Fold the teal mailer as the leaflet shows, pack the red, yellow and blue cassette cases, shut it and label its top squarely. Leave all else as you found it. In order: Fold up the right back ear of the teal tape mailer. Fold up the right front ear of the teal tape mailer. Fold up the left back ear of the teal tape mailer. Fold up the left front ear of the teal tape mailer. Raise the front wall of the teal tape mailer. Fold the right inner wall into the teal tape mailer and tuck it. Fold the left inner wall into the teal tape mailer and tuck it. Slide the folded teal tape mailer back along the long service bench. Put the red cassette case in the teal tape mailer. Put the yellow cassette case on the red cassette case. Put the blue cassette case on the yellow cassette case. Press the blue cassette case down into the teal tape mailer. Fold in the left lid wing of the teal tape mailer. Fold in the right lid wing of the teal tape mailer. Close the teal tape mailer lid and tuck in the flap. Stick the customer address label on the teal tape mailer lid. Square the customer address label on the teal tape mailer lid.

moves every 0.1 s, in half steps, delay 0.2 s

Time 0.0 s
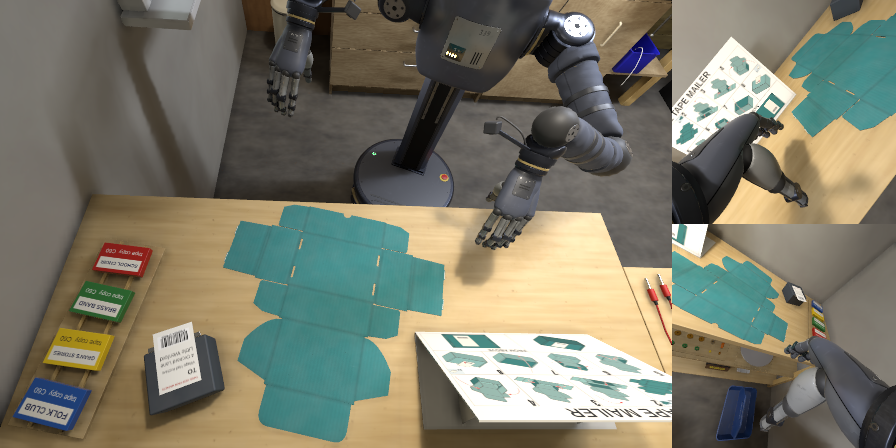C564 R488638398500600500464500407096t515488623i521606624m504606625r487607622l472604602e485585501 L595656329500600500536500593096t515512623i521394624m504394625r487393622l472396602e673646368

hold
R500494500 L500496500
R500482500e500482500 L500482500e500482500
R500466500e500464500 L500466500e500466500
R502452501e500454500 L502452501e500454500
R501446502e502454501 L501446502e498452499
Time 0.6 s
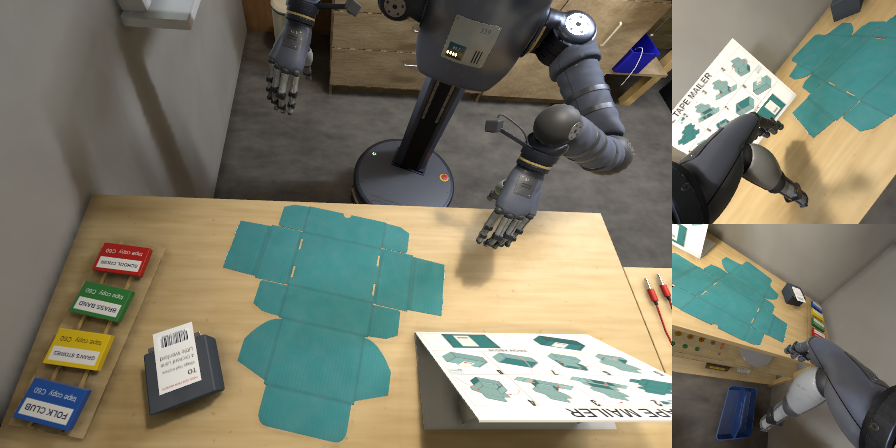C564 R488635398500600500464500407096t515488623i521606624m504606625r487607622l472604602e485584501 L595653328500600500536500593096t515512623i521394624m504394625r487393622l472396602e673645368

R500448500e502456501 L500448500e498452499
R500456500e500458500 L498456499e498456499
R500460500e500458500 L500458500e500458500
R500462500e500458500 L500460500e500460500
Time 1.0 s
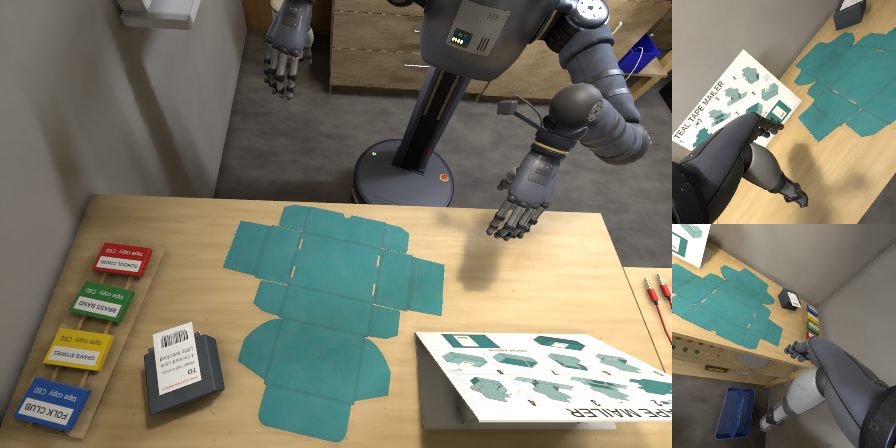C564 R488624398500600500464500407096t515488623i521606624m504606625r487607622l472604602e485574501 L595642329500600500536500593096t515512623i521394624m504394625r487393622l472396602e673635368

R500464500e498460499 L500464500e502462501
R500474500e498464499 L500476500e503468503
R500488500 L500490500
hold
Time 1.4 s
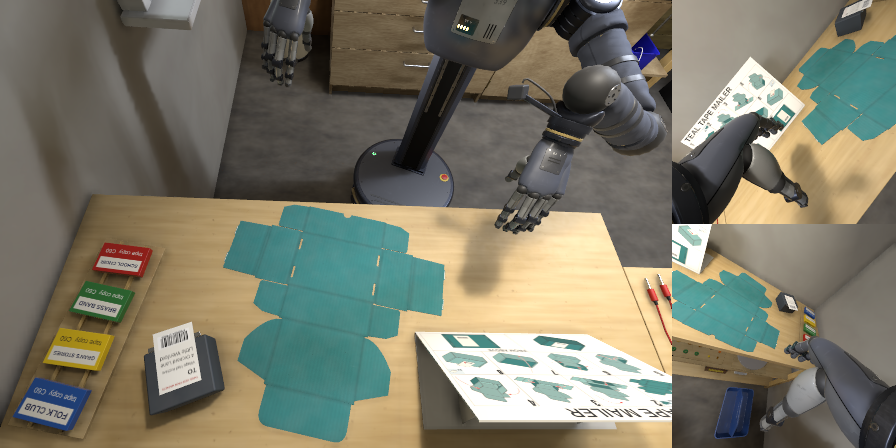C564 R488616398500600500464500407096t515488623i521606624m504606625r487607622l472604602e485565501 L595634329500600500536500593096t515512623i521394624m504394625r487393622l472396602e673626368

hold
hold
hold
hold
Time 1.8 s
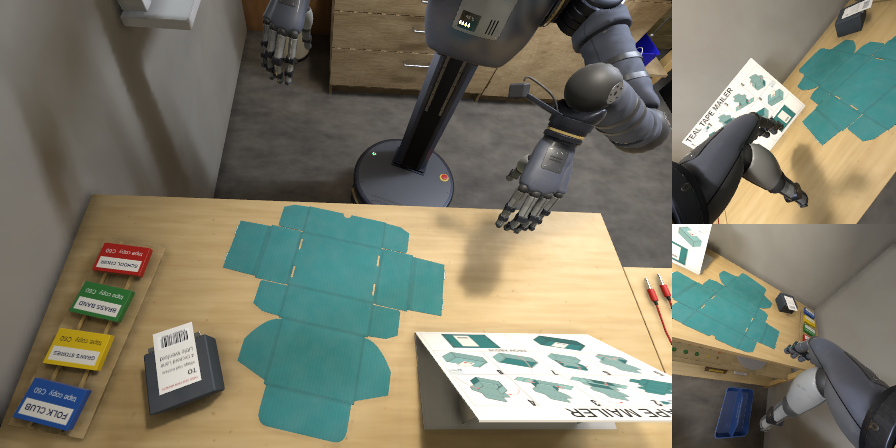C564 R488616398500600500464500407096t515488623i521606624m504606625r487607622l472604602e485563501 L595634328500600500536500593096t515512623i521394624m504394625r487393622l472396602e673624368

B500500495
B500500486
B500500476
R497500503 L497498503 B500500468
B500500460
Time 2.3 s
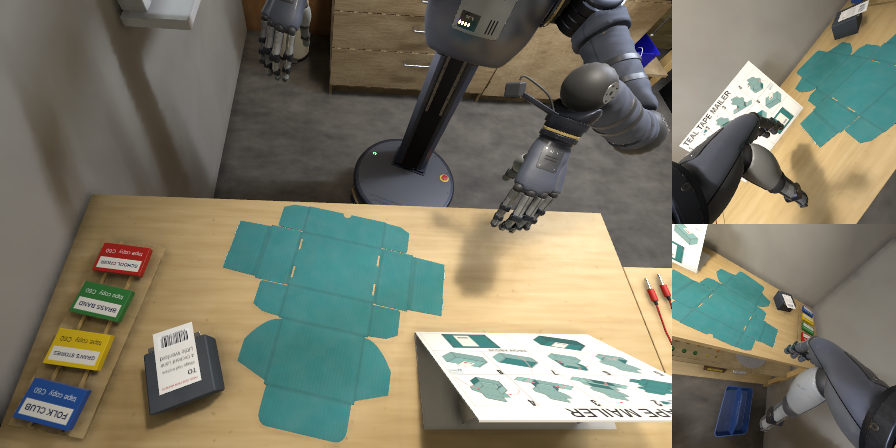C564 R486615401500600500462500408096t515488623i521606624m504606625r487607622l472604602e485563503 L592634329500600500538500592096t515512623i521394624m504394625r487393622l472396602e671624367

B500500451
B500500444
R499500502 B500500438
L498500501 B500500432
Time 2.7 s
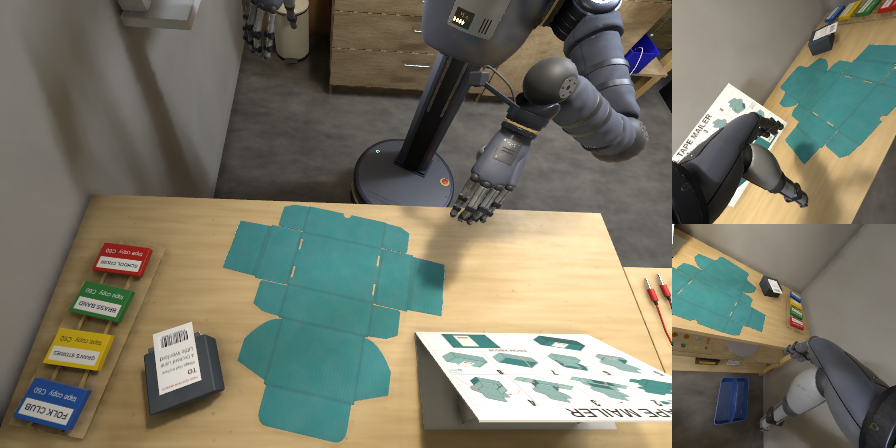C564 R476615419500600500450500413096t515488623i521606624m504606625r487607622l472604602e488563518 L572634333500600500550500587096t515512623i521394624m504394625r487393622l472396602e657624361

B500500427
B500500423
R501498502 L499498502 B500500421
R501498502 B500500418
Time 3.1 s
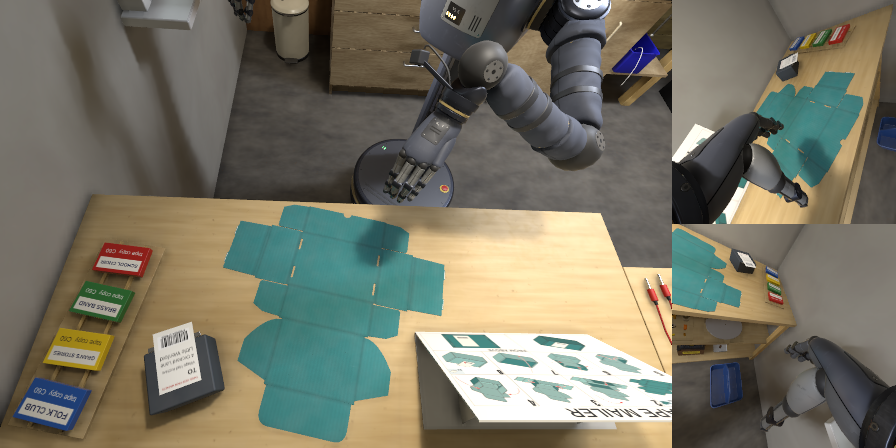C564 R465616448500600500434500425096t515488623i521606624m504606625r487607622l472604602e498563542 L541634345500600500567500575096t515512623i521394624m504394625r487393622l472396602e632624355

B500500417
B500500417
B500500418
B500500420
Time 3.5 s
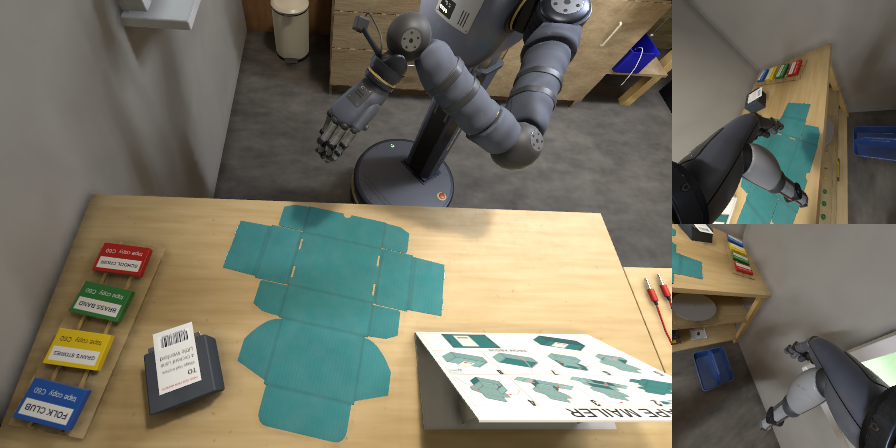C564 R461615486500600500417500444096t515488623i521606624m504606625r487607622l472604602e515563569 L509634367500600500583500556096t515512623i521394624m504394625r487393622l472396602e600624354

B500500424
B500500428
B500500433
B500500438
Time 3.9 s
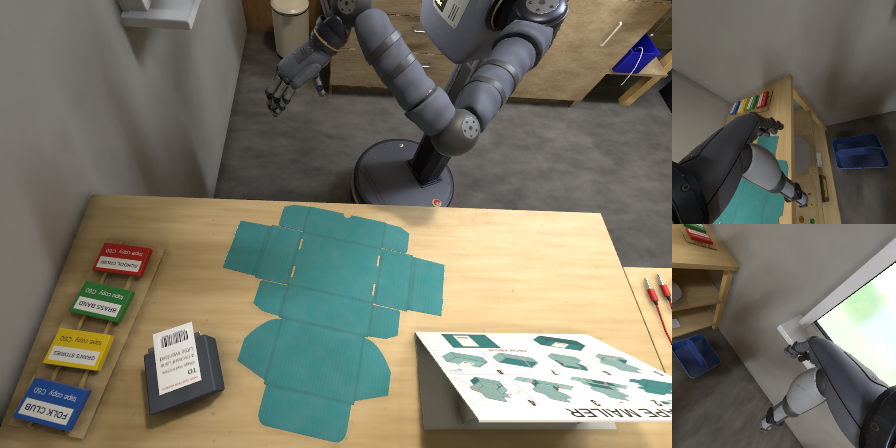C564 R466615521500600500407500464096t515488623i521606624m504606625r487607622l472604602e538563589 L485634394500600500593500535096t515512623i521394624m504394625r487393622l472396602e570624361

R501500498 L501500498 B500500445
L501500496 B500500452
B500500461
R499498496 B500500469
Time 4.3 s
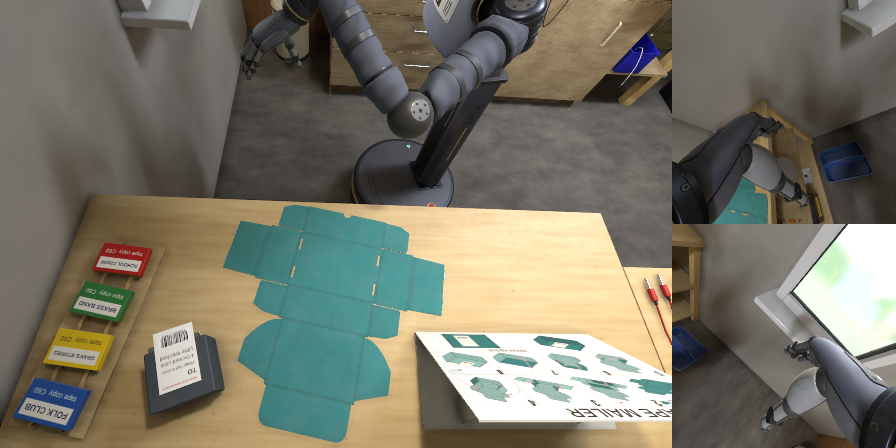C564 R475616547500600500402500482096t515488623i521606624m504606625r487607622l472604602e559563601 L471634418500600500598500518096t515512623i521394624m504394625r487393622l472396602e547624371

B500500478
L501500496 B500500487
R499500498 B501500495
B508500500
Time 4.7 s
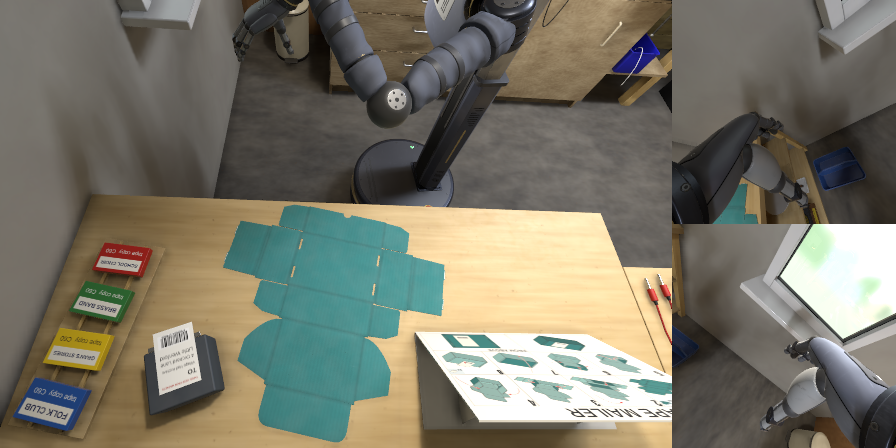C564 R480615558500600500400500490096t515488623i521606624m504606625r487607622l472604602e571563606 L466634430500600500600500510096t515512623i521394624m504394625r487393622l472396602e537624378

B520500501
B533500501
B544500500
B554500500
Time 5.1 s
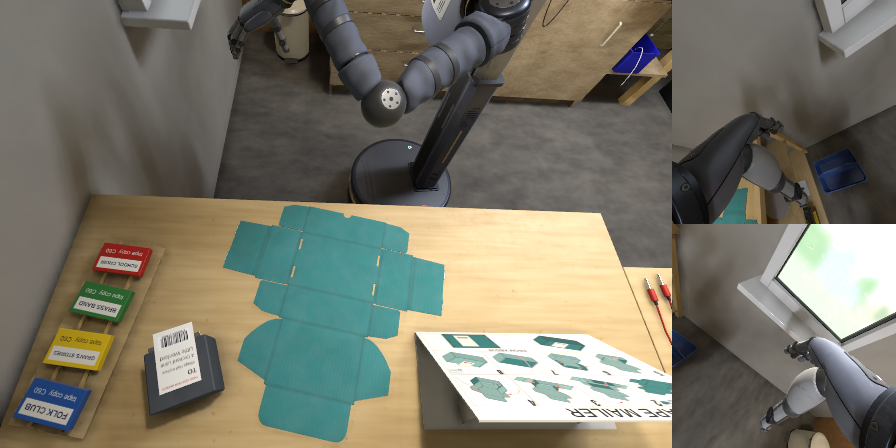C564 R476615558499600500400499491096t515488623i521606624m504606625r487607622l472604602e568563606 L462633430499600500600501509096t515512623i521394624m504394625r487393622l472396602e532624378

B560500500
B563500500
B564500499
B563500499
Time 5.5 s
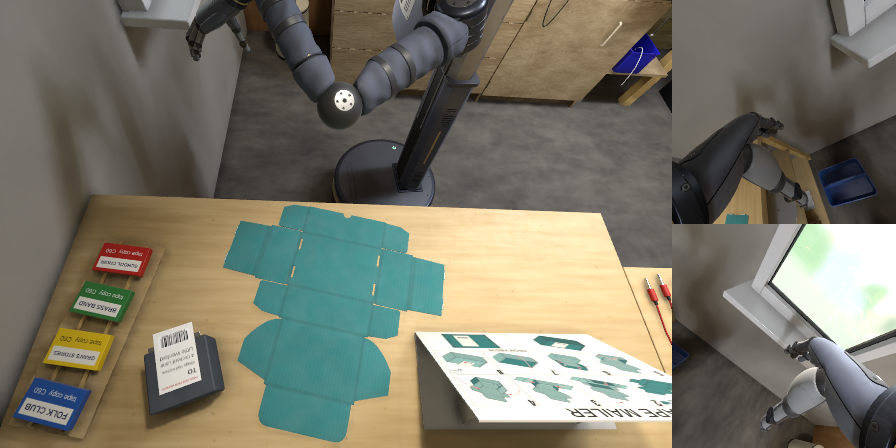C564 R452616555500600500400500490096t515488623i521606624m504606625r487607622l472604602e546563604 L437634428500600500600500509096t515512623i521394624m504394625r487393622l472396602e511624376

B559500500
B551500500
B542500500
B531500500
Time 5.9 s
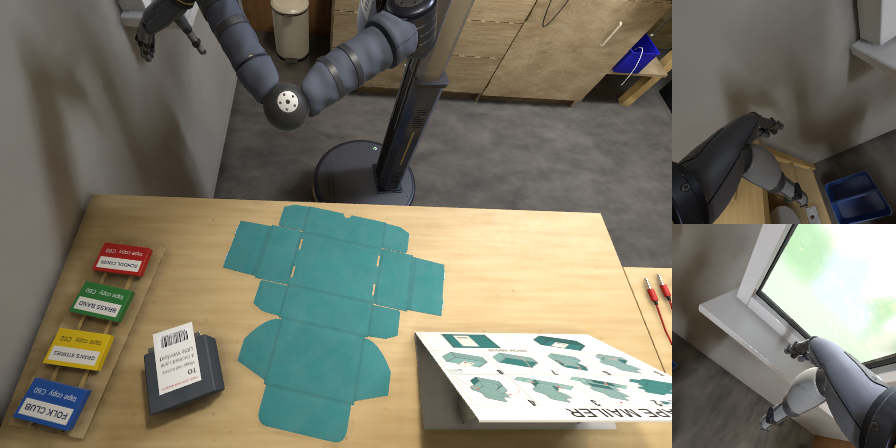C564 R425616553500600500400500491096t515488623i521606624m504606625r487607622l472604602e519563601 L410634425500600500600500509096t515512623i521394624m504394625r487393622l472396602e484624373

B519500500
R508496500
B500500504
B499500511
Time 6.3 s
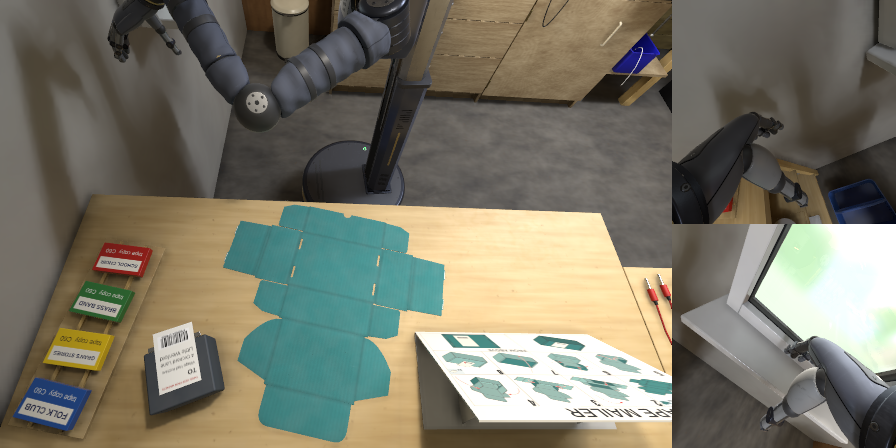C564 R413616552501600500400501491096t515488623i521606624m504606625r487607622l472604602e505563600 L399634424500600500600500509096t515512623i521394624m504394625r487393622l472396602e470624372

B500500520
L497502495 B500500528
R493502496 B500500534
B500500540
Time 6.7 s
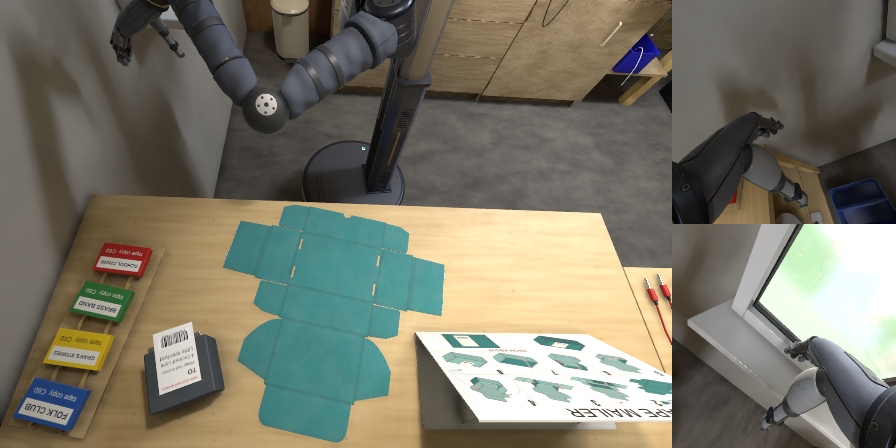C564 R412615547500600500401500487096t515488623i521606624m504606625r487607622l472604602e502563599 L402633419500600500599500513096t515512623i521394624m504394625r487393622l472396602e473624370

L504498499 B500500547
R502498499 B500500553
B500500558
L499502498 B500500563
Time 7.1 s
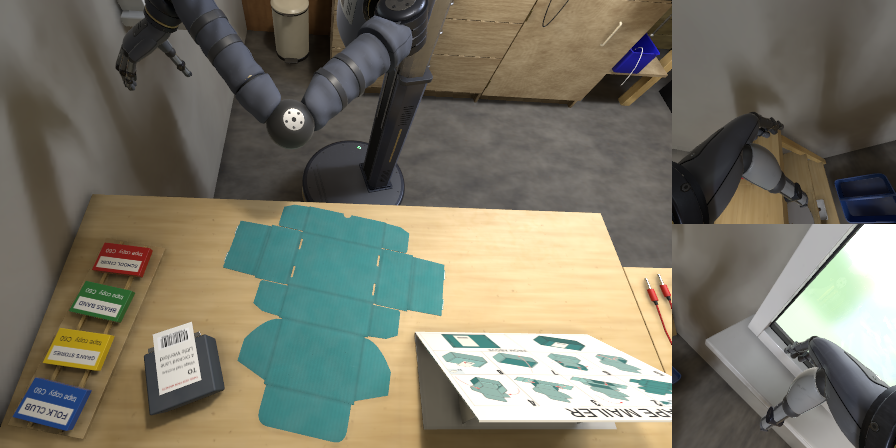C564 R404615529500600500403500474096t515488623i521606624m504606625r487607622l472604602e488562592 L411633401500600500597500526096t515512623i521394624m504394625r487393622l472396602e486624362

R501500498 B500500569
L502500499 B500500573
B500500576
L502498499 B500500579
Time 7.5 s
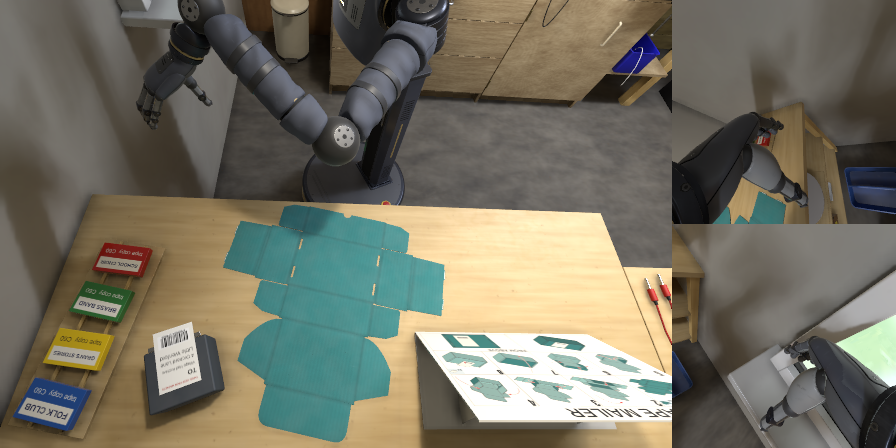C564 R396616500500600500410500456096t515488623i521606624m504606625r487607622l472604602e467562579 L428634376500600500590500544096t515512623i521394624m504394625r487393622l472396602e509624352

B500500582
R501500498 B500500584
B500500585
B500500585
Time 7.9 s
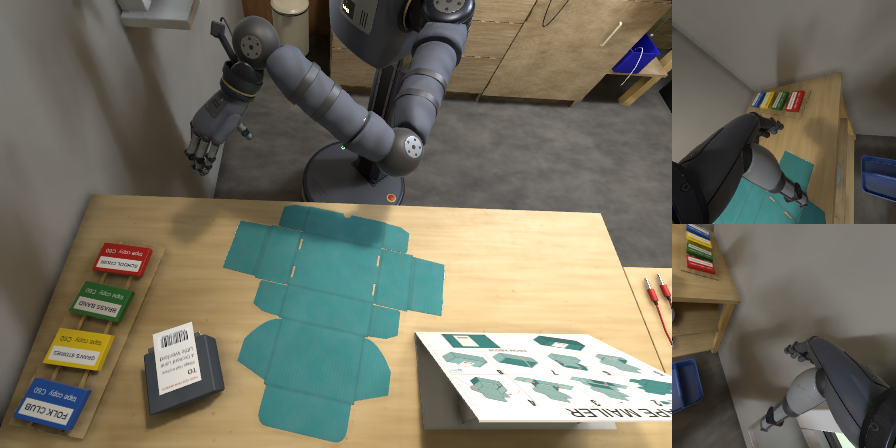C564 R395615464500600500423500436096t515488623i521606624m504606625r487607622l472604602e446562558 L456633350500600500577500564096t515512623i521394624m504394625r487393622l472396602e539624347

L502500501 B500500585
B500500584
B500500583
B500500581
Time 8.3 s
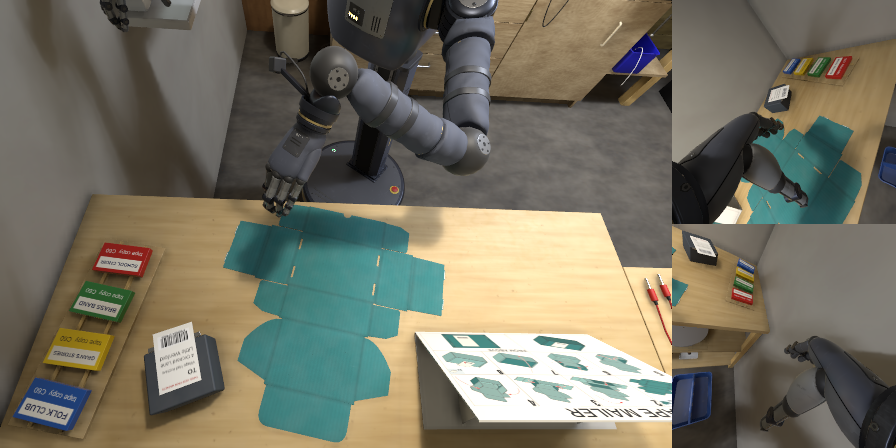C564 R404615426500600500442500419096t515488623i521606624m504606625r487607622l472604602e429562530 L491634331500600500558500581096t515512623i521394624m504394625r487393622l472396602e572624349

B500500579
B500500575
B500500571
R499500502 B500500566
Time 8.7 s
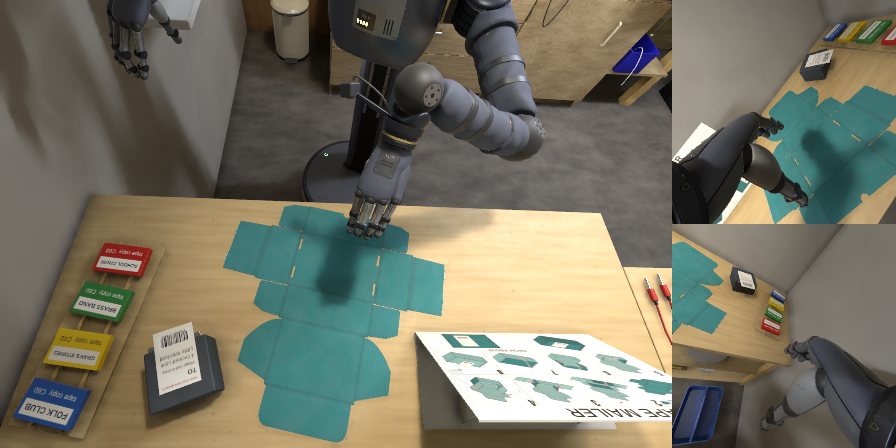C564 R421615393500600500463500407096t515488623i521606624m504606625r487607622l472604602e420562500 L528634322500600500537500593096t515512623i521394624m504394625r487393622l472396602e603624359

B500500562
B500500556
R499498502 B500500550
L498500499 B500500544
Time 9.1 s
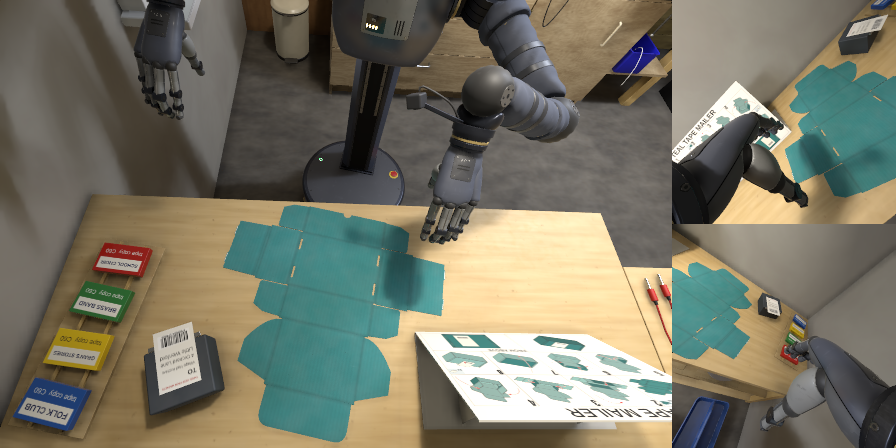C564 R439616370500600500482500402096t515488623i521606624m504606625r487607622l472604602e418562474 L558634322500600500518500598096t515512623i521394624m504394625r487393622l472396602e625624373

R498500501 B500500538
R498500501 B500500531
R498500501 L498498501 B500500523
B500500516
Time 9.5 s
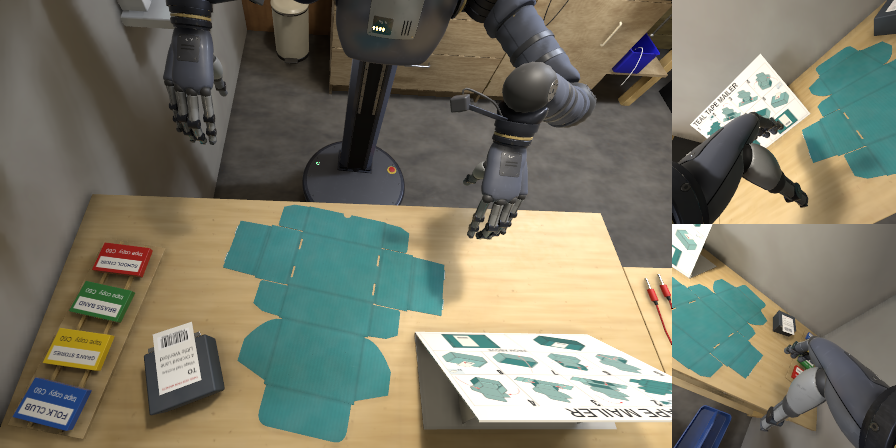C564 R454615358500600500494500400096t515488623i521606624m504606625r487607622l472604602e420562456 L578634324500600500506500600096t515512623i521394624m504394625r487393622l472396602e639624385

R497500503 L496500501 B500500509
hold
hold
hold
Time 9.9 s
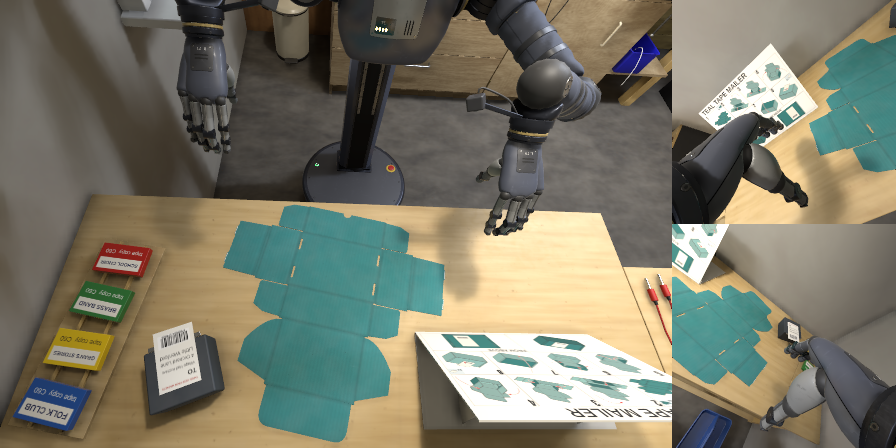C564 R458615354500600500498500400096t515488623i521606624m504606625r487607622l472604602e421563450 L584634326500600500502500600096t515512623i521394624m504394625r487393622l472396602e643624389

hold
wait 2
Li498500500m500512501r500507501l500501501
Li496500500m500543488r500533498l501518507
Li495500500m501558464r501561474l505549500
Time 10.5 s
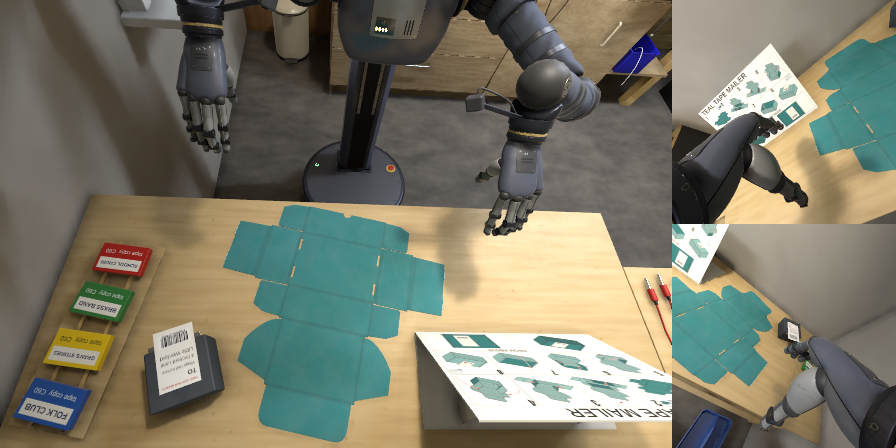C564 R458615354500600500498500400096t515488623i521606624m504606625r487607622l472604602e421563450 L583634326500600500502500600096t515512623i521394624m504394625r487393622l472396602e643624389

Lm502542455r502553453l507562474
Li498500500m502518467r499527453l505541454
Lr501506475
Lm500502493l500499483
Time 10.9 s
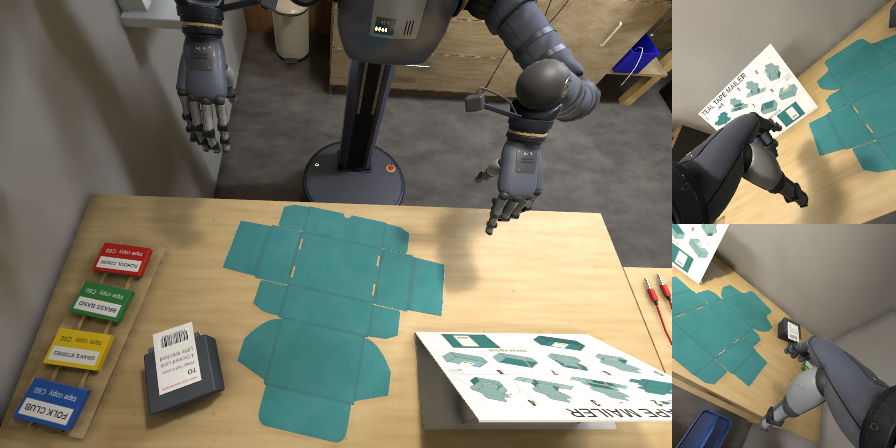C564 R458615354500600500498500400096t515488623i521606624m504606625r487607622l472604602e420563450 L583634326500600500502500600073t515512623i516396624m505453592r489454596l477448600e643624389

Lm500500496r501500498l501500496
Rm500499500 Lr501500498l501500498
Ri498500500m500488501r500494501l500499500 Lr500500498l500500498
Ri496500500m500457488r500467498l502482507 Lr500500498l500500498
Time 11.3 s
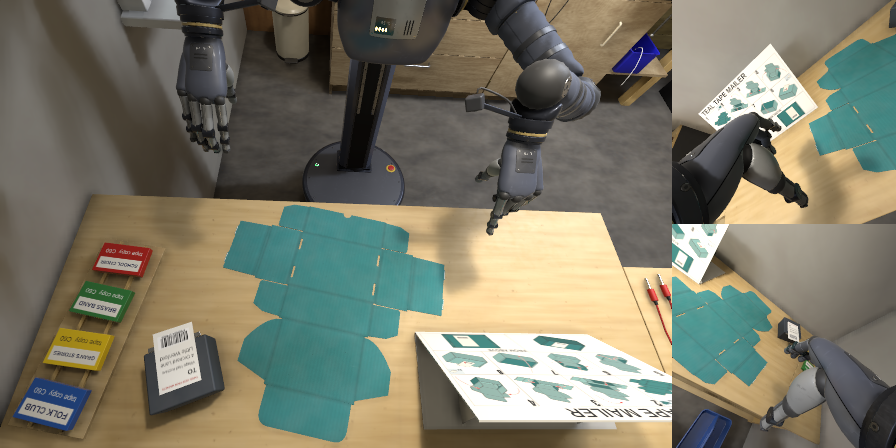C564 R458615354500600500498500400096t515488623i521606624m504606625r487607622l472604602e421563450 L583634326500600500502500600072t515512623i515394624m506457575r490460570l479461563e643624389

Ri495500500m502443464r502439474l505451500 Lr500500498l500500498
Rm502458455r502446453l507438474 Lr500500498
Ri498500500m502482467r504472453l505458452
Rl503486463
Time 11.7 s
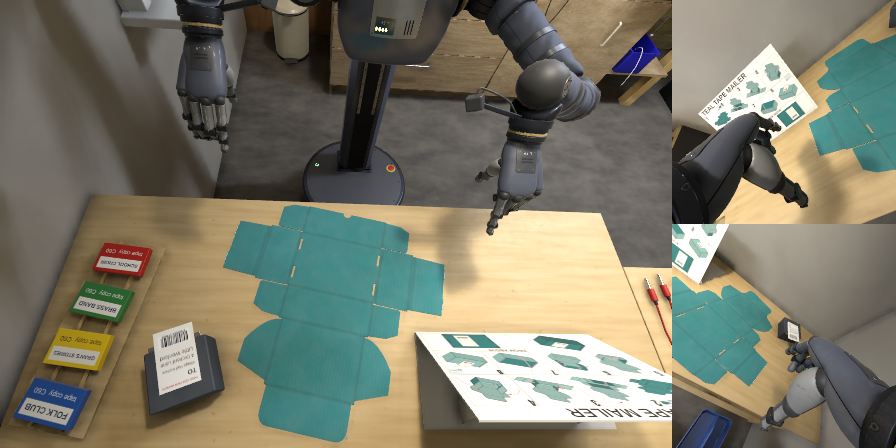C564 R458615354500600500498500400080t515488623i517606624m504561611r486567616l473580609e421563450 L583634326500600500502500600072t515512623i515394624m506456575r490460568l479461561e643624389

Rm500498493l500502483
Rm500500496l500501496
R498500499r500500498l500501497
R492500500498502499500r500501496l501500498
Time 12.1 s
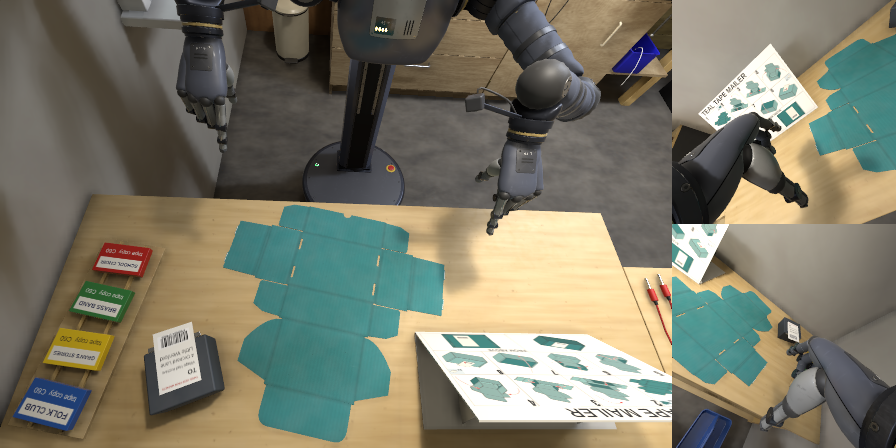C564 R458615354500600500498500400072t515488623i515605624m506543577r490539570l478539563e421563450 L583634326500600500502500600072t515512623i515394624m506456575r490460567l479461560e643624389

R476498497496504499500r500500498
R458496494492506498500r500500499
R440498491488508497500r500500499
R426502489485508495500
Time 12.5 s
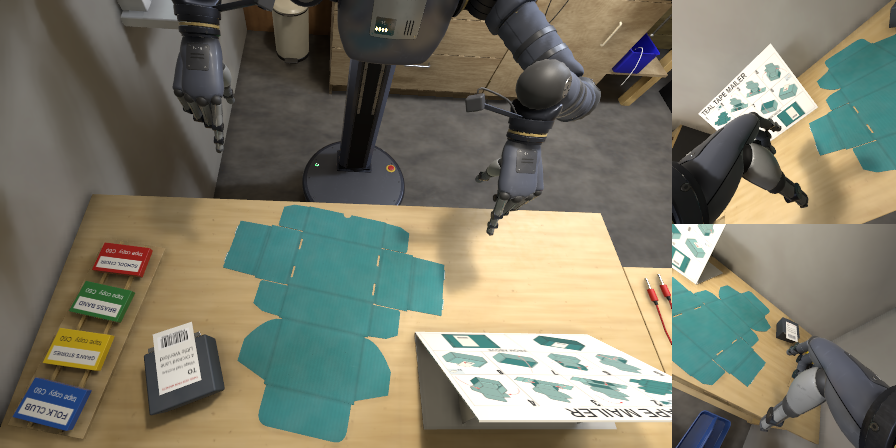C564 R456615354500600499497499400072t515488623i515606624m506544575r490540567l479539560e420564451 L583634326500600500502500600072t515512623i515394624m506456575r490460567l479461560e643624389

R418510488483510493500e470562531
R412522488483512493500
R415534485485510495500
R420546480485508495500
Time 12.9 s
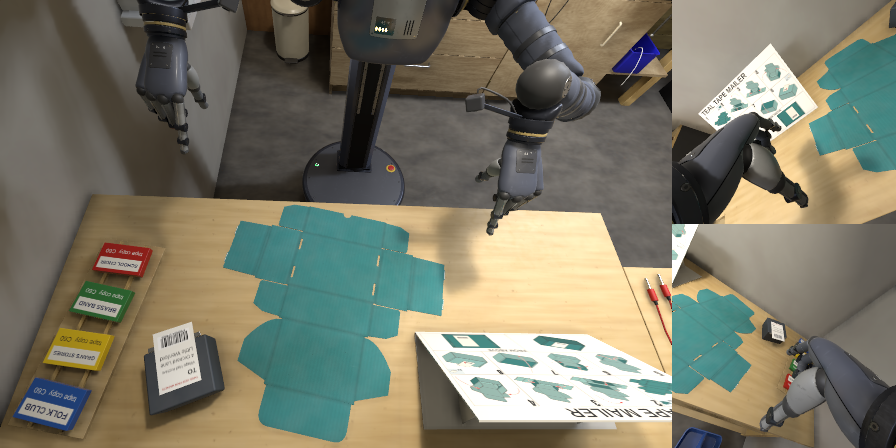C564 R441616351504599488490489401072t515488623i515606624m506544575r490540566l479539560e414575457 L583634326500600500502500600072t515512623i515394624m506456575r490460567l479461560e643624389

R433560474485506495500e480608498
R452572465485504495500e485612487
R476582453487500496500e496610472
R502584444490494499500e507610456
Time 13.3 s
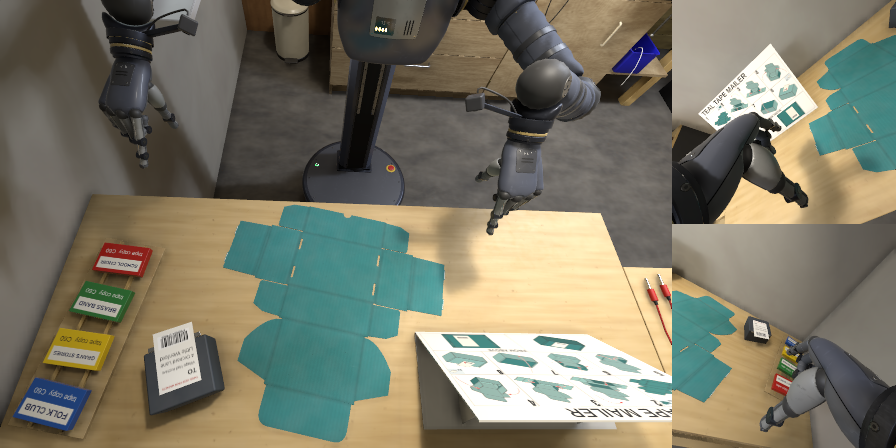C564 R424625347507597476484478404072t515488623i515606624m506544575r490540566l479539560e408596460 L583634326500600500502500600072t515512623i515394624m506456575r490460567l479461560e643624389

R530578434489490501500e517604444
R553574426491488503500e526594435
R575562422490484505500e533578424
R590546420489480509500e538562422
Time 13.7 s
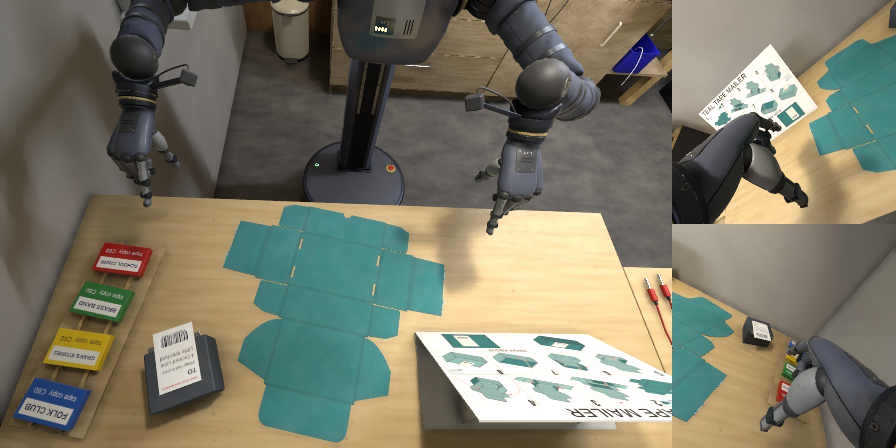C564 R424643335510594469487470406072t515488623i515606624m506544575r490540566l479539560e409619451 L583633326500600500502500600072t515512623i515394624m506456575r490460567l479461560e643624389

R598534423488480511500e542550423
R602520430488480511500e543538425
R599510442490482512500e541528433
R588502451490484512500e538518442
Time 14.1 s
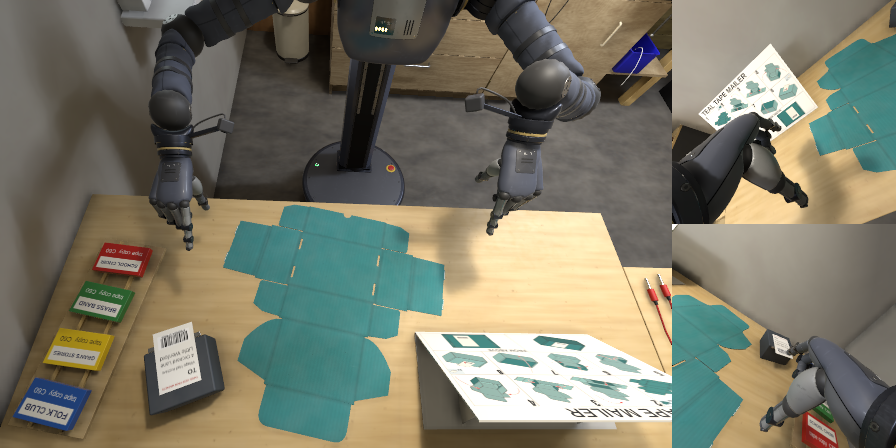C564 R442654317510593463502463407072t515488623i515606624m506544575r490540566l479539560e417634434 L583634326500600500502500600072t515512623i515394624m506456575r490460567l479461560e643624389

R574498461491486510500e533512453
R556496473494488507500e525506466
R536498484496492505500e515504479
R515498492
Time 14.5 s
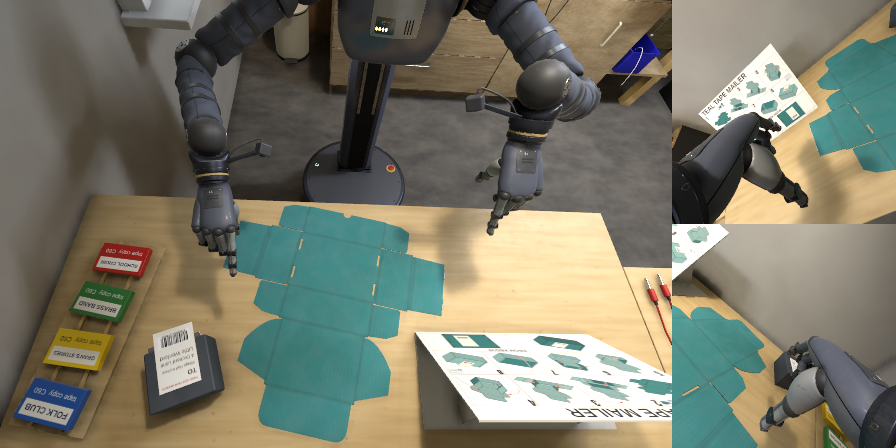C564 R461654306507591458516458411072t515488623i515606624m506544575r490540566l479539560e425638421 L583634326500600500502500600072t515512623i515394624m506456575r490460567l479461560e643624389

R502500499498500499500
R499498502
hold
Rt500501500i500499500 Lt500499500i500501500
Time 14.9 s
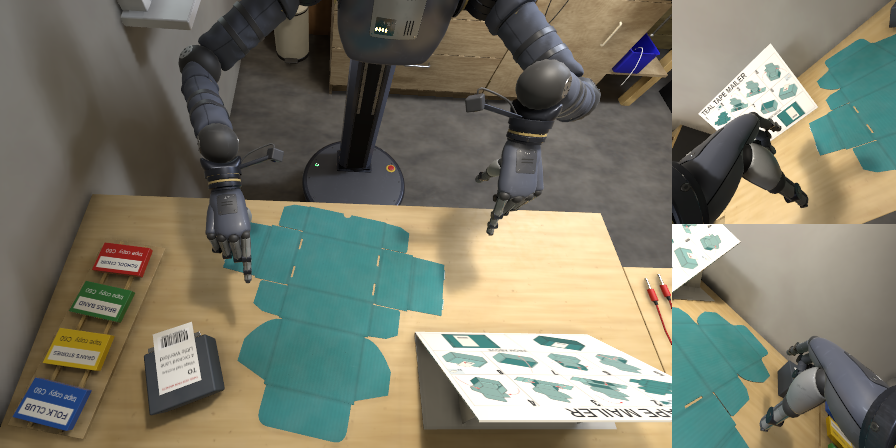C564 R466654303506590457520456412072t515488623i515606624m506544575r490540566l479539560e428639418 L583634326500600500502500600072t515512623i515394624m506456575r490460567l479461560e643624389

R501506498t500509502i500491502 L487514480494504500500t500491502i500509502
R500516494t500512501i500488501 L467534449485508502500t500488501i500512501
R500524492t500514501i500485501 L453550428480510504500t500486501i500515501
R500526492t500511500i500488500 L451554421476510503500t500489500i500512500
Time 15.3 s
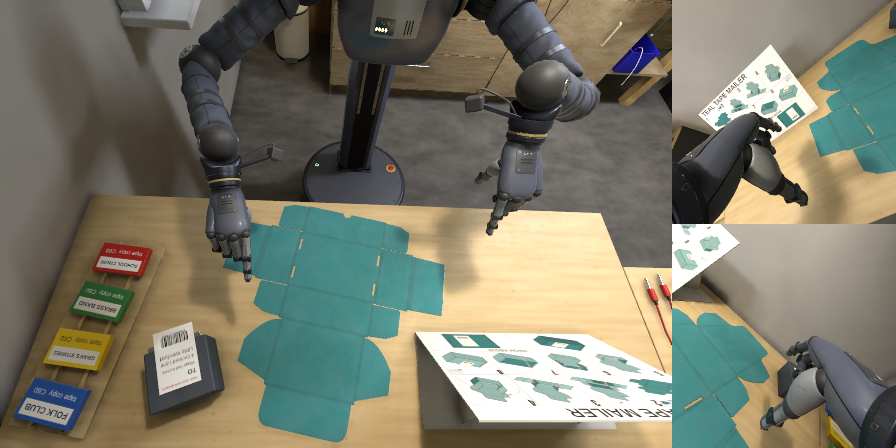C564 R466654304507590456520456413067t515491624i515602625m506544575r490540566l479539560e428639418 L582634324500600498503502600067t515509624i515398625m506456575r490460567l479461560e642625389

R500526492t500511500i500488500 L450554423474512503500t500489500i500512500
R500524492t500511500i500488500 L449550424476512503500t500488500i500512500
R502522492t500511500i500490500 L450550423475512505500t500489500i500510500
R502524492t500509500i500495500 L448550422474512505500t500491500i500505500e454524493
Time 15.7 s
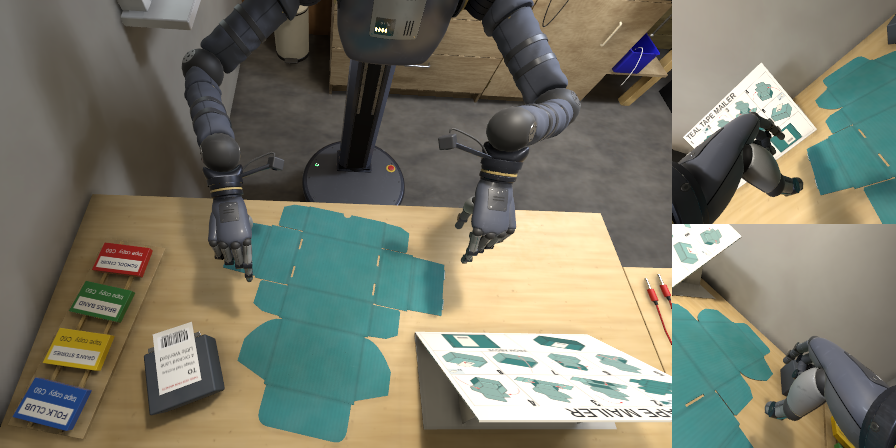C564 R466660302507590457520456412042t515507625i515584625m506544575r490540566l479539560e429641418 L572645307497598483510517598042t515493625i515416625m506456575r490460567l479461560e635631387

R502524492t500502499i500495499m500500499 L448552422474512503500t500498499i500505499m500500499r500500499e450518492
R500524492t501515497i502482496m500500497r500501498l500500498 L450550423474512503500t501485497i502518496m500500497r500500497l500500498
R500524492t500501500i500498500m501500500r500501500l500500499 L454554430478510504500t500497500i500504500m500500499r500500499l500500499
R502524492t501514498i501489498m500500499r500501499l500500499 L460562438482508505500t501485497i501512497m500500498r500499499l500500499
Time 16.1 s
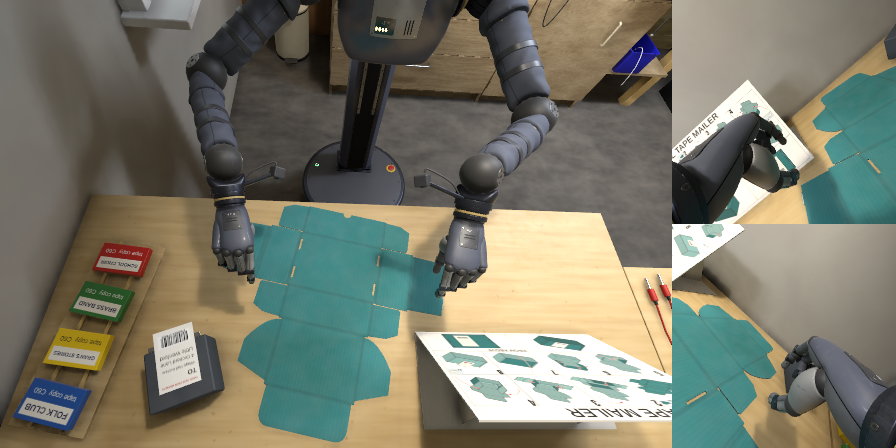C564 R466665300507590456520456413026t515518624i516575625m506544574r490540566l479539560e431643417 L561656290493594467518534592026t515482624i515426625m506456575r490460566l479461560e625636385

R502522492t499495501i498509502m500500501r500500501l500500501 L473578450487506502500t499506501i498490502m500500502r500500501l500500501
R500524492m500500501 L486592464r500500501
R500524492 L495574482496500501500i499490502
R502522492i500503500 L499536496
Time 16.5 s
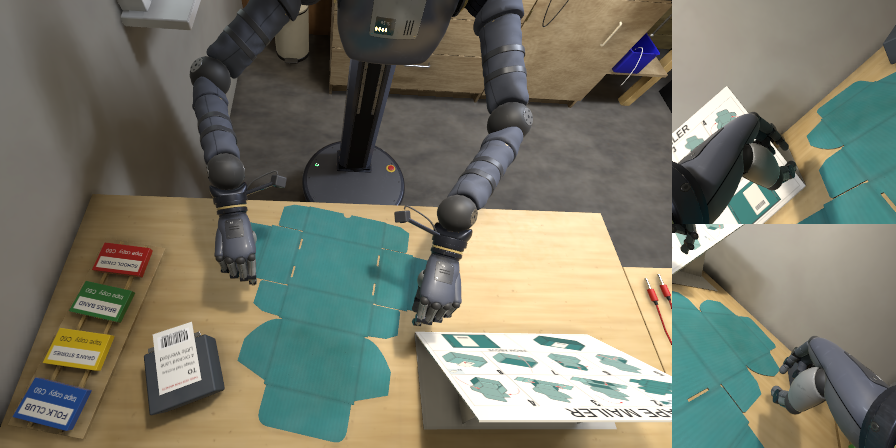C564 R466670298507590456520456412012t516527623i516565624m506544573r490541565l479539559e433644416 L552669277488589456523545586010t516471623i516436624m506457573r490460565l478461559e611639384

R502522492 L501510504
R502522492 L502502507
R500524492 L505502506
R502522492 L503502505
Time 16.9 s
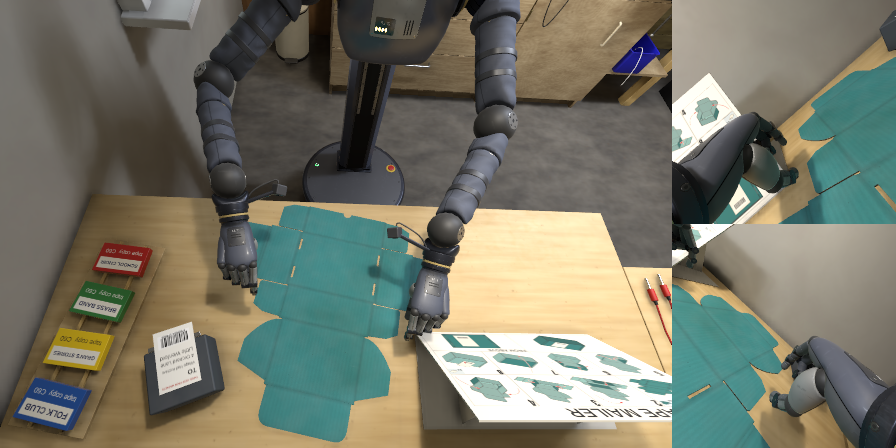C564 R466675296507590456520456413024t515520624i515574625m507543574r490540566l479539560e435646415 L552679274488588455523547585024t515480624i515426626m506456575r490460566l478461559e606642385

R501518496 L500504506
R499510502 L502504507
R499502504
R499500504 L501500504
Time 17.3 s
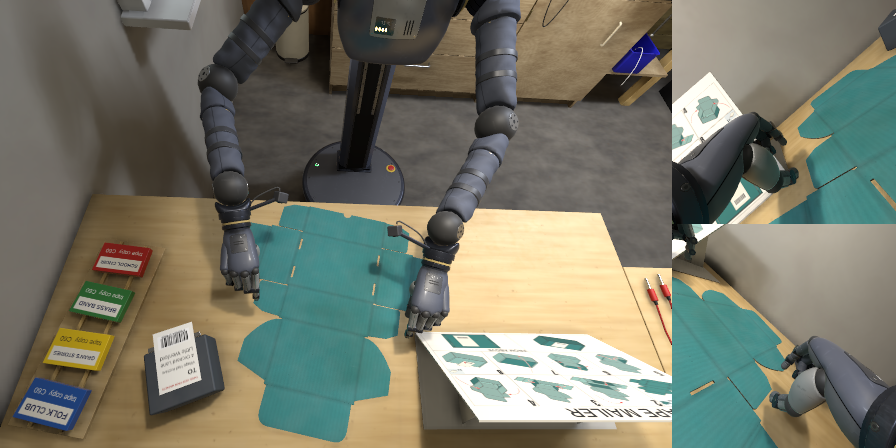C564 R467680295507590457520456412024t515520624i515574625m507543574r490540566l479539560e437648414 L552680276488588455523547585024t515481624i515426626m506456575r490460566l478461559e607643386

hold
R499500502
hold
hold
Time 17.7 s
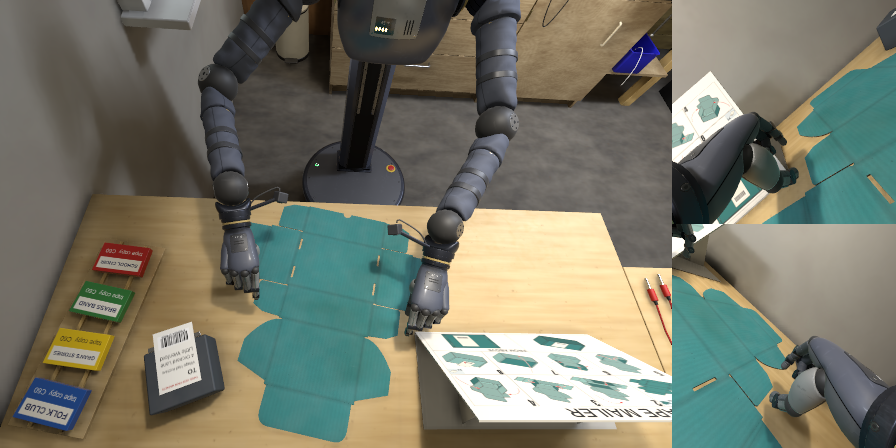C564 R467681295507590456520456413024t515520624i515574625m507543574r490540566l479539560e436648414 L552680276488588455523547585024t515481624i515426626m506456575r490460566l478461559e608644386

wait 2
R498514499 L498514499
R496528499 L498528499
R496534499 L496534501
R497528497 L496528499
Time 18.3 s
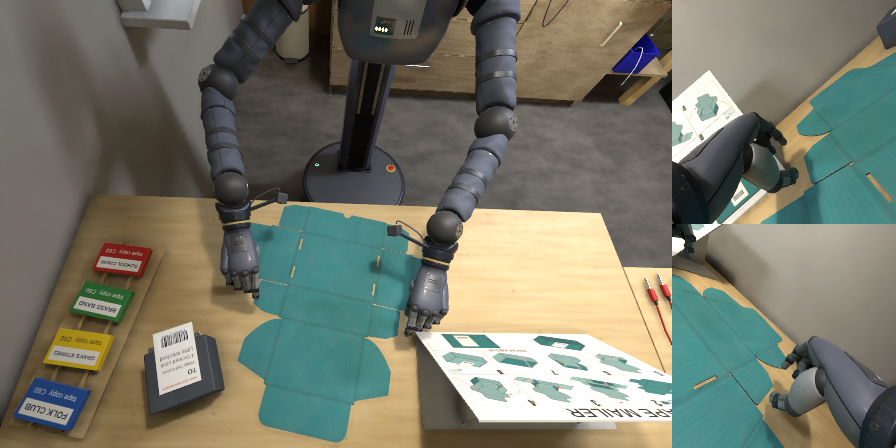C564 R466682295507590456520456413024t515520624i515574625m507543574r490540566l479539560e437648414 L552682276488588455523547585024t515481624i515426626m506456575r490460566l478461559e608644386

R499518498 L498518499
R500508500 L500508500
hold
hold
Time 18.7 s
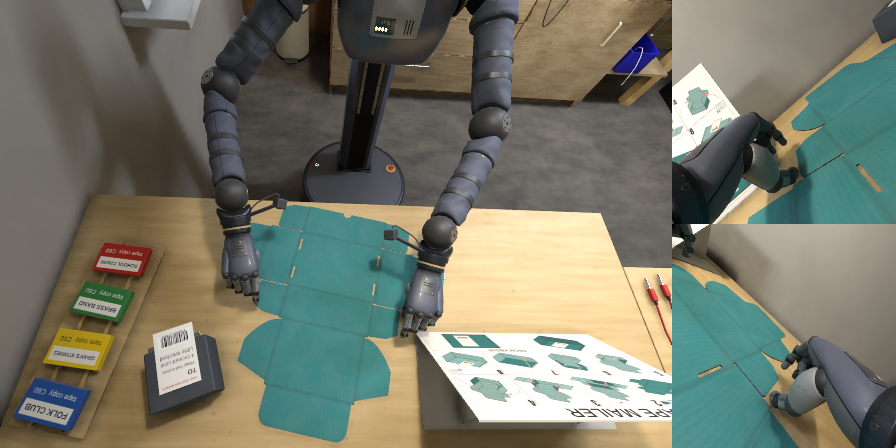C564 R466687295507590456520456413023t515521624i515574625m507543574r490540566l479539560e438649414 L552687276488588455523547585023t515479624i515426626m506456575r490460566l478461559e605646387

Rt501497501
Lt501503501
L500504500
R505504506t501496501 L500504508t501504501
R508502515 L499502516
R509500526500502500500 L502502530e535516510
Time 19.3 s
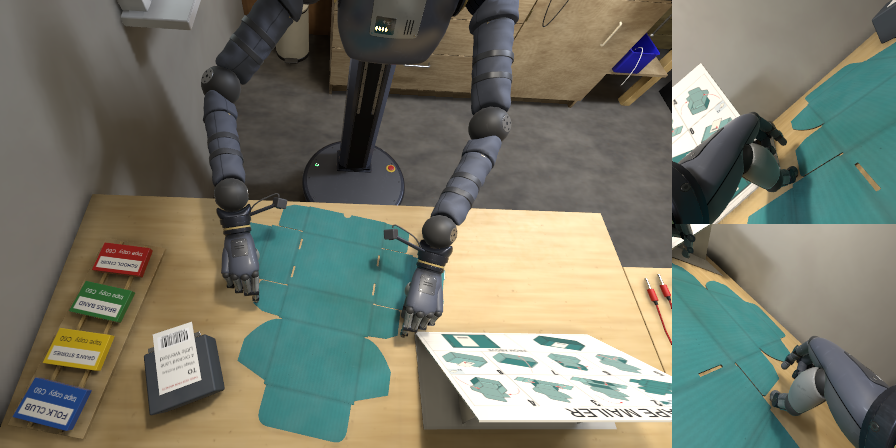C564 R466687295507590456520456413022t515521624i515574625m507543574r490540566l479539560e438649414 L551687277488588455523547585022t514478624i515426626m506456575r490460566l478461559e605646387

R507502533500504500500t502495500 L505502539501502498500t501506501e544518515
R507502540 L509502553
R506502543502502501500t501495500 L510502564502502499500t501506500
R507502546t501495500 L511504568
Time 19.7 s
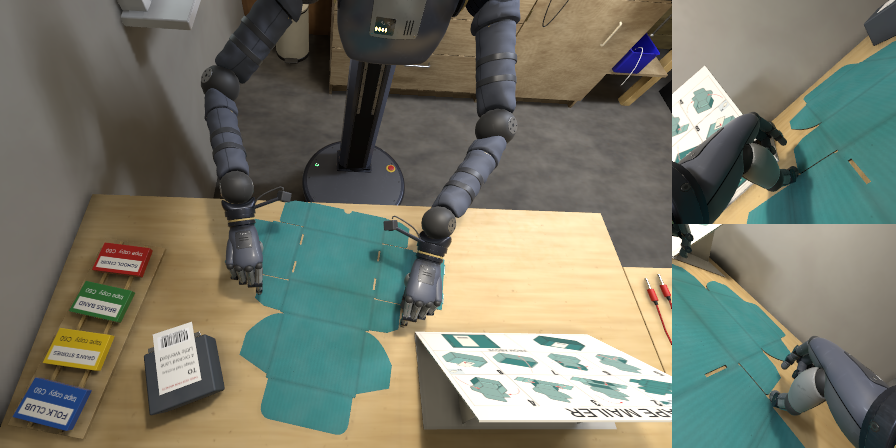C564 R467687301506590456519456412023t515521625i515574625m507543574r490540566l479539560e436652418 L552687283488588455524547585023t515480625i515426626m506456575r490460566l478461559e611649389

R509502547500502500500t500495500 L513504569502500499500
R510502543 L514504565
R514502538 L515504561502500499500
R516502532 L519504556501500496500
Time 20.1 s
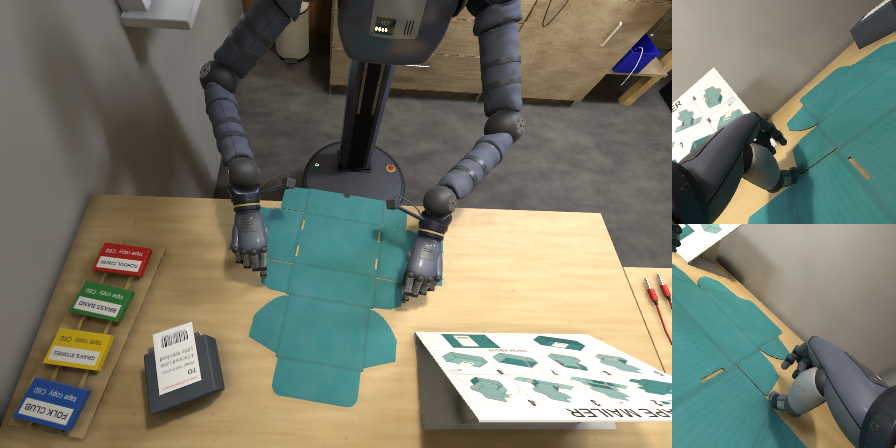C564 R469687310505590456518456412025t516519624i515574625m507543574r490540566l479539560e433655426 L554687297488589456525546585024t516481624i515426626m506456575r490460566l478461559e622656396

R519502527500498500500 L522504552501498496500t499504501e540510527
R520502523t500497501 L526504547
R524502518502498501500 L528504540502498499500
R530504513t500498501 L532506534t498504500
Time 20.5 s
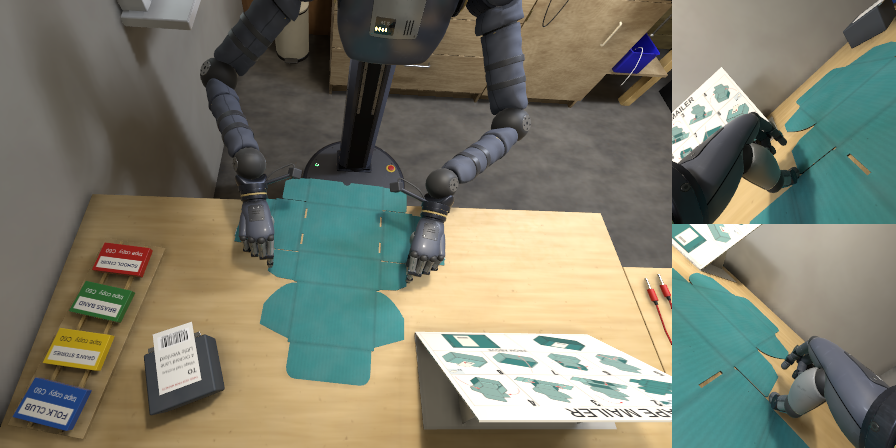C564 R472687317505590456518456412025t515518624i515574625m507543574r490540566l479539560e432657432 L558687309490589456525545586024t516481625i515426626m506456575r490460566l478461559e630660402

R532504512500498500500e506506502 L531504530502498499500
R530504511e506506502 L532504526
R529502509500498500500t503497500e508510500 L531504524500498500500
R527502506 L528504519500498500500
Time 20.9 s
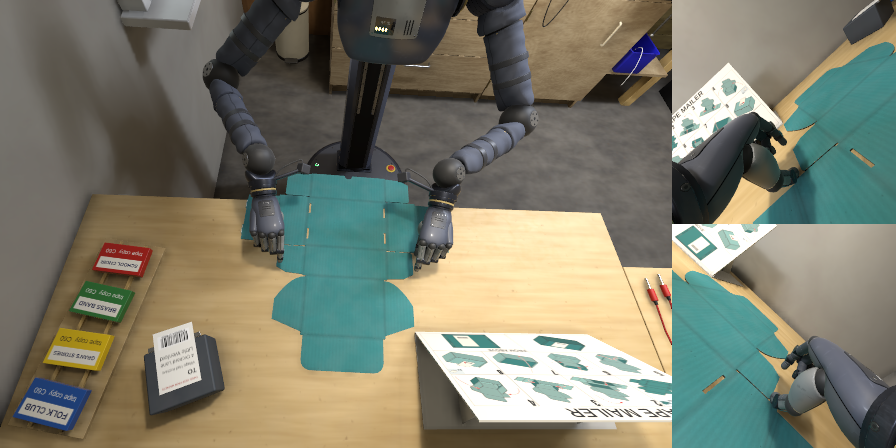C564 R478687320506590456520456412024t513519625i515574625m507543574r490540566l479539560e433658433 L564687316491590457524544587024t515481625i515426626m506456575r490460566l478461559e637660407

R525502505 L526504516
R518502503t503498500 L518504510
hold
hold
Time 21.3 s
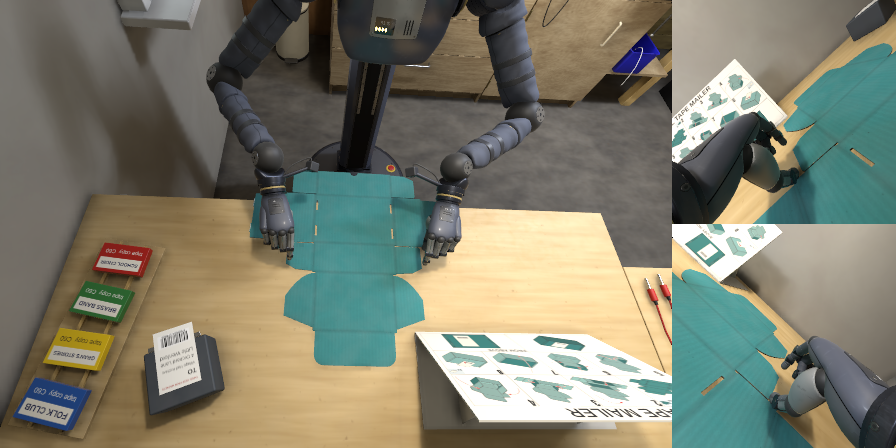C564 R483687321506590457520456412025t514519624i515574625m507543574r490540566l479539560e435660432 L570687319492590456523544587024t515481624i515426626m506456575r490460566l478461559e642660411

Rt503499501
R501502498 Lt499503500
Le485520514
L500504500e467544528
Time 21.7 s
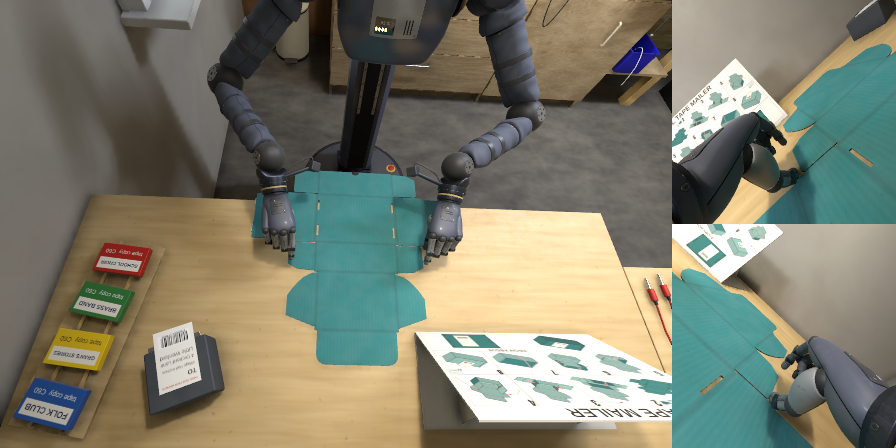C564 R484687321506590457520457412025t515519624i515574625m507543574r490540566l479539560e435661432 L570687319492590456523544587024t515481624i515426626m506456575r490460566l478461559e643660412

Rt502499500 Lt499503500e454554536
Le447554537
Le443552537
Rt501499500 Le437550538
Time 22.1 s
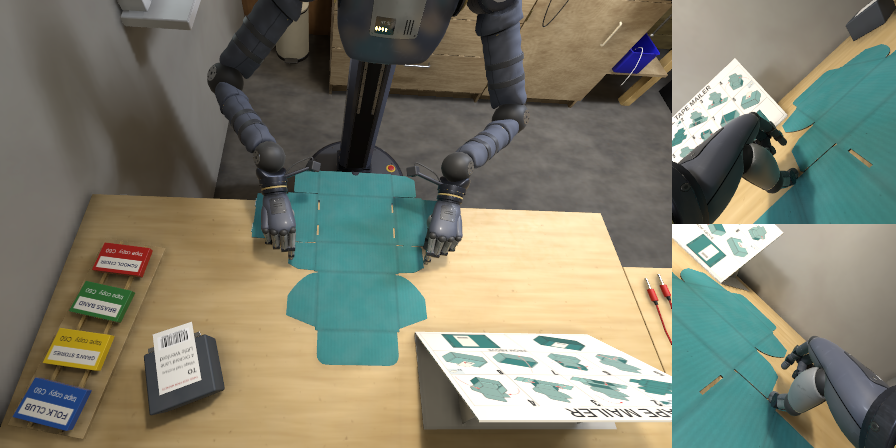C564 R484687321506590457520457412024t516519625i515574625m507543574r490540566l479539560e435661432 L570687319492590457523544587025t514481624i515426626m506456575r490460566l478461559e638667417

Le431544536
Lt501502501e425538534
Le421534533
L502504501e425526528
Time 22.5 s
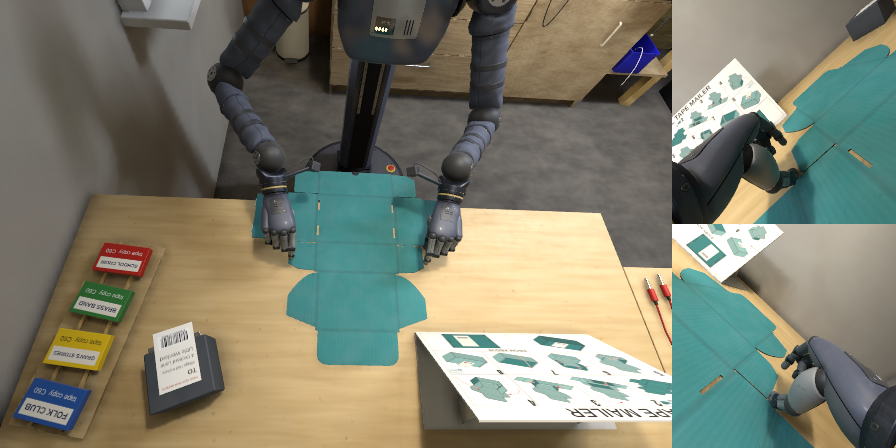C564 R484687321506590457520457412024t516519625i515574625m507543574r490540566l479539560e435661432 L570687319491590457523544587025t514481624i515426626m506456575r490460566l478461559e625677424

Le453514517
Rt501499500 Lt501503500
Rt500499500
hold
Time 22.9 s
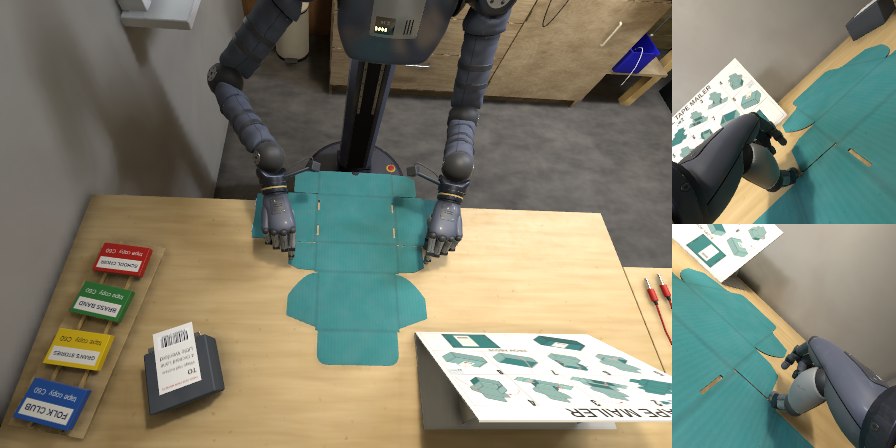C564 R484687321506590457520457412024t516519624i515574625m507543574r490540566l479539560e435661432 L570687320492590457523544587024t514480625i515426626m506456575r490460566l478461559e611682429

hold
Re509510505
R501502498t500499500e528532510
Re545548516
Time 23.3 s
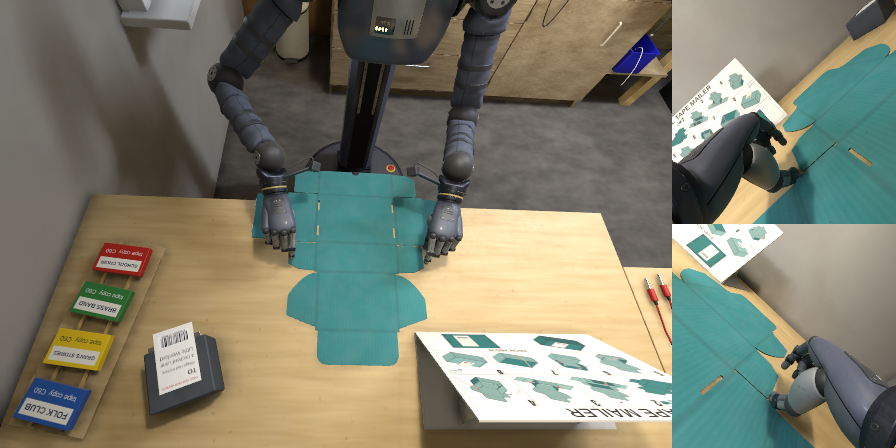C564 R484687321506590457520457412024t515519624i515574625m507543574r490540566l479539560e435661432 L570687320492590457523544587024t515480624i515426626m506456575r490460566l478461559e611683429

Re556552517
Re562550514 Lt501504501
R501502498500500500500e569548512
Re574546510
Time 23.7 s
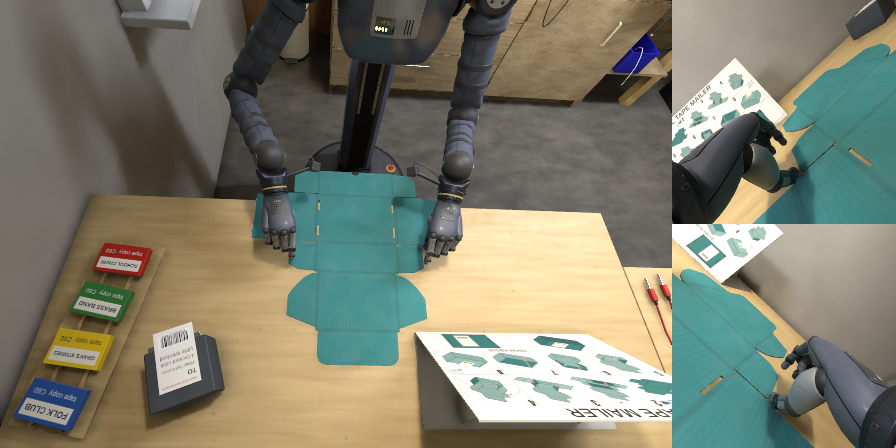C564 R484687321506590457520456412025t515519624i515574625m507543574r490540566l479539560e443669435 L570687320492590457523544587024t515480624i515426626m506456575r490460566l478461559e611683429

Re579542507
Re582536504 Lt501504500
Rt501500500e588530499 L501504498
R500502500e568520497
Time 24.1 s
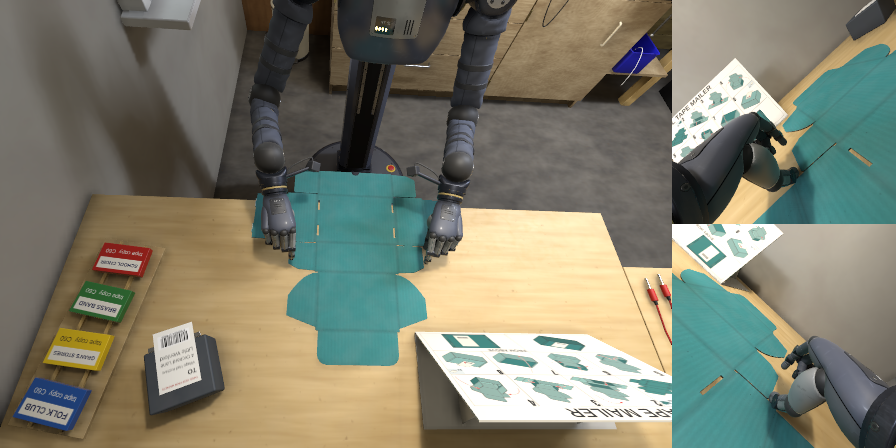C564 R484687321507590457520456412025t515519624i515574625m507543574r490540566l479539560e459678437 L570687320492590457523544587024t515480625i515426626m506456575r490460566l478461559e611683429

Re534508500
hold
Rt500500501
hold
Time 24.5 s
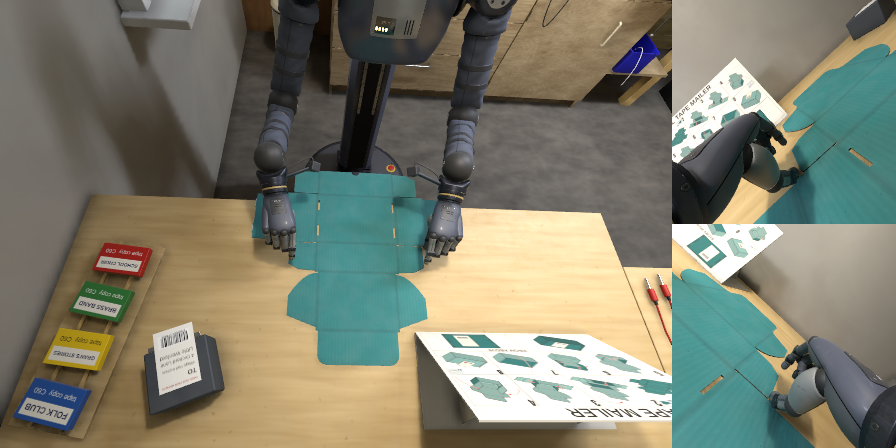C564 R484687321506590457520456412024t515520624i515574625m507543574r490540566l479539560e472683436 L570687319492590457523544587024t515481624i515426626m506456575r490460566l478461559e611683429

Rt500496500i500503500 L500502500t501506501i500497500
R492492493498498499500t500491500i500506500 L495490503501506498500t501511500i500493500e518494489
R478480489496494501500t500490500 L488472505502512499500t501512500i500494500e540484477
R480476490489484503500t500494500 L482462518502522499500t500507500e551480476
R490478493484474504500t500499500 L475462536502530499500t499499500e551482484
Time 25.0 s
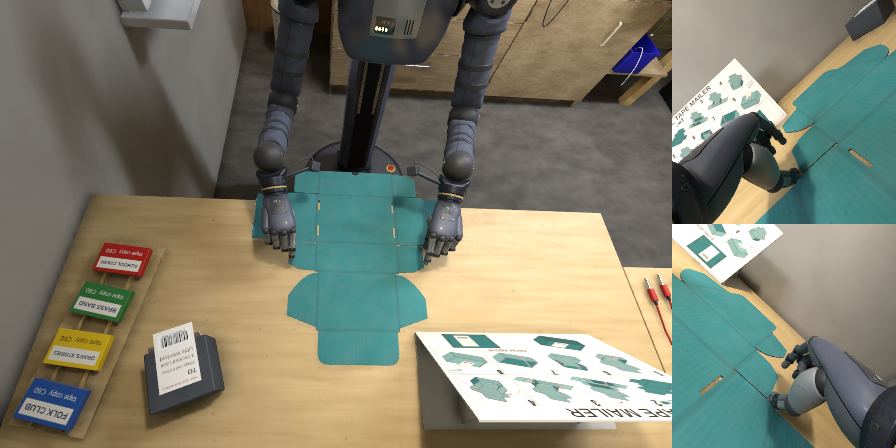C564 R483686321507590457521456413028t515517625i515577625m507543574r490540566l479539560e471682436 L570686320492590457525544587029t516484625i515423626m506456575r490460566l478461559e612682429

R495484494480468504500t500502500 L471470550502534499500t499496500
R495486494480466504500 L467476555503536497500
R495490496480466504500 L462486558504536495500
R493490496480466503500e462478495 L457496560502536492500
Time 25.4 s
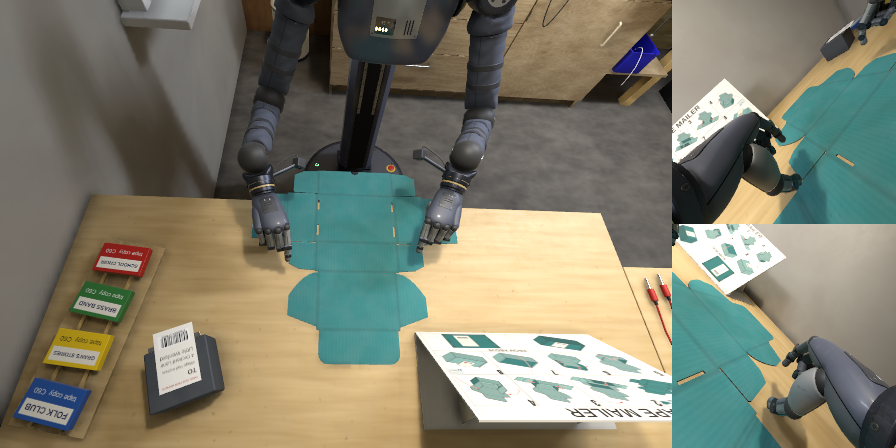C564 R481682318512585449536448422035t515512625i515580625m507543574r490540566l479539560e461679436 L565679327485591461542542581036t515489625i515420626m506456575r490460566l478461559e623678425

R495494496480466503500 L456502564502536492500
R495498496479468500500 L455502566502534492500
R499508496480468498500 L453502565500534492500
R504518495481466494500 L453504565500536492500
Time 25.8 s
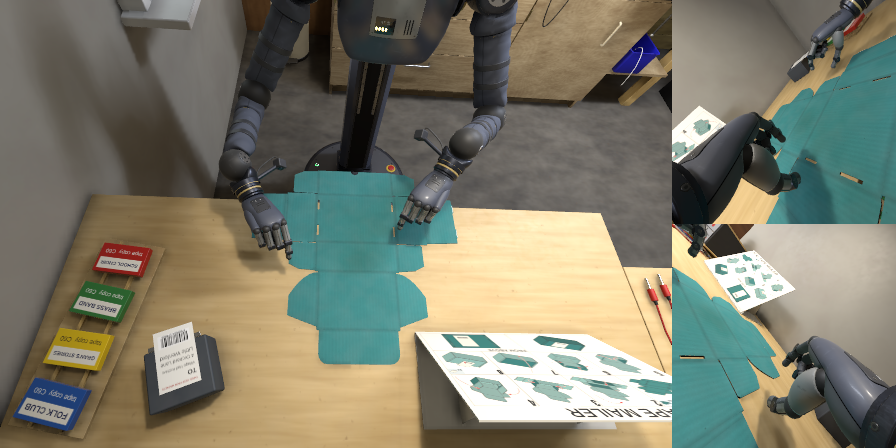C564 R480680317523578442555440442033t515513625i515580625m507543574r490540566l479539560e452674434 L556677340480592467564538567034t515487624i515420626m506456575r490460566l478461559e629676425

R506520493479466494500 L454504564502536492500
R507522492479468494500 L454504564502536492500
R506514495487478496500 L454504564500534492500
L455506562500532492500
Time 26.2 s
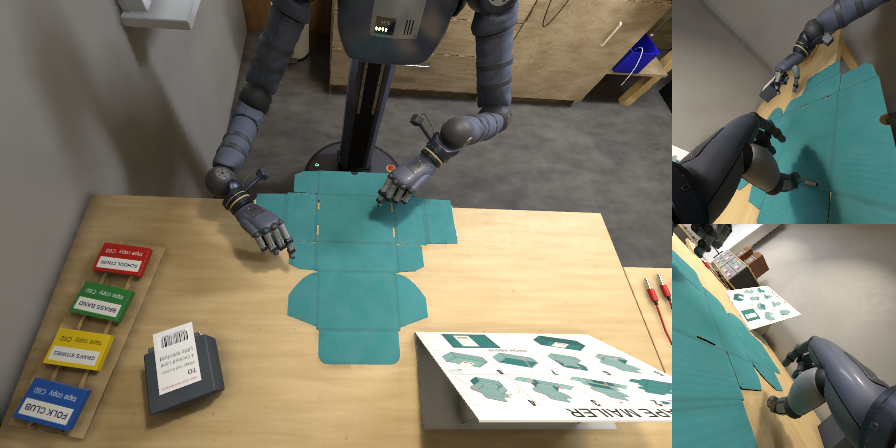C564 R481682316540568438564431466033t515513625i515580625m507543574r490540566l479539560e454673429 L546678354478594473581533549034t515487624i515420626m506456575r490460566l478461559e631675424

R501500502500498500500 L461518555500526492500
L468534545498520493500
L476542531497512497500
R501500498 L484542520498508501500
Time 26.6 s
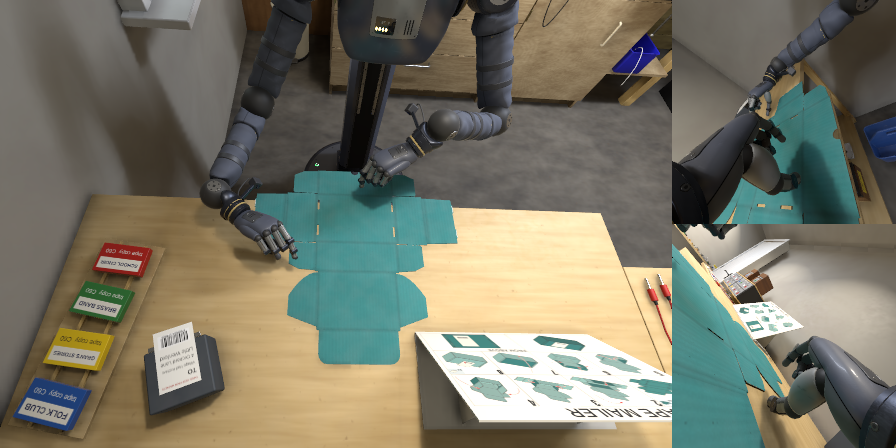C564 R482684316548563439566428477033t515513625i515580625m507543574r490540566l479539560e456672424 L536680367479595478592527528034t515487624i515420626m506456575r490460566l478461559e630674421

L493538510498504506500
L501534504497502510500
R510500501 L504524501498500508500
R523500501
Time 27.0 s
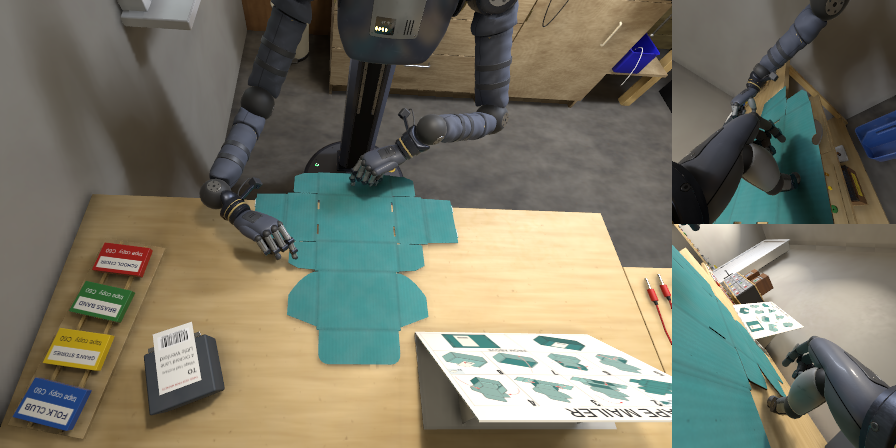C564 R482684315548563439566428477033t515513625i515580625m507543574r490540566l479539560e456671424 L532689372477595477594528521034t514487624i515420626m506456575r490460566l478461559e630676425

R532500499 Lt501500500
R532500499
R530500498
R529500500
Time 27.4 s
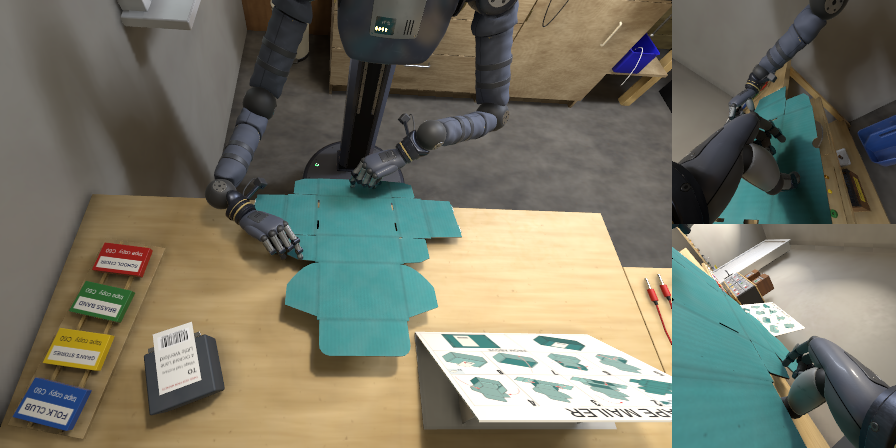C564 R486684315548563439566428477033t515513625i515580625m507543574r490540566l479539560e458673424 L533692372474594476593531521033t514486624i515420626m506456575r490460566l478461559e631677428

R521500500 Lt501501500
hold
hold
R500500500
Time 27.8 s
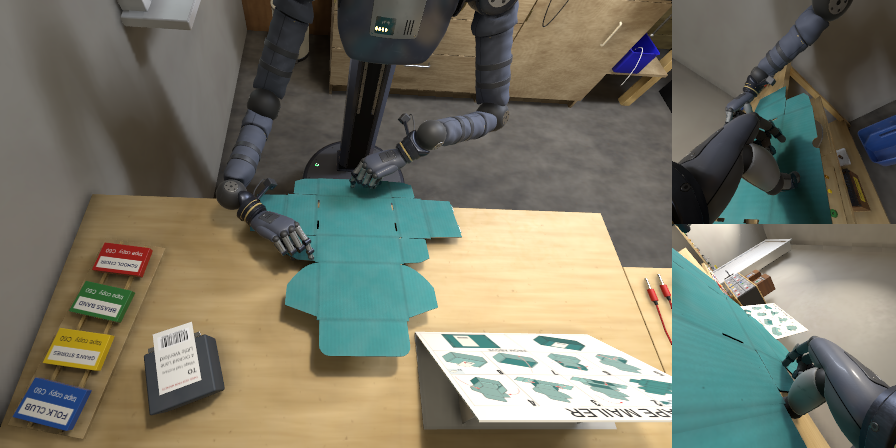C564 R491684315547563439566428477033t515513625i515580625m507543574r490540566l479539560e460674425 L533692372474594476593531521033t515486624i515420626m506456575r490460566l478461559e631677428

hold
L495488496502500494500
L490472493503500488500
L489462482502500486500e466490454
L492466471501500484500
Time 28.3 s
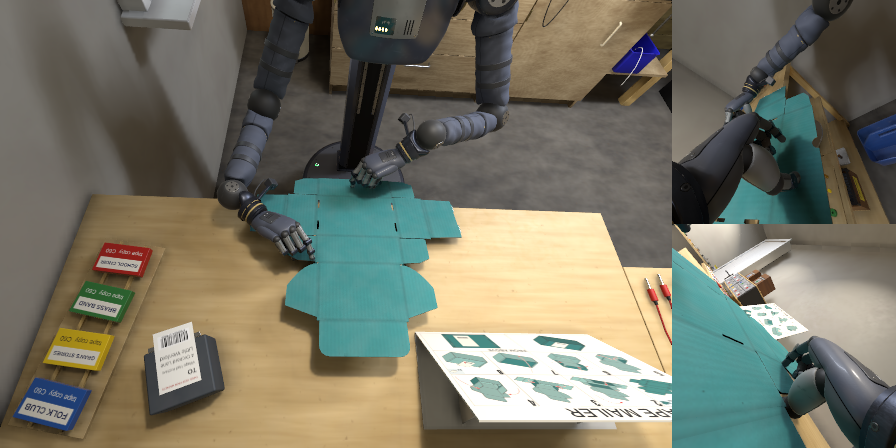C564 R492684315548563439566428477033t515513625i515580625m507543574r490540566l479539560e460674425 L533691372476594477593529521033t515487624i515420626m506456575r490460566l478461559e630677427

L504476445499502481500
L514486417497506480500
L519492401497506480500t499500500
L518494399496504480500
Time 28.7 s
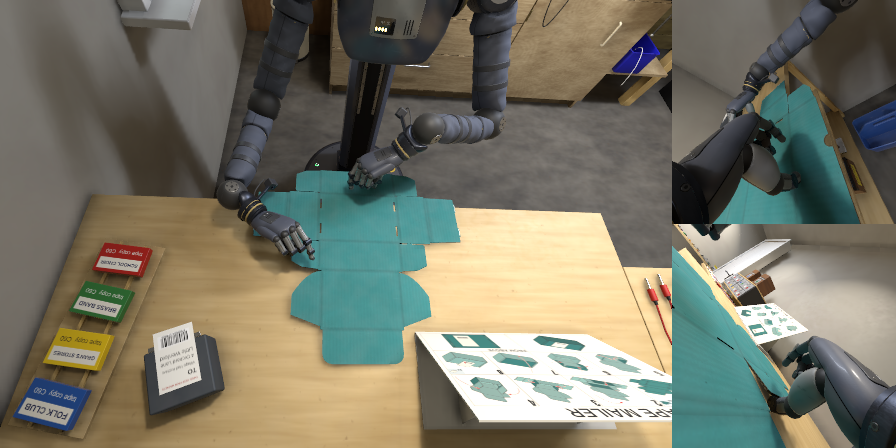C564 R491684315548563439566428477033t515513625i515580625m507543574r490540566l479539560e460674425 L532684365488597478596517521034t516487624i515420626m506456575r490460566l478461559e624673416

Rt500500499 L516498411495504482500
L514504425496504486500
L510520453498502491500
L503536482
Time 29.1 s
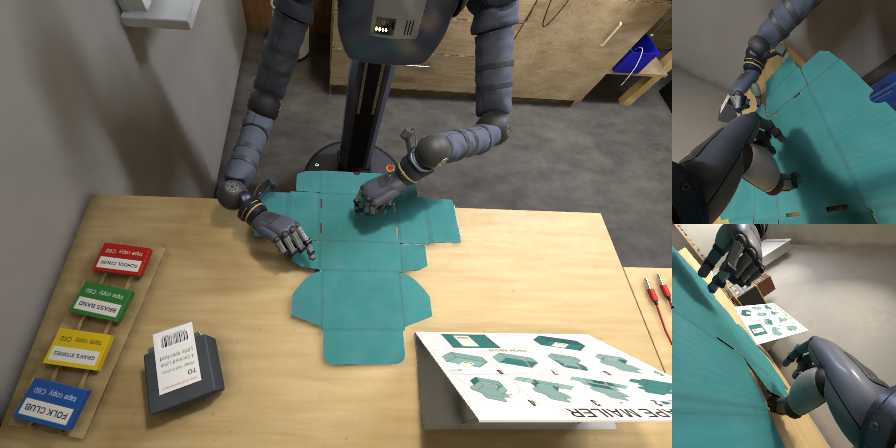C564 R492684315548563439566428477033t515513624i515580625m507543574r490540566l479539560e460674425 L536683344501597476599504517034t515487624i515420626m506456575r490460566l478461559e620663402

R508496502 L500546500498500499500
R518492503 L501546502
R522486502503494509500t500501501 L504538501
R522486496509488519500
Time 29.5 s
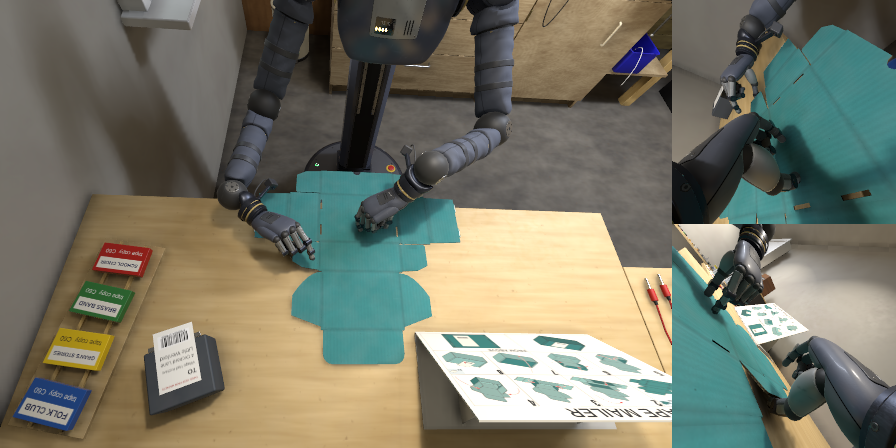C564 R492684315548563439566428477034t515512624i515580625m507543574r490540566l479539560e460674425 L537689338504597474599500516034t515487624i515421625m506456575r490460566l478461559e618662400

R524484490511484526500t501502501 Lt502499501
R529486492512484531500 Lt503498501i502498500
R531484493512484531500t501503500
R535484494512482531500t500503500 Lt504497501i502497501
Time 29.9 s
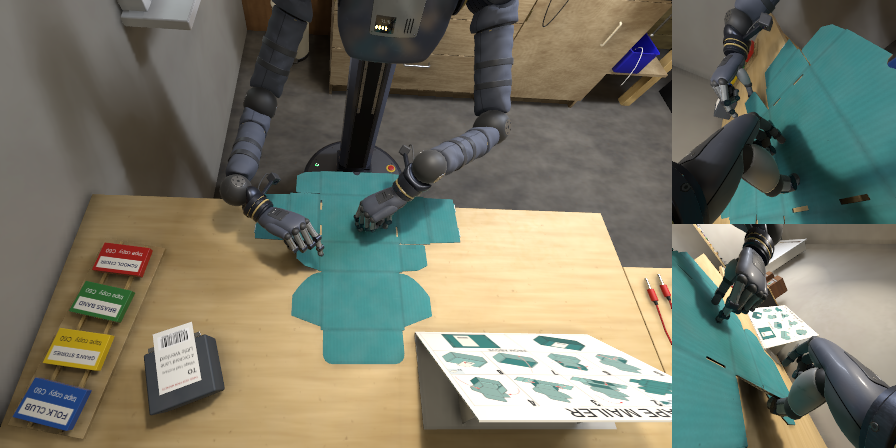C564 R497680316544571445575438479035t515512625i515580625m507543574r490540566l479539560e458671422 L537689339504596473599501516034t513488624i514421625m506456575r490460566l478461559e618662401

R537490494511482533500 Li502497501
R539496495511484533500t500503500
R545504495509484532500t500503500 Li502496501
R552510494507484531500 Lt504497501
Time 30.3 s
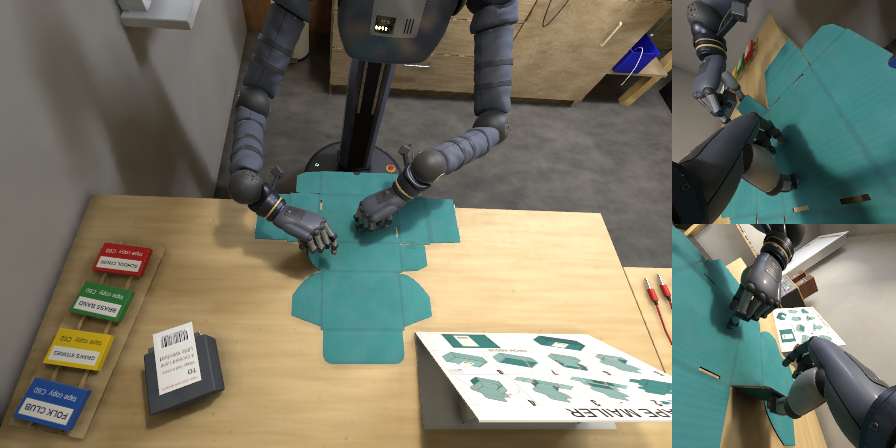C564 R504677317531584456590459486034t515512625i515580625m507543574r490540566l479539560e455663413 L537689338504596473599500516034t514488624i514421625m506456575r490460566l478461559e617662401

R556522496507486527500t500503499 Lt505496500
R558534494506490523500t500503499 Li503496500
R550542494504494514500 L504538499i503496500
R533544495502496507500
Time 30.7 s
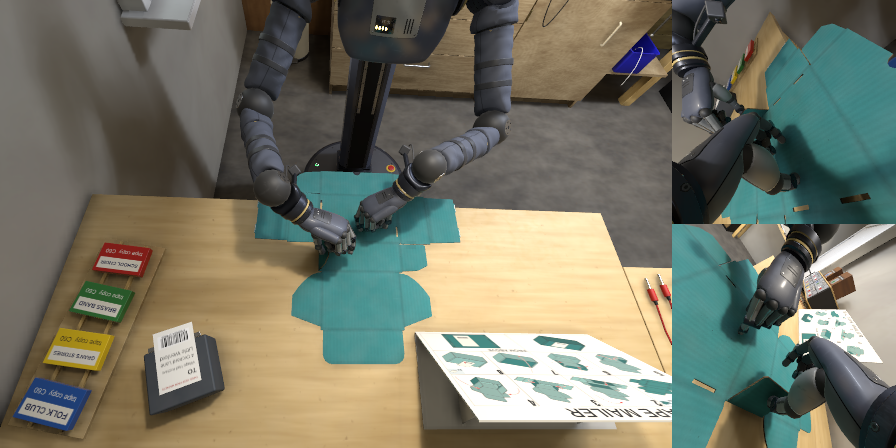C564 R513679317516592464598481494033t515513625i515580625m507543574r490540566l479539560e459658404 L537689338504596473599500516034t514487625i515421625m506456575r490460566l478461559e618662401

R516532496 Li502496501
Lt505497501
R500506494t501501500
hold
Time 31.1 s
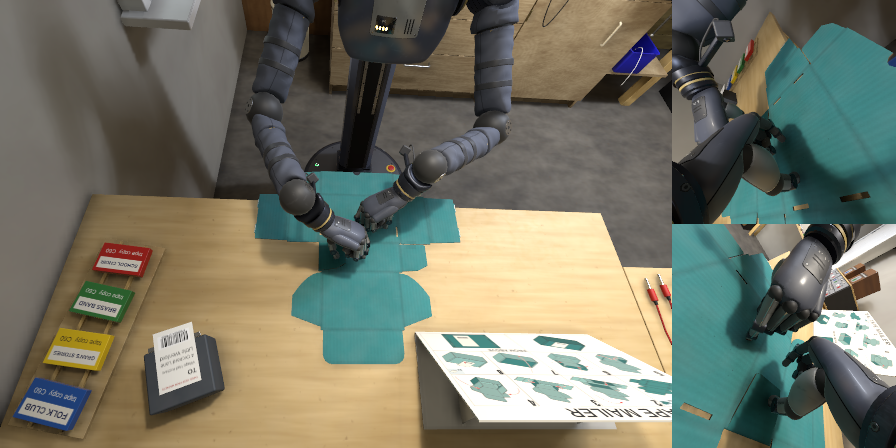C564 R521686317510593465599489498032t514515624i515580625m507543574r490540566l479539560e465658402 L537689338504596473599500516034t514487624i515420625m506456575r490460566l478461559e618662401

Rt501500501
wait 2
R497504495
R483486493501500502500t501499500 Lt506497500
R462462493501500504500
R449450497501500504500
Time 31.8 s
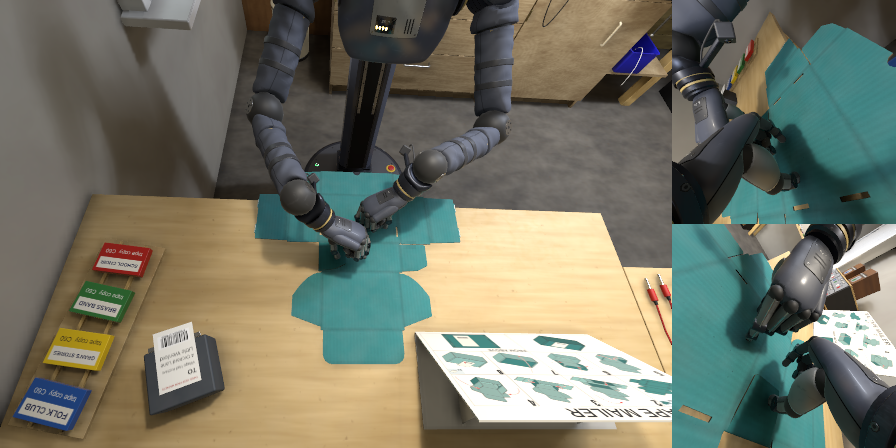C564 R521686317510593465599488498032t515515625i515580625m507543574r490540566l479539560e465658402 L537689338504596472599500516033t514487625i515420625m506456575r490460566l478461559e618662401

R444452506500498506500t500499500
R452450515
R463446520 Li501496500
R476460516
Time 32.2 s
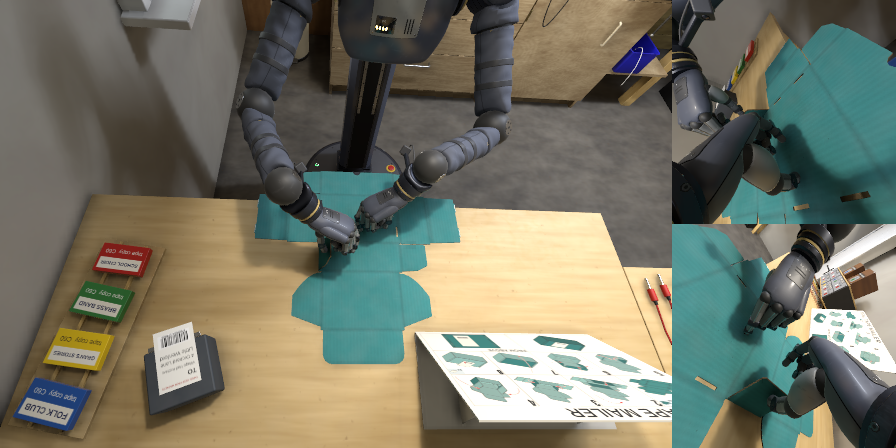C564 R512677318506594465600492498033t515514625i515580625m507543574r490540566l479539560e458654402 L537689338504596472599501516033t515487624i515420625m506456575r490460566l478461559e618662401

R488480507
R496496499
hold
hold
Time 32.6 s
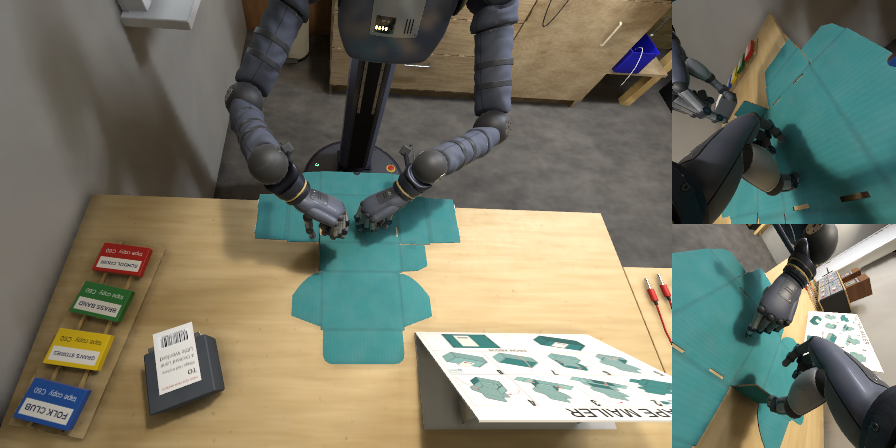C564 R506667323506593465600493498033t515514625i515580625m507543574r490540566l479539560e453652403 L537689338504596472599500516034t514487624i515420625m506456575r490460566l478461559e618662401

Li501496501
hold
R498506491 Lt506497501
R499508489 Lt507497501
R499508489
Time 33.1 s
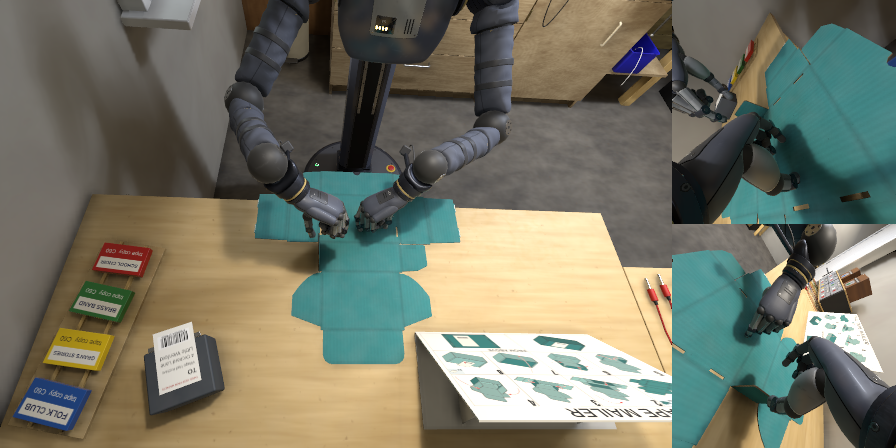C564 R506667323506594465600493498033t515514625i515580625m507543574r490540566l479539560e453652403 L537689338504596472599500516034t514487624i515420625m506456575r490460566l478461559e618662401

hold
hold
R478506533500506487500
R456508570499512475500
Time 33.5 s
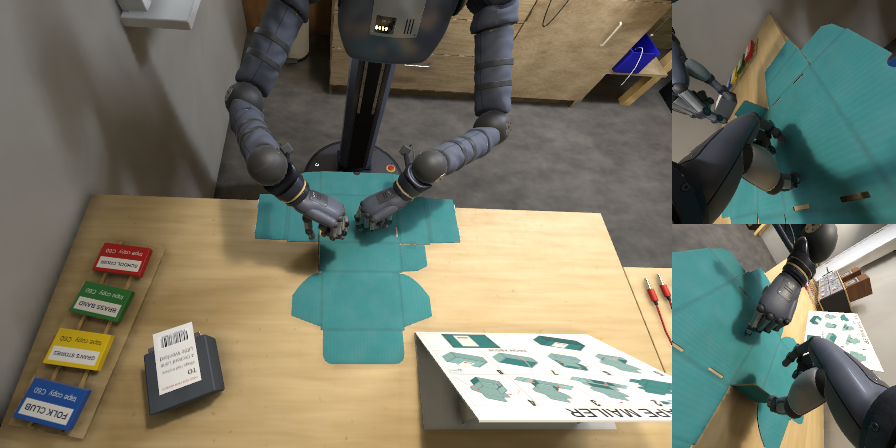C564 R506668322506594465600493498033t515514625i515580625m507543574r490540566l479539560e453652403 L537689338504596472599500516033t515487625i515420626m506456575r490460566l478461559e618662401

R445508588498514470500
R447508587498514470500
R450508585498514470500
R450510585498512470500 Li501494500
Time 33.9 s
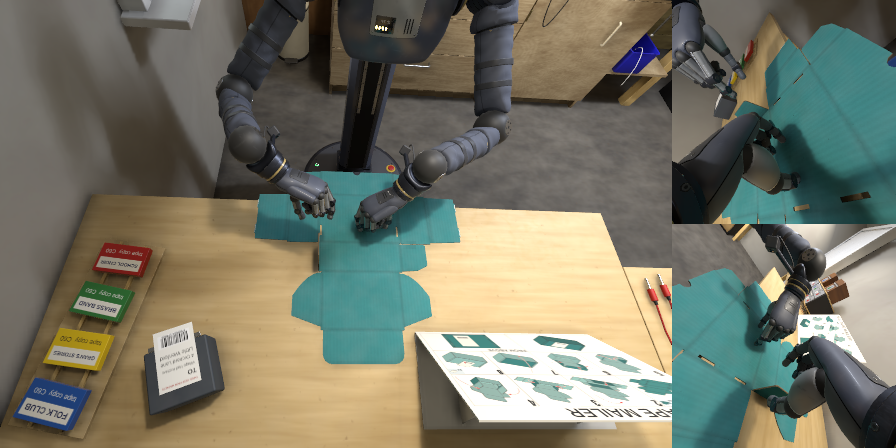C564 R498668337519591463597476491033t515514625i515580625m507543574r490540566l479539560e443659418 L537689338504596472599500516033t515487625i515421626m506456575r490460566l478461559e618662401

R452520584496512470500 Lt508497500
R458532579496514470500
R467548576496514470500
R473564571494514471500
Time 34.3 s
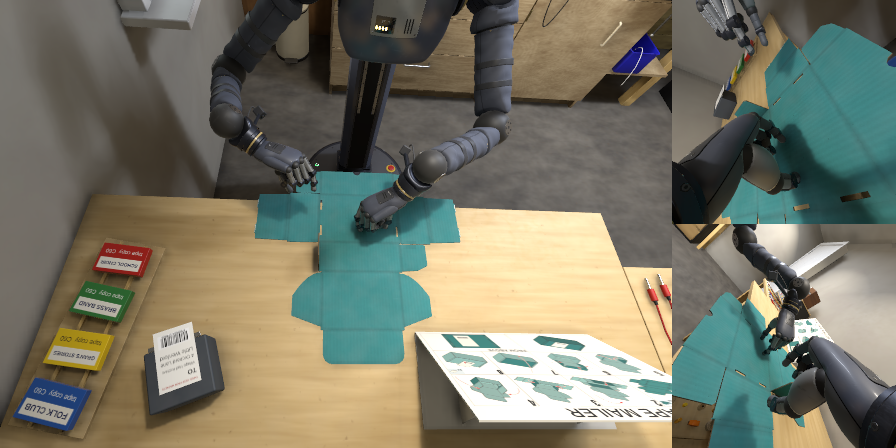C564 R489670356534584457588455483033t515514625i515580625m507543574r490540566l479539560e434665446 L537689338505596473599500516033t515487625i515420625m506456575r490460566l478461559e618662400

R480574559495512475500
R489576545497510480500 Lt508497500
R506570523499506489500
R524556503
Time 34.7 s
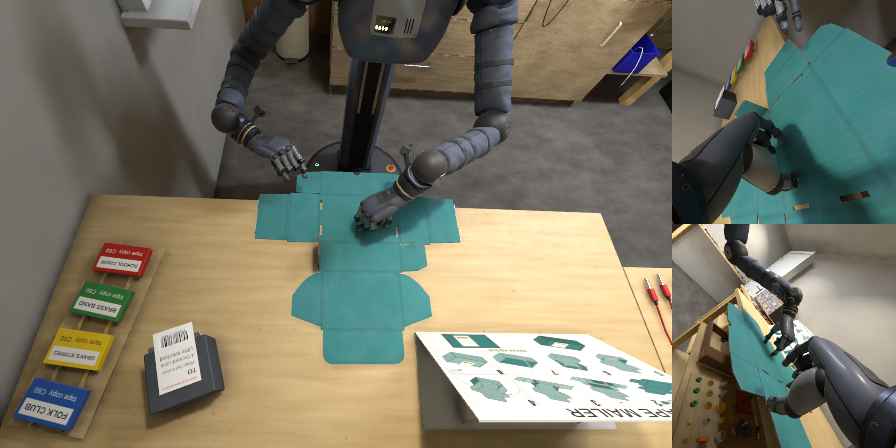C564 R484682371545574450575438477033t515513625i515580625m507543574r490540566l479539560e442672473 L537689338504596472599500516033t515487624i515420625m506456575r490460566l478461559e618662400

R543534494
R552510494
R541480495502498501500
R523458494503496505500
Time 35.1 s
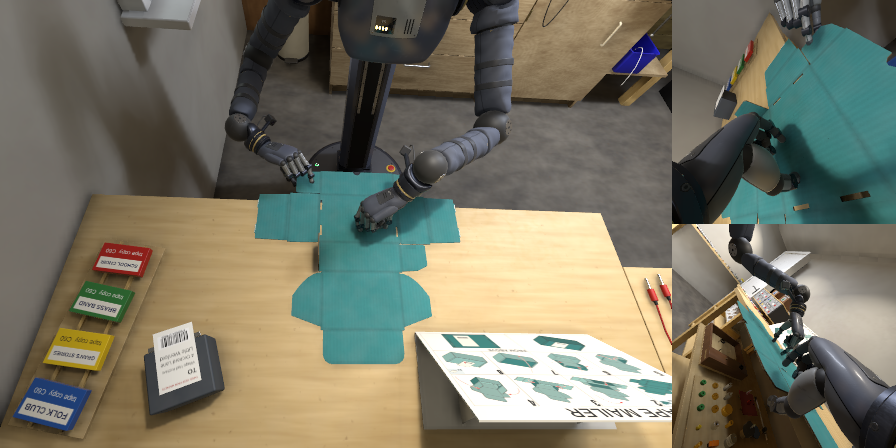C564 R491691374547572449573436476033t515513625i515580625m507543574r490540566l479539560e450676479 L537689338504596472599500516034t515487624i515420625m506456575r490460566l478461559e618662401

R519448491504490514500
R526448491506484523500t501503500
R533458493509480528500 Lt509497501i502495501
R540470497508478529500
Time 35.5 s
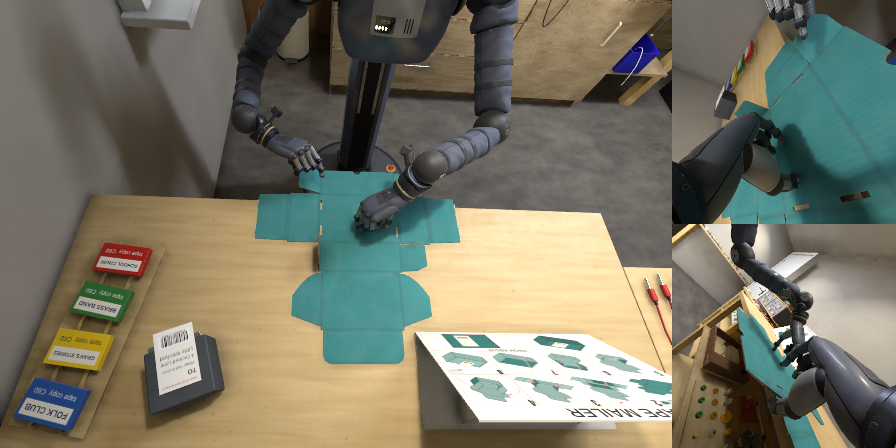C564 R496682374544576452578442479035t515511625i515580625m507543574r490540566l479539560e447675476 L537689338504596472599500516034t515487624i515420625m506456575r490460566l478461559e618662401

R551486503506478529500t500503500
R560498507504482528500
R562514508504486528500t500503499 Li501494500
R560528507502488528500
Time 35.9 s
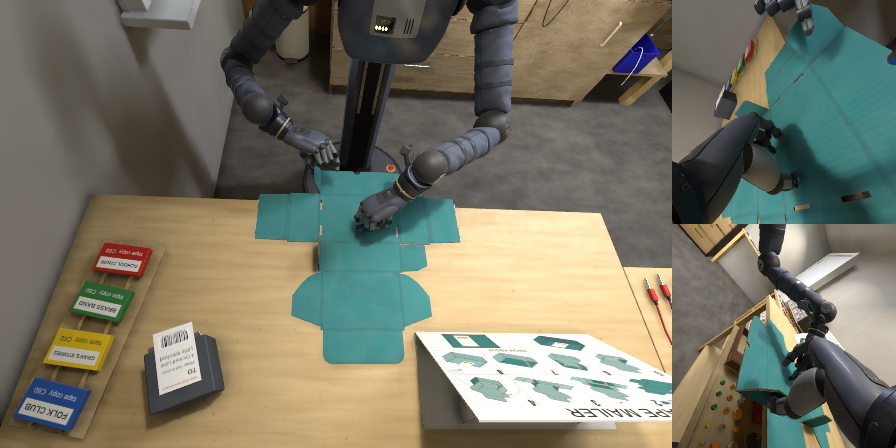C564 R506677375532587462592461490034t515512625i515580625m507543574r490540566l479539560e437669461 L537689338504596472599500516033t515487625i515420626m506456575r490460566l478461559e618662401

R558540503501492523500
R551548496501496517500t502502500 Lt508497500
R538550491502500509500e537524488
R524544488e529520500 Li500495500
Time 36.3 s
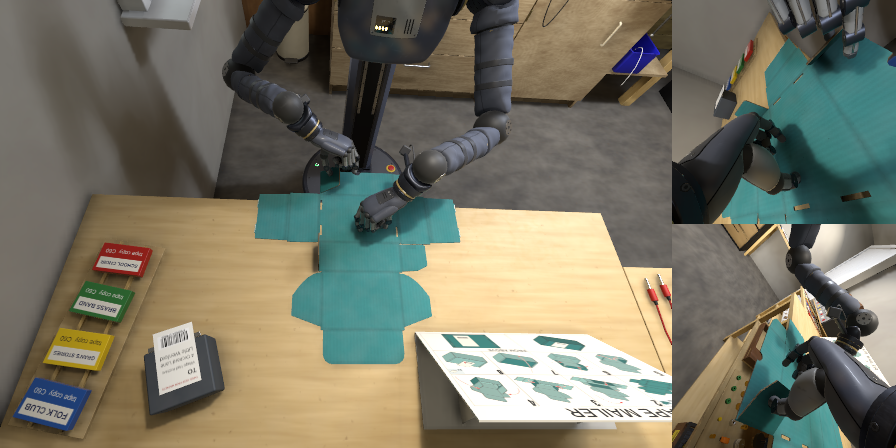C564 R518683377518592465598480497033t514513624i515580625m507543574r490540566l479539560e440671450 L537689338505596472599500516033t515487625i515420625m506456575r490460566l478461559e618662400

R511528491502500501500e516512503
hold
R500508492t502504501
Rt502505501 Li501495501
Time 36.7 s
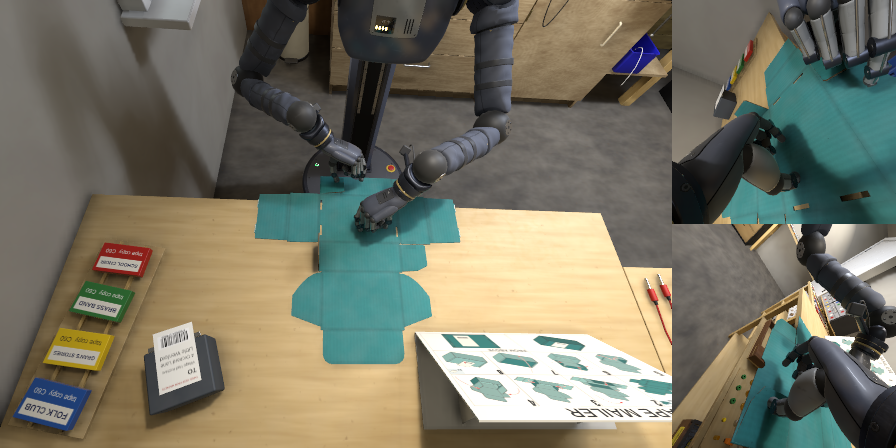C564 R522690376514593465599484496035t515512624i515580625m507543574r490540566l479539560e446674448 L537689338505596472599500516033t515487624i515420625m506456575r490460566l478461559e618662400

hold
hold
Rt501506500
R497502495 Lt509497500
R482480499499500502500
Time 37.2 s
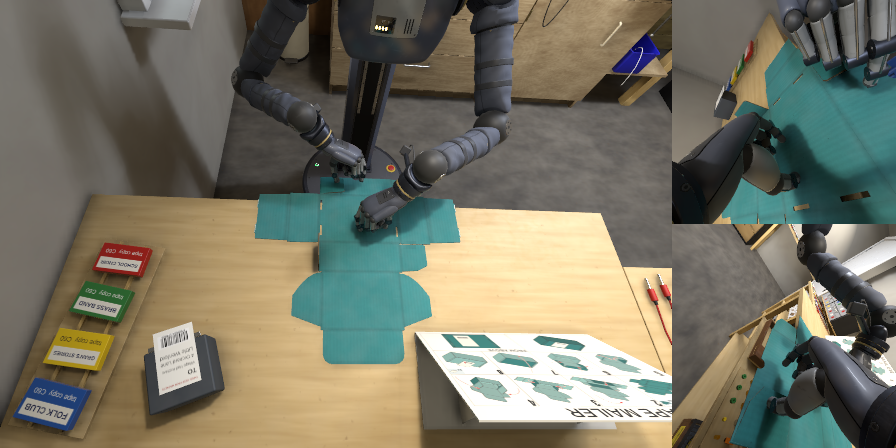C564 R522690376514593465599484496035t515512625i515580625m507543574r490540566l479539560e446675448 L537689338504596472599500515033t515487624i515420625m506456575r490460566l478461559e618662401

R462454501500500508500t501506499
R447440497503500511500
R442438491503502509500t500499500 Lt509497501
R450436485505504506500t500496500
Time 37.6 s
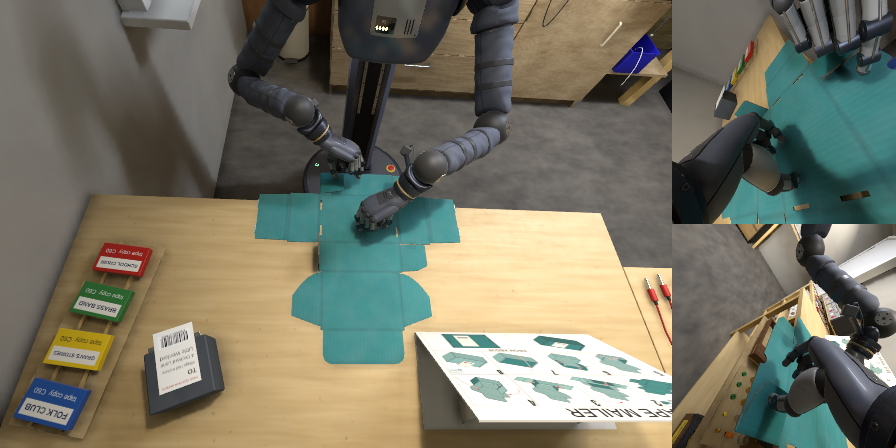C564 R519685377511593465599487496029t516517625i515580625m507543574r490540566l479539560e442672447 L537689338504596472599501515033t515487624i515420626m506456575r490460566l478461559e618662401

R463434485507504504500t499495500
R477454487
R488478490504502501500e500494485
R494496492
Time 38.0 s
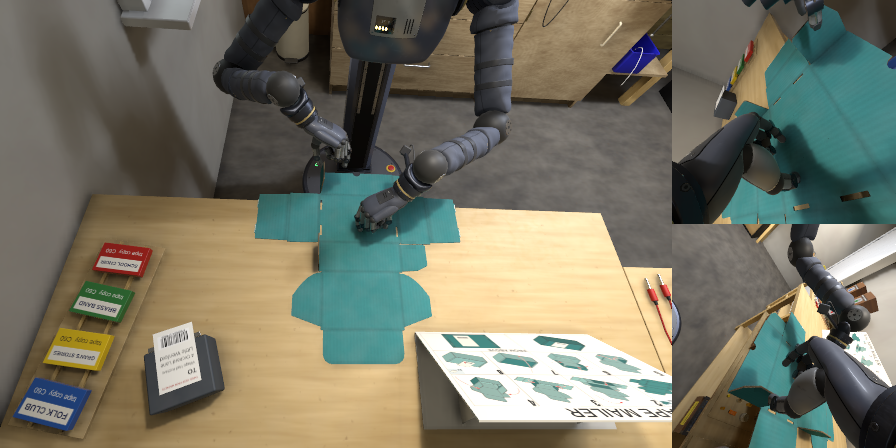C564 R508671376505594467600492494032t516515624i515580625m507543574r490540566l479539560e436664440 L537689338504596472599500516033t515487625i515420626m506456575r490460566l478461559e618662401

hold
hold
hold
R539504482508508494500 L502518501t510500500i501492500
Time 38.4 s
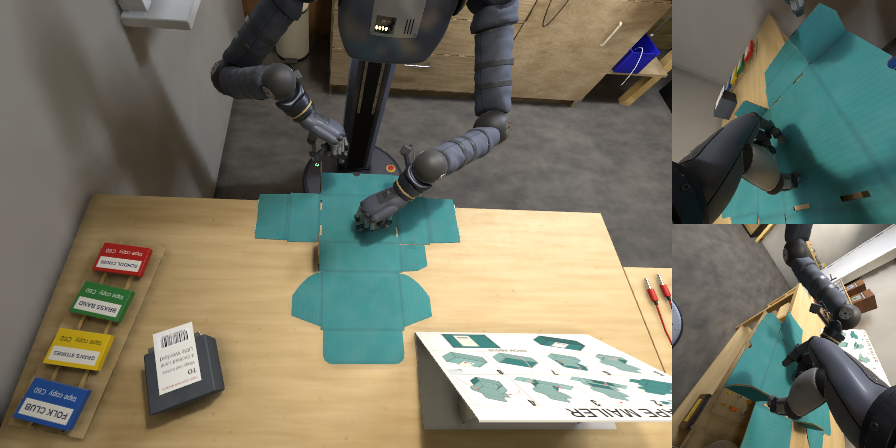C564 R507667375504595469599493493033t515513624i515580625m507543574r490540566l479539560e436664438 L537689338504596472599500516033t515487625i515420626m506456575r490460566l478461559e618662400

R574508470514514488500 L502498501
R575520472515514486500 L505476497t508502500i501492500
R554532487510512486500 L514460496501500504500t501500500i500501500
R533544501503510488500 L540456491494498513500t493500500i499503500
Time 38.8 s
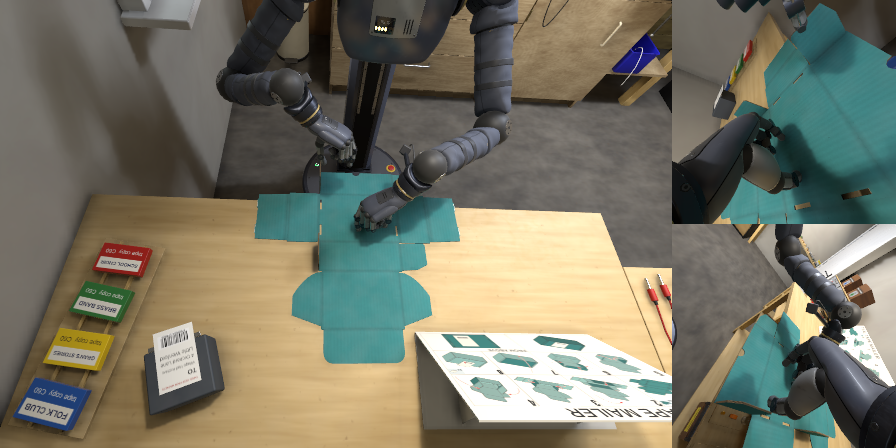C564 R514668372507596474599489487033t515513624i515580625m507543574r490540566l479539560e441666433 L537689338505596474599499515036t519486625i516414626m506456575r490460566l478461559e618662400

R519554506501508490500 L568468481492494521500t492500500i499504500
R513560504501506490500 L590478470491492522500i499504500
R512560503501506490500e512524551 L596482466491492524500i500504500
R507552504499504489500e510522549 L589488462488492528500i500500499
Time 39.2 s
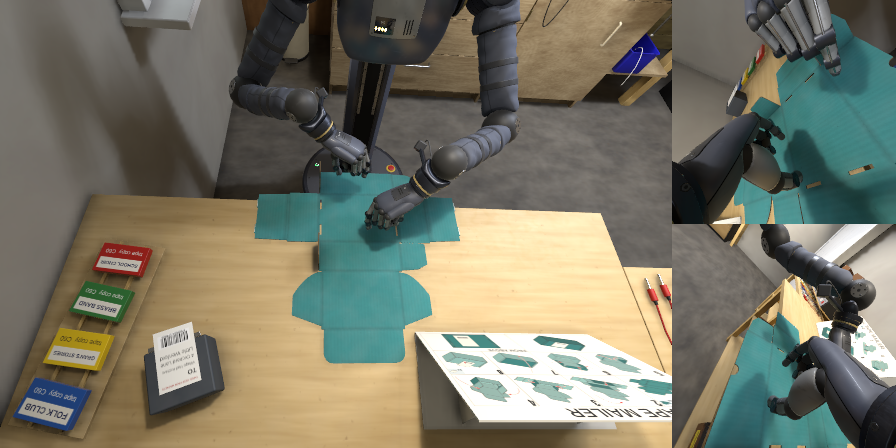C564 R523677371514596478596481479033t515513624i515580625m507543574r490540566l479539560e447672436 L545681336497596471598508517036t517487625i515415626m506456575r490460566l478461559e625661402

R503544505497502489500 L577496460488494528500t500490499i501508499m500500498r500500499l501500499
R498536501497502489500 L563506456488494528500t500500499i500501500m500500499r500500501l501500500
R496532501497500491500 L552514453485492529500t501491499i501511500m500500499r500500499l500500499
R498522499498500493500 L539518459485490531500t500505500i500498500m500500501r500500501l500500501
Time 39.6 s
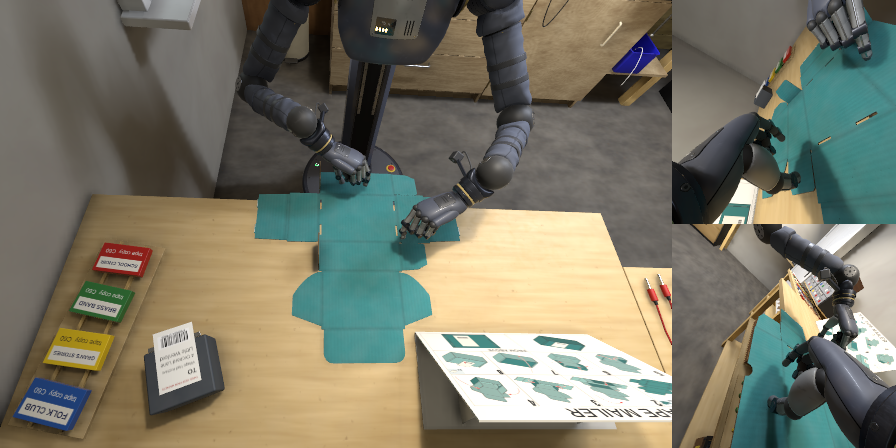C564 R525688372521595477594474476033t515513624i515580625m507543574r490540566l479539560e449676446 L563678327481591463594528521032t515485625i515419625m506456574r490460566l479461559e638662410

L526518468485490531500
R500502500500500500500 L515518479485490531500
Rt501500501 L505518485485490529500
L501520488485490529500
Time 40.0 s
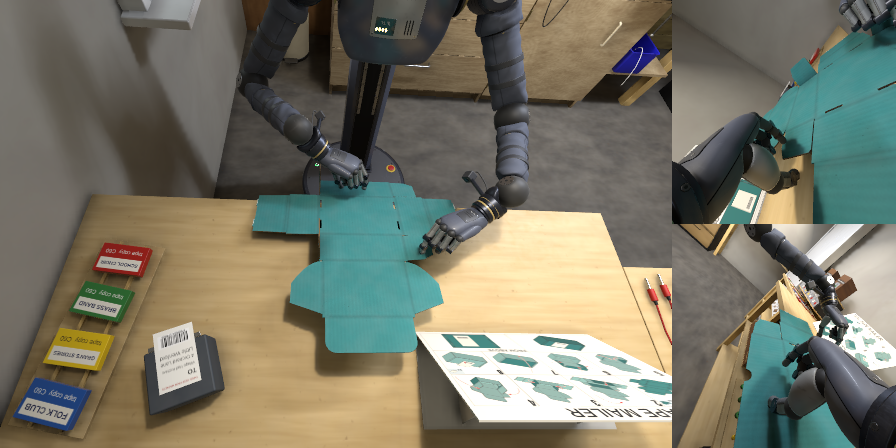C564 R525692372525594476592469476033t515513624i515580625m507543574r490540566l479539560e449677450 L571680318464580452583551522030t515484624i515422625m506456574r490460566l479461560e638667416

L499518489486490527500
L487512494490494518500
L474504496
R500502500t501499500 L469502499
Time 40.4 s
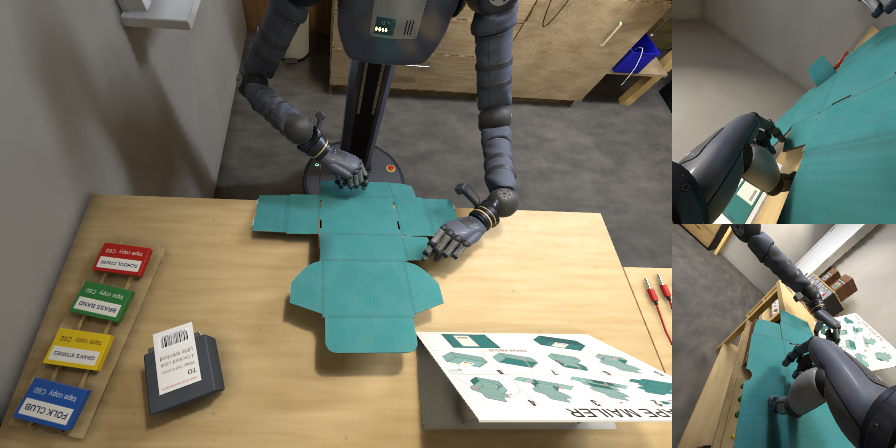C564 R525692372525594476592469476033t515514625i515580625m507543574r490540566l479539560e449677450 L572684315452565441568570522033t515487624i515420625m506456574r490460566l479461560e629675422

L468500501
L466500500
L471500500
Rt501499499 L482500499
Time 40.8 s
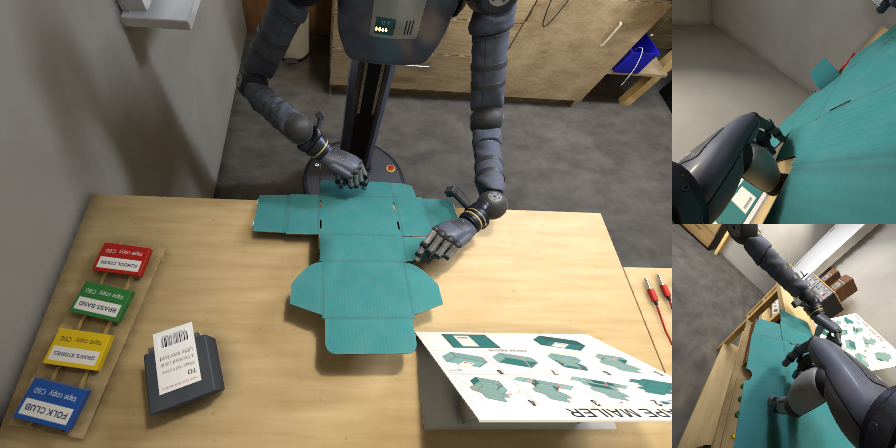C564 R525692372525594476592469476033t515514625i515580625m507543574r490540566l479539560e449677450 L566684315451563440566572521033t515487624i515420625m506456574r490460566l479461560e625676422

hold
hold
hold
R499484496502500507500
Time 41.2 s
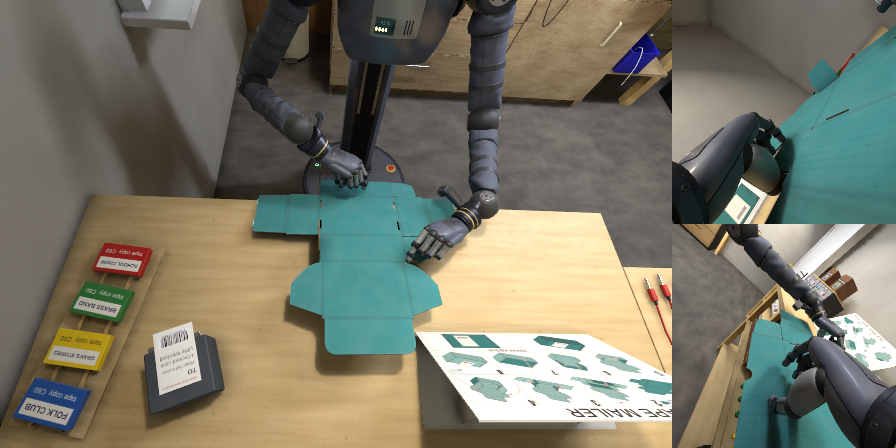C564 R525692372525594476592469476033t515514624i515580625m507543574r490540566l479539560e449677450 L562684314451563440566572521034t515487624i515420625m506456574r490460566l479461560e623677422

R498466491503500511500t501499501
R496460478502500515500
R494466465503498518500
R489478438501496519500t499501500
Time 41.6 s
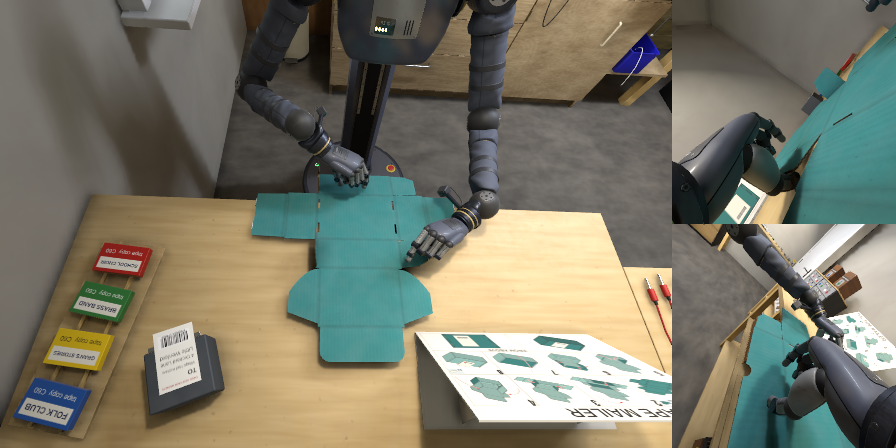C564 R524688371520595477594475476034t516512624i515580625m507543574r490540566l479539560e449676446 L562684314451563440566572521034t515487624i515420625m506456574r490460566l479461560e623677422

R484488414497496518500
R479492402496494520500
R479494402496494520500e526470420
R482500413497496518500
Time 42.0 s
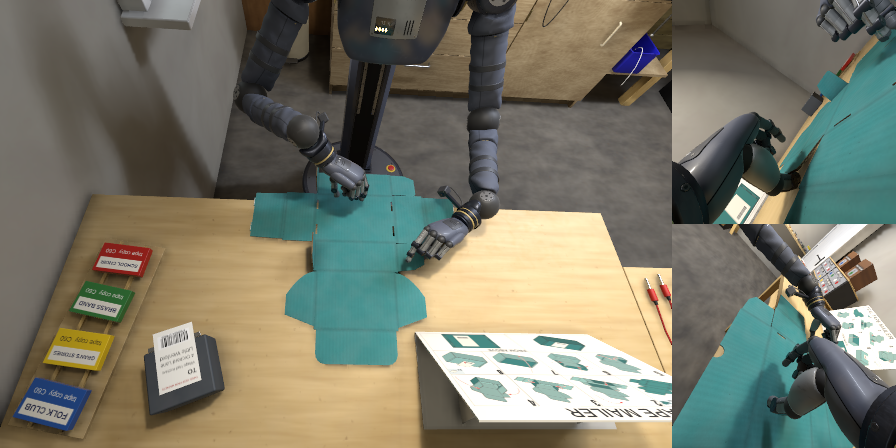C564 R521684356507597477597488479034t515513625i515580625m507543574r490540566l479539560e451672430 L562684314451563440566572521034t515487624i515420625m506456574r490460566l479461560e623677422

R486508429496496513500
R491524460497498510500 Lt500499501
R498538487
R500546500 L491496503
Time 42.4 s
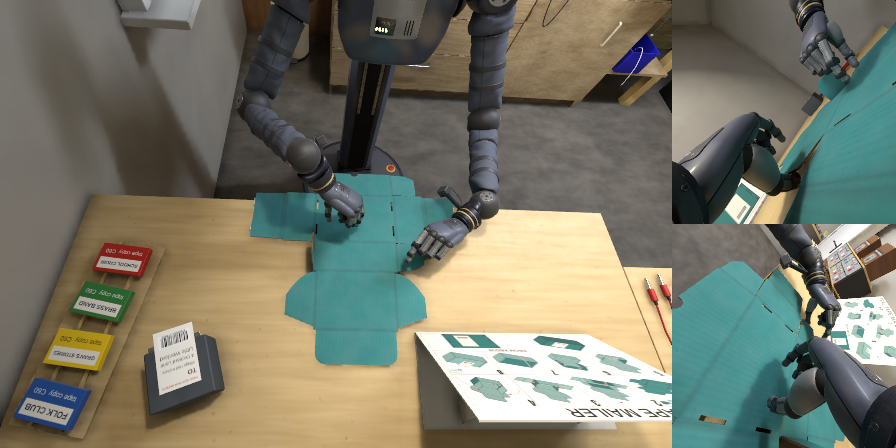C564 R517685338496597475598499482034t515513624i515580625m507543574r490540566l479539560e456665415 L562684314451563440566572521034t515487624i515420625m506456574r490460566l479461560e623677422

R499544502 L482492505501500498500
R498542501i500502500 L477488501505506489500
L475486495509512478500
L472484490510516472500t501498499
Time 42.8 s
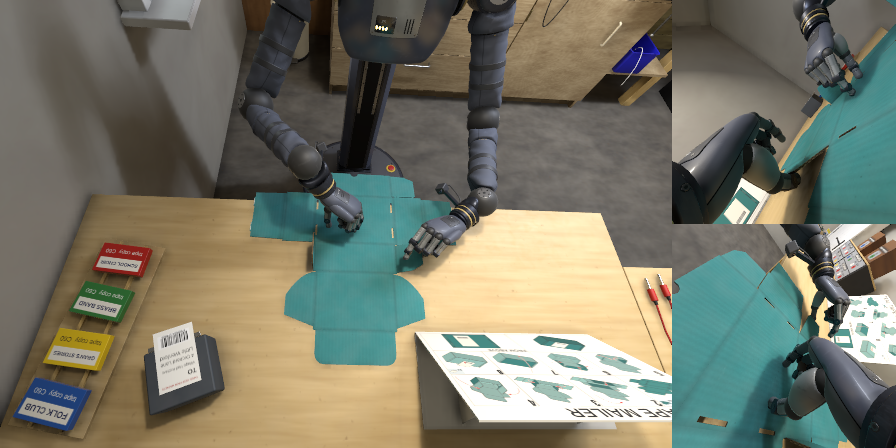C564 R517689338495596473598500482034t513512624i514578625m507543574r490540566l479539560e456666416 L560682316451564440567571521035t514488625i515420625m506456574r490460566l479461560e623677422

Rt503502500i502504501 L469486491513516470500
Rt504503501 L467484492512518468500
Ri502505502 L464486494512518468500
Rt504504501 L462492495510516467500t501497500
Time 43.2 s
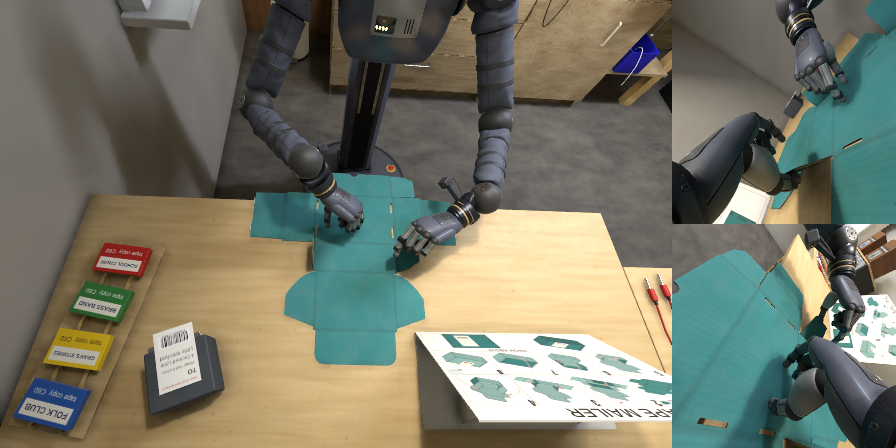C564 R517689338495596473598500482034t513511624i514578624m507543574r490540566l479539560e456666416 L554679316460577451582554517034t515488624i515420625m506456574r490460566l479461560e627669412

Ri502505501 L457498496510516467500
R496542499i502506501 L454506495510516467500
Rt504504501 L447512495507514469500
Ri502506501 L441524495506512473500
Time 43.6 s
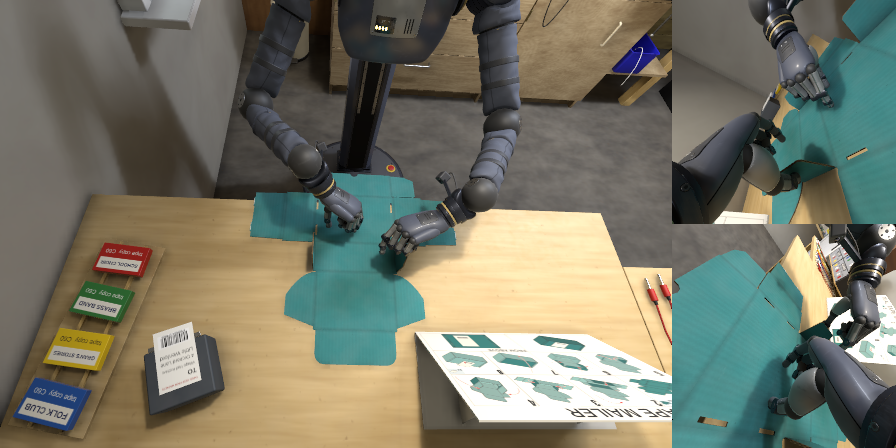C564 R517689338495596473598499482034t514512624i515578625m507543574r490540566l479539560e456666416 L546677317474588460595531508034t515487624i515420625m506456574r490460566l479461560e624660400

Rt505504500 L441536495504510478500t500497500
Ri502507501 L454544495504506487500
L468544495502504494500
Rt505504500i502507500 L485530494
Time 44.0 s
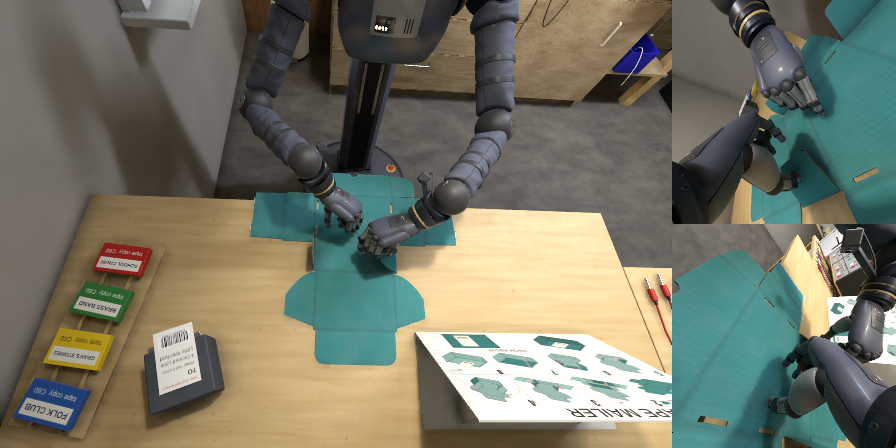C564 R517689338495596472598500482033t514513625i515579626m507543574r490540566l479539560e456666416 L535682317488593465599513501033t515487624i515420625m506456574r490460566l479461560e613653392

hold
Ri502507500 L500506492t501499500
hold
Rt506504501 Lt501500500
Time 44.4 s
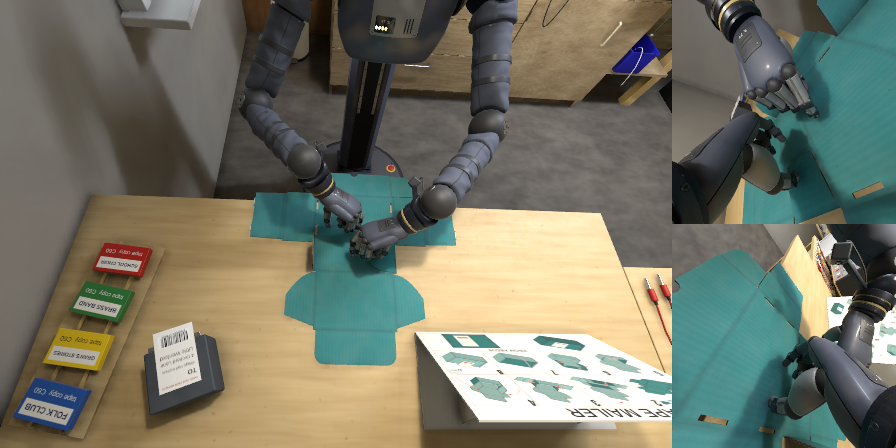C564 R517689338495596472598500482033t514513624i515580625m507543574r490540566l479539560e456666416 L532687318489593465599512500032t515485624i515420625m506456574r490460566l479461560e609654392

Ri502507501
Lt501501500
Rt506503500 L502502492
L519482491501500498500
L538460492502500494500
L552452499502500494500t500501500
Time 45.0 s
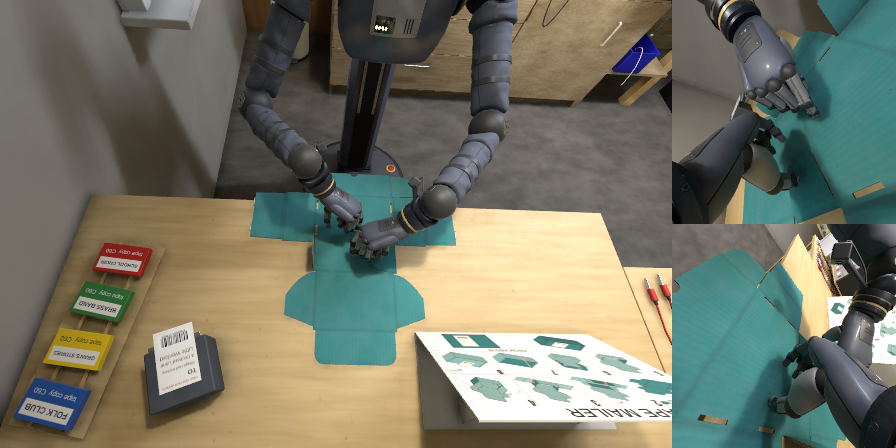C564 R517689338495596473598500482033t514514625i515580625m507543574r490540566l479539560e456666416 L532686317489593465599512500032t515485624i515420625m506456574r490460566l479461560e609654392

Ri502508500 L555452506502502494500
L547450512
L534448518
Rt506503501i501508501 L521466515
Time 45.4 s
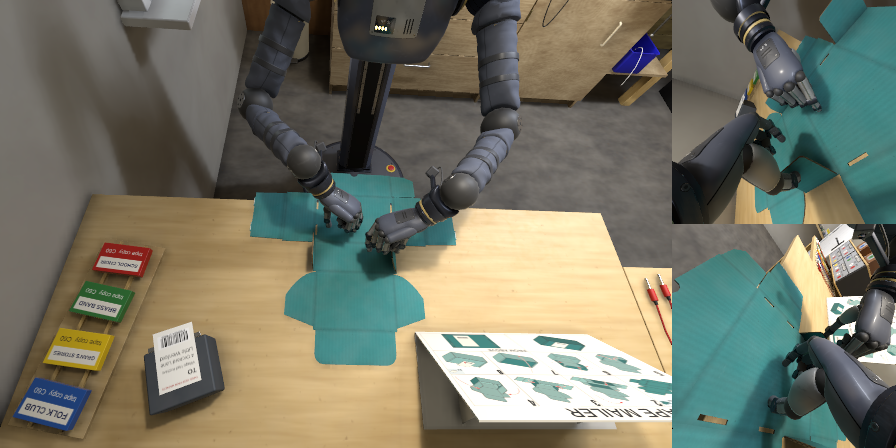C564 R517689338495596472598499482033t515513624i515580625m507543574r490540566l479539560e456666416 L542676319493593465600508500033t516486624i515420625m506456574r490460566l479461560e617651391

L510484503
hold
L500504492
Rt507503500
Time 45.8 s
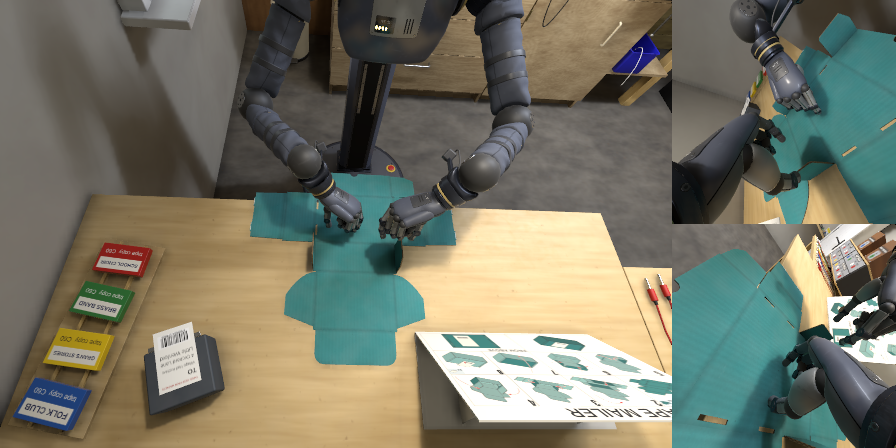C564 R517689338495596472598500482033t515514624i515580625m507543574r490540566l479539560e456666416 L547667323493593465600507499033t516486624i515420625m506456574r490460566l479461560e623649392

hold
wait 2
L500506492
L501508488
Ri501509500 L500510485
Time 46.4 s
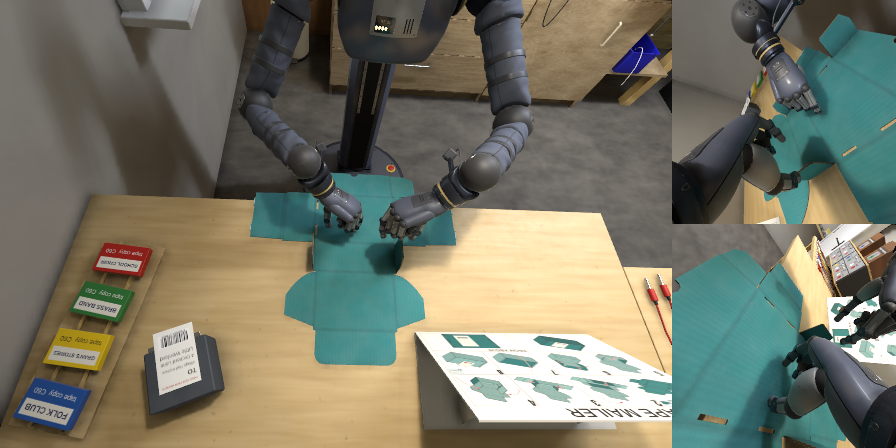C564 R517689338495596472598500482033t515513624i515580625m507543574r490540566l479539560e456666416 L547667323493594465600507499033t516486624i515420625m506456574r490460566l479461560e623649392

Rt507502500
hold
hold
Rt507502501i500509501 L522506530499494512500
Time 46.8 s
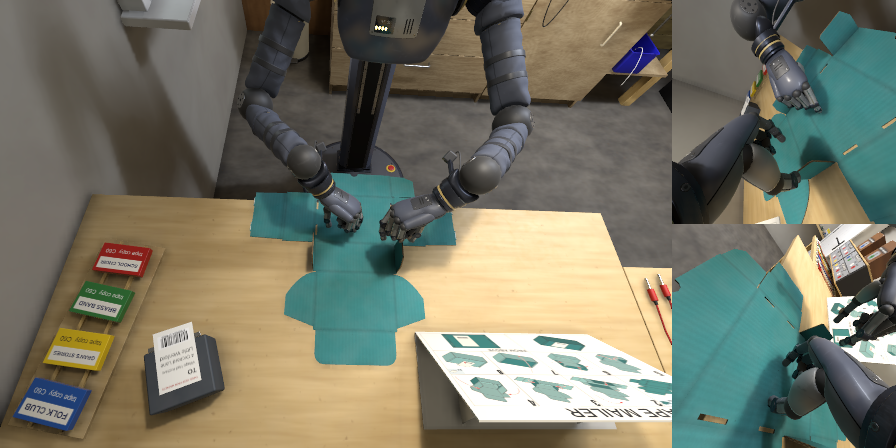C564 R517689338495596473598500482033t515514624i515580625m507543574r490540566l479539560e456666416 L547668322493594466600507499033t516486624i515420625m506456574r490460566l479461560e623649391

L545508567499488525500
L558510586500486529500
L556508585499486531500
L552510584499488531500
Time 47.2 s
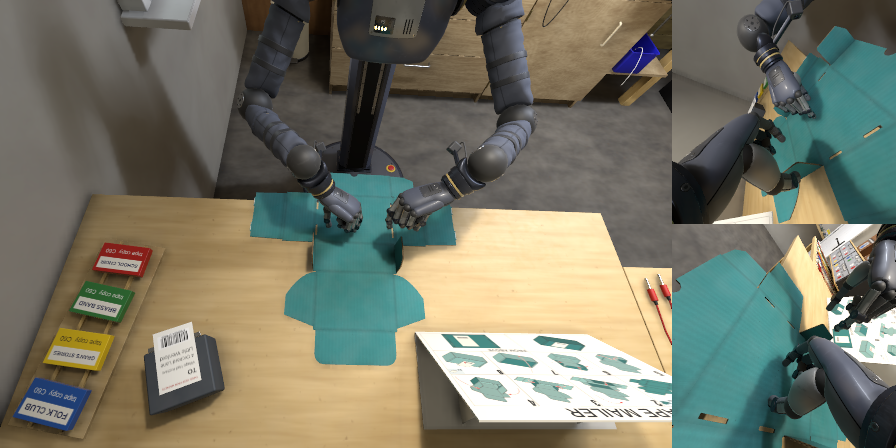C564 R517689338495596473598500482033t515514624i515580626m507543574r490540566l479539560e456666416 L553668332484592464598518505033t516486624i515420625m506456574r490460566l479461560e631655399

L551512582499488531500
Rt508502500i501511500 L548522579497486530500
L542534577498486529500
L535552573498486529500
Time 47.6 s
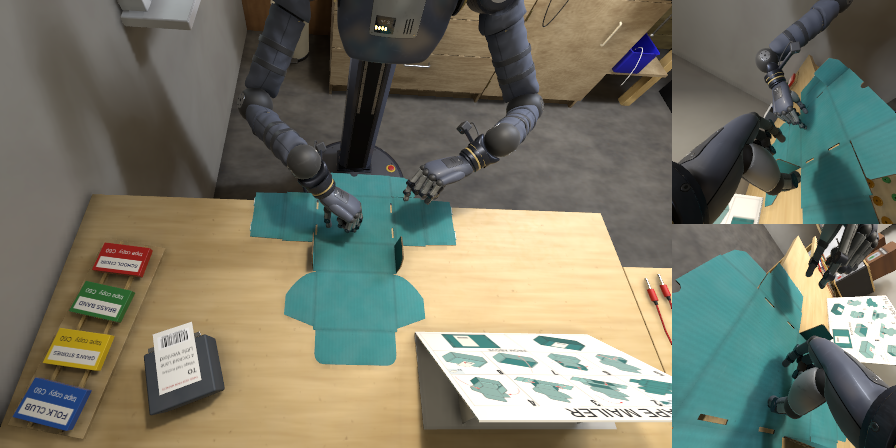C564 R517689338496596473598500482033t514513625i515579626m507543574r490540566l479539560e456666416 L564669351468585459591540513033t516486624i515420625m506456574r490460566l479461560e648664422

L526568566496488528500
L518578553495488525500
L511580539496490520500
Ri501511500 L494572519499494510500
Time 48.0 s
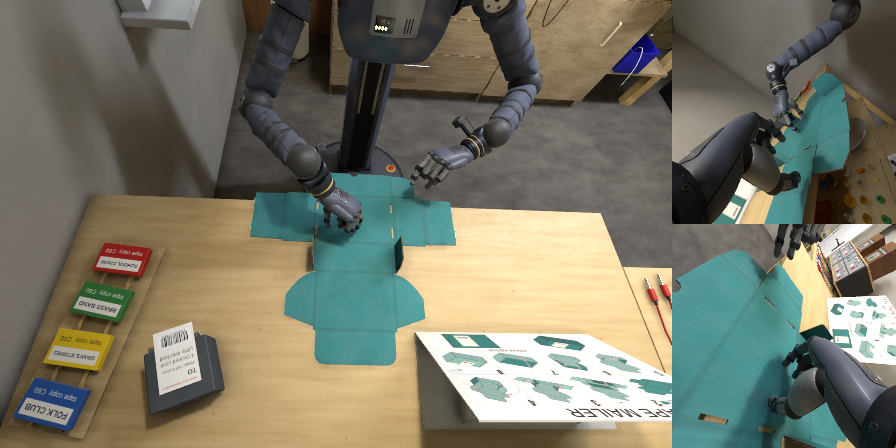C564 R517689338496596472598499482033t515514624i515580626m507543574r490540566l479539560e456666416 L570680367455576453578559520033t516486624i515420625m506456574r490460566l479461560e658667451

L474556503
Rt509502501 L456532495
L447510495
L459480496e484512483
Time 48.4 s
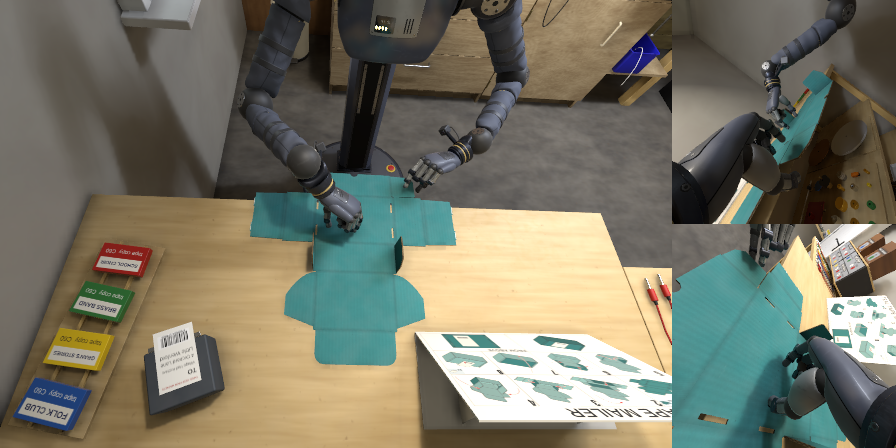C564 R517689338496596472598499482033t515514624i515580626m507543574r490540566l479539560e456666416 L567692372452572450573565522033t516486624i515420625m506456574r490460566l479461560e654671464

L476458497502504494500e495504482
L480448498505510485500t500499500
L474450496507516477500
Rt508501500 L466460496508518473500
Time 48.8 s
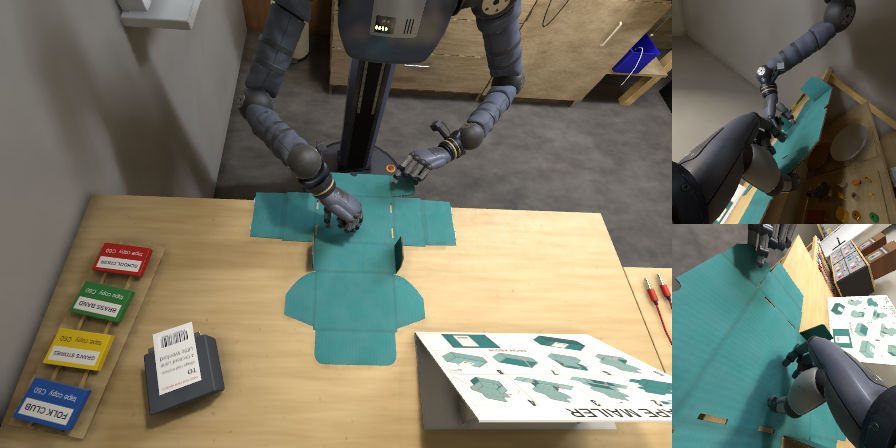C564 R517689338495596472598500482033t515514625i515580626m507543574r490540566l479539560e456666416 L560686373453573451576562520036t515489624i515420625m506456574r490460566l479461560e650673461

L458472500509522471500t500497500
L448486506507522469500
L441498508505520468500
Ri500512499 L437514508503514470500
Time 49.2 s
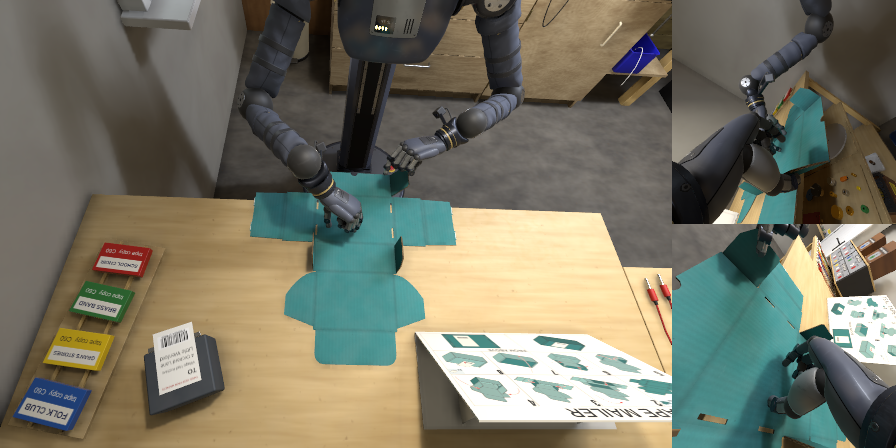C564 R517689338495596472598500482033t515514624i515580625m507543574r490540566l479539560e456666416 L552679374463584461589544511035t514488624i515420625m506456574r490460566l479461560e647674446

L436530506502510473500t502497500
L442544499502508478500
Rt503506500i500495500 L448550491501504482500e444514479
R498542501505500497500t502516498i502483499m500500497r500500498l500500498 L460548486501502490500e456514493
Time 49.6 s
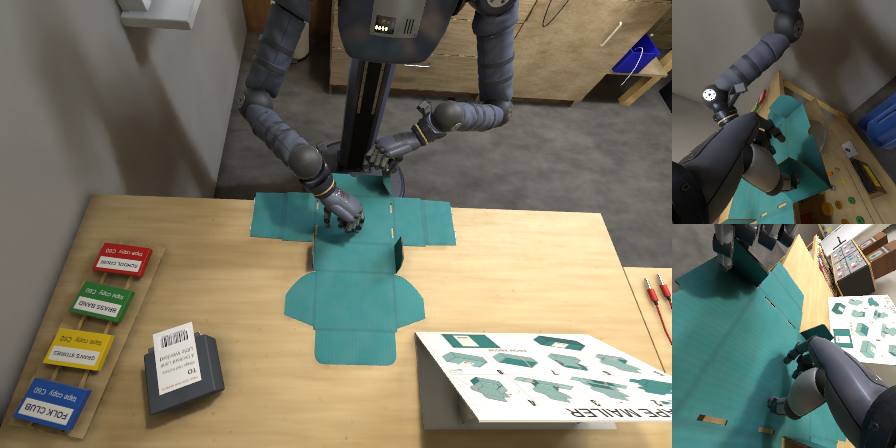C564 R517689338494596473598501482037t515513624i515586625m507543574r490540566l479539560e456666415 L540682377478591465597524502034t514487624i515420625m506456574r490460566l479461560e635677431

Rt503526496i503472497r500500497l501500497 L474542484501500496500
Rt504532493i504467494m500500497r500500497 L488528486
Rt505523496i504474496m500500497r500500497l501501497
Rt502502500i503487499m500500497r500500497 Lt501495501
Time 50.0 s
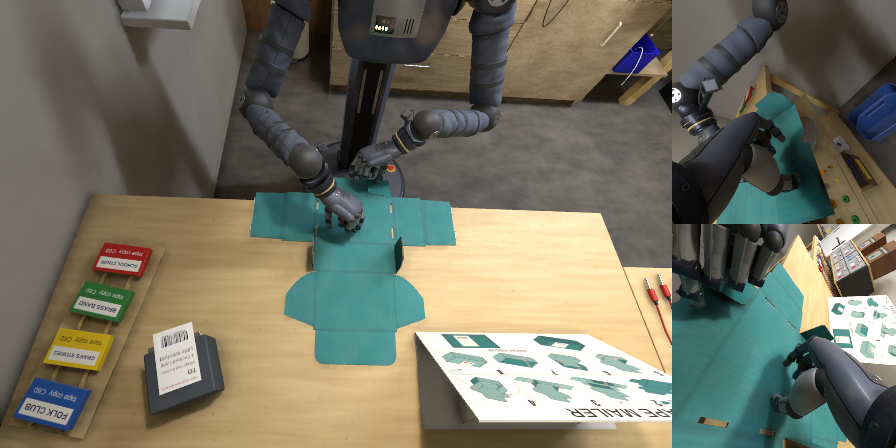C564 R518689338496596472598499482022t512523623i514577624m507544572r490540564l479539557e456666416 L533691376485592465599517501035t515488624i515420625m506456574r490460566l479461560e626679428

Rt499474505i501511502m500500502r500500502l500499503 L496508493t500496501
Ri501514503m500501504r500499503l500498503 L496508493
Rt499473504i501514502
Rt501473503i502513502m500500502r500500502l500500501 Lt500494499
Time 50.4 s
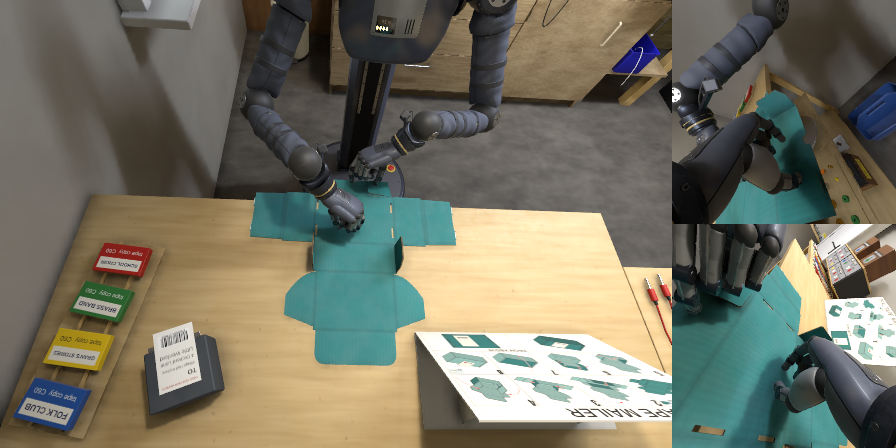C564 R518690338498596472598497482010t515533621i514573624m507543571r490540563l479539557e457667416 L533691375485592465599517501035t516489625i515420625m506456574r490460566l479461560e625679428

Rt502473502 L502504492
Rt503473501i502513501m500499501l500501501 L517480499501500496500t499493499
R494540498t505477500i503514500 L536456504502500492500
R496542499t507482500 L552444501503500490500
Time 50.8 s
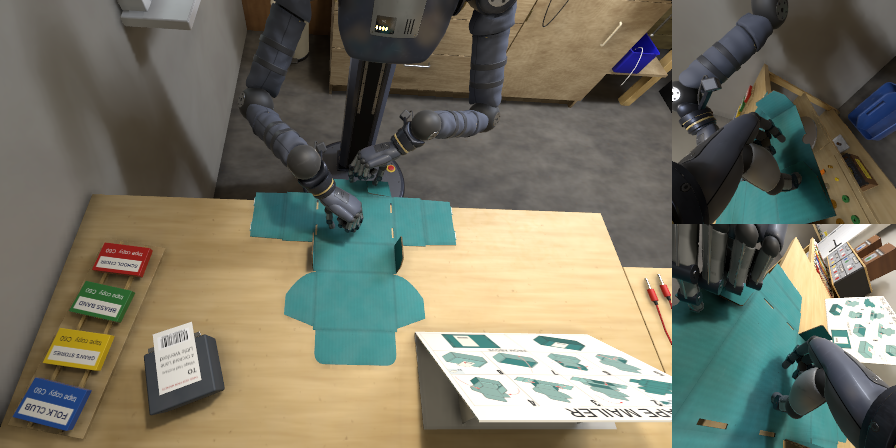C564 R517689338497596472598498482028t511517624i514576625m507544574r490540566l479539559e456667416 L533691376485593465599516501033t515486624i515420625m506456574r490460566l479461560e625679428

Ri502514501 L556440494503500488500
Rt507491500i502514501 L550434488505496491500t500503500
Rt507496500i502515501 L536434484506496495500t500504500
Rt507501500i502516500 L521454485505496497500
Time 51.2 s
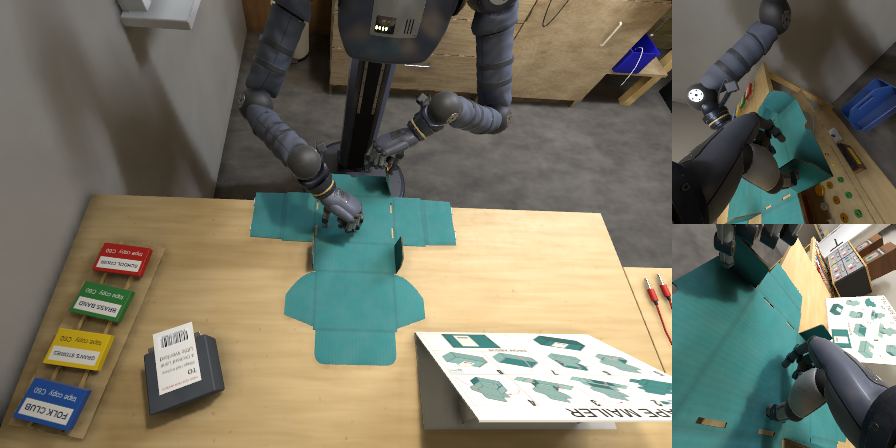C564 R517689338497596472598498482044t513501624i515577625m507543574r490540566l479539559e456666416 L544678377493594466600508502029t515483624i515420625m506456574r490460566l479461560e631675423

Rt507503501i502516500 L512478489
Rt507505501i502516500
Rt507506501i502516500 L500500492502500501500
Rt507508501i501516500
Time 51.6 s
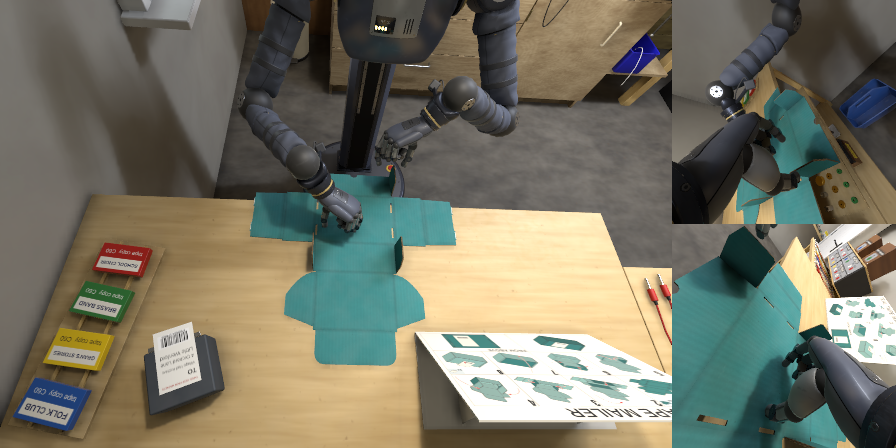C564 R517689338497596472598498482044t514502624i516579625m507543574r490540566l479539559e456666416 L549669376495595468600507505033t515486624i515420625m506456574r490460566l479461560e632670417

Rt507510501
R502542501t507511500i501516500
Rt507513500
Rt508514500 L494504492503494505500
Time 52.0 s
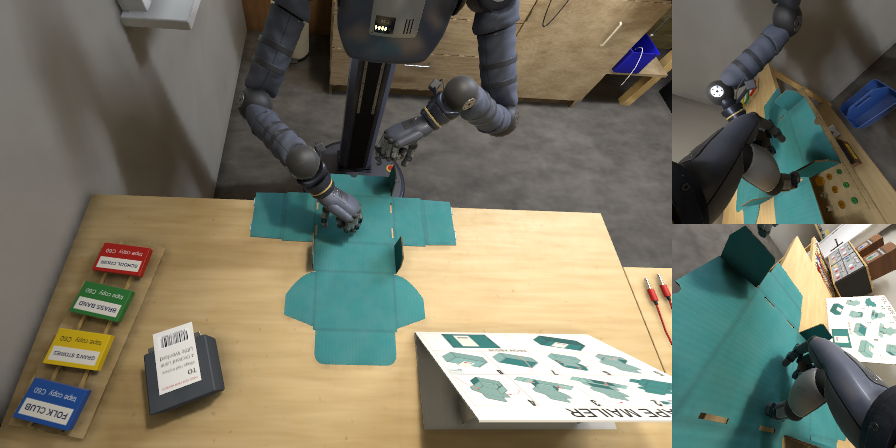C564 R516689338496596472598499482042t514504625i516580625m507543574r490540566l479539559e456666416 L548669376495595468600507505033t515486624i515420625m506456574r490460566l479461560e632670416

Rt508515500 L483504493504482514500e481522523
Rt508516499 L476506495505472518500
Rt508517499i500513500 L475506495506470521500
Rt508518499 L475506495506470523500
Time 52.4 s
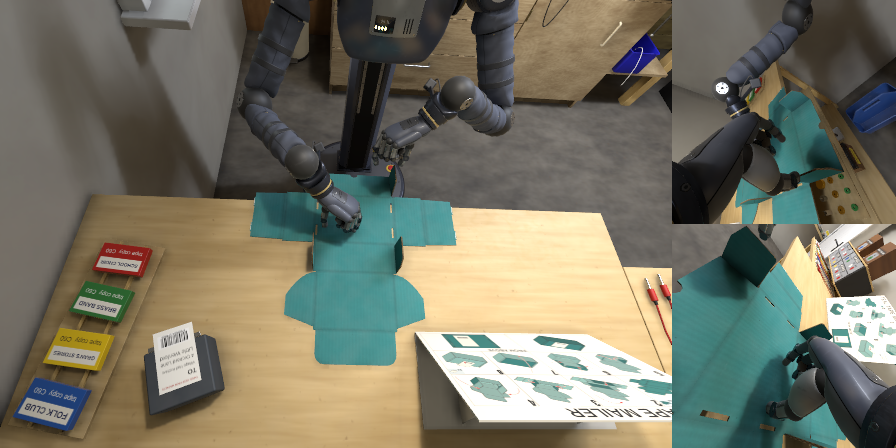C564 R516689338496596472598499482042t514506624i515582626m507543574r490540566l479539559e456666416 L546669376492595469598513514033t515486624i515420625m506456574r490460566l479461560e630672418

Rt508518499i500511500 L475506495506470523500
Ri501509499 L475508495506472521500
Rt508517499i501505499 L474508496504472522500
Rt508517498i502502499 L477518501499472523500
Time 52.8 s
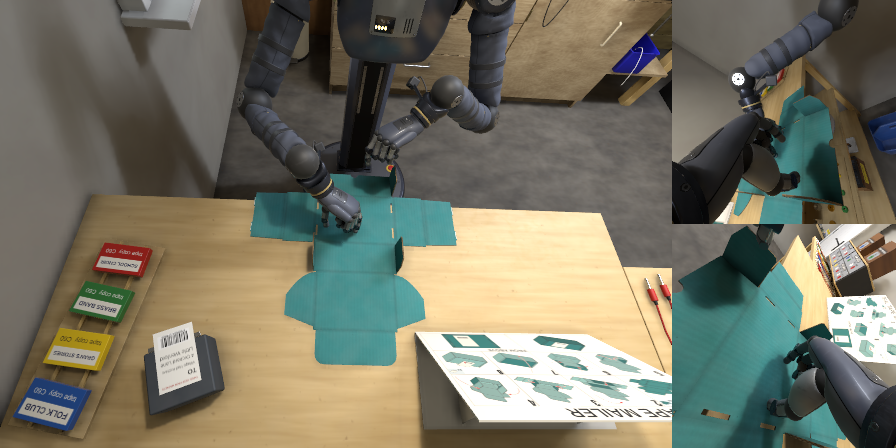C564 R516689338496596472598499482040t515510624i514587626m507543574r490540566l479539559e456666416 L539669376483594471589527536033t515486624i515420625m506456574r490460566l479461560e624679426

Rt508518499i502500500 L481530509495474524500
Ri502499500 L488538513491476524500
Rt508519499i502497501 L491544516486476525500
Ri502495501 L490546518484478525500
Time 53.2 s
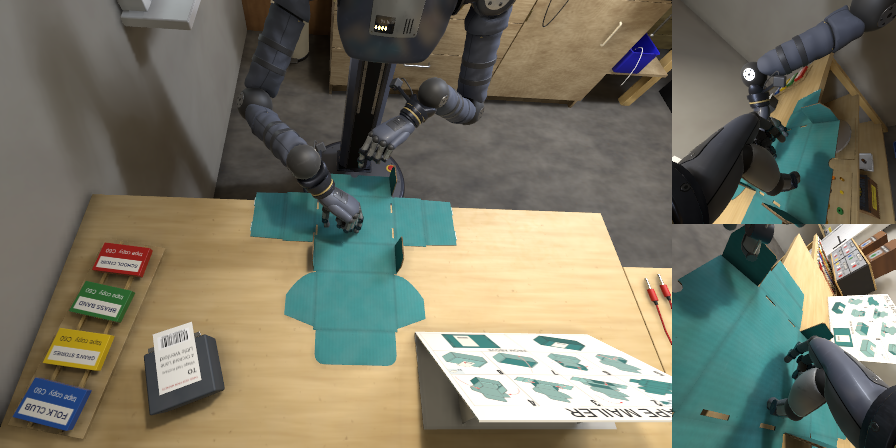C564 R516689338494596473598501482040t515511624i515589625m507543574r490540566l479539559e456666416 L534673378474590465575542551033t515486624i515420625m506456574r490460566l479461560e619685441

R504542501t508520498i502494501 L490546520484478525500
Rt508520498i502493501 L489552516485478521500
Ri502492501 L490560512488482519500
Ri502492500 L490562499492488512500
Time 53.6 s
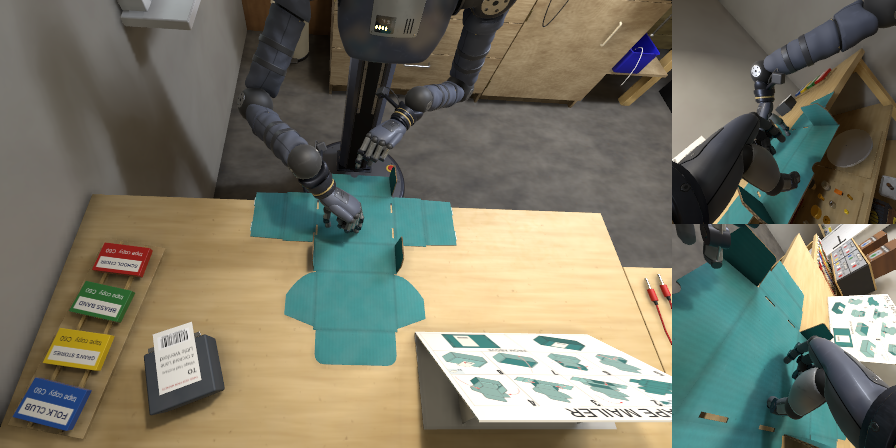C564 R517689338494596473598501482037t515513624i515587625m507543574r490540566l479539559e456666415 L532682383465579450556560557033t515486624i515420625m506456574r490460566l479461560e617687468

Rt507515498i502491500 L490554476496494505500
R500542500t506512499i502490500 L489534453499498502500
Rt506509500i502490500 L490508441
Rt505505500i502489499 L491480452502500499500
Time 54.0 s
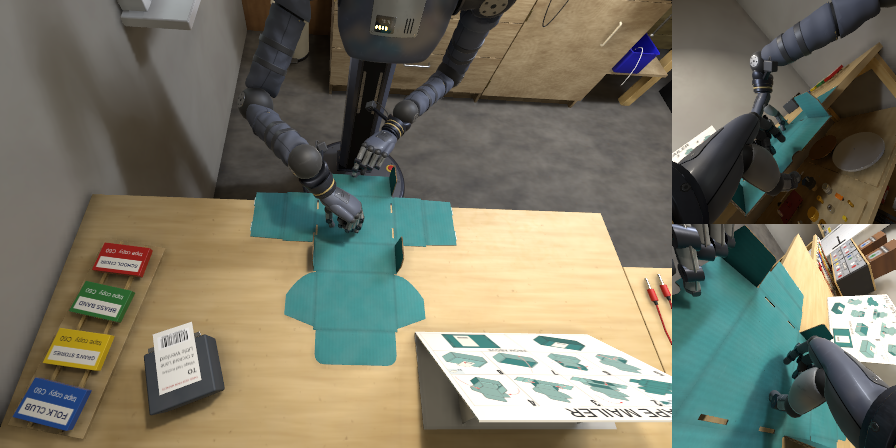C564 R517689338495596473598500482028t516521623i514585625m507543574r490540566l479539559e456666415 L530693382463574443547567557033t515486624i515420625m506456574r490460566l479461560e611685482

Rt505501501 L495460474506498495500
Rt504497502i502490500 L497446482509496492500
Rt504494502 L494442477512496489500t498495500
Rt504491502i502493500 L495448467512496487500t497494500e474508434
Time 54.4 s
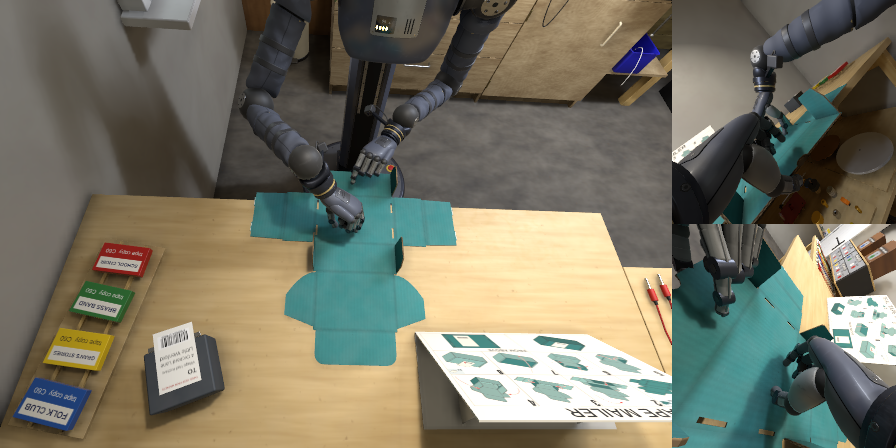C564 R517689338495596473598500482020t517527623i515580625m507543574r490540566l479539559e457666416 L529688375465576445548565560038t517491624i515420625m506456574r490460566l479461560e608687474

Rt504489502 L494452458512494487500t497493500e481506411
Rt504487502 L494458450514494488500t498492500e483502397
Rt504485502i502495500 L494468444514494488500t498491500e484494393
Rt504483502i502496500 L494476444514496489500e491488397
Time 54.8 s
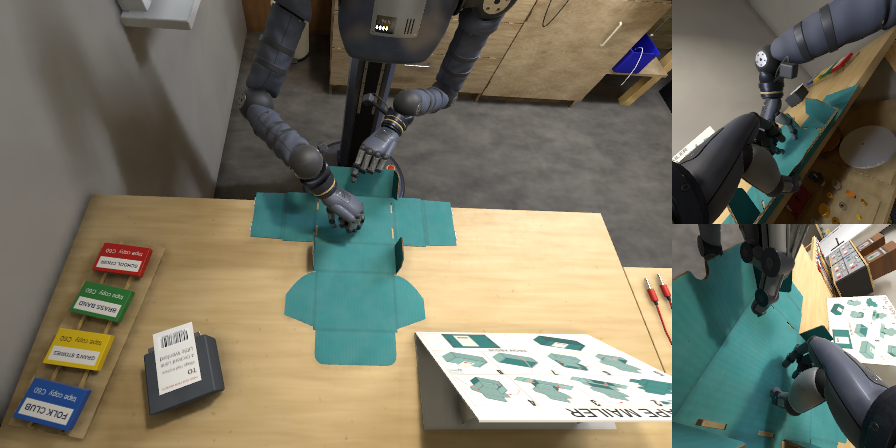C564 R518689338496596473598499482020t516525623i515577625m507543574r490540566l479539559e457666416 L528677370474583451550555567037t515491624i515420625m506456574r490460566l479461560e603688461

Rt503482502i502497500 L495486446512496489500t498491500e501484406
Rt503480502i502499501 L495492459509498492500t498490500e504484430
Rt503478502 L497496476e504490466
Rt503477502i502501501 L497500489t498491500e501498490
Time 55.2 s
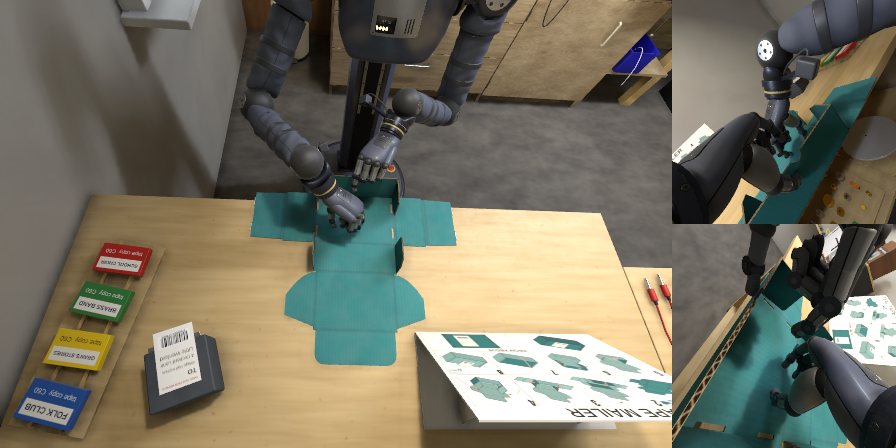C564 R518689338496596473598499482021t516523623i515576625m507543574r490540566l479539559e457666415 L528673360482589458552545573036t515489625i515420625m506456574r490460566l479461560e600686441

Rt503476501i502503500 Le501500498
Rt503474500
Rt503473499i501504500 Lt498494499
Rt503474500i500504501
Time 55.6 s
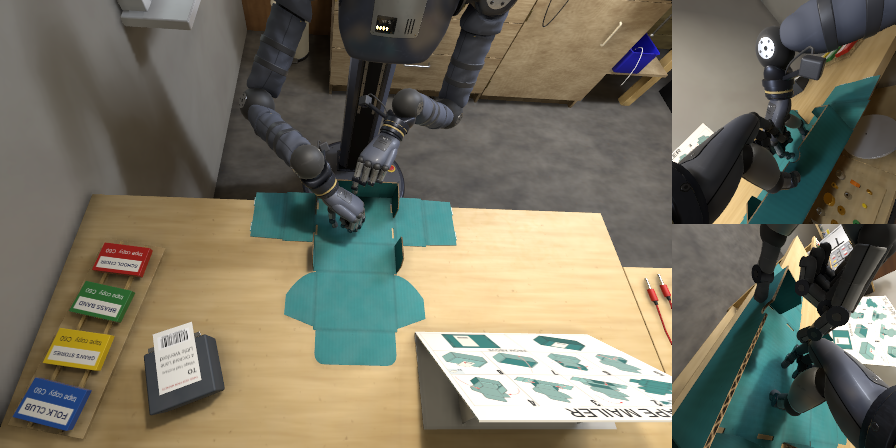C564 R519689338496596473598499482024t516521624i516576625m507543574r490540566l479539559e457666415 L528672359483589458552544573032t515486625i515420625m506456574r490460566l479461560e601685436

Rt504477499i500505501
Rt505485499i500505501 Lt499495499
Rt506494499i501505501
Rt506500500
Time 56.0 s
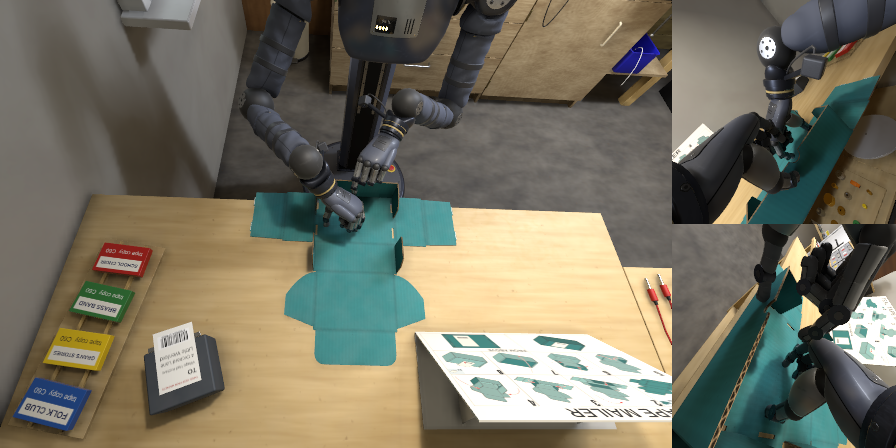C564 R518689338497596473598498482047t514499624i515578625m507543574r490540566l479539559e457666416 L528672359483589458552544573032t514485625i515420625m506456574r490460566l479461560e601685436

Rt506504500i501505501 L500504492t500496499
R492542498t506507500
Rt506509500
Rt506511500 Lt500497500
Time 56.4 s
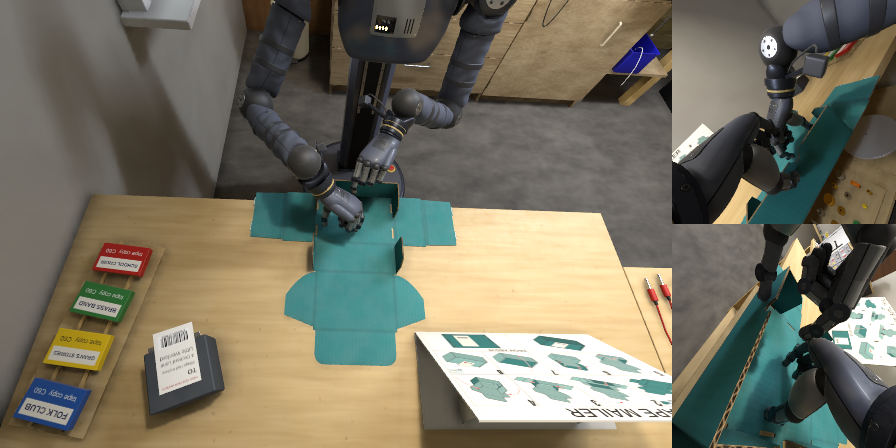C564 R517689338497596472598498483047t514500624i515580625m507543574r490540566l479539559e456666416 L528672359483589458552544573032t514485624i515420625m506456574r490460566l479461560e601685436

Rt506512500 L503506505e515500500
Rt506514500 L509512534e541502504
Rt505516500i500501501 L514506552503508497500e566494488
Rt505518500i500500501 L522488552508518494500e578478454
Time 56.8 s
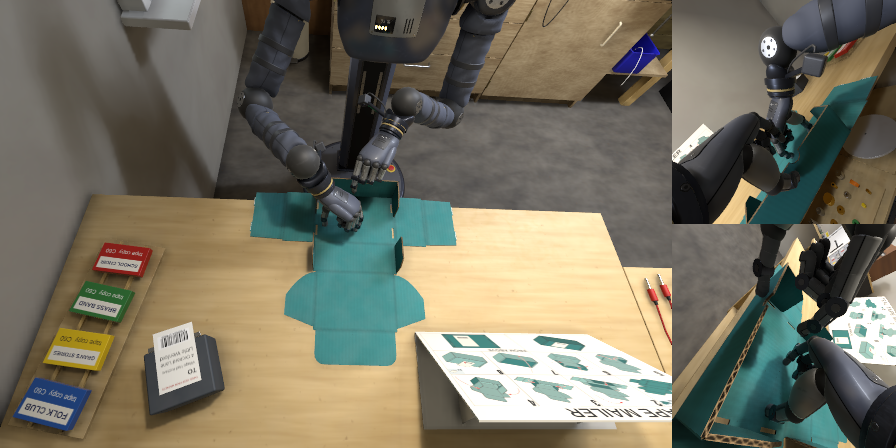C564 R517689338497596473598498483045t514502624i515583625m507543574r490540566l479539559e456666416 L528673362483589458552544573032t515485624i515420625m506456574r490460566l479461560e602685436

Rt505518500i500499501 L529476536512528489500t499500500i500509500e574464432
Rt505519500 L535476510514532488500t500501500i500512500e562460431
Rt506519499 L536478490513534485500i500511500
Rt506519499i501499500 L538478478511534484500t501489499i501506499m500500499r500500499l500500499
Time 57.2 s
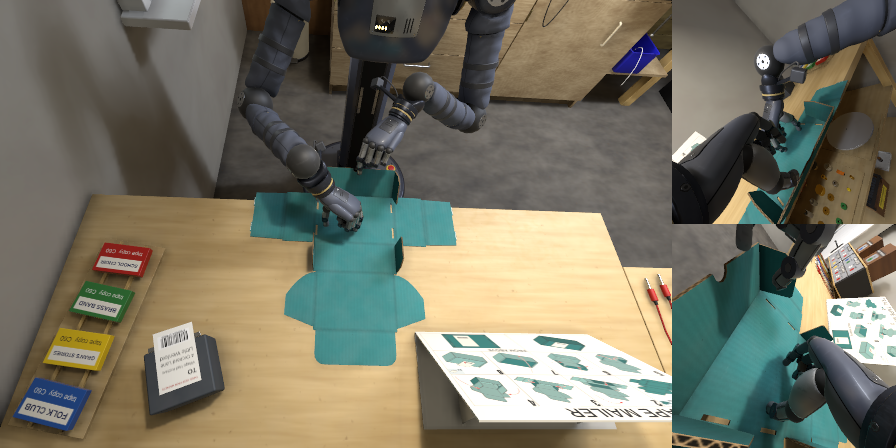C564 R517689339497596473598498483041t514506624i515582626m507543574r490540566l479539559e456666416 L533669373483592465565538566028t515483624i515425625m506456574r490460566l479461560e617682429

Rt506518499 L538478472511532484500t500497500i499501500m499500500
L537478467513532485500t500495500i499501500m500500501
R497542495t506515499i501498500 L533478466513532485500t500498501i499501501m500500501
Rt506514499 L531478467511532484500t500496500r500500501l500500501
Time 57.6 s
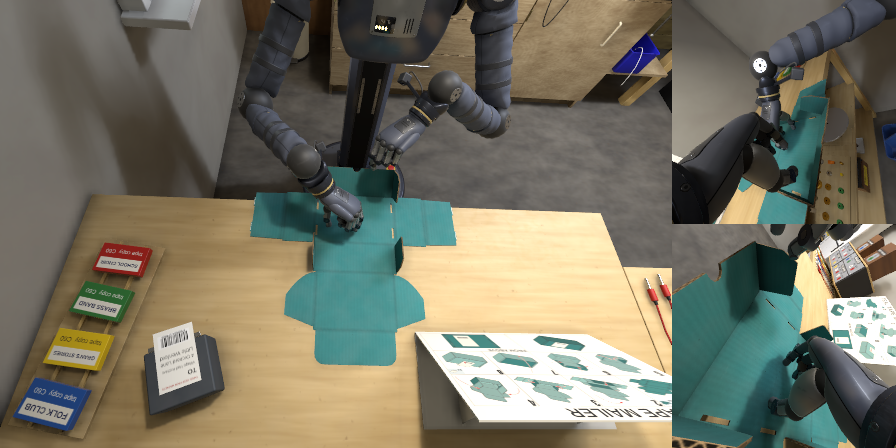C564 R517689338496596473598499482035t514513624i515582625m507543574r490540566l479539559e456666416 L541664370486596475582525551019t515479624i515432625m506457574r490460566l479461559e627672416

L529482459510532486500t500496500
L527488443510532486500t501487497i502513496m500500498r500500499l501500499
Rt504506500i500497501 L525496424510534488500t500498500i500501500m500500499r499500500l501500500
Rt504503501 L520502404507534490500i500497501m500500501
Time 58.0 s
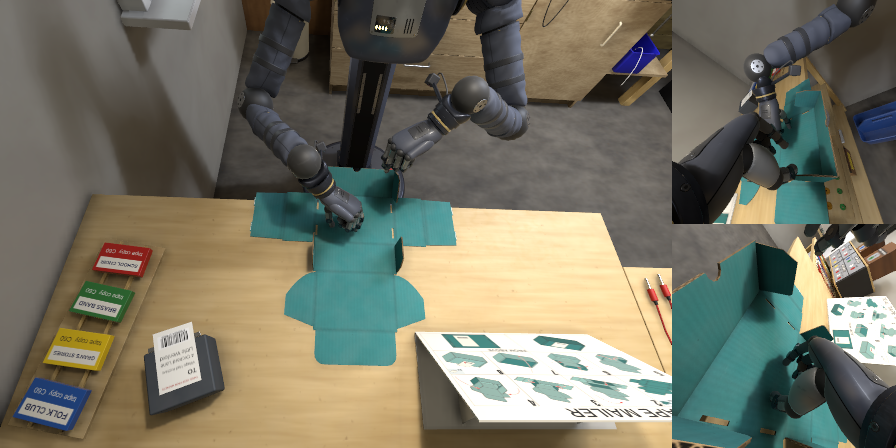C564 R517689338496596473598499482026t515521623i515582625m507543574r490540566l479539559e456666416 L548659363492599485594512531014t515474624i515434626m506457574r490460566l478461560e632662406

Rt503500502 L518508391505532489500m500500501r500500501
Rt503497502 L517512388505530489500
Rt503495501 L510520390504524493500
Rt503493501 L498534393499516496500
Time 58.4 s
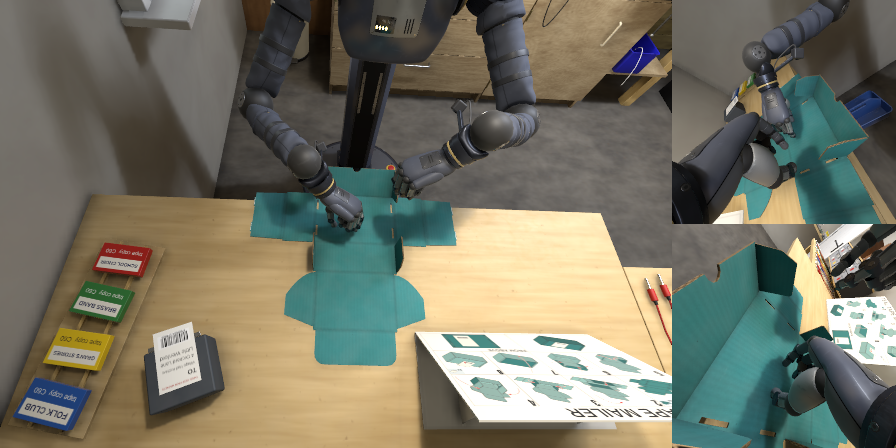C564 R517689338496596473598499482022t516525623i515580626m507543574r490540566l479539559e456666416 L553659345498600491600503508012t515473624i516434626m506457574r490460566l479461560e629651395

Rt503491502i501499500 L490544399
Rt502490502i501500500 L486548406496502499500
Rt502488502 L487542425496500499500
Rt502486502i501501500 L491528453496498499500
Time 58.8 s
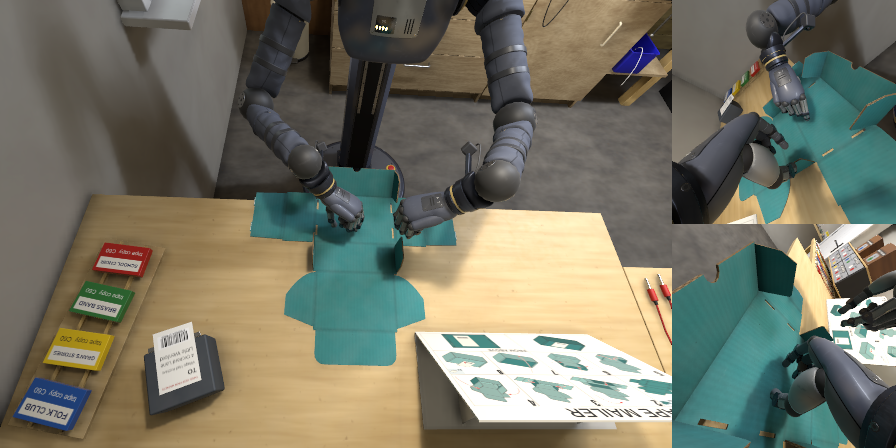C564 R518689338496596473598499482023t516523623i515579626m507543574r490540566l479539559e456666416 L552665324499600492600500497013t515473624i516434626m506457574r490460566l479461560e618642386

Rt502485502 L495516475
Rt502483502
Rt501481502
Rt501480501i500503501
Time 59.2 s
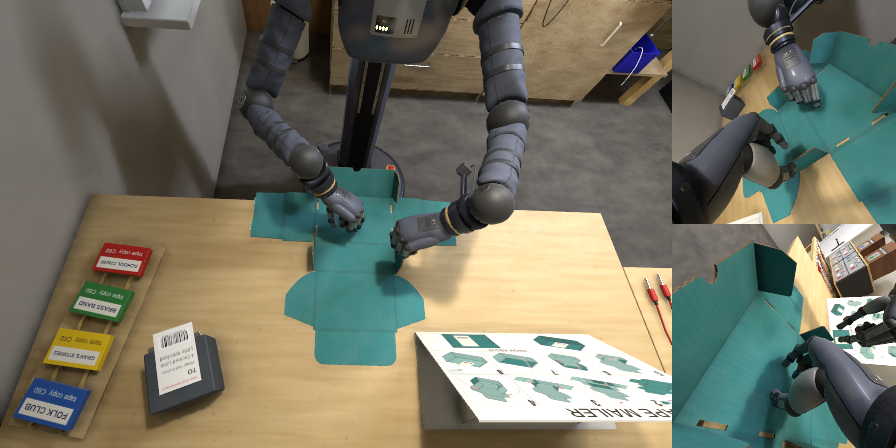C564 R518689338496596473598499482023t516522623i515578625m507543574r490540566l479539559e457666416 L551669317500599489600500498013t515473624i516434626m506457574r490460566l479461560e611638384

Rt501479501
Rt501478501i501505501
Rt501478500
Rt502478500i501506500 L494506492
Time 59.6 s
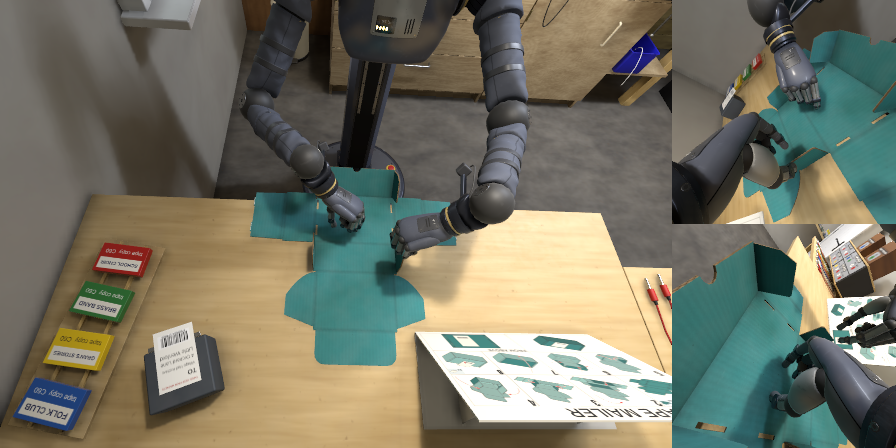C564 R518689338496596473598499482026t515519624i515577625m507543574r490540566l479539559e457666415 L551669317500599489600500498013t515473624i516434626m506457574r490460566l479461560e611638384

Ri500507500
hold
Rt504488499
Rt504493500i500507501
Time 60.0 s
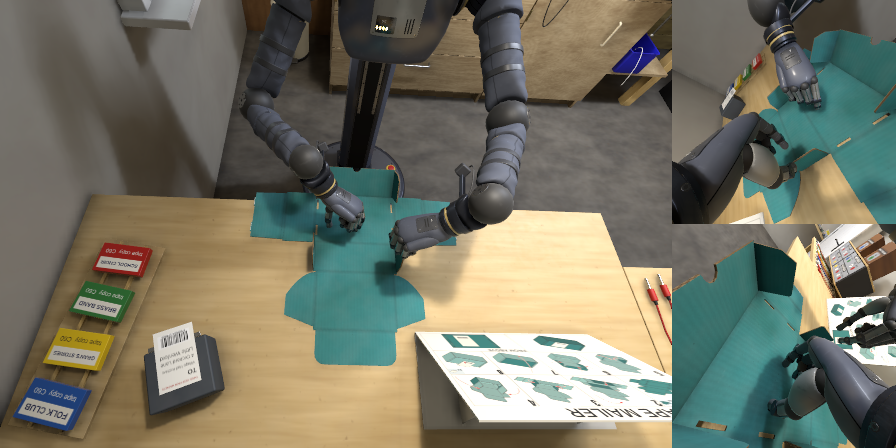C564 R518689338496596473598499482039t513507625i515578625m507543574r490540566l479539559e457666416 L551669316500599489600500498013t515473624i516434626m506457574r490460566l479461560e611638384

Rt505495500 L498508493
Rt505498500 L498522491
Rt506501500i501507501 L500538487
Rt506503501 L500548487
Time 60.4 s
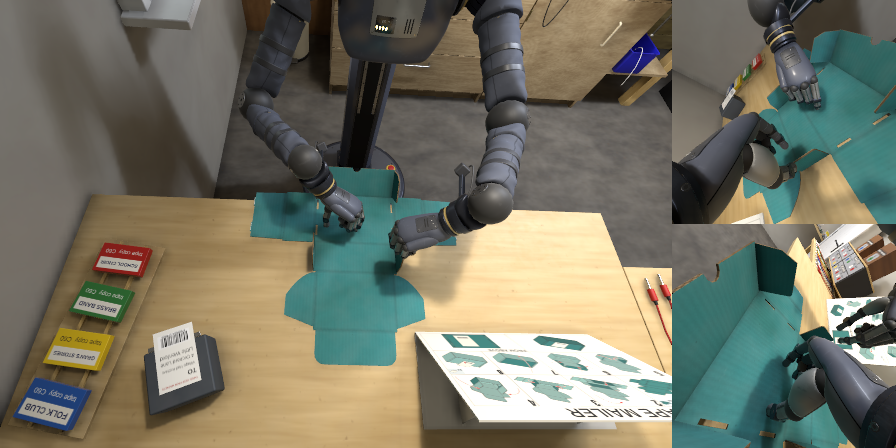C564 R518689338497596473598499483043t512503624i515580625m507543574r490540566l479539559e456666416 L550669317500599489600500498013t515473624i516434626m506457574r490460566l479461560e611638384

R495540496t506505501 L501548488
Rt505507501 L501546488
R497542497t505508500 L501542488
Rt505510500 L501530490
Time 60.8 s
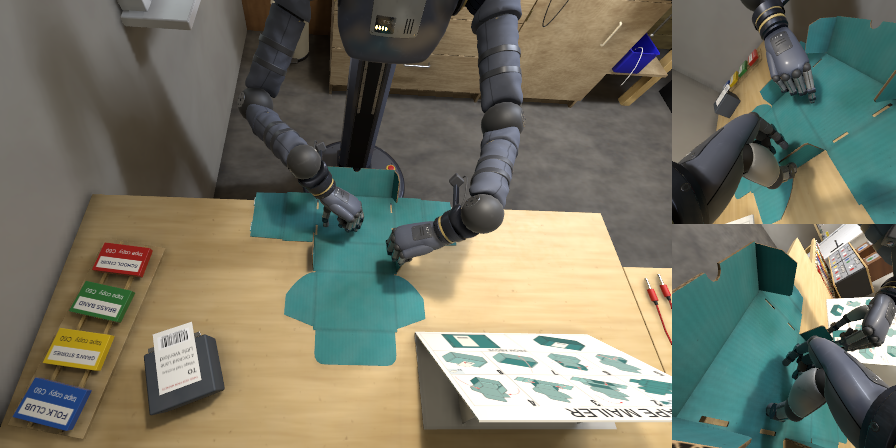C564 R517689338497596473598498483043t513504624i515581625m507543574r490540566l479539559e456666416 L551678315500599489600500498013t515473624i516434626m506457574r490460566l479461560e610641385

Rt505512500
Rt506513500
Rt506515500i500503501 Lt500496500i500505500
Rt506516500 Lt500495500i500506500
Rt506517500i500502501 Lt500495500i500507500
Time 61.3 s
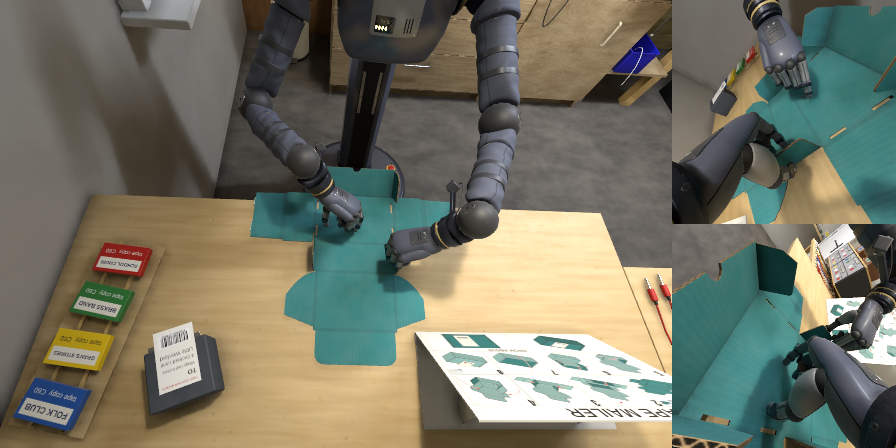C564 R517689338497596473598498482042t513505624i515582625m507543574r490540566l479539559e456666416 L551682315500599489600500498013t515473624i516434626m506457574r490460566l479461560e609642385

Rt507518499 Lt500496500i501507500
Rt507518499i501501500 Lt500496500i501507500
Rt507518499 Lt500496500i501507499
Lt500496500i501506499
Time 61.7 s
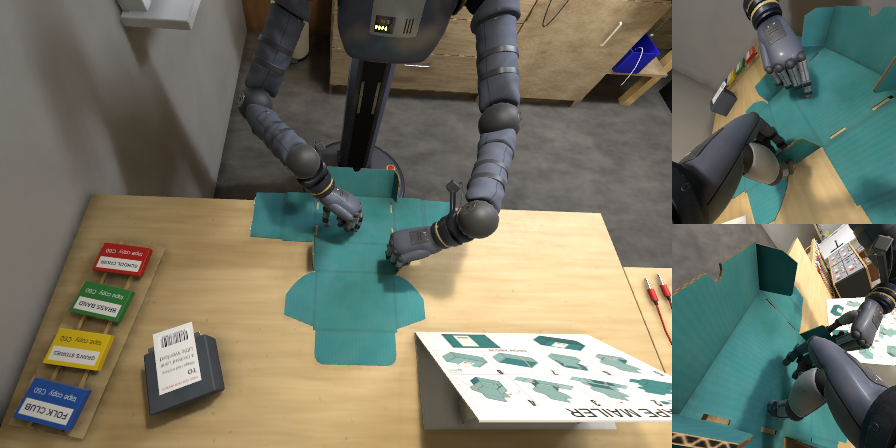C564 R517689339497596473598498483039t513509624i515582626m507543574r490540566l479539559e456666416 L551682315500599489600500498003t515467624i516442626m506457574r490460566l479461560e609642385

Rt506515499i501500500 Lt499496500
R499542496t506514499 L498506493t500499500i499500500
Ri501499500 Lt501486495i502514494m500500498r500500498l500500499
Ri500499500 Lt503472487i505528485m500500497r500500497l500500497
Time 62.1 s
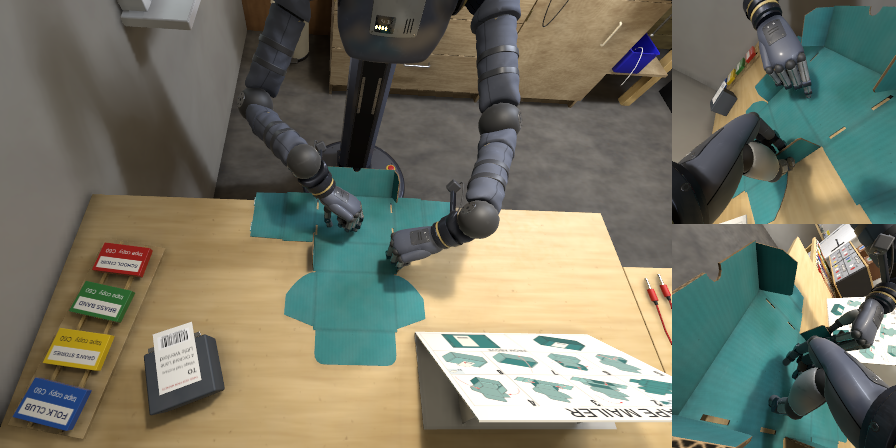C564 R517689338496596473598499482032t514515624i515582625m507543574r490540566l479539559e456666416 L551682315500599489600500498000t515464625i517448626m506457574r490460566l479461560e609642385

Rt505506500 Lt505463479i508536476m500500497r500500497
R497542497t505503501i500499501 Lm500500497r500500497l501500497
Rt504500501i500499501 Li508537476m500500497r500500497
Rt504497501 Lm500500497r500500497l501499498
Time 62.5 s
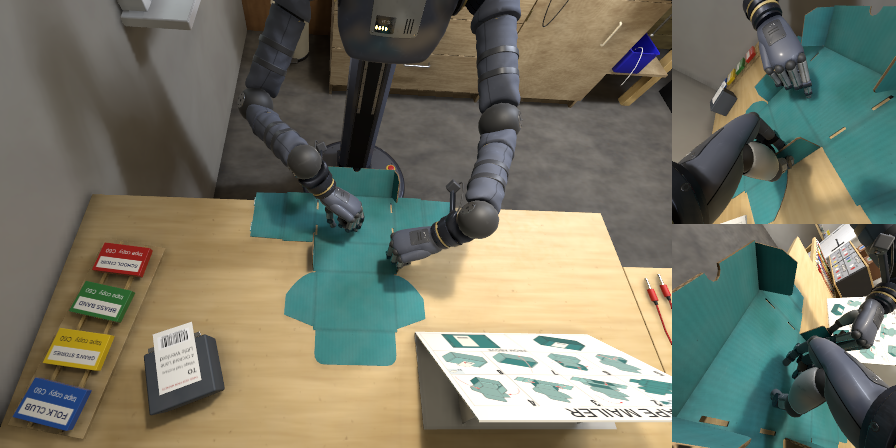C564 R517689338496596473598499482024t515524623i515581625m507543574r490540566l479539559e456666416 L551682315500599489600500498000t515461624i517449625m506457572r490460564l479461557e609642385

Rt504495502 Lm500500497r500500497l500499498
Rt504493502
Rt504492502 L497502497496502499500t505466481i508538475m500500497r500499497l500500498
Rt504490502 L493498502490502499500
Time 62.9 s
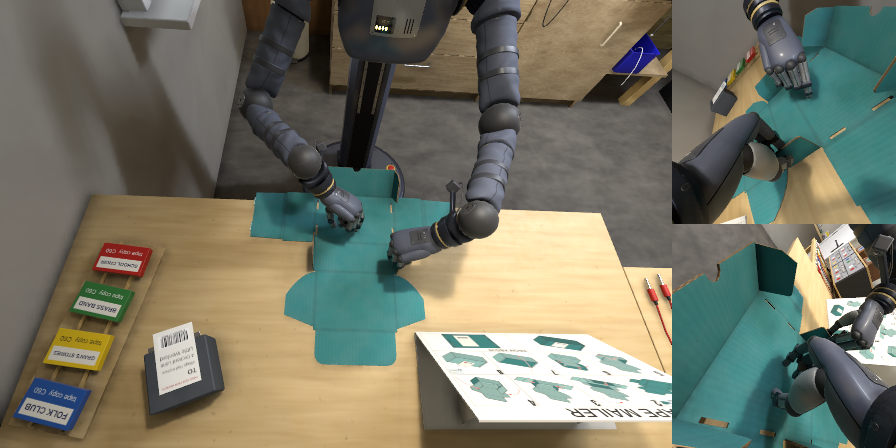C564 R517689338497596473598499483023t515524623i515580625m507543574r490540566l479539559e456666416 L551682315500599489600500498000t515460623i517449625m506456568r490460560l479460554e609642385

Rt504488502 L495494509479500500500m500500497l500499498
Rt503487502 L497492516468500501500
Rt503485501 L499492518465500500500m500499498r499499499
Rt503484501i500502500 L499494518465500500500
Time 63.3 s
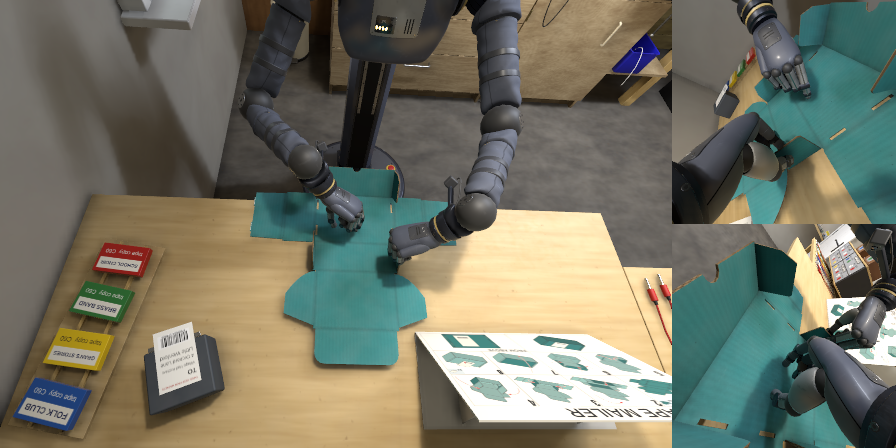C564 R518689338496596473598499482023t515523623i515579625m507543574r490540566l479539559e457666416 L550681316500598481600500498000t515460623i517449625m506456565r490459558l479460552e613646388

Rt503483501i501503501 L496496520465500500500
Rt503482501i501505501 L496496520464500502500m500499500r500498499l500499499
Rt503481501 L498498520464500502500
Rt502480501i500506501 L498502522465502500500
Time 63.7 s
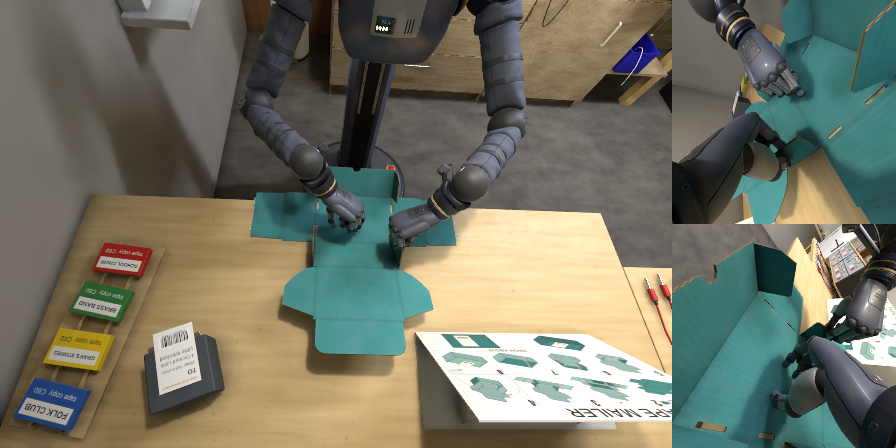C564 R518689338496596473598499482025t515521623i515577625m507543574r490540566l479539559e457666416 L550678320499589455600500498000t515460623i517449625m506455563r490459557l478459552e623655396

Rt502479501i500507501 L496504526471502500500
Rt502479501i500508501 L497506530479500500500
Rt503479500 L497510530487500500500
Rt503479500i500509500 L497514532
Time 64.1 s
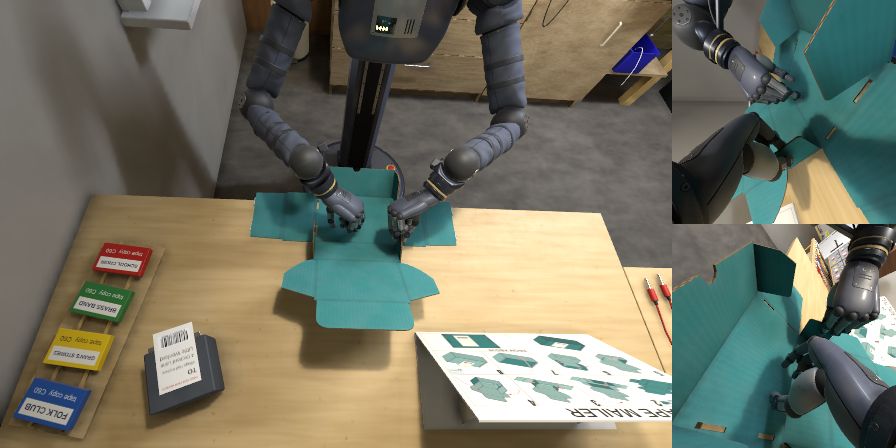C564 R518689338497596473598498482026t515518624i515577626m507543574r490540566l479539559e457666416 L550677325498575433600500497000t515460623i517449625m506455563r490457556l478458551e630661404

Ri500509500 L497520530
Ri500509500 L497526530
Rt505490500i500509500 L498530527
Rt505495500i500509500 L498530522
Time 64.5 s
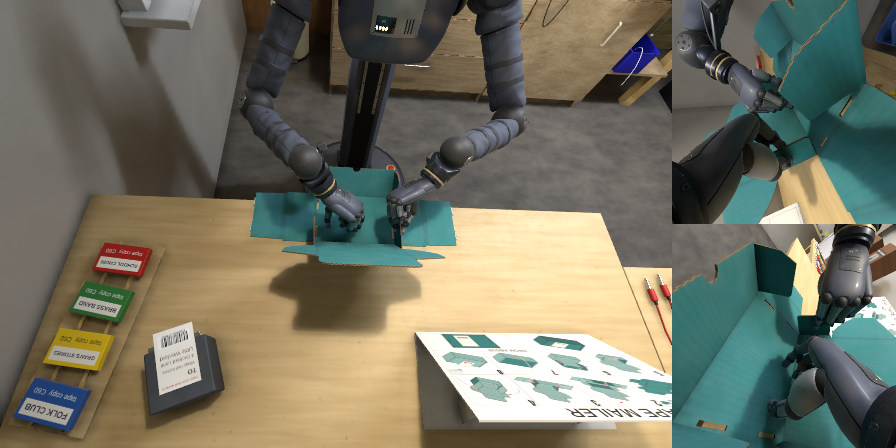C564 R518689338496596473598499482038t513508624i515578625m507543574r490540566l479539559e457666416 L551677332498569428600501497000t514460623i517449625m506455563r490457556l478458551e634665410

Rt506496500 L499526512
Rt506497500i501509500 L497522503
Rt507499500
Rt507500501i501509501
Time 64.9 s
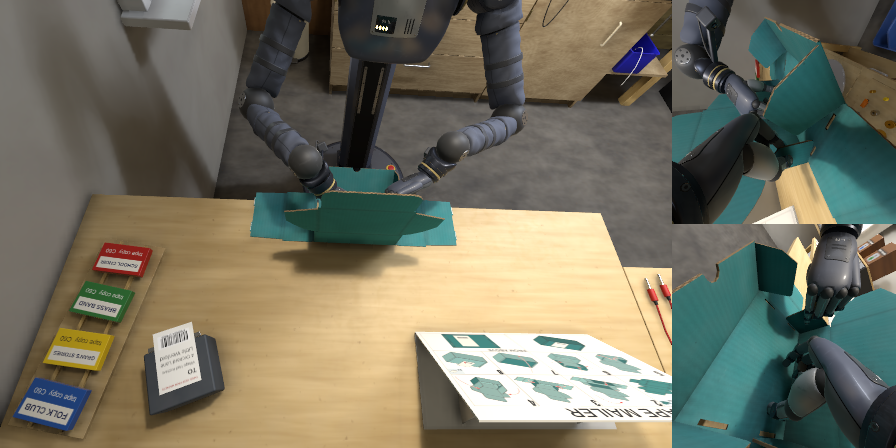C564 R518689338496596473598499482041t512506624i515579625m507543574r490540566l479539559e456666416 L551680337497569428600501497000t514460623i517449625m506455563r490457556l478458551e635667414

Rt507501501
Rt507502501
R495538496t506503501
R495520496t507504500
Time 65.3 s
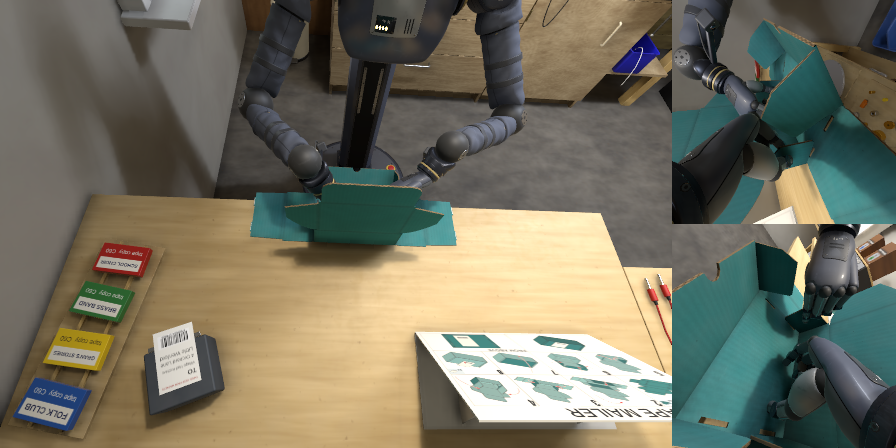C564 R517689338496596473598499482040t513507624i515581625m507543574r490540566l479539559e456666416 L550680337498569428600501497000t514460623i517449625m506455563r490457556l478458551e636667415

R497498497t507505500 L500514494
R499474496t506505500i500505501
R502452501500500500500i500498500 L503514497t507467482i509539474
R504440520492496498500t497501500i499493500 L502516499
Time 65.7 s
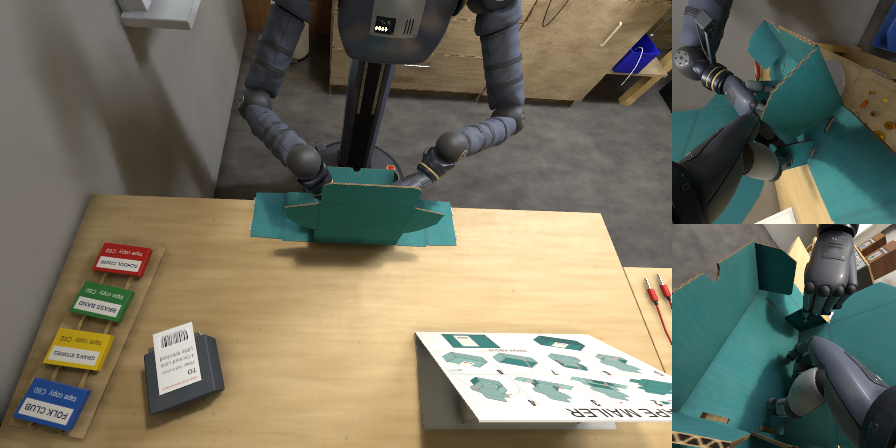C564 R516689338495597474598500482039t517511625i516587626m507543574r490540566l479539559e456666415 L550681337497569428600501497000t514460623i517449625m506455563r490457556l478458551e636667415

R509440540487490496500t496500500i500493499
R512440558479482494500
R517438570473478492500e474510538
R523444578472478490500t499500500e476514545
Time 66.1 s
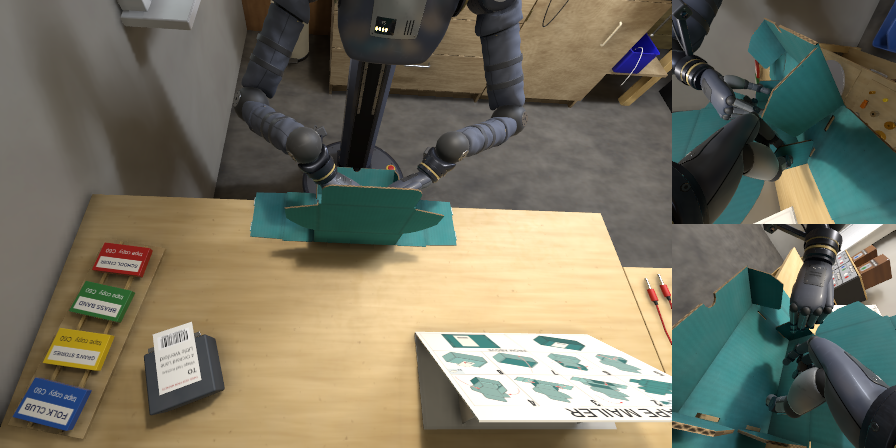C564 R518677342498595469599498486034t517514625i515582626m507543574r490540566l479539559e453664415 L550680337497570428600501497000t515460623i517449625m506455563r490457556l478458551e636667415

R526456581474478490500e478516548
R536484584474478488500
R545512588477480487500
R550526592477480487500
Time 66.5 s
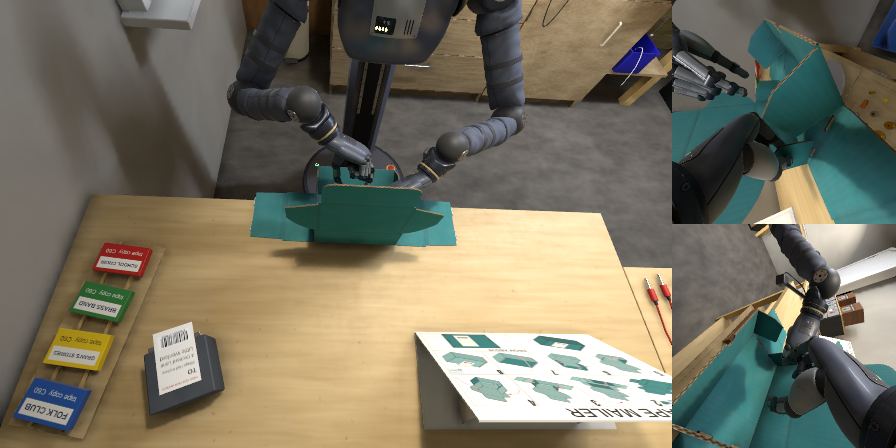C564 R523664358510587451599490503033t515514625i515580625m507543574r490540566l479539559e448667424 L550680337497570428600501497000t515460623i517449625m506455563r490457556l478458551e636667415

R551530588477480487500
R549538567481482488500e505526581
R548548541484486489500
R546556514490490493500
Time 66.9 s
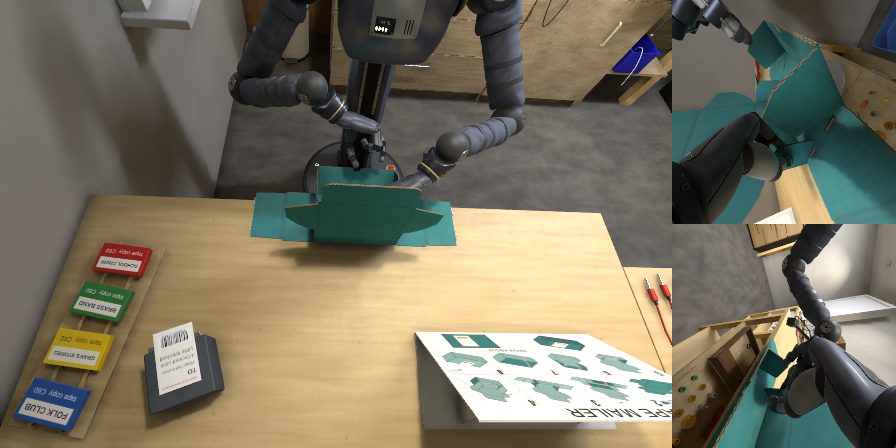C564 R534668377526575439596483520033t515514625i515580625m507543574r490540566l479539559e445673442 L550680337497570428600501497000t515460623i517449625m506455563r490457556l478458551e636667415

R541560495493494496500 L501516498
R535550481495496496500
R526540468497496497500t500498500 L499510504
R515520448t499494500
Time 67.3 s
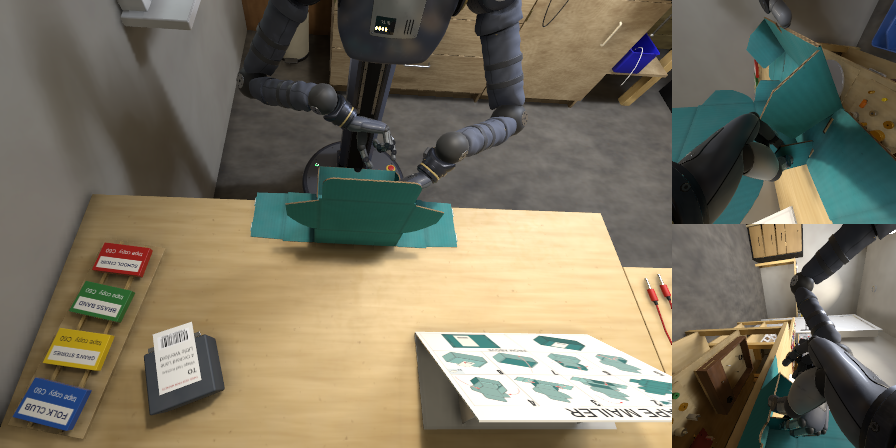C564 R544677383535567434593480530031t515515624i515580625m507543574r490540566l479539559e449677452 L551681337498569428600501498000t515460623i517449625m506455563r490457556l478458551e636667415

R507502433t497488501e517502451 L498518506t507465480i509537475
R501498425t494481503e516498446
R499504427t493473505e513496450
R498514430t493465506
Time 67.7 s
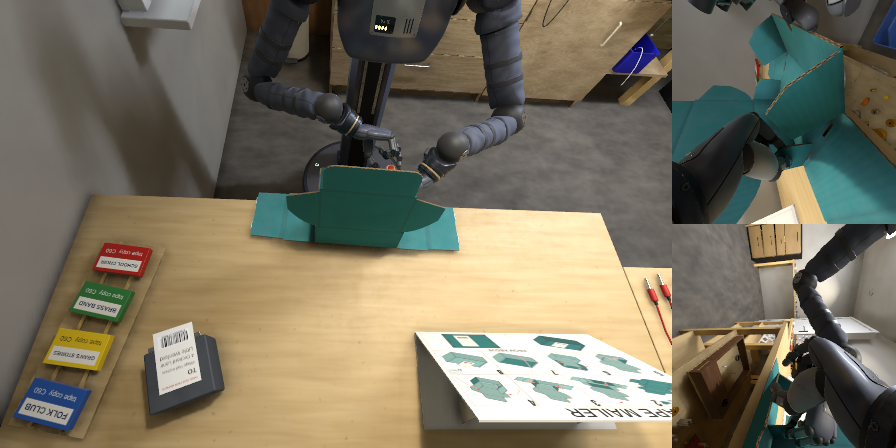C564 R548679378537565434593479531015t520532619i515580625m507543574r490540566l479539559e453678448 L551680336498569427600501498000t513460623i517449625m506455563r490457556l478458551e636667414

R498526437t496459506
R503510461t498473500
R497498489
Rt497494499
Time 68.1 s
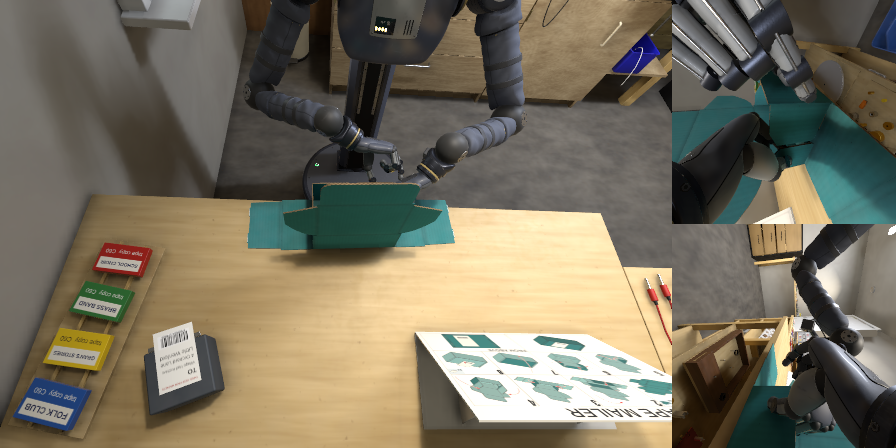C564 R548679367537566434593479531040t514507625i515580625m507543574r490540566l479539559e455678440 L550681337497570428600501497000t513460623i517449625m506455563r490457556l478458551e636668415

Rt497502500 L497508503
Rt497507500
Rt497511500
Rt497514500
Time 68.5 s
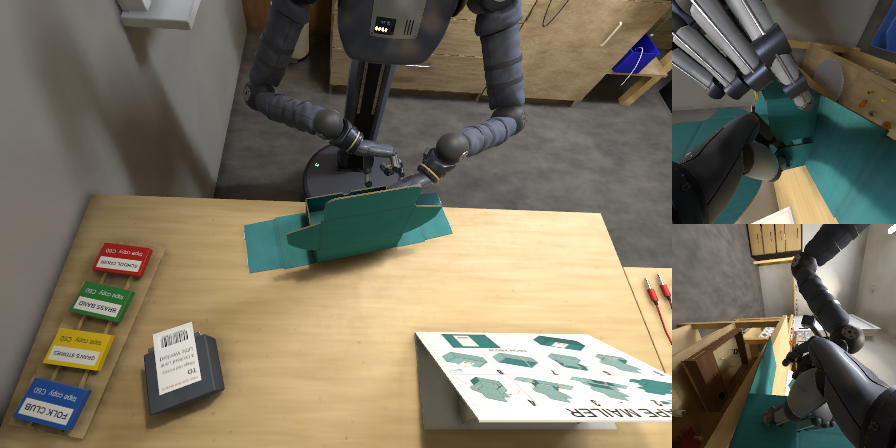C564 R547679366537566434593479531053t515494624i515580625m507543574r490540566l479539559e455678439 L551681337498570429600501498000t513460623i517449625m506455563r490457556l478458551e636667415

Rt497515500
Rt496514500
Rt497512500
Rt497509500
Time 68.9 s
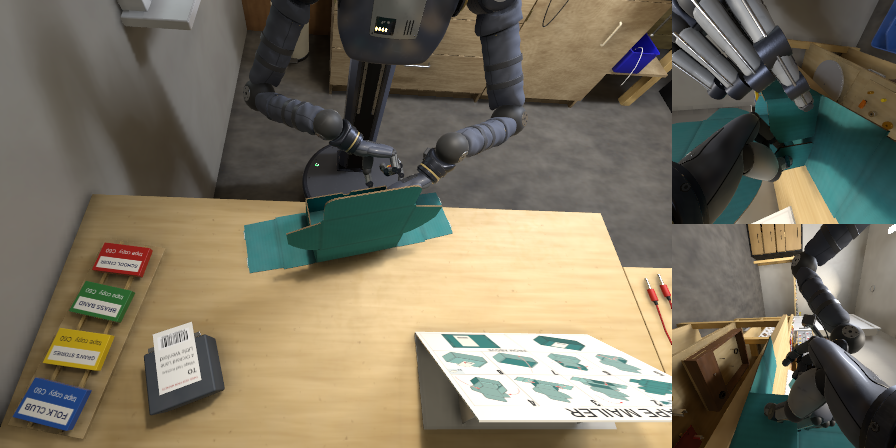C564 R547679366537566434593479531042t516505624i515580625m507543574r490540566l479539559e455678439 L551681337498570429600501498000t513460623i517449625m506455563r490457556l478458551e636667415

Rt497507499
hold
Rt497503500 Lt506465480i508537476
Rt497501500
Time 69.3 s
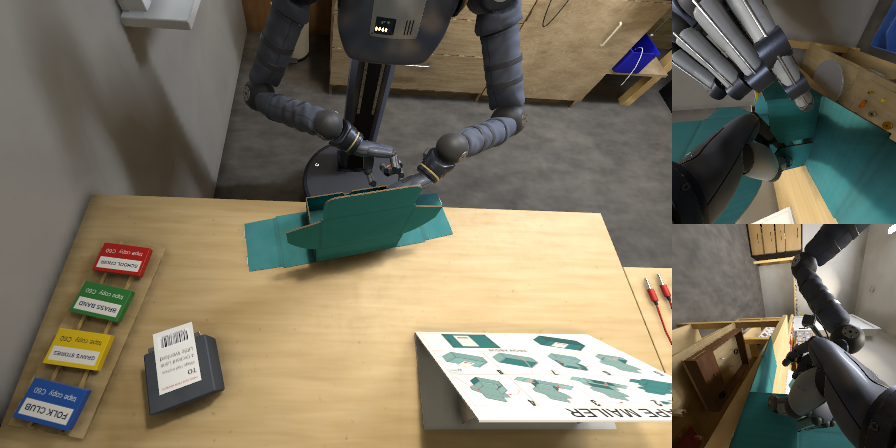C564 R547679366537566434593479531031t515516624i515580625m507543574r490540566l479539559e455677439 L550681337498570429600501498000t513460623i517449625m506455563r490457556l478458551e636667415

Rt497500500
Rt497499500
Rt497498500
Rt497497500
hold
R499498496t496496501
Rt496495501
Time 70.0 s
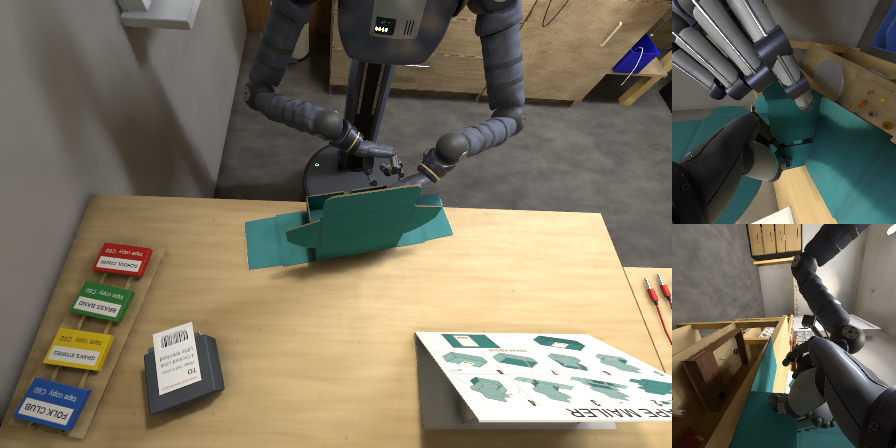C564 R548679366537566434593479531030t515517624i515580625m507543574r490540566l479539559e455677439 L551681337498570429600501498000t513460623i517449625m506455563r490457556l478458551e636667415

hold
Rt497495500
Rt497495500
hold
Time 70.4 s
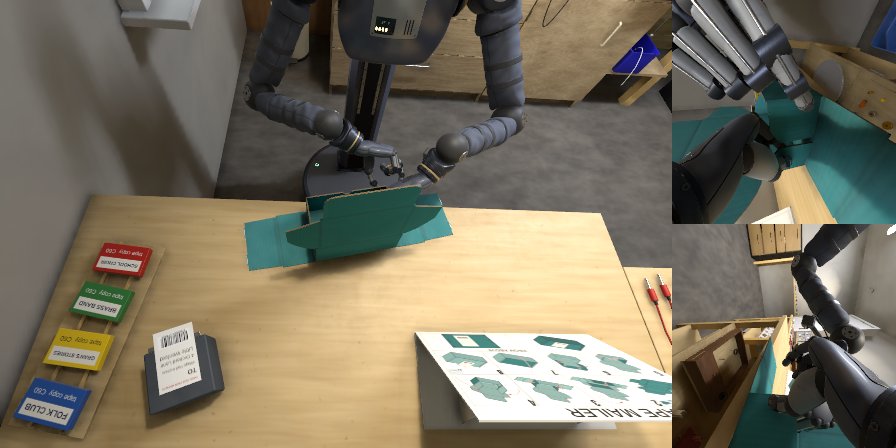C564 R548679366537565434593479531031t515515625i515580625m507543574r490540566l479539559e455677439 L551681337498570429600501498000t513460623i517449625m506455563r490457556l478458551e636667415

Rt497494499
hold
hold
hold
Rt497496500
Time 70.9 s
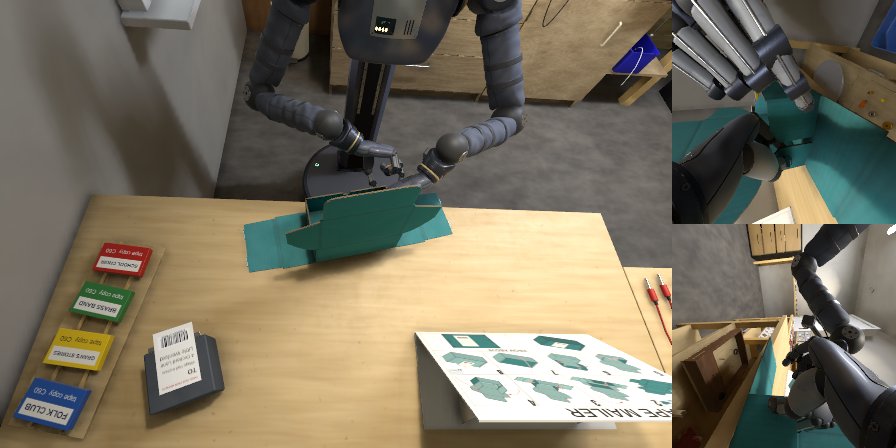C564 R548679366537565434593479531034t515513624i515580625m507543574r490540566l479539559e455677439 L550681337498570429600501498000t513460623i517449625m506455563r490457556l478458551e636667415

hold
hold
Rt498497501
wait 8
Rt498497499
Lt505465480
hold
hold
Rt498498500
hold
hold
hold
hold
Rt498498501
hold
hold
Rt498498500
hold
hold
hold
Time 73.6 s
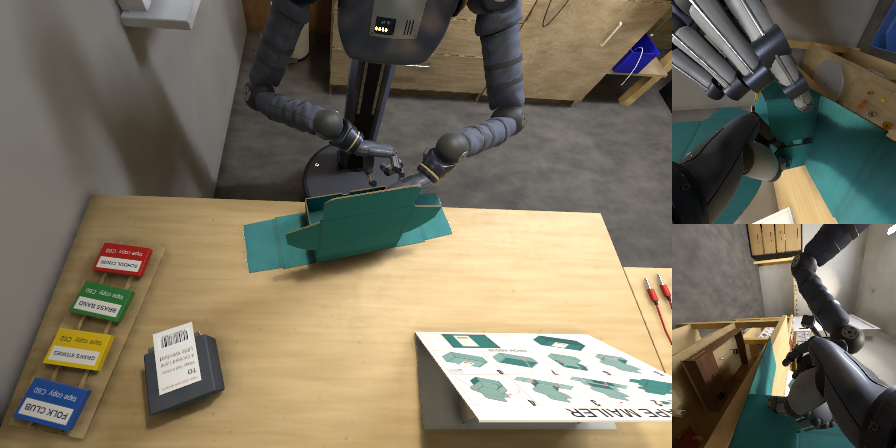C564 R548679366537565434593479531033t515513624i515580625m507543574r490540566l479539559e455677439 L550681337498570429600501498000t512460623i517449625m506455563r490457556l478458551e636667415

Rt498498500
hold
hold
hold
hold
hold
hold
hold
hold
Rt498499499
hold
hold
hold
hold
hold
Rt498499501
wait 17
Rt498498499
hold
hold
hold
hold
hold
Rt498499501
hold
Rt498500501
hold
hold
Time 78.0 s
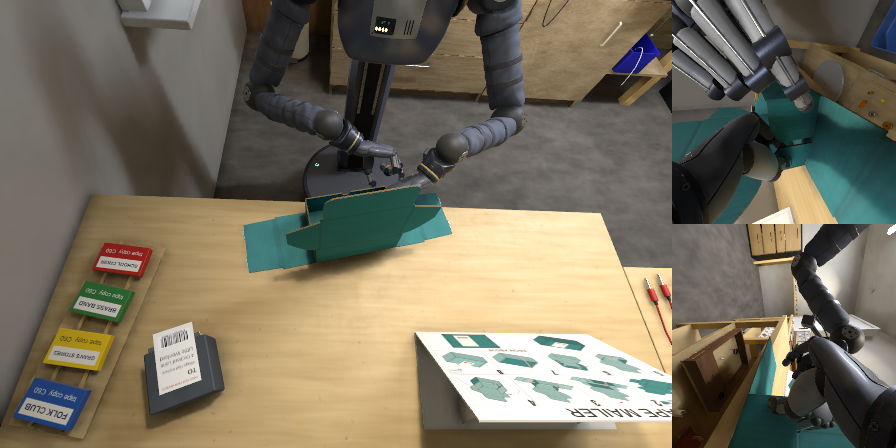C564 R548679366537565434593479531033t515513625i515580625m507543574r490540566l479539559e455677439 L550681337498570429600501498000t512460623i517449625m506455563r490457556l478458551e636667415

hold
Rt498497500i500502500 L498508499502496499500
Rt499503500i500496500 L496508499502492499500
R495500494500498500500t500504500 L494508498502492499500
R492500493500496500500i500495500 L494508498502492499500
R490500493500494500500t500505500i500496500 L494508498502490499500
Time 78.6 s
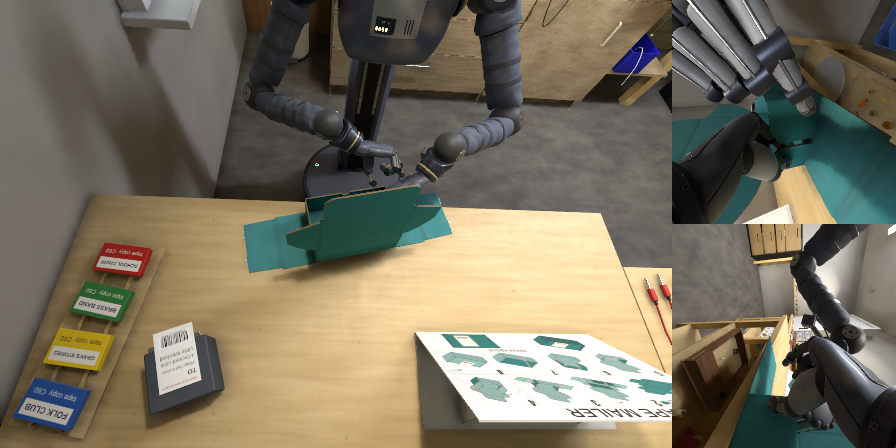C564 R547679366537565434593479531032t515514625i515579625m507543574r490540566l479539559e455677439 L550681337500570429600501501000t512460623i517449625m506455563r490457556l478458551e635668415

R490500493502494501500t499505500i499496500 L494508498502490499500
R490498493502494499500t499504500i500496500 L495508496502490499500
R490498493t499504500i500495500 L495508496502490499500
R490498493500496500500t498504500i500495500 L495508496501492496500t504465481i508538475
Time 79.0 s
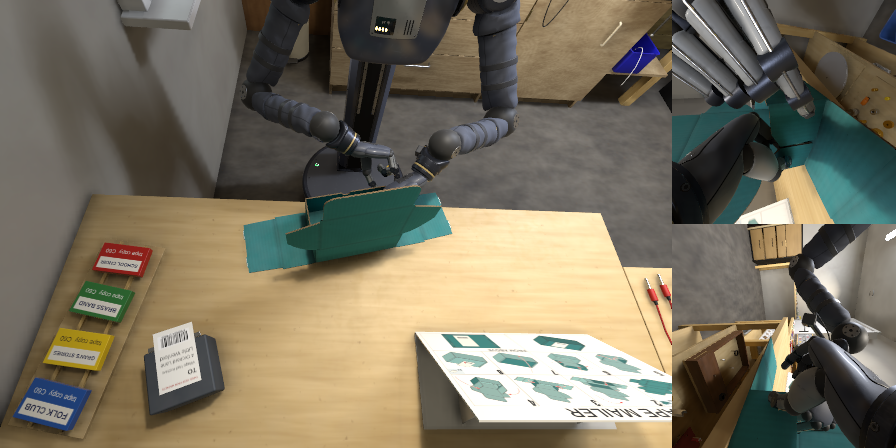C564 R546679365539566436592479535023t516520625i515573625m507543574r490540566l479539559e453676438 L549681337505570429600501508000t512460623i517449625m506455563r490457556l478458551e632670416

R490498493500494500500t498504500i500496500 L496508499501492496500
R490498493500494500500t498504500i500495500 L496508499502490499500
R490498493500496500500t498504500i500495500 L494508498502490499500
R491498495500496500500t497504500i500495500 L494508498502490499500
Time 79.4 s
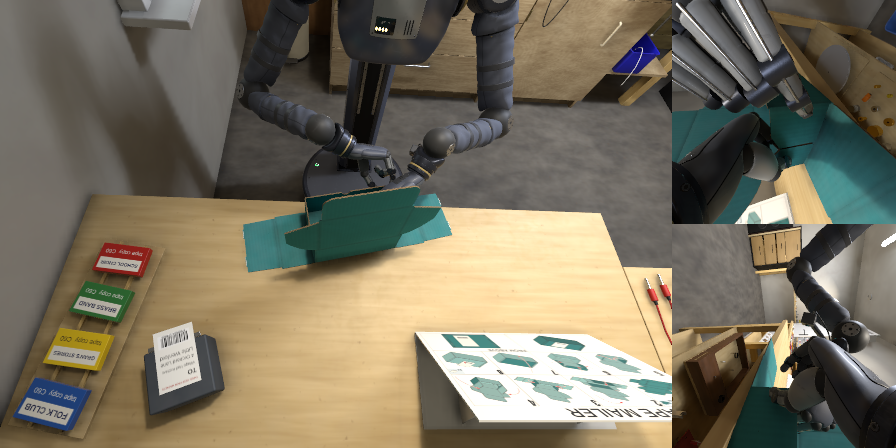C564 R544679364542566437590479538014t518526625i515568625m507543574r490540566l479539559e451675437 L549681336510570429599501515000t512460623i517449625m506455563r490457556l478458551e628672416

R489496495500496500500t497504500i500495500 L494508498502492499500
R490496493500494500500t497504500i500495500 L496506499502494499500
R490496493t497504500i501495500
R490496493500496500500t497504500i501495500
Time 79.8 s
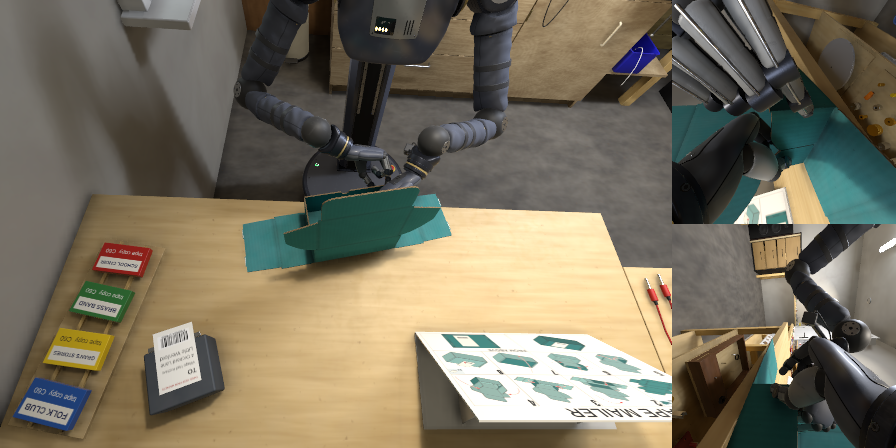C564 R542679364543566438589479540005t518532625i515562626m507543574r490540566l479539559e449674436 L548681336514570430598501521000t511460623i517449625m506455563r490457556l478458551e625673417

R489498495500496500500t497504500i501495500
R491498495t496504500i500495500
R491498495t496503500i500495500
R493498494t496503500i500496499
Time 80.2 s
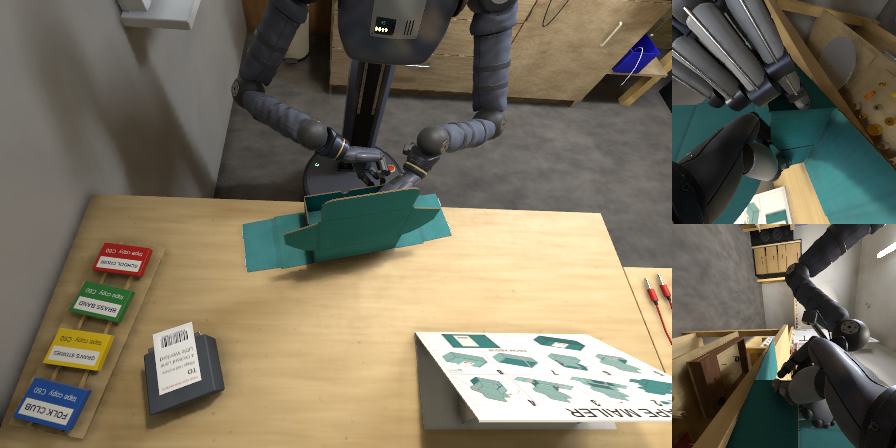C564 R540679363545566440588479543000t519539624i516556626m507543574r490540566l479539559e448672436 L548681336515570430598501522000t511460623i517449625m506455563r490457556l478458551e624673417

R493498494t497501499i501495498
Rt498514495i503482493m500500498r500501498l500500499
Rt500526487i506470485m500500497r500500497l501500497
Rt501531484i507466481m500500497r500500497 Lt506464480i508537476
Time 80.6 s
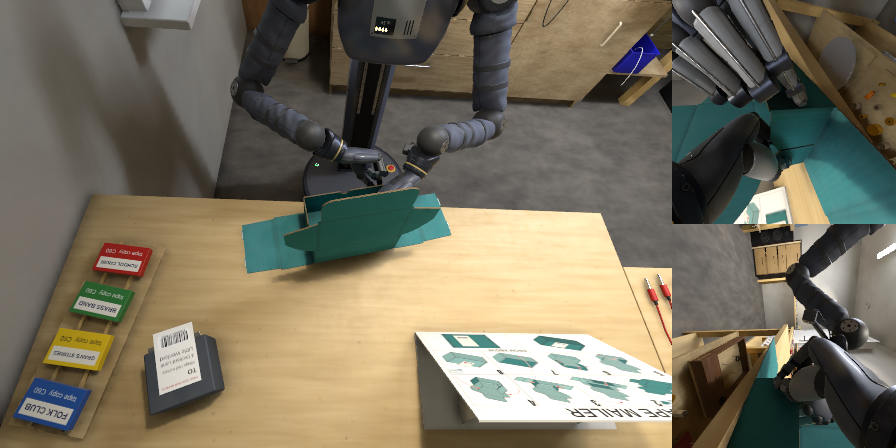C564 R539680363545566440588479543000t519542624i516553626m507543574r490540566l479539559e447672436 L548681336515570430598501522000t511460623i517449625m506455563r490457556l478458551e624673417

Rt499522489i504475487m500500497r500500497l501501497 L500508500
Rt498513494i503484493m500500497r500500497
R499496498t496503497i501493497m500500497r500500497l500500498 L500508500501500498500
R495496494t496498499i500498499m500500497r500500497l500500498 L496512499487500494500
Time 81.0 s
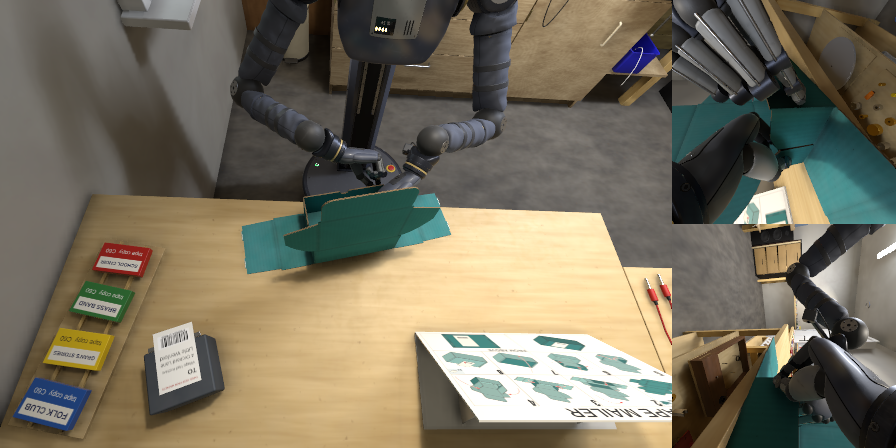C564 R539680363545566440588479543000t520543623i517551626m507543570r490540562l479540556e447672436 L548681336515570430598501522000t511460623i517449625m506455563r490457556l478458551e624673417

R492496491m500500497l500500498 L494516498474498490500
Rm500501498r499501499l500501499 L494518498467496490500
R497498495t498513494i503485493m500501501r499502501l500500501 L495520496467496490500
Rt501527485i506472483m500501501r500502500l500500501 L493520496474496490500
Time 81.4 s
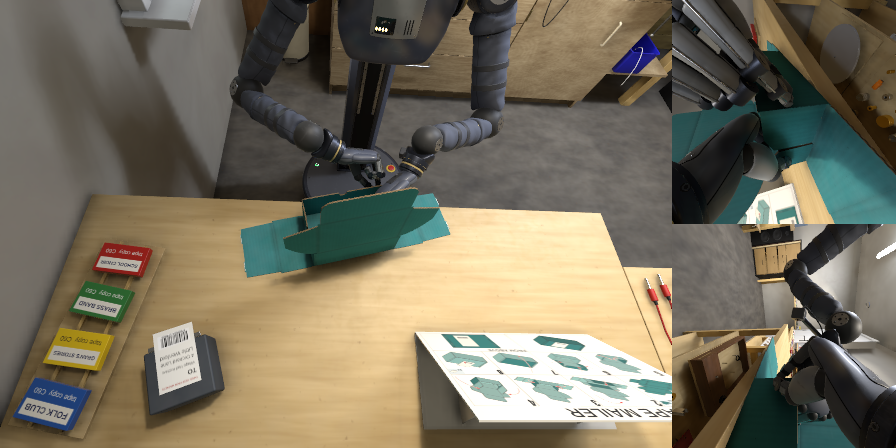C564 R538679362545566440588479543000t519541623i516552625m507543566r490540559l479540553e447672435 L548682336518559422597501523000t511460623i517449625m506455563r490457556l478458551e624675419

Rt502530482i507469480m500501498r500501498l500501498 L493520494481496492500
Rt500521488i504477487m500500497 L492520493488496492500
R497500497t496486502i499510502m500500506r500499505l500499504 L492522493493496494500t508464480
R486500504501498502500t496478503i498521502m500499505
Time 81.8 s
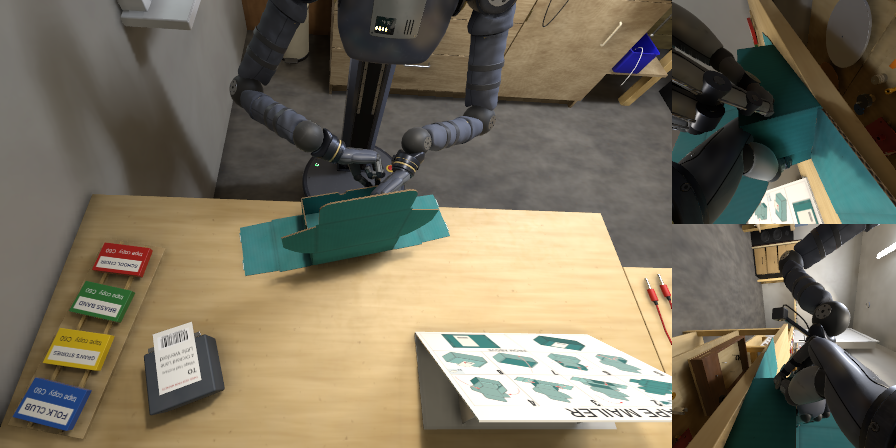C564 R538679362545566440588479543000t520544621i517551625m507545565r490542558l478541553e447672435 L546681335522546414597502526000t512461624i517450625m506455563r490457556l478458551e621679425

R473500513502498507500t496472503i498528501r500499505 L502520494493498496500
R466500515502500509500t497465501i499528500m500500502r500500502
R464500514504500507500t499468499i500526499r500500502l501500502
R462496508508500507500t500477500i500522499m499500504r500500502
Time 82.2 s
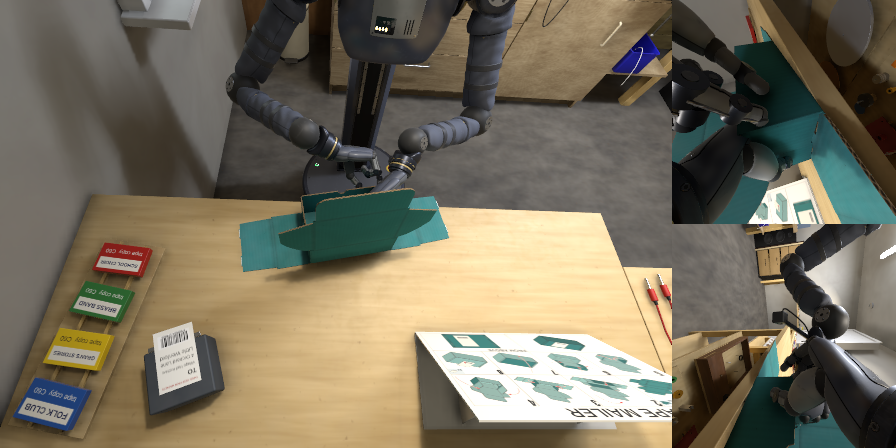C564 R534679364544567440588482544024t516520624i515575626m507544570r490540563l478540557e445670436 L545682335523545414596501527000t513461624i517450625m506455563r490457556l478458551e619680425

R460492501514502508500t500483499i500519497r500500502
R454486493519504508500t500492499
R449484489523506507500m500500501
R448484485525508507500i500501500
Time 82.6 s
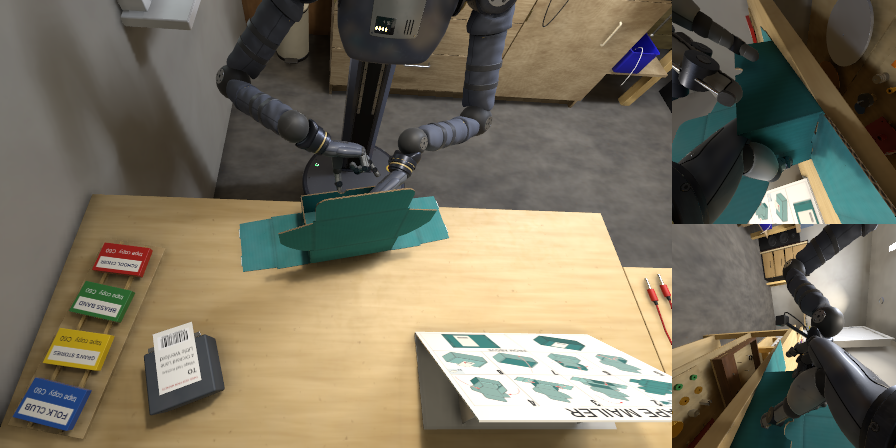C564 R526678366539574445589484541070t515489623i515604624m506544574r490541566l479540559e439666437 L545682335523545414596501527000t513461624i517450625m506455563r490457556l478458551e619680425

R449484483525508507500t500501500
R447484480522508509500
R445484482522506509500
R444484479525506507500
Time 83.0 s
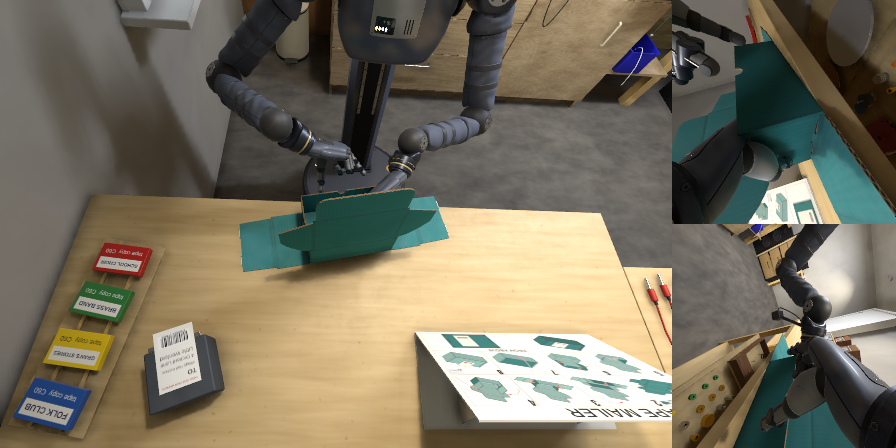C564 R515674364532584457592482533072t515488623i515606623m506544574r490541566l479540559e434660434 L545682335523545414596501527000t513461624i517450625m506455563r490457556l478458551e619680425

R444486477525508507500
R445488475521508506500
R442492470520510504500
R429502458517512499500
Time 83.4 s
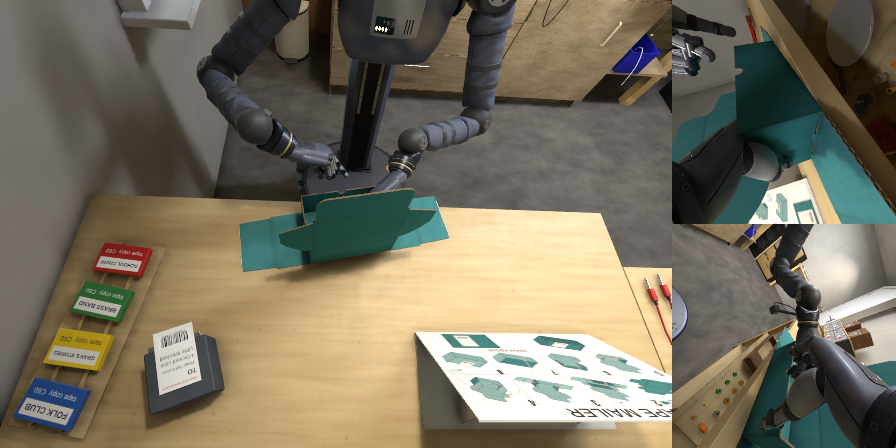C564 R502671360525592471595482525072t515488623i515606624m506544574r490541566l479540559e431654430 L545682335523545414596501527000t513461624i517450625m506455563r490457556l478458551e619680425

R415512448512514495500
R411518442508516494500
R414520439507518492500
R420524439505518491500
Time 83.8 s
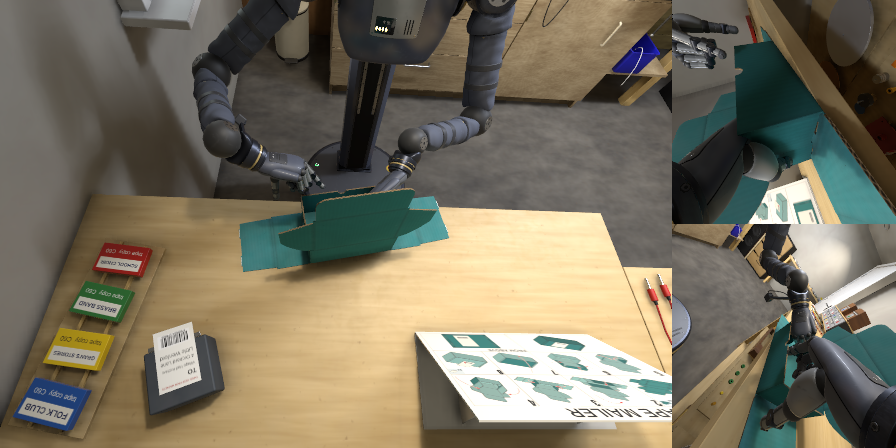C564 R486672352525594479596478514072t515488623i515606624m506544574r490541566l479540559e429651427 L545682335523545414596501527000t513461624i517450625m506455563r490457556l478458551e619680425

R428526441505518491500
R448526445502516492500
R470526447502514492500
R493528448502514494500
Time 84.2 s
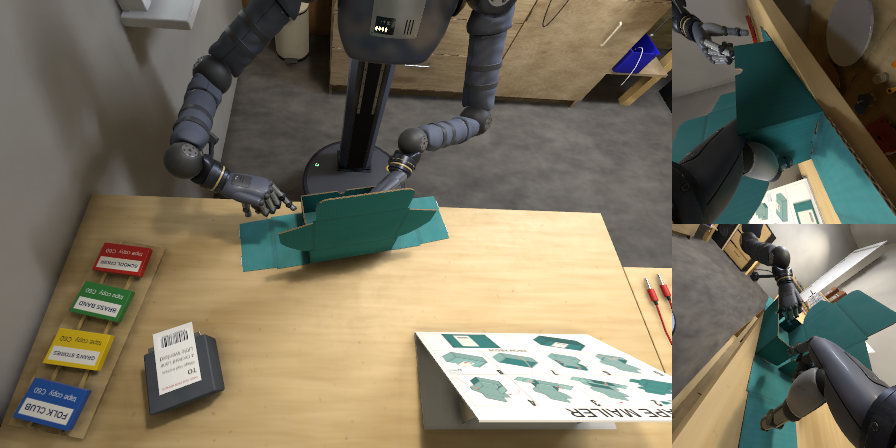C564 R470676340529593479595470501072t515488623i515606624m506544574r490541566l479540559e431650423 L545682335523545414596501527000t513461624i517450625m506455563r490457556l478458551e619680425

R511528449501512496500
R516528461499508498500
R512524474
R508524488
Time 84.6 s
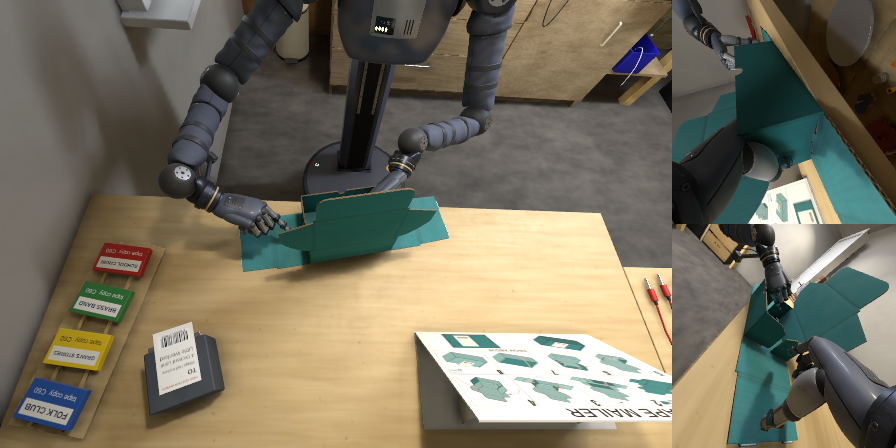C564 R469682329532592477594466492072t515488623i515606624m506544574r490541566l479540559e436650416 L545682335523545414596501527000t513461624i517450625m506455563r490457556l478458551e619680425

R506522493
R506518495
R507516496
R507514496 L502520494
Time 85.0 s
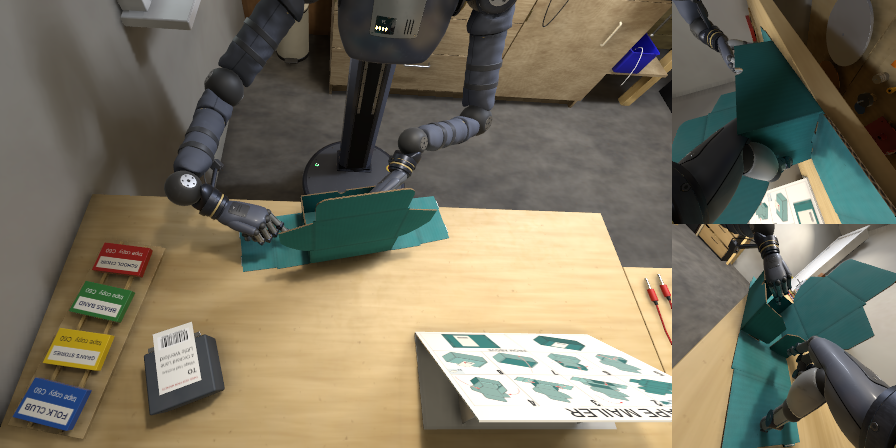C564 R471685327531592476594466491073t515487622i515606624m506544574r490541566l479540559e439651414 L545682335523545414596501527000t513461624i517450625m506455563r490457556l478458551e619680425

R507512496 L504520495t506464479
R507512496t501505501
R509510497t501506502
R509510497
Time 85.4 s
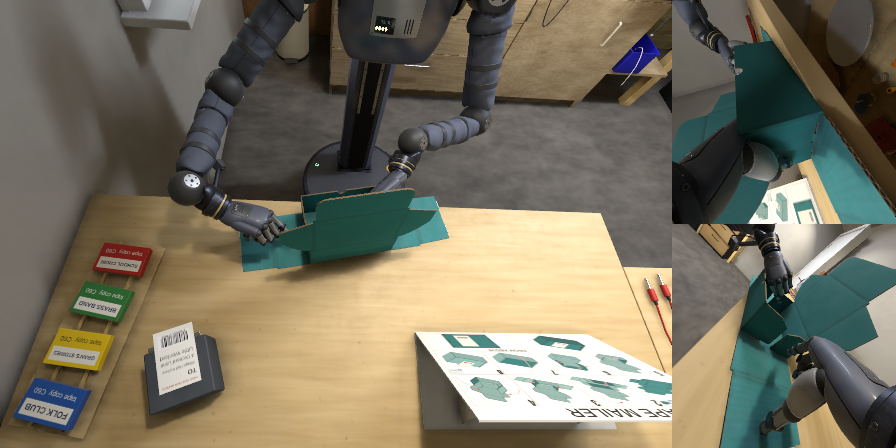C564 R472685327530592476594467491076t515484621i515606624m506544574r490541566l479540559e439651414 L545682335523545414596501527000t513461624i517450625m506455563r490457556l478458551e619680425

Rt501507502
R505510497501500496500t502508502
Rt502509502
hold
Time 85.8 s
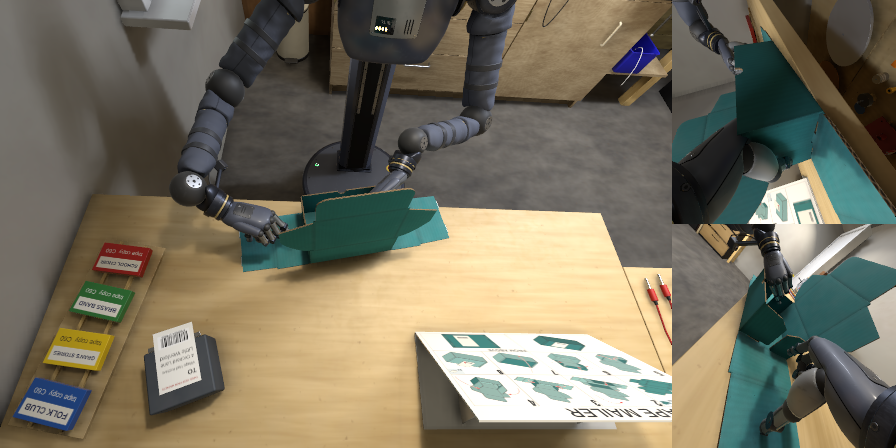C564 R473685327530592476594467491075t514485622i515606624m506544574r490541566l479540559e440652414 L545682335523545414596501527000t513462623i517451625m506455563r490457556l478458551e619680425

R502510501 L502520494
Rt503502500
hold
L504520495
Rt504501500
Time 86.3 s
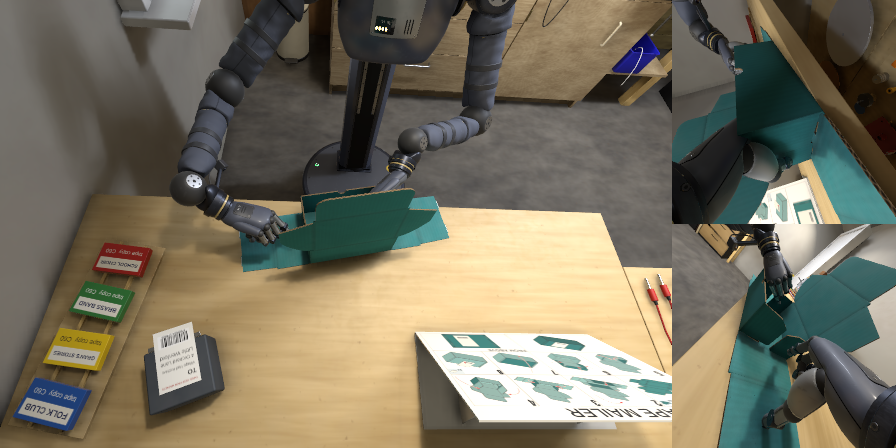C564 R473685327530592476594467491069t514491623i515606624m506544574r490541566l479540559e440652414 L545682335523545414596501527000t513462623i517451625m506455563r490457556l478458551e619680425

R502510499
Rt504501501
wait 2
Rt504501500
Rt505502500
Rt505502501
Rt505501501
hold
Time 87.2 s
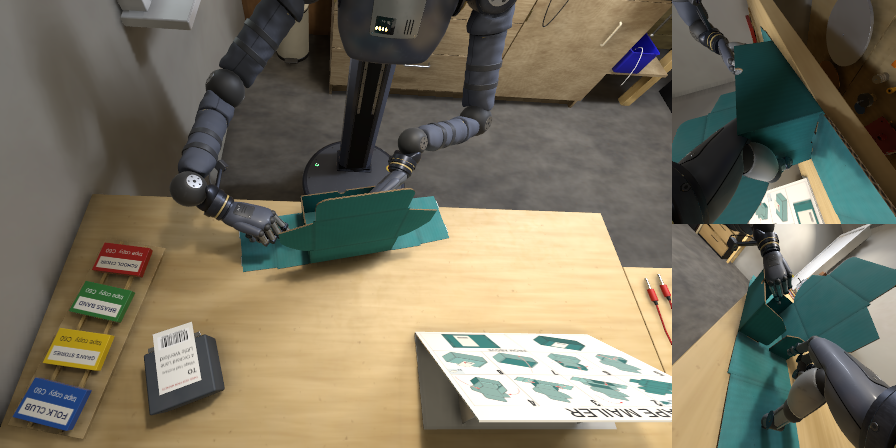C564 R473685327530592476594467491069t515491623i515606624m506544574r490541566l479540559e440652414 L545682335523545414596501527000t513462623i517451625m506455563r490457556l478458551e619680425

Rt505501500
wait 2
Rt506501500
hold
R501510502
R501510511501502496500 L503520497495502494500
R501510519501506496500 L502520501495504494500
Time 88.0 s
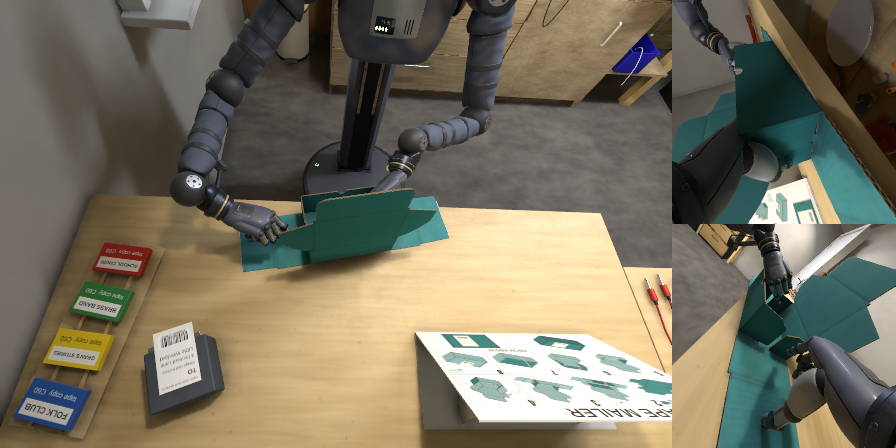C564 R473685327530592476594467491069t515491622i515606624m506544574r490541566l479540559e440652414 L545682335523545414596501527000t513462623i517451625m506455563r490457556l478458551e619680425

R500510527503508497500 L501520502493508496500
R498510535502510499500t507499500 L500520506493510496500
R499510539502512499500 L501520511493512496500t508463480
R500510542501512496500t508499500 L500520513493514496500
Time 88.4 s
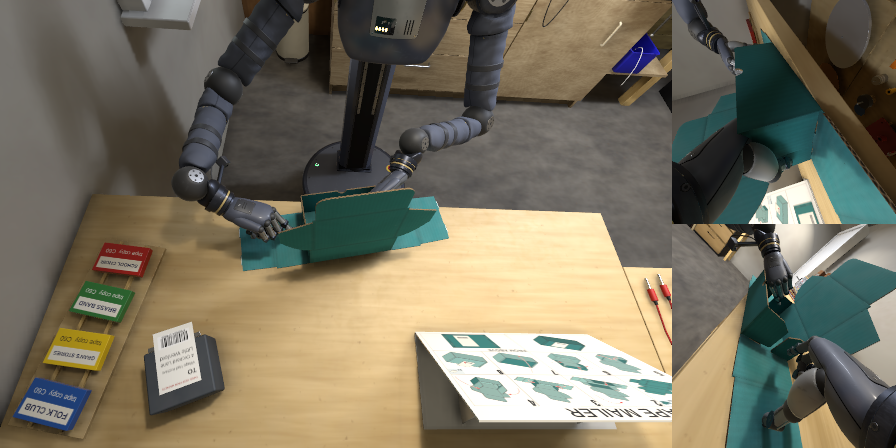C564 R473685330530592475594467488068t514492623i515606624m506544574r490541566l479540559e437653419 L544682335521546413597501524000t512462623i517451625m506455563r490457556l478458551e621679425

R502508542501512496500 L501520511493514496500
R502508542503512497500 L499520510495514496500
R503508540503510497500 L499520510495514496500
R502510536501510496500e479498548 L499520510492512498500
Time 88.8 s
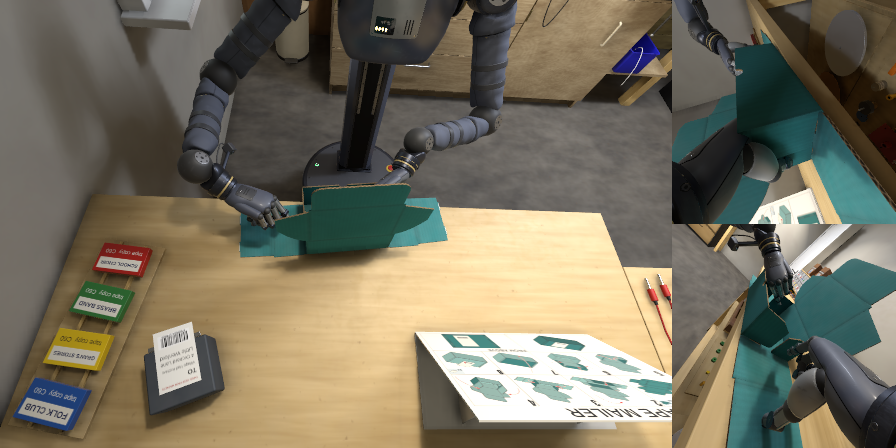C564 R472685338527592472592467480069t515491622i515606624m506544574r490541566l479540559e432656430 L544682337513545412599501515000t513462624i517451625m506455563r490457556l478458551e625677424

R504510530501508496500 L500520508492510498500
R505510525501506496500 L500520508494510498500
R503510518501504496500
R503510509
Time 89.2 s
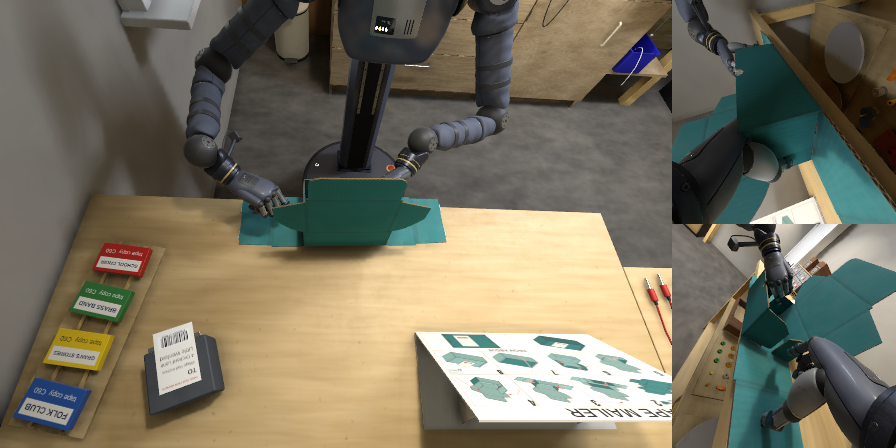C564 R472685345525592470591467474069t516491622i515606624m506544574r490541566l479540559e427655439 L543681339507545411600501508000t513462624i517451625m506455563r490457556l478458551e629675423

R505510506503502497500 L501520498
L499520496
hold
L502520494
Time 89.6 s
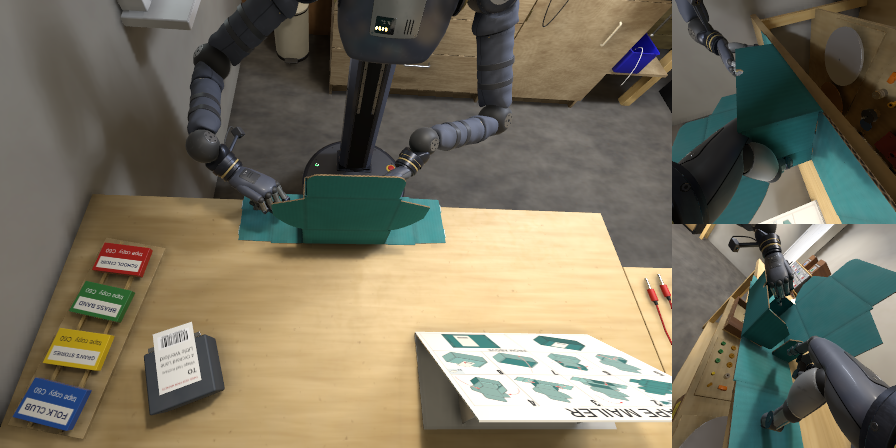C564 R473685347524592470590467472069t516491622i515606624m506544574r490541566l479540559e426654442 L543682339505545411600501506000t513462624i517451625m506455563r490457556l478458551e631674422

R502510501
Rt504501500
hold
hold
hold
Rt503501500
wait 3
Rt502501500
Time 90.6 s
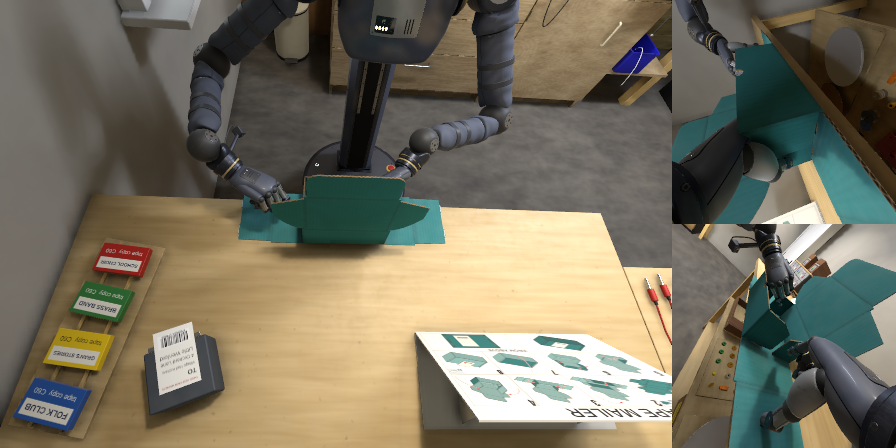C564 R473685347524592470590467471069t516491622i515606624m506544574r490541566l479540559e426654442 L542682339504545411600501505000t513462624i517451625m506455563r490457556l478458551e631674422

hold
hold
Rt502501501
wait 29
L502520494492502498500
L502518492
L503518490492502498500
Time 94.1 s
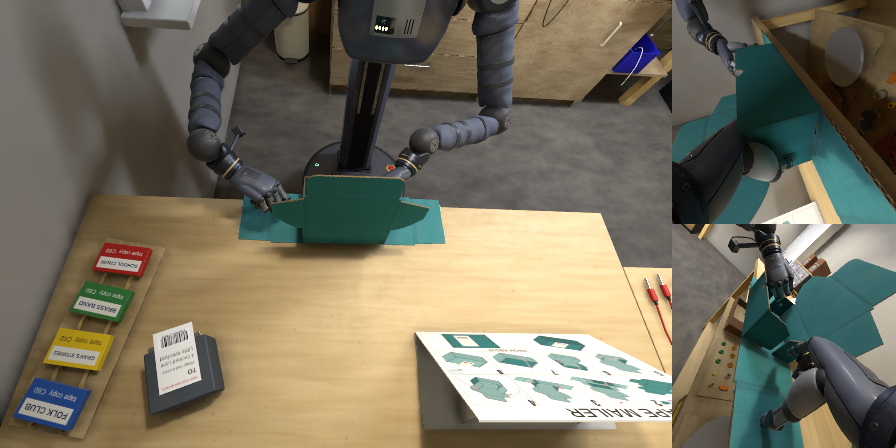C564 R473685347524592470590467471069t516491623i515606624m506544574r490541566l479540559e426654442 L542682339504545411600501505000t513462624i517451625m506455563r490457556l478458551e631674422

hold
L503518488490500497500
R502506499
R501490502499500496500
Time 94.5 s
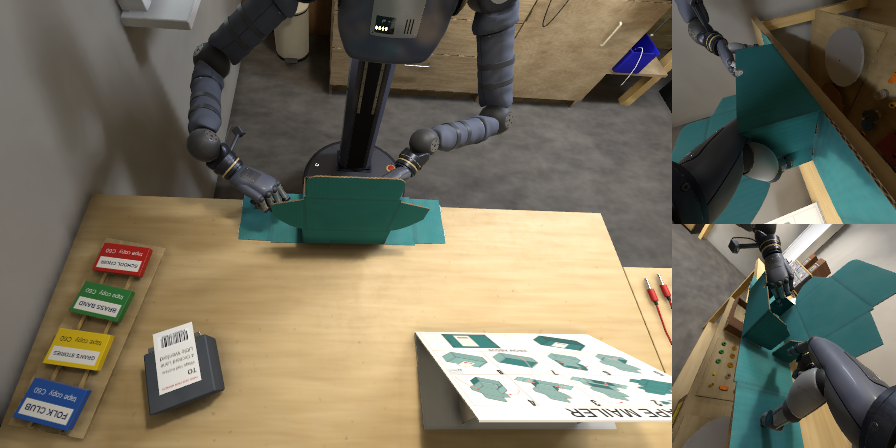C564 R473685347524592470590467471069t516491623i515606624m506544574r490541566l479540559e426654442 L542681339504545411600501505000t513462624i517451625m506455563r490457556l478458551e631674421

R493474510
R467474526496506493500t499499501
R443490544493514488500t497497500
R426506553492518485500t497497500 L505518491492500498500
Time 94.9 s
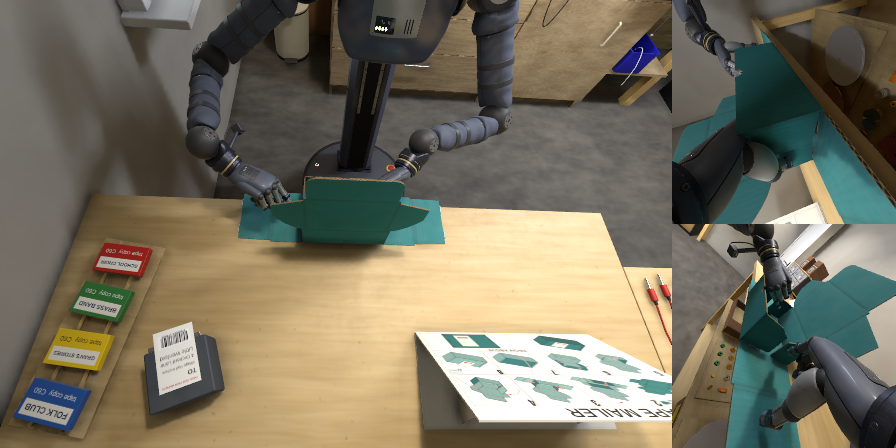C564 R472682349525592470590466472068t518491623i515606624m506544574r490541566l479540559e425653444 L542681339504544410600501505000t513462624i517451625m506455563r490457556l478458551e631674422

R423514556490518485500
R433524555489518482500
R444534554487520480500
R453542553486520477500
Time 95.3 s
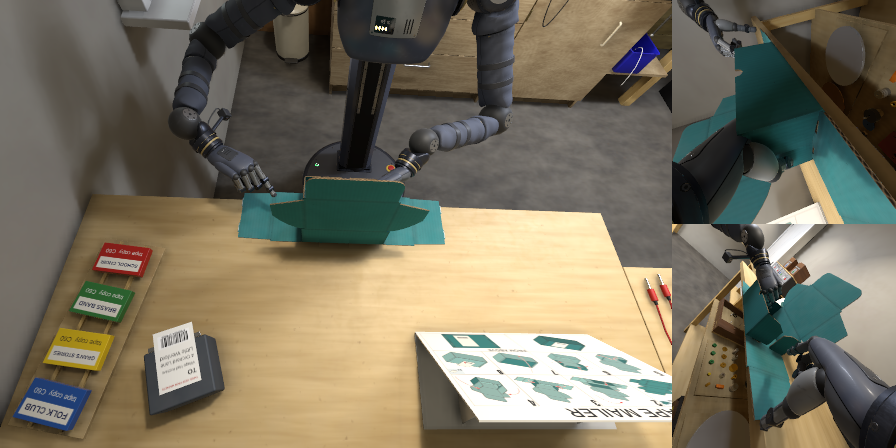C564 R458681359530587461582455464072t515488623i515606624m506544574r490541566l479540559e421652462 L542681339504544410600501504000t513462624i517451625m506455563r490457556l478458551e631674422

R460548551486520477500
R471562541489518482500
R481574530491512487500e547540524
R490582512496506493500e534532498
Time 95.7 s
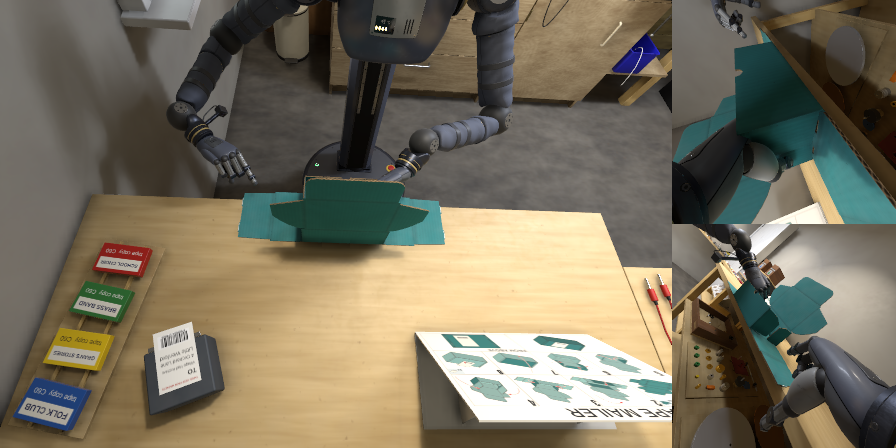C564 R448689371537576447567439459072t515488623i515606624m506544574r490541566l479540559e431661479 L542681339504544410600501504000t513462624i517451625m506455563r490457556l478458551e631674421

R497582495e524528476
R502554471
R502520459
R500502465
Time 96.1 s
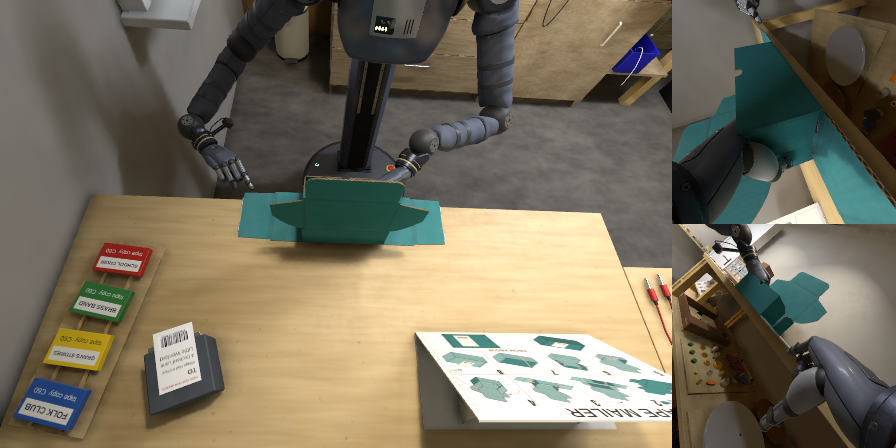C564 R445705375538571441560433457072t515488623i515606624m506544574r490541566l479540559e440669480 L542681339503544410600501504000t513462624i517451625m506455563r490457556l478458551e631674421

R501500482
R500500492
hold
hold
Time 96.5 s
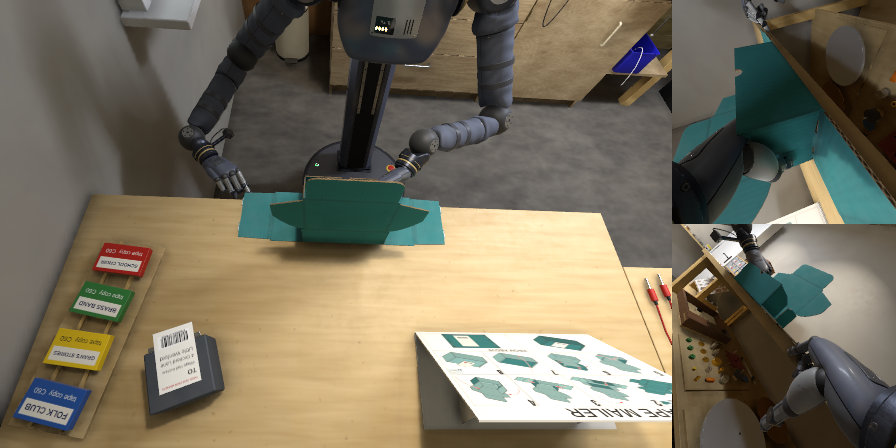C564 R445707368538572442561433457072t515488623i515606624m506544574r490541566l479540559e440671473 L542681339503544410600501504000t513462624i517451625m506455563r490457556l478458551e631674421

hold
hold
hold
R502498501
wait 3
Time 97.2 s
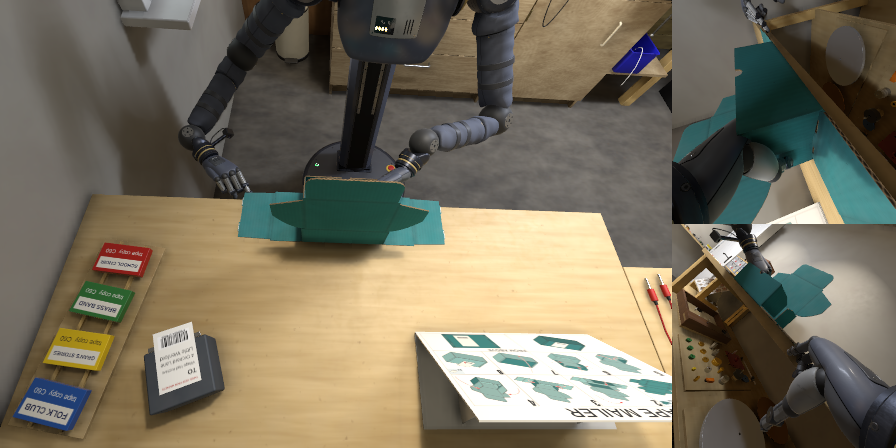C564 R445707369538572442561433457072t515488623i515606624m506544574r490541566l479540559e440670474 L542681339503544410600501504000t513462624i517451625m506455563r490457556l478458551e631674421

R501484498 L503518490
R503464497502502501500 L503518488494500498500
R505450497501500502500 L501518488
R506444495501496502500e472474510
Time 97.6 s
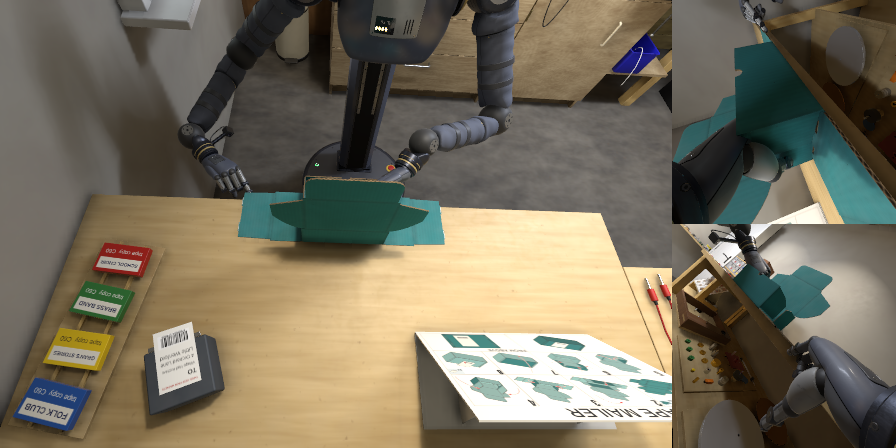C564 R446704369538572442561433457072t515488623i515606624m506544574r490541566l479540559e440670474 L542681339503544410600501504000t513462624i517451625m506455563r490457556l478458551e631674421

R504442493503494503500
R507442492503492503500t500502501i500498501 L503518488497500497500
R521432485501488504500t500508502i500492502m500500499r500500499
R536424477498484506500t500520504i500481504m500500497r500500497l500500498
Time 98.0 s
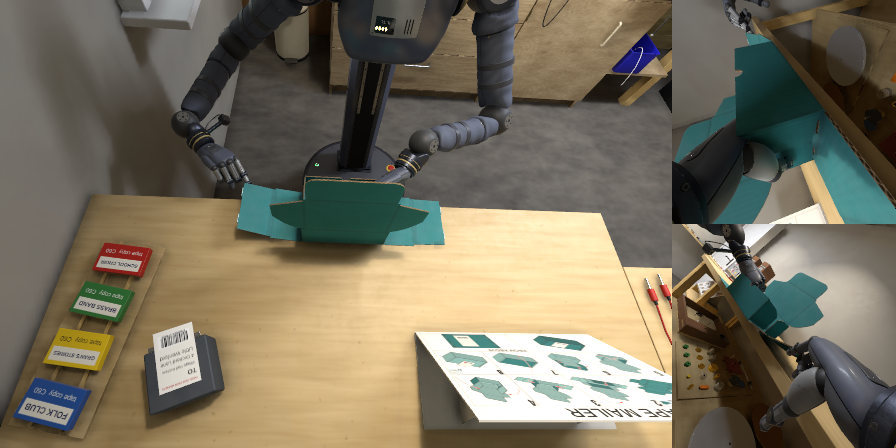C564 R447692368538574444564435458071t515488623i515605624m506544574r490541566l479540559e434665477 L541681338503544410600501504000t513462624i517451625m506455563r490457556l478458551e631674421

R550430473498482506500t501531504i501471503 L503518490
R557442475498484506500t500499499i500504498m500500501r500500501l500499501e474476467
R557456475497486503500t500490498i500511498e481482467
R555466477498486501500t500498500i500502500m500500499r500500499l501500500
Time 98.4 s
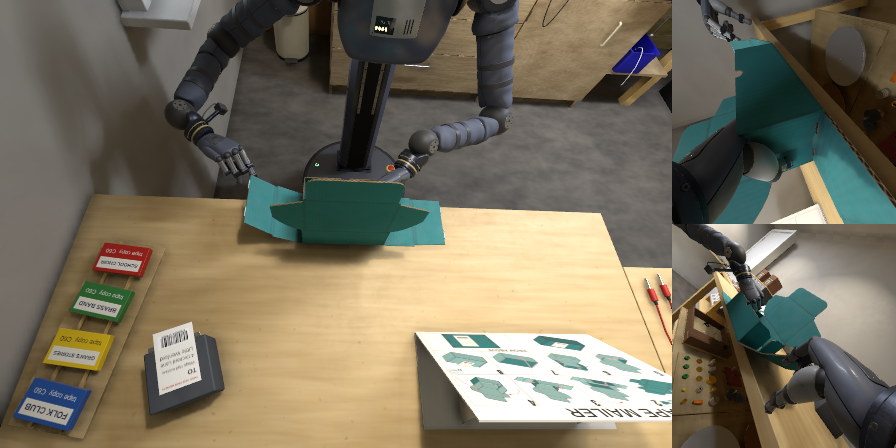C564 R455677365541575448571438466034t515512628i516578628m506544572r490541563l479540557e428660473 L541681338503544410600501504000t513462624i517451625m506455563r490457556l478458551e630674421

R552474478498484501500t500522500i501477499m500500497r500500497l501500497
R551478477498484501500t501529499i502472498
R550486479498486499500t501527496i502476495m500500497r500500497l501500497
R547492483498486499500t499486497i498521498m500500503r500500502l500500503
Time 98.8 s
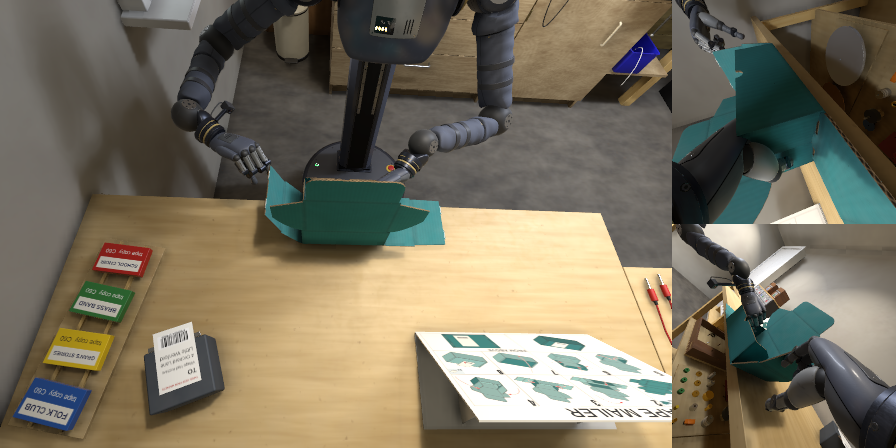C564 R467670360545575451575439476027t515516627i516573627m506544571r490540563l479539557e425657465 L541681338503544410600501504000t513462624i517451625m506455563r490457556l478458551e630674421

R547498483498486499500t499475499i497536499m500499504r500501503
R547500483498488499500t499496499i496516500
R547506483498490499500t500502500i498506499m500500501r500500502
R544510484498490499500t500498500i499505499e513510470
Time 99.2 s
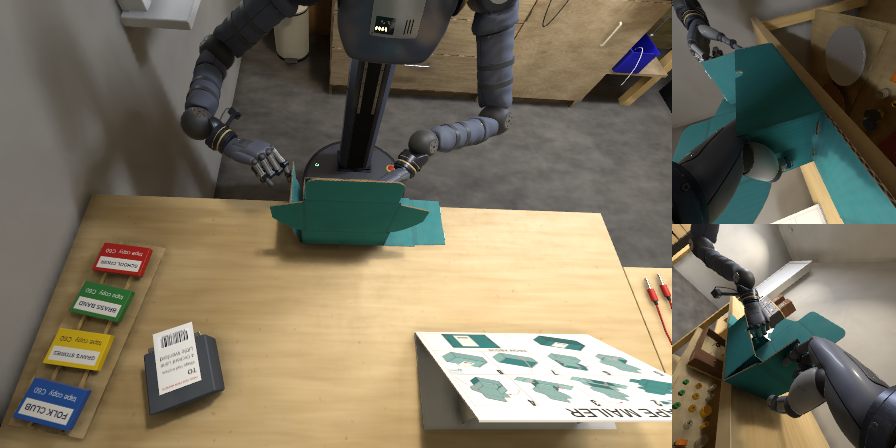C564 R477668357550574455577438484040t515511625i515588625m506543573r490541564l479539559e426658457 L541681338503544410600501504000t513462624i517451625m506455563r490457556l478458551e630674421

R542512483498490499500i501508499e515512471
R542512483496490499500t500497500i501503500e517514472
R540512485498492501500i501500500
R535514487501494504500t500503500i501496501
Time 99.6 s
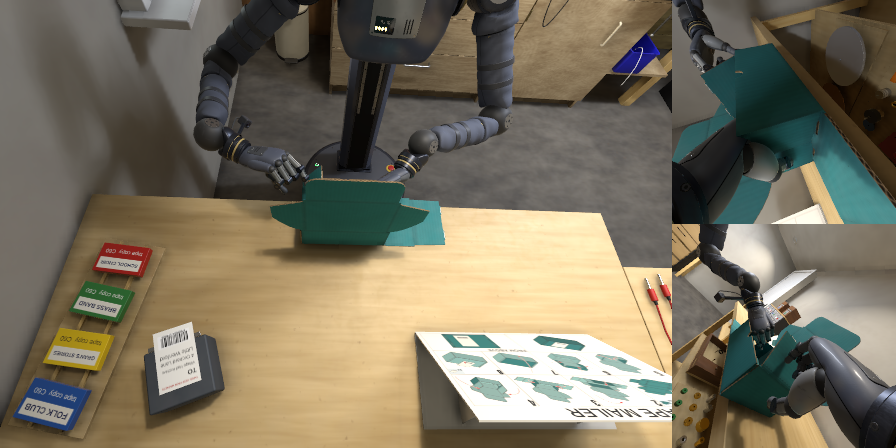C564 R486669354554573458578438491040t515511625i513588624m506543574r490540566l479539559e429661450 L541681338503544410600501504000t513462624i517451625m506455563r490457556l478458551e630673421

R528514491502496509500t500503499i501493501
R519514491500498513500i501493501
R514512494501498519500t500502500i501494501
R512512495501496525500t500503500i501495500
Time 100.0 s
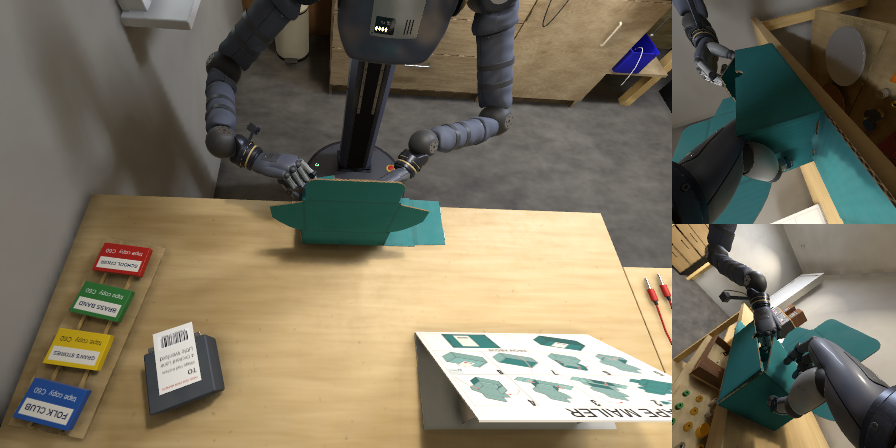C564 R493671353553575460580441495034t515514624i514583625m506543574r490540566l479539559e432662445 L541681338503544410600501504000t513462624i517451625m506455563r490457556l478458551e630674421

R509512497502496530500t500503500i500495500
R507512498502498534500t500503500i500495500
R503514497502498536500t500498500i500495500
R501514496500498534500t501505499i502493499
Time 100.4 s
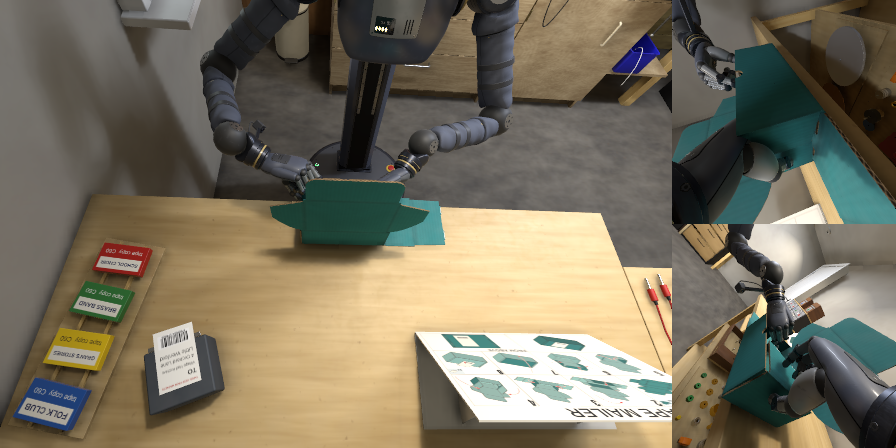C564 R495674352538584461590457497029t515517624i514578625m506543574r490540566l479539559e430659441 L541681338503544410600501504000t513462624i517451625m506455563r490457556l478458551e630674421

R501514498501498532500t501506499i502493499m500500499r500500499l500500499
R499514498502498530500t501508499i501493499m500500498r500500498l500501498
R496514499501498525500t500505500m500500498
R494512498500500521500i501493499m500500498r499500498
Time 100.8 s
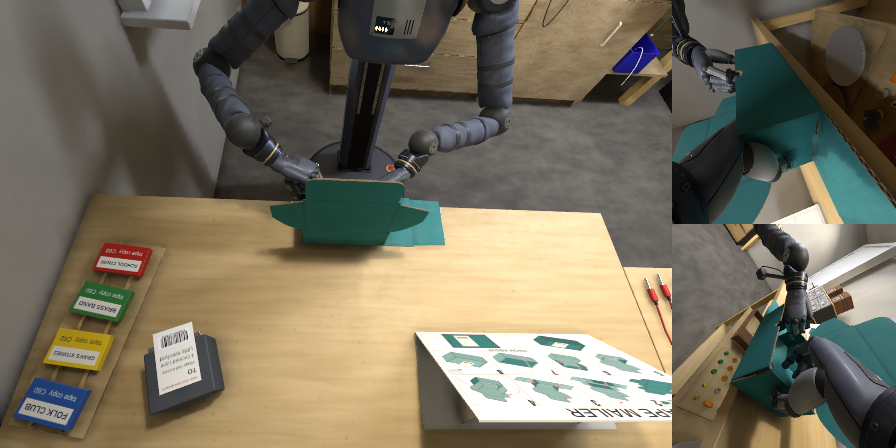C564 R495677352517591462598480498023t515521624i515574625m506543573r491540565l479539559e427654436 L541681338503544410600501504000t513462624i517451625m506455563r490457556l478458551e630674421

R494508498502500515500i501493499l500500499
R495506496502500513500t500503500i501492500r500500499
R495506496500500513500
R495506496501500511500t500503499i501492499
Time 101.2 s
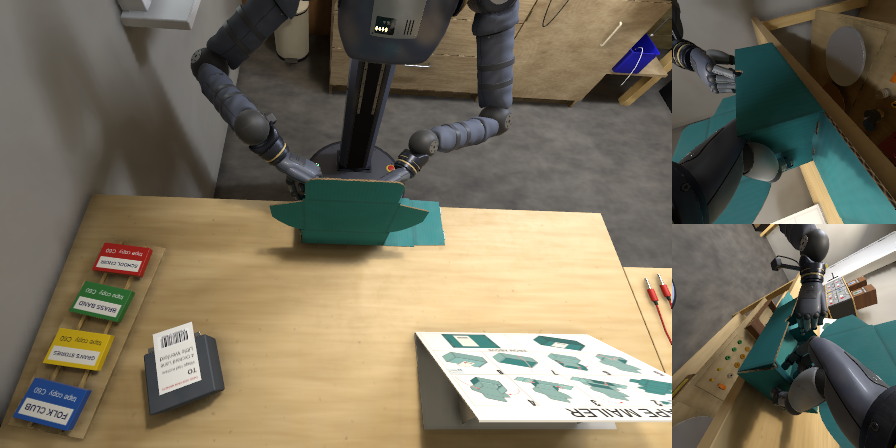C564 R493678352504593463600494498018t515525624i515572625m506543571r490540563l478540557e427652433 L541681338503544410600501504000t513462624i517451625m506455563r490457556l478458551e630674421

R495506496500500506500t500504499i501492498
hold
Rt500502500i500493499
R499502498 L499502498500500500500
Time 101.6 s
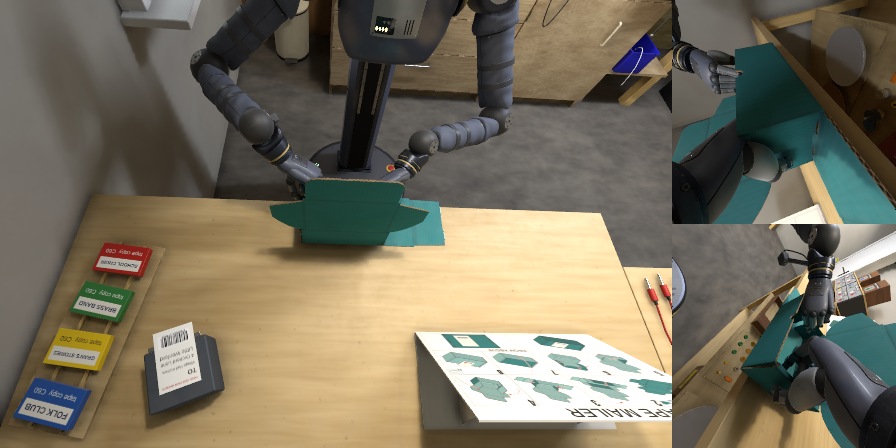C564 R493679352498593463600501498012t516529623i516569625m506543571r490540563l478540557e427651431 L541681338503544410600501504000t513462624i517451625m506455563r490457556l478458551e630674420

hold
Rt500503500i501493499
Rt500505499i501493499
Rt500507498i501492498m500501499
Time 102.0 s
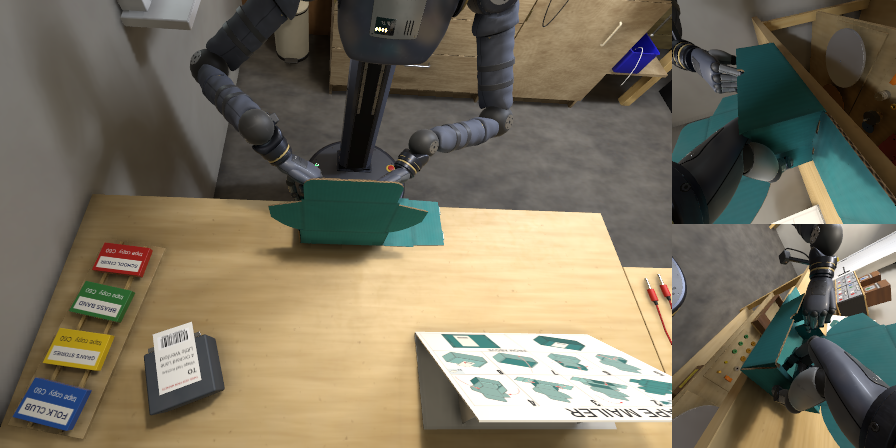C564 R492679352498593463600501498011t515529623i515567625m506543571r490540563l478540557e427651431 L541681338503546411600501504000t513462624i517451625m506455563r490457556l478458551e630673420

Rt501508498i501490498r500501499l501500499
Rt501509498i501490498m500500499
Rt501510498i501489498m500500498r500501498l500501498
Rt501512497i501489497m500500497r500500497l500500498
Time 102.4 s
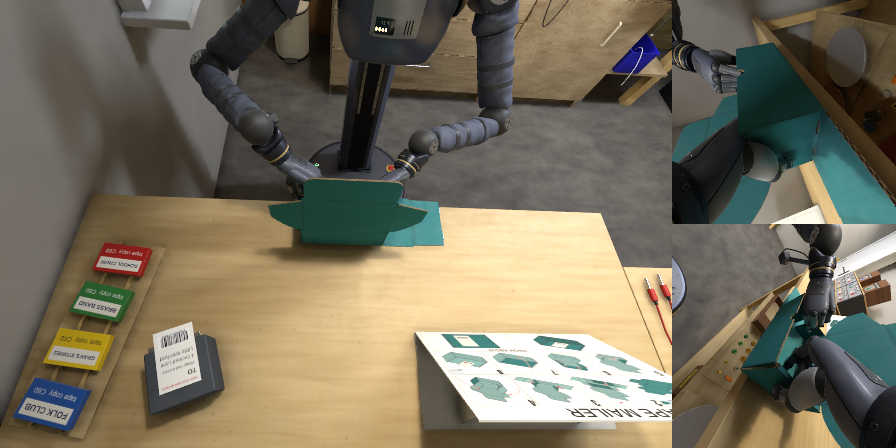C564 R492679352498593463600501498009t516531623i516565625m506544570r490541562l479540556e427651431 L541681338503545411600501504000t513462624i517451625m506455563r490457556l478458551e630674420

Rt501514496i501488496l500500498
Rt502516495i502488496m500501498r499501498l500501498
Rt502516495i502487496
Rt502517495 L502506499
Rt502518494i503486495 L507510498495500496500
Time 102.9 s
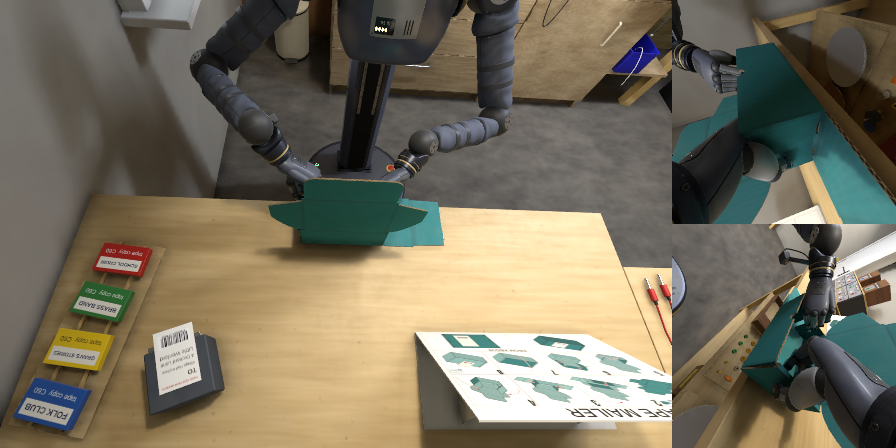C564 R492679352498593463600501498006t516532623i516561624m506544566r490542559l478541553e427651431 L541681338503545411600501504000t513462624i517451625m506455563r490457556l478458551e630674420

Rt502520493i503484494m500500501l501499501 L509512498493498496500
Rt502520493i503483494 L509516498
Rt502521492i502482493 L507518496495500496500
Rt502522492i502481493 L507518496
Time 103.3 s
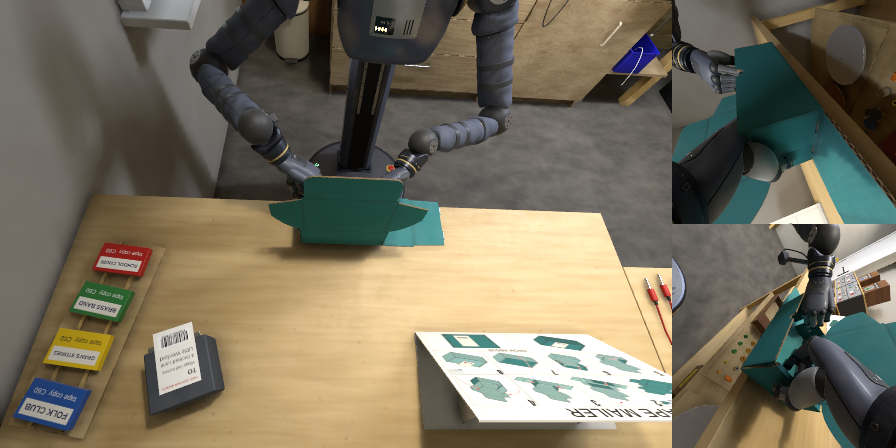C564 R492679352498593462600501498005t516533623i516561625m506545566r490542559l479541554e427651431 L541681338504543410600501504000t513462624i517451625m506455563r490457556l478458551e630674421

R499502496500500492500t502523491i503480492
R494502492500498479500t503524490l500500499
R490502491500498471500t503525490i504479491m500500499
R490500491501498469500t503525490i504477490
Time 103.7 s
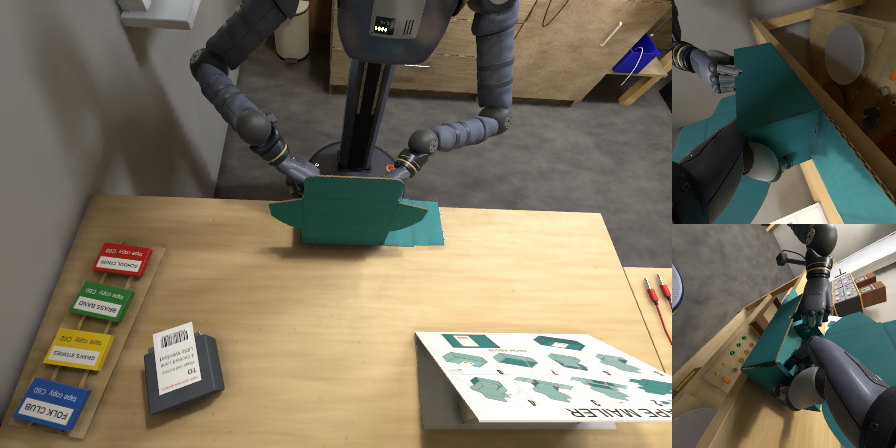C564 R492679352503593462600497498004t515533623i516561625m506544566r490542559l479540554e427651432 L542681338504543410600500504000t513462624i517451625m506455563r490457556l478458551e630674421

R492498493500500466500t504524490i505475489r500500499l500501500
R493498496500500466500t504524490i505472488m500500499l500501499
R495498496500500465500i506471487
R495498496500500465500t506524489i506470486
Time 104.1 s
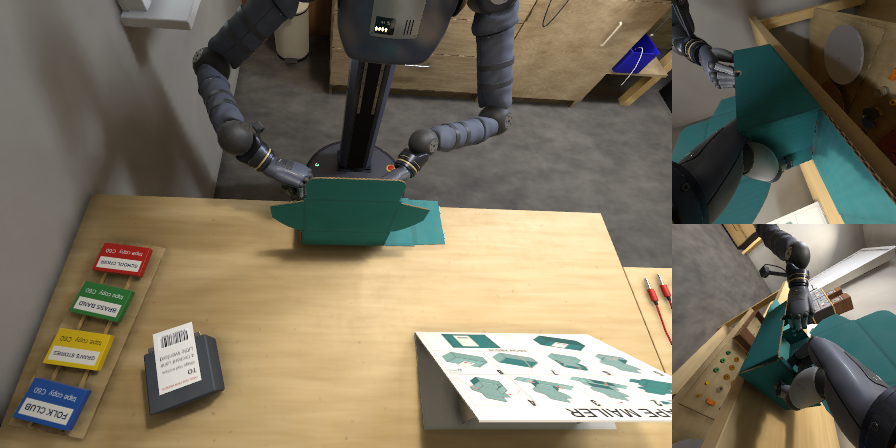C564 R491679351525589463596473499002t514537622i515563625m506544565r490542558l478541553e427654437 L542681338505544410600500505000t513462624i517451625m506455563r490457556l478458551e630674421

R495498496500502465500t506524489i506470485m500500499
R497498497500502465500t506524489i506470485r500501499
R499498498499500475500
R499496498t506525488i505472486
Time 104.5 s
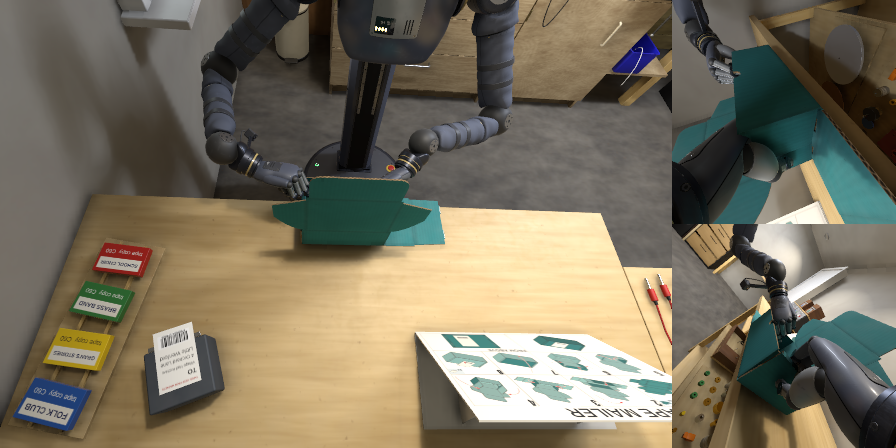C564 R491678351546580462586450499000t514540621i516558624m506544564r490542558l478541552e430659441 L542681338504544410600500505000t513462624i517451625m506455563r490457556l478458551e631674421

Rt507527487i505472485m500500499r500500499
Rt507528486i505471484l500500499
R498496499500498494500
hold
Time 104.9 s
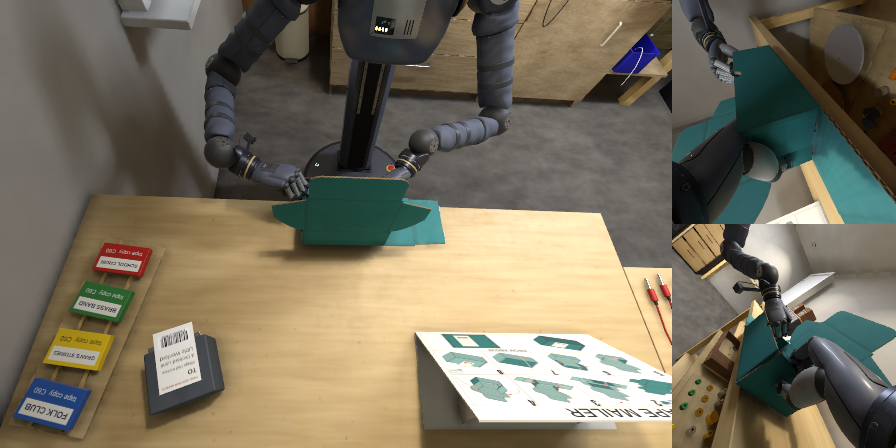C564 R491678351550577461584445499000t514539621i517558624m506545564r490543557l478541552e432662442 L542681338504543410600500505000t513462624i517451625m506455563r490457556l478458551e630674421

Rt508528485i505470484
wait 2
R500498500501498504500
R502498499501498519500
R504498499502498530500
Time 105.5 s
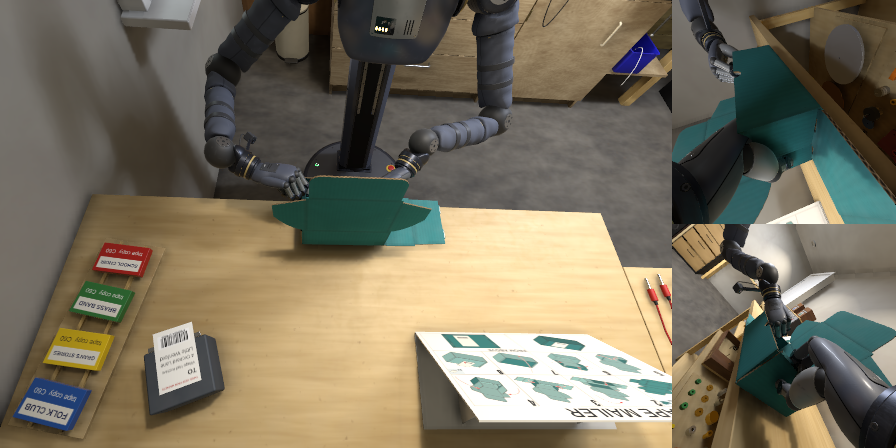C564 R491678351550578461584446498000t514539621i517558624m506544563r490543556l478541551e432662443 L542681338504543410600500505000t513462624i517451625m506455563r490457556l478458551e630674421

R506502500500498534500
R507504498500498535500
R507504498502500536500
R507504498502500536500i505473485m500501500l501501500
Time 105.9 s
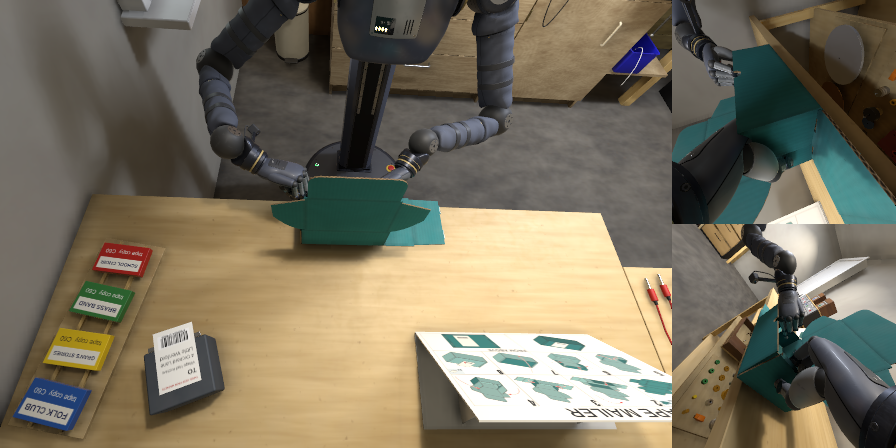C564 R491679351530587462594467499000t516539621i517557624m506544563r490543556l478541551e428656440 L542681338504544410600500505000t513462624i517451625m506455563r490457556l478458551e631674421

R507504498499500537500t506526487i504477488r500501499
R507508498501500532500t505519492i503485493
R505514497501500523500t503512496i500493498m500500499l500500499
R502520499502500515500t503515495i500491497
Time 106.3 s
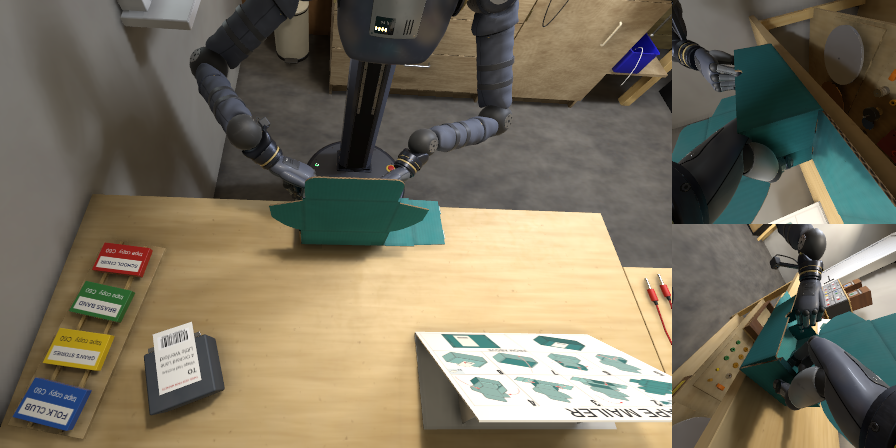C564 R491679351506592462600493499000t518538622i517556623m507545563r490543556l478542551e427651434 L542681338504544410600500505000t513462624i517451625m506455563r490457556l478458551e630674421

R502526501502500509500t503519492i501487495
R502532499502500507500t504522490i503483493m500500501
R502538499t502524489i505477488l500500501
R502540501503500503500t502527487i505474486
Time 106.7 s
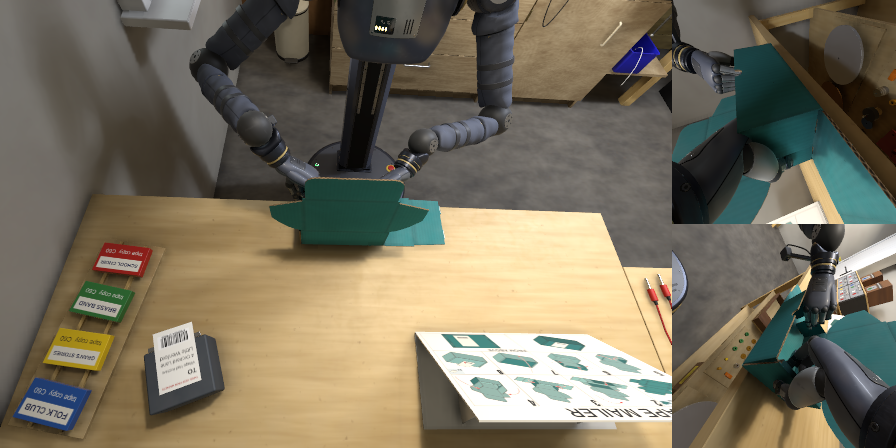C564 R491680351497592461600503499000t517537622i516556623m507545561r490543555l478542550e427650431 L542681338505544410600500505000t513462624i517451625m506455563r490457556l478458551e630674421

Rt503530484i506473484
Rl501500500
R500538500506498502500
R500534500t503530485
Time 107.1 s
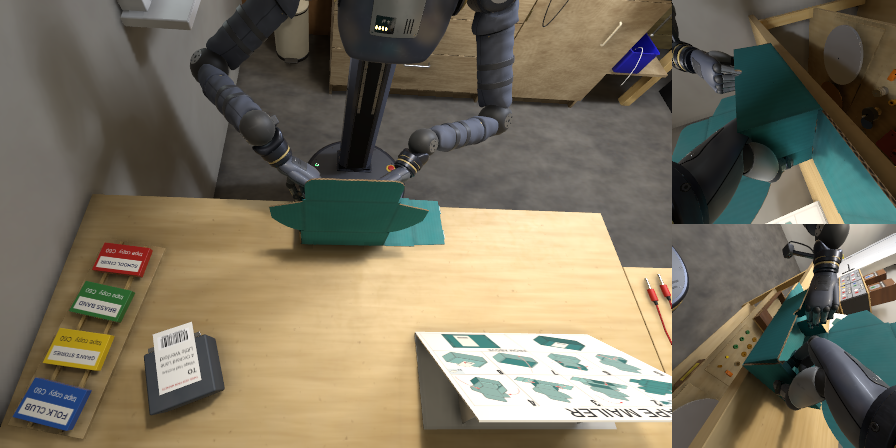C564 R491680351495592461600505498000t516537622i517555622m506546560r490544556l478542551e428650430 L542681338505544410600499505000t513462624i517451625m506455563r490457556l478458551e630674421

R500528500
R500524500
R501518498
R501516498
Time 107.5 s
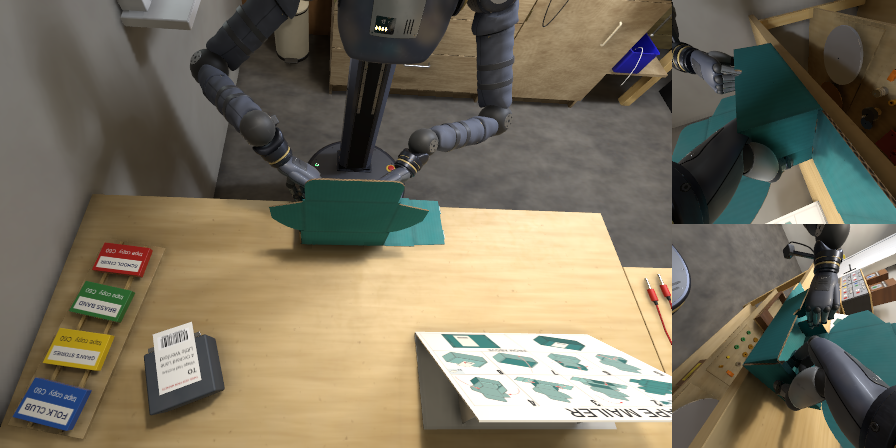C564 R491680351495592462600505498000t516537622i517555622m506546560r490544556l478542551e428650430 L542681338505544410600499505000t513462624i517451625m506455563r490457556l478458551e630674420

hold
hold
R501512498503500505500
R501506498502500509500
R502502499501500511500
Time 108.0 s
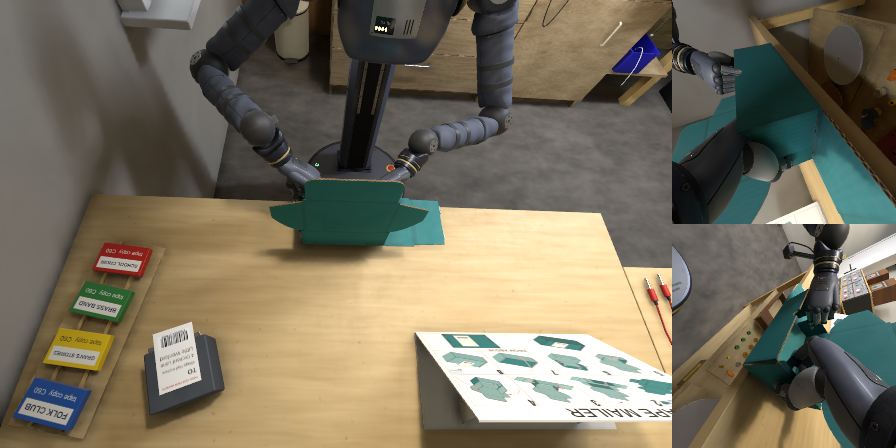C564 R491680351495592462600505499000t516537622i517555622m507545561r490544556l478542551e428650430 L542681338505544410600499505000t513462624i517451625m506455563r490457556l478458551e630674421

R502498499502500509500
R500498500502498492500t502527486i505476487
R496500499501498475500t500520491i503483492m500500499
R494502498500500466500t500513496i502490497r500500499l500500499
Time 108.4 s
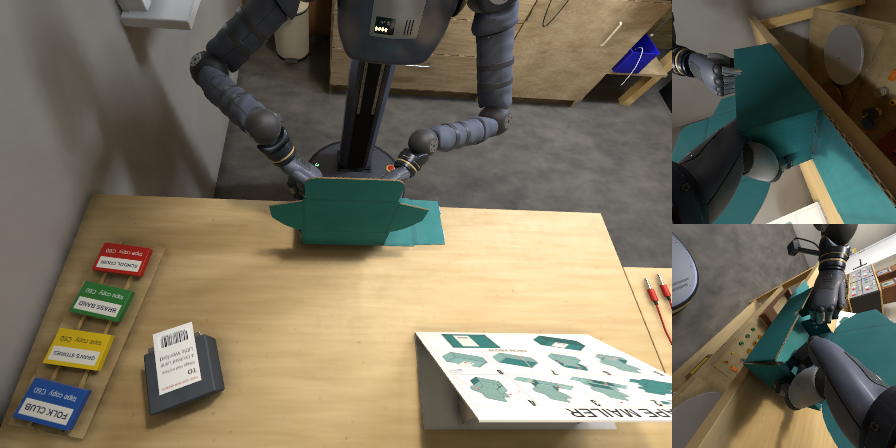C564 R491680351488592463599512498000t517537622i517555622m507545563r490544556l478542551e428650427 L542681338505544410600500505000t513462624i517451625m506455563r490457556l478458551e630674421

R494502498500500465500t499512496i500489496
R496500499500500465500t498516494i499485493
R497498497500500465500t499510496i500489495
R495498496500500465500t500514495i501486494m500500501r500500501l500500501
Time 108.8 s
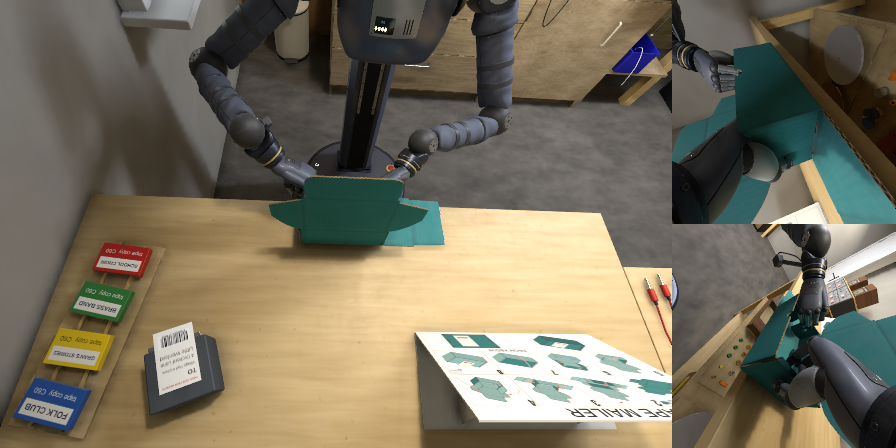C564 R491679351509592463600490499000t518537622i518556624m507545562r490543555l478542550e426651434 L542681338504544410600500505000t513462624i517451625m506455563r490457556l478458551e630674421

R495498496500500465500t501518493i503483492
R495498496500500465500t502520492i504481491
R495498496500500465500t502522491i503477488l501500500
R497500497500500465500t502522491i502474487
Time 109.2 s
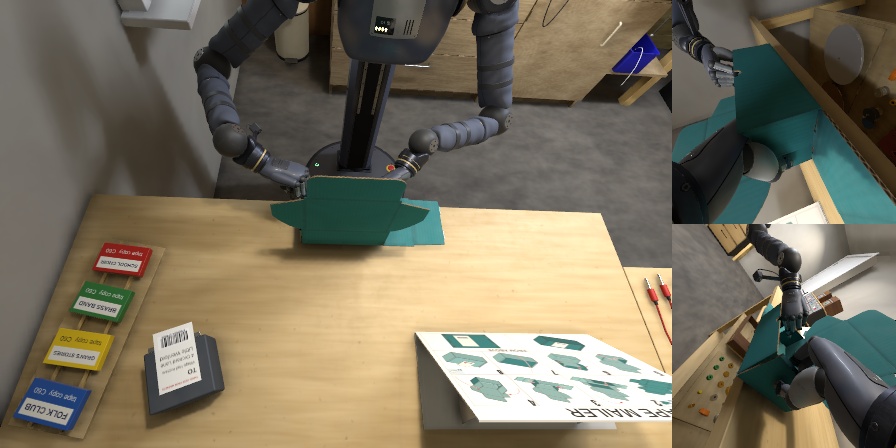C564 R491679351532587463594465499000t516537622i518557624m507546562r490543556l477542550e427655439 L542681338504544410600500505000t513462624i517451625m506455563r490457556l478458551e631674421

R495498496498500466500t505526488i506470484e517524511
R494496498499500477500t506530485i506468482
Rt507532484i506467481
hold
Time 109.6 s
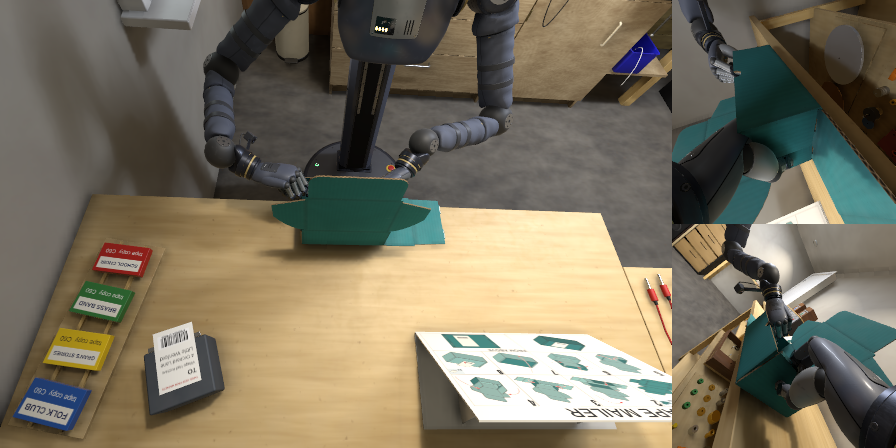C564 R491678351552577462583444499000t514537622i517557624m507545563r490543556l478542551e431661442 L542681338504543410600500505000t513462624i517451625m506455563r490457556l478458551e631674421

hold
hold
hold
Rt508532483
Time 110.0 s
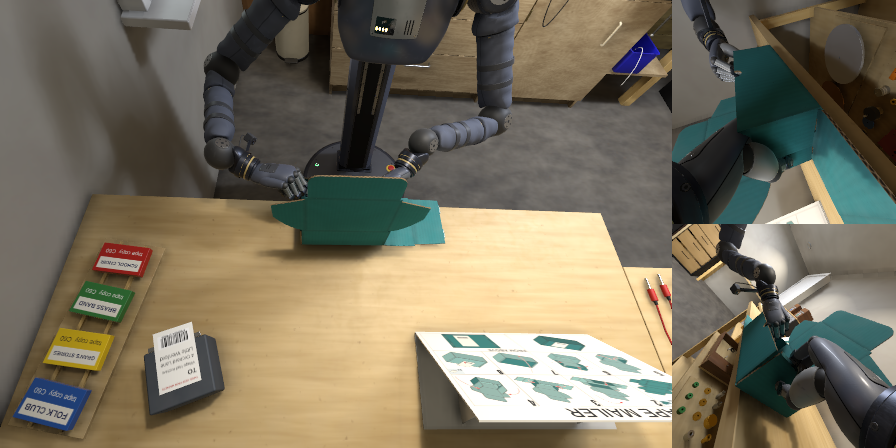C564 R491679351552576461582443498000t513537622i517557624m507545563r490543556l478542551e431661443 L542681338505543410600500505000t513462624i517451625m506455563r490457556l478458551e630674421

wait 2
R501494498500496506500
R502494499500496521500t509532484
R504496499500496529500
R506500500501498532500
R507504498501498532500
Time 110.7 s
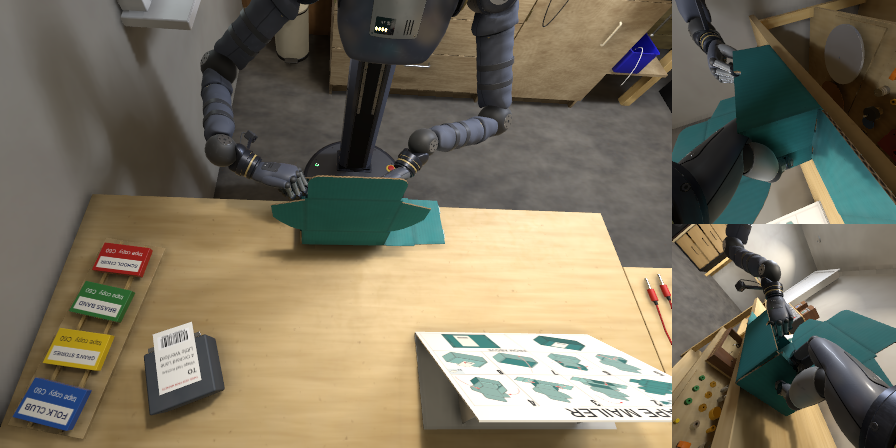C564 R491678351545581462587450498000t514538622i517557624m507545563r490543556l478542551e429658442 L542681338505543410600500505000t513462624i517451625m506455563r490457556l478458551e630674421

R507504498501498532500
R507504498500500534500t507529486i506472484
R507504498500500535500t506526489i505476488
R505504497500500534500t505519493i503484493m500500499r500501499l500500499
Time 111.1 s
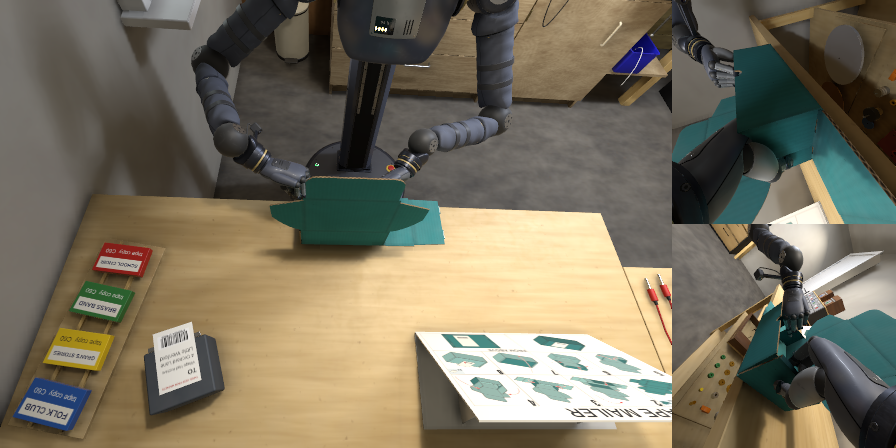C564 R491679351525589463596473499000t516537623i517555623m507545563r490543556l478542551e426653437 L542681338504544410600500505000t513462624i517451625m506455563r490457556l478458551e630674421

R505508497502500530500t503513496i501492497
R502514499500500521500t503514495i501491496r500500499
R501520498501500511500t503518493i502488495r499499500l500500501
R501526498502500507500t504522491i503484493m500500501
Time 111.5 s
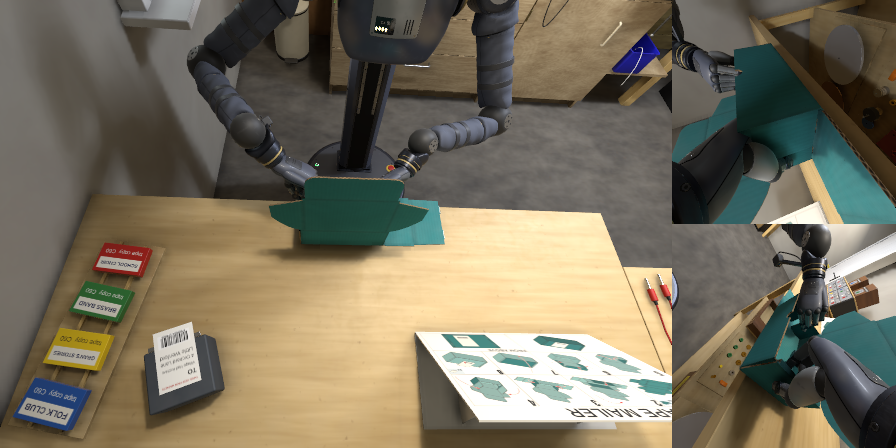C564 R491679351503593462600497499000t517535624i517554623m507545562r490544555l478542550e426649431 L542681338505544410600500505000t513462624i517451625m506455563r490457556l478458551e630674421

R501530498503500505500t505527488i505477489r500500501
R500538500503500505500t503531485i505473486
R500542500503500505500t503534482i506471483
R500542500l501500500
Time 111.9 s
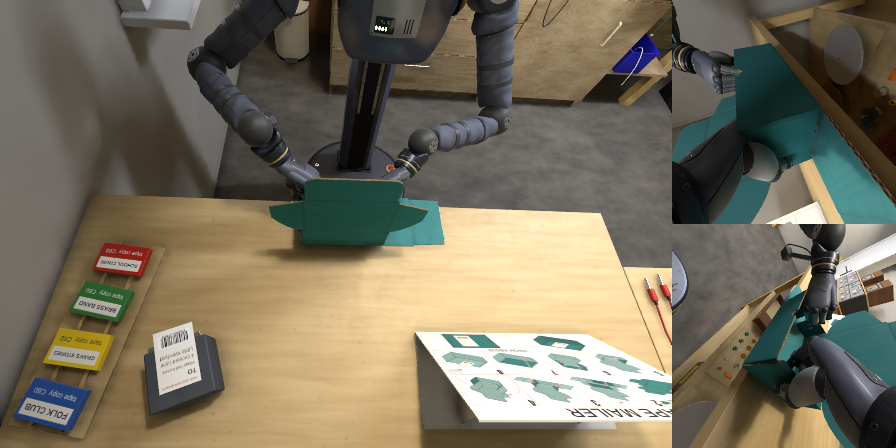C564 R491680351497592461600503499000t517536623i517554623m507545561r490543555l477542551e427649430 L542681338505544410600499505000t513462624i517451625m506455563r490457556l478458551e630674421

hold
hold
L504516495492502500500
R498536499t504533483i506473484
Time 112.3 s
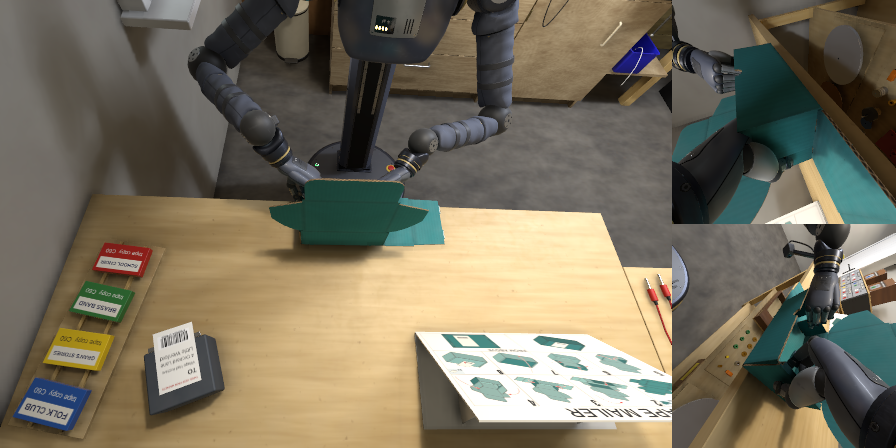C564 R491680351495592461600505498000t516536623i517554623m507546560r490544556l478542551e427649430 L542681338505544410600500505000t514462624i517451625m506455563r490457556l478458551e630674420

R498530499
R498524499t504531484i506474485
R500520500
R501520498
Rt503531485i505474486
hold
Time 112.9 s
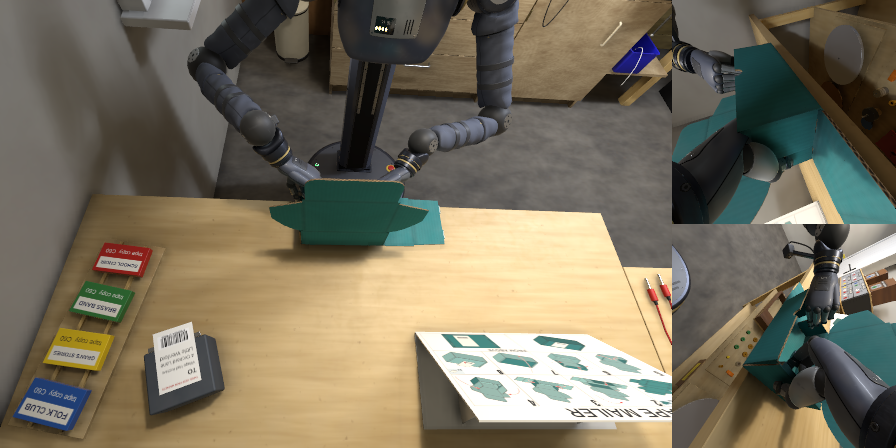C564 R491680351495592461600505498000t516536623i517554623m507546561r490544556l478542551e427649430 L542681338505544410600500505000t513462624i517451625m506455563r490457556l478458551e630674421

hold
R501514498503498505500
R501508498503498509500t503529486i505475487
R501502498503500511500i505476487
R501498498502500509500t503528487
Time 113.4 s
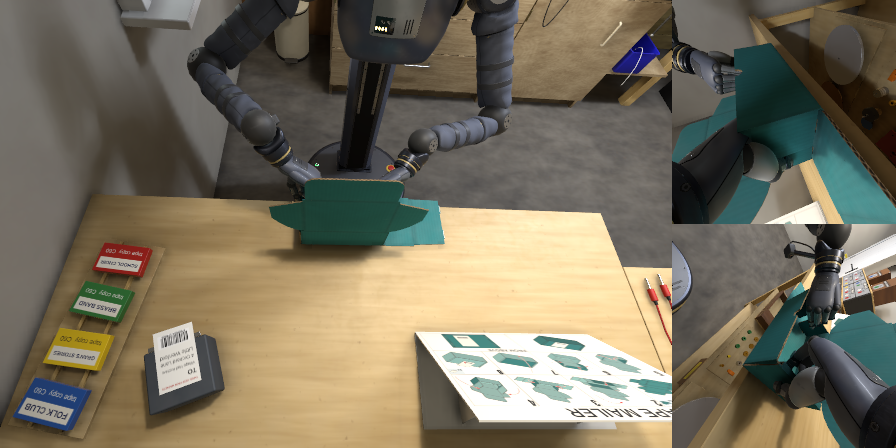C564 R491680351493592462600508499000t516536623i517554623m507545562r490544556l478542551e427649429 L542681338505544410600500505000t513462624i517451625m506455563r490457556l478458551e630674421

R499498498502500492500
R497500497501500475500t501521492i503483492r500500499
R494502498500500465500t501521491 L506518495
R494502498499500462500t499514495i500489496m500500499
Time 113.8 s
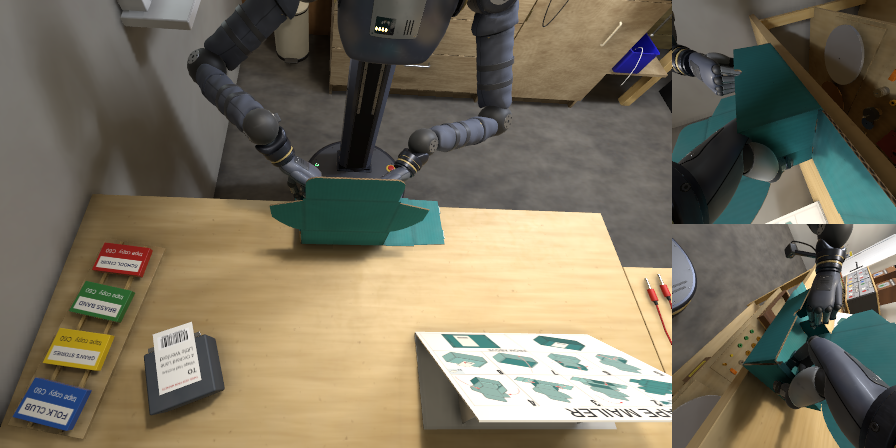C564 R492679351494593463600506499000t517536623i517554623m507545562r490544556l478542551e427648428 L542681338505544410600500505000t513462624i517451625m506455563r490457556l478458551e630674421

R494500498501500463500t497515494i497488494
R496498499500498465500t499519493i499482492m499500500
R495498496500500465500i502482492m500499501
R495498496501500463500t502519492
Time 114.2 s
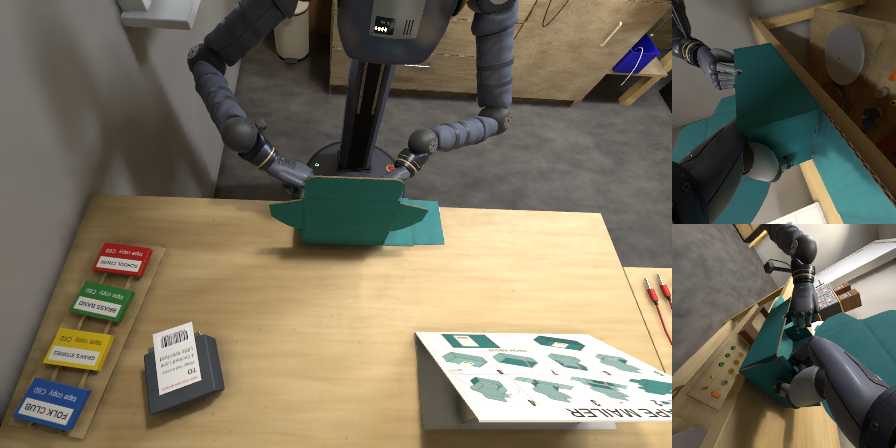C564 R491679351519591463598479499000t516537623i517556624m507546562r490543555l478542551e425650435 L542681338504544410600500505000t513462624i517451625m506455563r490457556l478458551e630674421

R495498496499500462500t502518493
R495498496499500462500t503520492i504480490
R495498496501500463500t503517494i503481491m500500499
R495496496500500465500t504519493i504480491
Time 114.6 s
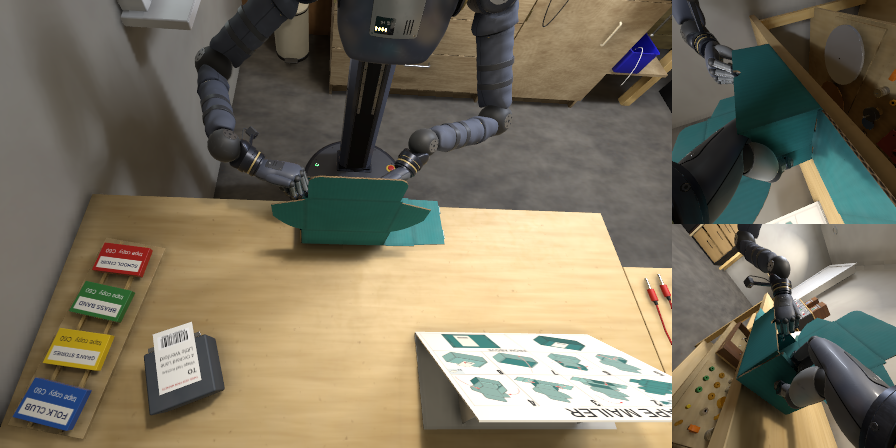C564 R491678351542582462589454499000t515537623i516557625m507545563r490543555l478542551e427656440 L542681338504544410600500505000t513462624i517451625m506455563r490457556l478458551e630674421

R494496498499500475500t506526488i505473486
Rt508534483i507467481
Rt509535482
R497492497i507467481
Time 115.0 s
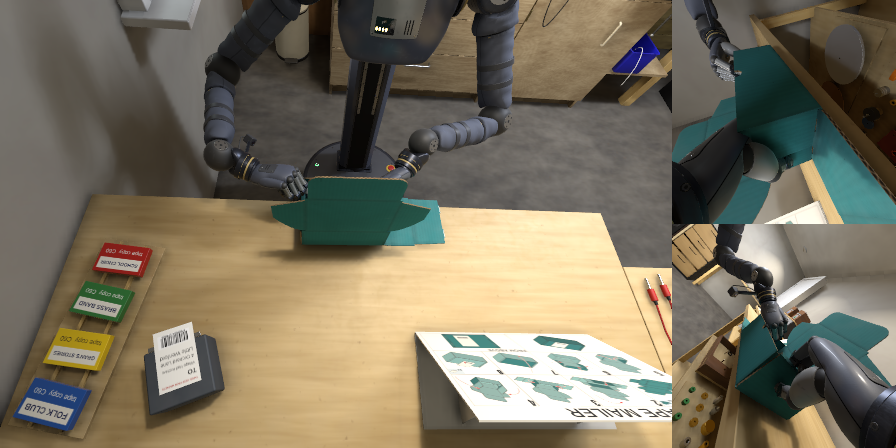C564 R491678351556574462579439498001t512535623i516558624m507545562r490543555l478542551e431662443 L542681338505544410600500505000t513462624i517451625m506455563r490457556l478458551e630674421

hold
hold
hold
R498494499500496506500
R502494499499496523500e479470487
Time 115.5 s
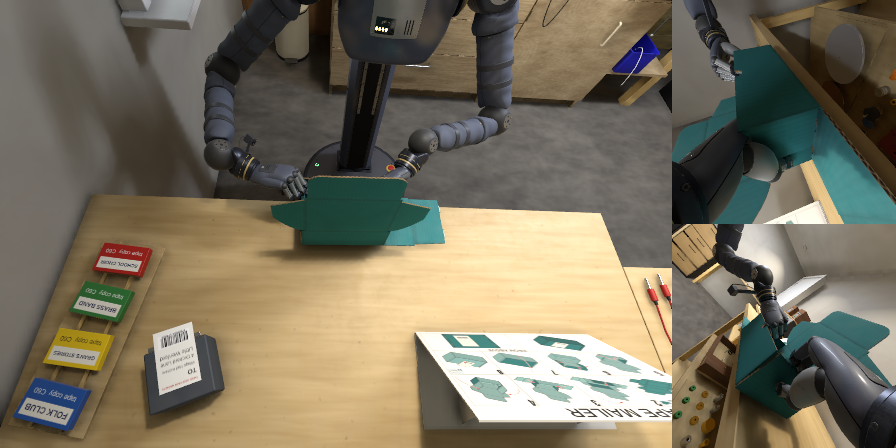C564 R491678351555574461580440498000t513536623i517557624m507545562r490543555l478542551e431661443 L542681338505543410600500505000t513462624i517451625m506455563r490457556l478458551e630674421

R504496499500496529500
R504500499501496532500
R505502497500498534500
R505504497500500535500
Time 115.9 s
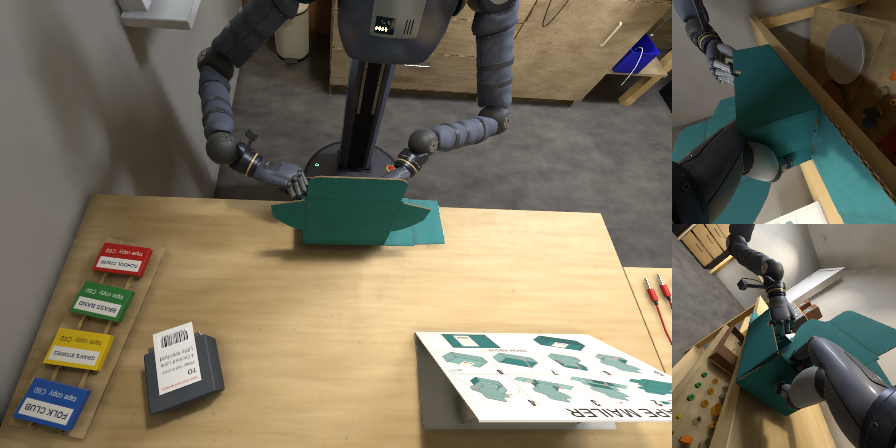C564 R491678351543582462588453499000t514537623i517556623m507545562r490543555l478542551e428656441 L542681338505543410600500505000t513462624i517451625m506455563r490457556l478458551e630674421

R505504497502500536500t507533484i506471483
R505504497502500536500
R505504497500500535500t506532484i506474485
R505508497500500534500t505530486i505476487
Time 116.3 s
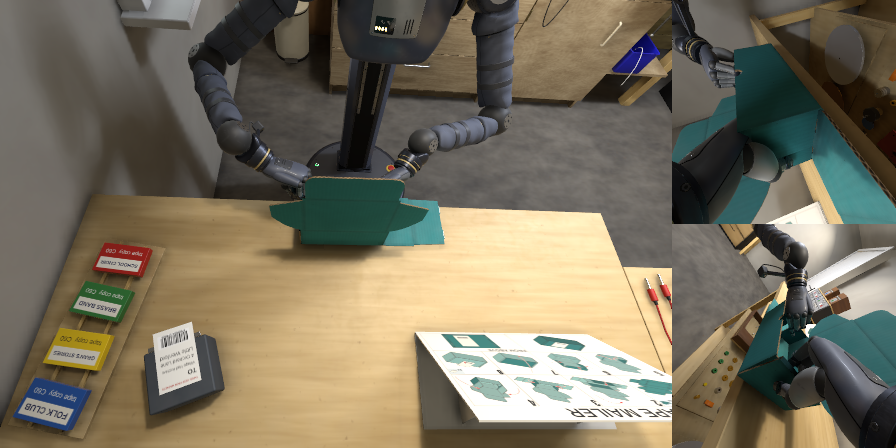C564 R491679351520590462597478499000t516536623i517554623m507545562r490543555l478542551e425650436 L542681338505544410600500505000t513462624i517451625m506455563r490457556l478458551e630674421

R502514499501500523500t505529486i505477488
R501520498500500513500t504529486i504478489
R499528498502500507500i504479490
R498534499503500505500
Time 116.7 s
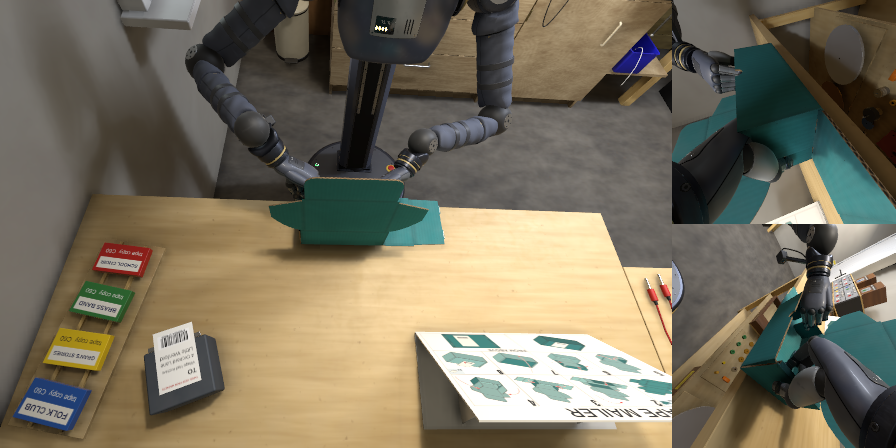C564 R492679351500593462600500499000t517535624i517553622m507545562r490543555l478542551e426648431 L542681338505544410600500505000t513462624i517451625m506455563r490457556l478458551e630674421

R500540500503500505500t502529486i504477488
R500544500t503530485i505476487m500500501
R498544499505498504500
R498544499t504532484i505474486
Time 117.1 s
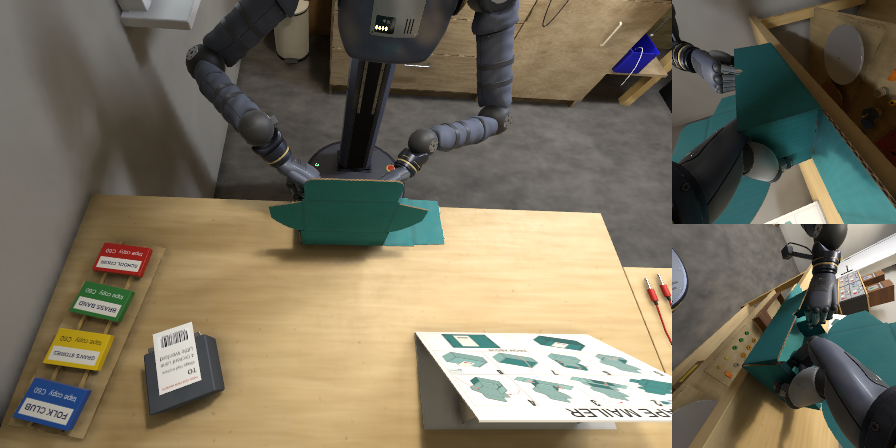C564 R491680351496592461600504498000t516536623i517553623m507546561r490543555l478542551e426648430 L542681338505544410600500506000t513462624i517451625m506455563r490457556l478458551e630674421

Rt505534482i506473484
R498542499i506472484
R498538499t505535482
R498532499
R498526499
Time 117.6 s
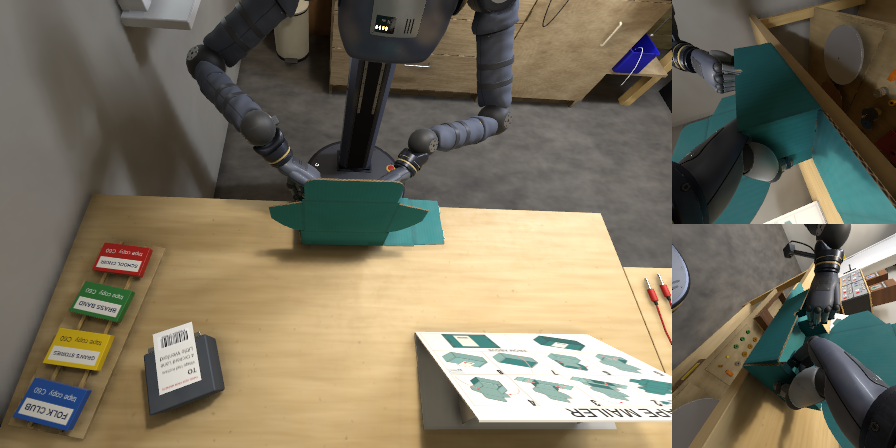C564 R491680351495592461600505498000t516536623i517553622m507546560r490543555l478542551e426648430 L542681338505544411600500506000t513462624i517451625m506455563r490457556l478458551e630674421

R498522499
Rt504533483i506473484
R499522498
Rt504532484i505474485
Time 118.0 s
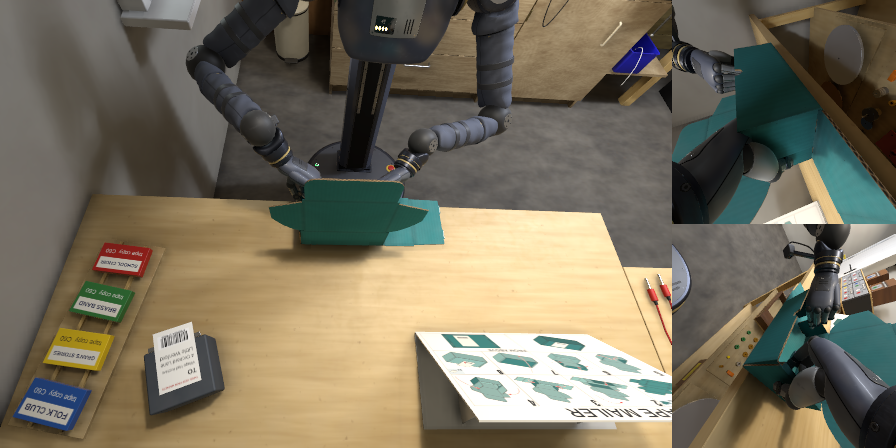C564 R491680351494592461600505499000t516536623i517553623m507546561r490543555l478542551e426648429 L542681338505544411600500506000t513462624i517451625m506455563r490457556l478458551e630674421

hold
R501520498
R501514498503500505500
R501508498503500509500
R501502498503500511500
R501498498502498509500
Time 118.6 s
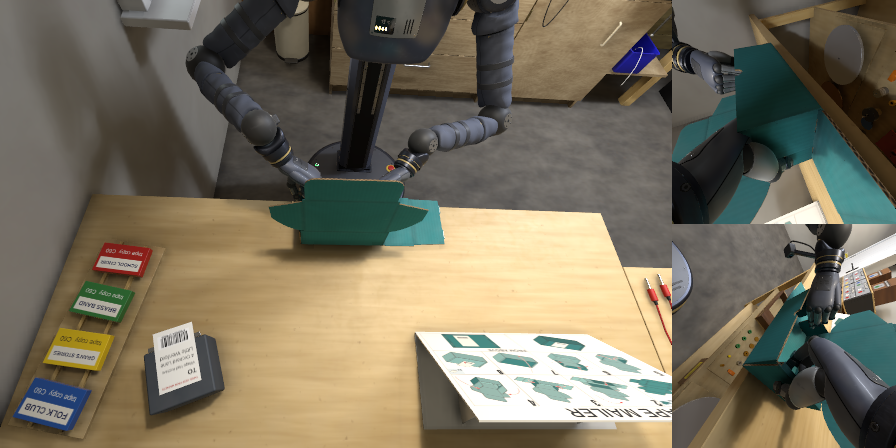C564 R491680351492592462600508498000t516536623i517554623m507545562r490543555l478542551e426647429 L542681338505544410600500505000t513462624i517451625m506455563r490457556l478458551e630674421

R498498499500498492500
R494500498502500473500
R492502498501500463500
R492500498499500460500t503531485i505474486
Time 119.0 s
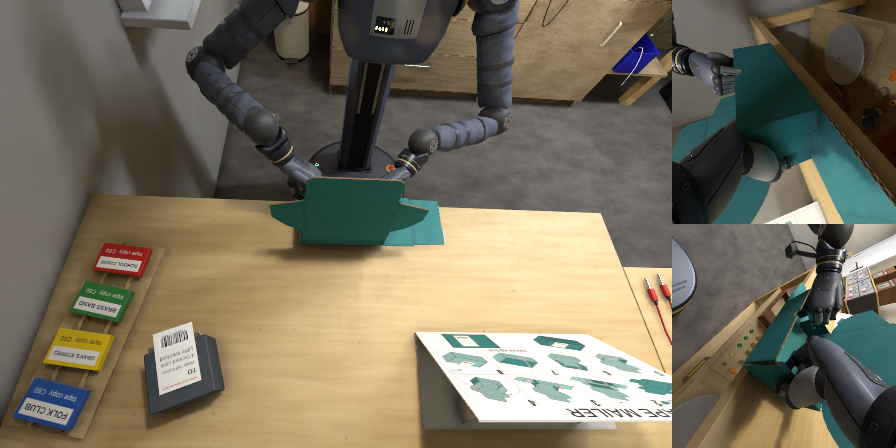C564 R491679351494592462600506499000t517536623i517554623m507545562r490543555l478542551e426647428 L542681338505544410600500505000t513462624i517451625m506455563r490457556l478458551e630674421

R492500498499500460500
R493498496499500460500t503529486i505475486
R493496496499500460500t503527487i505477487
R493496496499500460500t503525489i505478488
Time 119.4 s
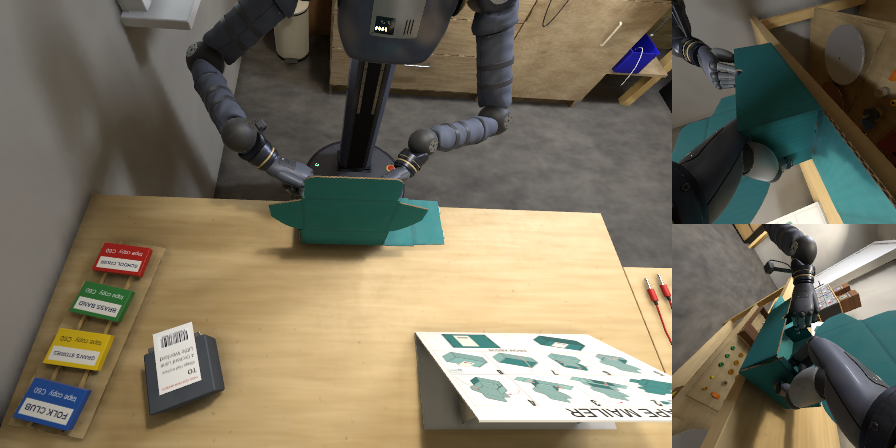C564 R491679351519591463598479499000t516536623i517554624m507546563r490543555l478542551e425649436 L542681338504544410600500505000t513462624i517451625m506455563r490457556l478458551e630674421

R493496496499500460500t503523490i504479489 L506518495
R495496496500500458500t503522491i504479490
R495496496500500458500
R495494496499500460500t505524490i504475487
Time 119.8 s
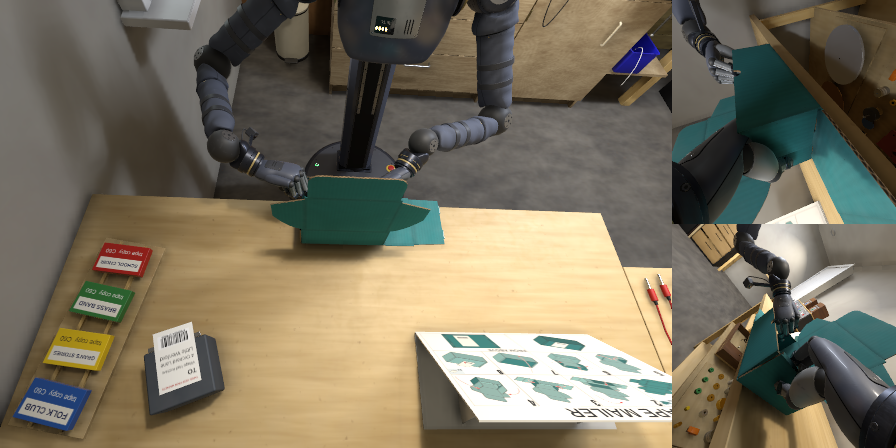C564 R491678351543582462588453499000t514537622i517556624m507546563r490543555l478542551e427655441 L542681338504544410600500505000t513462624i517451625m506455563r490457556l478458551e630674421

R495492496498500472500t507528488i505473485
Rt508531486i505469483
R496492499t509534484i506467481
Rt510534483i506467481
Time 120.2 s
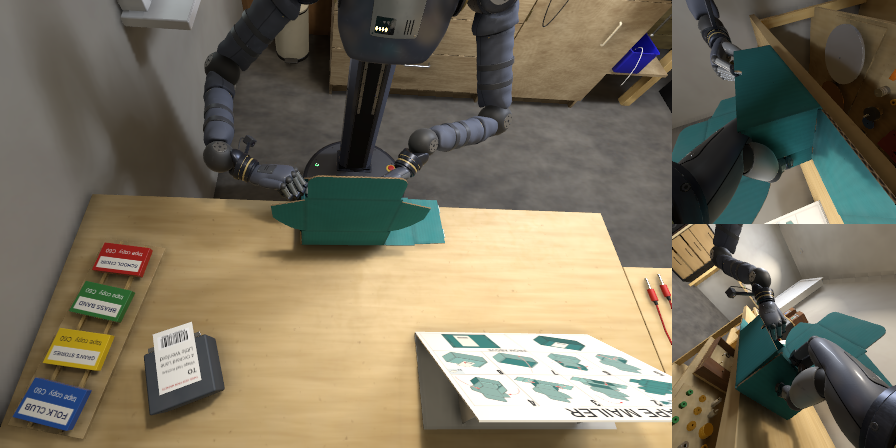C564 R491678351557572461578437498001t512535623i517558624m507545563r490543555l478542551e431661443 L542681338505543410600500505000t513462624i517451625m506455563r490457556l478458551e630674421

hold
Rt510535483
hold
hold
R500492500501496504500e488486492
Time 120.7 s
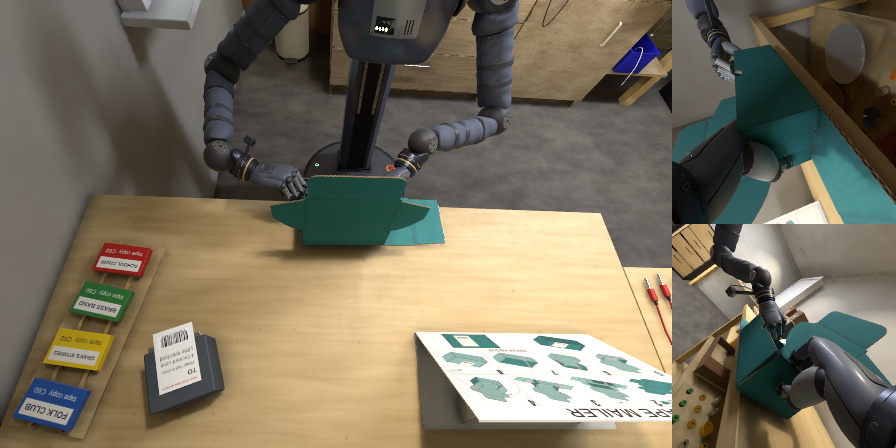C564 R491679351556573461578438498001t512535623i517557624m507545563r490543555l478542551e431661444 L542681338505543410600500505000t513462624i517451625m506455563r490457556l478458551e630674422

R502492499500496521500
R502494499500496529500
R504498499500496529500t510533483
R507500498501498532500
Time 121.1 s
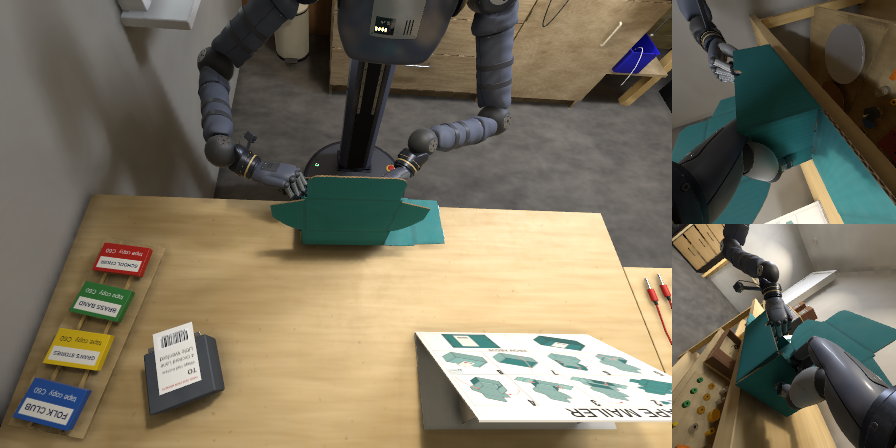C564 R491678351547580461586449498000t513537623i517556624m507545563r490543555l478542551e428657442 L542681338505543410600500505000t513462624i517451625m506455563r490457556l478458551e630674421

R507502498500498534500
R507504498500498535500t508531484i506470483
R507504498501500538500t507529486i505474485
R507506498501500538500t506525489i504479490
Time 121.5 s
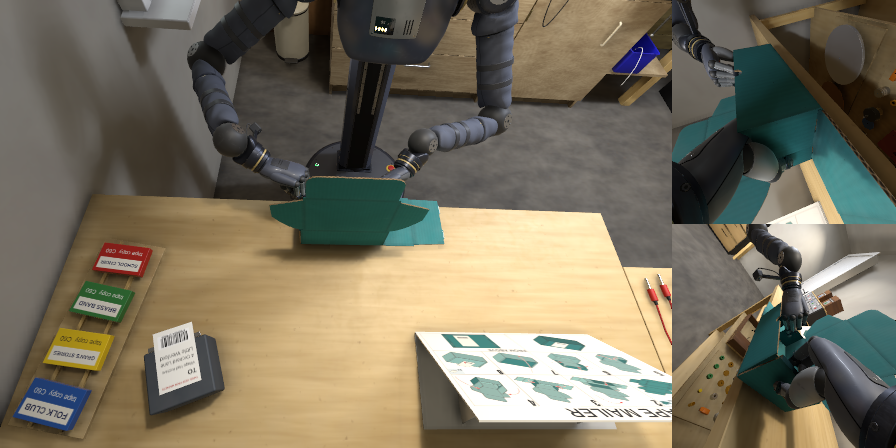C564 R491679351526589462596472499000t515536623i517554623m507545562r490543555l478542551e424651438 L542681338504544410600500505000t513462624i517451625m506455563r490457556l478458551e630674421

R507506498500500534500t505521492i503484493
R505512497501500525500t504517494i502489496
R501520498502500515500t504519493i502488495
R500524500502500509500t504521491i502485493
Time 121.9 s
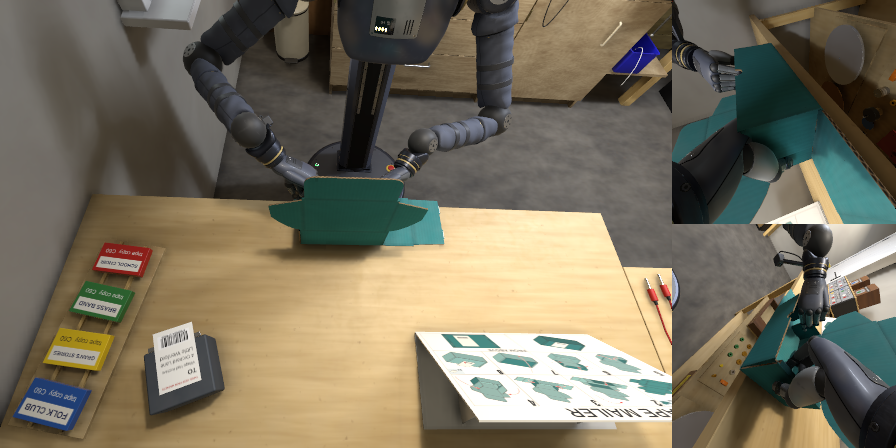C564 R491679351502593462600497499000t517535624i518553623m507545562r490543555l478542551e424647432 L542681338505544410600500505000t513462624i517451625m506455563r490457556l478458551e630674421

R500530500t504525489i503480490
R502538501503500505500t505531485i503473485
R502542501505498506500t503535482i502472483
R500542500
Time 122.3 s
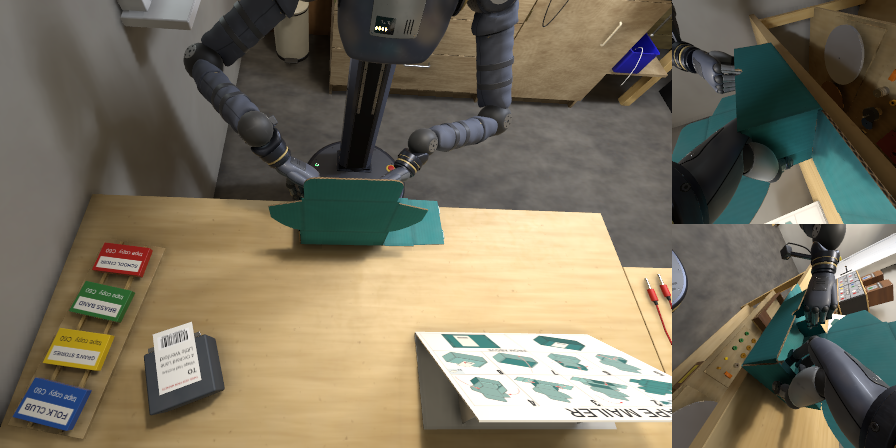C564 R491680351496592461600503498000t517536623i519554623m507546561r490543555l478542551e425647430 L542681338505544410600500505000t513462624i517451625m506455563r490457556l478458551e630674421

hold
Rt505535482i506474484
Rt505533483i506474485
R498536499t504532484i505475486
R498530499
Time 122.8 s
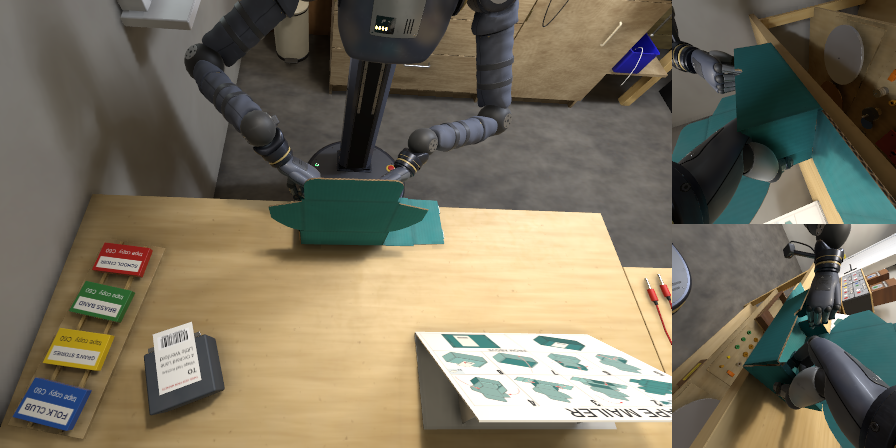C564 R491681351494592462600506499000t515535623i517553622m506546560r490543555l478542551e426647429 L542681338505544410600500506000t513462624i517451625m506455563r490457556l478458551e630674421

R499524498
R499520498
R499518498
hold
hold
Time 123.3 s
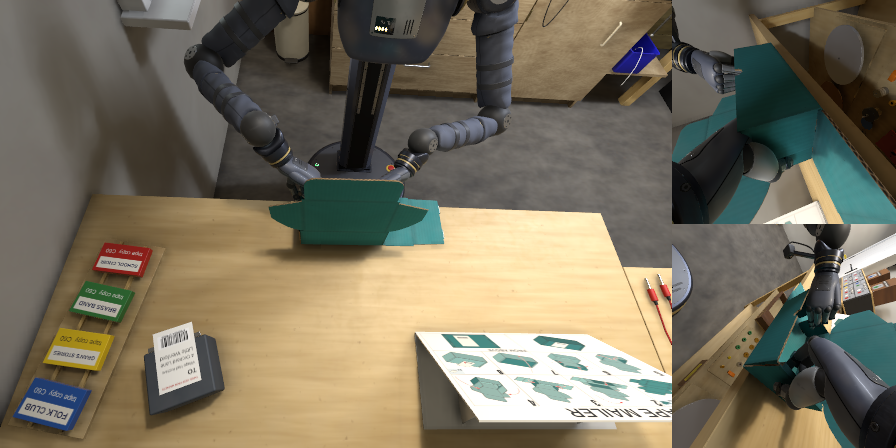C564 R491680351494592462600506499000t515535623i517553623m507546560r490543555l478542551e426647429 L542681338505544410600500506000t513462624i517451625m506455563r490457556l478458551e630674421

Rt505531486i505476487 Le497514524
Le479528544
Rt504531486 Le464538558
Rt504530486i505477487 Le456540562
Le451538560
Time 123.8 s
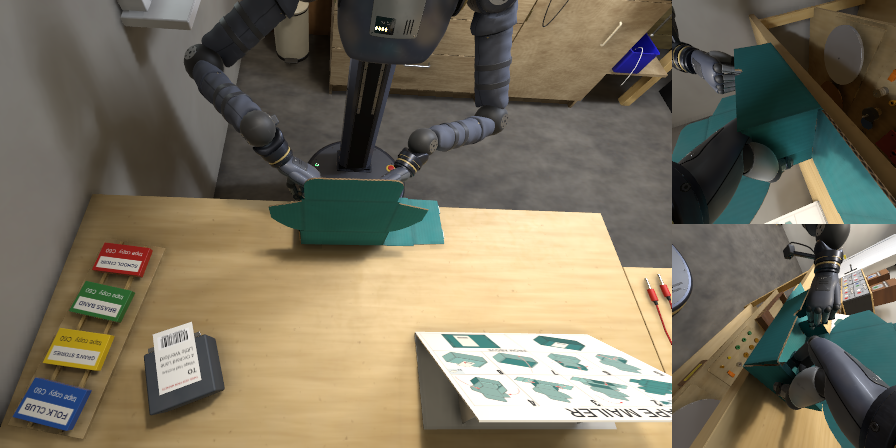C564 R491680351494592462600506499000t515535623i517553623m507546561r490543555l478542551e425646429 L542681338505544410600500505000t513462624i517451625m506455563r490457556l478458551e627676424

Rt504529487i505478488 Le449532560
Le445526559
Le462518545
hold
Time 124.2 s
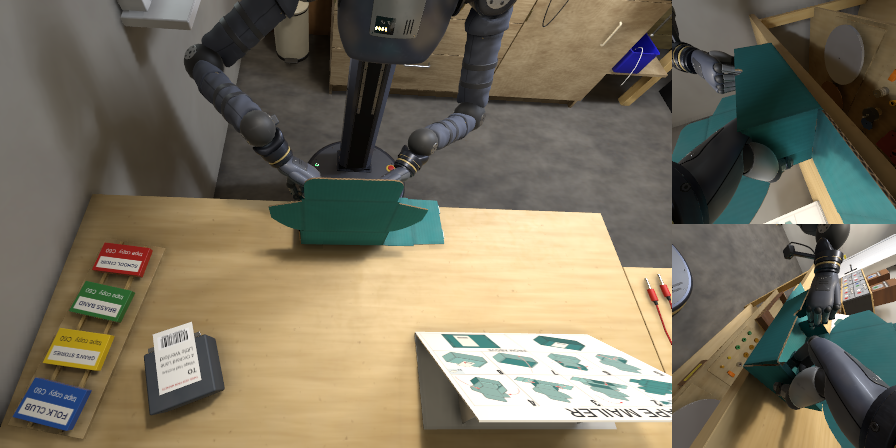C564 R491680351494592462600506499000t515535623i517553623m507546561r490543555l478542551e425646429 L542681338505544410600500506000t513462624i517451625m506455563r490457556l478458551e616684434

hold
hold
L504510495498504499500t503478491i504521489
L504504493504504499500t500498499i500502499e526492483
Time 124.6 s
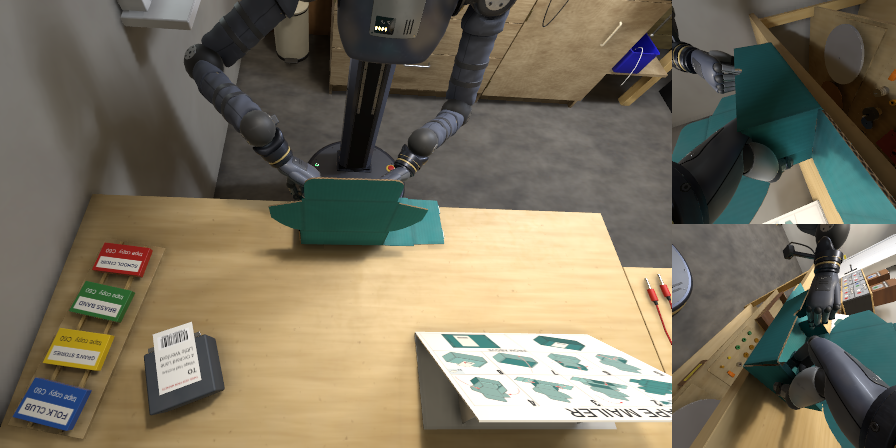C564 R491680351494592462600506499000t515535623i517553623m507546561r490543555l478542551e426646429 L542681338505544410600500506000t513462624i517451625m506455563r490457556l478458551e609686439

L504496493506506500500t500501500i500499500e531488472
L504490495508506500500t501502500i500498500e529486465
L501486498516504501500t501503500i500497500e528480454
L499484504525504501500t501506500i499491500m500500502r500501502l500501501e526474447
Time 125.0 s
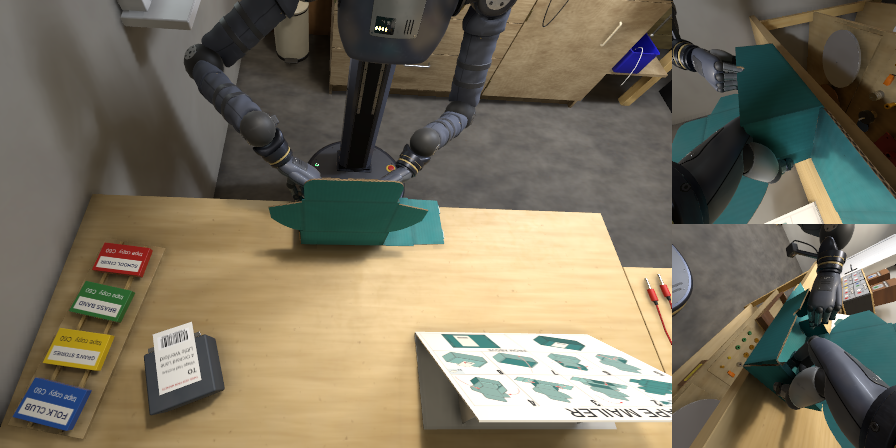C564 R491680351494592462600506499000t515535623i517553623m507546561r490543555l478542551e425646429 L542681338504548413600500504000t513465624i517450625m506455563r490457556l478458551e612685435

L500476508529502502500t501514500i498482500m500502504r500503503l500502504e516476453
L501470517528500504500t501519500i498476500m500502507r500502506l501503504e513478458
L501462525525498507500t501523500i499473500m500500505r500500504l501501505e513478462
L504458530524494509500t501525500i500474500m500499504r500500503e504484472
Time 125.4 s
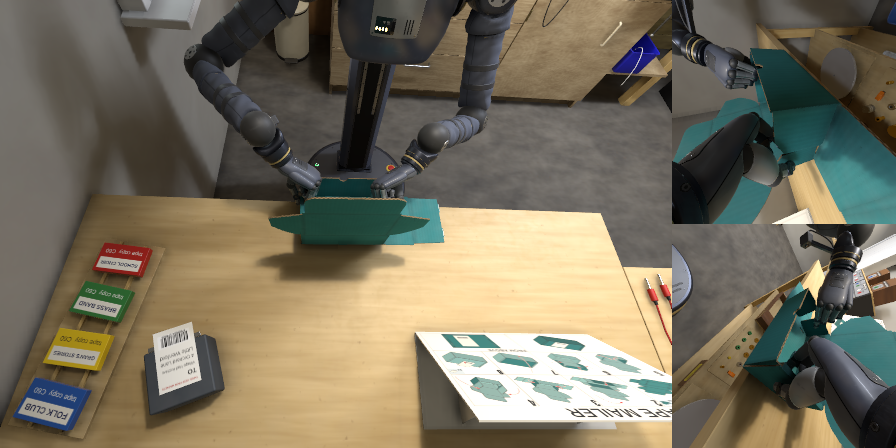C564 R491681351494592462600506499000t515535623i517553623m507546561r490543555l478542551e425646429 L543677340502562421600500502009t514472624i516440625m506455565r490458558l478459552e616680425

L507460531524492509500t500524499i500475499m500500505r500500502l500500503
L512468531526492512500t500518499i500482499r500500502
L524482524526490518500i500489499r500500502l500500502
L537496517524488524500r500500502
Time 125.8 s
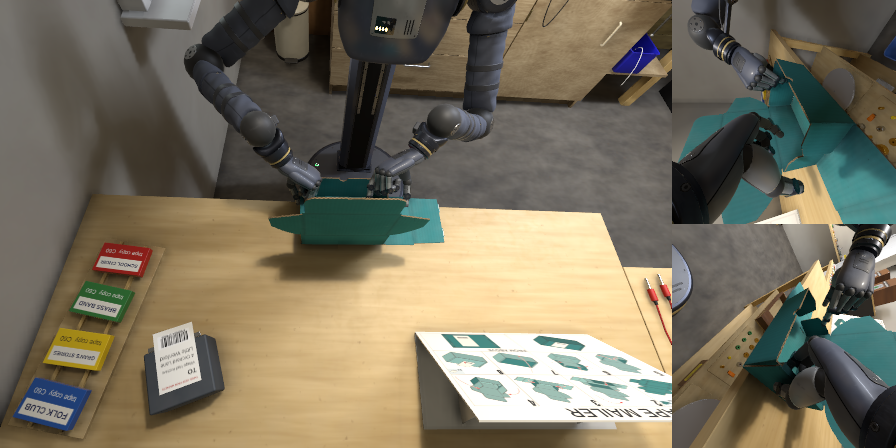C564 R491680351494592462600506499000t515535623i517553623m507546561r490543555l478542551e425646429 L544669347500575434600506506057t515502624i515405625m506456572r490459563l478461557e618677419

L546504514526488526500t500501500l501500501
L550508513526488526500r500501501
L562518514521486527500e530518561
L575530516514484529500r500500501e538522584
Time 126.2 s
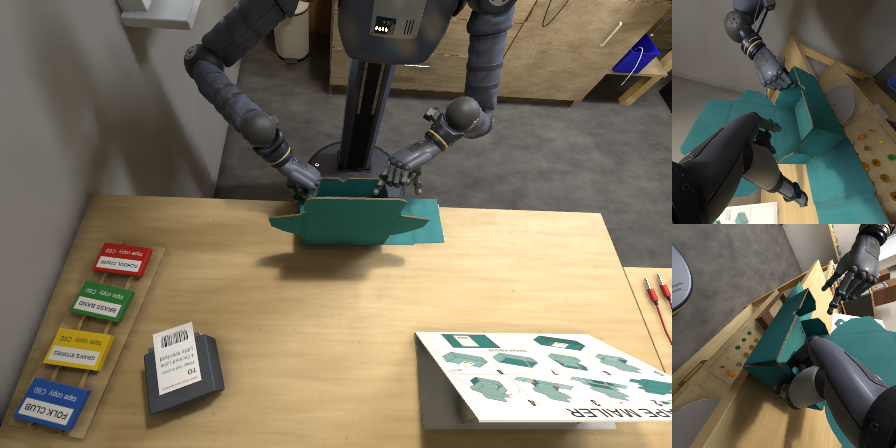C564 R491680351494592462600506499000t515535623i517553623m507546561r490543555l478542551e425646429 L551667353491585448597520516071t515512623i515396624m506456574r490459565l478461559e620678423

L586544519510482530500e543520607
L591552523507482531500e539512620
L583554531501482532500
L570554539493480529500
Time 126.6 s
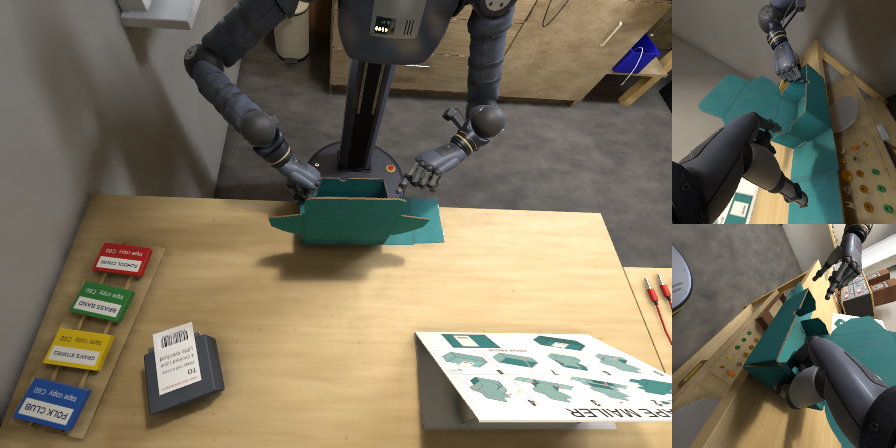C564 R491681351494592462600506499000t515535623i517553623m507546561r490543555l478542551e425647429 L566673357478587457588537530071t515512623i515396624m506456574r490460566l479461559e628682440

L559554549488478526500
L549554554487478523500e477488641
L538568547488482519500e466486613
L528582531492486514500e463488577
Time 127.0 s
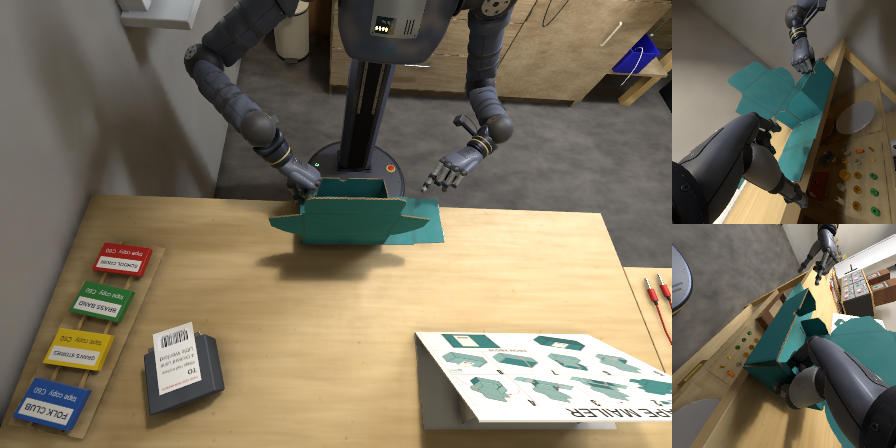C564 R491681351494592462600506499000t515535623i517553623m507546561r490543555l478542551e425646429 L581683366465579450572557540071t515512623i515396624m506456574r490460566l479461559e632682470

L516588509e468498532
L505582489498498501500
L503554463
L503522449
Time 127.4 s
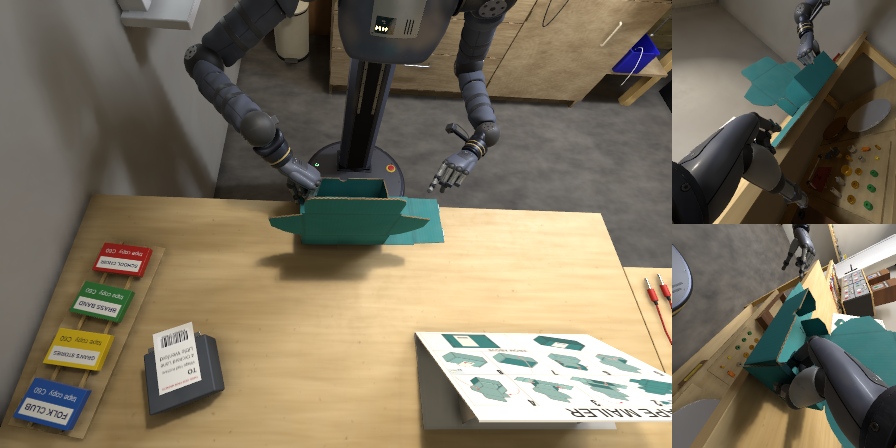C564 R491680351494592462600506499000t515535623i517553623m507546561r490543555l478542551e426646429 L588699373463571441561567543071t515512623i515396624m506456574r490460566l479461559e625680488

L503506463
L501504488
L502504499
L504506501
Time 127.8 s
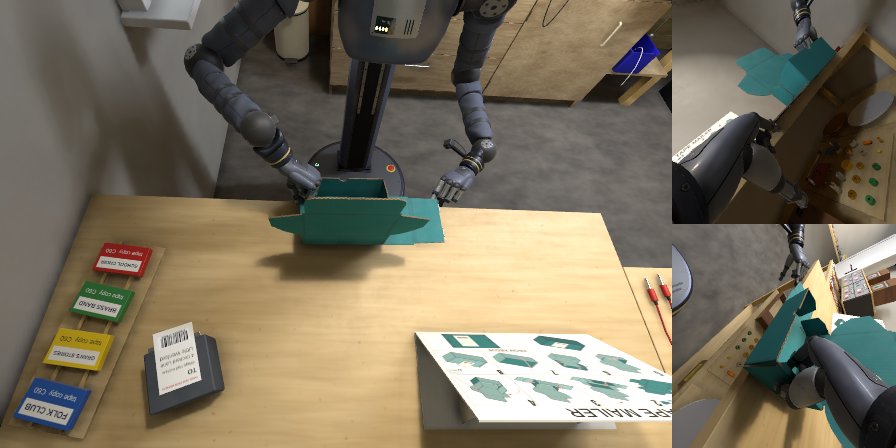C564 R491681351494592462600506499000t515535623i517553623m507546561r490543555l478542551e425646429 L589706366462571440561568542071t515512623i515396624m506456574r490460566l479461559e623683480

L504506501
L502506501
L502506499
hold
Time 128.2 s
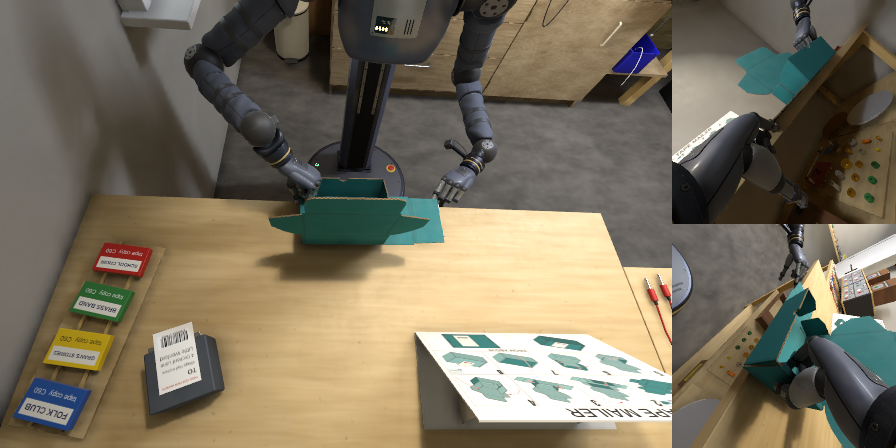C564 R491681351494592462600506499000t515535623i517553623m507546561r490543555l478542551e425646429 L590706366462571440561567542071t515512623i515396624m506456574r490460566l479461559e624683481

L501504498
hold
hold
hold
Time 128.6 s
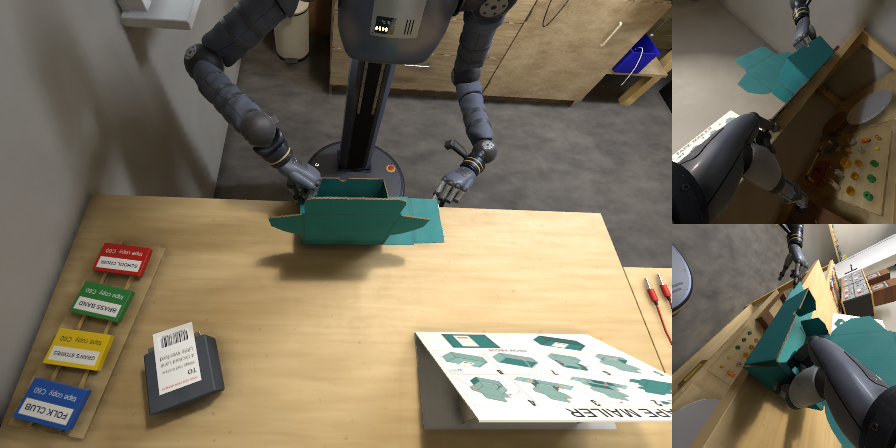C564 R491681351494592462600506499000t515535623i517553623m507546561r490543555l478542551e425646429 L590707366463571440561567542071t515512623i515396624m506456574r490460566l479461559e624683481

hold
L499500498
L500498500
Rt503529487 L499498502
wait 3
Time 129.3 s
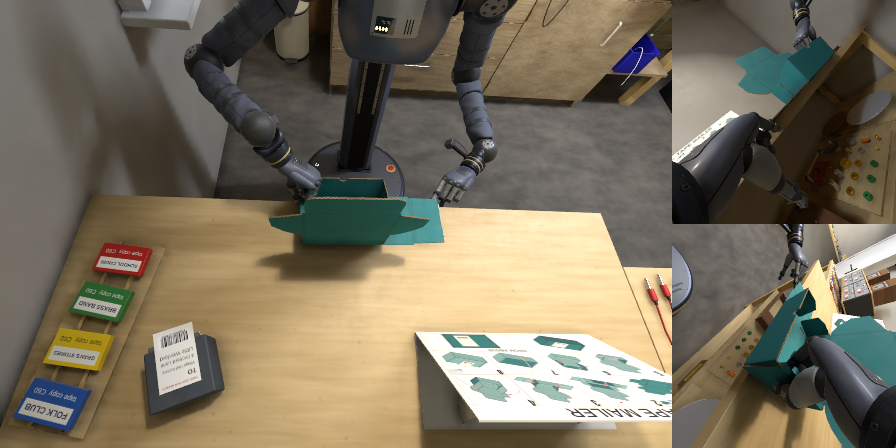C564 R491681351494592462600506499000t515535623i517553623m507546561r490543555l478542551e425646429 L590707367462571440561567542071t515512623i515396624m506456574r490460566l479461559e624683481

R498524499t502527488i504479489
R499530498t502524490i503482491
R498536499t503522491i503484493
R498542499t503521492i502485493
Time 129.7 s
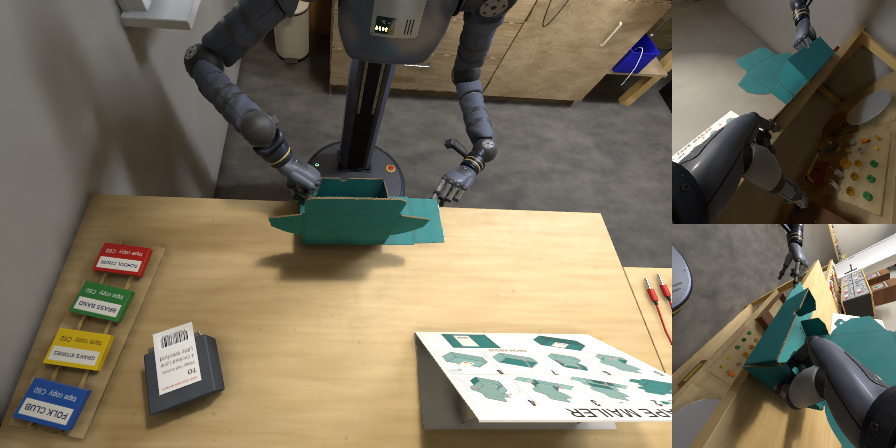C564 R491681351494592462600506499000t514535623i517553623m507546560r490543555l478542551e425646429 L590707367462571440561567542071t515512623i515396624m506456574r490460566l479461559e624683481

R498546499t503520493i501486494 L499502496
R498550499t503520493i500487494
R496550501t503520493i499488495
Ri500490495
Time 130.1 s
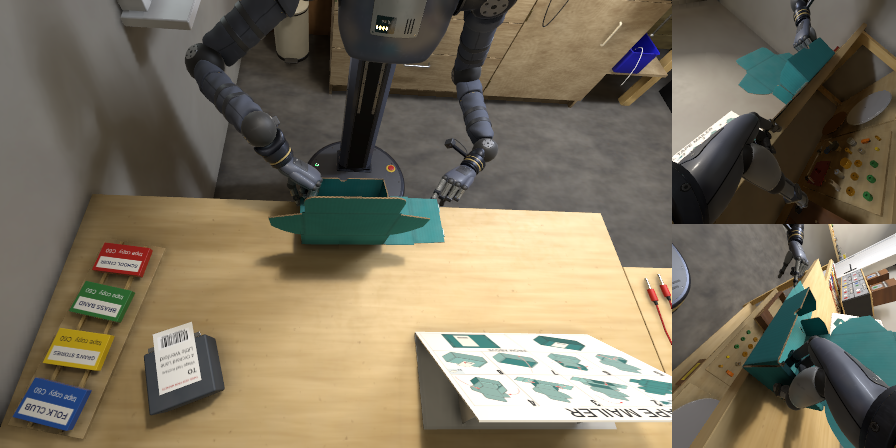C564 R492681351494592461600506498000t515534624i520552623m506546559r490543555l478542551e426647429 L590706367462571440561568542071t515512623i515396624m506456574r490460566l479461559e624683481

Rt502520493i501490496
hold
hold
hold
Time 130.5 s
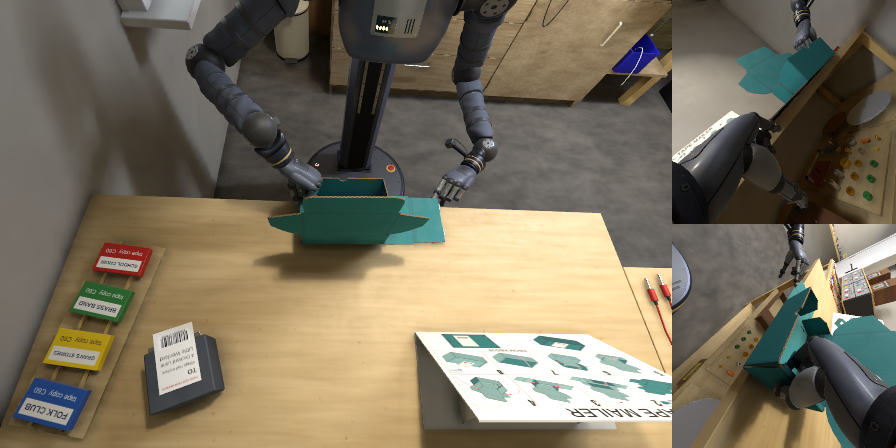C564 R492681351494592461600506498000t514533624i517551622m506545558r490543555l478542551e426647429 L590706367462571440561568542071t515512623i515396624m506456574r490460566l479461559e624683481

R496540501t504529488i504482491m500500505r500500501 L494502492504500499500
R496532501t505537482i505475485 L491502489
R496526499t506537481i506474484 L490486491
R496520499t506538481 L493466496502500499500
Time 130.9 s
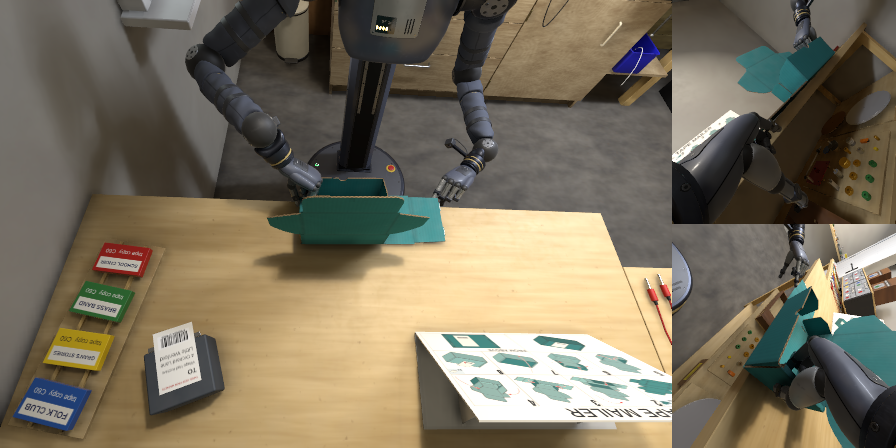C564 R492681351494592462600506499000t514533624i517551622m506545558r490543556l478542551e426647429 L590707367463572441561567543071t515512623i515396624m506456574r490460566l479461559e624683481

R496518499 L494450498503502497500
Rt506536482i506475485 L495444496503506497500
Rt505533484i505476487r499500499 L493442494503506497500
Rt505531486i505478488 L492440493503506497500t500497501i500501500
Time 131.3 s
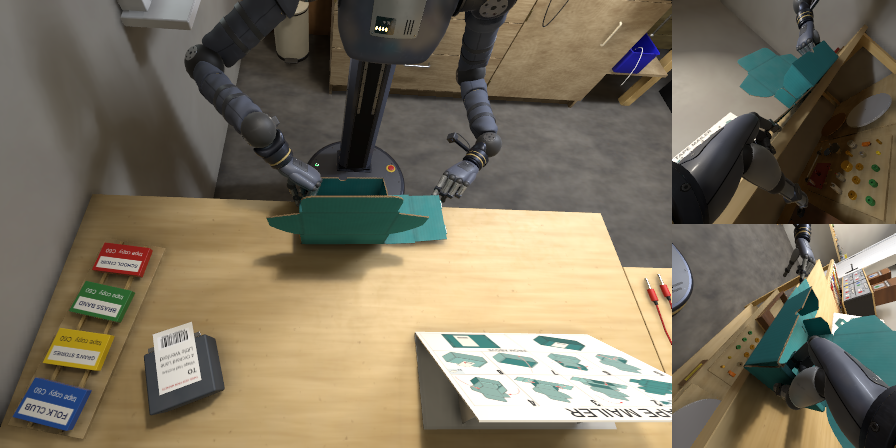C564 R491681351494592462600506499000t514534624i517552622m506545559r490543556l478542551e426647429 L589699367463573443562565543071t515512623i515396624m506456574r490460566l479461559e627682481

Rt504530487i504480489 L477432485501512496500t500494502i500506502m500500499r500500499
Rt504528488i504481490 L463424477499518496500t500485503i500514503m500500497r500500497l500500498
Rt504527489i504482491 L452430473497518495500t501473504i501525503l500500497e511508426
Ri503483492 L445444475497516495500t501471503i501526501m500500497r500500497l501500497e496510428
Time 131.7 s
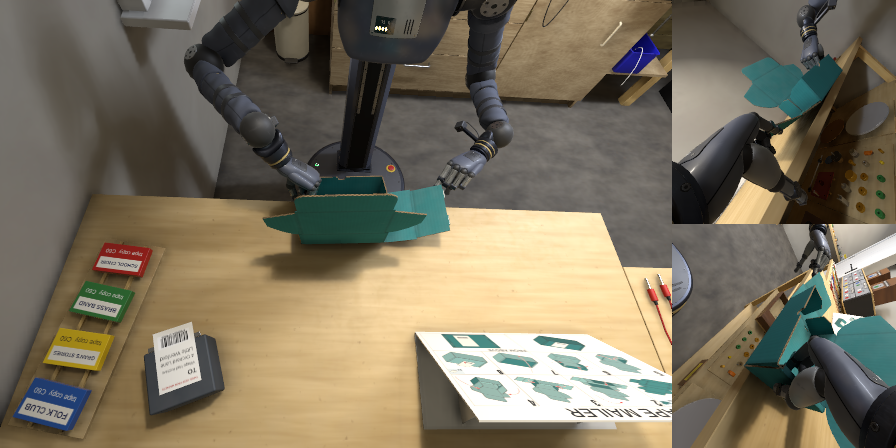C564 R491681351494592462600506499000t514534624i517552622m506545560r489543556l478542551e426647429 L585684365461575447567563539063t515508624i515403626m506456574r490460566l479461559e634681475

L442456477499516498500t501472499i501525497m500500497r500500497l501499497e489508432
L444466477499516498500t501482496i501515495m500500497r500500497
L446476478498514499500t499515497i498479497m500500503r500500502l500500503
L448480478498514499500t499503499i497485500m500500502r500501503l500500503
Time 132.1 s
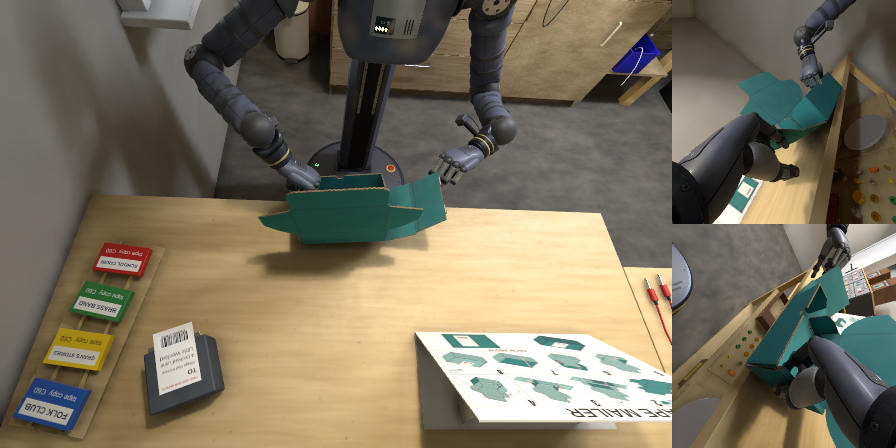C564 R491681351494592462600506499000t514533624i518551622m506545562r489543556l478542551e425647429 L573673360457575450573561529012t516473627i517436626m506456569r490460561l479460555e635682459

L449486481498514499500t499504499i497489499m500500505r500501503l500500503
L451492481498514499500t500502499i499495499r500500502l500500502
L453498482498514499500t500514499i500484498
L453500482498512499500t500505500i500492500r500499501l500501501
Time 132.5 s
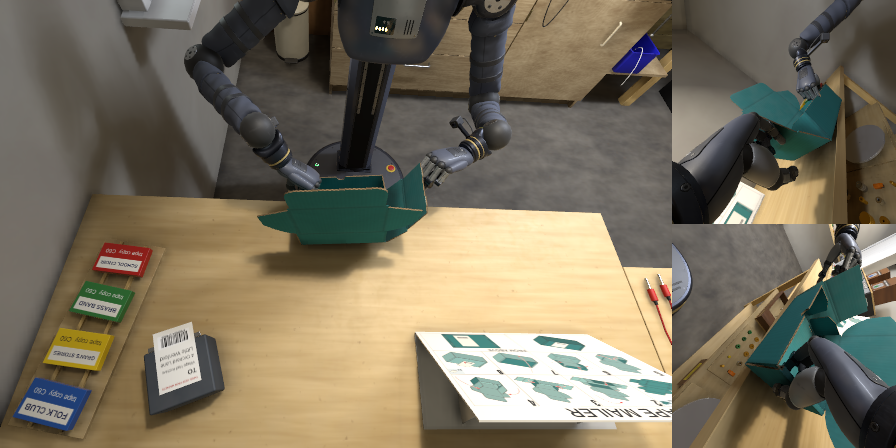C564 R491681350494592462600506499000t515533624i518551622m506545563r489543556l478542551e426647429 L562669357452575454577561520023t515478625i514424625m506457573r490461564l479460558e632682447

L453506484498512501500t500509500i501488499
L455510484498510501500t500503500i501495500
L457512483498510501500i501496500e469504478
L454514486498510501500t500498500i501501501
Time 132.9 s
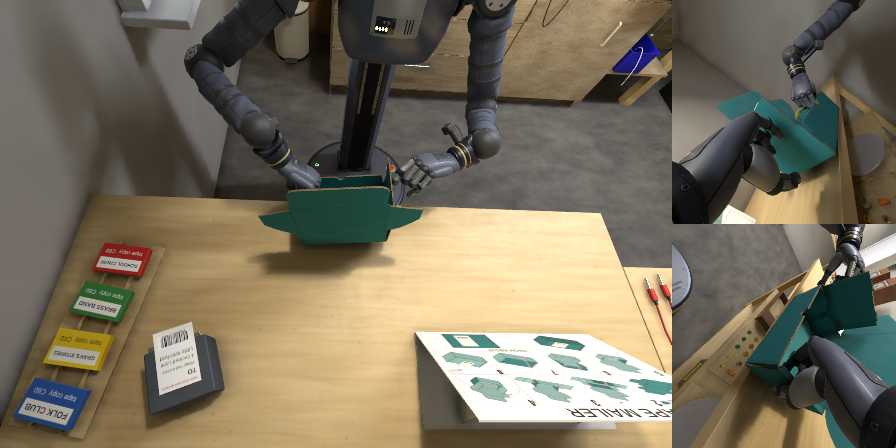C564 R491681350494592462600506499000t515533624i518552622m506545563r489543556l478542551e426647429 L552669354448574457578562512040t515489624i514411624m506456574r490460566l479461560e627682439

Rt503528489i502485493 L451520488501508498500t500491500i502507502m500500499r500500499l500500499
Ri502486493 L455522491502508492500m500500497r500500498l500499498
Rt503529489 L461520492501506488500t500493500i501495502
R508518502t504529489i503488494 L466520494503506484500t500499500i499491503m500500501r500500501l500500501
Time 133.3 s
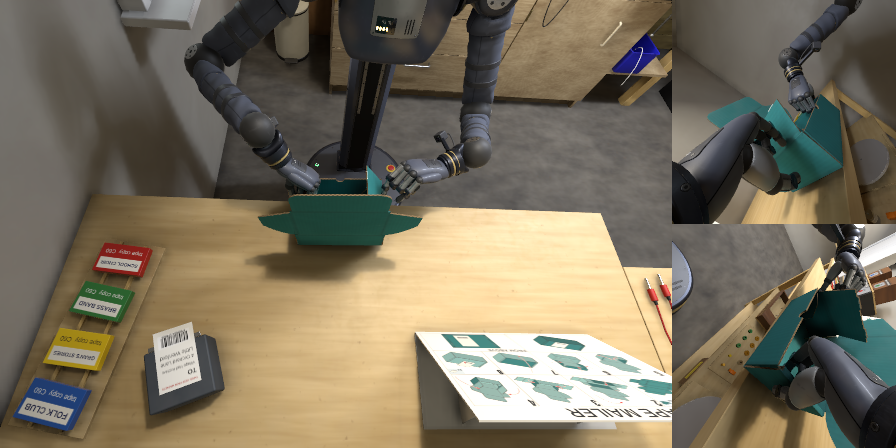C564 R490681350493592462600507498002t514531625i517549622m506546563r489543556l478542551e425646429 L545670351445572458578563507025t515485624i515433623m507457574r490460565l479461559e622682434

Rt504528490i502489495 L470520495502504480500i498483504
Ri502490495 L473522498504504474500t500498500i498485505
Rt504527490 L478524498503504470500t500497500i498479505
Rt504526491i502491495 L480526498504504466500t500494500i498483506
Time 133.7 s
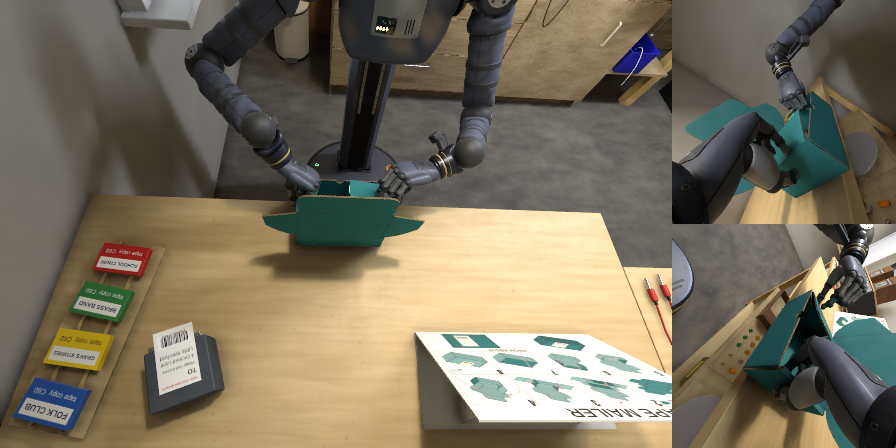C564 R491681350492592462600507498003t514530625i517548622m506546563r489543556l478542551e425646429 L542672350453578460585553504016t515482624i517444620m507457573r490460565l478461559e621681429

Rt503525492i501492496 L482534499505504462500t500496500i497479506
Rt504526491i502491496 L484540499505504462500t500495500i498482506
Rt504528490i502490495 L487548500507504462500t501493499i499491505l501500499
L489554501508502465500t501485496i500499502m500500497r500500498l501500497
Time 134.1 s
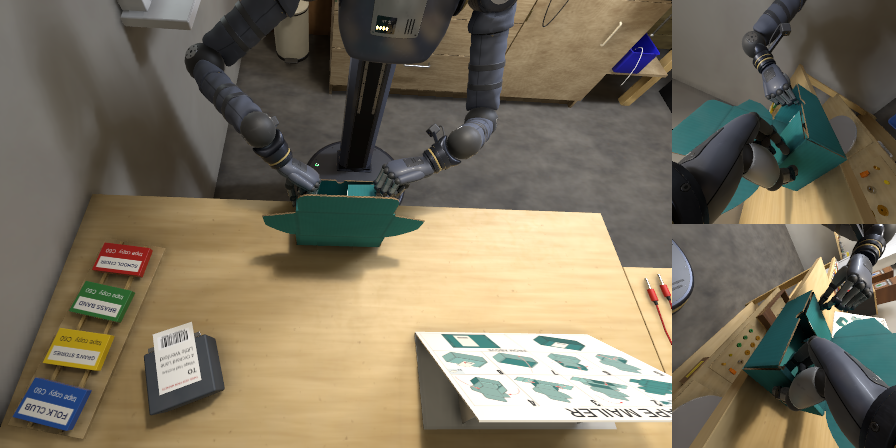C564 R491681351493592462600507498003t513529625i517548622m506546563r489543556l478542551e426646429 L541671350471587460595532502010t515477625i517446620m507457574r490460566l478461560e621676420

L496558501507500469500t502476492i501509498r500500497
Rt505527491 L502562501508500473500t502476491i502511497m500500497l501500497
Rm501499499 L510564503509500478500m500500497r500500497
L514564502510500480500t503485493i502510497m500500497r500500497l500500498
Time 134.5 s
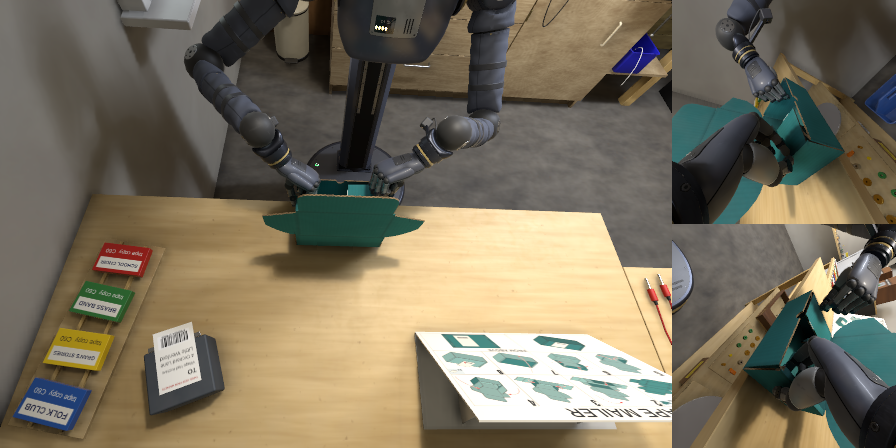C564 R490681351493592462600507498003t513530625i518548622m506546563r489543556l478542551e426647429 L539671350488591459599513501000t515461621i518450618m507457571r491460563l479461557e618672412

R506518500 L516566503510500480500t503484493i502511497m500500497l500500498
L516570501510500480500t503484492i502513496m500500497r499500497l500500498
L518572501510500480500t503483491m500500497l500499498
L520572502510500480500t503482491i502514495r500499498
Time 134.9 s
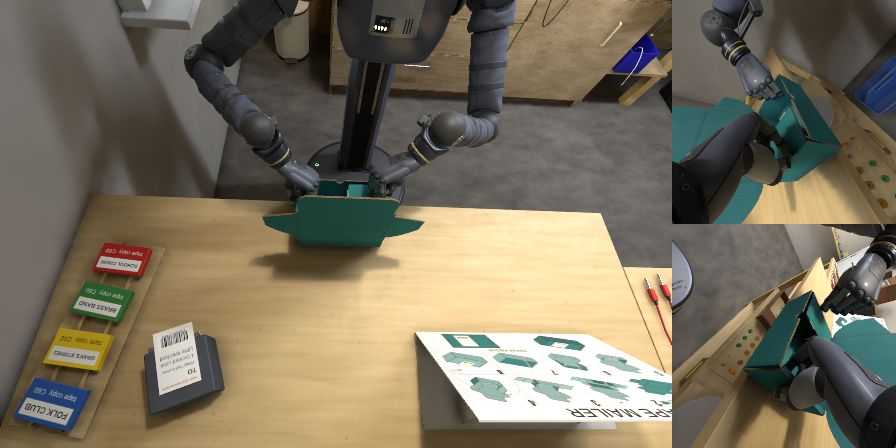C564 R490681351493592462600507498003t513530625i518548622m507547563r489543556l478542551e426647429 L539671349496591459600504501000t516459620i518450618m507456567r491460560l479461554e617669408

Lt503481490i502515494m500499498l500499499
R502504492502500501500 L502504492502500501500t504480490r500499499l500499499
Lt504479489i503516494m500499498r500499499l500499499
L502508492499500504500i503516492l500499499
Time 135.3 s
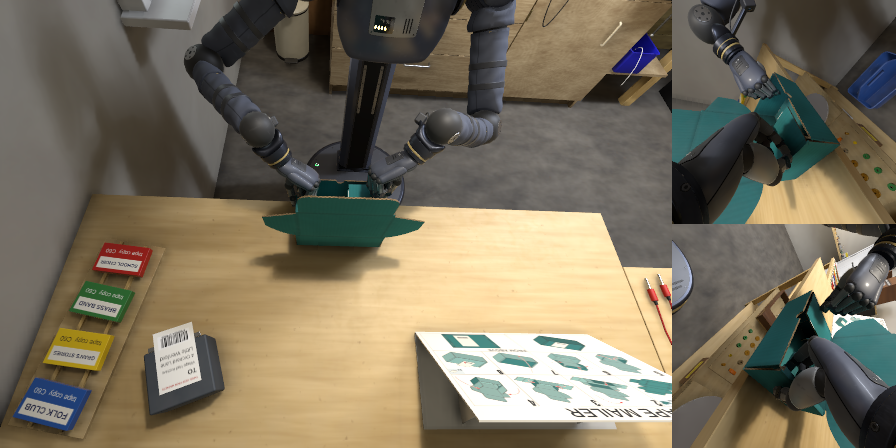C564 R490681351493592462600507498003t513530625i518549622m507547563r489543556l478542551e426647429 L540671350502592460600498501000t515459620i518450618m507456564r490459558l479459552e616668406

Lt505473486i503520490r499499499
R501506502 L501510498r499499499
hold
Lt501506504i497483507m500501504r500501503l501501502
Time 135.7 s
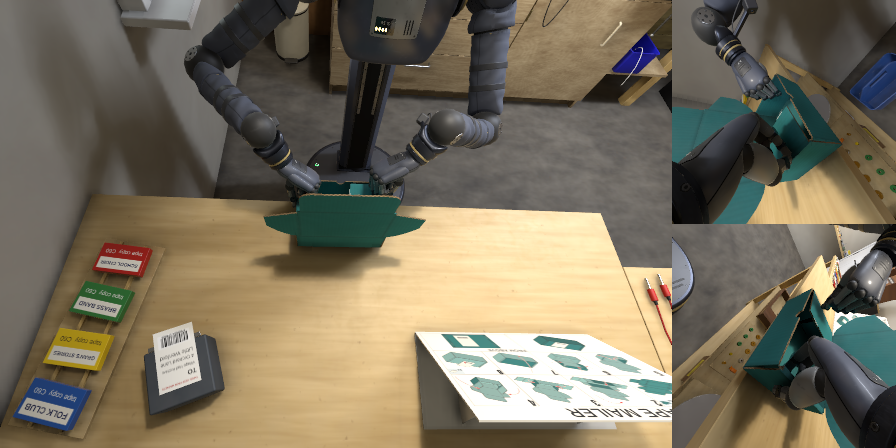C564 R490681350492592462600508498002t514531625i517550622m507546562r489543556l478542551e426647428 L540670349500592460600501501000t514460621i518453619m507455563r490458557l478458551e616668406

Lt502503502i498485506m499501511r500502509l501503508
Rt504524491 L501512498t502501501i498486505m499501508r500501506l501502506
Lm500500502r500500502l500500502
L499512498t502486495i500499501r500499498
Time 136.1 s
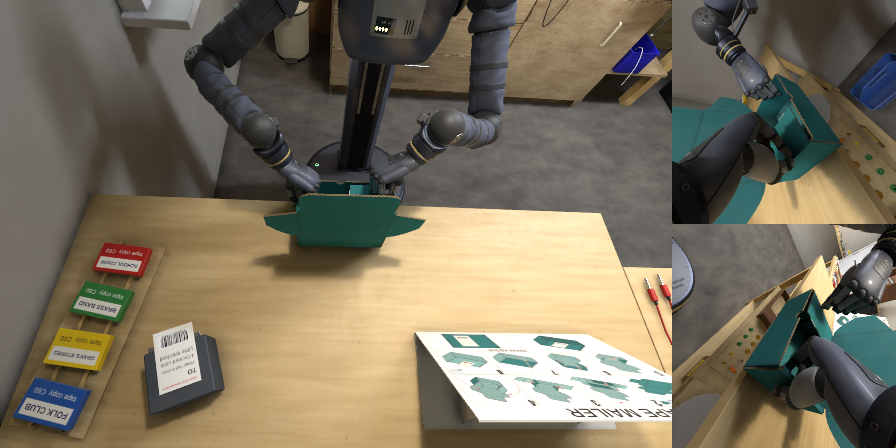C564 R490681350491592462600508498002t514531625i517550622m507546562r489543556l478542551e426646428 L540670349500592460600500501000t514464624i518452620m506457570r490460562l479461556e616668406

Lt504472487i503511494m500500497r500499497l500500498
Lt505465481i504519488m500500497l501499498
R502510501t506533486i504480488m500499501 L501508498i504518489m500500497r500500497l501499498
R502516501t507539481i506474483 L501504498502500499500m500500497r500499497l501499498
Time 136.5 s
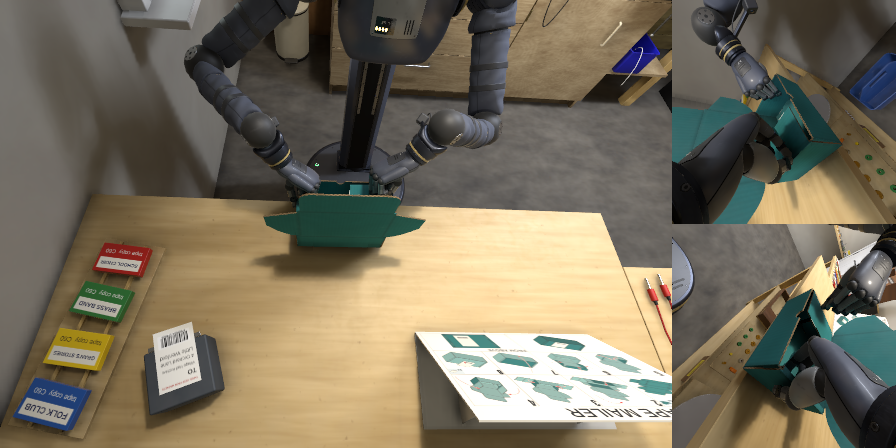C564 R490681350492592462600508498002t514531624i517550622m507546562r489543556l478542551e426646428 L540670349500592460600500501000t513461622i518453619m506456569r490459561l478460556e616668406

R502520501t507541480i506473482 L502502499t506471485i503516491r500500498
L504504499503500503500t505489495i500502499m500500502r500500502l500501501
Ri506474483 L506506500503498505500t504512502i498482505
L506508500501498504500t504523503i497474506m500500507r500501506l501503504
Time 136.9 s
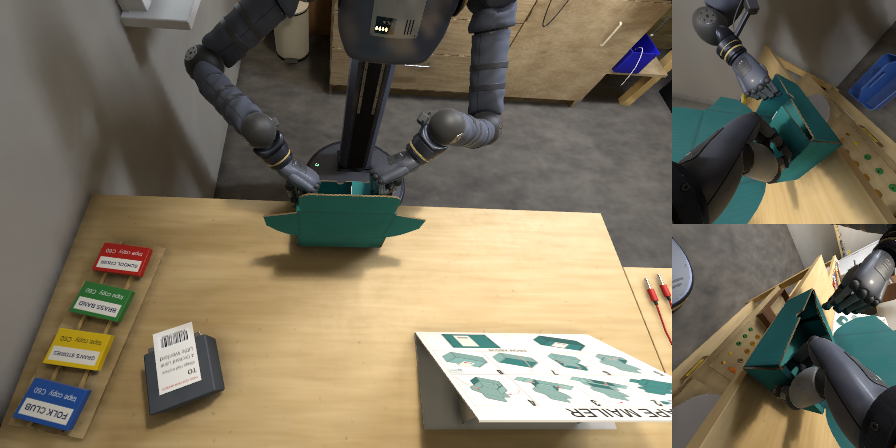C564 R490681350492592461600508498001t514531624i517549622m507546562r489543556l478542551e426647429 L540670349500592460600500501000t511458621i518453620m506456566r490458559l479459554e616667405

R502518501 L504510499501500504500i497473506l501502503
L502510499502500507500t500512501i497472505m500501504r500501503
L501510498502500507500i497470504m500500502r500500502l500500501
L497510497502500507500i497469503
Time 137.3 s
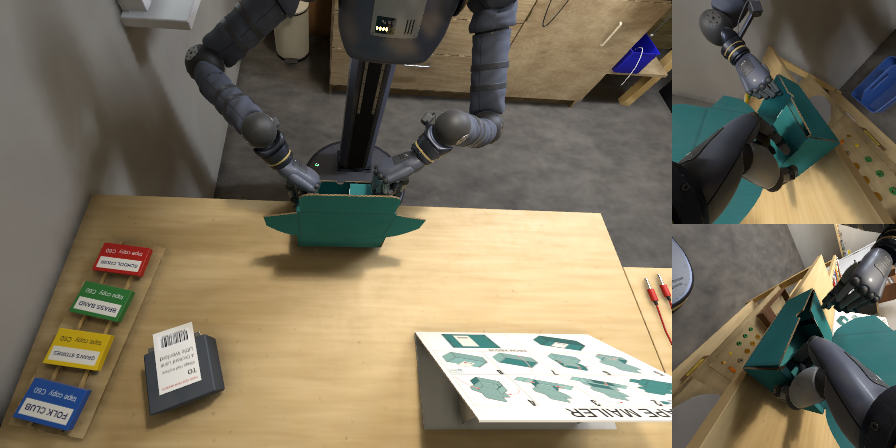C564 R491681350491592462600508497001t514531625i517549622m507546562r489543556l478542551e426647429 L542670349497592461600504501014t515479624i517444622m506456573r490460564l479462558e617668407

L497512497500500506500i497467503l500499501
L499512498501500504500i498473501
R501518502 L505506497501500504500l500499501
L509504498500500506500i500499500
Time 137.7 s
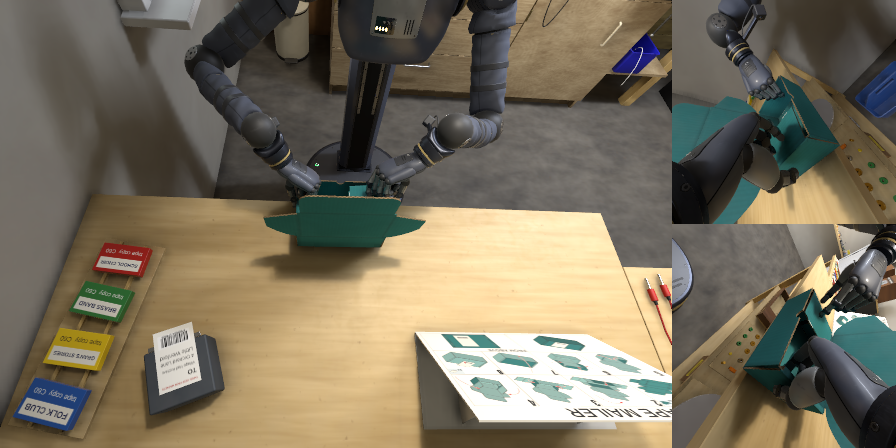C564 R490681350492592462600508498001t514531624i517549622m507546562r489543556l478542551e426647429 L542671349493592461600508501031t515481624i514412625m506456574r490460566l479462559e619670409

R502518501 L509506498500498506500i501506501
L504504499501498504500i501510501
L502504499503500505500i501512501
L502506499503500505500i501512500
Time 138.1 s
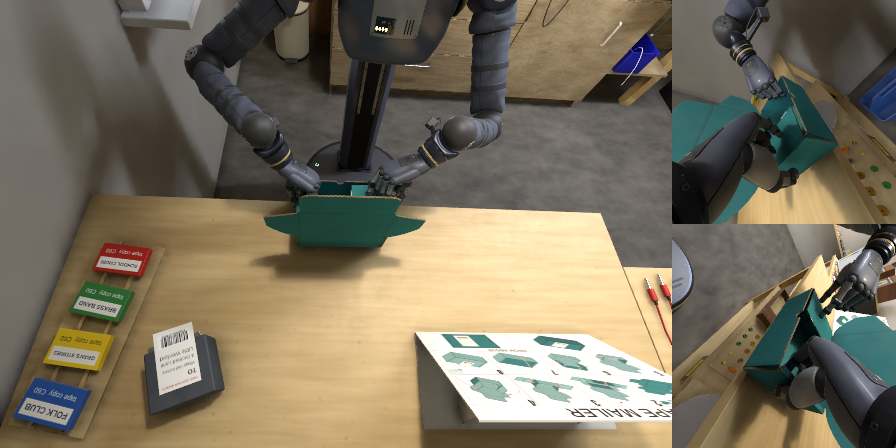C564 R490681350492592462600508497001t514531624i517549622m507546562r489543556l478542551e426647429 L543672350489591461599513502033t515481624i513409625m506456574r490460566l479461559e620671411

L501506498501500504500i502511499
L501504496501500504500i502512499
L501506496501500504500i502511499
L501506496501500504500i501509499
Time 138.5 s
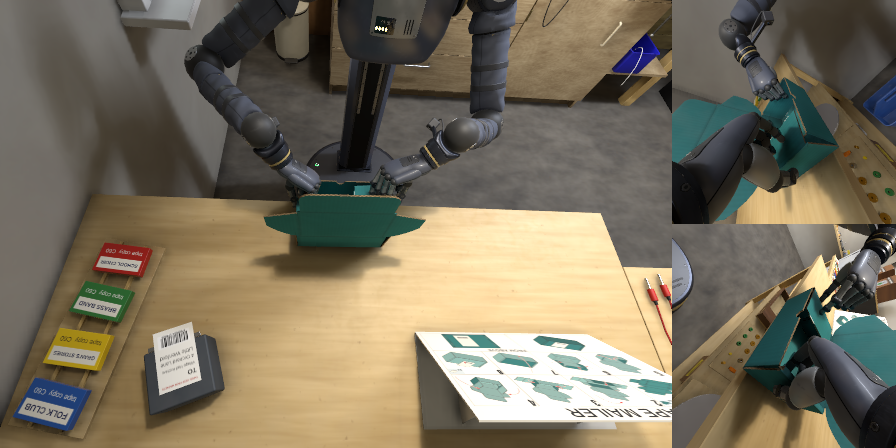C564 R490681350492592462600508497001t514531624i517549622m507546562r489543556l478542551e426647429 L543672350485591462599517502027t514481624i514420625m506456574r490460566l479461559e621672413

L499508498501500511500i501509499
L497512497500500521500
L495516496500500529500i501506500
L495518496500500534500i501504500
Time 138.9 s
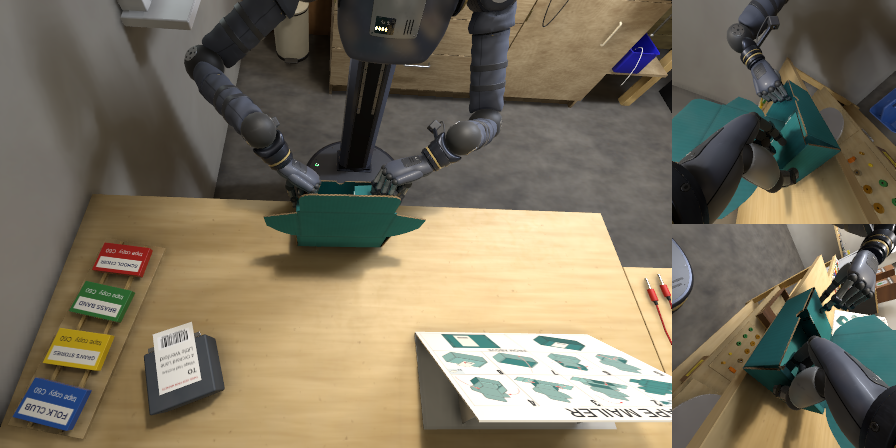C564 R490681350492592462600508498001t514531624i517549622m507546562r489543556l478542551e426647429 L542672350478590462597525502024t514481624i515427625m506456574r490460566l479461559e621673415

L493520496502500530500i501501501
L489520495500500521500i501499501
L487520494500500506500i501499501
L485520495500500485500i501499500
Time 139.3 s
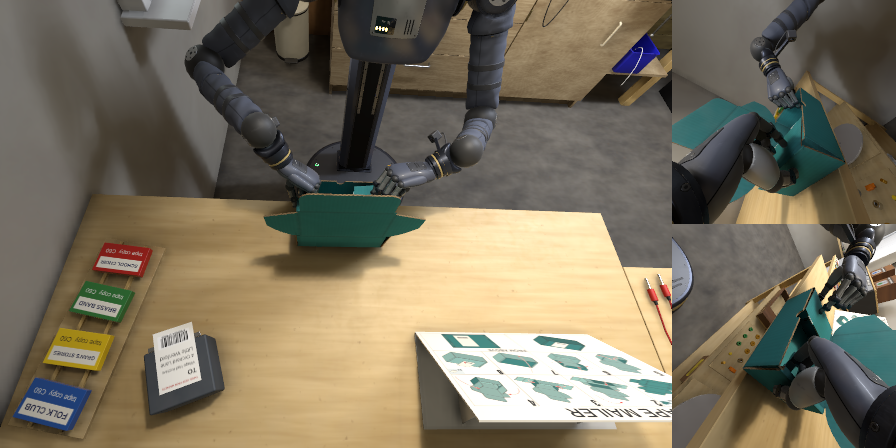C564 R490681350491592462600508498001t514531625i517549622m507546562r489543556l478542551e426647429 L541674350458582462589546502022t514481624i515430625m507456574r490460566l479461559e622678423

R502518501 L483518495501500469500t501499500
L487518494503502463500
L489520495503502461500e481480459
L491522495501502461500
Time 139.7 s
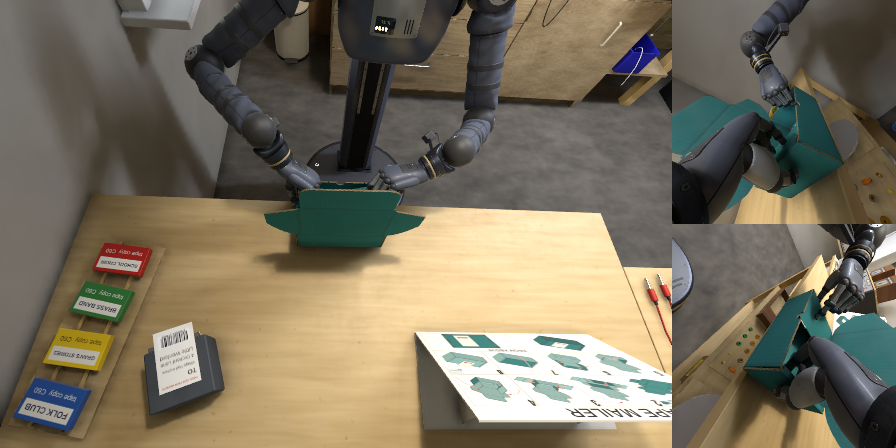C564 R490681350492592462600508497001t514531624i517549622m507546562r489543556l478542551e426647429 L538676349467586461593536501025t515481624i515425625m506456574r490460566l479461559e620678422

L490522497501502463500
L492512498501500467500i500502500
L495508496502500473500e495474461
L497506497501500484500e509476469
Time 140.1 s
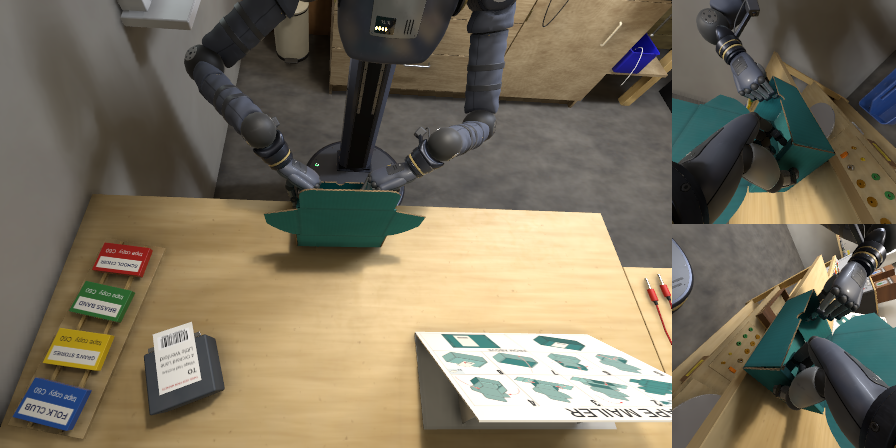C564 R490681350492592462600508498001t514531624i517549622m507546562r489543556l478542551e426646429 L537679349490592462599511500024t515481624i516427625m506456574r490460566l479461559e617673413

L501506496500500492500t500499500
Li499500500
L499504498
hold
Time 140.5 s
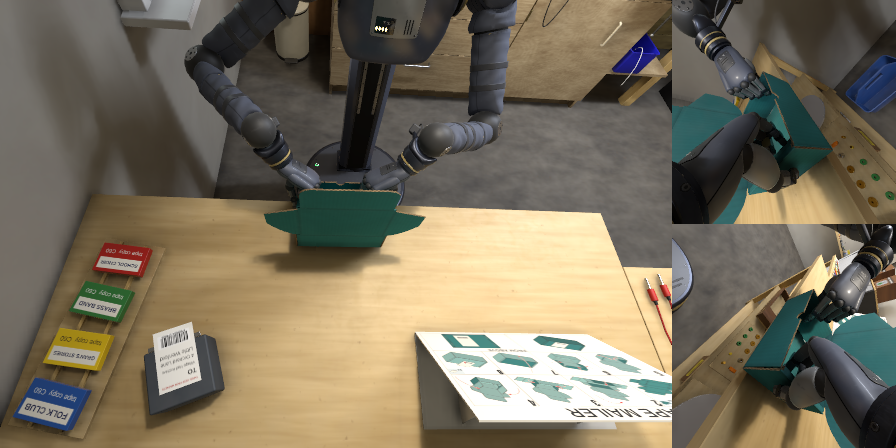C564 R490681350492592462600508497001t514531624i517549622m507546562r489543556l478542551e426647429 L537680349500593462600500500024t515481624i516427625m506456574r490460566l479461559e617669407

Li500499500
hold
L501504496t500492499i501508499m500500499r500500499l500500499
L503502497501500498500m500500498r500500498
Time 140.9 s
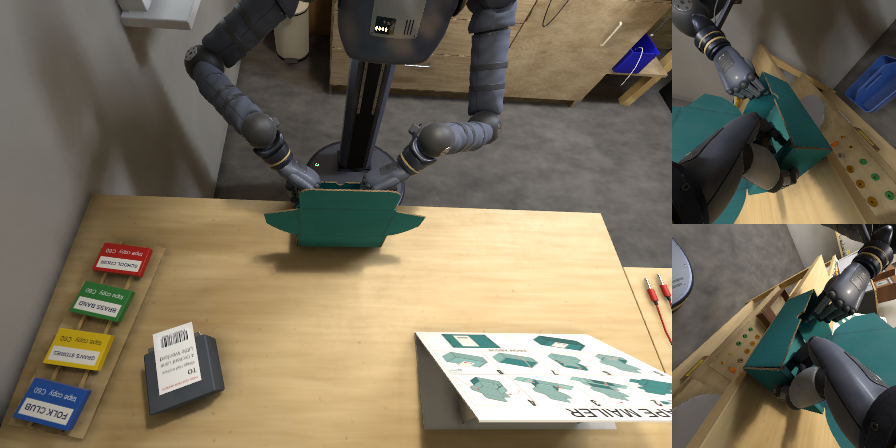C564 R490681350492592462600508498001t514531624i517549622m507546562r489543556l478542551e426647429 L537680349500593462600500500024t515481624i515426625m507456574r490460566l479461559e617669407

L505502497m500500497l500500498
L505502497501500498500t501492499i501509499r500500498
L506502495t501492498i501510498m500500498
L506500495501500498500t501491498i501511498r500500498l500499499
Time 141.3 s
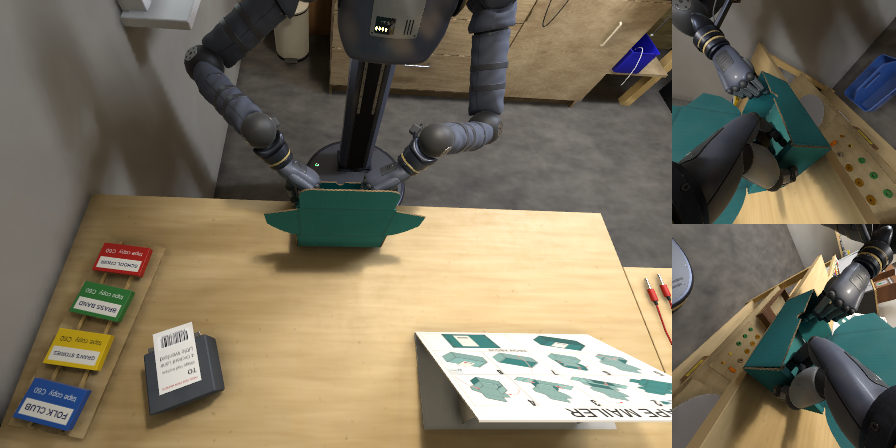C564 R490681350492592462600508498001t514531624i517549622m507546562r489543556l478542551e426647429 L538680349501593463600499500019t515477624i515429625m507456572r490460564l478461558e617669407

L507500498t500490498i501511497m500500499
L507500498501500498500t500490498i501511497m500500499l501500499
L507502498t500490498i501511497m500500499r500499499l501500499
L507502496499498498500t501489497i502511497m500500498r500499498l500500498
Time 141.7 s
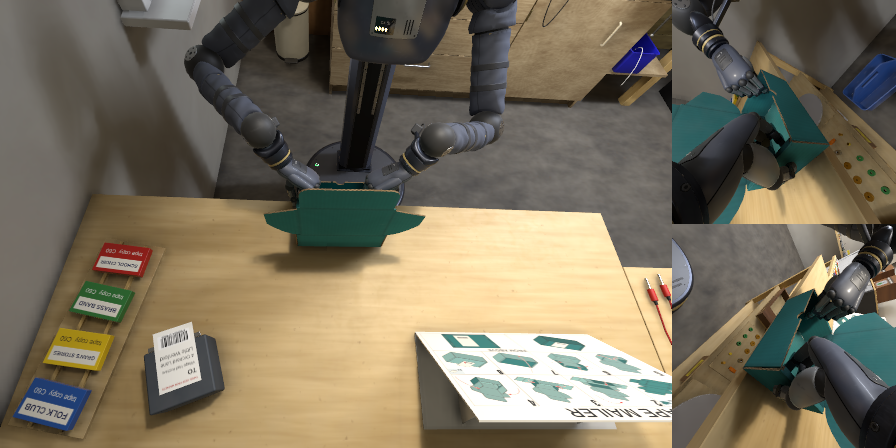C564 R490681350492592462600508498001t514531624i517549622m507546561r489543556l478542551e426647429 L539680349502593463600498500011t516472623i515435624m507456570r490460562l478460557e618668407

L507500496t500488497i502512497
L507500496501500498500t500488497i502512497
Lt500488497i502514496m500500499
L506502495501500498500t500487496i503518494
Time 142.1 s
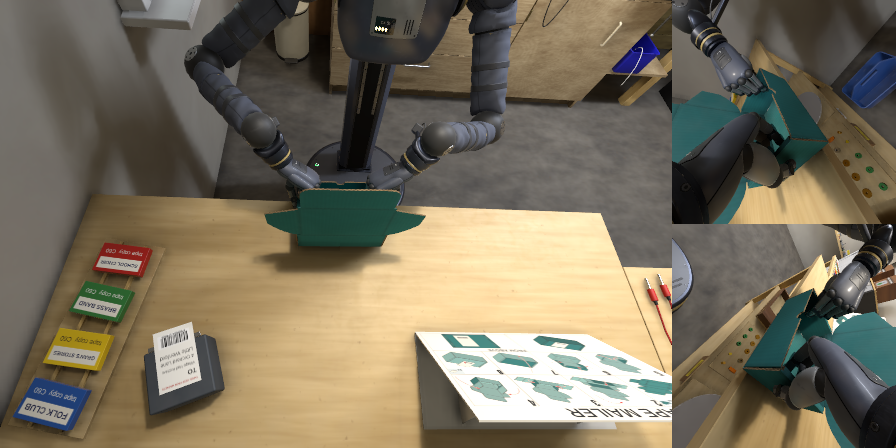C564 R490681350492592462600508498001t514531624i517549622m507546562r489543556l478542551e426647429 L540680349503593462600497501006t516468623i516437624m507456568r490459560l478460555e618668407

Lt500487496i503519494r500500499
L503502497501500496500t500486495i503520493
Lt500484494i503520492
Lt500483494i503521492m500500499l501499499
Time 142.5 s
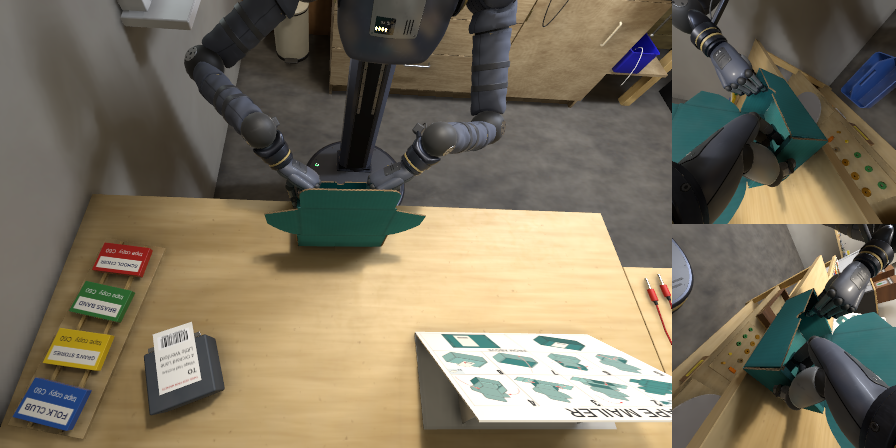C564 R491681350492592462600508498001t514531624i517549622m507546562r489543556l478542551e426647429 L541680349504593463600496500005t517467623i516437625m507456567r490459560l478460555e619668407

Lt500482493i503522491
hold
Lt500480492i503524490r500499499
hold
Lt501478491i503526489m500500499l500500499
Lt500477491i502527488
Lt501476490i504528488r499500499
L504502495499500504500
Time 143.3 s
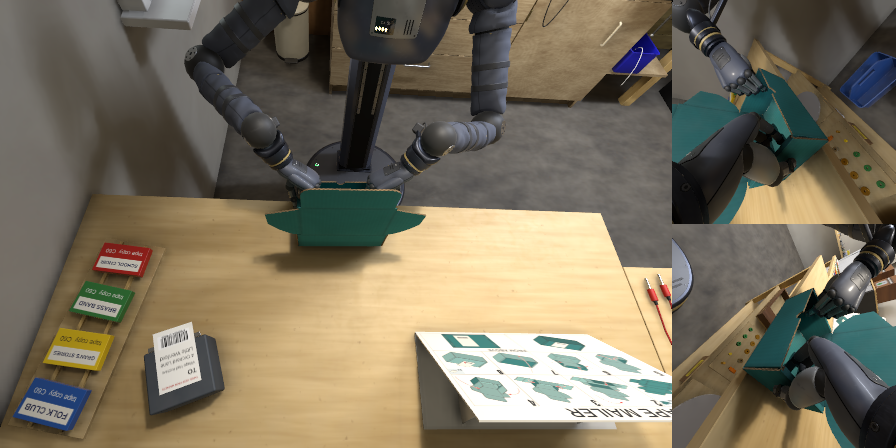C564 R491681350492592462600508498001t514531624i517549622m507546562r489543556l478542551e426647428 L541680349504593463600495500004t517466623i517438624m507456566r490458559l479459553e618668406

L506502495499500518500t502474488i505529486m500499499
L507502496499500531500
Rt508541480i506473482m500499501 L507500496500498535500t502472487i506530485r500499499l500499499
L506498495500498535500t503472487i506532484m500500499
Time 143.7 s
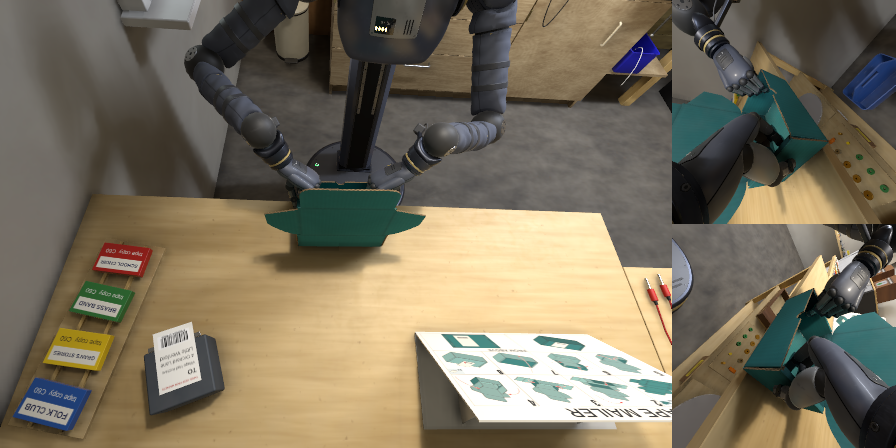C564 R491681350492592462600508498001t514531624i517549622m507546562r489543556l478542551e426647428 L541680349499593462600501500004t516466623i515439624m507456565r490458558l478459553e620669408

L506498495500500535500t504472487i507533483r500499499
L505498497499500537500t503478491i505528487m500500499r500500499l500500499
L505500497499500537500t503482493i504523490
L505498497499500537500t504477490i505524488m500500499r500500499
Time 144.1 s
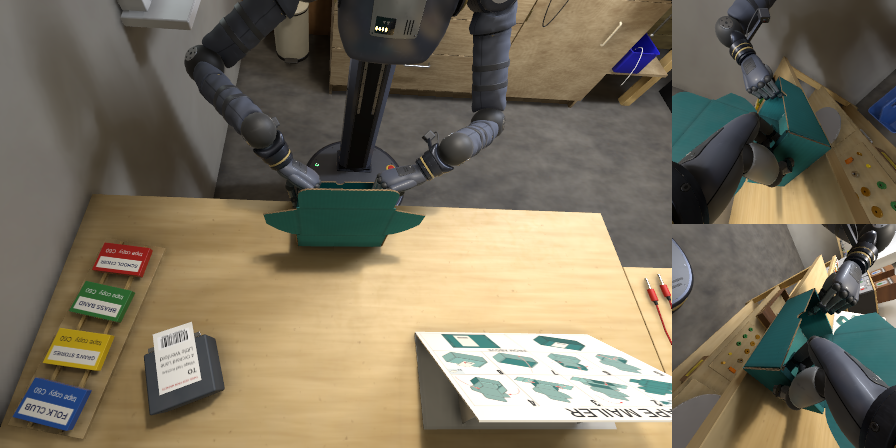C564 R491681350492592462600508498001t514531624i518549622m506546561r489543556l478542551e426647429 L541679349476589462596526500002t515464622i516440624m507455564r490457557l478458552e624674417

L503498497499500537500t504474488i505526486
L503500497502500530500t505472486i506528483
L501500496501500517500
L499496498i505528484
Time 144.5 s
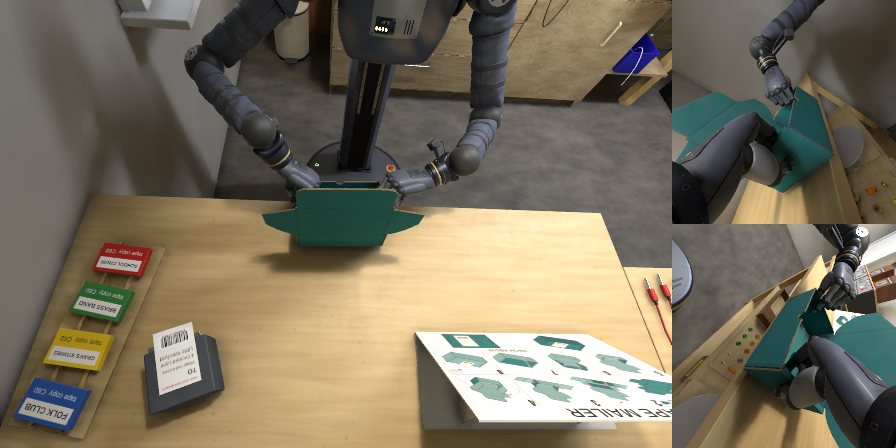C564 R490681350492592461600508498001t514531624i518549622m506546561r489543556l478542551e426647429 L541678349453580462586551500000t515463622i516443624m507455563r490457556l478458551e626678426

R501518502
hold
hold
L498498501498504491500t507475489i505525486
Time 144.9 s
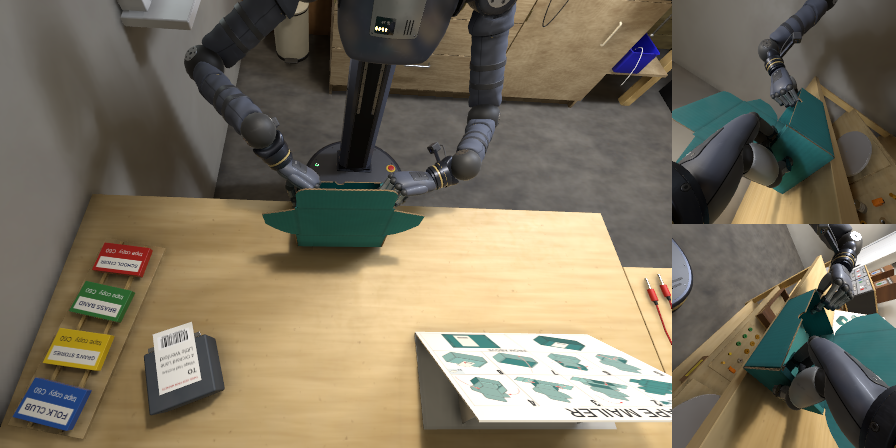C564 R490681349492592461600508498001t514531624i518549622m506546561r489543556l478542551e426647429 L542679349450578462583555502000t514463621i517444623m507455563r490457556l478458551e626679427

L494498500499504475500t506479492i503521489
L492500500501502469500t506483494i503518492
L492506500501502467500t505485495i502516493
L492508500503502463500t504486495i502514493
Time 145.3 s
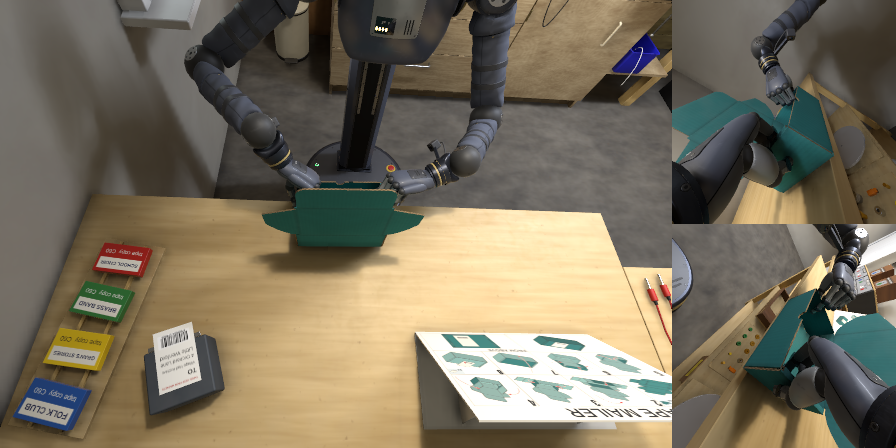C564 R490681349492592461600508498001t514531624i518549622m506546562r489543556l478542551e426647429 L541678349457582462589546501000t515463621i517444623m507455563r490457556l478458551e626677424

L492508500501500463500t504487495i502512494
L492508500501500463500i502511495
L492508500503500463500t503487496i501510496
L492512498501500469500t503488496i502509497
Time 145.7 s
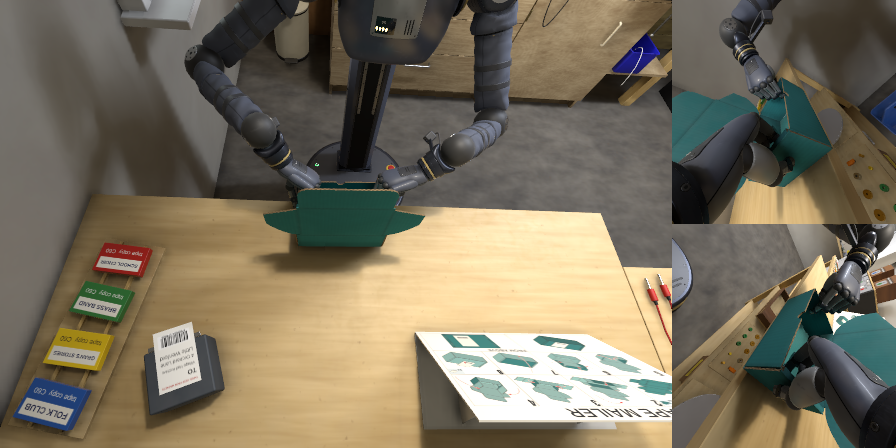C564 R491681350492592461600508498001t514531624i518549622m506546562r489543556l478542551e426647429 L541679349480590462598522500000t517464622i517445623m507455562r490457556l478458551e625672415

L494516498500500479500t503485495i502511496
L496520499501500488500t502484495
L498526499502500492500
L498532499502500492500i501509497
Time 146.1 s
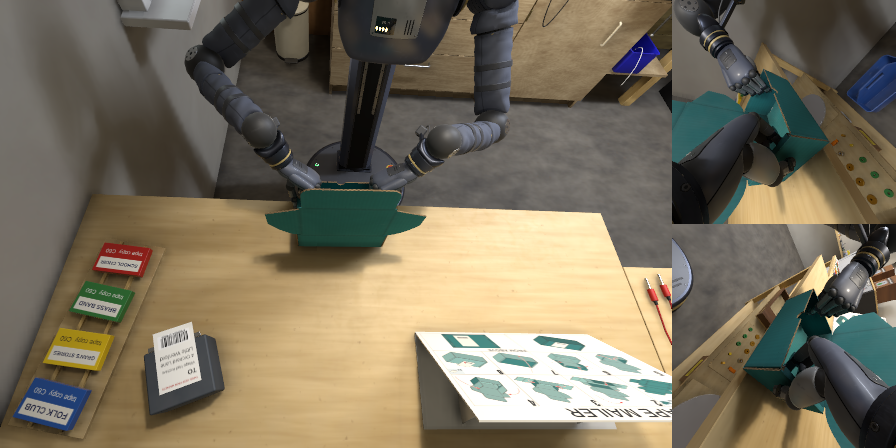C564 R491681350492592461600508498001t514531624i518549622m506547562r489543556l478542551e426647429 L541680349499592462600501500000t517465623i517446622m507455563r490457556l478458551e621668408

L499540498
L499546498504500493500t501484494i502510496
L500550500
L500548500504500495500
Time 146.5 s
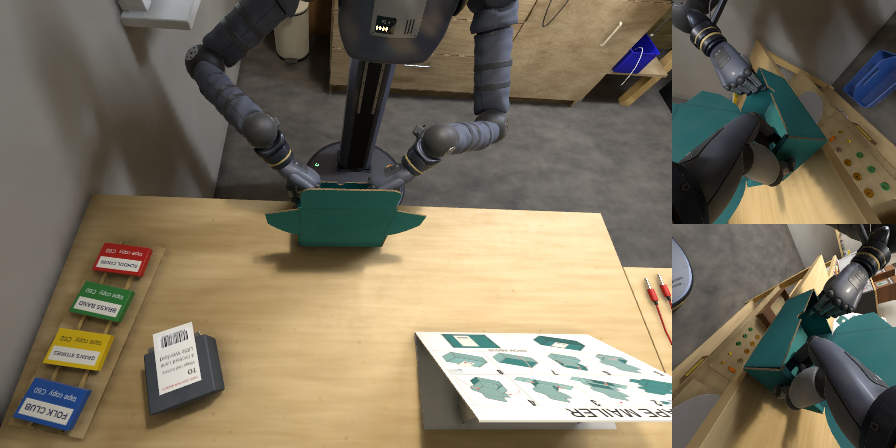C564 R491681350491592461600508498001t513531624i518549622m506547562r489543556l478542551e426647428 L541681349502592461600498500000t517466623i517447622m507454560r490457556l478458551e621667407

hold
hold
hold
L504538499
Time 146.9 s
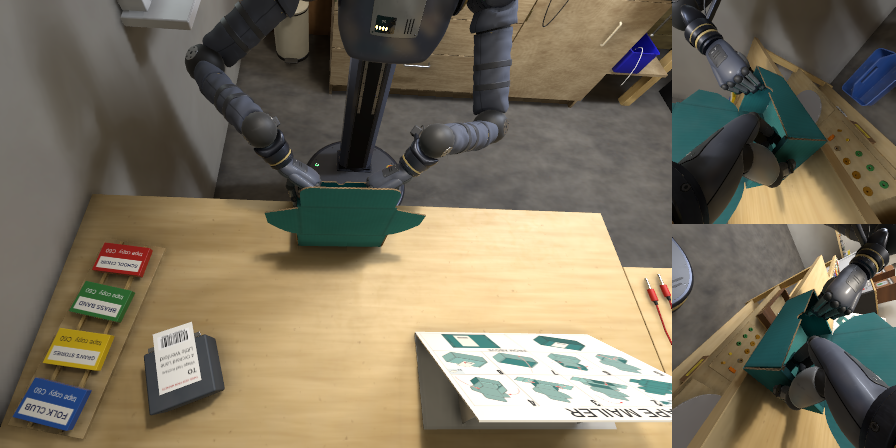C564 R491681350491592461600508498001t514531624i518549622m506547562r489543556l478542551e426647429 L540682349504592461600496501001t516467623i517448622m506455559r490457556l478458551e620667406

L504532499
L505524497
R501518498 L503518497e497508510
L503518497
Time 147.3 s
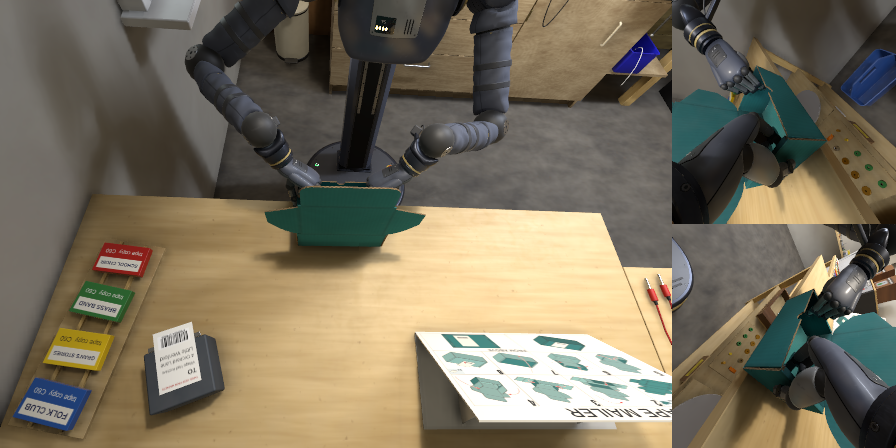C564 R491681350491592461600508497001t514531624i518549622m506547562r489543556l478542551e426647429 L540681349505592462600495501001t516467623i517448622m507455559r490457556l478458551e620667406

hold
hold
R500512500501498496500 L501510498
R504506501 L502504499500500500500
R513506506501500496500 L510504503500500500500
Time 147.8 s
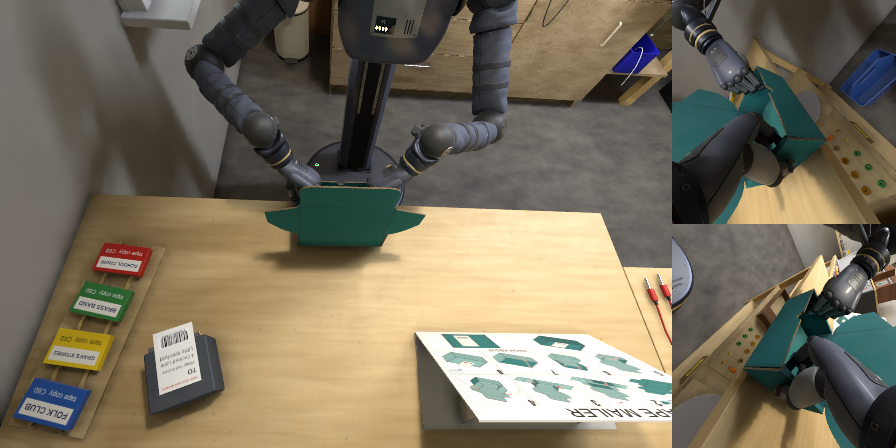C564 R491681350491592461600508497001t514531624i518549622m507547562r489543556l478542551e426647429 L540681349505592462600495501001t516466623i517447622m507454560r490457556l478458551e619668407

R523506513 L521504508
R530506517 L526504512t500484495i501511496
R530506517 L528504512
R528506517 L526504512502502501500
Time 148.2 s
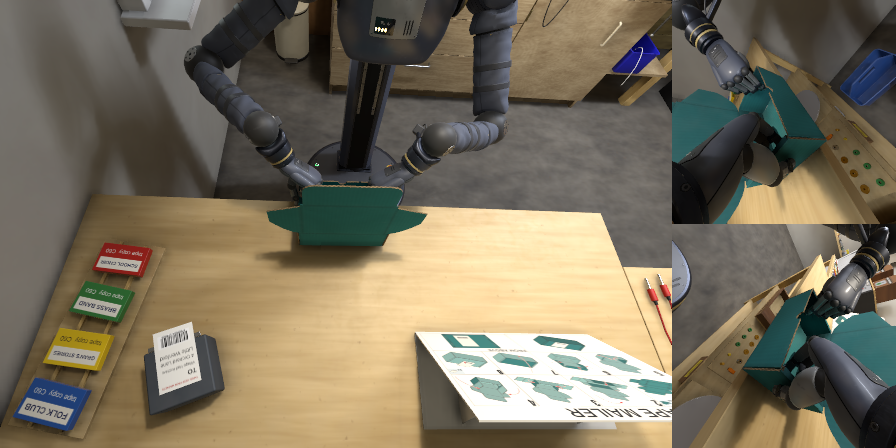C564 R492681351492592461600508497001t514531625i518549622m507546562r489543556l478542551e426647429 L542681350505592462600495501000t516466623i517447623m507454561r490457556l478458551e621668408

R530506517 L526504510t501482494i503513494
R528506519501500498500 L526504512
R530504519 L526504512
R530504517501500496500 L526506512500502500500
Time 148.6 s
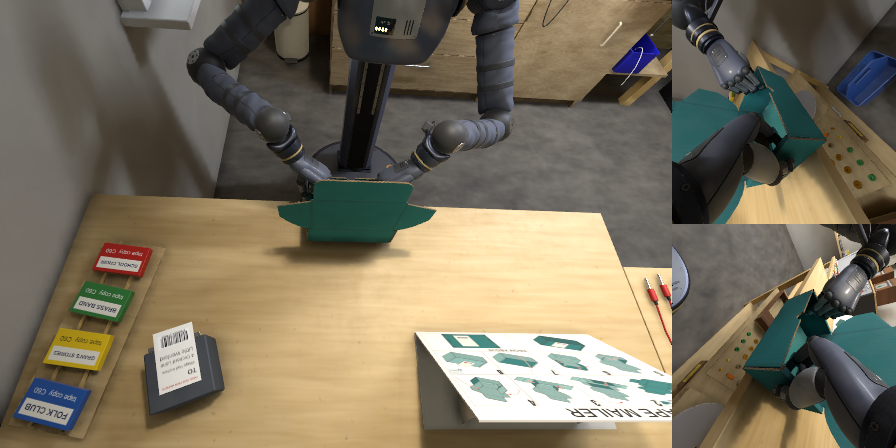C564 R498681354492592461600508497001t514531625i518549622m507546562r489543556l478542551e427648428 L548681352504592462600496500000t516466624i517446623m507454561r490457556l478458551e626668410

R530504517 L526506512
R528504517 L526504512
R528504517 L524506511
L517506507
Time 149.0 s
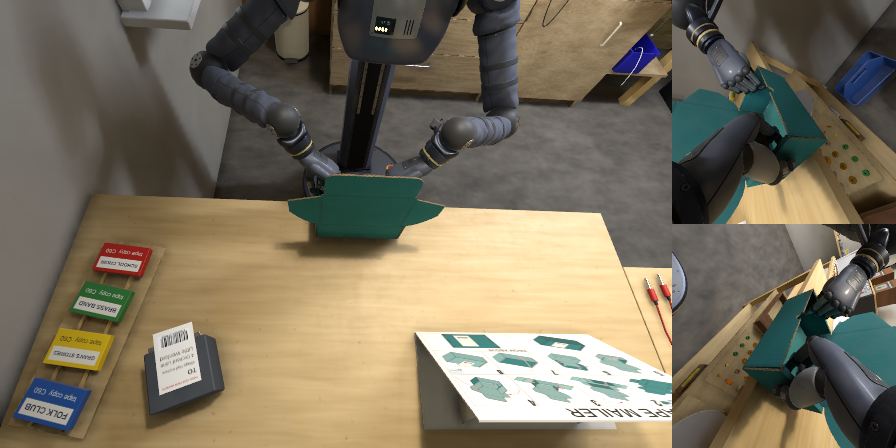C564 R503681357491592461600507495001t514531625i518549622m507546562r489543556l478542551e428650428 L553681355504592462600496499000t517466624i519447623m507454562r490457556l478458551e631668413

R511504505
hold
hold
B503500499
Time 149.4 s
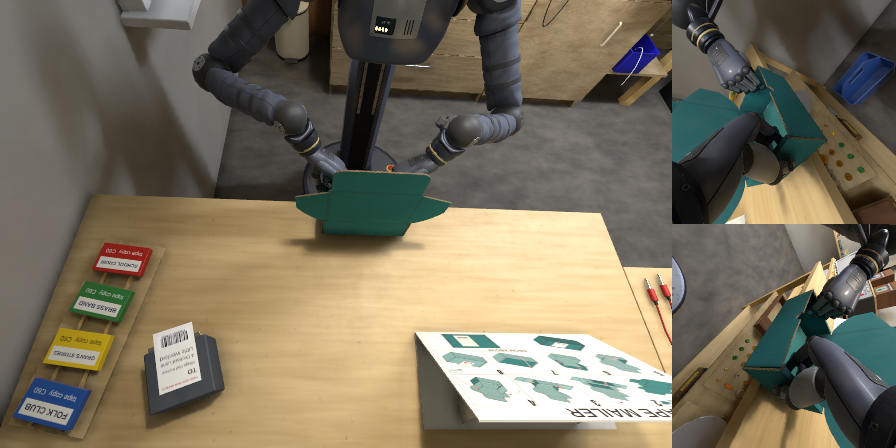C564 R506681359491592461600507495001t514531625i518549622m507546562r489543556l478542551e430651427 L556681357503592461600496499000t517466624i519447623m507454562r490457556l478458551e634668415

B513500499
B527500500
B541500500
B552500500
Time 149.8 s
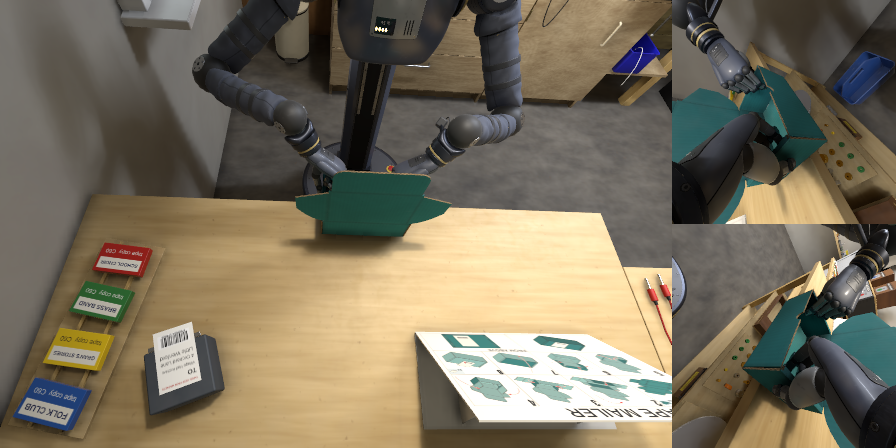C564 R506681358492592461600507495001t514531625i518549622m507546562r489543556l478542551e430651426 L556681355504592461600496499000t517466624i519447623m507455562r490457556l478458551e634668413

B559500499
B561500499
B560500500
B556500500
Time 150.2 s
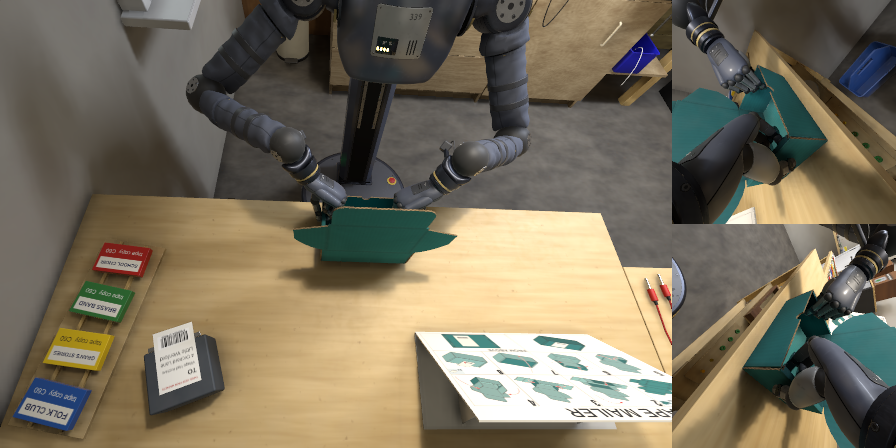C564 R506681337492592461600507496001t514531625i518549622m507546562r489543556l478542551e429651405 L556681334504592462600496499000t517466624i519447623m507455562r490457556l478458551e634668392

B548500500
B536500500
B522500500
B509500502
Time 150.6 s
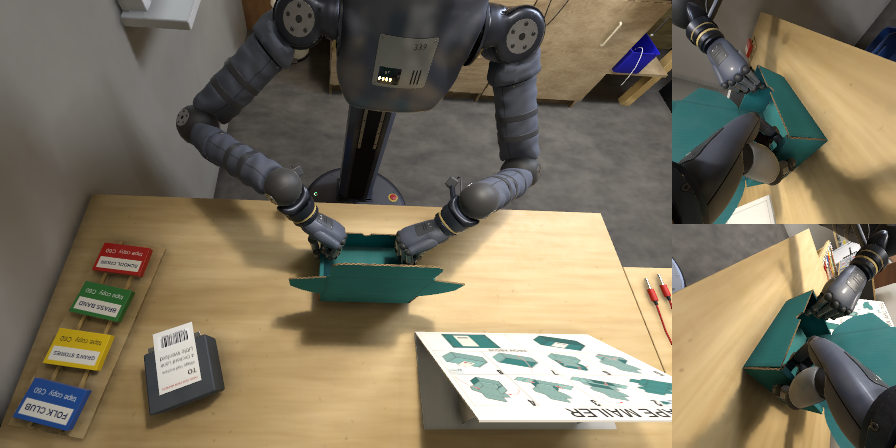C564 R506681312492592461600507496001t514531625i518549622m507546562r489543556l478542551e429651381 L555681310504592462600496499000t517466624i519447623m507455561r490457556l478458551e634668368

B501500512
R501504502501500498500 B499500529
R506504500 L502504499 B500500547
L507506498 B500500558
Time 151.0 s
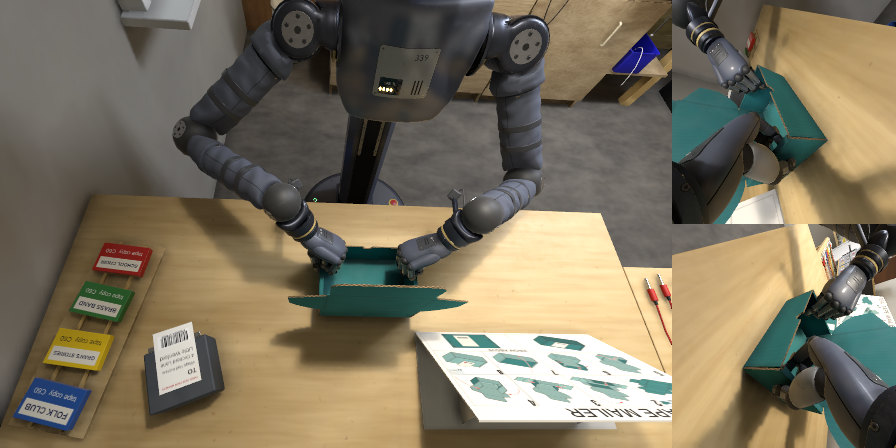C564 R506681306492592461600507496001t514531625i518549622m507546562r489543556l478542551e429651374 L556681304504592462600495500000t517466624i519447623m507454562r490457556l478458551e634668363

B500500562
R506504502 B500500557
R504504501501498498500t508541480i506472481 Lt501482494 B500500545
R502504501 B500500527
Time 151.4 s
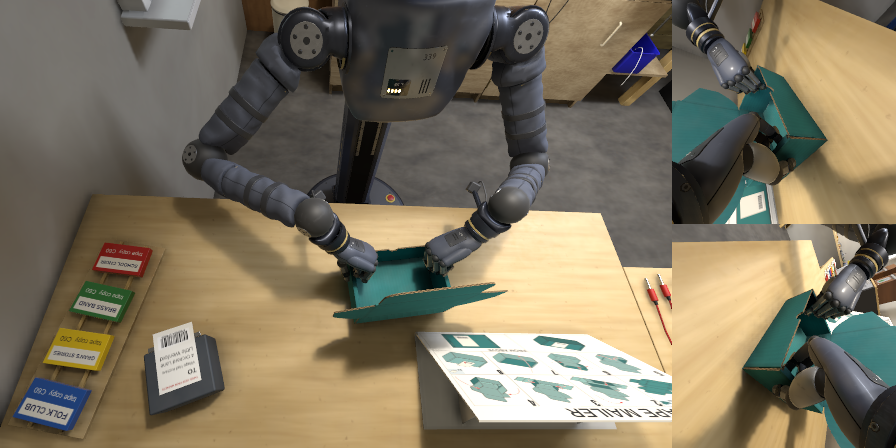C564 R526681301498592460599507512001t514531625i518549622m507546562r489543556l478542551e439651356 L576681307510592463599496516000t517466624i519447623m507454562r490457556l478458551e643668378

L499504498
R499504502 L499506498
hold
hold
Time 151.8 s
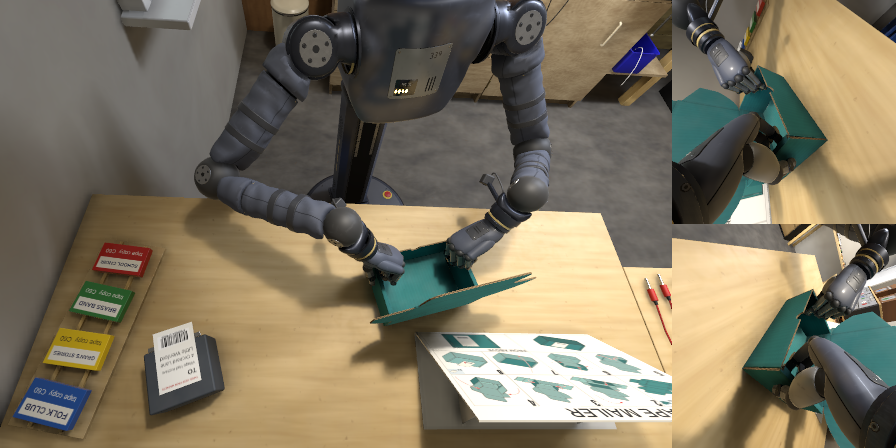C564 R538681300502592460597507521001t514531625i518549622m507546562r489543556l478542551e446651346 L586681311513592464597496525000t517466624i519447623m507454562r490457556l478458551e647668388

R501500498500500500500 L501500498 B500500500
Re510518507
Rt507539482i506473482e523542519 Lt502483494i500512495
Rt506532487i504479487e534556527 Lt501488496i499508497
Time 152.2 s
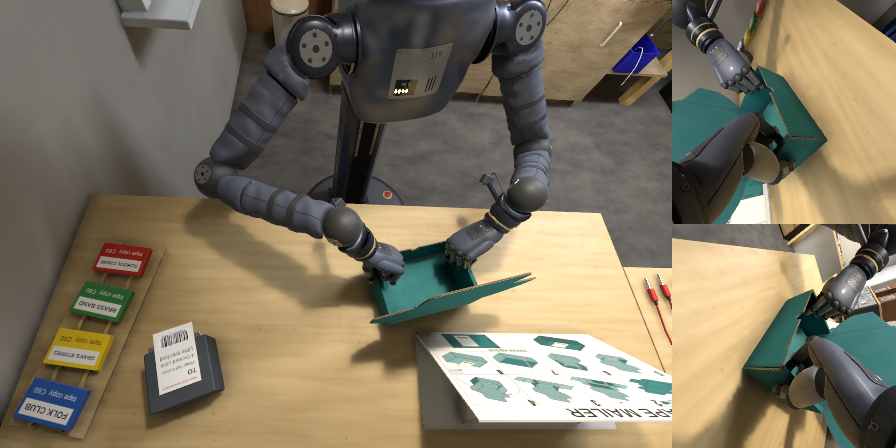C564 R537681300501592460598508521001t514531625i518549622m507546562r489543556l478542551e446651347 L586681311513592464597496524000t517466624i519447623m507455562r490457556l478458551e647668387

Re540558528 Lt501486495i500510496
Rt507536485i505476485e546556528 Lt501488496i500509497
Rt507539482i506473482e550554529
Rt508541480i507472480e541542523
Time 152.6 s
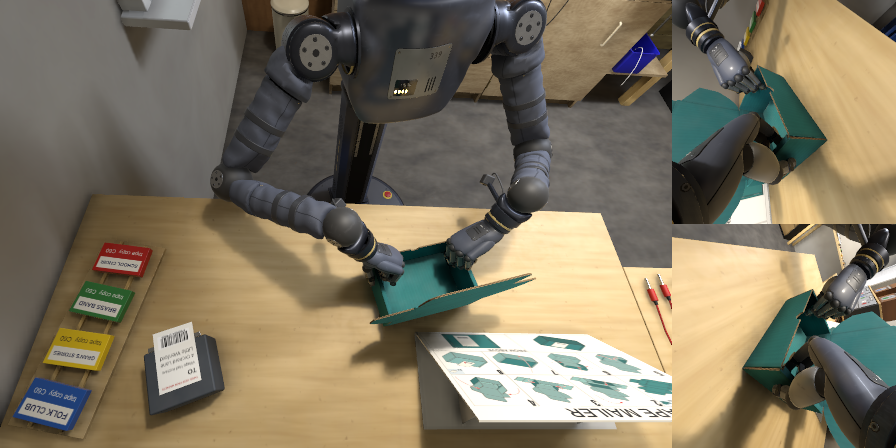C564 R537681300502592460598507521001t514531625i518549622m507546562r489543556l478542551e452661351 L586681311513592464597495524000t517466624i517446623m507454562r490457556l478458551e647668387

hold
Ri507472480 Lt501487496
Rt507537483i506475483
Rt506530488i504481488
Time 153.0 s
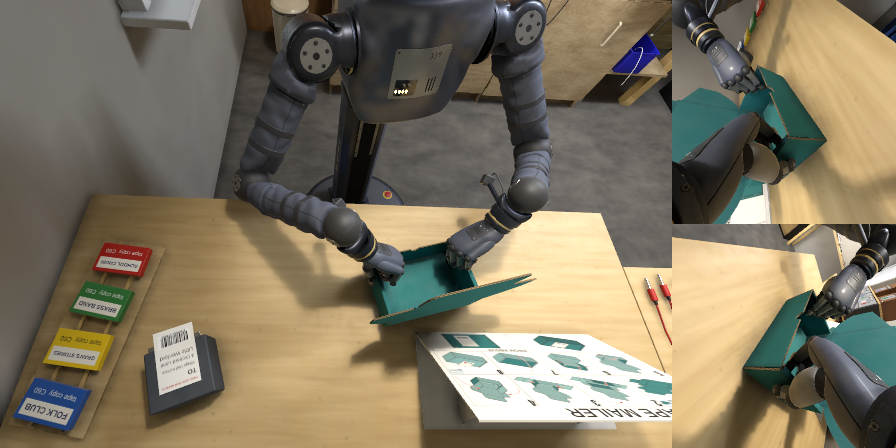C564 R537681300501592460598507521001t514531625i517549622m507546562r489543556l478542551e460670355 L586681311513592464597496524000t517466624i517446624m507455562r490457556l478458551e647668387

Rt505528489i504481489 Lt501488496i501508497
Rt503514496i502491495 Lt501494499i501504499
Rt500500499i500499500m500500501 Lt500501500i500499500
Rt500499500i499501500m500500501 Lt500502500i500498500
Rt500498500i499502500m500501500 L500502500t500503500i499497500
Rt500497500i499503500m500500499 Lt500503500i499496500
Rt501493499i499512501m500500502r500498502l500499502 Lt500508500i499490501m500501503r500501502l501501502
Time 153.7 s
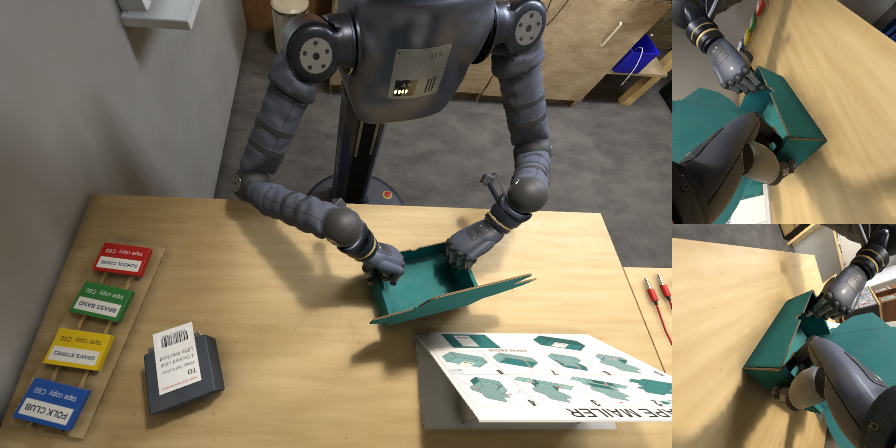C564 R537681300502592460598507521005t514528625i517551623m507546563r489543556l478542551e460669355 L586681311513592464597496524004t516468624i517445624m507455562r490457556l478458551e647668387

Rt501490499i499519502m500497505r500499504l500499503 Lt499510500i499486501m500501506r500503504l501502503
Rt501494500m500497510r500498507l501498506 Li499488501m499501511r500502506l501502505
R498502499t500498500i499509501m500498507l501499504 Lr500501504
Ri499504501m500498509r500500503l500500502 Lm499500508
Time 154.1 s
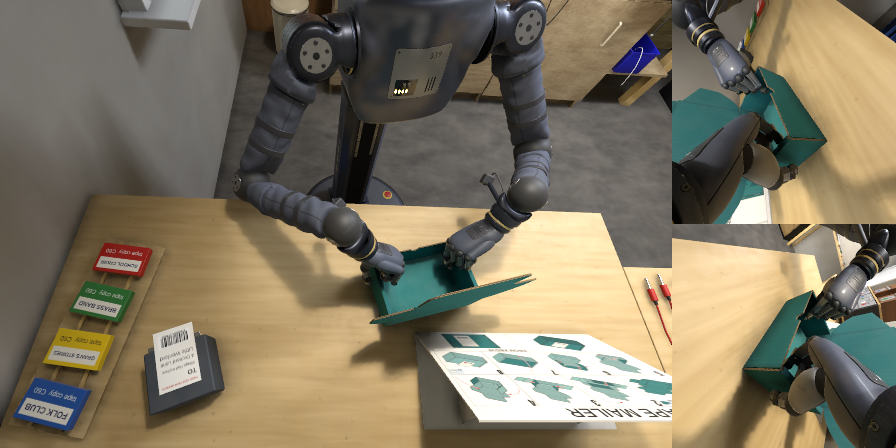C564 R538681300502592460598507521020t515520624i516566624m507545566r490542559l478541553e460669355 L586680311513592464597496524018t516477624i515432625m507456565r490460559l478460553e647668387

Rt500501500m499500507r500500502l500500502 Li500499500m500499508r500500502l500500502
Rm499501507r500500502 Li500499500m500499509r500500502
R499496496 L501504498m500499510r500500502l500500502
R496486493502496499500r500500502l501500501 L502496501m500498511r500500502
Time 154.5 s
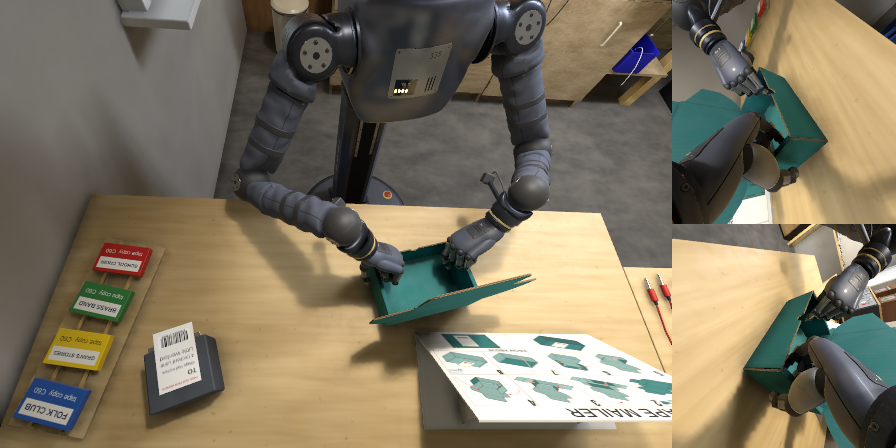C564 R537681300502592460597507521023t515520624i515573625m506543576r490541564l478540557e460669355 L586680311513592463597496524022t515480624i515428625m506457569r490460563l478461557e647668387

R494478492503496497500m500500499 L501484502m500497511r500500502l501500502
R492474493503496497500r500499501 L501474502m500496509
R492458500m500499498l500499501 L500454506m500498500
R492440506t500499500i500501500m500499498 L502436513502498501500t500499500m500501494
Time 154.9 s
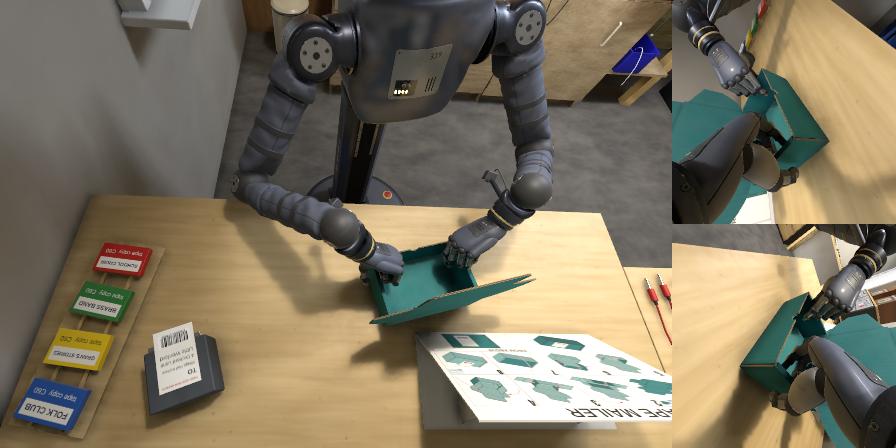C564 R536678299504592462597506523023t515520624i515573625m506544578r490541566l479540559e459668354 L586677311513592464597496524023t515480624i515427625m506456581r490460566l479461559e647667386

R485438508502506499500t500491500i500510500m500500498e500484479 L507430512505492504500t500497500i500502500m500502493
R476448503505514497500t500483500i500518500e497488489 L510438507510486509500t500490499i501509499m500502495r500500498l500500498
R468466497509524497500t500481500i500519500m500500499 L513448504515480513500t500496500i500503500r500500499l500500499
R461480492511532497500m500500499 L516452501518474516500t500501500i500499500r500500501l500500501
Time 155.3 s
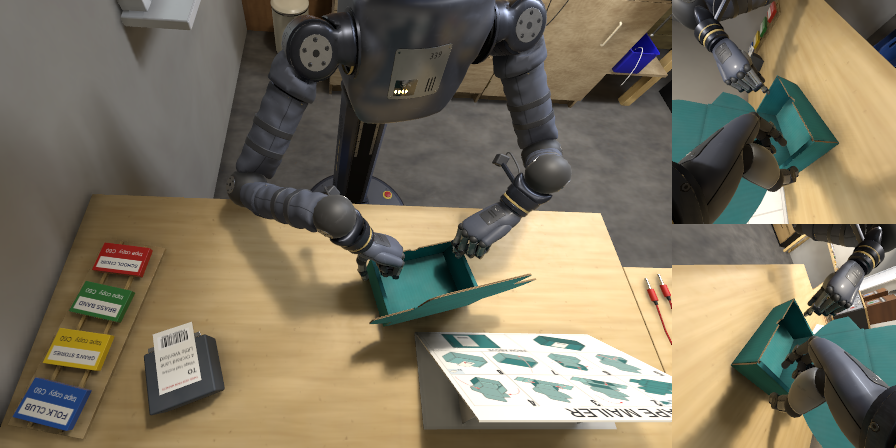C564 R534666300504593463598504521031t515515624i515579625m506543576r490540566l478539559e459665350 L587664313513593467596497528020t515478624i515428625m506456576r490460566l479461560e648663381

R456486493511536497500 L518454501520472518500r500500501l500500501
R455486491511536497500i500501500 L520456502520472518500t500503500
R453486490511536497500 L520456502518472518500
R450490492512536495500 L520458502518472518500
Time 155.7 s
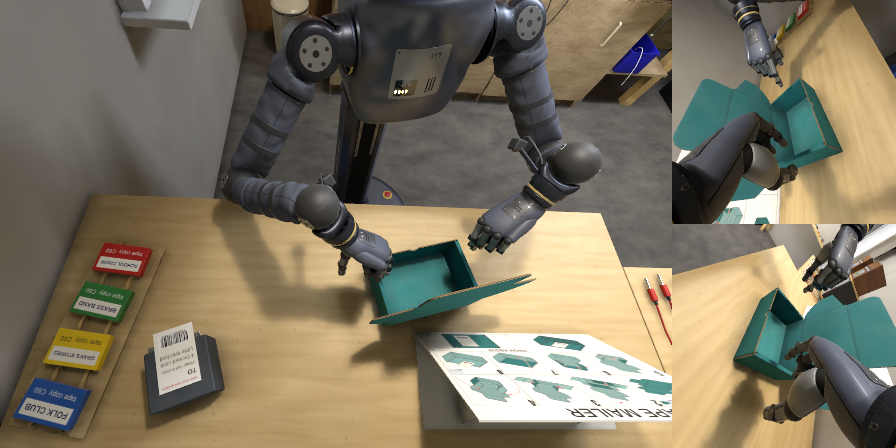C564 R525662299499595470600501498055t515499624i515594625m506543575r490540566l478539559e455663351 L591654314505598481589504546018t515476624i515430625m506457574r490460566l479461560e648660377

R439492494510536495500e475500528 L520458502520472518500e519476491
R429496500507536496500e468502538 L520456502520470518500e523472492
R415502504507536498500e460500551 L519458499517472520500
R404506507506536495500e458502563 L516464496516474524500e511488499
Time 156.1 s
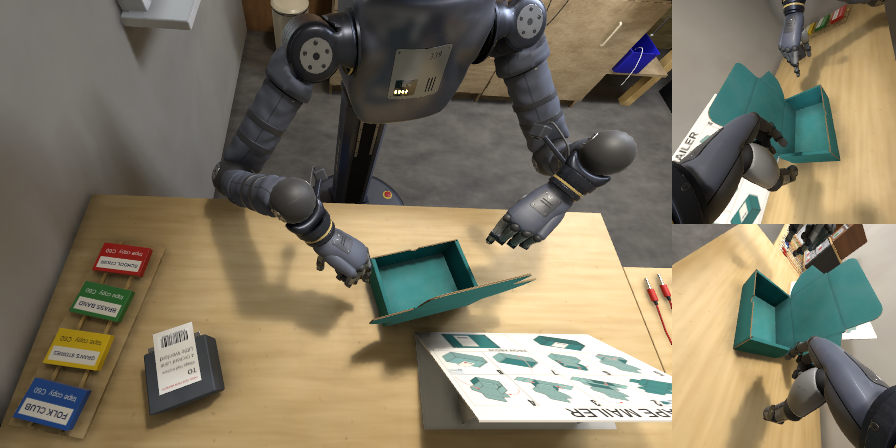C564 R513660298496598478596498471055t515499624i515595625m506543575r490540566l478539559e450663355 L595645315494600495576507564019t515477624i515429625m506457574r490460566l479461560e650656374

R395508509504536495500e462504572 L514470489511478526500e522486509
R390510511503534497500e470506574 L511476483506480529500e516496515
R390512513505534497500e479508571 L508480479505480533500
R390512511505534497500e488510563 L507484477502480534500
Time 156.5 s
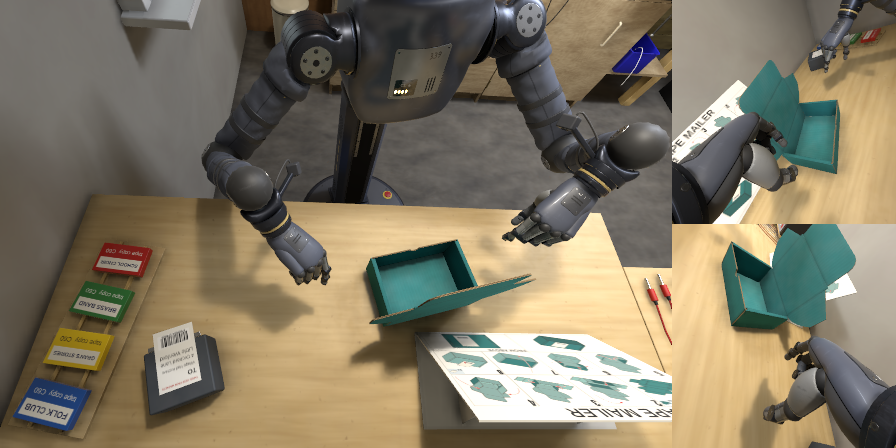C564 R491661300494598483585496447055t515499624i515594625m506543575r490540566l478539559e442663368 L597637314477597503562513578019t515477624i515429625m506457574r490460566l479461560e653653374

R388514511503534497500e496510557 L505486475502482534500
R386514510503534497500e500510550 L505486475502482534500
R388512511505536497500 L505486476500482534500
R388512511505536497500 L505484476500482534500
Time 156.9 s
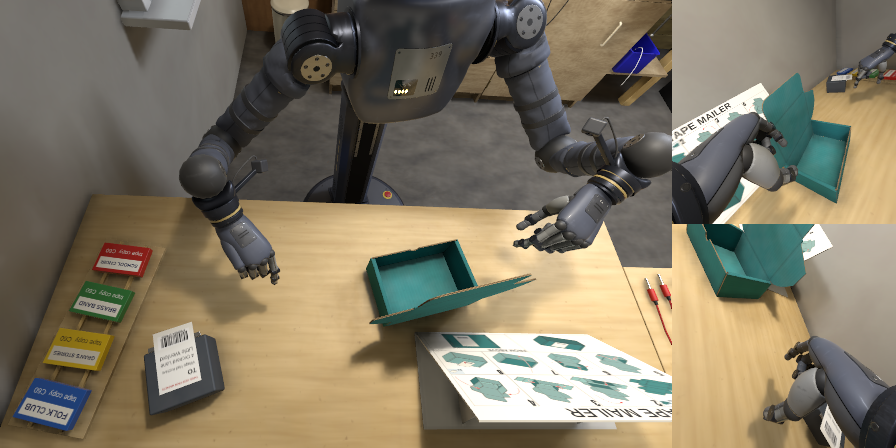C564 R468664302494599488568495427055t515499624i515594625m506543575r490540566l478539559e439665382 L598633309453588500545524586019t515477624i515429625m506457574r490460566l479461560e652656377

R388512511503534497500 L505486476502482536500
R388512511504534495500 L505486476502482536500
R388512511504534495500 L505486476500482534500
R388514511503536497500 L505486476500480534500
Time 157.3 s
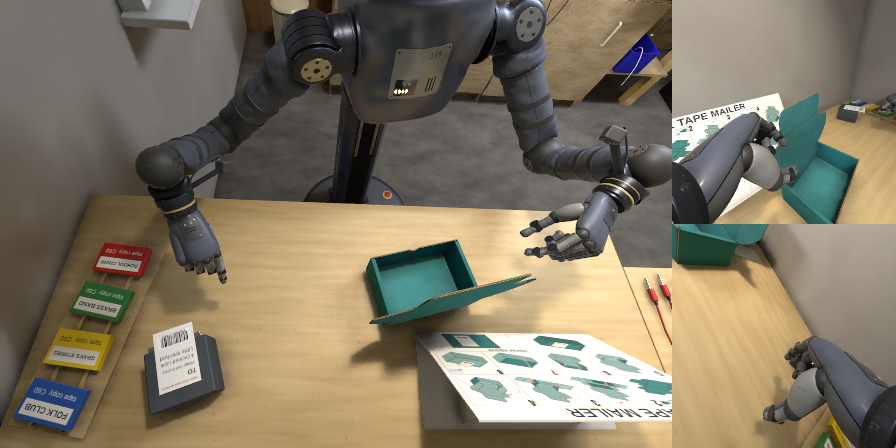C564 R444666305495600492547495412055t515499624i515594625m506543575r490540566l478539559e439666390 L598630303432573494526532591019t515477624i515429625m506457574r490460566l479461560e648662379

R388512511503536497500 L503488476502480534500
R388512511505534497500 L502488478502482534500
R388512511505534497500 L503486476502482534500
R388512511503534497500 L503486476502482534500
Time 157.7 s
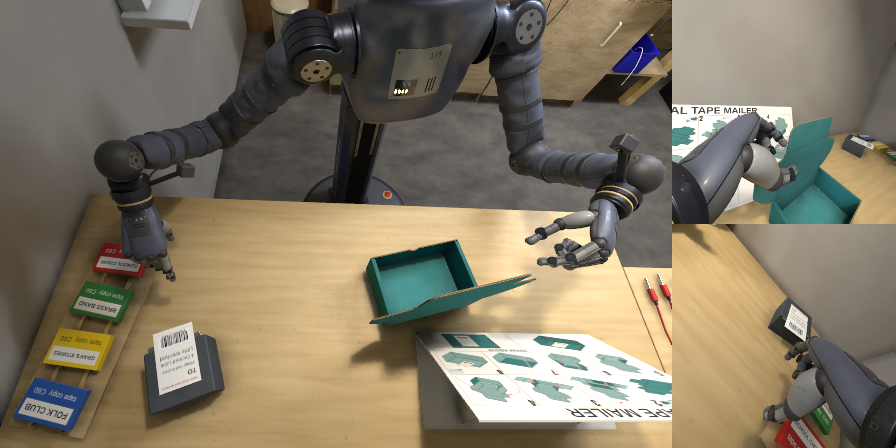C564 R419668308497600495522496403055t515499624i515594625m506543575r490540566l478539559e438665393 L598626298417554484504535594019t515477624i515429625m506457574r490460566l479461560e642668382

R393512510503534497500 L502488478500482534500
R399510510503532497500 L501490482501484532500
R423506506502524499500 L500490485501488523500e485512508
R457504504502514501500 L500494492500492513500e507502511
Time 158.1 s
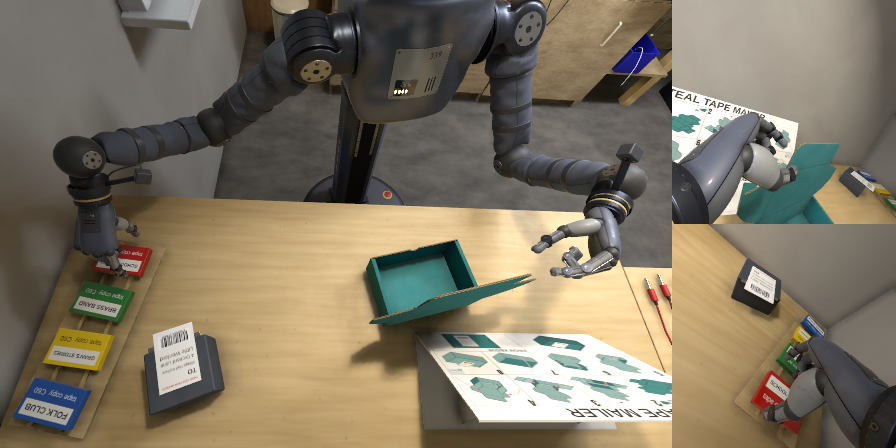C564 R396671310500600499497499400055t515499624i515594625m506543575r490540566l478539559e434661392 L599622292409532473484532593019t515477624i515429625m506457574r490460566l479461560e634673383

R485500502 Le510500507
hold
L500500500
R501502498500500500500
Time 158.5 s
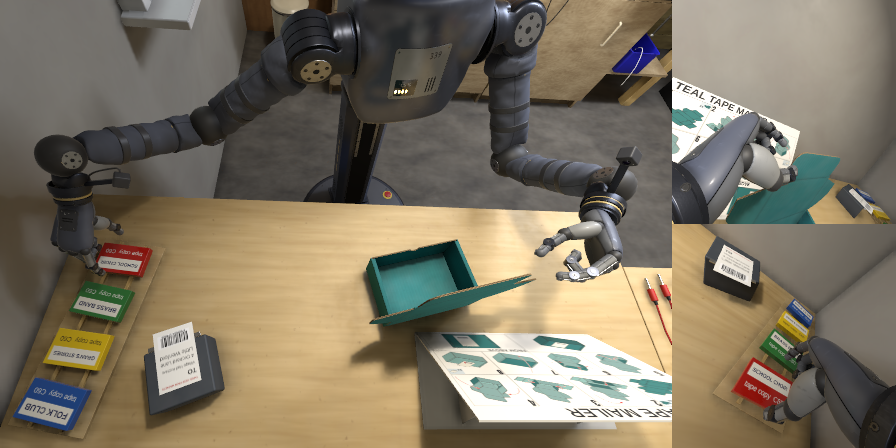C564 R388672311501600500488500401055t515499624i515594625m506543575r490540566l478539559e432659390 L599621291408525469476530592019t515477624i515429625m506457574r490460566l479461560e633674385

hold
hold
hold
R501498502 L503498503
hold
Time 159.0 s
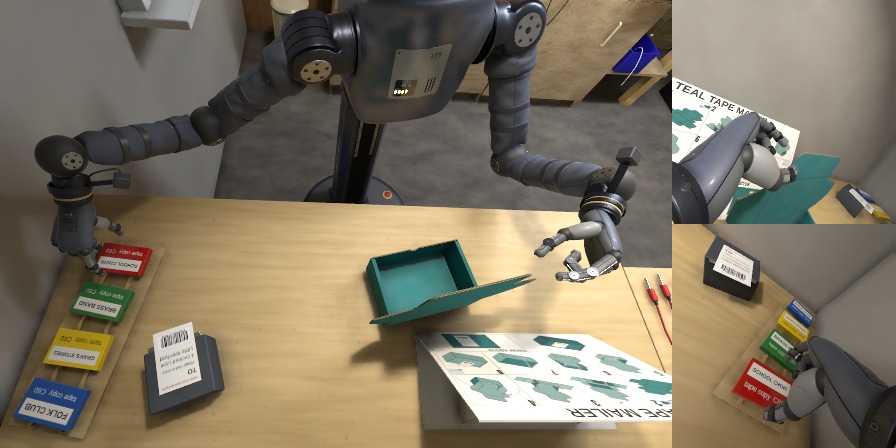C564 R388672311501600500488500401055t515499624i515594625m506543575r490540566l478539559e432659390 L598621291408525469476530592019t515477624i515429625m506457574r490460566l479461560e633674385

R499498502
hold
hold
R498528501
R497554503
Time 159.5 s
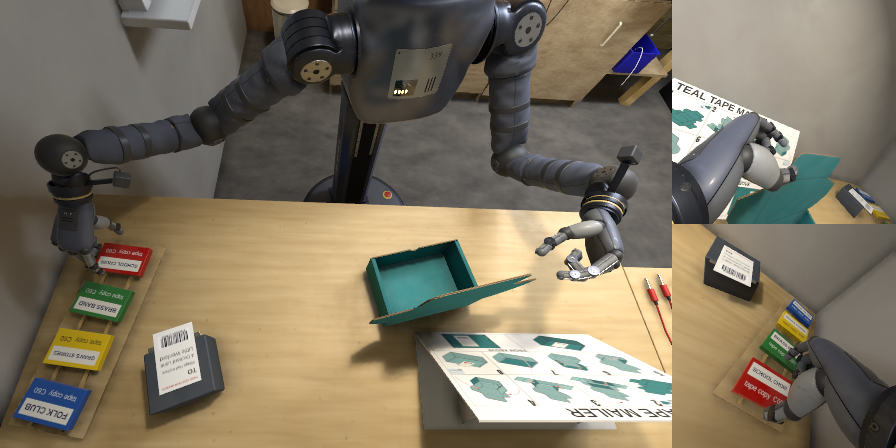C564 R388672311501600500488500401055t515499624i515594625m506543575r490540566l478539559e432659390 L599621291408525469476530592019t515477624i515429625m506457574r490460566l479461560e633674385

R497556503
R498540499499500502500
R500532500
R502528501
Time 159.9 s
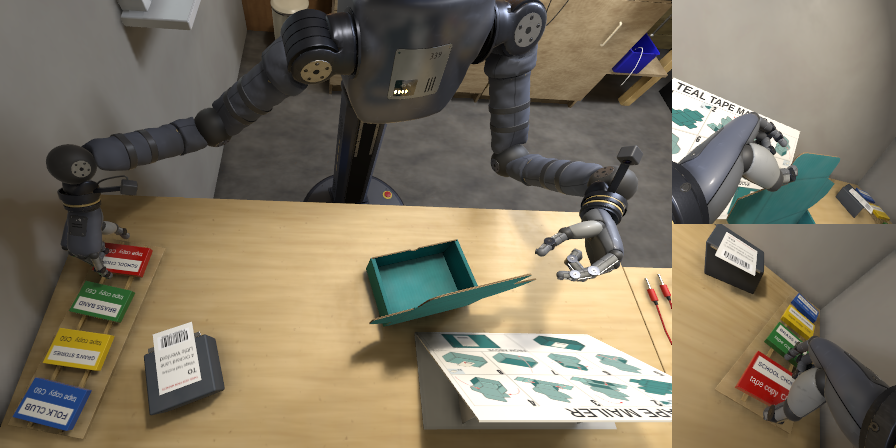C564 R387680312501600500488500401055t515499624i515594625m506543575r490540566l478539559e434661391 L599621291408525469477530592019t515477624i515429625m506457574r490460566l479461560e633674385

R502516501
hold
hold
Rt500504500i500496500
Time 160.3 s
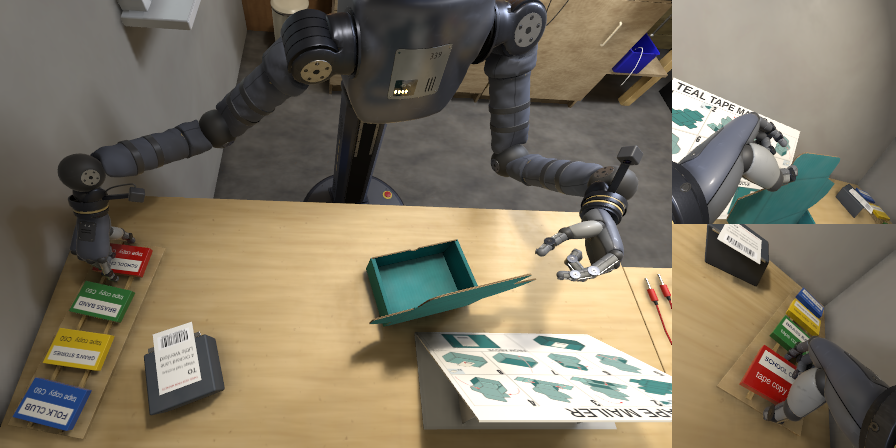C564 R387686312500600500488500401055t515499624i515594625m506543575r490540566l478539559e436663392 L599621291408525469476530592019t515477624i515429625m506457574r490460566l479461560e633674385

Rt500512500i500488500
Rt500512500i500488500
Rt500501500i500499500
Rt500505500i500495500m500500498r500500499l501500499
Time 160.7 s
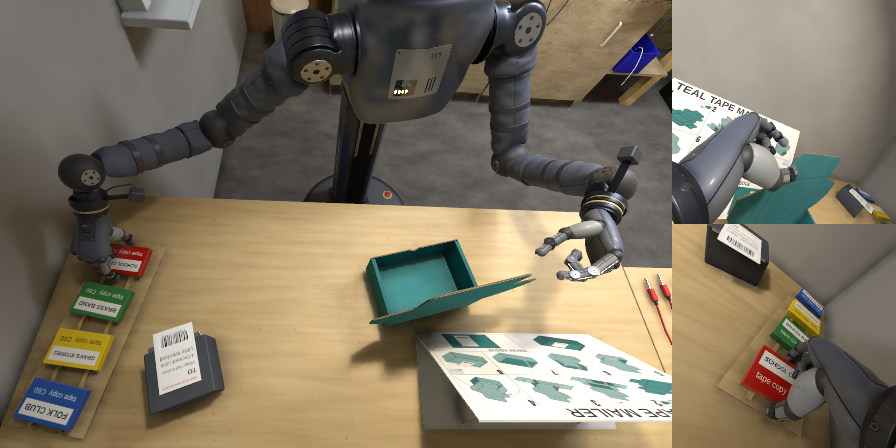C564 R387686312500600500488500401044t515506624i515587626m506543575r490540566l478539559e436663392 L599621291408525469476530592019t515477624i515429625m506457574r490460566l479461560e633674385

Rt501512500i501488500m500500497r500500497l501500497
R500498500t501517499i501484499m500500497
R500488500m500500497r500500497l501500497
R500474500t500519499i501482499m501500497r500500497
R500456500m501500497l501501498
R499448502m500500497r500500497l500501498
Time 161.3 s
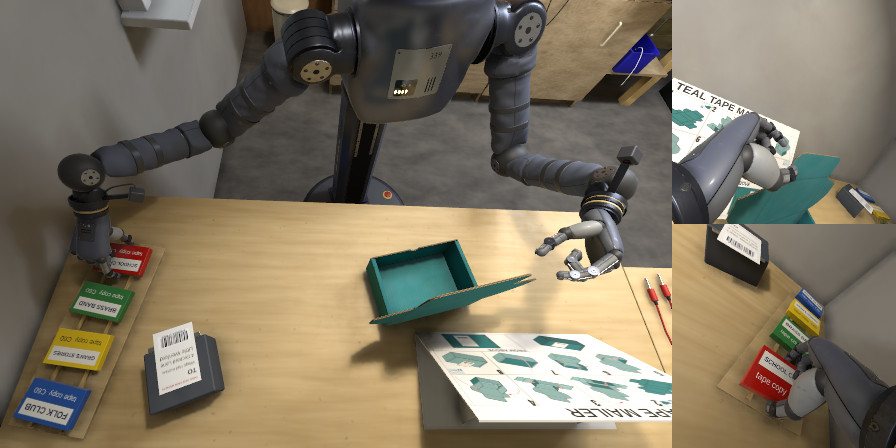C564 R387685312500600500488500401042t515507624i515586625m506543571r490540563l479539556e436663392 L599621291408525469477530592019t515477624i515429625m506457574r490460566l479461560e633674385

R499460502t501518499m500500497l500500498
R500480500m500500497r500501497l500500498
R500494500
Rm500500497r500501498l500501499
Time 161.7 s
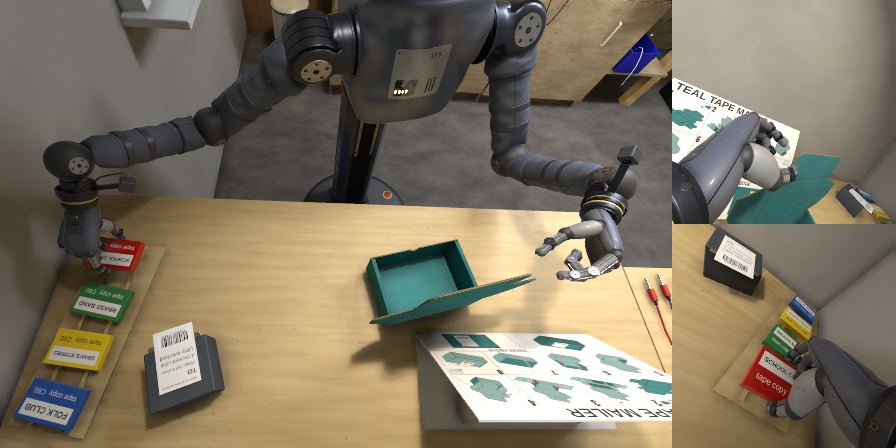C564 R387676312500600499488499401042t515507625i515586626m506543567r490540560l479540554e433660391 L599621291408525469476530592019t515477624i515429625m506457574r490460566l479461560e633674385

hold
hold
R547494491500496500500m500502499r500501499l500501499
R591490481498492499500
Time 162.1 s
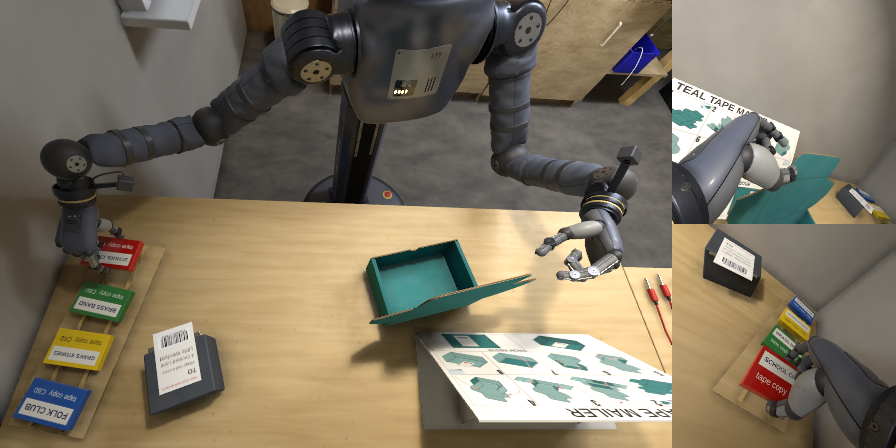C564 R387675312500600500488500401042t515507625i515586626m507544564r490541557l478540552e433660391 L599621291408525469477530592019t515477624i515429625m506457574r490460566l479461560e633674385

R609486478498492499500
R609486478498492499500r500501499
R609486478498490499500
R606488479498490499500
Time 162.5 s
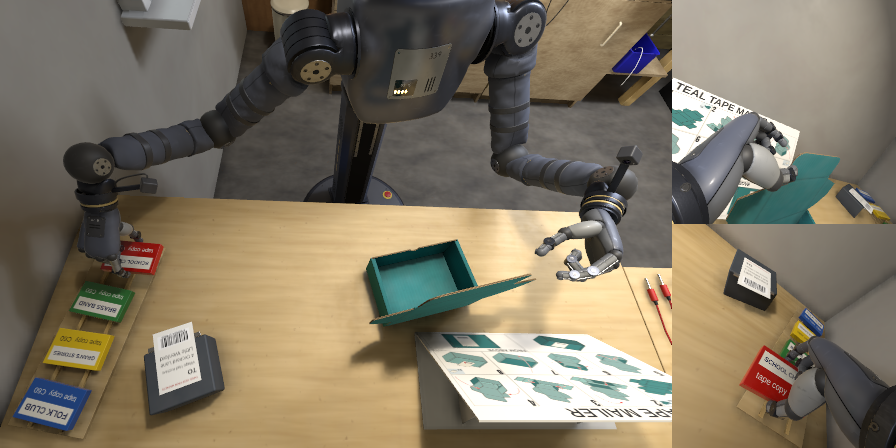C564 R402674308500600499492499400043t515507625i515586626m507545562r490542557l478541551e436664392 L599621291408525469476530592019t515477624i515429625m506457574r490460566l479461560e633674385

R606488479499490498500e523518486
R609488478499490498500
R609486478498490499500
R607488477498490499500
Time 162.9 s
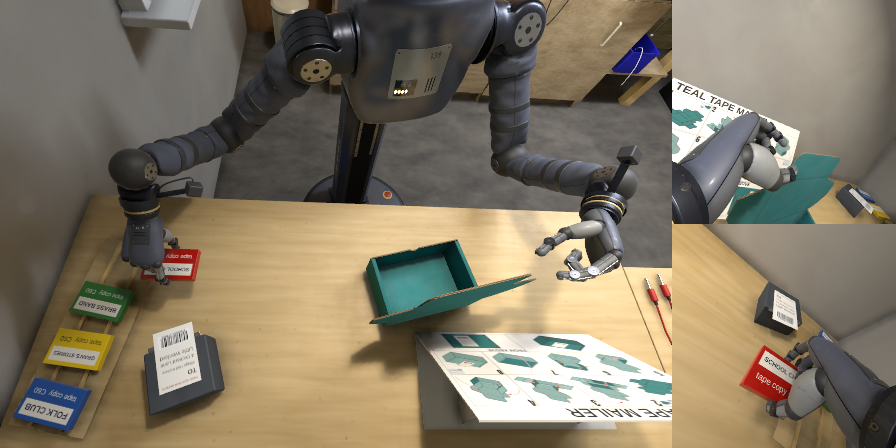C564 R425671304500600498499498400043t515507625i515586626m507545562r490542556l478541551e441668391 L599621291408525469477530592019t515477624i515429625m506457574r490460566l479461560e633674385

R604488479498490499500
R606488479498490499500
R607486477498490499500
R607486477497490497500
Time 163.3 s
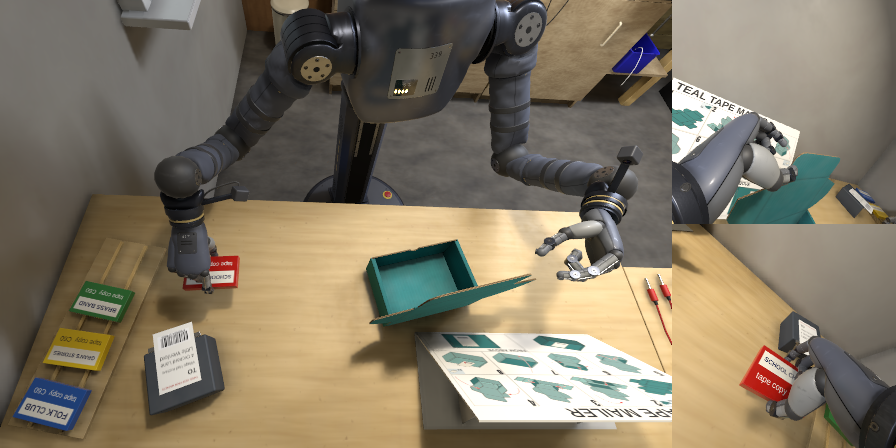C564 R448668299500600497507497400043t515507625i515586626m507545562r490542556l478541551e444670386 L599621291408525469476530592019t515477624i515429625m506457574r490460566l479461560e633674385

R606486479497490497500
R606488479498490499500e529506444
R607488477498492499500
R606488479498492499500
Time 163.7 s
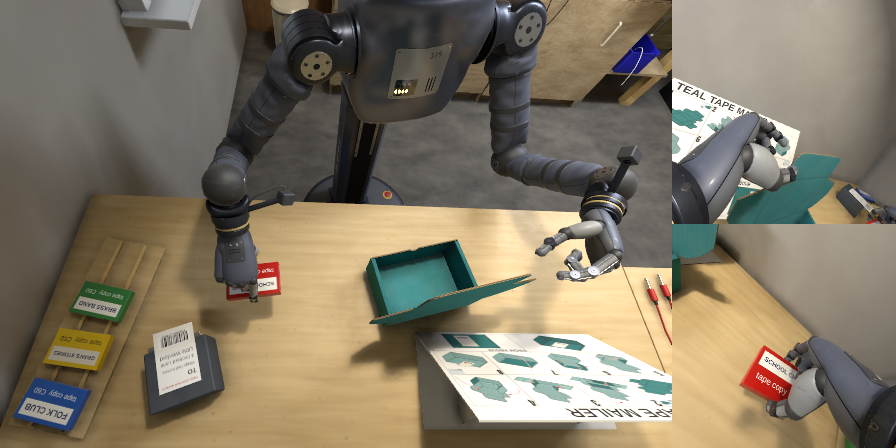C564 R471666294501600495514495401043t515507625i515586626m507545562r490542556l478541551e447671377 L599621291408525469476530592019t515477624i515429625m506457574r490460566l479461560e633674385

R607488484498492499500
R607490490498492499500
R607492496499494498500
R607494505499496498500
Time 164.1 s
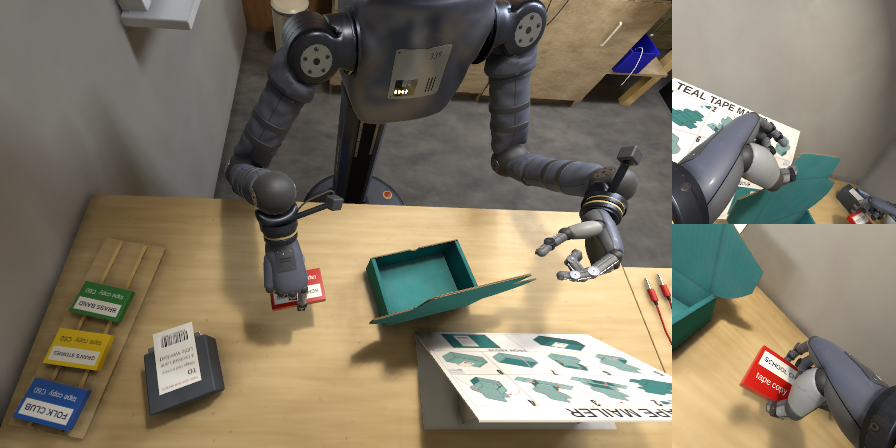C564 R494663290501600494520494402043t515507625i515586626m507545563r490542556l478541551e455671364 L599621291408525469476530592019t515477624i515429625m506457574r490460566l479461560e633674385

R607496511
R608498517500498500500
R607500519
R606500521
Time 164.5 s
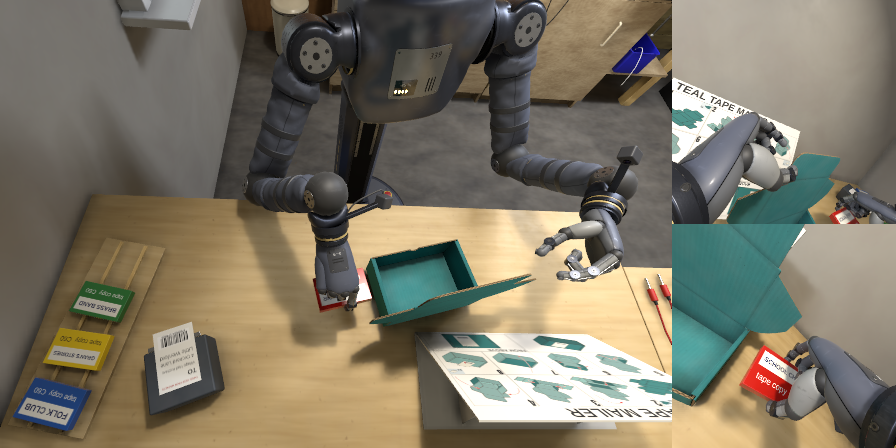C564 R517662290502600493523493403043t515507625i515586626m507545563r490542556l478541551e468672354 L599621291408525469476530592019t515477624i515429625m506457574r490460566l479461560e633674385

R608500524
R608500524
R606502523e561484470
R596506520e537472461
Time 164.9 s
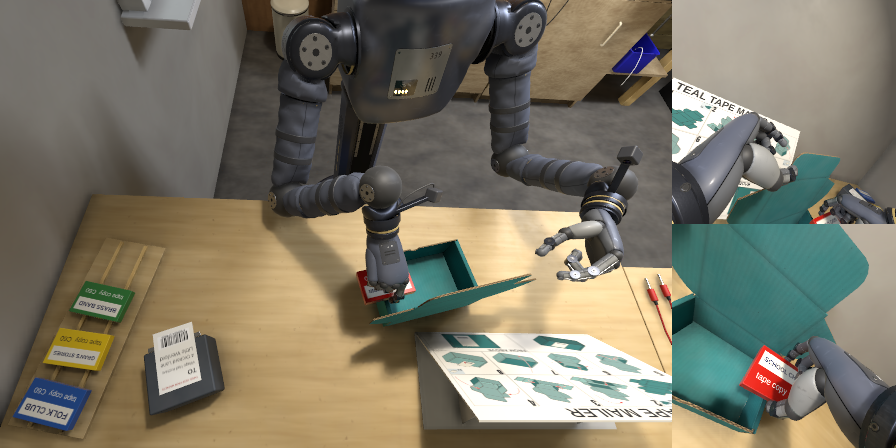C564 R540662294502600493523493403043t515507625i515586626m507545563r490542556l478541551e484673348 L599621291408525469476530592019t515477624i515429625m506457574r490460566l479461560e633674385

R566528511502500499500e514486481
R532552503504498499500e500508508
R509570498506500500500e486520525
R501574498506500500500
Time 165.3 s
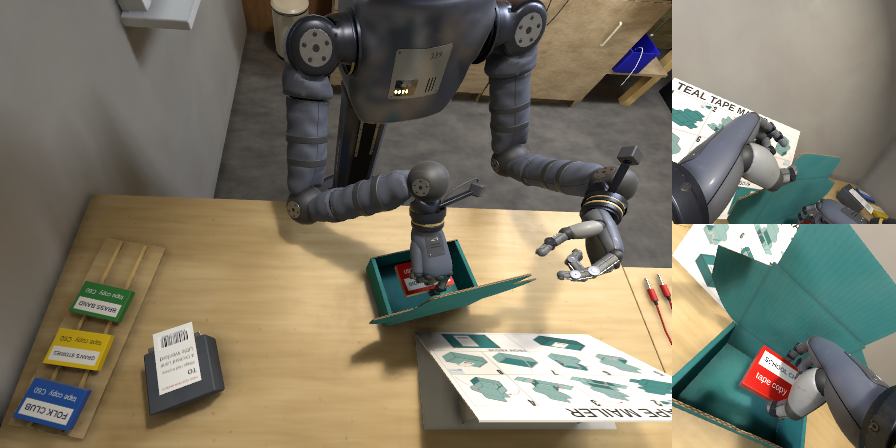C564 R560665298501600494523493403043t515507625i515586626m507545562r490542556l478541551e494669342 L599621291408525469476530592019t515477624i515429625m506457574r490460566l479461560e633674385

R499574498506500502500
R501568498506500502500
R501550498
R500530500t502514499i501486499r500501500
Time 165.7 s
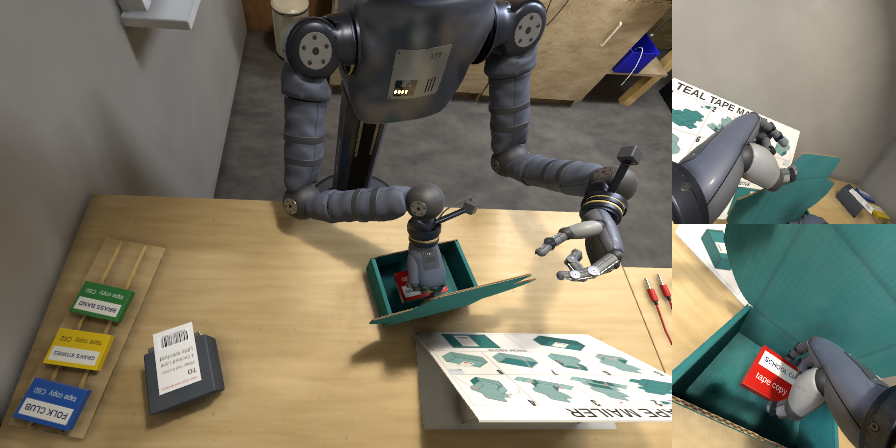C564 R561680298500600498524498403043t515507625i515586626m507545563r490542556l478541551e491674348 L599621291408525469477530592019t515477624i515429625m506457574r490460566l479461560e633674385

R498514499t500505500i500495500r500501500
Rt500499500i500501500r500499500
Rt499498500i500502500r500499500
Rt500497500i500503500
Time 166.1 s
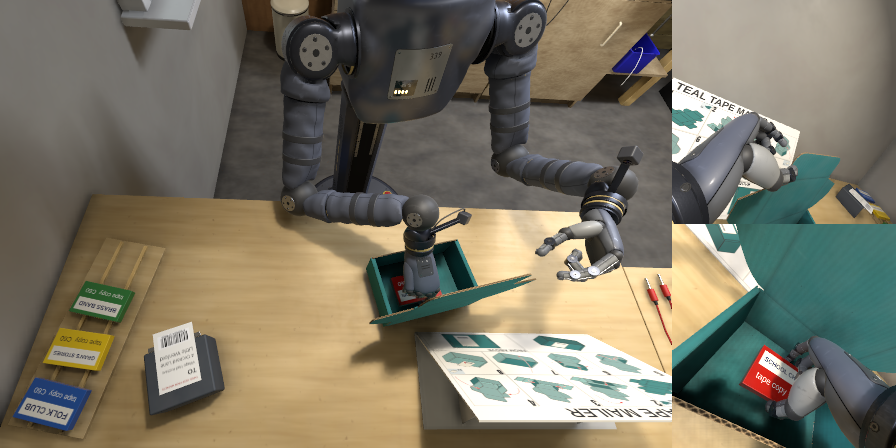C564 R561688298500600500523500403044t515507624i515586625m507545563r490543556l478541551e489676351 L599621291408525469477530592019t515477624i515429625m506457574r490460566l479461560e633674385

Rt500496500i500504500
Rt500495500i500505500m500499505r500500503l500500503
Rm500498507r500499504l500499503
Rm500498507r500499507l501498506
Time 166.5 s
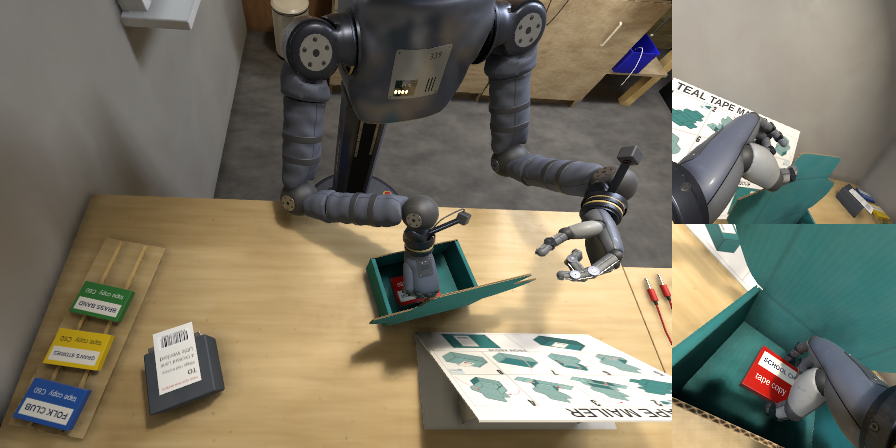C564 R561688298500600500523500403049t515503625i515590626m507545563r490542556l478541551e489676351 L599621291408525469476530592019t515477624i515429625m506457574r490460566l479461560e633674385

Rm500500506l500499503
Rm500500505r500499504l500500503
Rr500500502l500500502
Rr500500502
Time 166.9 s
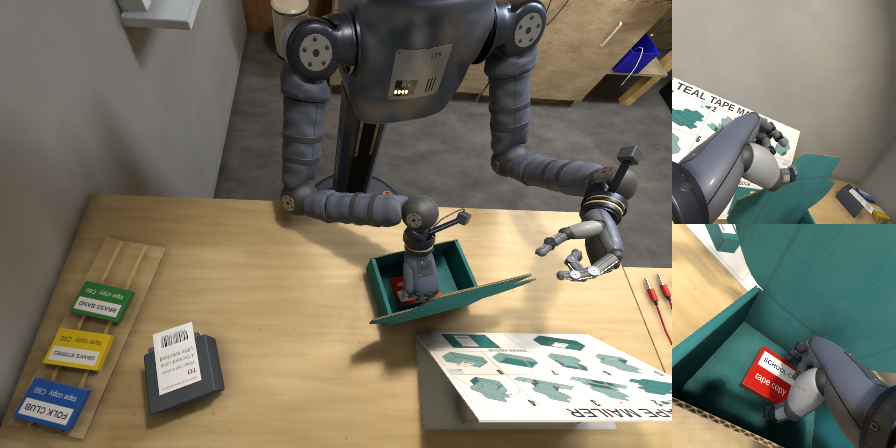C564 R561688298500600500523500403053t515500625i515593626m507543571r490541563l478540556e489676351 L599621291408525469476530592019t515477624i515429625m506457574r490460566l479461560e633674385

R500496500
R499472502l501500501
R499444502498500499500
R494418505494500498500
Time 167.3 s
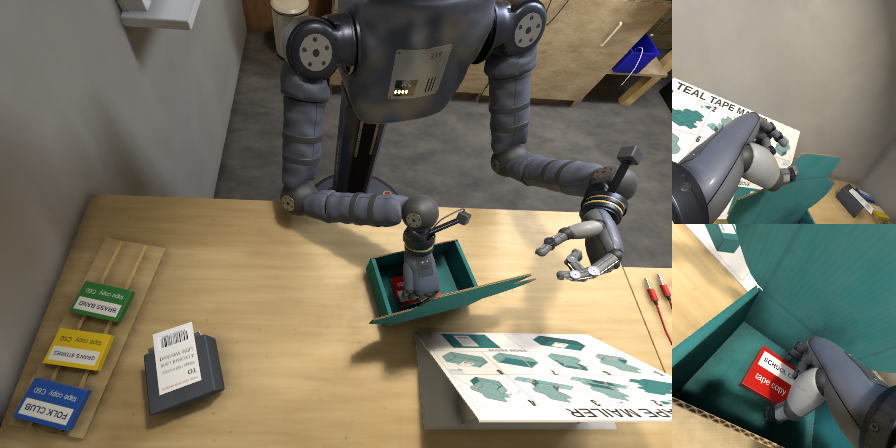C564 R561688298500600500523500403053t515500625i515593626m507543574r490540566l478540558e489676350 L599621291408525469476530592019t515477624i515429625m506457574r490460566l479461560e633674385

R488402507492500500500t500502500i500498500
R472410502492502500500t500504500i500496500e500472465
R453432496494502500500t500501500i500499500
R424462488497506503500t500506500i500494500m500500499r500500499
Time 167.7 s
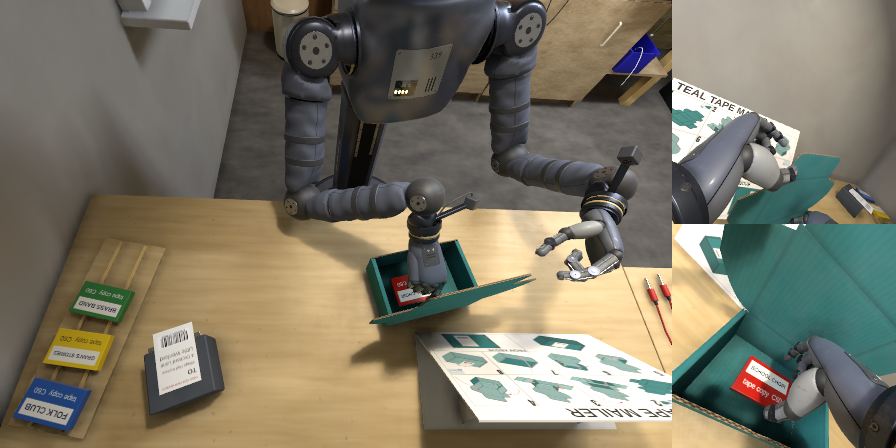C564 R560672298501600496523496403053t515500625i515593626m507543574r490541566l479540559e492672345 L599621291408525469476530592019t515477624i515429625m506457574r490460566l479461560e633674385

R402486479498508506500t500499500i500501500m499500500r499500500
R392498476500508506500
R392498476500508506500m500500501
R392498476498508506500
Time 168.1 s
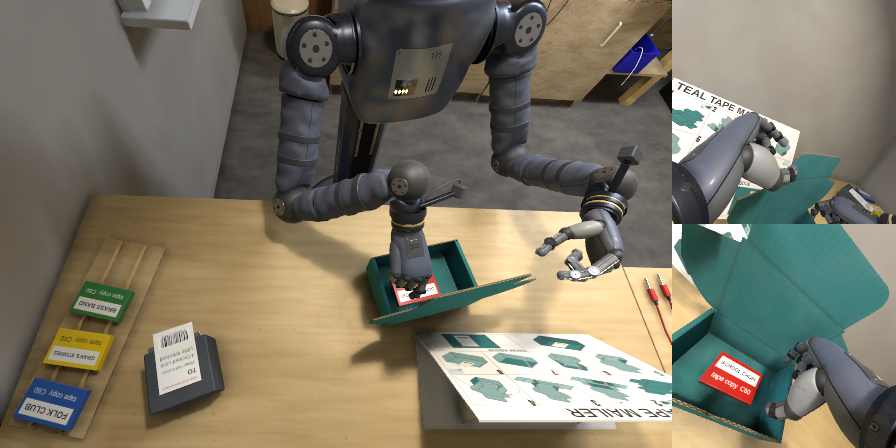C564 R545662296499600492520493402046t515505625i515588626m506543574r490540566l479540559e483669342 L599621291408525469476530592019t515477624i515429625m506457574r490460566l479461560e633674385

R392498476498508508500
R392500478500508508500l500499500
R392500476500508506500t500497500i500503500
R392502476501508504500
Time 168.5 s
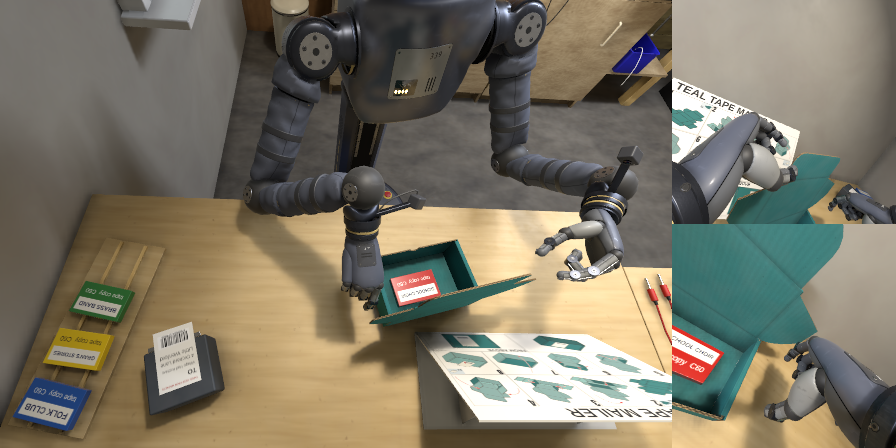C564 R522662291494599492514493401050t515502625i515591626m506543575r490540566l479540559e466667347 L599621291408525469477530593019t515477624i515429625m506457574r490460566l479461560e633674385

R392504478501508504500t500498500
R392506478500508506500
R392508478500506506500
R394508479501506504500
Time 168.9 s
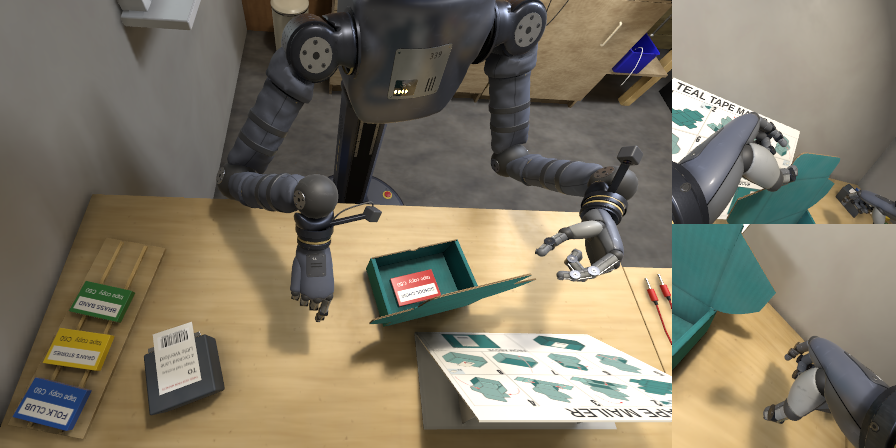C564 R498662286490599493509494401055t515499625i515594626m506543575r490540566l478539559e451663355 L599621291408525469477530593019t515477624i515429625m506457574r490460566l479461560e633674385

R394508479503506505500
R392508476503506505500
R392508476501506504500
R392508478501508504500
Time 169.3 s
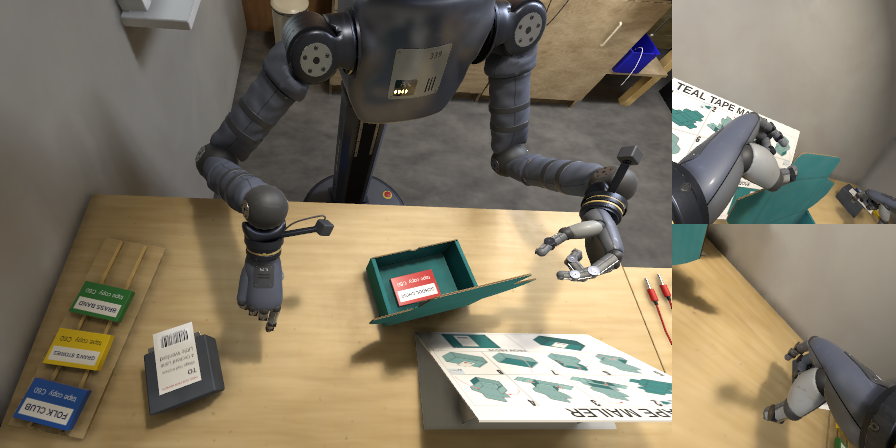C564 R475664282486599495505495400055t515499625i515594626m506543575r490540566l478539559e440659364 L599621291408525469477530592019t515477624i515429625m506457574r490460566l479461560e633674385

R394508479500508506500
R394510479500506506500
R394510479501506504500
R392508478503506505500
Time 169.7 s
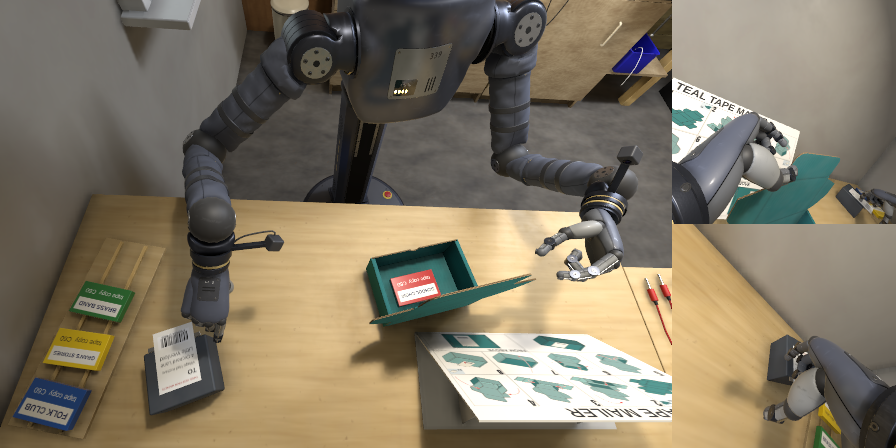C564 R451666277483598497500496400055t515499625i515594626m506543575r490540566l478539559e433654369 L599621291408525469477530592019t515477624i515429625m506457574r490460566l479461560e633674385

R392508478503506505500
R392508478500506506500
R394508479500506506500
R392506478500506506500
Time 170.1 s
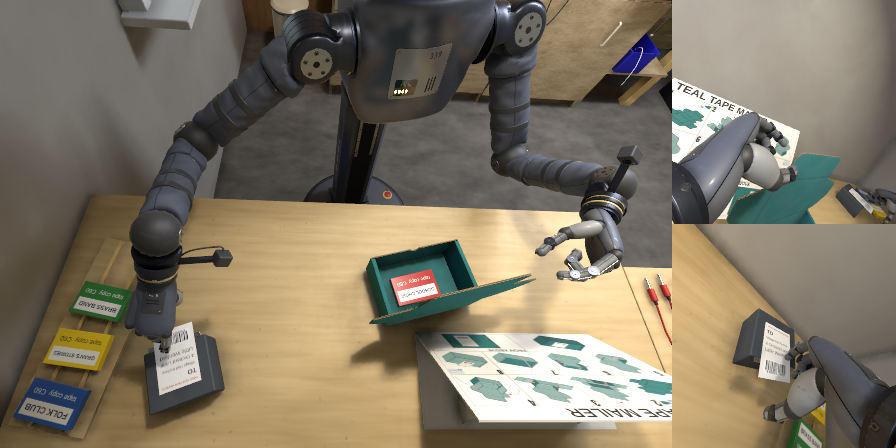C564 R428668272480598499496498400055t515499625i515594626m506543575r490540566l478539559e430650370 L599621291408525469476530592019t515477624i515429625m506457574r490460566l479461560e633674385

R394508479501506504500
R394508477501506504500
R394510477503506505500
R398508478502506507500
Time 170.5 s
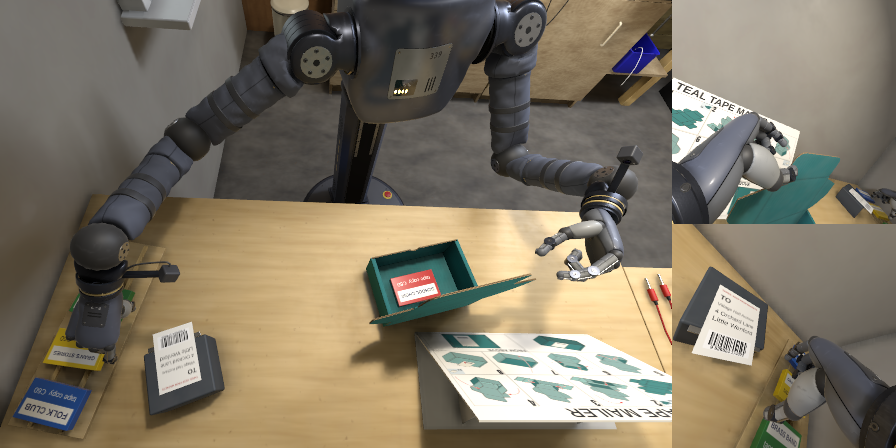C564 R405670268477597501491499400055t515499625i515594626m506543575r490540566l478539559e428644367 L599621291408525469476530592019t515477624i515429625m506457574r490460566l479461560e633674385

R410506481500506506500 L500500500
R441504487
R473502494
R492500498
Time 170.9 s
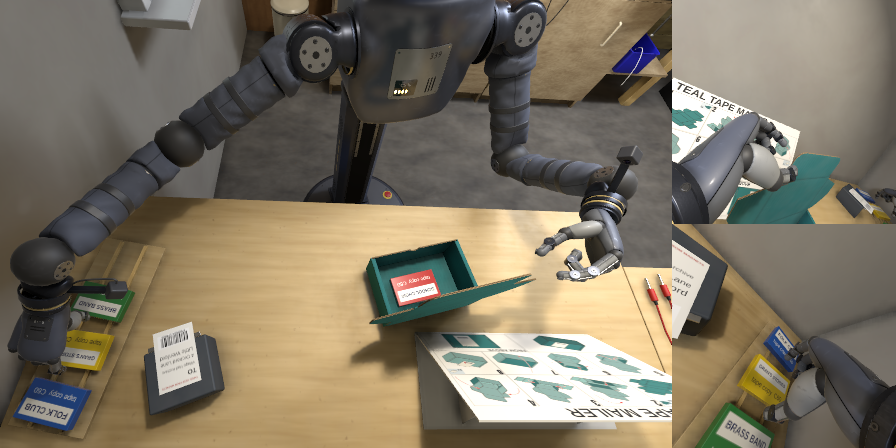C564 R383671263474596504487500401055t515499625i515594626m506543575r490540566l478539559e429637357 L599621291408525469476530592019t515477624i515429625m506457574r490460566l479461560e633674385

hold
hold
hold
R499528498501500498500
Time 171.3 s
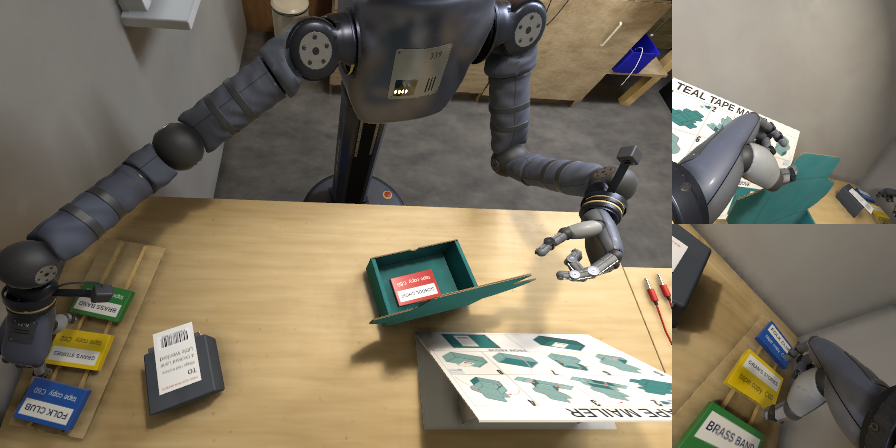C564 R379672263473596503487500401055t515499625i515594626m506543575r490540566l478539559e429635355 L599621291408525469476530592019t515477624i515429625m506457574r490460566l479461560e633674385

R497554497500498494500
R496556499
R498540499499498498500
R500530500
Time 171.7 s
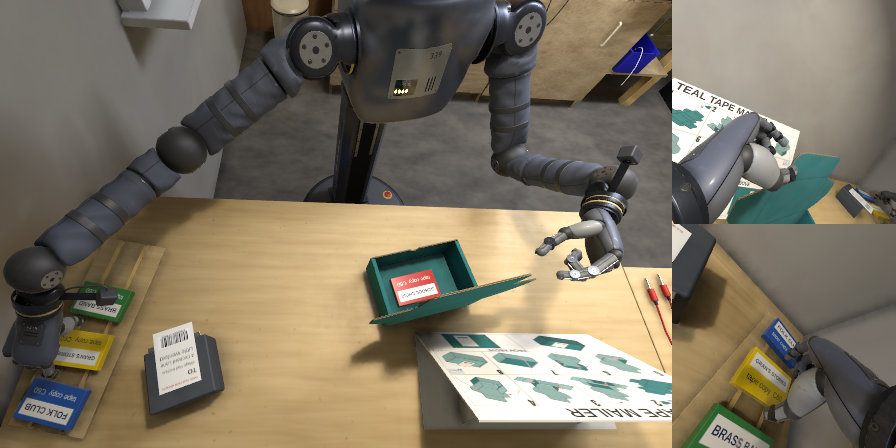C564 R379679262476597503487500401055t515499625i515594626m506543575r490540566l478539559e431636353 L599621291408525469476530592019t515477624i515429625m506457574r490460566l479461560e633674385

R500524500
R500516500
hold
hold
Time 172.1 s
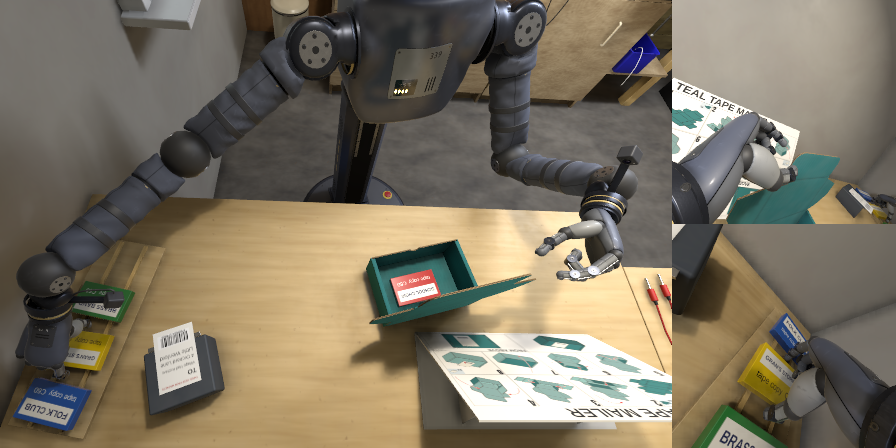C564 R378685262476597503488500401055t515499625i515594626m506543575r490540566l478539559e432638352 L599621291408525469476530592019t515477624i515429625m506457574r490460566l479461560e633674385

Rt500503500i500497500
Rt500511500i500489500
Rt500511500i500489500
Rt500510500i500491500
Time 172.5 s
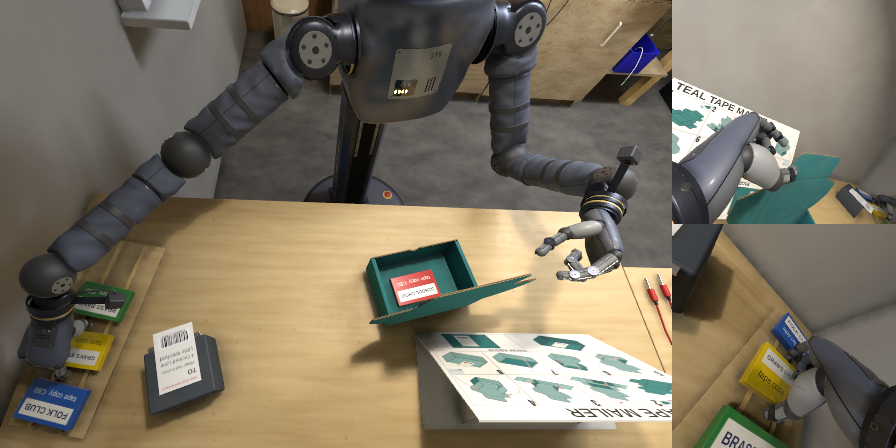C564 R378686262476597503488500401052t515501625i515592626m506543575r490540566l478539559e432638352 L599621291408525469477530592019t515477624i515429625m506457574r490460566l479461560e633674385

Rt500502500i500498500m500500499
Rt501508500i501491500m500500497r500500498l500501498
Rt501515500i502484500r500500497l501500497
Rm500500497l501501497
R502496501t500518499i501483499m500500497r500500497l501501498
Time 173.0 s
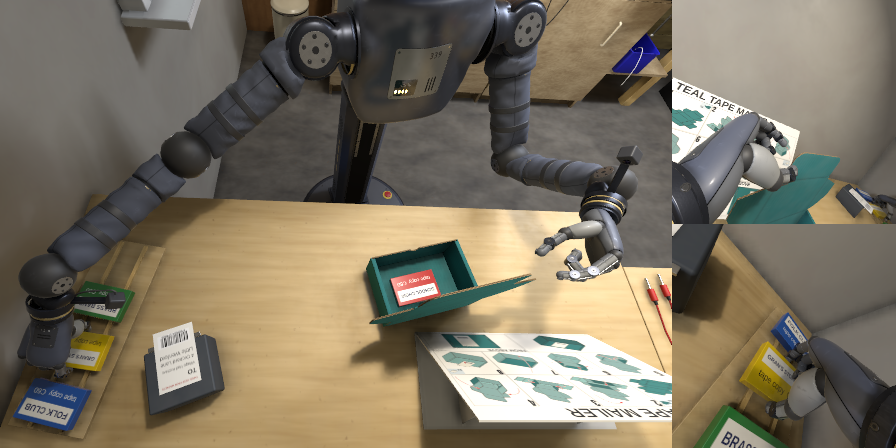C564 R378686262476597503488500401043t515506625i515586626m506543573r490540565l478539558e432638352 L599621291408525469477530592019t515477624i515429625m506457574r490460566l479461560e633674385

R502488501m500500497r500500497l501501498
R500474500m500500497l500500498
R499456502m500500497r500501497l500500498
R499446502
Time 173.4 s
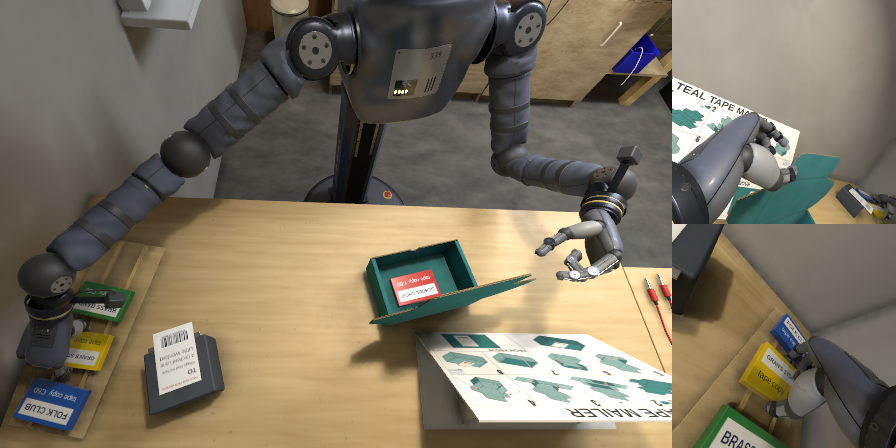C564 R378684262476597503488500401042t515507625i515586626m506543569r490540561l479540555e432638352 L599621291408525469477530593019t515477624i515429625m506457574r490460566l479461560e633674385

R500460500t501518498m500500497r500501497l500501498
R500480500
R500494500
Rm500501498r500501498l500501499
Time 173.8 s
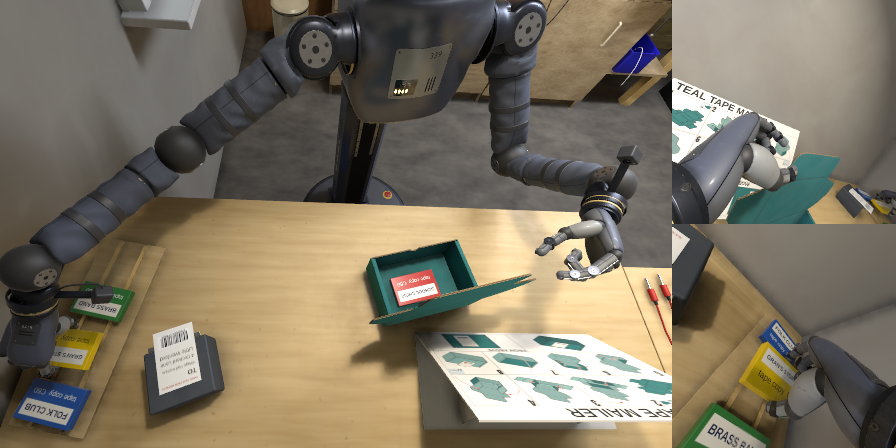C564 R378676262476597503488500401042t515507625i515586626m506544565r490541558l478541553e430636353 L599621291408525469476530592019t515477624i515429625m506457574r490460566l479461560e633674385

hold
R502498501
hold
R505498504
R523490521500496500500
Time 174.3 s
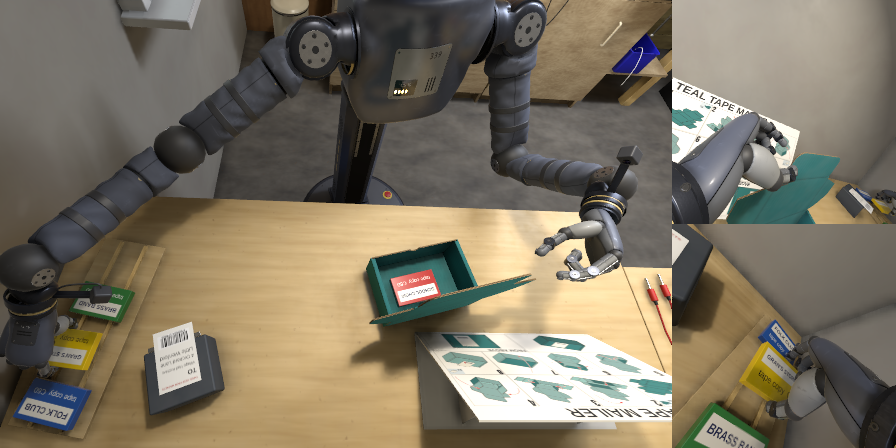C564 R378675262476597503488500401043t515507624i515586626m506545563r490542556l478542551e430635353 L599621291408525469477530592019t515477624i515429625m506457574r490460566l479461560e633674385

R542480540498492499500e476530568
R557472554498488499500e476534581
R571468563498486499500e484536583
R581466566498484499500
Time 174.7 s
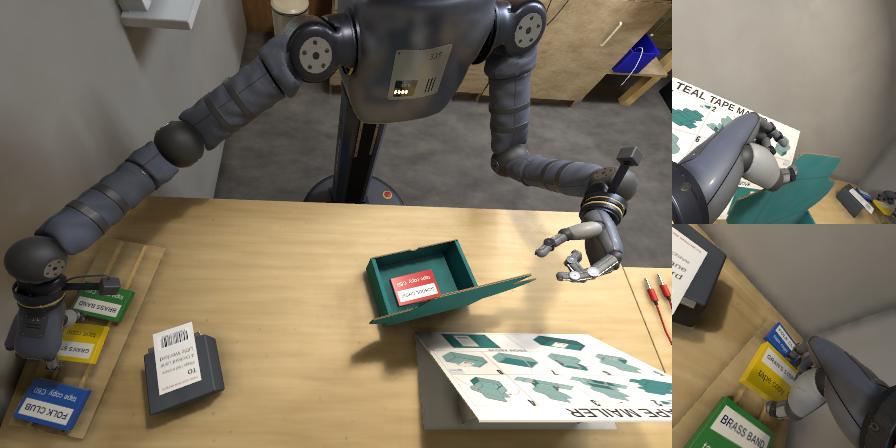C564 R383673266476597501491499400043t515507624i515586626m506545563r490542556l478542551e427639361 L599621291408525469477530593019t515477624i515429625m506457574r490460566l479461560e633674385

R584470560496486499500
R589476551497490497500
R595480539499492498500
R600486528499492498500
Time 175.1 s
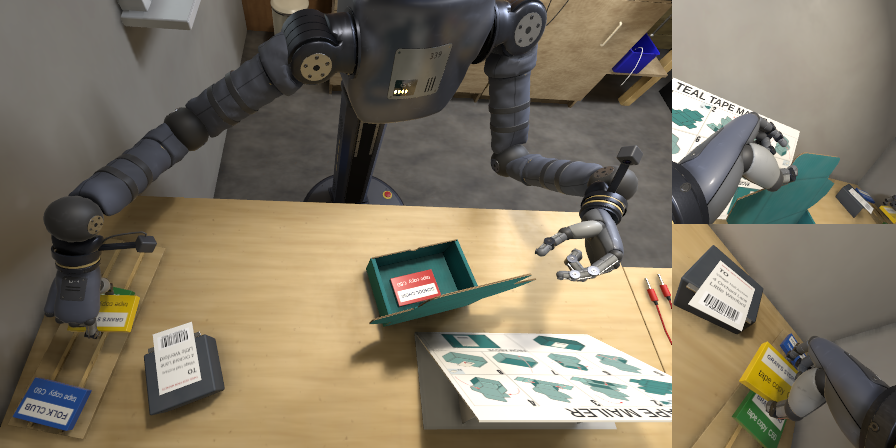C564 R399666279475597496501496400043t515507624i515586626m506545563r490542556l478542551e426647377 L599621291408525469477530593019t515477624i515429625m506457574r490460566l479461560e633674385

R606492517497494497500t502517499r500501500
R610496510495498496500
R609494505495498496500
R610496503497498497500
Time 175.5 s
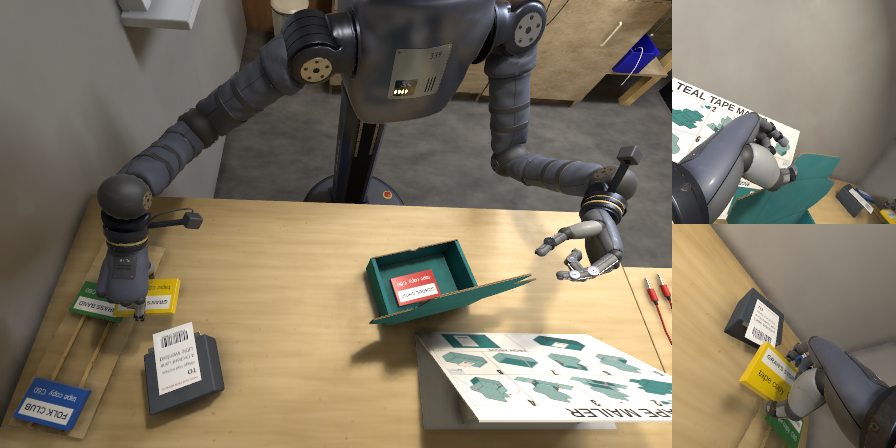C564 R420663285477597492507494400043t515507624i515586626m506545563r490542556l478542551e429654383 L599621291408525469477530593019t515477624i515429625m506457574r490460566l479461560e633674385

R610496503497498497500
R612496504495498494500
R610496503495498494500
R610498503495498496500
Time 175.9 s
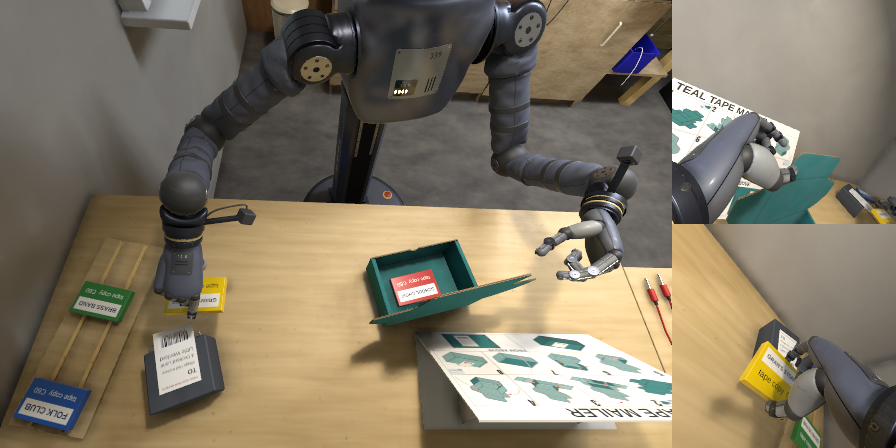C564 R444663286478597489507490401043t516507624i515586626m506545563r490543556l478542551e432657381 L599621291408525469477530592019t515477624i515429625m506457574r490460566l479461560e633674385

R610498503
R610496503497498497500
R610496501495498496500
R610496503495498496500
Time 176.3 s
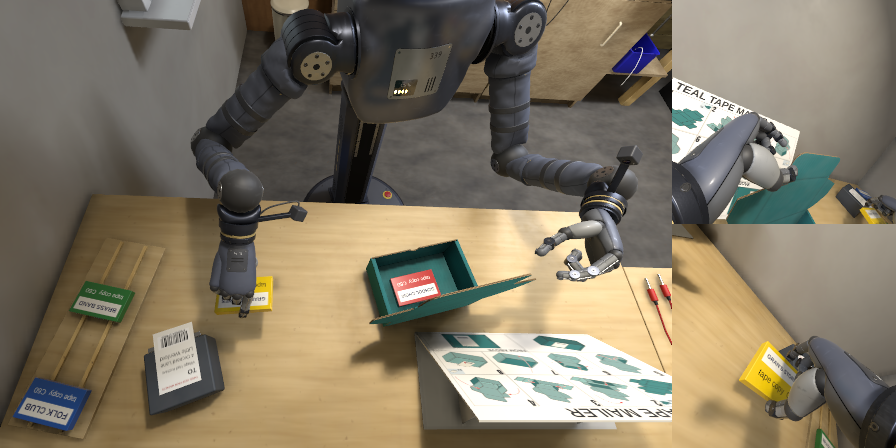C564 R467662286481597485508487401043t516507624i515586626m506545563r490543556l478542551e436660374 L599621291408525469476530592019t515477624i515429625m506457574r490460566l479461560e633674385

R611496506495498496500
R610496508497498497500t500518499
R610498510497496497500
R609500512497494497500
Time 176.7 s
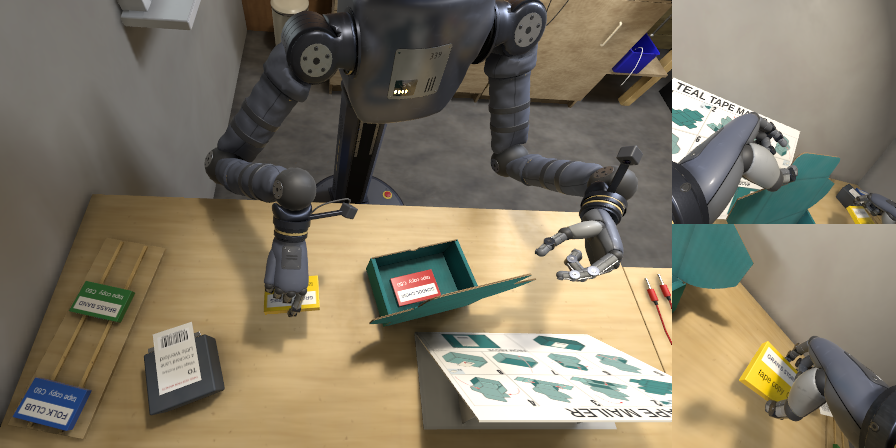C564 R491662287483597481509483402043t516507624i515586626m506545563r490543556l478542551e446664362 L599621291408525469476530592019t515477624i515429625m506457574r490460566l479461560e633674385

R608500515499492498500
R607500519501492498500
R606502521501492498500
R608502524501492498500
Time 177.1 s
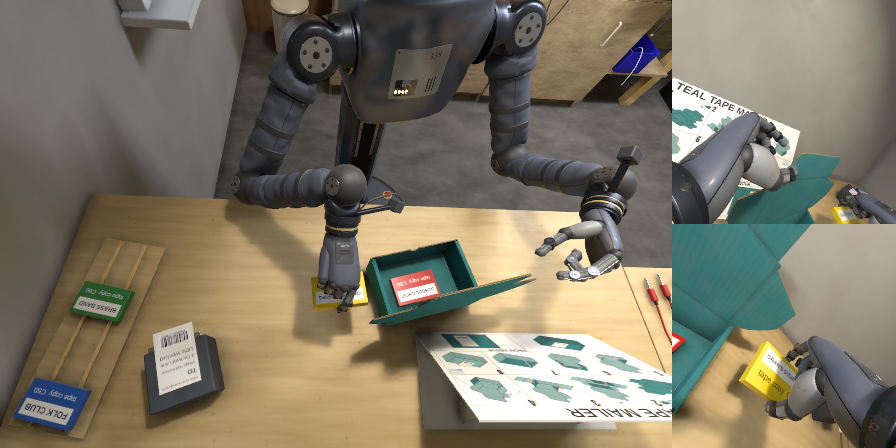C564 R515661289485597479512481403043t515507624i515586626m506545563r490543556l478542551e462669352 L599621291408525469476530592019t515477624i515429625m506457574r490460566l479461560e633674385

R608500524501492498500
R608500524501492498500
R606502523501492498500
R600506521502494501500
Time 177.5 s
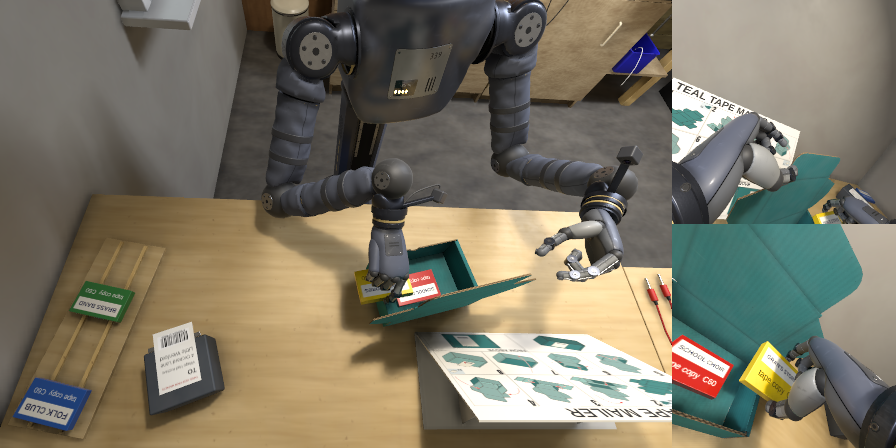C564 R538662294488597478518481403043t515507624i515586626m506545563r490543556l478542551e481671346 L599621291408525469476530592019t515477624i515429625m506457574r490460566l479461560e633674385

R579522515505494504500
R552542509508496507500e533500501
R525560501514498510500
R507568496516500511500
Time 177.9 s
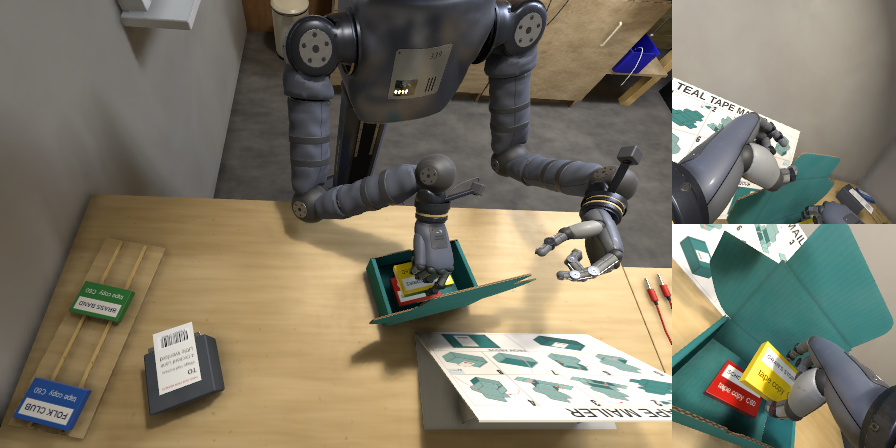C564 R559664298487597480523483404043t515507624i515586626m506545563r490543556l478542551e497671344 L599621291408525469476530592019t515477624i515429625m506457574r490460566l479461560e633674385

R502568494516500511500
R501558496514500510500
R501542498508500507500
R500526500t500511500i501489500
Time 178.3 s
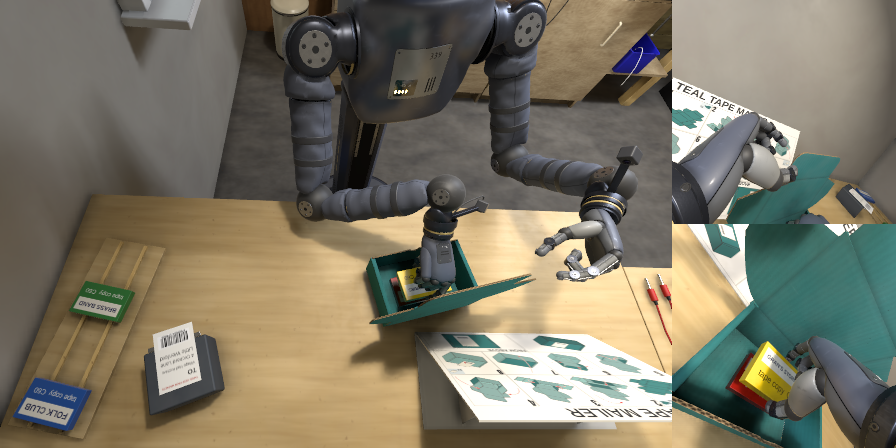C564 R562678298479597490524495403043t515507624i515586626m506545563r490543556l478542551e499672346 L599621291408525469476530593019t515477624i515429625m506457574r490460566l479461560e633674385

R499512502500502500500t500503500i500497500
Rt500499500i500501500
R500498500t500498500i500502500
Rt500497500i500503500
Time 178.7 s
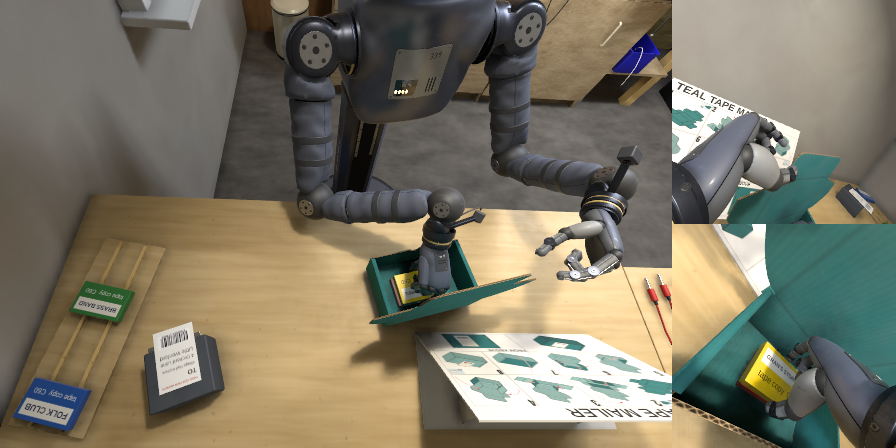C564 R562684298476597494523499403044t515506624i515586626m506545563r490543556l478542551e499673347 L599621291408525469476530592019t515477624i515429625m506457574r490460566l479461560e633674385

Rt500494500i500505500m500500501r500500501l500500501
Rt500495500i500505500m500499505r500497503l501498503
Rt500497500m500500506r500498506l501497504
Rm500500506r500499504l500499504
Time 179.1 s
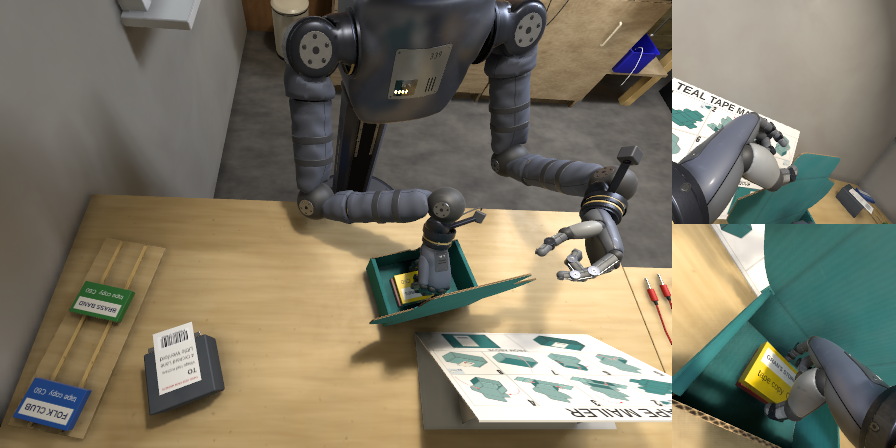C564 R562684298476597494523499403050t515502624i515590626m506545563r490543556l478542551e499673347 L599621291408525469476530592019t515477624i515429625m506457574r490460566l479461560e633674385

Rm500500506r500500502l500500503
Rr500500502l500500503
Rm500500503
Rr500500502
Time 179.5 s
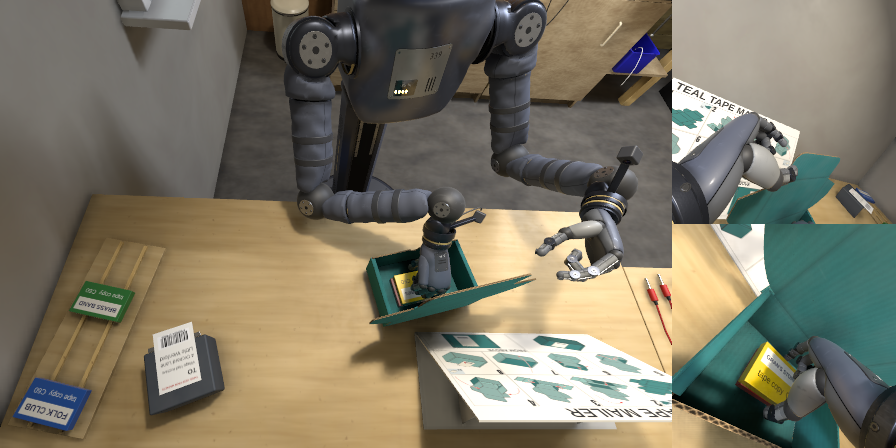C564 R562684298476597494523499403054t515500624i515593626m506544571r490541561l478540556e499673347 L599621291408525469476530592019t515477624i515429625m506457574r490460566l479461560e633674385

R500492500r500500502l501500501
R499468502499500498500r500500502l501500501
R497442503495498494500r500500502
R492420506485498487500
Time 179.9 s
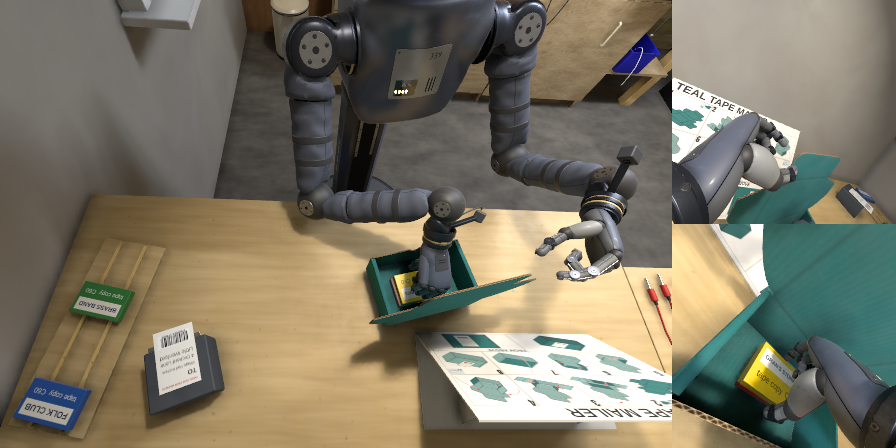C564 R562683298477597494523499403054t515500624i515593626m506544574r490541564l479539559e499673347 L599621291408525469476530592019t515477624i515429625m506457574r490460566l479461560e633674385

R482414505476500482500t500506500i500496500e479490485
R458430500477502485500t500512500i500490500e462492489
R433456493486506492500t500512500e447498497
R413478485493508496500t500511500i500491500e431500507
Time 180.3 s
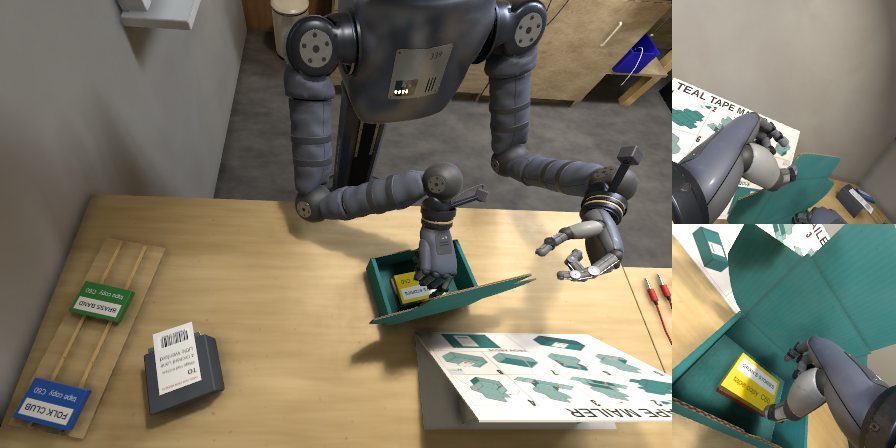C564 R560666298486597481523485404049t515503624i515590626m506544574r490541566l479539559e498671344 L599621291408525469476530592019t515477624i515429625m506457574r490460566l479461560e633674385

R400492479496510499500t500510500i500490500
R394496477498510501500t500509500i500489500
R394498477498510501500t500509500i500487500
R394496477498510501500t500509500i500493499
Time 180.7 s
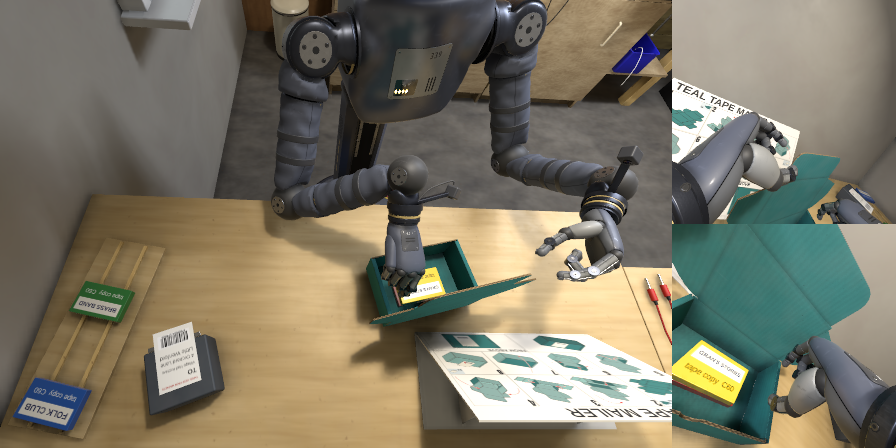C564 R540662295488597477517479404028t515517625i515577626m506544574r490541566l479539559e484671345 L599621291408525469477530592019t515477624i515429625m506457574r490460566l479461560e633674385

R394496479496510501500t500509500i500492499
R394496479496512501500t500502499i500494499e415484533
R394498479495512503500t500499500i499500500
R394498479495512503500t500502499i500499499
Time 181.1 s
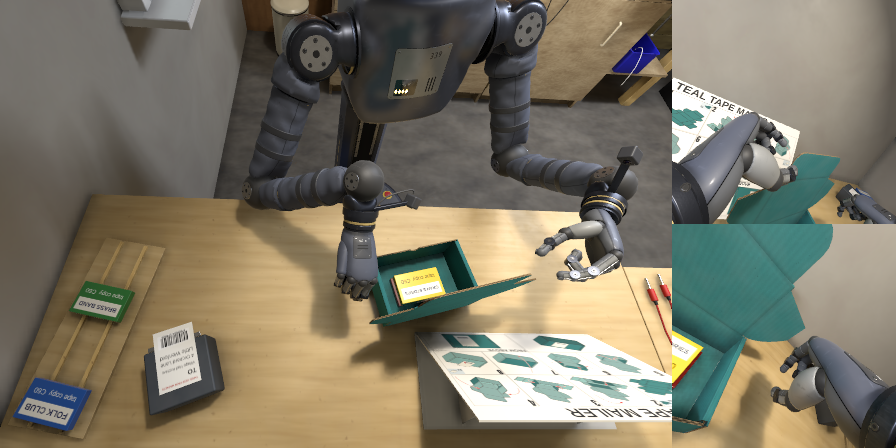C564 R517661290486596475510477403012t515528625i515566625m506544574r490541566l479539559e466670351 L599621291408525469477530593019t515477624i515429625m506457574r490460566l479461560e633674385

R393498481495514503500t500510498i501493498m500500498r500500498l500500499
R393498481494516505500t500503500i500499500m500500501r500499500l500499500
R395500481494516505500t500503500i500498500m500499500r499500500
R395502481494516505500t500496501i499504501m500500501r500500501l500500501
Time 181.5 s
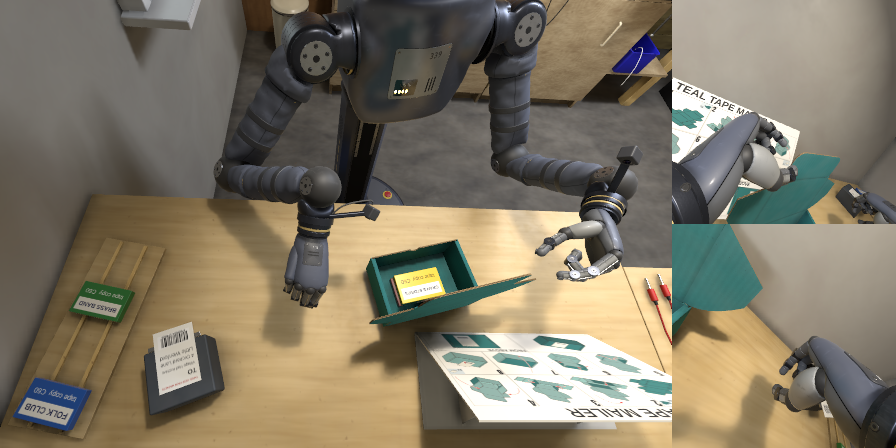C564 R494661285482595474501473404005t515533623i516561624m506544573r490540565l479539559e450666360 L599621291408525469477530593019t515477624i515429625m506457574r490460566l479461560e633674385

R395500481493516504500t500501500i500499500
R394500483493516504500t500498501i500502501
R394500483493516504500t500504499i500498499
R393500481493516504500t500499500i500501500e473482536
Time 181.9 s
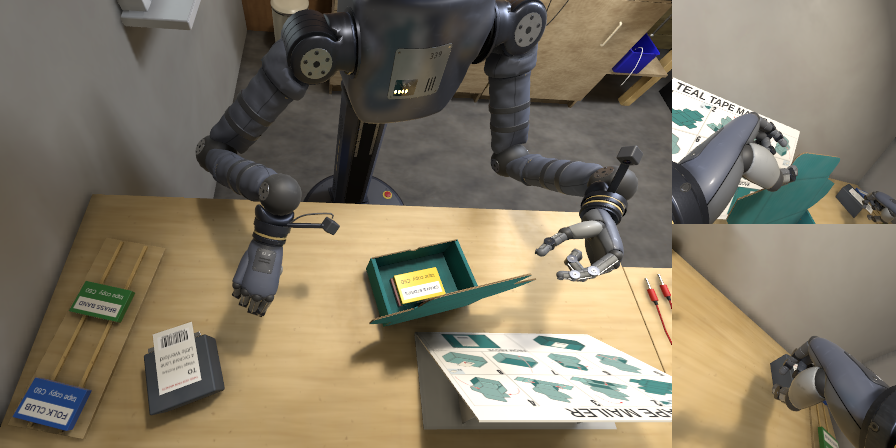C564 R471661281476593472490469405007t515531624i515563625m506544574r490540566l478539560e439661370 L599621291408525469477530592019t515477624i515429625m506457574r490460566l479461560e633674385

R393500481494516505500
R395500481494516505500t500497501
R395500481493516504500
R395500481492518506500
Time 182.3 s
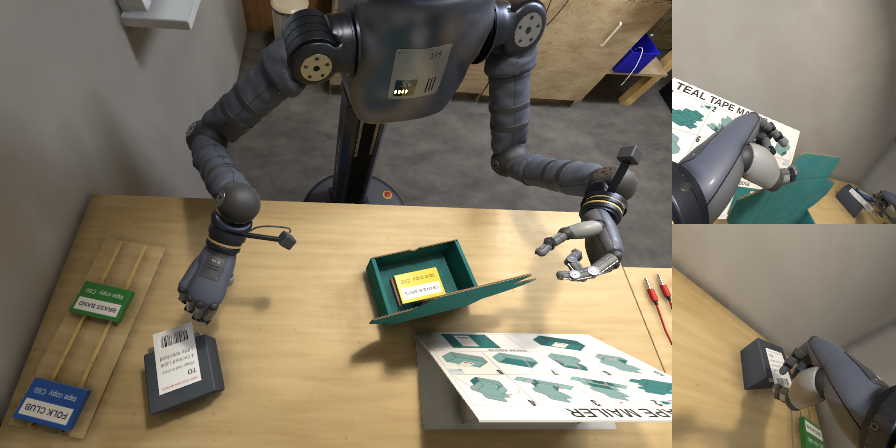C564 R448660277470591471480464409007t515531624i516563625m506544574r490540566l478539560e433658378 L599621291408525469477530592019t515477624i515429625m506457574r490460566l479461560e633674385

R394500483492518506500e493492510
R395500481493516504500
R395500481493516504500
R395500481494516505500
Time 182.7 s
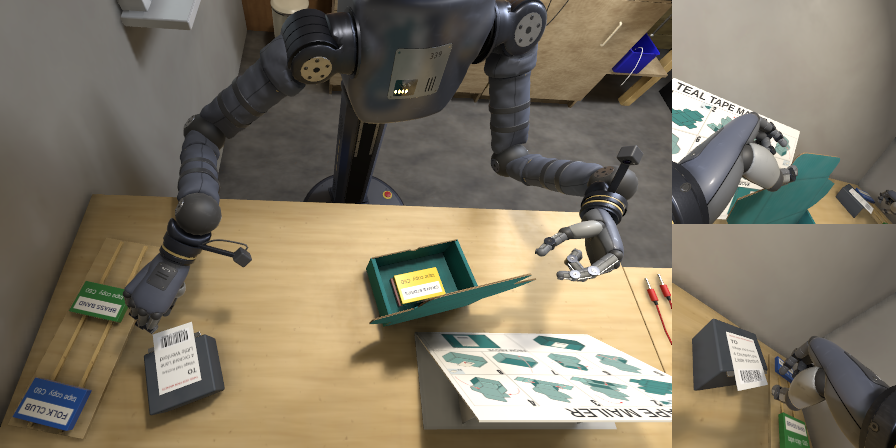C564 R425660273464588470470459414009t515530625i516563625m506544574r490540566l478539560e431657382 L599621291408525469477530592019t515477624i515429625m506457574r490460566l479461560e633674385

R395500481494516505500
R395500481493516504500e492486483
R400504479493516504500e494484479
R413508470494512505500
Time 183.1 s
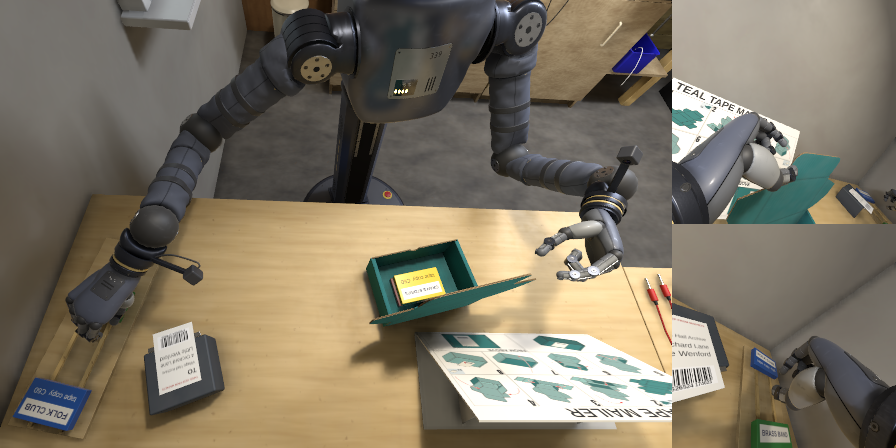C564 R402661269458586471462455420009t515530625i516563625m506544574r490540566l478539560e430655380 L599621291408525469476530592019t515477624i515429625m506457574r490460566l479461560e633674385

R431516459494510505500
R452526444
R467534434
R478538427499502502500
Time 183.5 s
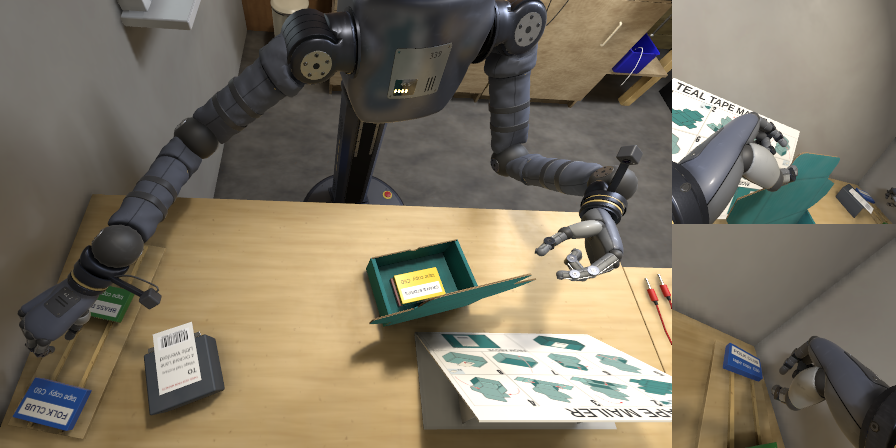C564 R384663262454584472456450425009t515530625i516563625m506544574r490540566l478539560e429651374 L599621291408525469476530592019t515477624i515429625m506457574r490460566l479461560e633674385

R483542424
R487542423
R490538435
R495530459
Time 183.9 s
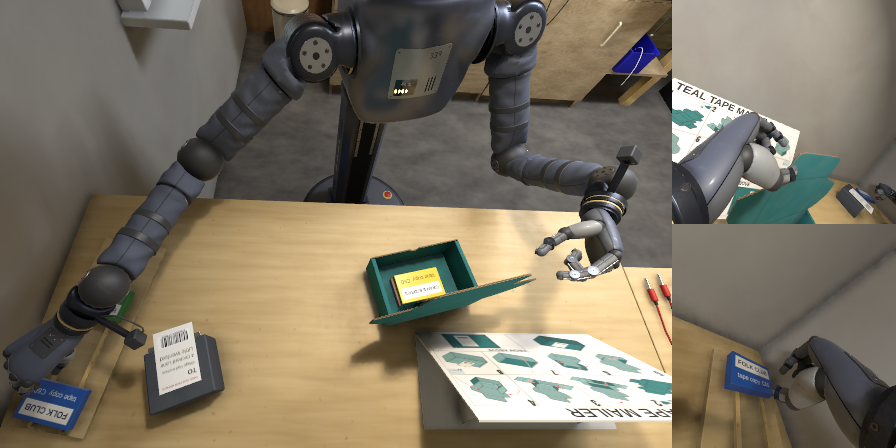C564 R378672247453584472455450426009t515530625i516563625m506544574r490540566l478539560e436649357 L599621291408525469476530592019t515477624i515429625m506457574r490460566l479461560e633674385

R501524482
R503520490
R502516494
R501510496
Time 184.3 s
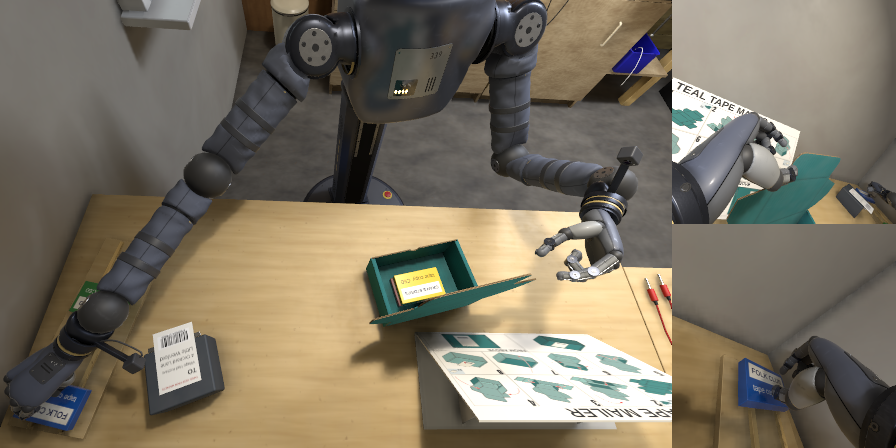C564 R377678239453584472455450426009t515530625i516563625m506544574r490540566l478539560e443645345 L599621291408525469476530592019t515477624i515429625m506457574r490460566l479461560e633674385

hold
hold
hold
R501504504
R503504511
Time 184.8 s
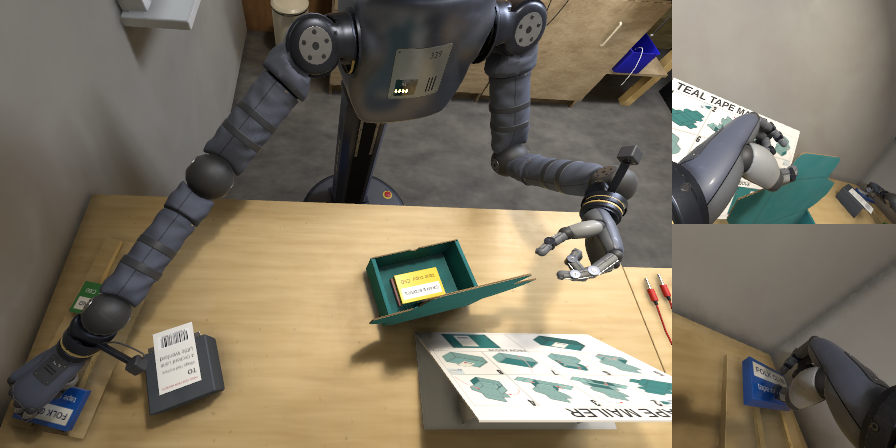C564 R377680239453583472456450426008t514531624i516563625m506544574r490540566l478539560e444645343 L599621291408525469476530592019t515477624i515429625m506457574r490460566l479461560e633674385

R504504522t501497500
R505502533
R505502539t501495501
R505500541t500494501
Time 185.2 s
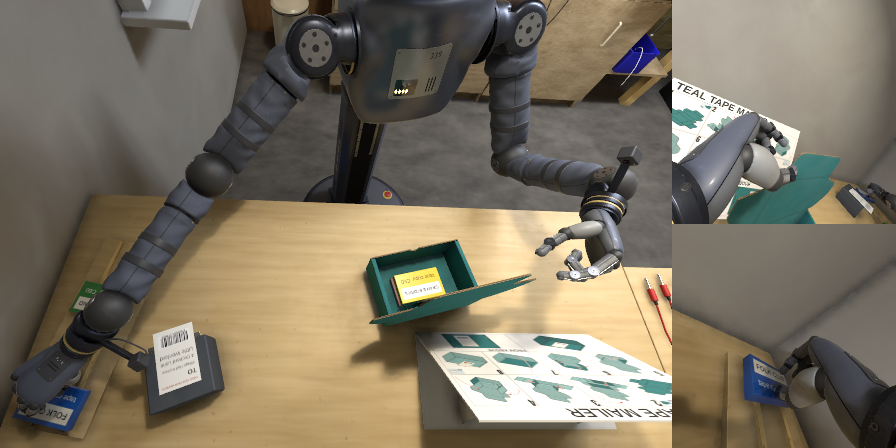C564 R378680241453583472456450426005t515533624i516563625m506544574r490540566l478539560e442647347 L599621291408525469476530593019t515477624i515429625m506457574r490460566l479461560e633674385

R507498540t500498501
R507498540t499501500
R507500540
R505500539
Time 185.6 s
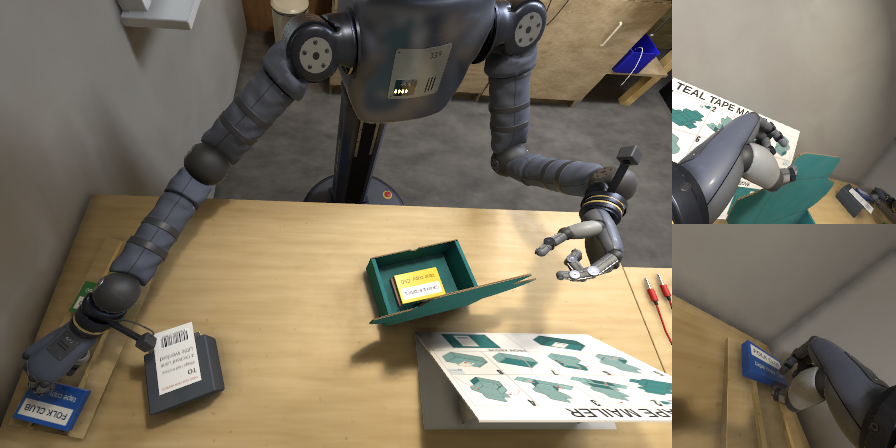C564 R379680249453583472456450426011t515528625i516563625m506544574r490540566l478539560e438652358 L599621291408525469477530593019t515477624i515429625m506457574r490460566l479461560e633674385

R506500537t500501500
R504498535
R504500528
R504500522
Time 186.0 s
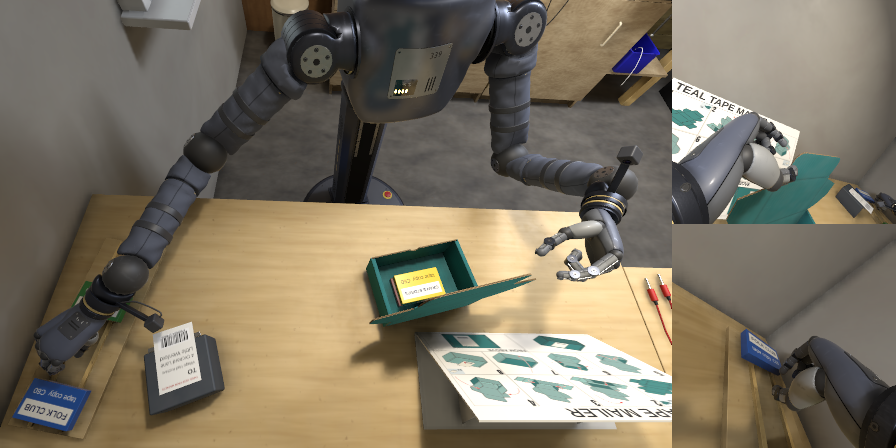C564 R380680258453583472456450426009t515530624i516563625m506544574r490540566l478539560e435655367 L599621291408525469477530592019t515477624i515429625m506457574r490460566l479461560e633674385

R503500511e491496516
R501500504e492494506
Re498498501
hold
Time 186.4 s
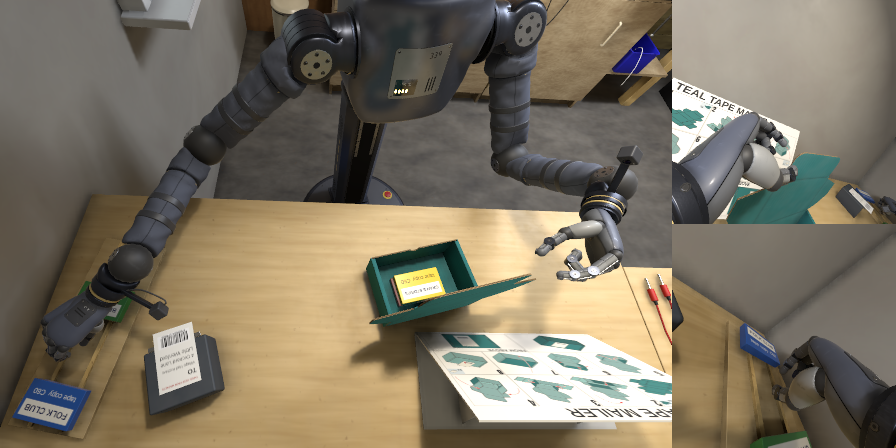C564 R381680262453583472456450426009t515530624i516563625m506544574r490540566l478539560e433656373 L599621291408525469477530592019t515477624i515429625m506457574r490460566l479461560e633674385

R501500498501500498500t500495500i499505501
R503496497499502496500t500486500i499514501
R504494493500504492500t500479500i499521500
R505492491501504490500t500475500i500524500
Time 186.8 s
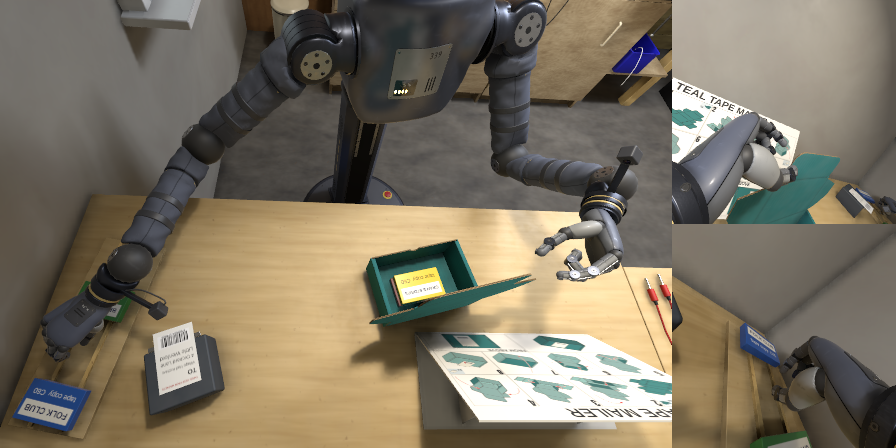C564 R381680262453584472455450426013t515527625i515567626m506544574r490540566l478539560e432655373 L599621291408525469477530592019t515477624i515429625m506457574r490460566l479461560e633674385

R503490488501504490500t500474499i500525499
R503492490499506489500t501479498i501520498
R503492490499506489500t500487498
R505494491501506490500
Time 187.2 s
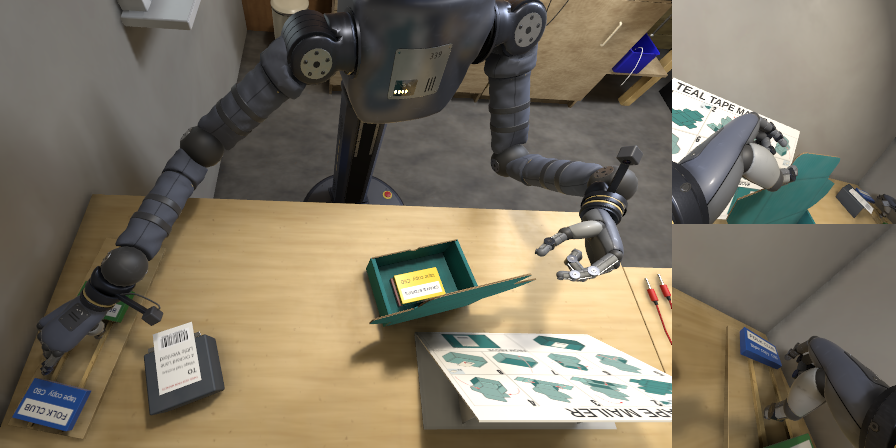C564 R382679260459587474449454427060t515496625i515599626m506544574r490540566l478539560e433654370 L599621291408525469476530592019t515477624i515429625m506457574r490460566l479461560e633674385

R505492489501506490500
R503492488501506490500
R503494488499504489500
R505496491499504489500
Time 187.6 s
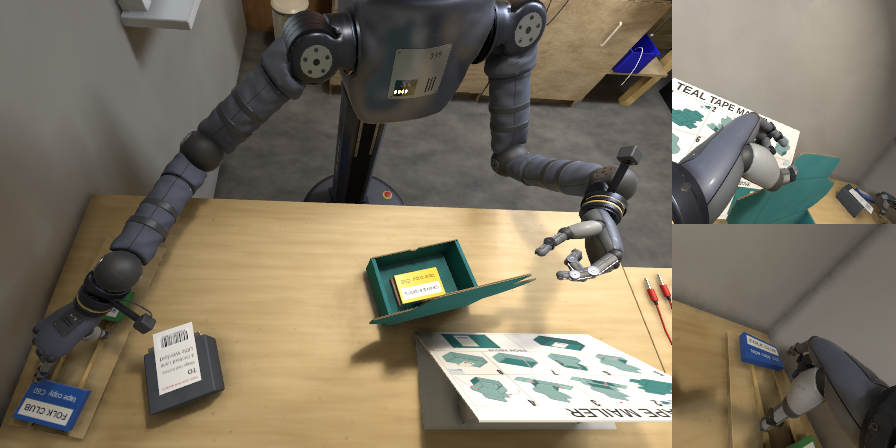C564 R383677258465590475442458430072t515487623i515605624m506544574r490540566l478539560e434653366 L599621291408525469476530592019t515477624i515429625m506457574r490460566l479461560e633674385

R505500491501506490500
R505500489501506490500
R503500488499506489500
R503500488500506487500
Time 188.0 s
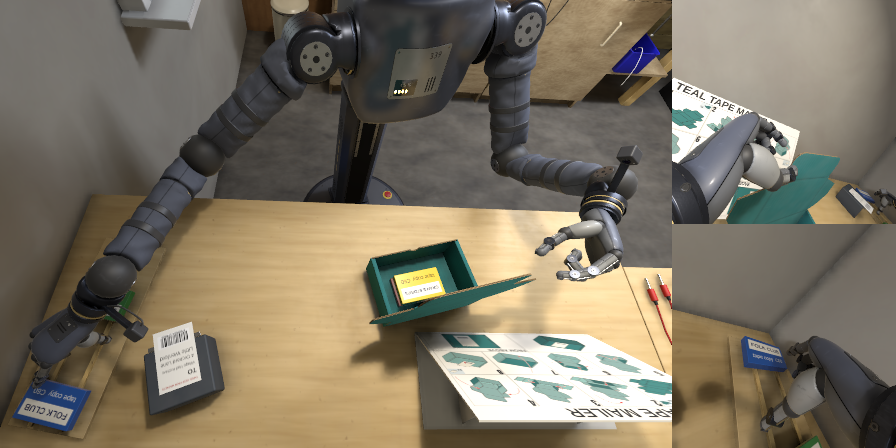C564 R384677256471593477437463432072t515487623i515605624m506544574r490540566l478539560e435652362 L599621291408525469476530592019t515477624i515429625m506457574r490460566l479461560e633674385

R505502489500506487500
R505502489501506490500
R503504488501506490500
R503502488500506487500
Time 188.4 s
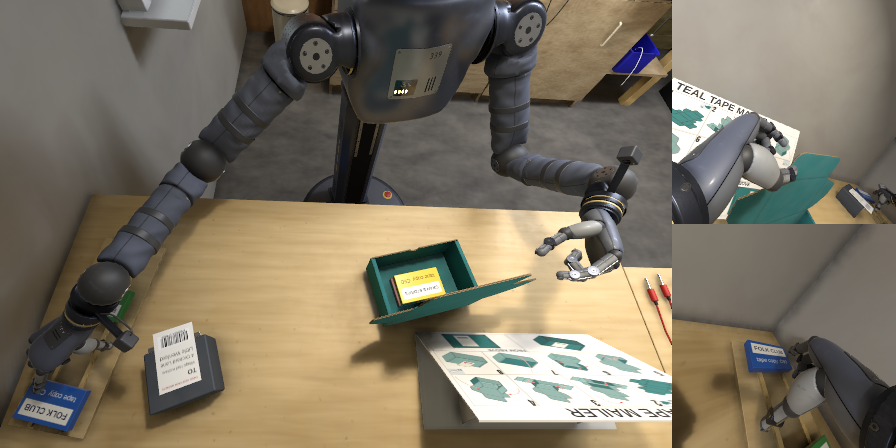C564 R385678254478595478431469435072t515487623i515605624m506544574r490540566l478539560e437651357 L599621291408525469476530592019t515477624i515429625m506457574r490460566l479461560e633674385

R505502489500506487500
R505502491501506490500
R505502489501506490500
R503502488500506487500
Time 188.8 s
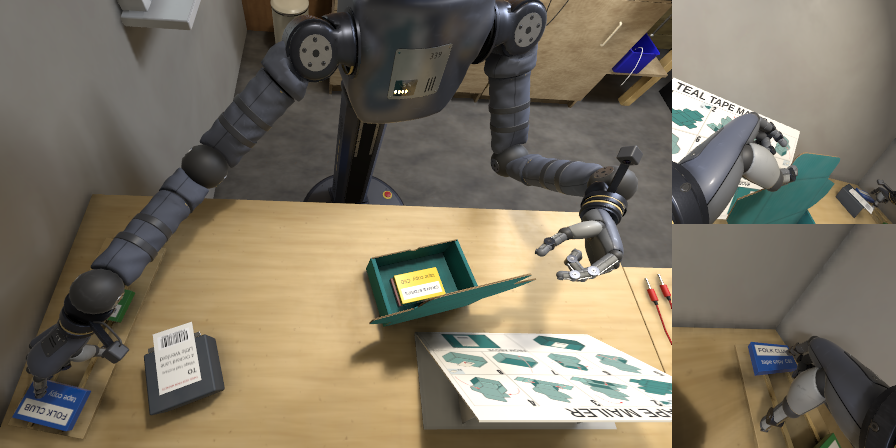C564 R386678251485597479425475438072t515487623i515605624m506544574r490540566l478539560e439649353 L599621291408525469476530592019t515477624i515429625m506457574r490460566l479461560e633674385

R503502488500506487500
R505506491500506492500
R504508493500504494500
R502510494499502496500
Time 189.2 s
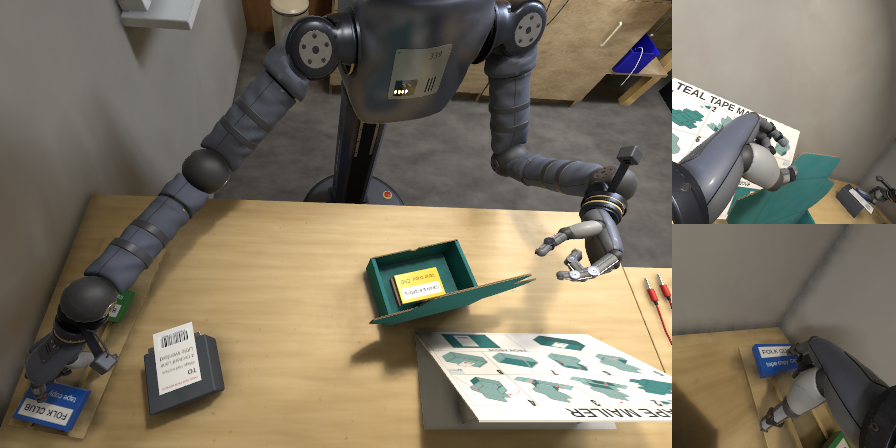C564 R388679249493598479421482442072t515487623i515605624m506544574r490540566l478539560e441647348 L599621291408525469476530592019t515477624i515429625m506457574r490460566l479461560e633674385

R499512496
R499516498501500498500
R500518500
R500516500
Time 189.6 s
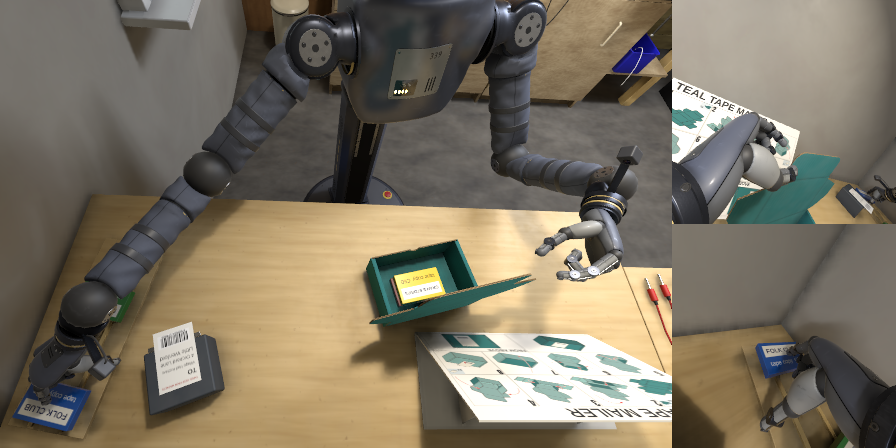C564 R388682248495598479420484443072t515487623i515605624m506544574r490540566l478539560e442646345 L599621291408525469476530592019t515477624i515429625m506457574r490460566l479461560e633674385

R499516498
hold
R500502500
hold
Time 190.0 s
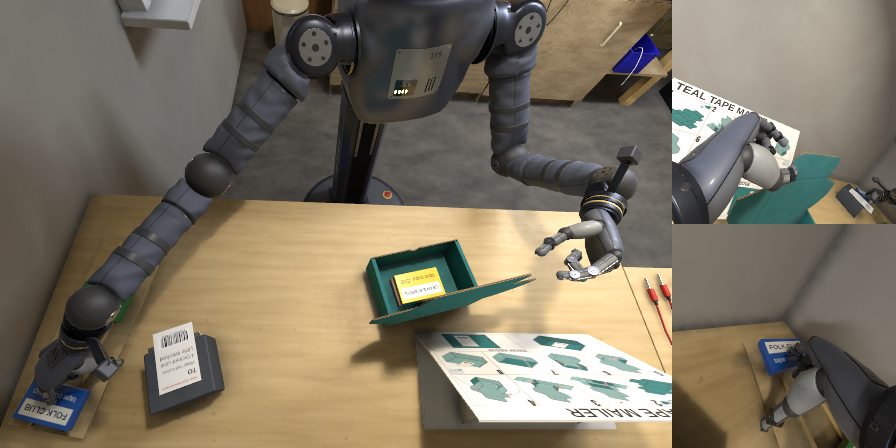C564 R388685247496598480419485443072t515487623i515605624m506544574r490540566l478539560e443646345 L599621291408525469476530592019t515477624i515429625m506457574r490460566l479461560e633674385

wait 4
R500502500
Ri499500500
hold
hold
hold
R499502502
R499504502
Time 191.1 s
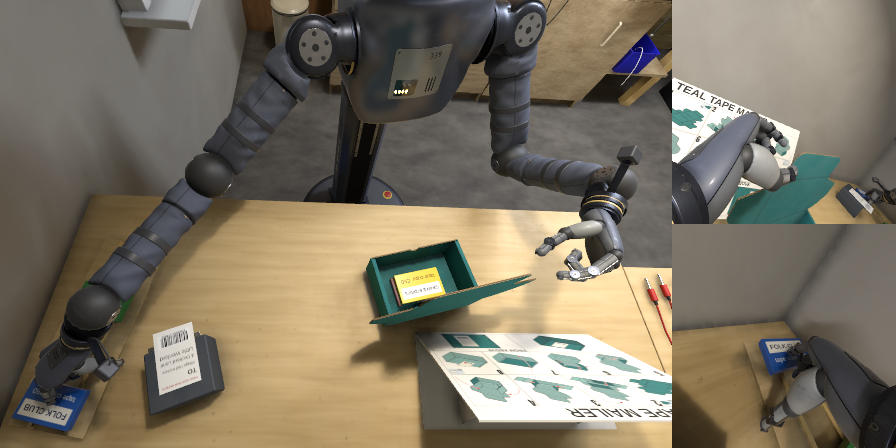C564 R388685247496598479419484443073t515487623i515606623m506544574r490540566l478539560e443646345 L599621291408525469476530592019t515477624i515429625m506457574r490460566l479461560e633674385

R501504511
R503504520i500498501
R503502526
R503502526i500497501
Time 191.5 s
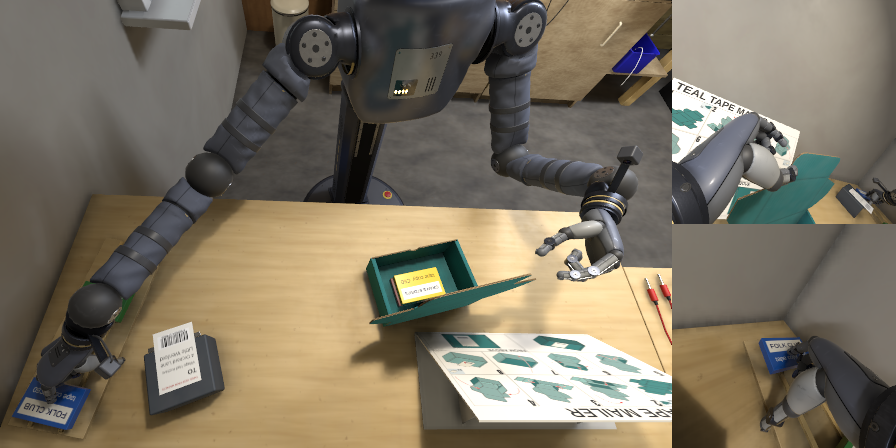C564 R388685249495598479420484443073t515487623i515607623m506544574r490540566l478539560e443647346 L599621291408525469476530592019t515477624i515429625m506457574r490460566l479461560e633674385

R503502518
Ri500497501
Ri500496501
hold
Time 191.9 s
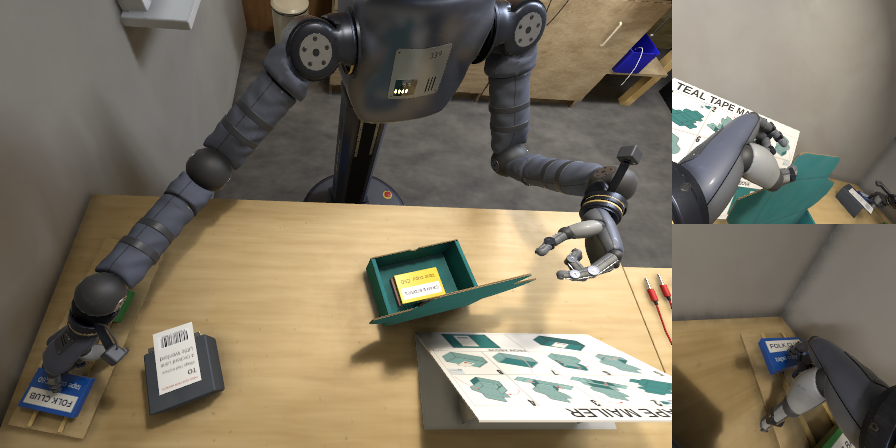C564 R389685253495598479420484443073t515487623i515607623m506544574r490540566l478539560e441650351 L599621291408525469477530592019t515477624i515429625m506457574r490460566l479461560e633674385

hold
Ri500496502
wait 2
Ri500496501
R500502506i500496501
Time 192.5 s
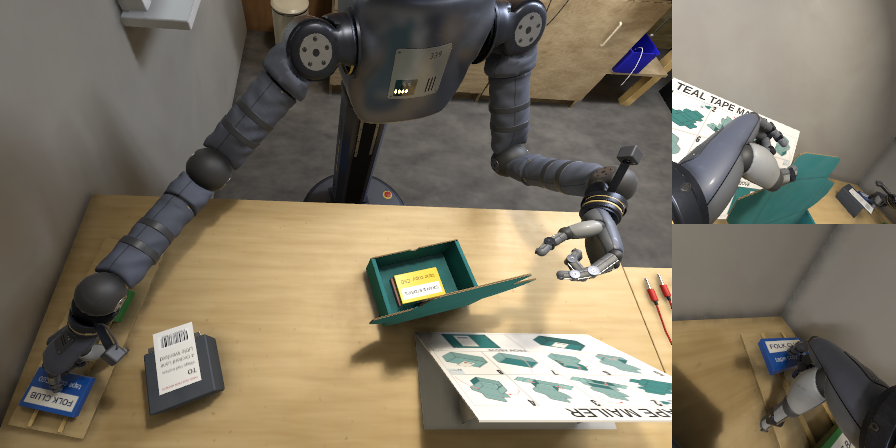C564 R389685253495598479420484443073t515487623i515606623m506544574r490540566l478539560e441650351 L599621291408525469476530592019t515477624i515429625m506457574r490460566l479461560e633674385

R504502522
R506502535
R506502542
R505504541
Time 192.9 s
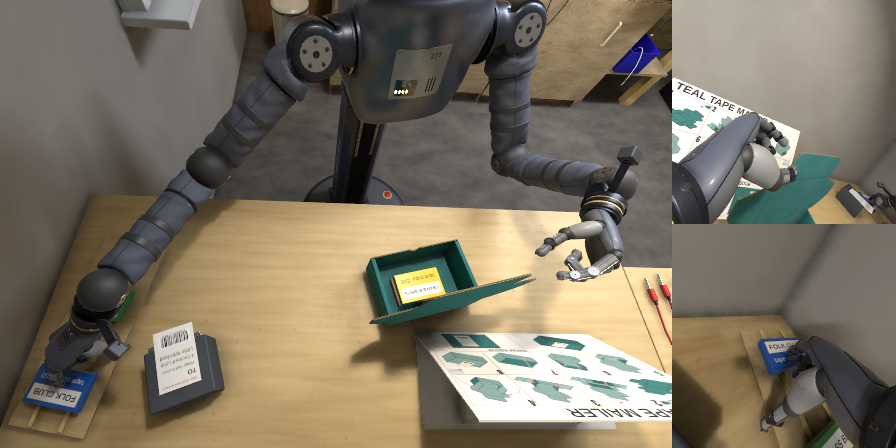C564 R389685256495598479420484443072t515487623i516605624m506544574r490540566l478539560e440652354 L599621291408525469476530593019t515477624i515429625m506457574r490460566l479461560e633674385

R505504539i499495501
R507504540i499494501e486510542
R508504538i499494502
R504504535i499493502
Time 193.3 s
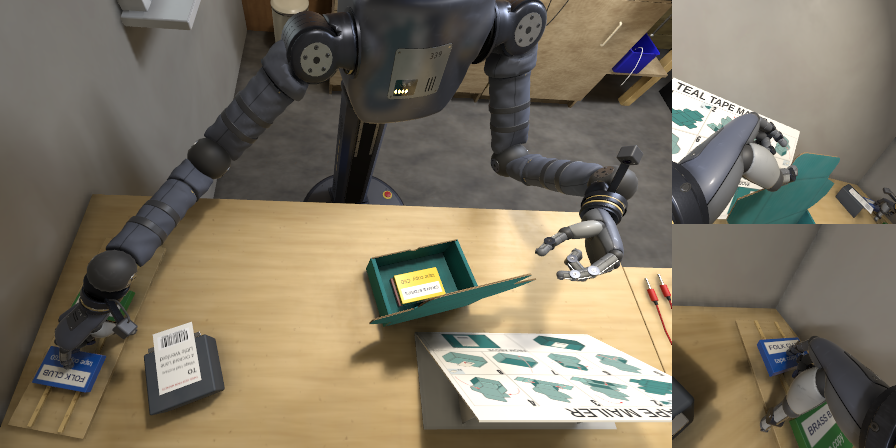C564 R390685264495598479420484443072t515487623i516604624m506544574r490540566l478539560e437656363 L599621291408525469477530592019t515477624i515429625m506457574r490460566l479461560e633674385

R504504528i499492502
R503498520i500492502
R502486509502498499500i500493502
R499470502506494502500t500507502i500491502
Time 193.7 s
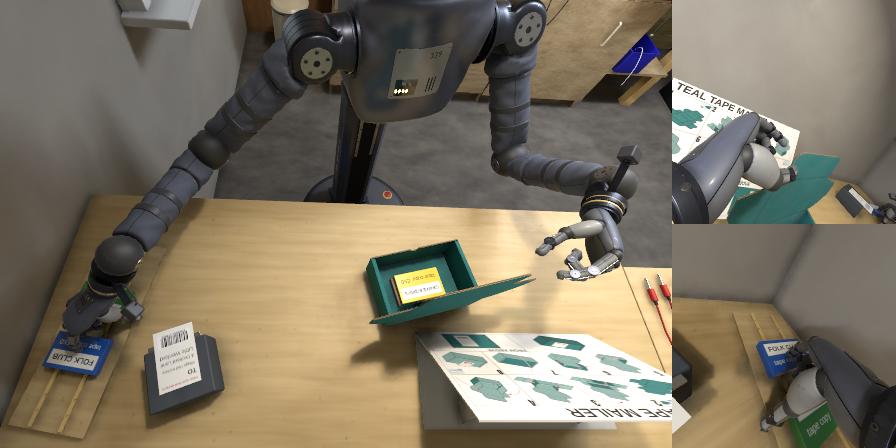C564 R391685270495598479420483443070t515487623i515601625m506544574r490540566l478539560e435658371 L599621291408525469477530592019t515477624i515429625m506457574r490460566l479461560e633674385

R499454498509484505500i500499500
R494454492510476507500t500508502i500496500m500500499r500500499l501500499
R487468488514470510500t500502500i500503499m499500500r500500501l501500500
R480484484516468511500t500503500i500501499
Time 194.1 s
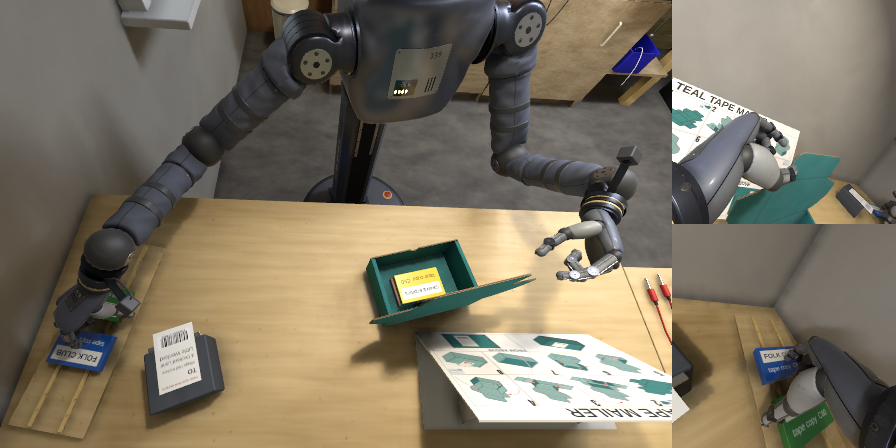C564 R391678271494598483425485436060t515493625i515594627m506544574r490540566l478539560e433655371 L599621291408525469477530593019t515477624i515429625m506457574r490460566l479461560e633674385

R477490481516468511500t500502499m500500501r500500501
R477490481516468511500t500503500
R478490481516466511500t500504501i500495501m501500500r500500499
R478490481514466510500t500501500i499500500
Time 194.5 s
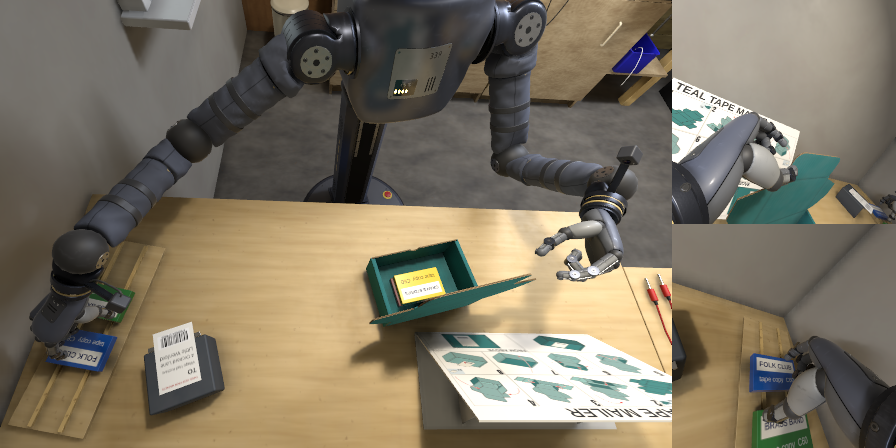C564 R387675268489599493443488419056t515498625i515594626m506544574r490540567l479539560e428646367 L599621291408525469476530592019t515477624i515429625m506457574r490460566l479461560e633674385

R478492481514466510500t500505500i500495500m500500499l500500499
R478492483515468513500t500511500i500490500m500500497r500500497l500500498
R482492484515470513500t500517500i501484500m500500497l500500497
R485494487512476510500t500495499i500507499m500500501r500500501l500500501
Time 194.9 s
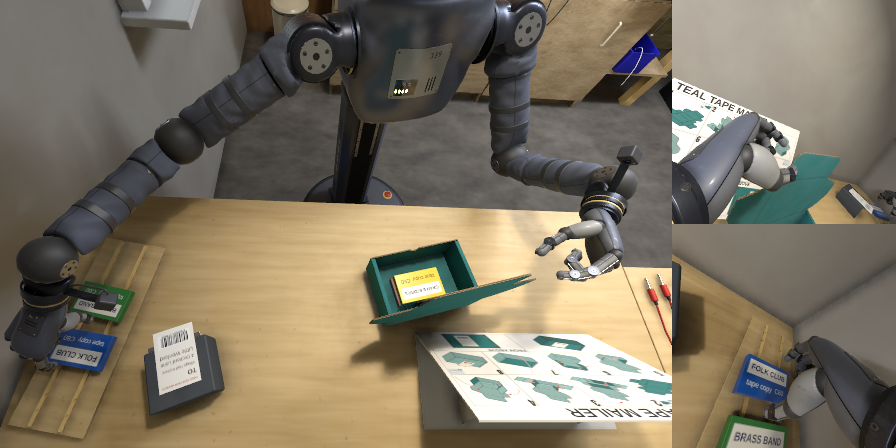C564 R382673264482598500466494406049t515502625i515590626m506544574r490540566l479539559e427638360 L599621291408525469476530592019t515477624i515429625m506457574r490460566l479461560e633674385

R492496491507484504500
R497498497
hold
Ri500501500
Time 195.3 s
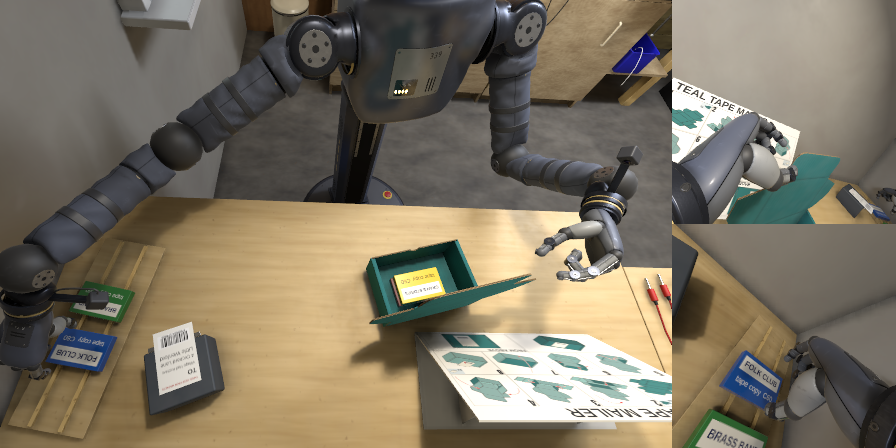C564 R379672262477597505481500402051t515502624i515592625m506544574r490540566l479539559e429633353 L599621291408525469476530592019t515477624i515429625m506457574r490460566l479461560e633674385

hold
hold
R508528502500498500500
R513554506
R511556505500498500500
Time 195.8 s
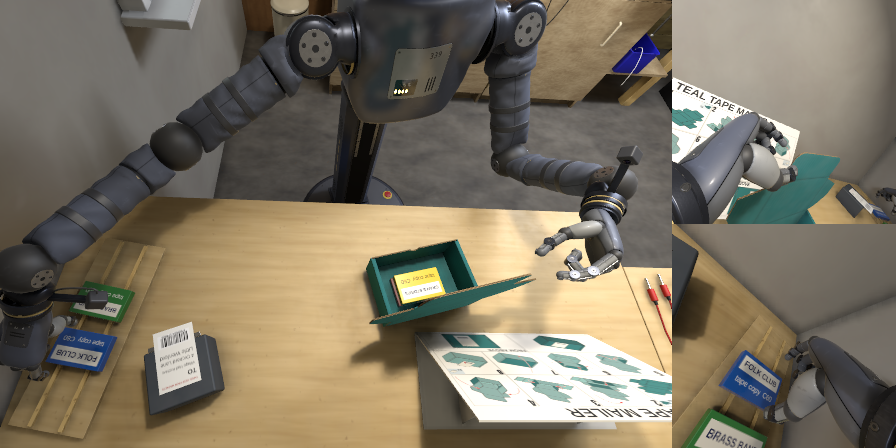C564 R379672262476597504481500402054t515500624i515594625m506544574r490540566l479539560e429633353 L599621291408525469476530592019t515477624i515429625m506457574r490460566l479461560e633674385

R503540503
R502530501
R502526501
R500516500
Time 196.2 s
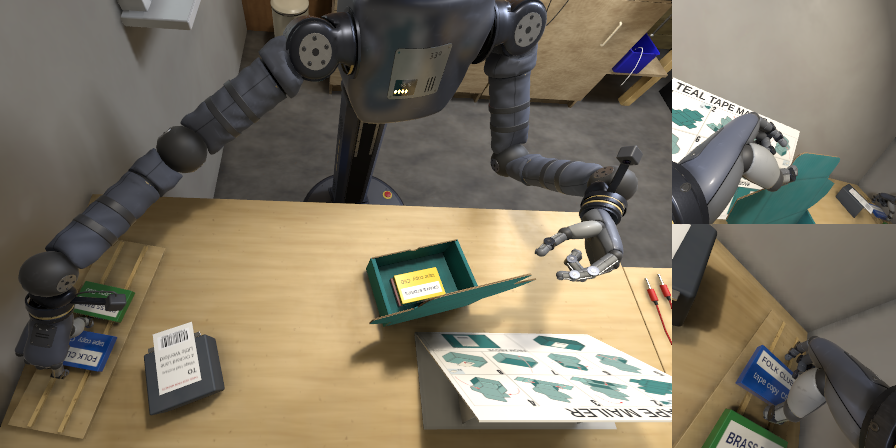C564 R380683262477597504482500402054t515500624i515594625m506544574r490540566l479539560e430638355 L599621291408525469477530593019t515477624i515429625m506457574r490460566l479461560e633674385

hold
R500500500
Rt500506500i500495500
Rt500514500i500487500
Rt500509501i500493501
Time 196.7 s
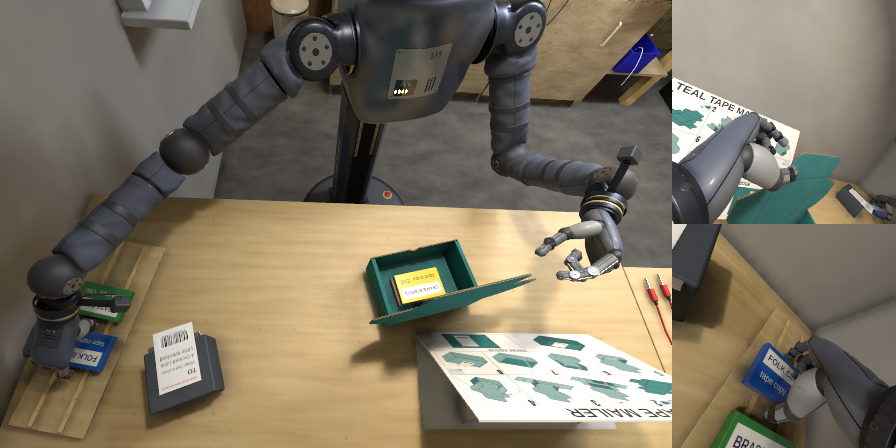C564 R380686262477597504482500402054t515500624i515594625m506544574r490540566l479539560e431639354 L599621291408525469477530592019t515477624i515429625m506457574r490460566l479461560e633674385

Rt500505500i500495500
Rt501511500i501489500m500500497r500500497l500500498
Rt501517499i502482499
R500498500t501517499m500500497r500500497l501500497
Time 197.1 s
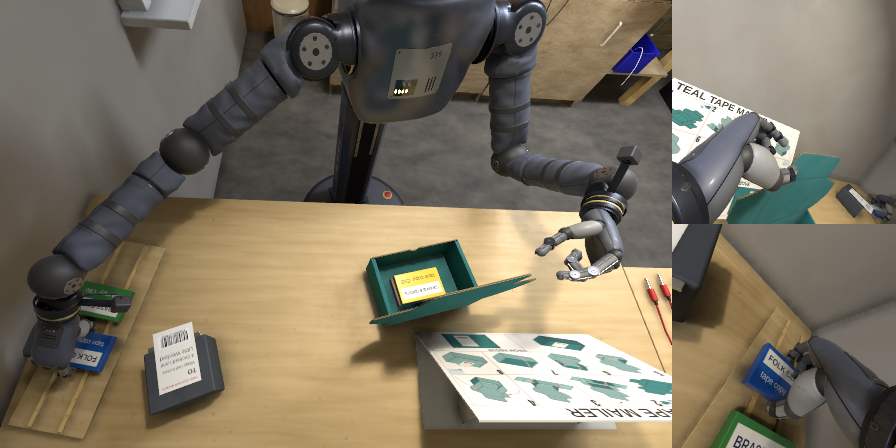C564 R381686262476597504482500402043t515507624i515588625m506544574r490540566l479539559e431639354 L599621291408525469476530592019t515477624i515429625m506457574r490460566l479461560e633674385

R500488500t501519499i501481499m500500497r500500497
R500474500m500500497l501501498
R499456502i501482499m500500497r500500497l500500498
R502448501
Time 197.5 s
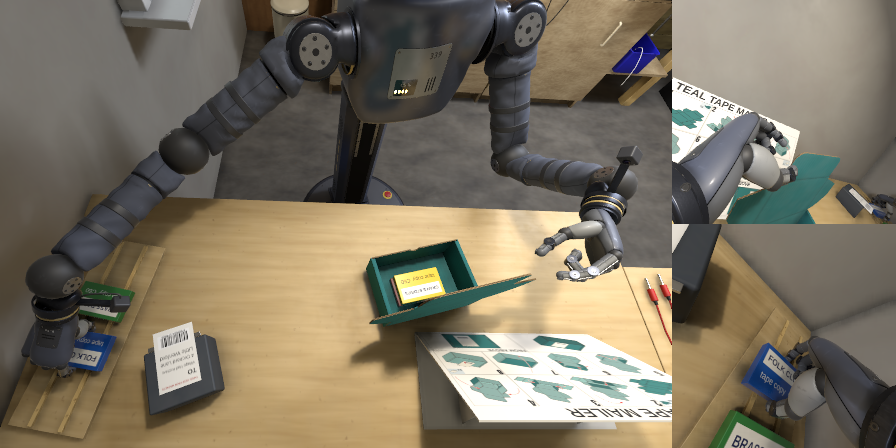C564 R380684262476597504482500402042t515508625i515586625m506544569r491540562l479539556e431639354 L599621291408525469477530593019t515477624i515429625m506457574r490460566l479461560e633674385

R502460501m500500497r500500497l500500498
R500478500
Rm500500497r499501498l500501498
R500498500
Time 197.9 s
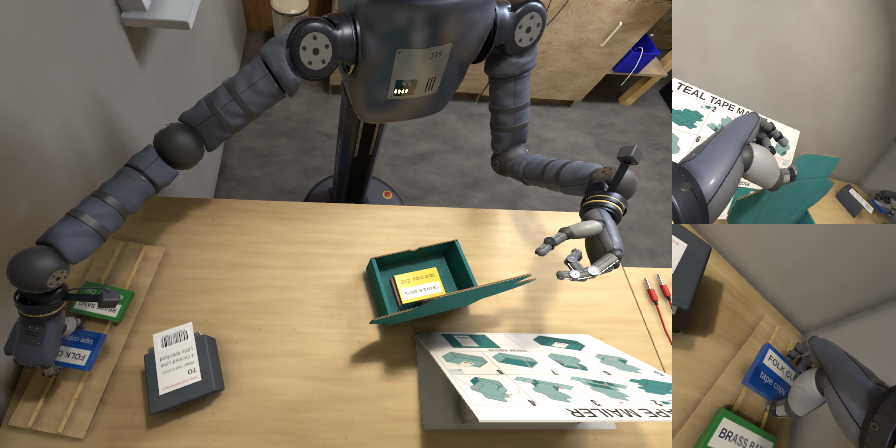C564 R381676262476597504482500402042t515508625i515586625m506544566r491540559l479540554e429636355 L599621291408525469476530592019t515477624i515429625m506457574r490460566l479461560e633674385

hold
Rm500501499r500501499l500501499
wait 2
R523488521498494499500r500502499l500501499
R545478545498486501500e469520576
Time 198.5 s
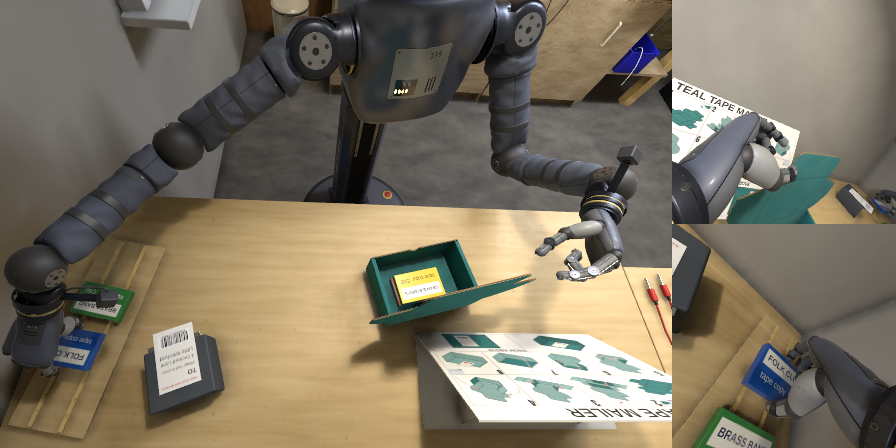C564 R381675262476597504482500402043t515508625i515586625m506545563r490541557l478541552e429636355 L599621291408525469477530592019t515477624i515429625m506457574r490460566l479461560e633674385

R558470559498482501500e470522587
R569466564498482499500e481526584
R579466565498480499500
R586470561498482499500
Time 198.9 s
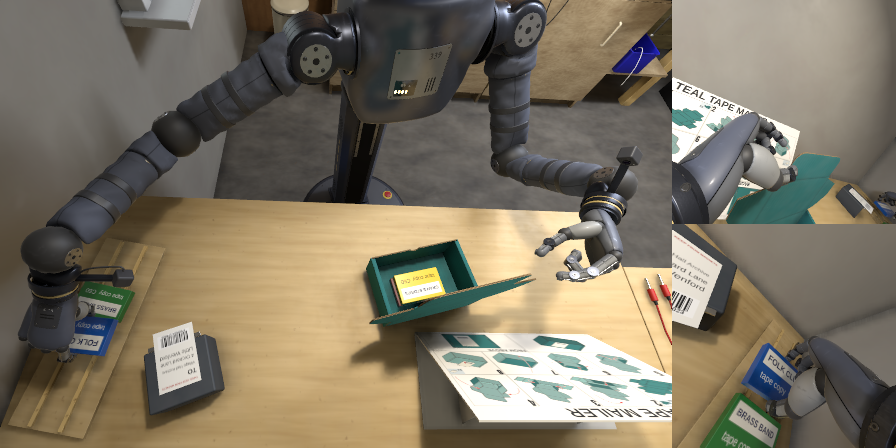C564 R388672270475597501490498400043t515508625i515586625m506545563r490543556l478542551e424639368 L599621291408525469477530593019t515477624i515429625m506457574r490460566l479461560e633674385

R591474552497486497500
R597480539497490497500
R603488526497492497500
R609492513497496497500
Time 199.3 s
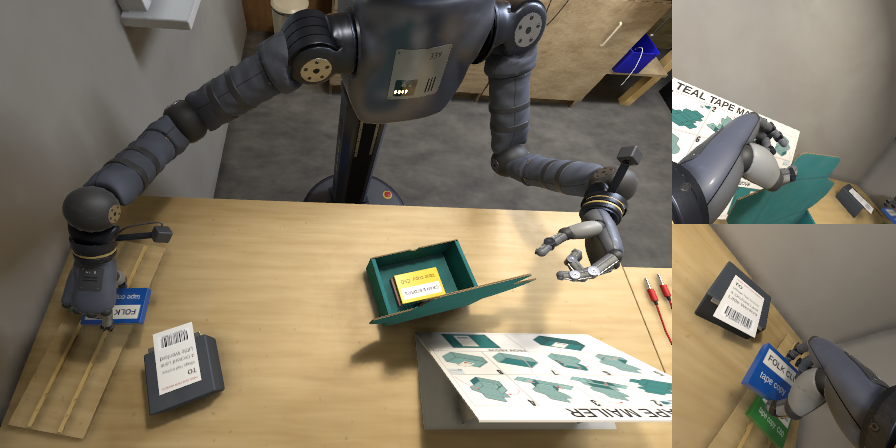C564 R406665282476597495503495400043t515508625i515586625m506545563r490543556l478542551e424647382 L599621291408525469477530593019t515477624i515429625m506457574r490460566l479461560e633674385

R613496506497498495500
R612496502497498497500
R612496502495498496500
R612496504495498496500
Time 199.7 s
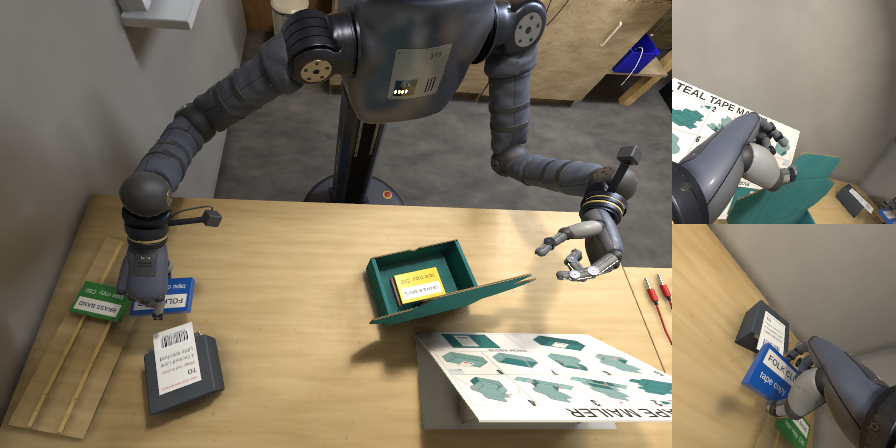C564 R429663285478597491506492400043t515508625i515586625m506545563r490543556l478542551e427652385 L599621291408525469477530592019t515477624i515429625m506457574r490460566l479461560e633674385

R612496504495498496500
R612496504495498496500
R613496504495498496500
R612496502497498497500
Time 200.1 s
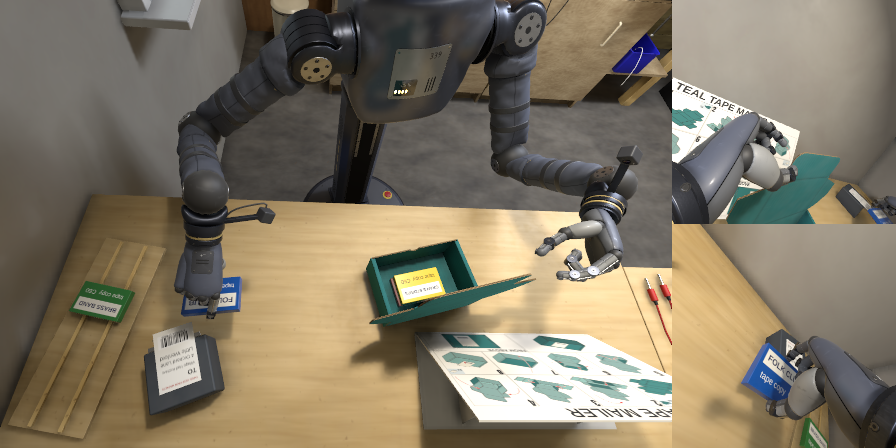C564 R453662286479597487507488401043t515508625i515586625m506545563r490543556l478542551e429654380 L599621291408525469476530592019t515477624i515429625m506457574r490460566l479461560e633674385

R612498502497498497500
R612498504495498496500
R612496504495498496500
R611496506497496497500
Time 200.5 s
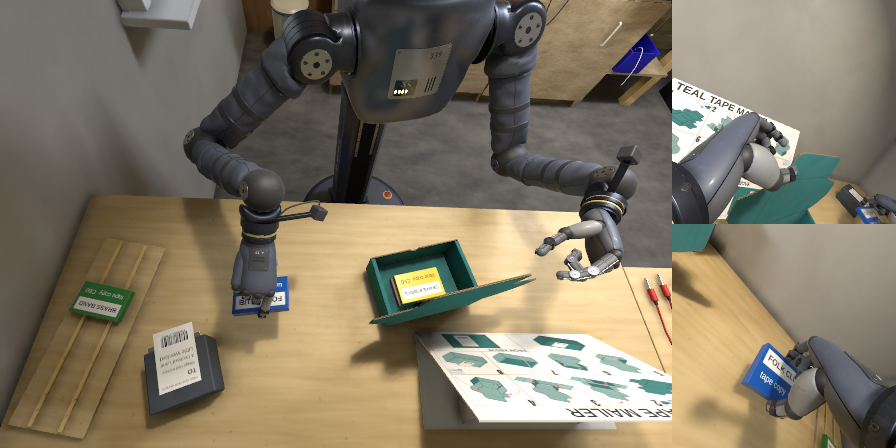C564 R477662286481597484508485401043t515508625i515586625m506545563r490543556l478542551e435656369 L599621291408525469476530592019t515477624i515429625m506457574r490460566l479461560e633674385

R612498508497496497500
R611500512497494495500
R610500516499494498500
R611500520501494498500
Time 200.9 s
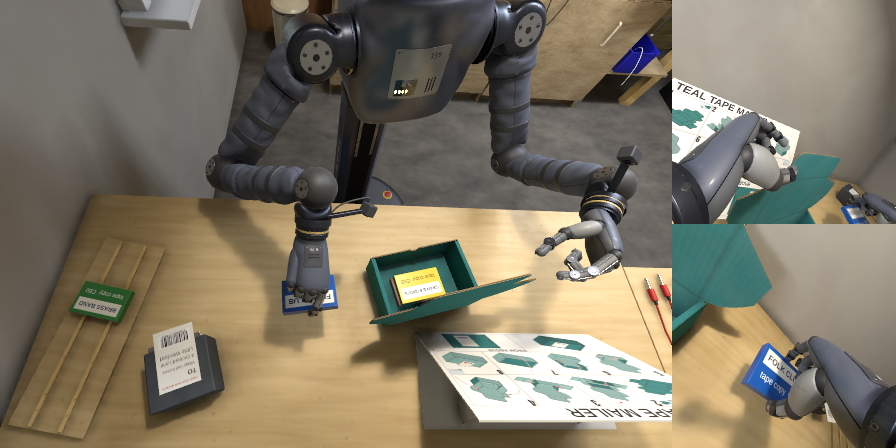C564 R501661287484597480510482402043t515508625i515586625m506545563r490543556l478542551e449663356 L599621291408525469476530592019t515477624i515429625m506457574r490460566l479461560e633674385

R610500522501492498500
R610502522501492498500
R608502524501492498500
R610502524501492498500
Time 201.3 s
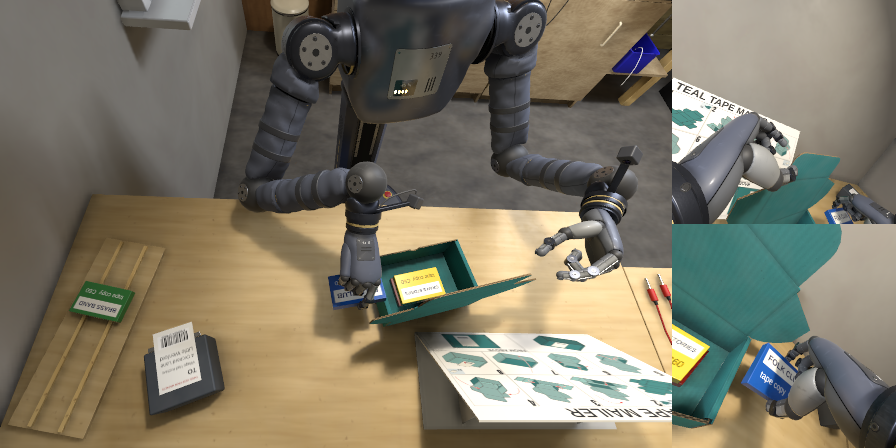C564 R525661291486597479514481403043t515508625i515586625m506545563r490543556l478542551e467667347 L599621291408525469476530592019t515477624i515429625m506457574r490460566l479461560e633674385

R608502524500492500500
R604504521500492500500e580496482
R589514518504492501500
R556538508512496508500
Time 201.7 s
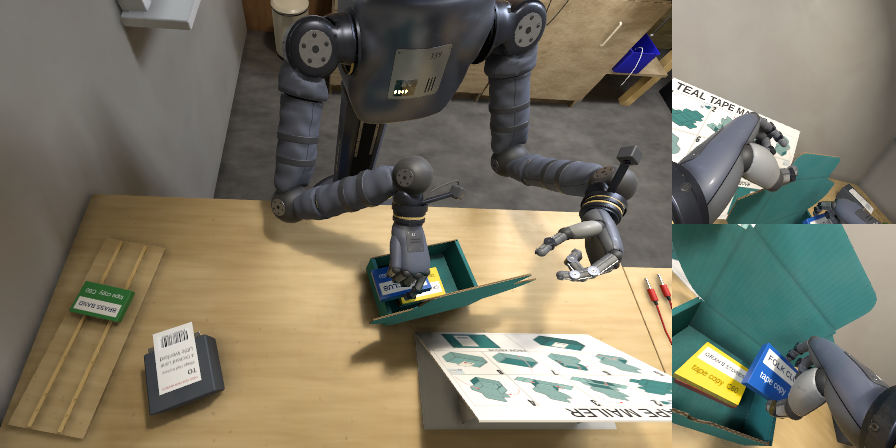C564 R548662296488597479520481404043t515508625i515586625m506545563r490543556l478542551e487669342 L599621291408525469476530592019t515477624i515429625m506457574r490460566l479461560e633674385

R527558500517500513500
R509566497519500514500
R502560494517500511500
R501542496510500507500
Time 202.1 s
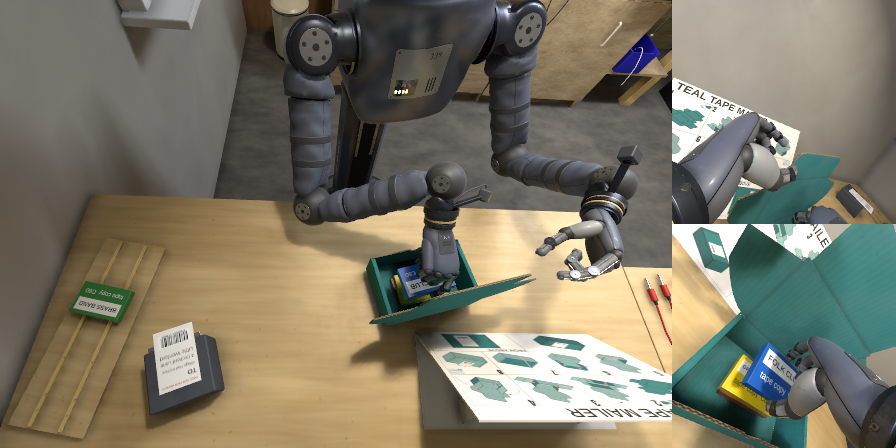C564 R562670298483597485523490403043t515508625i515586625m506545563r490543556l478542551e498669341 L599621291408525469476530592019t515477624i515429625m506457574r490460566l479461560e633674385

R500526500505500504500t501512500i500488500
R499512502t500503500i500497500
Rt500499500i500501500
Rt500498500i501502500
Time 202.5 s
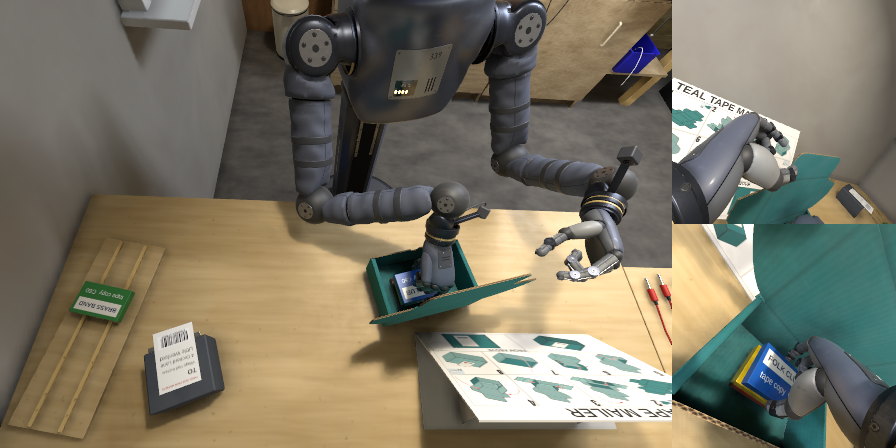C564 R562679298476597494523500403043t515508625i515587625m506545563r490543556l478542551e499670343 L599621291408525469476530592019t515477624i515429625m506457574r490460566l479461560e633674385

Rt500497500i500503500
Rt500495500i500505500m500500501r500499501l500500501
Rt500495500m500499505r500498504l501498503
Rm500498507l501498506
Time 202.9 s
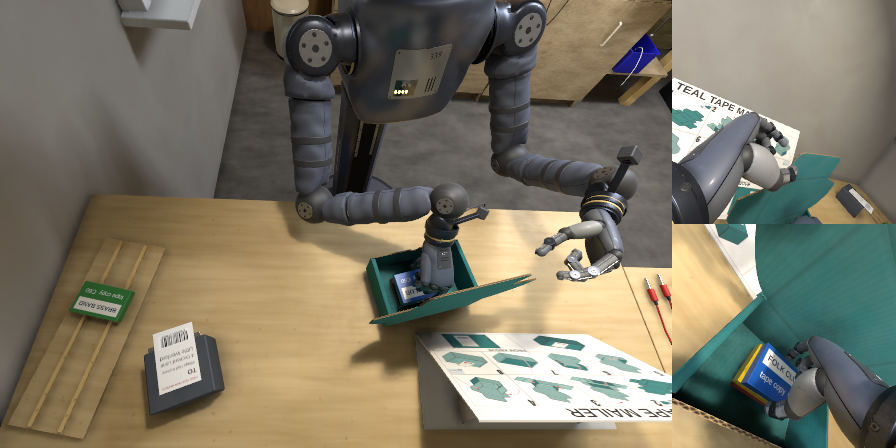C564 R562680298476597494524500403048t515505625i515590625m506545563r490543556l478542551e499671343 L599621291408525469476530592019t515477624i515429625m506457574r490460566l479461560e633674385

Rm500499507r500499506l500499503
Rm500500506l501498503
Rr500499504l501498503
Rr500499503
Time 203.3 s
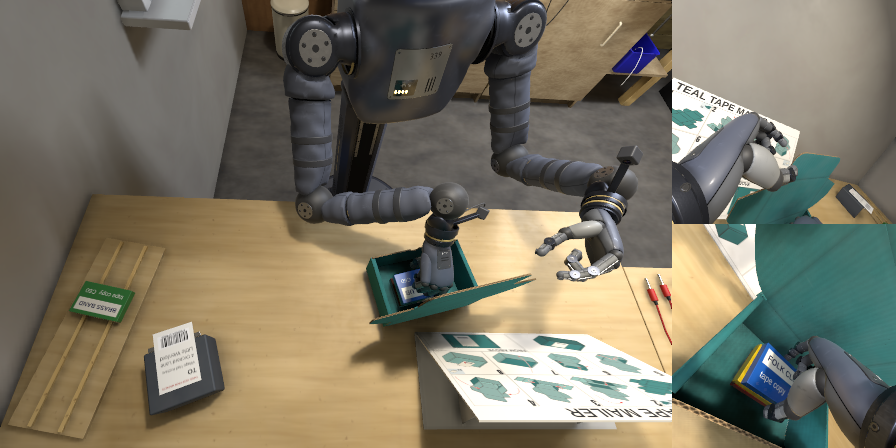C564 R562680298476597494524500403053t515501625i515593625m506543571r490541562l478540556e499671343 L599621291408525469476530592019t515477624i515429625m506457574r490460566l479461560e633674385

Rm500500501r500500502
R500494500499500498500l500501501
R498476501497500489500r500500501
R495462503497500482500t500504500i500494500
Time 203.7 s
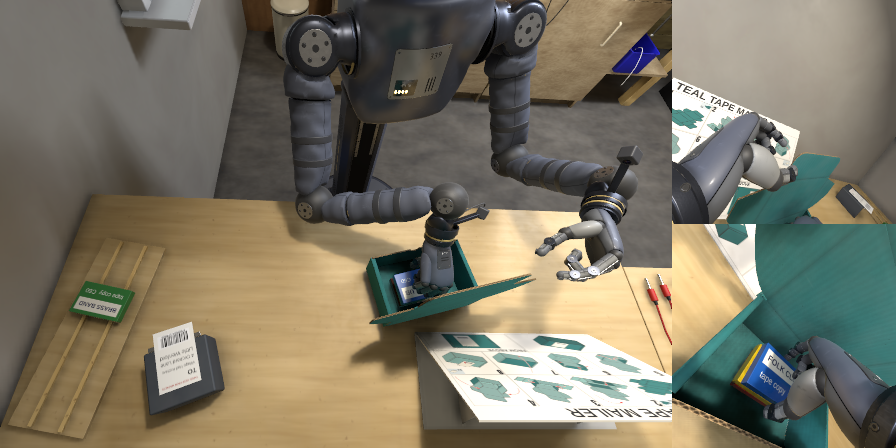C564 R562680298477597494524500403053t515501625i515593625m506543574r490540565l479538559e499670343 L599621291408525469476530592019t515477624i515429625m506457574r490460566l479461560e633674385

R491464503497500476500t500510500i500488500l500500501e475500501
R488474505495498474500t500510500i500488500e456500501
R483488508498498472500t500509500i500489500e443504508
R482496511498498470500t500509500i500495500e445512523
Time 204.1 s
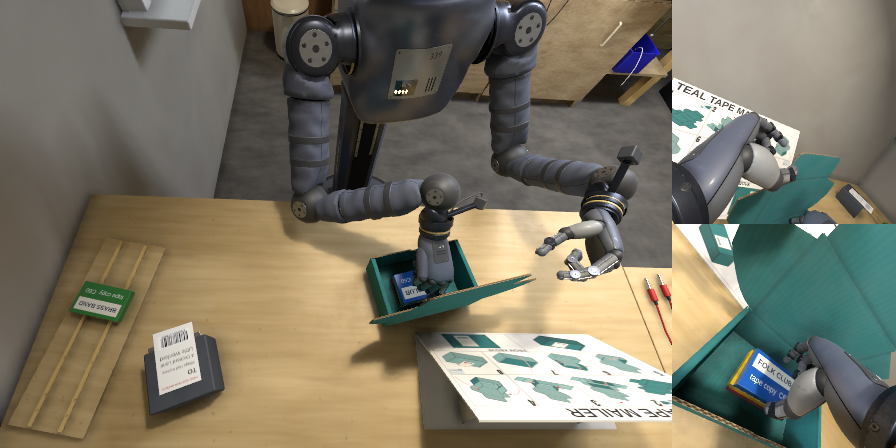C564 R561673298491599492523494403042t515507625i515584625m506543574r490540566l479539560e496671343 L599621291408525469477530592019t515477624i515429625m506457574r490460566l479461560e633674385

R482498511498498472500t500499500
R486498511499498477500t500504499i500493499m500500499r500500499l500500499
R491500508500498485500i500499500m500500501r499500500l501500500
R497500503500498492500
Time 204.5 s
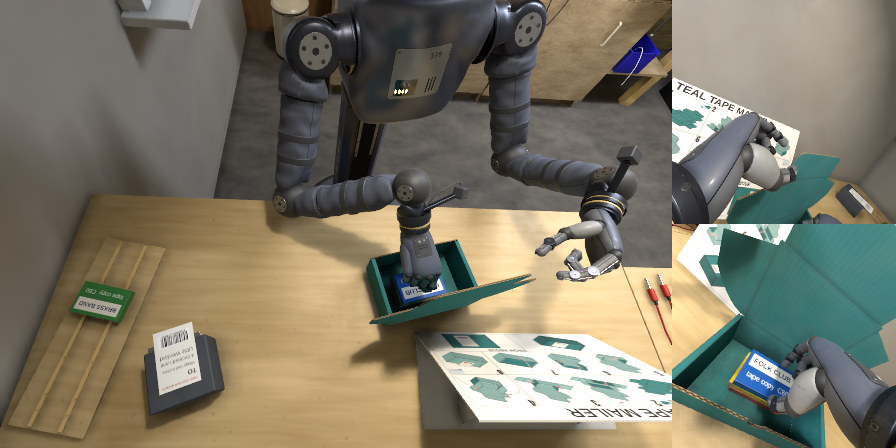C564 R558672300511599490523487404032t515513625i515577625m506543574r490540566l479539560e485673348 L599621291408525469477530592019t515477624i515429625m506457574r490460566l479461560e633674385

R498500499m500500501
hold
hold
R500514500 L483504493496500501500t500498500
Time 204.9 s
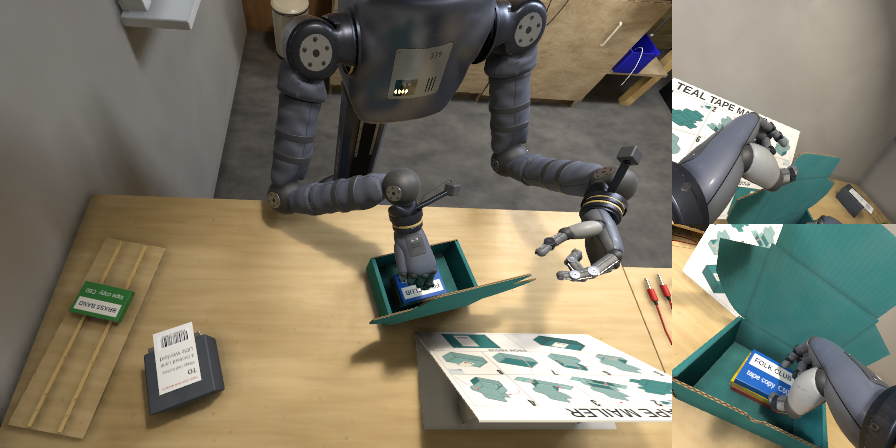C564 R558672301517598490523486404027t516518624i515576625m506543575r490540566l479539560e481674351 L599621291408525469476530593019t515477624i515429625m506457574r490460566l479461560e633674385

R502526499 L467508486492502500500t500495500i500503500
R501530498 L457510483492502500500t500495500e488504499
R501526498 L457508483490500499500t500496500i500503500e502500501
R500524500 L461510484490500499500t500497500i500504500e498502499
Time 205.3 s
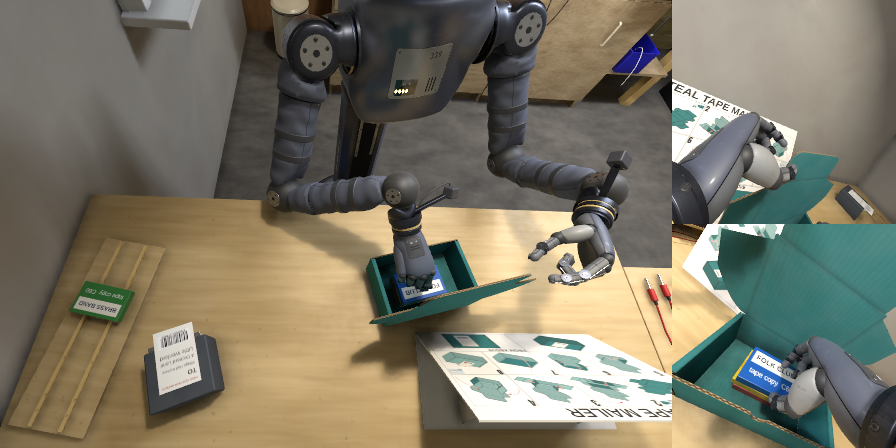C564 R558675301517598490524486404027t516518624i515576625m506543575r490540566l479539560e480675352 L594622289408523469477533592015t515474624i515431625m506457574r490460566l479461560e631675385

R499520502 L465510485489502501500t500496500e496502499
R499522502 L478506489489502501500t500496500i500504500e498502501
Ri500499500 L493504494492500500500t500496500i500504500
Ri500498500 L501502496492500500500t500496500i500504500
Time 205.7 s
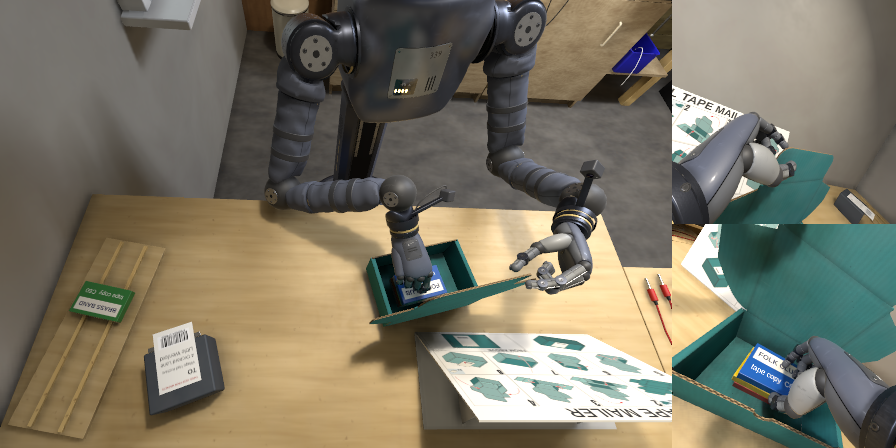C564 R558678301518598488523484404028t516518624i515578625m506543575r490540566l479539560e479676354 L586623286408521468478540589009t515470624i516435625m506457574r490460566l479461560e630675384

L501502496492500500500t500496500i500504500
L501502496492500500500t500496500i500504500
Ri500498501 L501502498490502499500t499496500i500504500
L501502498490502499500t499496500i500504500
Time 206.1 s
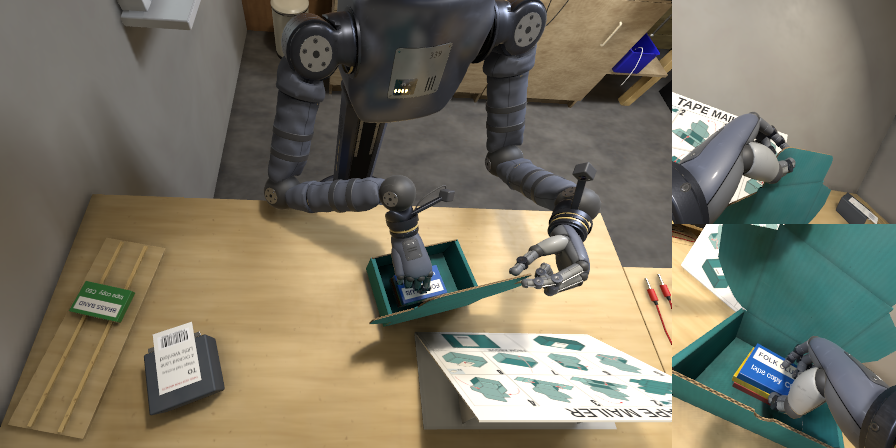C564 R558678301518598487523483404027t516518624i515577625m506543575r490540566l479539560e478676355 L586624286408519466478546586001t515465624i516439625m506457574r490460566l479461560e630676385

L501502496492500500500t500496500i501505500
L501502496492500500500t500495500i500502500e505500504
L501502498490500499500t501487495i502513495m500500499r500500499l500500499e511498505
L498502506480502496500t503473486i505527486m500500497r500500497l501500497
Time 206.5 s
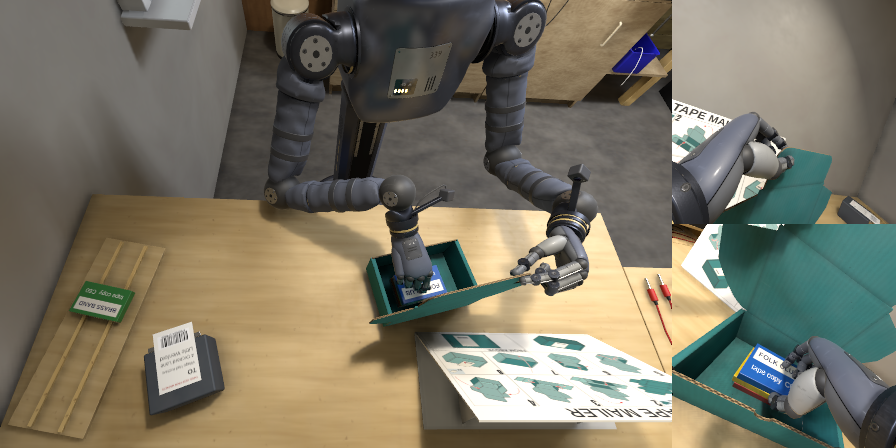C564 R558678301518598487523483404027t516518624i515577625m506543575r490540566l479539560e478676355 L586624286408517466479552583000t515461625i516443626m506457574r490460566l479461560e629676386

Ri501497500 L494504515470504495500t505463478i508537477e495510515
L494504519466504496500t504464479i508535478m500500497r500500497l501499497e487514517
L496504520466502496500m500500497r500500497e483512516
L497504518464502494500i508535478m500500497r500500497l500500498e482510511
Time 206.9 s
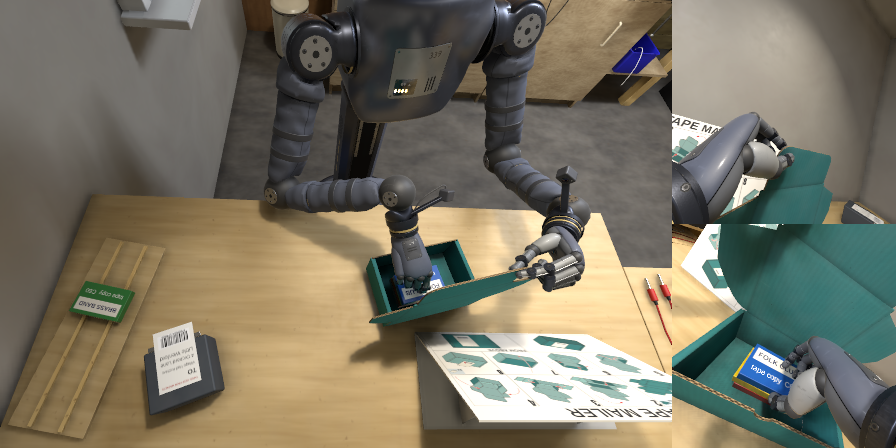C564 R558678301518598487523483404027t516518624i515576625m506543575r490540566l479539560e478676355 L585624289407514465482566573000t517458623i516445625m506457572r490460563l479461557e630677388

L495506515465500492500m500500497r500500497l500500498e483508508
L495506515465500492500e483508508
Ri500497501 L497510516467498492500t500465480m500500497r500499497l500499498e485508508
L495512515471496491500e493508510
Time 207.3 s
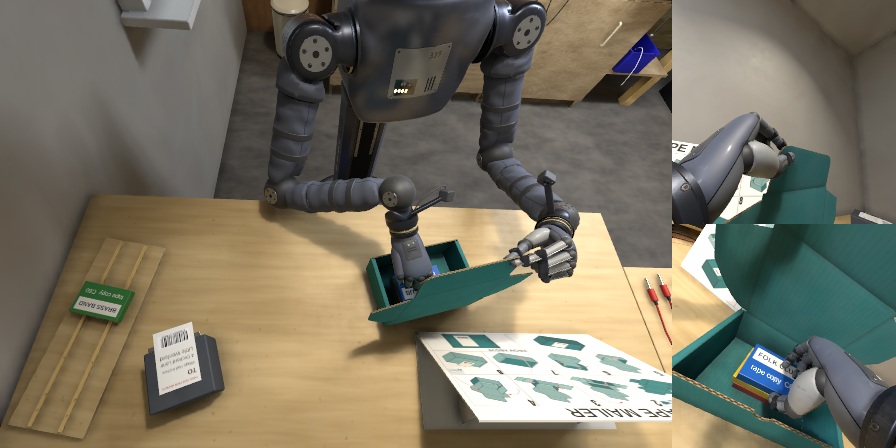C564 R558678301518598487523483404027t516518624i515576625m506543575r490540566l479539560e478676355 L584625293408509462486583554000t519458623i516445625m506456568r490460560l479460554e627679391

L495516515476496491500t499466480m500500497l500499498e498506514
L495520515478496491500e501506517
L496522513479494492500t496468481i508536477m500499498r500499499l500499499e501506517
L497524510481494492500e497506516
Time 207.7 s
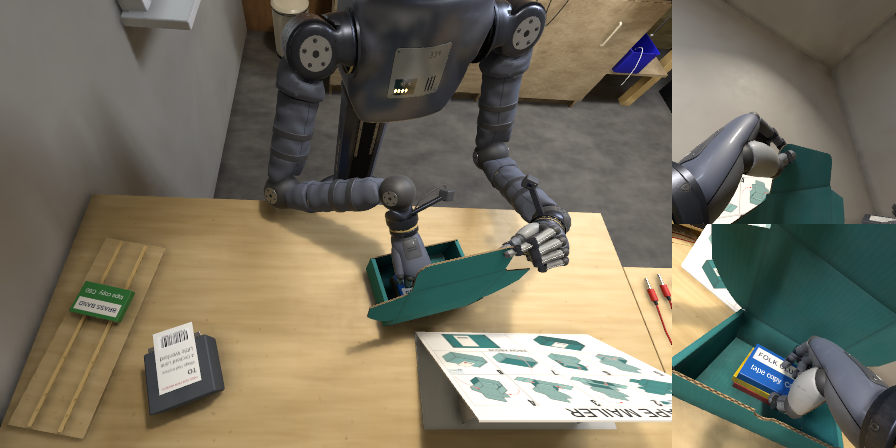C564 R558678301518598487523483404027t516518624i515577626m506543575r490540566l479539560e478676355 L583626297409506458490593536000t521456623i516445625m507456565r490459557l478459552e625681394

L498528508483496493500t493471483i508537476m500499499r499499499e492506514
Ri500496499 L499532504485496494500e490508514
L499536502485494494500t491474484m500500499r500499499e492508514
L500540500487494494500t490476485e492506512
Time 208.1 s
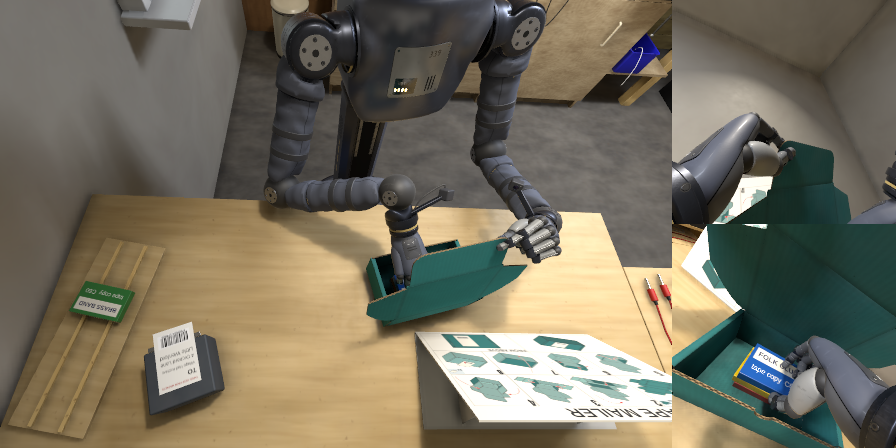C564 R558678301518598487523483404027t516518624i515577626m506543575r490540566l479539560e478676355 L582629301411504454493597521000t523452621i516444625m507455563r490458556l478458551e625682397

L501542496489496495500t489479487e492506512
Ri501494500 L502542492491496495500t497476484i509539477
L502536492493496496500
L502526494497498497500
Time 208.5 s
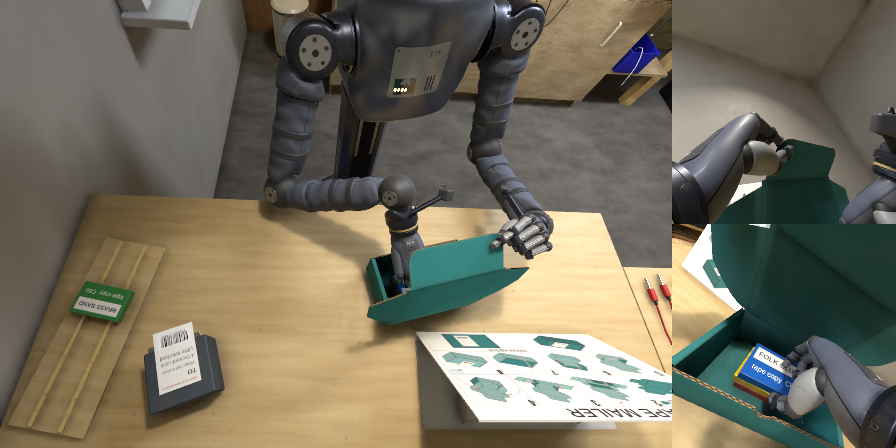C564 R558678301518598487523483404028t516518624i515578625m506543575r490540566l479539560e478676355 L581634303413501451496599510000t523450621i516441626m507455563r490457556l478458551e623683399

L502520494
Ri500495500 L502514492503500497500
Ri500494500 Lt499473483
hold
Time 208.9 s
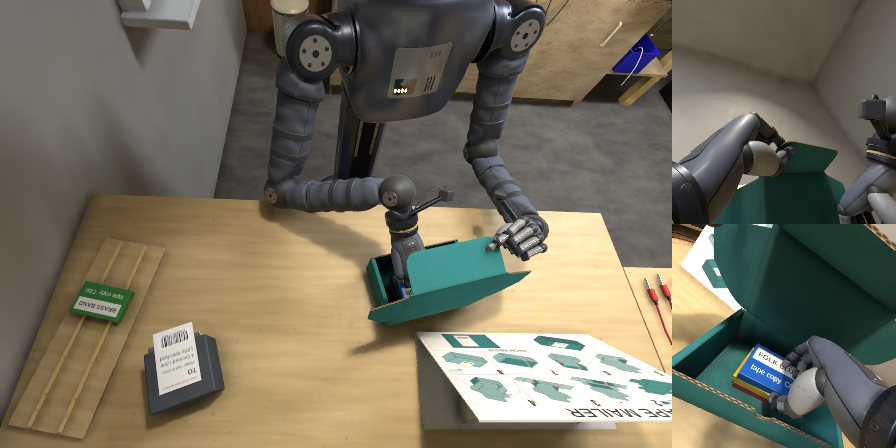C564 R558678301518598487523483404027t516518624i515577625m506543575r490540566l479539560e478676355 L581637303414500450497600506000t522451621i516441626m507455563r490457556l478458551e620684400

hold
L505536485491496495500
L505558475477490493500
L508566465475490493500
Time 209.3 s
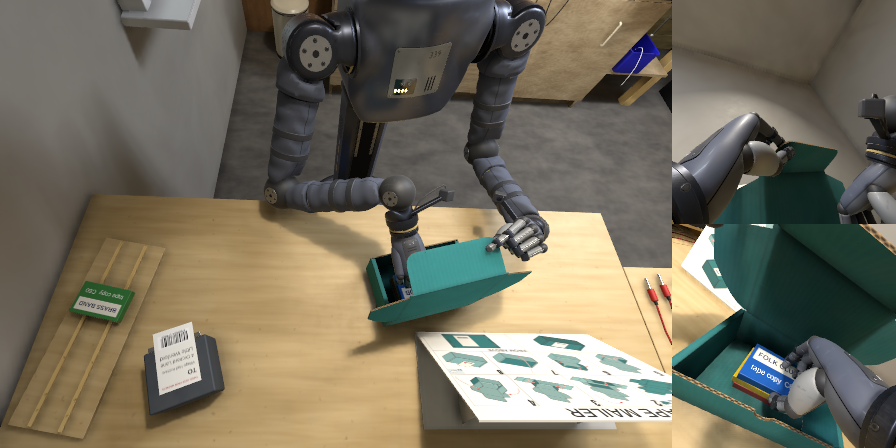C564 R558678301518598487523483404027t516518624i515576625m506543575r490540566l479539560e478676355 L581637303414500449498600504000t523451621i516441626m507455563r490457556l478458551e621684400

L509560461481492492500t502472482i509540477
L507540471491496495500
Lt505470480
L502512494
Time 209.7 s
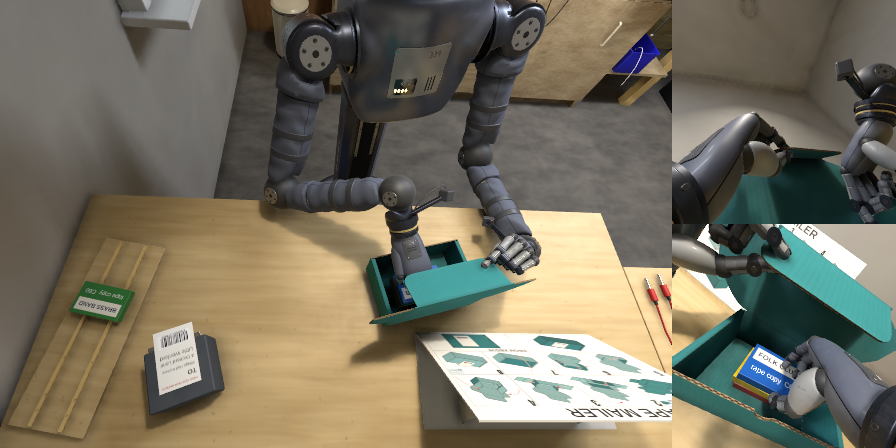C564 R558678301518598487523483404027t516518624i515576625m506543575r490540566l479539560e478676355 L583647297417494444502599486000t518453622i515439626m507455563r490457556l478458551e615683394

L501510496
L499500504518504501500t507469479i509540477
L497488512532508505500t505475486i506532485e524508532
L497480516538510507500t502491496i502511496
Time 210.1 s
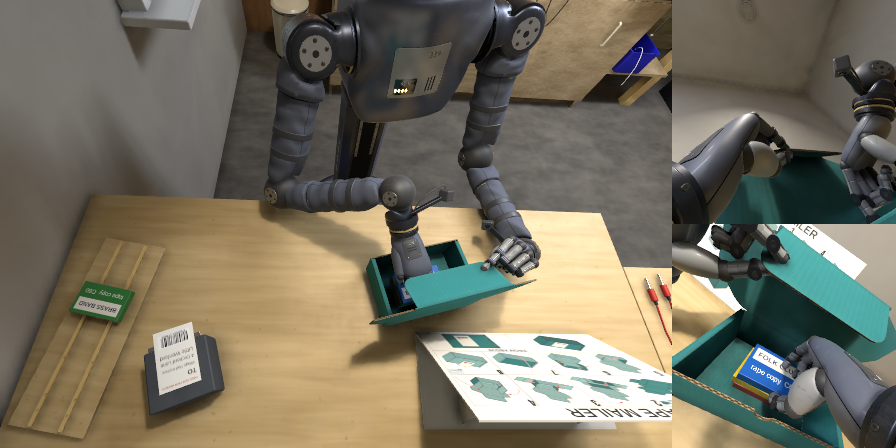C564 R558678301518598487523483404027t516518624i515576625m506543575r490540566l479539560e478676355 L583647296417494444502599486000t517453622i515440626m507455563r490457556l478458551e614683392

L498478514539512508500t499501500i500499500
L498478506539512509500t499502500i499498500
L499480502536510511500t499503500i499497500
L500480500536510511500t499504500i499497499
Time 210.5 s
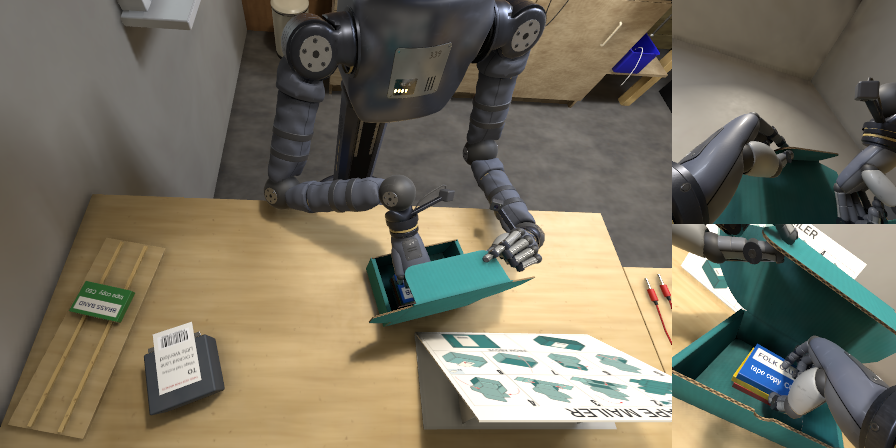C564 R558678301518598487523483404027t516518624i515575625m506543575r490540566l479539560e478676355 L582642300413503451496599512000t518454622i516438626m507455563r490457556l478458551e620684399

Ri501496500 L501478498534510512500t499516502i500490499m500501505r500500503l501502502
L501478496530508511500t498517502i500490499m500501504r500501503l500501503
L502480494529504509500t498514501i500493499m500501508r500502507l500502506
Ri501497500 L502482494525502507500i500501500m500500506r500501504
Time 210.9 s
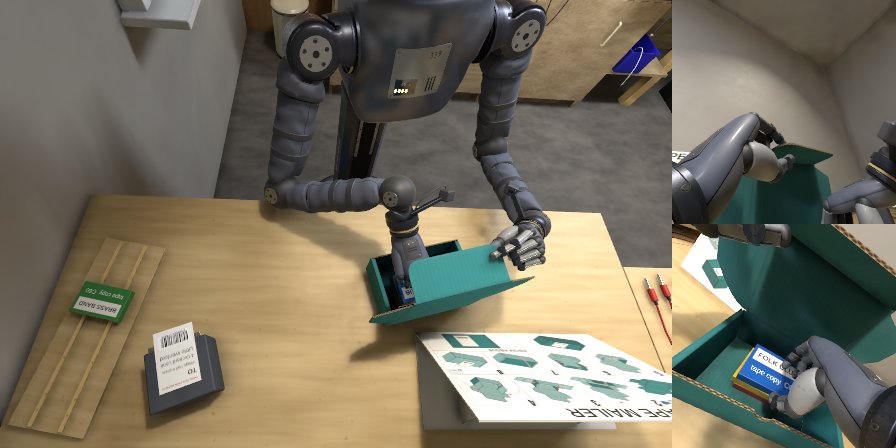C564 R558678301518598487523483404027t516518624i515575625m506543575r490540566l479539560e478676355 L582638301409507458490592537007t517465624i515430626m507456565r490458557l478459552e627683402

L504484495523502507500t499507500i500501500m500500506l500500503e548480502
L515486500522500504500t500514500i500492500r500500502l501500502
Ri500497500 L529488507522498504500t500521500i500483500
L542492513520498504500t500525500i500477500r500500502
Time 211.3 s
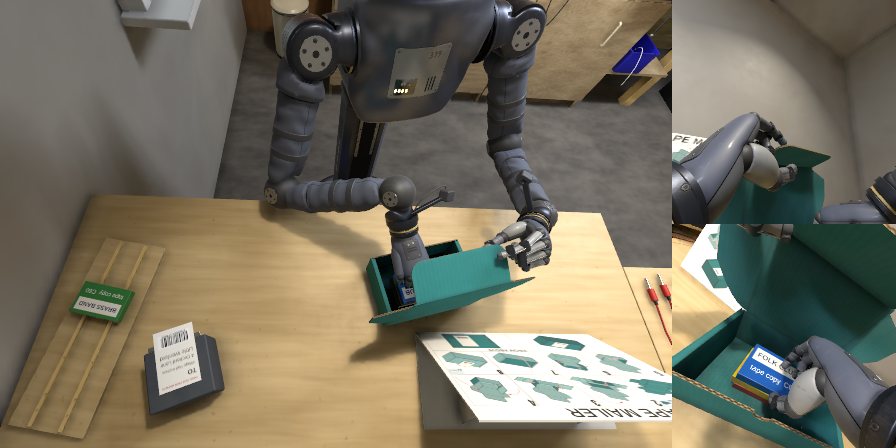C564 R558678301518598487523483404027t516518624i516575625m506543575r490540566l479539560e478676355 L583634301408509462486583554020t515477624i515427625m507457573r490459562l478460558e636680402

Ri500498500 L550496515520496502500t500524499i500479499r500500502l500500501
L551508511525494501500t500517499i500485498
L548524506530494498500
Ri500498500 L545540503532494497500i501497499
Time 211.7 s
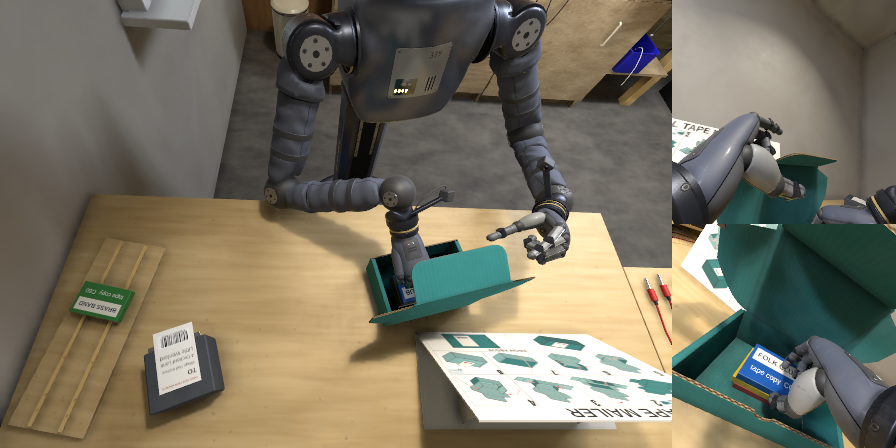C564 R558678301518598487523483404027t516518624i515575625m506543575r490540566l479539560e478676355 L592632304409514461483574565064t515507624i515399625m507456574r490459565l479461559e650673407

L544550500534494498500r500501501
L544556499536494498500
L544558499537494496500e564422517
Ri500498501 L544560499537494496500e559418511
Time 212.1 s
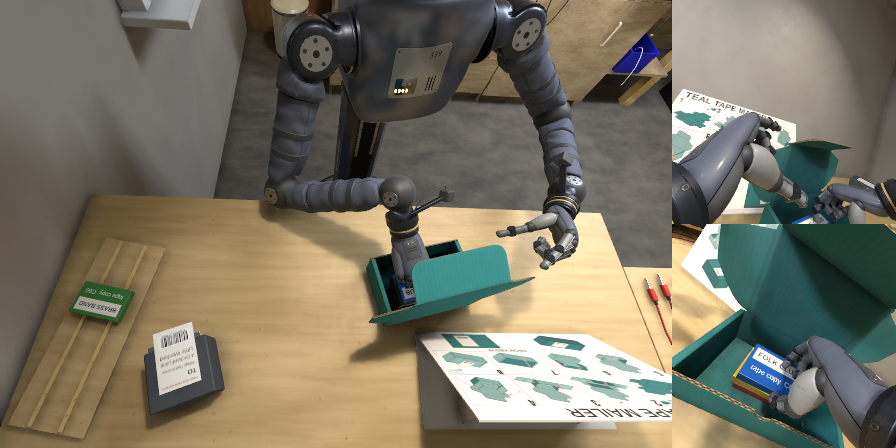C564 R558678301518598487523483404027t516518624i515576625m506543575r490540566l479539560e478676355 L602641305411524462481556581071t515512623i515395624m507456574r490460566l479461559e665662414

L542560498537494496500
L533556489534500500500
L520550475527510502500
L504542457522522504500
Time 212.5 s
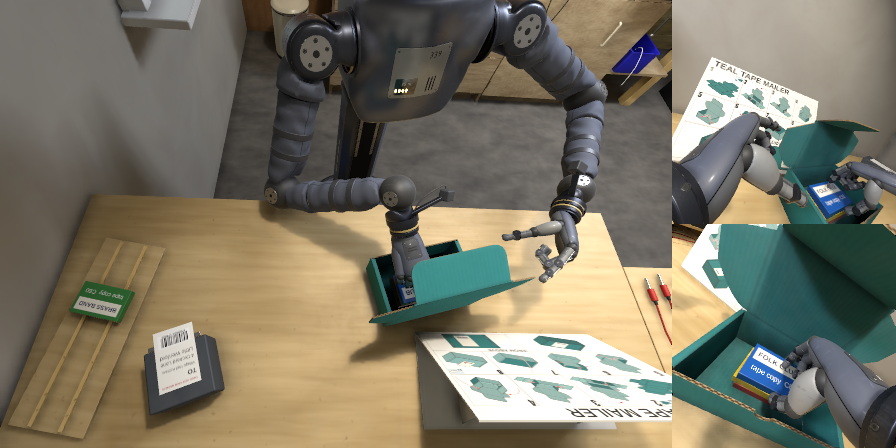C564 R558678301518598487523483404027t516518624i515576625m506543575r490540566l479539560e478676355 L611654305413536466478533592071t515512623i516395624m507456574r490460566l479461559e677646417

Ri500497500 L492534450517528505500
L491520466510518503500
L497508491
L499502504500500500500
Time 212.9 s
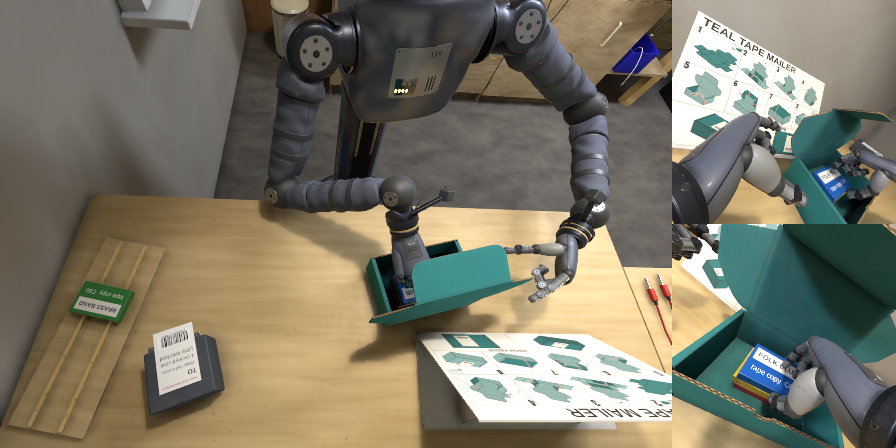C564 R558678301518598487523483404027t516518624i515576625m506543575r490540566l479539560e478676355 L611662298408536485492519598071t515512623i516395624m507456574r490460566l479461559e675647406

L500502506
L499502502
L499502502
L499502504
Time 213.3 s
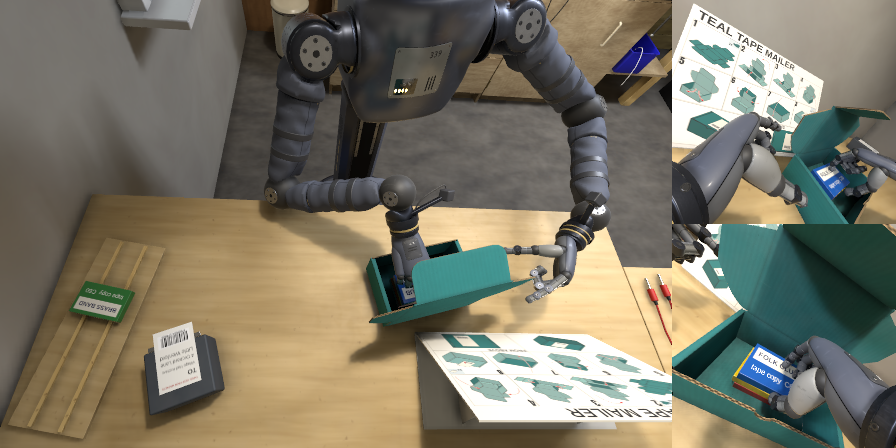C564 R558678301518598487523483404027t516518624i515576625m506543575r490540566l479539560e478676355 L611662299408536486493519598071t515512623i516395624m507456574r490460566l479461559e674648405

L501504504
L501504504
L498504506
hold
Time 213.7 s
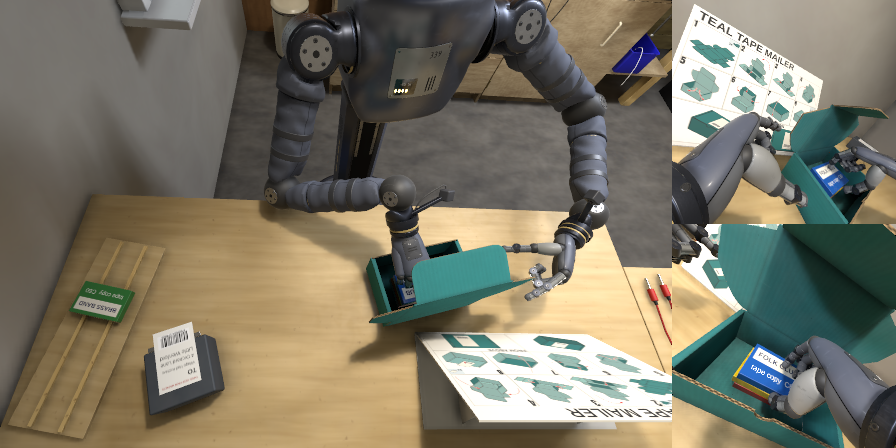C564 R558678301518598487523483404027t516518624i515576625m506543575r490540566l479539560e478676355 L611663300408536486492519598071t515512623i516395624m507456574r490460566l479461559e674648407

hold
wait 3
L500504494
hold
hold
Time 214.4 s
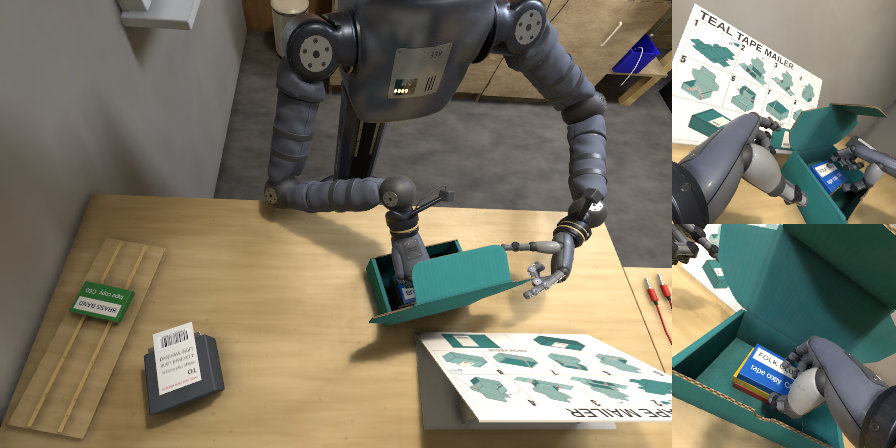C564 R558678301518598487523483404027t516518624i515576625m506543575r490540566l479539560e478676355 L611663301408536486493519598071t515512623i516395624m507456574r490460566l479461559e674648408

hold
hold
hold
Ri501496500
hold
hold
hold
hold
hold
Ri500497500
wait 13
Ri500496501
hold
hold
Ri500496500
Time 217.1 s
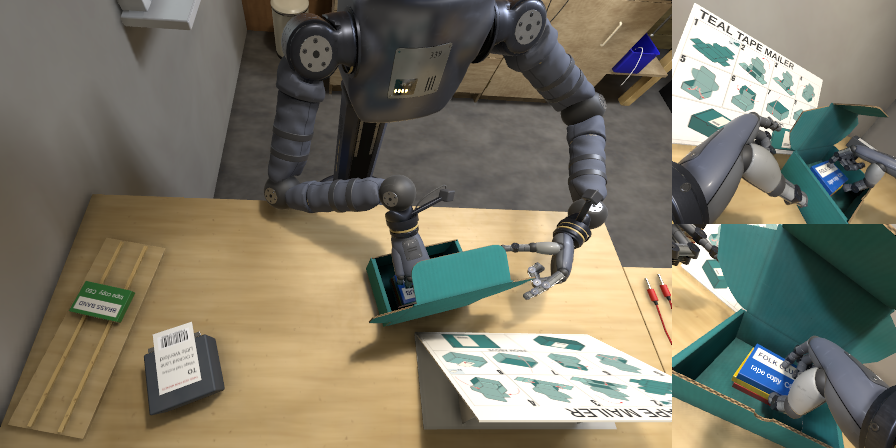C564 R558678301518598487523483404027t516518624i515576626m506543575r490540566l479539560e478676355 L610663301408536486493519598071t515512623i516395624m507456574r490460566l479461559e674648407

hold
hold
Ri500497499
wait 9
Le491516503
Ri501496501 Le479536506
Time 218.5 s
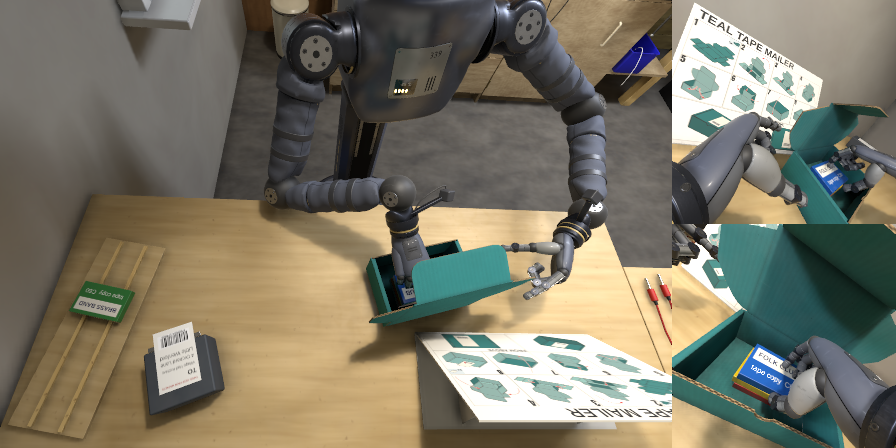C564 R558678301518598487523483404027t516518624i515576625m506543575r490540566l479539560e478676355 L611663301408536486493519598071t515512623i516395624m507456574r490460566l479461559e674648407

L499502498e471546508
Le465550506
Le459552505
Le454552501
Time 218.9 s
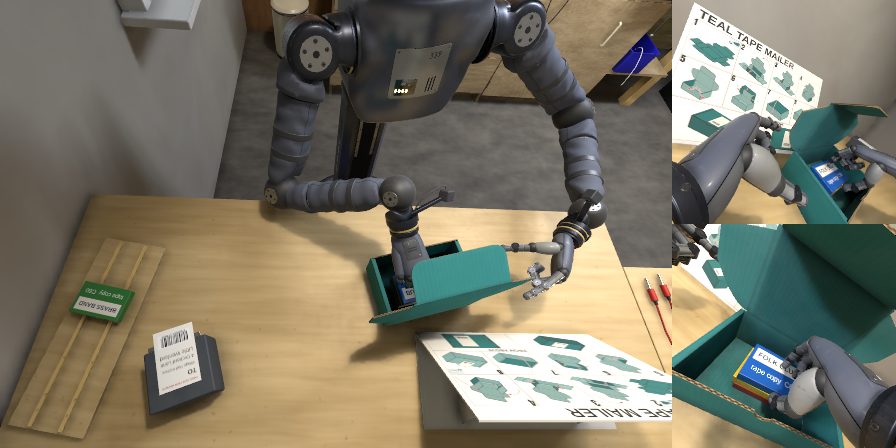C564 R558678301518598487523483404027t516518624i515576626m506543575r490540566l479539560e478676355 L610663301408536486493519598071t515512623i516395624m507456574r490460566l479461559e670654408

Le446552499
Ri500496499 Le441554495
Le436552489
Le451536490
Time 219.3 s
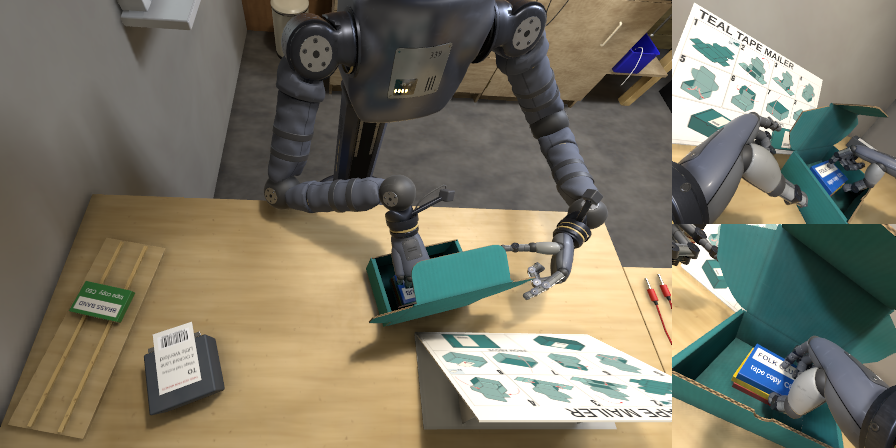C564 R558678301518598487523483404027t516518624i515576626m506543575r490540566l479539560e478676355 L610663301408536486493519598071t515512623i516395624m507456574r490460566l479461559e661665409

Ri500496500
L501502498
hold
hold
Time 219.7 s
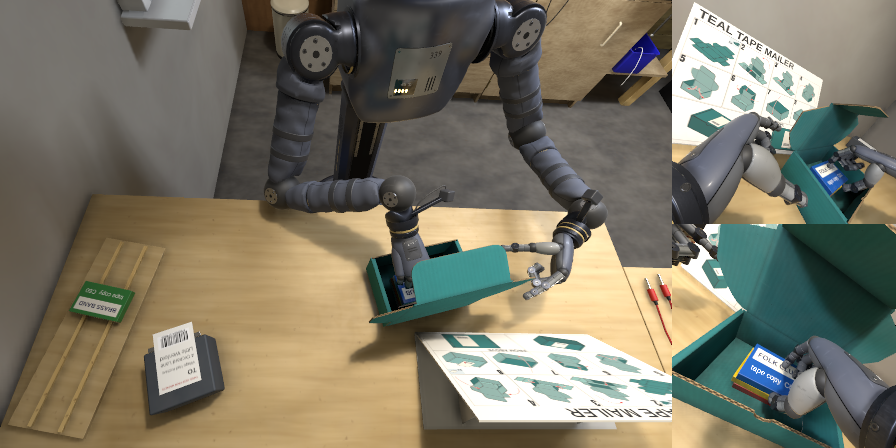C564 R558678300518598487523483404027t516518624i515576625m506543575r490540566l479539560e478676355 L610663301408536486493518598071t515512623i516395624m507456574r490460566l479461559e651673408

hold
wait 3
L470504497
Ri501496501 L441508501500502500500
L445506523504502499500
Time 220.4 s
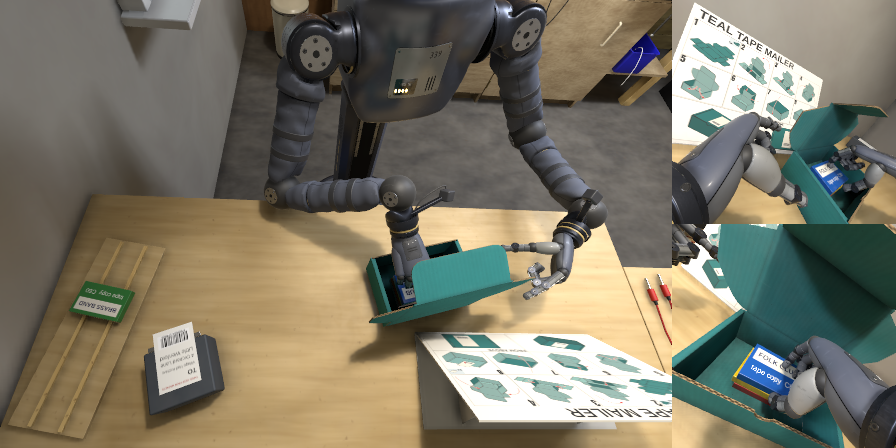C564 R558678301518598487523483404027t516518624i515576625m506543575r490540566l479539560e478676355 L610663301408536486492519598071t515512623i516395624m507456574r490460566l479461559e651673408

L466500544508498500500
L469498554512494501500
Ri500497500 L459496548516490503500
L443494531516488503500e491510524
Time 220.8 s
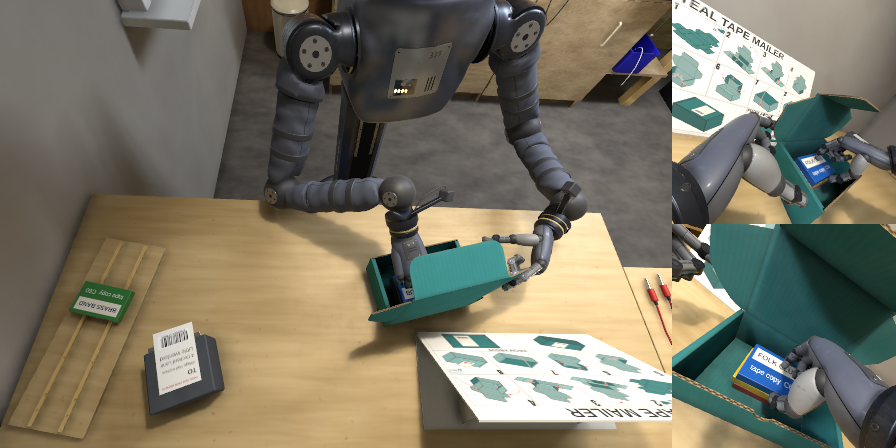C564 R558678300518598487523483404027t516518624i515576626m506543575r490540566l479539560e478676355 L600664307408537487492515599072t515512623i515393623m507456574r490460566l479461559e650674412

L433490514514488502500i501505502e472518502
L431488492514488502500i501506502e459524477
L437486473516488503500i502506502
L444488456515492505500i503506502
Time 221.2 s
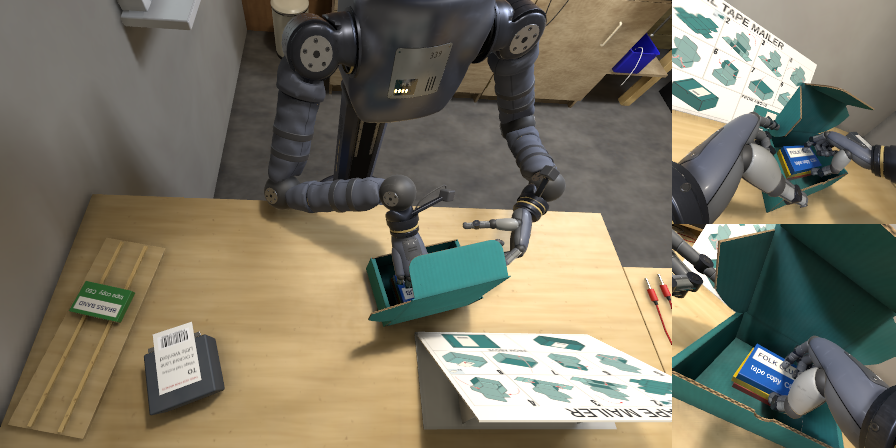C564 R558678301518598487523483404027t516518624i515576626m506543575r490540566l479539560e478676355 L589662313409537482482504598073t515512623i514391622m507456574r490460566l479461559e649676418

L455492447513496504500
Ri500497499 L473496444512498501500i502503501
L488498450510500501500i501503501
L496500470i501503501
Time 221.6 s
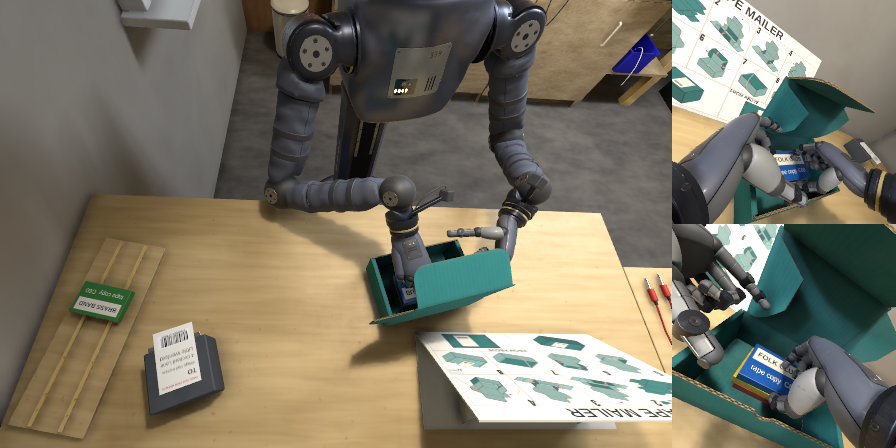C564 R558678301518598487523483404027t516518624i515576626m506543575r490540566l479539560e478676355 L578660305409536480476493597069t515512623i516399624m507456574r490460566l479461559e639680407

Li500502501
hold
Li500501500
Ri500496501
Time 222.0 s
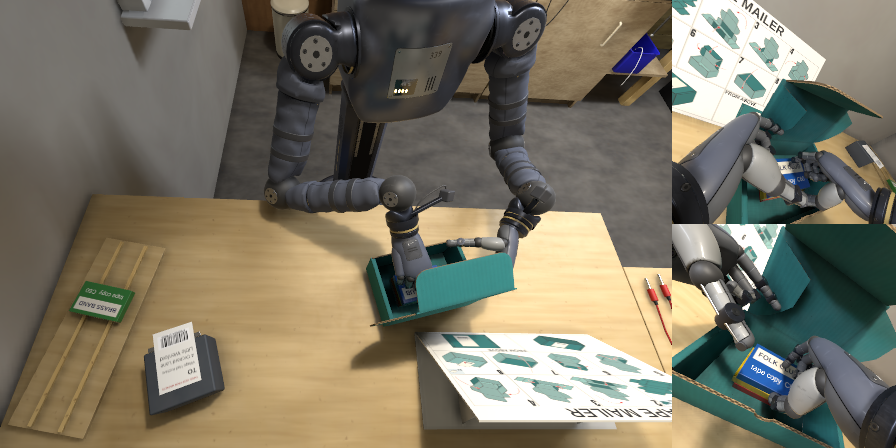C564 R558678301518598487523483404027t516518624i515576625m506543575r490540566l479539560e478676355 L577659300409537482476490597067t515512623i516404626m507456574r490460566l479461559e637679400

hold
Li499498500
L499502496
Ri501496500
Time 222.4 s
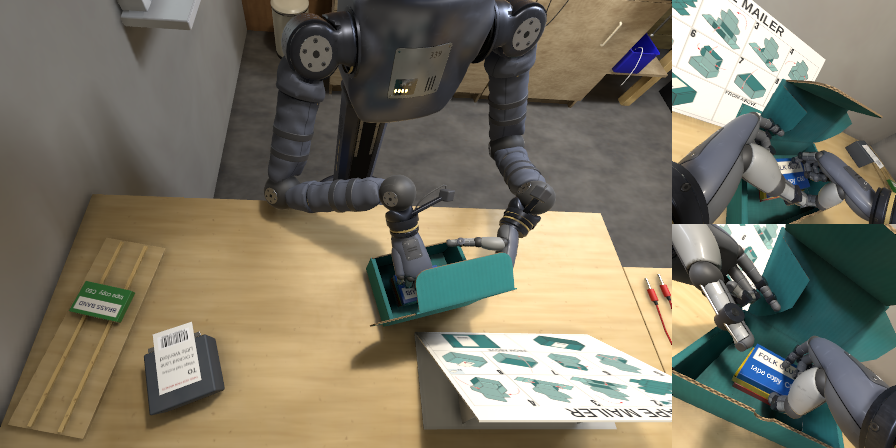C564 R558678301518598487523483404027t516518624i515576625m506543575r490540566l479539560e478676355 L577659300409537482476490597066t515512623i516406626m507456574r490460566l479461559e637679400

L500504500
L506506521496500499500i499497499
L516506544492500498500
L527506550488502497500i500496499
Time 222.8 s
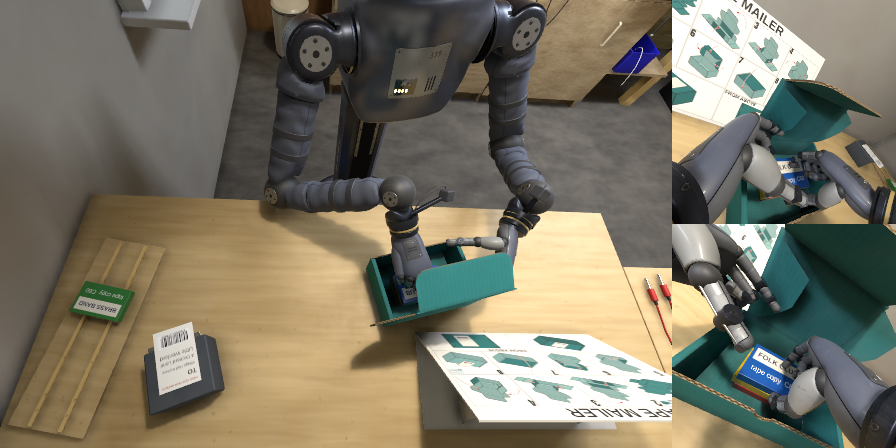C564 R558678301518598487523483404027t516518624i515576625m506543575r490540566l479539560e478676355 L577659301409537481476490597066t515512623i516405627m507456574r490460566l479461559e637679400

L537504544488506499500
Ri500496500 L545504532488508499500
L548504522488508499500i500495499
L536502513492508498500i500494498
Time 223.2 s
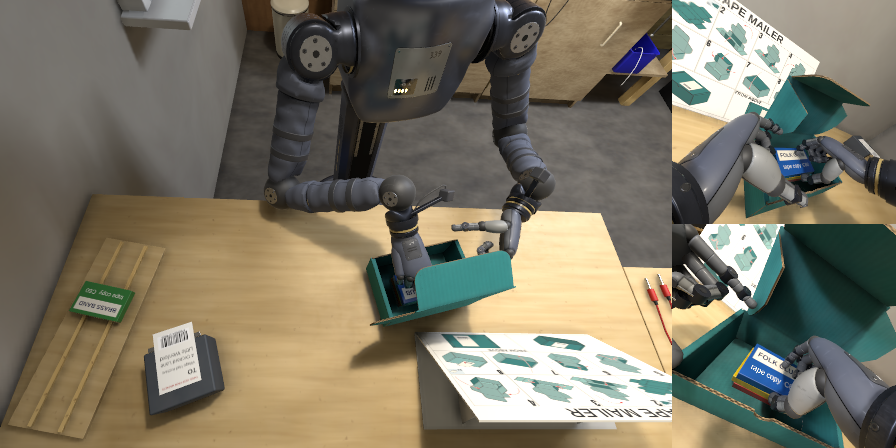C564 R558678301518598487523483404027t516518624i515576626m506543575r490540566l479539560e478676355 L584660311409537480479499598068t515512623i515402626m507456574r490460566l479461559e643679412

L519502506i500495498
Li500497499
hold
hold
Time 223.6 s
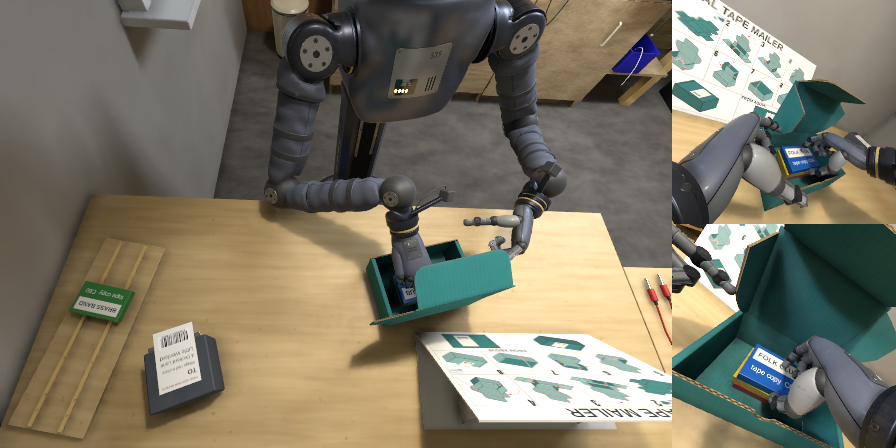C564 R558678301518598487523483404027t516518624i515576625m506543575r490540566l479539560e478676355 L590661314409538482483504598071t515512623i515396624m507456574r490460566l479461559e650675418

hold
hold
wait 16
R496492501502500501500 L490502512500496485500t500489502i500512502
R493466502500500500500 L478504525500494471500t500483502i500518502
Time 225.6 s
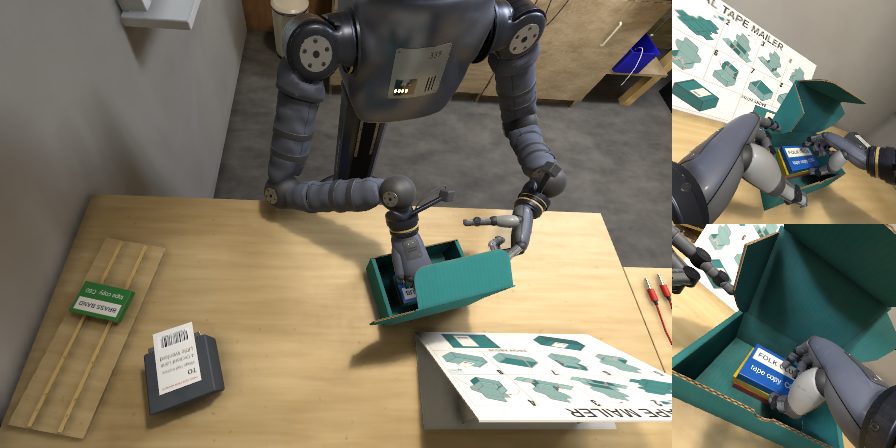C564 R558678301518598487523483404027t516518624i515576625m506543575r490540566l479539560e478676355 L590661314409537482483504598071t515512623i515395624m507456574r490460566l479461559e650675418

R490442499494500498500i500499500 L471502533500492465500t500485501i500516501
R483438501493500494500t500497501i500505500 L471502533501492463500t500489500i500512500
R464454502499498483500t500489501i500514500 L471502527503492463500t500490500i500511500
R444474500504494474500t500481500i500521500 L471502514502492465500t500497500i500501500
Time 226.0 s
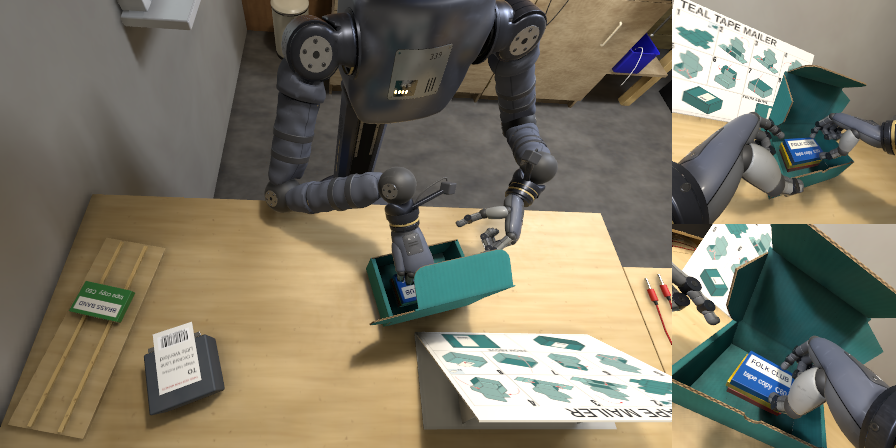C564 R557670300519597484523480405026t516518624i515573626m506543575r490540566l479539560e479675352 L586662319419555478479508597046t515496625i515413625m507456574r490460566l479461559e649675419

R429486500505492468500t500477499i500525499e403494553 L470502497502494465500t501488499i501510499m500500499r500499498l500500499
R424488503506492464500t500481498i500518498 L469500486502494465500t500499500i500504500m500500501r499500500l501500500
R426488503507492462500 L468498482502494465500t500497500
R429490500506492464500i500503499 L470498483501496467500t500494499i500506499m499500500
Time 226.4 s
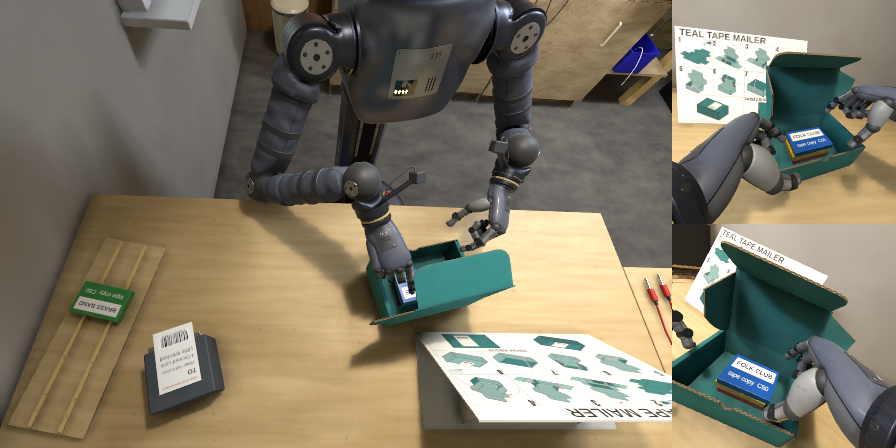C564 R545664301538592488523478405062t515495624i515600625m506543575r490540566l479539560e466674358 L581663321438574476476512596030t515485624i516423625m507456573r490460565l478461559e645678412

R433492493504492464500 L470500481501496467500t501479496i502520495m500500497r500499498l500500498
R441494482506490464500 L468500480501496467500t500497500i500503500m499500500r501500500l500501500
R447494468506490464500 L468500480501496467500t500505501i499491502m500500501l500500501
R452496457506490464500 L471504477503494470500r500500501
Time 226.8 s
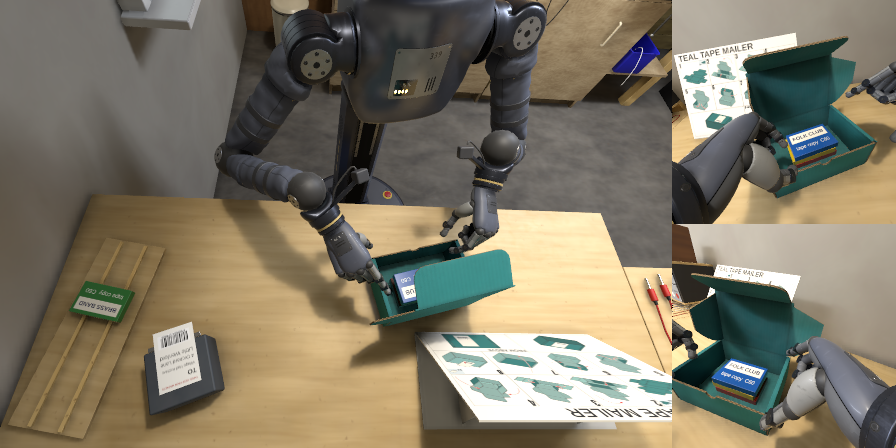C564 R531661301562579495523476406070t515488623i515604624m506543575r490540566l479539560e447670374 L575663317459587474476517596012t516473623i517436623m506457572r490460565l479461558e637678397

R458498452507492462500e496498507 L474506474504494474500
R460498453507492462500e513510498 L476508470502496478500i500499500
R460498453506490464500e525518487 L479512467503498482500
R464498454506488466500 L482516463504498487500
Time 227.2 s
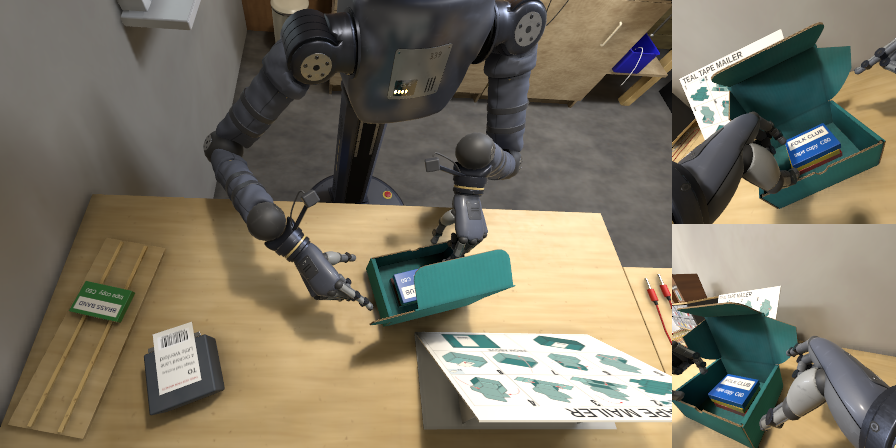C564 R521659292580559503522474406070t515488623i515604624m506543575r490540566l479539560e441666378 L569664312479594475476520595027t515482624i515424626m506457574r490460566l479461560e628675383

R482504455512486474500 L486518464503498488500
R502512457517480484500 L490522472505498491500
R520518460521476494500 L497528482
R527520466521476500500 L500532492504500501500
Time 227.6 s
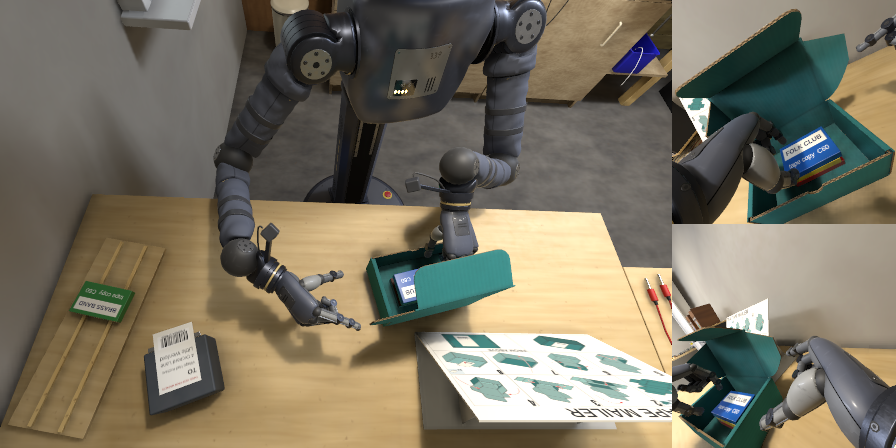C564 R516659282590540515526476406070t515488623i515604624m506543575r490540566l479539560e447669373 L566668305490597477477520595027t515482624i515424626m506457574r490460566l479461560e623672375

R520512483514484502500 L502534499506500502500
R506504500 L500534500506500502500
L500532500504500501500
R496500505500500500500 L500530500504500501500
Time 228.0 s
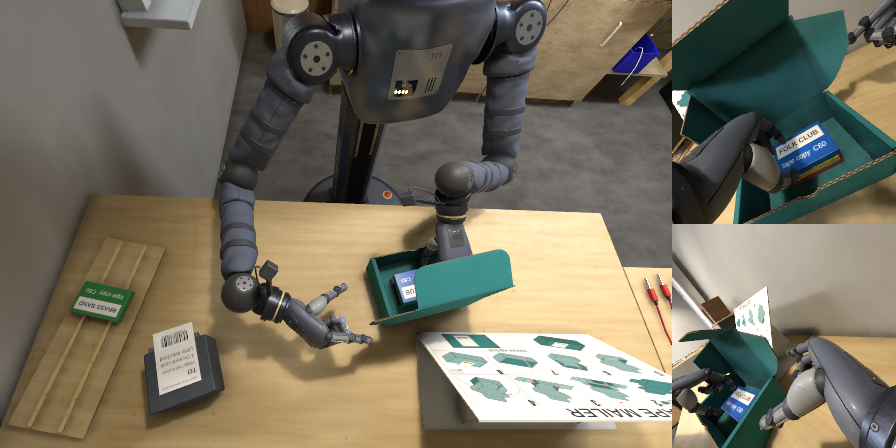C564 R520662277587536533539487409071t515488623i515604624m506543575r490540566l479539560e452667359 L566675303490598481477516596027t515482624i515424626m506457574r490460566l479461560e622673376

L500520500
R500502500 L500522500
Li500501500
hold
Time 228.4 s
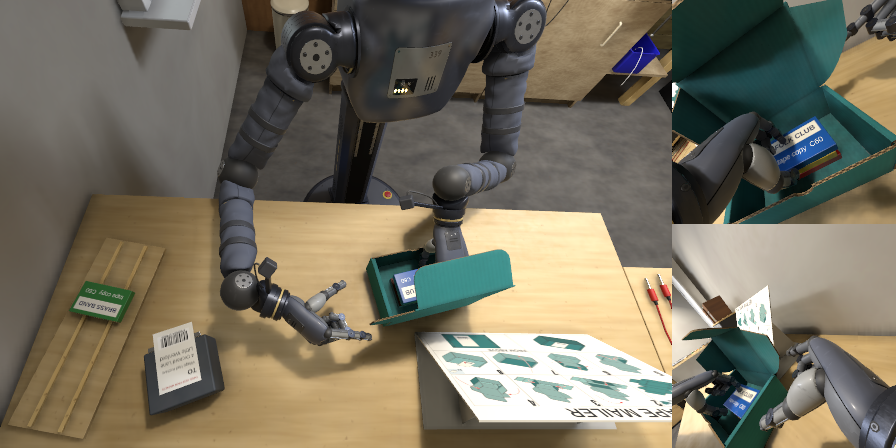C564 R519662278587536533539487409071t515488623i515604624m506543575r490540566l479539560e452667360 L566678303489598481477516596027t515482624i515423625m506457574r490460566l479461560e622674378

hold
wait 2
R502504494 Li500501501
R500504492
R502502494
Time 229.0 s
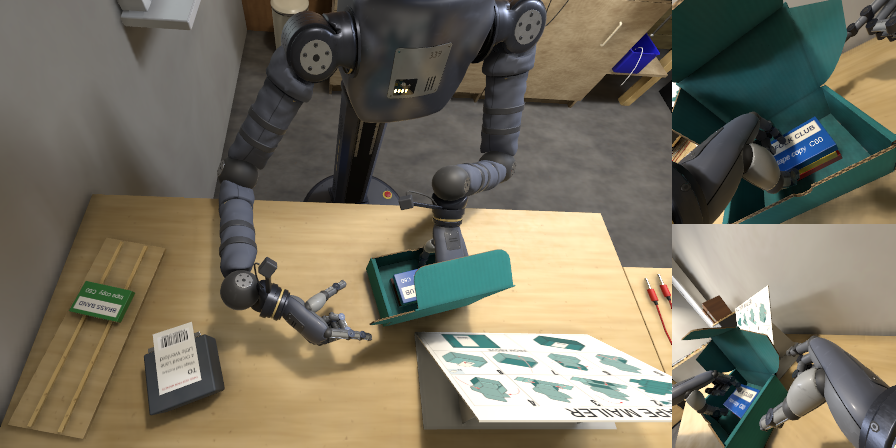C564 R519662278587536533539487409071t515488623i515604624m506543575r490540566l479539560e452667360 L566678303490597480477517596027t515482624i515423625m506457574r490460566l479461560e622674378

L502520499508500500500
hold
Li501502501
hold
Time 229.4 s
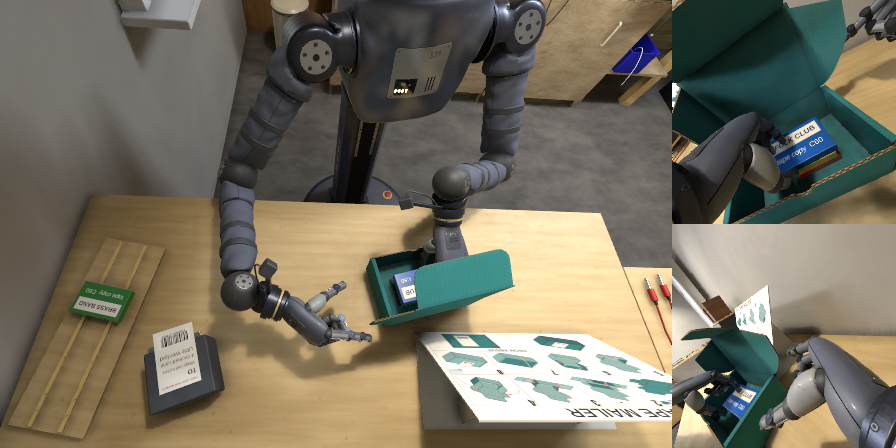C564 R520662278587536533539487409071t515488623i515604624m506543575r490540566l479539560e452667359 L566678303490598480477517596027t515482624i515424625m506457574r490460566l479461560e622674378

hold
L500522500i500501500
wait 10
Li500502500
hold
hold
hold
R526506512
R548508529
R534504546506500502500
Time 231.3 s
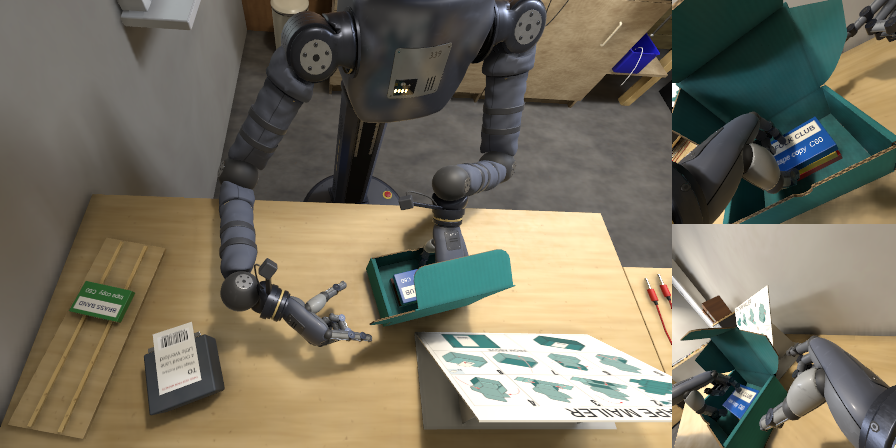C564 R520662278587536533539487409071t515488623i515604624m506543575r490540566l479539560e452667359 L566678303490598480477517596027t515482624i515424625m506457574r490460566l479461560e622674378

R507496554509502505500
R501494559513506506500
R516494559513510506500
R535490550513512506500
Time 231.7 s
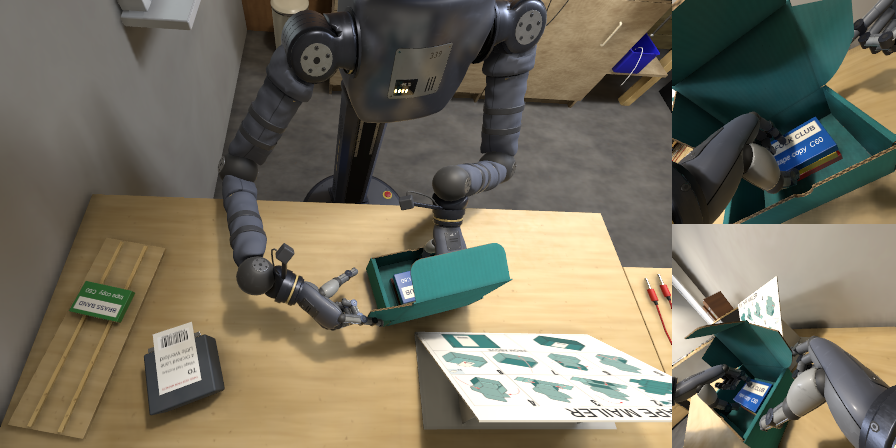C564 R526663287587537533539490408071t515488623i515605624m506543575r490540566l479539560e449669366 L566678303490598481477517596027t515482624i515424625m506457574r490460566l479461560e622674378

R553488541513514504500 Li501502501
R565488521513512504500
R568490503513510504500i503499501
R565492484515508505500i503499501
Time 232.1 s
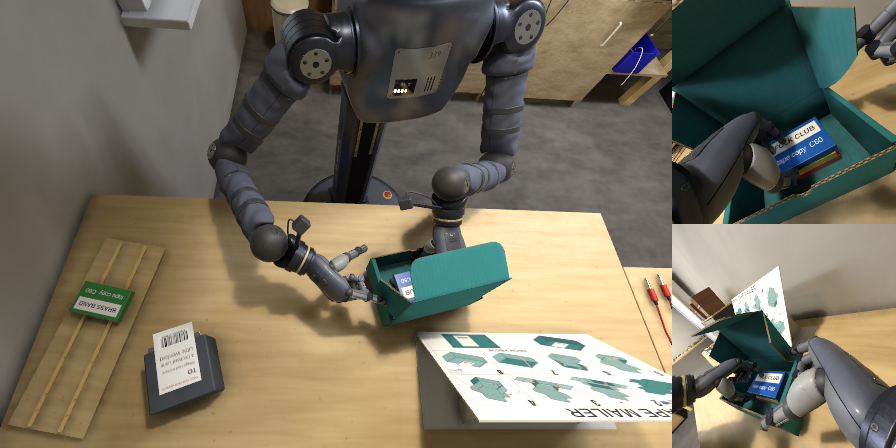C564 R531661298589537528530501405072t515488623i513607623m506543575r490540566l479539560e443667374 L566678303490598481477517596027t515482624i515424625m506457574r490460566l479461560e622674378

R561494470515506505500
R549498462512502503500i503499501
R532502462508500502500i502501500
R516504475
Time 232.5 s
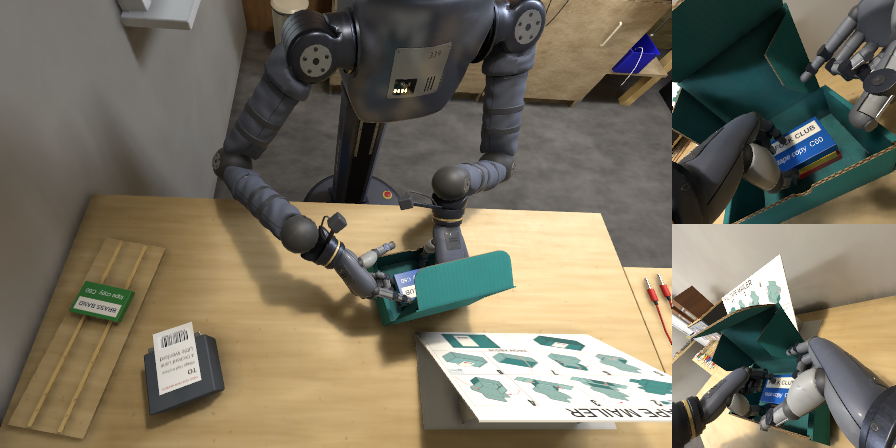C564 R545658296589537526523512403071t515488623i515604624m506543575r490540566l479539560e449668366 L566678303490598480476517596027t515482624i515423626m506457574r490460566l479461560e622674378

R505502489502500501500i500503499
Ri500504498
Ri499505498
Ri499505498 Li501503499
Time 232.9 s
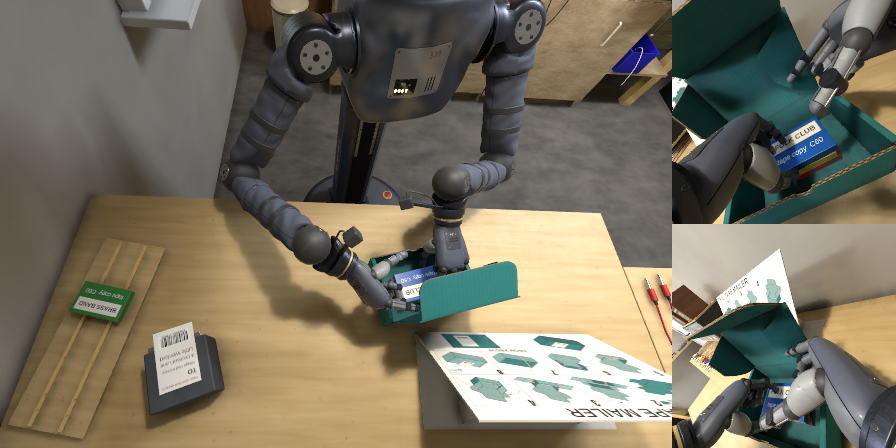C564 R549658292589537527523516404070t515488623i517602625m506543575r490540566l479539560e453668360 L566678303490598480477517596027t515482624i515424626m506457574r490460566l479461560e622674378

Ri499506498
Ri499507497 Li500503500
Ri499507497
Ri498507497
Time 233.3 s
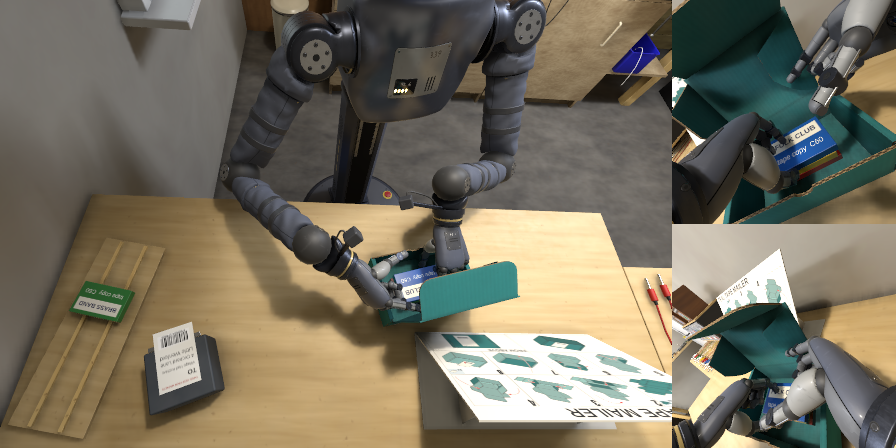C564 R549658292589537527523516404070t515488623i517603625m506543575r490540566l479539560e453668360 L566678303490598481476517596027t515482624i516423625m506457574r490460566l479461560e622674378

R499504498
R483504514496500499500
R464504529490500497500
R451504531488498497500
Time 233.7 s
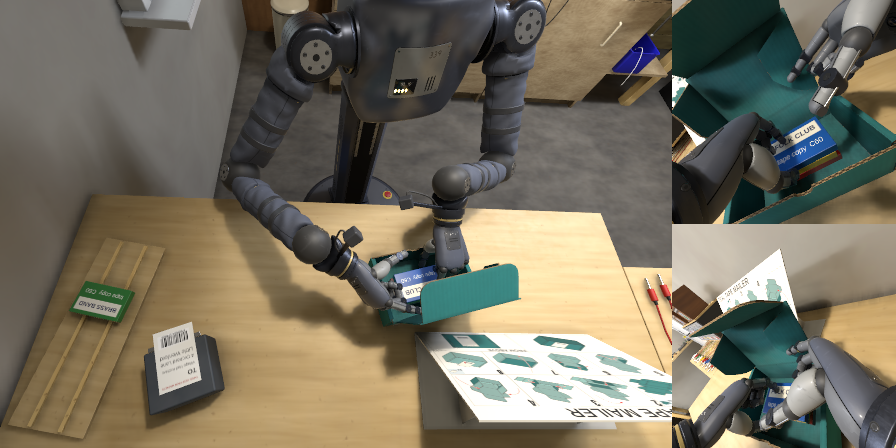C564 R549658292589537527523516404072t515488623i516606623m506543575r490540566l479539560e453668360 L566678303490598481477517596027t515482624i515423625m506457574r490460566l479461560e622674378

R448502522488494497500
R445502509488492497500i500501500
R446502499490490497500i501497501
R462504495494492498500i501496502
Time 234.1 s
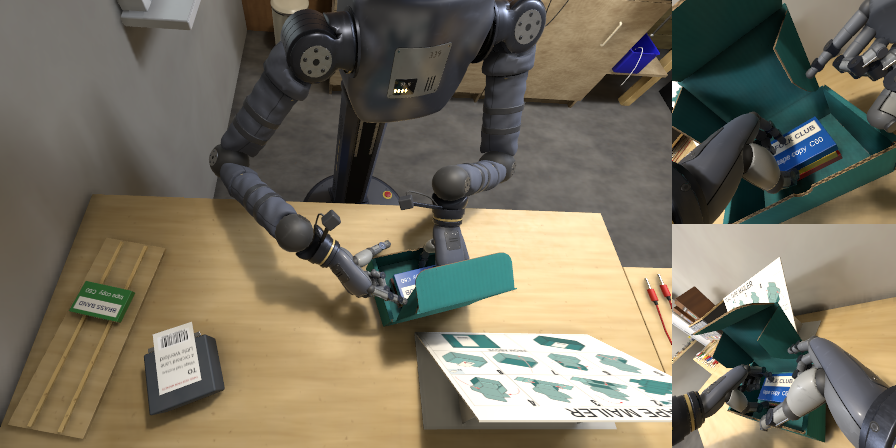C564 R539659298589537526525508403073t515488623i514610622m506543575r490540566l479539560e444666370 L566678303490598481477517596027t515482624i515423625m506457574r490460566l479461560e622674378

R481504494
Ri500501500
R501502496500500500500
Li500503500
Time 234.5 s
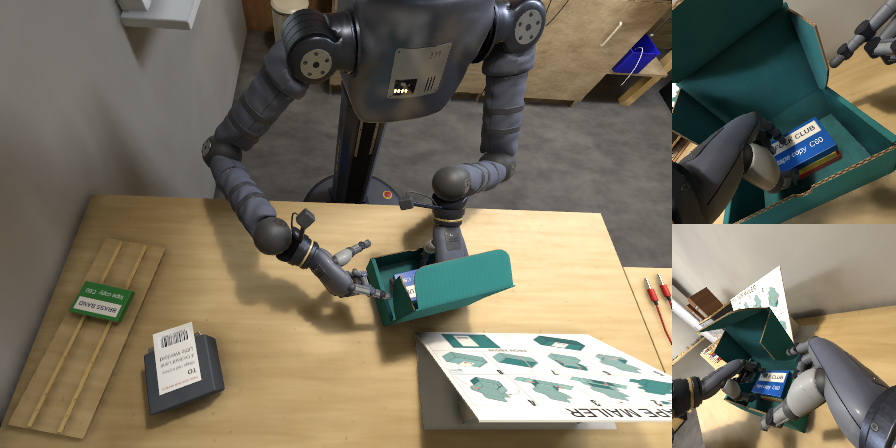C564 R531659299588537528529502404071t515488623i515606624m506543575r490540566l479539560e441665374 L566678303490598481477517596027t515482624i515424625m506457574r490460566l479461560e622674378

hold
R500506492500498500500 L500516500t500503500i500501501
R496530463499486502500 L497492503503500497500i501500501
R491554433498472501500 L492464506499500496500
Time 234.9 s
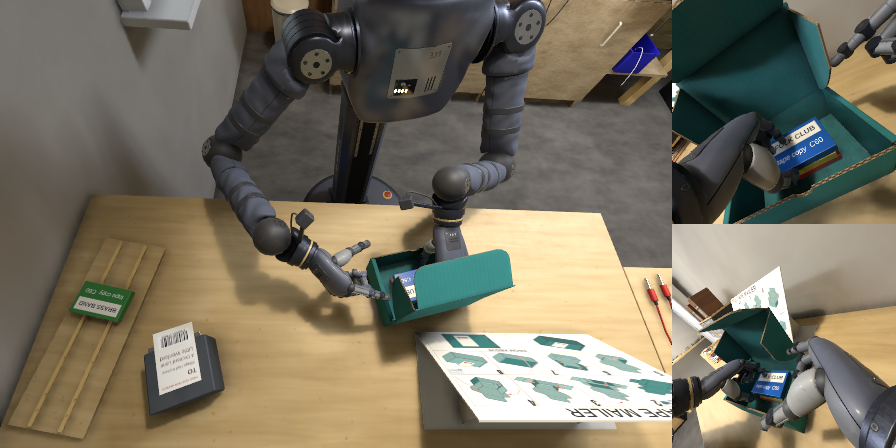C564 R531659299588537528530502404072t515488623i515606623m506543575r490540566l479539560e441665374 L566678303490598481477517596027t515482624i515424625m506457574r490460566l479461560e622674378

R487564419496466501500 L488438505497502497500i500499500e487478465
R491564424495466503500 L485428510501506498500i500498499
R507554448497474503500i500499500 L474422526507516504500i499498499e489464453
R523542471497482503500 L466418536516524511500e505446441
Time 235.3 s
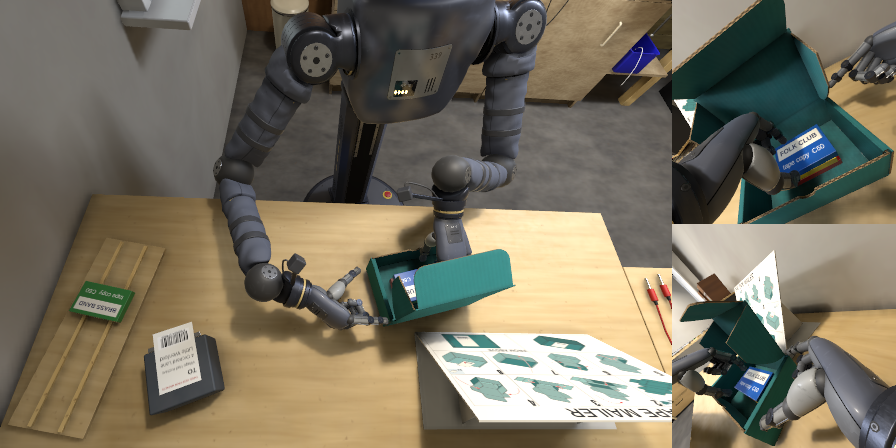C564 R528670285581539544548500412072t515488623i515606623m506543575r490540566l479539560e449666362 L564669304492598480478518596030t515485624i516423626m506457574r490460566l479461560e620672374

R538530497 L466410530521524515500e511424426
R545518516499498502500 L466404515523520515500e509408421
R532510526 L467398499525516516500e504396424
R511504526 L470394487526512516500e502388432
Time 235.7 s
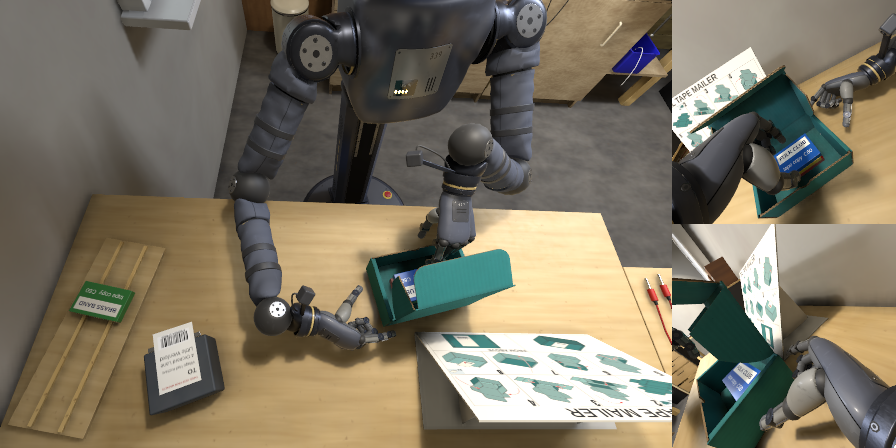C564 R534678281575541553558500419071t515488623i515605624m506543575r490540566l479539560e460666350 L557651310482598493492506600031t515485624i515422625m506457574r490460566l479461560e620661362

R501500517 L472392483526508518500e501386442
L473398479526508516500e502384452
R500500500 L479428465530508513500e501398467
L487462446531510507500e501410477
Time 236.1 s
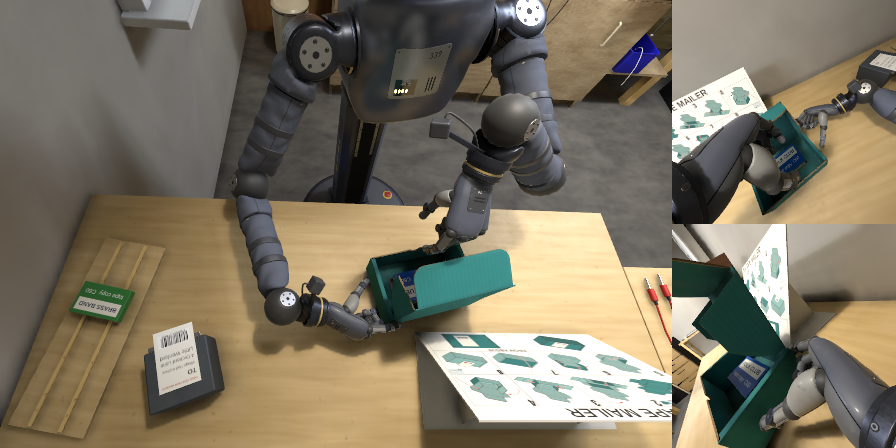C564 R537679286574541553558500418071t515488623i515605623m506543575r490540566l479539560e459668353 L550628308471595512501487599031t515485624i515421625m506457574r490460566l479461560e620637347

L494500427535510502500e496420484
L500522415535510500500e483422487
L503530420530508498500e468432488
Re499500502 L503530432524506497500e455442491
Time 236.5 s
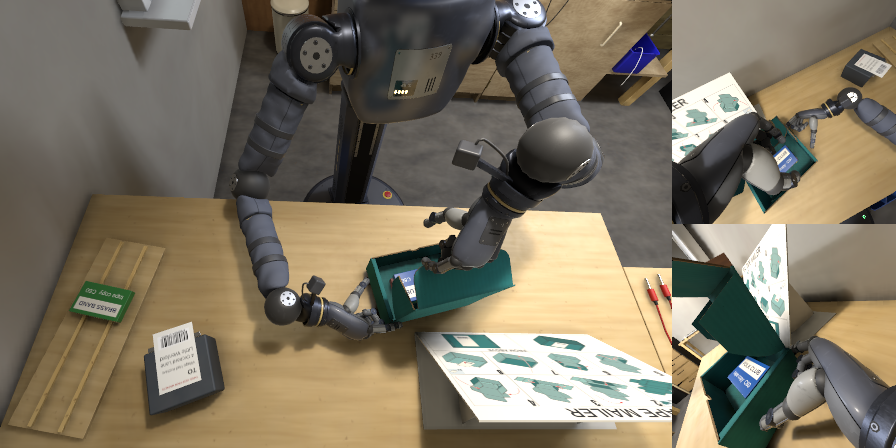C564 R537679286575541553558500418071t515488623i515605623m506543575r490540566l479539560e459668353 L547622297470587538508463593031t515485624i515421625m506457574r490460566l479461560e620617341

L503528442521506498500e438448492
L501530448518506497500
L500536458511504497500
L498534487497502497500
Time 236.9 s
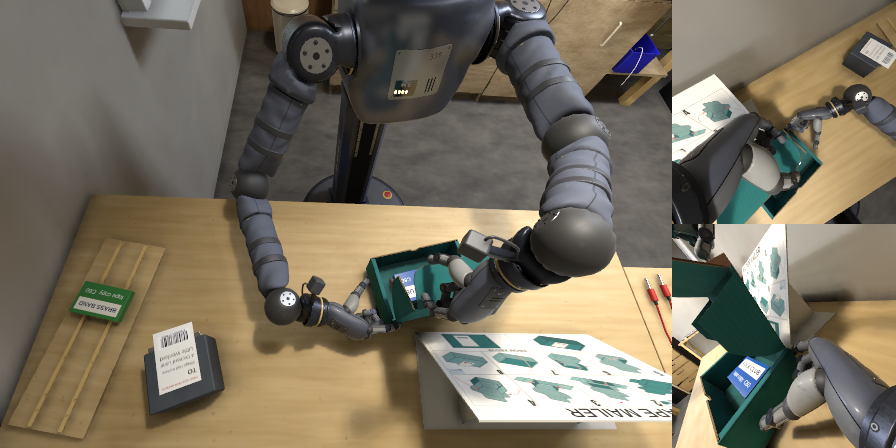C564 R537679286575541553558500418071t515488623i515605623m506543575r490540566l479539560e459668354 L548627283473579555513446583031t515485624i515421625m506457574r490460566l479461560e610603339

L498528514484498497500
L499524531480496498500
L497524537477496499500
L489522545470498495500
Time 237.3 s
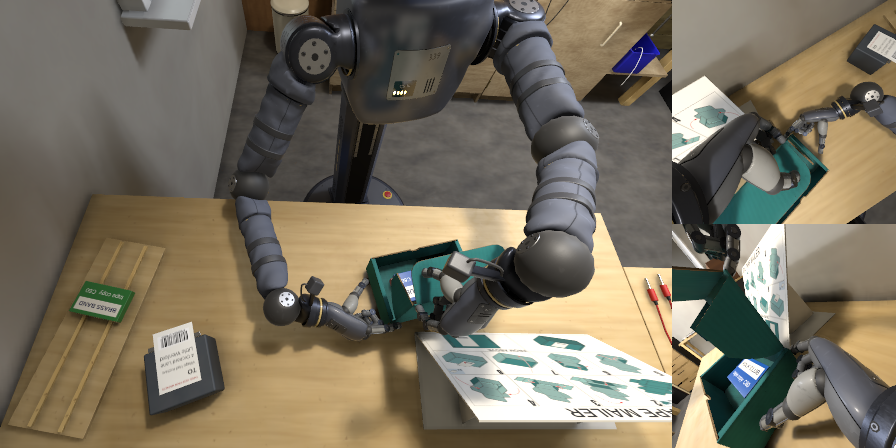C564 R537679285575541553558500418071t515488623i515605623m506543575r490540566l479539560e459668353 L547634281475582552512449585031t515485624i515421625m506457574r490460566l479461560e606604339

L485518552465500490500
L484516554464502487500t499499500
L487518552464502487500
L485520550465502485500i501500501
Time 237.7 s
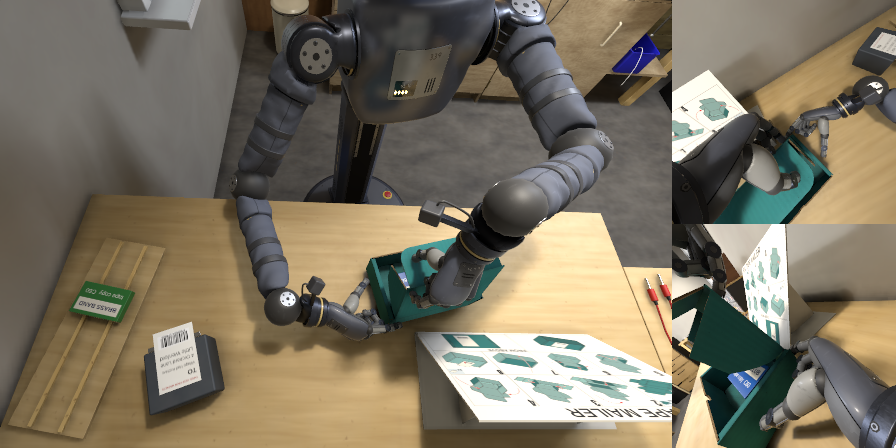C564 R537679285575541553558500418071t515488623i515605623m506543575r490540566l479539560e459668353 L545638290479592532509469595032t515486624i515421625m506457574r490460566l479461560e620612341

L486524546468502482500i501501501
L485526544468502480500
L486528540469502478500
L487530536469500478500i500502500
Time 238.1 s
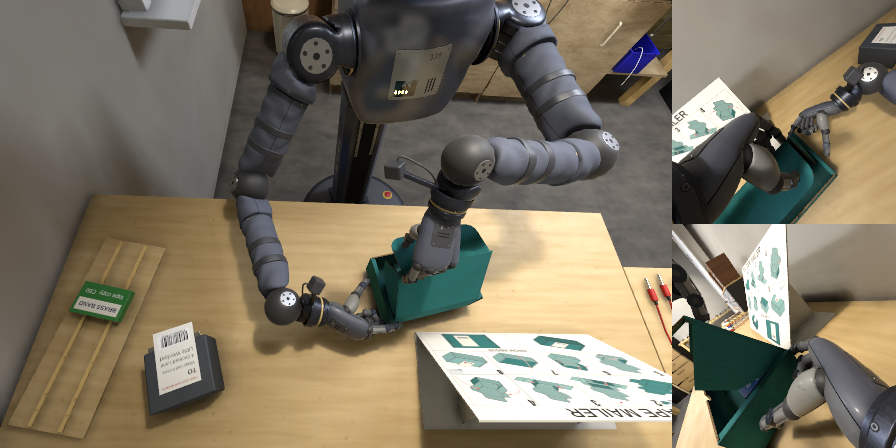C564 R537679286574541553558500418071t515488623i515605623m506543575r490540566l479539560e459668353 L543643299491599507508494600032t515485624i515420626m506457574r490460566l479461560e625614342

L488530532468500480500
L493528525467500484500i500503499
L495524517465500490500
L499522512464502496500
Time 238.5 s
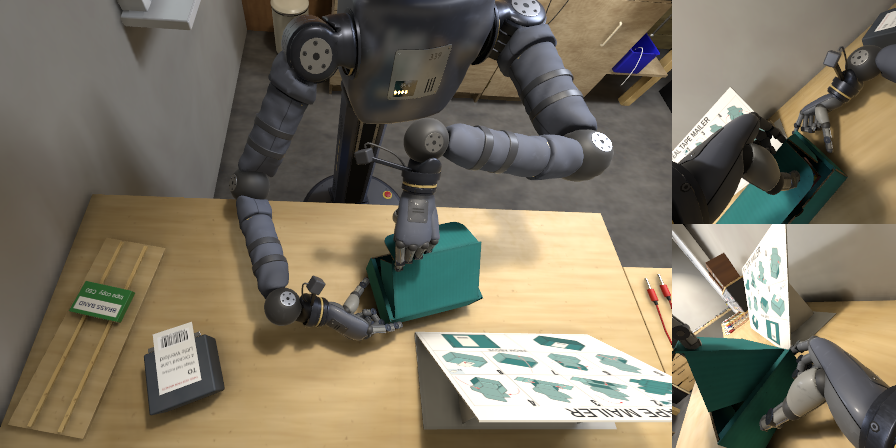C564 R537679286574541553558500418071t515488623i515605623m506543575r490540566l479539560e459668353 L541649306506598483509517598032t515485624i515420626m506457574r490460566l479461560e622614341

L500520508463504499500t501500500e496504501
L503518503462504501500
L504516501462508503500t501499500
L505518497463510506500i500499500
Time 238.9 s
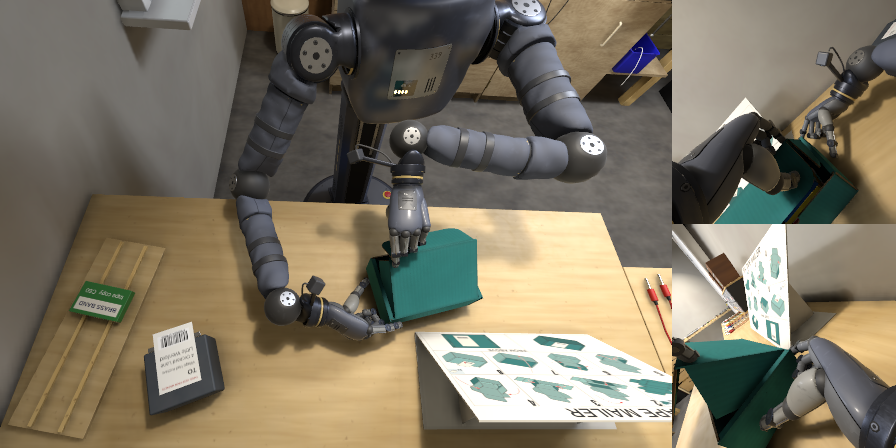C564 R537679286575541553558500418071t515488623i515605623m506543575r490540566l479539560e459668353 L541653307508590456511543590031t514486624i515422625m506457574r490460566l479461560e620615341

L506518495464510508500
L506520495464512508500
L506524495467514507500e520530510
L504532501475514505500e522550517
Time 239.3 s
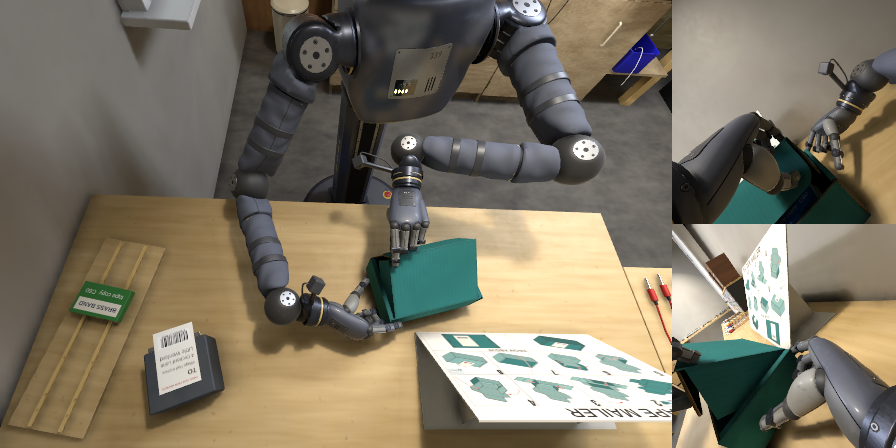C564 R537679286575541553558500418071t515488623i515605623m506543575r490540566l479539560e459668353 L541656306500575433514566574031t515485624i515422625m506457574r490460566l479461560e622618342

L503536503487508502500e520556518
L501532498505498497500e502550515
L500522494516490494500i500501501
L499514496514490496500
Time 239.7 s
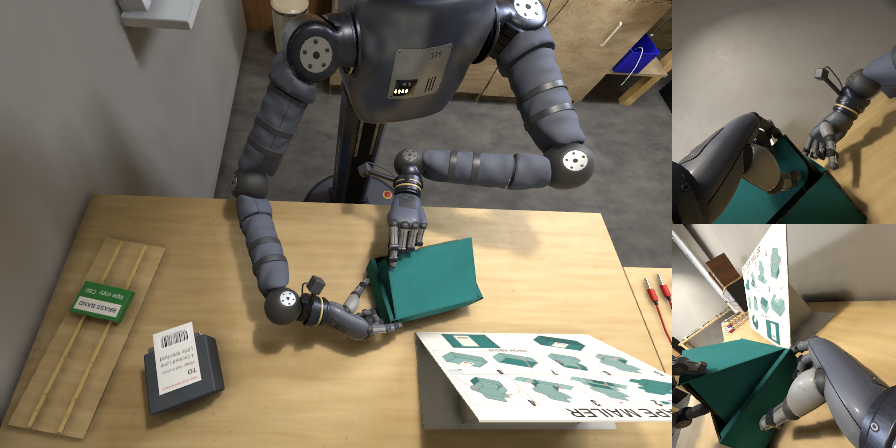C564 R537679286575541553558500418071t515488623i515605623m506543575r490540566l479539560e459668353 L541661307492564424517576562032t516485624i515420625m506457574r490460566l479461560e626627345

L501508496507494498500i500503500
L501504496t499497500i501504500
Lt499492499i501508499m500500499r500500498l500500498
Lm500500497r500500497
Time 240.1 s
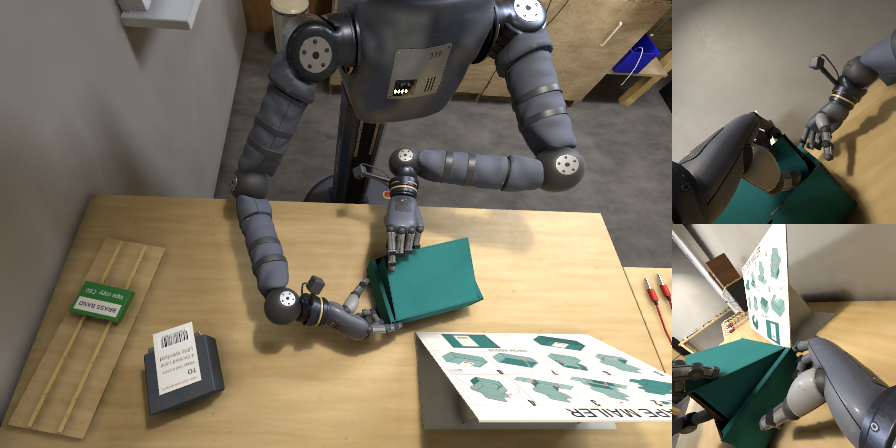C564 R537679286575541553558500418072t515488623i515606623m506543575r490540566l479539560e459668353 L541664307498570429515571569033t516486624i515419626m506457574r490460566l479461560e624631345

Lt500492499r500500497l500500497
Lt500493499i501507499m500500497r500500497
Lt500493499m500500497l501499498
R499500502i500497501 Li500506500m500500497r500499497l501499498
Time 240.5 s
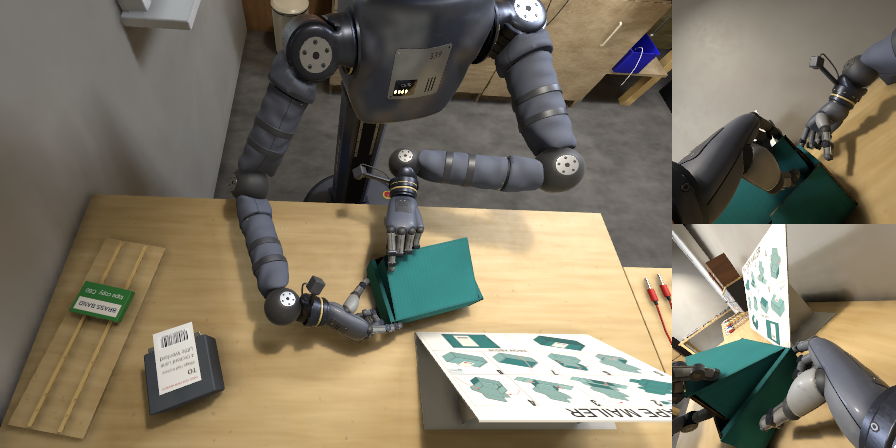C564 R537679286575541553558500418072t515488623i515606623m506543575r490540566l479539560e459668353 L541664306498570429515570569028t516482624i515422625m506457571r490460563l478461557e624631345

Ri500496501 Lt499496500i500504500m500500497l500499498
R499500502i500494502 Lt499498500i500503500m500499499
Ri500493502 Lt499499500i500502500
Ri500492502 Lt499500500i500501500m500500502r500500501l501501501
Ri500491503 Lm500501503r500500502l501501502
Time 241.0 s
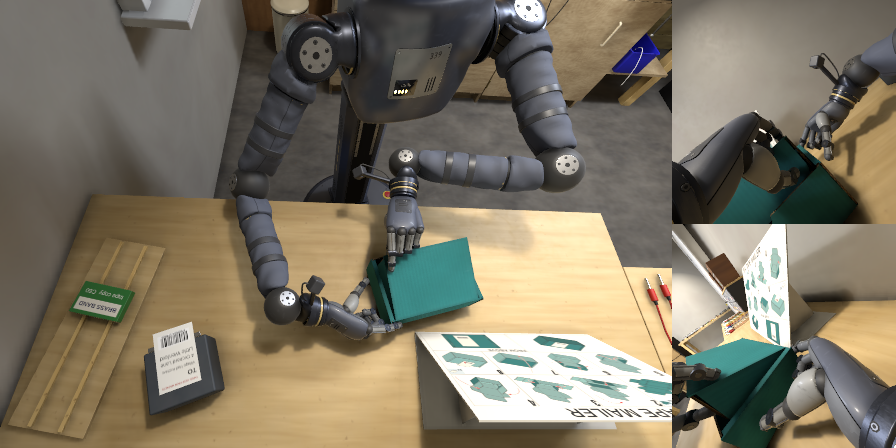C564 R537679286575541553558500418071t515488623i515605623m506543575r490540566l479539560e459668354 L541664306498570429515570569027t516481624i515423625m506456567r490459560l478459554e624631345

Ri501490503 Lr500500503
Ri501489503 Lm500500502l500500502
Li499500500m500500502
Lr500500501
Ri500491502
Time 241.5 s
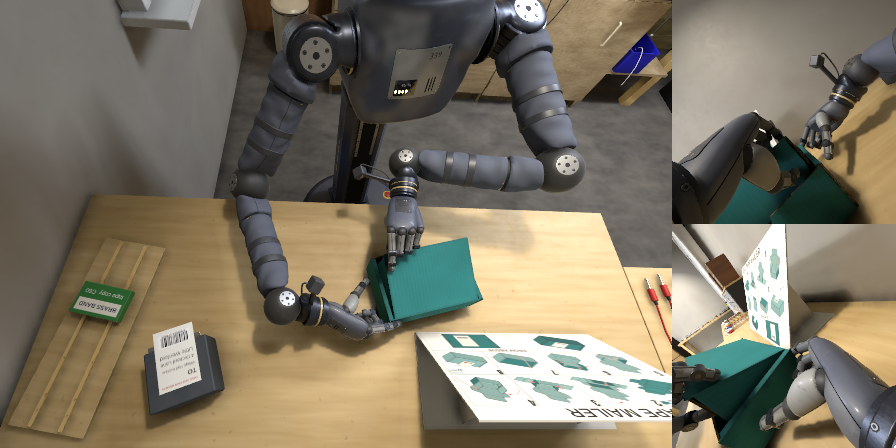C564 R537679285575541552557500418069t515488623i515602625m506543575r490540566l479539560e459668354 L541664306498571429515570570027t516482624i515423625m506457570r490459563l479460557e624631345

Ri500490502 Lt499500500i501500500r500500501l500501501
Lm500500502
hold
Lr500500501
hold
Ri501490502
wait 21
Ri501491502
hold
hold
hold
hold
hold
hold
hold
hold
hold
hold
hold
hold
hold
hold
hold
L502500501513502500500
L503500505525504499500t499502500i500498500m500499502l501500501
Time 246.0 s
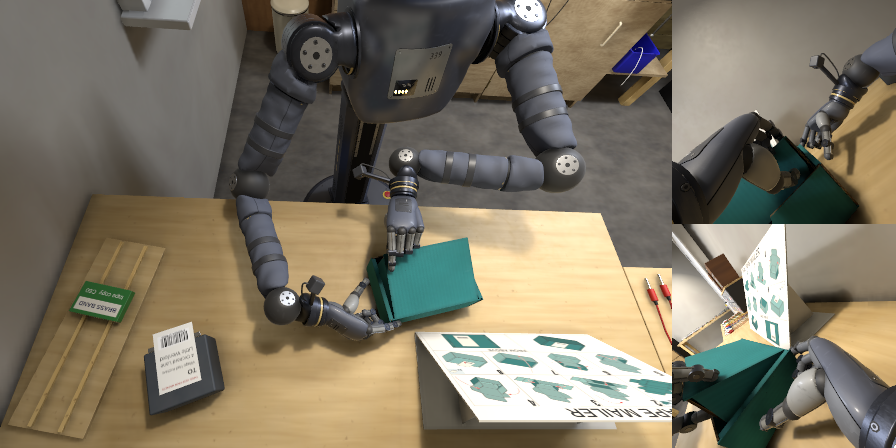C564 R537679285575541552557500418069t515488623i515601625m506543575r490540566l479539560e459668354 L541664306498570429515570569027t516482624i515422625m506457571r490459565l478461558e624631345

L505498506532506499500t499507500i500495500r500500501
L504498507532506499500t499509500i500493500m500499502l500500501e521480500
L503502511532506499500t499508500i500494500
L504506516532504497500m500500502
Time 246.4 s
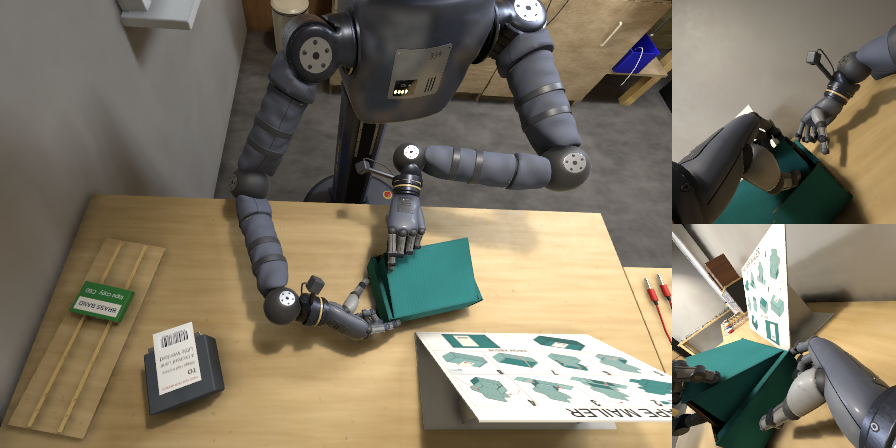C564 R537679285575541552557500418068t515488623i516599625m506543575r490540566l479539560e459668354 L541664308497580440517559579032t516485624i515419625m506457573r490459565l479461559e627629346

L503514520533502495500m500500502
L504520522531500495500
L502524521525500495500
L503522518520500496500i500503500e498500499
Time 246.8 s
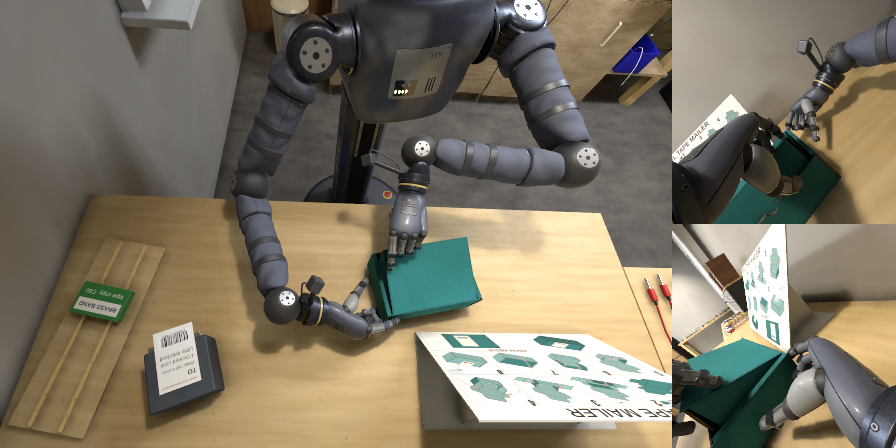C564 R537679286575541553558500418066t515488623i516595626m506543575r490540566l479539560e459668354 L542665312498592460521539590044t515493624i515411625m506456575r490459566l478461559e629627346

Ri499500500 L502520513516500496500i500504500m500500499e498500499
Ri499510498 L502516509511500497500i500505500e498500499
Ri500512497 L500518506507500498500
Ri500510497 L499516502i500504501
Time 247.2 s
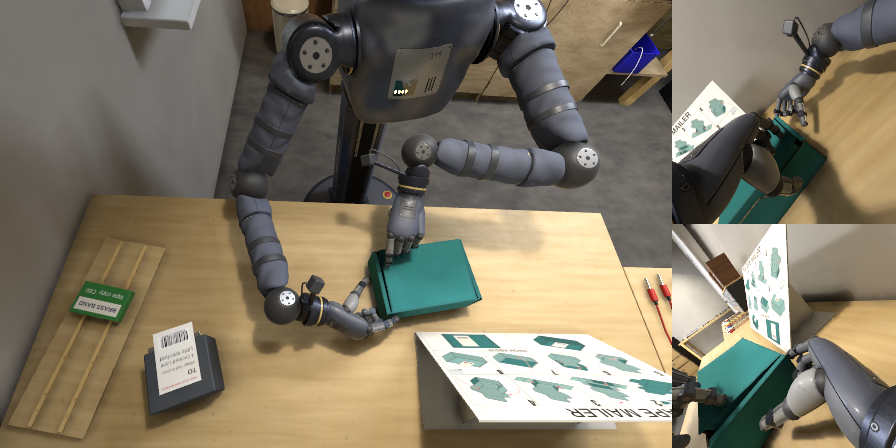C564 R537679286575541553558500418065t515488623i516592627m506543575r490540566l479539560e459668354 L543670316501597475522524595044t515493624i515411625m506456575r490459566l478461559e629627346

L499512502
hold
hold
Li501504500
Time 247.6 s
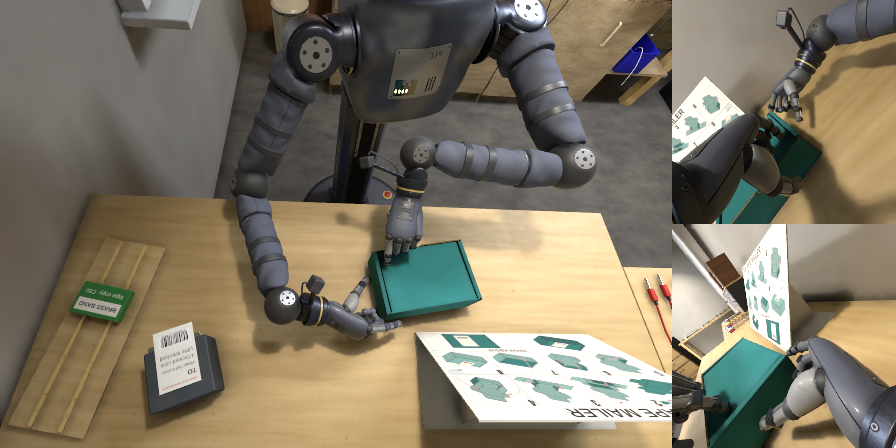C564 R537679286574541553558500418071t515488623i516605624m506543575r490540566l479539560e459668354 L543673317502597477522522595043t515493624i514413625m506456574r490459566l478461559e629628346

hold
hold
Li502504500
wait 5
Li501504501
hold
hold
L500506500
hold
hold
Li502505500
hold
hold
L500506500504502499500
hold
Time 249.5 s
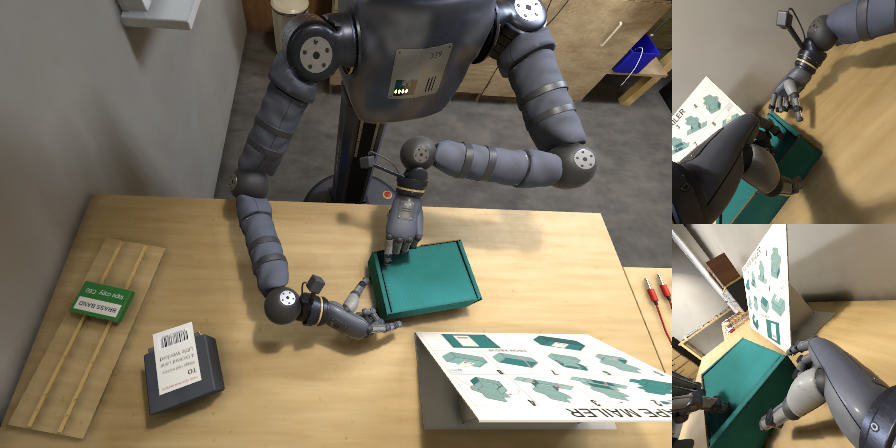C564 R537679286574541553558500418071t515488623i515605623m506543575r490540566l479539560e459668354 L543673317501597477522522595043t515493624i515413625m506456574r490459566l478461559e629628346

hold
hold
Li501505500
hold
hold
hold
hold
hold
hold
hold
hold
hold
hold
hold
hold
hold
hold
hold
hold
Li501505501
hold
hold
hold
hold
hold
hold
Li501505500
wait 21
Li501504499
hold
hold
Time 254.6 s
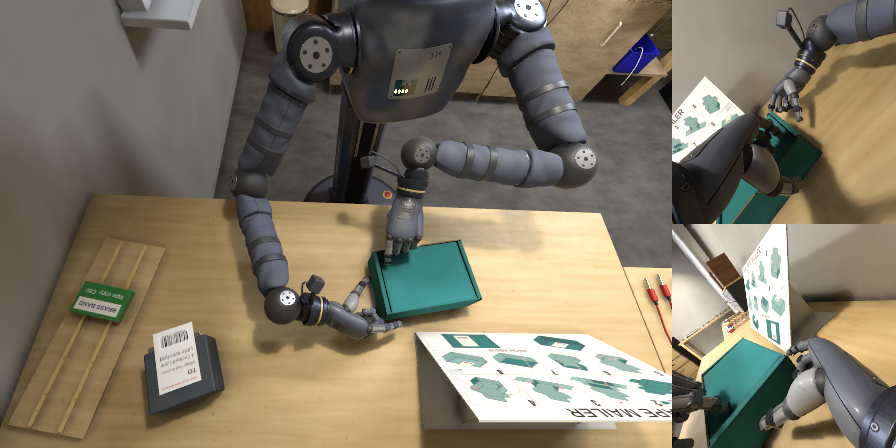C564 R537679286575541553558500418071t515488623i515605623m506543575r490540566l479539560e459668354 L543673317501597477522522595043t515493624i515414625m506456574r490459566l478461559e629628346

hold
Li501505501
hold
hold
hold
hold
hold
hold
Li501505501
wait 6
Li501506500
hold
hold
hold
hold
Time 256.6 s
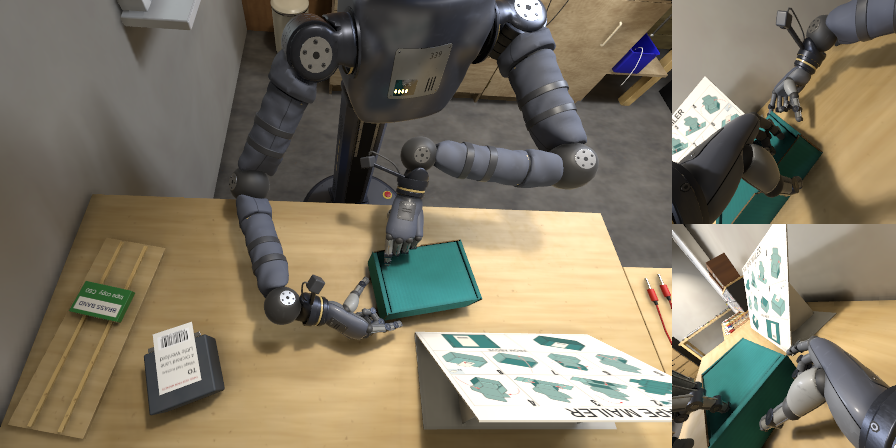C564 R537679286575541553558500418071t515488623i515605623m506543575r490540566l479539560e459668354 L543673317501597477522522595043t515493624i515413626m506456574r490459566l478461559e629628346

hold
hold
hold
hold
hold
Li501505500
hold
hold
Li501505501
hold
hold
hold
hold
Li501505500
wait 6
Li501505500
hold
hold
hold
R479484502492510500500 L506482508502504499500
R457466504484520499500 L515458513502508499500t500496500i501507500
R443452510475520501500 L524444511500510500500t500488500i500510500
R440448513470516504500t500509501i500490502 L535448510501514498500t500488500i500510500e549460510
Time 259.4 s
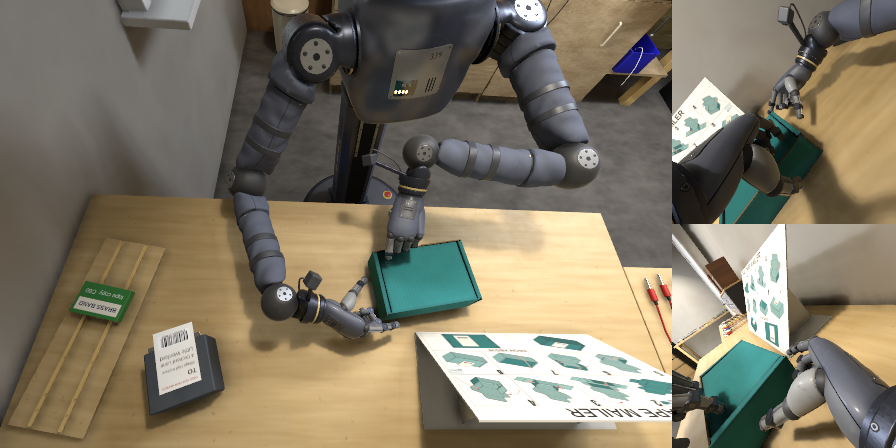C564 R534677286577543547554497416071t515488623i515605623m506543575r490540566l479539560e457668355 L544670318501598478524521595041t515493624i516418626m506456574r490459566l478461559e630628346

R442456514469516507500t500517501i500481502 L561460499504520495500t500490500i500505500e580452526
R447466511469516512500t500516501 L585474488504524493500t500499500i500504499
R451474510473518515500t499513500i499488500 L597480483505528491500t501487497i501516496m500500498r500500498l501499499
R455478512474520517500t499514500i499488500 L599482482505530491500t500499500i499501500m500500501r500501500l501500500
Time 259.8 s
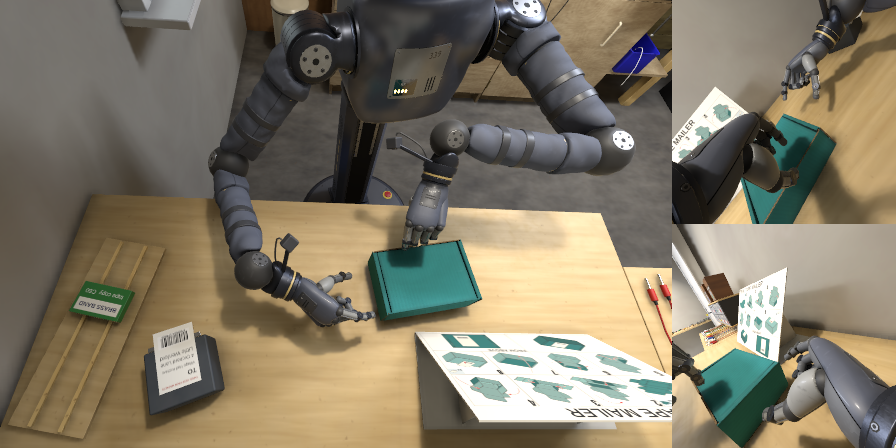C564 R521667287580554526543480412052t516501624i515591625m506543575r490540566l479539560e446666366 L554661318501598479536519591024t515480624i516427625m506456574r490459566l478461559e641619349

R455480512474520517500t500513500i500488500 L599480482505530491500t501486497i501512497m500500499r500500499l500500499
R455482512476520518500t500511500i500488500 L599480483505528491500t499503502i499493502m500500501r500500501l500500501
R455484512476522518500t500509500 L599482482505528491500t499504501e567458576
R455484512476522518500t500508500i500495500 L599484482505530491500
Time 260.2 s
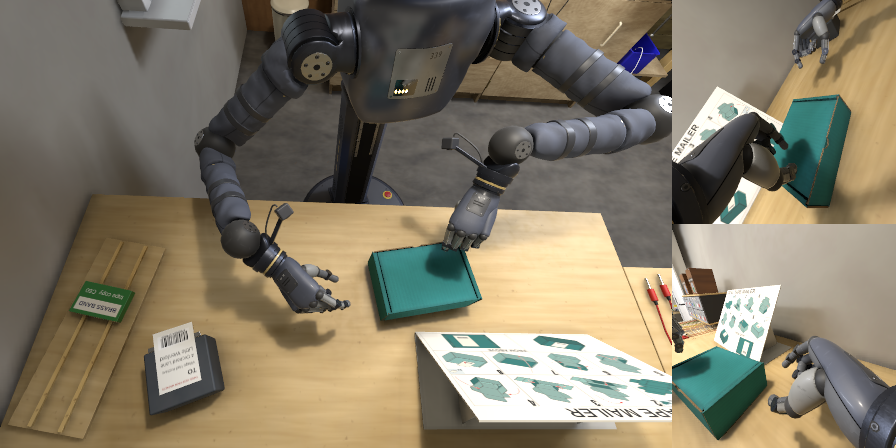C564 R511663289574567503533467412028t515517624i515576625m506543575r490540566l479539560e437662377 L575657315504598482556513582009t516471623i516438623m506456573r490460565l479461559e663612364

R455482510475522520500t501501499i501495499m500500499 L599482482505530491500
R455482510475522520500t501513497i502482496m500500497r500501498l500500498e501504552 L599482482505530491500i500499500
R457484510476522518500t500501500i500498500m499500500r501500500l500500499 L599482482505530491500
R457486510476522518500t501515497i502488497m500500499r500500499l500500499 L590484485505528491500
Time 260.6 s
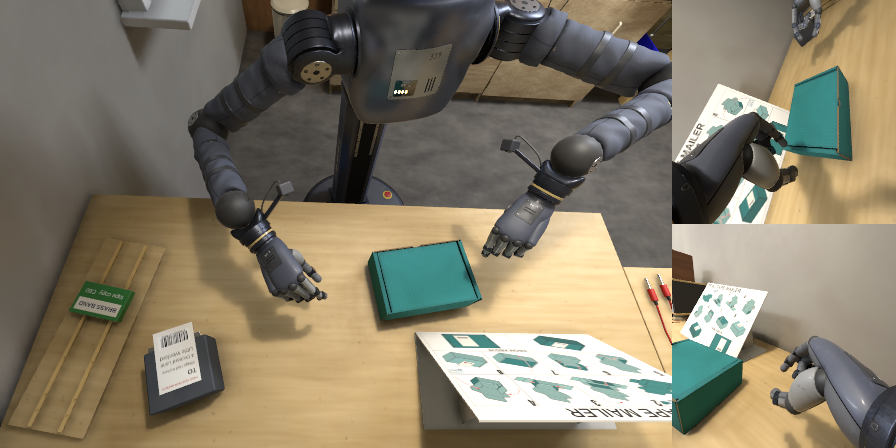C564 R501659290562575478524455414016t515524624i516567625m506543574r490540566l479539560e432659388 L597653311507599484573506568020t515478624i515429626m506456574r490460566l479461560e676604379

R457486510473520519500t500496502i499507502m500500501r500500501l500500501 L557490492504518495500
R455486510473520519500m500500501 L520496497501508496500
R455486510476522518500i498509502
R455486510476522518500
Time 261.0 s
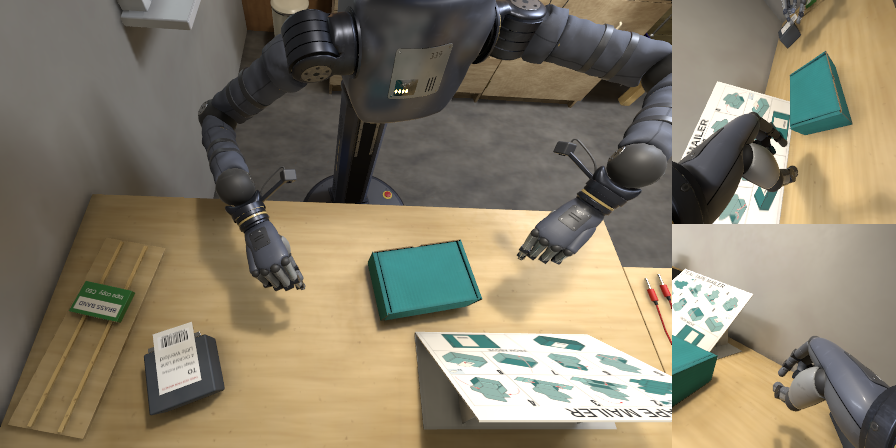C564 R491656292546576455518442421006t516531624i516562624m506543573r490540565l478539559e435662400 L612650308508599486583501556020t515478624i515429626m506456574r490460566l479461560e680603388

R458486508475522520500
R460488509475522520500
R458488508476522518500
R458488508474522517500
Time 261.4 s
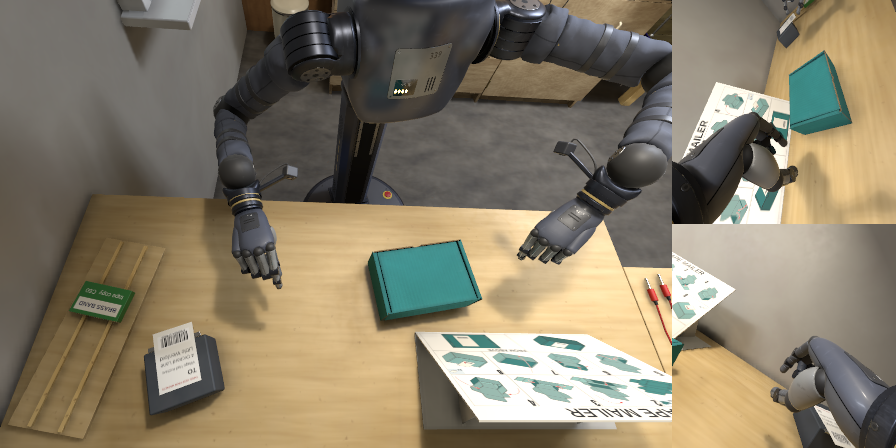C564 R481653293527571435515430430014t515526625i515567626m506543574r490540566l478539560e441667410 L612650308509599486583500556020t515478624i515429626m506456574r490460566l479461560e680603387

R456488508473522519500
R456488508476522518500
R450490508478518517500
R439496509481514513500
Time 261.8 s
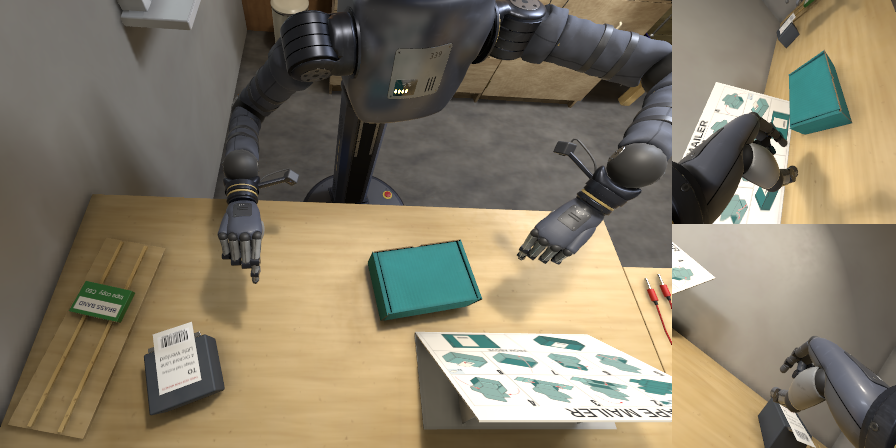C564 R470650294506559420515420442014t515526625i515567626m506543574r490540566l478539560e451672418 L612650308509599486583500556020t515478624i515429626m506456574r490460566l479461560e680603387

R420506510489508509500
R405514511494504505500
R395518510498500501500
R395520509
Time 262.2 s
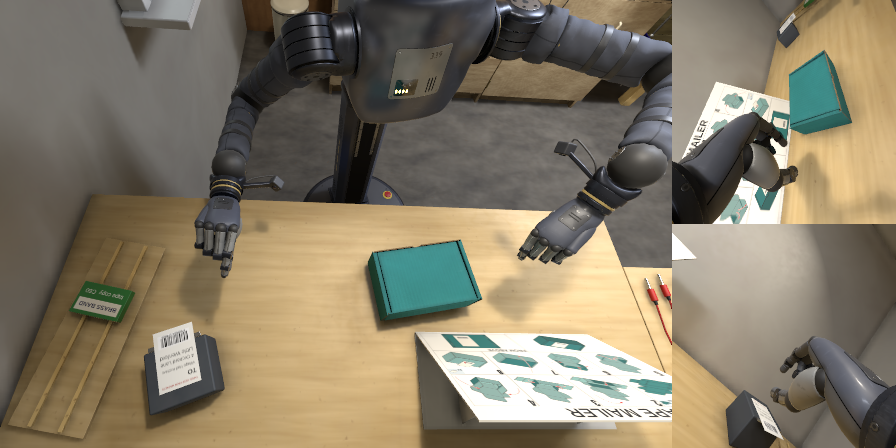C564 R455649296494550414517415449014t515526625i515567626m506543574r490540566l478539560e450668425 L612650308509599486583500556020t515478624i515429626m506456574r490460566l479461560e680603387

R411524497500498500500
R433530480500498500500
R460540459
R479548444
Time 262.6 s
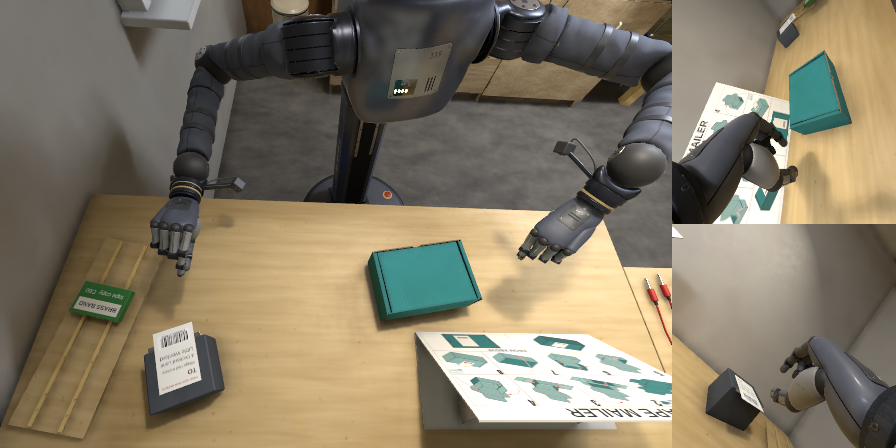C564 R435654296495550413518415450014t515526625i515567626m506543574r490540566l478539560e432647429 L612650308509599486583500556020t515478624i515429626m506456574r490460566l479461560e680603387

R491548439
R496544444
R501530463
R501514482
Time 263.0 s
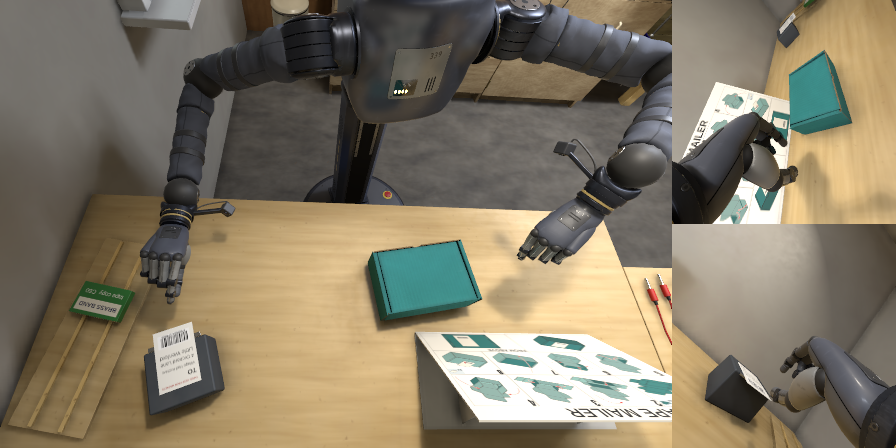C564 R430664285495550413518415450014t515526625i515567626m506543574r490540566l478539560e427647418 L612650308509599486583500556020t515478624i515429626m506456574r490460566l479461560e680603387

R501504496
hold
hold
hold
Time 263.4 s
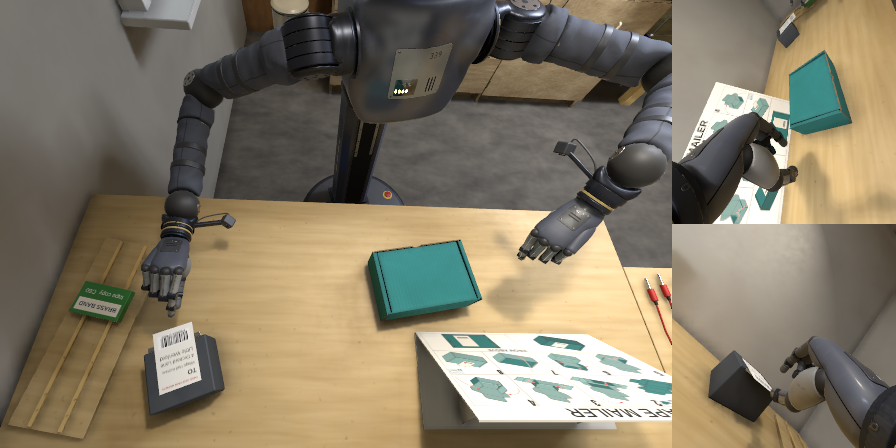C564 R430667281495550413518415450014t515526625i515567626m506543574r490540566l478539560e427650412 L612650308509599486583500556020t515478624i515429626m506456574r490460566l479461560e680603387

hold
hold
hold
L501500502
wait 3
R498508485
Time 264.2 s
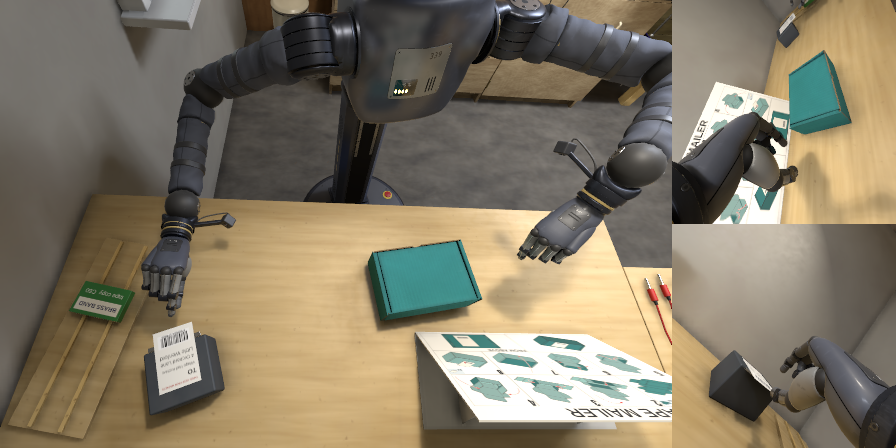C564 R430667281495550413518415450014t515526625i515567626m506543574r490540566l478539560e428650412 L612650308509599486583500556020t515478624i515429626m506456574r490460566l479461560e680603388

R498518470
R499520462
R499520462
R498520464
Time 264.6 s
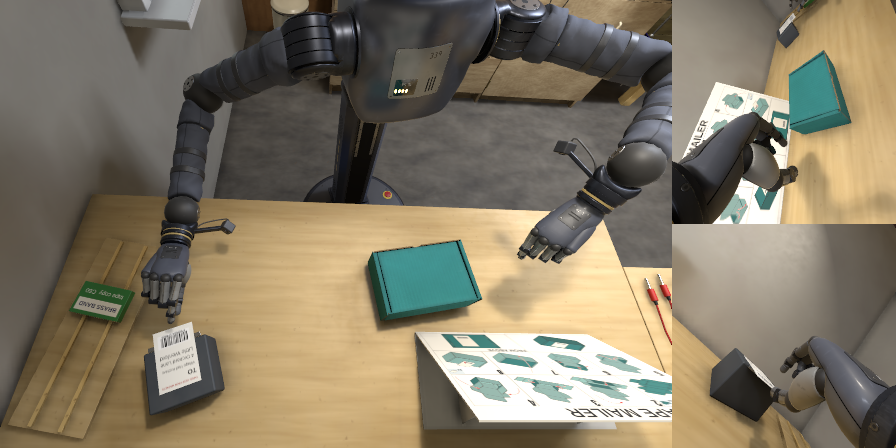C564 R430669277495550413518415450014t515526625i515567626m506543574r490540566l478539560e427651409 L612650309509599486583500556020t515478624i515429626m506456574r490460566l479461560e680603388

R497518468
R497510480
R500504494
hold
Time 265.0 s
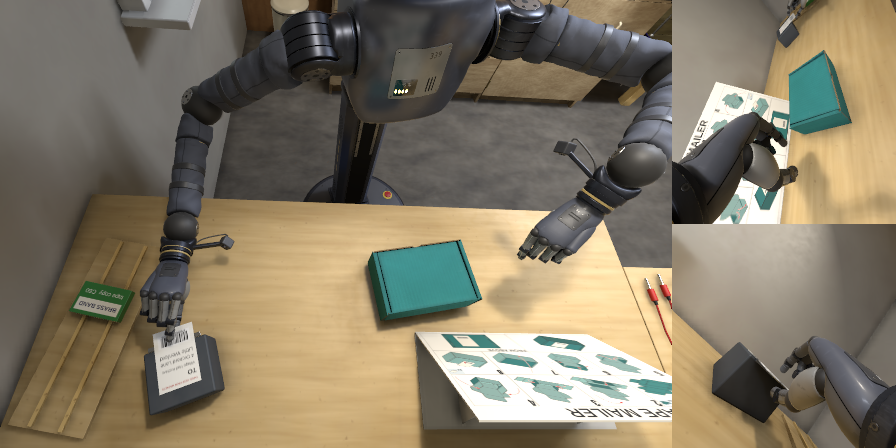C564 R430673270495550413518415450014t515526625i515567626m506543574r490540566l478539560e427653401 L612650308509599486583500556020t515478624i515429626m506456574r490460566l479461560e680603388

Rt500507500i500495500
hold
Rt500507500i501494500
Rt500506500i501494500
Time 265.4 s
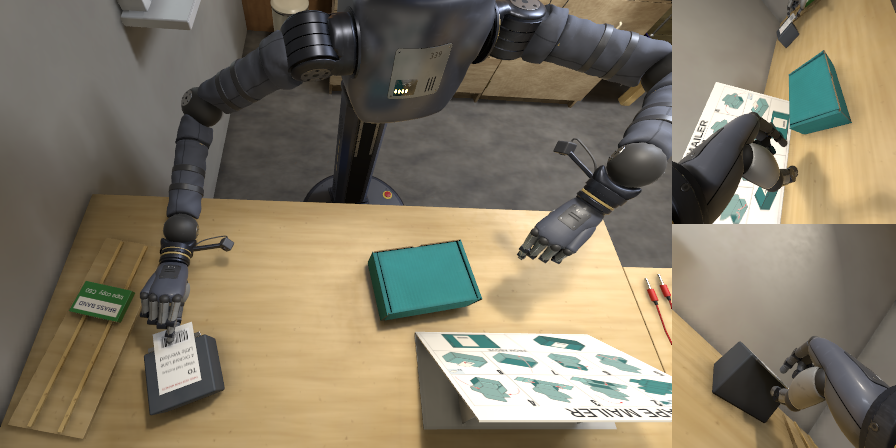C564 R430674269495550413518415450010t515529625i515565626m506543574r490540566l478539560e428653400 L612650309509599486583500556020t515478624i515429626m506456574r490460566l479461560e680603388

Rt500506500i501494500
Rt499506500i500494500
Rt499506500i500494500
Rt500505499i501494499
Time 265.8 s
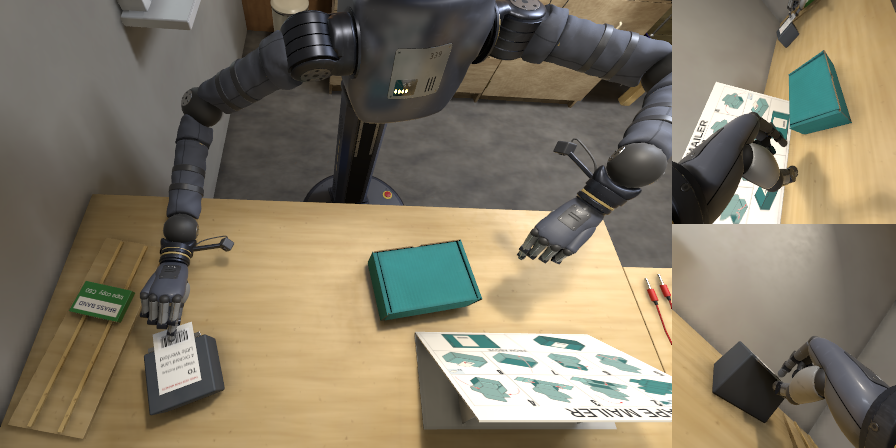C564 R430674269495550413518415450000t515537625i516558626m506543574r490540566l478539560e428653400 L612650308509599486583500556020t515478624i515429626m506456574r490460566l479461560e680603388

Rt501506498i501495498
Rt501509496i502491496m500500497r500500498l501500498
Rt501512496i502487495r500500497
Rt501510496m500500497r500500497l501500497
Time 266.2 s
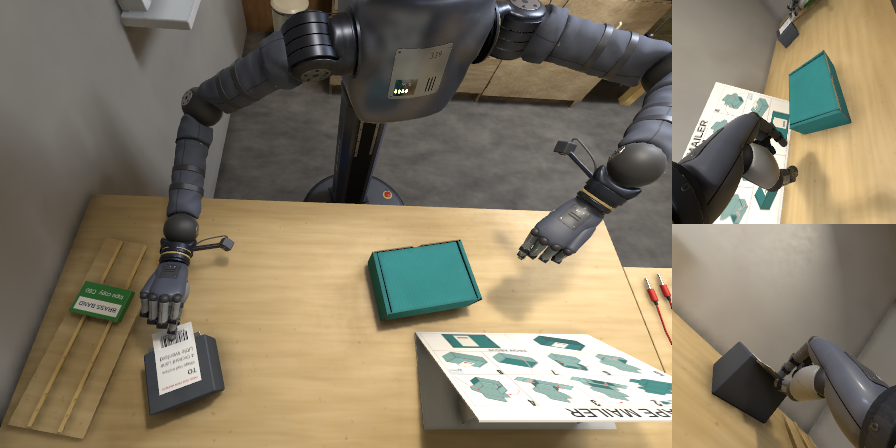C564 R430673269495550413518415450000t515541625i516556626m506543574r490540566l478539559e428653400 L612650309509599486583500556020t515478624i515429626m506456574r490460566l479461560e680603388

Rt501509497m500500497r500500497
Ri502488496m500500497r500500497l501500497
Rm500500497r500500497
R500502500
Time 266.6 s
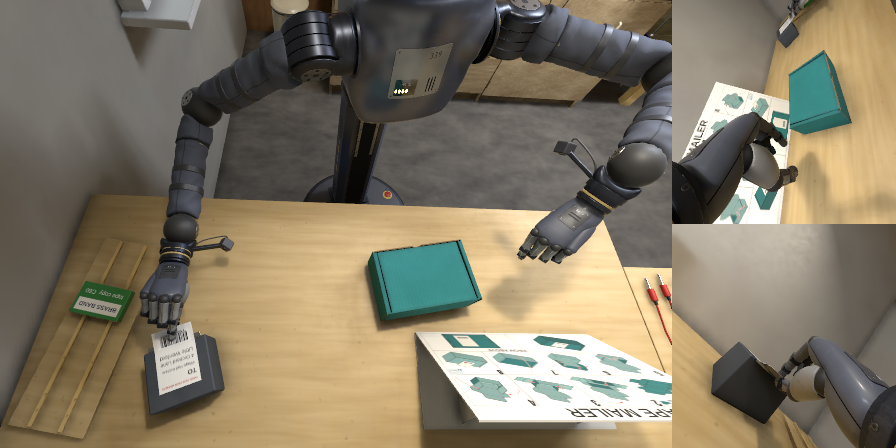C564 R430673269495549413518415450000t515543624i516555626m506543570r490540562l479539556e428653400 L612650309509599486583500556020t515478624i515429626m506456574r490460566l479461560e680603388

Ri502488495m500500497r500501497l500500498
hold
R500500500m500500497r500501498l500501498
R500492500
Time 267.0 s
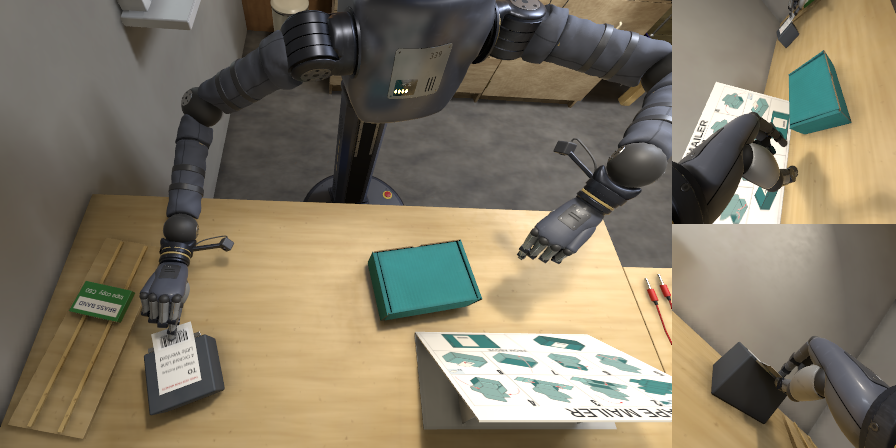C564 R430673269495549413518415451000t515543624i516555626m506544567r490540559l479539553e428653400 L612650309509599486583500556020t515478624i515429626m506456574r490460566l479461560e680603388

R500480500m500501498r500501498
R501462498
R502448499m500501498r499501499l500501499
R503440497t500507497i502490496r499501499
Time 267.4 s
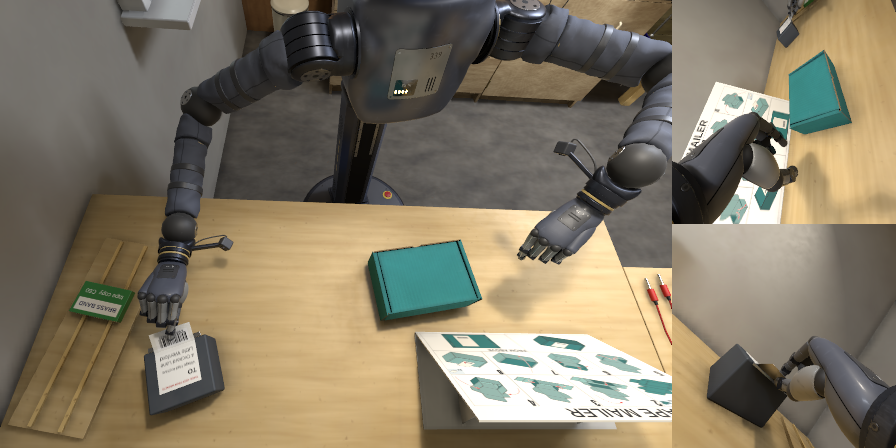C564 R430671269495550414518415450000t515543624i516554625m506544564r490541557l479540552e427653400 L612650308509599486583500556020t515478624i515429626m506456574r490460566l479461560e680603388

R504440495t500504499i501494498
R503442490t500502499i501496499m500500502r500501501l500500501
R502448492m500499503r500500502l500500502
R501464496m500499503r500500502
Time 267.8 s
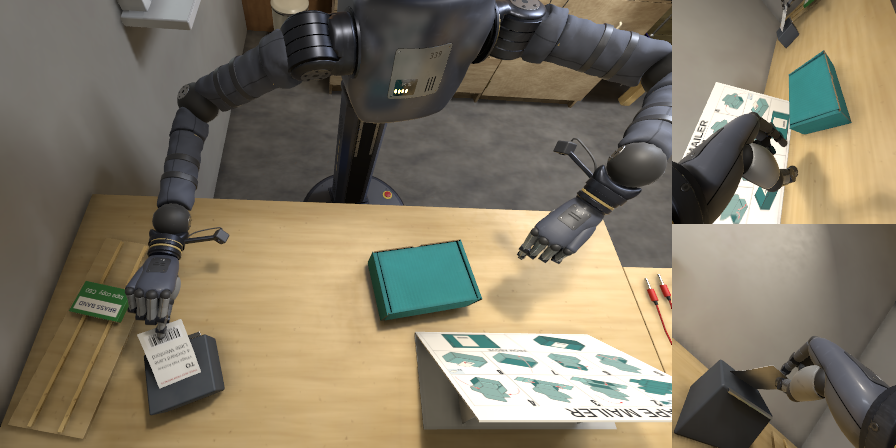C564 R430658268495550414518415450000t515542624i517554625m506545563r490542556l478541551e426651401 L612650309509599486583500556020t515478624i515429626m506456574r490460566l479461560e680603388

R501482498r500499502
hold
R500498500
hold
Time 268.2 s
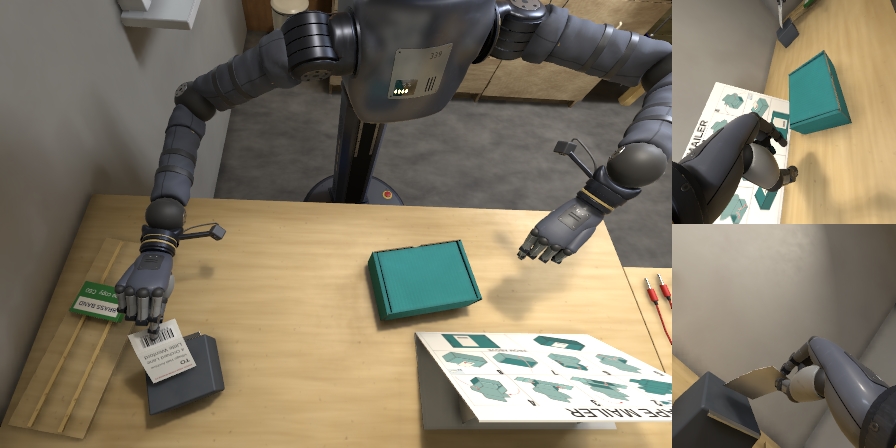C564 R430652267495550413518415450000t515542624i517554625m506544566r490542559l478541553e425649400 L612650309509599486583500556020t515478624i515429626m506456574r490460566l479461560e680603388

hold
hold
R500500500e496494499
Re492488500
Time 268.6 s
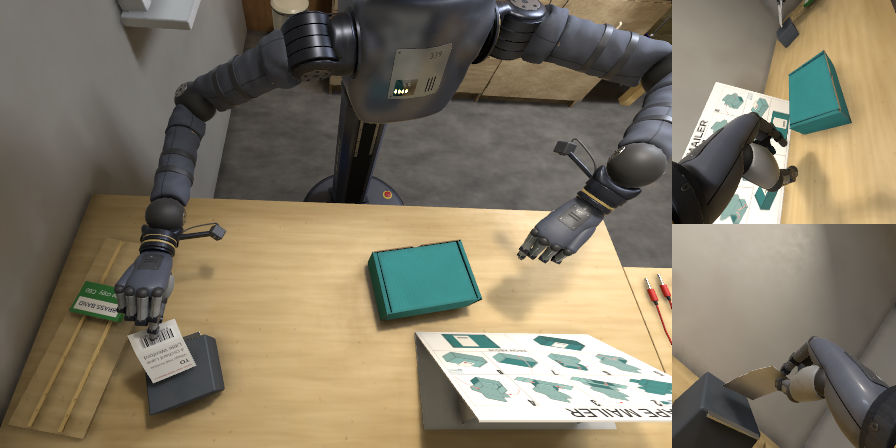C564 R430652267495550413518415450000t515542624i517554625m506544566r490541559l478541553e425649400 L612650308509599486583500556020t515478624i515429626m506456574r490460566l479461560e680603388

Re490482499
Re488480499
Re486474498
Re482466497
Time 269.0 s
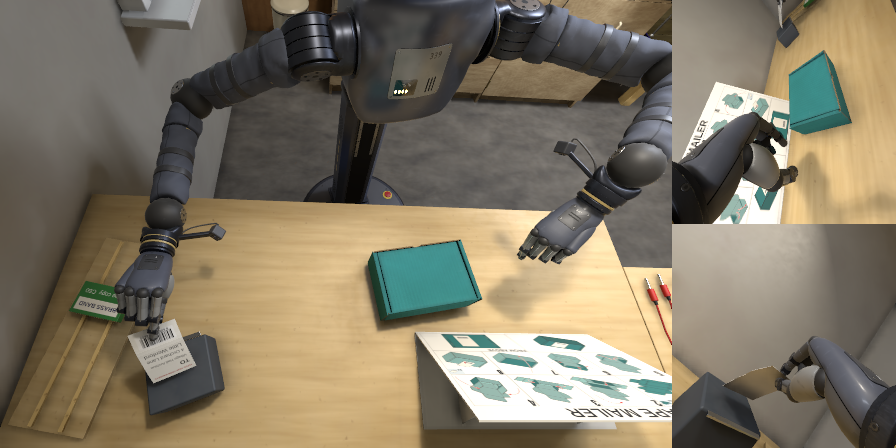C564 R430652267495550413518415450000t515542624i517554625m506544566r490541559l478541553e424647400 L612650308509599486583500556020t515478624i515429626m506456574r490460566l479461560e680603388

Re479456494
R508500502e480458496
R543500517496502499500e508514515
R586500534490504497500t501504499m500500501l501499501e526552531
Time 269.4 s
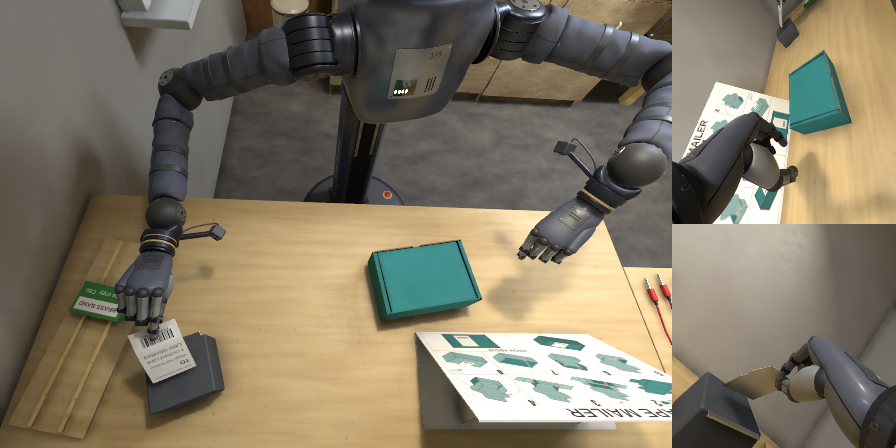C564 R431652267495550413518415450000t515542624i517554625m506544566r490541559l478541553e420640399 L612650308509599486583500556020t515478624i515429626m506456574r490460566l479461560e680603388

R608500545488504497500e521538527
R608502545490506497500
R606504542490506497500t501505498i500495498
R605504541488504497500m500500499l500501499
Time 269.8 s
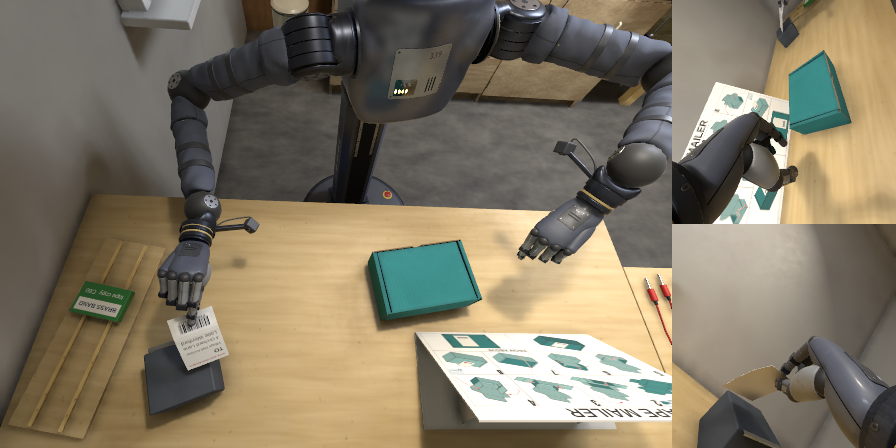C564 R448652274493544411515412455000t515542624i517554625m506544567r490541559l479540554e422644403 L612650309509599486583500556020t515478624i515429626m506456574r490460566l479461560e680603388

R606502542488504497500t501503499i500496499r500501499
R606502542488504497500
R606502542489504495500t502504499l501500500
R606504542491504495500t502506499i501495498
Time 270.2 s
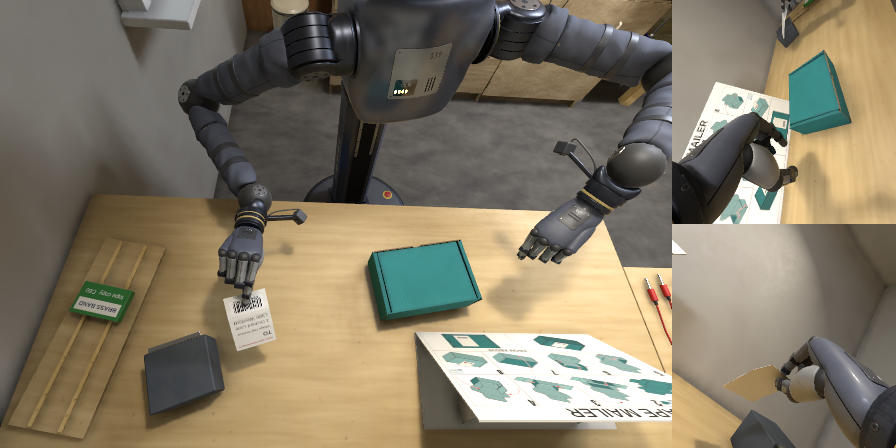C564 R471652283490537408511408462000t515542624i516554625m506544566r490542559l478541553e426650403 L612650308509599486583500556020t515478624i515429626m506456574r490460566l479461560e680603388

R607504540490504497500t501505499i500496498
R607502540488504497500t501506498i501495498 L492500498
R606502542488502497500t501506498i501493498m500500499r500500499l500500499 L460500486498510499500
R606502542490502497500t501507497i501492497m500501498r500500498 L423502473496518499500
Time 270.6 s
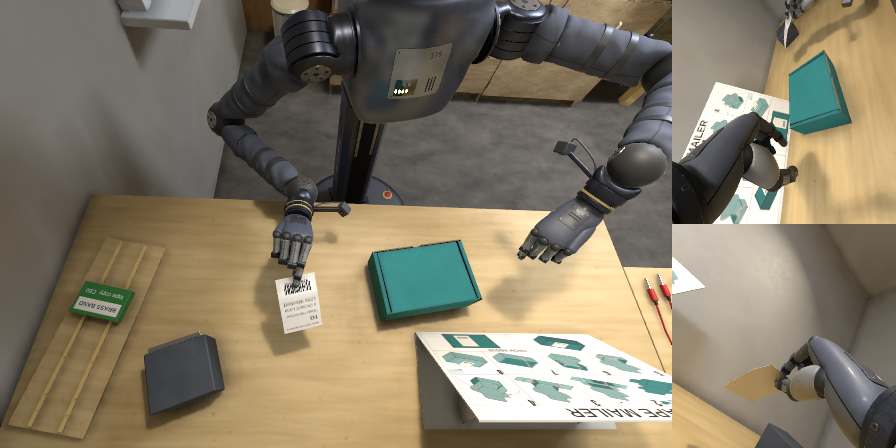C564 R494653292487531406507405468000t515542624i516554625m506544566r490542558l479541553e439666403 L612650308509599486583500556020t515478624i515429626m506456574r490460566l479461560e680603388

R605504540490504497500t502508497i502490496r500501498l500501498 L402502465496522499500e454496422
R603506539488504497500t502509497i502490496m500501498 L400502464496522499500e448494422
R605506540488504497500t502510497 L402502465494524498500e443500425
R608504543490504497500 L403502467494524498500e438506427
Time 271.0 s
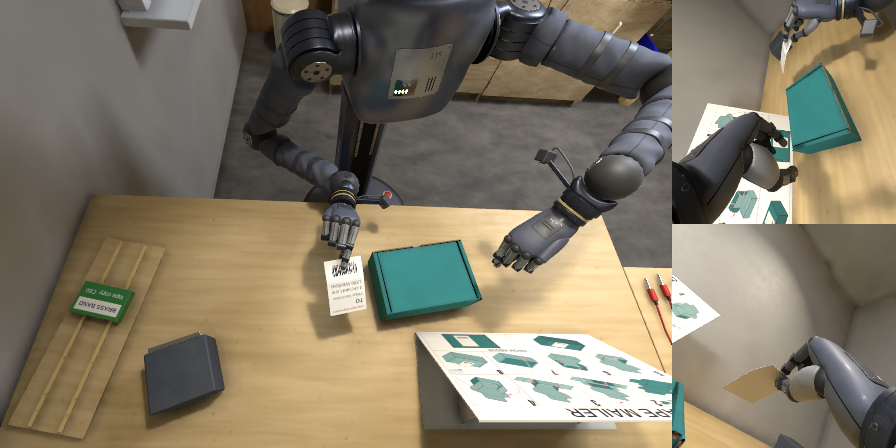C564 R517653301485523404503403476000t515542624i517553625m506545564r490543557l478542551e459680404 L596650302508598482590501544020t515478624i515429626m506456574r490460566l479461560e673603376

R608504543490502497500e582524485 L403502467494522498500e433504432
R605504541491502495500e573522472 L404502465496522499500e429504437
R597504537491504495500e576518477 L408502466496522499500e429506443
R588502533490504497500 L417500471496518501500e435506453
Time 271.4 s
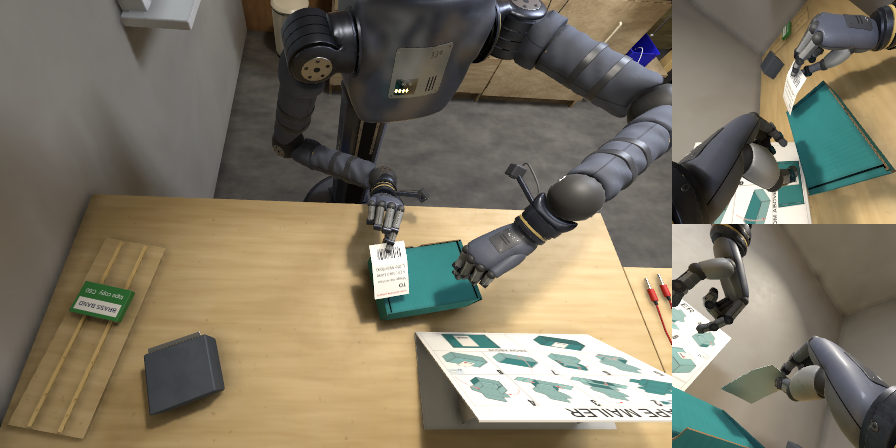C564 R540653310482516403500401484000t515543624i517553625m506545563r490543556l478542551e478686403 L575651295506597478596500529020t515478624i515429626m506456574r490460566l479461560e660603360

R560502524 L447502482496512501500
R530502513498500499500t501507497i501492497 L475500493
Rt501506498i501493498 L492498498498502499500
R502502501t501503499i500497499m500499501
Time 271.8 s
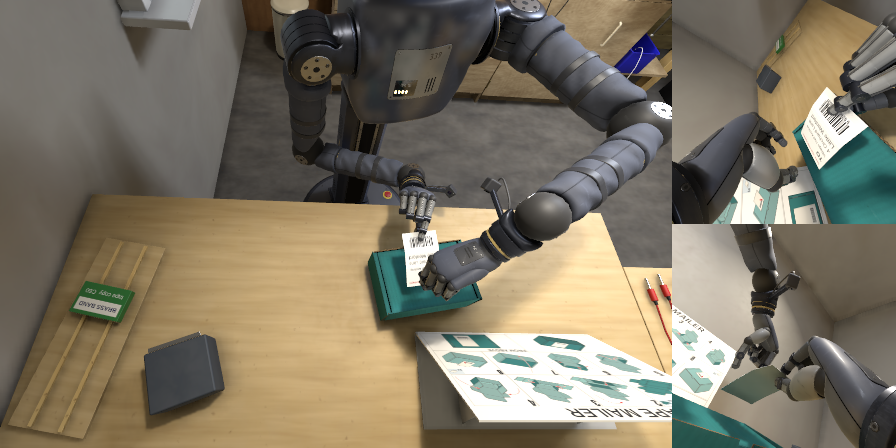C564 R555653316480511403498401489000t515543624i517553625m506545563r490543556l478542551e493689400 L560651290504597475599500517020t515478624i515429626m506456574r490460566l479461560e646604350

Rm500499502r500499501l500499501
Rr500499502l500499502
R501502496m500500502
R501512484502500499500
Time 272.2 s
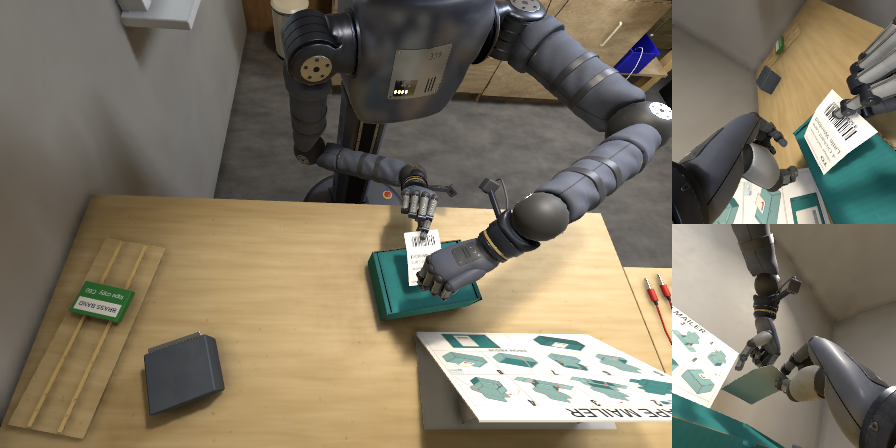C564 R556653316480511403497401489000t515542624i516554625m506544564r490542557l478541552e494689400 L559651289504597475599500517020t515478624i515429626m506456574r490460566l479461560e645604350

R503522470506500495500
R504528464508502494500
R505532468509502497500 L500508500
R502532486509500498500 L499544504
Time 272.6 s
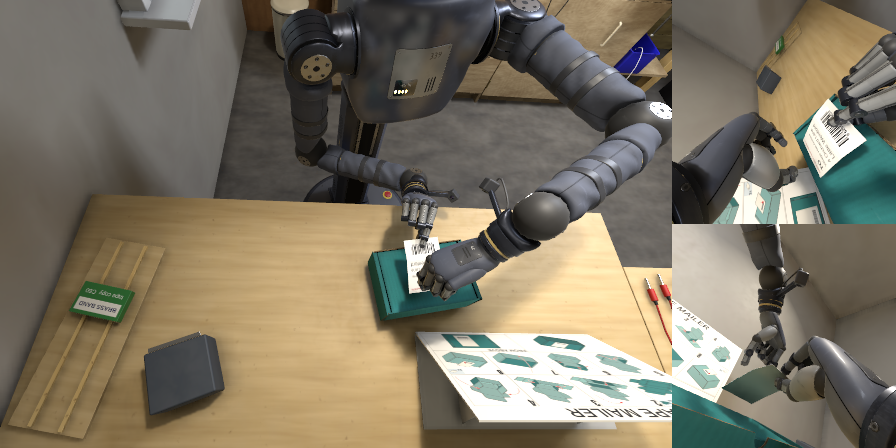C564 R556657312480514403495401486000t515542624i516554625m506545566r490542558l478541553e495689398 L560651289504597475599500517020t515478624i515429626m506456574r490460566l479461560e646604350

R499534502508500500500 L496580505500502500500
R497534510508500500500 L496586505
R500528508510500501500 L497568503e499528502
R500518506 L499548502
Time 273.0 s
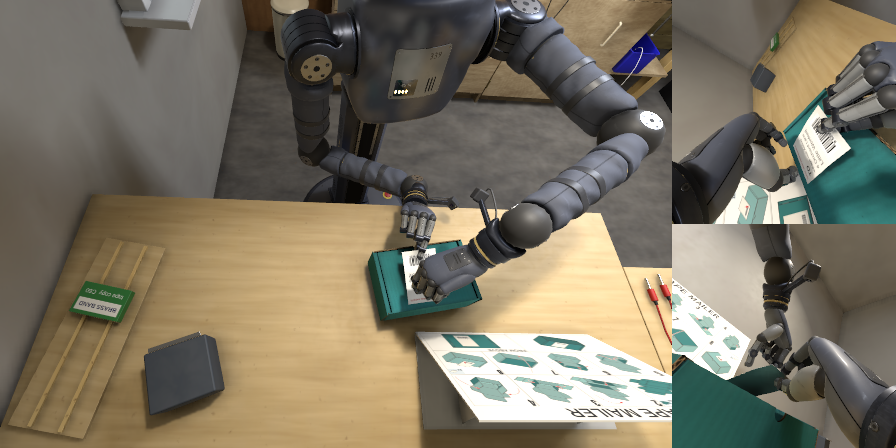C564 R557664310480521404494402480000t515542624i516554625m506545566r490542558l478541553e497689399 L559662290504597475599500516020t515478624i515429626m506456574r490460566l479461560e645609350

L500530500
L500518500
Rt500505498i501495498r500500501l501500501 L502518501
Rt500507498i501494498r499500500l501500500 Li500498500
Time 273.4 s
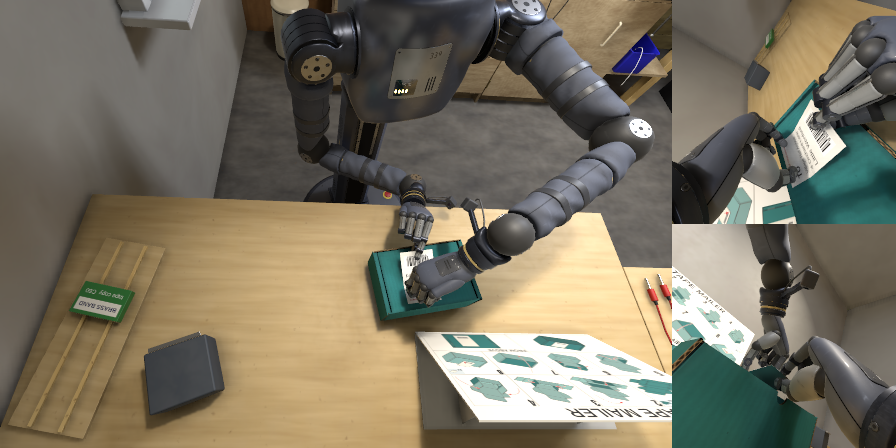C564 R557667311480524405495403477000t516541624i516554625m506545566r490542558l478541553e496688401 L559669290503596474599501516020t514478624i515430625m506456574r490460566l479461560e645614350

Rt500508497i501493497m500500499r500500499l500500499 Lt502499500
Rt500509497i501492497m500500498r500501498
Rt501510497i502491497r500501498l500501498 Lt502499501
Rt500508497i501493497l500501499 Li500500501
Rt500502499i500498499m500500501r500499500l500500501 Lt502493499i501506499m500500499r500500499l500500499
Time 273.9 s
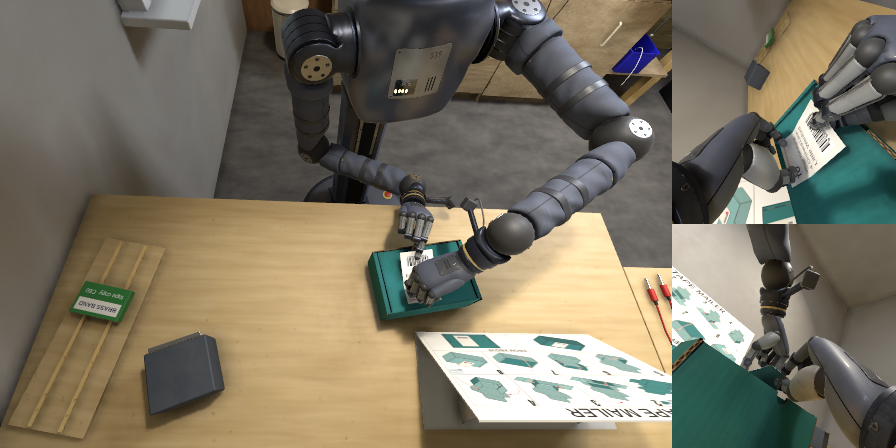C564 R557667311480524405495403477000t515542624i516553625m506545565r490543557l478541552e496688401 L559670290504596474599501516020t514478624i515429625m506456574r490460566l479461560e645614350

Rt500499500i500501500r500499501 Lt502488498i502512498m500500497r500500497l500500497
Rt500497500i500502500 Lt502490498i501509498m500500497l501500497
Rt500496500i499504500 Lt502494499i500502500m500500497r500500497
Rt500496500i499505500 Lt502500500i500498500m500500497r500500497l501500498
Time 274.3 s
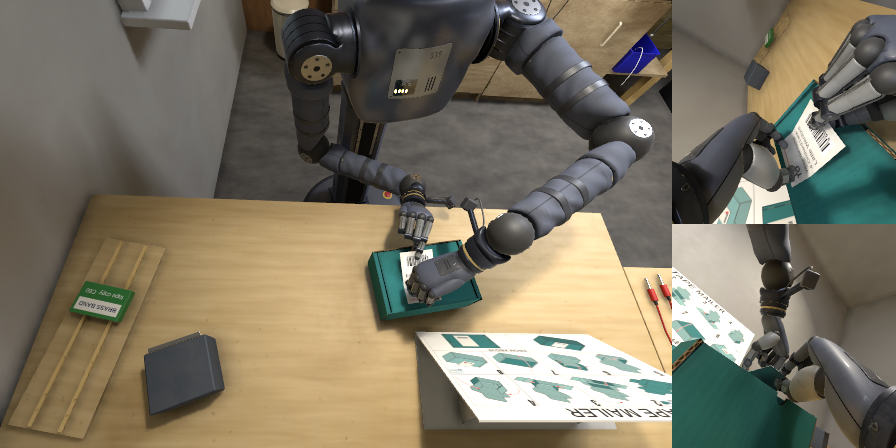C564 R557667311480524405495403477000t515541624i517554625m506545565r490542558l478541553e496689401 L559670290504596474599500516013t513474624i516436624m506456572r490460564l479461558e645614350

Rt500489500i499509501m500499503r500500503l500500502 Lt502501501i500496501m500500497l500500498
Rt500489500m500499505r500500504l501497503 Lt502502501r499499498l500499498
Rt500489499m500501504r500499503l501498503 Lt502503501i500495501m499500500r499499500l500499500
Rt500489500m500501503r500500502l500500503 Li499495501m500500502r500500501l500500501
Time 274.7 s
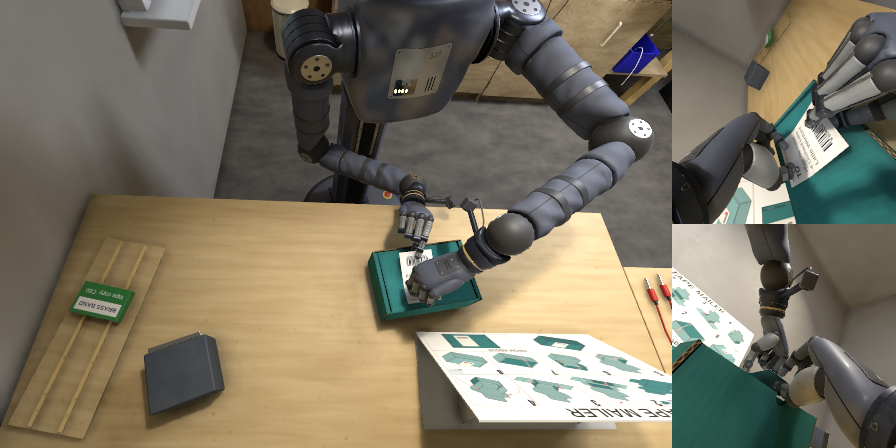C564 R557667311480524405495403477003t515534624i516561625m506544567r490542559l478541554e496689401 L559670290504596474599501516011t513472623i516436624m507456568r491460561l479461555e645614350

Rm500500502r500500502l500501503 Lt502504501r500500502l500500502
Rt499488501m500500502r500500502l501500502 Li499495501m500500502r500500502
Rm500500502r500500502l501499502 Lm500500502r500500502l500500502
R499508498t499488501r500500502 Lt502504501i500495501m500500502
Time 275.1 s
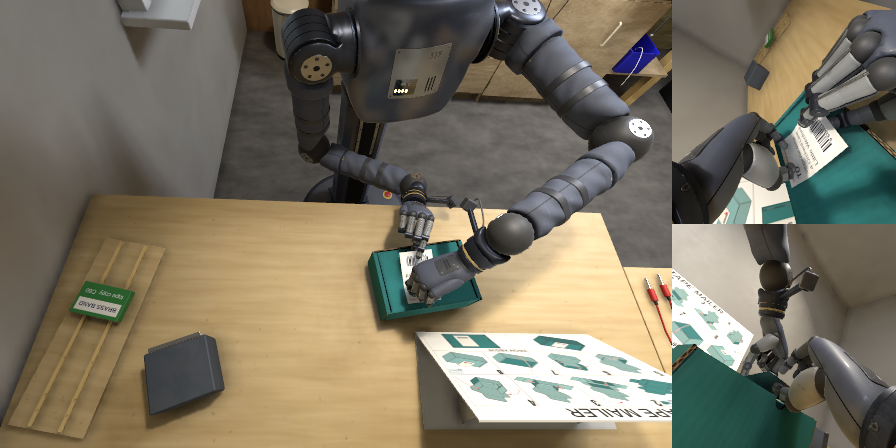C564 R557666311479524405494403477007t516532623i515564626m507544571r490541563l478540558e497688401 L559670290504596474599501516012t513472623i516435624m506457570r490459562l479460556e645614350

Lr500500501
R499506498t498489502m500499501r500499501 Lm500500501r500500501
R499504496t498489502r500499501 Lm500500501
R497502495m500499501
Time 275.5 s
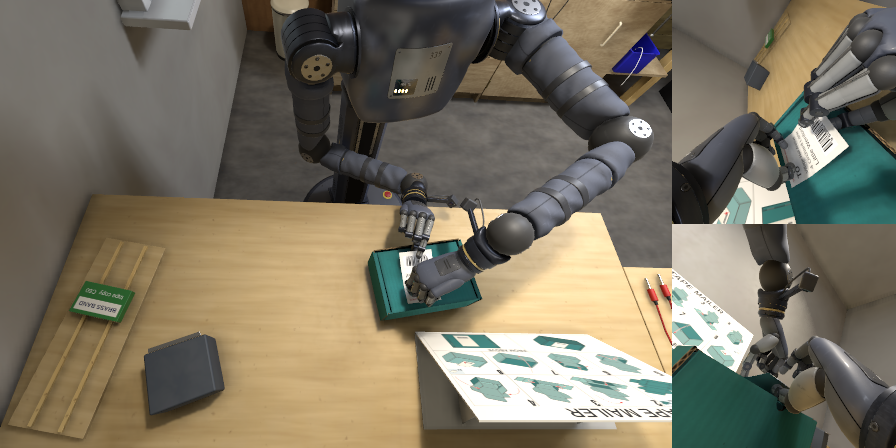C564 R557666311479524405494403477009t516530623i515564626m507544573r490541565l479539559e497688401 L559670290503596474599501516012t513472623i516434624m506457572r490459564l478460558e645614350

R496502499
R490500514498500501500t498493501e480498503 Lt502505501
R479498529496500501500t497489501i500505500
R460492536496500501500t495482499i500513500 Li499496501r500500501l501501501
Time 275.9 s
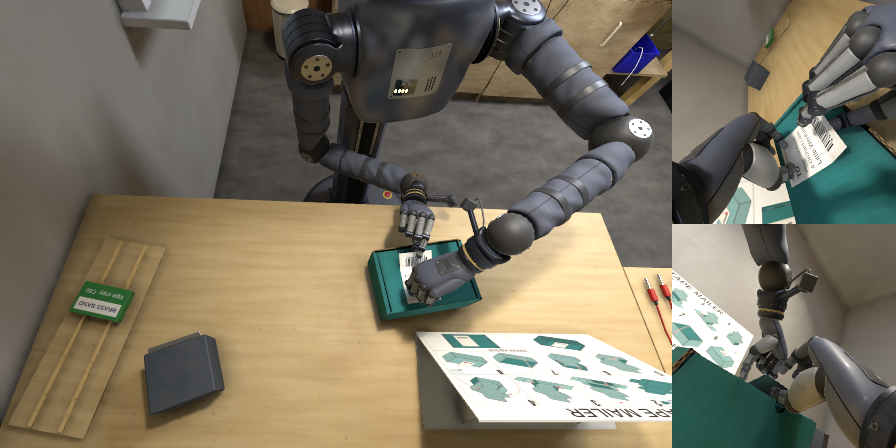C564 R557665311480524405494403477014t517525625i515564626m507543574r490540566l479539559e497689401 L559670290503596474599501516012t514472623i516434624m506457572r490459564l478460558e645614350

R441486537t491477497i499518500 Lm500500501
R426482526t492476496
R418476515502500501500t495482496
R414472514504500501500e416480523
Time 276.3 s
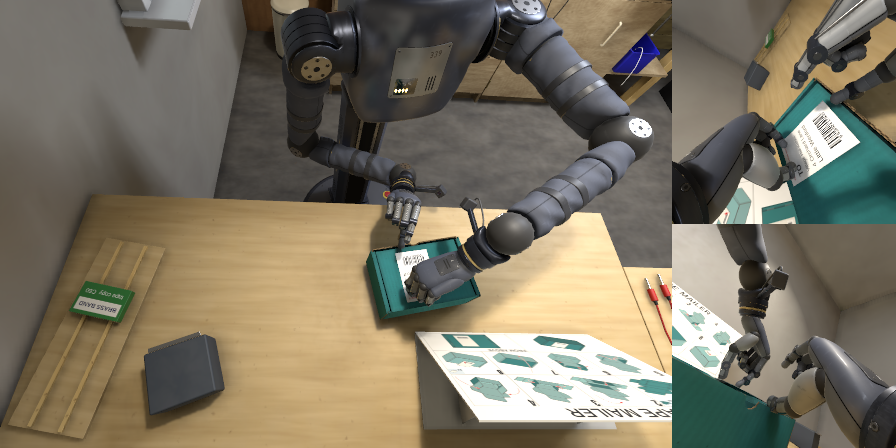C564 R547662318480521404494402479036t515510624i515579626m507543574r490540566l479539559e489688405 L559670291504596474599501516013t515472623i515431624m507457573r490459565l479461559e645614350

R414470514t502507502
R419472513502500501500t504514503
R428476510
R455484505
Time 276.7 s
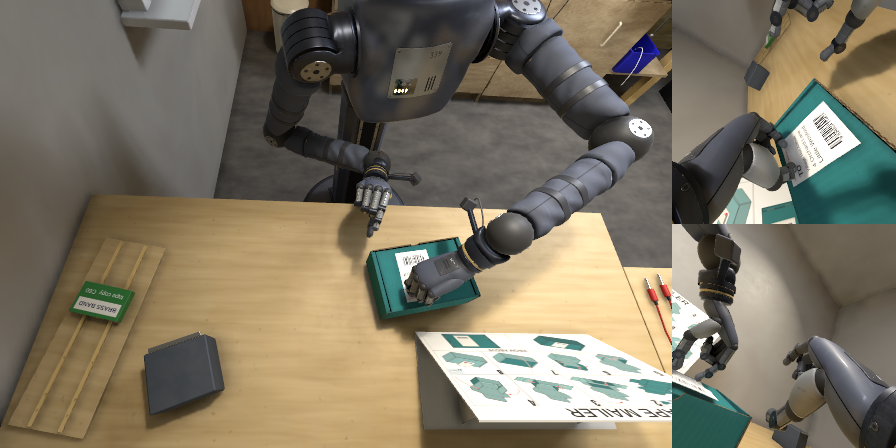C564 R529656322480523405495403477047t512501623i515583626m507543574r490540566l479539559e471683410 L558670291504596474599501516013t515473623i515432624m507457573r490459565l479461559e645614350

R479492502
R492498498
hold
hold
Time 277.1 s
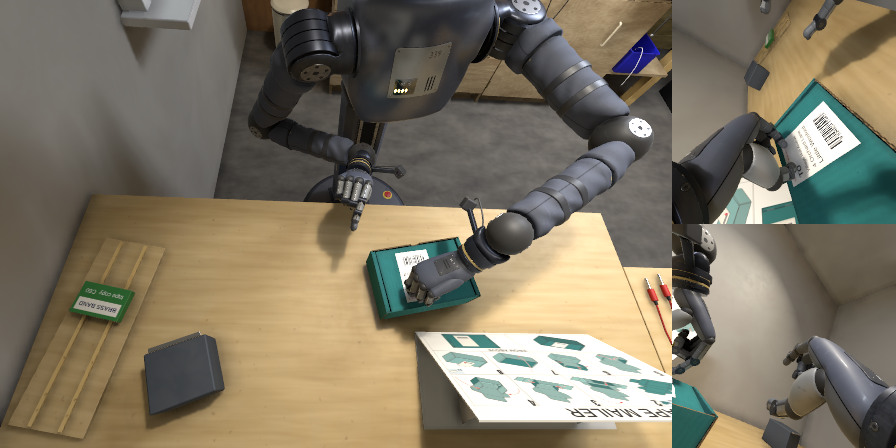C564 R521653324480524405495403477038t515510624i515583626m507543574r490540566l479539559e461679413 L558670291503596474599501516013t515473623i515432624m507457573r490459565l479461559e645614350

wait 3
R501504496502500501500
R502504494
hold
hold
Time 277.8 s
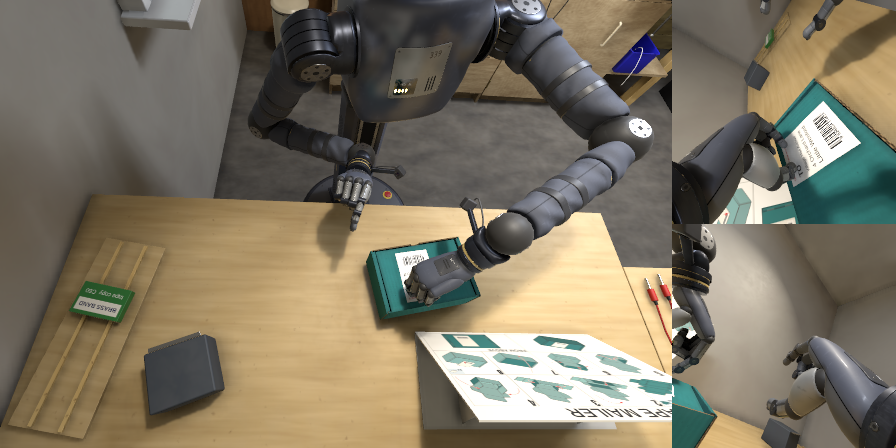C564 R521653323480524405495403477038t515510624i515583626m507543574r490540566l479539559e461679413 L558670291503596474599501516013t515473623i515432624m507457573r490459565l479461559e645614350

hold
L502498501502498501500
L498482508502494501500t500506502i500497501
L492478527t500505501i500496501m500500501r500500501l500500501
R499498502 L488486549t500503500i500497500
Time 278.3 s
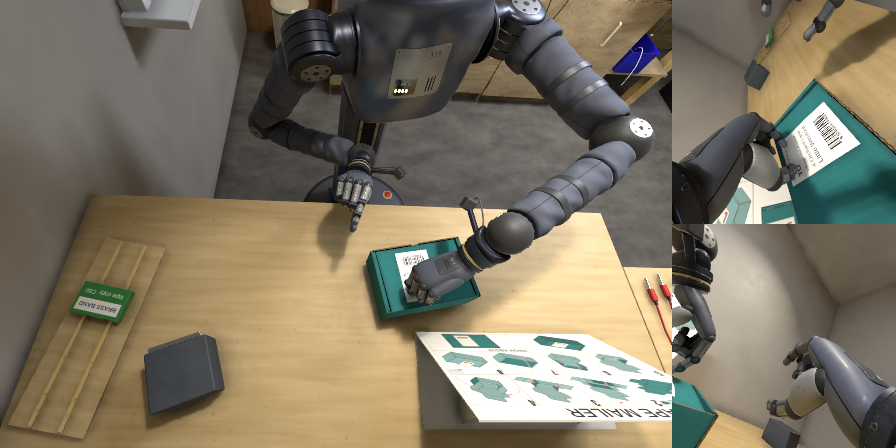C564 R521653323480524405495403476038t515510624i515583626m507543574r490540566l479539559e461679413 L559669291504597475599501517017t515476624i515430625m507457573r490459565l479461559e645613350

L490502547
L493512531
L497522516
L498526506
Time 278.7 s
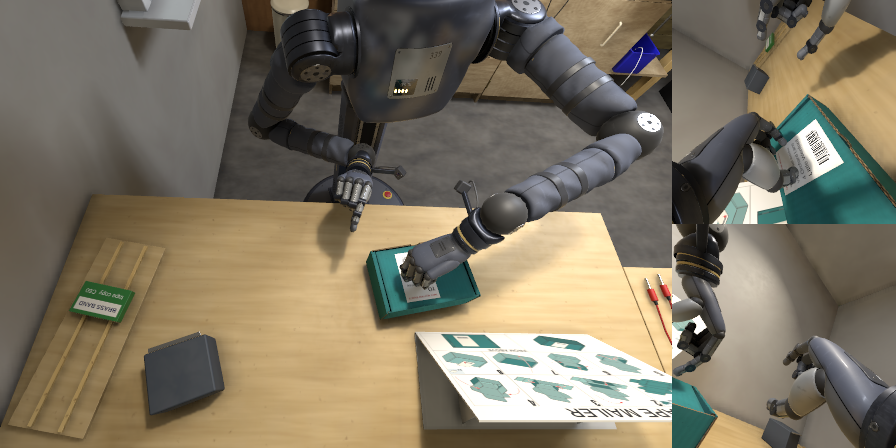C564 R521653323480524405495403476038t515510624i515583626m507543574r490540566l479539559e461679413 L557667299504597474598501519023t515480624i515427625m507457574r490459566l479461560e648611351

L499518502
L501510502t501502500i500498500
L500494506e504488501
L497478518t502503501i500498501
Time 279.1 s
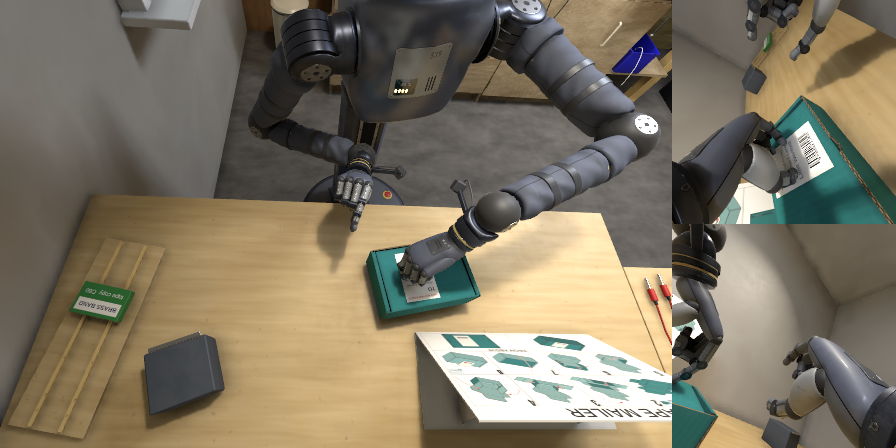C564 R521653323480524405495403477038t515510624i515583626m507543574r490540566l479539559e461679413 L556670301504597474598501519024t513480624i515426625m507457574r490459566l479461560e648613352

L491478537500500500500i500499500
L488496553t500500501
L492518539t500499500
L497530516
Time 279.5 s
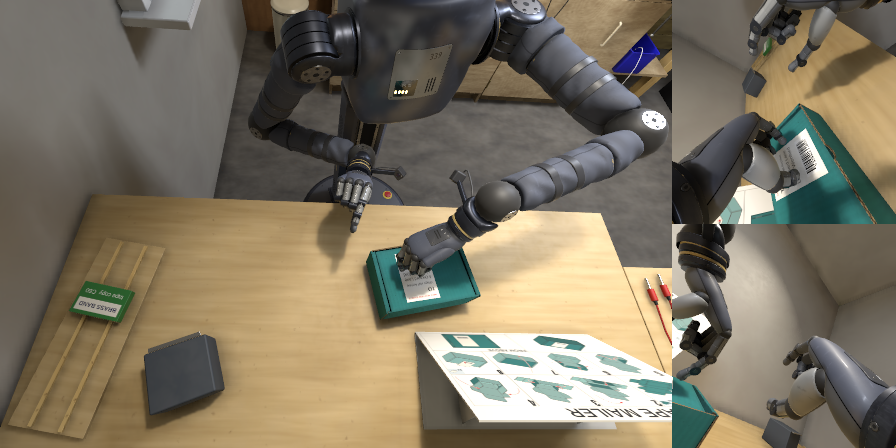C564 R521653323480524405495403476038t515510624i515583626m507543574r490540566l479539559e461679413 L555667306504597475598501519027t515483625i515424625m507457574r490459566l479461560e649610352

L501524502
L502508501t500502499i500498500
L502488499t501503500
L506466500t501506500i500495500
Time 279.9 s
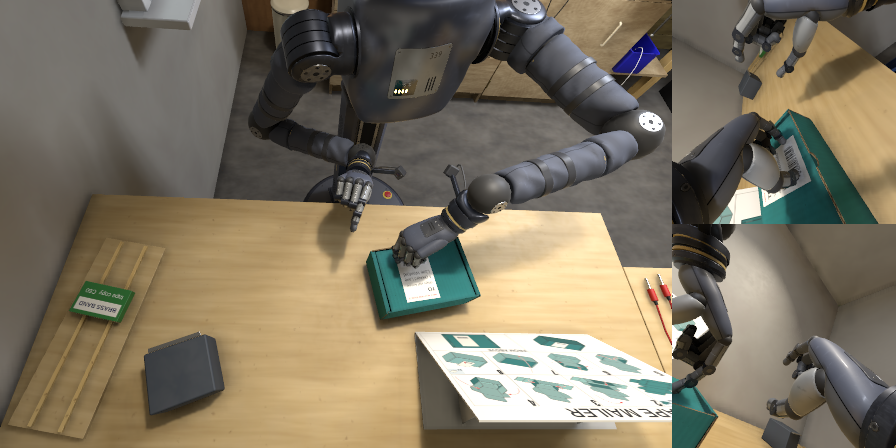C564 R521653323480524405495403476038t515510624i515583626m507543574r490540566l479539559e461679413 L554670310504597474598500519027t514482624i515424625m507457574r490459566l479461560e650612353

L524454509502494501500t501512500i500488500
L545456526502488501500t500512500i500488500
L566462536502484501500e560474545
L577466542502482501500i500497500e570472560
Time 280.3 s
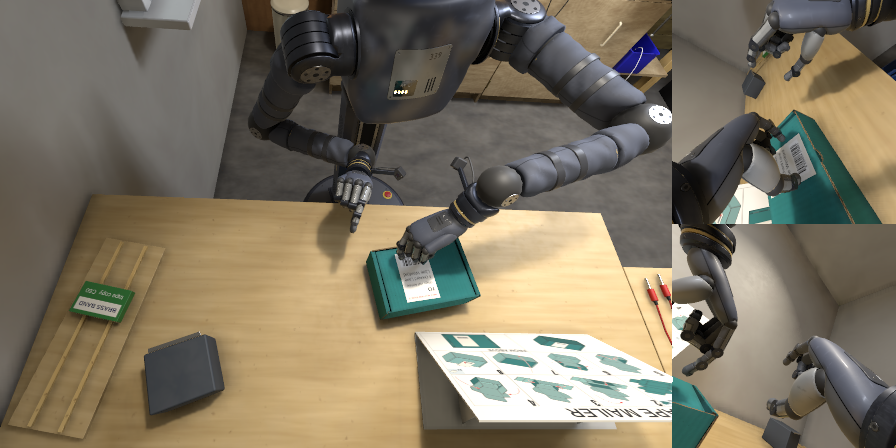C564 R520653323480524405495403476038t515510624i515583626m507543574r490540566l479539559e461679413 L558663311505597476598500522040t515491624i515415625m507457574r490459566l479461560e652609354

L583466543504480501500e566474567
L583468543504480501500
L581466543504480501500
L581466543504480501500
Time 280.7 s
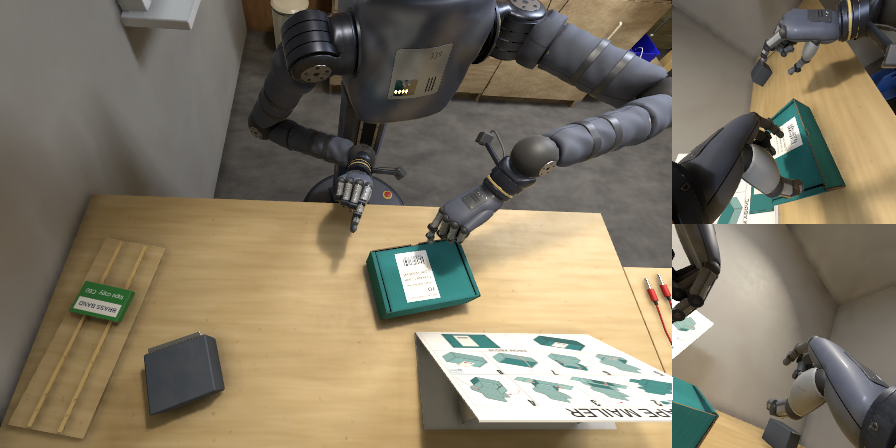C564 R521653323480524405495403476038t515510624i515583626m507543574r490540566l479539559e461679413 L575656321507597478594501535049t515497624i515410625m507457574r490459566l479461560e666603366

L577470542504482501500
L568474537502484499500
L545482524502488499500
L522492511
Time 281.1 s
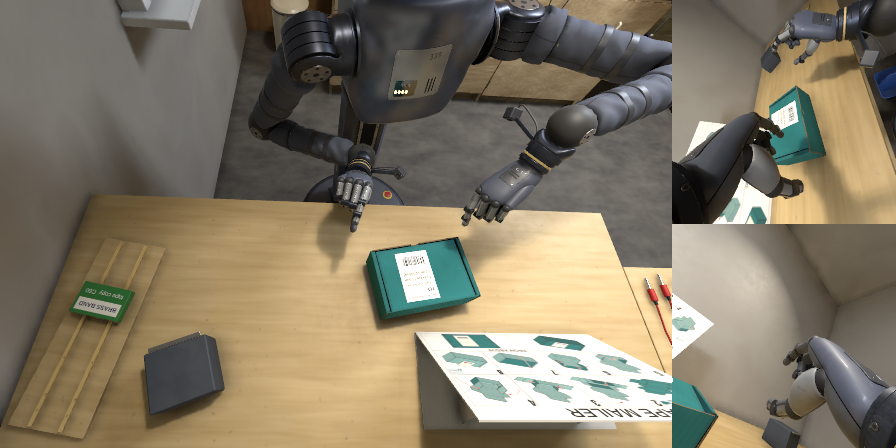C564 R521653323480524405495403476038t515510624i515583626m507543574r490540566l479539559e461679413 L592649330509598481588501548049t515497624i515409625m507457574r490459566l479461560e678601385

L506496502
hold
hold
hold
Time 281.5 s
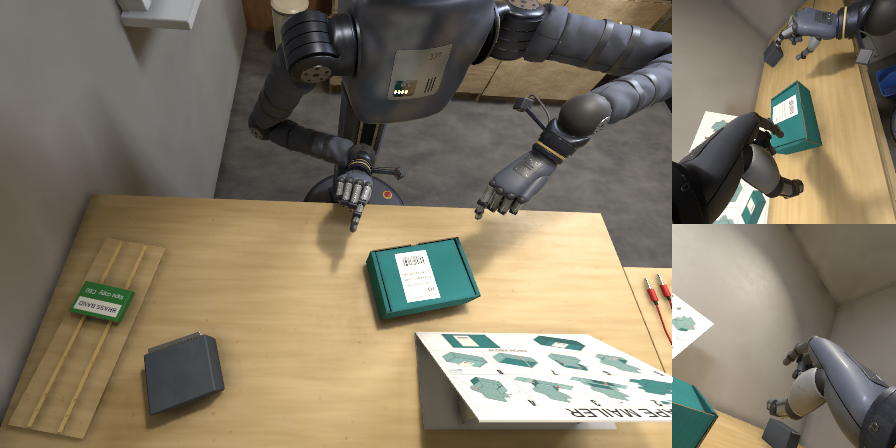C564 R521653323480524405495403476038t515510624i515583626m507543574r490540566l479539559e461679413 L596647332510598482586500551049t515497624i515409625m507457574r490459566l479461560e681601392

hold
hold
hold
hold
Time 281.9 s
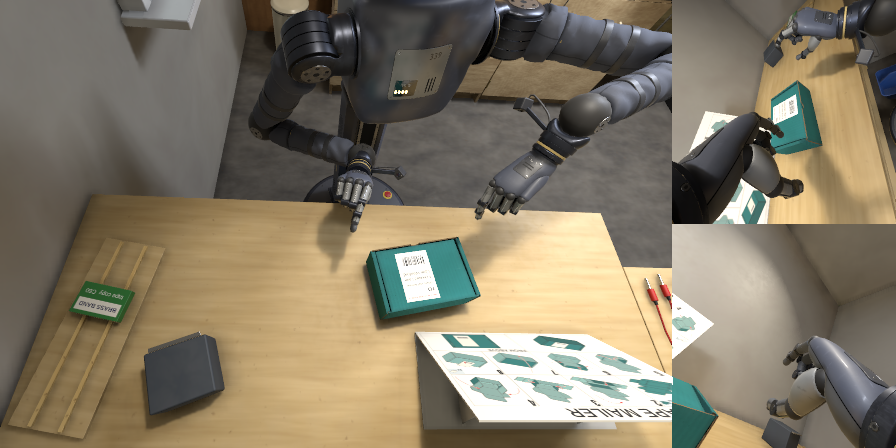C564 R521653323480524405495403476038t515510624i515583626m507543574r490540566l479539559e461679413 L596647332510598482586500551049t515497624i515409625m507457574r490459566l479461560e681601392

hold
hold
hold
hold
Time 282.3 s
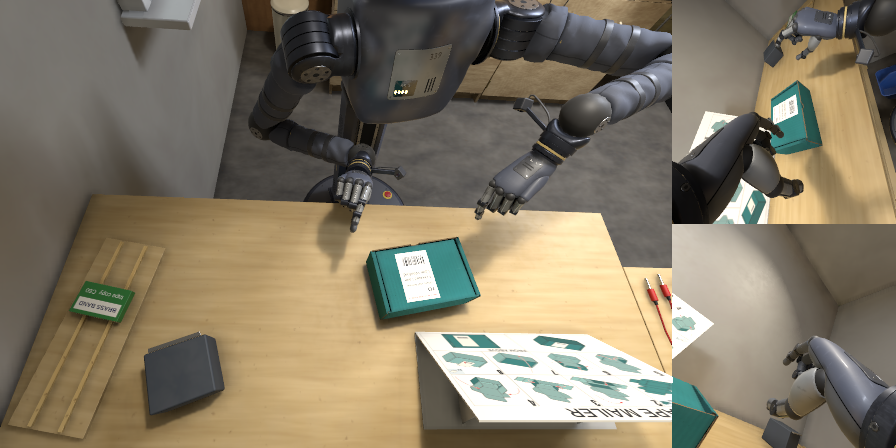C564 R521653323480524405495403476038t515510624i515583626m507543574r490540566l479539559e461679413 L596647332510598482586500551049t515497624i515409625m507457574r490459566l479461560e681601392

done
